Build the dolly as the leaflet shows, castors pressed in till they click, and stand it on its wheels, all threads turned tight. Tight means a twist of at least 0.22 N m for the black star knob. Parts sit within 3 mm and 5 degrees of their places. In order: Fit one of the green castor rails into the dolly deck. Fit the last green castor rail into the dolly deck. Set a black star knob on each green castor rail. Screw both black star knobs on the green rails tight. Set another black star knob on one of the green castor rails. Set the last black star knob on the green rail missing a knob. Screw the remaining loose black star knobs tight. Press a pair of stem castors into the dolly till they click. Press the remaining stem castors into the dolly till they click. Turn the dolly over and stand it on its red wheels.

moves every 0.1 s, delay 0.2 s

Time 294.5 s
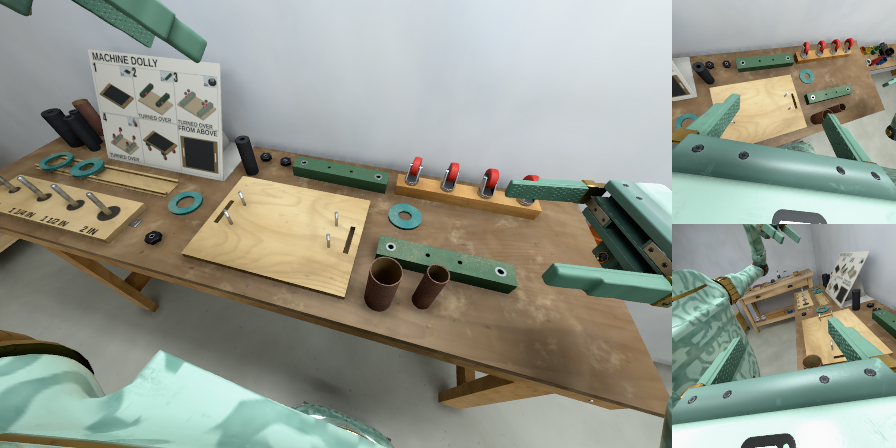C550 R547554292402507519519509598110e599605235 L457524328550573547574492433110e379535297

hold
R500497499e506494496 L500497499
R499490498e516482489 L500490498e500492499
R500482498501500500500e521469485 L500482498e501485499
R500476498e520462486 L499476498501500500500e502479499
R500472499e518460490 L499472499e502476500
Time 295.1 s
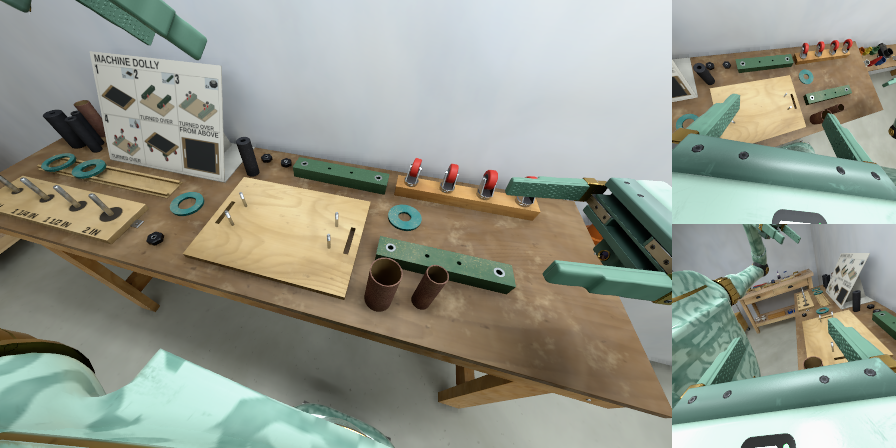C550 R547554293402507518519509598110e602604234 L457524328550573547574492433110e379536297

R500474500e514464492 L500474499e502477499
R500479500e509469492 L500479500e501479498
R500480500e507471493 L500480500e500480497
R500481500e506471493 L500481500e500481497
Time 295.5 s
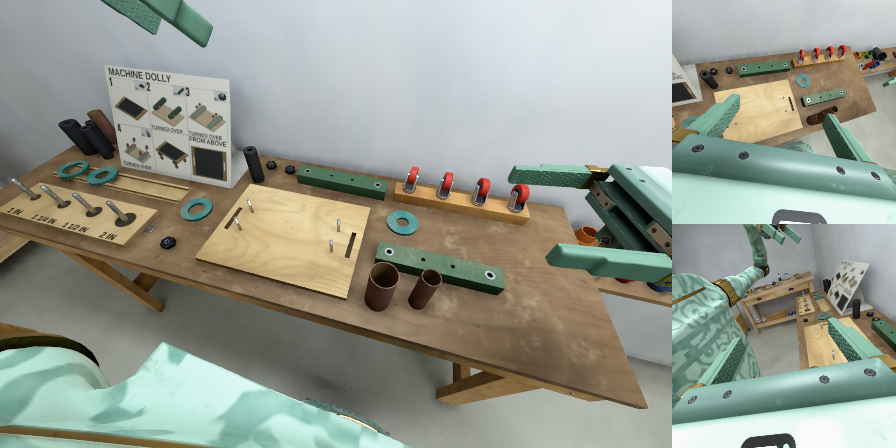C550 R548552296402507518519508598110e611597233 L458522331550573547574493433110e381536301

R500481500e507470493 L500481501e500480497
R500485501e507471492 L500485501e498482496
R501492501499500500500e506477492 L501492501499500500500e498488496
Re504489495
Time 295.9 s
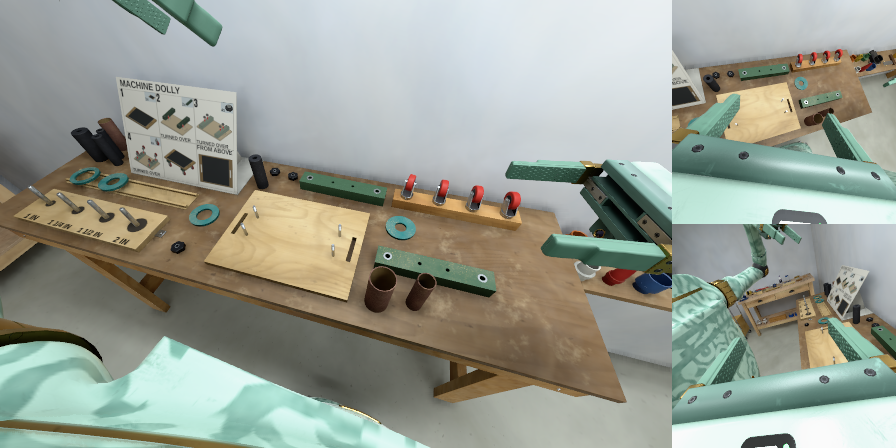C550 R549553299402507519519508598110e615593232 L459523334550573547574493433110e382536302

hold
hold
hold
hold
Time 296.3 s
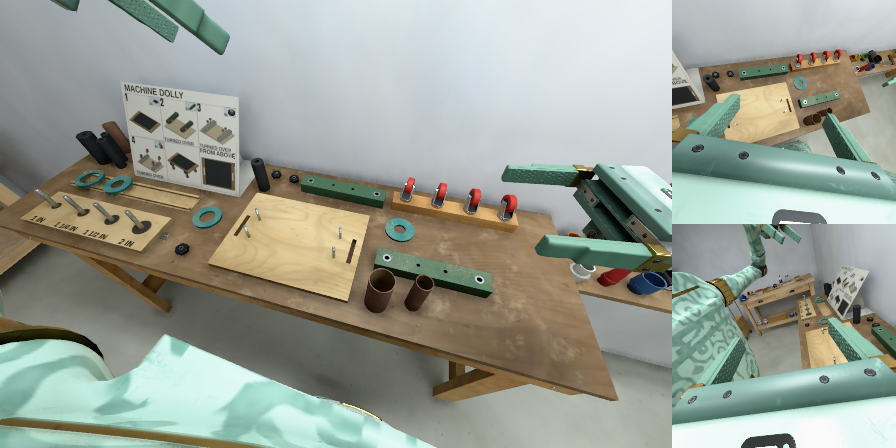C550 R549555300402507518519509598110e617590231 L460525335550573546574492433110e382536302

hold
L502500499500501500500
L505501498500503499500
L508502497499505498500
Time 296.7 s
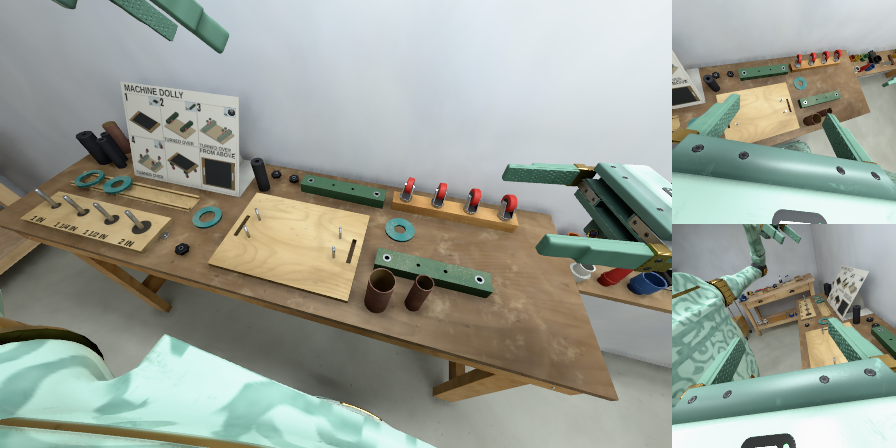C550 R549555300402507518519509598110e617590231 L460524335550573546574492433110e382536302

L511502496499507498500e501501500
L515502495498509497500
Re501499499 L518502493497511495500e500501500
L521503492497513493500e500502500
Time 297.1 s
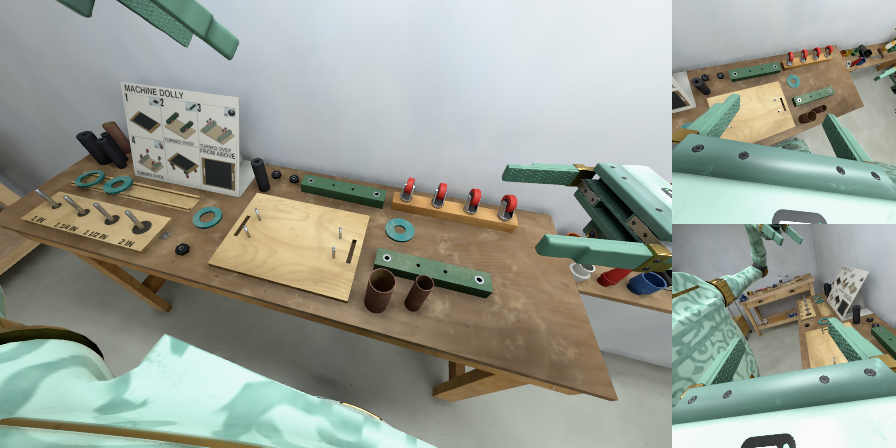C550 R549555300402507518519509598110e617590231 L464526334556572541567490427110e382537303

L523501490496513492500e501502502
L526500488495514490500e502504503
L528497486494515487500e501504502
L528494486492514484500e502505502
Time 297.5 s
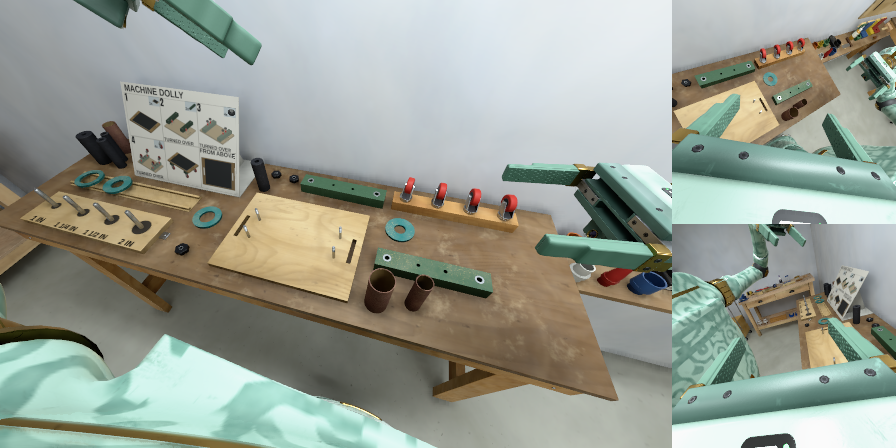C550 R549555300402507518519509598110e618589231 L473527331569568525551479416110e383538303

L528489486490513482500e501504502
L528485487489511479500e502505502
L526481491487509477500e501508502
L524477496484506475500e501509502
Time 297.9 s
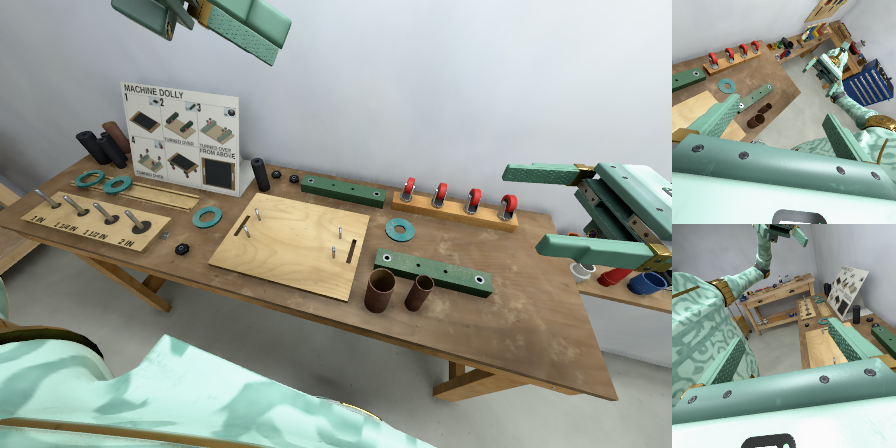C550 R549555300402507518519509598110e618589231 L486524325586551501525460412110e384539305

L521473504482502473500e503509503
L517471515479498473500e501509502
L512474527477494474500e502506502
L508479539475489475500e502508502
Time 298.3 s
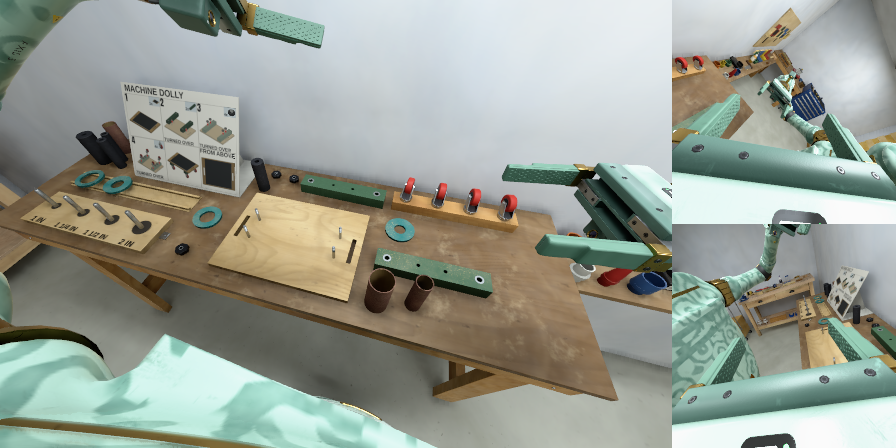C550 R549555300402507518519509598110e618589231 L496513325598514487499435424110e385543306

L503488552472484477500e502510502
L497501563469480480500e503510502
L492518572467476485500e503511502
L488537575466473490500e502511501
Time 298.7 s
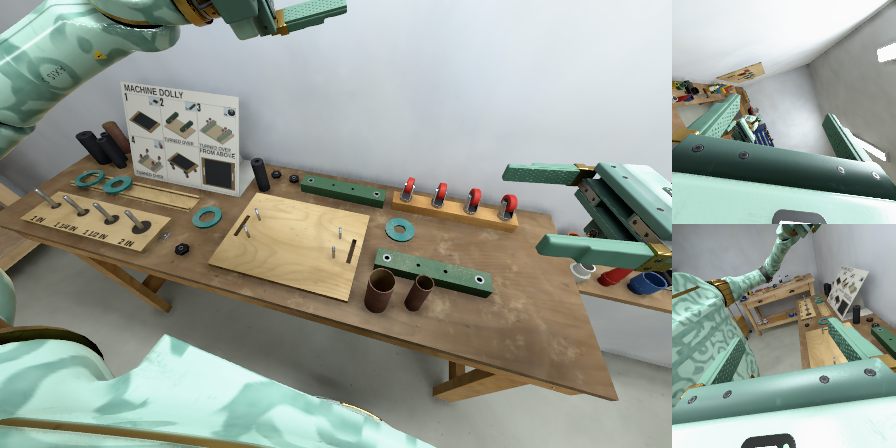C550 R549554300402507518519509598110e618589231 L499506343597476507482414452110e386546307

L483557573465471495500e502510501
L477578567463470502500e501510500
L472595555462471507500e503511501
L468608538461473513500e502510500
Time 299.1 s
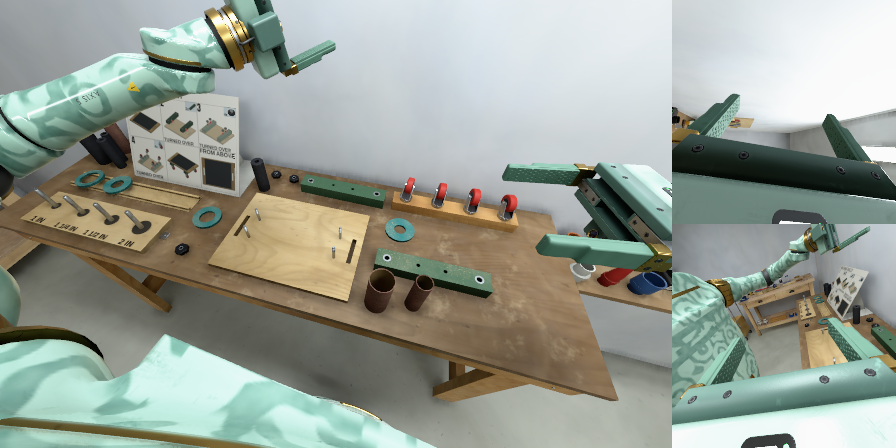C550 R549555300402507519519509598110e618589231 L493524375581480555481402493110e387550308

L464615519461475518500e503510501
L461611501463479521500e503509501
L462592490469482523500e505508503
L465567486477486524500e509507506
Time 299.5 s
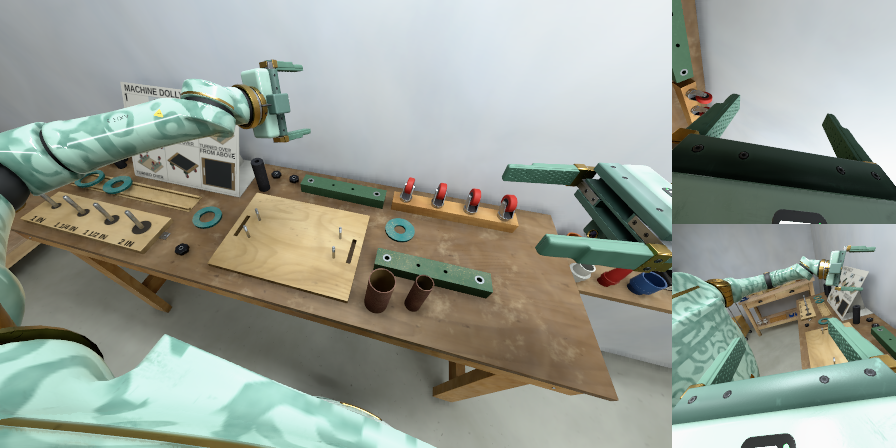C550 R549555300402507518519509598110e618589231 L479570389553533578493410543110e388555308

L467550484481489525500e509506507
L467540482483491525500e511505508
L468533480485493525500e509505506
L469527478486496525500e509505506
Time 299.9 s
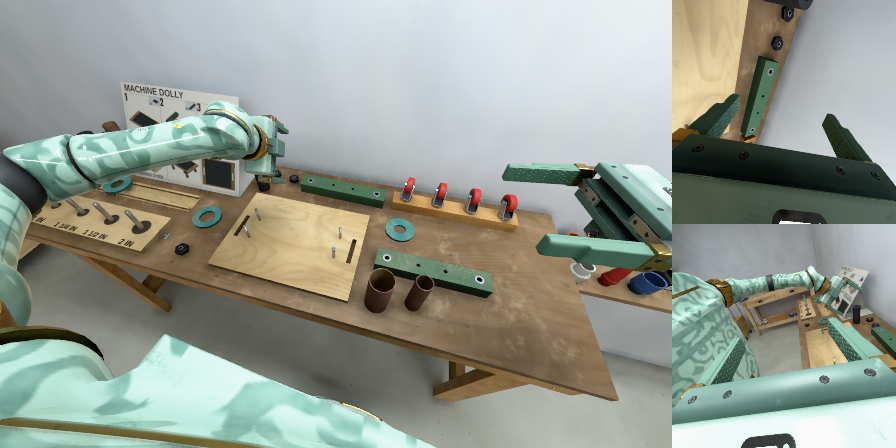C550 R549554300402507518519509598110e618589231 L465599384520572567509431571110e391558310

L470521478487498524500e509506506
L473515480488499523500e508505505
L476510482489500522500e510505506
L477506484490502520500e508504505
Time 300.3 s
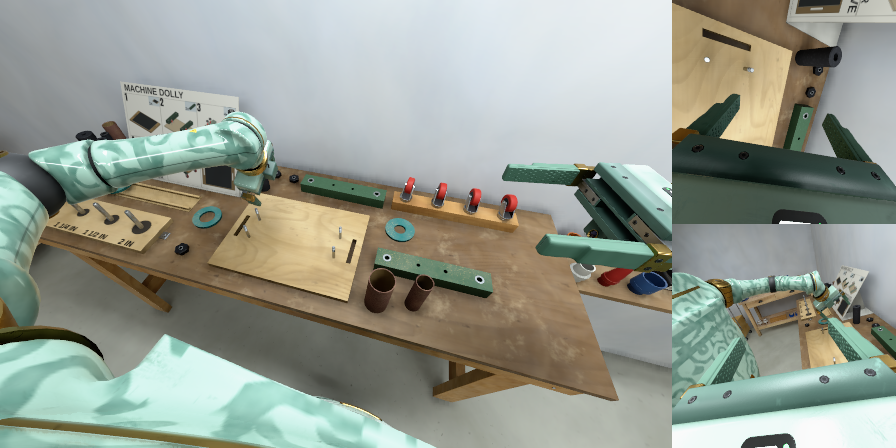C550 R549554300402507518519509598110e618589231 L452610374488585551526453584110e394560312

L480503486491503519500e506504504
L483500489492504517500e506504503
L486499491493504515500e506504503
L488498493494504514500e506503503
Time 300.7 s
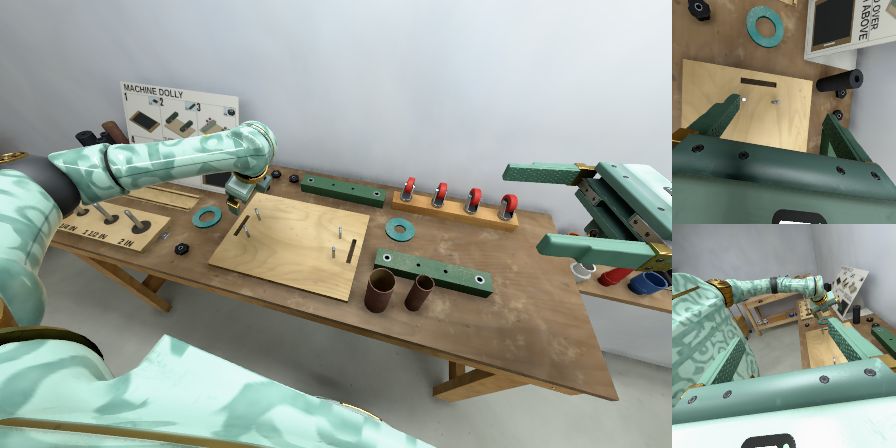C550 R549554300402507518519509598110e618589231 L443613368465585539539475589110e397562314

L490497495495504512500e505504502
L492497496496504510500
L494498497496504508500
L496498498497503506500
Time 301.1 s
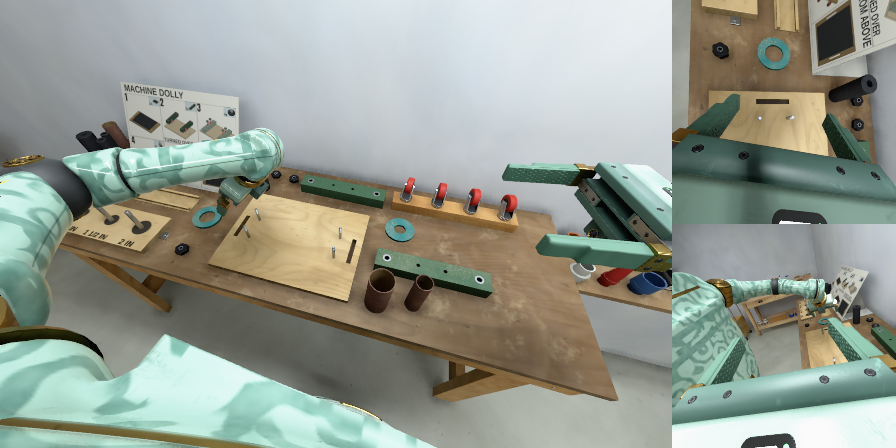C550 R549555300402507518519509598110e618589231 L438613365451580535548492587110e399564315

L497498499498502505500
Le502503500
hold
L499500499500500500500
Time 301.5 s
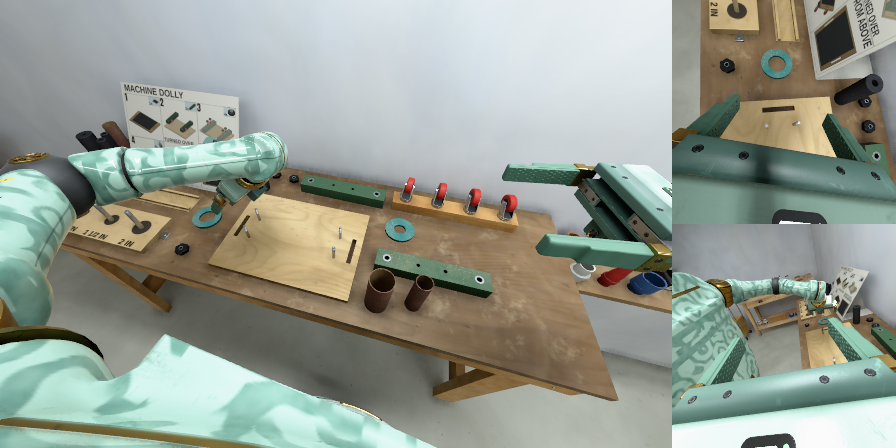C550 R549555300402507518519509598110e618589231 L436612364445577534552500585110e400564316

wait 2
L500499500
hold
R499497500500500501500
R498494502500501503500
R498491504500502504500e501499501
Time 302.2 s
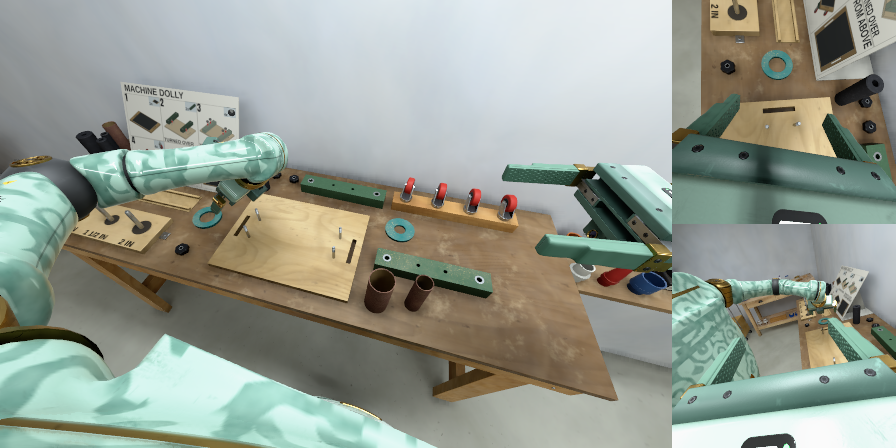C550 R549555300402507518519509598110e618589231 L436612364445577534552500585110e400565315

R498488505500502506500e503496500
R498485507499503508500e503496501
R498482509498504510500e502497501
R498479511498504512500e502497502
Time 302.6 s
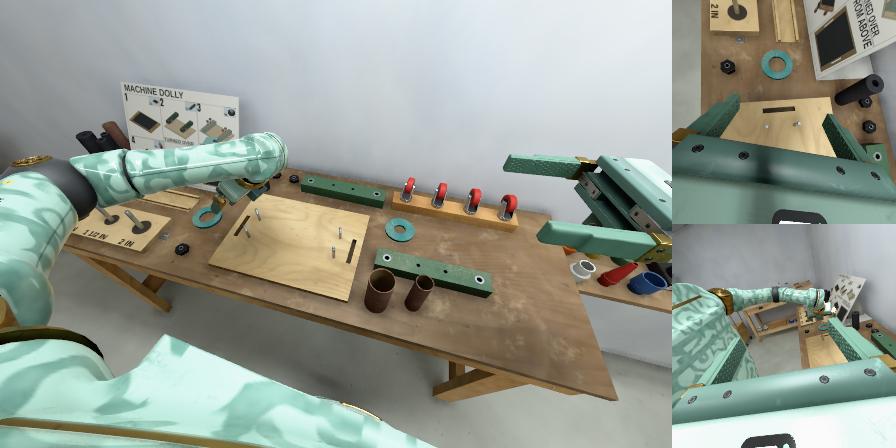C550 R548551302402501521521511597110e618589232 L436612364445577534552500585110e400564315

R500477513497505514500e503496502
R503476515495506516500e503496501
R505474518494507517500e503495502
R507474521492509518500e503494502
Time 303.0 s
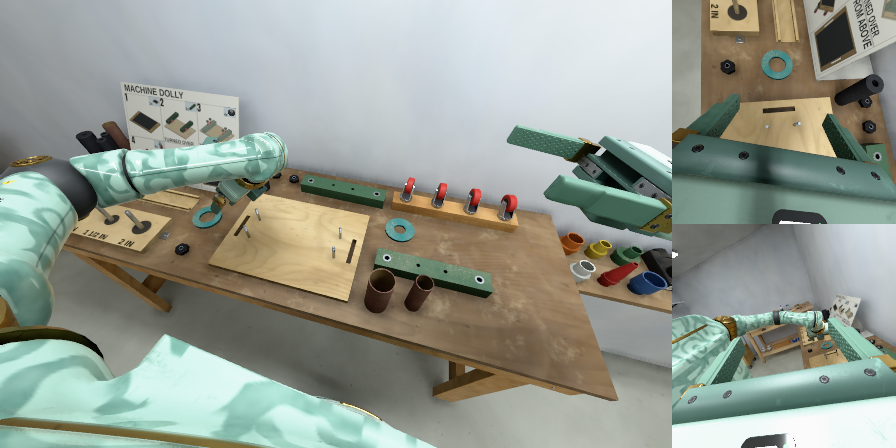C550 R548542307405485527524518595110e619587233 L436612364445577534552500585110e400564315

R511476525490510520500e503495502
R515479528488510521500e503494502
R520484531485511522500e504493502
R524490534482513522500e504493502
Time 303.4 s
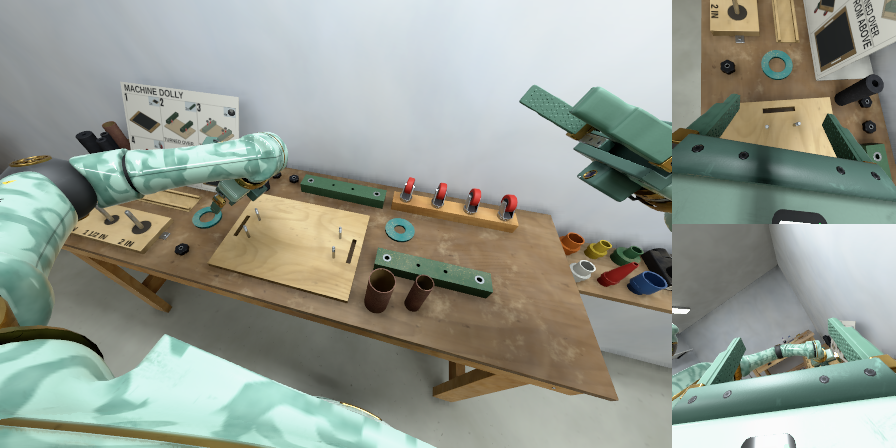C550 R551531316416465541528537589110e620584234 L436612364445577534552500585110e400564315

R526498537480514522500e504493502
R529507538478515521500
R532518538475516520500
R533529536473517520500
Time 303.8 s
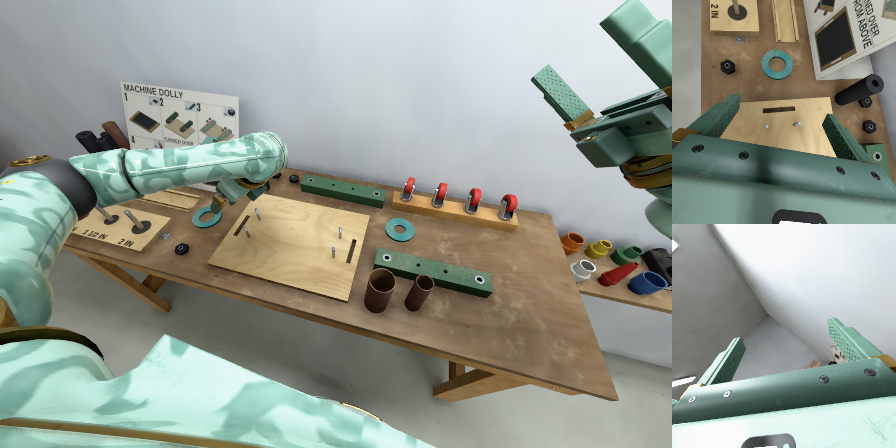C550 R561527331439455565526567570110e622581235 L436612364445577534552500585110e400564315

R534539532471518518500e503492502
R534549525469519515500e503492501
R533558517468520513500e504491501
R532564508467520511500e505490502
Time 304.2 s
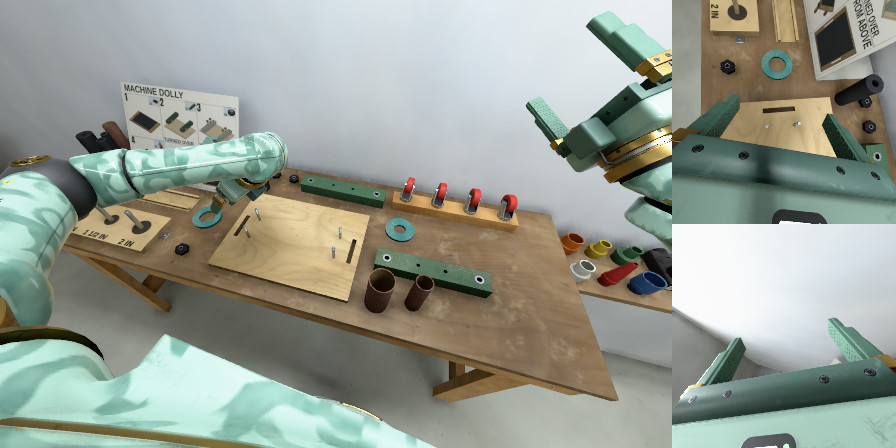C550 R575539347470473592516593532110e624577236 L436612364445577534552500585110e400564315

R531567498467519508500e504490502
R530567488466519505500e504490501
R528564478466519502500e503489503
R526560469467517499500e503490502
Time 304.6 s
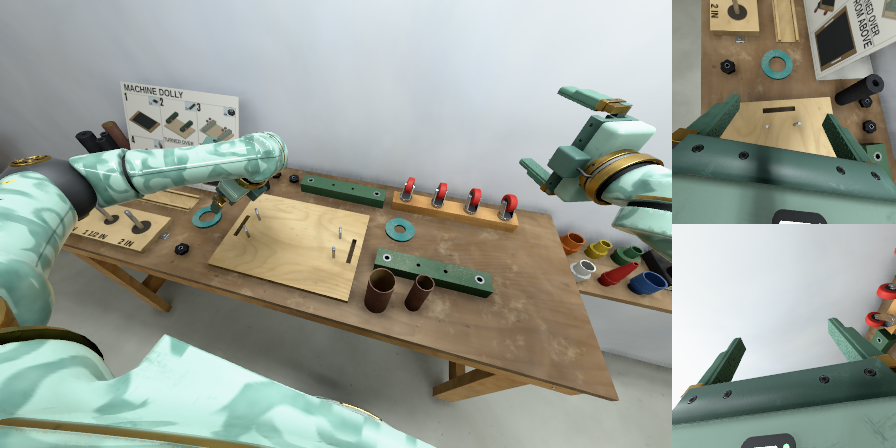C550 R589566351499518598502598482110e625573236 L436612364445577534552500585110e400564315

R525554462468515497500e503491501
R525547457469514495500e503491501
R523539454470512493500e503491501
R522530454472510492500
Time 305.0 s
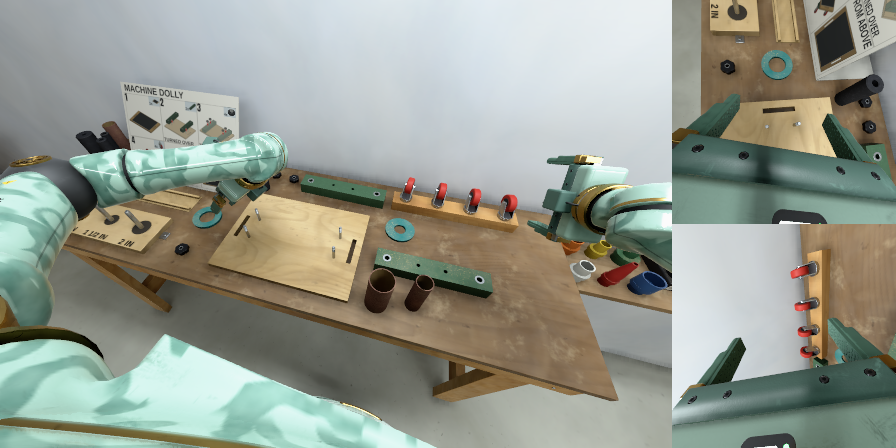C550 R601592338522561576491579439110e627569236 L436612364445577534552500585110e400564315

R521522455474508491500
R520515457475506490500
R519510461477505490500
R518505465480503490500
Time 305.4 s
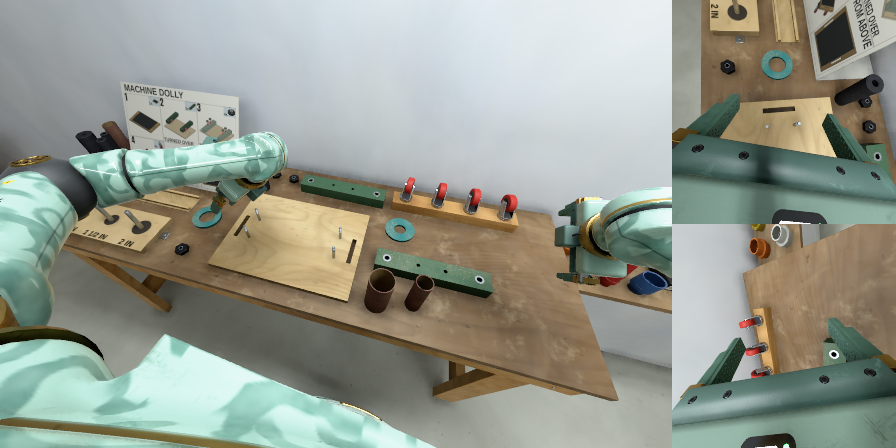C550 R611606318540582541488549414110e628566236 L436612364445577534552500585110e400564315

R516502470482501491500
R514499474484500492500
R512498479486499492500e501498500
R510497483488499493500
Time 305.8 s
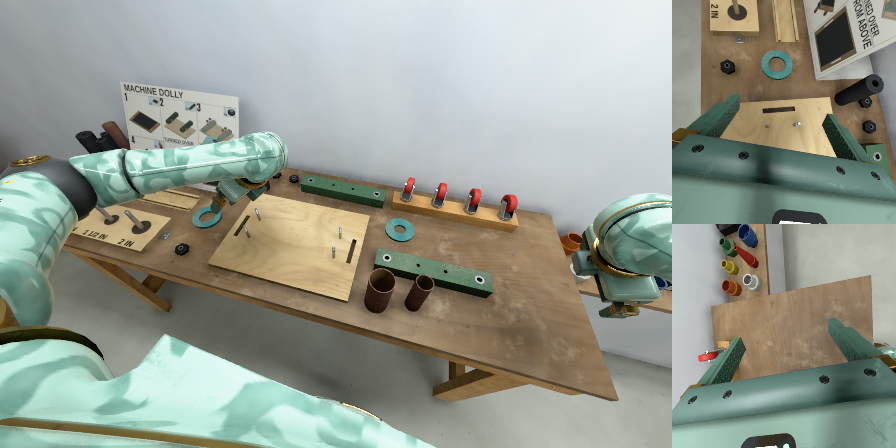C550 R618609303554583514489523403110e629563236 L436612364445577534552500585110e400564315

R509497487491499495500
R508496490493499496500e500498500
R505497492494499497500e500500499
R503498495496499498500
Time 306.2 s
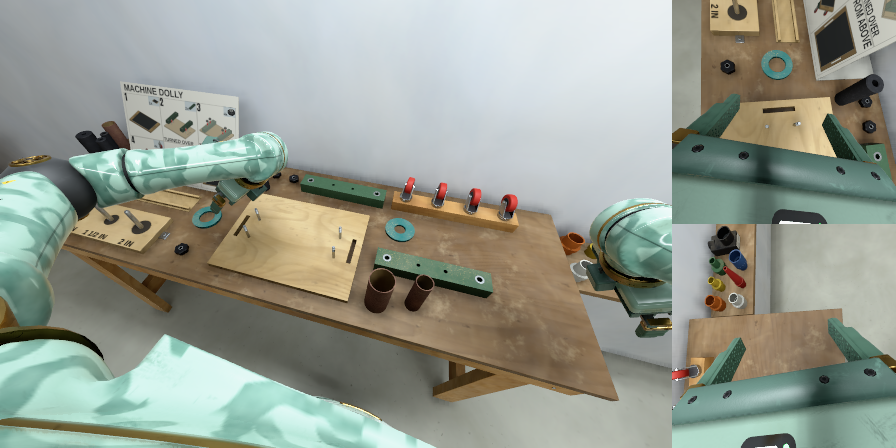C550 R623608295561579500492506400110e630561235 L436612364445577534552500585110e400564315

R502499498
R501500499499500499500
hold
hold
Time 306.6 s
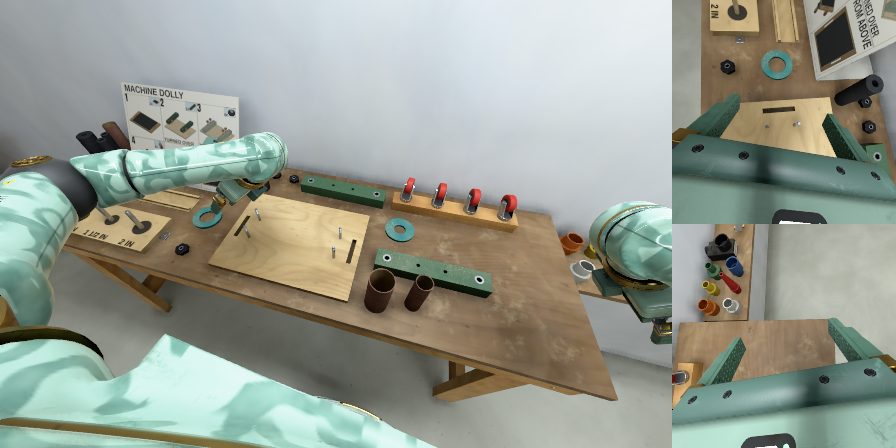C550 R625607293564577496494500400110e630561235 L436612364445577534552500585110e400565315

hold
B501499499
B504496497
B509491493
B514487490
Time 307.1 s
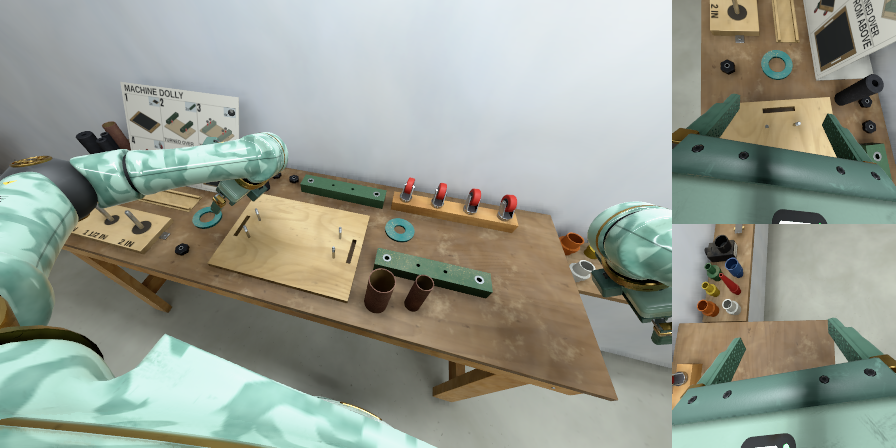C550 R625607293564576496494500400110e630561236 L436612364445577534552500585110e401565315

B517484487
B520480484
B523477482
B525476481
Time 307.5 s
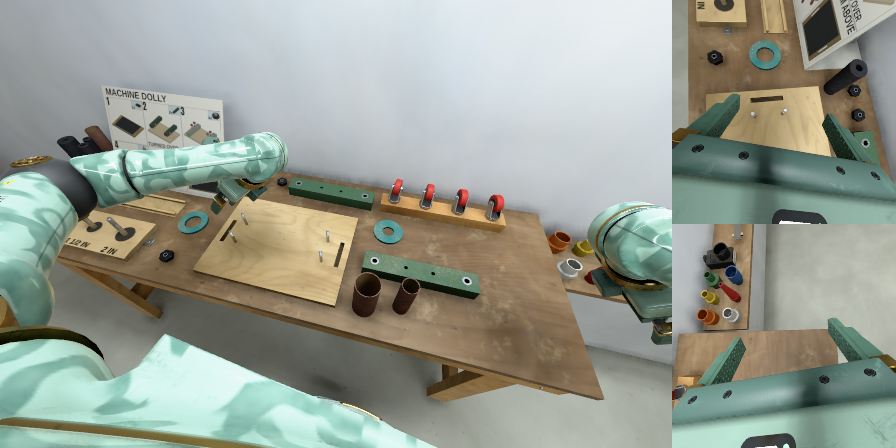C550 R625607293564576496494500400110e630561236 L436612364445577534552500585110e400565315

B526475480
B526474480
B526474480
B525476481
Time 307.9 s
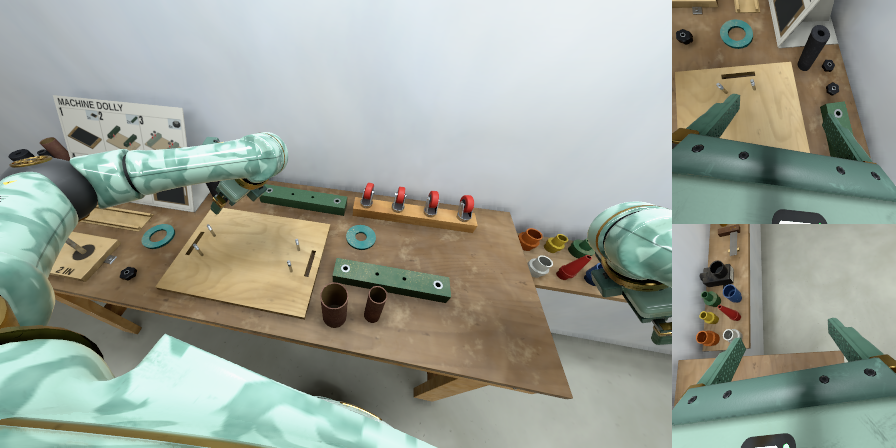C550 R625607293564576496494500400110e630561235 L436612364445577534552500585110e400565315

B523478482
B521480484
B518483487
B514487490
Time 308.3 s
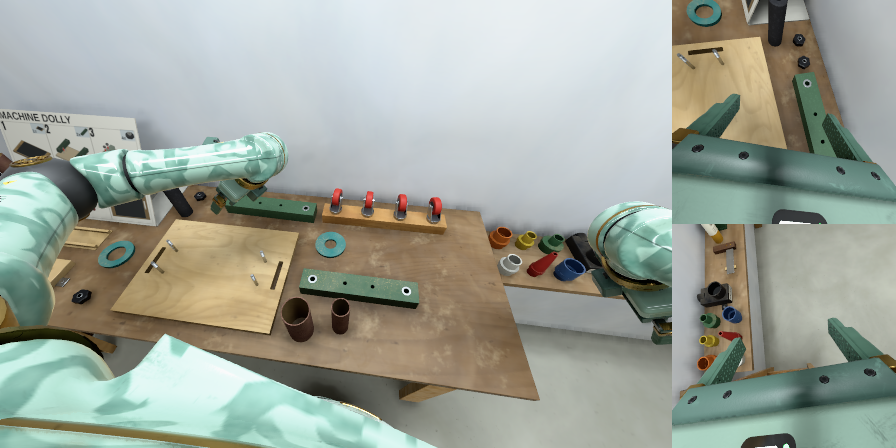C550 R625607293564576496494500400110e629561235 L436612364445577533552500585110e400565315

B509491493
B505495496
hold
hold
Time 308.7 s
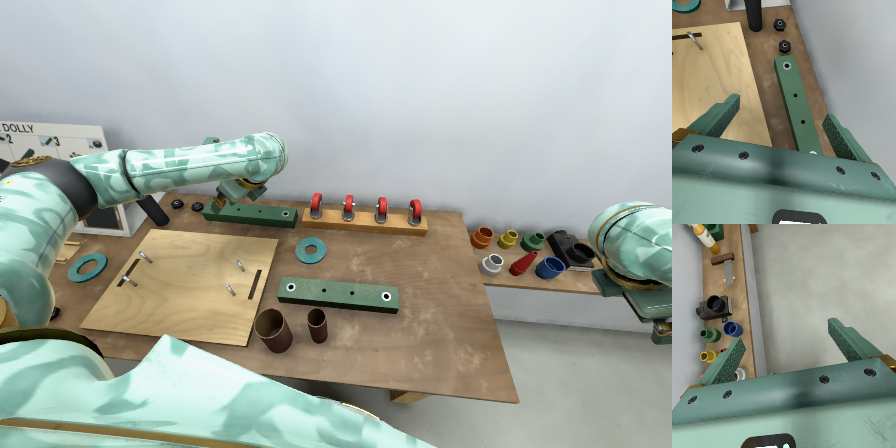C550 R625607293564576496494500400110e629561235 L436612364445577533552500585110e400564315

hold
hold
hold
L501509505500494500470
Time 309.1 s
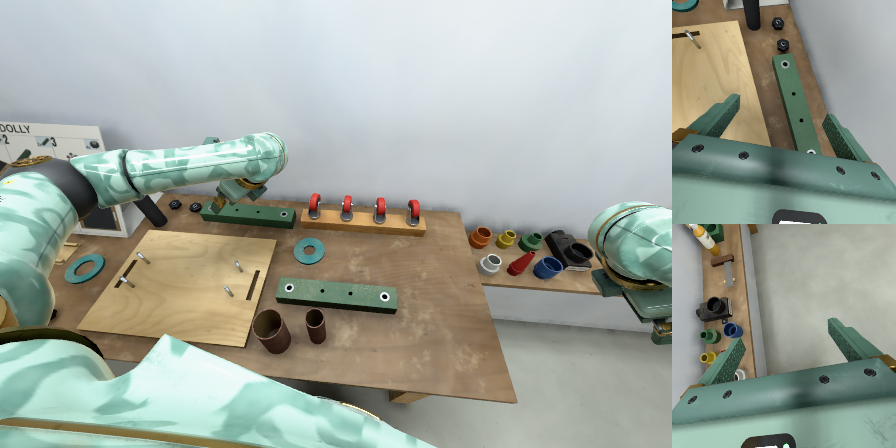C550 R625607293564576496494500400110e630561236 L436612364445577534552500585110e400565315

L502520511500487501500
L504532518501479501500
L505538523501475501500
L505534519501478501500
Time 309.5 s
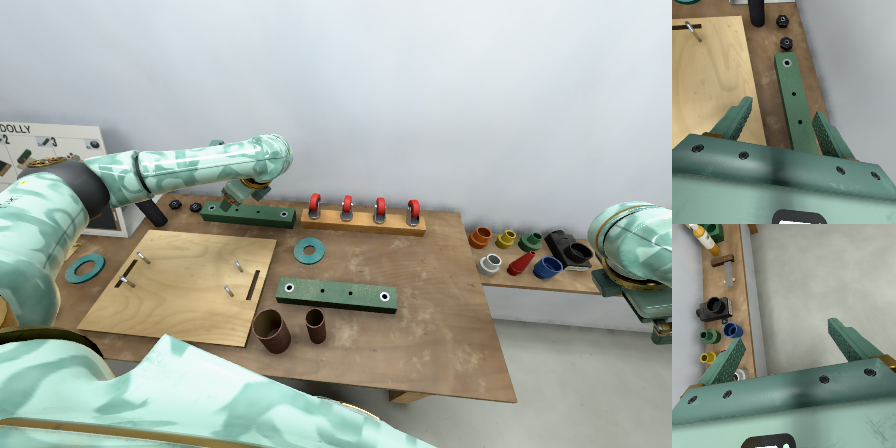C550 R625607293564576496494500400110e630561236 L437616367442576528544500590080e405567317

L504524513501484501500
L502512506501491501500
hold
L500500500
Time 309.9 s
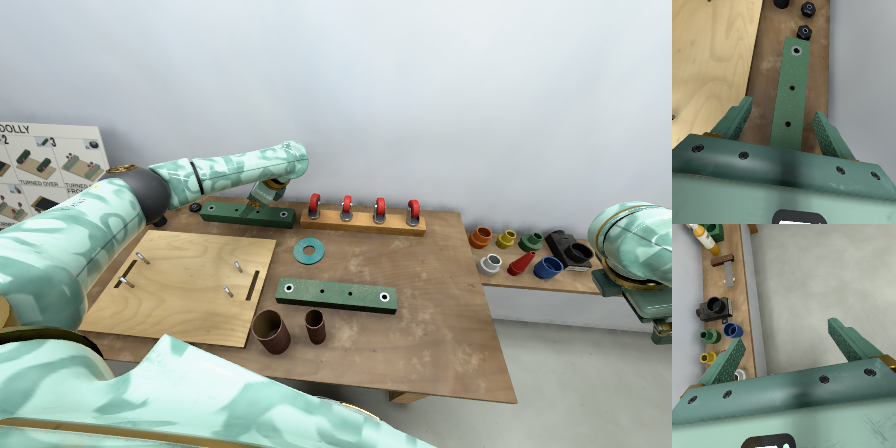C550 R625607293564576496494500400110e630561235 L438630375435575508513501599080e422573322

hold
L499501501500500499494
L495507503
L491515505500501500500
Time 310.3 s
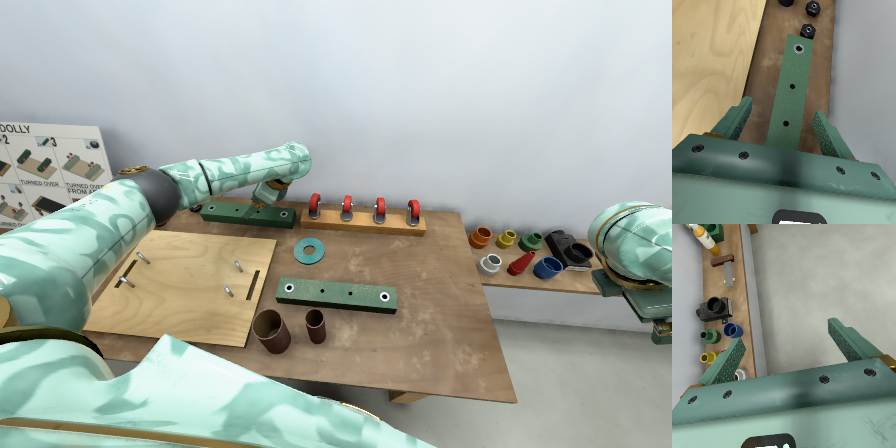C550 R625607293564576496494500400110e630561236 L438632375434575507510500599080e424574322

L487523507
L485528508
L488527505
L493521502
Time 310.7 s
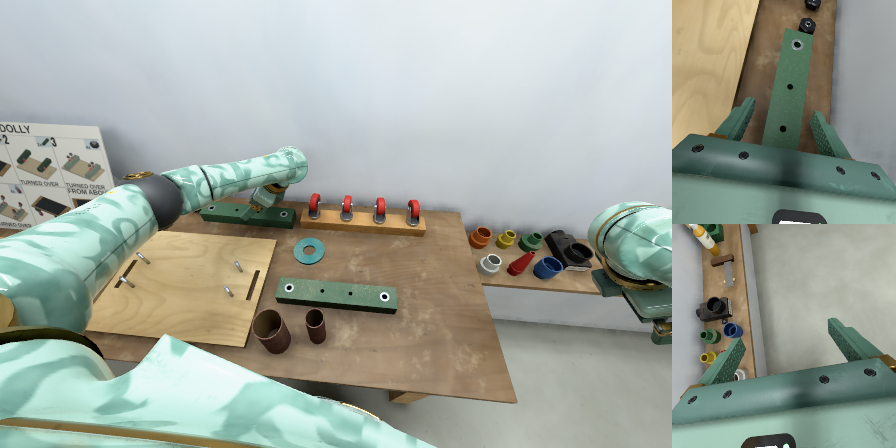C550 R625607293564576496494500400110e630561236 L435638378434575507511500599074e424577321

L497511500501500499500
L499504499501500499460
L500500500500500500460
L500499500500500500460
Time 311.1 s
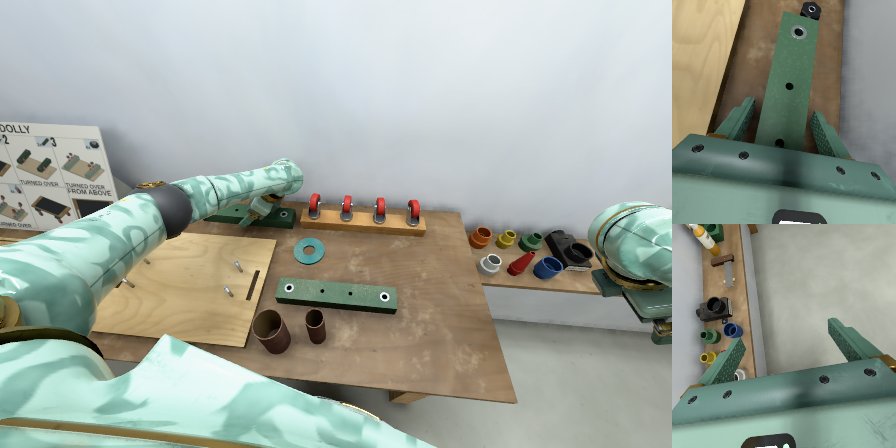C550 R625607293564576496494500400110e630561236 L431647379435575507511500599074e427580320

L500499500500500500490
L500499500500500500490
L500497500500500500490
L500492500
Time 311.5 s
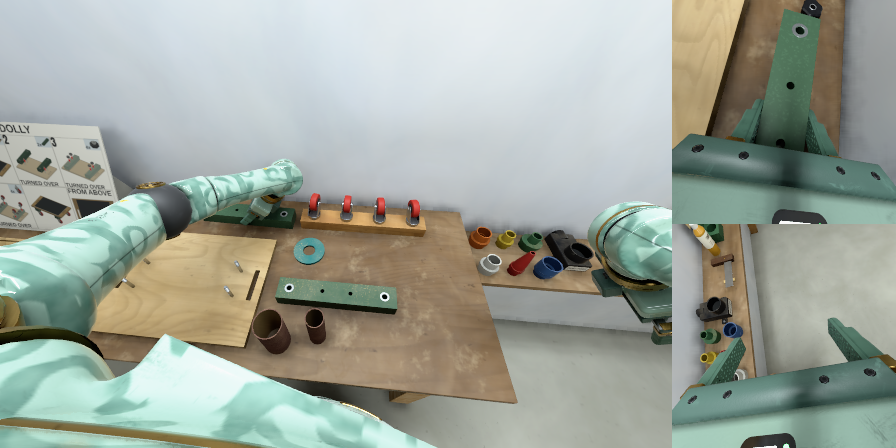C550 R625607293564576496494500400110e630561236 L431647379435575507511500599052e427580320

L500473500
L499454498
L499449494500503500500
L499454487500506500500
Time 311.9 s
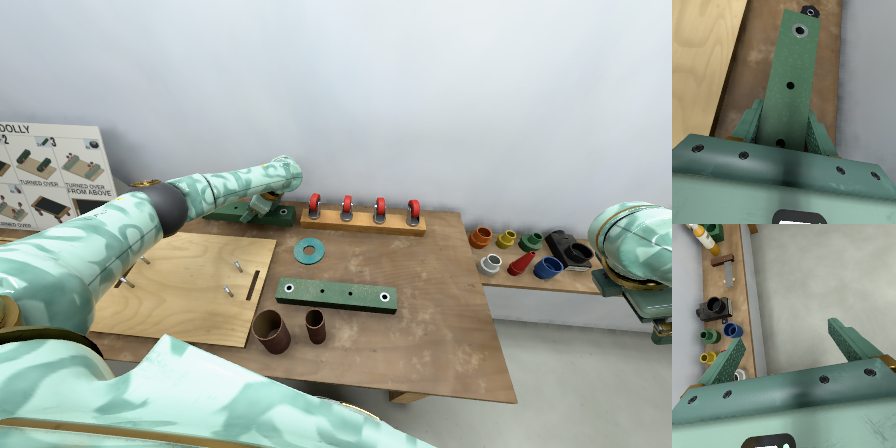C550 R625607293564576496494500400110e630561235 L431642379435576508511500599052e424578320

L498466475500511501500
L497476464499516501500
L496483454499519500500
L496487450499520500500
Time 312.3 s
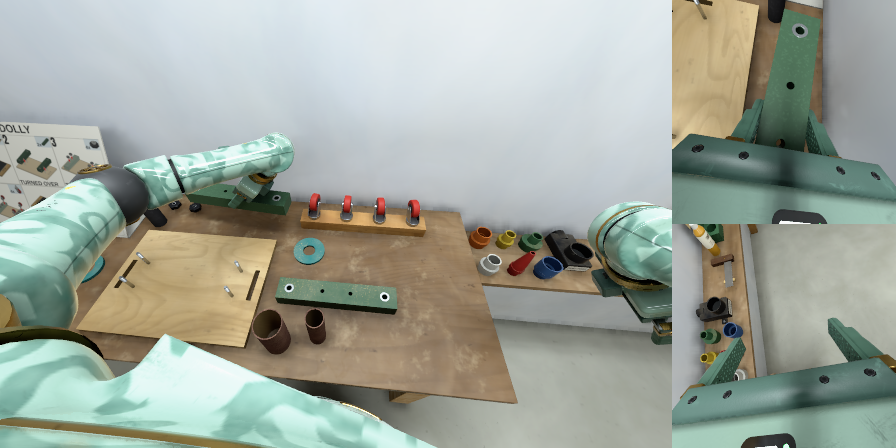C550 R625607293564576496494500400110e630561235 L431624373436576515521499598052e411571319

L500489452499522501500
L506490458499523501500
L516491469499523500500
L525493479499523500500
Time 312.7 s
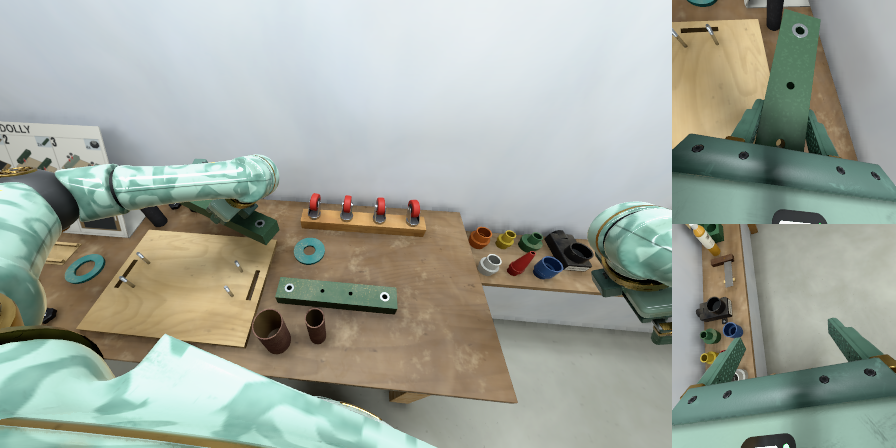C550 R625607293564576496494500400110e630561236 L430617354443575534550499586052e394566310

L533494489499525500500
L539494495499526500500
L542494497499525500500
L543494498500525500500
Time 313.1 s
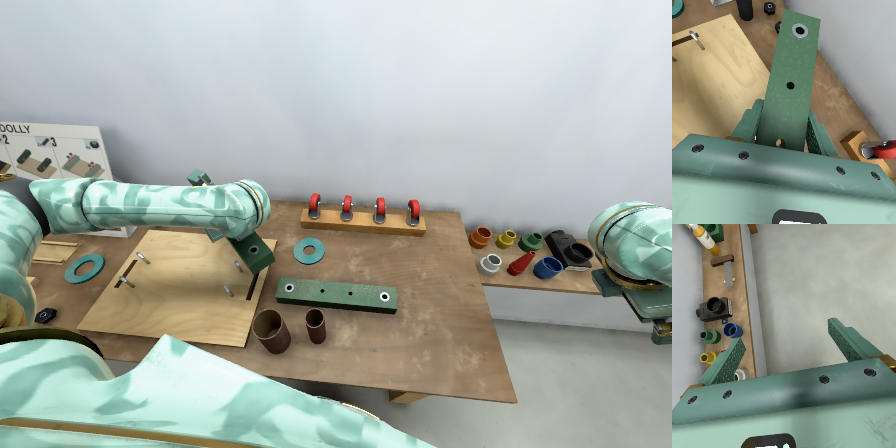C550 R625607293564576496494500400110e630561236 L440614344459575551578500563052e391566307

L543494497500526499500
L542494496500526499500
L542494496500526499500
L543494496500526500500
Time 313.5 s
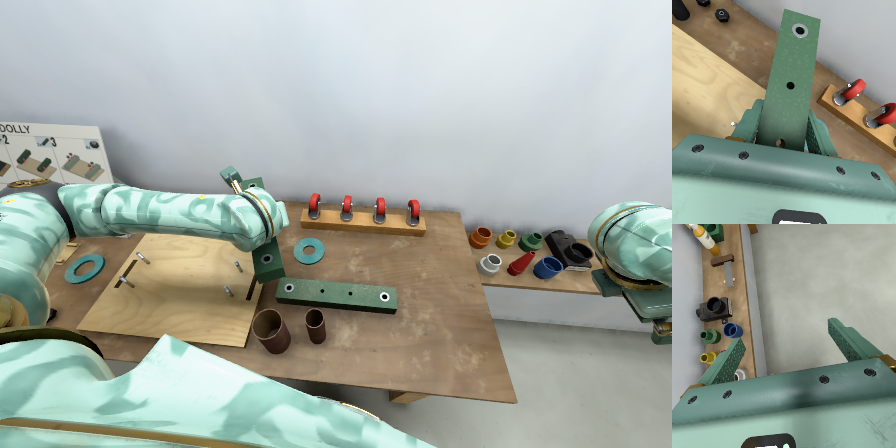C550 R625607293564576496494500400110e630561236 L459612343481576563596500529052e397570310

L543494496500526500500
L541494495500524499500
L533495496500520499500
L524496496500515499500
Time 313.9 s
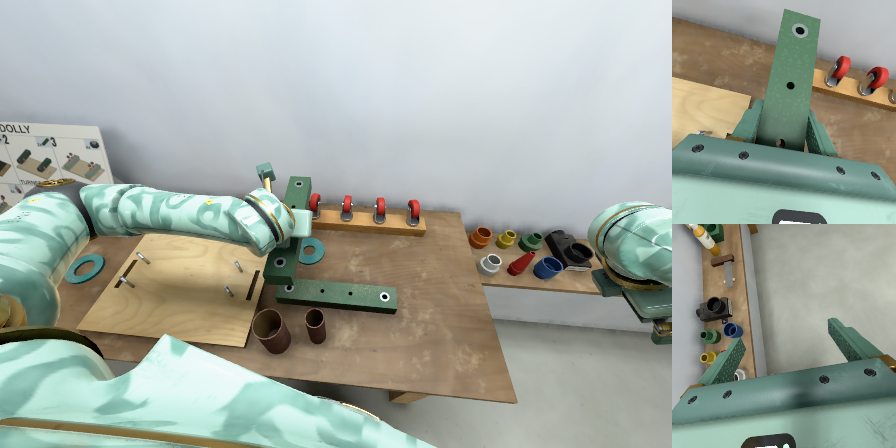C550 R625607293564576496494500400110e630561236 L478610342506576565599501490052e402572313

L512497498500508500500
L504498499500502500500
hold
hold
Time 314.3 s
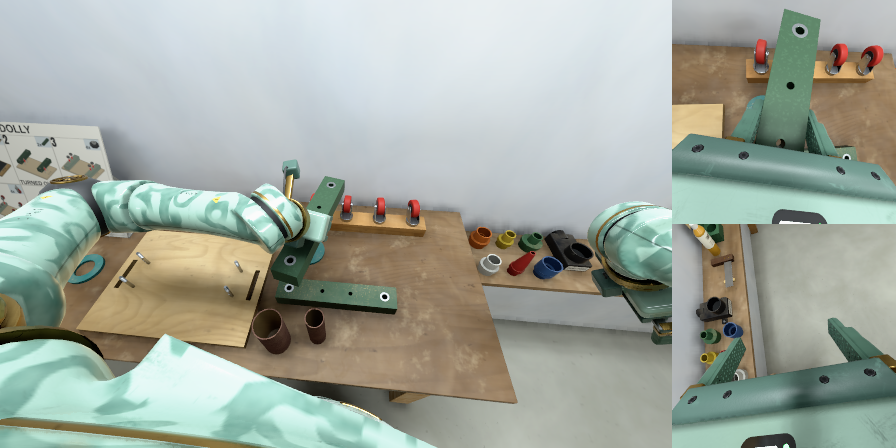C550 R625607293564576496494500400110e630561236 L488608340521575562595500467052e405572315

L499499500
B499502501
B497507502
B495512504
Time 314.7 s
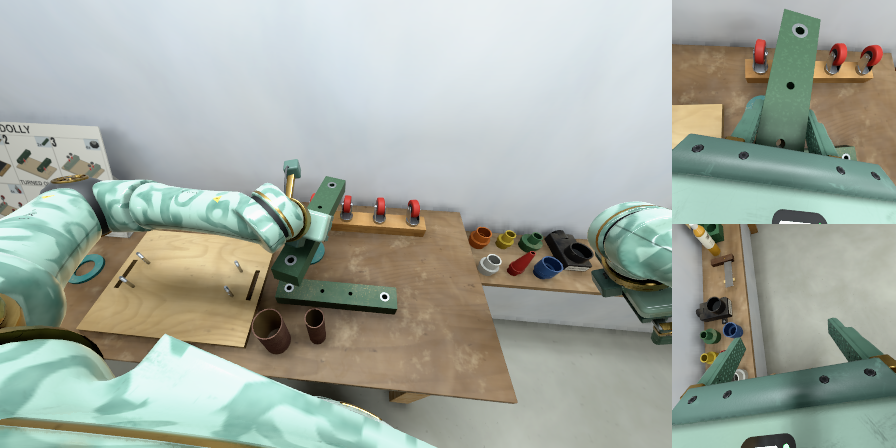C550 R625607293564576496494500400110e630561236 L489608340521576562595500467052e405572315

B494517506
B492521507
B490526508
B488530510
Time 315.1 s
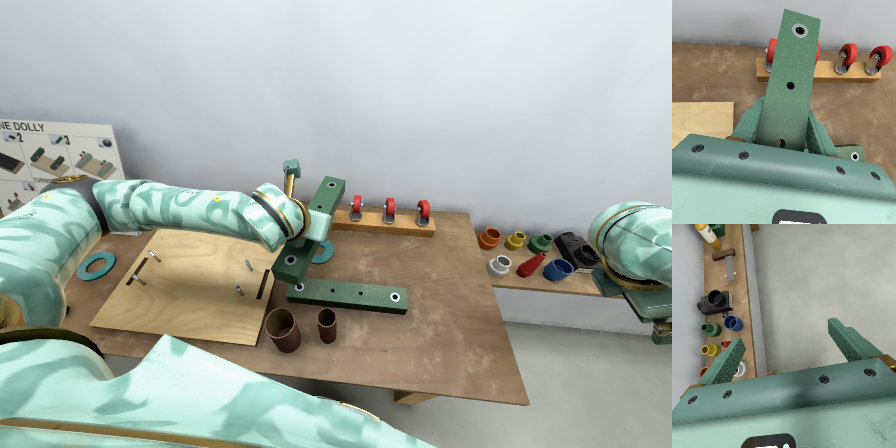C550 R625607293564576496494500400110e631561235 L489608340521576562595500468052e406572315

B486533511
B485536513
B484540514
B483543514
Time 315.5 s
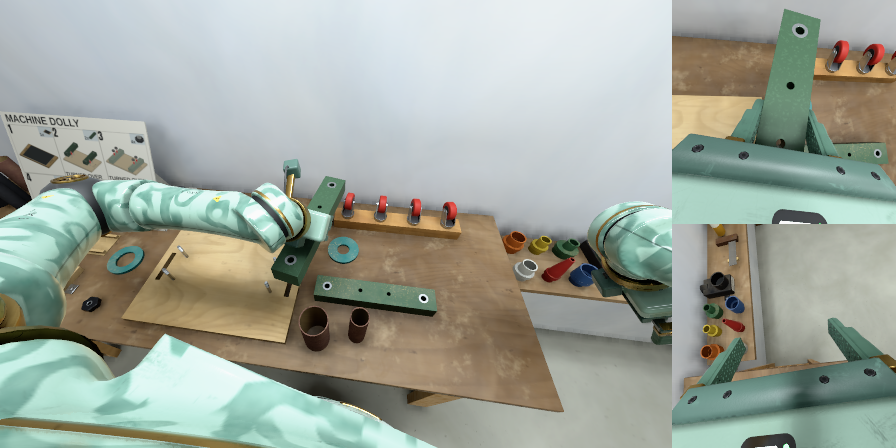C550 R625607293564576496494500400110e632561235 L489608340521576562595500468052e407572316

B482545515
B481547516
B481548516
B480549516
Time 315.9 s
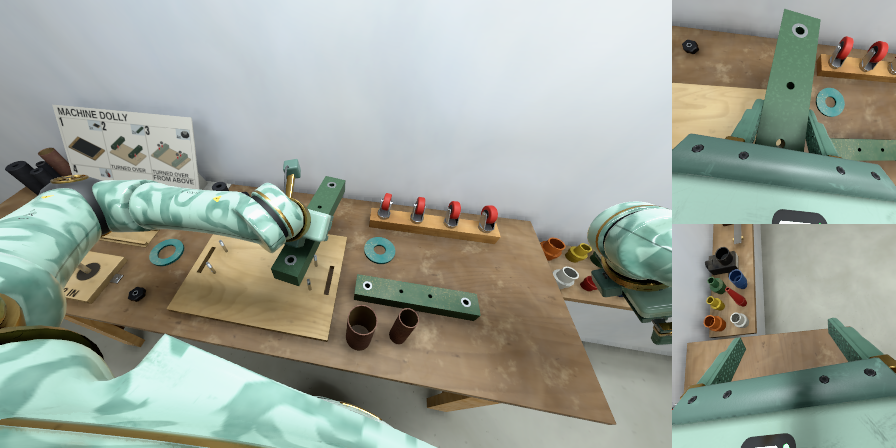C550 R625607293564576496494500400110e632561235 L489608340521576562595500468052e408572316

B480549517
B480549517
B480549516
B481547516
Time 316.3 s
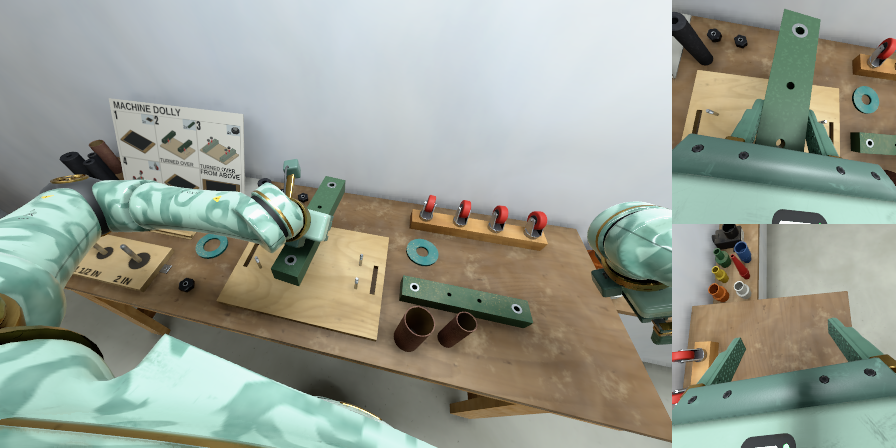C550 R625607293564576496494500400110e633561235 L489608340521576562595500468052e408572316

B482546516
B483544515
B483541513
B484538512
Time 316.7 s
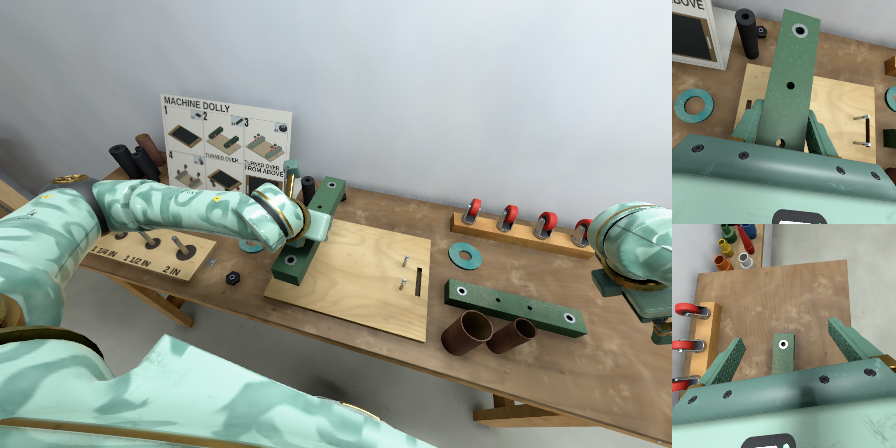C550 R625607293564576496494500400110e632561235 L489608340521576562595500468052e408572316

B486535512
B488531511
B489527509
B491523508
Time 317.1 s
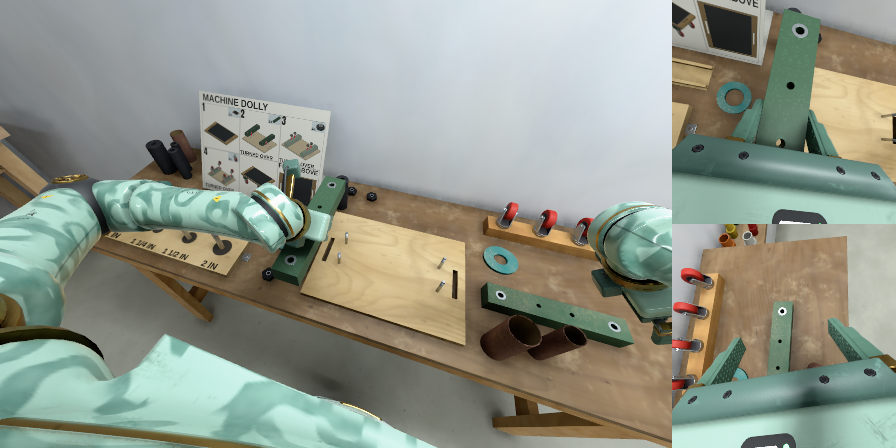C550 R625607293565576496494500400110e632561235 L489608340521575562595500468052e407572316

B493518506
B495514505
B496509503
hold
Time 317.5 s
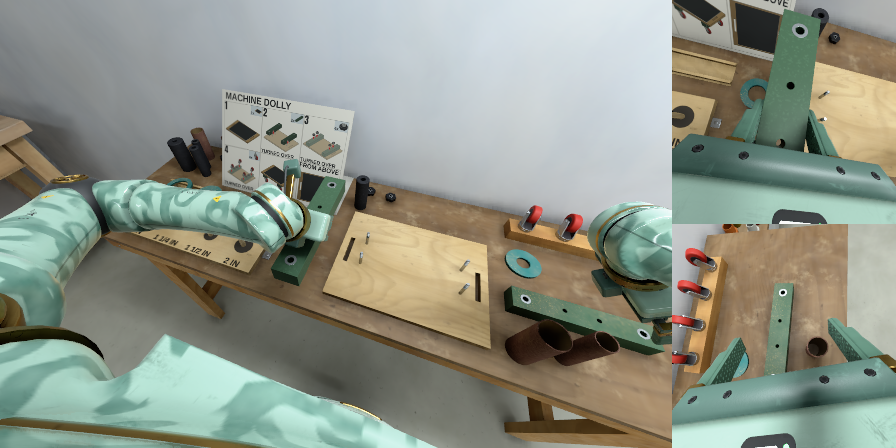C550 R625607293565576496494500400110e631561236 L489608340522575562595500467052e406572315

hold
hold
hold
hold
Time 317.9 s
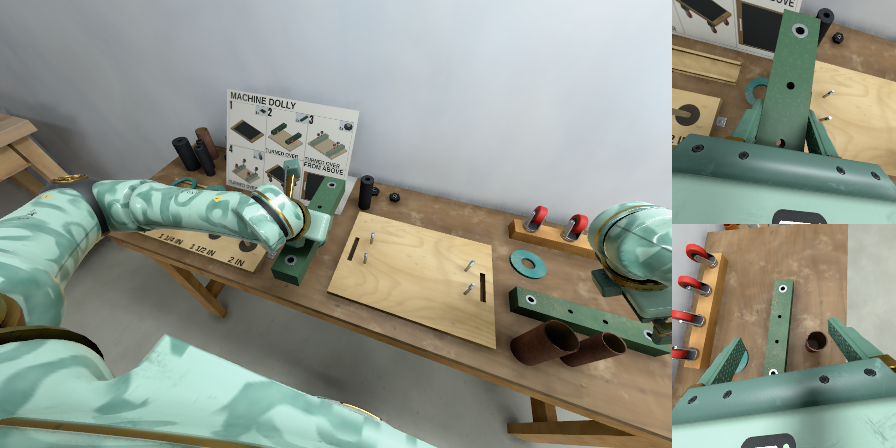C550 R625607293564576496494500400110e630561236 L488608340521576562595500468052e405572315

hold
hold
R503505504500503500500 L511500496
R505511510500507500470e496498514 L523502492
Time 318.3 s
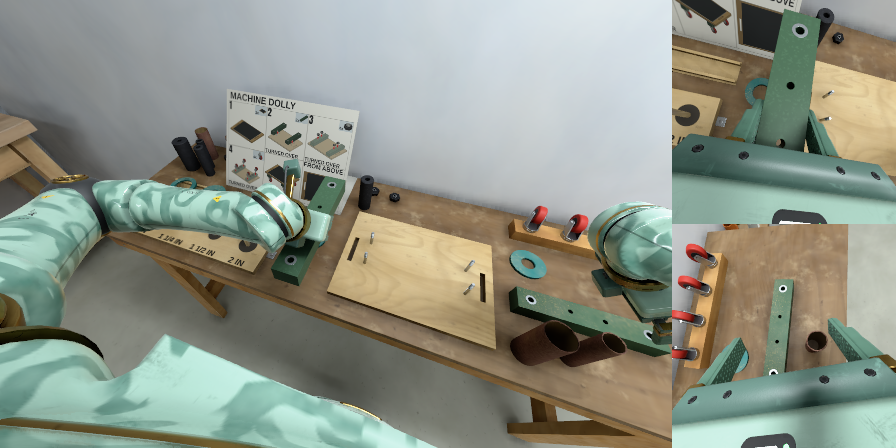C550 R625607293564576496494500400110e630561236 L489608340521576562595500468052e405572315

R509519516500512499500e493496523 L536505488
R512524521500515499500e488504528 L547507484501501500500
R511528520500514499500e485513525 L551507482
R508529515500511500500 L551507482
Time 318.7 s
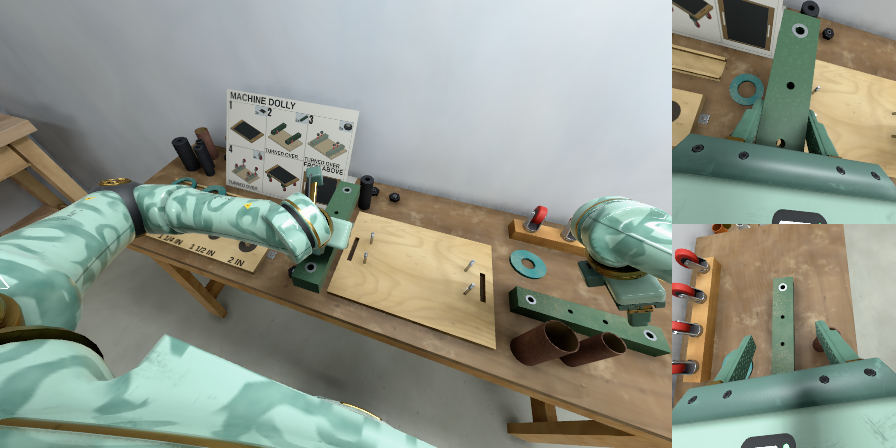C550 R628613298564576487481499402080e628560241 L500610337521576562595500468052e416577318

R504528508501507500500 L545509483500501499500
R501527504 L537513485
R500521502 L525518490
R500514500 L515522494
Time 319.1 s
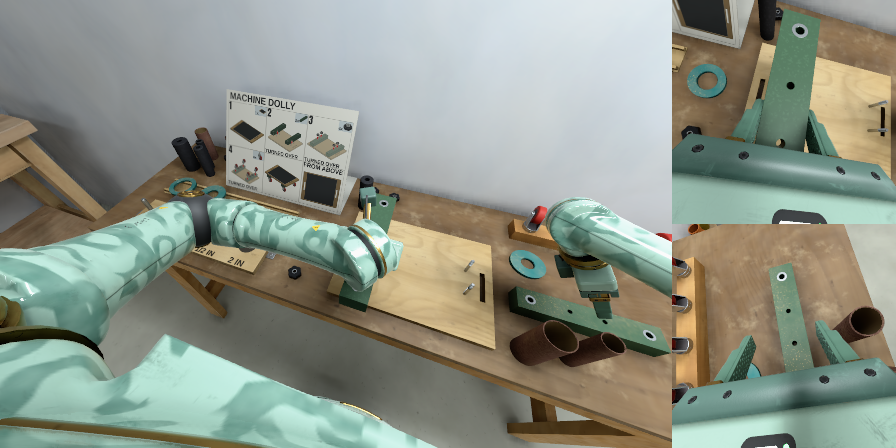C550 R631626304562575477466499406080e621567250 L521615330522575562594500467052e439584319

R499506500500500500500 L506520497
R499501500 L501515498
L498509499
hold
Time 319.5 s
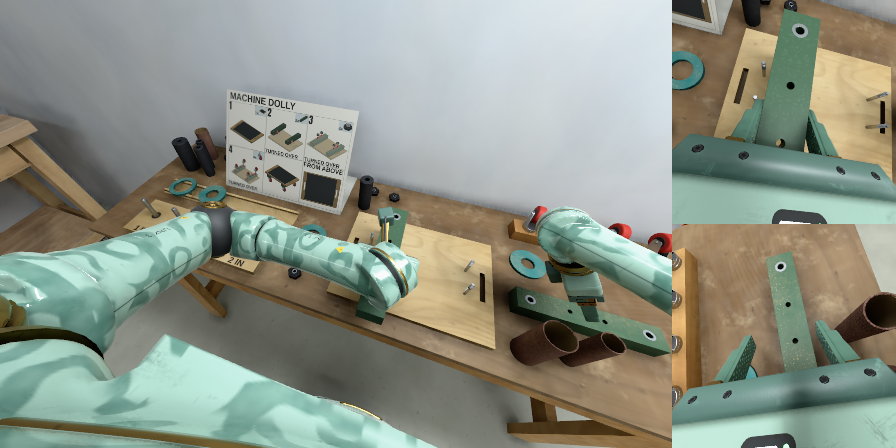C550 R631631305562575477466500406080e620571251 L527624328522575562594500467052e447588317

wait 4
R500499499
hold
R499499499
hold
hold
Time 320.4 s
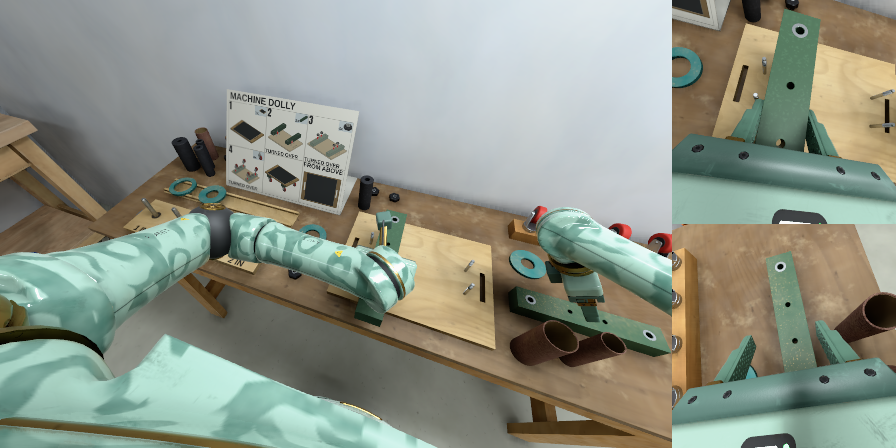C550 R631631304562575478466500406080e620571251 L527625328522575562594500467052e446588317

R503504498500500500497
R507509496501500500497
R510514494
R513518493
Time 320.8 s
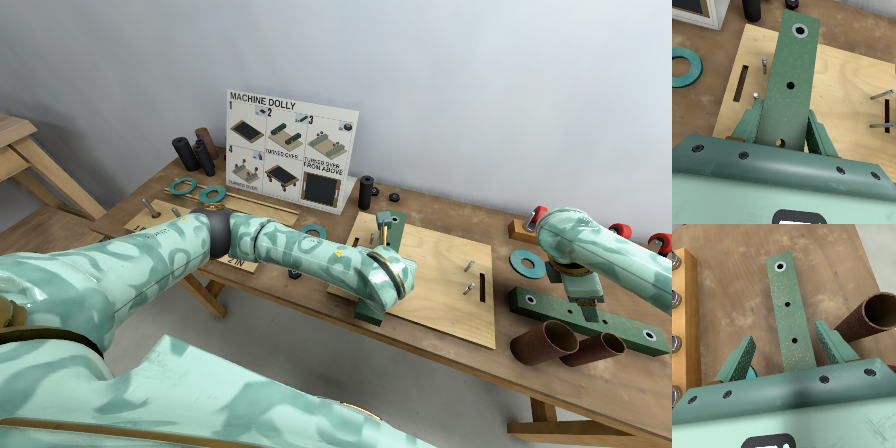C550 R632632304562575478466500406077e620571251 L527625328522575562594500467052e446588316

R513521494
R512522494
R508520496
R505517497
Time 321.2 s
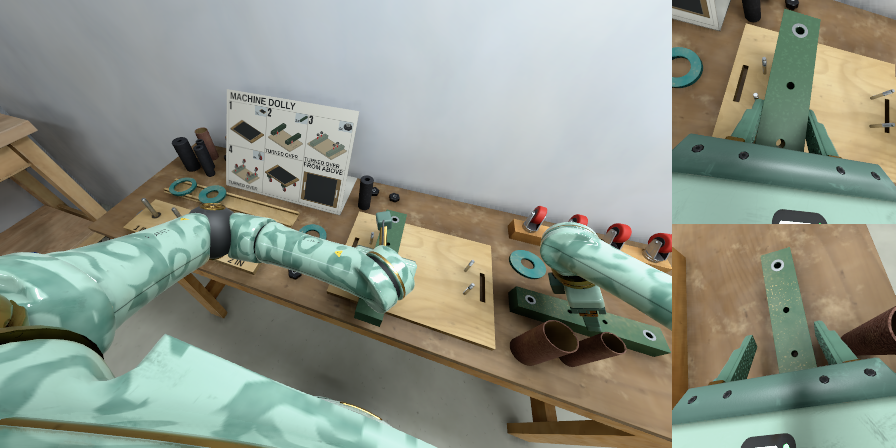C550 R637640302562575478466500406077e620574248 L527625328522575562594500467052e446588317

R502511498
R501504499500500499460
R500499500500500499460
R499499500500500500460
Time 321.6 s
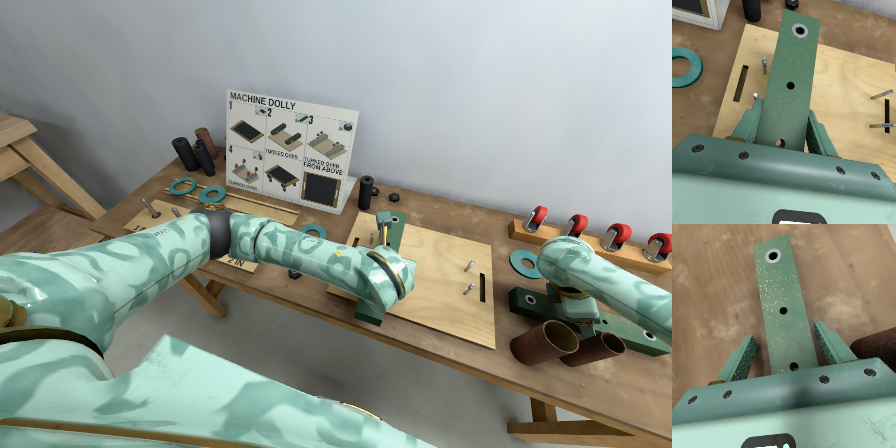C550 R639647300562575478466500406077e619577247 L527625328522575562594500467052e446588317

R500499500501500500490
R500498500501500500490
R500496500500500500490
R499490500
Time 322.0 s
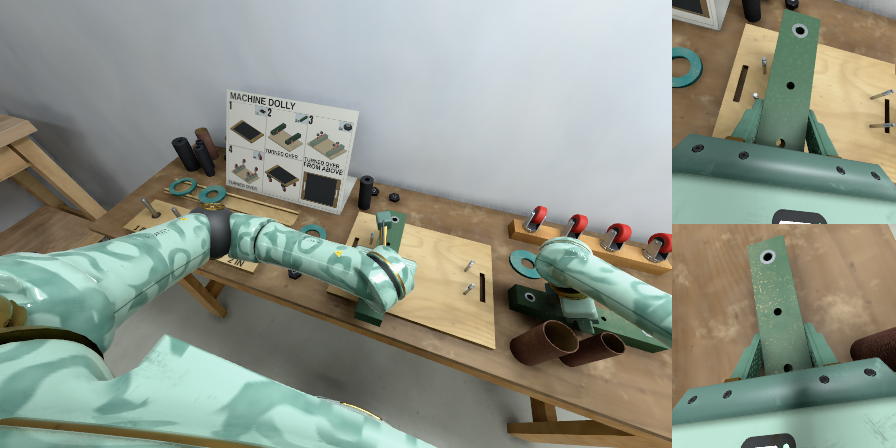C550 R640647300563575478466500406052e618577248 L527625328522575562594500467052e446588316

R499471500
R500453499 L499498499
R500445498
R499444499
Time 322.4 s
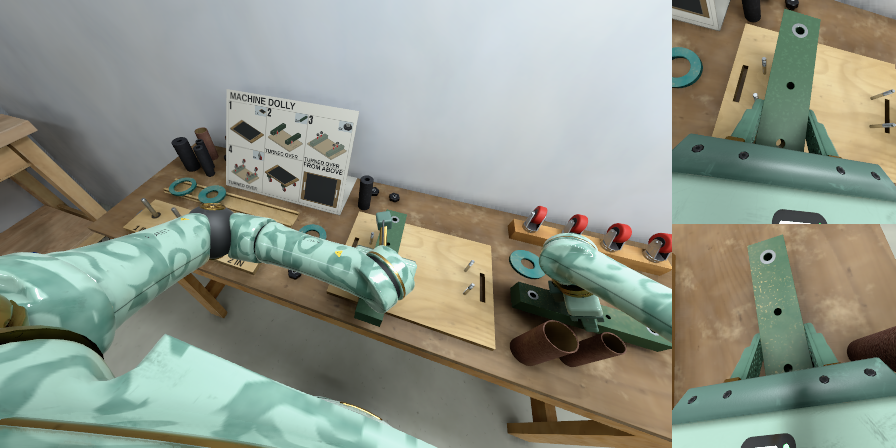C550 R639642300563575478466501406052e620575247 L527625328522575562594500467052e446588316

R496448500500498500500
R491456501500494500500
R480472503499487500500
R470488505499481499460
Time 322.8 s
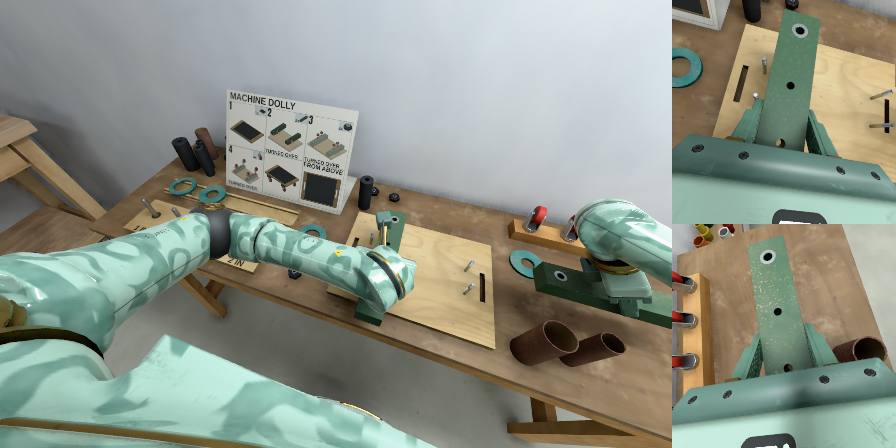C550 R639619300563575479468501405052e625565244 L527625328522575562594500467052e446588316

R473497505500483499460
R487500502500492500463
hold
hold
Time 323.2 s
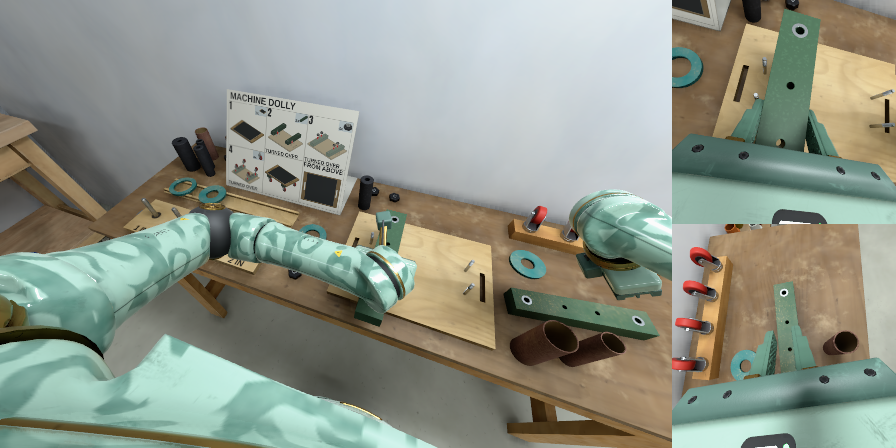C550 R629612302566575494490501401006e627562243 L527625328522575562594500467052e446588317

R500506500500501500540
R500513501500502500540
R501521501500504500540
R502526502500505500540
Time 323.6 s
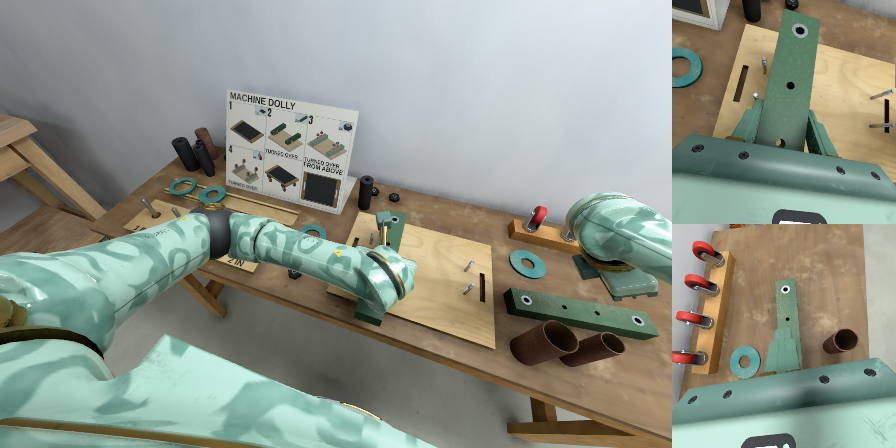C550 R628613303566575495491501400009e626563243 L527625328522575562594500467052e446588317

R502529502500505500531
R502529501500504500500
R501523501500503500500
R500516501500503500500
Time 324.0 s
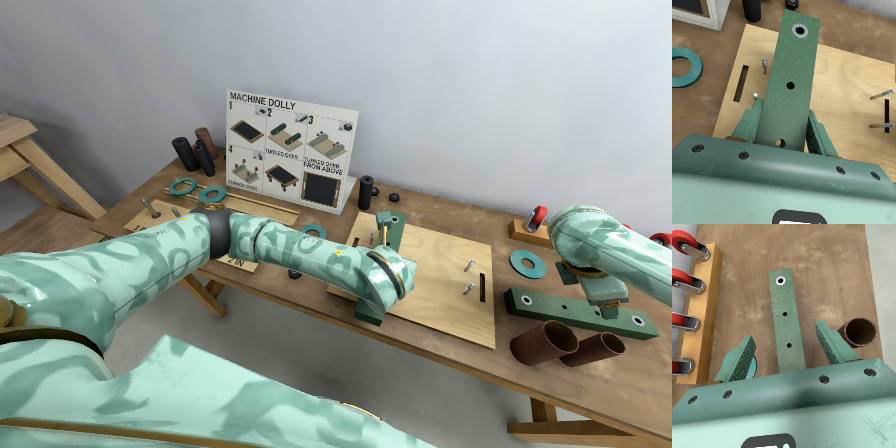C550 R629624303565575490484500401080e624568245 L527625328522575562594500467052e446588317

R500508500
hold
hold
hold
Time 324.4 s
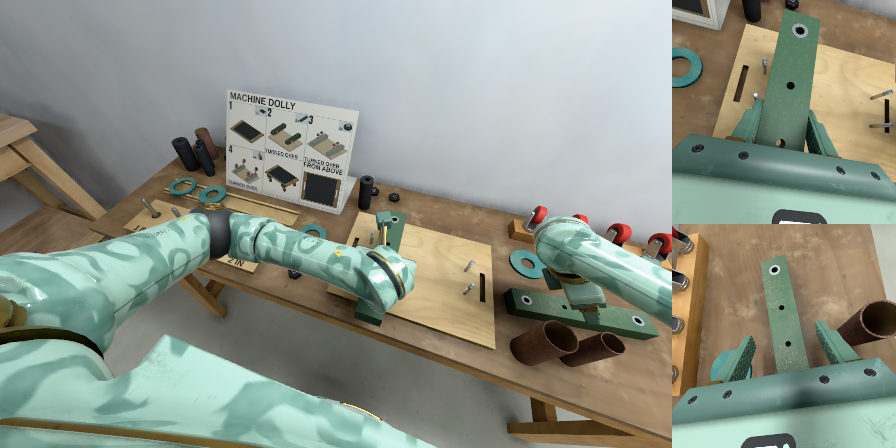C550 R629632304565575487480500402080e621572247 L527625328522575562594500467052e446588316

R505507499500500501494
R511516498
R515525497
R517529497
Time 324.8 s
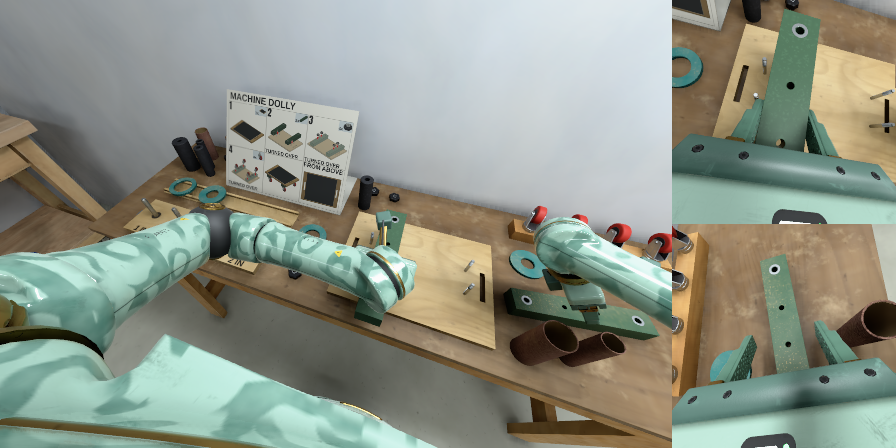C550 R630633304565575487480500402074e621573247 L527625328522575562594500467052e446588317

R513526498501499500500
R507520498
R503511499
R500504499500500500460
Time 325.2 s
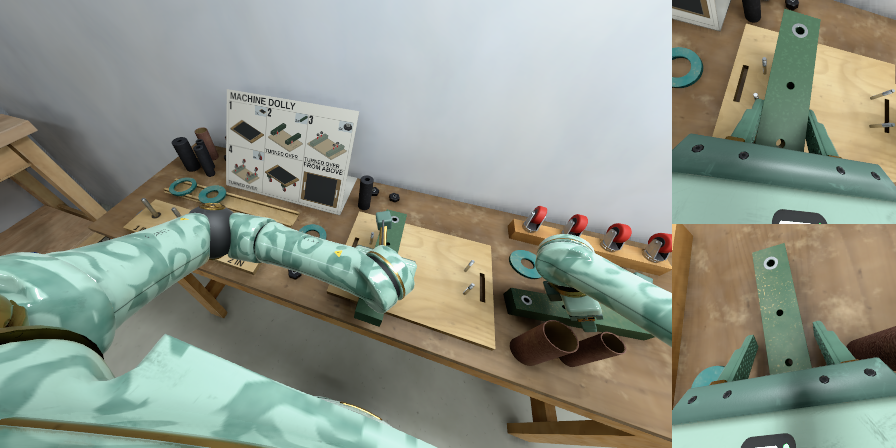C550 R637644303564575487480500402074e620577245 L527625328522575562594500467052e446588317

R500500500500500500460
R500499500500500500460
R500499500500500500490
R500498500501500500490
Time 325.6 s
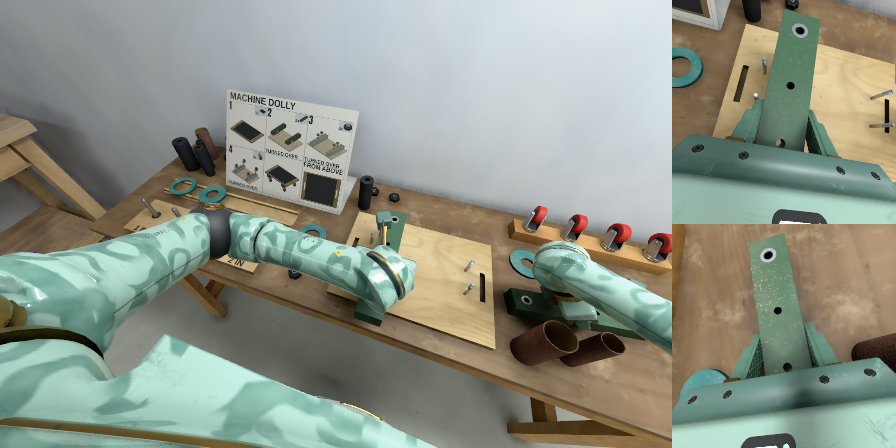C550 R638648302564575487481500402052e619578245 L527625328522575562594500467052e446588317

R500495499501500500490
R500488499500500500500
R499469500
R499451500
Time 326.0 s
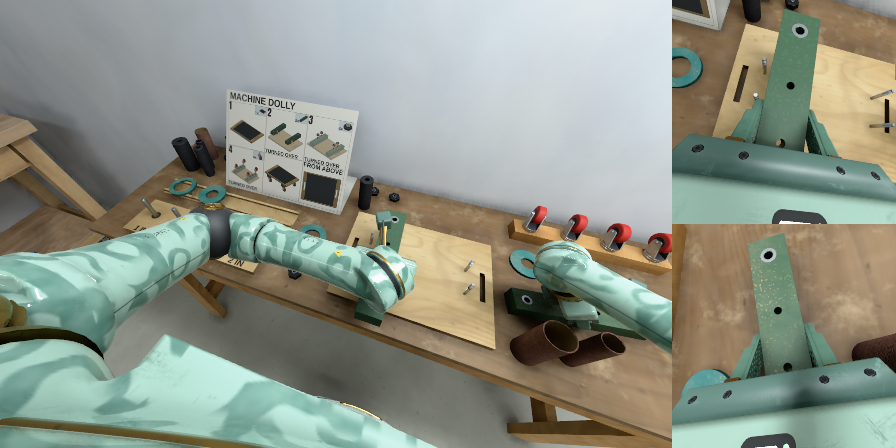C550 R638647302564576488481500402052e620578245 L527625328522575562594500467052e446588316

R500443499
R499443499
R494449500500497499500
R487459501500492499500
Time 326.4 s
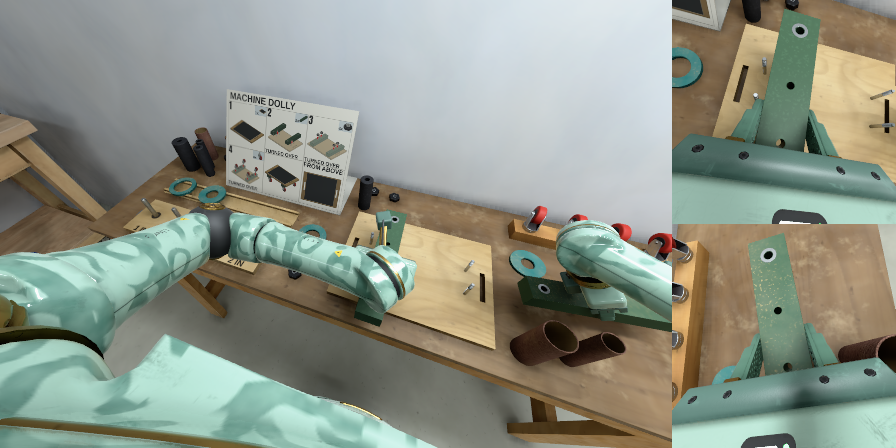C550 R638630302564576488481500402052e624570243 L527625328522575562594500467052e446588317

R476475503499486500500
R464490505499480500500
R457499507500476499500
R455502507500474499500
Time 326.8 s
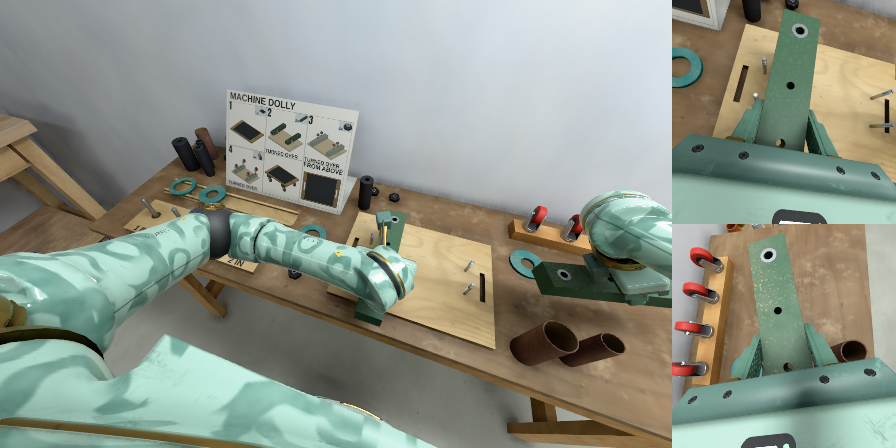C550 R632613303565576495493500400052e627564241 L527625328522575562594500467052e446588317

R454503507500474500500
R453503506500474501500
R453503506500474500500
R453503506500474500500
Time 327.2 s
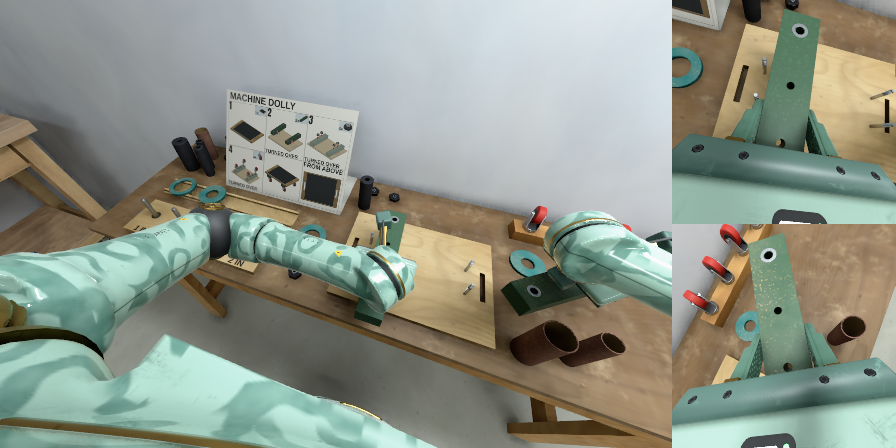C550 R613613307563575520530500405052e626567242 L527625328522575562594500467052e446588317

R452503506500474500500
R452503506501474500500e494506508
R452503505501474500500
R453503505500475500500
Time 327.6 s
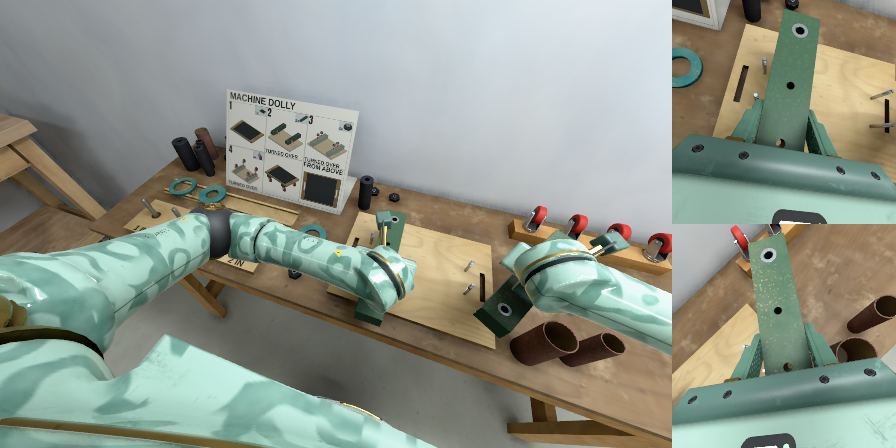C550 R592615309550575542565500424052e623571244 L527625328522575562594500467052e446588316

R457505504500477500500
R462508503500480500500
R473512502500486500500
R484516501500491501500
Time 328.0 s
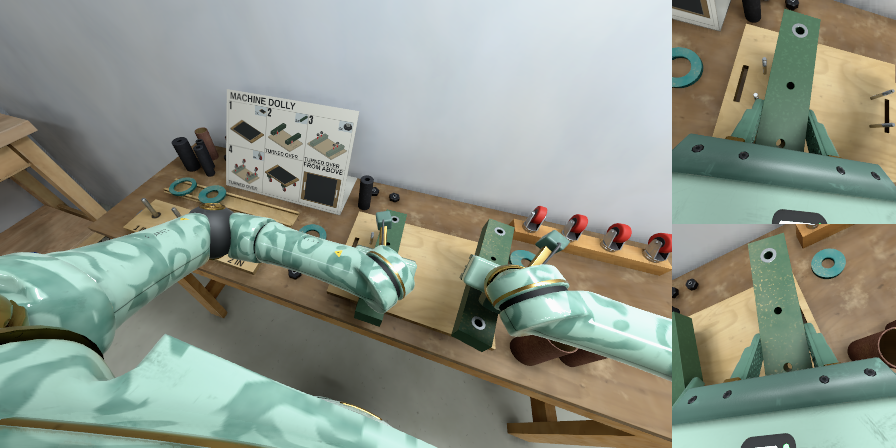C550 R572617312531575558588500453052e620574248 L527625328522575562594500467052e446588316

R494516500
R499512500
R500506499
hold
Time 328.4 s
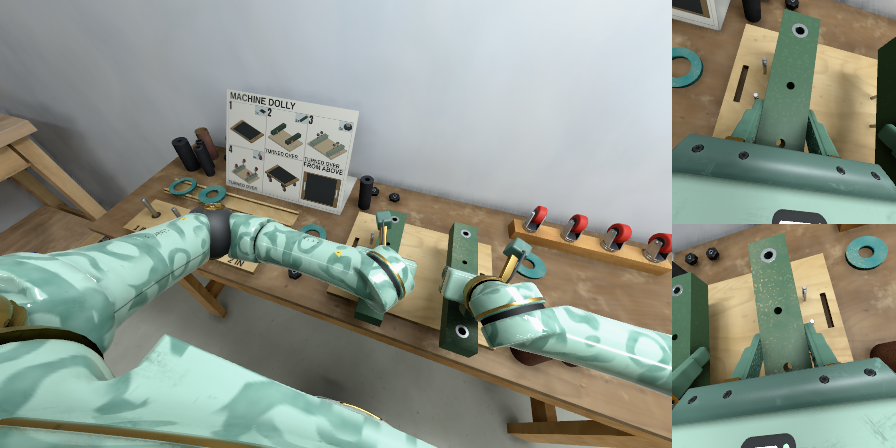C550 R564624312521575562594500467052e618577249 L527625328522575562594500467052e446588316

hold
hold
R506500505 L498500506
R513501510 L495501515
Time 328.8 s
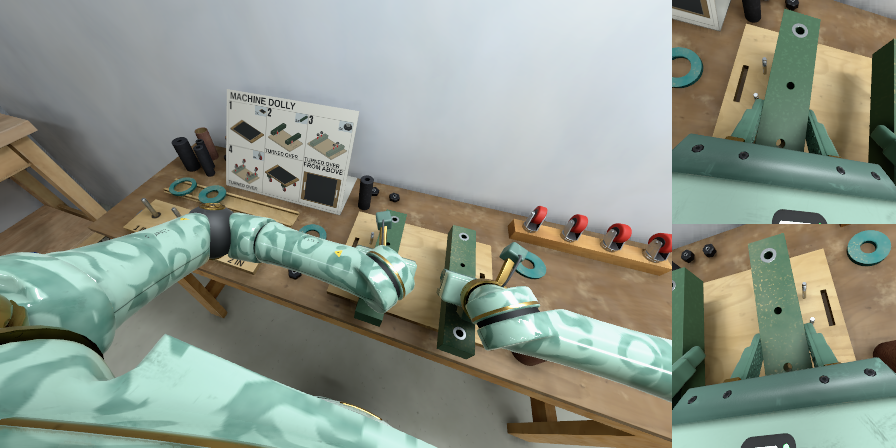C550 R564625312521576562594501467052e618578248 L527625328522575562594500467052e446588317

R521502515 L493502524
R527504518 L491503531
R528504519 L491504532
R525504517 L491505529
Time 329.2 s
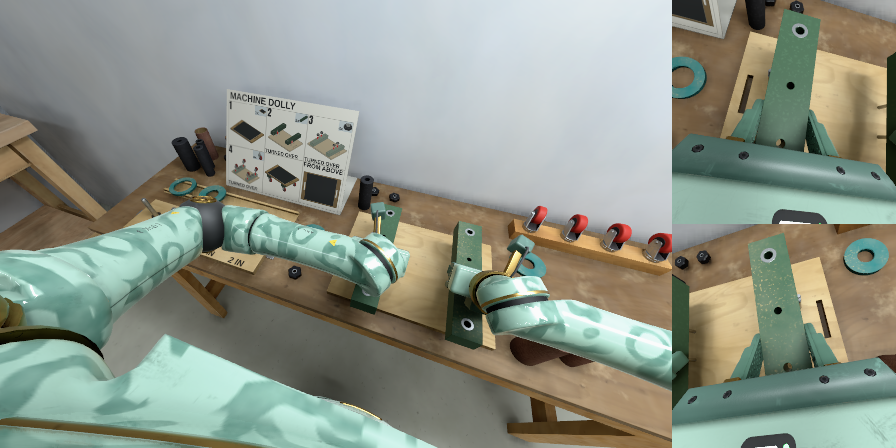C550 R571627318521576562594500467052e620576247 L525626335522575562594500466052e443586318

R517506511 L494506518
R508508505 L497508507500501500500
R502509500 L498509502
R500508499 L499508500500500500500
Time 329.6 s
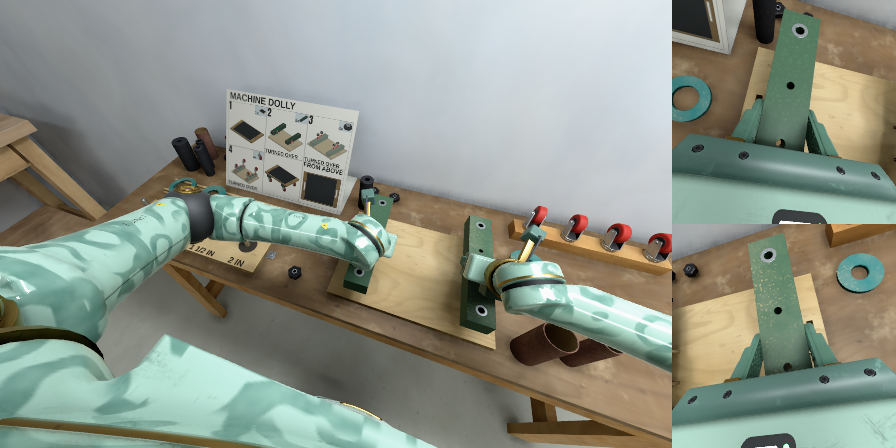C550 R580630324521576562594500467052e622573244 L522629346523575562594500466052e438582320

R499506499 L499505499
hold
R499506498500500500500
hold
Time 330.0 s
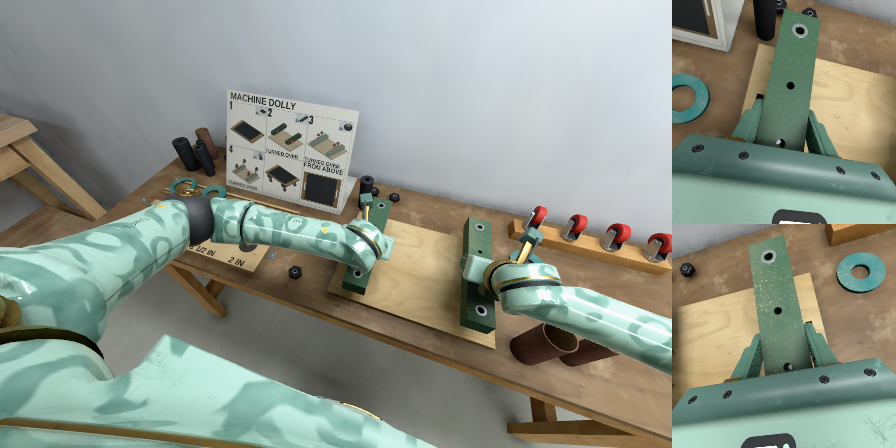C550 R581632325522575562594500467052e622574245 L522632347523575562594500466052e438583320

hold
R499503498
R498501497
hold
R498502497
R499502499
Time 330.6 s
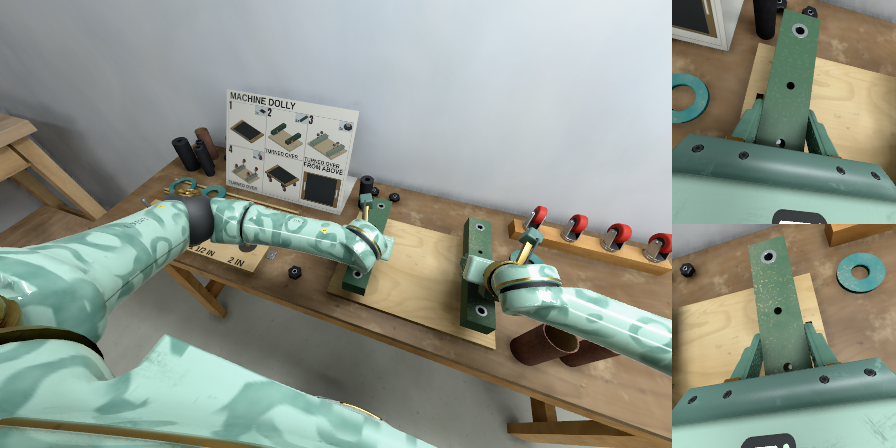C550 R580631324522575562594500467052e622574244 L522633346523575562594500466052e437583320

R499502499
R499501499
hold
hold
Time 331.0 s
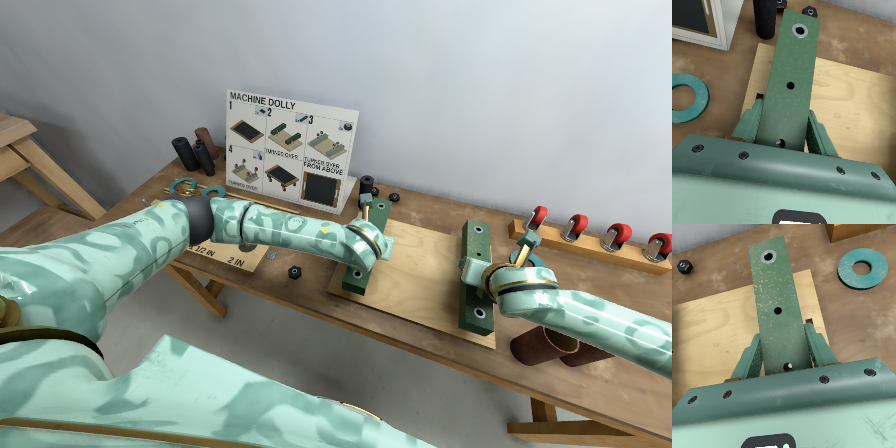C550 R580633324522575562594500467052e621574244 L522632346523575562594500466052e437583320

hold
R500506499 L500506499
R500514499 L500514499
R500518499 L499518499
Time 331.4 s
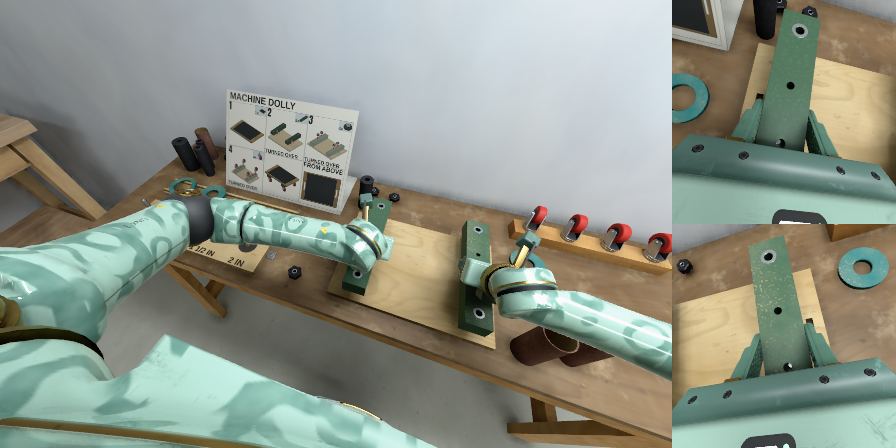C550 R580634324522575562594500467052e621575244 L522633346523575562594500466052e437583320

R500518499 L499518499
R500515499 L499516499
R499511499 L500511498
R499505499 L500505499
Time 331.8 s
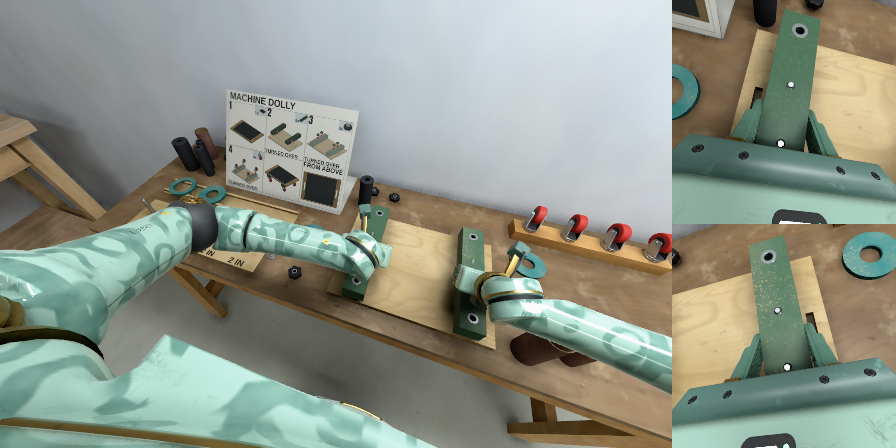C550 R580642324522575562594500467052e620578244 L522641346523575562594500466052e438586318

hold
hold
L500499500500500500500
hold
hold
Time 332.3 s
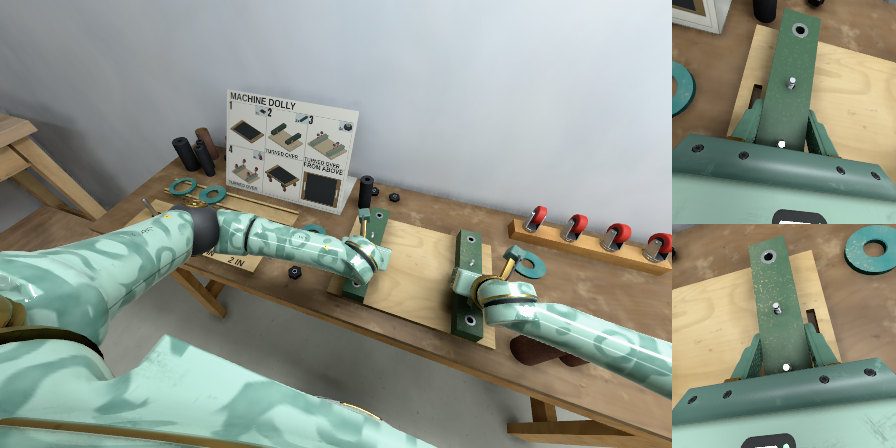C550 R580644324522575562594500467052e619579244 L522643347523574563594500466052e438587317

hold
R500502500500500501526 L500500500500500500526
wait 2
R500499500500500500500
hold
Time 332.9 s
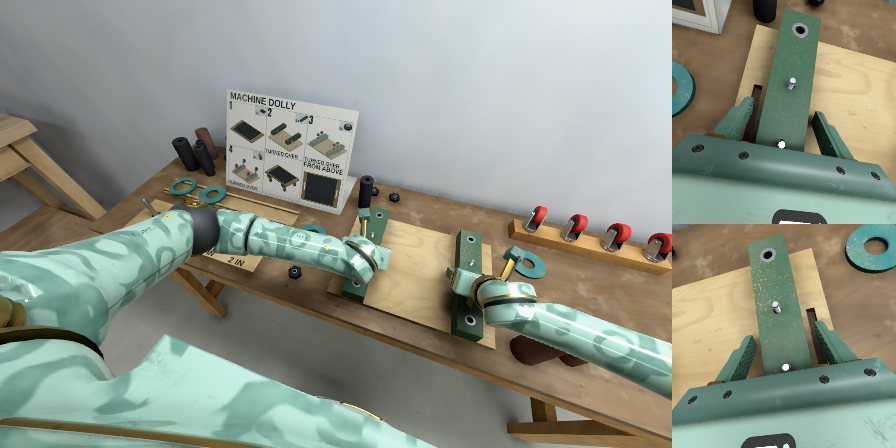C550 R580644324522575562594500467078e619579244 L522643347523574563594500466078e438587317

hold
R500498499 L500498499
R499484496 L498485495499500501500
R498467492 L496469491
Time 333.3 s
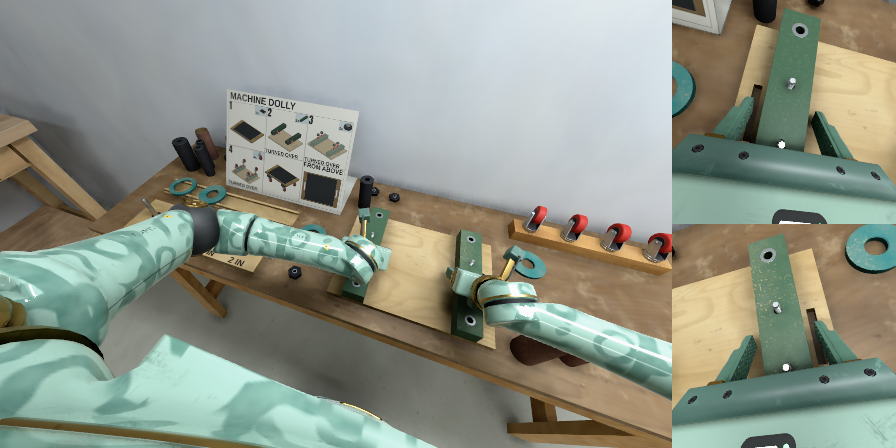C550 R580644324522575562594500467078e619579244 L522643347523574563594500466078e438587317

R498461490497503501500 L495463489496497501500
R500467491492507503476 L495467489492493503476
R504479494486512506500 L495478490486488505500
R507491496481517510500 L494490490480483505500
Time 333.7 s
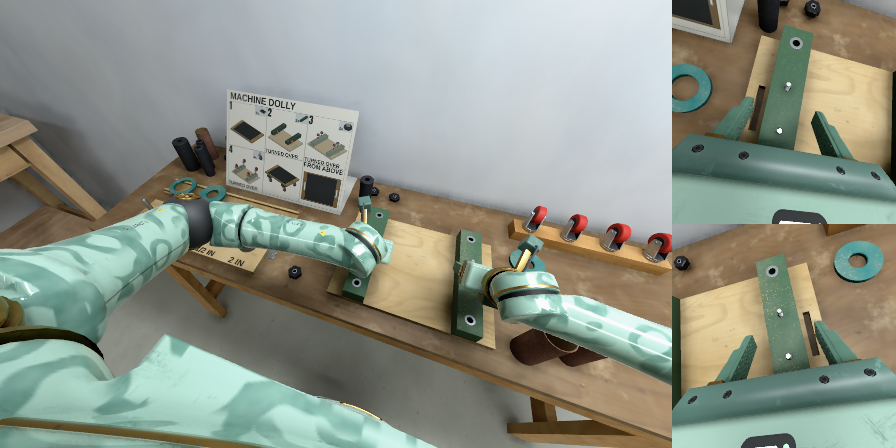C550 R579631321523577559593500464078e622575244 L520630343520578560595499469078e437585319

R507497498479520513500 L495496489476480504500
R506498498478521515500 L495499488475479503500
R506497498480522516500 L496499487475478501500
R506497499482523517500 L497498487475477499500
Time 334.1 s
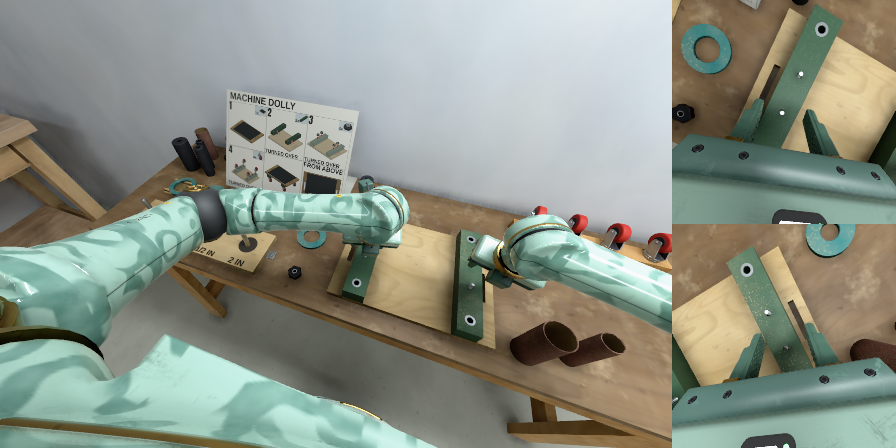C550 R582628319520593530581501441054e621569250 L518626338503593536600499494054e443582321

R508497501487527516500 L498497488480472497500
R510496503492533512500 L498497490486467496500
R514494506496539507500 L498497491493461497500
R518493508499544503500 L498497492498456499500
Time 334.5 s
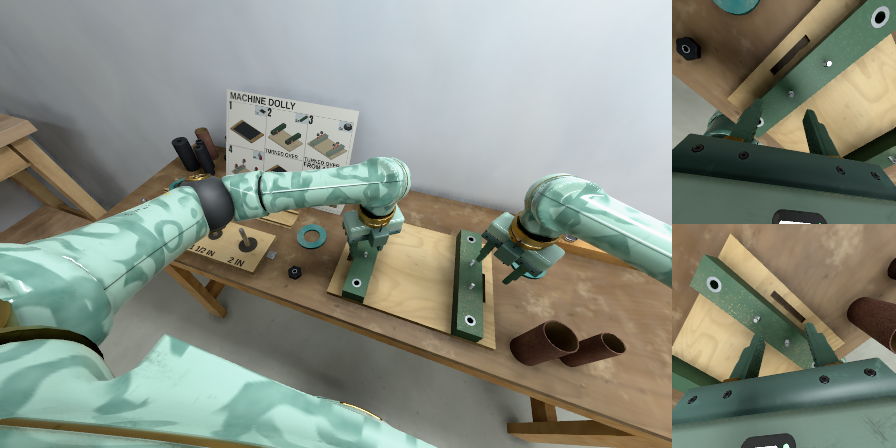C550 R586627319503600502552501415054e619565255 L517626333499600503594500533054e446578323

R520494508500547501500 L498497493500453500500
R520494508500547500500 L498497493501452500500
R516495507500539500500 L497497493501453500500
R512496505500528500500 L497497494501453500500e497492503
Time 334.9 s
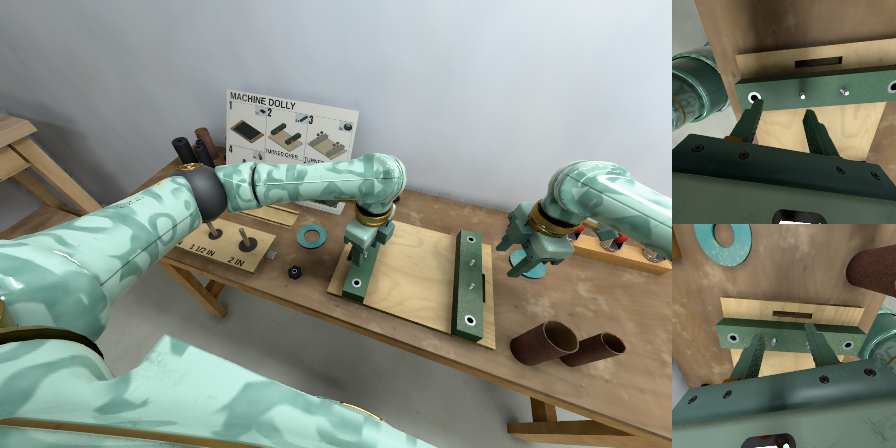C550 R594624323499600500487500401054e620562256 L516625330501600499554500584054e444574325

R506498502500515500500 L497497494500452500500e498493503
R502499500500505500500 L498496493500452500500e498491503
L498496493500453500500e499490503
R500499500 L498497493501453500500e499490503
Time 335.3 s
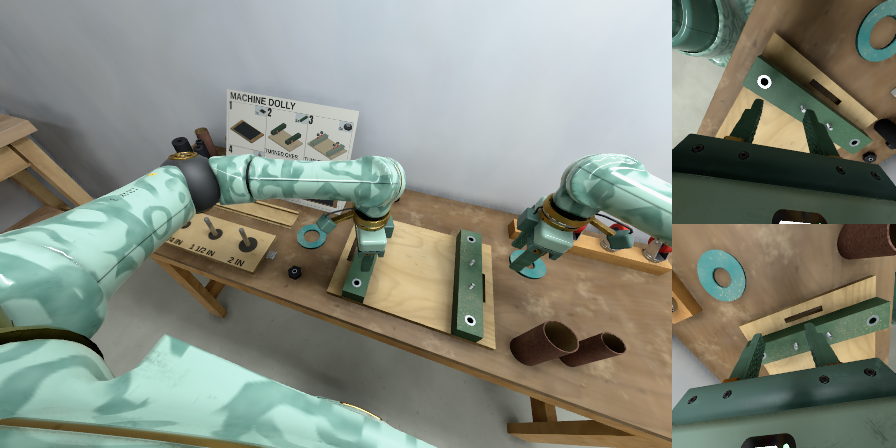C550 R598623325499600500454500411054e620559256 L515623327502600500486500599054e442570326

L497497493501452500500
L497497494501452500500
L498497493500452500500
L498497493500453500500
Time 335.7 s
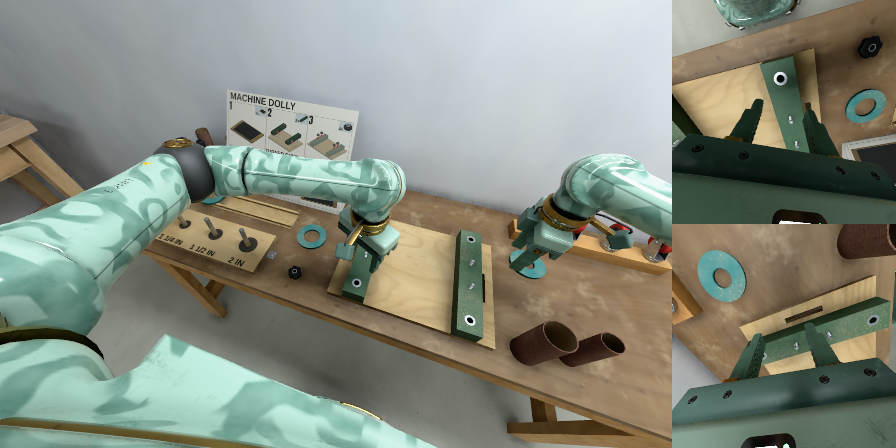C550 R598623325499600500454500411054e620559256 L515622324501600501424500565054e441566328

L498497494500461500500e501492502
L498498496500472500500e500496501
L499498498500484500500
L499499499
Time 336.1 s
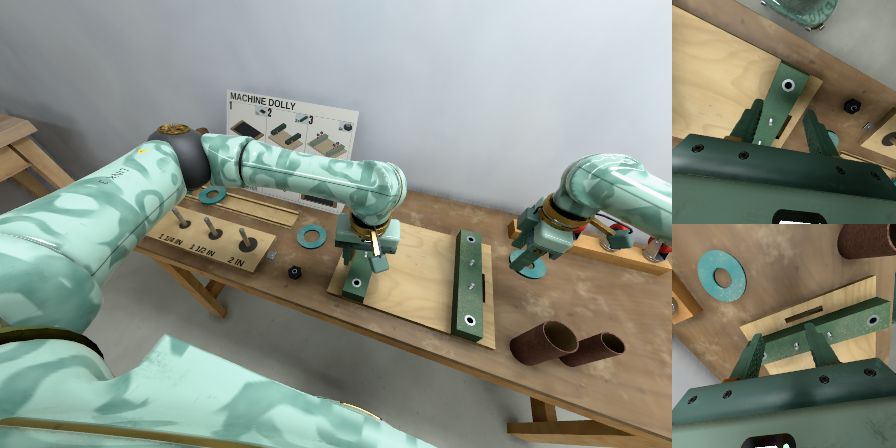C550 R598623325499600500454500411054e620559256 L514621322501600501400500509054e442561329

hold
hold
hold
B502500504
B505500512
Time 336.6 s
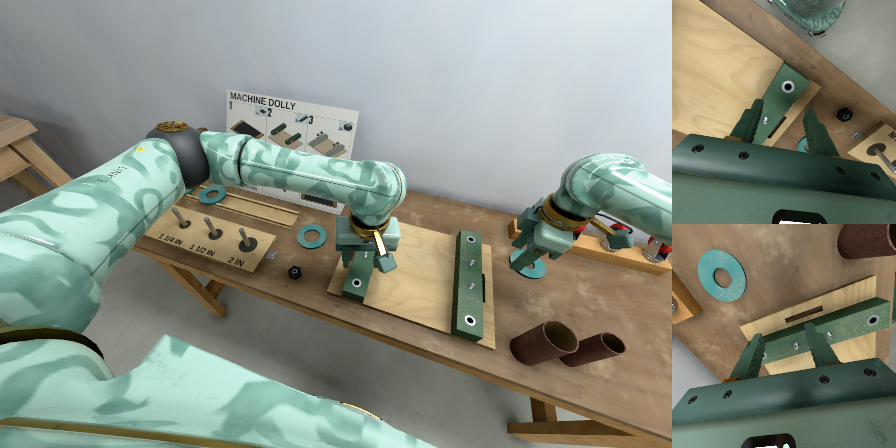C550 R598623325499600500454500411054e620559256 L514621321500600501400500499054e441560329

B509500522
L500500501 B513500531
B517500540
B520500547
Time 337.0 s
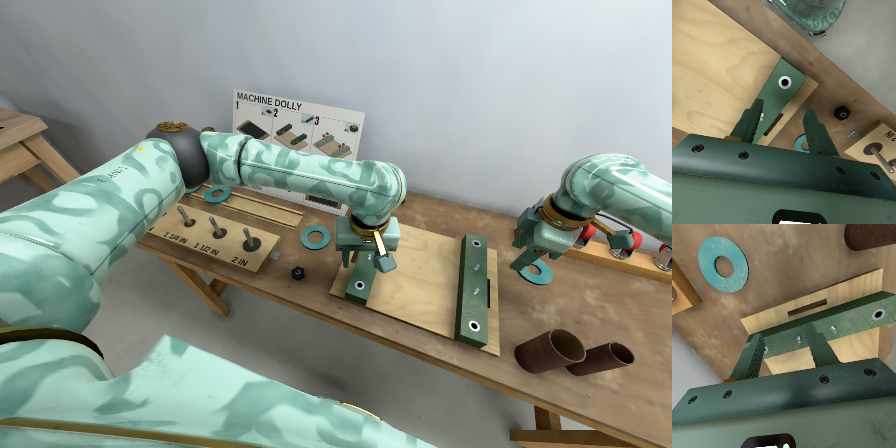C550 R598623325499600501454500411054e620559257 L514621322500600501400500499054e441560330

B522500552
B523500556
B524500559
B524501559
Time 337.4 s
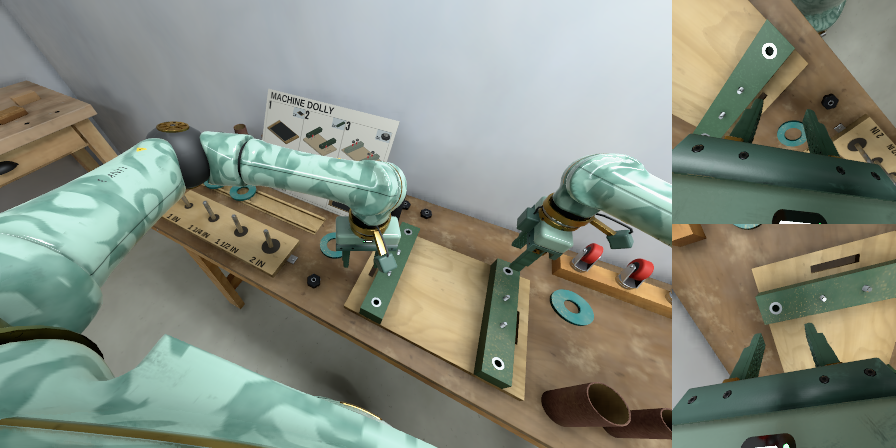C550 R598623325499600500454500411054e620559256 L514621321500600501400500500054e441560329

B524501557
B523500554
B520500549
B517500542
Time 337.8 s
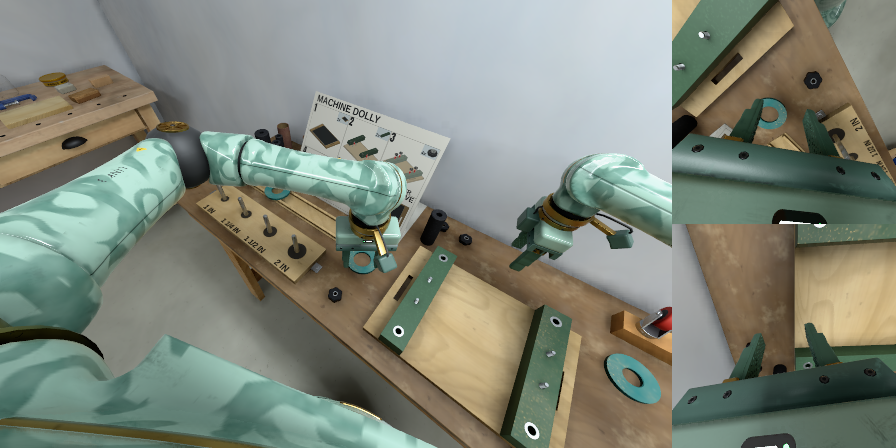C550 R598623325499600500454500411054e620559256 L514621321500600501400500500054e441560329

B514500534
B511500525
B507500515
hold
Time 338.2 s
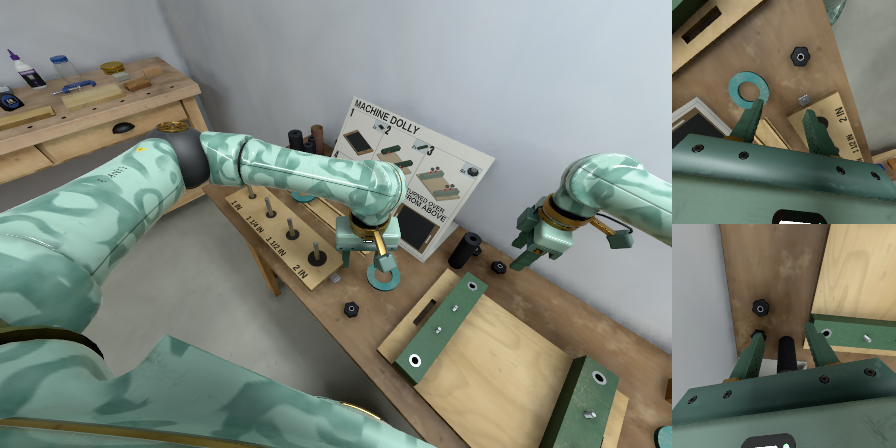C550 R598623325499600500454500411054e620559256 L514621321501600501400501500054e442560329

hold
R501500498 L500500497 B500500500
R505505500 L499504494
R511511502500500500496 L498511489
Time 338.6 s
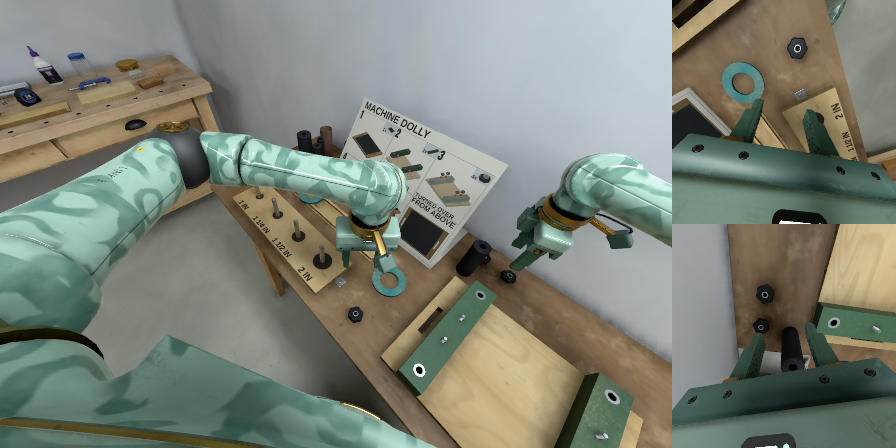C550 R598623325499600500454500411054e620559256 L514621321500600501400500500054e441560329

R519518503500501500500 L496518480
R524523503 L495523473499501500500
R521520503 L496520476
R514514502500500499500 L497514484
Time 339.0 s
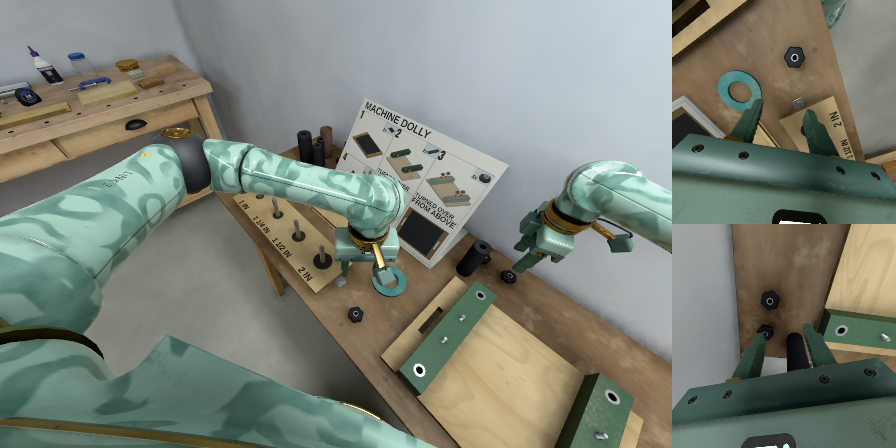C550 R603628325499600500453500411050e620562256 L513626316500600501400500499054e442563328

R507507501 L498506492
hold
hold
L500500500
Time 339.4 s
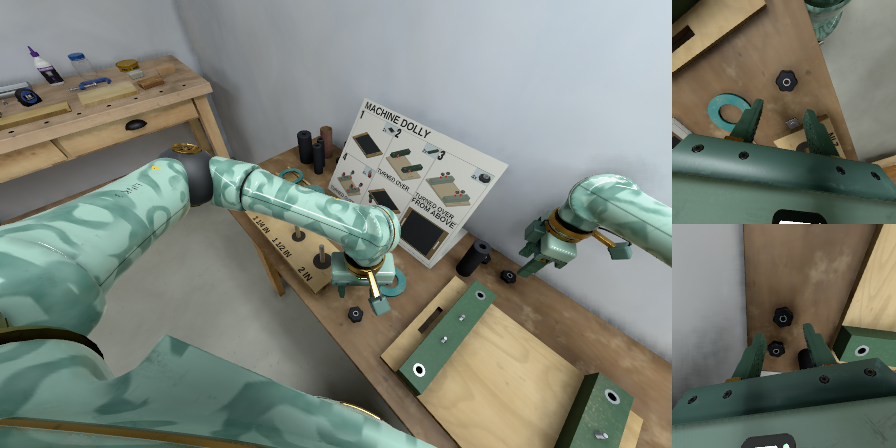C550 R609634326500600500453500412050e619565256 L512632309500600500400500500054e442567327

R500501499 L500501499500499500496
R500509500 L500508496500498500500
R500519500 L500517492500497500500
R500528500 L501527488500495501500
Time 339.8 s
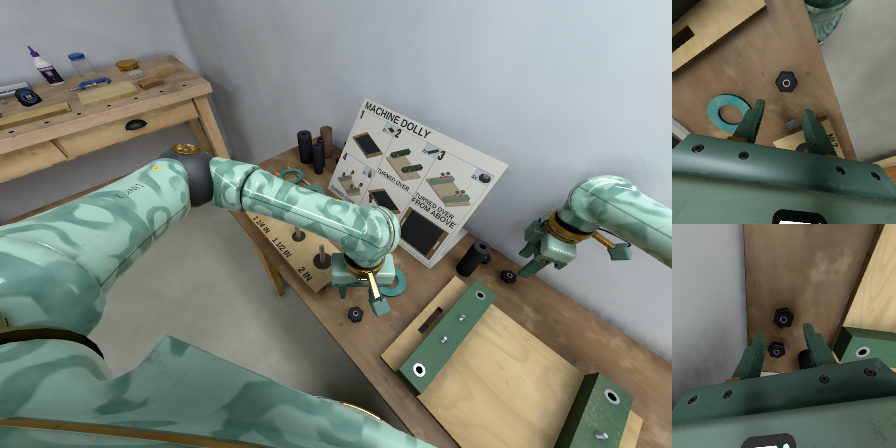C550 R610635326500600500453500412050e619565256 L512633309500600500400500499050e442567327

R500533500 L501532487500494500500
R500529500 L500529491500496500500
R500521500 L500522496
R500511500 L500513499
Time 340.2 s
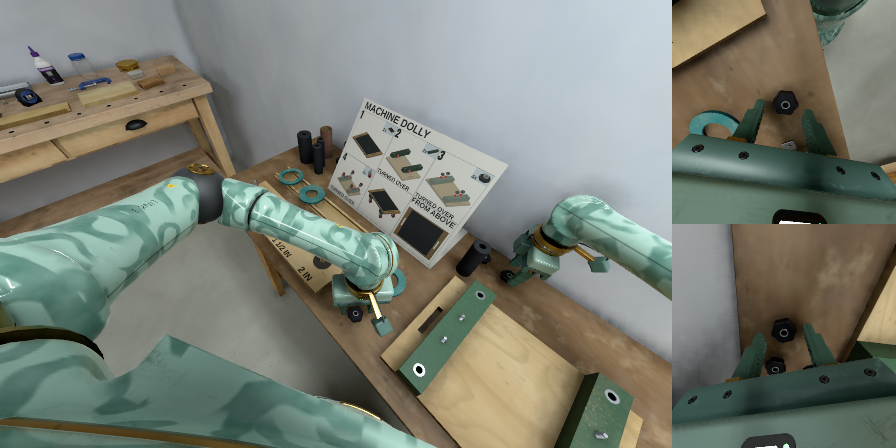C550 R610648326500600500453500412050e615571257 L512645304500600500400500492050e444575324

R499504500501501500460 L500505499500500500460
R500500500501501500460 L499501500500500500460
R500499499500500500468 L499500500500500500460
L500499500500500500490
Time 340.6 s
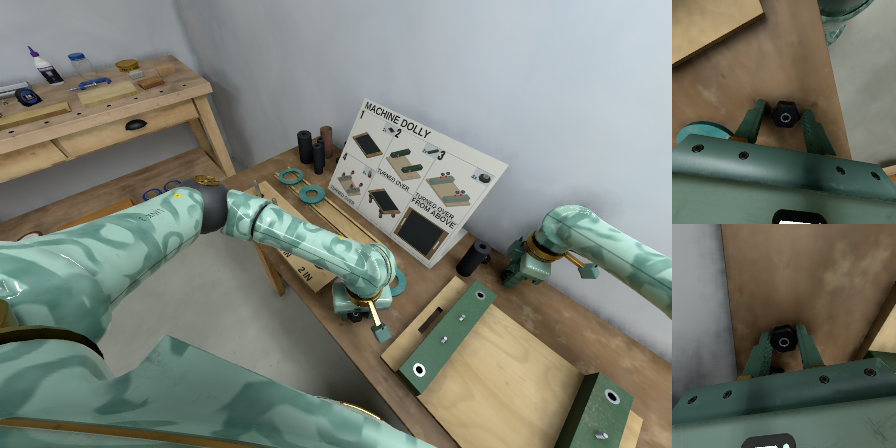C550 R610652326500600500453500412031e613574258 L512650304499600499400499491033e444579322

L500499500501500500490
R500497500 L500500499501500500490
R500492500 L500496499
R500473500 L500477500
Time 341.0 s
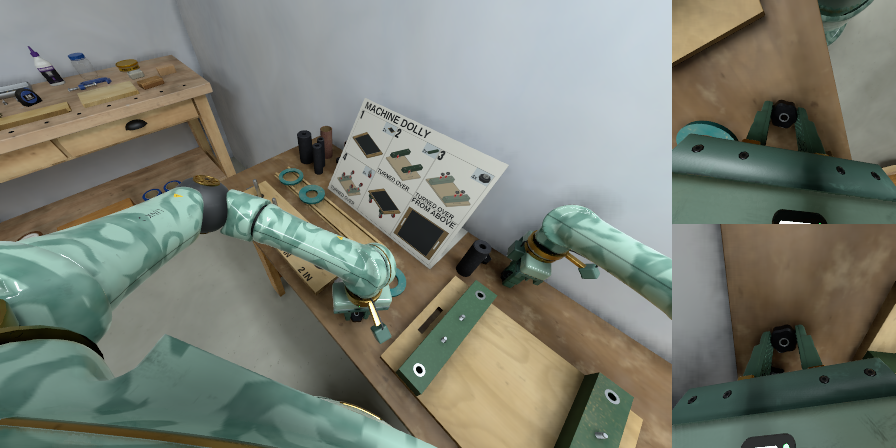C550 R610652326500600500453500412030e614574258 L512650304499600500400499491031e444579322

R500454498 L501457501e499477510
R500447495500497500500 L508454498500502500500e508474510
R500452490500493500500 L518462496500504500500
R500465478499484500500 L532475495499507500500
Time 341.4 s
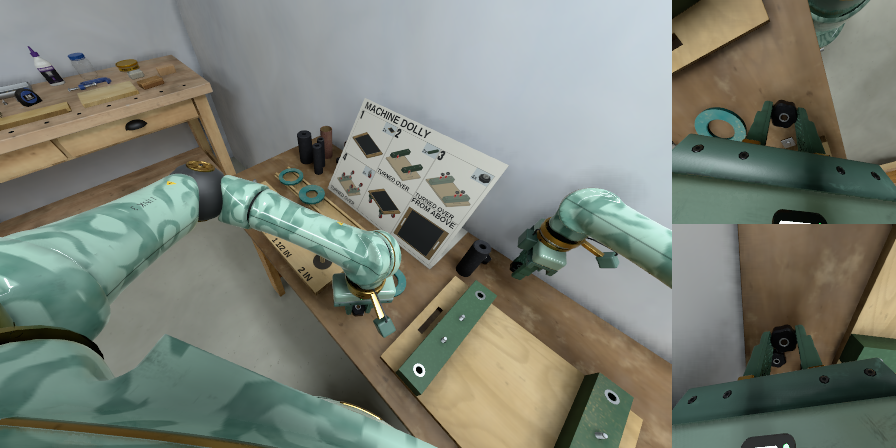C550 R610638326500600501453501412030e617569256 L513638304500600500400500492031e444574325

R500478465499475500500 L545486493499510500500
R500490453499466500500 L552493491500512500500
R499497445500460500500 L554495490501513500500e550502484
R499500443500458500500 L555496490500513499500e549505479
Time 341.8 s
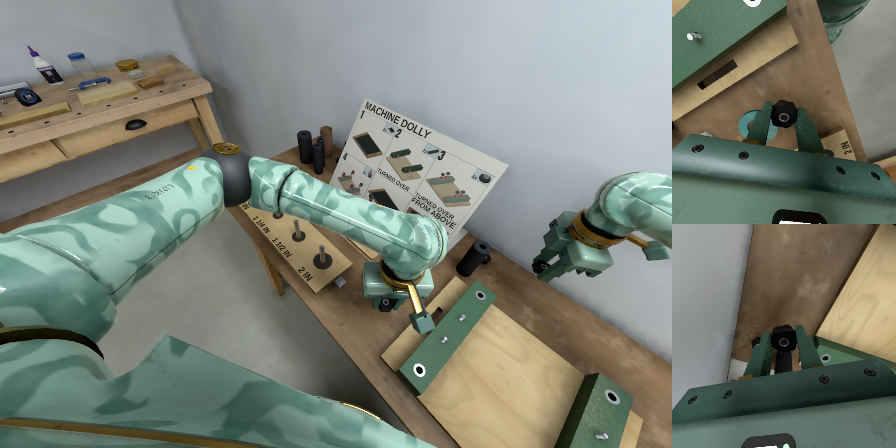C550 R610625315501600501480501402030e625562247 L528629301499600499400499504031e458566326

R499500443499458499500 L553497490500513499500
R499500443499457499500 L544498492500511499500
R498501442499457500500 L531498495501508499500
R498500442499458500500 L515499498
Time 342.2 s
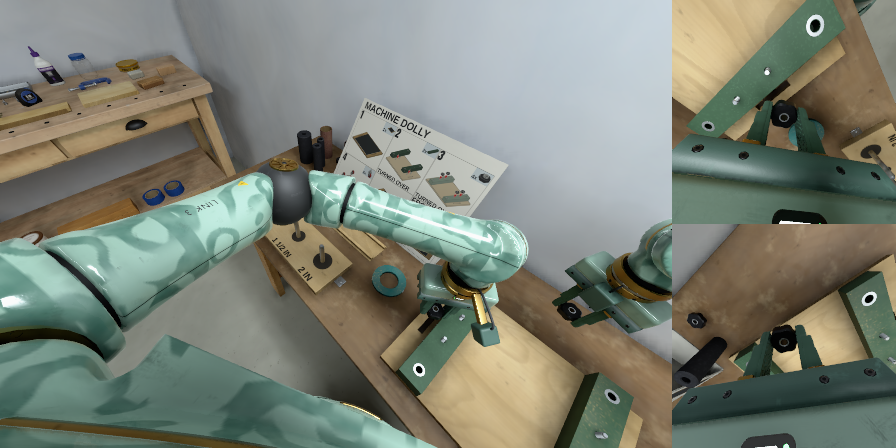C550 R609625291501600501541501409030e632559226 L551627297498600499403499523031e479567317

R498500443499458500500 L504500499
R499500443499457500500 L500500500500500499500
R499500443500458500500
R499501445500460499500
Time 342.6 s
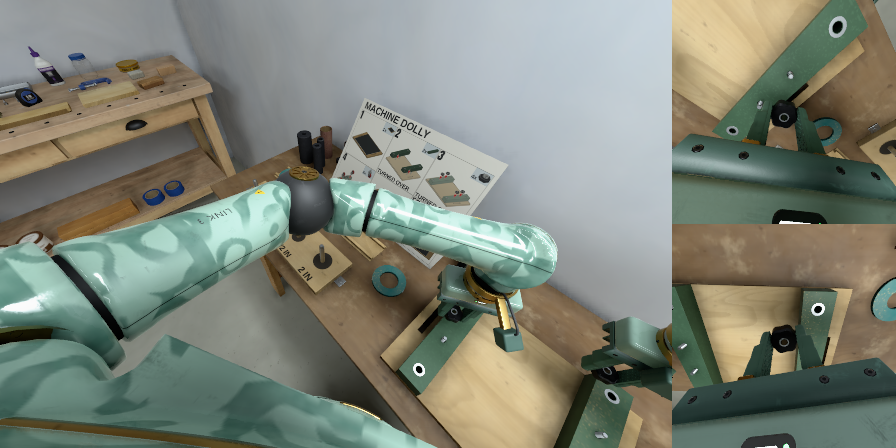C550 R609625267500600501587500451030e634552204 L557627296499600500404499528031e487567313

R499502450500463499500e485474461
R499505463499471500500e488483473
R499507477499482500500
R500508489499491500500
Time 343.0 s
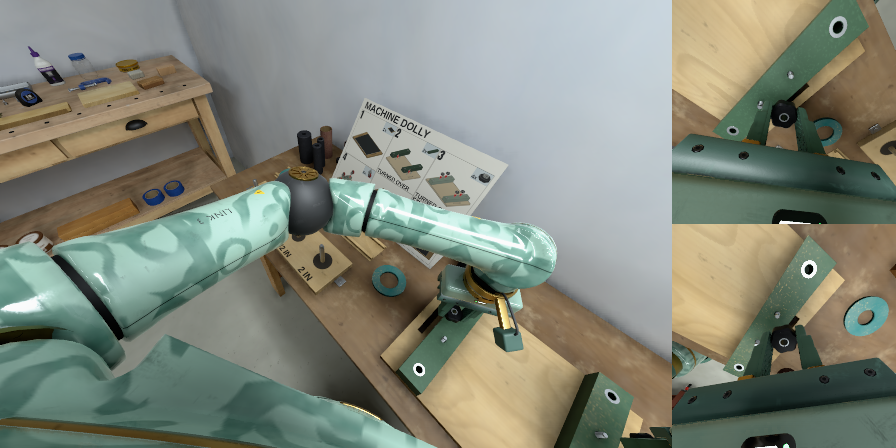C550 R609625245500600501600500506030e629539185 L557627296500600500404500528031e487567313

R500507497
hold
R499501500
hold
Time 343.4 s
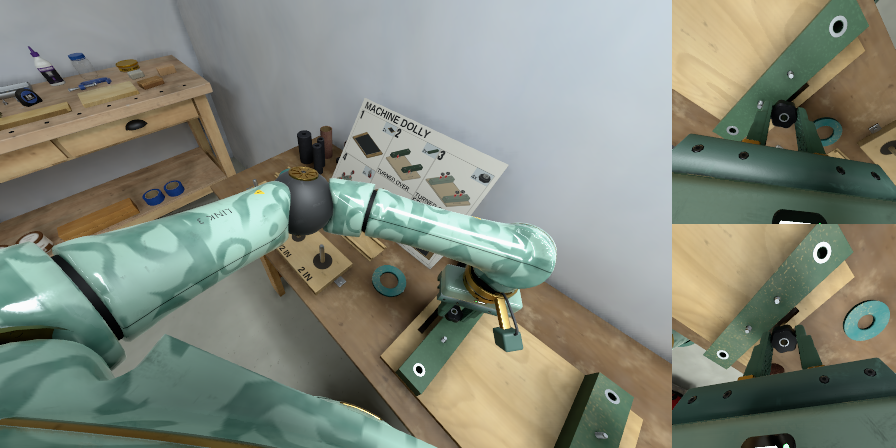C550 R608629240500600500598500518030e628537181 L557627296500600500404500528031e487567313

hold
R499501505 L498501496
R498503510 L496504490
R497506517 L494507483
R495508521 L493509480
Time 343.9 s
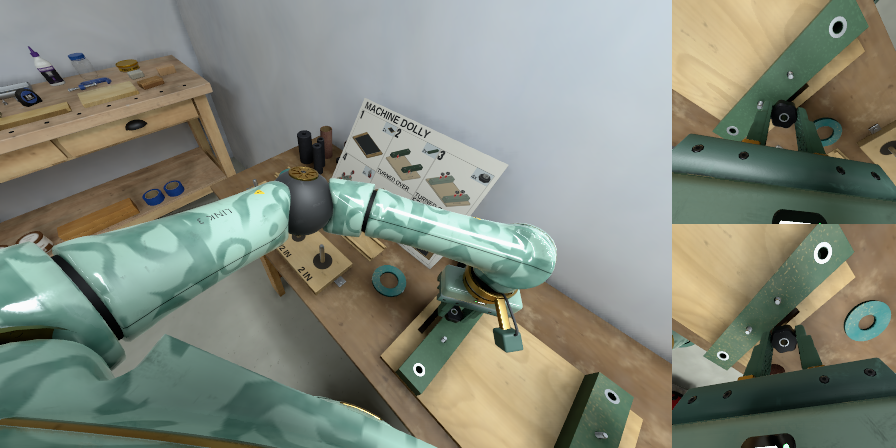C550 R608629241500600500598500518030e628537182 L557627296500600500404500528031e487567313

R496509517 L495509483
R498509510501500500500 L497509489
R499508504 L498508495
R499507501 L499508498
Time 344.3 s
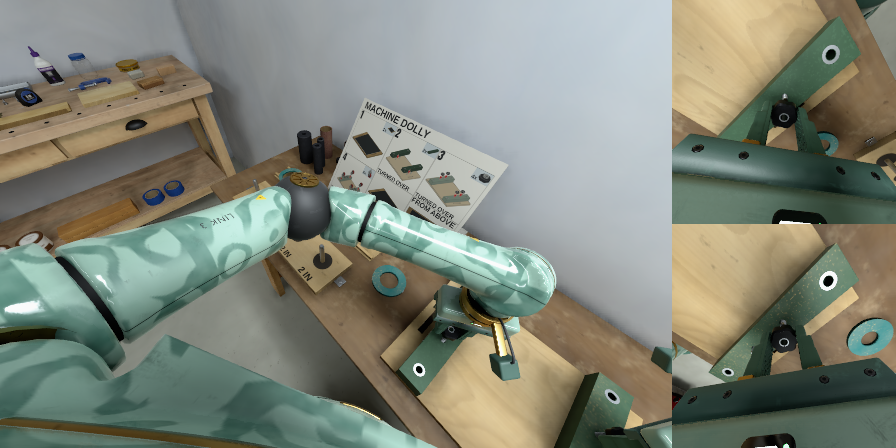C550 R607632249500600499598500518030e631544190 L555631288500600500404500528031e486569312

R500506500 L500507500
R500505500 L500505500
L500503500
L500501500
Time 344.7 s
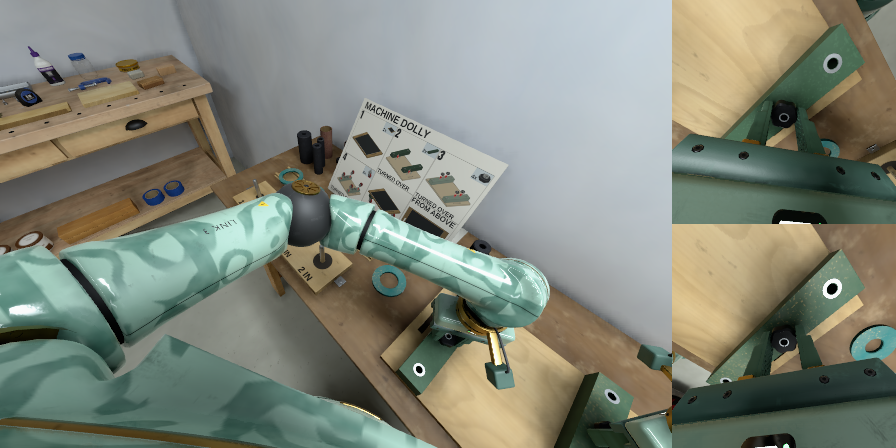C550 R607636250500600500598500518030e632546192 L554635287499600500404500528031e486571311

R499500500
hold
hold
L500500500
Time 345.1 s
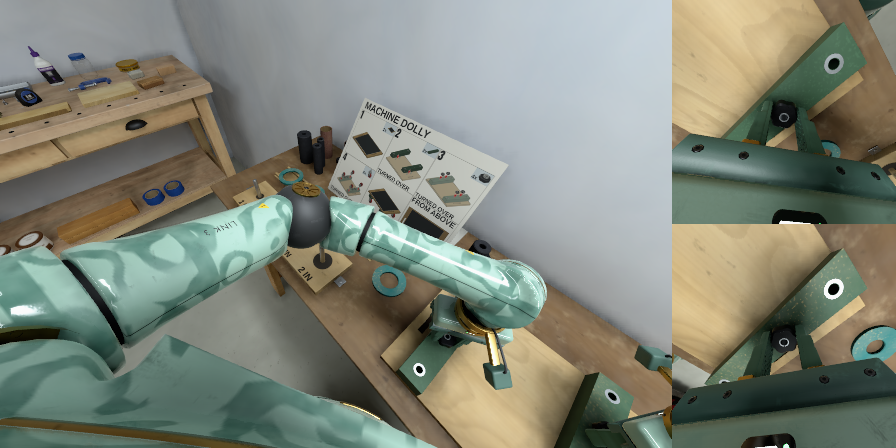C550 R607637250500600500598500518030e632546192 L554635287500600500404500528031e486572311

hold
L500501500
hold
hold
L500500500
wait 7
R500499501500524500504 L500500500500523500504
R500500501500548501500 L500500500499546500500
R499500501500556501500 L500500500499554500500
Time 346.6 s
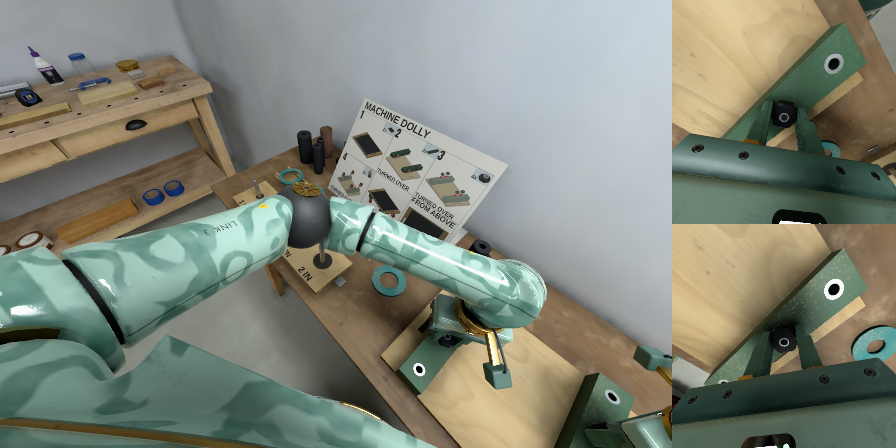C550 R607637250500600500598500518030e632546192 L554635287499600500404500528031e486572311

R499500501500557501500 L500500500499554500500
R499500501500557501500 L500500500499555500500
R499500501501557501500 L500500500498555500500
R499500501501558501500 L500500500499555500500
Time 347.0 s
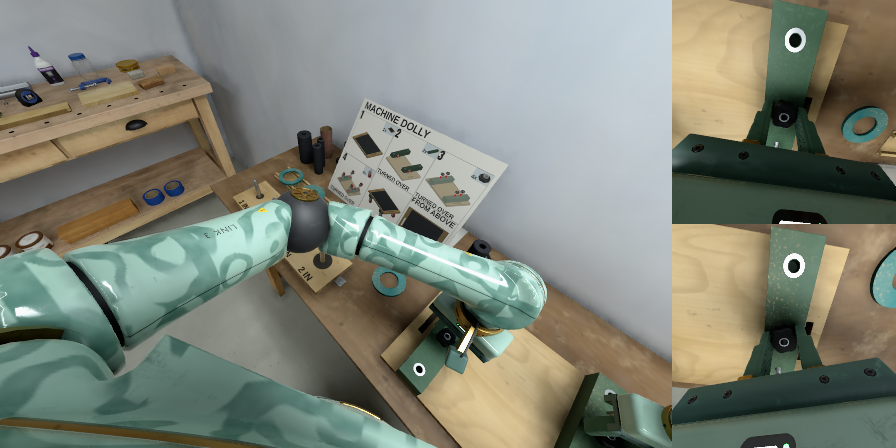C550 R607637250501600500583499445030e632546193 L554635287500600501448499586031e486574310

R499500501501558502500 L500500500499555500500e499509496
R499500501501557502500 L500500499499555500500
R499500501501557501500 L501500499499555500500
R499499502501557501500 L501500499498555501500
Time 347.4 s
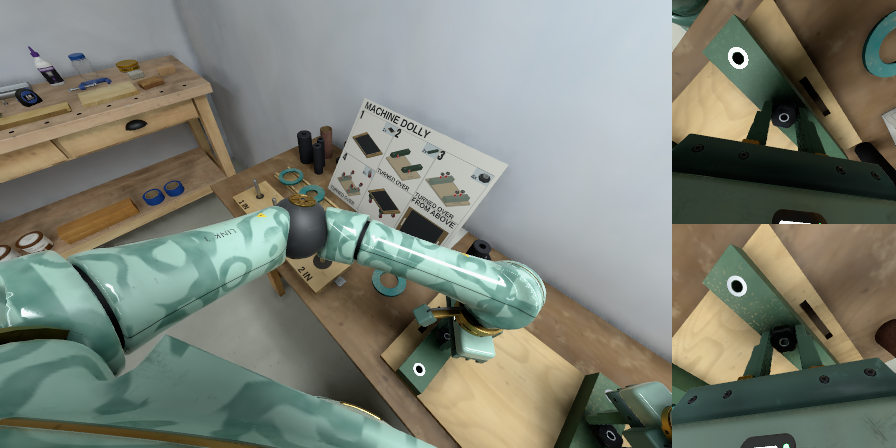C550 R607637250501600500513500401031e632546193 L554636287500600501528499596031e485577309

R499499502501557501500 L500500499498555501500
R499499502501558501500 L500500499499555501500
R499499502501557501500 L500499499498555501500
R499499502501557501500 L500499499498555501500
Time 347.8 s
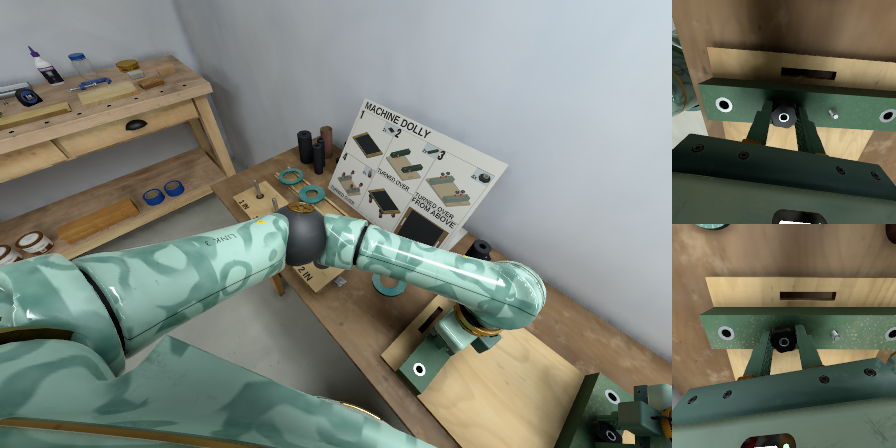C550 R607637250501600499434500425030e632546193 L554636287500600501590499544031e484579308

R499499502501558501500 L501499499498555501500e500507495
R499499502501557501500 L501499499499555501500
R499499502501557501500 L501499499499555501500
R500499502502557501500 L501499499499555501500
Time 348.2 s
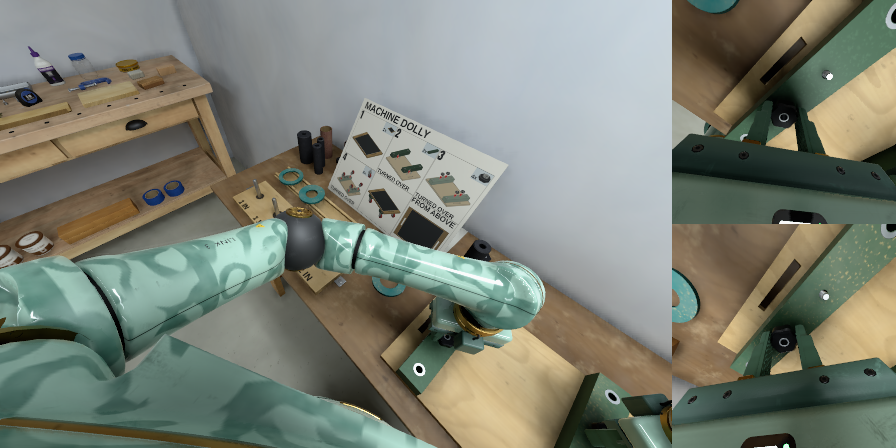C550 R607637249501600499400501501030e632546193 L554636287501600500594500465031e484582307

R500499502502557501500 L501499499499555501500
R500499502502557501500 L501499499498555501500
R500499502502558501500 L500499499498555501500
R500499502501558501500 L501499499499555500500
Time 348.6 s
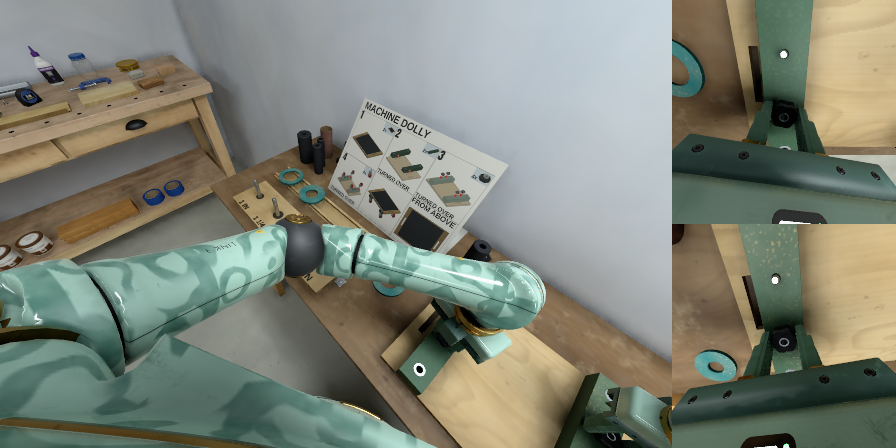C550 R607637249501600498435502576030e632546193 L554636287501600501537500407031e484583306

R500499502501553501500 L501499499499552500500
R500499502502533501500 L501499499499532500500
R500499501501513501500 L501499499499512500500
hold
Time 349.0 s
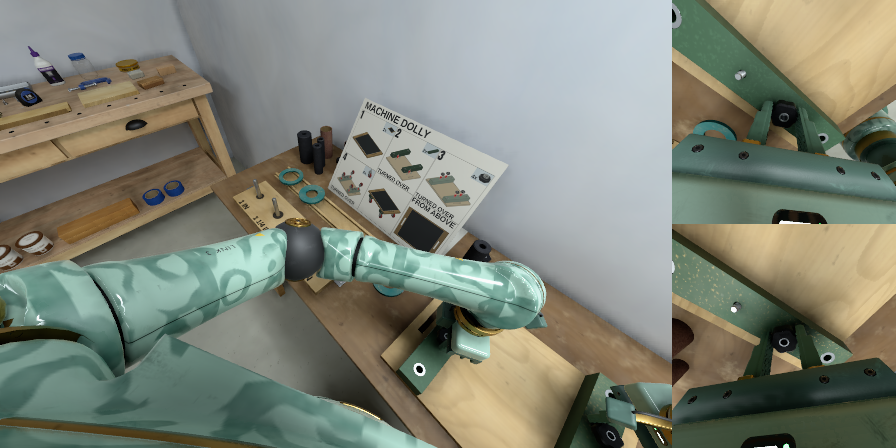C550 R607637250500600499512501599030e632546193 L554636287500600501459501409031e484585305

R500499501501500500500
hold
hold
R500500501501500500515 L501499499499499501514
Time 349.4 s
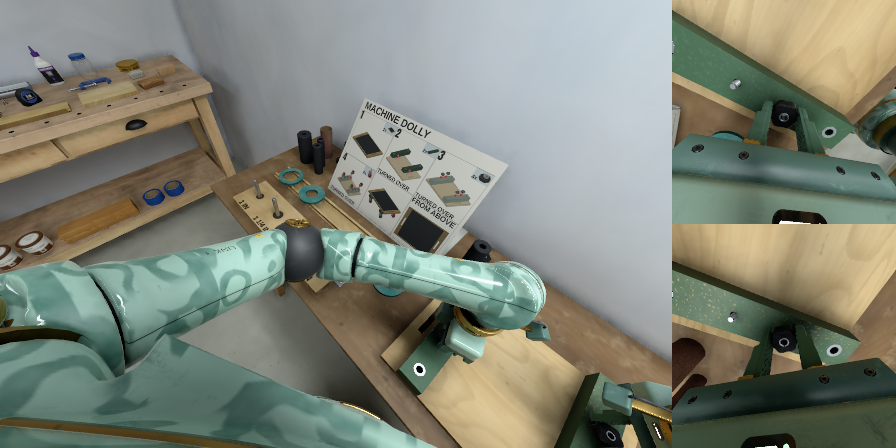C550 R607637250500600499523501597030e632546193 L554636287500600501449501414031e484585305

R500500501501496500500 L501500499499495500500
R500500501501476500500 L500500500500475500500
R500499500501454500500 L499500500500454500500
R500499499500444499500 L499500500500444500500
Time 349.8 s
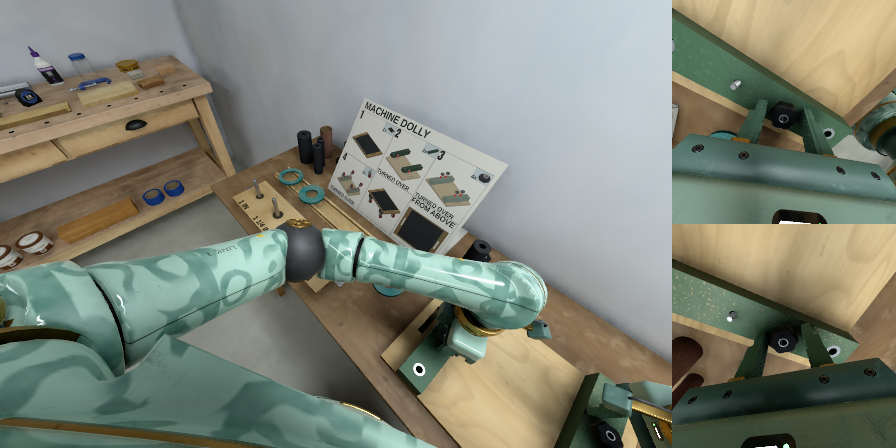C550 R606637250500600500517500599045e632546193 L554636287500600500456500410045e484584305

R500500499500442499500 L499500500501442500500
R500500500500441499500 L500500500501442500500e500498502
R500500500500442499500 L500499500501442500500
R500499500500442499500 L499499500501442500500
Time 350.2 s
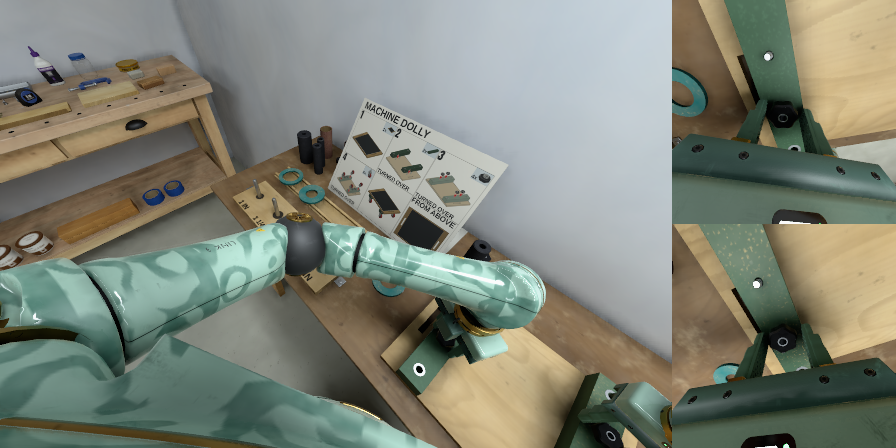C550 R607637250500600500439500579045e632546193 L554636287500600500536500407045e484582306

R499499500500442500500 L499499500501442500500
R499500500500442500500 L499500500501442500500e500497501
R500500500500442499500 L500500500501442500500
R500500499501442499500 L500500499501442500500
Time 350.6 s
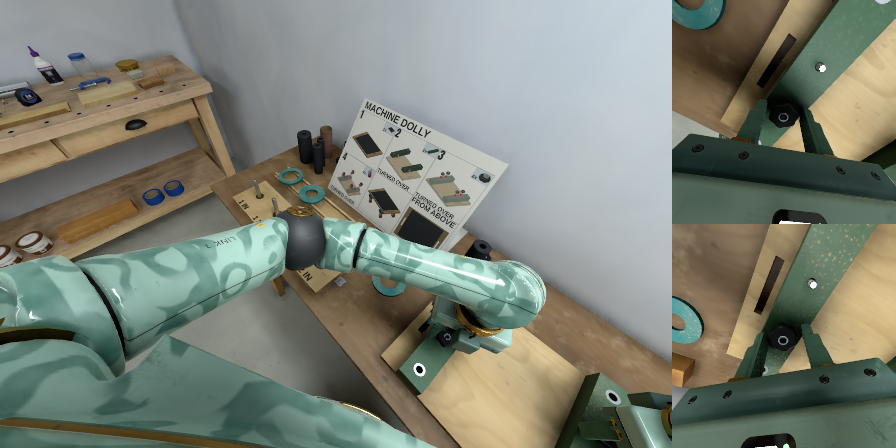C550 R607637250500600500400500504045e632546193 L554636287500600500595500468045e484581307

R500500499501442499500 L500499500501442500500
R500499500500442499500 L500499500501442500500
R499499500500442499500 L499500500501442500500
R499500500500442499500 L499500500501442500500e500497502
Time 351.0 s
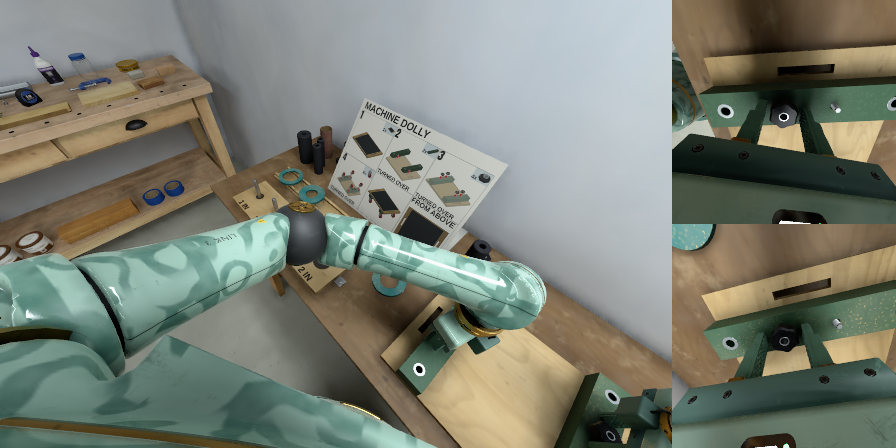C550 R607637250500600500433500426045e632546193 L554636287500600500586500552045e485579308

R500500500500442499500 L500499500501442499500
R500499500500442499500 L500499500501442500500
R500499500500442499500 L499500500501442500500
R500500500500442499500 L499500499501442500500
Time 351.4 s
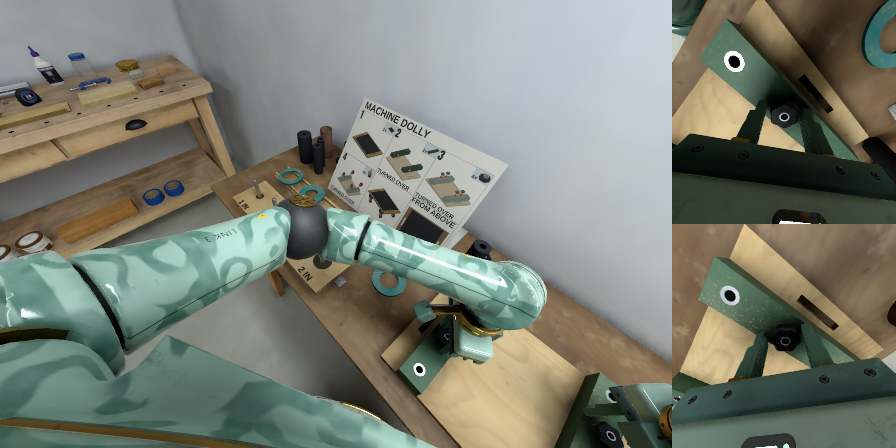C550 R607637250500600500514500401045e632546193 L554636287500600501515499599045e485576309

R500500499500442500500 L499499500501442499500
R500499499501442500500 L500499500501442499500e500496502
R500499500501442499500 L500500500500442500500
R499500500500442499500 L499500499500442500500
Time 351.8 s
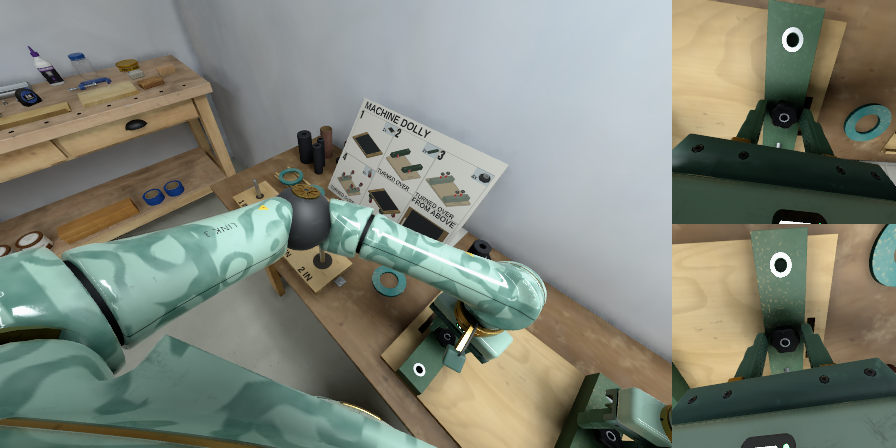C550 R607637250500600500585500447045e632546193 L554636287500600501434499575045e486573310

R499500500500446500500 L499500500501446500500
R500499500500466500500 L500499500501466500500
R500499500500488500480 L500499499500488500480
hold
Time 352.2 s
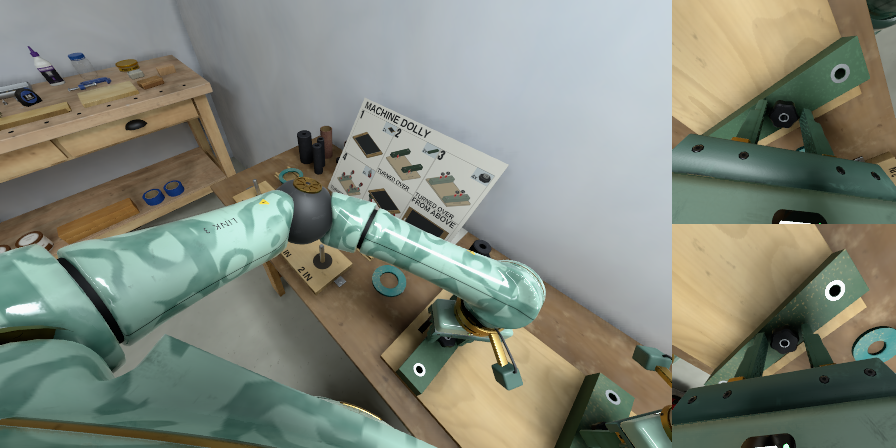C550 R607637250499600500597501524045e632546193 L554636287499600500400499505045e487570311

hold
hold
R500500499500504500500 L500500500500504500500
R500500499500524500494 L500500500500525500500
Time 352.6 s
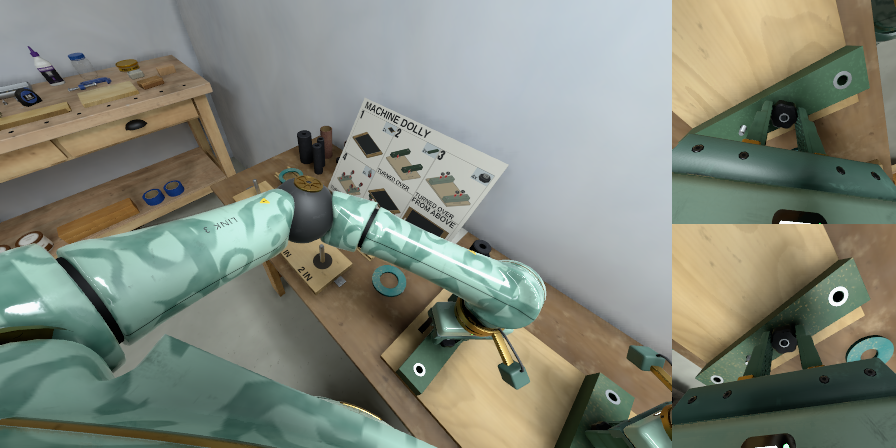C550 R607637250499600500596501529030e632546193 L554636287499600500400499500031e487569311

R500500500500546500500 L500500500499546500500
R499500500500556501500 L500500500499556500500
R499500500500558501500 L500500500499558500500
R499500500500558501500 L500500500499559500500e498510496
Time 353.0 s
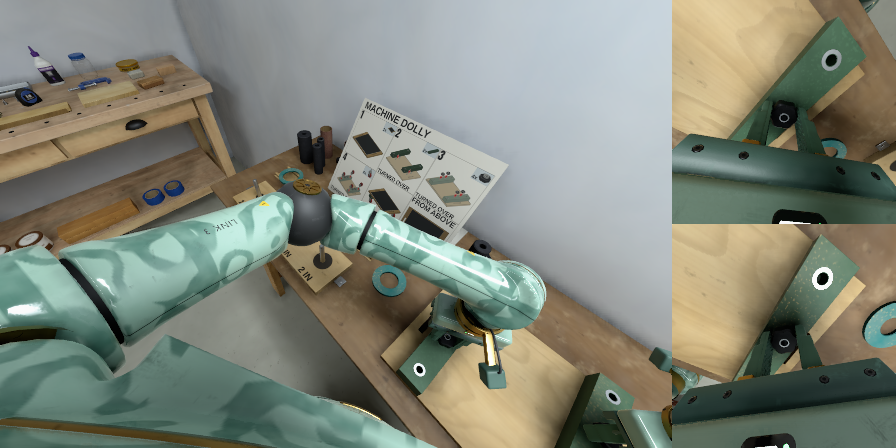C550 R607637250500600500599500483030e632546193 L554636287500600500411500545031e487571311

R498500500500558501500 L500499500499559501500
R498500500500558502500 L500499500499558501500
R498500500500558502500 L500499499499558501500
R498500501500558502500 L500499499499559501500
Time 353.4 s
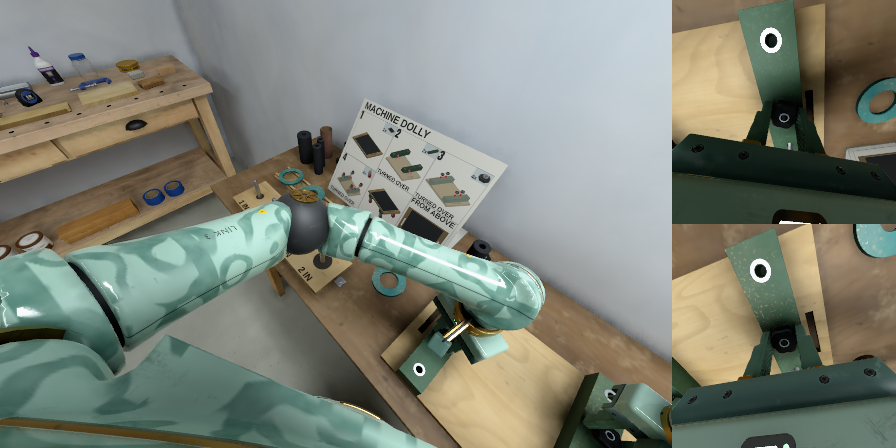C550 R607637250501600500551499414030e632546193 L554636287500600501478499597031e486574310

R497499501501558502500 L500499499498559501500
R497499501501559502500 L500499499498558501500
R497499502501558502500 L501499499498558500500e498509496
R498499502501558501500 L501499499498559500500
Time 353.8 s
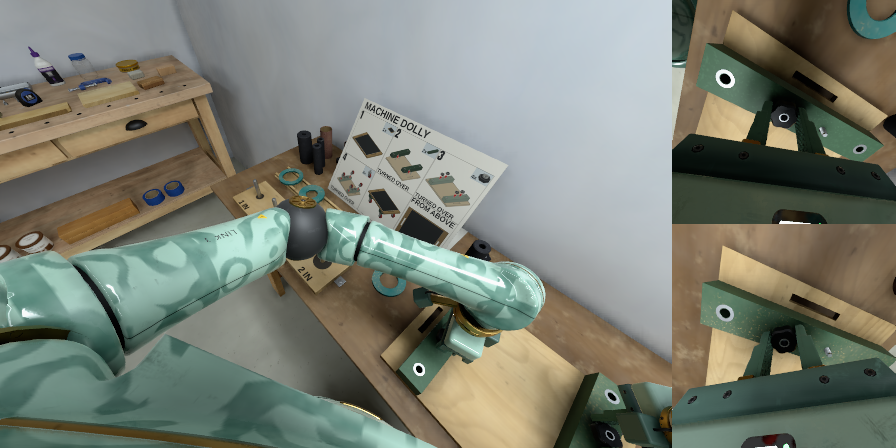C550 R607637250501600499467500406030e632546193 L554636287500600501561499579031e485577309

R498499502501558501500 L501499499498559501500
R498499503501558502500 L500499499498558501500
R498499503501558501500 L500499499498558501500
R499499503501558501500 L500499499498558501500
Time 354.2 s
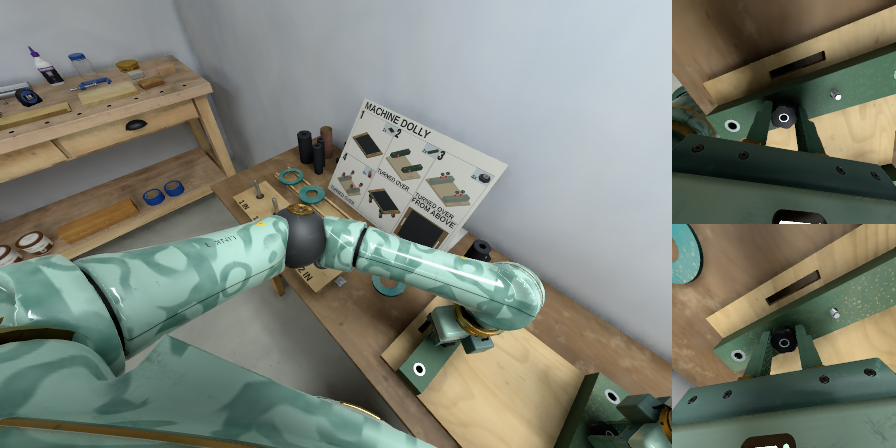C550 R607637249501600499406501465030e632546193 L554636287501600501600499504031e484580308

R499499503502558501500 L500499499498559501500
R499499503502558501500 L500499499498559501500
R500499503501558501500 L500499499499558501500
R500499503501558501500 L500499499499558501500e500506496
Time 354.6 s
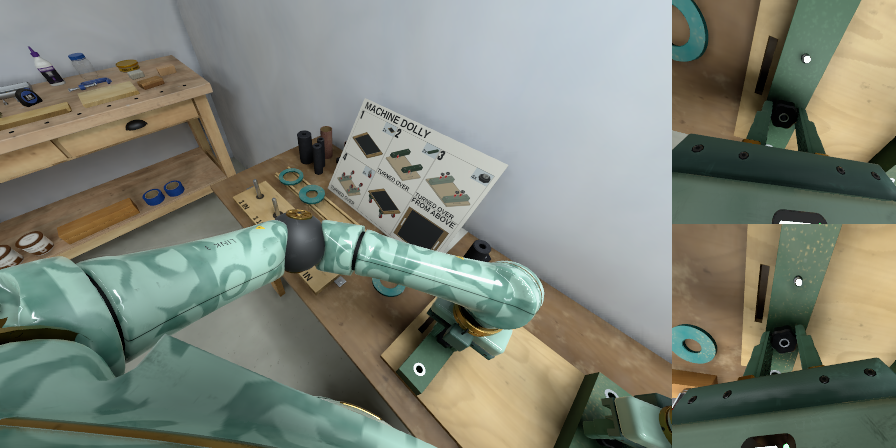C550 R607637249501600499413501549030e632546193 L554636287501600500567500426031e484582307

R500499502501558501500 L500499499499559501500
R500499502501558501500 L500499499499559501500
R501499501501554501500 L500498499499555501500
R501499501501534501500 L500498499499534501500
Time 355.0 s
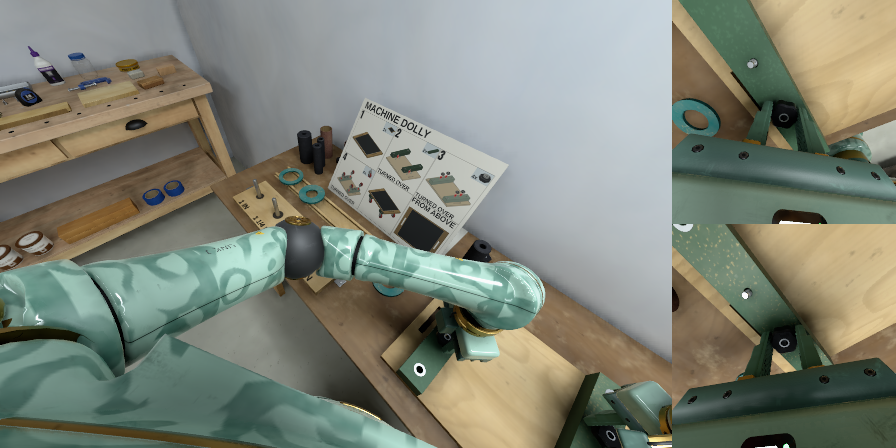C550 R606637249500600498481502598030e632546193 L554636287501600500485501401031e484584305

R501499501501513500500 L500498499499512501500
hold
hold
R500499501501499500515 L500499499499500500514
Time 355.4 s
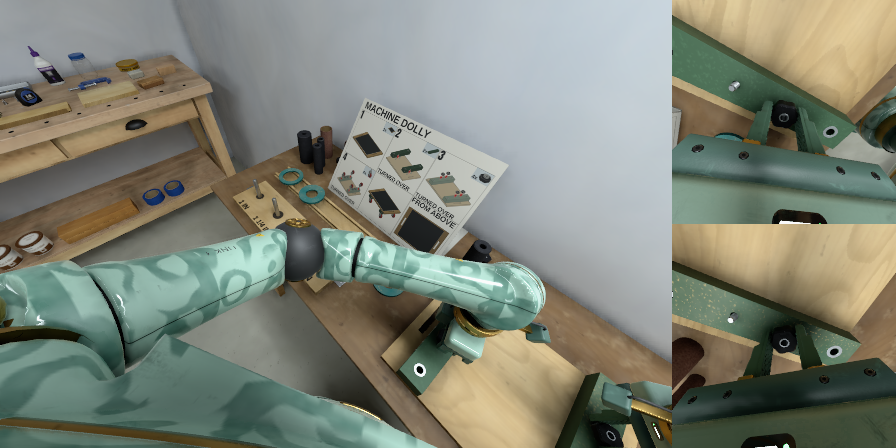C550 R607637250500600499523501597030e632546193 L554636287500600501447501415031e484585305

R500500500501495500500 L500499499499496500500
R500500500501476500500 L500500500500476501500
R500500500501454499500 L499500501500454501500
R500499500501444499500 L499500500501444500500
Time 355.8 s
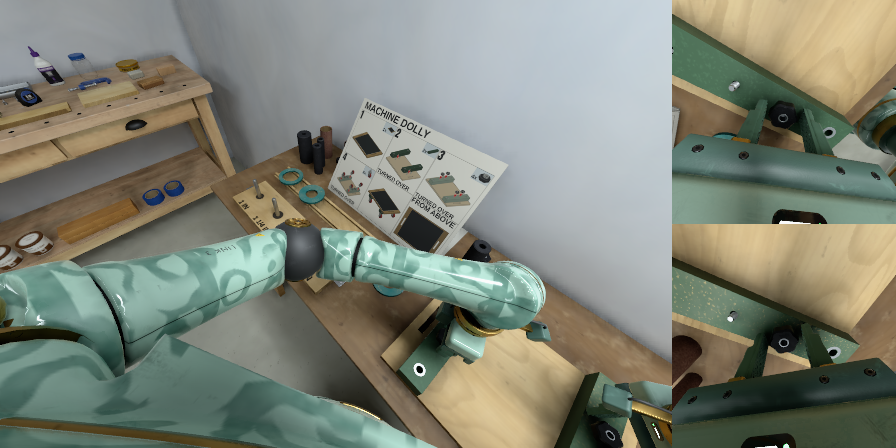C550 R607638250500600499515501599045e632546193 L554636287501600500453500412045e483585305

R500499500500443499500 L499500500501442500500
R499500500500442499500 L500500500501442500500e500498501
R499500500500442500500 L500500500501442500500
R500499499500442500500 L500500500501442500500
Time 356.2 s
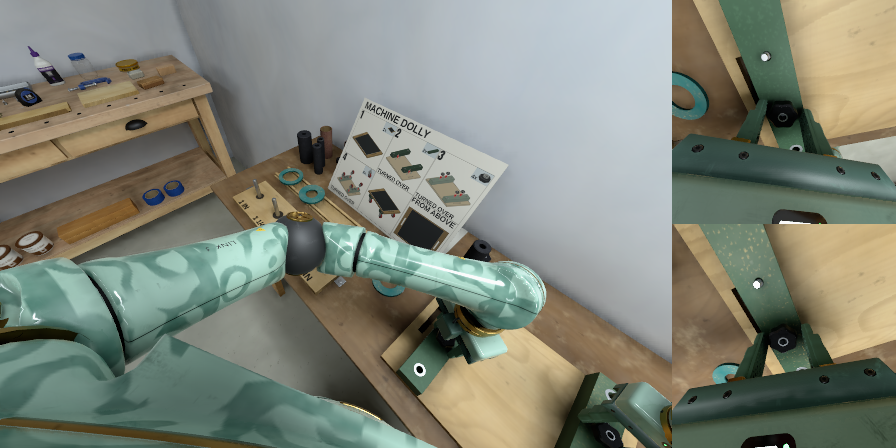C550 R607637250500600500438500578045e632546193 L554636287500600500533500406045e484582306

R500499500500442499500 L499499500501442500500
R500500500500442499500 L499499500501442500500
R500500500500441499500 L499500500501442499500e500497502
R500499500501441499500 L500500500501442500500
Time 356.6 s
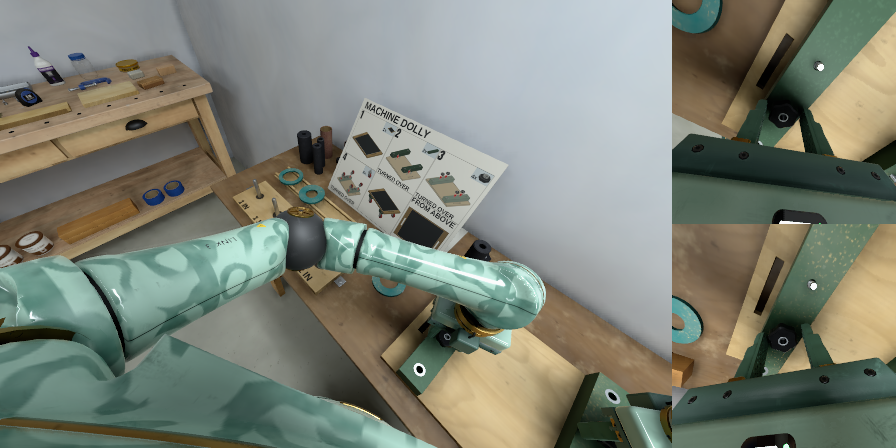C550 R607637250500600500400500503045e632546193 L554636287500600500593500464045e484581307

R499499500501442499500 L500500499501441500500
R499500499500443499500 L500499499501442500500
R500500500500442499500 L499499500501442500500
R500499500500442499500 L499500500501442500500e500497502
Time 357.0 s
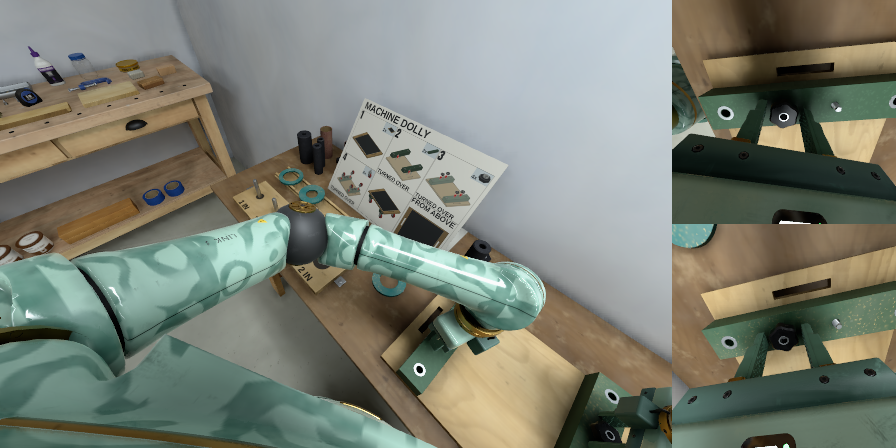C550 R607638250500600500434500425045e632546193 L554636287500600500587500549045e485579308

R500499500500442499500 L499500500501442500500
R499500500500442499500 L500499500501442499500
R499500500500442500500 L500499500501442499500
R500500499500442500500 L499500500500443500500
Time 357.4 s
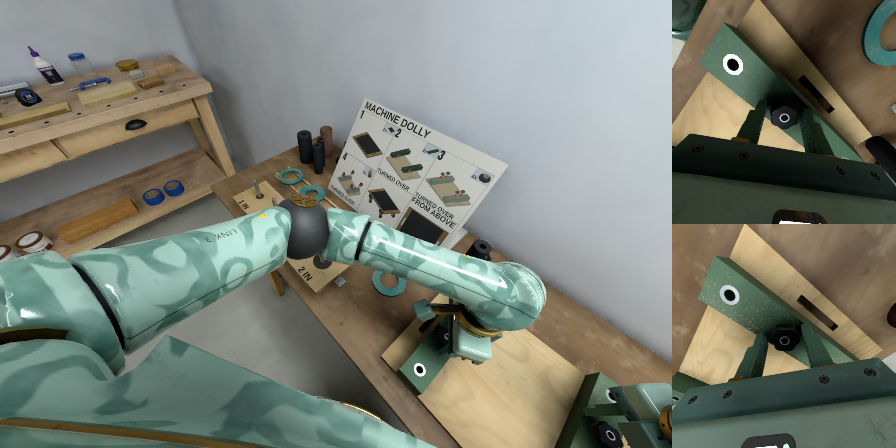C550 R607637250500600500515500401045e632546193 L554636287500600501518499598045e485576309

R500499499501442499500 L499500500500442500500
R500499500501442499500 L500499500501442500500e501495501
R500499500500442499500 L500499500501442500500
R500500500500442499500 L499500499501442500500
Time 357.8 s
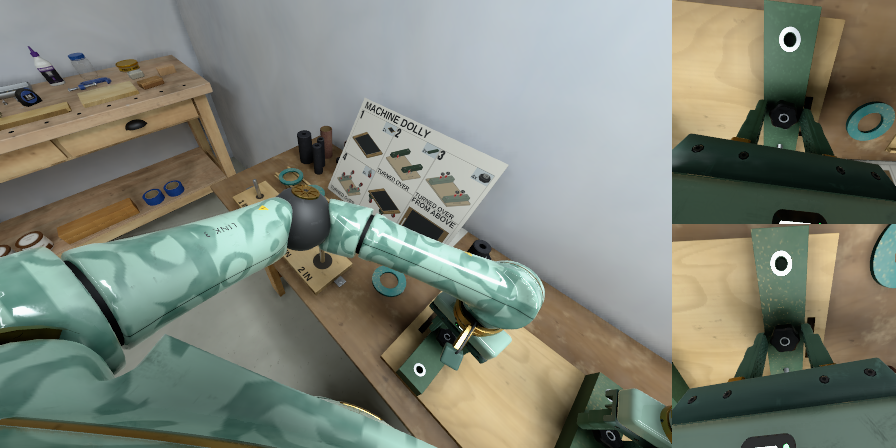C550 R607637250500600500585500448045e632546193 L554636287500600500437500577045e486573310

R499500500500446500500 L499500499501446500500
R499500500500466500500 L500499500501466500500
R500499500500488500480 L500499500500488500480
hold
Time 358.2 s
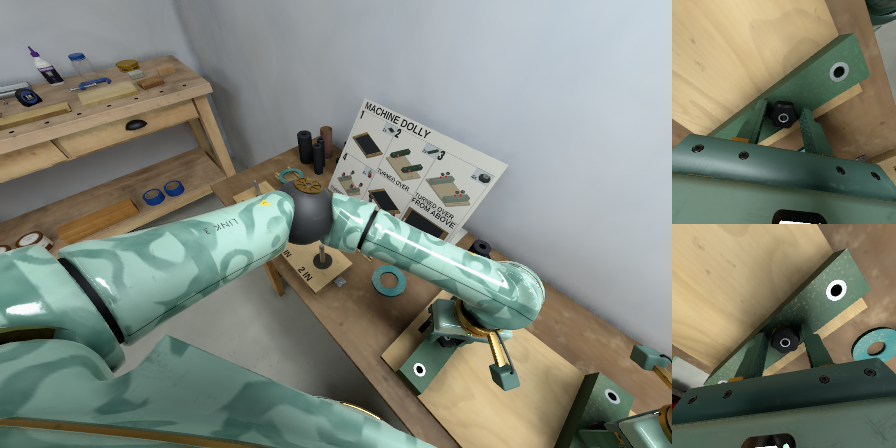C550 R606638250500600500597500525045e632546193 L554636287499600500400499508045e487570311

hold
hold
R499500499501504500500 L500500500500504500500
R499500499500524500494 L500500500499524500500
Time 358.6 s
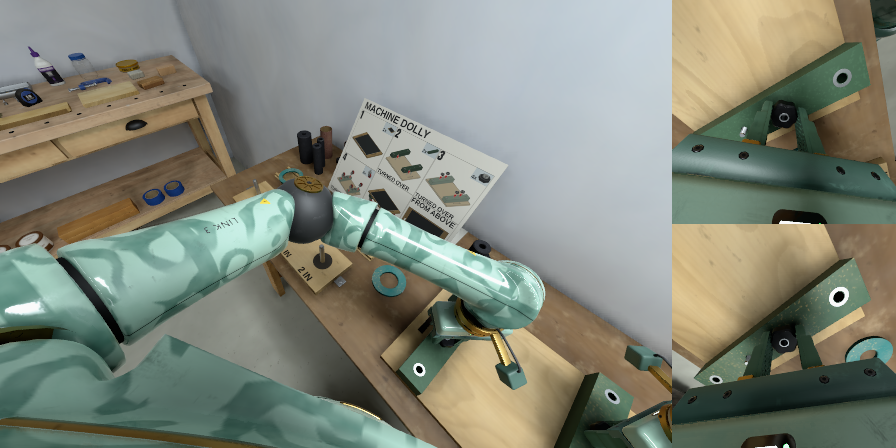C550 R607638250500600499595500530030e632546193 L554636287499600500400499504031e487569311

R499500499500546501500 L500500500499546500500
R499500500500557501500 L500500500499556500500
R499500499500559501500 L500500500499558500500
R498500500500559502500 L500499500498559500500e497511497
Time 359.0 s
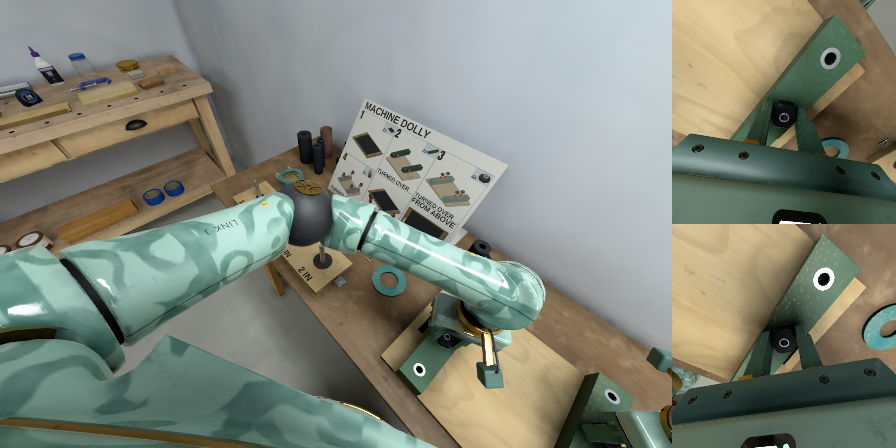C550 R607638250500600500599500485030e632546193 L554636287500600500412499548031e487571311

R498500500500558502500 L500499499498558501500
R498500500500559502500 L500499499499558500500
R498499500500559502500 L500499499499558500500
R497499500501559502500 L500499499499558501500
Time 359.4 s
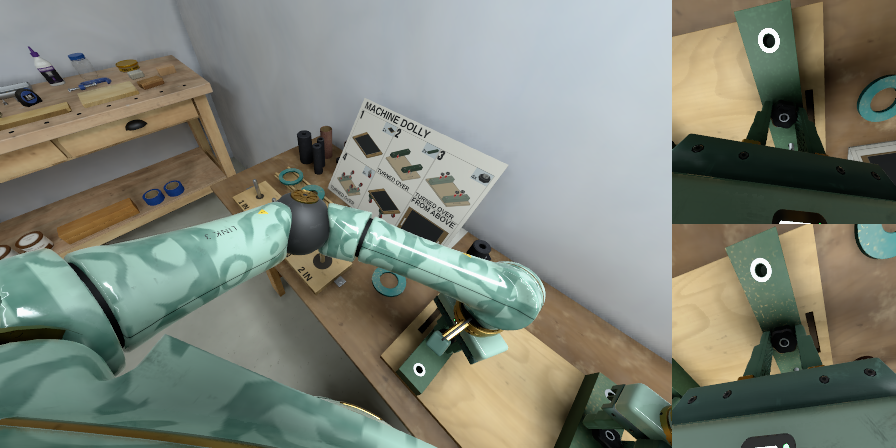C550 R607638250501600500552499415030e632546193 L554636287500600501480499598031e486575310

R497499501501558502500 L500499499498558501500
R497499501501558502500 L500499499498558501500
R497499501501559502500 L500499499498558500500
R498499502501559502500 L500499499498558500500
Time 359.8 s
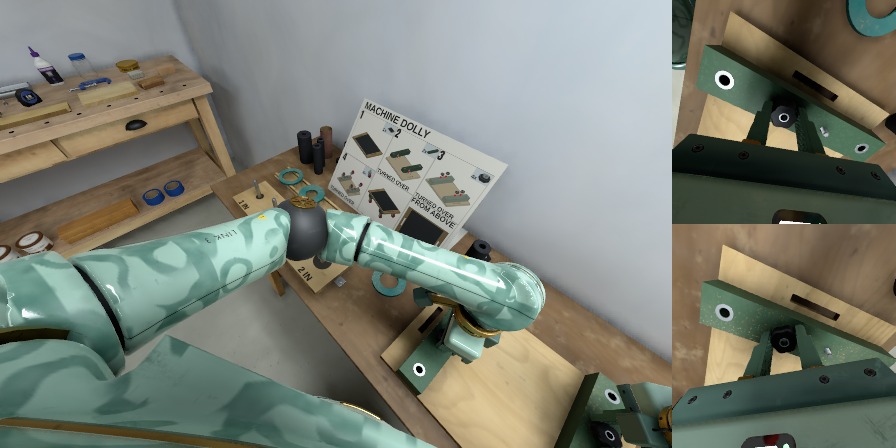C550 R607638250501600499468500405030e632546193 L554636287500600501562499578031e485577309

R498499502501558502500 L500499499498558501500
R498499502501559501500 L500499499498558501500e500508496
R498499502501559501500 L500499499498558501500
R499499502501559501500 L500499499498558501500
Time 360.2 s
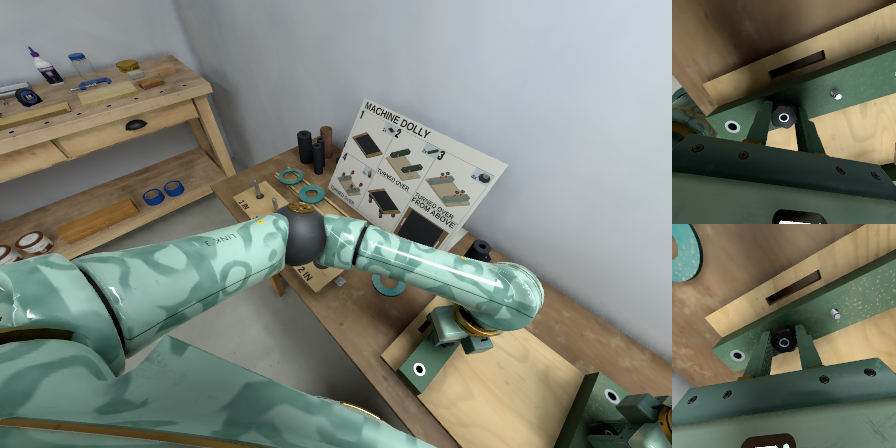C550 R607638249501600499407501464030e632546193 L554636287501600501600499502031e484579308

R499499503501559501500 L500499499499559501500
R499499503501558501500 L500499499499558501500
R500499502502558501500 L500499499499558501500
R500499502502559501500 L500499499499559501500
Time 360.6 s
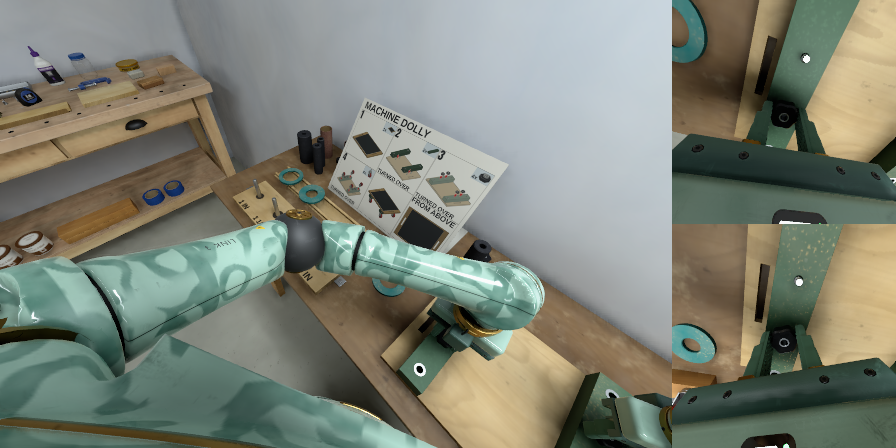C550 R607637249501600498412502548030e632546194 L554636287501600501566500425031e484582307

R500499502501559501500 L500499499498559501500
R500499502501559501500 L500499499498558501500
R500499502501555501500 L500498499499554501500
R500499501501534501500 L500498499499534501500
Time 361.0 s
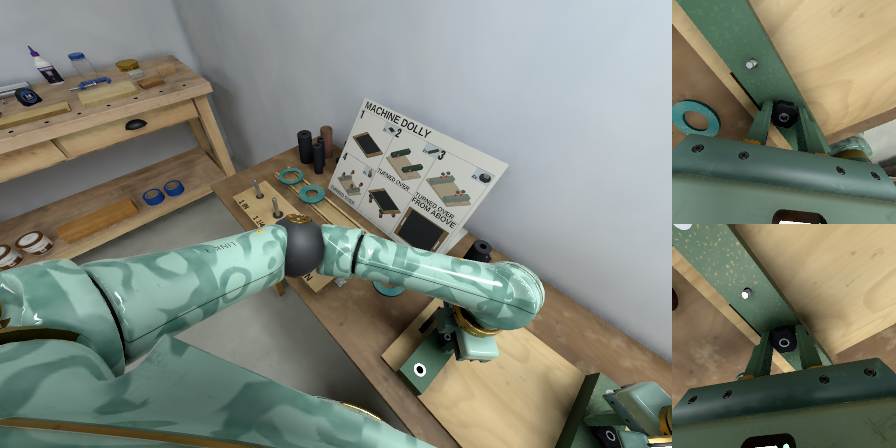C550 R607637250501600499480501598030e632546194 L554636287500600500484500401031e484583306

R500499501501513501500
hold
hold
R500499501501500500515 L501499499499500500514
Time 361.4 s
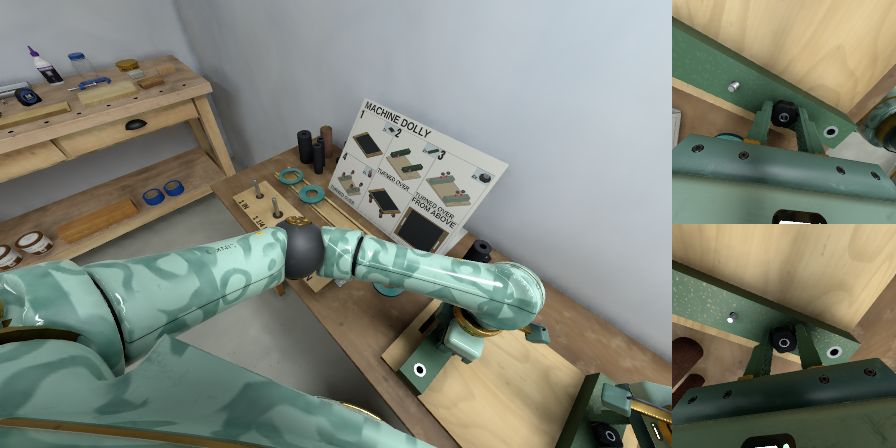C550 R607637250500600499522501598030e632546193 L554636287500600500446501416031e484584305

R500500501501496500500 L501499499499496500500
R500500500501476500500 L500500500500475501500
R500500499500454500500 L499500500500454501500
R500499499500444500500 L499500500501444500500
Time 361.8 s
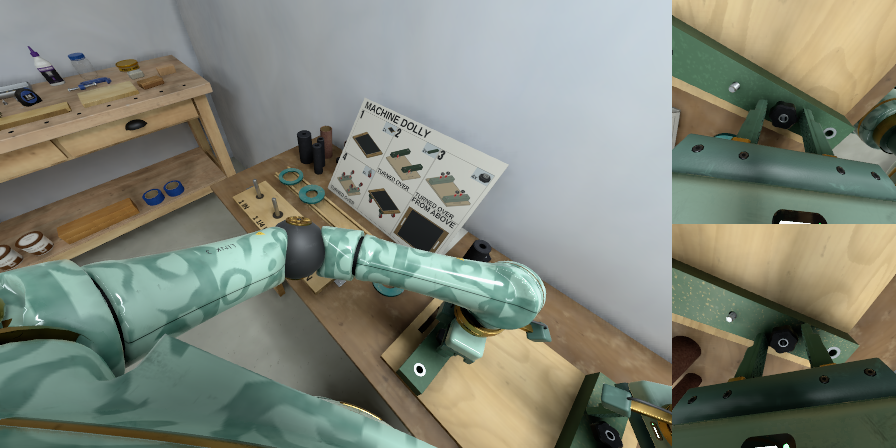C550 R607638250500600500515500599045e632546194 L554636287500600500452500412045e484584305

R499500500500442500500 L499500501501442500500
R499500500501442499500 L499500500501442500500e499498502
R500500500501442499500 L499500500501442500500
R500499500500442499500 L500499500501442500500
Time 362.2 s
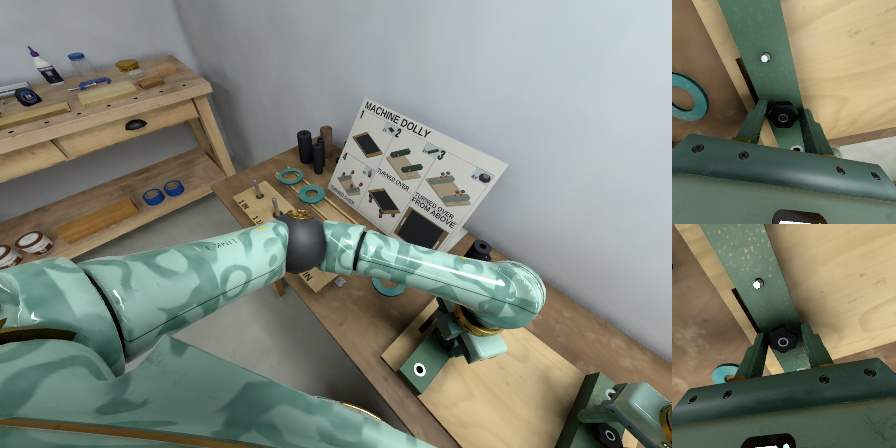C550 R607638250500600500438500578045e632546193 L554636287500600500532500405045e484581307

R500499500500442499500 L500499500501442500500
R499500500500442499500 L500500500501442500500
R499500500500442499500 L499500499501442500500
R499499499500442499500 L499499500501442500500e500497502
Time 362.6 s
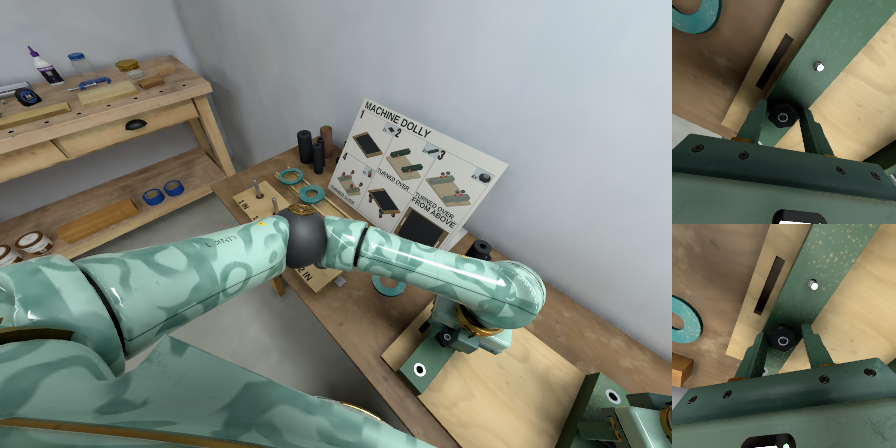C550 R607638250500600500400500503045e632545193 L554636287500600500593500464045e485580308

R500499499500442499500 L499499500501442500500
R500499500500442499500 L500500500501442500500
R500500500500441500500 L500500500501442500500
R500500500500442500500 L500499500501442500500
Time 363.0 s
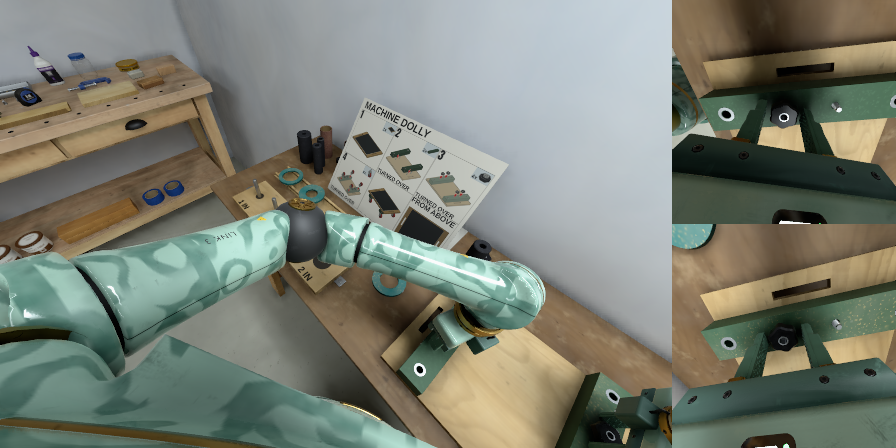C550 R607637250501600500434500425045e632545193 L554636287500600500588500548045e485578309

R500499500501442499500 L499499499501442500500e500495502
R499499500501442499500 L499500500501442500500
R499500499500442499500 L499500500501442500500
R500500500500442499500 L500499500501442500500
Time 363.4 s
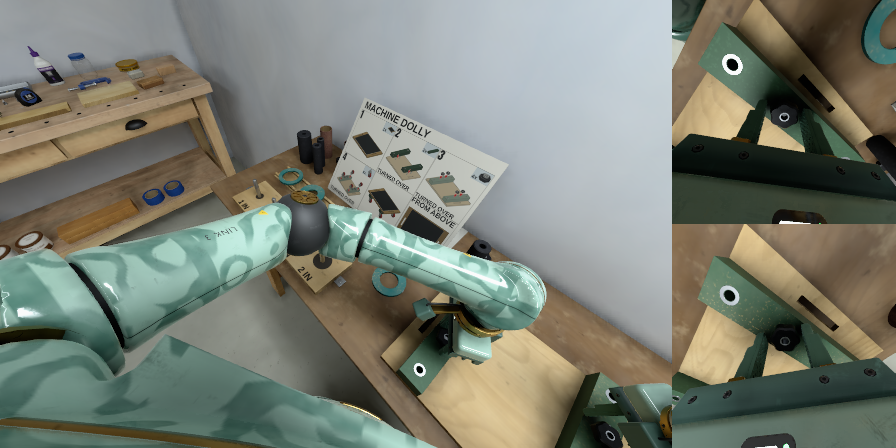C550 R607637250500600500515500401045e632545193 L554636287500600500519500598045e486575310

R500500500500442499500 L500499500501441499500
R500499500500442499500 L500500500501442500500e501495502
R499499500501442500500 L499500499501442500500
R500499500501442500500 L499499500501442500500
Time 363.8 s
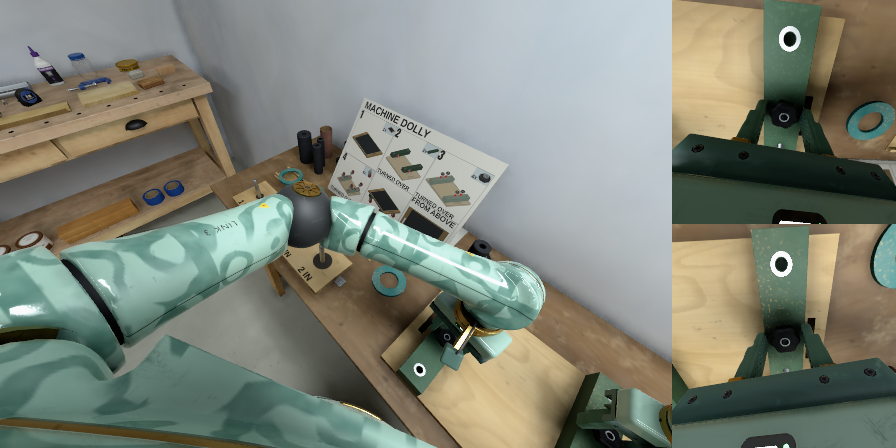C550 R607638250500600500585500448045e632546193 L554636287500600500437500578045e486571311

R500500499500446499500 L500499500501446499500
R500500499500466499500 L500500500500466500500
R499499500500488500480 L500500499500488500480
hold
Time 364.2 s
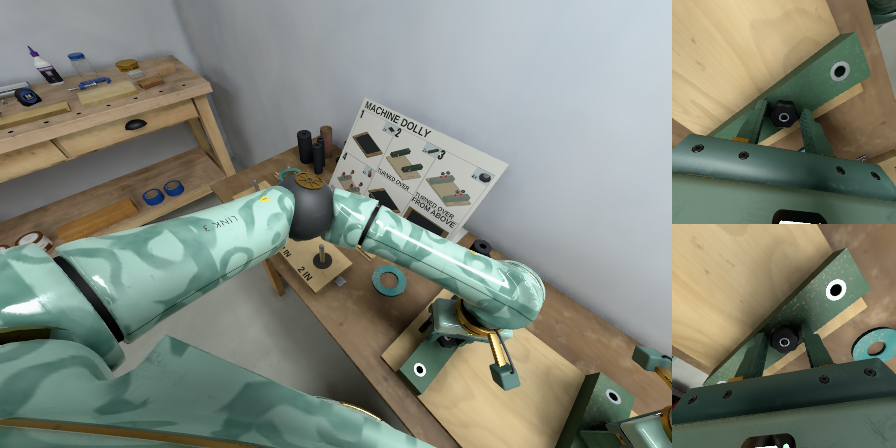C550 R607637250500600500597500526045e632545193 L554636287500600500400500509045e487568312

hold
R499500500
R499500500500504500500 L499499499500504500500
R499500500500524501494 L500499499500524500500
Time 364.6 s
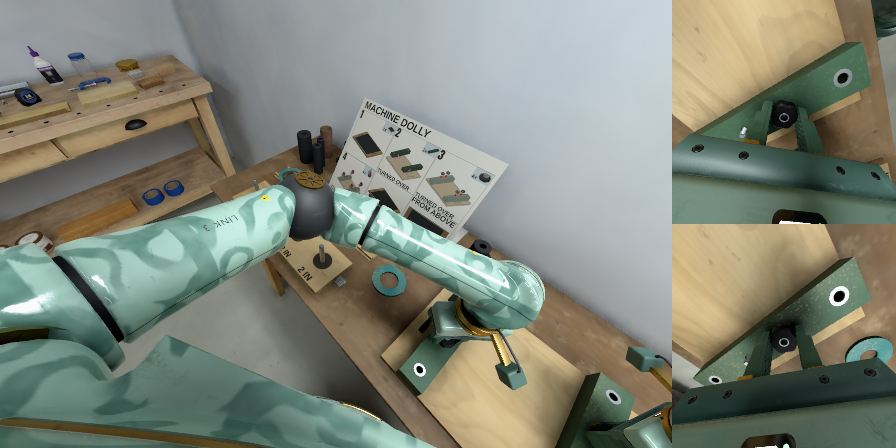C550 R607637250500600500595500530030e632545193 L554636287500600500400500504031e487568312

R499500500500546501500 L500499499499546500500
R499500500500557501500 L500499499499557500500
R499500500500558501500 L500499499498559500500e496511497
R499500500500558501500 L500499499498558501500
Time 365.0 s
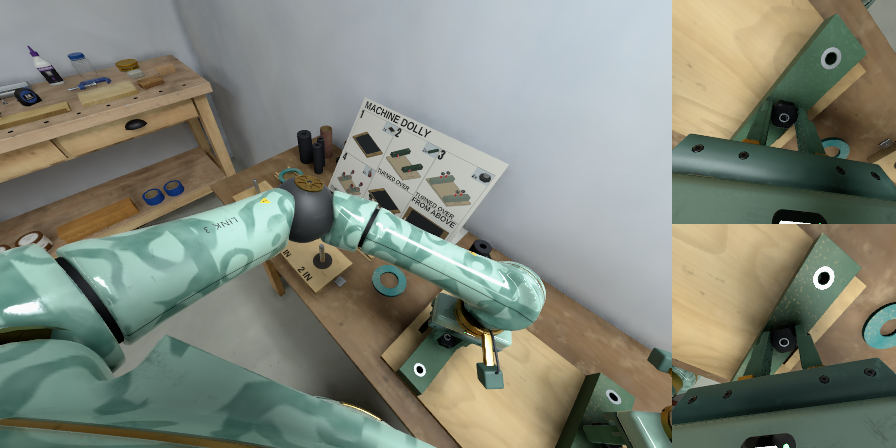C550 R607637250500600500599500484030e632545193 L554636287500600501412499548031e487569311

R498500500501558502500 L500499499499558501500
R498500500501558502500 L500499499499558500500
R498500501501558502500 L500499499498558501500
R498500501501559502500 L500499499498558501500
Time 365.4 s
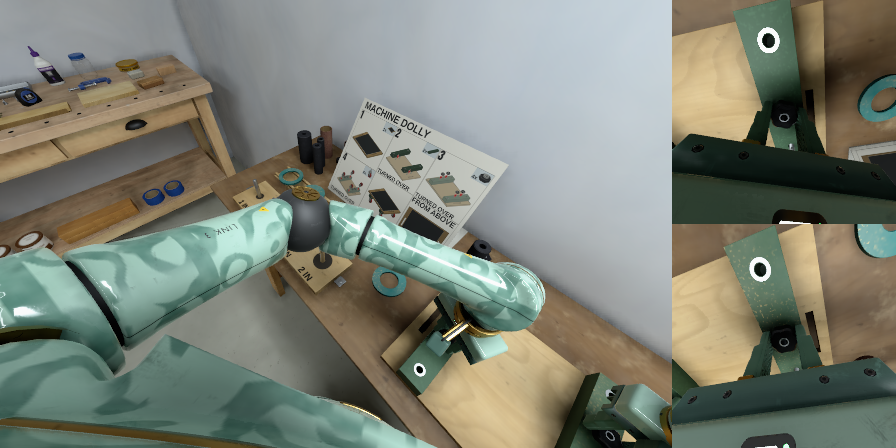C550 R607638250501600500552499414030e632545193 L554636287500600501481499598031e486573310

R498499501501558502500 L500499499498558500500
R498499501501558502500 L500499499498558500500
R498499501501558502500 L500499499498558501500
R498499501501558502500 L500499499498557501500
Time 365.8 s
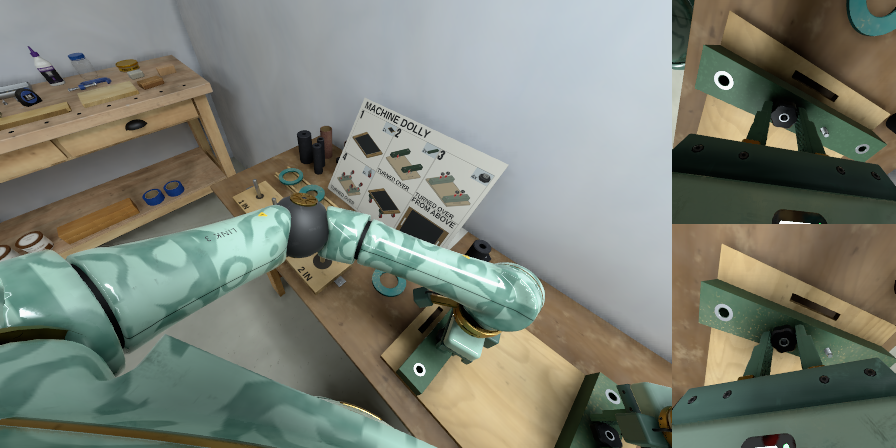C550 R607638250501600500467500405030e632545194 L554636287500600501563499578031e485576309

R498499502501558501500 L500499499498558501500e498508496
R498499502501558501500 L500498499498558501500
R498499502501558502500 L500498499498558501500
R499499502501558502500 L500498499498558501500
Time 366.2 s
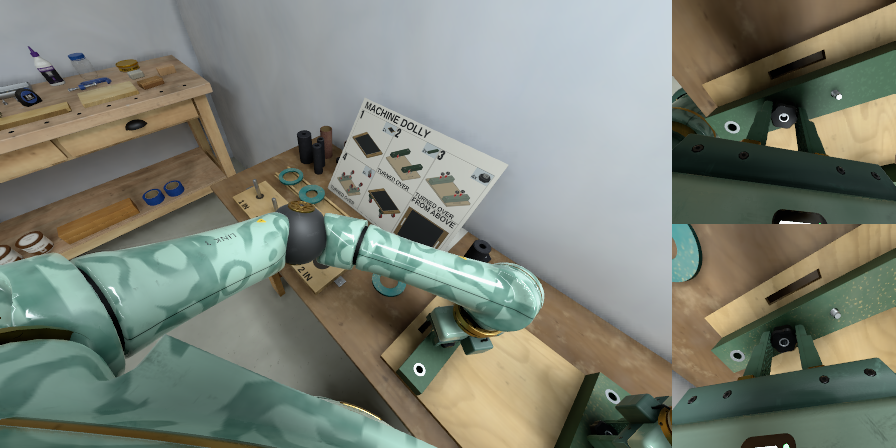C550 R607638250501600499407501464030e632546194 L554637287501600501600499502031e484579308

R499499502501559501500 L500498499498558501500
R499499502501559501500 L500498499499558501500
R499499502501558501500 L500498499499558501500
R499499502501558502500 L501498499498558501500
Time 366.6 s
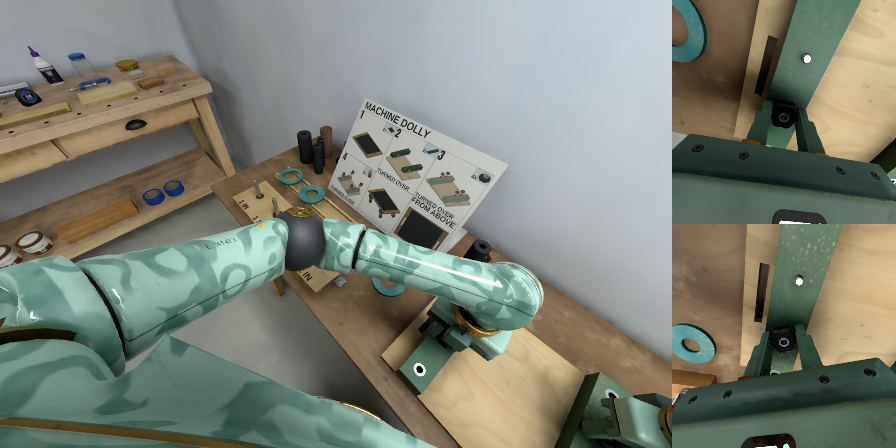C550 R607638249501600499413502549030e632546194 L554637287500600500566500425031e484581307

R500499502501558502500 L501498499498558501500
R500499502501558501500 L501498499499559500500
R500499501501554501500 L501498499499555500500
R500499501501534501500 L500498499499534500500e500505497
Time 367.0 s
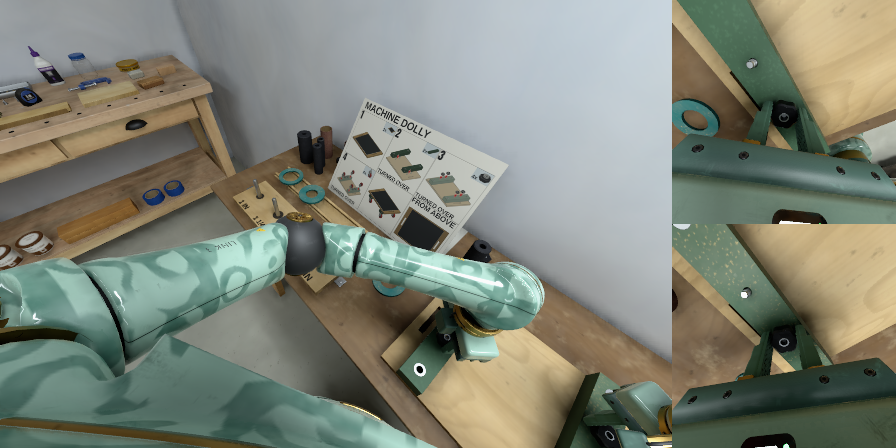C550 R607638250500600499481501598030e632546194 L554637287500600500485500401031e484582306

R500499501501513500500
hold
hold
R500499501501500500515 L500498499499500500514
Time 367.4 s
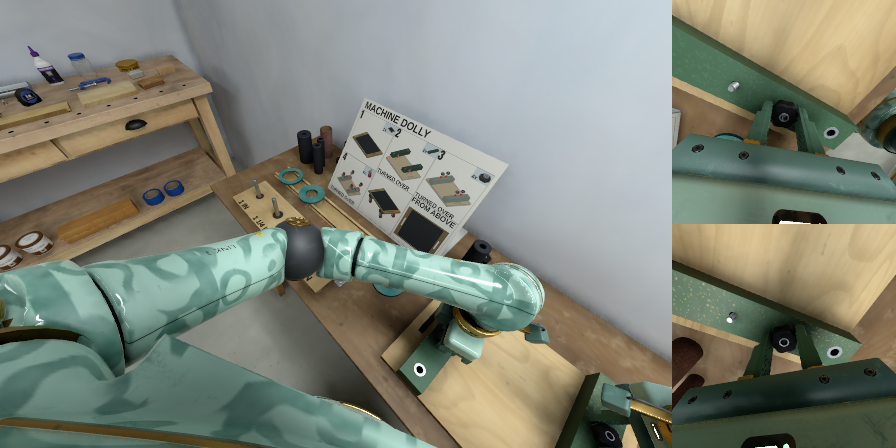C550 R607638250500600499522501597030e632546194 L554637287500600501447501415031e483584305

R500500501501496500500 L500499499499496500500
R500500500501475500500 L500500500499476500500
R499500499500454500500 L500500500500454500500
R499500500500444499500 L499500500501444500500
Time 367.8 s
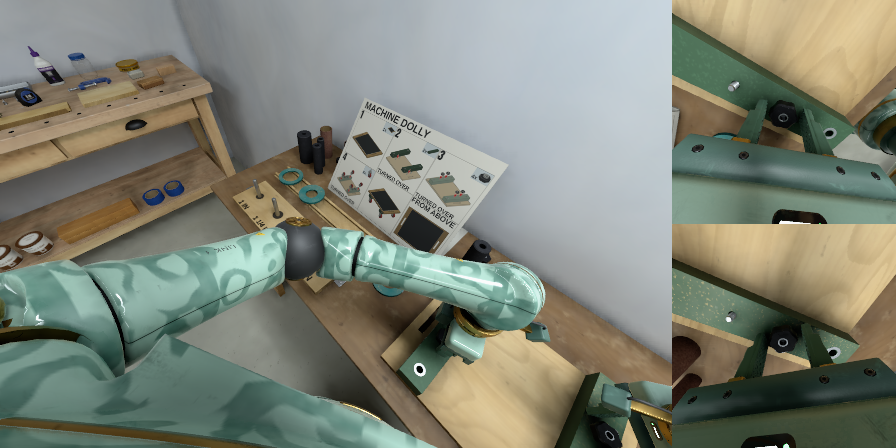C550 R607638250500600500515500599045e632546194 L554636287501600500453500412045e484584305

R500500500501442499500 L499500500501442500500
R500499499500442499500 L499500500500441500500
R499499499500442499500 L500500500500442500500
R499500500500442500500 L500499500501442500500e501498501
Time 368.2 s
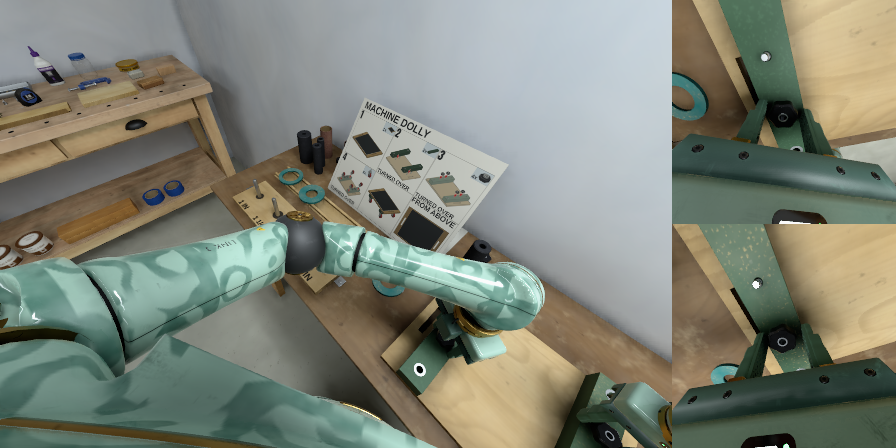C550 R607638250500600500437500578045e632546194 L554636287500600500533500406045e484582306

R500500500500442500500 L500499500501442500500
R500499500500442499500 L499500500501442500500
R500499500500442499500 L499500500501442500500
R499500500500442499500 L500499499501442500500
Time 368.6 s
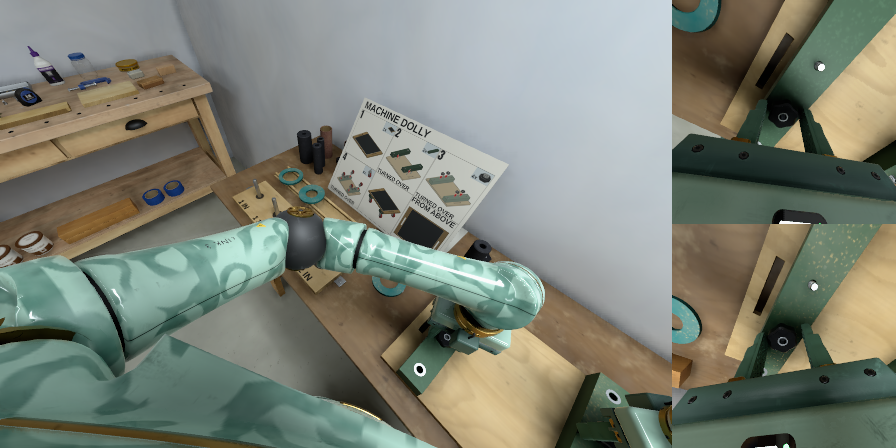C550 R607638250500600500400500502045e632546194 L554636287500600500594500465045e484581307

R500500500501442499500 L500499500501442500500
R500499500501442499500 L499500500501442500500e501497501
R500499500500442499500 L499500500501442500500
R500499500500442499500 L500499500501442500500
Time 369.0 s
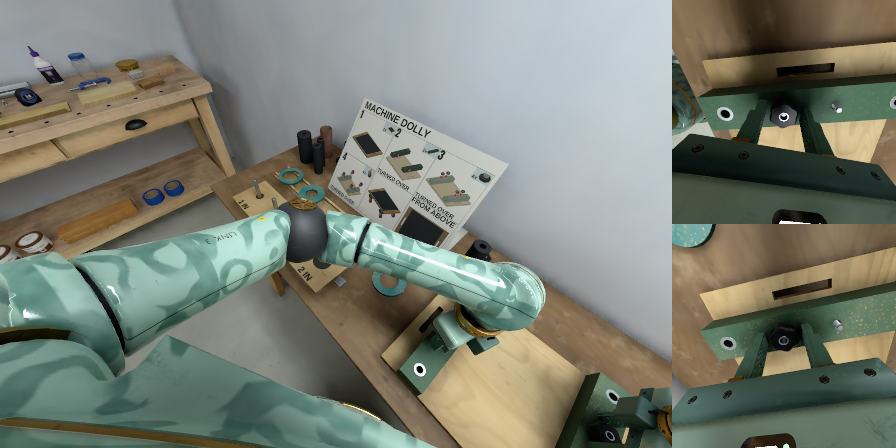C550 R607638250500600500434501425045e632545194 L554636287500600500587500549045e485578309

R500500500500442499500 L500499500501442500500
R500500499500442499500 L499500500501442500500
R499500499500442500500 L499500500501442499500
R499499500500442500500 L500499500501443499500e500496502
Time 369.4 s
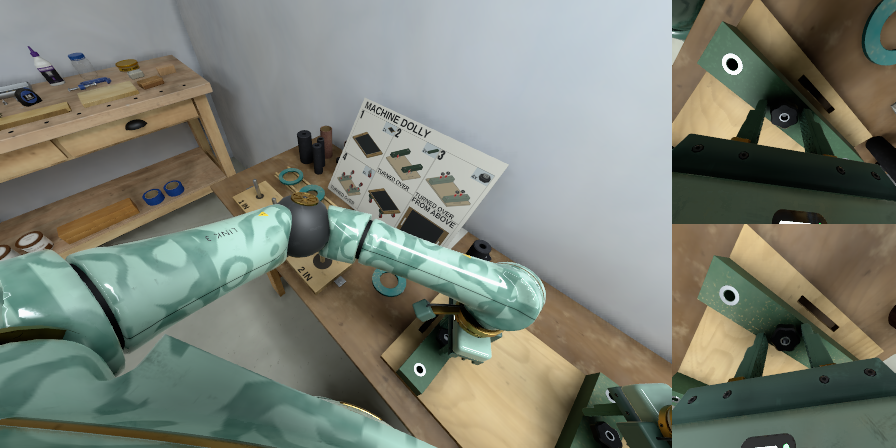C550 R607638250500600500515500401045e632545194 L554636287500600501518500598045e486575309

R499499500501442499500 L500499500500442500500
R500500500501442499500 L500499499500442500500
R500500499500442499500 L499500499501442500500
R500499500500442499500 L499500499501442500500
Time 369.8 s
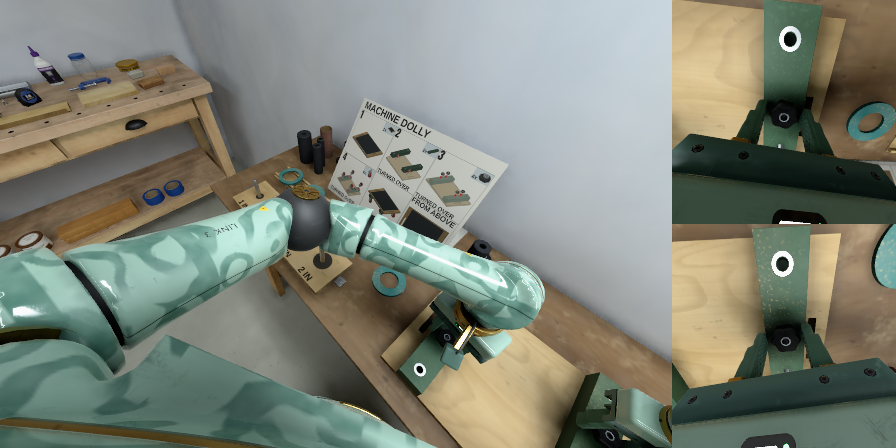C550 R607638250500600500586500448045e632545194 L554636287500600500437500577045e486573310

R499499500500446500500 L500499500501446500500
R499500500500466500500 L500499500501466500500
R500500500500488500480 L500500500500488500480
hold
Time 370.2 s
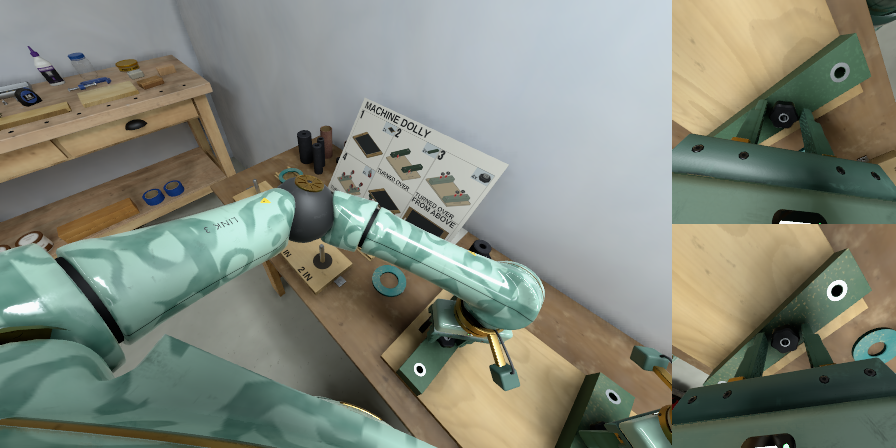C550 R606638250500600499597501526045e632545194 L554636287499600500400499508045e487569311

hold
hold
R499499500501504500500 L499499500500504500500
R499499500500523500494 L499499500500524500500
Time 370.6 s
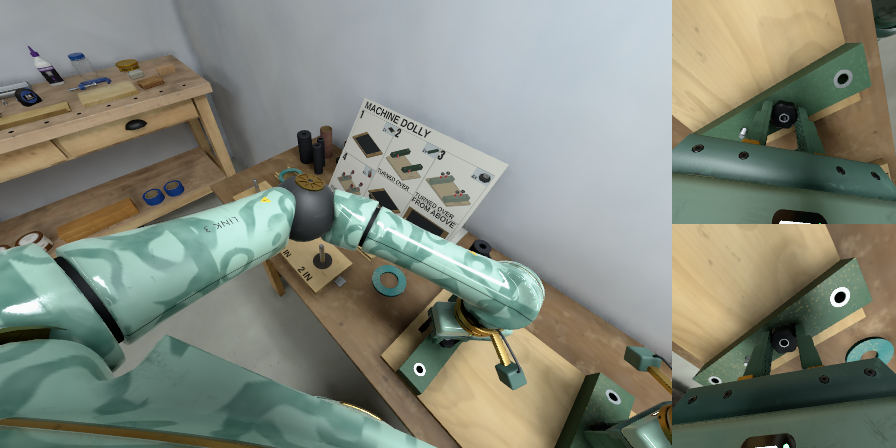C550 R607638250500600499595500530030e632546194 L554636287499600500400499504031e487569311

R499499500500543501500 L499499500499545500500e497510498
R499499500500552501500 L500499500499554500500
R499499500500554501500 L500499500499556500500
R499499500500554501500 L500499500498557500500
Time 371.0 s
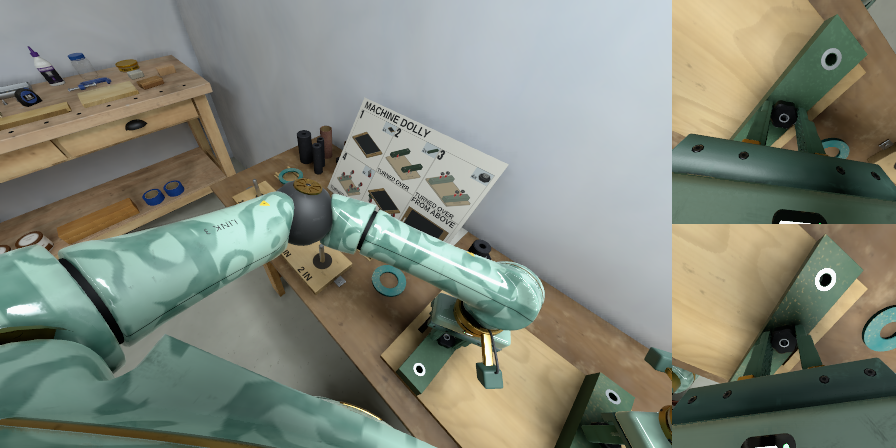C550 R607638250500600500599500487030e632545194 L554636287500600500412499547031e487570311

R498499500500554502500 L500499499498557500500
R498499500500554502500 L500499499499557500500
R498499500500554502500 L500499499499557500500
R498499501501554502500 L500499499498556501500
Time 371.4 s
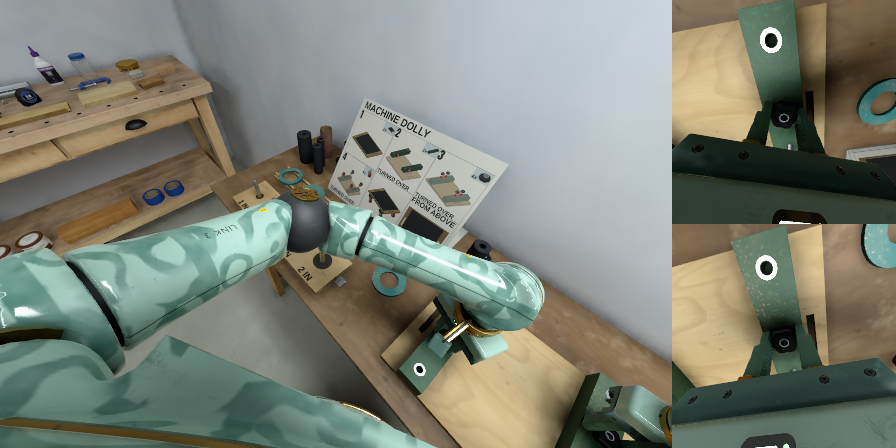C550 R607638250501600500559499419030e632545194 L554636287500600501477499597031e486574310

R497499501501555502500 L500499499498556501500
R497499501501555502500 L500499499498557501500
R497499501501554502500 L500499499498557500500
R498499502501554502500 L500499499498556500500
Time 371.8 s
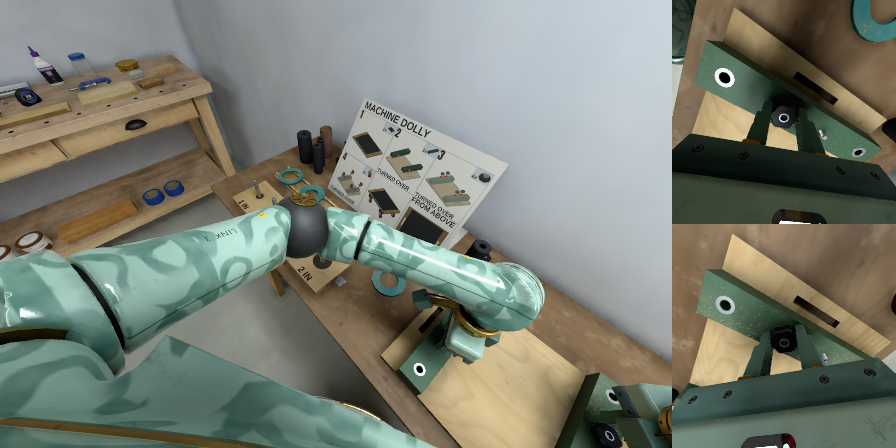C550 R607638250501600499482500402030e632545194 L554637287500600501558499581031e485576309

R498499502501554501500 L500499499498556501500e499508496
R498499502501554501500 L500499499498557501500
R498499502501554501500 L500499498498557501500
R498499502501554501500 L500499498498557501500
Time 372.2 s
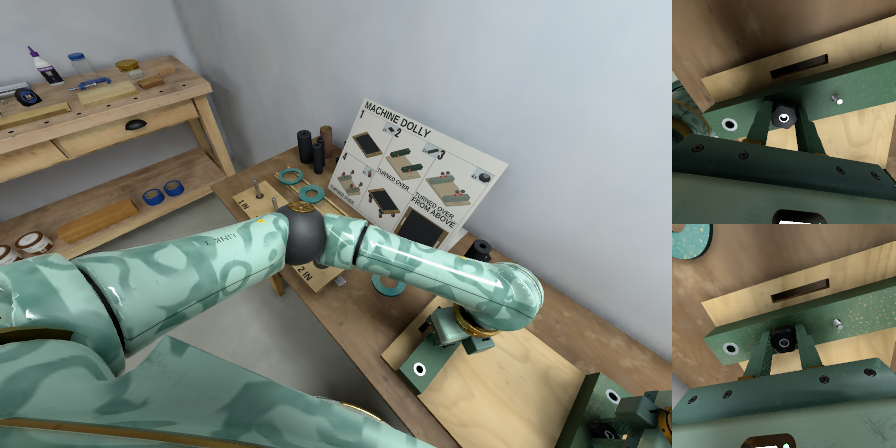C550 R607638249501600499416500446030e632545194 L554636287501600501599499510031e484579308

R499499503501553501500 L500499498498555501500
R499499503501546501500 L500498499499547501500
R499499503501538501500 L500498499499538501500
R499499502502534501500 L500498499499534501500
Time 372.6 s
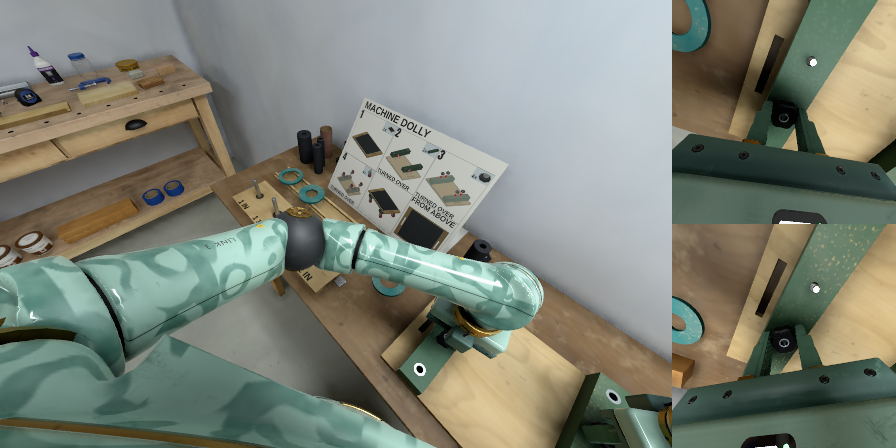C550 R607638249501600499402501521030e632546194 L554637287501600501575500434031e484581307

R499498502502531501500 L500498499499531501500
R499498502501519501500 L500498499499520501500
hold
hold
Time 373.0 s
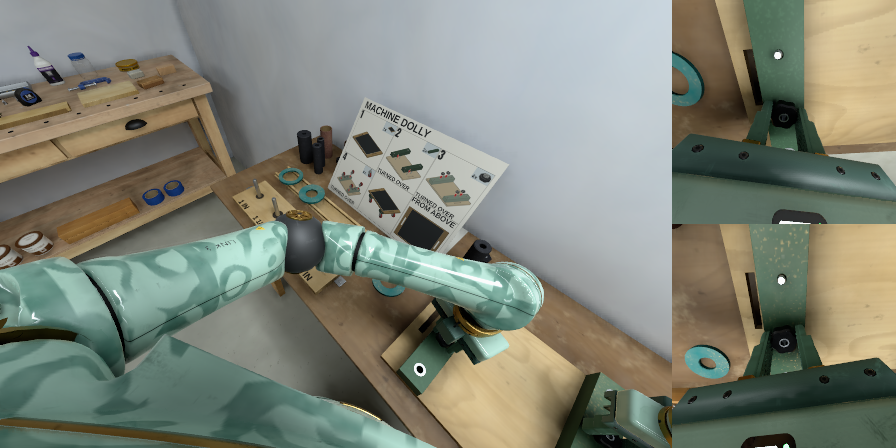C550 R607638249501600499423501564030e632546194 L554637287501600500536500407031e484582307

R499498502501500501500
R499498502501502501500 L500498499499501500500
R499498502501511501500 L500498499499511500500
R499498501501521501500 L500498499499522500500
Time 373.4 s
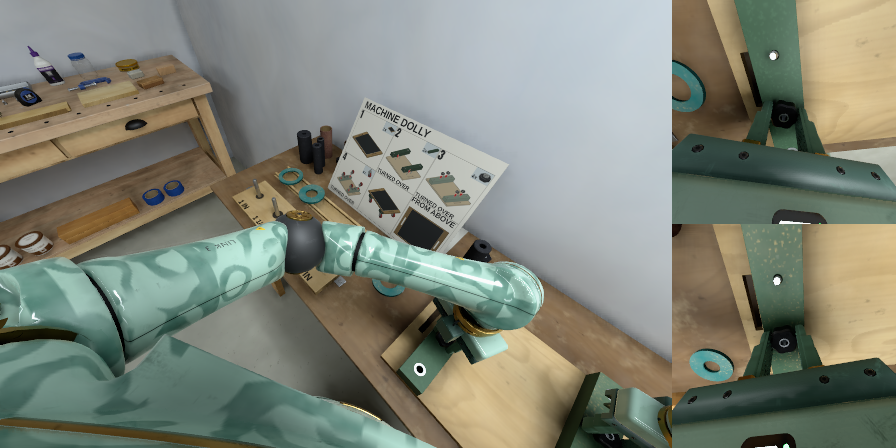C550 R607638249501600499425501566030e632546194 L554637287501600500533500406031e484582307

R499498501501527501500 L500498499499527501500
R500498501501526501500 L500498499499526501500
R500498501501517501500 L500498499499517500500
hold
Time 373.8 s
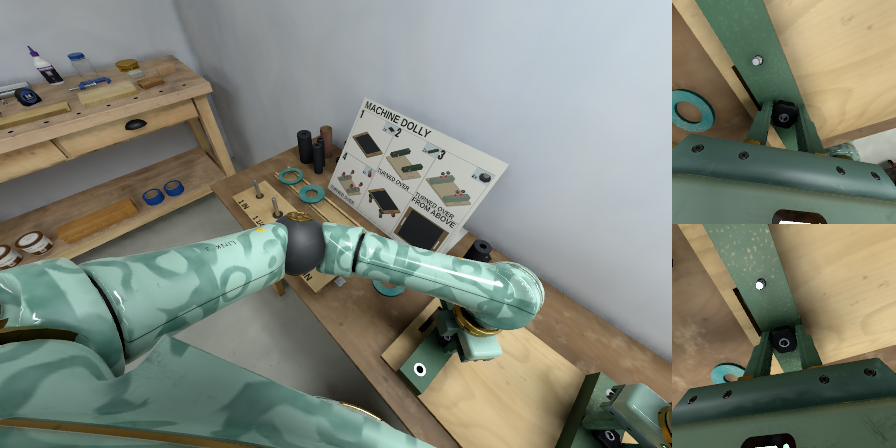C550 R607638249501600499449501586030e632546194 L554637287500600500503500400031e484582306

hold
R500499501500502500518 L500498498500502500517
hold
hold
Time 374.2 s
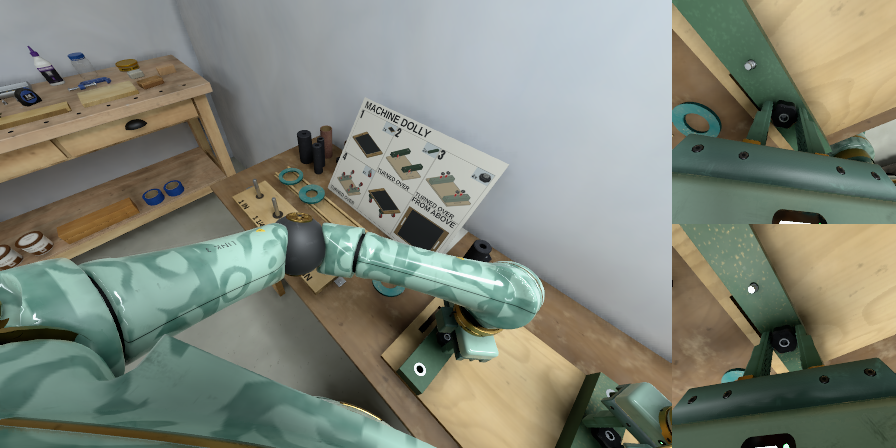C550 R607638250500600499457501590035e632545194 L554637287500600500494500400031e484583306

L499500500
hold
hold
R499496500 L499497500
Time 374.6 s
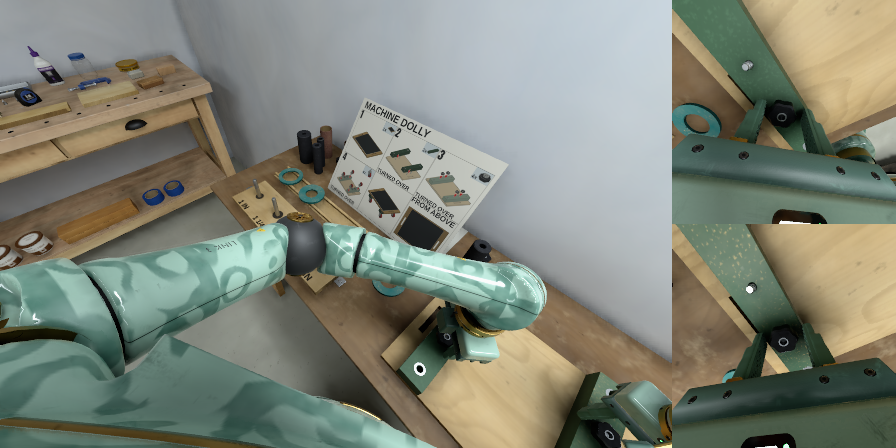C550 R607638250500600499458501591048e632546194 L554636287500600500492500400048e484582306

R500480501501499500500 L498482501
R501465505501498500497 L496467503
R502468518500494500500 L486466510500499500500
R504480532499490500500 L475474517
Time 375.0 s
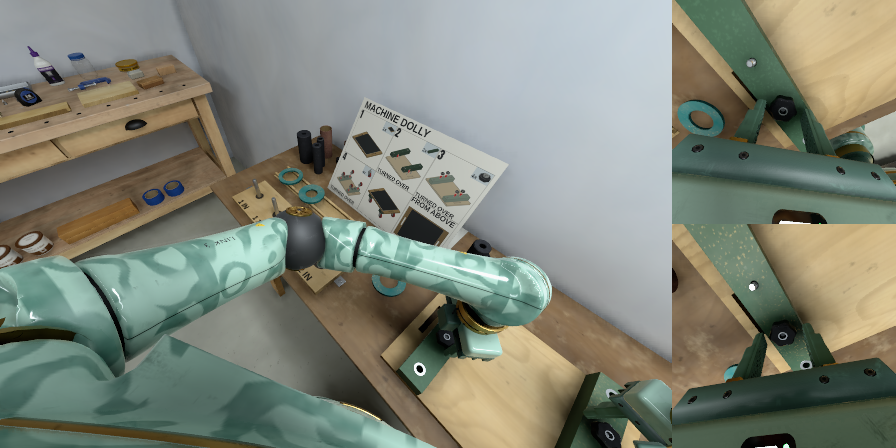C550 R607632250500600500457500590047e632542194 L554631287500600500492500400048e484581307

R506490545500487500500 L466483524499499500500
R508497552500485500500 L460489528499498501500e459496523
R507500554500485500500 L456492529500498501500
R506499554500484499500 L455493529500498501500
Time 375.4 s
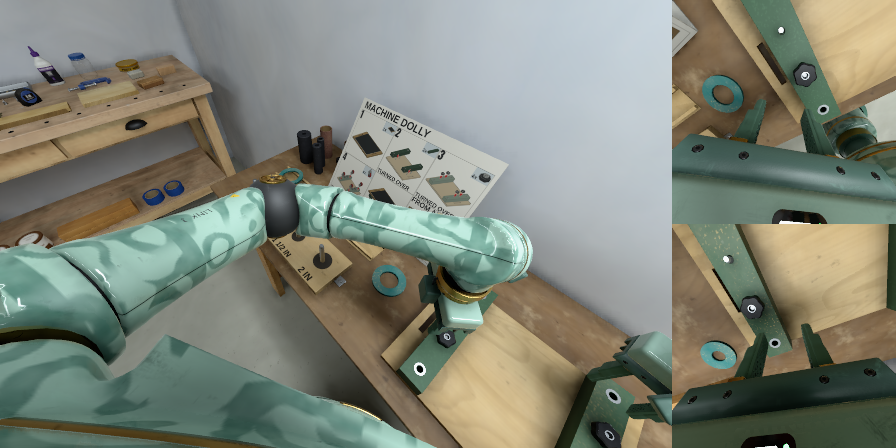C550 R609624266500600500444500583045e632553197 L542621295501600500493500400048e475573317

R506499554501484499500 L456493529
R507500554501484499500 L456493529499498501500
R507500554501484499500 L456493528
R505500554501485499500 L456493529500498501500
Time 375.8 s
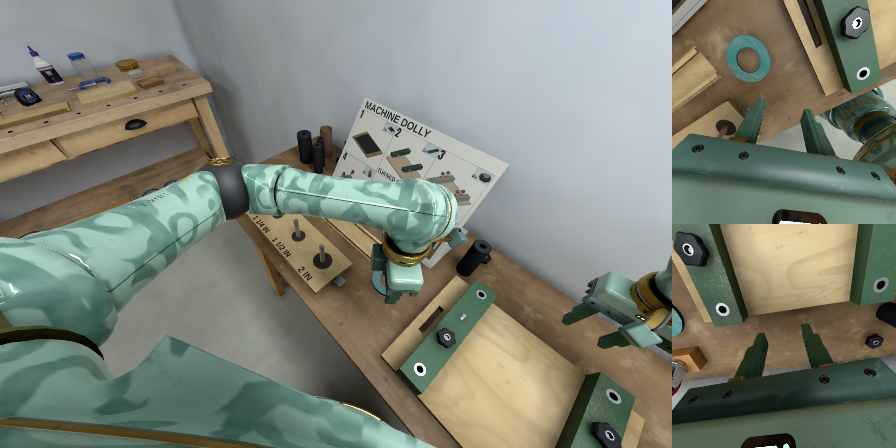C550 R612624289499600500426499567045e628575216 L524617308501600500496500400048e456571324

R501502552500487499500 L456493529500498501500e453496500
R496504550500489499500 L456492529500498500500
R487508549501492499500e471509546 L456493528500498500500
R480511547501496499500 L457493528500498501500
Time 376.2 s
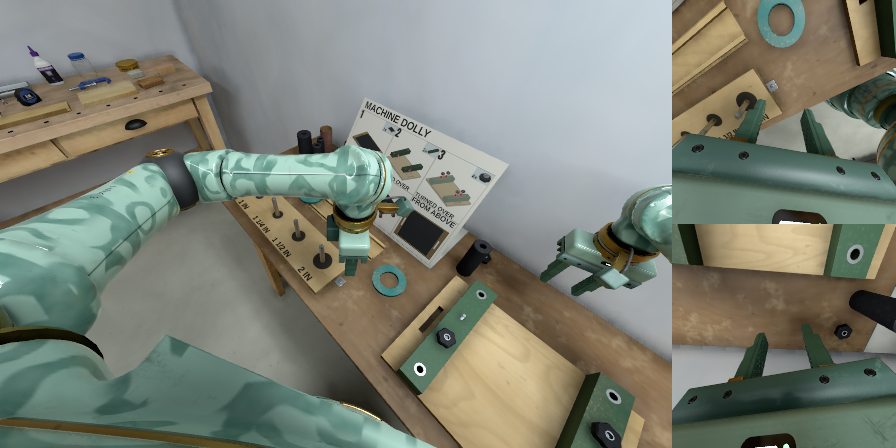C550 R614625312499600499414500550045e621581238 L505614320501600500499500400048e435569326

R475514545 L457492528499498501500
R473514543 L458492528
R477511534 L466494522500499501500
R484508524 L477496515
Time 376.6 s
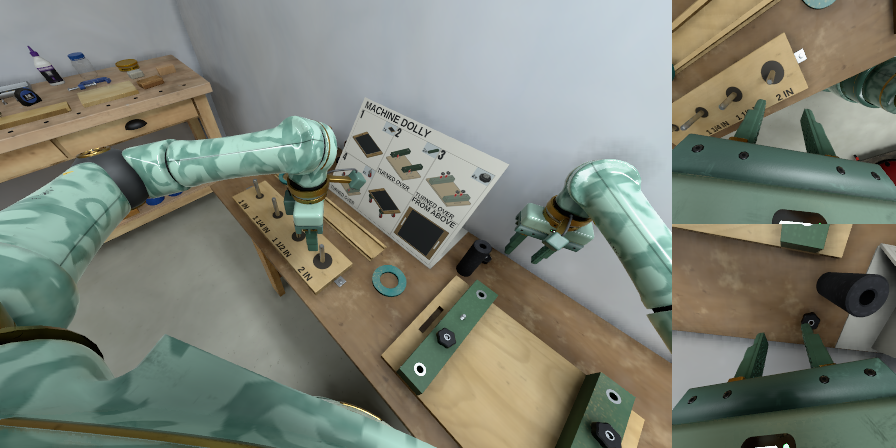C550 R605630332499600499411500545045e607582258 L486611333501600499502499400048e416566323

R492505512 L489498507
L497499502500499500500
hold
hold
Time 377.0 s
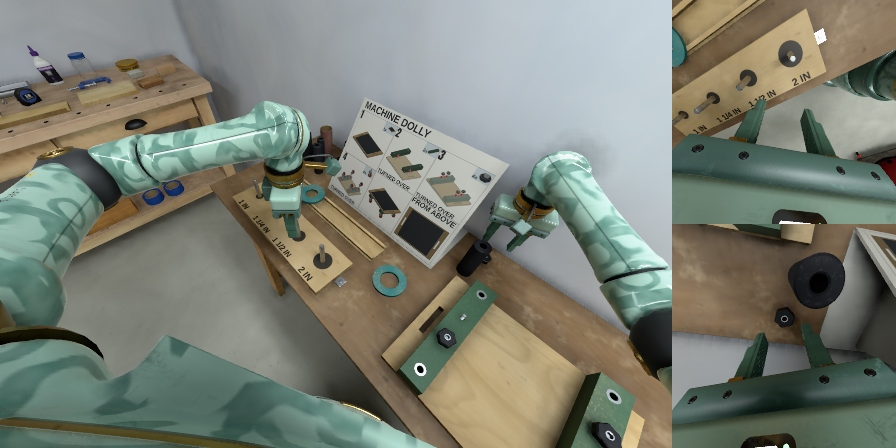C550 R599633340500600499411500545045e598581269 L477610339500600499502499400048e408564320

hold
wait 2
L501500499
hold
hold
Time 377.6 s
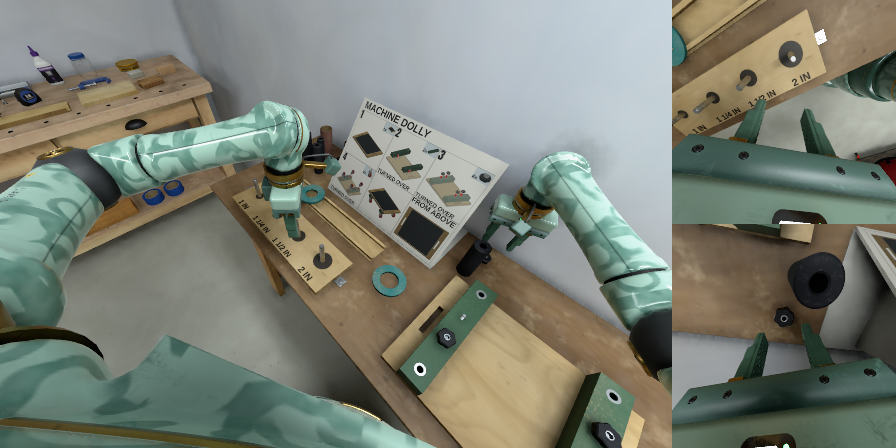C550 R599633341500600500411500545045e598581268 L477610339500600499503499400048e408564320

hold
R500507500
R500517500
R499527500
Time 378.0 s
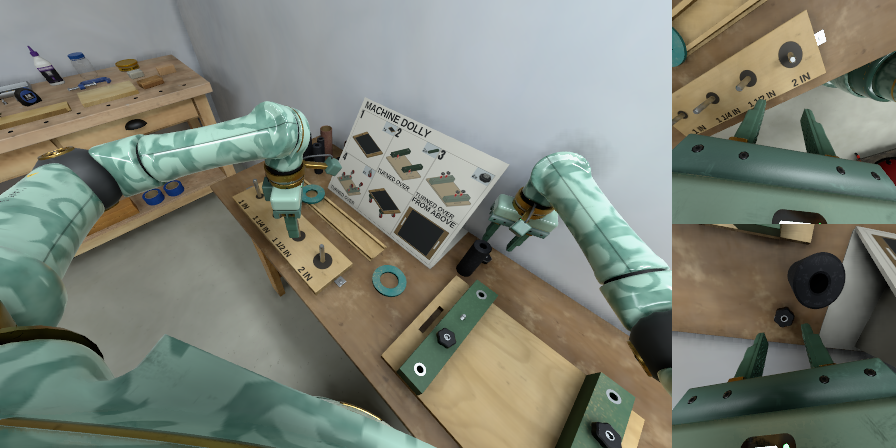C550 R599633341500600500411500546045e598581268 L477610339500600499503499400048e408564320

R500532500
R500529500
R500522500
R500514499
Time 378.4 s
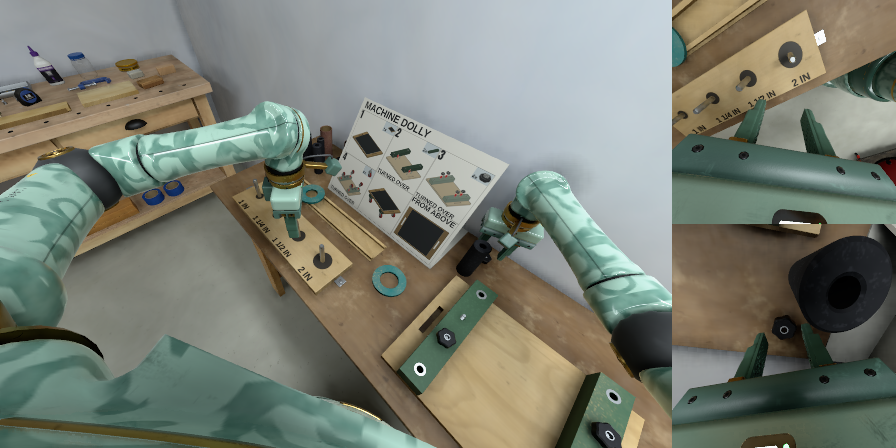C550 R599646341500600499411500545045e595583269 L478610339500600499503499400048e408564320

R499508499
hold
hold
R500499500500500500460
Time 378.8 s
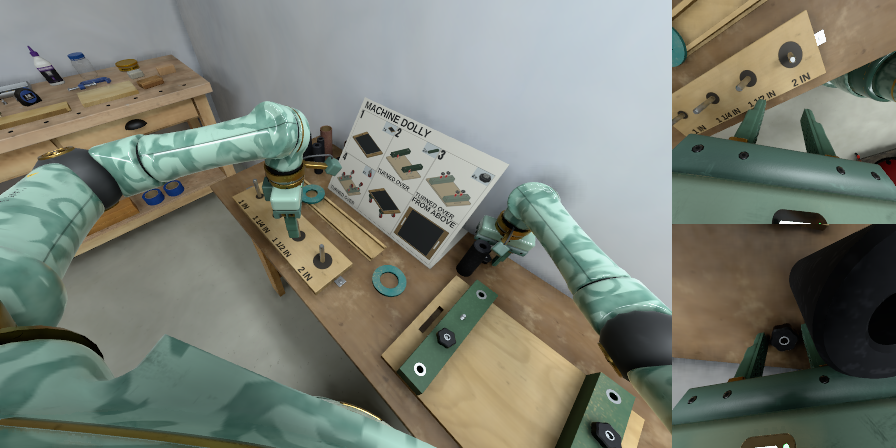C550 R599651341500600500411500545045e593585270 L478610339500600499503499400048e408564320

R500500500500500500460
R500499500501500500460
R500499499501500500490
R501500499500500500490
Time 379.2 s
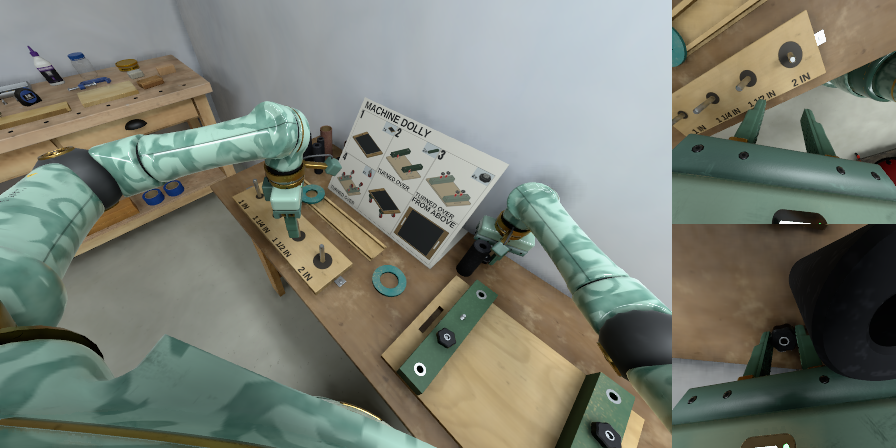C550 R599651341500600500411500545030e592584270 L478610339500600499503499400048e408564320

R500500500500500500490
R499497500
R500485499
R501470499
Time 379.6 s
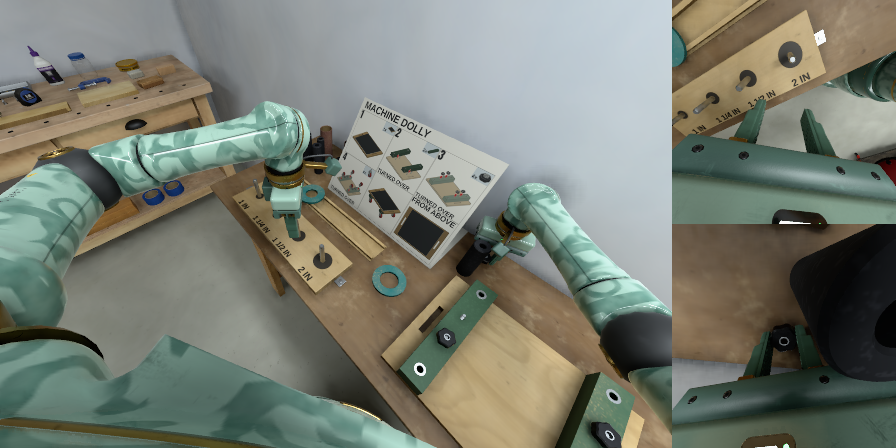C550 R599651341500600500411500545030e593585269 L478610339500600499503499400048e408564320

R504458495
R507452490
R508453484
R506459477499500501500
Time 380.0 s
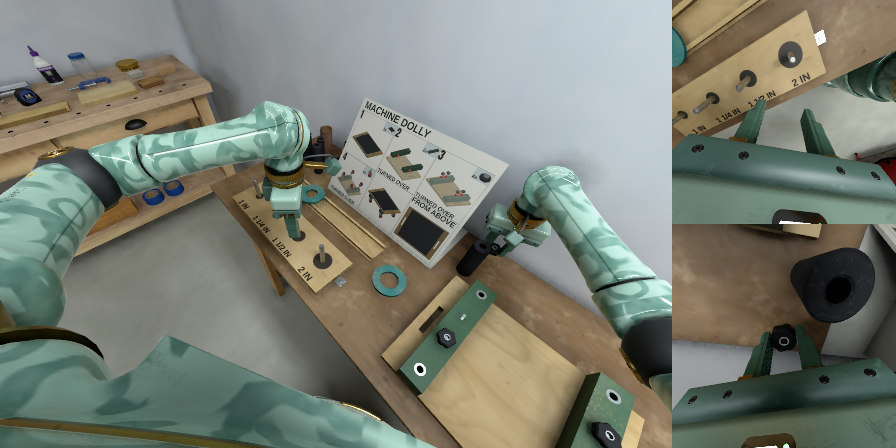C550 R600637339500600501411500545030e597584267 L478610339500600499503499400048e408564320

R496470469
R485480464
R476489459
R470494456
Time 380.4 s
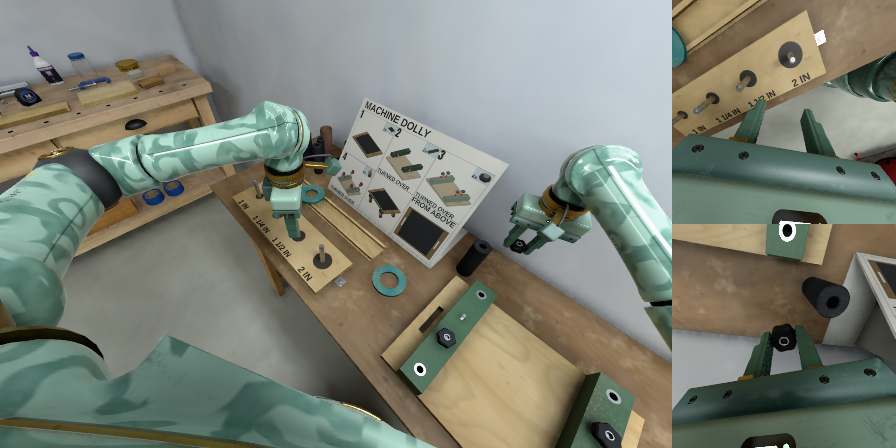C550 R600622329500600501411499545030e607582260 L477610339500600499503499400048e408564320

R467497454
R468497456
R474498464
R481499474e505499490
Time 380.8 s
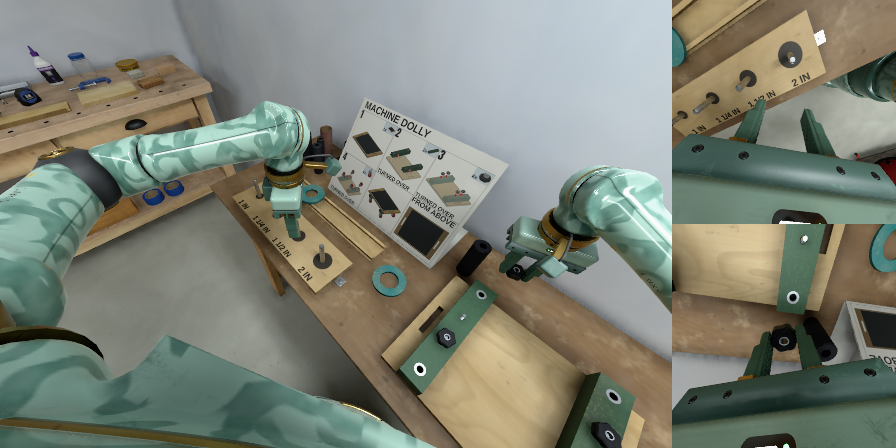C550 R587619310500600502411500545030e616581248 L477610339500600499503499400048e408564320

R490499486e501501496
R497499495
hold
hold
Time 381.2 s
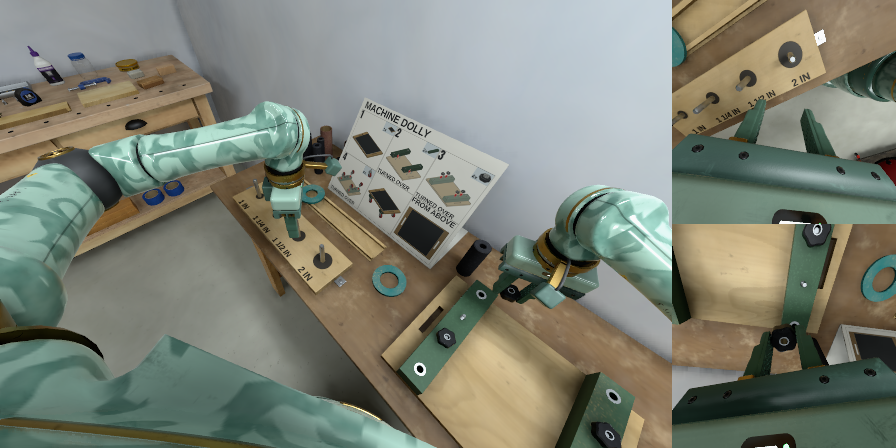C550 R581618301500600501411499545030e619581242 L478610339500600499503499400048e408564320

R499500500
Re505489502
Re511478503
R500499500500499500500e512473503
Re510473503
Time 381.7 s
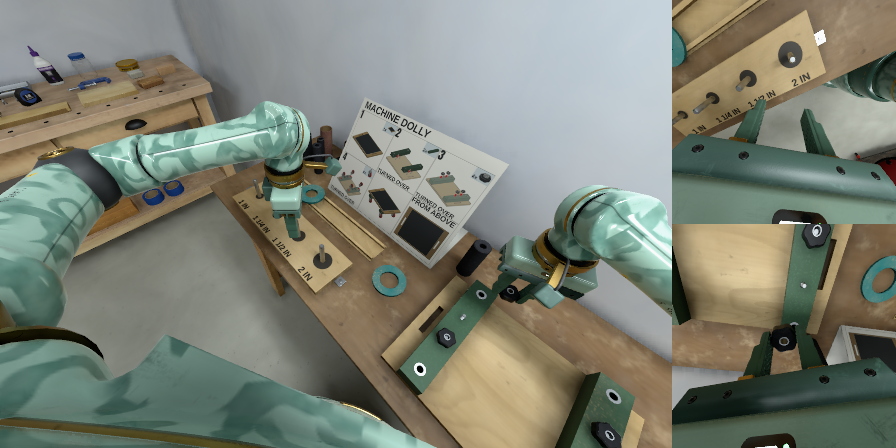C550 R581619301500600500411500545030e620579243 L478610339500600499503499400048e408564320

Re509473503
Re508473504
Re506473505
Re504479503
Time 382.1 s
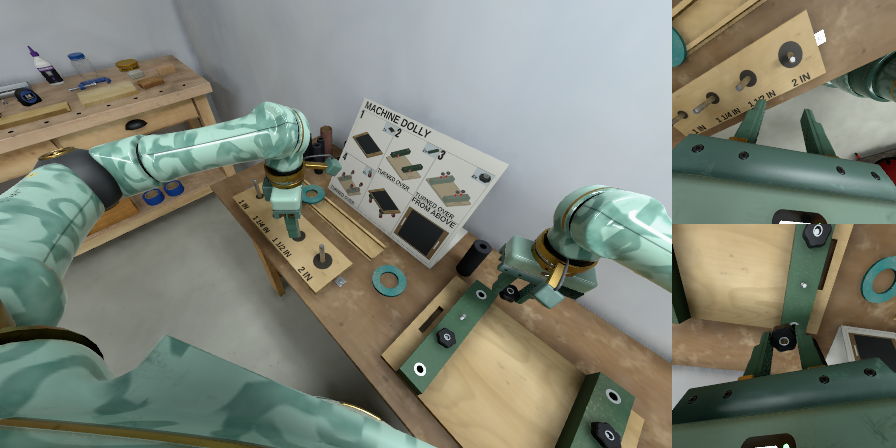C550 R581619301500600500411500545030e625567244 L478610339500600499503499400048e408564320

hold
hold
hold
hold
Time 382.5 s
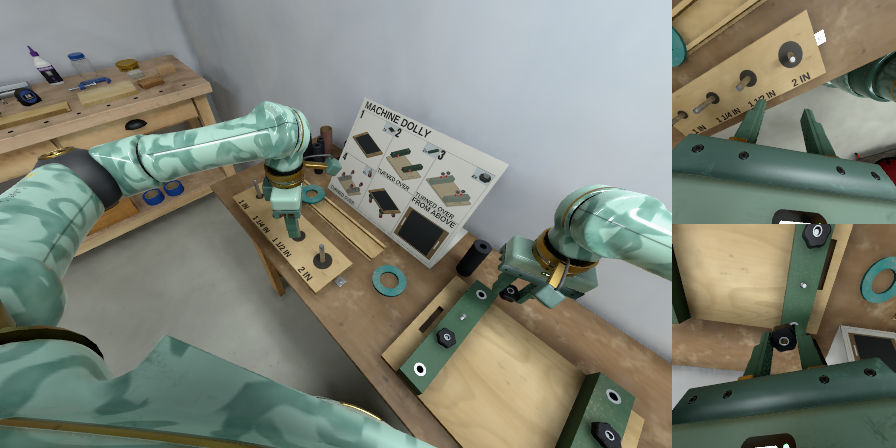C550 R581619301499600500411499545030e626559245 L477610339500600499503499400048e408564320

B500502497
B501508492
B502516484
B503524476
B504531468
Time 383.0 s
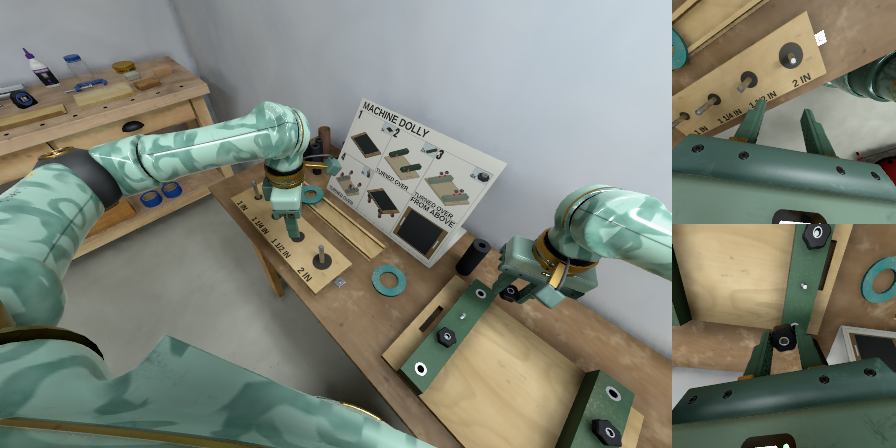C550 R580619302499600500411499545030e626559246 L477610339500600499503499400048e407564319

B505537462
B506542456
B507548450
B508552446
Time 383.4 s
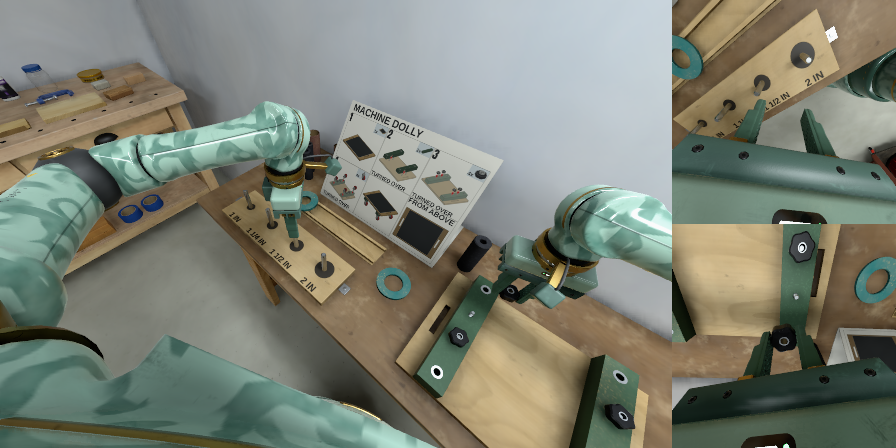C550 R581619301499600500411499545030e628559247 L477610339500600499503499400048e408564318

B509556442
B510559439
B510561437
B510562436
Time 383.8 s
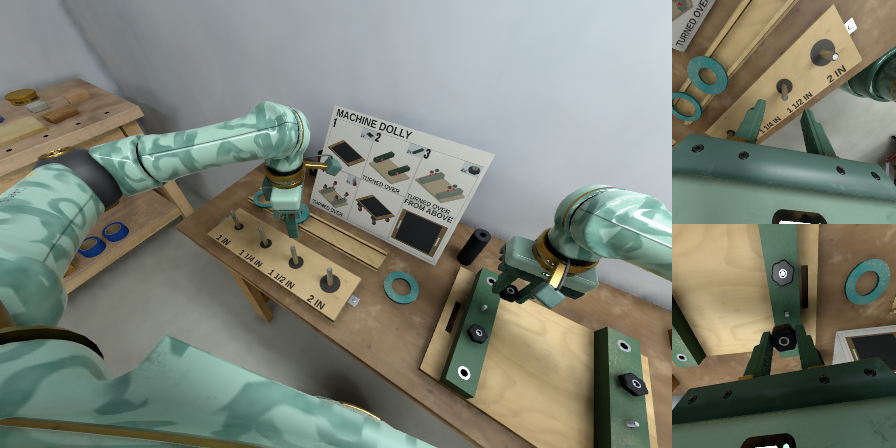C550 R581619301499600500411499545030e629559247 L478610339500600499503499400048e409564317

B510562436
B510561437
B510559439
B509556442
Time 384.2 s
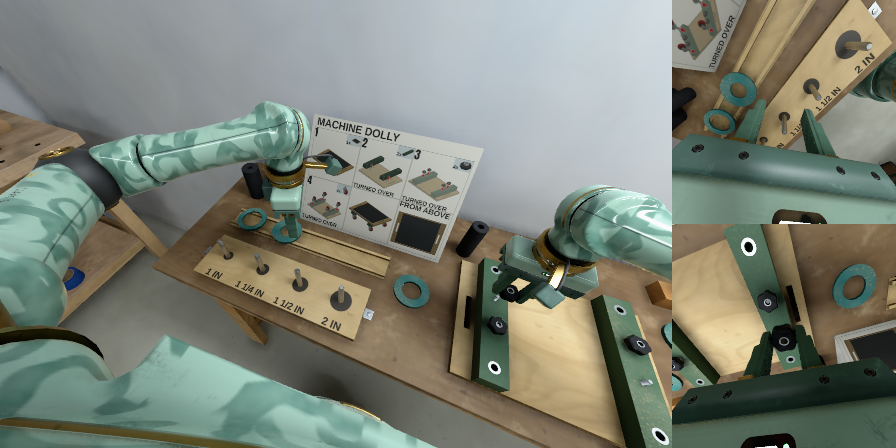C550 R581618301499600500411499545030e629559247 L478610339500600499503499400048e409564317

B508553445
B507548450
B507543455
B506537461
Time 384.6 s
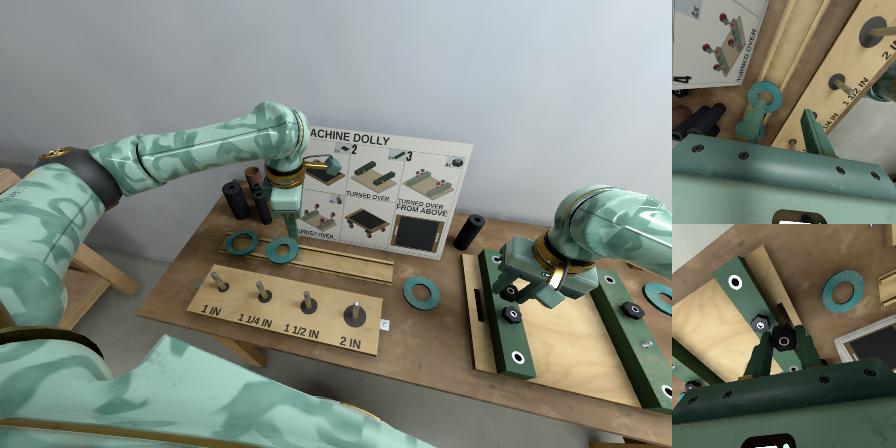C550 R581618301500600500411499545030e629559247 L478610339500600499503499400048e409564317

B504531468
B503524475
B502517483
B501509491
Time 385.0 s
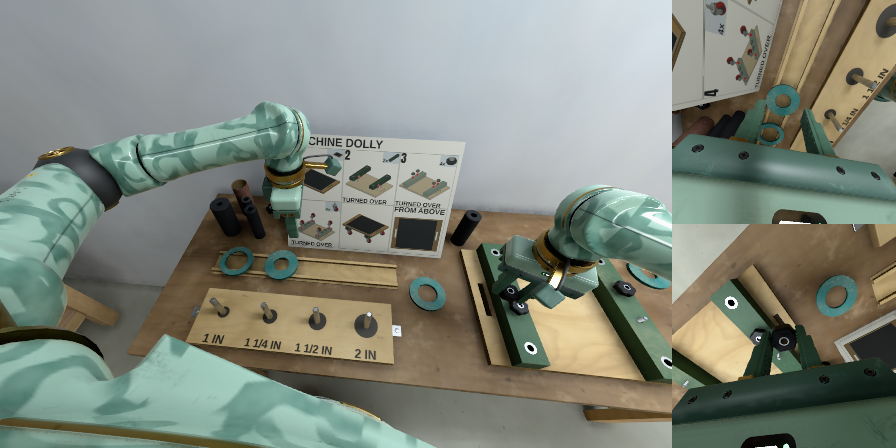C550 R581619301500600500411500545030e628559246 L478610339500600499503499400048e408564318

hold
hold
hold
hold
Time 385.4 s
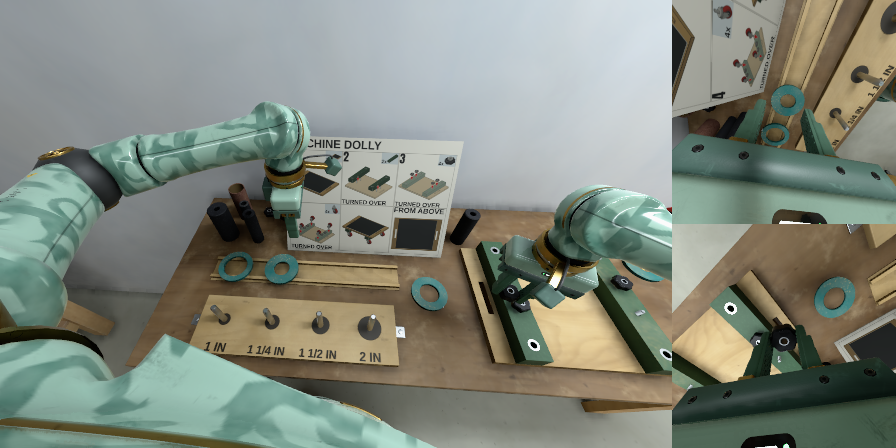C550 R581619301500600500411499545030e626559245 L478610339500600499503499400048e408564320

hold
R500500500500490500500 L497500501500490500496
R500500499500479500500 L495500502500478500500
R500499499500467500500 L492500504501466500500
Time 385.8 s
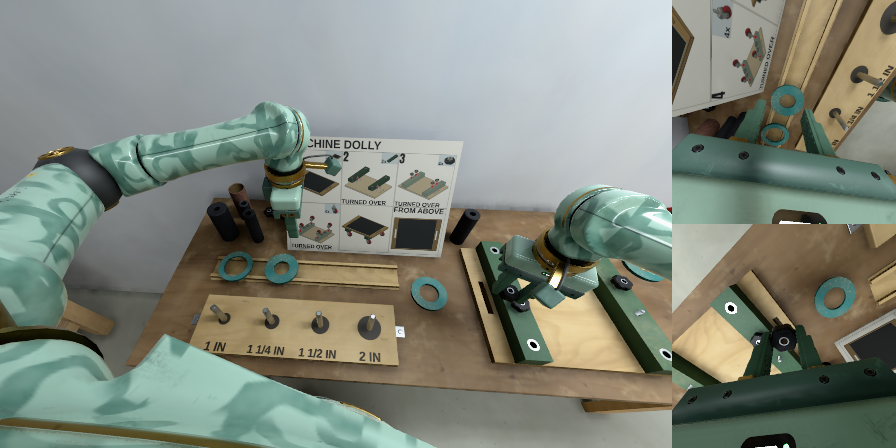C550 R581619301500600500410499543030e627559245 L477610339500600499504499400048e408564320

R500499500500458499500 L489500505501457501500
R500500500501453499500 L489500505501452501500
R500500500501452499500 L489501505501451500500
R500500499500452499500 L489501506501451500500
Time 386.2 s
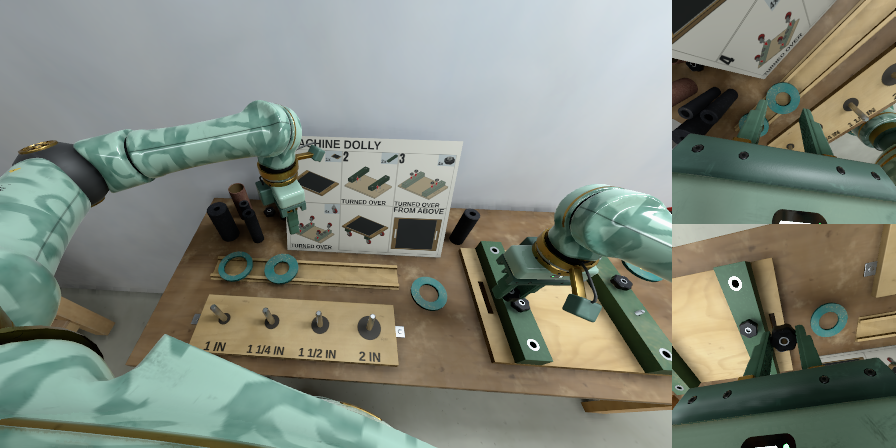C550 R581618301500600500400500491030e626561245 L474610341500600500556500417044e405561319

R499499499500452499500 L488500506501451500500
R499499499500452500500 L488500506501452501500
R500499500500452500500 L488500506500451501500
R501500500501452499500e498510498 L489501505500451501500
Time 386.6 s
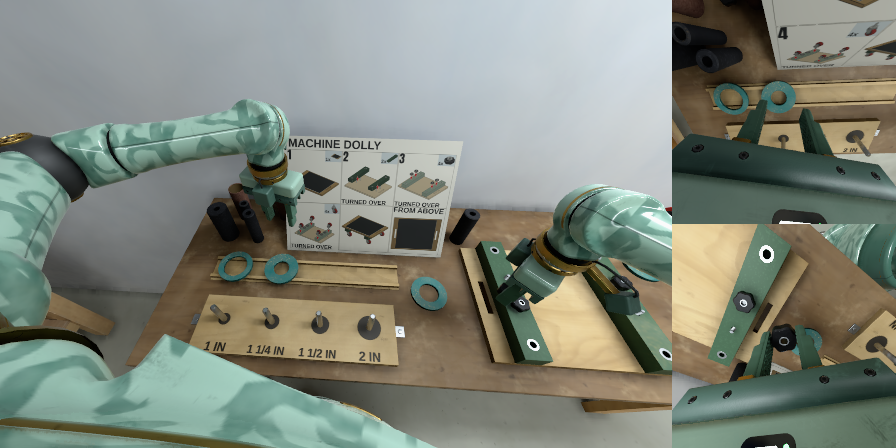C550 R581619301500600500431500427030e626563245 L469610344501600500597499477044e401557318

R500500500501452499500 L489501505501451500500
R500500499500452499500 L488500506501452501500
R500499499500452499500 L488500506501452501500
R500500500501453500500 L489501506501451501500
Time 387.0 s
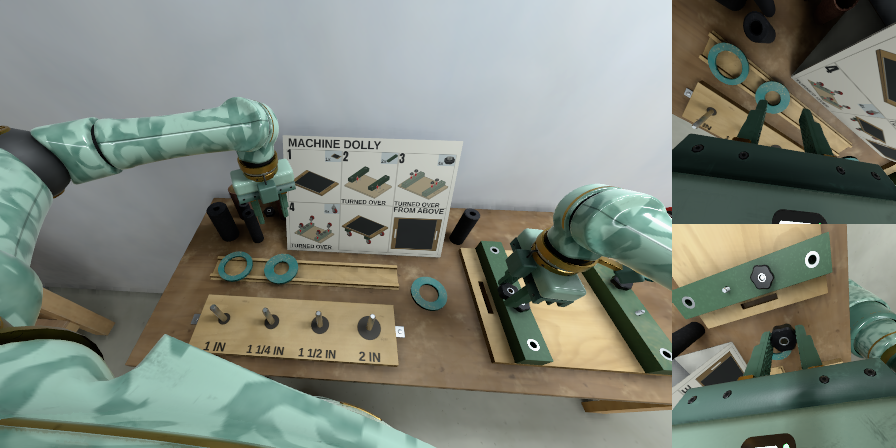C550 R581618301500600500497500400030e625567244 L464611346501600500588499548044e398554316

R500500500501453500500 L489501505501451501500
R500500499500452499500 L488500505501451501500
R499499500500451499500e496511499 L488500506501451500500
R500499500501452500500 L489500506501452500500
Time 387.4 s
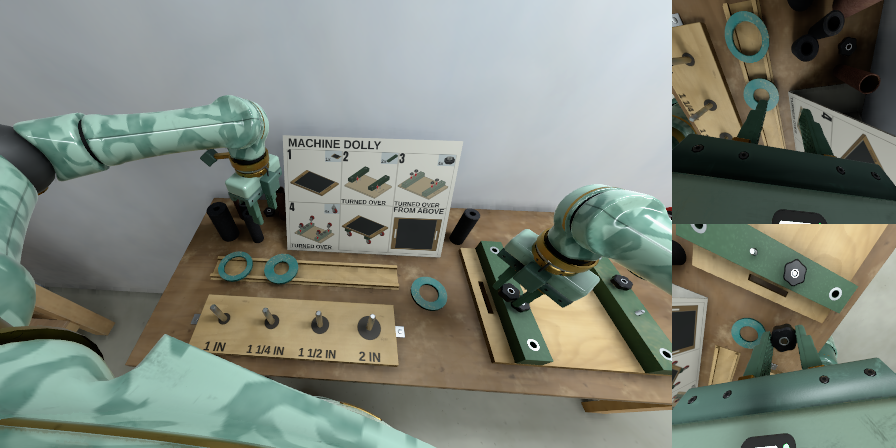C550 R581619301500600500563500423030e624569244 L459611349499600500533500594044e395552315

R501500499501452500500 L488501506500452501500
R500500499500452499500 L489500505500451501500
R499500500500452499500 L489501505501451501500
R500499500500452500500 L488501506501451501500
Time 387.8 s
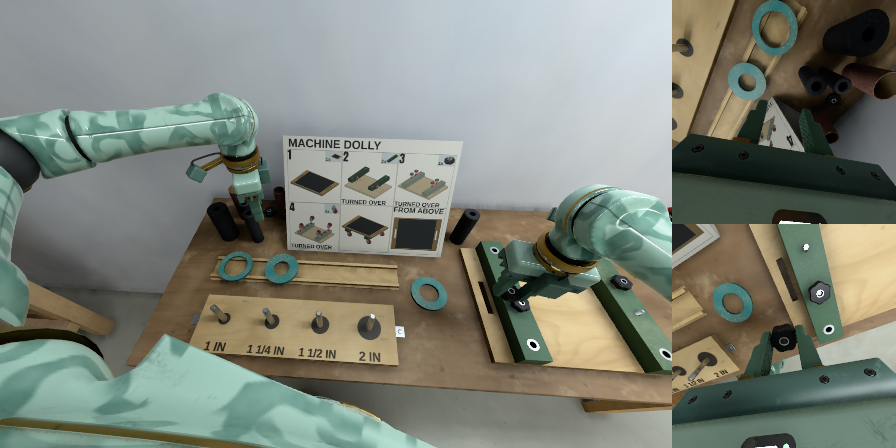C550 R581619301500600500599500485030e622574243 L454612352500600500461500592044e393550313

R500500499500454500500e495511498 L488500506501451500500
R500500499501463500500 L489500505501451500500
R500500499500474500500 L489501505501452501500
R500499500500486500500 L489500506501451501500
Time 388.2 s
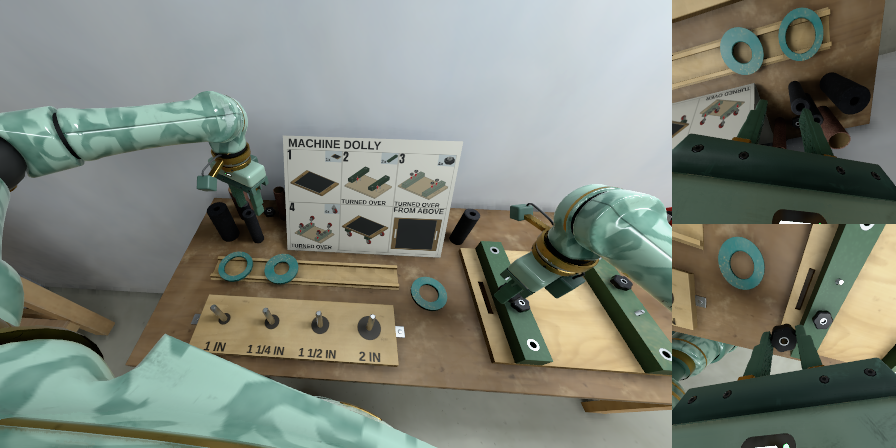C550 R581619301500600500586500551030e621577243 L449612354500600500409500542044e391548312

R500499500500495500500 L489500506500451501500
L489501505500452501500
L489500505501452501500
R500500500 L488500506501451501500
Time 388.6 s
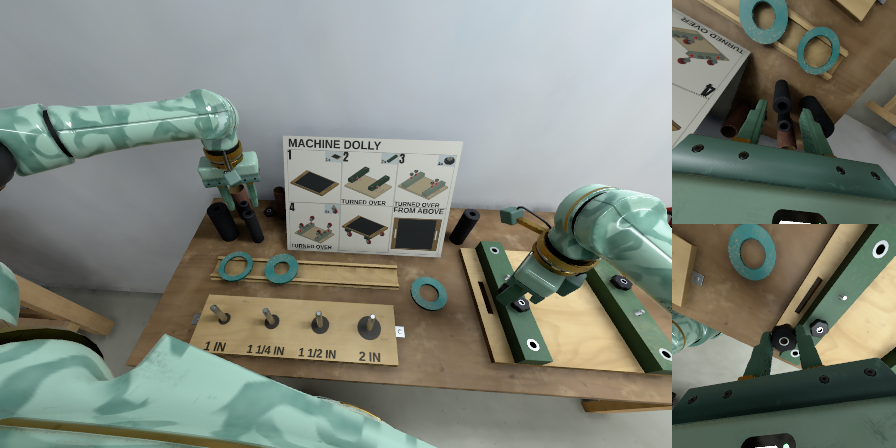C550 R581619301500600500575500566030e620579243 L444613357500600499405500470044e390547310

L489501506501451500500
L490502508501454501500
L491502512501457501500
L495504519501464501500
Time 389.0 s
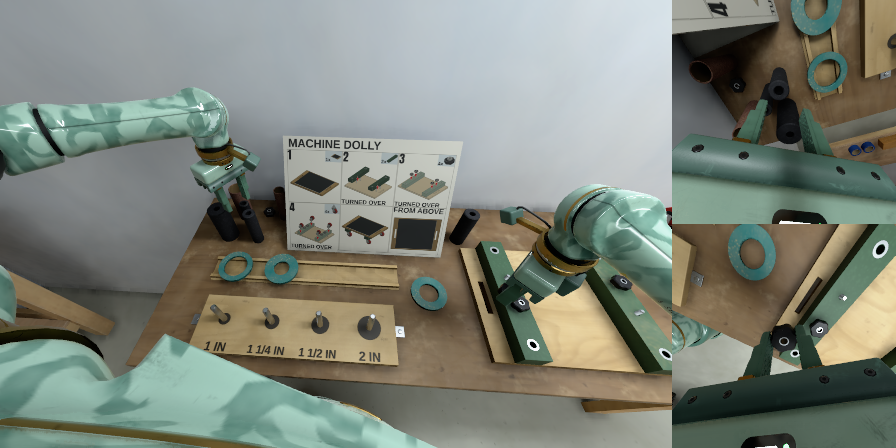C550 R581619301500600500575500566030e620579243 L439613360500600499449500414044e388546309

L498507527501472501500e516498514
L501509535501479500500
L503509540501485500500
L503508533500489500500
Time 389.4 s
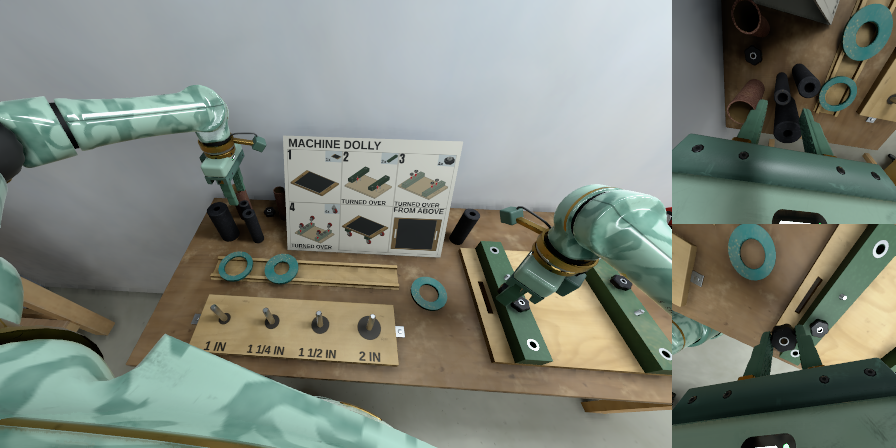C550 R581619301500600500575500566030e620579243 L437616370500600500497500400044e392546313

L502506523501493500500
L501503512501497500500
hold
hold
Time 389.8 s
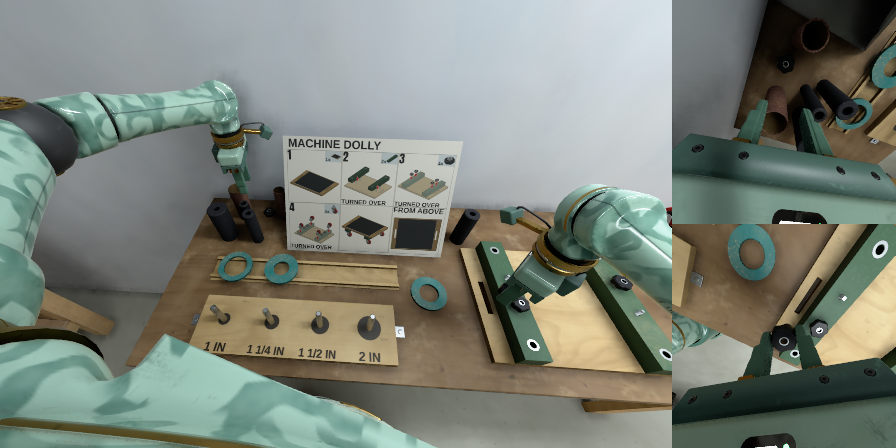C550 R581619301500600500575500566030e620579243 L438619382501600499513499401044e403548320

hold
L502503501501501500500
L504508503501502501500
L505514504500503501500
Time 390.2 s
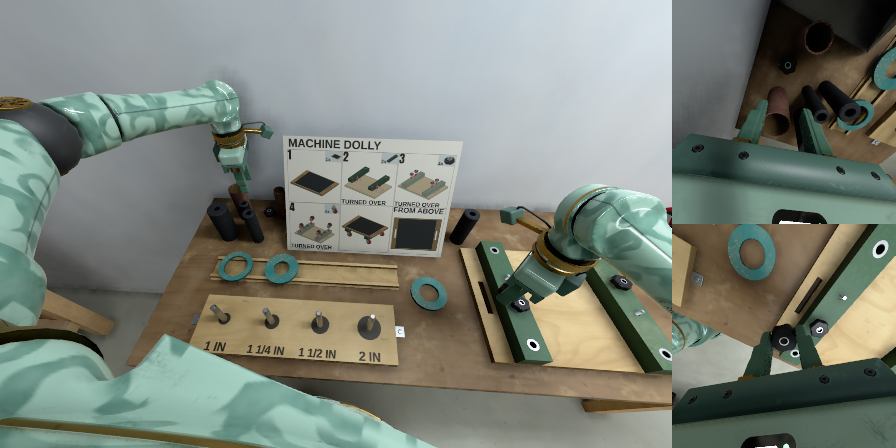C550 R581619301500600500575500566030e620579243 L438619383501600500512500401044e404548321

L505519503500504500500
L504523502
L503524501
L504522500
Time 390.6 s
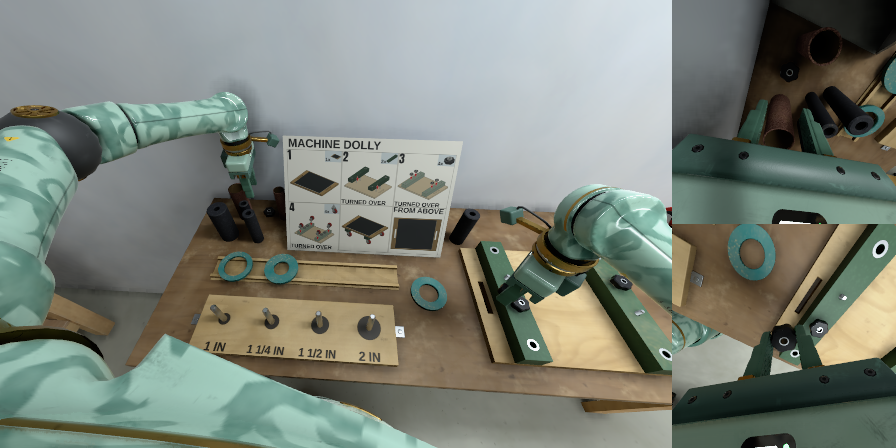C550 R581619301500600500575500566030e620579243 L440626384500600500508500400044e407551322

L508519500
L512515500
L514513499
L514510499
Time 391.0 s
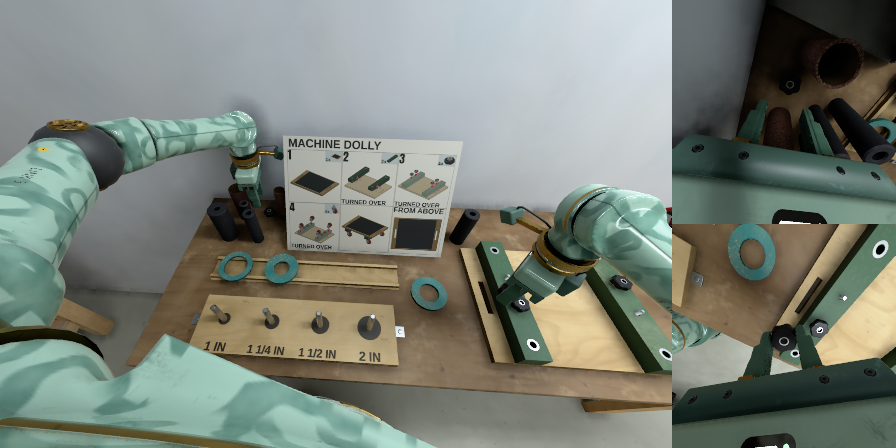C550 R581619301500600500575500566030e620579243 L443636385500600500508500400044e411556323

L512508499
L506504499
L502501499
hold
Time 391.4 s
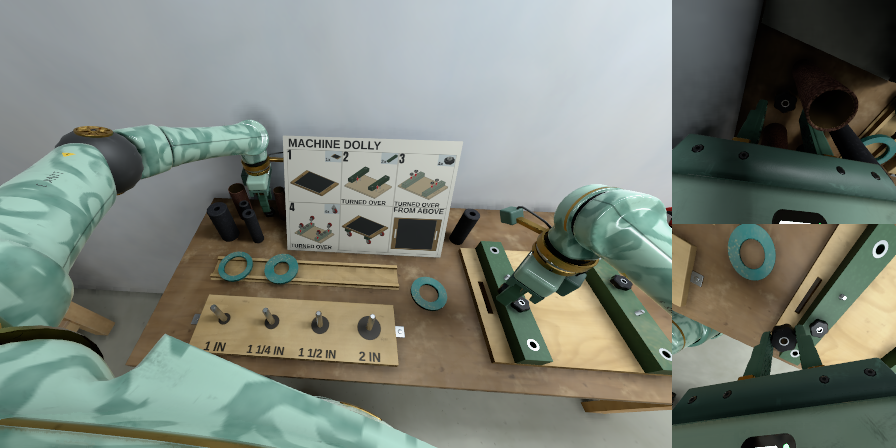C550 R581619301500600500575500566030e620579243 L448640385500600500508500400044e416559325

hold
L500500500
L500502499
L500504498
L499505499
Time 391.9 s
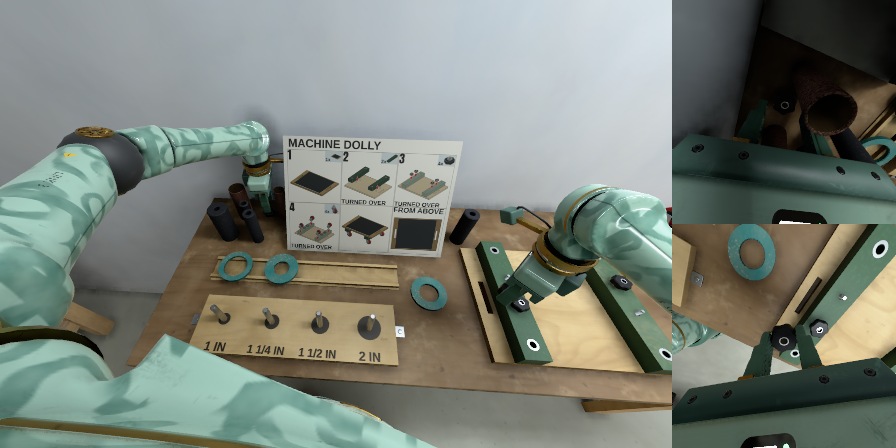C550 R581619301500600500575500566030e620579243 L448640385500600500508500400044e416559325

L499505500
L500505499
L500505499
L500505500
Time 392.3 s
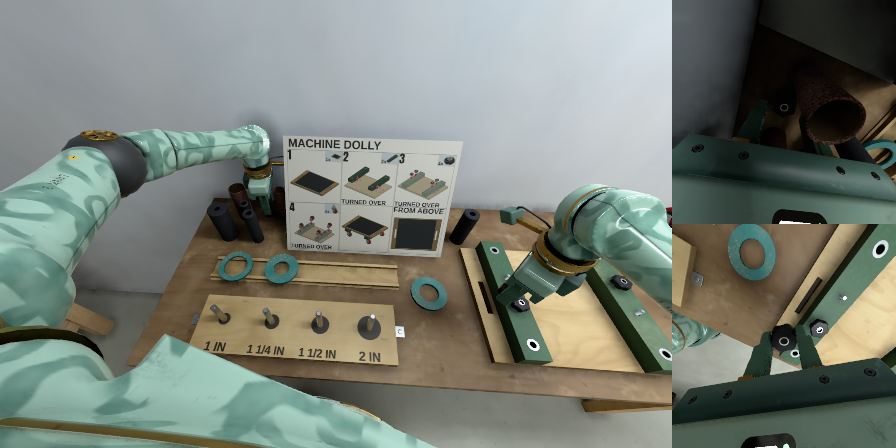C550 R581619301500600500575500566030e620579243 L448643384500600500508500400044e416561325

L500505500
L500505499
L500505499
L500505500
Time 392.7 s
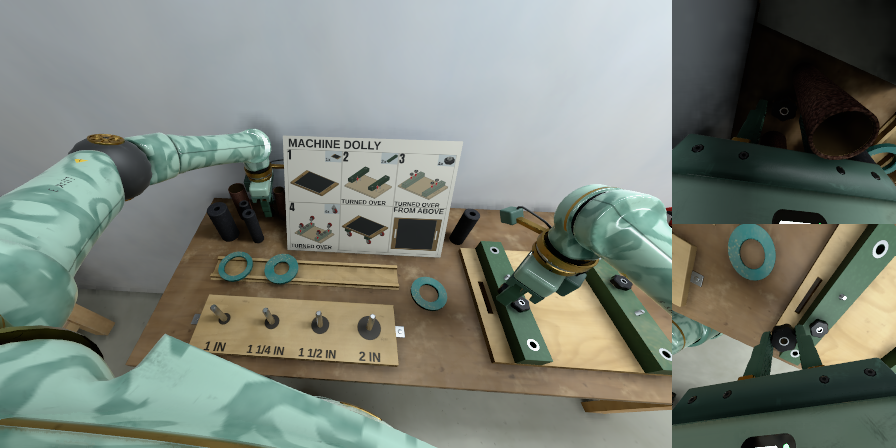C550 R581619301500600500575500566030e620579243 L448645384500600500508500400044e417562324

L500505500
L500505499
L500505499
L499504500
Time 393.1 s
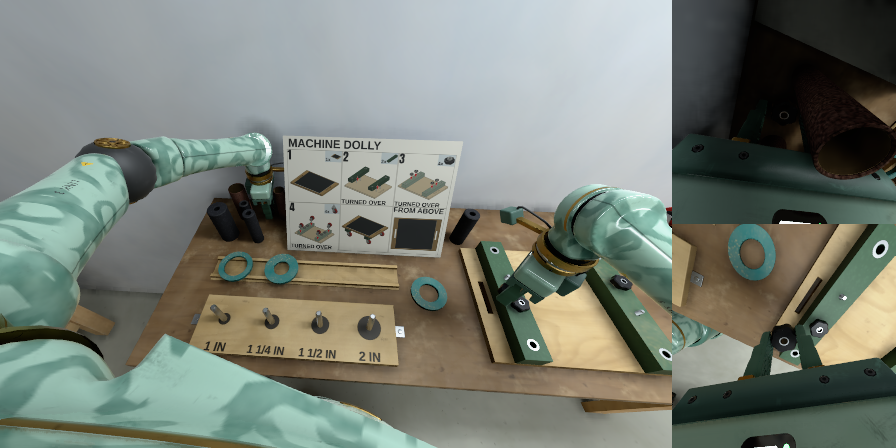C550 R581619301500600500575500566030e620579243 L448648384500600500508500400044e418563324

L499502500
hold
hold
hold
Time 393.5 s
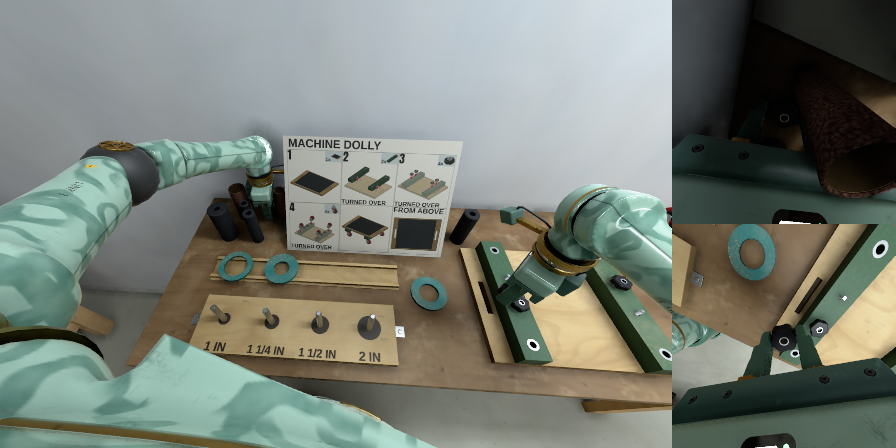C550 R581619301500600500575500566030e620579243 L448649384500600500508500400044e419565324

L500500499500500500460
L500500500500500500460
L500499500500500500460
L500499499500500500490
L500499499500500500490
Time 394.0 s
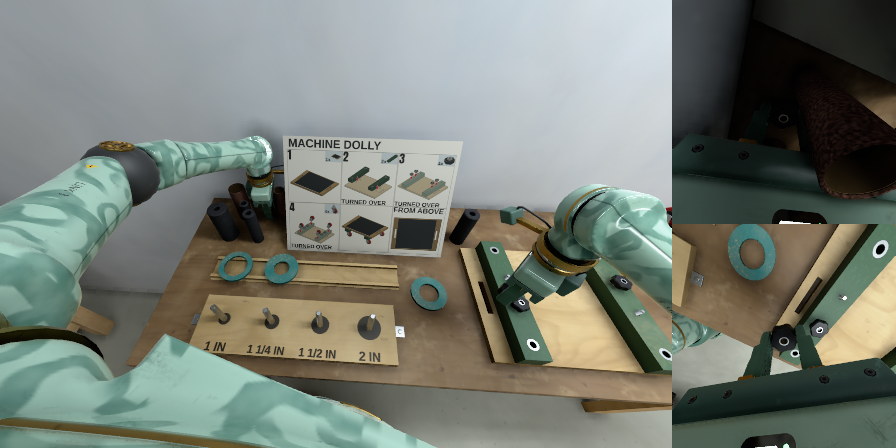C550 R581619301500600500575500566030e620579243 L448649384500600500508500400035e419565324

L500500500500500500490
L500498500
L500491500
L500484500
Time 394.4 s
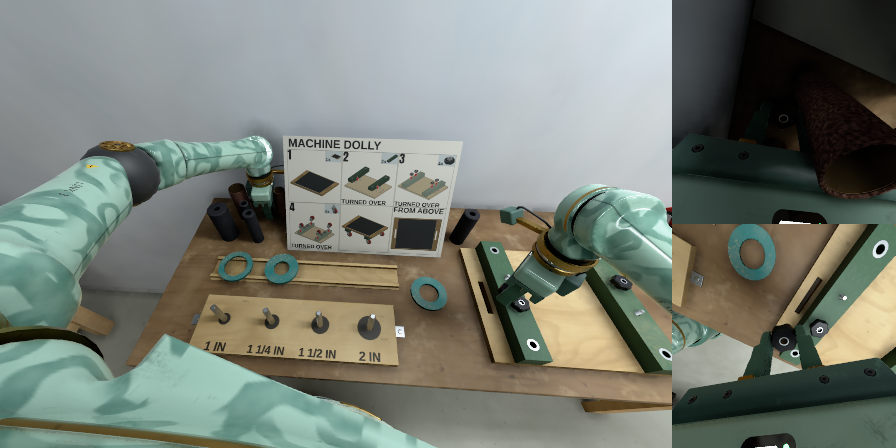C550 R581619301500600500575500566030e620579243 L448649384500600500508500400035e419565324

L499480499
L499477499500499500500
L497475499500495500500e490483500
L495472499500491500500
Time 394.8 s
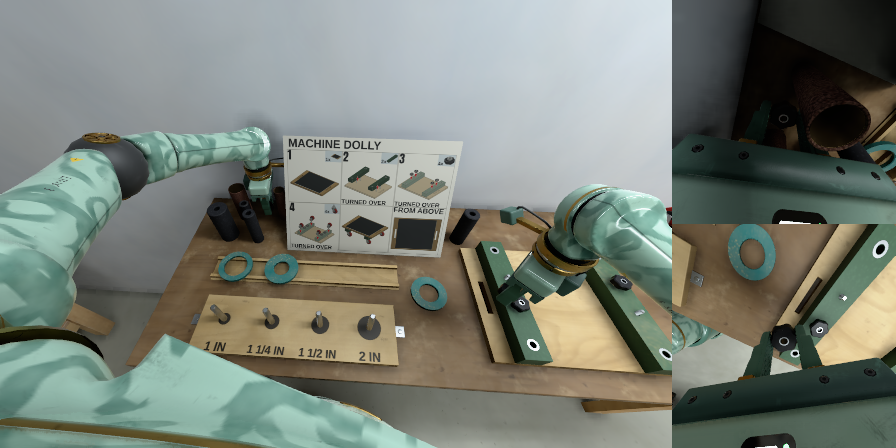C550 R581619301500600500575500566030e620579243 L448642384500600500508500400035e417561324

L493471499500489500500
L492471498499489500500
L490471500499492500500
L488472501500496500500
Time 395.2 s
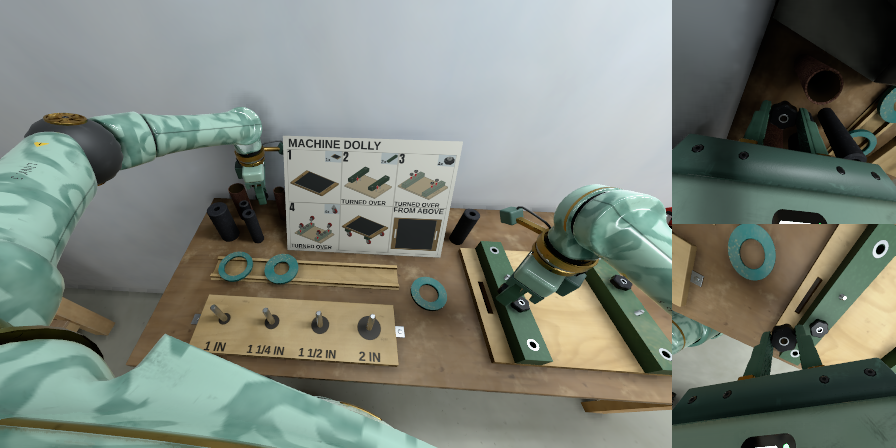C550 R581619301500600500575500566030e620579243 L446630384500600501521501402035e411554324

L485473500500502500500
L484475495500508500500
L492481484499516500500
L503488473499524500500
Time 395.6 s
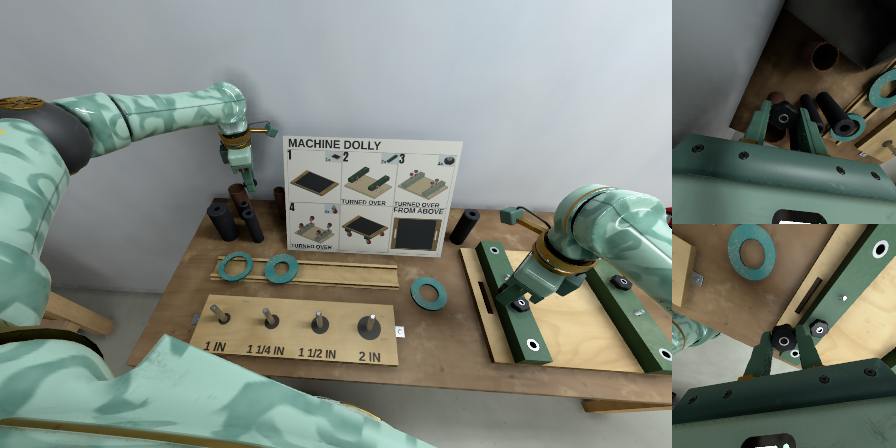C550 R581619301500600500575501566030e620579243 L440618384500600500523500403035e406548322

L515495463499531500500
L523500456499536499500
L526502452499538499500
L526502451499538499500
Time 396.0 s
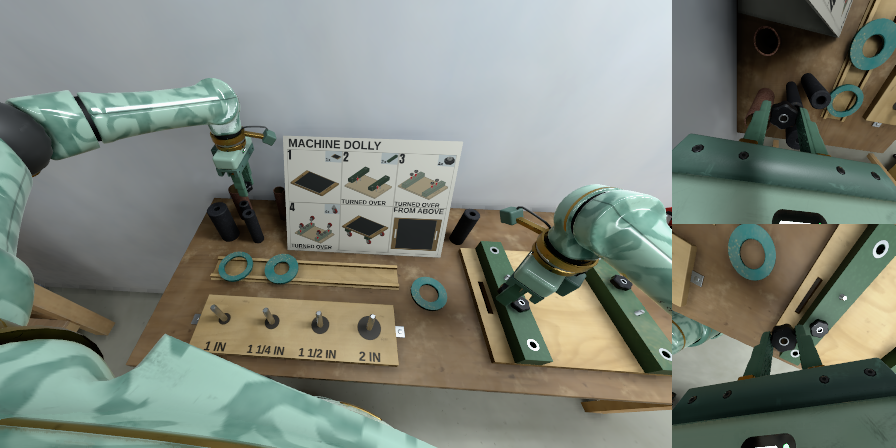C550 R581619301500600500575501566030e620579243 L443614371500600501484501401035e398546317

L526502451498538499500
L526502454498537500500
L521502463499530500500
L515502473499521499500e503500502
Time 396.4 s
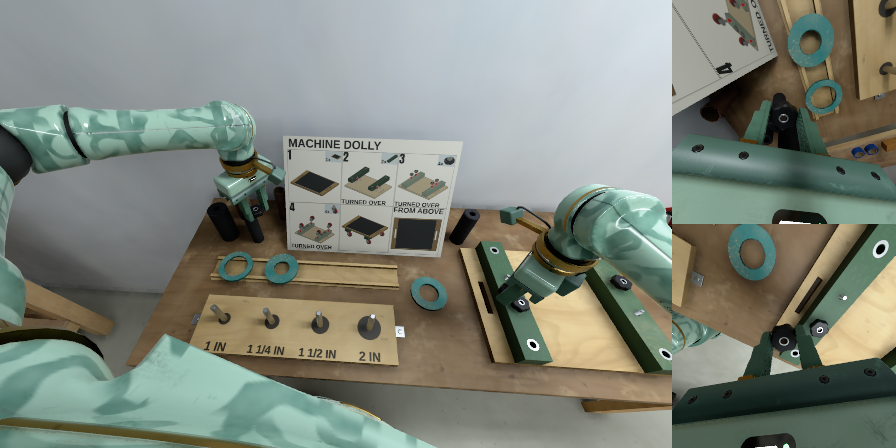C550 R581619301500600500575500566030e620579243 L454615351500600500434500425035e393547313

L508501485499511499500
L503500495500504500500
hold
hold
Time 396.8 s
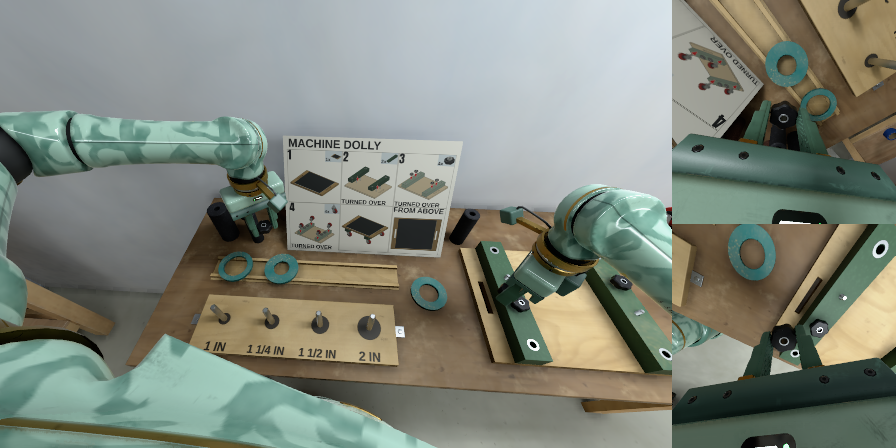C550 R581619301500600500575500566030e620579243 L460616341500600500416500445035e393547314

hold
B500497501
B500492502
B501486504
B501480505
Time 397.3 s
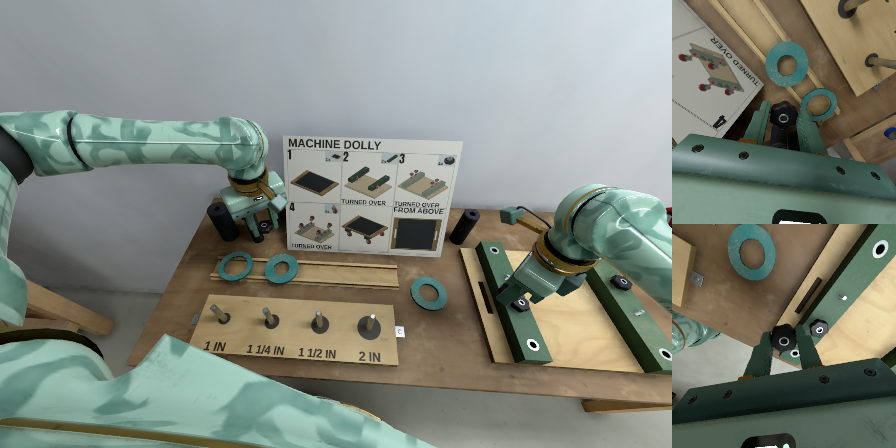C550 R581619301500600500575500566030e620579243 L460616341500600500416500445035e394547314

L501499499 B501475507
B501470508
B502465510
B502460511
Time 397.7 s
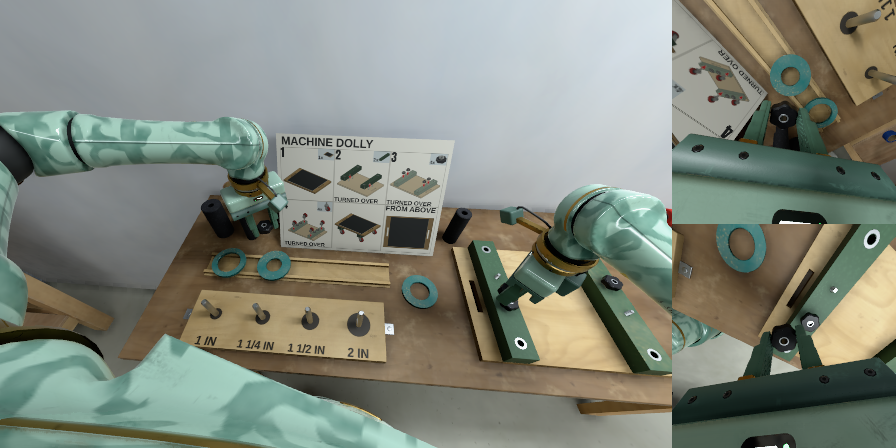C550 R581619301500600500575500566030e620579243 L460616341500600500416500445035e394547314

B502456512
B502452513
B503448514
B503445515
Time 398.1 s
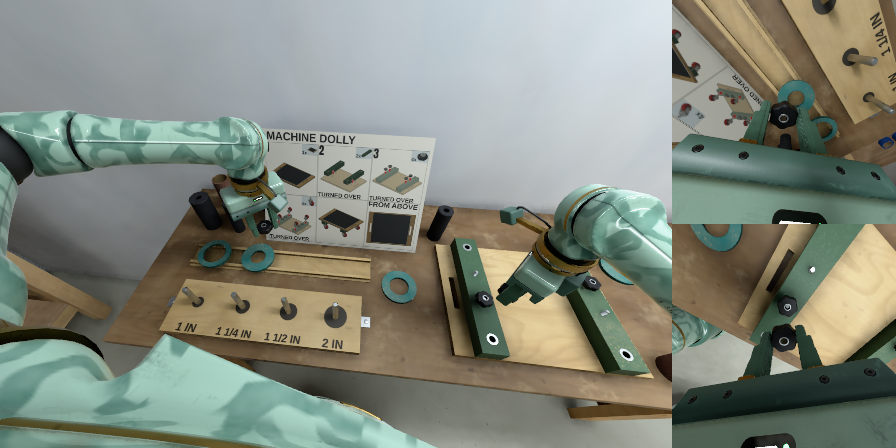C550 R581619301500600500575500566030e620579243 L460616341500600500416500445035e394547314

B503443516
B503441517
B503439517
B503437517
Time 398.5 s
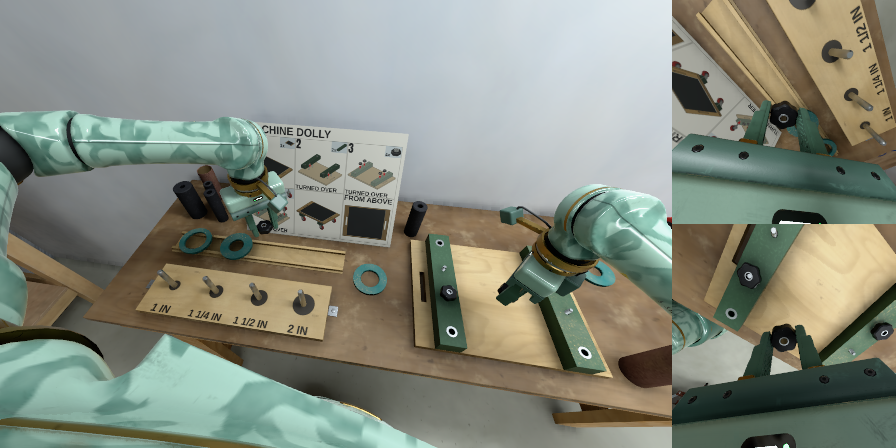C550 R581619301500600500575500566030e620579243 L460616341500600500416500445035e393547314

B503437517
B503437517
B503438517
B503439517
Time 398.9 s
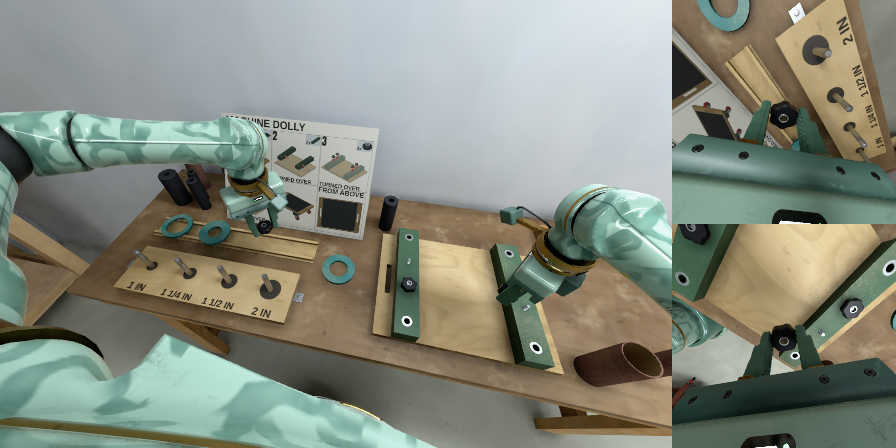C550 R581619301500600500575500566030e620579243 L460616341500600500416500445035e393547314

B503440517
B503442516
B503445515
B503448514
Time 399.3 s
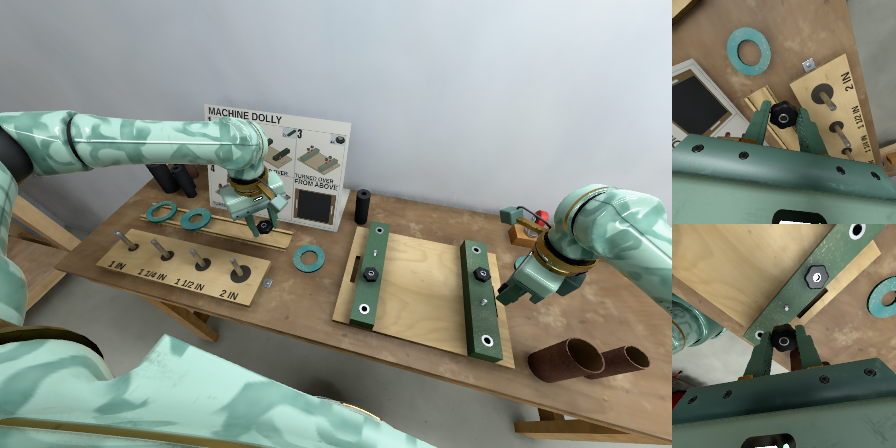C550 R581619301500600500575500566030e620579243 L460616341500600500416500445035e394547314

B503451513
B502455512
B502460511
B501465510
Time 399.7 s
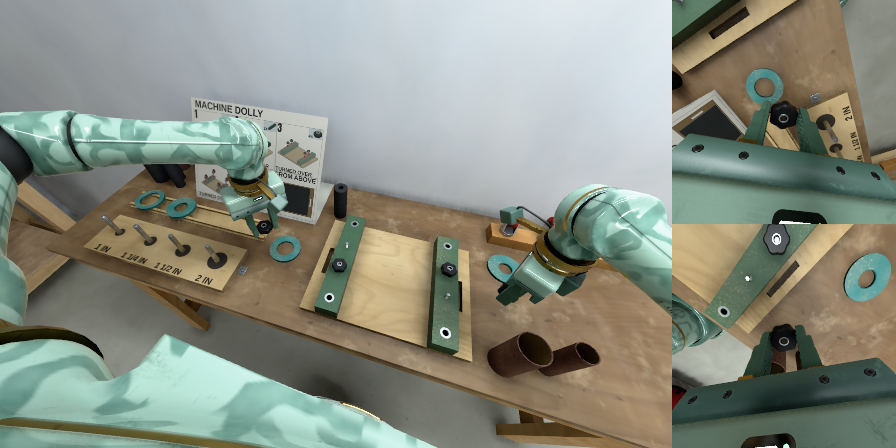C550 R581619301500600500575500566030e620579243 L460616341500600500416500445035e393547314

B501469509
B501474507
B501480505
B501486504
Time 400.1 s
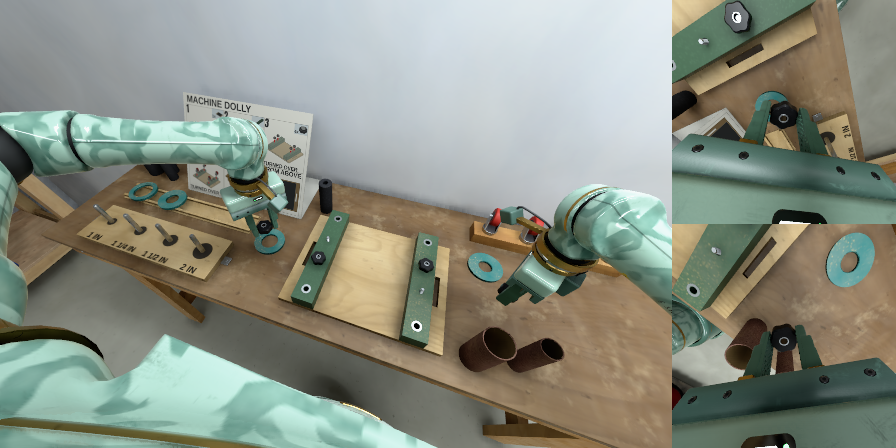C550 R581619301500600500575500566030e620579243 L460616341500600500416500445035e393547314

B500491503
hold
hold
hold
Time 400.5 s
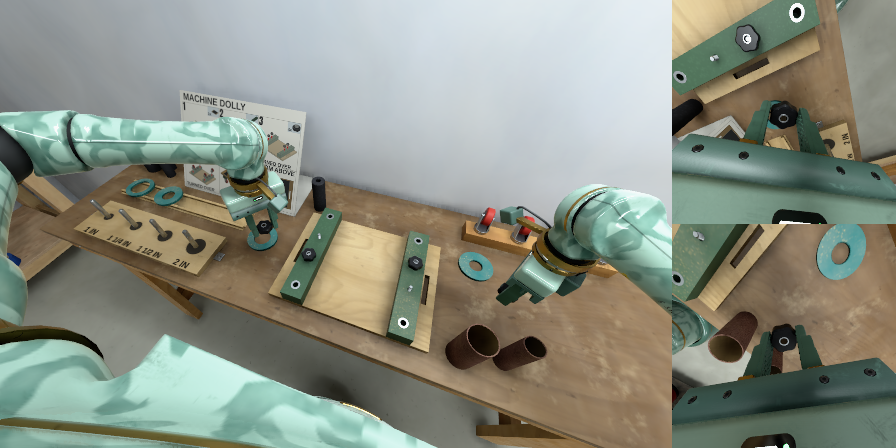C550 R581619301500600500575501566030e620579243 L460616341500600500416500445035e393547314

hold
hold
hold
hold
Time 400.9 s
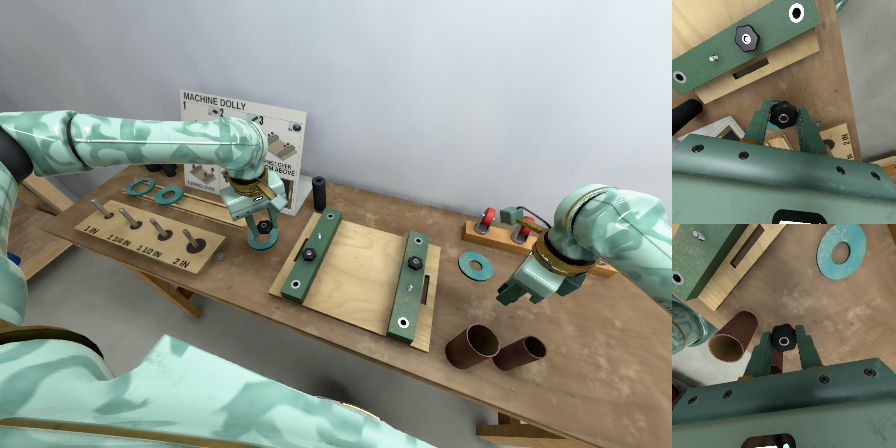C550 R581619301500600500575500566030e620579243 L460616341500600500416500445035e394547314

R498500500 L501500501
R490502502500497500500 L507503505
R480505504500494500500 L515507511
R468510507500490500500 L526511520500501500500
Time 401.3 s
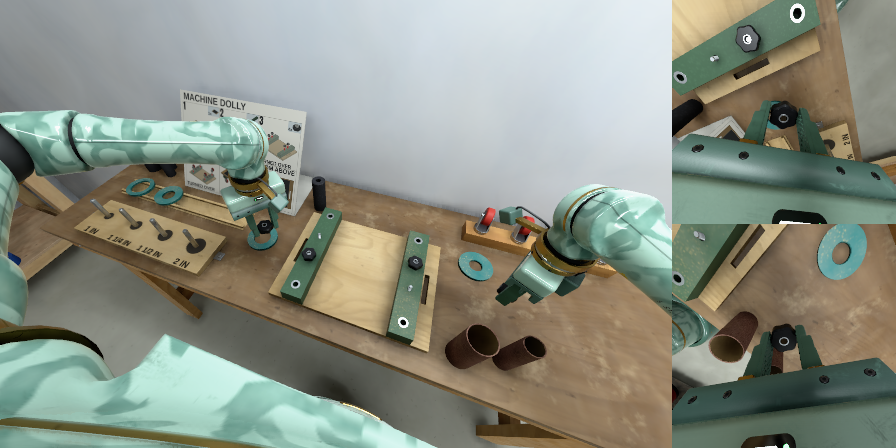C550 R580619302500600500575500566030e620579243 L460616341500600500416500445035e394547314

R457513510500487500500 L534515526
R452514510501486500500 L538517529
R453513510501486500500e468518523 L536516528501501499500
R462511507501488500500 L529512521
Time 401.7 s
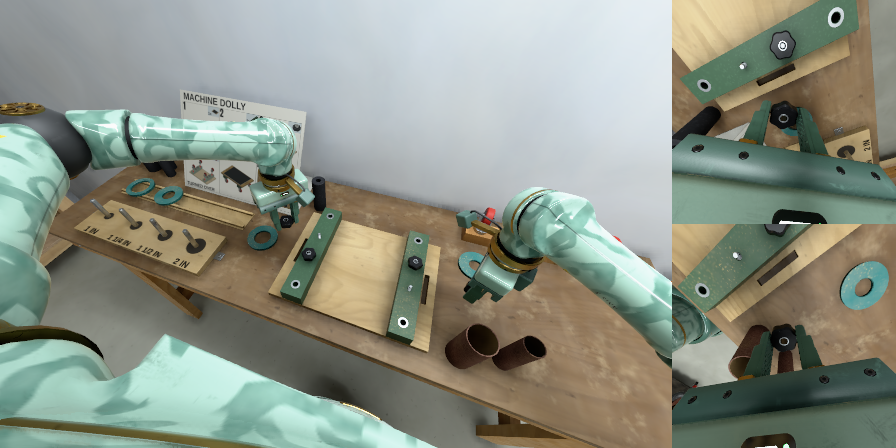C550 R565624305500600499563501578030e613583251 L472621351500600499416499446035e405550321

R473507505501492500500 L520508514
R486503502500496500500 L511504508
hold
hold
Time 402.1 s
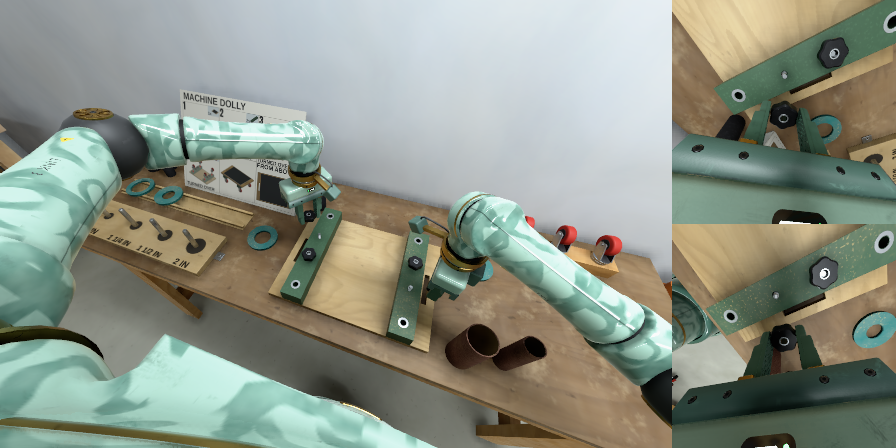C550 R550628308500600500550500586030e601589259 L483626359500600500415500447035e420554327

hold
hold
R496502502 L502501496
R491504505 L506503491
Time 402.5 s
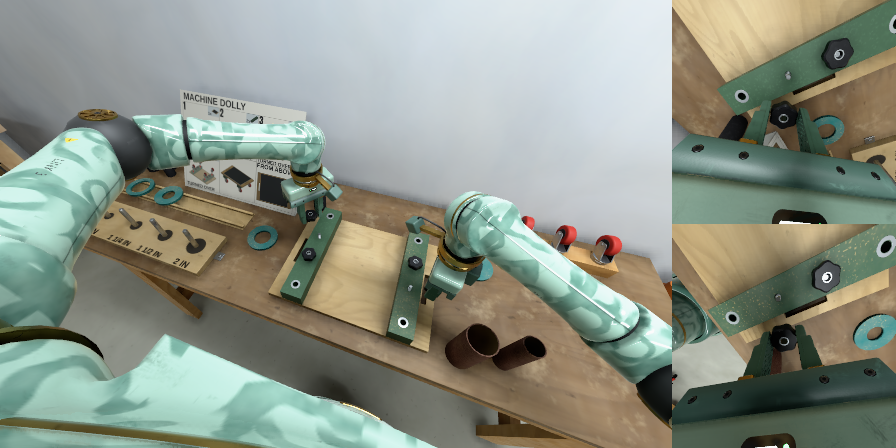C550 R550628308500600500550500587030e600589260 L484627359501600500415501447035e421555327

R485508508 L510507486
R482510510 L512509483
R485511509 L510510485
R490510506 L506509491
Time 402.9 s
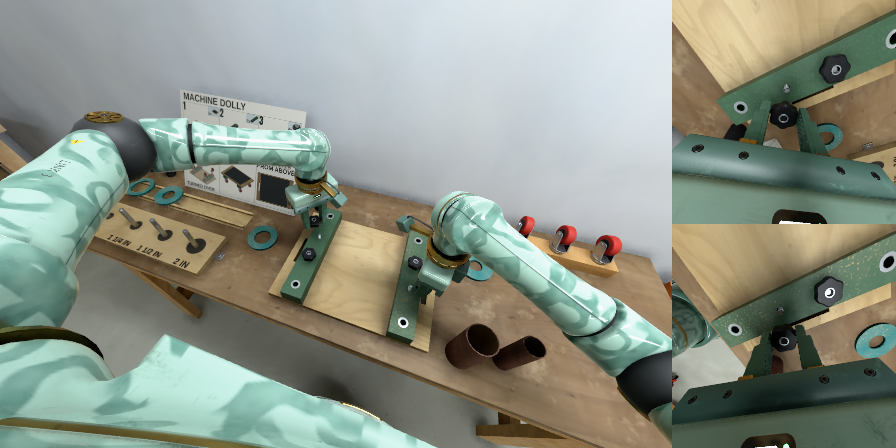C550 R545631311500600499550500586030e597590262 L487629355500600500415500447035e422555327

R495509502 L503508495
R499508500 L501508498
R500507500e496508494 L500507499
R500506499 L499506500
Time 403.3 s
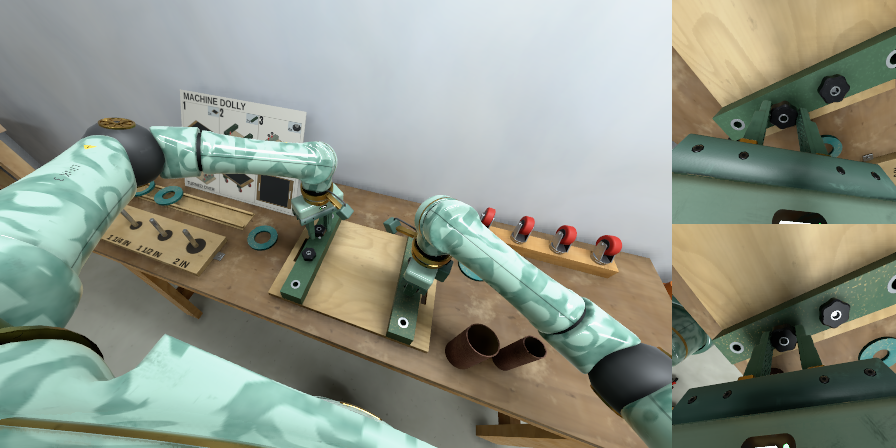C550 R541635313500600500550500587030e591593263 L489633352500600500415500447035e424558327

R501503500500500500500 L499506500
hold
hold
R500500500
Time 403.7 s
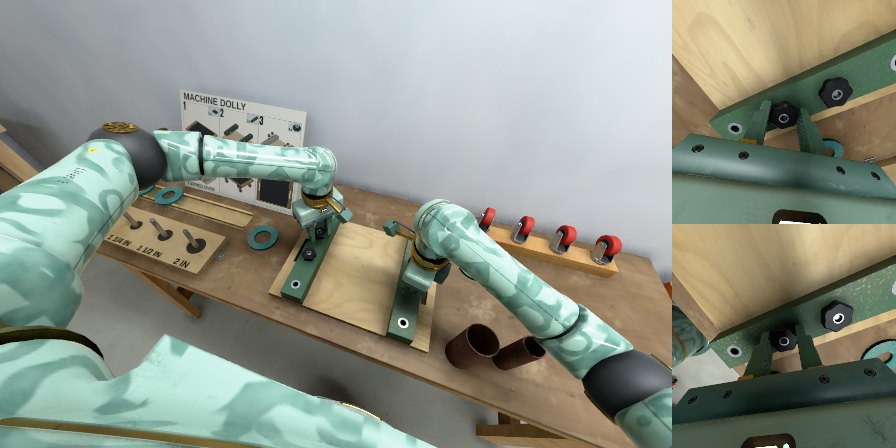C550 R541637313500600500550500587030e590595262 L490635352501600500415501447035e424559327

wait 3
R500500500500524500504 L500500501500523500500
R501501500500548501500 L500500501499547500500
R501501500500557501500e503497500 L500500501499556500500
R501501500499557501500 L500500501499556500500
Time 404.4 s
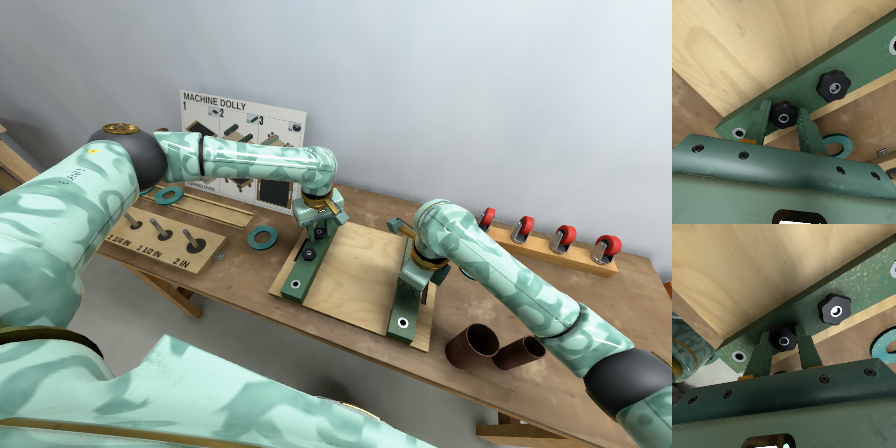C550 R541637313500600500570500572030e590595262 L489635352500600500405500468035e424559327

R500501500499558501500 L500500501499556499500
R500501500500558501500e503498501 L501500501499556499500
R500501500500558501500 L501500501499556499500
R500500500499557501500 L502500501499556499500
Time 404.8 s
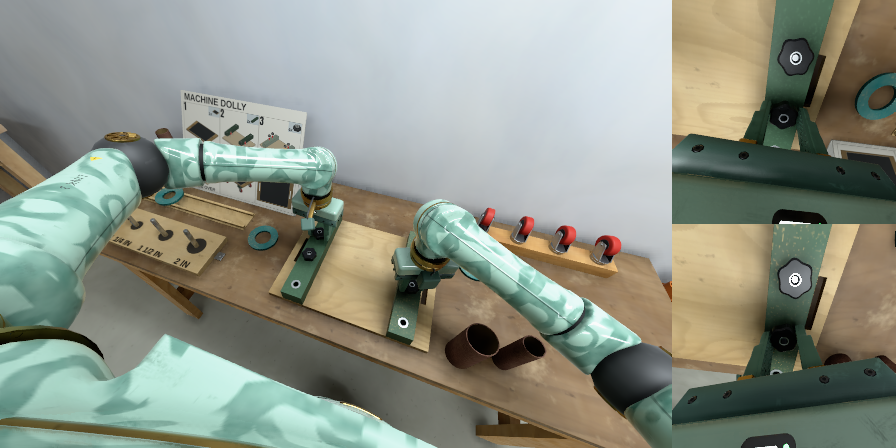C550 R542637313501600500600499494030e592593263 L489635352500600500412500548035e423562326

R500500500500557502500e503498500 L502500501498556499500
R500500500500558502500 L502500500498557499500
R500500500500558502500 L503500500498556499500
R500500500500557501500e503497500 L503500500498556499500
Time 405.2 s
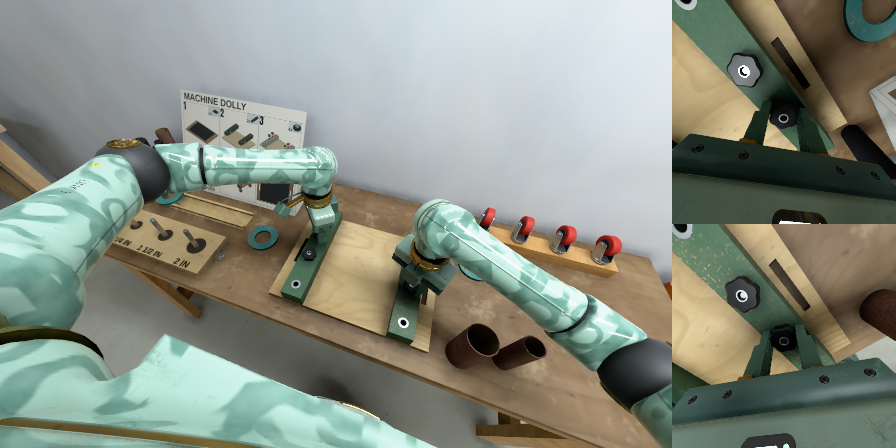C550 R542637313501600500560499420030e593591264 L489635352499600500476500597035e423564326

R500500500500557501500 L503500499498557499500
R500500500500558502500 L503499499497557499500
R500500500500558502500e503497500 L503499498497556499500
R500500500500557501500 L502499498497556499500
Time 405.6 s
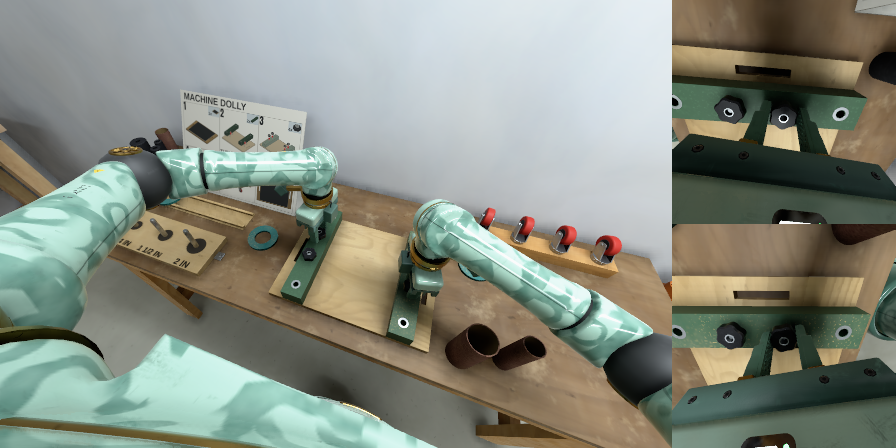C550 R542637313501600500479500402030e594589265 L489635352499600502557499582035e423567325

R500500500500557501500 L502499498497556500500
R500500500500558501500e502498501 L502499498498556500500
R500500500500558502500 L502499498498556500500
R500500500500557502500 L501499498498557500500
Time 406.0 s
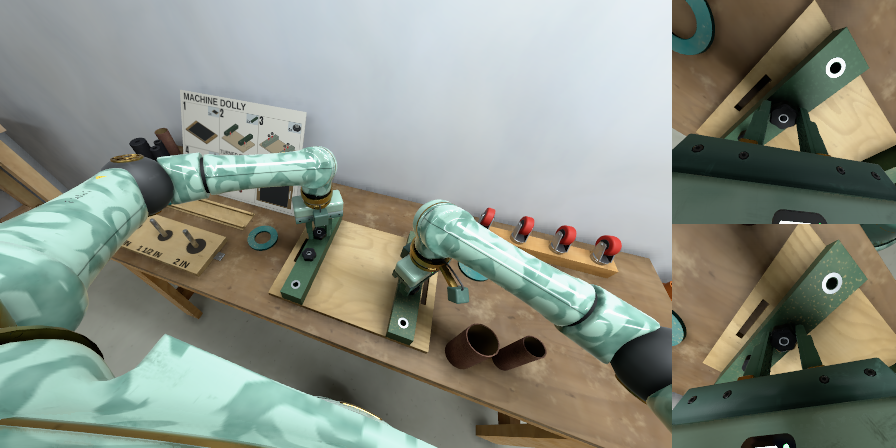C550 R542637313501600500412501453030e595587266 L489635352500600501599500514035e423570324

R500500500500557501500 L501499498498557500500
R500500500500558501500e502498500 L501499498498556500500
R500500500500558501500 L500499498498556500500e501501500
R500500500500553501500 L500499498499553500500
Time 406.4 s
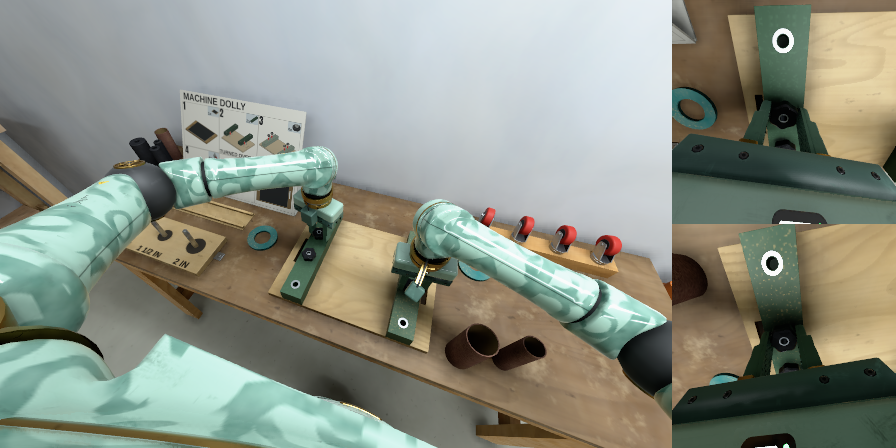C550 R541637313501600500407501536030e596585267 L489635352500600501577500436035e423572323

R500500500500534501500 L500499499499533500500
L500499499499512500500
hold
R500500500501500501500
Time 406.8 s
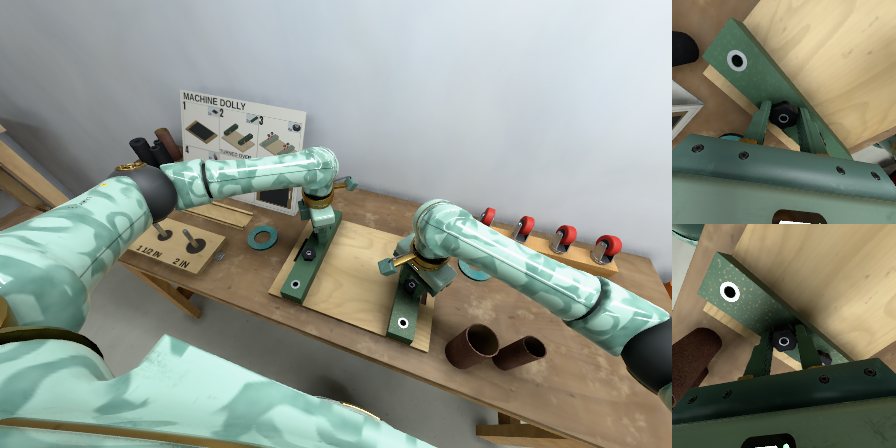C550 R541637313501600500446501584030e597584268 L489635352500600501527501404035e423573323

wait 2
R500500500500500501515 L500499499499500500510
R500500500500496501500 L500500499499496500500
R500501500501476501500 L500500499499478500500
R500500499501454500500 L500500499500458500500
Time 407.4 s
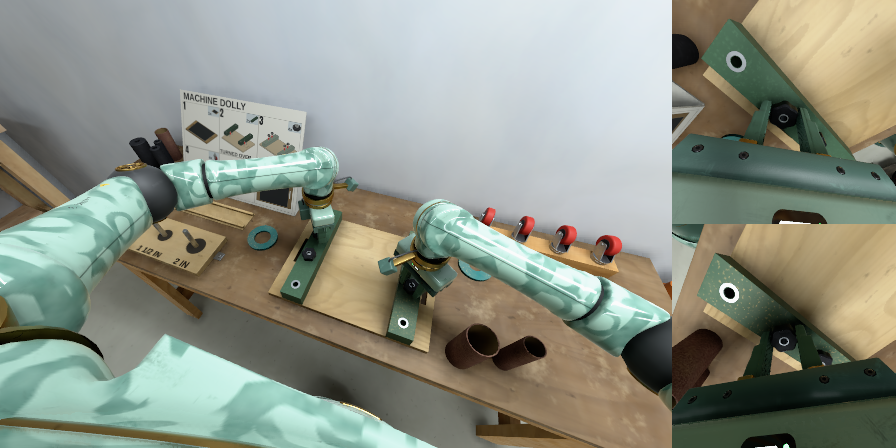C550 R541637313501600499446501584032e597584268 L489635352500600501526501404043e423573323

R500499499501444500500e498506496 L499499500501449500500
R500500499500442500500 L499499500501448501500
R499500499500442500500 L500499500501447501500
R500500500501442499500e497506498 L500500499501447500500
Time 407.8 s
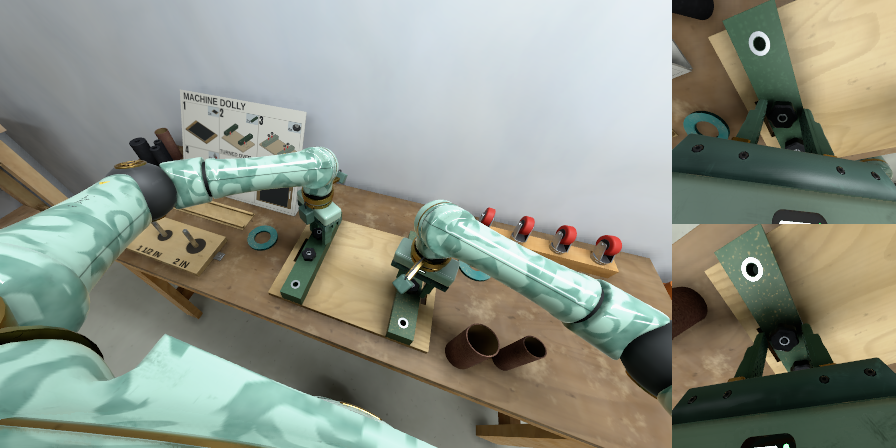C550 R542637313500600500409500542045e596585266 L489635352500600500571500429045e423572323

R500500500501442499500 L500500499501447500500
R499499499500442500500 L500499500501447501500
R500499500500442500500 L500499500501447501500
R500500500501442499500e496506497 L500500499501447501500
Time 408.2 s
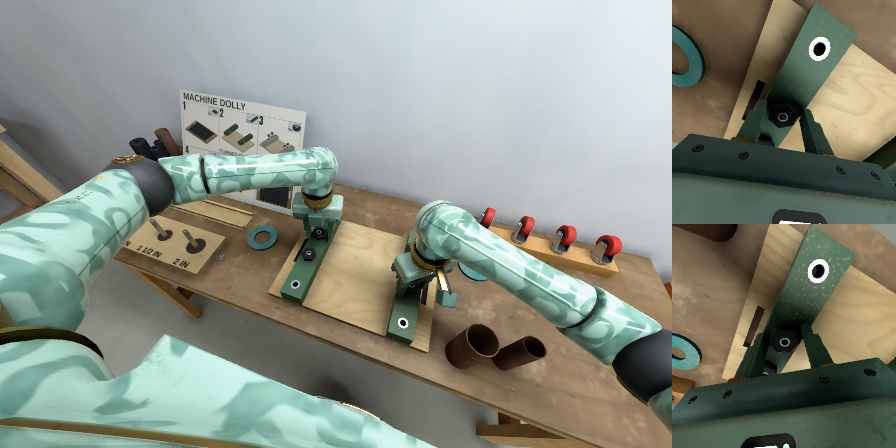C550 R542638313500600500410500457045e595587265 L489635352500600500600500501045e423570324

R500500500501442499500 L499500499501448500500
R500500499501442500500 L500499500501448500500
R500500499501442500500e497505498 L500500500501447501500
R500499500501442499500 L500500499501447501500
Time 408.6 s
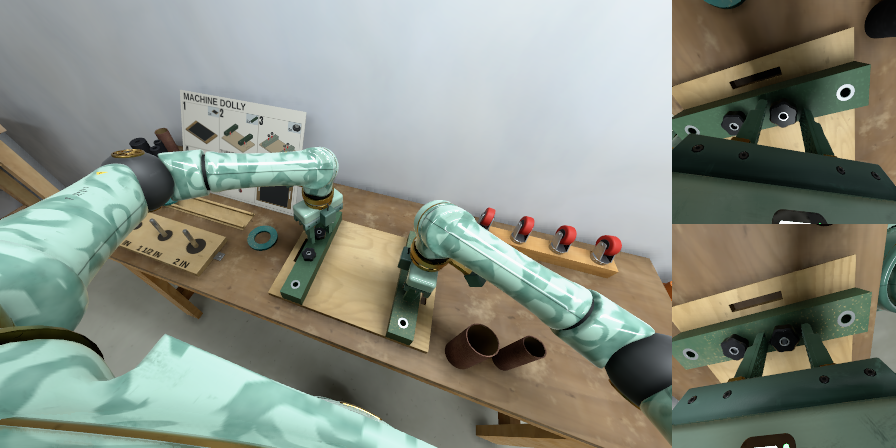C550 R541638313500600500475500403045e594589265 L489635352500600500569500572045e423568324

R500499500501442499500 L500499499501447500500
R500500500500442499500e496505498 L499499500501447500500
R500500499500442499500 L500499500500448500500
R500499499501442500500 L500500500500448500500
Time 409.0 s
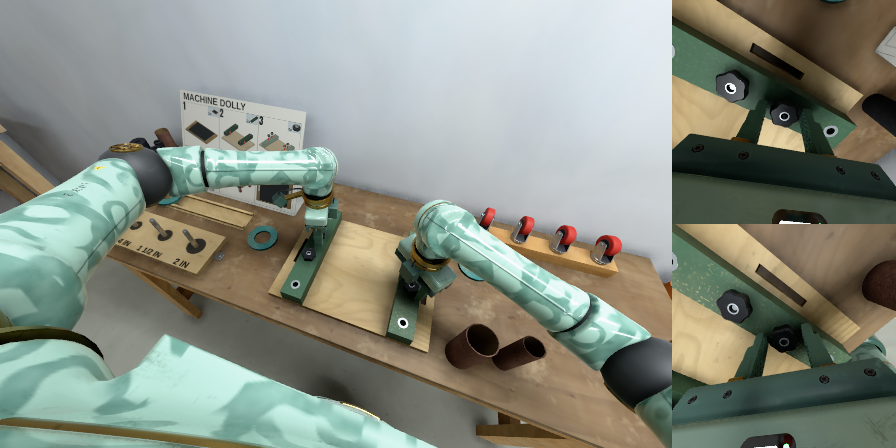C550 R541637313500600500558500419045e593591264 L489635352500600500497500600045e423566325

R500500499501442500500e497506497 L500500499501447501500
R500500500501442500500 L500499499501447501500
R500499500501442500500 L500499499501448501500
R500499500501442499500e496504498 L499499500501447501500
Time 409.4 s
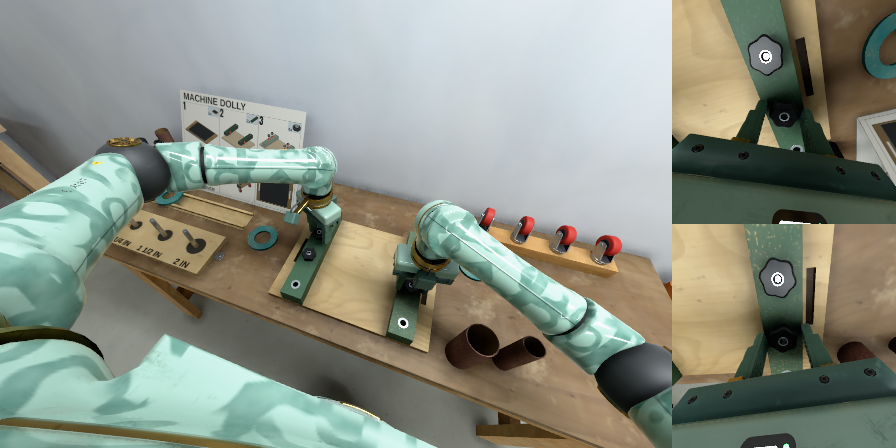C550 R542638313500600500600500492045e592593263 L489635352500600500427500568045e423564326

R500500500501442499500 L500500500501447500500
R500500499500446499500 L500500500501451500500
R500500499500466500500 L500500499501469500500
R500500500500488500479 L500499499500489500480
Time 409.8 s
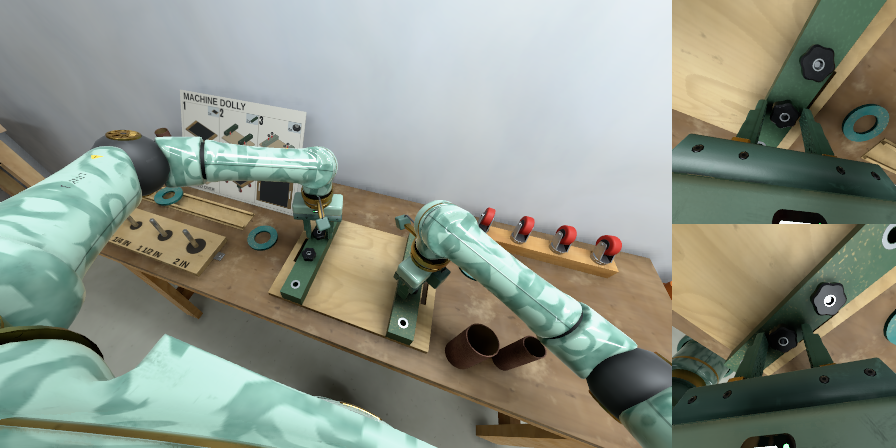C550 R541637313500600500570500571045e591595262 L489635352500600500400500496045e424561327

hold
hold
hold
R500499500500504500500 L500500500500504500500
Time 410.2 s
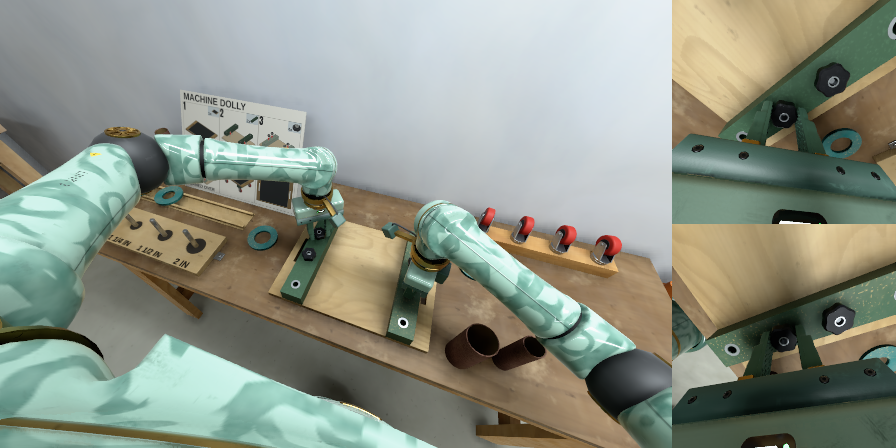C550 R541638313500600500545500589030e591595262 L489635352500600500405500468031e424561327

R500499500500525500500e499501500 L500500500500524500500
R500499500500547500500 L500500500499546500500
R500499500500556500500 L500500500499557499500
R500499500499558501500e503496502 L501500500498559499500
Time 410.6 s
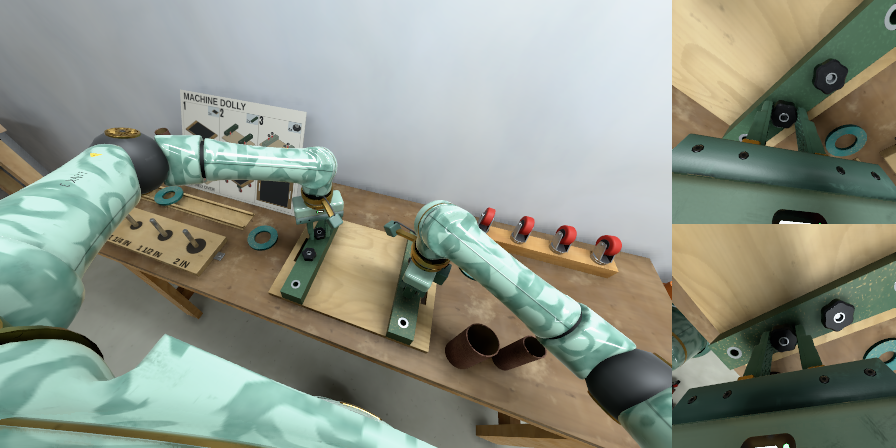C550 R542638313500600500559500581030e590595262 L489635352500600500401500483031e424561327

R500499500499558501500 L501500500498558499500
R500499500499558501500 L501499500498558499500
R500499500499558501500e503496502 L501499500499558499500
R500499500500559501500 L501499499498559499500
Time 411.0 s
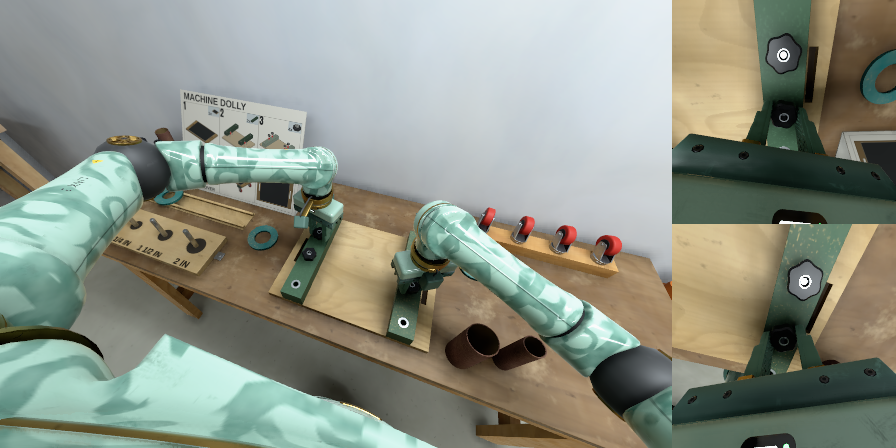C550 R542638313501600500600499508030e592593263 L489635352500600500423500564031e424564326

R500499500500559501500 L501499499498559499500
R500499500500559501500e502497501 L501499499498559499500e500502499
R501499500500558501500 L501499499498558499500
R501499500500558502500 L501499499498558500500
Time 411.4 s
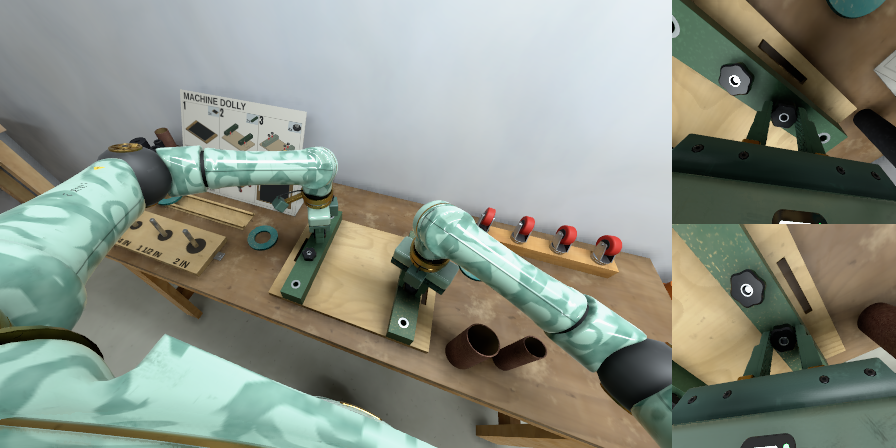C550 R541638313501600500570499429030e593591264 L489635352500600501500499600031e423566325

R501499500500559502500 L501499499498559500500
R501499500500559501500e503497501 L501499499498559500500
R501499499500558501500 L501499499498558500500
R500499499500558501500 L501499499498558500500
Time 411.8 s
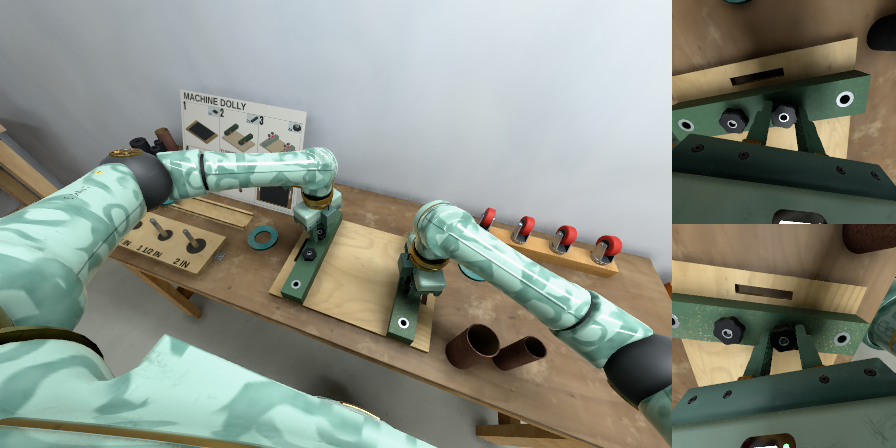C550 R542638313501600500490500401031e594589265 L489635352500600501577499564031e423568324

R500499499500559501500e502496501 L501499499498559500500
R500499499500559501500 L501499499498559500500
R500498499500558501500 L501499499498558500500
R500498499500558502500e503497500 L501499499498558500500
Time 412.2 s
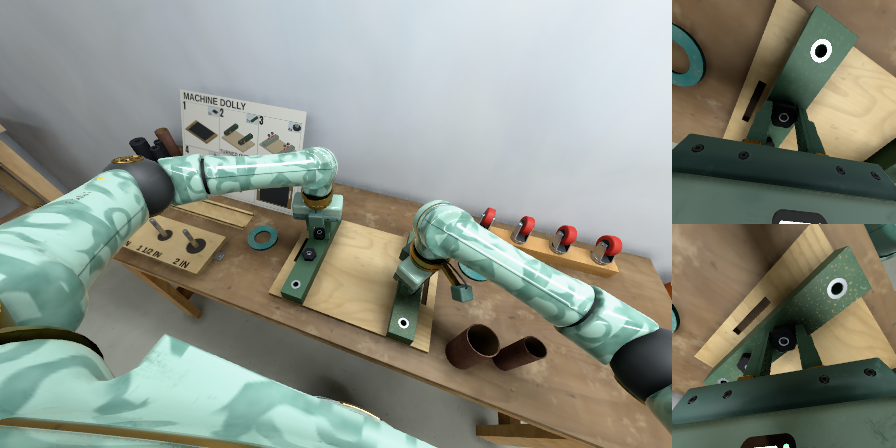C550 R542638313501600500417501444030e595587266 L489635352500600501598500482031e423570323

R500498499500558502500 L501499499498559500500
R500498499500558502500 L501499499498555499500
R500498499500559501500e503497501 L501499499499534499500
R499498499500555501500
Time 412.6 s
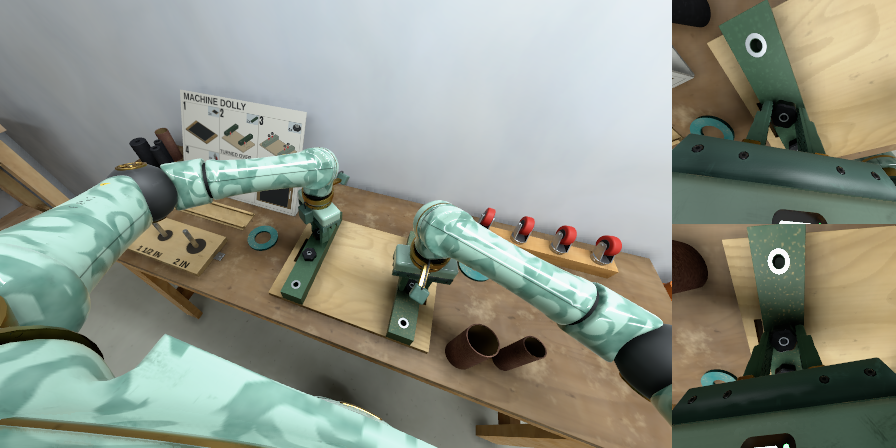C550 R542638313501600500404501528030e596586266 L489636352499600501548501412031e423573323

R499498499500534501500 L501499499499502500500
R499498499500512501500
hold
hold
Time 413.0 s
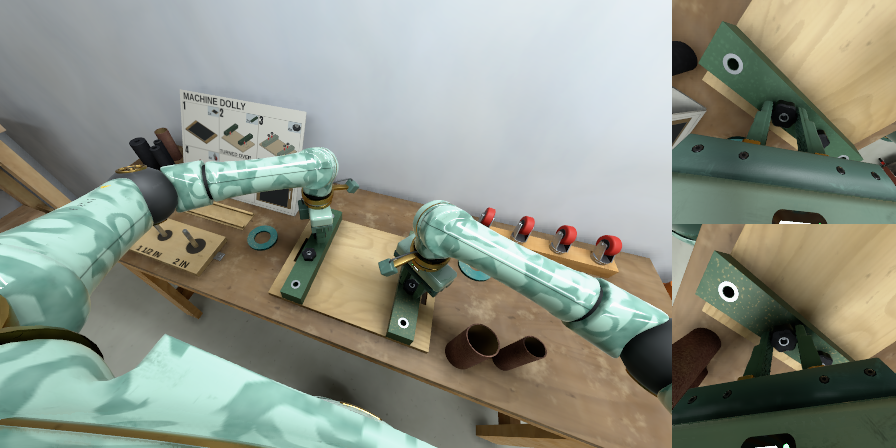C550 R542638313501600500447501585030e597584267 L489635352499600501520501402031e423573322

R499499499500500501514 L501499499499499499514
R499499499500496501500 L501500499499495499500
R499499499501475501500 L500500500500475500500
R500500500501453500500 L499500500501454501500
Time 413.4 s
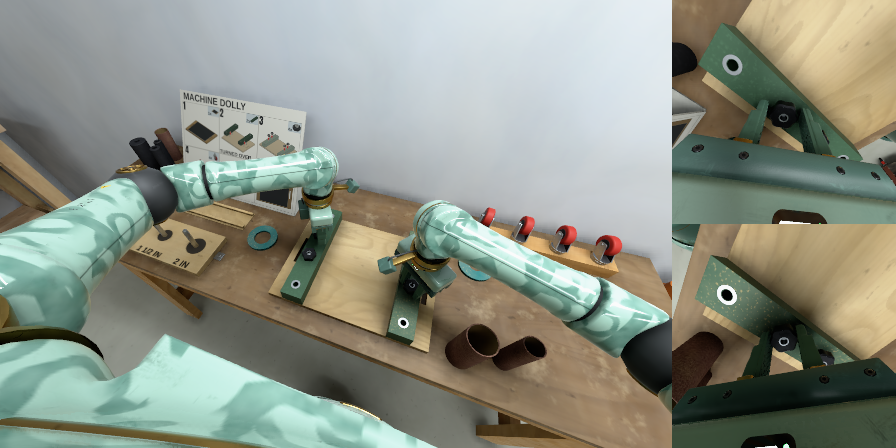C550 R541638313501600500449501586044e597584267 L489635352500600500520500402045e423573322

R501500500500444500500e498506497 L499499499501444501500
R500500500500442500500 L500500499501442500500
R500500499500442500500 L500500499501442500500
R500499499501442499500 L499499500501442501500
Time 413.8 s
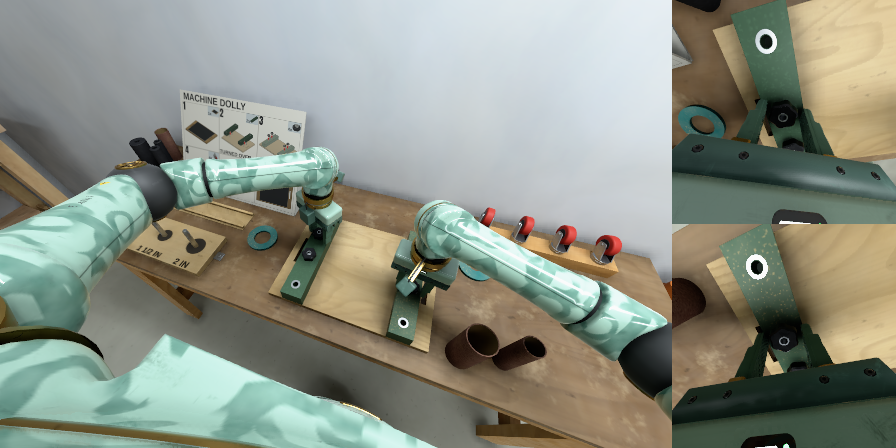C550 R542638313500600500406500535044e596585266 L489635352500600500577500436045e423572323

R500500499501442499500e497506497 L499499500501442501500
R500500500501442499500 L500500500501442501500
R500500500500442500500 L500499500501442500500
R500499500500442499500e497505498 L500499499501442500500
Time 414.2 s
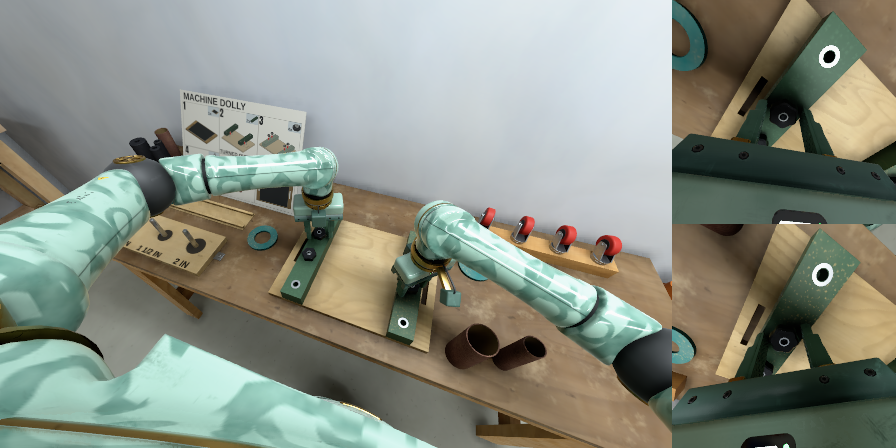C550 R541638313500600500413500450044e596587266 L489636352500600500598500518045e423570324

R500499499501442499500 L500500499501442501500
R499500499501442500500 L500500499501442501500
R500500500500442500500 L500499500501442501500
R500500500501442499500e496505498 L499499500501442501500
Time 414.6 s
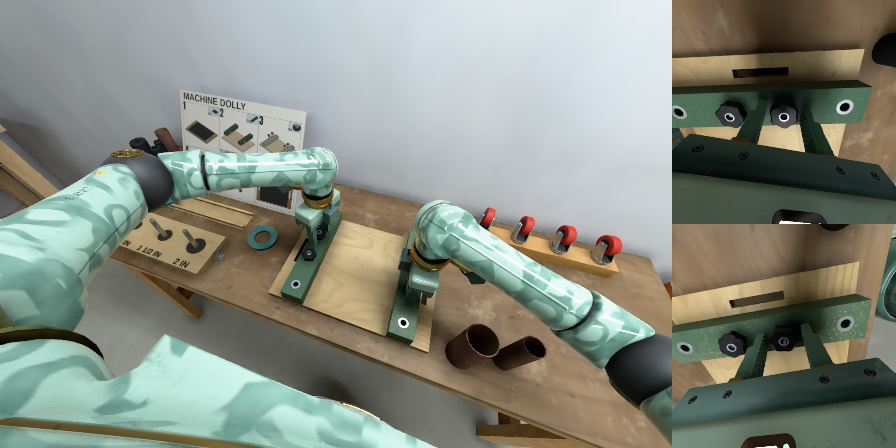C550 R542638313500600500483500402044e594589265 L489636352500600500549500587045e423568324

R500499500501442499500 L500499500501442500500
R500499499501442499500 L500500499501442500500
R500499500501442500500e497505497 L500500499501442501500
R500500500500442500500 L500499499501442501500
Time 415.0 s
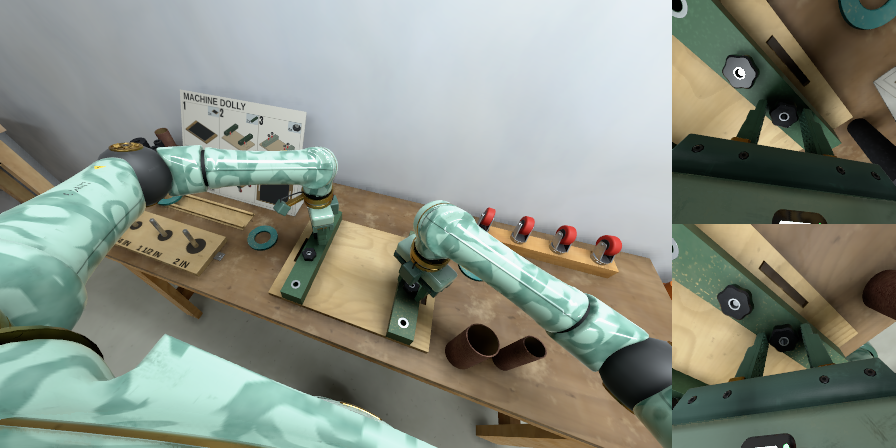C550 R541638313500600500564500423044e593591264 L489636352500600500465500594045e423566325

R500500500500442499500 L500499500501442500500
R500500499501443499500e497505497 L499500500501442500500
R500500499501442500500 L499499500501442501500
R500499500501442500500 L500499499501442501500
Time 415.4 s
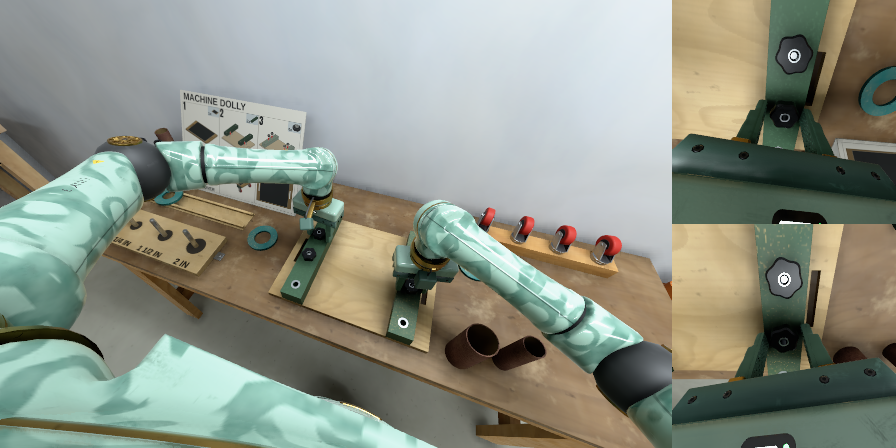C550 R541638313500600500600500500044e592592263 L489636352500600500406500533045e423564326

R500500500500442500500e497505498 L501500499501442500500
R500500499500446500500 L500500499501446500500e502491503
R500499499501466500500 L499499500501466501500
R500499500501488500480 L500498500500488500480
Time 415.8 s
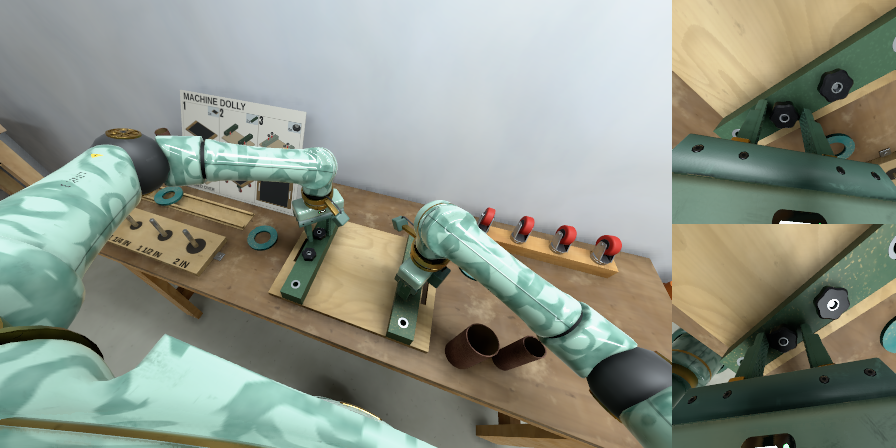C550 R541638313500600500565501576044e591594262 L489636352500600500414500450045e424561327

hold
hold
hold
R500500500500504500500 L500500500500504500500
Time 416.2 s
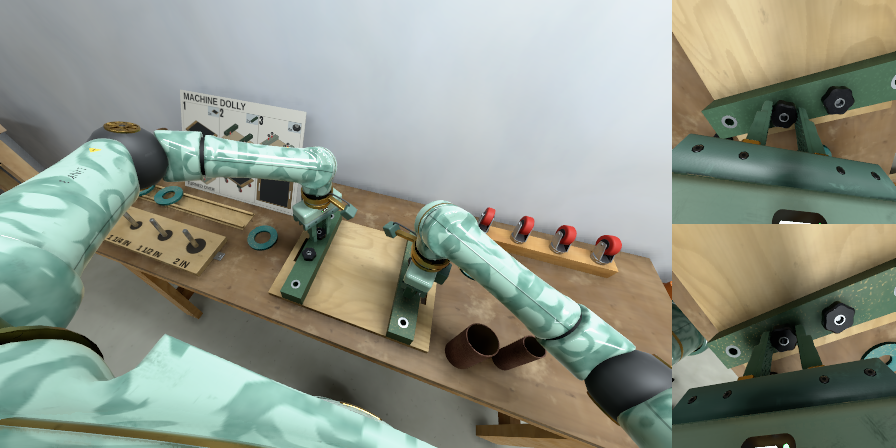C550 R541638313500600500548500588030e590595262 L489635352500600500426500433031e424559327

R500500500500524500500 L500500500500525500500
R500500500499546500500 L500500500499546500500
R500500500499556500500e502497502 L500500500499556499500
R500500500499558501500 L500500500499558499500
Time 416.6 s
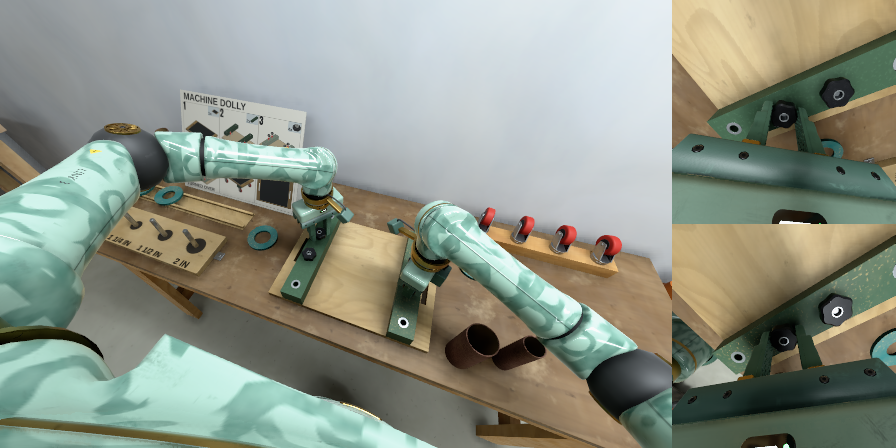C550 R542638313500600500568500573030e591595262 L489635352500600500411500454031e424559327

R500500500499558501500 L500500500498558500500
R500500500499558501500e502496502 L500500500498558500500
R500500500499559501500 L501500500498558499500
R500500500499558501500 L501500500499558499500
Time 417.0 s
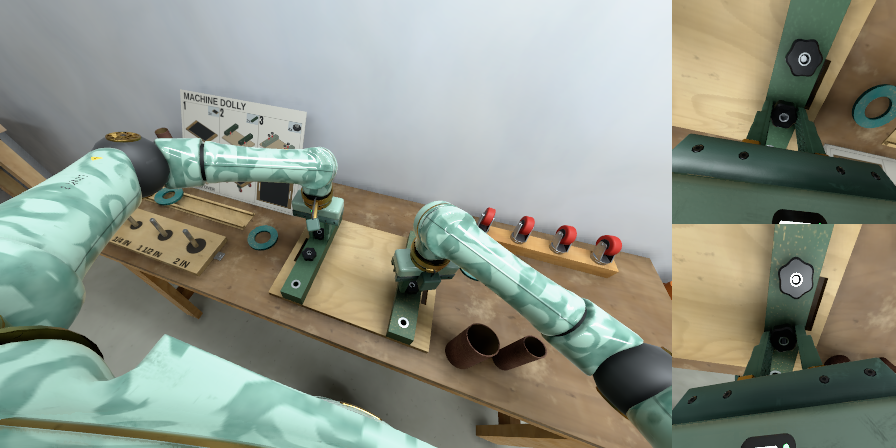C550 R542638313501600501600499495030e592593263 L489635352500600500407500538031e424562326

R500500500499558502500e502497501 L501500500499558499500
R500500500500558502500 L501500500498558499500
R500500500500559501500 L501500499498558499500
R500499500500558501500e503497501 L501500499498558499500
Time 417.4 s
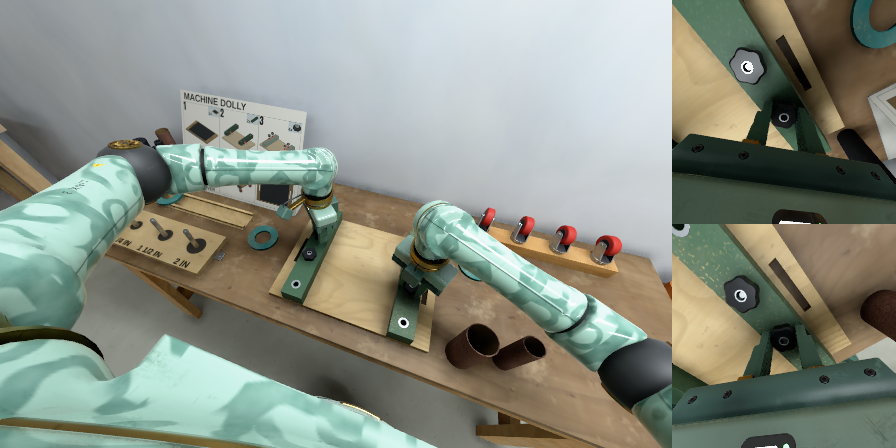C550 R542638313501600500560499420031e593591264 L489636352500600501469499595031e423565326

R500499500500558501500 L501499499498558499500
R500499500500558501500 L501499499498558499500
R500499499500558502500e503498500 L501499499498558500500
R500499499500558502500 L501499499498558500500
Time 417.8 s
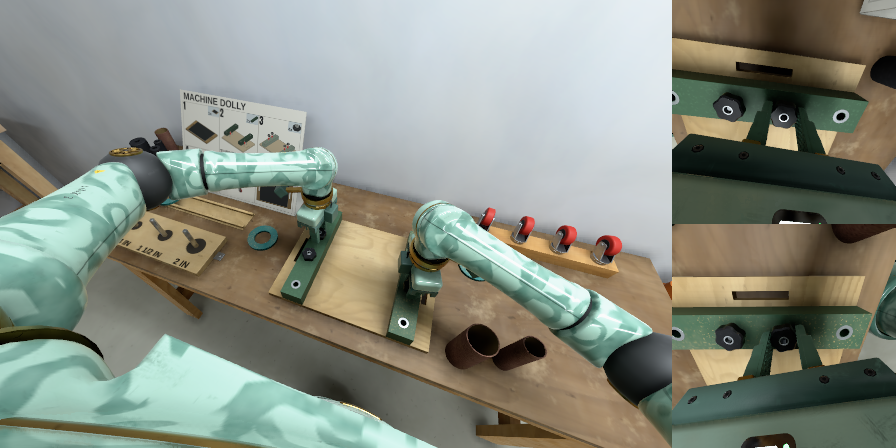C550 R542638313501600500478500403030e594589265 L489636352500600501553499585031e423567324

R500499499500558501500 L501499499498558500500
R500499499500558501500e502496501 L501499499498558500500
R500499499500558501500 L501499499498558500500
R500499499500558501500 L501499499498558500500
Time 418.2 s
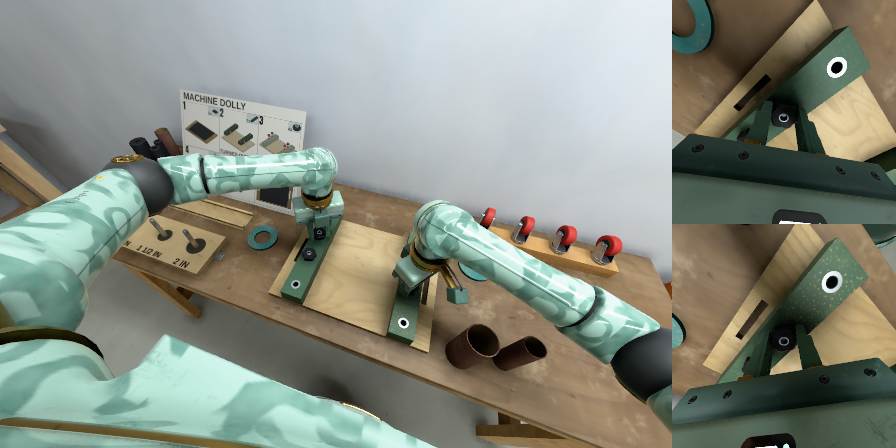C550 R542638313501600500411500455030e595587266 L489636352500600501599500514031e423570324

R500499499500558501500e503497501 L501499499498558500500
R500499499500558502500 L501499499498558500500
R500499499500558502500 L500499499498558500500
R500499499500554501500e502497500 L500499499498554500500
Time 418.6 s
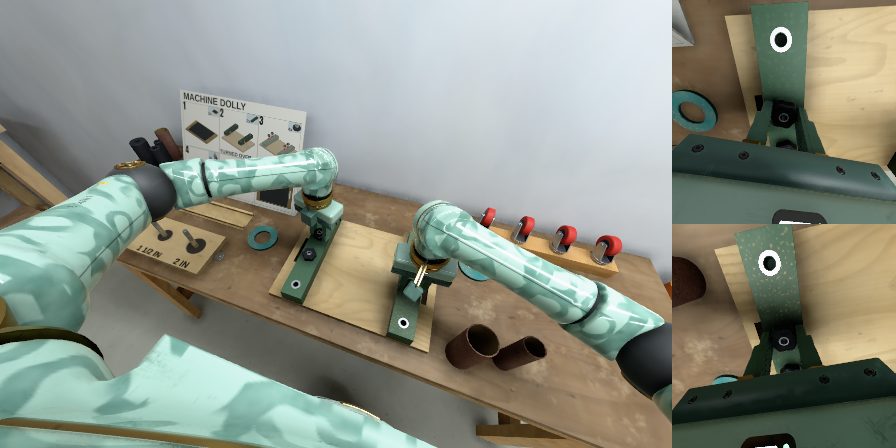C550 R542638313501600500408501539030e596585266 L489636352500600501574500433031e423572323

R500499499500534501500 L500499499499534500500
L500499499499513500500
R499499499500502501500
hold
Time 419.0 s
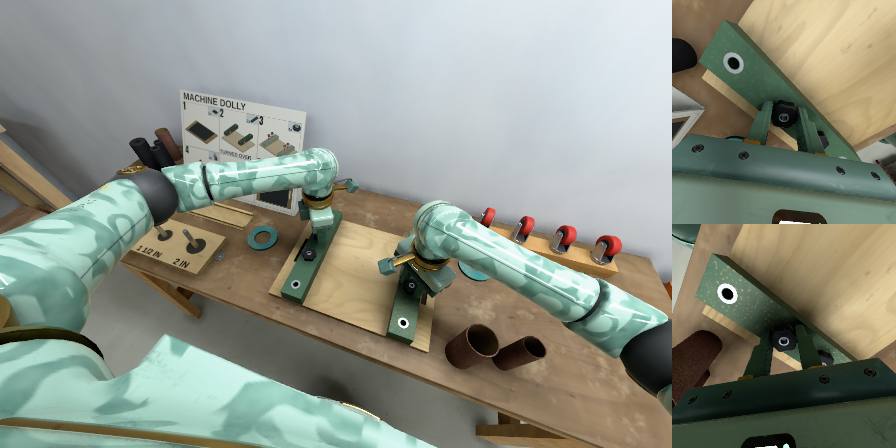C550 R542638313501600500448501586030e597584267 L489636352500600501521501402031e423574322

hold
R499499499500500501514 L500499499499500500514
R499500499500496501500 L500500499499496500500
R500500500501476501500 L500500499500475500500
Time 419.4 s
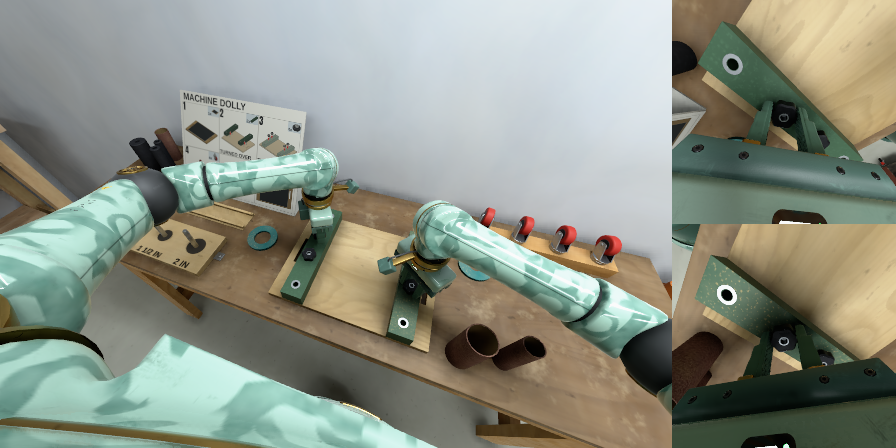C550 R542638313501600500449501586033e596584267 L489636352500600501520501402031e423574322

R501500500501454500500 L500500500501454500500
R501500499500444500500e498505498 L500499500501444500500
R500500499500442499500 L500499499501442500500
R499500500501442499500 L500500499501442501500
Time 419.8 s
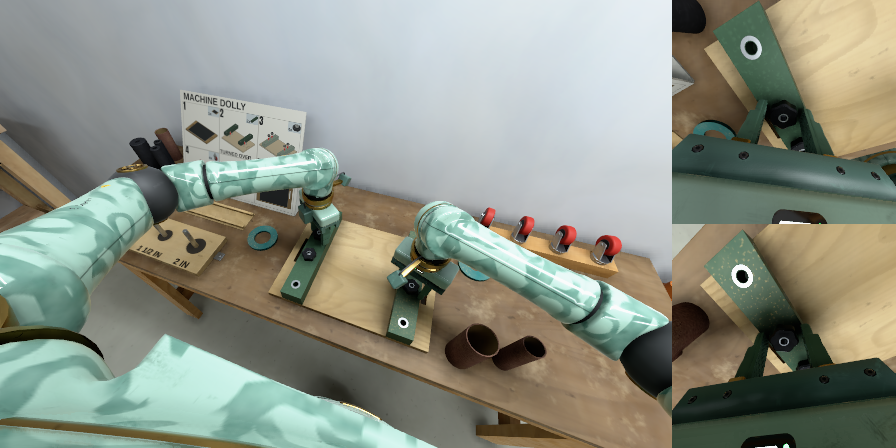C550 R542638313500600500416500554044e597585267 L489636352500600500562500421045e423573322

R500499500501442500500e497505498 L499500499501442501500
R500499500500442500500 L500499500501442500500
R500500499500442499500 L500499499501442500500
R500500500501442499500 L499499500501442501500
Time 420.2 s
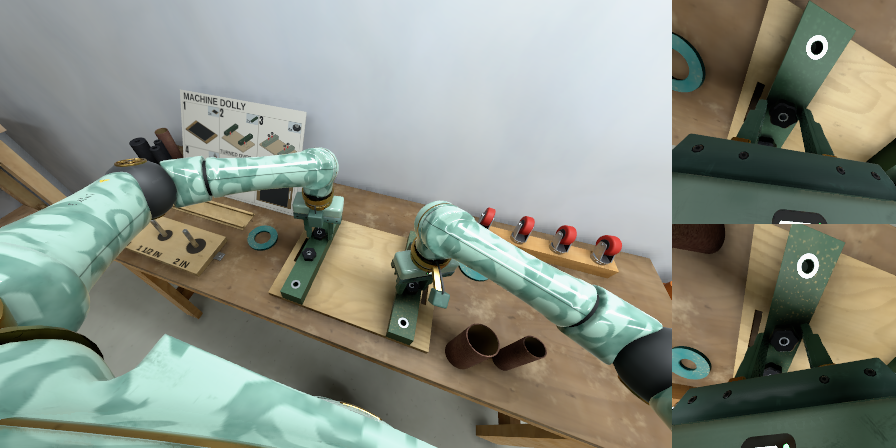C550 R542638313500600500404500471044e596587266 L489636352500600500600500497045e423571323

R500500500501442500500e497506497 L500500500501442501500e501491503
R500499499501442500500 L500500500501442500500
R500499499501442499500 L500499499501442500500
R500499500501442499500e497505498 L499499499501442501500
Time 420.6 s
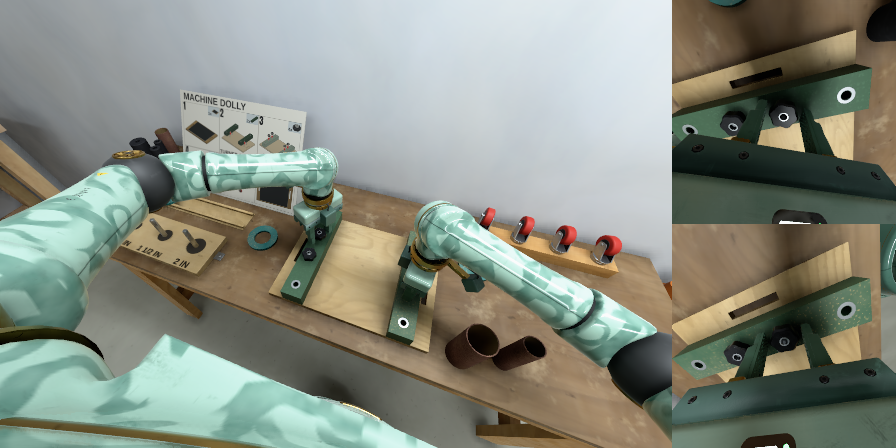C550 R542638313500600500461500408044e595589265 L489636352500600500567500575045e423568324

R500500500500442499500 L500499500501442501500
R500500500500442499500 L500500500501442501500
R500500500501442500500 L500500499501442500500
R500500499501442500500e497506496 L500500499501442500500
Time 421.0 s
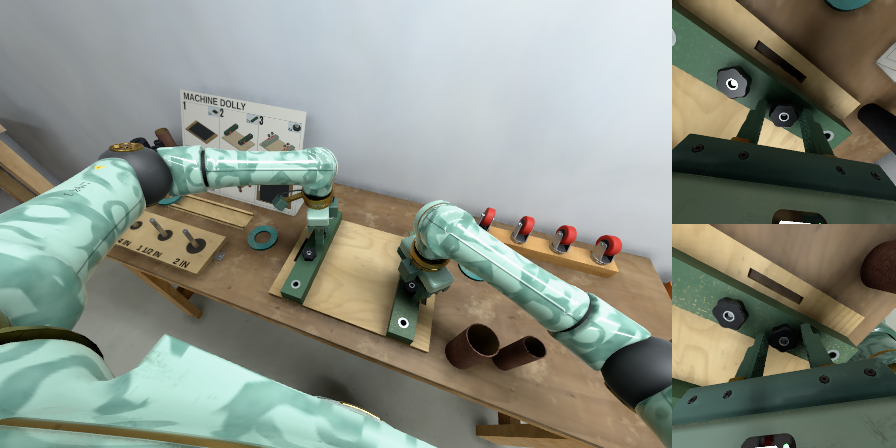C550 R542638313500600500546500411044e594590264 L489636352500600500485500599045e423566325

R500500499501442499500 L500499500501442500500
R500499500501442499500 L500499499501442501500
R500500500500442500500e497505498 L500499499501442501500
R500500499500442500500 L500500500501442500500
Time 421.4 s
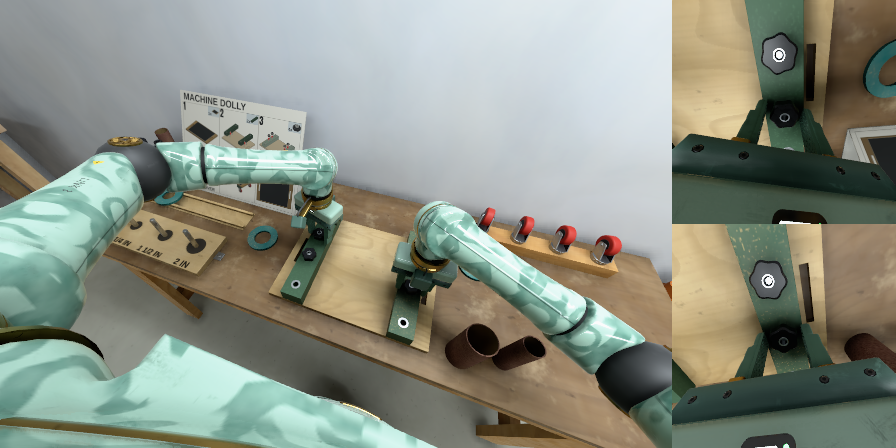C550 R542638313500600500598500478044e593592263 L489636352500600500415500552045e423564326

R500499499501442500500 L500500500501442500500
R499499500501442499500e496504497 L499499500501442501500
R500500500501446499500 L500499499501446501500
R500500499500467500500 L500500499501466500500
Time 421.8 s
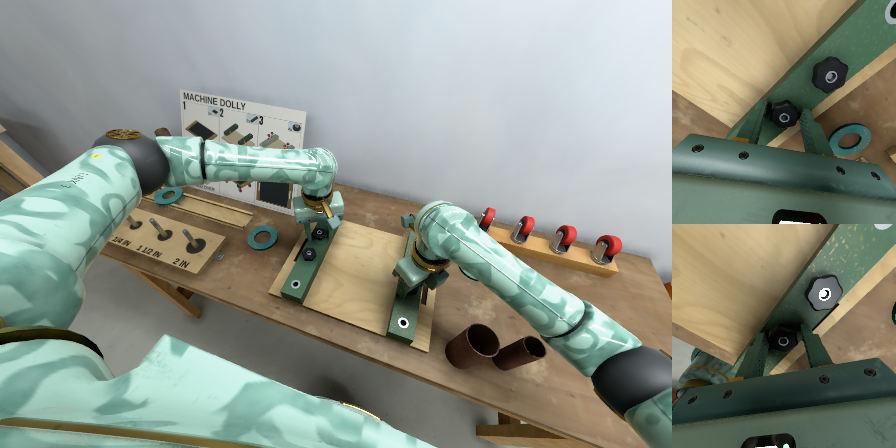C550 R542638313500600500579500561044e592594262 L489636352500600500405500468045e424561327

R500500499500488500480 L500499500500488500480
hold
R500499500
hold
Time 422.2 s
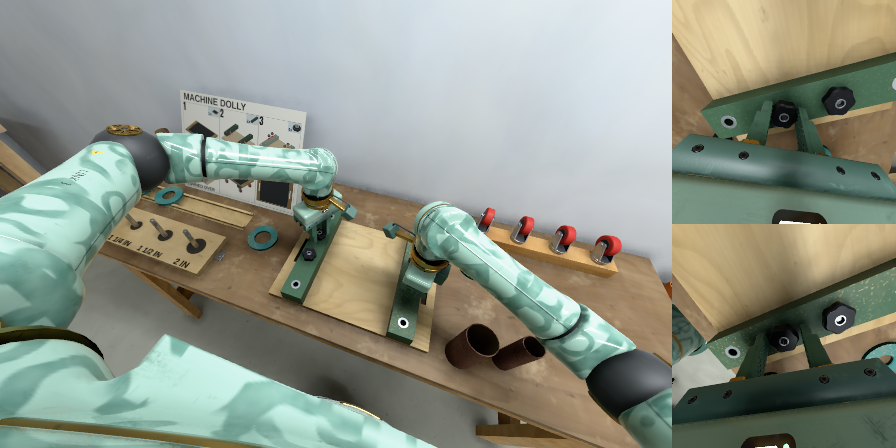C550 R542638313500600500548500588031e591595262 L489636352500600500426500433031e424560327

R500499500500504500500 L500499499500504500500
R500499500500525500500 L500499499500525499500
R500499500500547501500e502498501 L500499499499547499500
R500499500499556501500 L500499499499556499500
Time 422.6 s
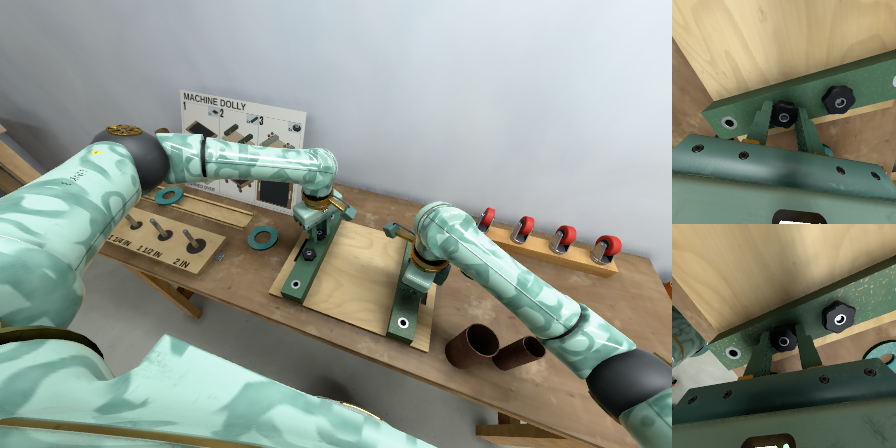C550 R541638313500600500554500584030e591595262 L489636352500600500421500438031e424560327

R500499500499558501500 L500499499498557499500
R500499500499558501500e502497502 L500499499498558500500
R500499500499558501500 L500499499498558500500
R500499500500559501500 L500499499498558500500
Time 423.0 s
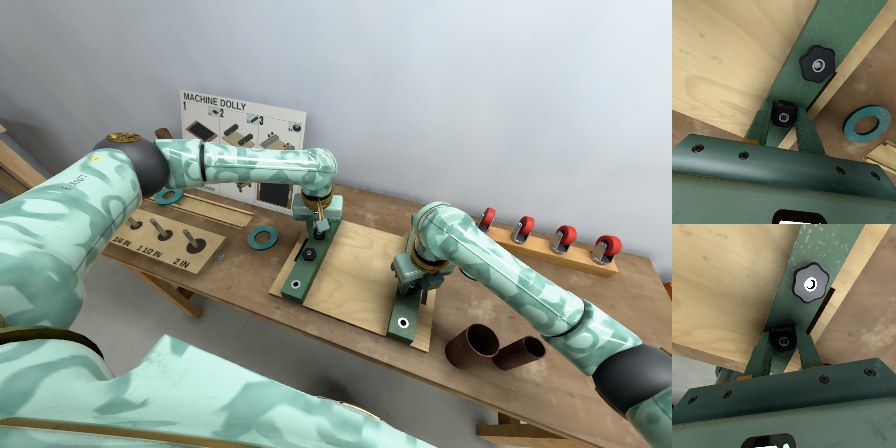C550 R542638313501600500599499516030e592593263 L489636352500600500401500516031e424562326

R500499500500559501500e502497501 L501499499498558500500
R500499500500558501500 L501499499498558499500
R500499500500558502500 L501499499498558499500
R500499500500558502500 L501499499498558499500
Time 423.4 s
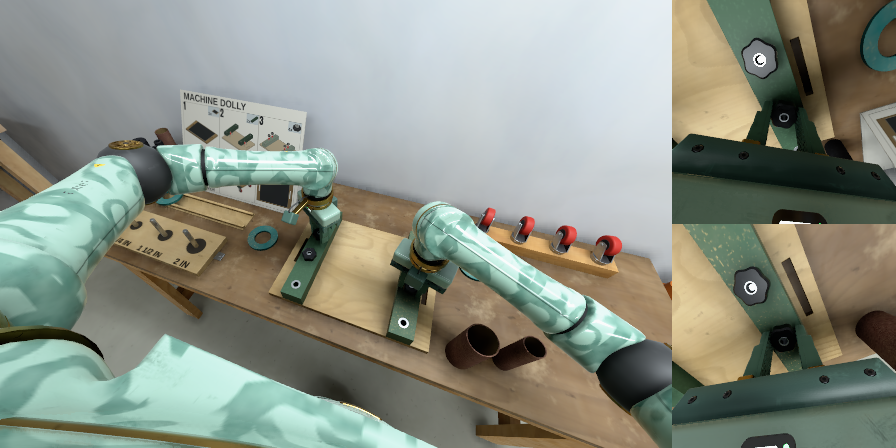C550 R542638313501600500576499435030e593592264 L489636352500600500449500586031e424565325

R500499500500558501500e503498501 L501499499498558499500
R500499500500558501500 L501499499498558499500
R500499500500558501500 L501499499498558499500
R500499499500559501500e502497500 L501499499498559499500e501501499
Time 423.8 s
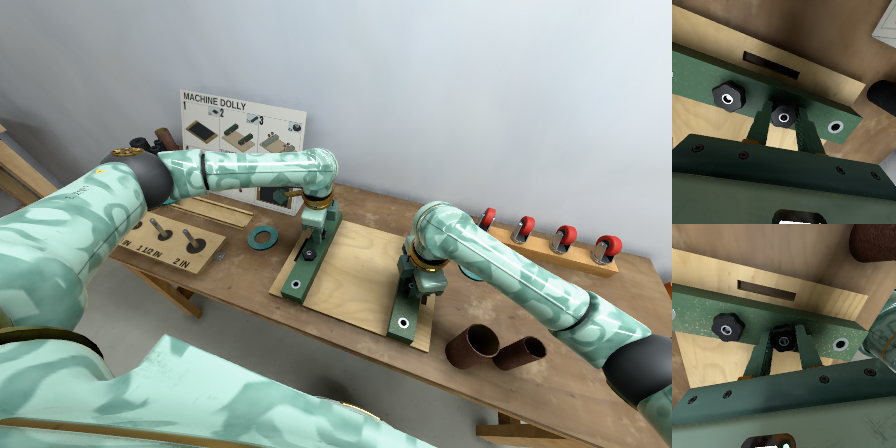C550 R542638313501600500499500400030e594590265 L489636352500600501533499594031e423567325

R500498499500558502500 L501499499497558500500
R500498499500558502500 L501499499498558500500
R500498499500558501500 L501499499498558500500
R500498499500558501500e502497501 L501499499498558500500
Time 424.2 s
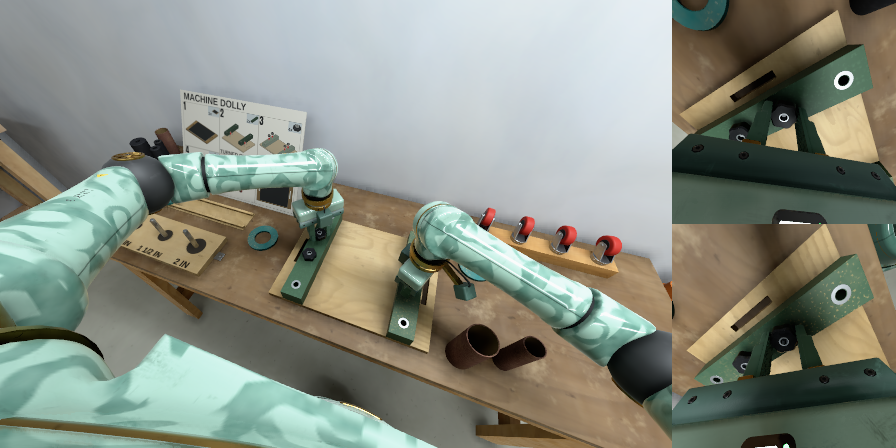C550 R542638313501600500423500436031e595588265 L489636352500600501593500536031e423569324

R500498499500558501500 L501499499498558500500
R500498499500558501500 L501498499498559500500
R500498499500558502500e503497501 L501498499498558500500
R500498499500559502500 L501498499498558499500
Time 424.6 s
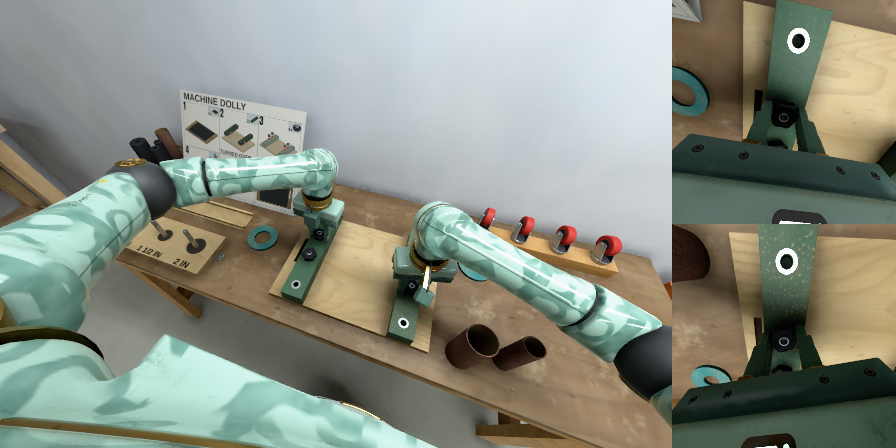C550 R542638313501600500402501519030e596586266 L489636352500600501587501451031e423571323

R499498499500554501500 L501498499498554499500
R499498499500534501500 L501498499499534499500
L501498499499513499500
R499498499500502501500
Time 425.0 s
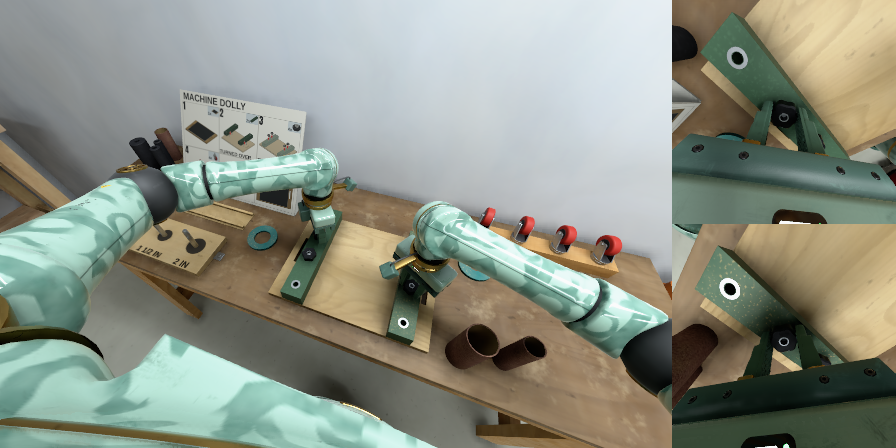C550 R542638313501600500445501584030e597584267 L489636352500600501525501403031e423573322

hold
R499498499500500501514 L501498499499499500514
L501499499
R500499499500496501500 L499500499500495500500
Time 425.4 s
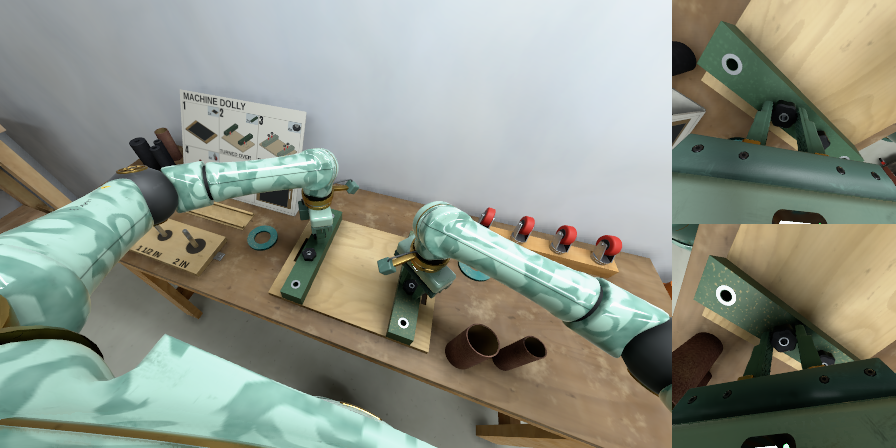C550 R542638313501600500449501586030e597584267 L489636352500600501520501402033e423574322

R501501500500476500500e499506496 L499501499500476500500
R500501500501454500500 L500500500501454500500
R500500500501444500500 L500499500501444500500
R501499499501442499500 L500499499501442500500
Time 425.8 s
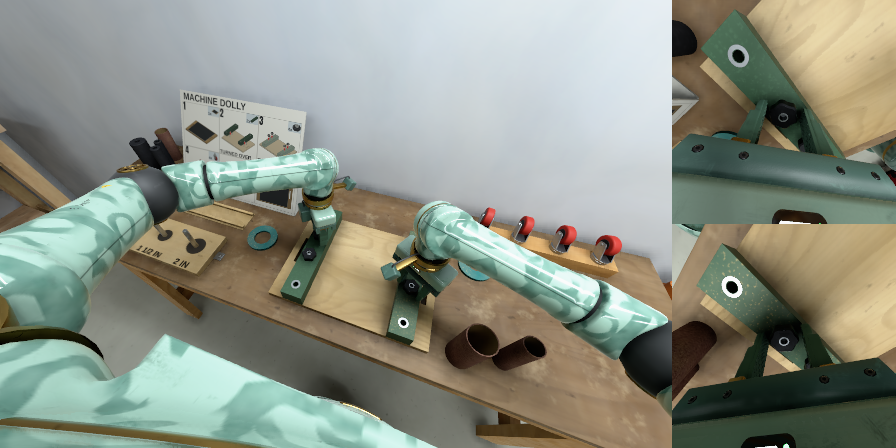C550 R542638313500600500430500571044e597585267 L489636352499600500544500410045e423573322

R500499500500442499500e497505498 L499500499501442501500
R500500500500442499500 L500500500501442501500
R500500499500442500500 L500500500501442500500
R500499499501442500500 L500499499501442500500
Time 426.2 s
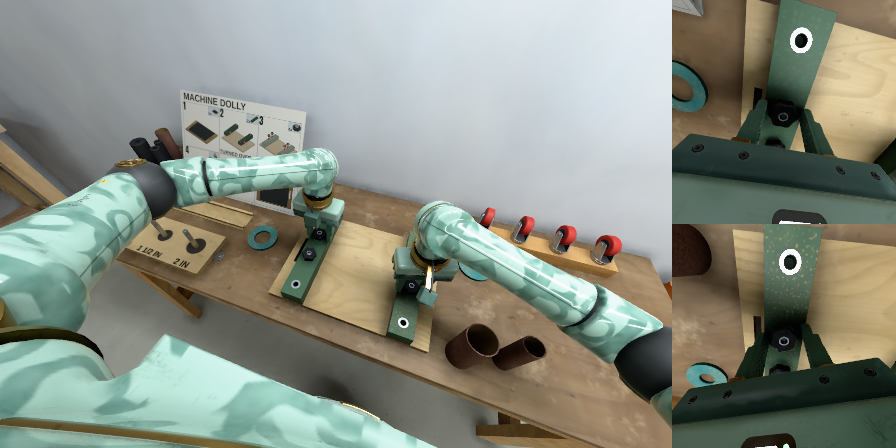C550 R542638313500600500400500492044e596587266 L489636352500600500597500475045e423571323

R500500500501442499500e497505498 L499499499501442501500
R500500500501442499500 L499499500501442501500
R499500500500442499500 L500500500501442501500
R500499500500442500500e497504498 L500500500501442501500
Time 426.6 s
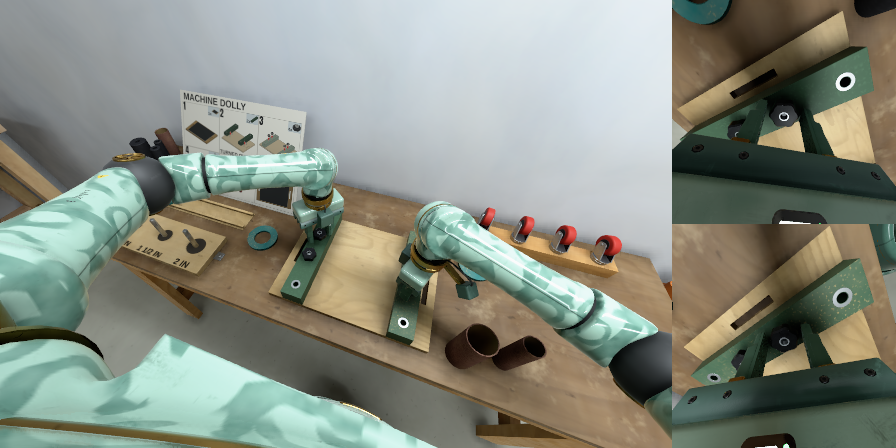C550 R542638313500600500442500419044e595588265 L489636352500600500581500558045e423569324

R500499499501442500500 L500499500501442501500
R500500499501442499500 L500499499501442500500
R500500499501442499500 L500499499501442500500
R500500500501442500500e497506497 L499500499501442501500
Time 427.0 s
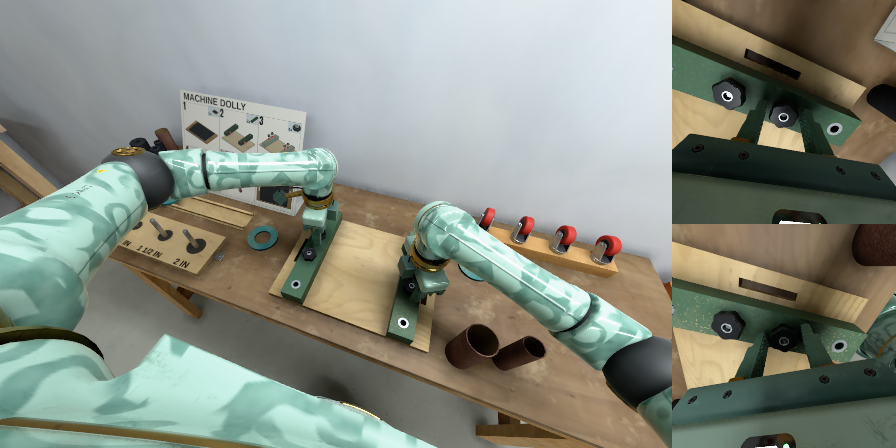C550 R541638313500600500525500403044e594590264 L489636352500600500507500600045e423567325

R500500500501442500500 L500500499501442501500
R500499499500442499500 L501499499501442501500
R500499499500442499500e497504498 L500499500501442500500
R500500500501442500500 L499500500501442500500
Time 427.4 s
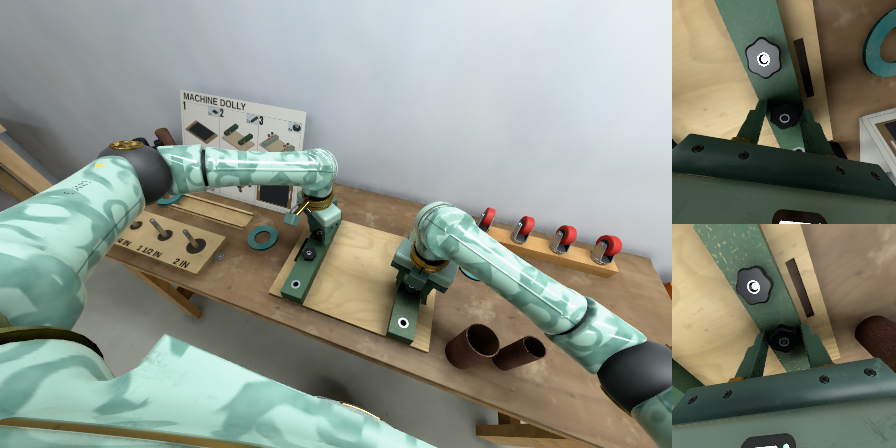C550 R541638313500600500590500457044e593592263 L489636352500600500428500570045e423565325

R500500500501442500500 L499499500501442501500
R500499500501442499500 L500499500501442501500
R500499499501442499500e496505498 L501500499501442500500
R500500499500446500500 L500500499501446500500
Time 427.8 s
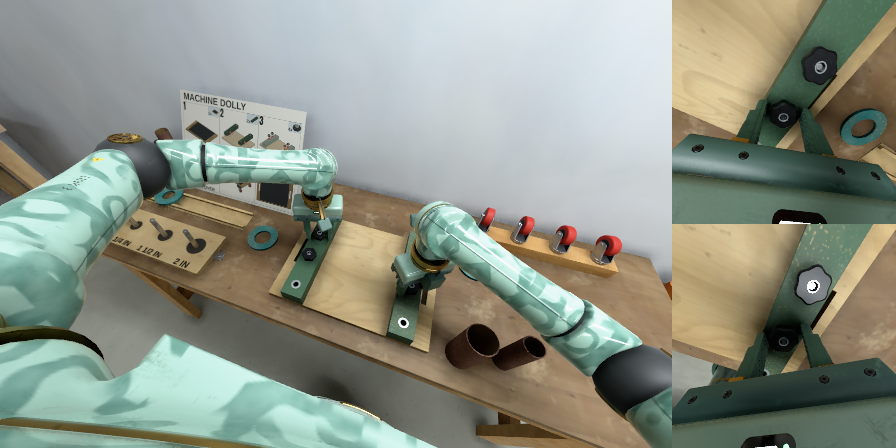C550 R542638313500600500591500541044e592593263 L489636352500600500400500490045e424563326

R499500499500466500500 L499499500501466500500
R500499500500488500480 L500499500500488500480
L500499499500498500500
hold
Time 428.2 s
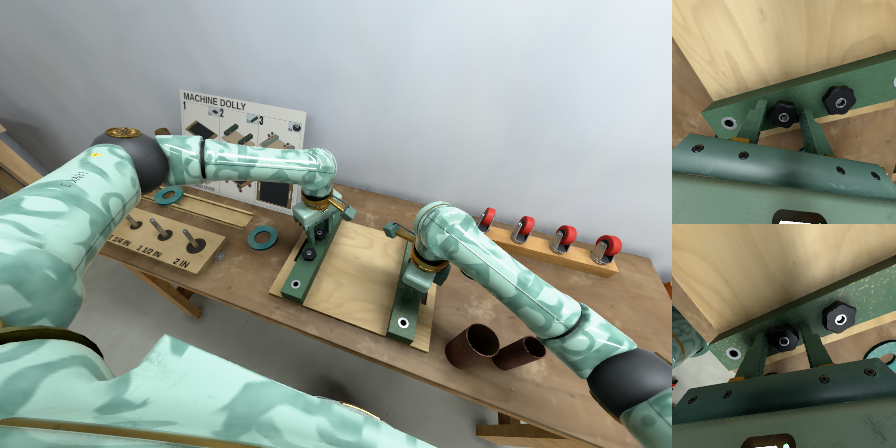C550 R541638313500600500549500587044e591595262 L489636352500600500425500433045e424561327

hold
R500500500500504500500 L500499499500504500500
R500500500500523500500 L500499499500524500500
R500500500500542500500e501499501 L500499499499545500500
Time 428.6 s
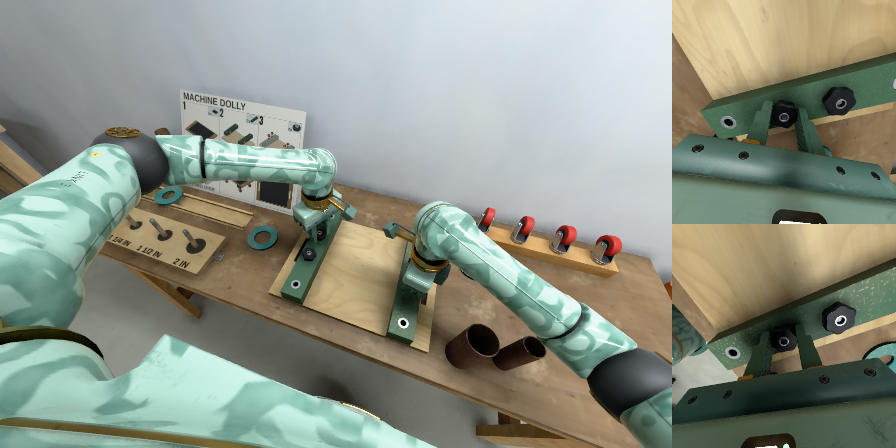C550 R541638313500600500550500587030e591594262 L489636352500600500425500433031e424561327

R500500500500551501500 L500499499499555500500
R500500500500554501500 L500499499499557499500
R500500500499554501500 L500499499498557499500e500502499
R500500500499554501500 L500499499498556500500
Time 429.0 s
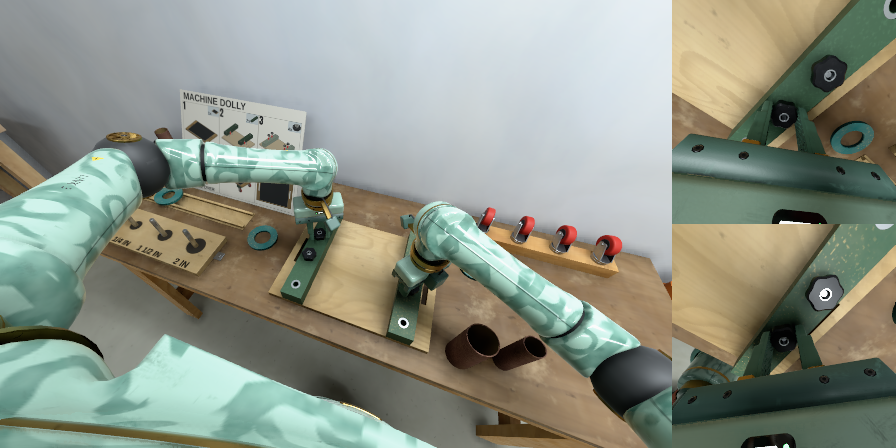C550 R542638313500600500591500543030e592594262 L489636352500600501400500493031e424562326

R500499500500554501500e501499501 L500499499498556500500
R500499500500554501500 L500499499498557500500
R500499500500554501500 L500499499498557500500
R500499500500554501500 L500499499498556500500
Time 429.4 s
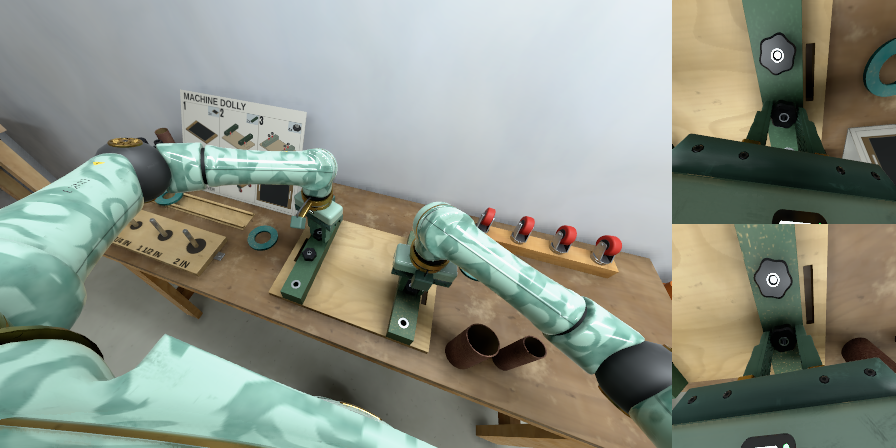C550 R542638313501600500593499464030e593592263 L489636352500600500429500570031e423564326

R500499500500554502500e502498500 L500499499498556499500
R500499500500554502500 L501499499498557499500
R500499500500554501500 L501499499498557499500
R500499500500554501500e502498500 L501499499498556499500
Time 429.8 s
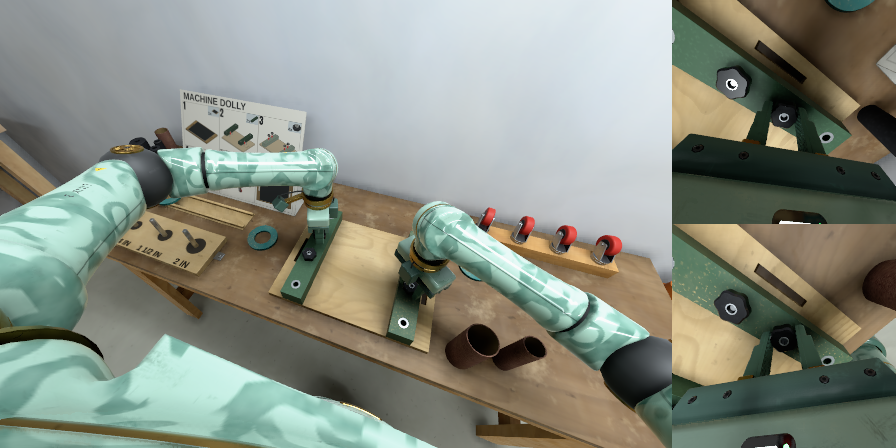C550 R542638313501600500539499408031e593590264 L489636352500600501506499600031e423566325

R500499500500554501500 L501499499498557500500
R500499500500553501500 L500499499498557500500
R500499500500553502500 L500499499498556500500
R500499500500552502500e502498500 L501499499497556500500
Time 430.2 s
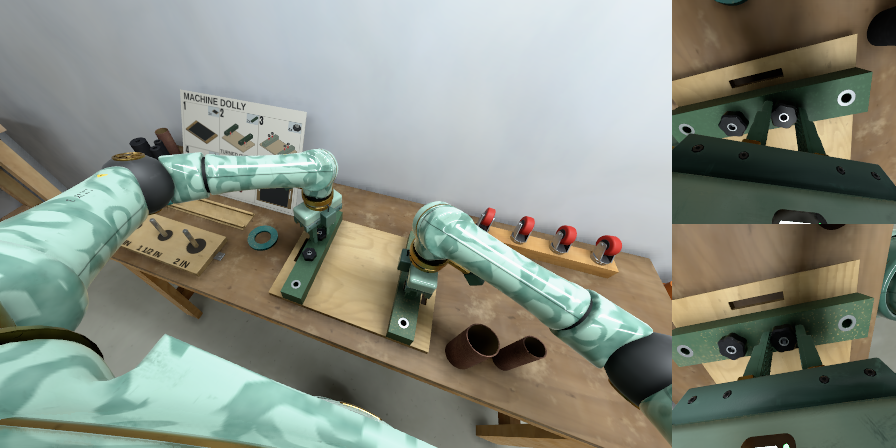C550 R542638313501600500460500408030e594589265 L489636352500600501579499561031e423569324

R500499500500545501500 L501499499497557500500
R500499500500537501500 L501499499498555500500
R500499500500534501500 L501498499499547500500
R500499500500531501500 L501498499499538500500
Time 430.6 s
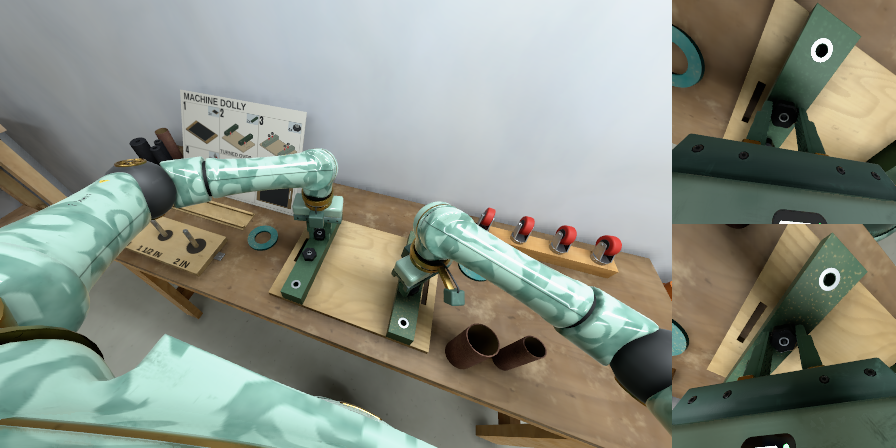C550 R542638313501600500410500456030e595588265 L489636352500600500598500482031e423571323

R500499500500519501500 L501498499498534500500
R500499500500507501500 L501498499498531500500
L501498499499520500500
hold
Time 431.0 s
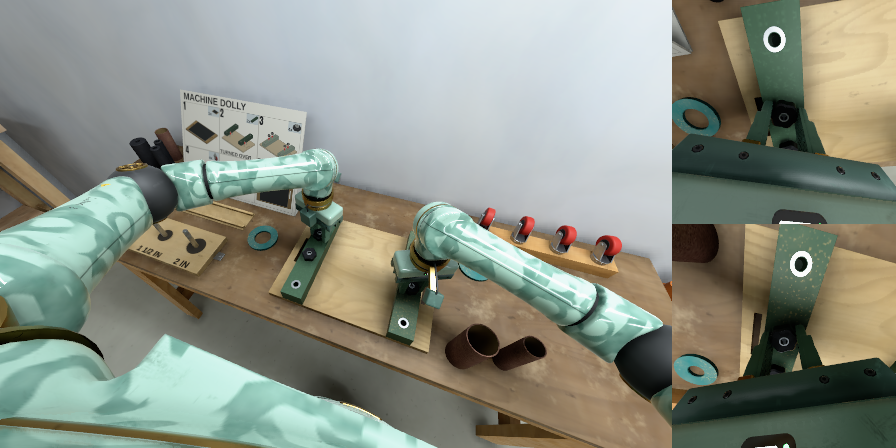C550 R542638313501600500400501491030e596586266 L489636352500600500572500431031e423573323

hold
hold
R500499500500511501500e500503498 L501498499499511500500
R500499500500523501500 L501498499499523499500
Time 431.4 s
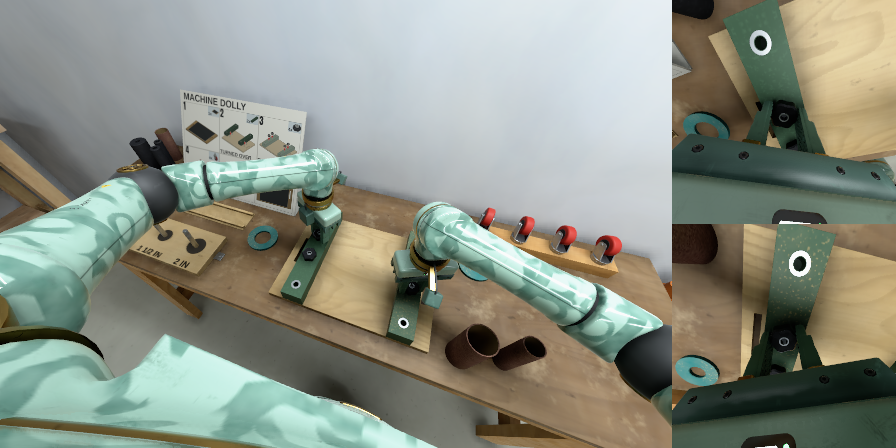C550 R542639313501600500400501492030e596586266 L489636352500600500564501423031e423573322

R500499500500527501500 L501498499499527499500
R500499500500526501500 L501498499499526499500
R500499500500517501500 L501498499499517500500
L501498499500507500500
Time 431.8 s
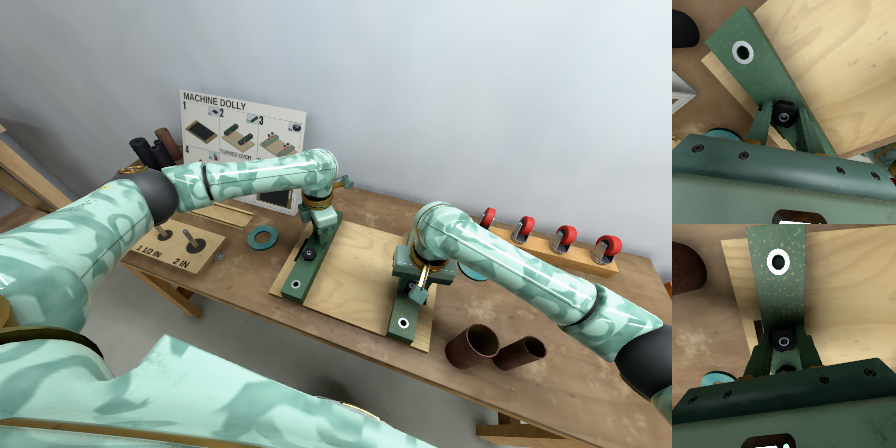C550 R542638313501600500403501523031e596586266 L489636352500600500537500407031e423574322

hold
L500498499
R500499500500502501517 L500498499500502500517
hold
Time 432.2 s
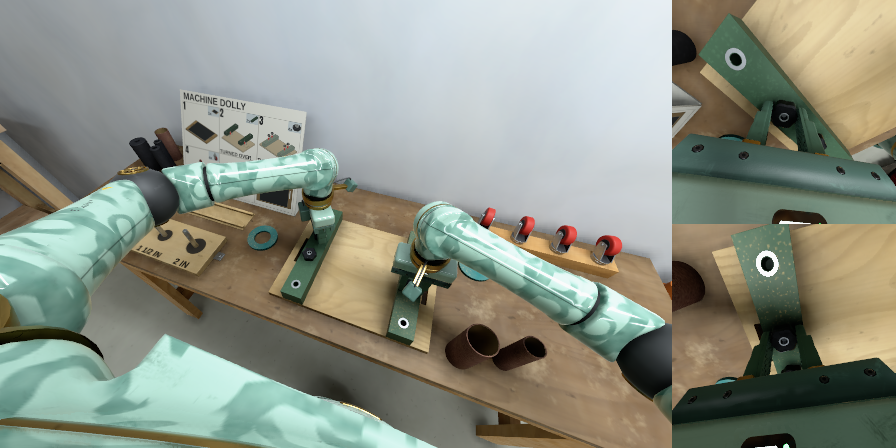C550 R542638313500600500405501532031e596586266 L489636352500600500528500404031e423574322

hold
R499500499500500500500
hold
hold
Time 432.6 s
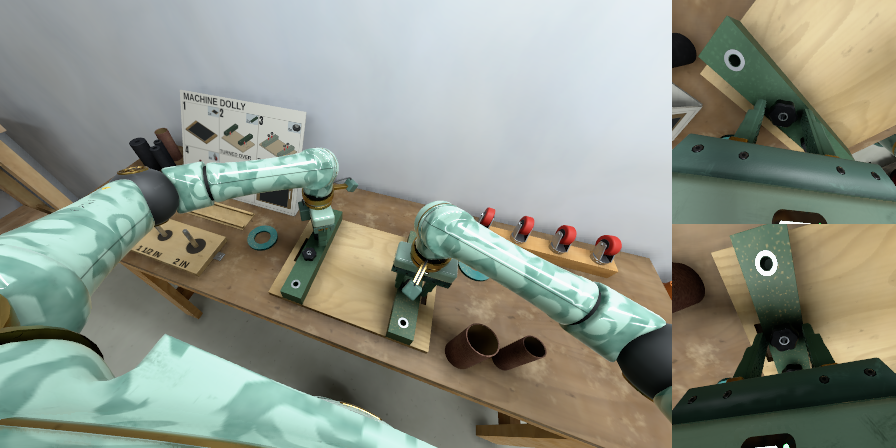C550 R542638313500600500406500533048e596586266 L489636352500600500527500404048e423574322

R500496499 L500497500
R501479500500498500500 L501481500500499499500
R503463501500493500512 L503465501500498498512
R508465505500480500500e507483507 L510466503501496496500
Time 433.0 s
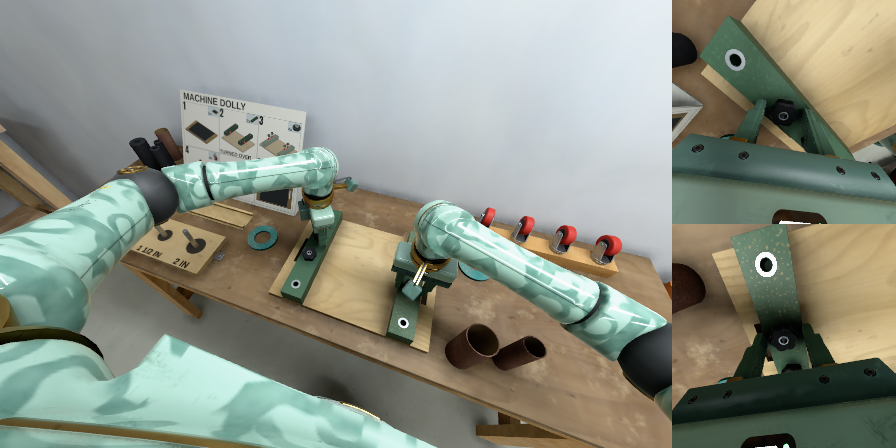C550 R541637313500600499405500533048e596585266 L489635352500600500527500404048e423574322

R513478509500467499500e504493502 L518477504502493494500e505489505
R517488512500457499500e502500499 L525488506503490492500e508496503
R519492514501452500500e500503497 L529493508504488490500
R519495514501451500500e499505497 L530495508505488490500
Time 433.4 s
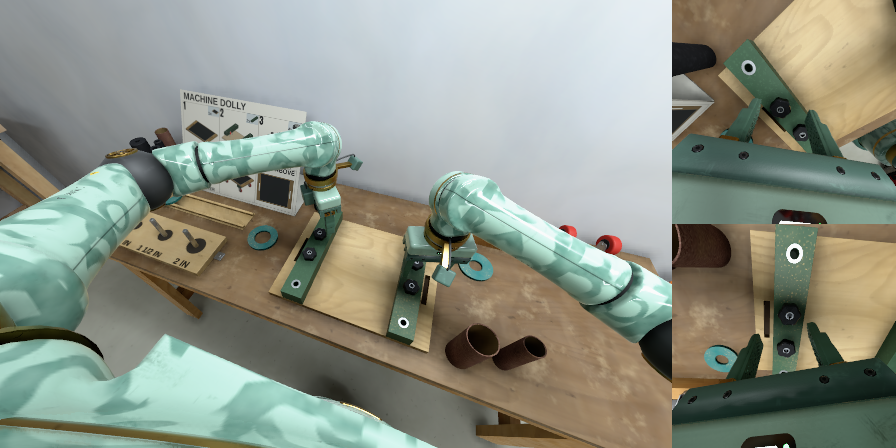C550 R546624316500600500400500497060e599579269 L495622353507600503535500406060e423568325

R519495514501451499500e498505499 L529495508506488490500
R519495514501450499500e497505500 L529496508506488490500
R518495514500450499500e496504501 L528495509507488490500
R519495514500451498500e494503502 L528495509507488491500
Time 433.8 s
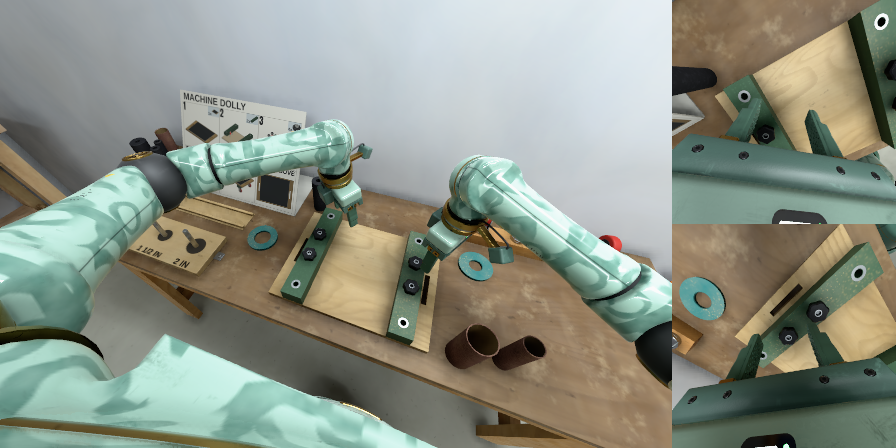C550 R554622323499600500428500430060e599580268 L508620357520597512551500414060e428569325

R520495514501453496500e494502503 L528494508507488491500
R520495514501457493500e493501504 L529494508508488491500
R520496514501461489500e493500505 L528494509509488492500
R522497515503464485500e498496504 L527494510509488492500
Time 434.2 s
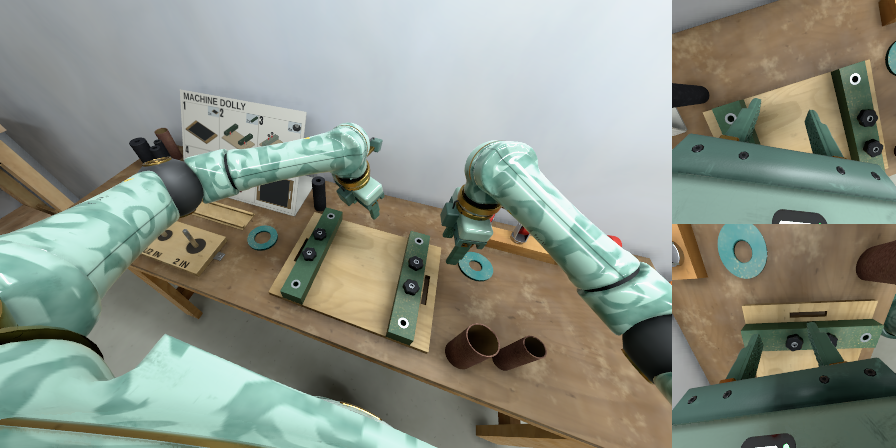C550 R562620329503600500492500400060e597582269 L520618361530592526566500425060e433572325

R522496516505466483500e501498500 L527494509509488492500
R521496517508468484500e502505495 L527494509510487493500
R520496518510468485500 L526494509510488494500
R520496519512468486500 L521495507508491495500
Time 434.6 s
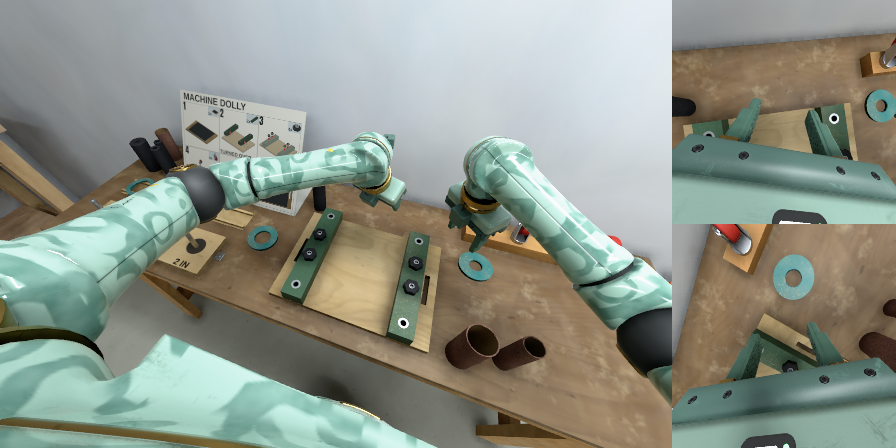C550 R572618336522597511544500410060e595581270 L532616365533584543579500438060e442574324

R519495518513468487500 L514496505506493496500
R517494519515468489500 L507498502
R515494518516468490500 L502499500
R512495515514474493500
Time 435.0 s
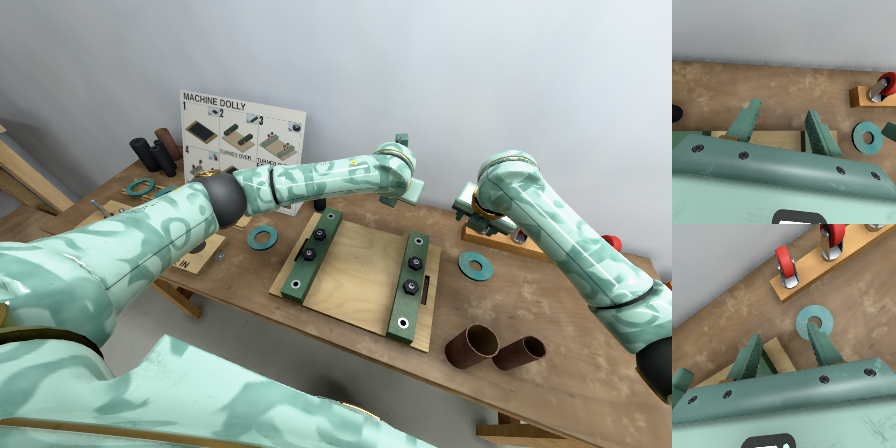C550 R580617344528588539581500441060e600585264 L540614368532576556586501449060e451576323

R508496510510481496500
R504498505506490498500
hold
R499499500
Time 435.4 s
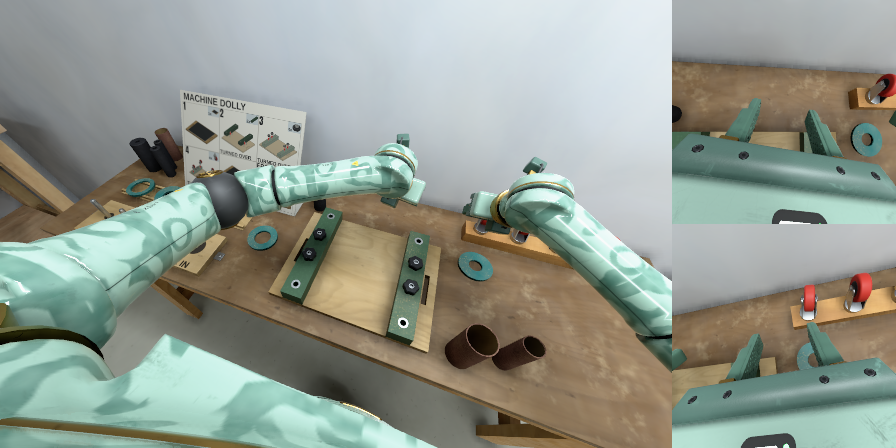C550 R585615350518577561596500472060e609584255 L540614368532576556586501449060e451576323

hold
hold
B501494500
B504482500
B507470500
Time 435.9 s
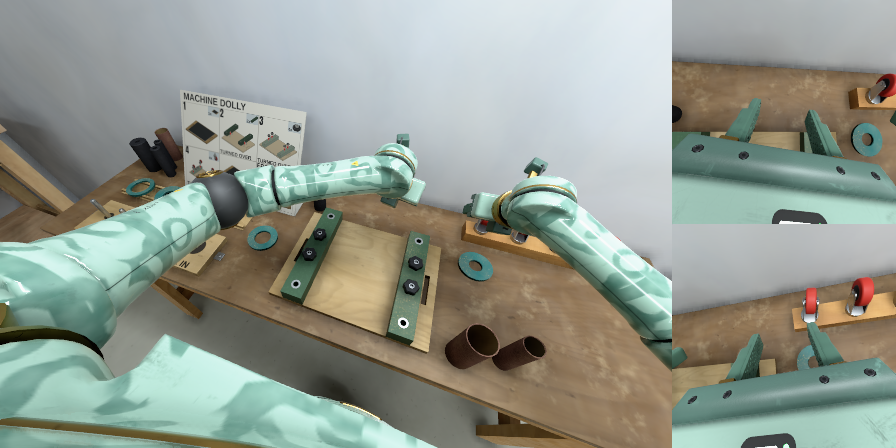C550 R585615350518576562596500473060e610584254 L540614368532576556586501449060e451576323

B509460500
B511451501
B513445501
B513441501
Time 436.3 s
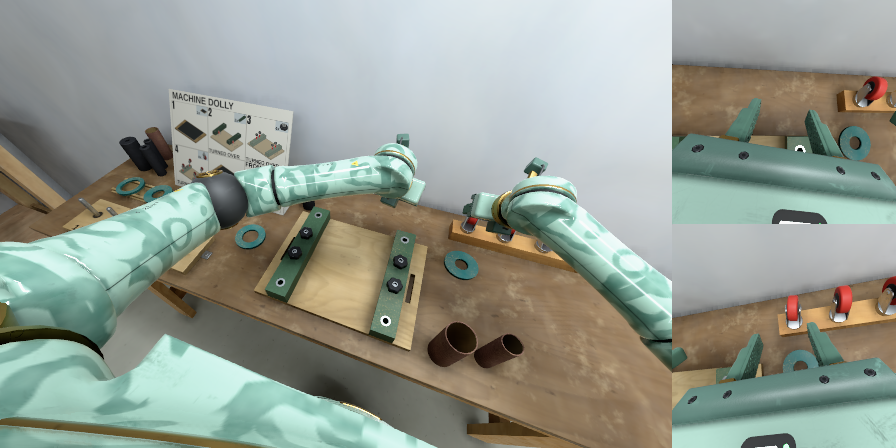C550 R585615350518576562596500473060e610584254 L540614368533576556586501449060e451576323

B513441500
B513443500
B512447500
B510455501
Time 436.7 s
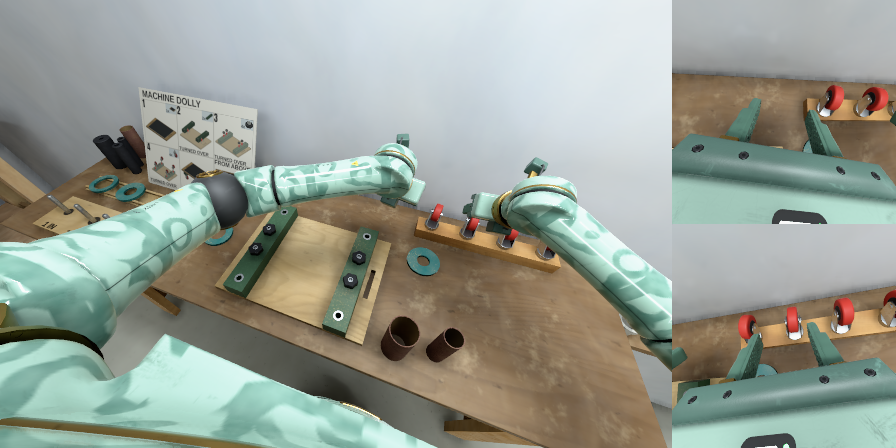C550 R585615350518576562596500473060e610584254 L540614368532576556586501449060e451576323

B508465501
B505476500
B503488500
hold
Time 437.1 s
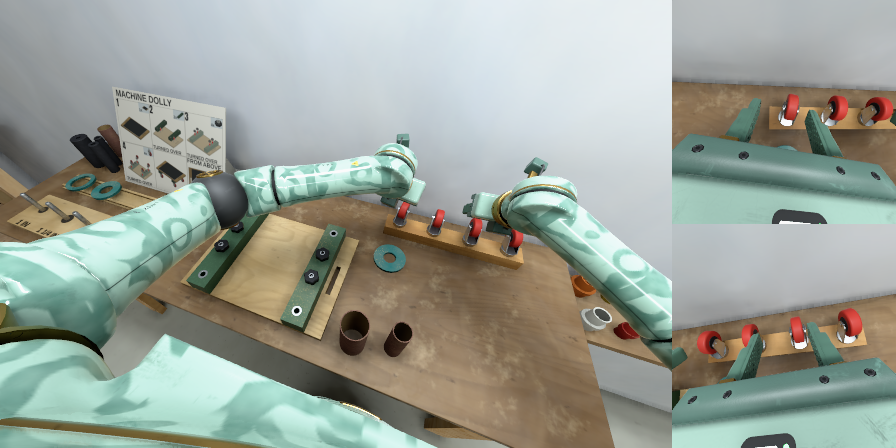C550 R584616350517576562596500473060e609584254 L540614368532576556586501449060e450576323

hold
hold
hold
R502509500 L502509499
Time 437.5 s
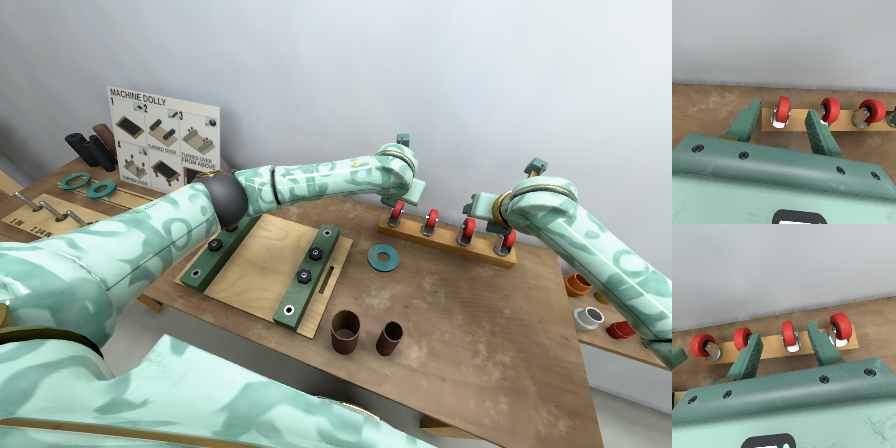C550 R585615350518576562596500473060e610584254 L540614368532576556586501449060e452576323

R501519501 L502520500
R501530502 L503531501
R503538502 L504537501500499499500
R503537501500499500500 L504536500
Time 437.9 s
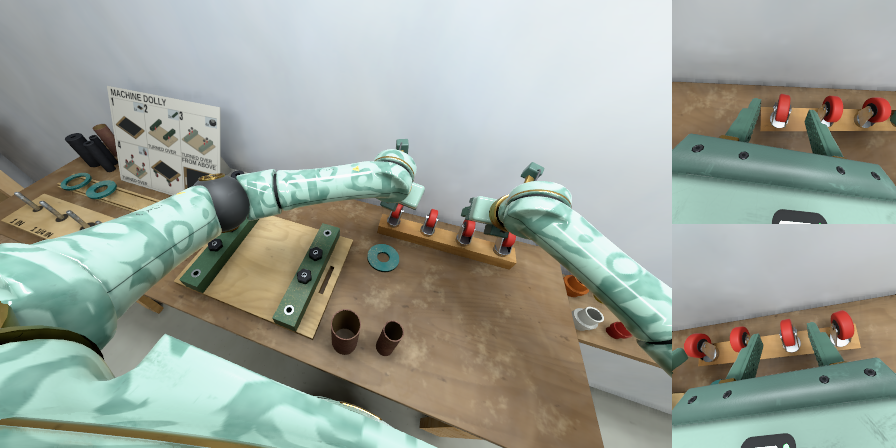C550 R585619351518576562596500473060e610585253 L541618369532576556586501449060e452578322

R501531501 L502529500
R500522500 L500519499
R500514499 L500509499
R500506499 L500503499
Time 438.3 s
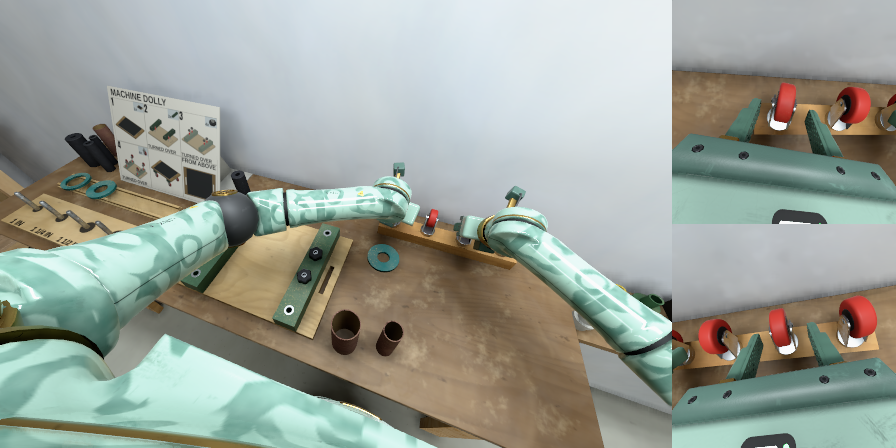C550 R586635351517576562596500474060e607589252 L542633369532576556587500450060e455583319

hold
hold
L499499500500500500460
L500499500500500500460
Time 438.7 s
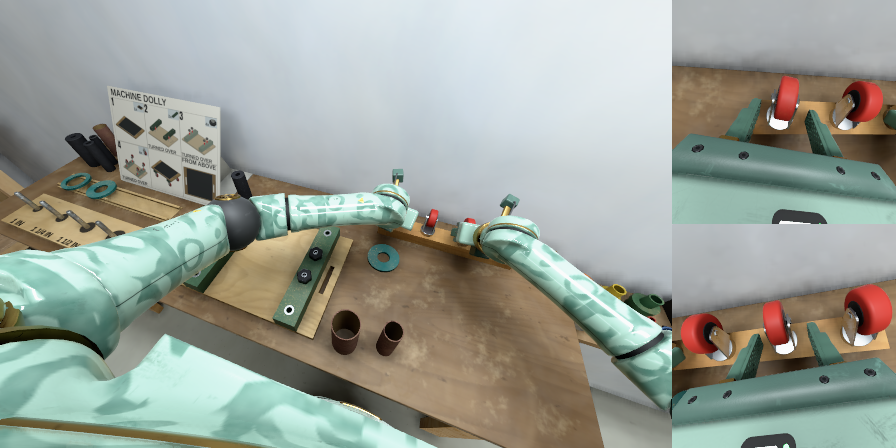C550 R586639351517576562596500474060e606591251 L542636369532576556587500450060e455584318

L500499500500500500460
L501500499500500500471
R500499500500500500460
R500500500500500500460
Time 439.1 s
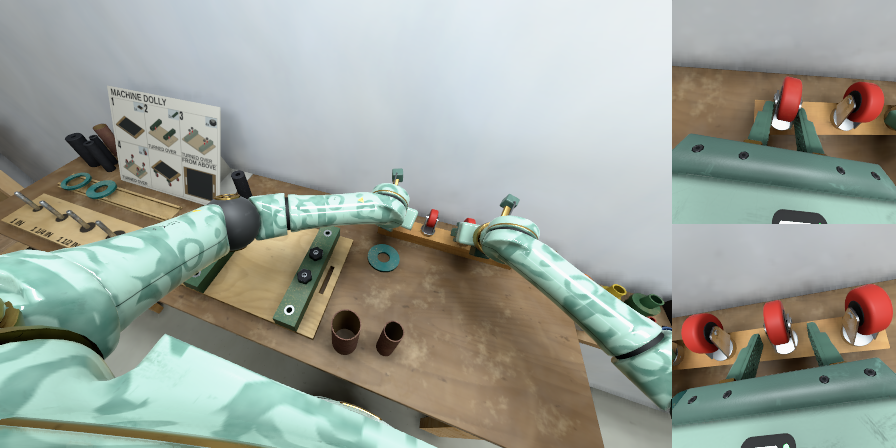C550 R586639351517576562596500474060e606591251 L542636369532576556587500450028e455584318

R500500500500500500460
R501500499500500500472
R501499499 L500498499
R500495499 L500491499
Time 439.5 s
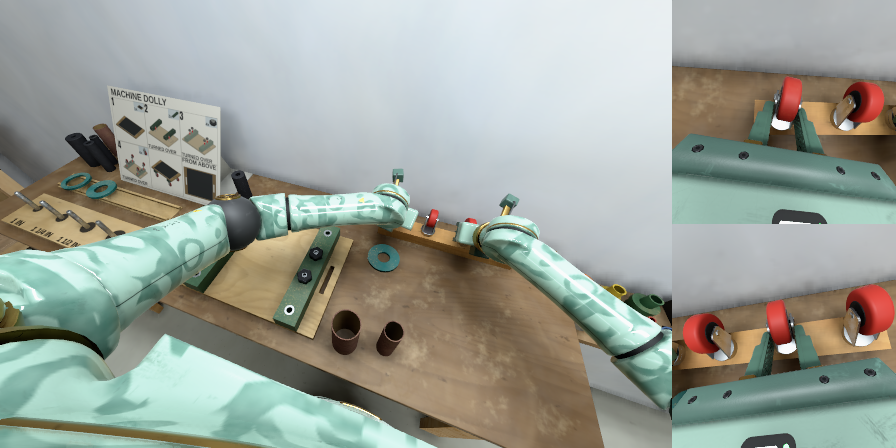C550 R586639351517576562597500474028e606591252 L542636369532576556587501450028e456584318

R500489499 L500482500
R500479499 L500474500
R500471498 L499470500
R498461497 L494469500500499500500
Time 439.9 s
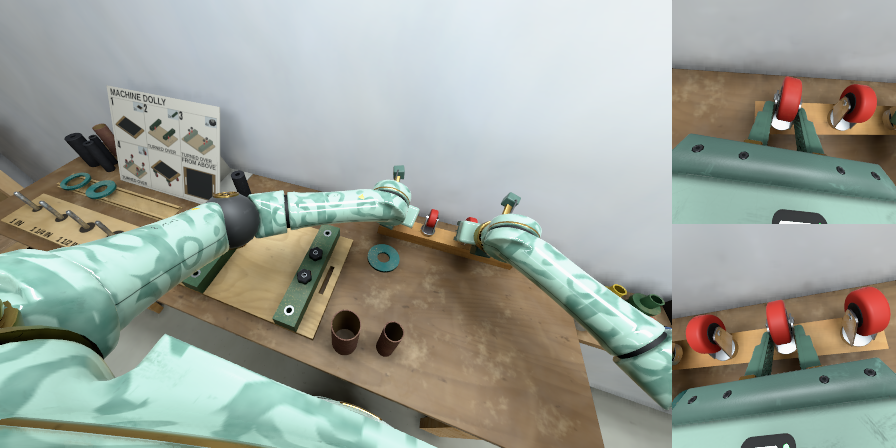C550 R586637351517576562597500474028e607590251 L542633369532576556587501450028e455583319

R494456494500499500500 L486473500500498500500
R483462493500497500500 L470482500500496500500
R470473494500493500500 L456491501500494500500
R456486496500490500500 L447497502500492500500
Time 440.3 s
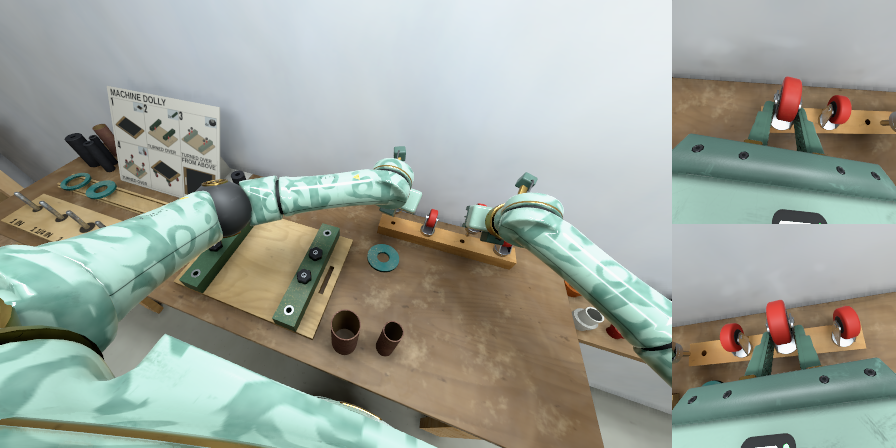C550 R585622350517576562597500474028e610585252 L539620369531576557587500451028e451579322

R448496497500488500500 L443500502500492500500
R443501497500487500500e480509514 L442501501500492500500
R443501497500486500500e478510514 L442501501500491500500
R443501497500486500500 L442501501499491501500
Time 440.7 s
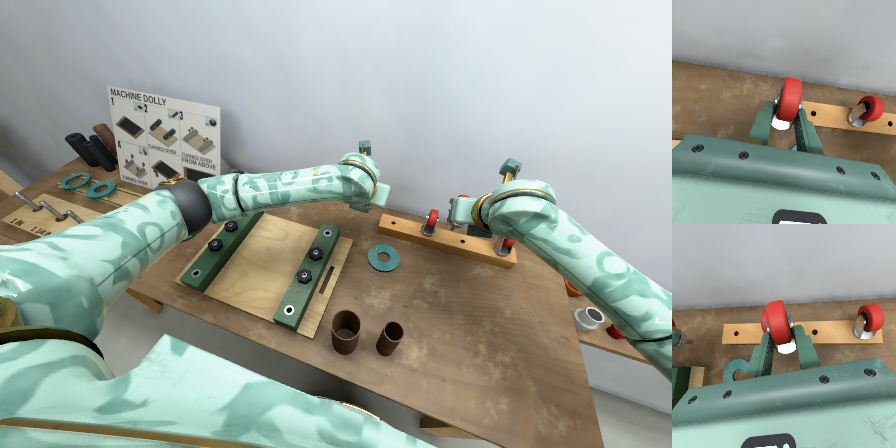C550 R568615348508576564599500487028e607585257 L518618370526576559592500460028e433579321

R444502496500486500500 L443501501499492501500
R444501496501487500500 L443500501500492500500
R443501496501487500500 L442500501500491500500
R444501496500486500500 L442501501500491501500
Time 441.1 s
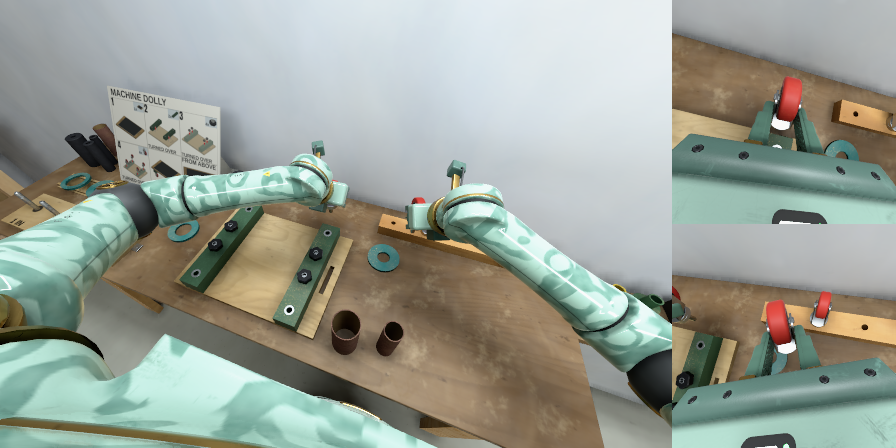C550 R544616347495577564600500508028e597588263 L494618370518577562596500472028e413577317

R444502496500486500500 L443500501500492501500
R444502495500486501500 L443500501500492500500
R444501495500487501500e469502513 L445500501500492500500
R444500495500487500500e467500512 L455500500500493500500
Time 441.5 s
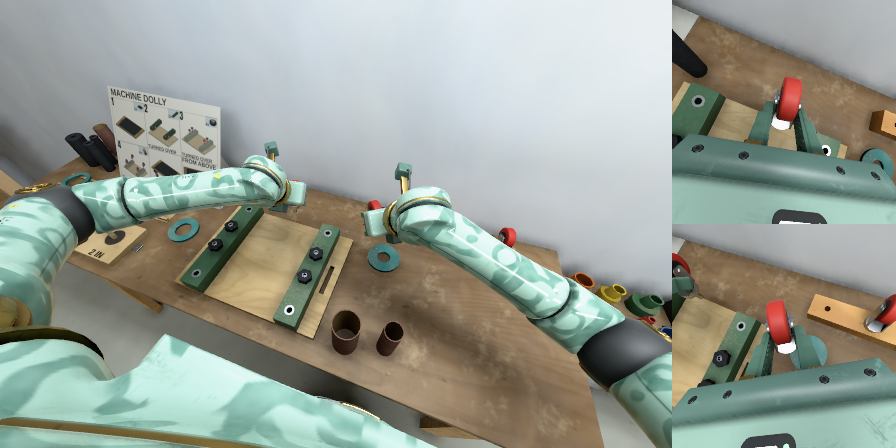C550 R519617345482577562596499528028e586589270 L469619371510577564599500484028e396571309

R447501496500487500500e467498511 L468499500500495500500
R457501496500489500500 L484499500
R470500497500492501500 L495499500
R485499498
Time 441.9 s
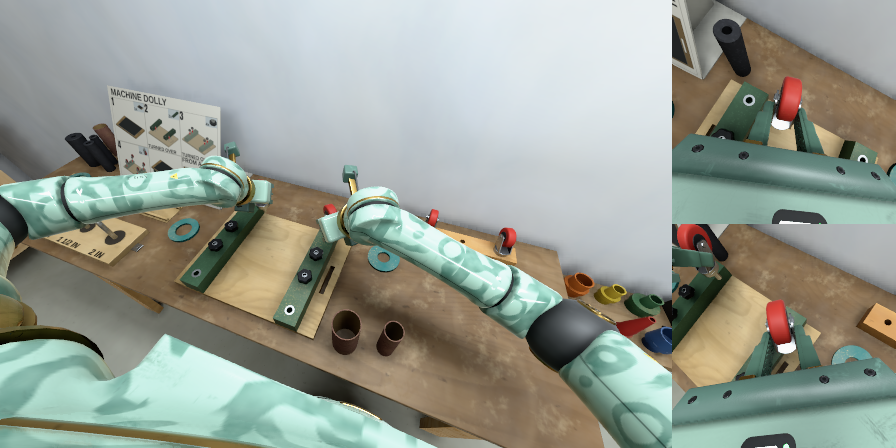C550 R495618344470577557588500547028e572589276 L449619371504577564600500494028e384564301

hold
R501499499501500500500
hold
hold
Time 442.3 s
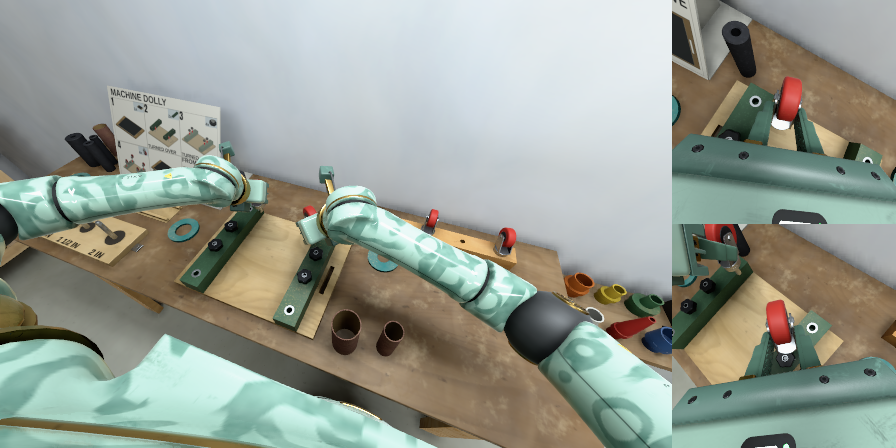C550 R486618343466577554585500553028e566588277 L448619371504577564600500494028e384564300

R503502504 L495500503
R506505510 L489502507
R511507518 L482504511
R513509523 L478505514
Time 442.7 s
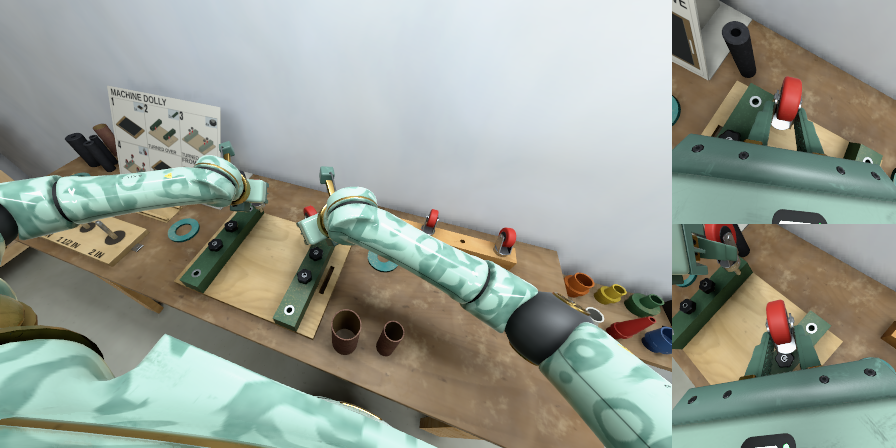C550 R487619344466576555585500553028e567588277 L447619372504577564600500494028e383563300

R513511521 L479506513
R510511516 L484507509
R506510508 L492508504
R502509502 L497508501
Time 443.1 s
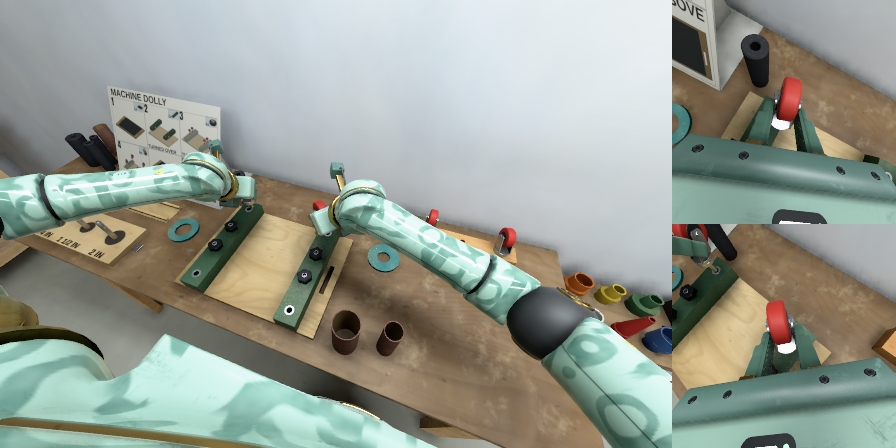C550 R492623352466577555585500553028e567586278 L438622378504577564600500494028e381562298

R500509499 L500508499
R500507499 L501507499
R500504500 L501505500
hold
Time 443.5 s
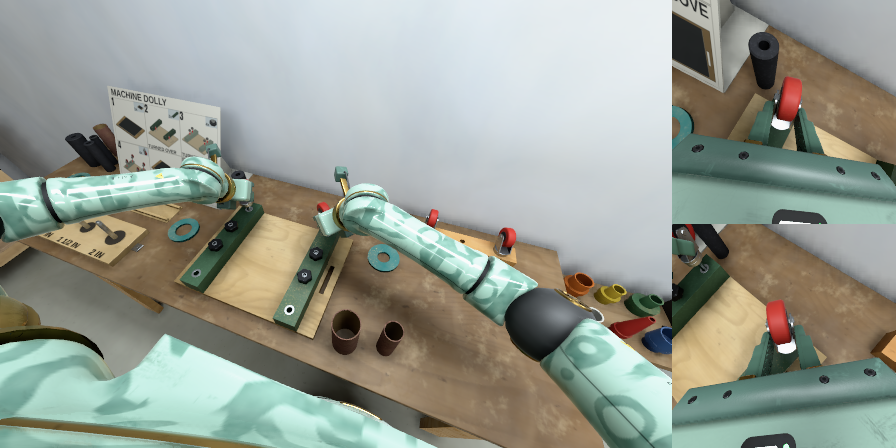C550 R493628355466576555585500553028e567587278 L436625379504577564600500494028e381563298

hold
R500504499 L500504500
R500509499 L500509500
R500512500 L500511500
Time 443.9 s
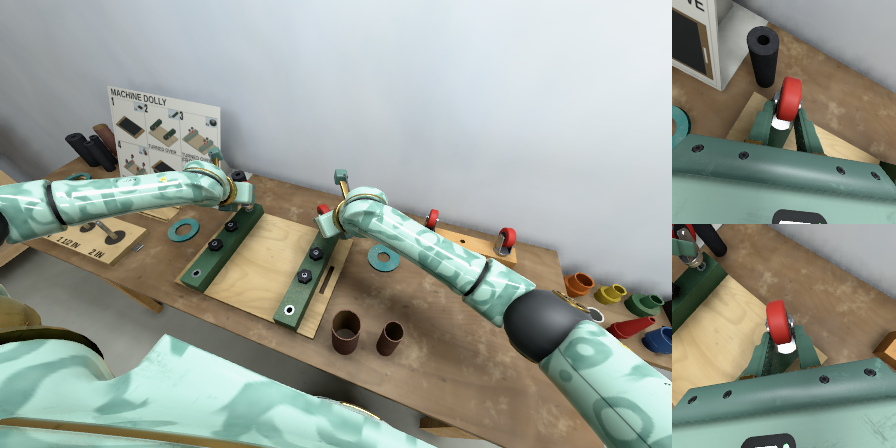C550 R493629355466576555585500553028e567587278 L436627379504577564600500494028e382563298

R500511500 L500510500
R500509500 L500510500
R500508500 L501510499
R500509500 L501513500
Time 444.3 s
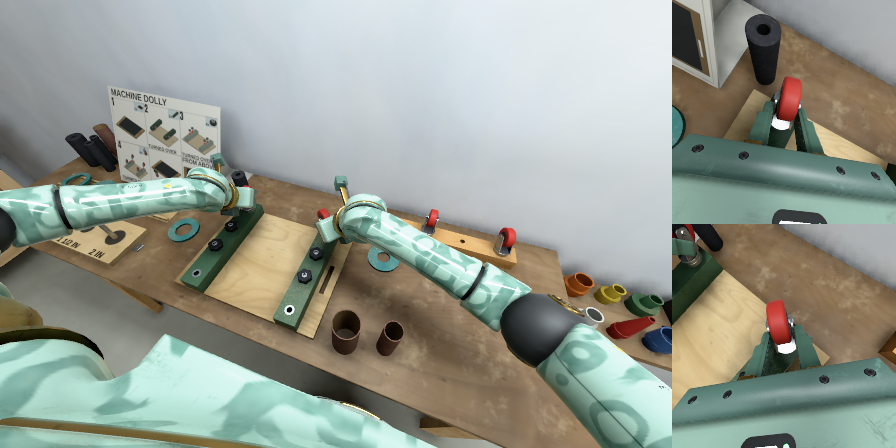C550 R493634355466576555585500553028e566589277 L436631379504576564600500494028e382565298

R500511500 L501514500
L501514500
hold
hold
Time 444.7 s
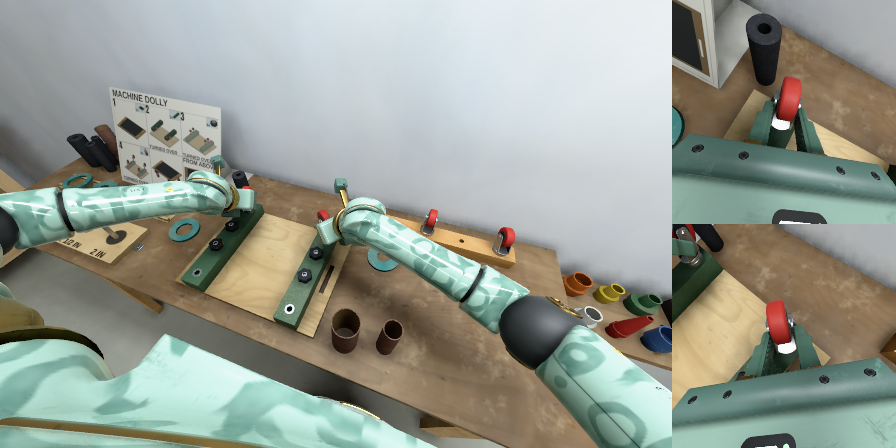C550 R493634356466575556585499553029e565590277 L436632380504575566600500494029e382566299

R500506501 L501508500
R500501500 L501502500
R500499500 L501500500
R500498500 L501498500
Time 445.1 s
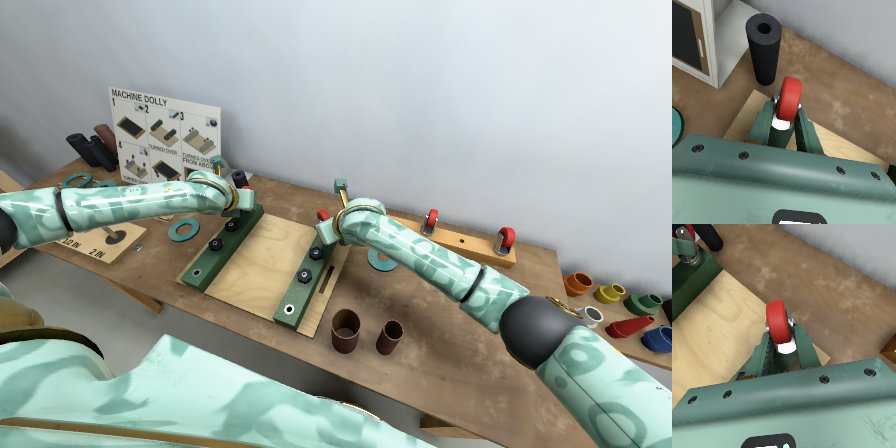C550 R493634355466575556585499553028e566589277 L436631379504575566600500494028e382566299

R500497500
hold
hold
R500499499500500500500 L501497500
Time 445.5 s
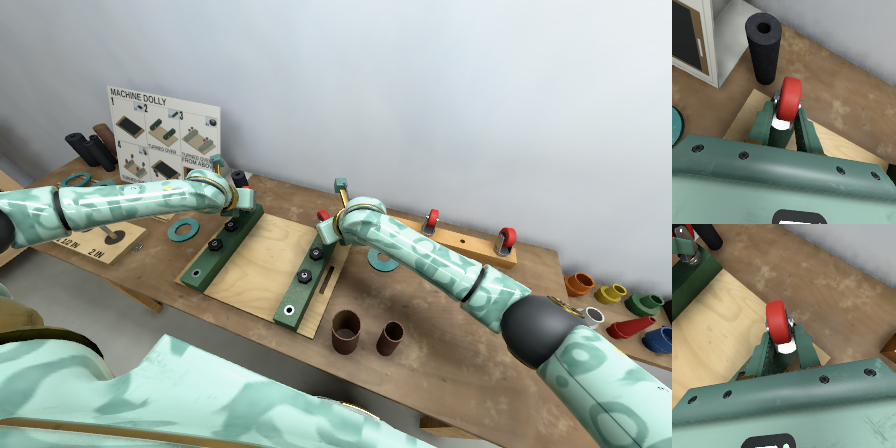C550 R493634355466576555585500553028e566589276 L436631379504576565600500494028e382565298

hold
hold
hold
R500499499
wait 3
R500499499500500500536 L501498500499500500536
hold
hold
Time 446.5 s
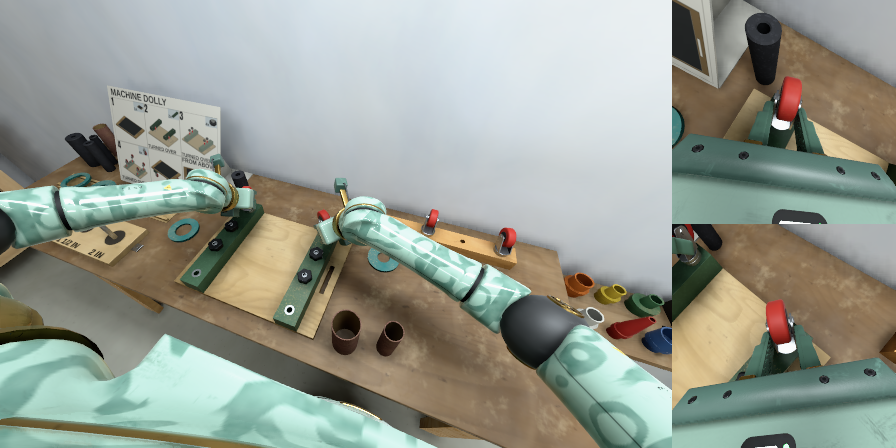C550 R493634355466576555585499553028e566589276 L436631379504576565600500494028e382565298

hold
hold
hold
R501495499 L500494498
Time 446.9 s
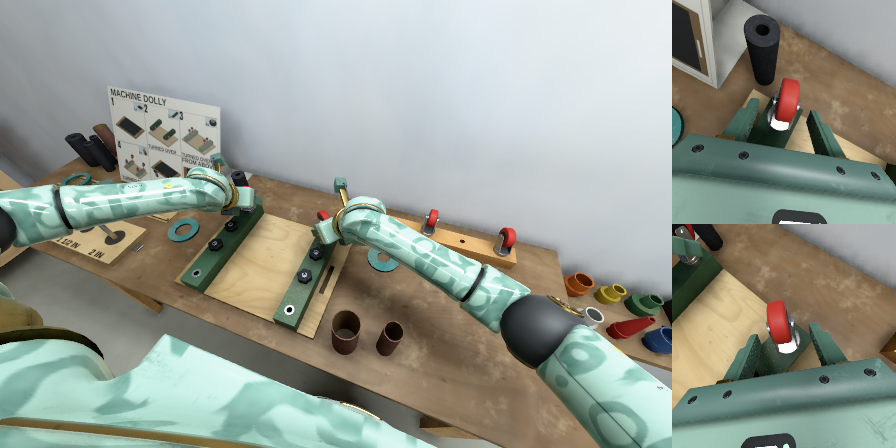C550 R493634355466576555585500553064e566589276 L436631379504577564600500494064e382565298

R502475497499500500500 L500474496
R505457495 L502456494
R512455494500501500500 L510454493
R521463494500503500496 L522465492500501501496
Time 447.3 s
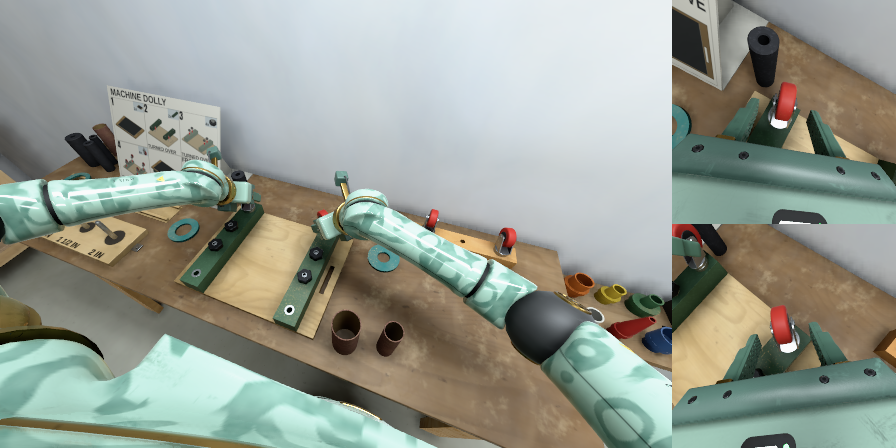C550 R494627354466576555585500553064e567588277 L436624378504577564600500494064e381563297

R538480495499507500500 L539481493500503501500
R552494495499509500500 L553495493500504500500
R559501494500510500500e538506481 L559500493500504500500
R560502494500511500500e537506478 L560501492500504500500
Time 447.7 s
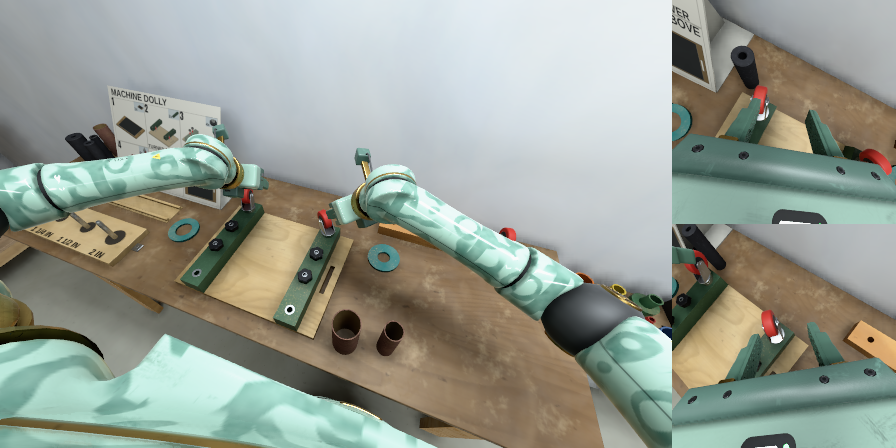C550 R506614352470576557589500547060e577583278 L449611375505577564600500491060e383561300

R560503494499511500500e536502477 L559501491500504500500
R560503494499511500500e535500476 L559502491501505500500
R560504494500511500500 L559501492501505500500
R560503494500511500500 L560502492500504500500
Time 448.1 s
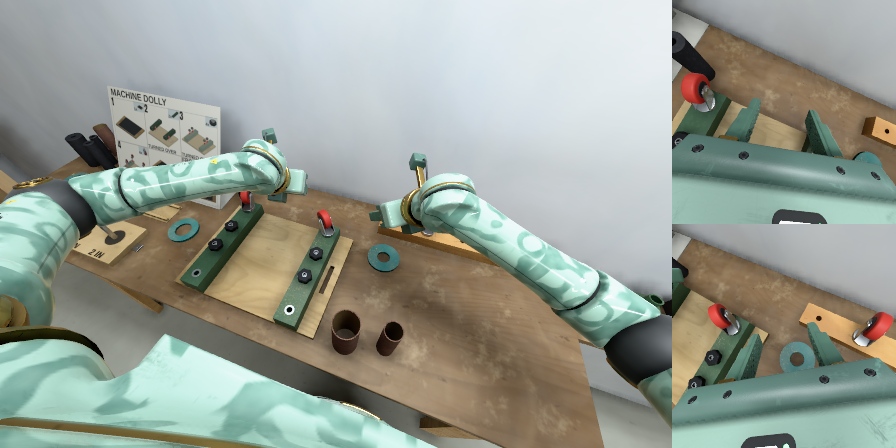C550 R531615349479577561595501532060e593585269 L475612371509577563599500485060e399571312

R560503494500510500500 L560501492500504499500
R560503494499510499500 L559502491500504499500
R559502494499511499500 L559501491500504500500
R559502494500511500500 L559501491500505500500
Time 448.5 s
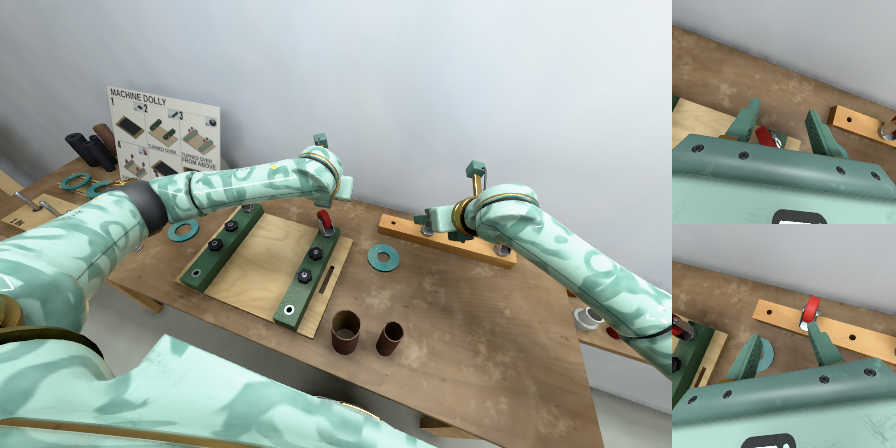C550 R558617347489577563599501517060e607583258 L501613368513577563598500479060e419577319

R559503493500511500500 L559501491500505500500
R559502493500511500500 L559501492501504500500
R559502494500511500500 L559502492501504499500
R556502494500510500500 L559501492500505499500
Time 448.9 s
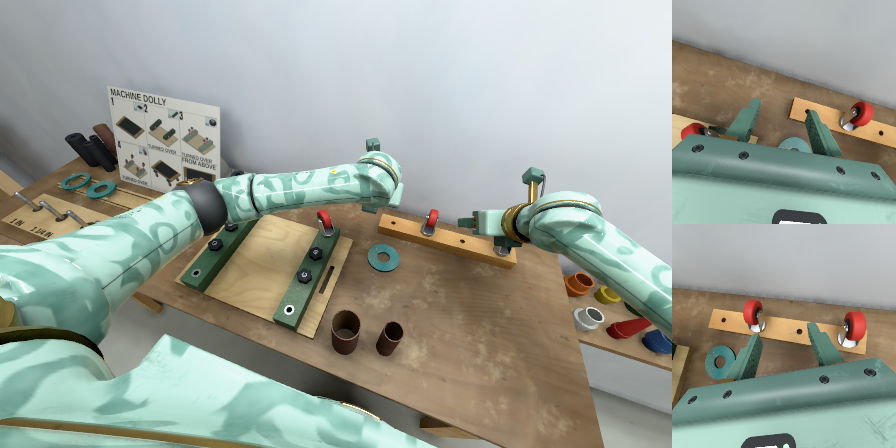C550 R583617344499577564600501500060e617580247 L527614365517577561596501473060e443579322

R545501495500508500500 L559501491500505500500
R531501496500505500500 L556501492500504499500
R515500498500503499500 L544501494500503499500
R504500499 L531500496500503499500
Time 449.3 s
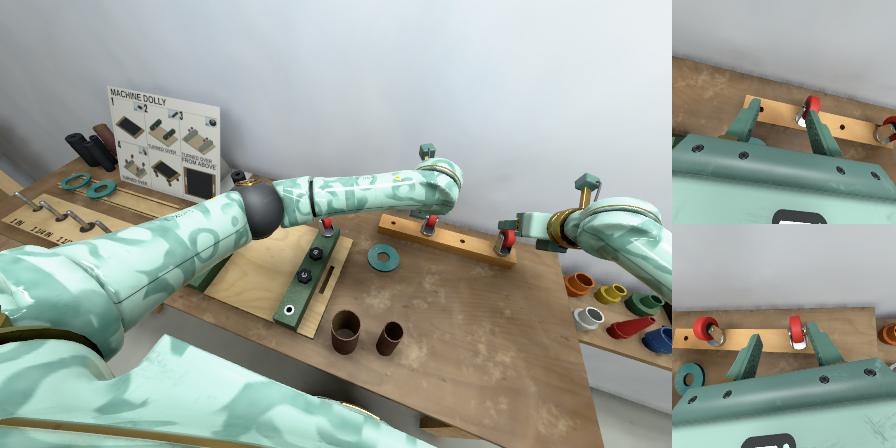C550 R605619342508577563599501487060e623576239 L553615361520577560594501467060e466577319

L515500498
R499499500
hold
hold
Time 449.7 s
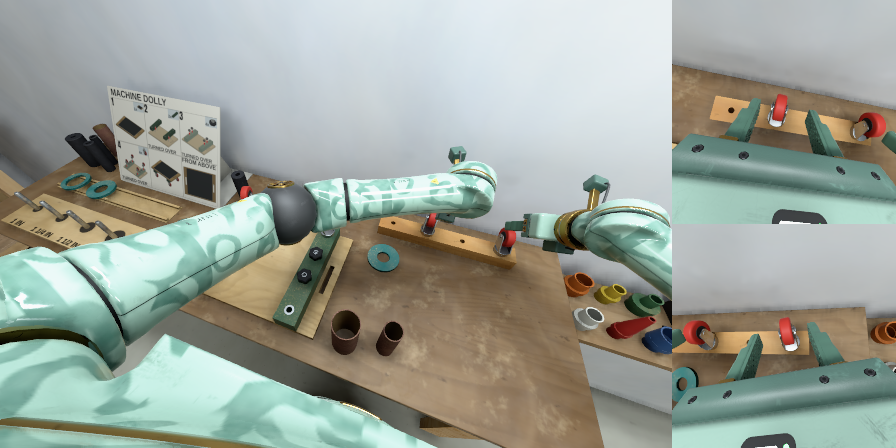C550 R608619342509577563599500485060e624575238 L564615359522577559593500464060e480574314

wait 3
L499500500
hold
hold
R500501500e498504499 L500501500
R500509500 L500508501
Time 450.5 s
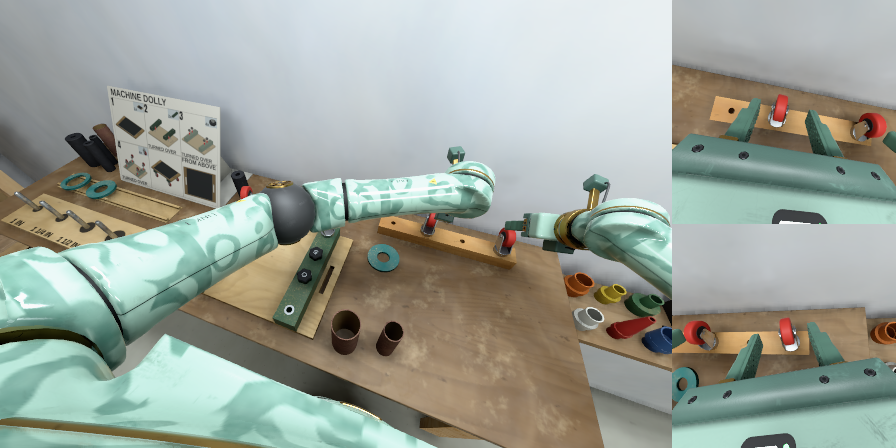C550 R608619342509577563599500485060e624575238 L564615360523577559593500464060e479574314

R500519501 L500517501501501500500
R500529503501500500500 L500528502501502500500
R500537504 L500536502501502500500
R500534502 L500534502500502499500
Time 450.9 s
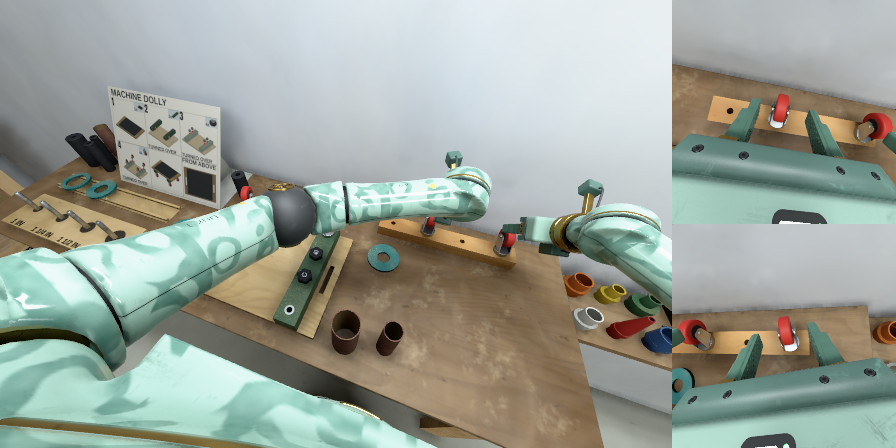C550 R608623342509577563599500485060e622578238 L564619360523577560593500464060e480575314

R500526501 L500527500
R500515500 L499517500
R499506499 L499509499
R499501499 L500503500
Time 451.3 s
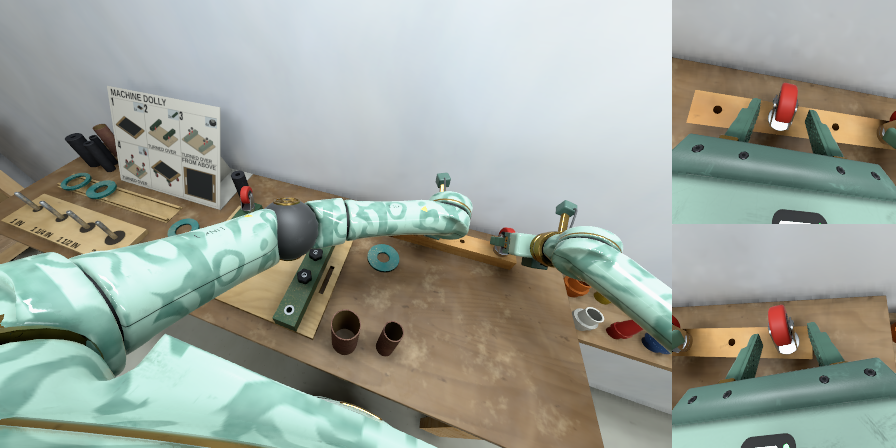C550 R608637343509577564599500486060e619583239 L564633361525576559592500461060e481580310

hold
hold
R500499500500500500460 L500499499500500500460
R500499500500500500460 L499499499500500500460
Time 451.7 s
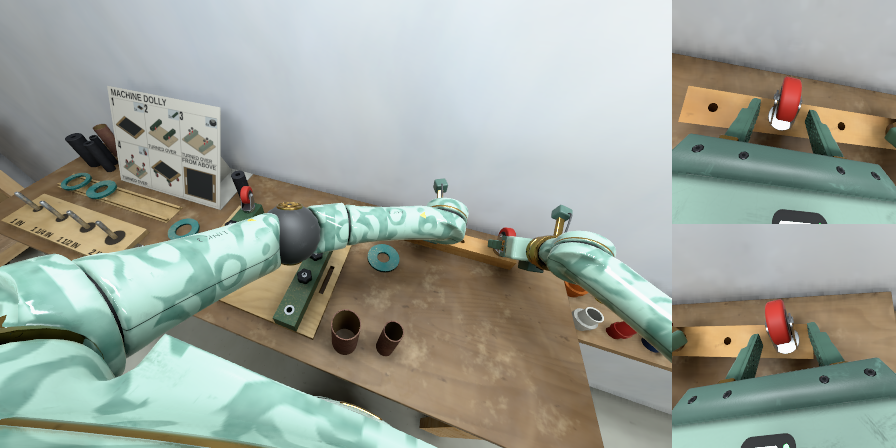C550 R608639343509576564599500486060e618584239 L564636361525576559592500461060e481580309

R500499500500500500460 L499500499500500500460
R500500500500500500472 L500500500500500500490
L500500500500500500490
L500500500500500500490
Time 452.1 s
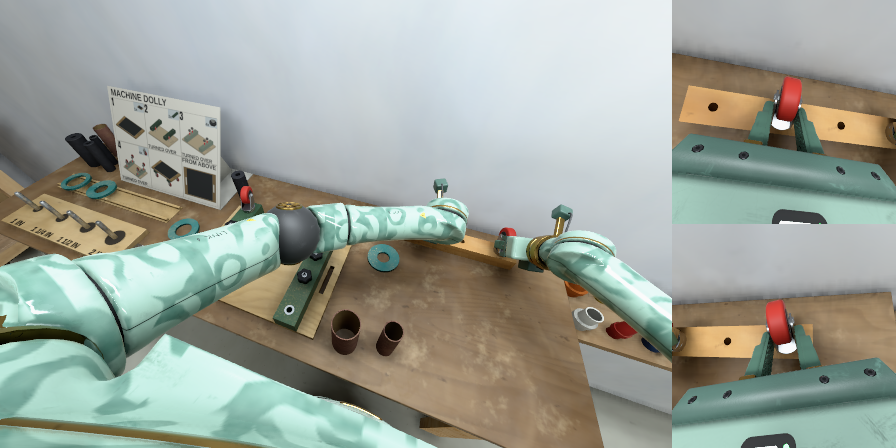C550 R608639343509577564599500486028e618584239 L564636361525576559592500461028e481580310

R500498500 L500499500
R500489499 L500494500
R500478499 L500487500
R499468499 L499478500
R498462499 L498471499
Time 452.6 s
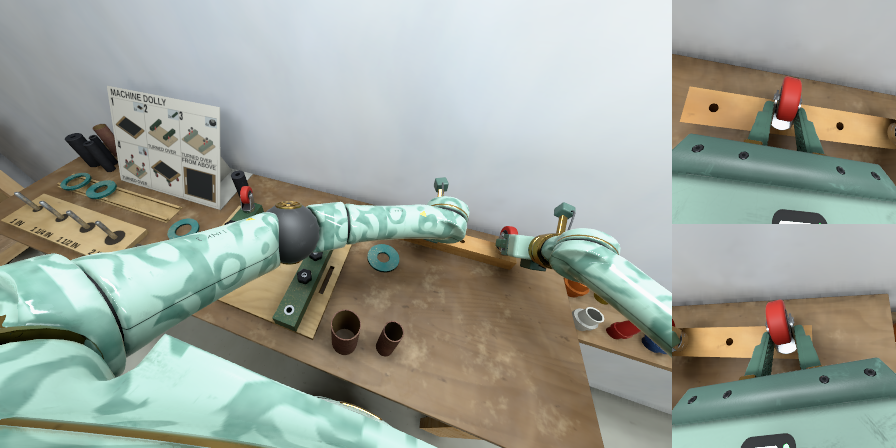C550 R608636343509577564599500486028e619584239 L564635361525577559592500461028e481580310

R493459497500501500500 L497463499
R485462494 L494459497e491486514
R471475489500503500500 L483466493
R459488485500504500500 L471478488501501501500
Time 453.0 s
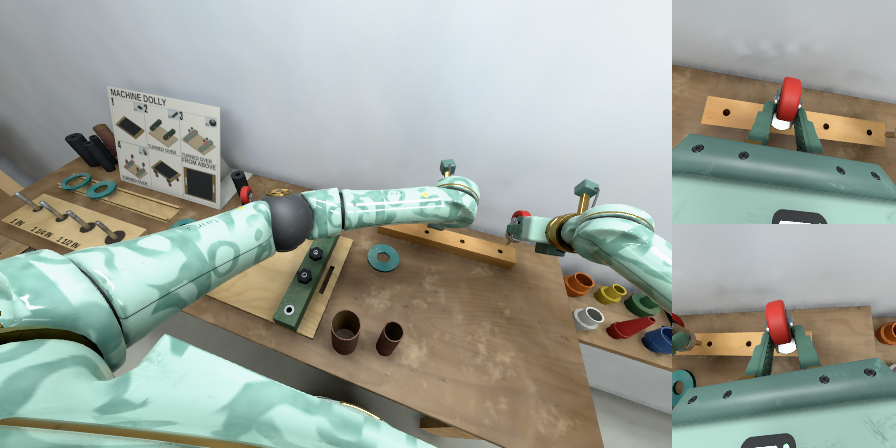C550 R606620342510577564599500484028e622578239 L563621361525577559592500461028e478577313

R451497483500505500500 L460490484
R448499482500505500500 L453497481
R447500481500506500500 L450500480
R447500480500506500500e476522518 L450500480499500500500
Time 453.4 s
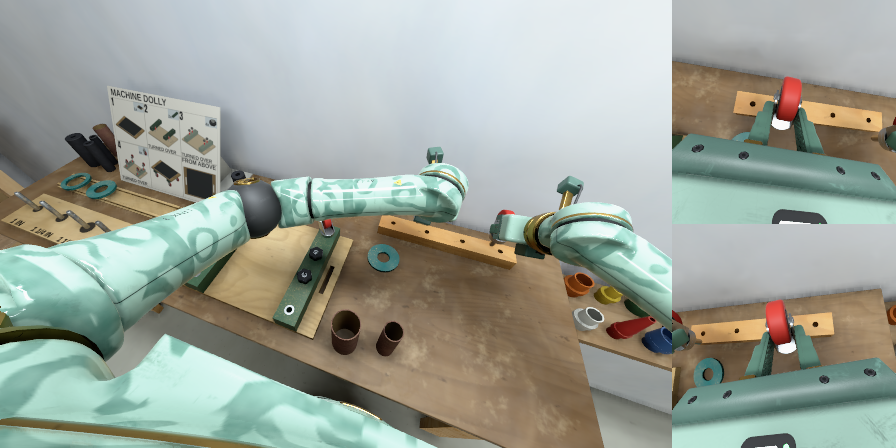C550 R589615336514576563598500478028e621579241 L550613355526576560592500460028e466577319

R447501480499505500500 L450500480499501500500
R447501481499505500500 L450501480
R446501481500506501500 L450501479
R446500481500506500500 L450501479500500501500
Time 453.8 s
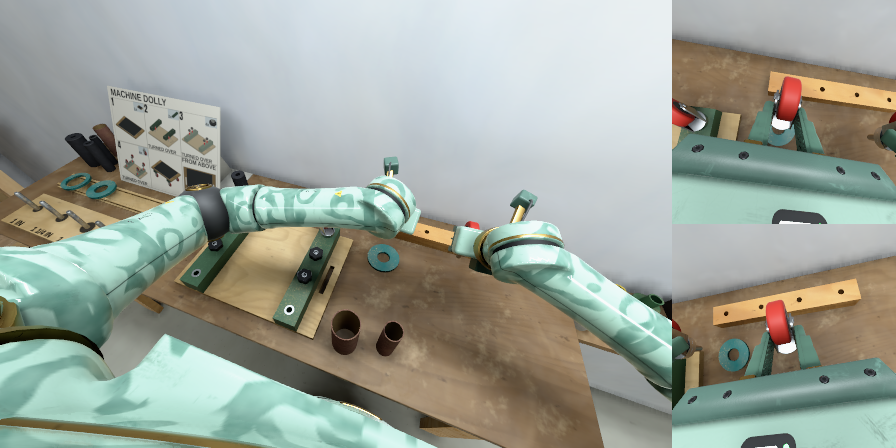C550 R566615328519577562596500471028e612587248 L528613347527576559591500459028e445582321

R447500480500505500500e448530514 L450500479
R450500481500505500500 L452501480499501501500
R459500485500505500500 L461501484
R471499489500503500500 L473500489
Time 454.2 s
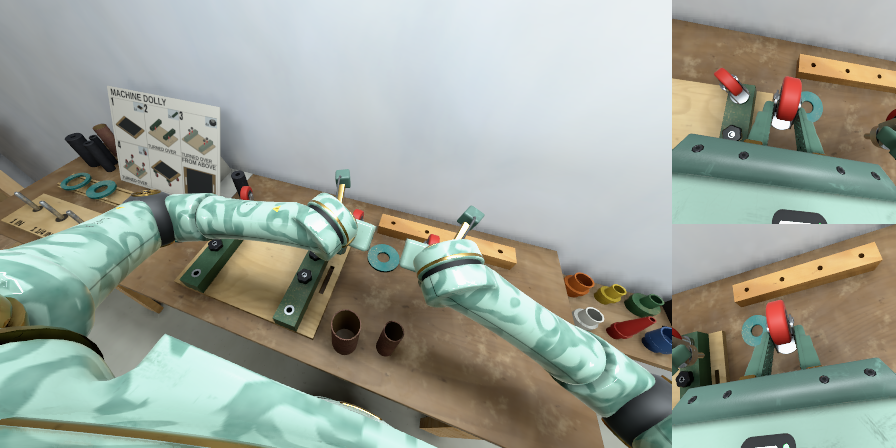C550 R544615320524576560593500463028e593598256 L507613338527576559591500458028e424582318

R486500494 L486501493
R496500498 L496501497500500500500
hold
hold
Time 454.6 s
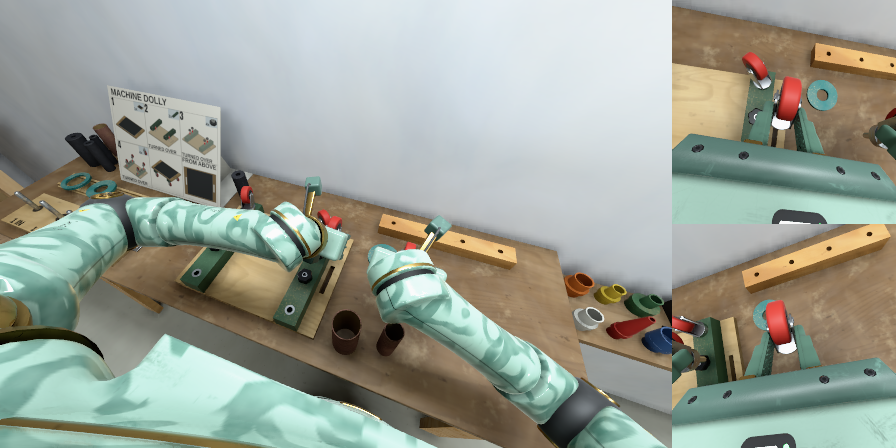C550 R533615316526576559591500459028e577606256 L497613334527576559591500458028e412580315

hold
hold
B499501500
B497505501
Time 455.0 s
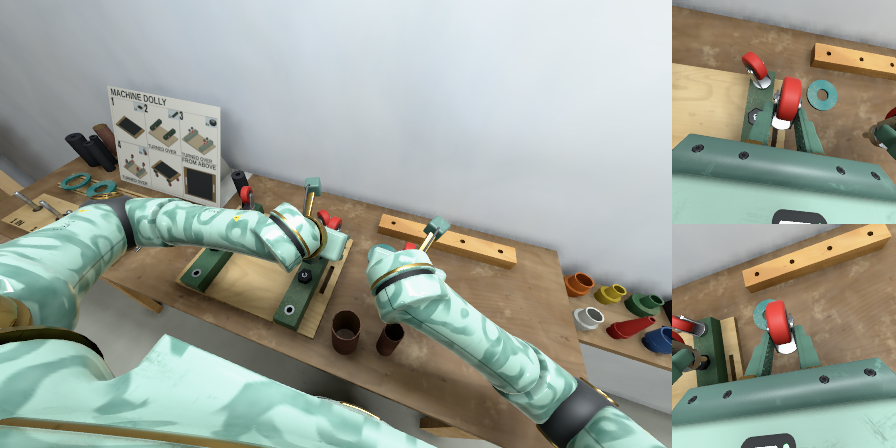C550 R533615316526577559591500460028e576606256 L497613334527576559591500458028e412580314

B493510502
B489516503
B486521505
B483526506
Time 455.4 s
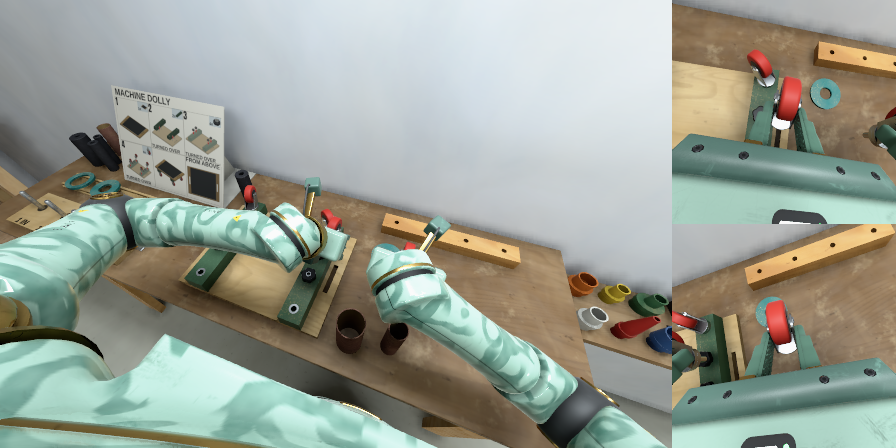C550 R533615316526577559592500460028e577606256 L497613334527577559591500458028e412580315

B480530506
B478533506
B477535507
R500499499 B475537508
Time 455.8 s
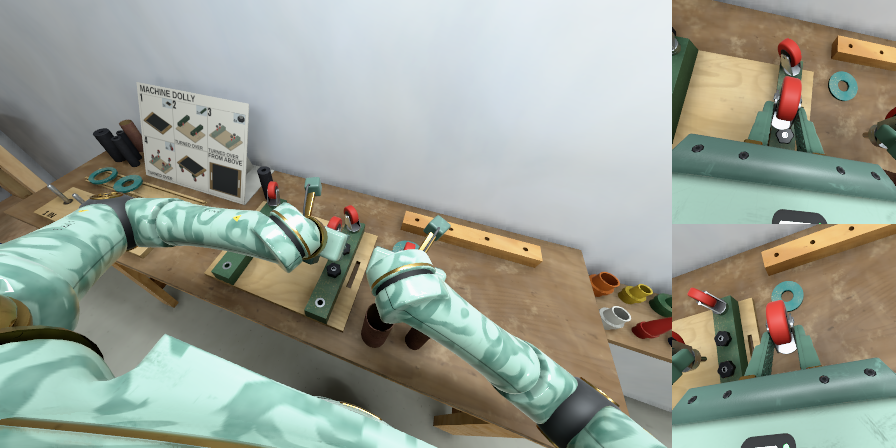C550 R533615316526577559592500460028e578606256 L497613334527576559591500458028e414580315

B474538508
B474538508
B475537508
B476535507
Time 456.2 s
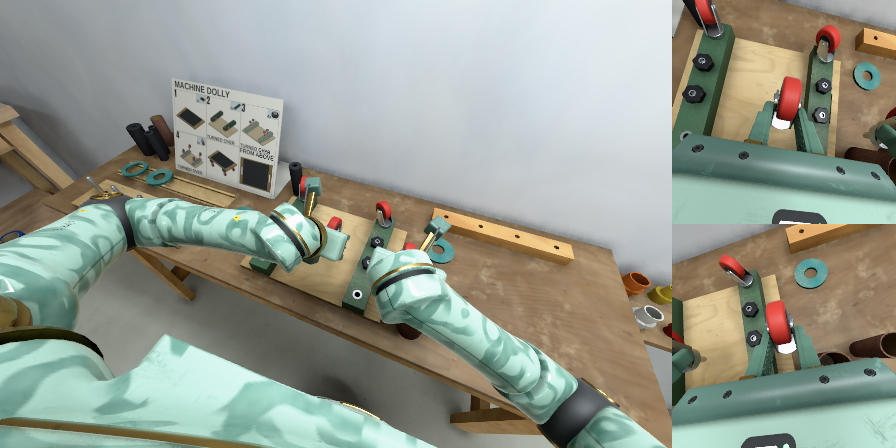C550 R533615316526577559591500460028e579606256 L497613334527576559591500458028e414580315

B478533507
B480530506
B482526506
B485522505
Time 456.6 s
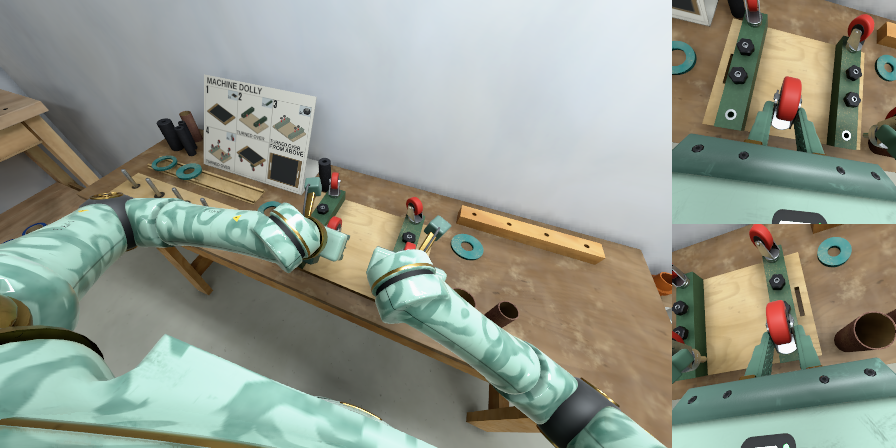C550 R533615316526576559591500460028e579606256 L498613334527576559591500458028e414580315

B489517504
L501499500 B492512502
B496506501
hold
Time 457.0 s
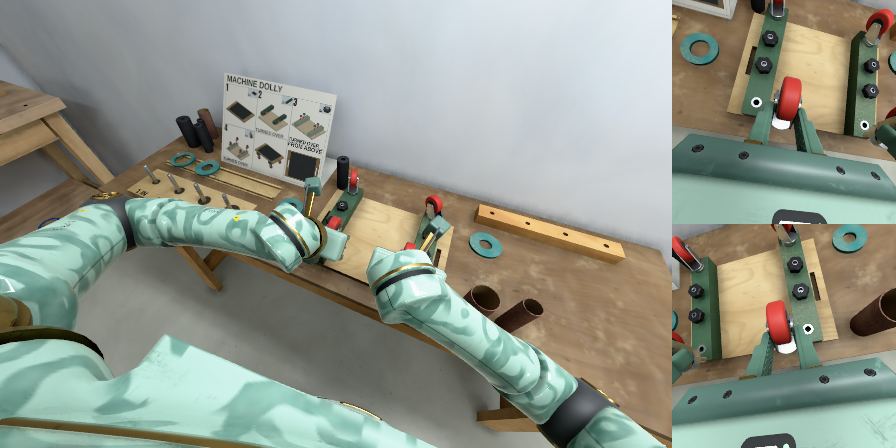C550 R533615316526576559591500460028e578606256 L498613334527576559591500458028e413580315

hold
R507503501 L498503505
R512507502 L494507511
R520511503 L491512518
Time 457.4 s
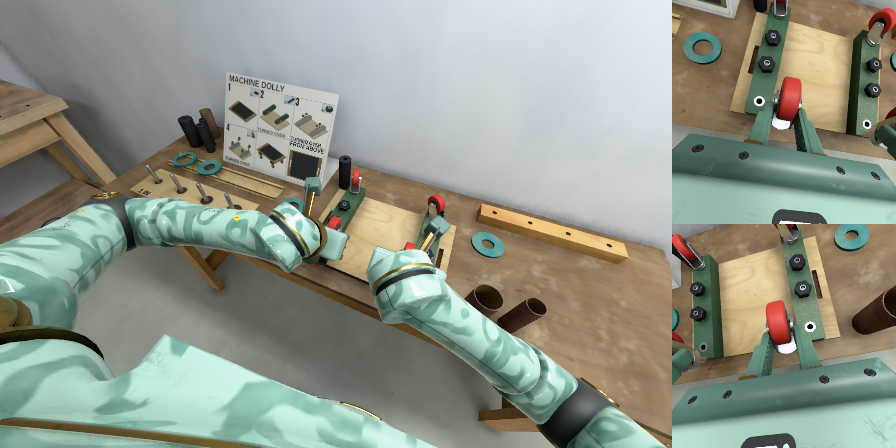C550 R533615316526577559592500460028e576606255 L497613334527576559591500458028e411580314

R526515504 L490516522
R526516504 L490517522
R521515504 L491515518
R512513502 L494513510
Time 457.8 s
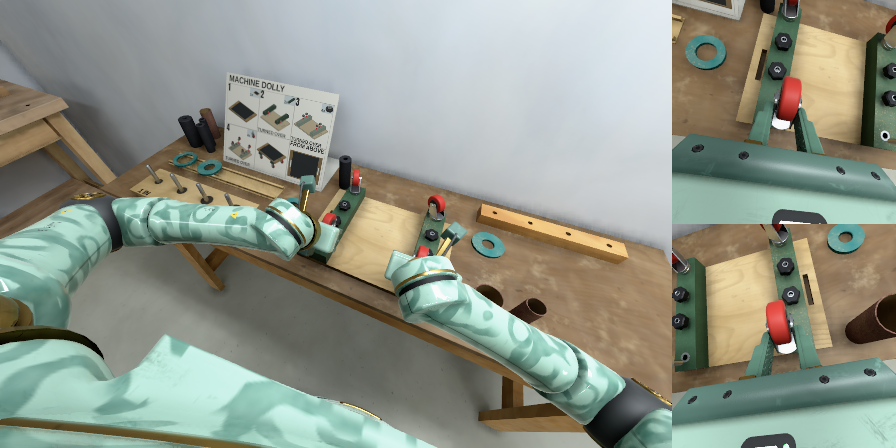C550 R543621318526577559591500460028e588602255 L494619343527576559591500458028e407579313

R504511500 L497512503500500500500
R501510499 L499510500
R500508499 L500509499
R501506500
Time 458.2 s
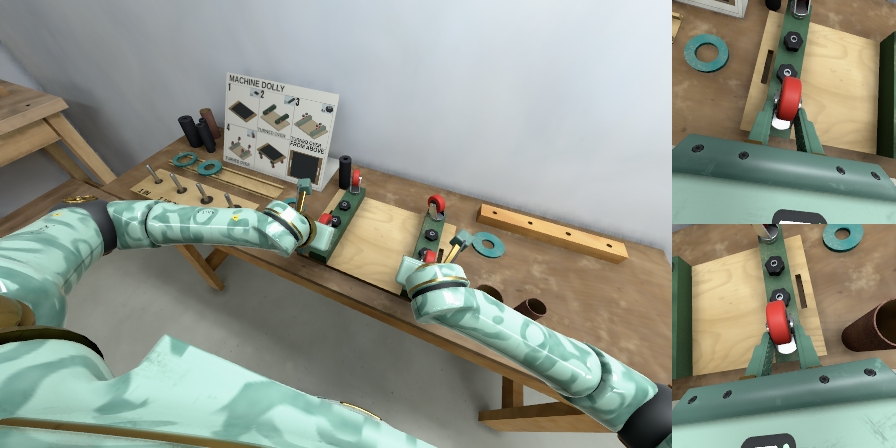C550 R547627319526577559592501460028e596599253 L492624347527576559591500458028e404579311

L500510499
hold
hold
hold
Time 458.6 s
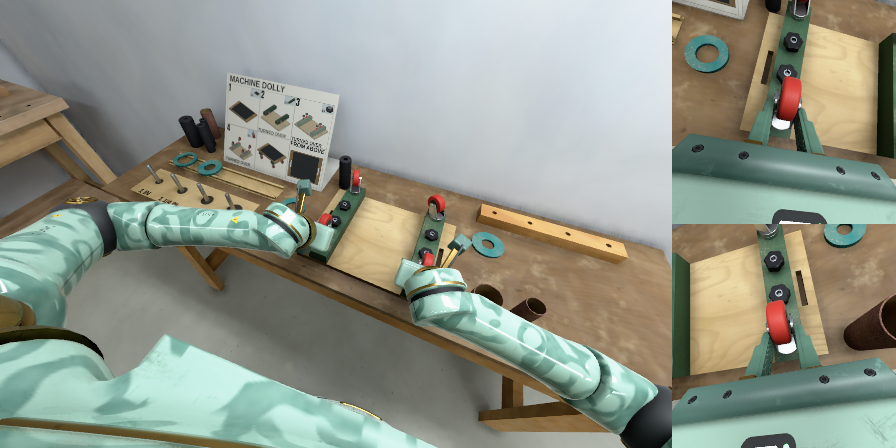C550 R547629319525576559592501460028e596599253 L492624347528575560591500458028e404579311

L500508499
L500506499
L500504499
L500503498
L499503498
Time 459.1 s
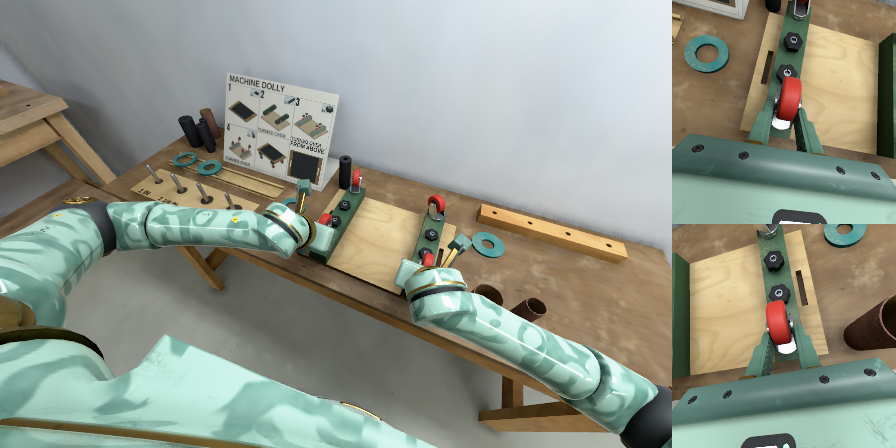C550 R547629318525577559592501460028e596599253 L492624347528575560591500458028e404579311

L499502498
L499502499
hold
L500503499
hold
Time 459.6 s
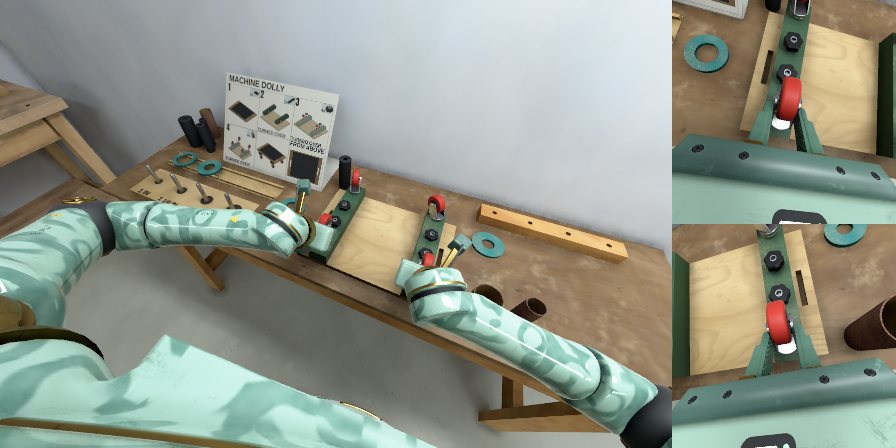C550 R547629318525577559592501460028e596599252 L492624347528576559591500458028e404579311

L501503498
hold
L501502497
L501502496
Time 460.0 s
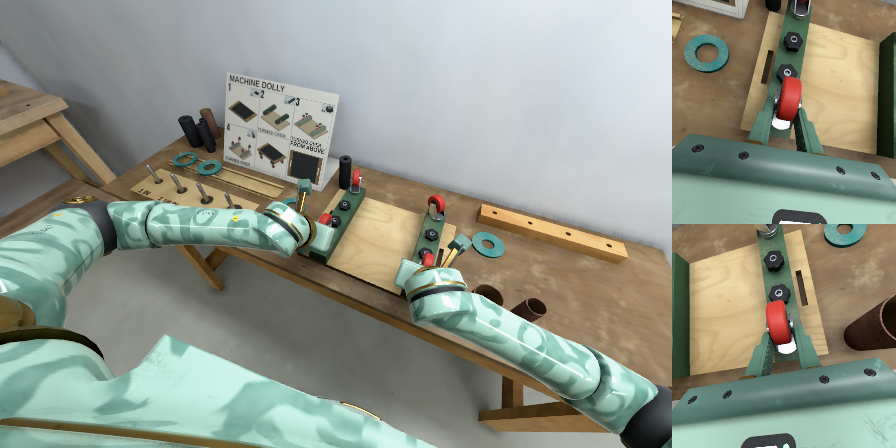C550 R547629318525577559592501460028e596599252 L492624347527576559591501458028e404579311

hold
L500503496
L499503496
hold
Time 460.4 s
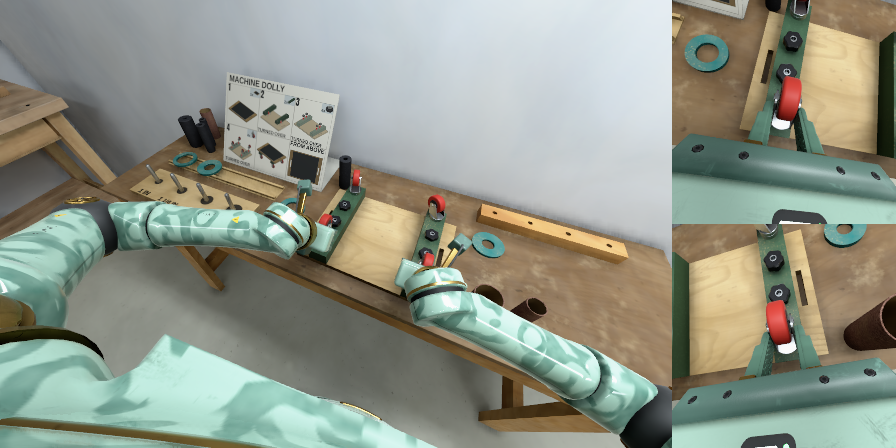C550 R547629318525577559592501460028e596599252 L492624346527576560591501458028e405579311

L498503498
hold
L497503499
L497503500
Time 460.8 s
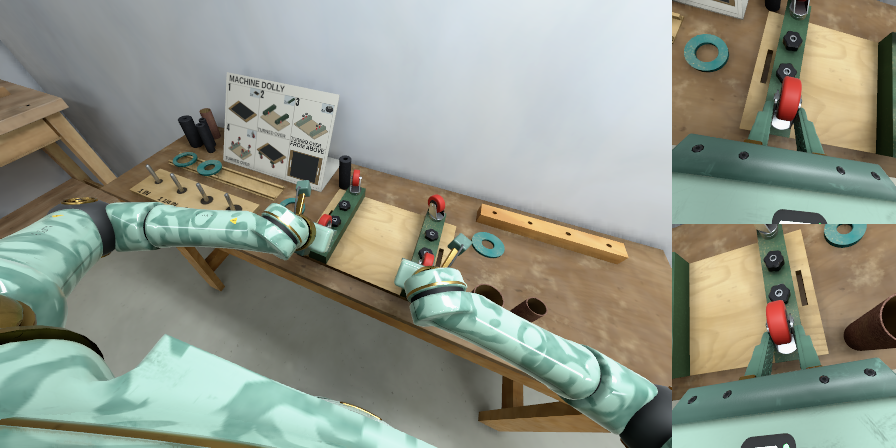C550 R547629318525577559592501460028e596599252 L492624346528575560591500457028e404579311

L497503501
L497503502
L498502502
L501501501
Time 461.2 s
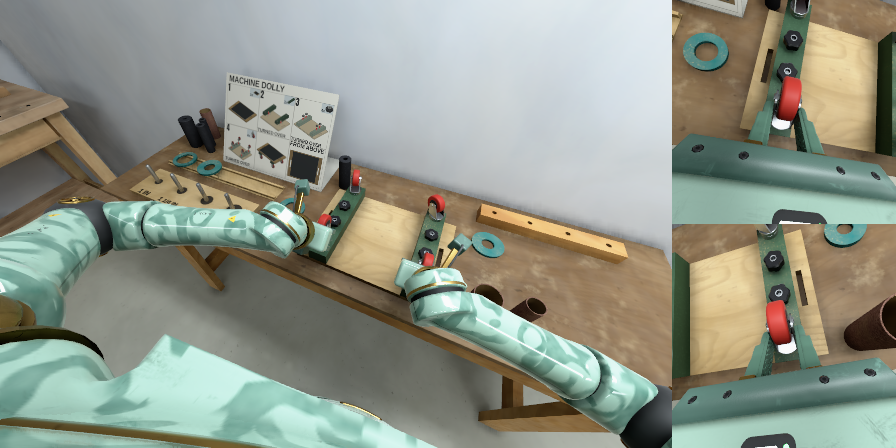C550 R547629319525577559592501460028e596599252 L491624346528576559590499457028e403579311

hold
L500501499500500500500
L500502499499500500500
L500503499498500500500
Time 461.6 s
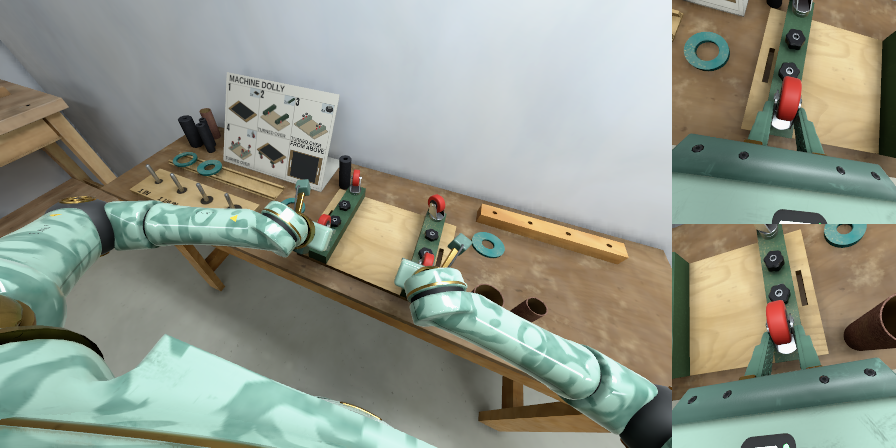C550 R547629318525577559592501460028e596599252 L491625347527576558591500458028e403579311

L500503499
L500505498499500500500
L500507498
L500507498
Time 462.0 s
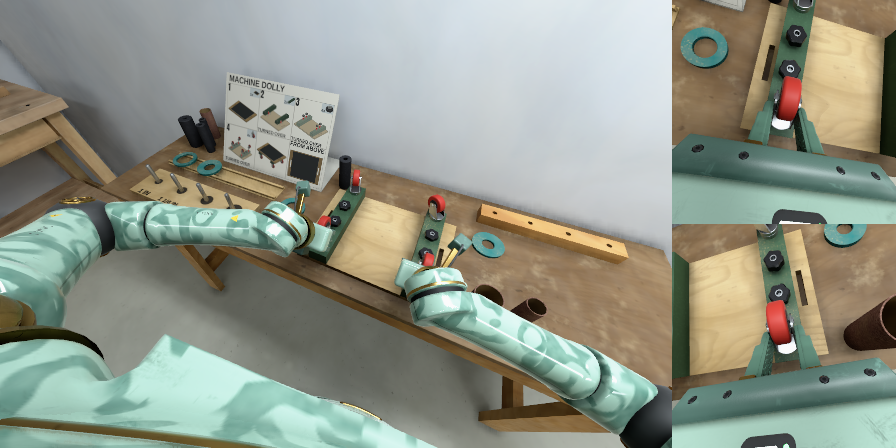C550 R547629318525577559592501460028e596599252 L491627347528577557591499458028e403579310

L500505499
L500504499
L500505499
L500506499
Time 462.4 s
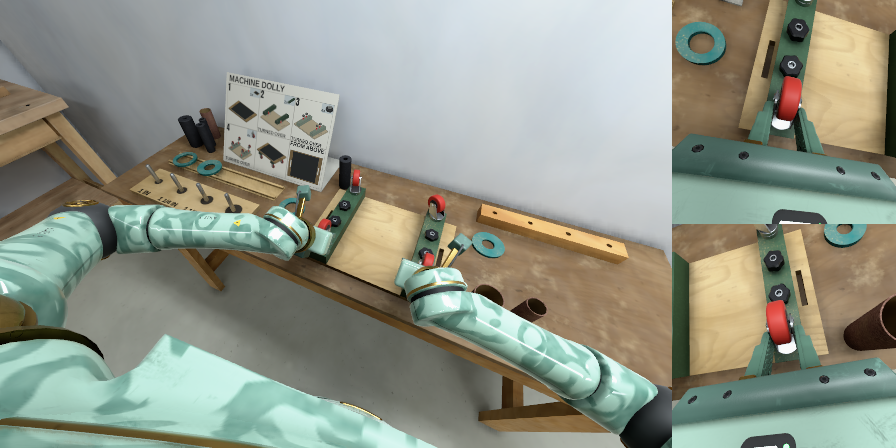C550 R547629318525577559592501460028e596599252 L491630347528578557591499457028e404580310

L500506499
L500508499
L500510499
R501500500 L500512499
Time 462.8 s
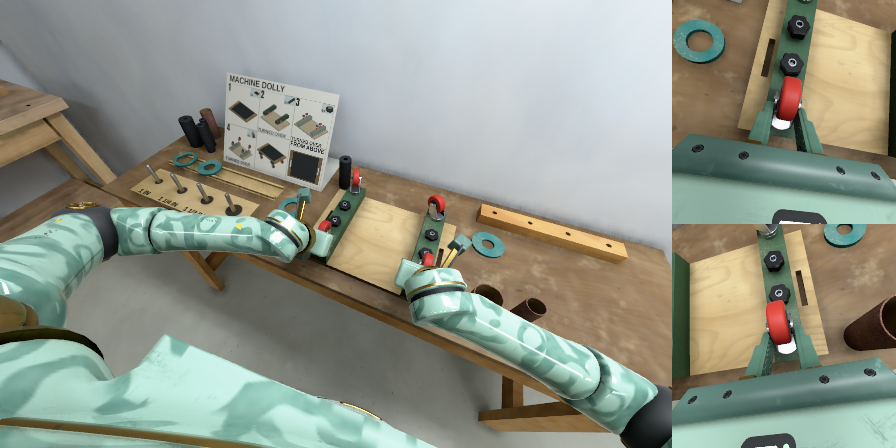C550 R547629319525577559592501460028e596599253 L491631347528577558590499457028e404581310

L500513499
L499514499
L499514500498500502500
hold
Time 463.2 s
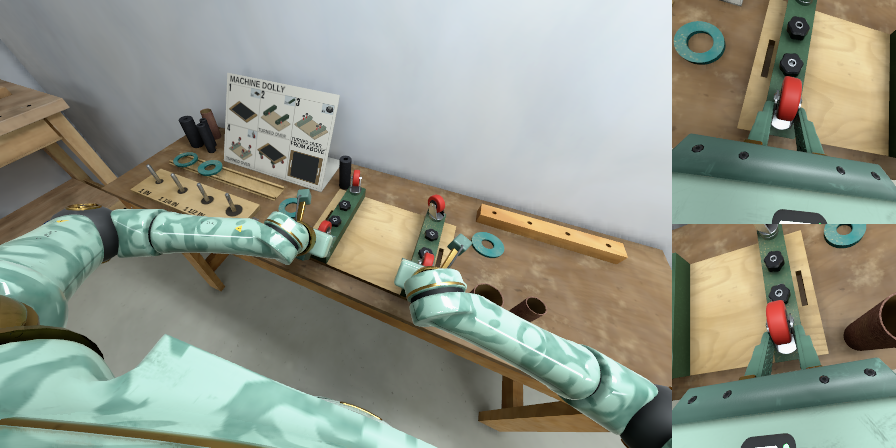C550 R547629319525576560592501460028e596599253 L491631347528576559590499457028e404581310

L499514500498500501500
hold
R500500501500500500500 L500500501500500500500
hold
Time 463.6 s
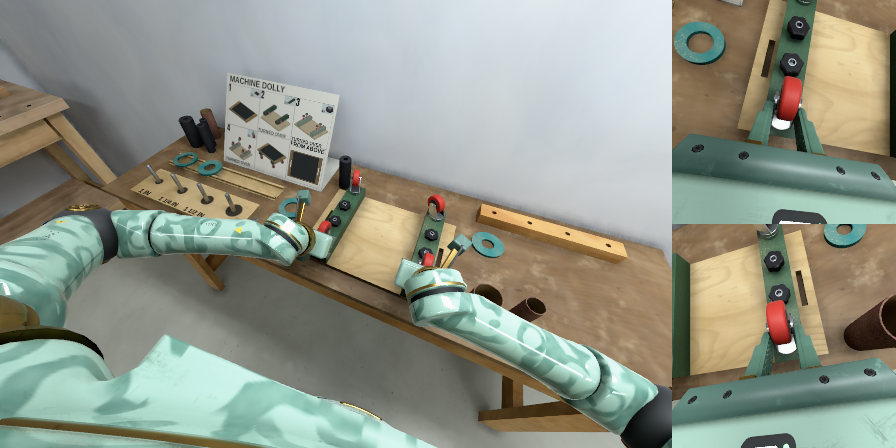C550 R547629319525576560592501460028e596599253 L491631347528575559590500457028e404582310

hold
hold
hold
R500505500
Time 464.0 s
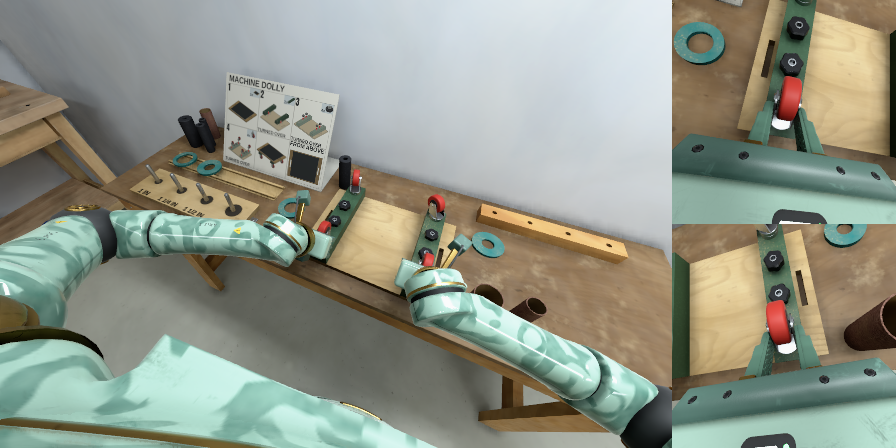C550 R547629319525576559592501460028e596599252 L491631347528575559590500457028e403581309

R500510500
R501512500
R500511500
R500510500
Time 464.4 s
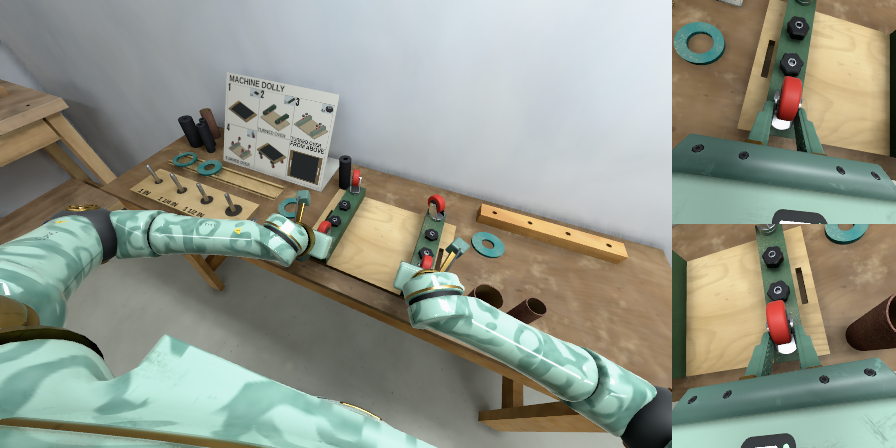C550 R547632319525576559592501460028e596599252 L491631347528575559590499457028e403581309

R501511500
R501513501
R501514501
hold
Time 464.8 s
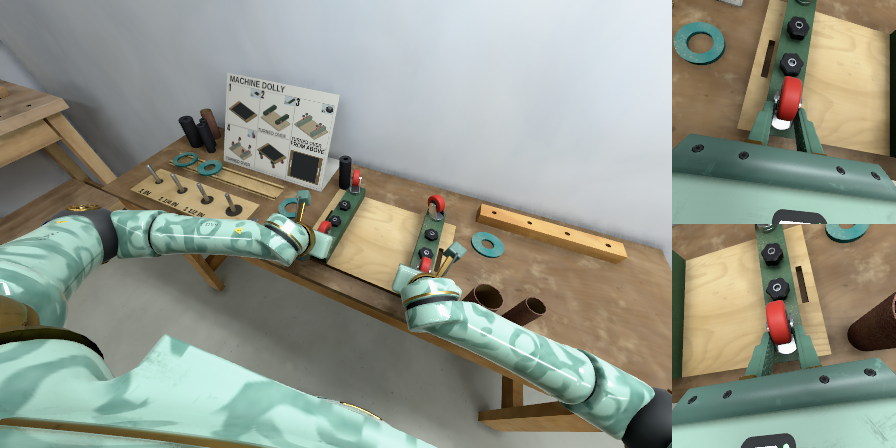C550 R547633319526575561592501460028e596599252 L491632347528575559590499457028e404582310

hold
R501508501 L500499501
R501503501 L500498501
R501500501
R501498501
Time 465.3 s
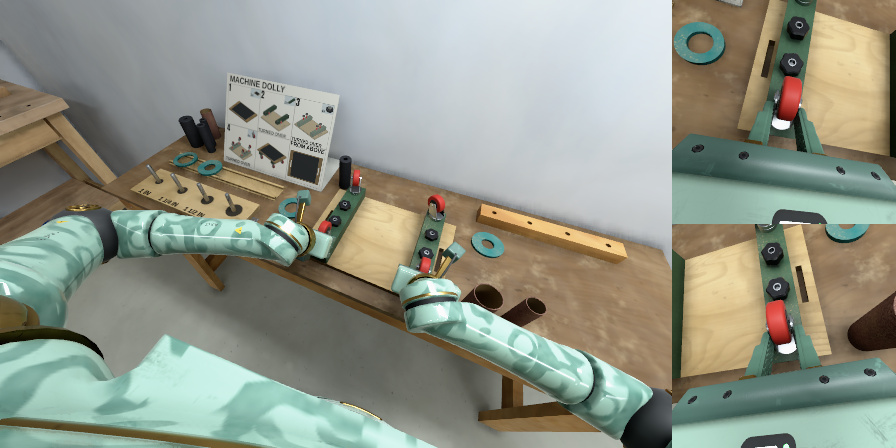C550 R547633319526575561592500460028e596600252 L491631347528575559590499457028e404582310

L500497501
hold
L500498501
hold
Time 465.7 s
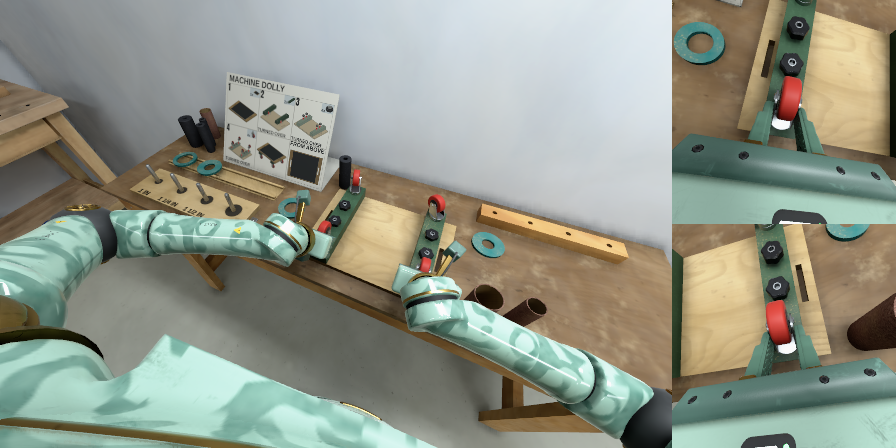C550 R547633318526576560592500460028e596600252 L491631347528576559590499457028e403581309

hold
R501498501
R501497501
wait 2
R501497500 L500503501
L500508501
L500511501
L499514501
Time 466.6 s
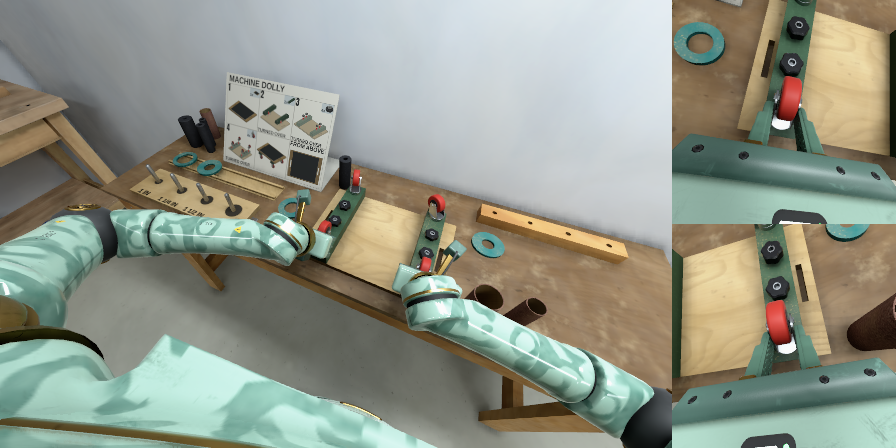C550 R547633318526576559592500460028e596599252 L491631347528576559590499457028e404581309

hold
hold
L499516501
L499518501
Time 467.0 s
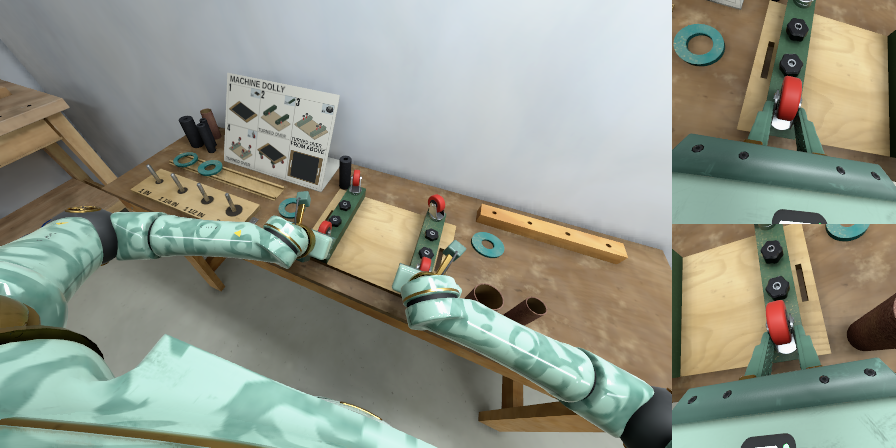C550 R547634319526576559592500460028e596599252 L491632347529574560590499457028e403582309

hold
L499518500
hold
L499516500
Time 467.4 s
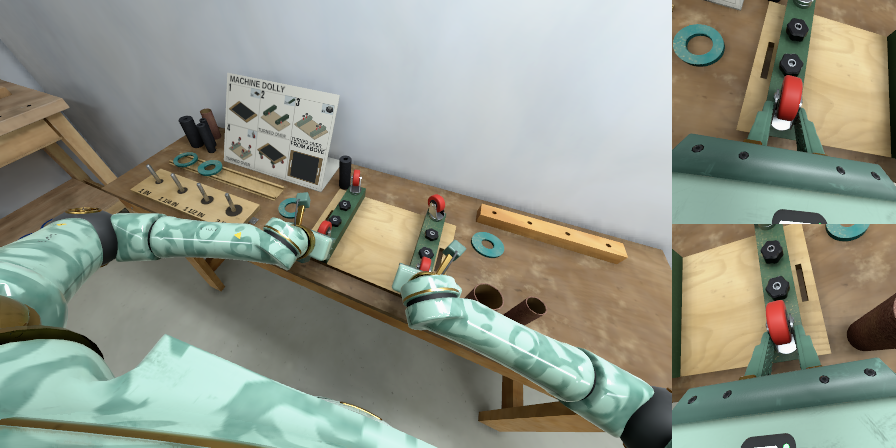C550 R547633319526576559592500460028e596599252 L491632347529573561590499457029e403582309

L499515500
L499509500
L499503500
L499500500
L500498500
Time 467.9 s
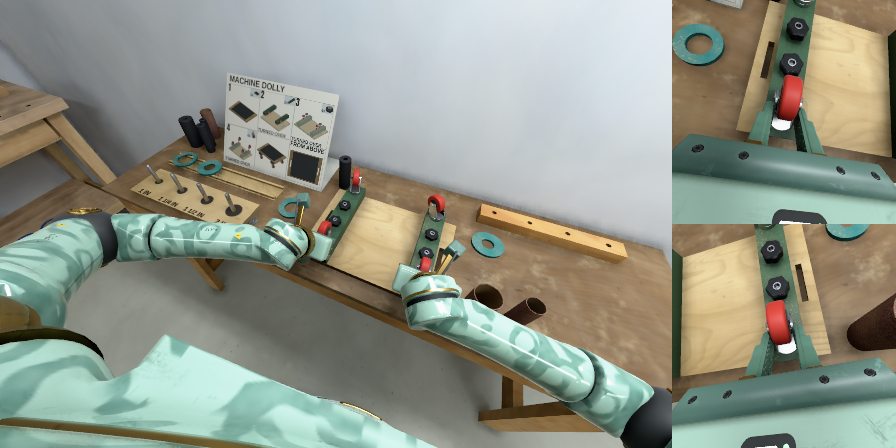C550 R547633319526576559592500460028e596599252 L491632347529574561590499457028e403582309

hold
hold
L499499500
hold
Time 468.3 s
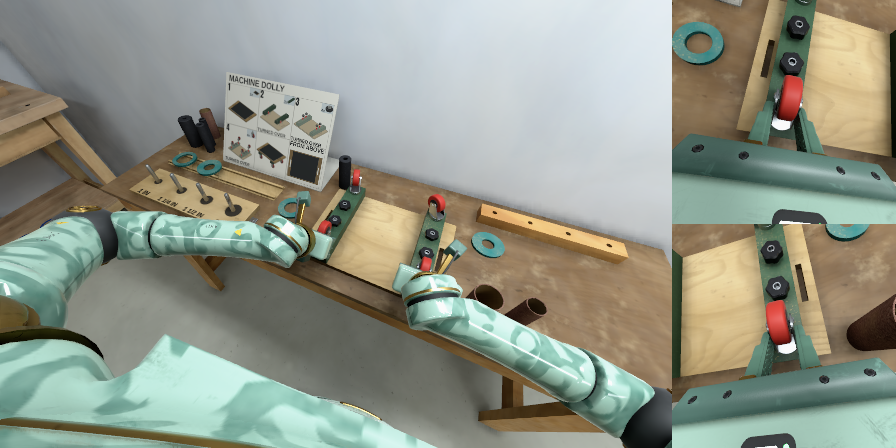C550 R547633318526577559592500460028e596599252 L491632347529575559590499457028e404582309

R500499499500500500500
hold
hold
hold
R500499499
hold
hold
R500499499500500500500
R500499499500500500536 L499498500499500501536
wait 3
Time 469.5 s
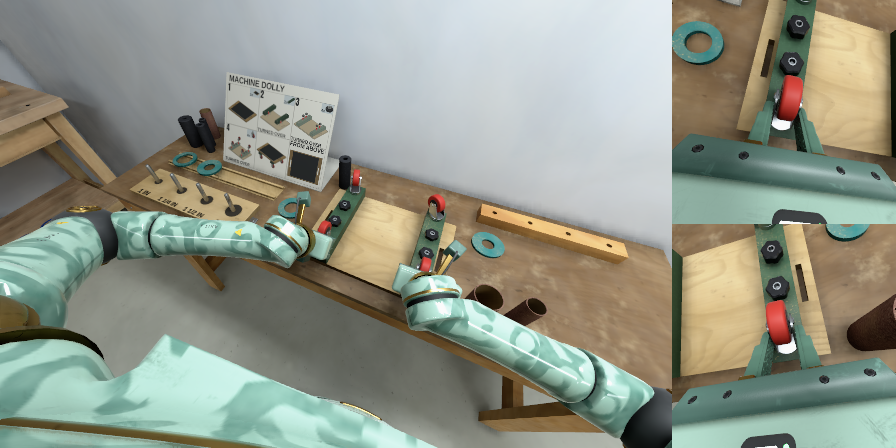C550 R547633318526576559592500460043e596599252 L491632347529575559590500457030e403582309

hold
hold
R500500500
R501489503500500501500 L502490502
R503472507 L504474507
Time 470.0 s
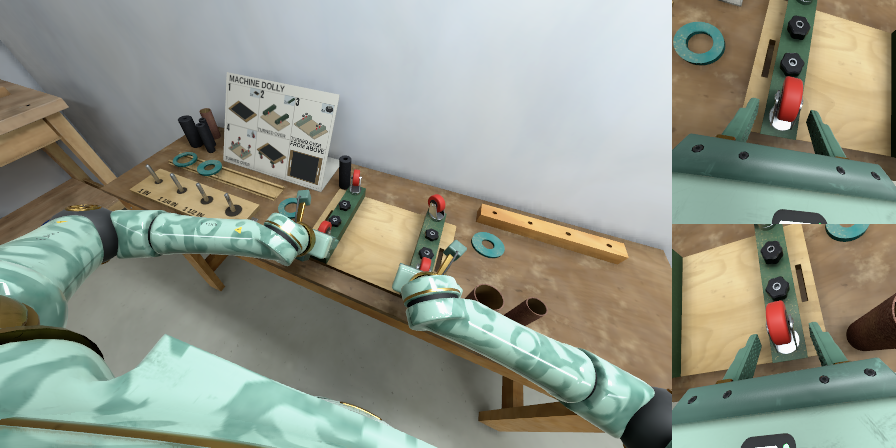C550 R547633318526576559592500460064e596599252 L491632347528576559590500457064e404582309

R506465512 L506466513
R508468517 L508469518
R509476520498500501500 L510478520497500502500
R510486521494501502512 L511487521493500504512
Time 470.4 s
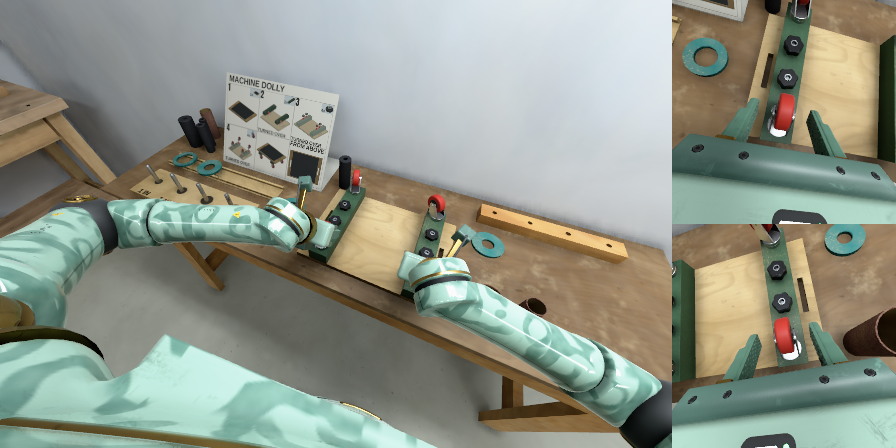C550 R549624322525577559592501460064e596597254 L493623350528576559590500457064e405578312

R510496520489501505500 L510497520488499506500
R508504519483500508500 L508505518483499508500
R508509517480500509500 L507509517479500510500
R508510516479501510500 L507510516478500511500
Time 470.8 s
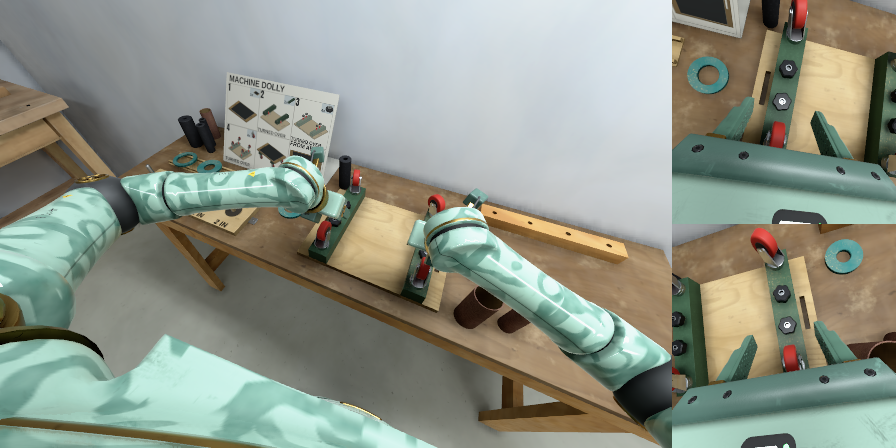C550 R553617330522583552591501459076e596592261 L497617359524583551591500458076e412574318

R508511516478501510500 L508510515478500511500
R507510516478500510500 L508510515478500510500
R506508513482500509500 L506508513481500509500
R504505509487500507500 L504505510487499507500
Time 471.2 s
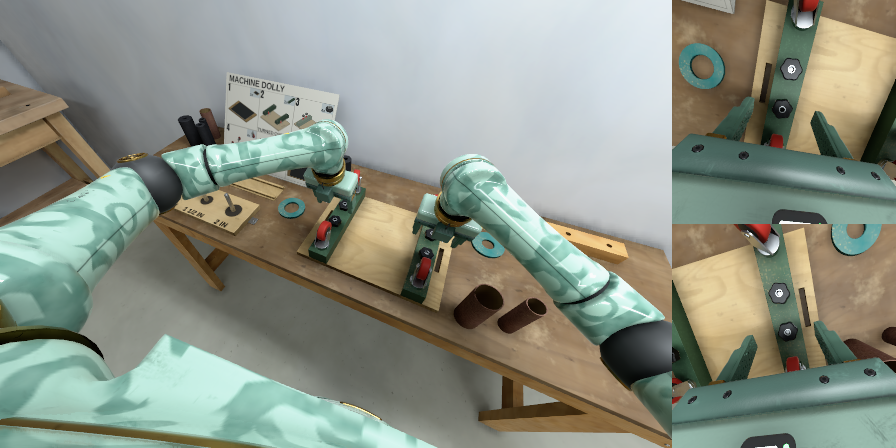C550 R556622338510597522591500458076e592585269 L500621366509597521591501458076e428569325

R503503505493500504500 L502502506493499504500
hold
L499499500500500500500
R500499499500501499500
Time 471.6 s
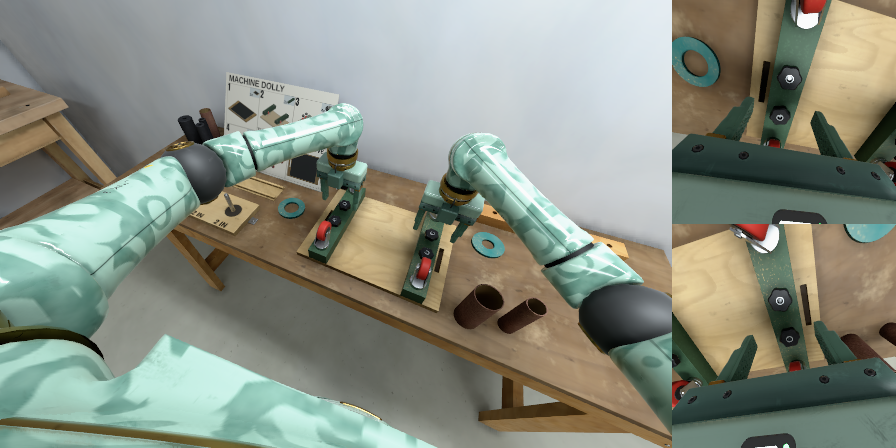C550 R558625342499600501591501458076e586580276 L502624371499600499591500458076e444566327

hold
R500500499500500500500
hold
hold
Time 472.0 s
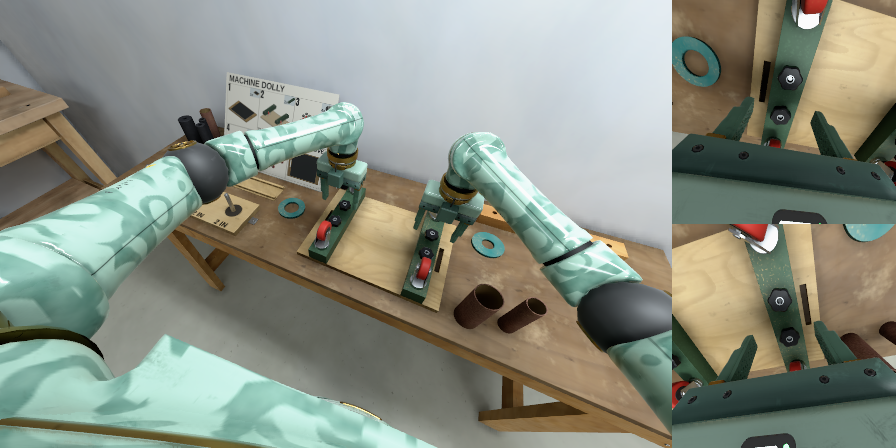C550 R558625343500600500590500457076e586580277 L502624371499600499591500458076e445566327

R500499500
hold
Re506492502
Re513482503
Re514477504
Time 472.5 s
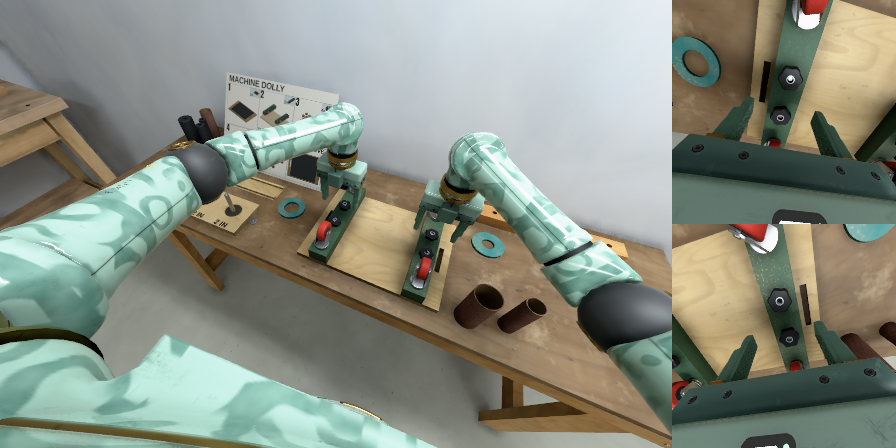C550 R558625343500600500591501457076e586580276 L502624371499600499591500458076e445566327

Re512477505
R499499499e510476505
Re509475505
Re506476505
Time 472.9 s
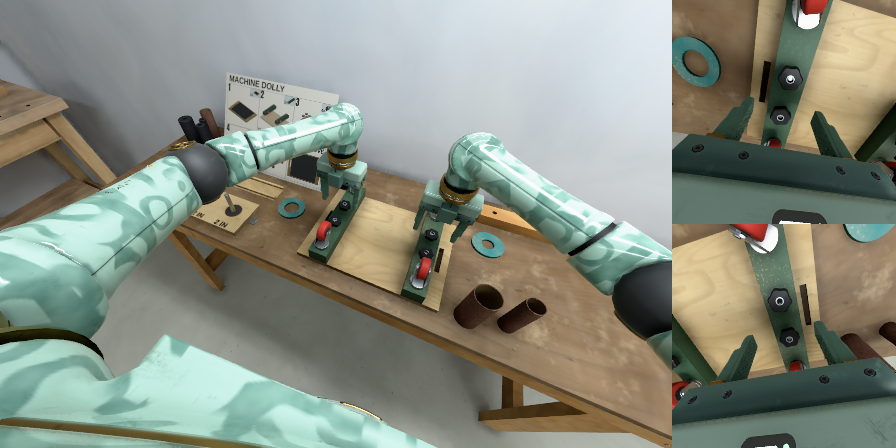C550 R558625343500600500590500457076e591571278 L502624371499600499591500458076e445566327

hold
R500499500e501493501
hold
hold
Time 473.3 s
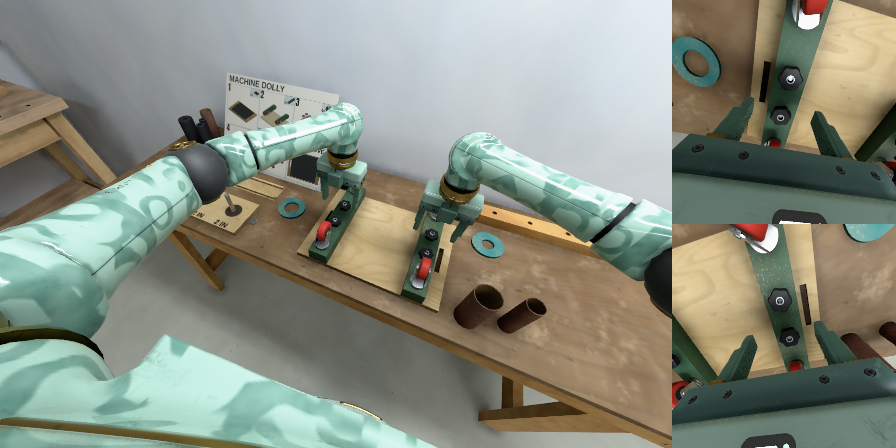C550 R558625343500600500590500457076e594562280 L502624371499600499591500458076e445566327

hold
R500507499 L500507499
R501517500 L500516499
R501528500500499499500 L501526498
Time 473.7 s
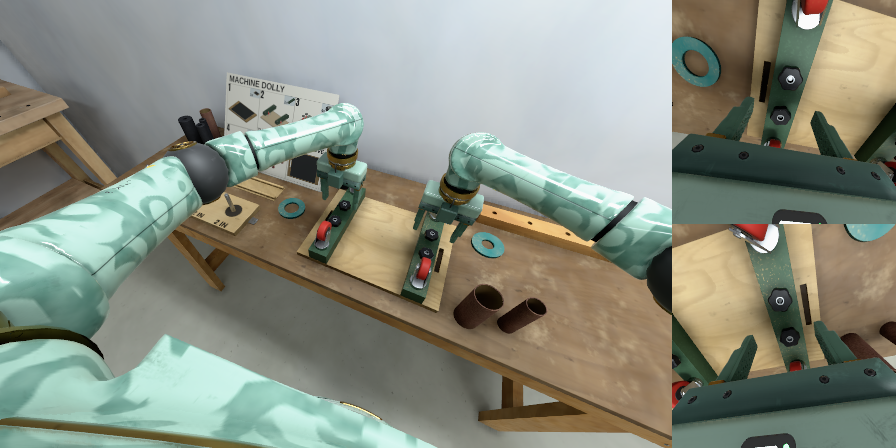C550 R558625343500600500590501457076e594562280 L502625371499600499591500458076e445566327

R501534500 L501532498501500499500
R501533500 L500532498
R501528500 L500527499
R500522500 L500521500
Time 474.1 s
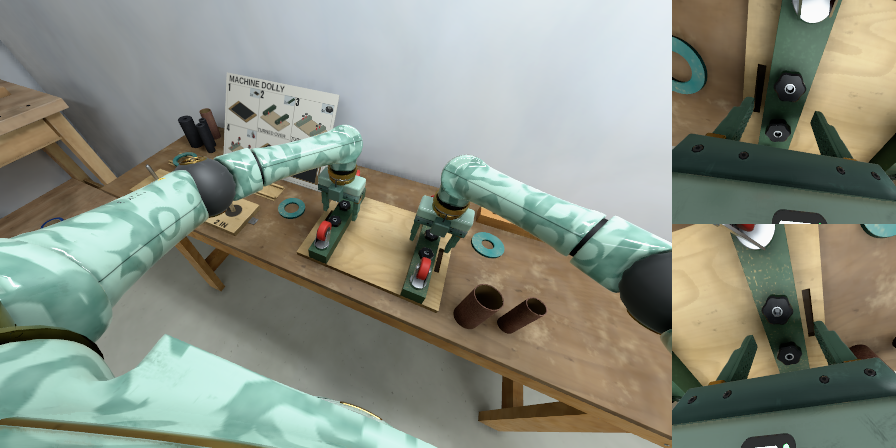C550 R559638343500600500591500458076e591568279 L503637371500600500591500458076e446572325

R500517500 L500516499
R500509499500500500500 L500508499
R500502499
hold
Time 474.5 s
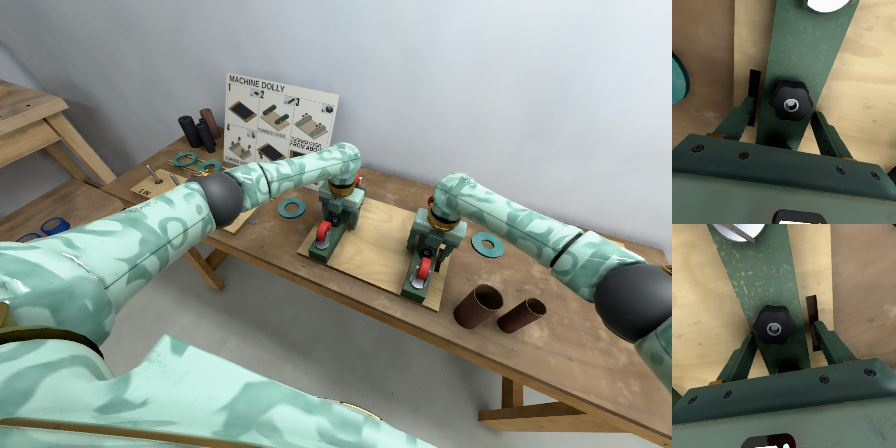C550 R559647343500600500591500458076e588573279 L503645370500600500591500458076e449576323

R500499500500500500460 L500499500500500500460
R500499500500500500460 L500499500500500500460
R500499500500500500460 L500499500500500500460
R500500499500500500490 L500499499500500500490
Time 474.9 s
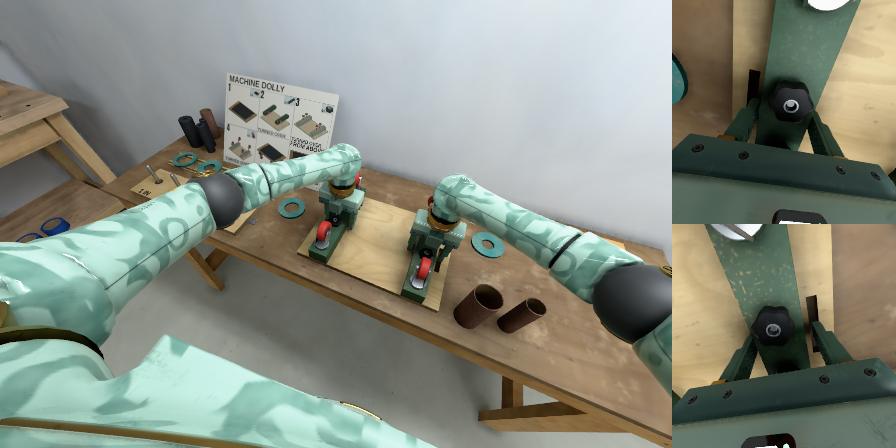C550 R559647343500600500591500458056e587574279 L502646371500600500591500458052e449576323

R500500499500500500490 L500499499500500500490
R500500499500500500490 L500499499500500500490
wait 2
R500497499501500500500 L500496499
R499493498502500499500 L499492498501500499500
R498486497504500499500 L498486496503500499500
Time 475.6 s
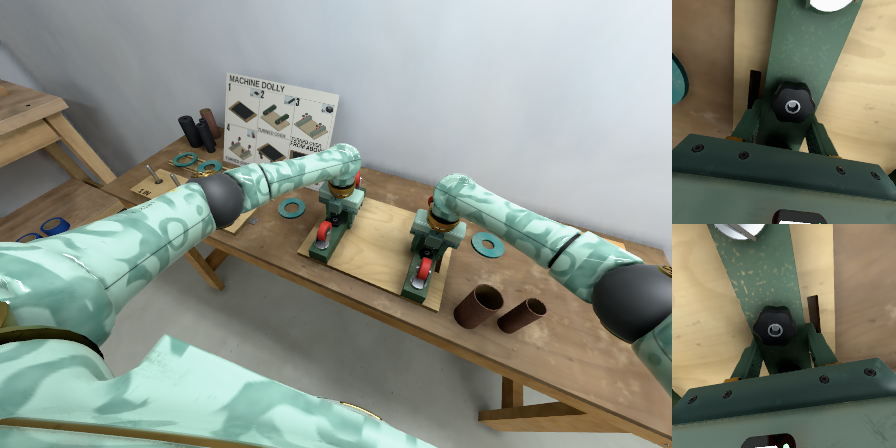C550 R559647343500600500591499458052e587574279 L503646370500600500591500458052e449576323

R498479497506499498500 L497479496506500498500
R497474497509499496500 L497475495509499496500
R497469496512499494500 L496471495512500494500
R497469495515500494500 L496470495515500493500
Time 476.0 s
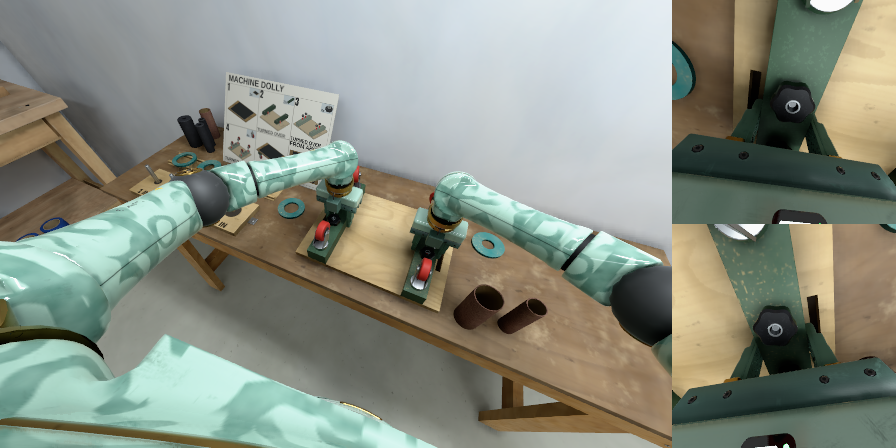C550 R558643342503600506591499459052e591572277 L502641369503600506591500458052e443576323

R497471495516499494500 L496472495516500493500
R497474494516499494500e514490495 L496475494516500493500
R497474495516499493500e511491496 L496476495516500493500
R497477495516499493500e509495495 L496478495516500493500
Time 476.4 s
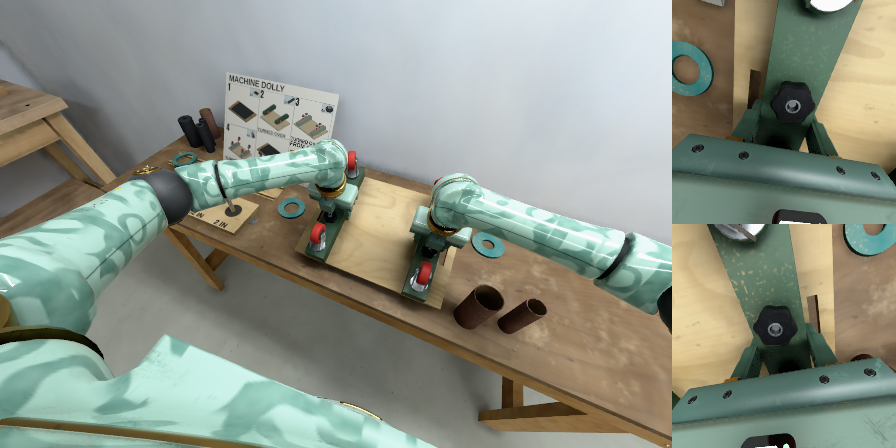C550 R557632340514595529591499459052e599568274 L500630368513595529591500459052e428575323

R497478495517499493500e507498496 L496479495517500493500
R498479495517499494500e505499496 L497480495517500493500e481501493
R497481495516499494500e503501497 L496481495516500494500e483501492
R497482496516499494500e501503497 L496482496516500494500e485504491
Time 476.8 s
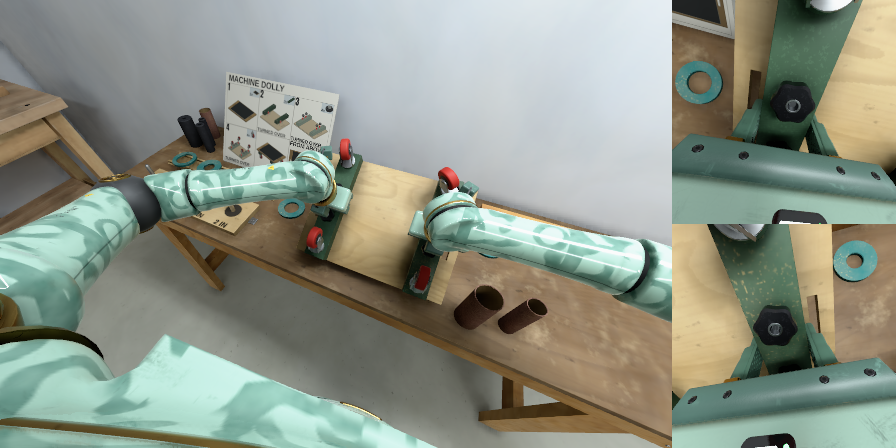C550 R556624339524582552591498460052e603566272 L499622366523582552591500460052e417575319

R497483495517499493500e500506497 L496484495517500493500e486507490
R497484495517499493500e499508497 L496485495517499493500e487508489
R497486495517499494500e498510497 L496486495517499494500e489509489
R498488495517500494500e497511497 L496488496517499494500e491509489
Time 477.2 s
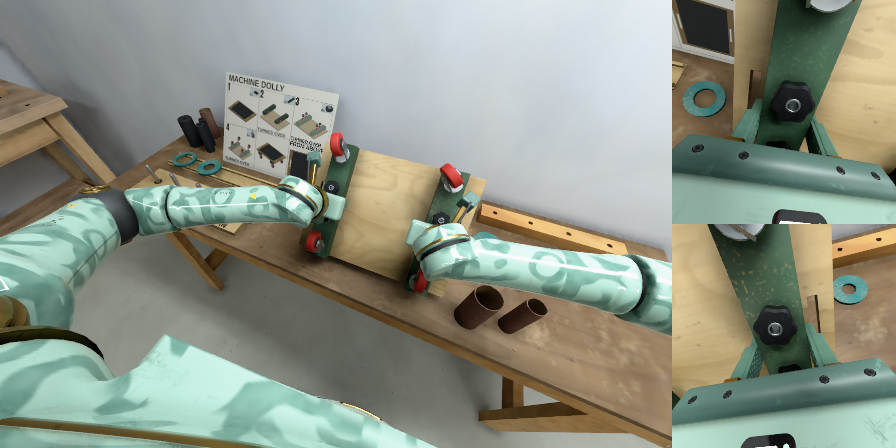C550 R555617338531564571592498460052e603568271 L498616364531564571592499460052e410578315

R498490496517500493500 L497490496517499493500
R497494496517500493500 L496493496517499493500
R497497496516500494500 L496496496516499494500
R498499496513500495500 L497499496512499495500
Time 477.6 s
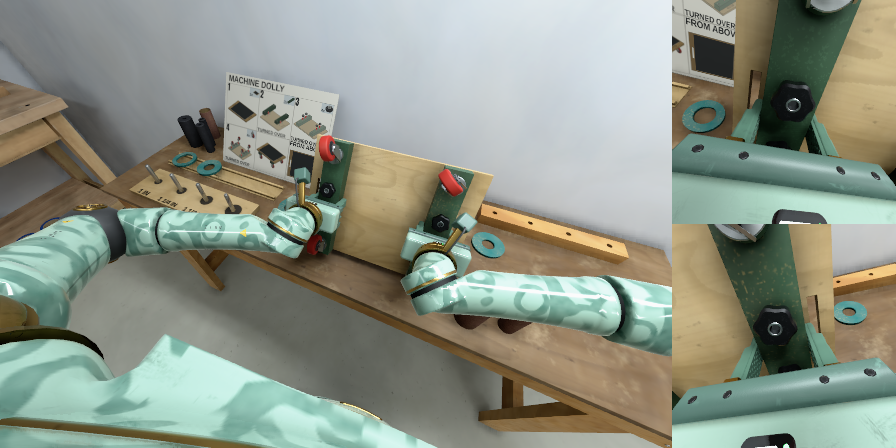C550 R554614337536540584592499461052e601573270 L497613363536540584592500461052e405582309

R499501497509500496500 L498501496508499497500
R500503497505500498500 L499502497505500498500
R500504497 L499503498502500500500
R500503498 L499503499
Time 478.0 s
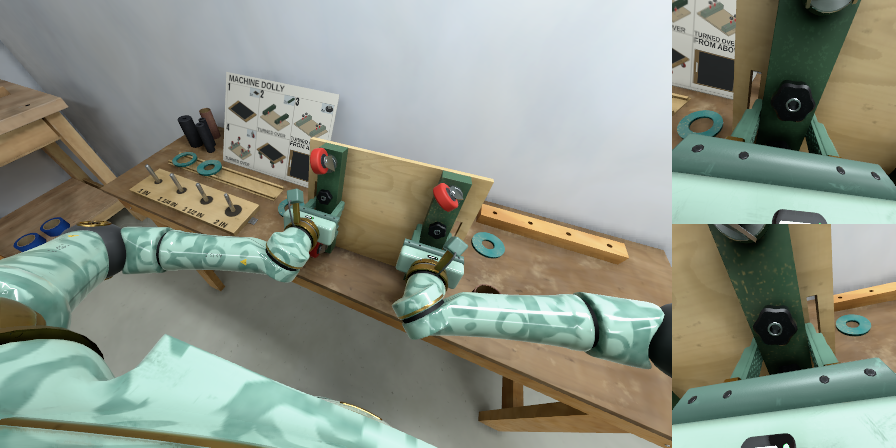C550 R553616336537524590592499462052e599578269 L496614362538523590592500461052e404587305

R500502498 L499502499
R500503498
hold
R500503499500500501500
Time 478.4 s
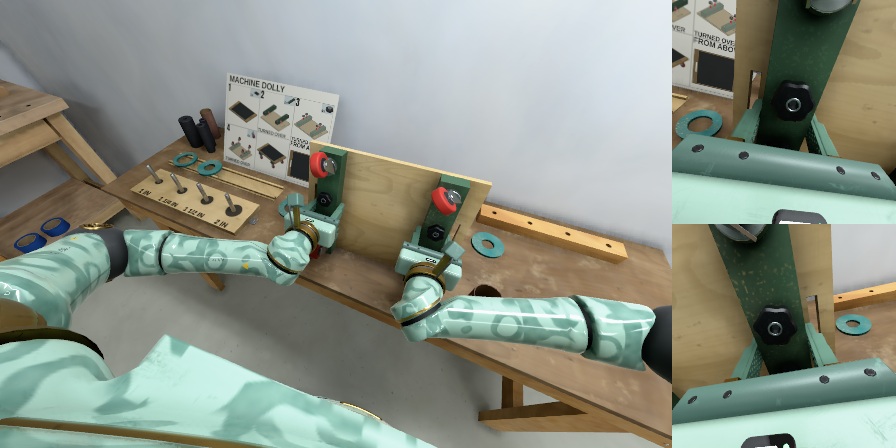C550 R553617337538522590592499462052e598579270 L496615362538522590592500461052e405588305

hold
R500498500500500500500
hold
hold
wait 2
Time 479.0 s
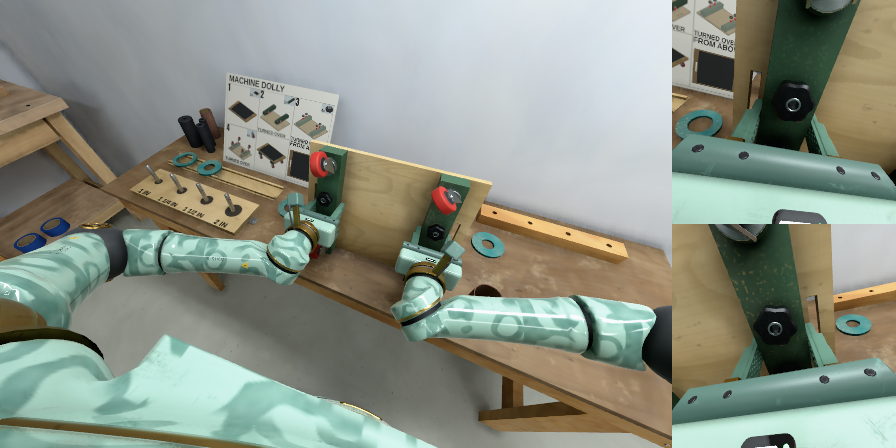C550 R553617337538523590592499462052e598579269 L496615362538522590592500461052e405588305

R500497499500500500500
hold
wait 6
R500499499500500500522
hold
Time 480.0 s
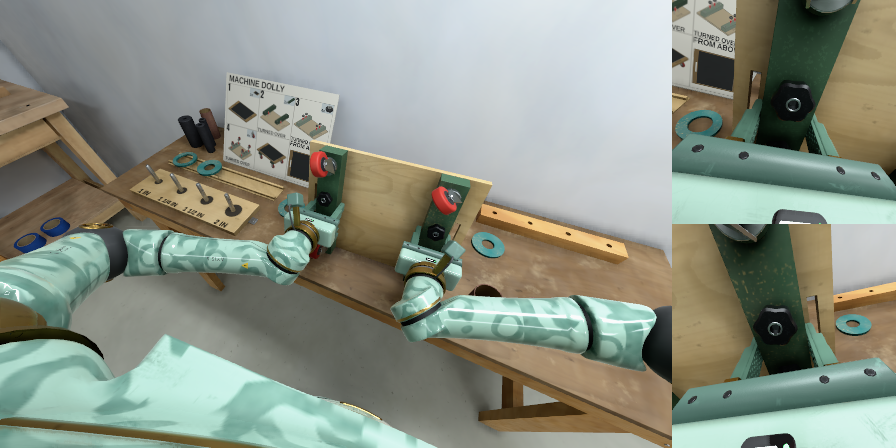C550 R553617337538523590592499462052e598579269 L496615362538522590592500461052e405588305

hold
hold
hold
hold
R499500498
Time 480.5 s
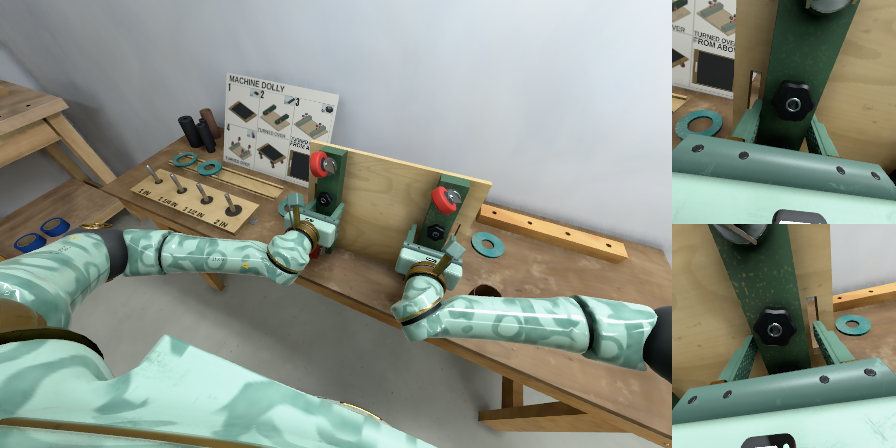C550 R553617337538523590592499462074e598579269 L496615362538522590592500461052e405588305

R491498485501500502500
R481496468501500505500
R471492466499500512500
R463487477497500519484
R459483492495500524500e480514503
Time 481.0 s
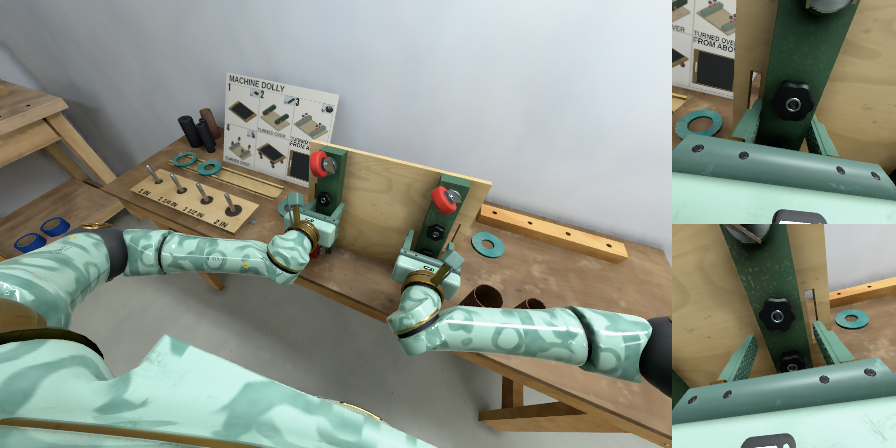C550 R549616330537524590592502462074e598584266 L496615362538522590592500461052e404588305

R458481503493500528500e477507509
R460479509492501529500e476505510
R464478510492502529500e476505509
R474477510490504528500e479504507
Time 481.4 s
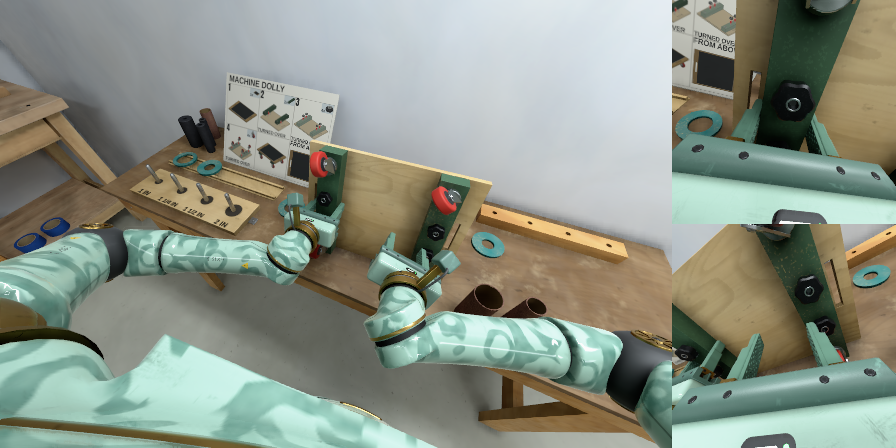C550 R533609325526541587586530460058e590591266 L496615362538522590592500461052e405588305

R486477511488507527500e482503506
R495476512486509526500
R499475512485509526500
R500474511485509525500
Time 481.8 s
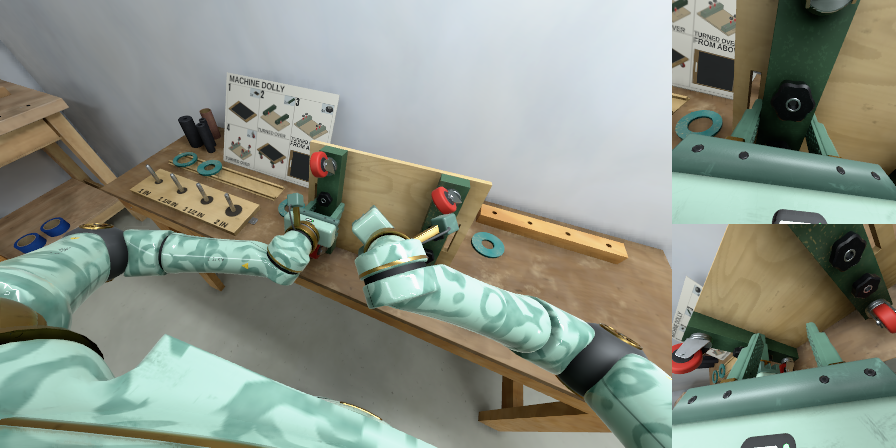C550 R521600330510562578564556447058e580593269 L496615362538522590592500461052e405588305

R500474511485510525500
R500473511485510525500
R500473511485510525500
R501475512484510524500
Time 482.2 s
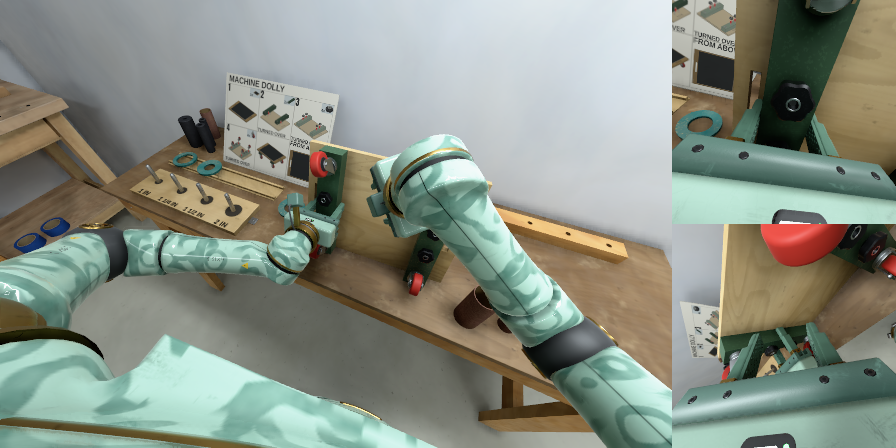C550 R521589335493579561532560426058e572591273 L496615362538522590592500461052e405588305

R503478514483510522500
R509486517481511520500
R514495519478512517500
R518501521476512515500
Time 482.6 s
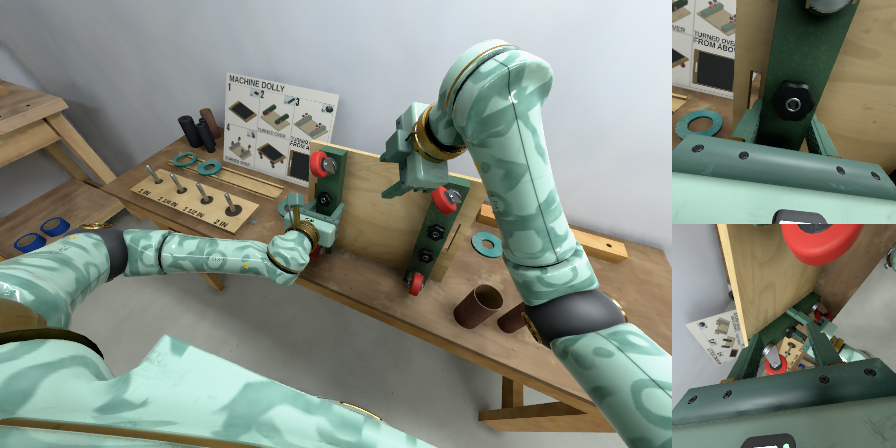C550 R522578341471586543499545411058e572582280 L496615362538522590592500461052e405588305

R519503522476513514500e500476510
R519504522477512513500e496475511
R516505521478511512500e493472511
R509510517483509509500
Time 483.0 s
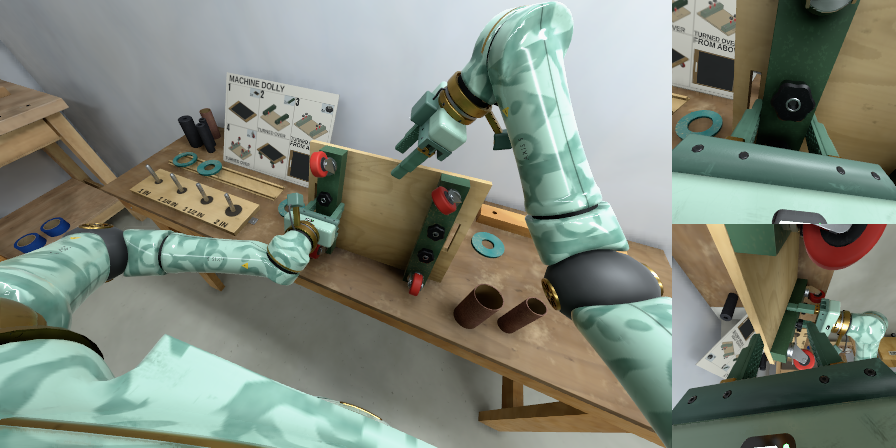C550 R529578350456588519474508404058e574571285 L496615362538522590592500461052e405588305

R499516511490506506500
R491522506496503503500
R485525503499501500500
R483525501
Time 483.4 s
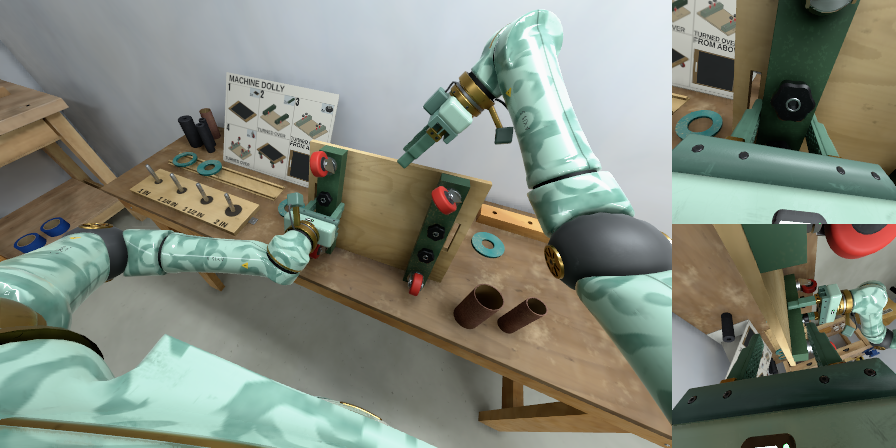C550 R533582357444583503463478410058e570562288 L496615362538522590592500461052e405588305

R483524501
R489516501
R496507500500500500460
R499501499500500500460
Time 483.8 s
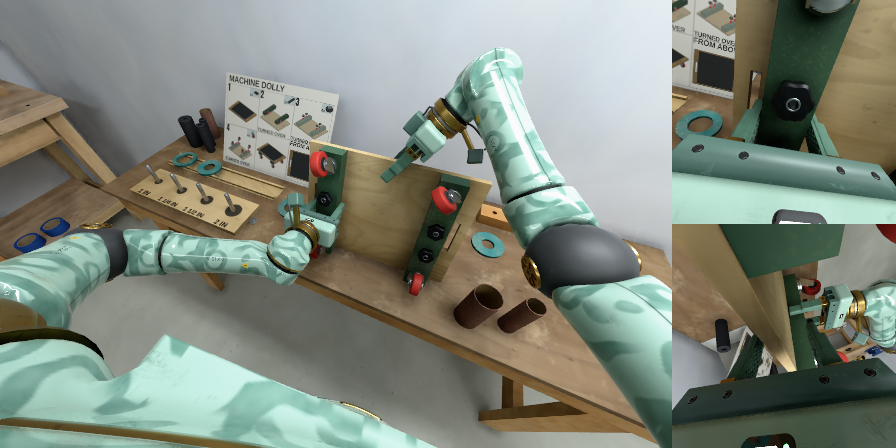C550 R526593358444583502463477410058e566567288 L496615362538522590592500461052e405588305

R500500499500500500460
R500500500500500500472
hold
hold
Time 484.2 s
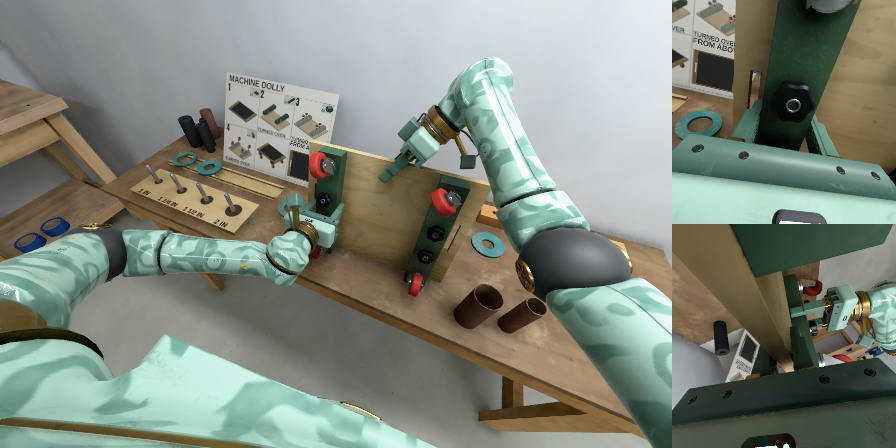C550 R525594358444583502463477410018e565568288 L496615362538521590592500461052e404588305

hold
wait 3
L500498499500500500500
hold
hold
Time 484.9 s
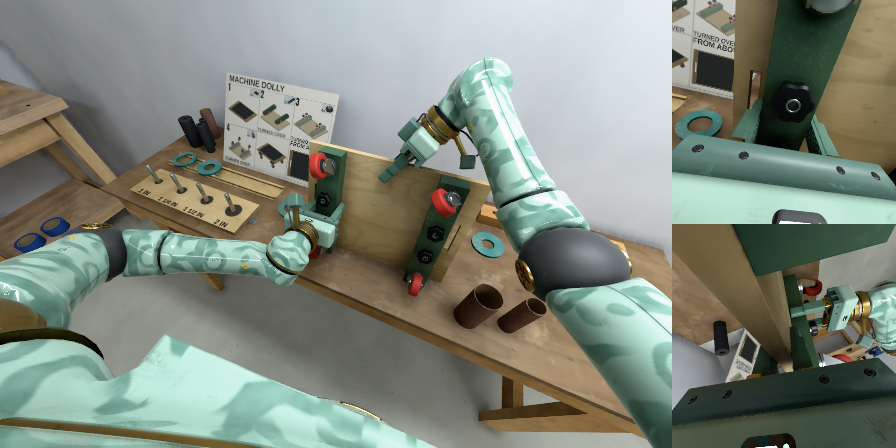C550 R525594358444583502462477410017e565568288 L496615362538522590592500461052e404588305

hold
hold
L500497499
hold
hold
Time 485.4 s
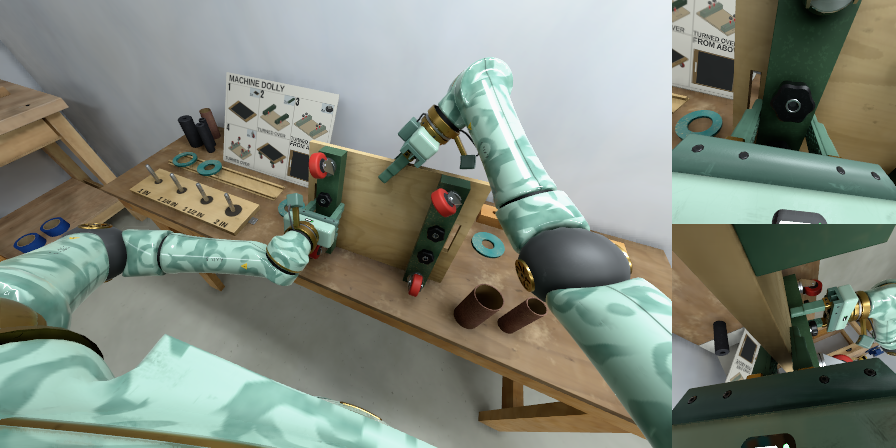C550 R525594358444583502462477410017e565567288 L496615362538522590592500461052e404588305

L500497498500500500500
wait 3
L500499499500500500522
hold
hold
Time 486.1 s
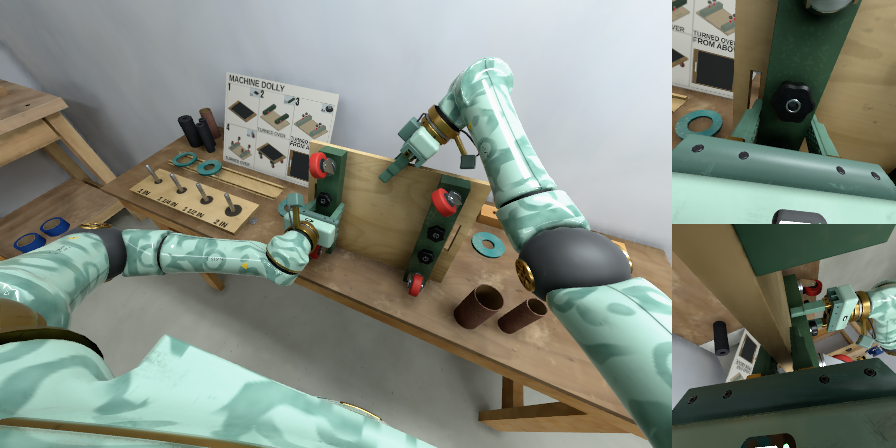C550 R525594358444583502463476410017e565567287 L496615362538522590592500461052e404588305

hold
hold
hold
L499500499
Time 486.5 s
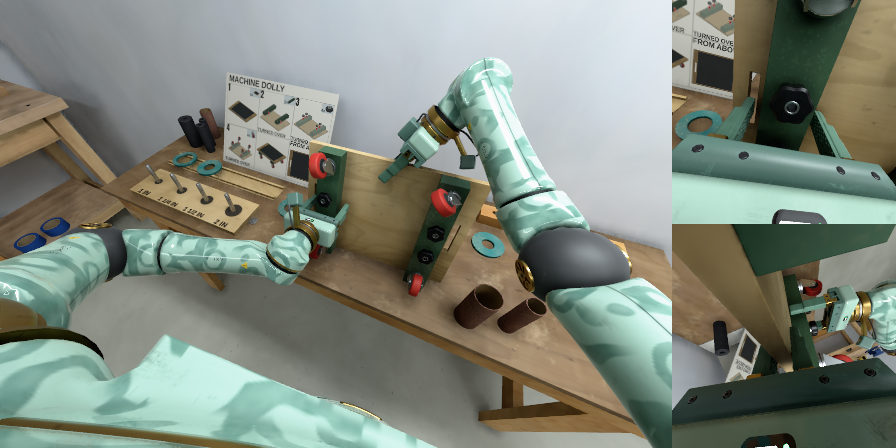C550 R525595358444583502463477410017e565568288 L496615362538522590592500461074e404588305

L494499490500499500500
L488497477499498500500
L478494472498499501500
L468490475497500502484
L461488488495500502500
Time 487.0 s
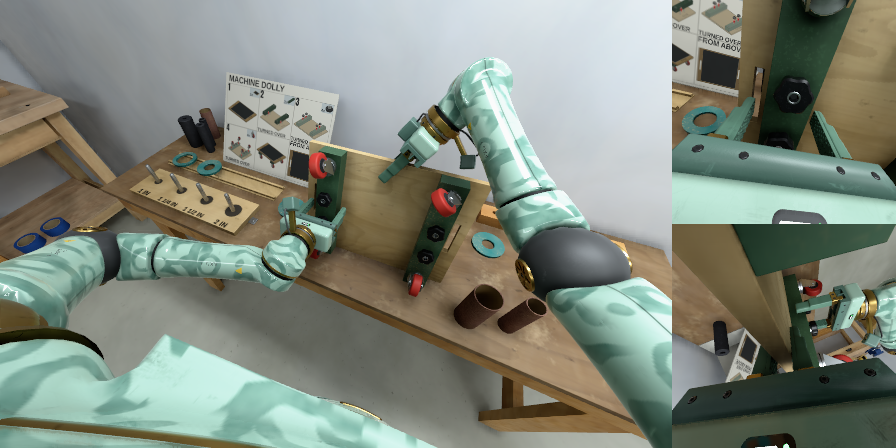C550 R525595358444583502463477410017e565567288 L494615357537523590593500462074e402588303

L457489502492499503500
R500498499 L456488511491499504500
R500497499501500500500 L456487515490500504500
R499493498502500499500 L459483517488500505500
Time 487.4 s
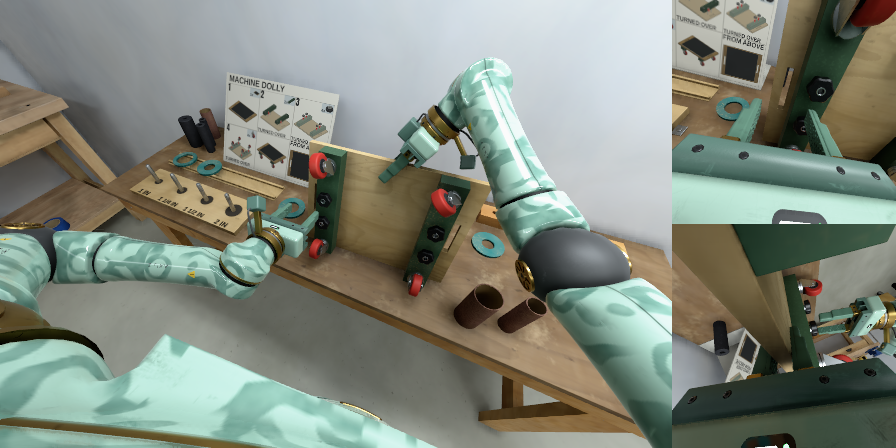C550 R525594358444583502463477410017e565568288 L478610352536531588593500462058e388577298

R499488497503500499500 L464478519486500506500
R499485496507500497500 L469473520485500507500
R498483493510501496500 L473469519485500507500
R496484487511500496500 L480471514487500505500
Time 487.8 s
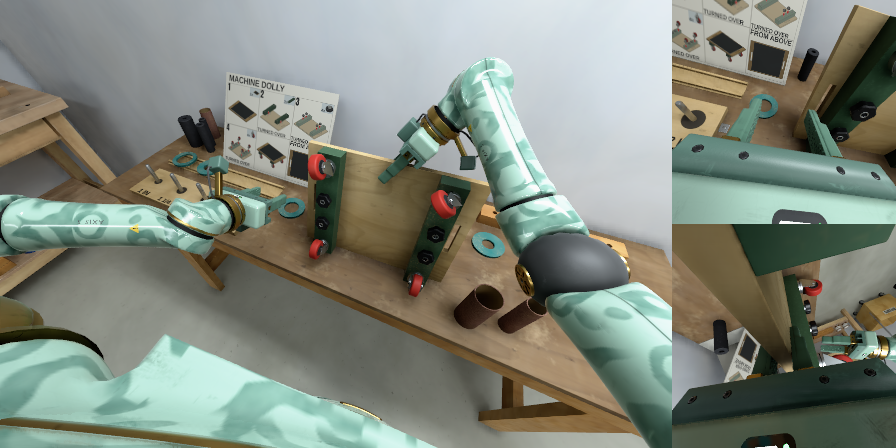C550 R524594357445584504462480410017e566570286 L460603359533549581593500462058e376557292

R494486484512498496500 L486478508490500504500
R493489484514498496500 L492488504494500503500
R495484482515499495500
R496487482515499494500 L500499498
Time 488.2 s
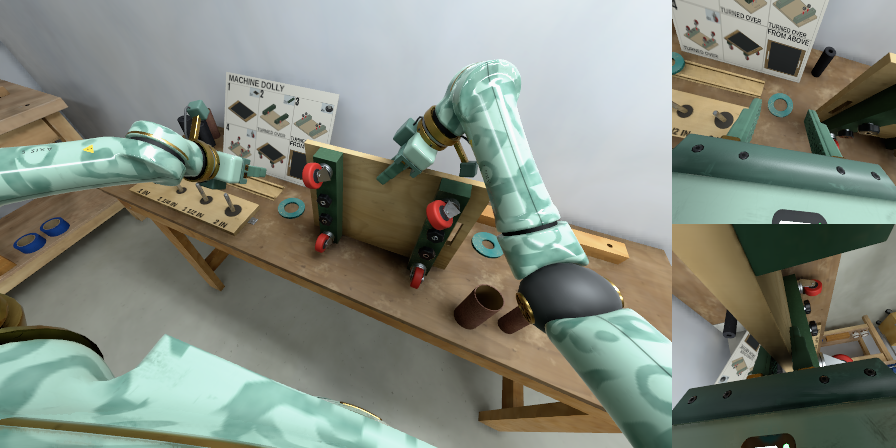C550 R523591353454586524460504408017e569580281 L451591366528565570593501462058e373548289

R496493483516498493500e499522484
R495499484517498493500e497527480
R494500485516499493500e501523480
R495502486516499492500e504521479
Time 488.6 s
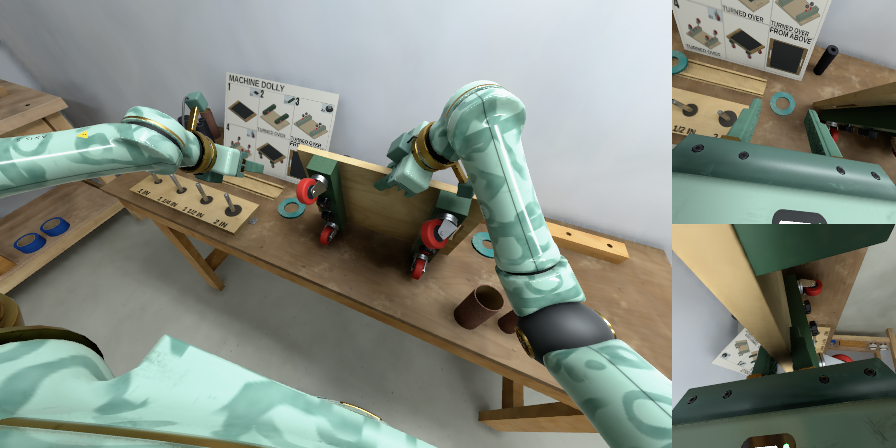C550 R521590348462581546462532413017e570591274 L450590367528567569593501462058e374548290

R497503486517499492500e506520478
R497504486518499492500e508519476
R497507488519500492500e510519474
R497509489519500493500
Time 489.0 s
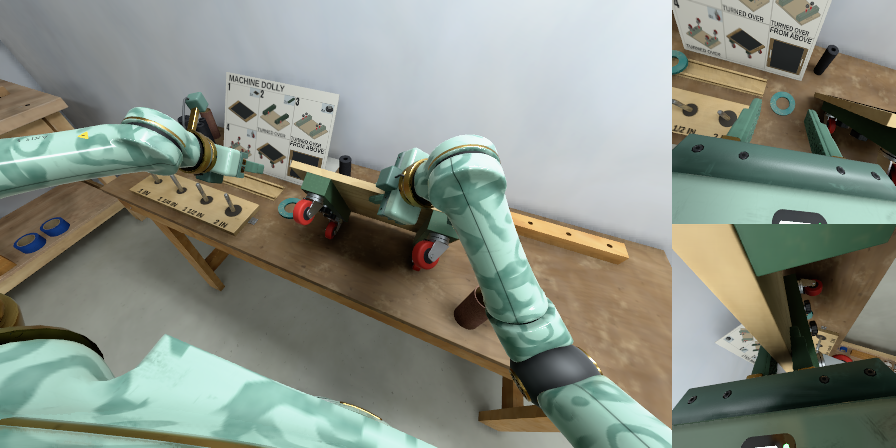C550 R519594343470571563468555423017e571600265 L450590367528567569593501462058e374548290

R498512490518500493500
R498514490517500493500
R499515491516500493500
R499516492516500494500
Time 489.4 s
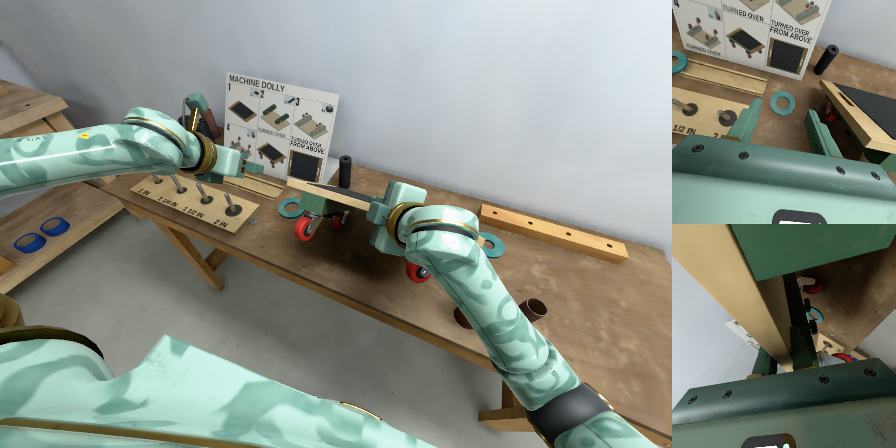C550 R517599339476554580475577441017e575607254 L450590367528567569593501462058e374548290

R500518493516500494500
R500519494516501494500
R500522496515501495500
R500522496514500495500
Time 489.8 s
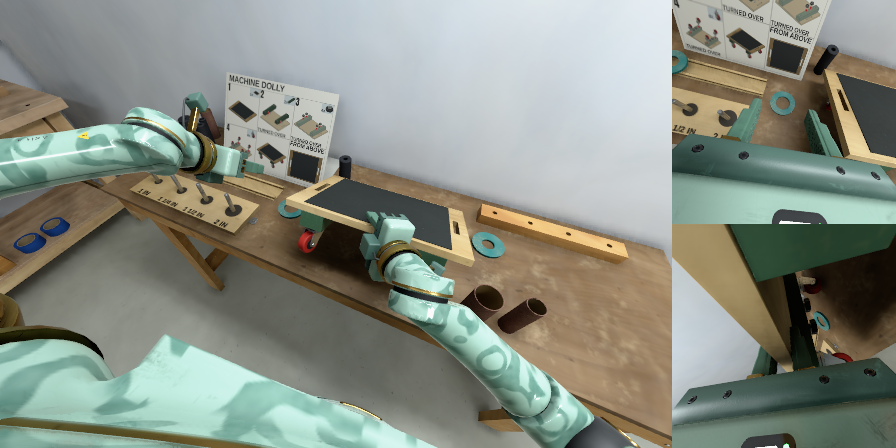C550 R516607336480535592485591462017e580611244 L450590367528567569593501462058e374548290

R501521496513500496500
R500518497511500497500
R500516498509500497500
R500513499507500498500
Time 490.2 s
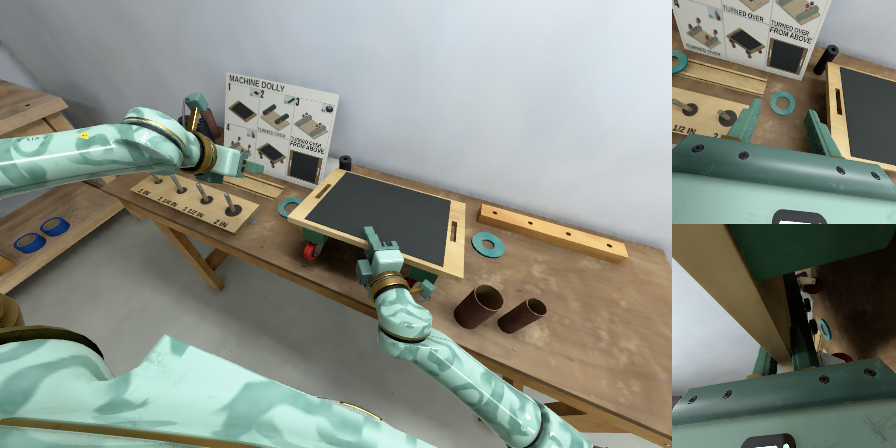C550 R516616335483516597494598483017e581614236 L450590367528567569593501462058e374548290

R500511499506500499500
R500508499504500500500
R500506499503500500500
R500504499
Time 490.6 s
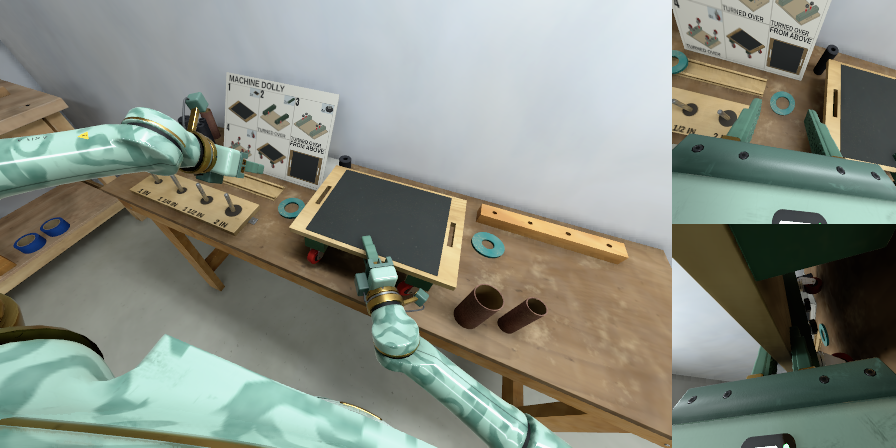C550 R515623335483503598499600497017e578616233 L450590367528567569593501462058e374548290

hold
hold
R501502499
R501503499
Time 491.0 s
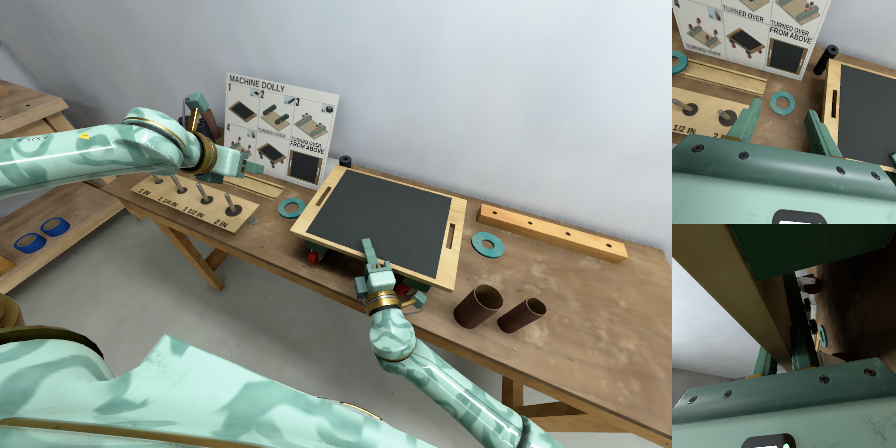C550 R515625335483501599501600500017e578616233 L450590367528567569593501462058e374548290

hold
hold
R500499500500500500500
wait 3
R500498499
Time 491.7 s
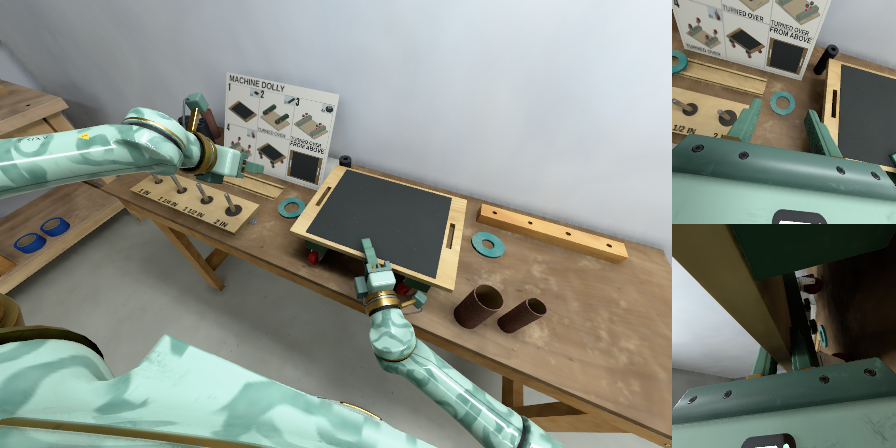C550 R515625335483501599501600499017e578616233 L450590367528567569593501462058e374548290

hold
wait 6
R500499499500500500540
R500499499500500500540
R500499499500500500540
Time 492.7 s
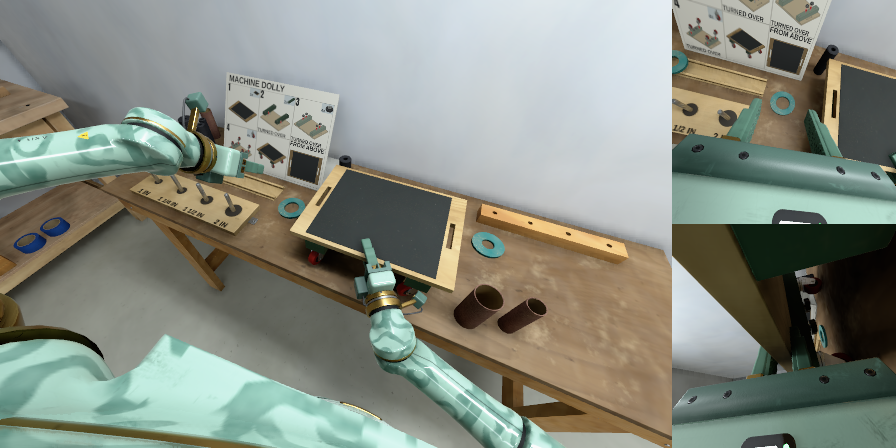C550 R515625335483501599501600499017e578616232 L450590367528567569593501462058e374548290

R500501499500500500510
hold
hold
hold
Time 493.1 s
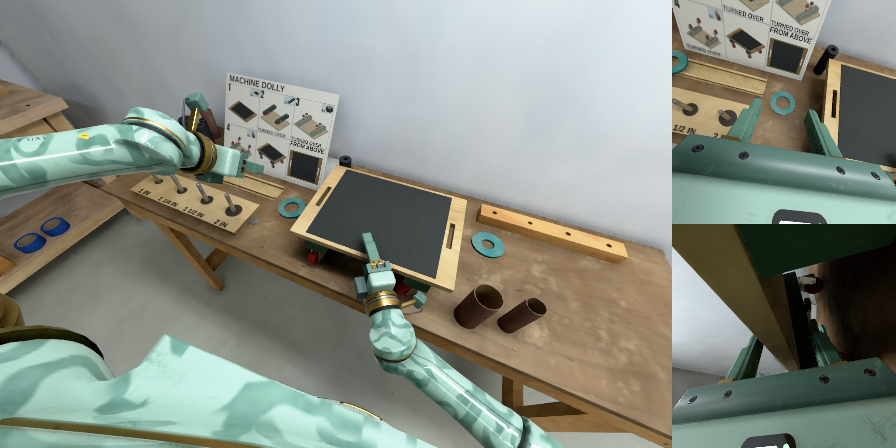C550 R515625335483500599501600500059e578616233 L450590367528567569593501462058e374548290

R500500500500500502500e509494511
Re518487525
R500500500e520482531
Re517480532
Re514478532
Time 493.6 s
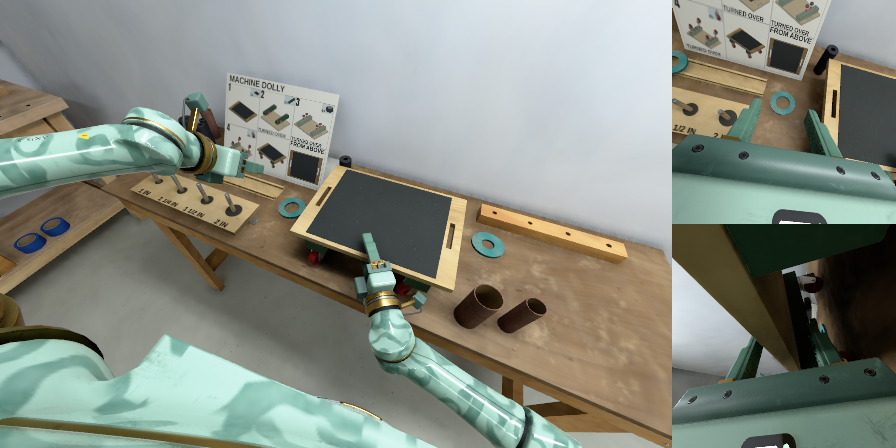C550 R515625335483500599499600500059e581614238 L450590367528567569593501462058e374548290

R499499500e511477532
Re508476532
R499500500e505475532
R497501492498500499500e503482522
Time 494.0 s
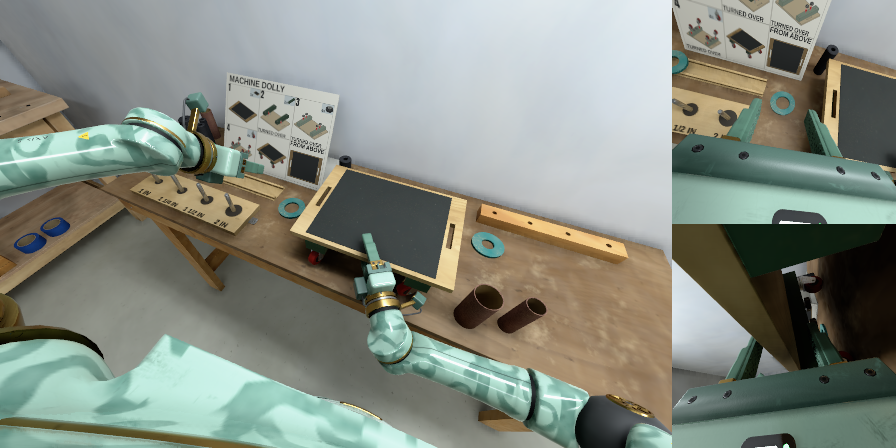C550 R515625335483500599499600500059e587605251 L450590367528567569593501462058e374548290

R492503479494500499500e502496504
R488503470491500499500e501506492
R488500468490500498500e500508489
R491491477487500498500e502502495
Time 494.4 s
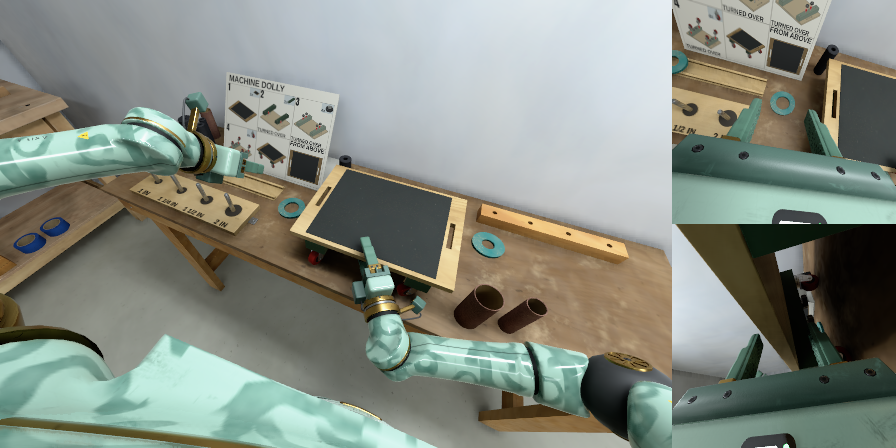C550 R514625331483504598500600496059e589598260 L450590367528567569593501462058e374548290

R497478491482500497500e505494504
R501467501478500496500e505487512
R503462505476500496500e499488515
R503465506478500497500e493491515
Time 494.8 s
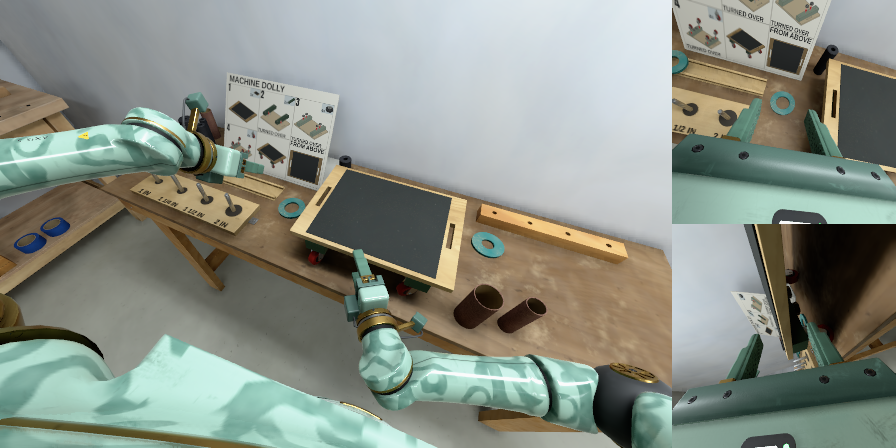C550 R511621321484525596503597475059e590599258 L450590367528567569593501462058e374548290

R502473504482499497500
R501483502488499498500
hold
hold
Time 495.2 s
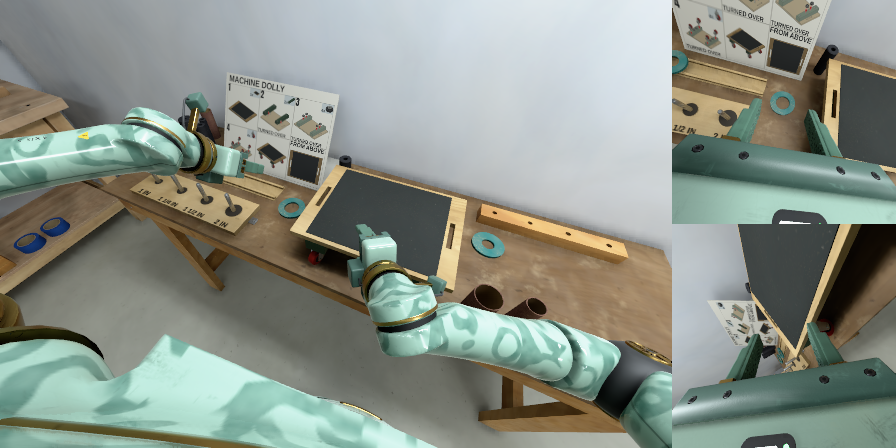C550 R512607324486554583509584447059e588594264 L450590367528567569593501462058e374548290

R500500499
hold
hold
hold
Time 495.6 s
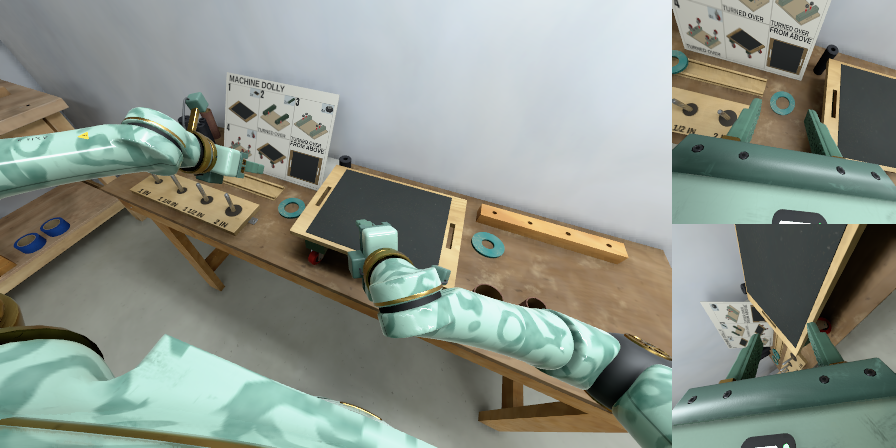C550 R512605324486558580510581443059e587593266 L450590367528567569593501462058e374548290

hold
hold
hold
hold
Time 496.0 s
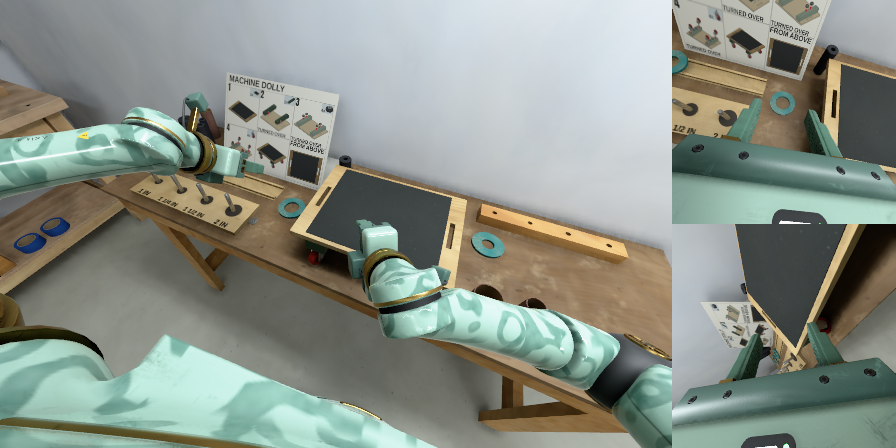C550 R512605324486558580509581443059e587593266 L450590367528567569593501462058e374548290

hold
hold
hold
hold
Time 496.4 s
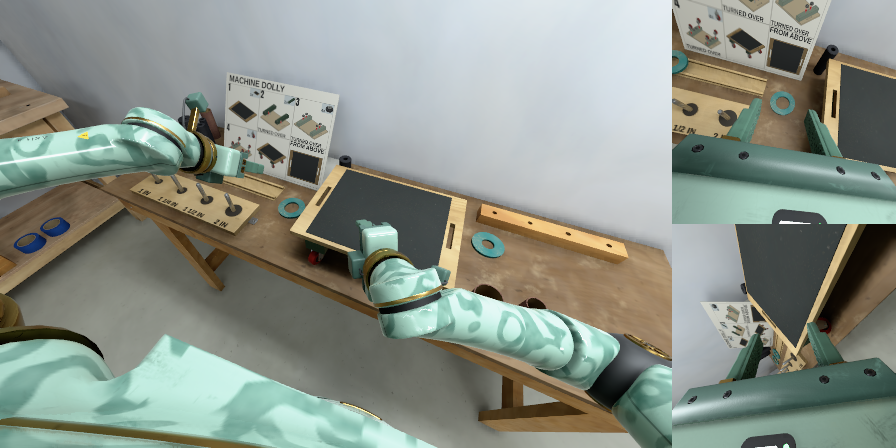C550 R512605324486558580509581443059e587593266 L450590367528567569593501462058e374548290

done
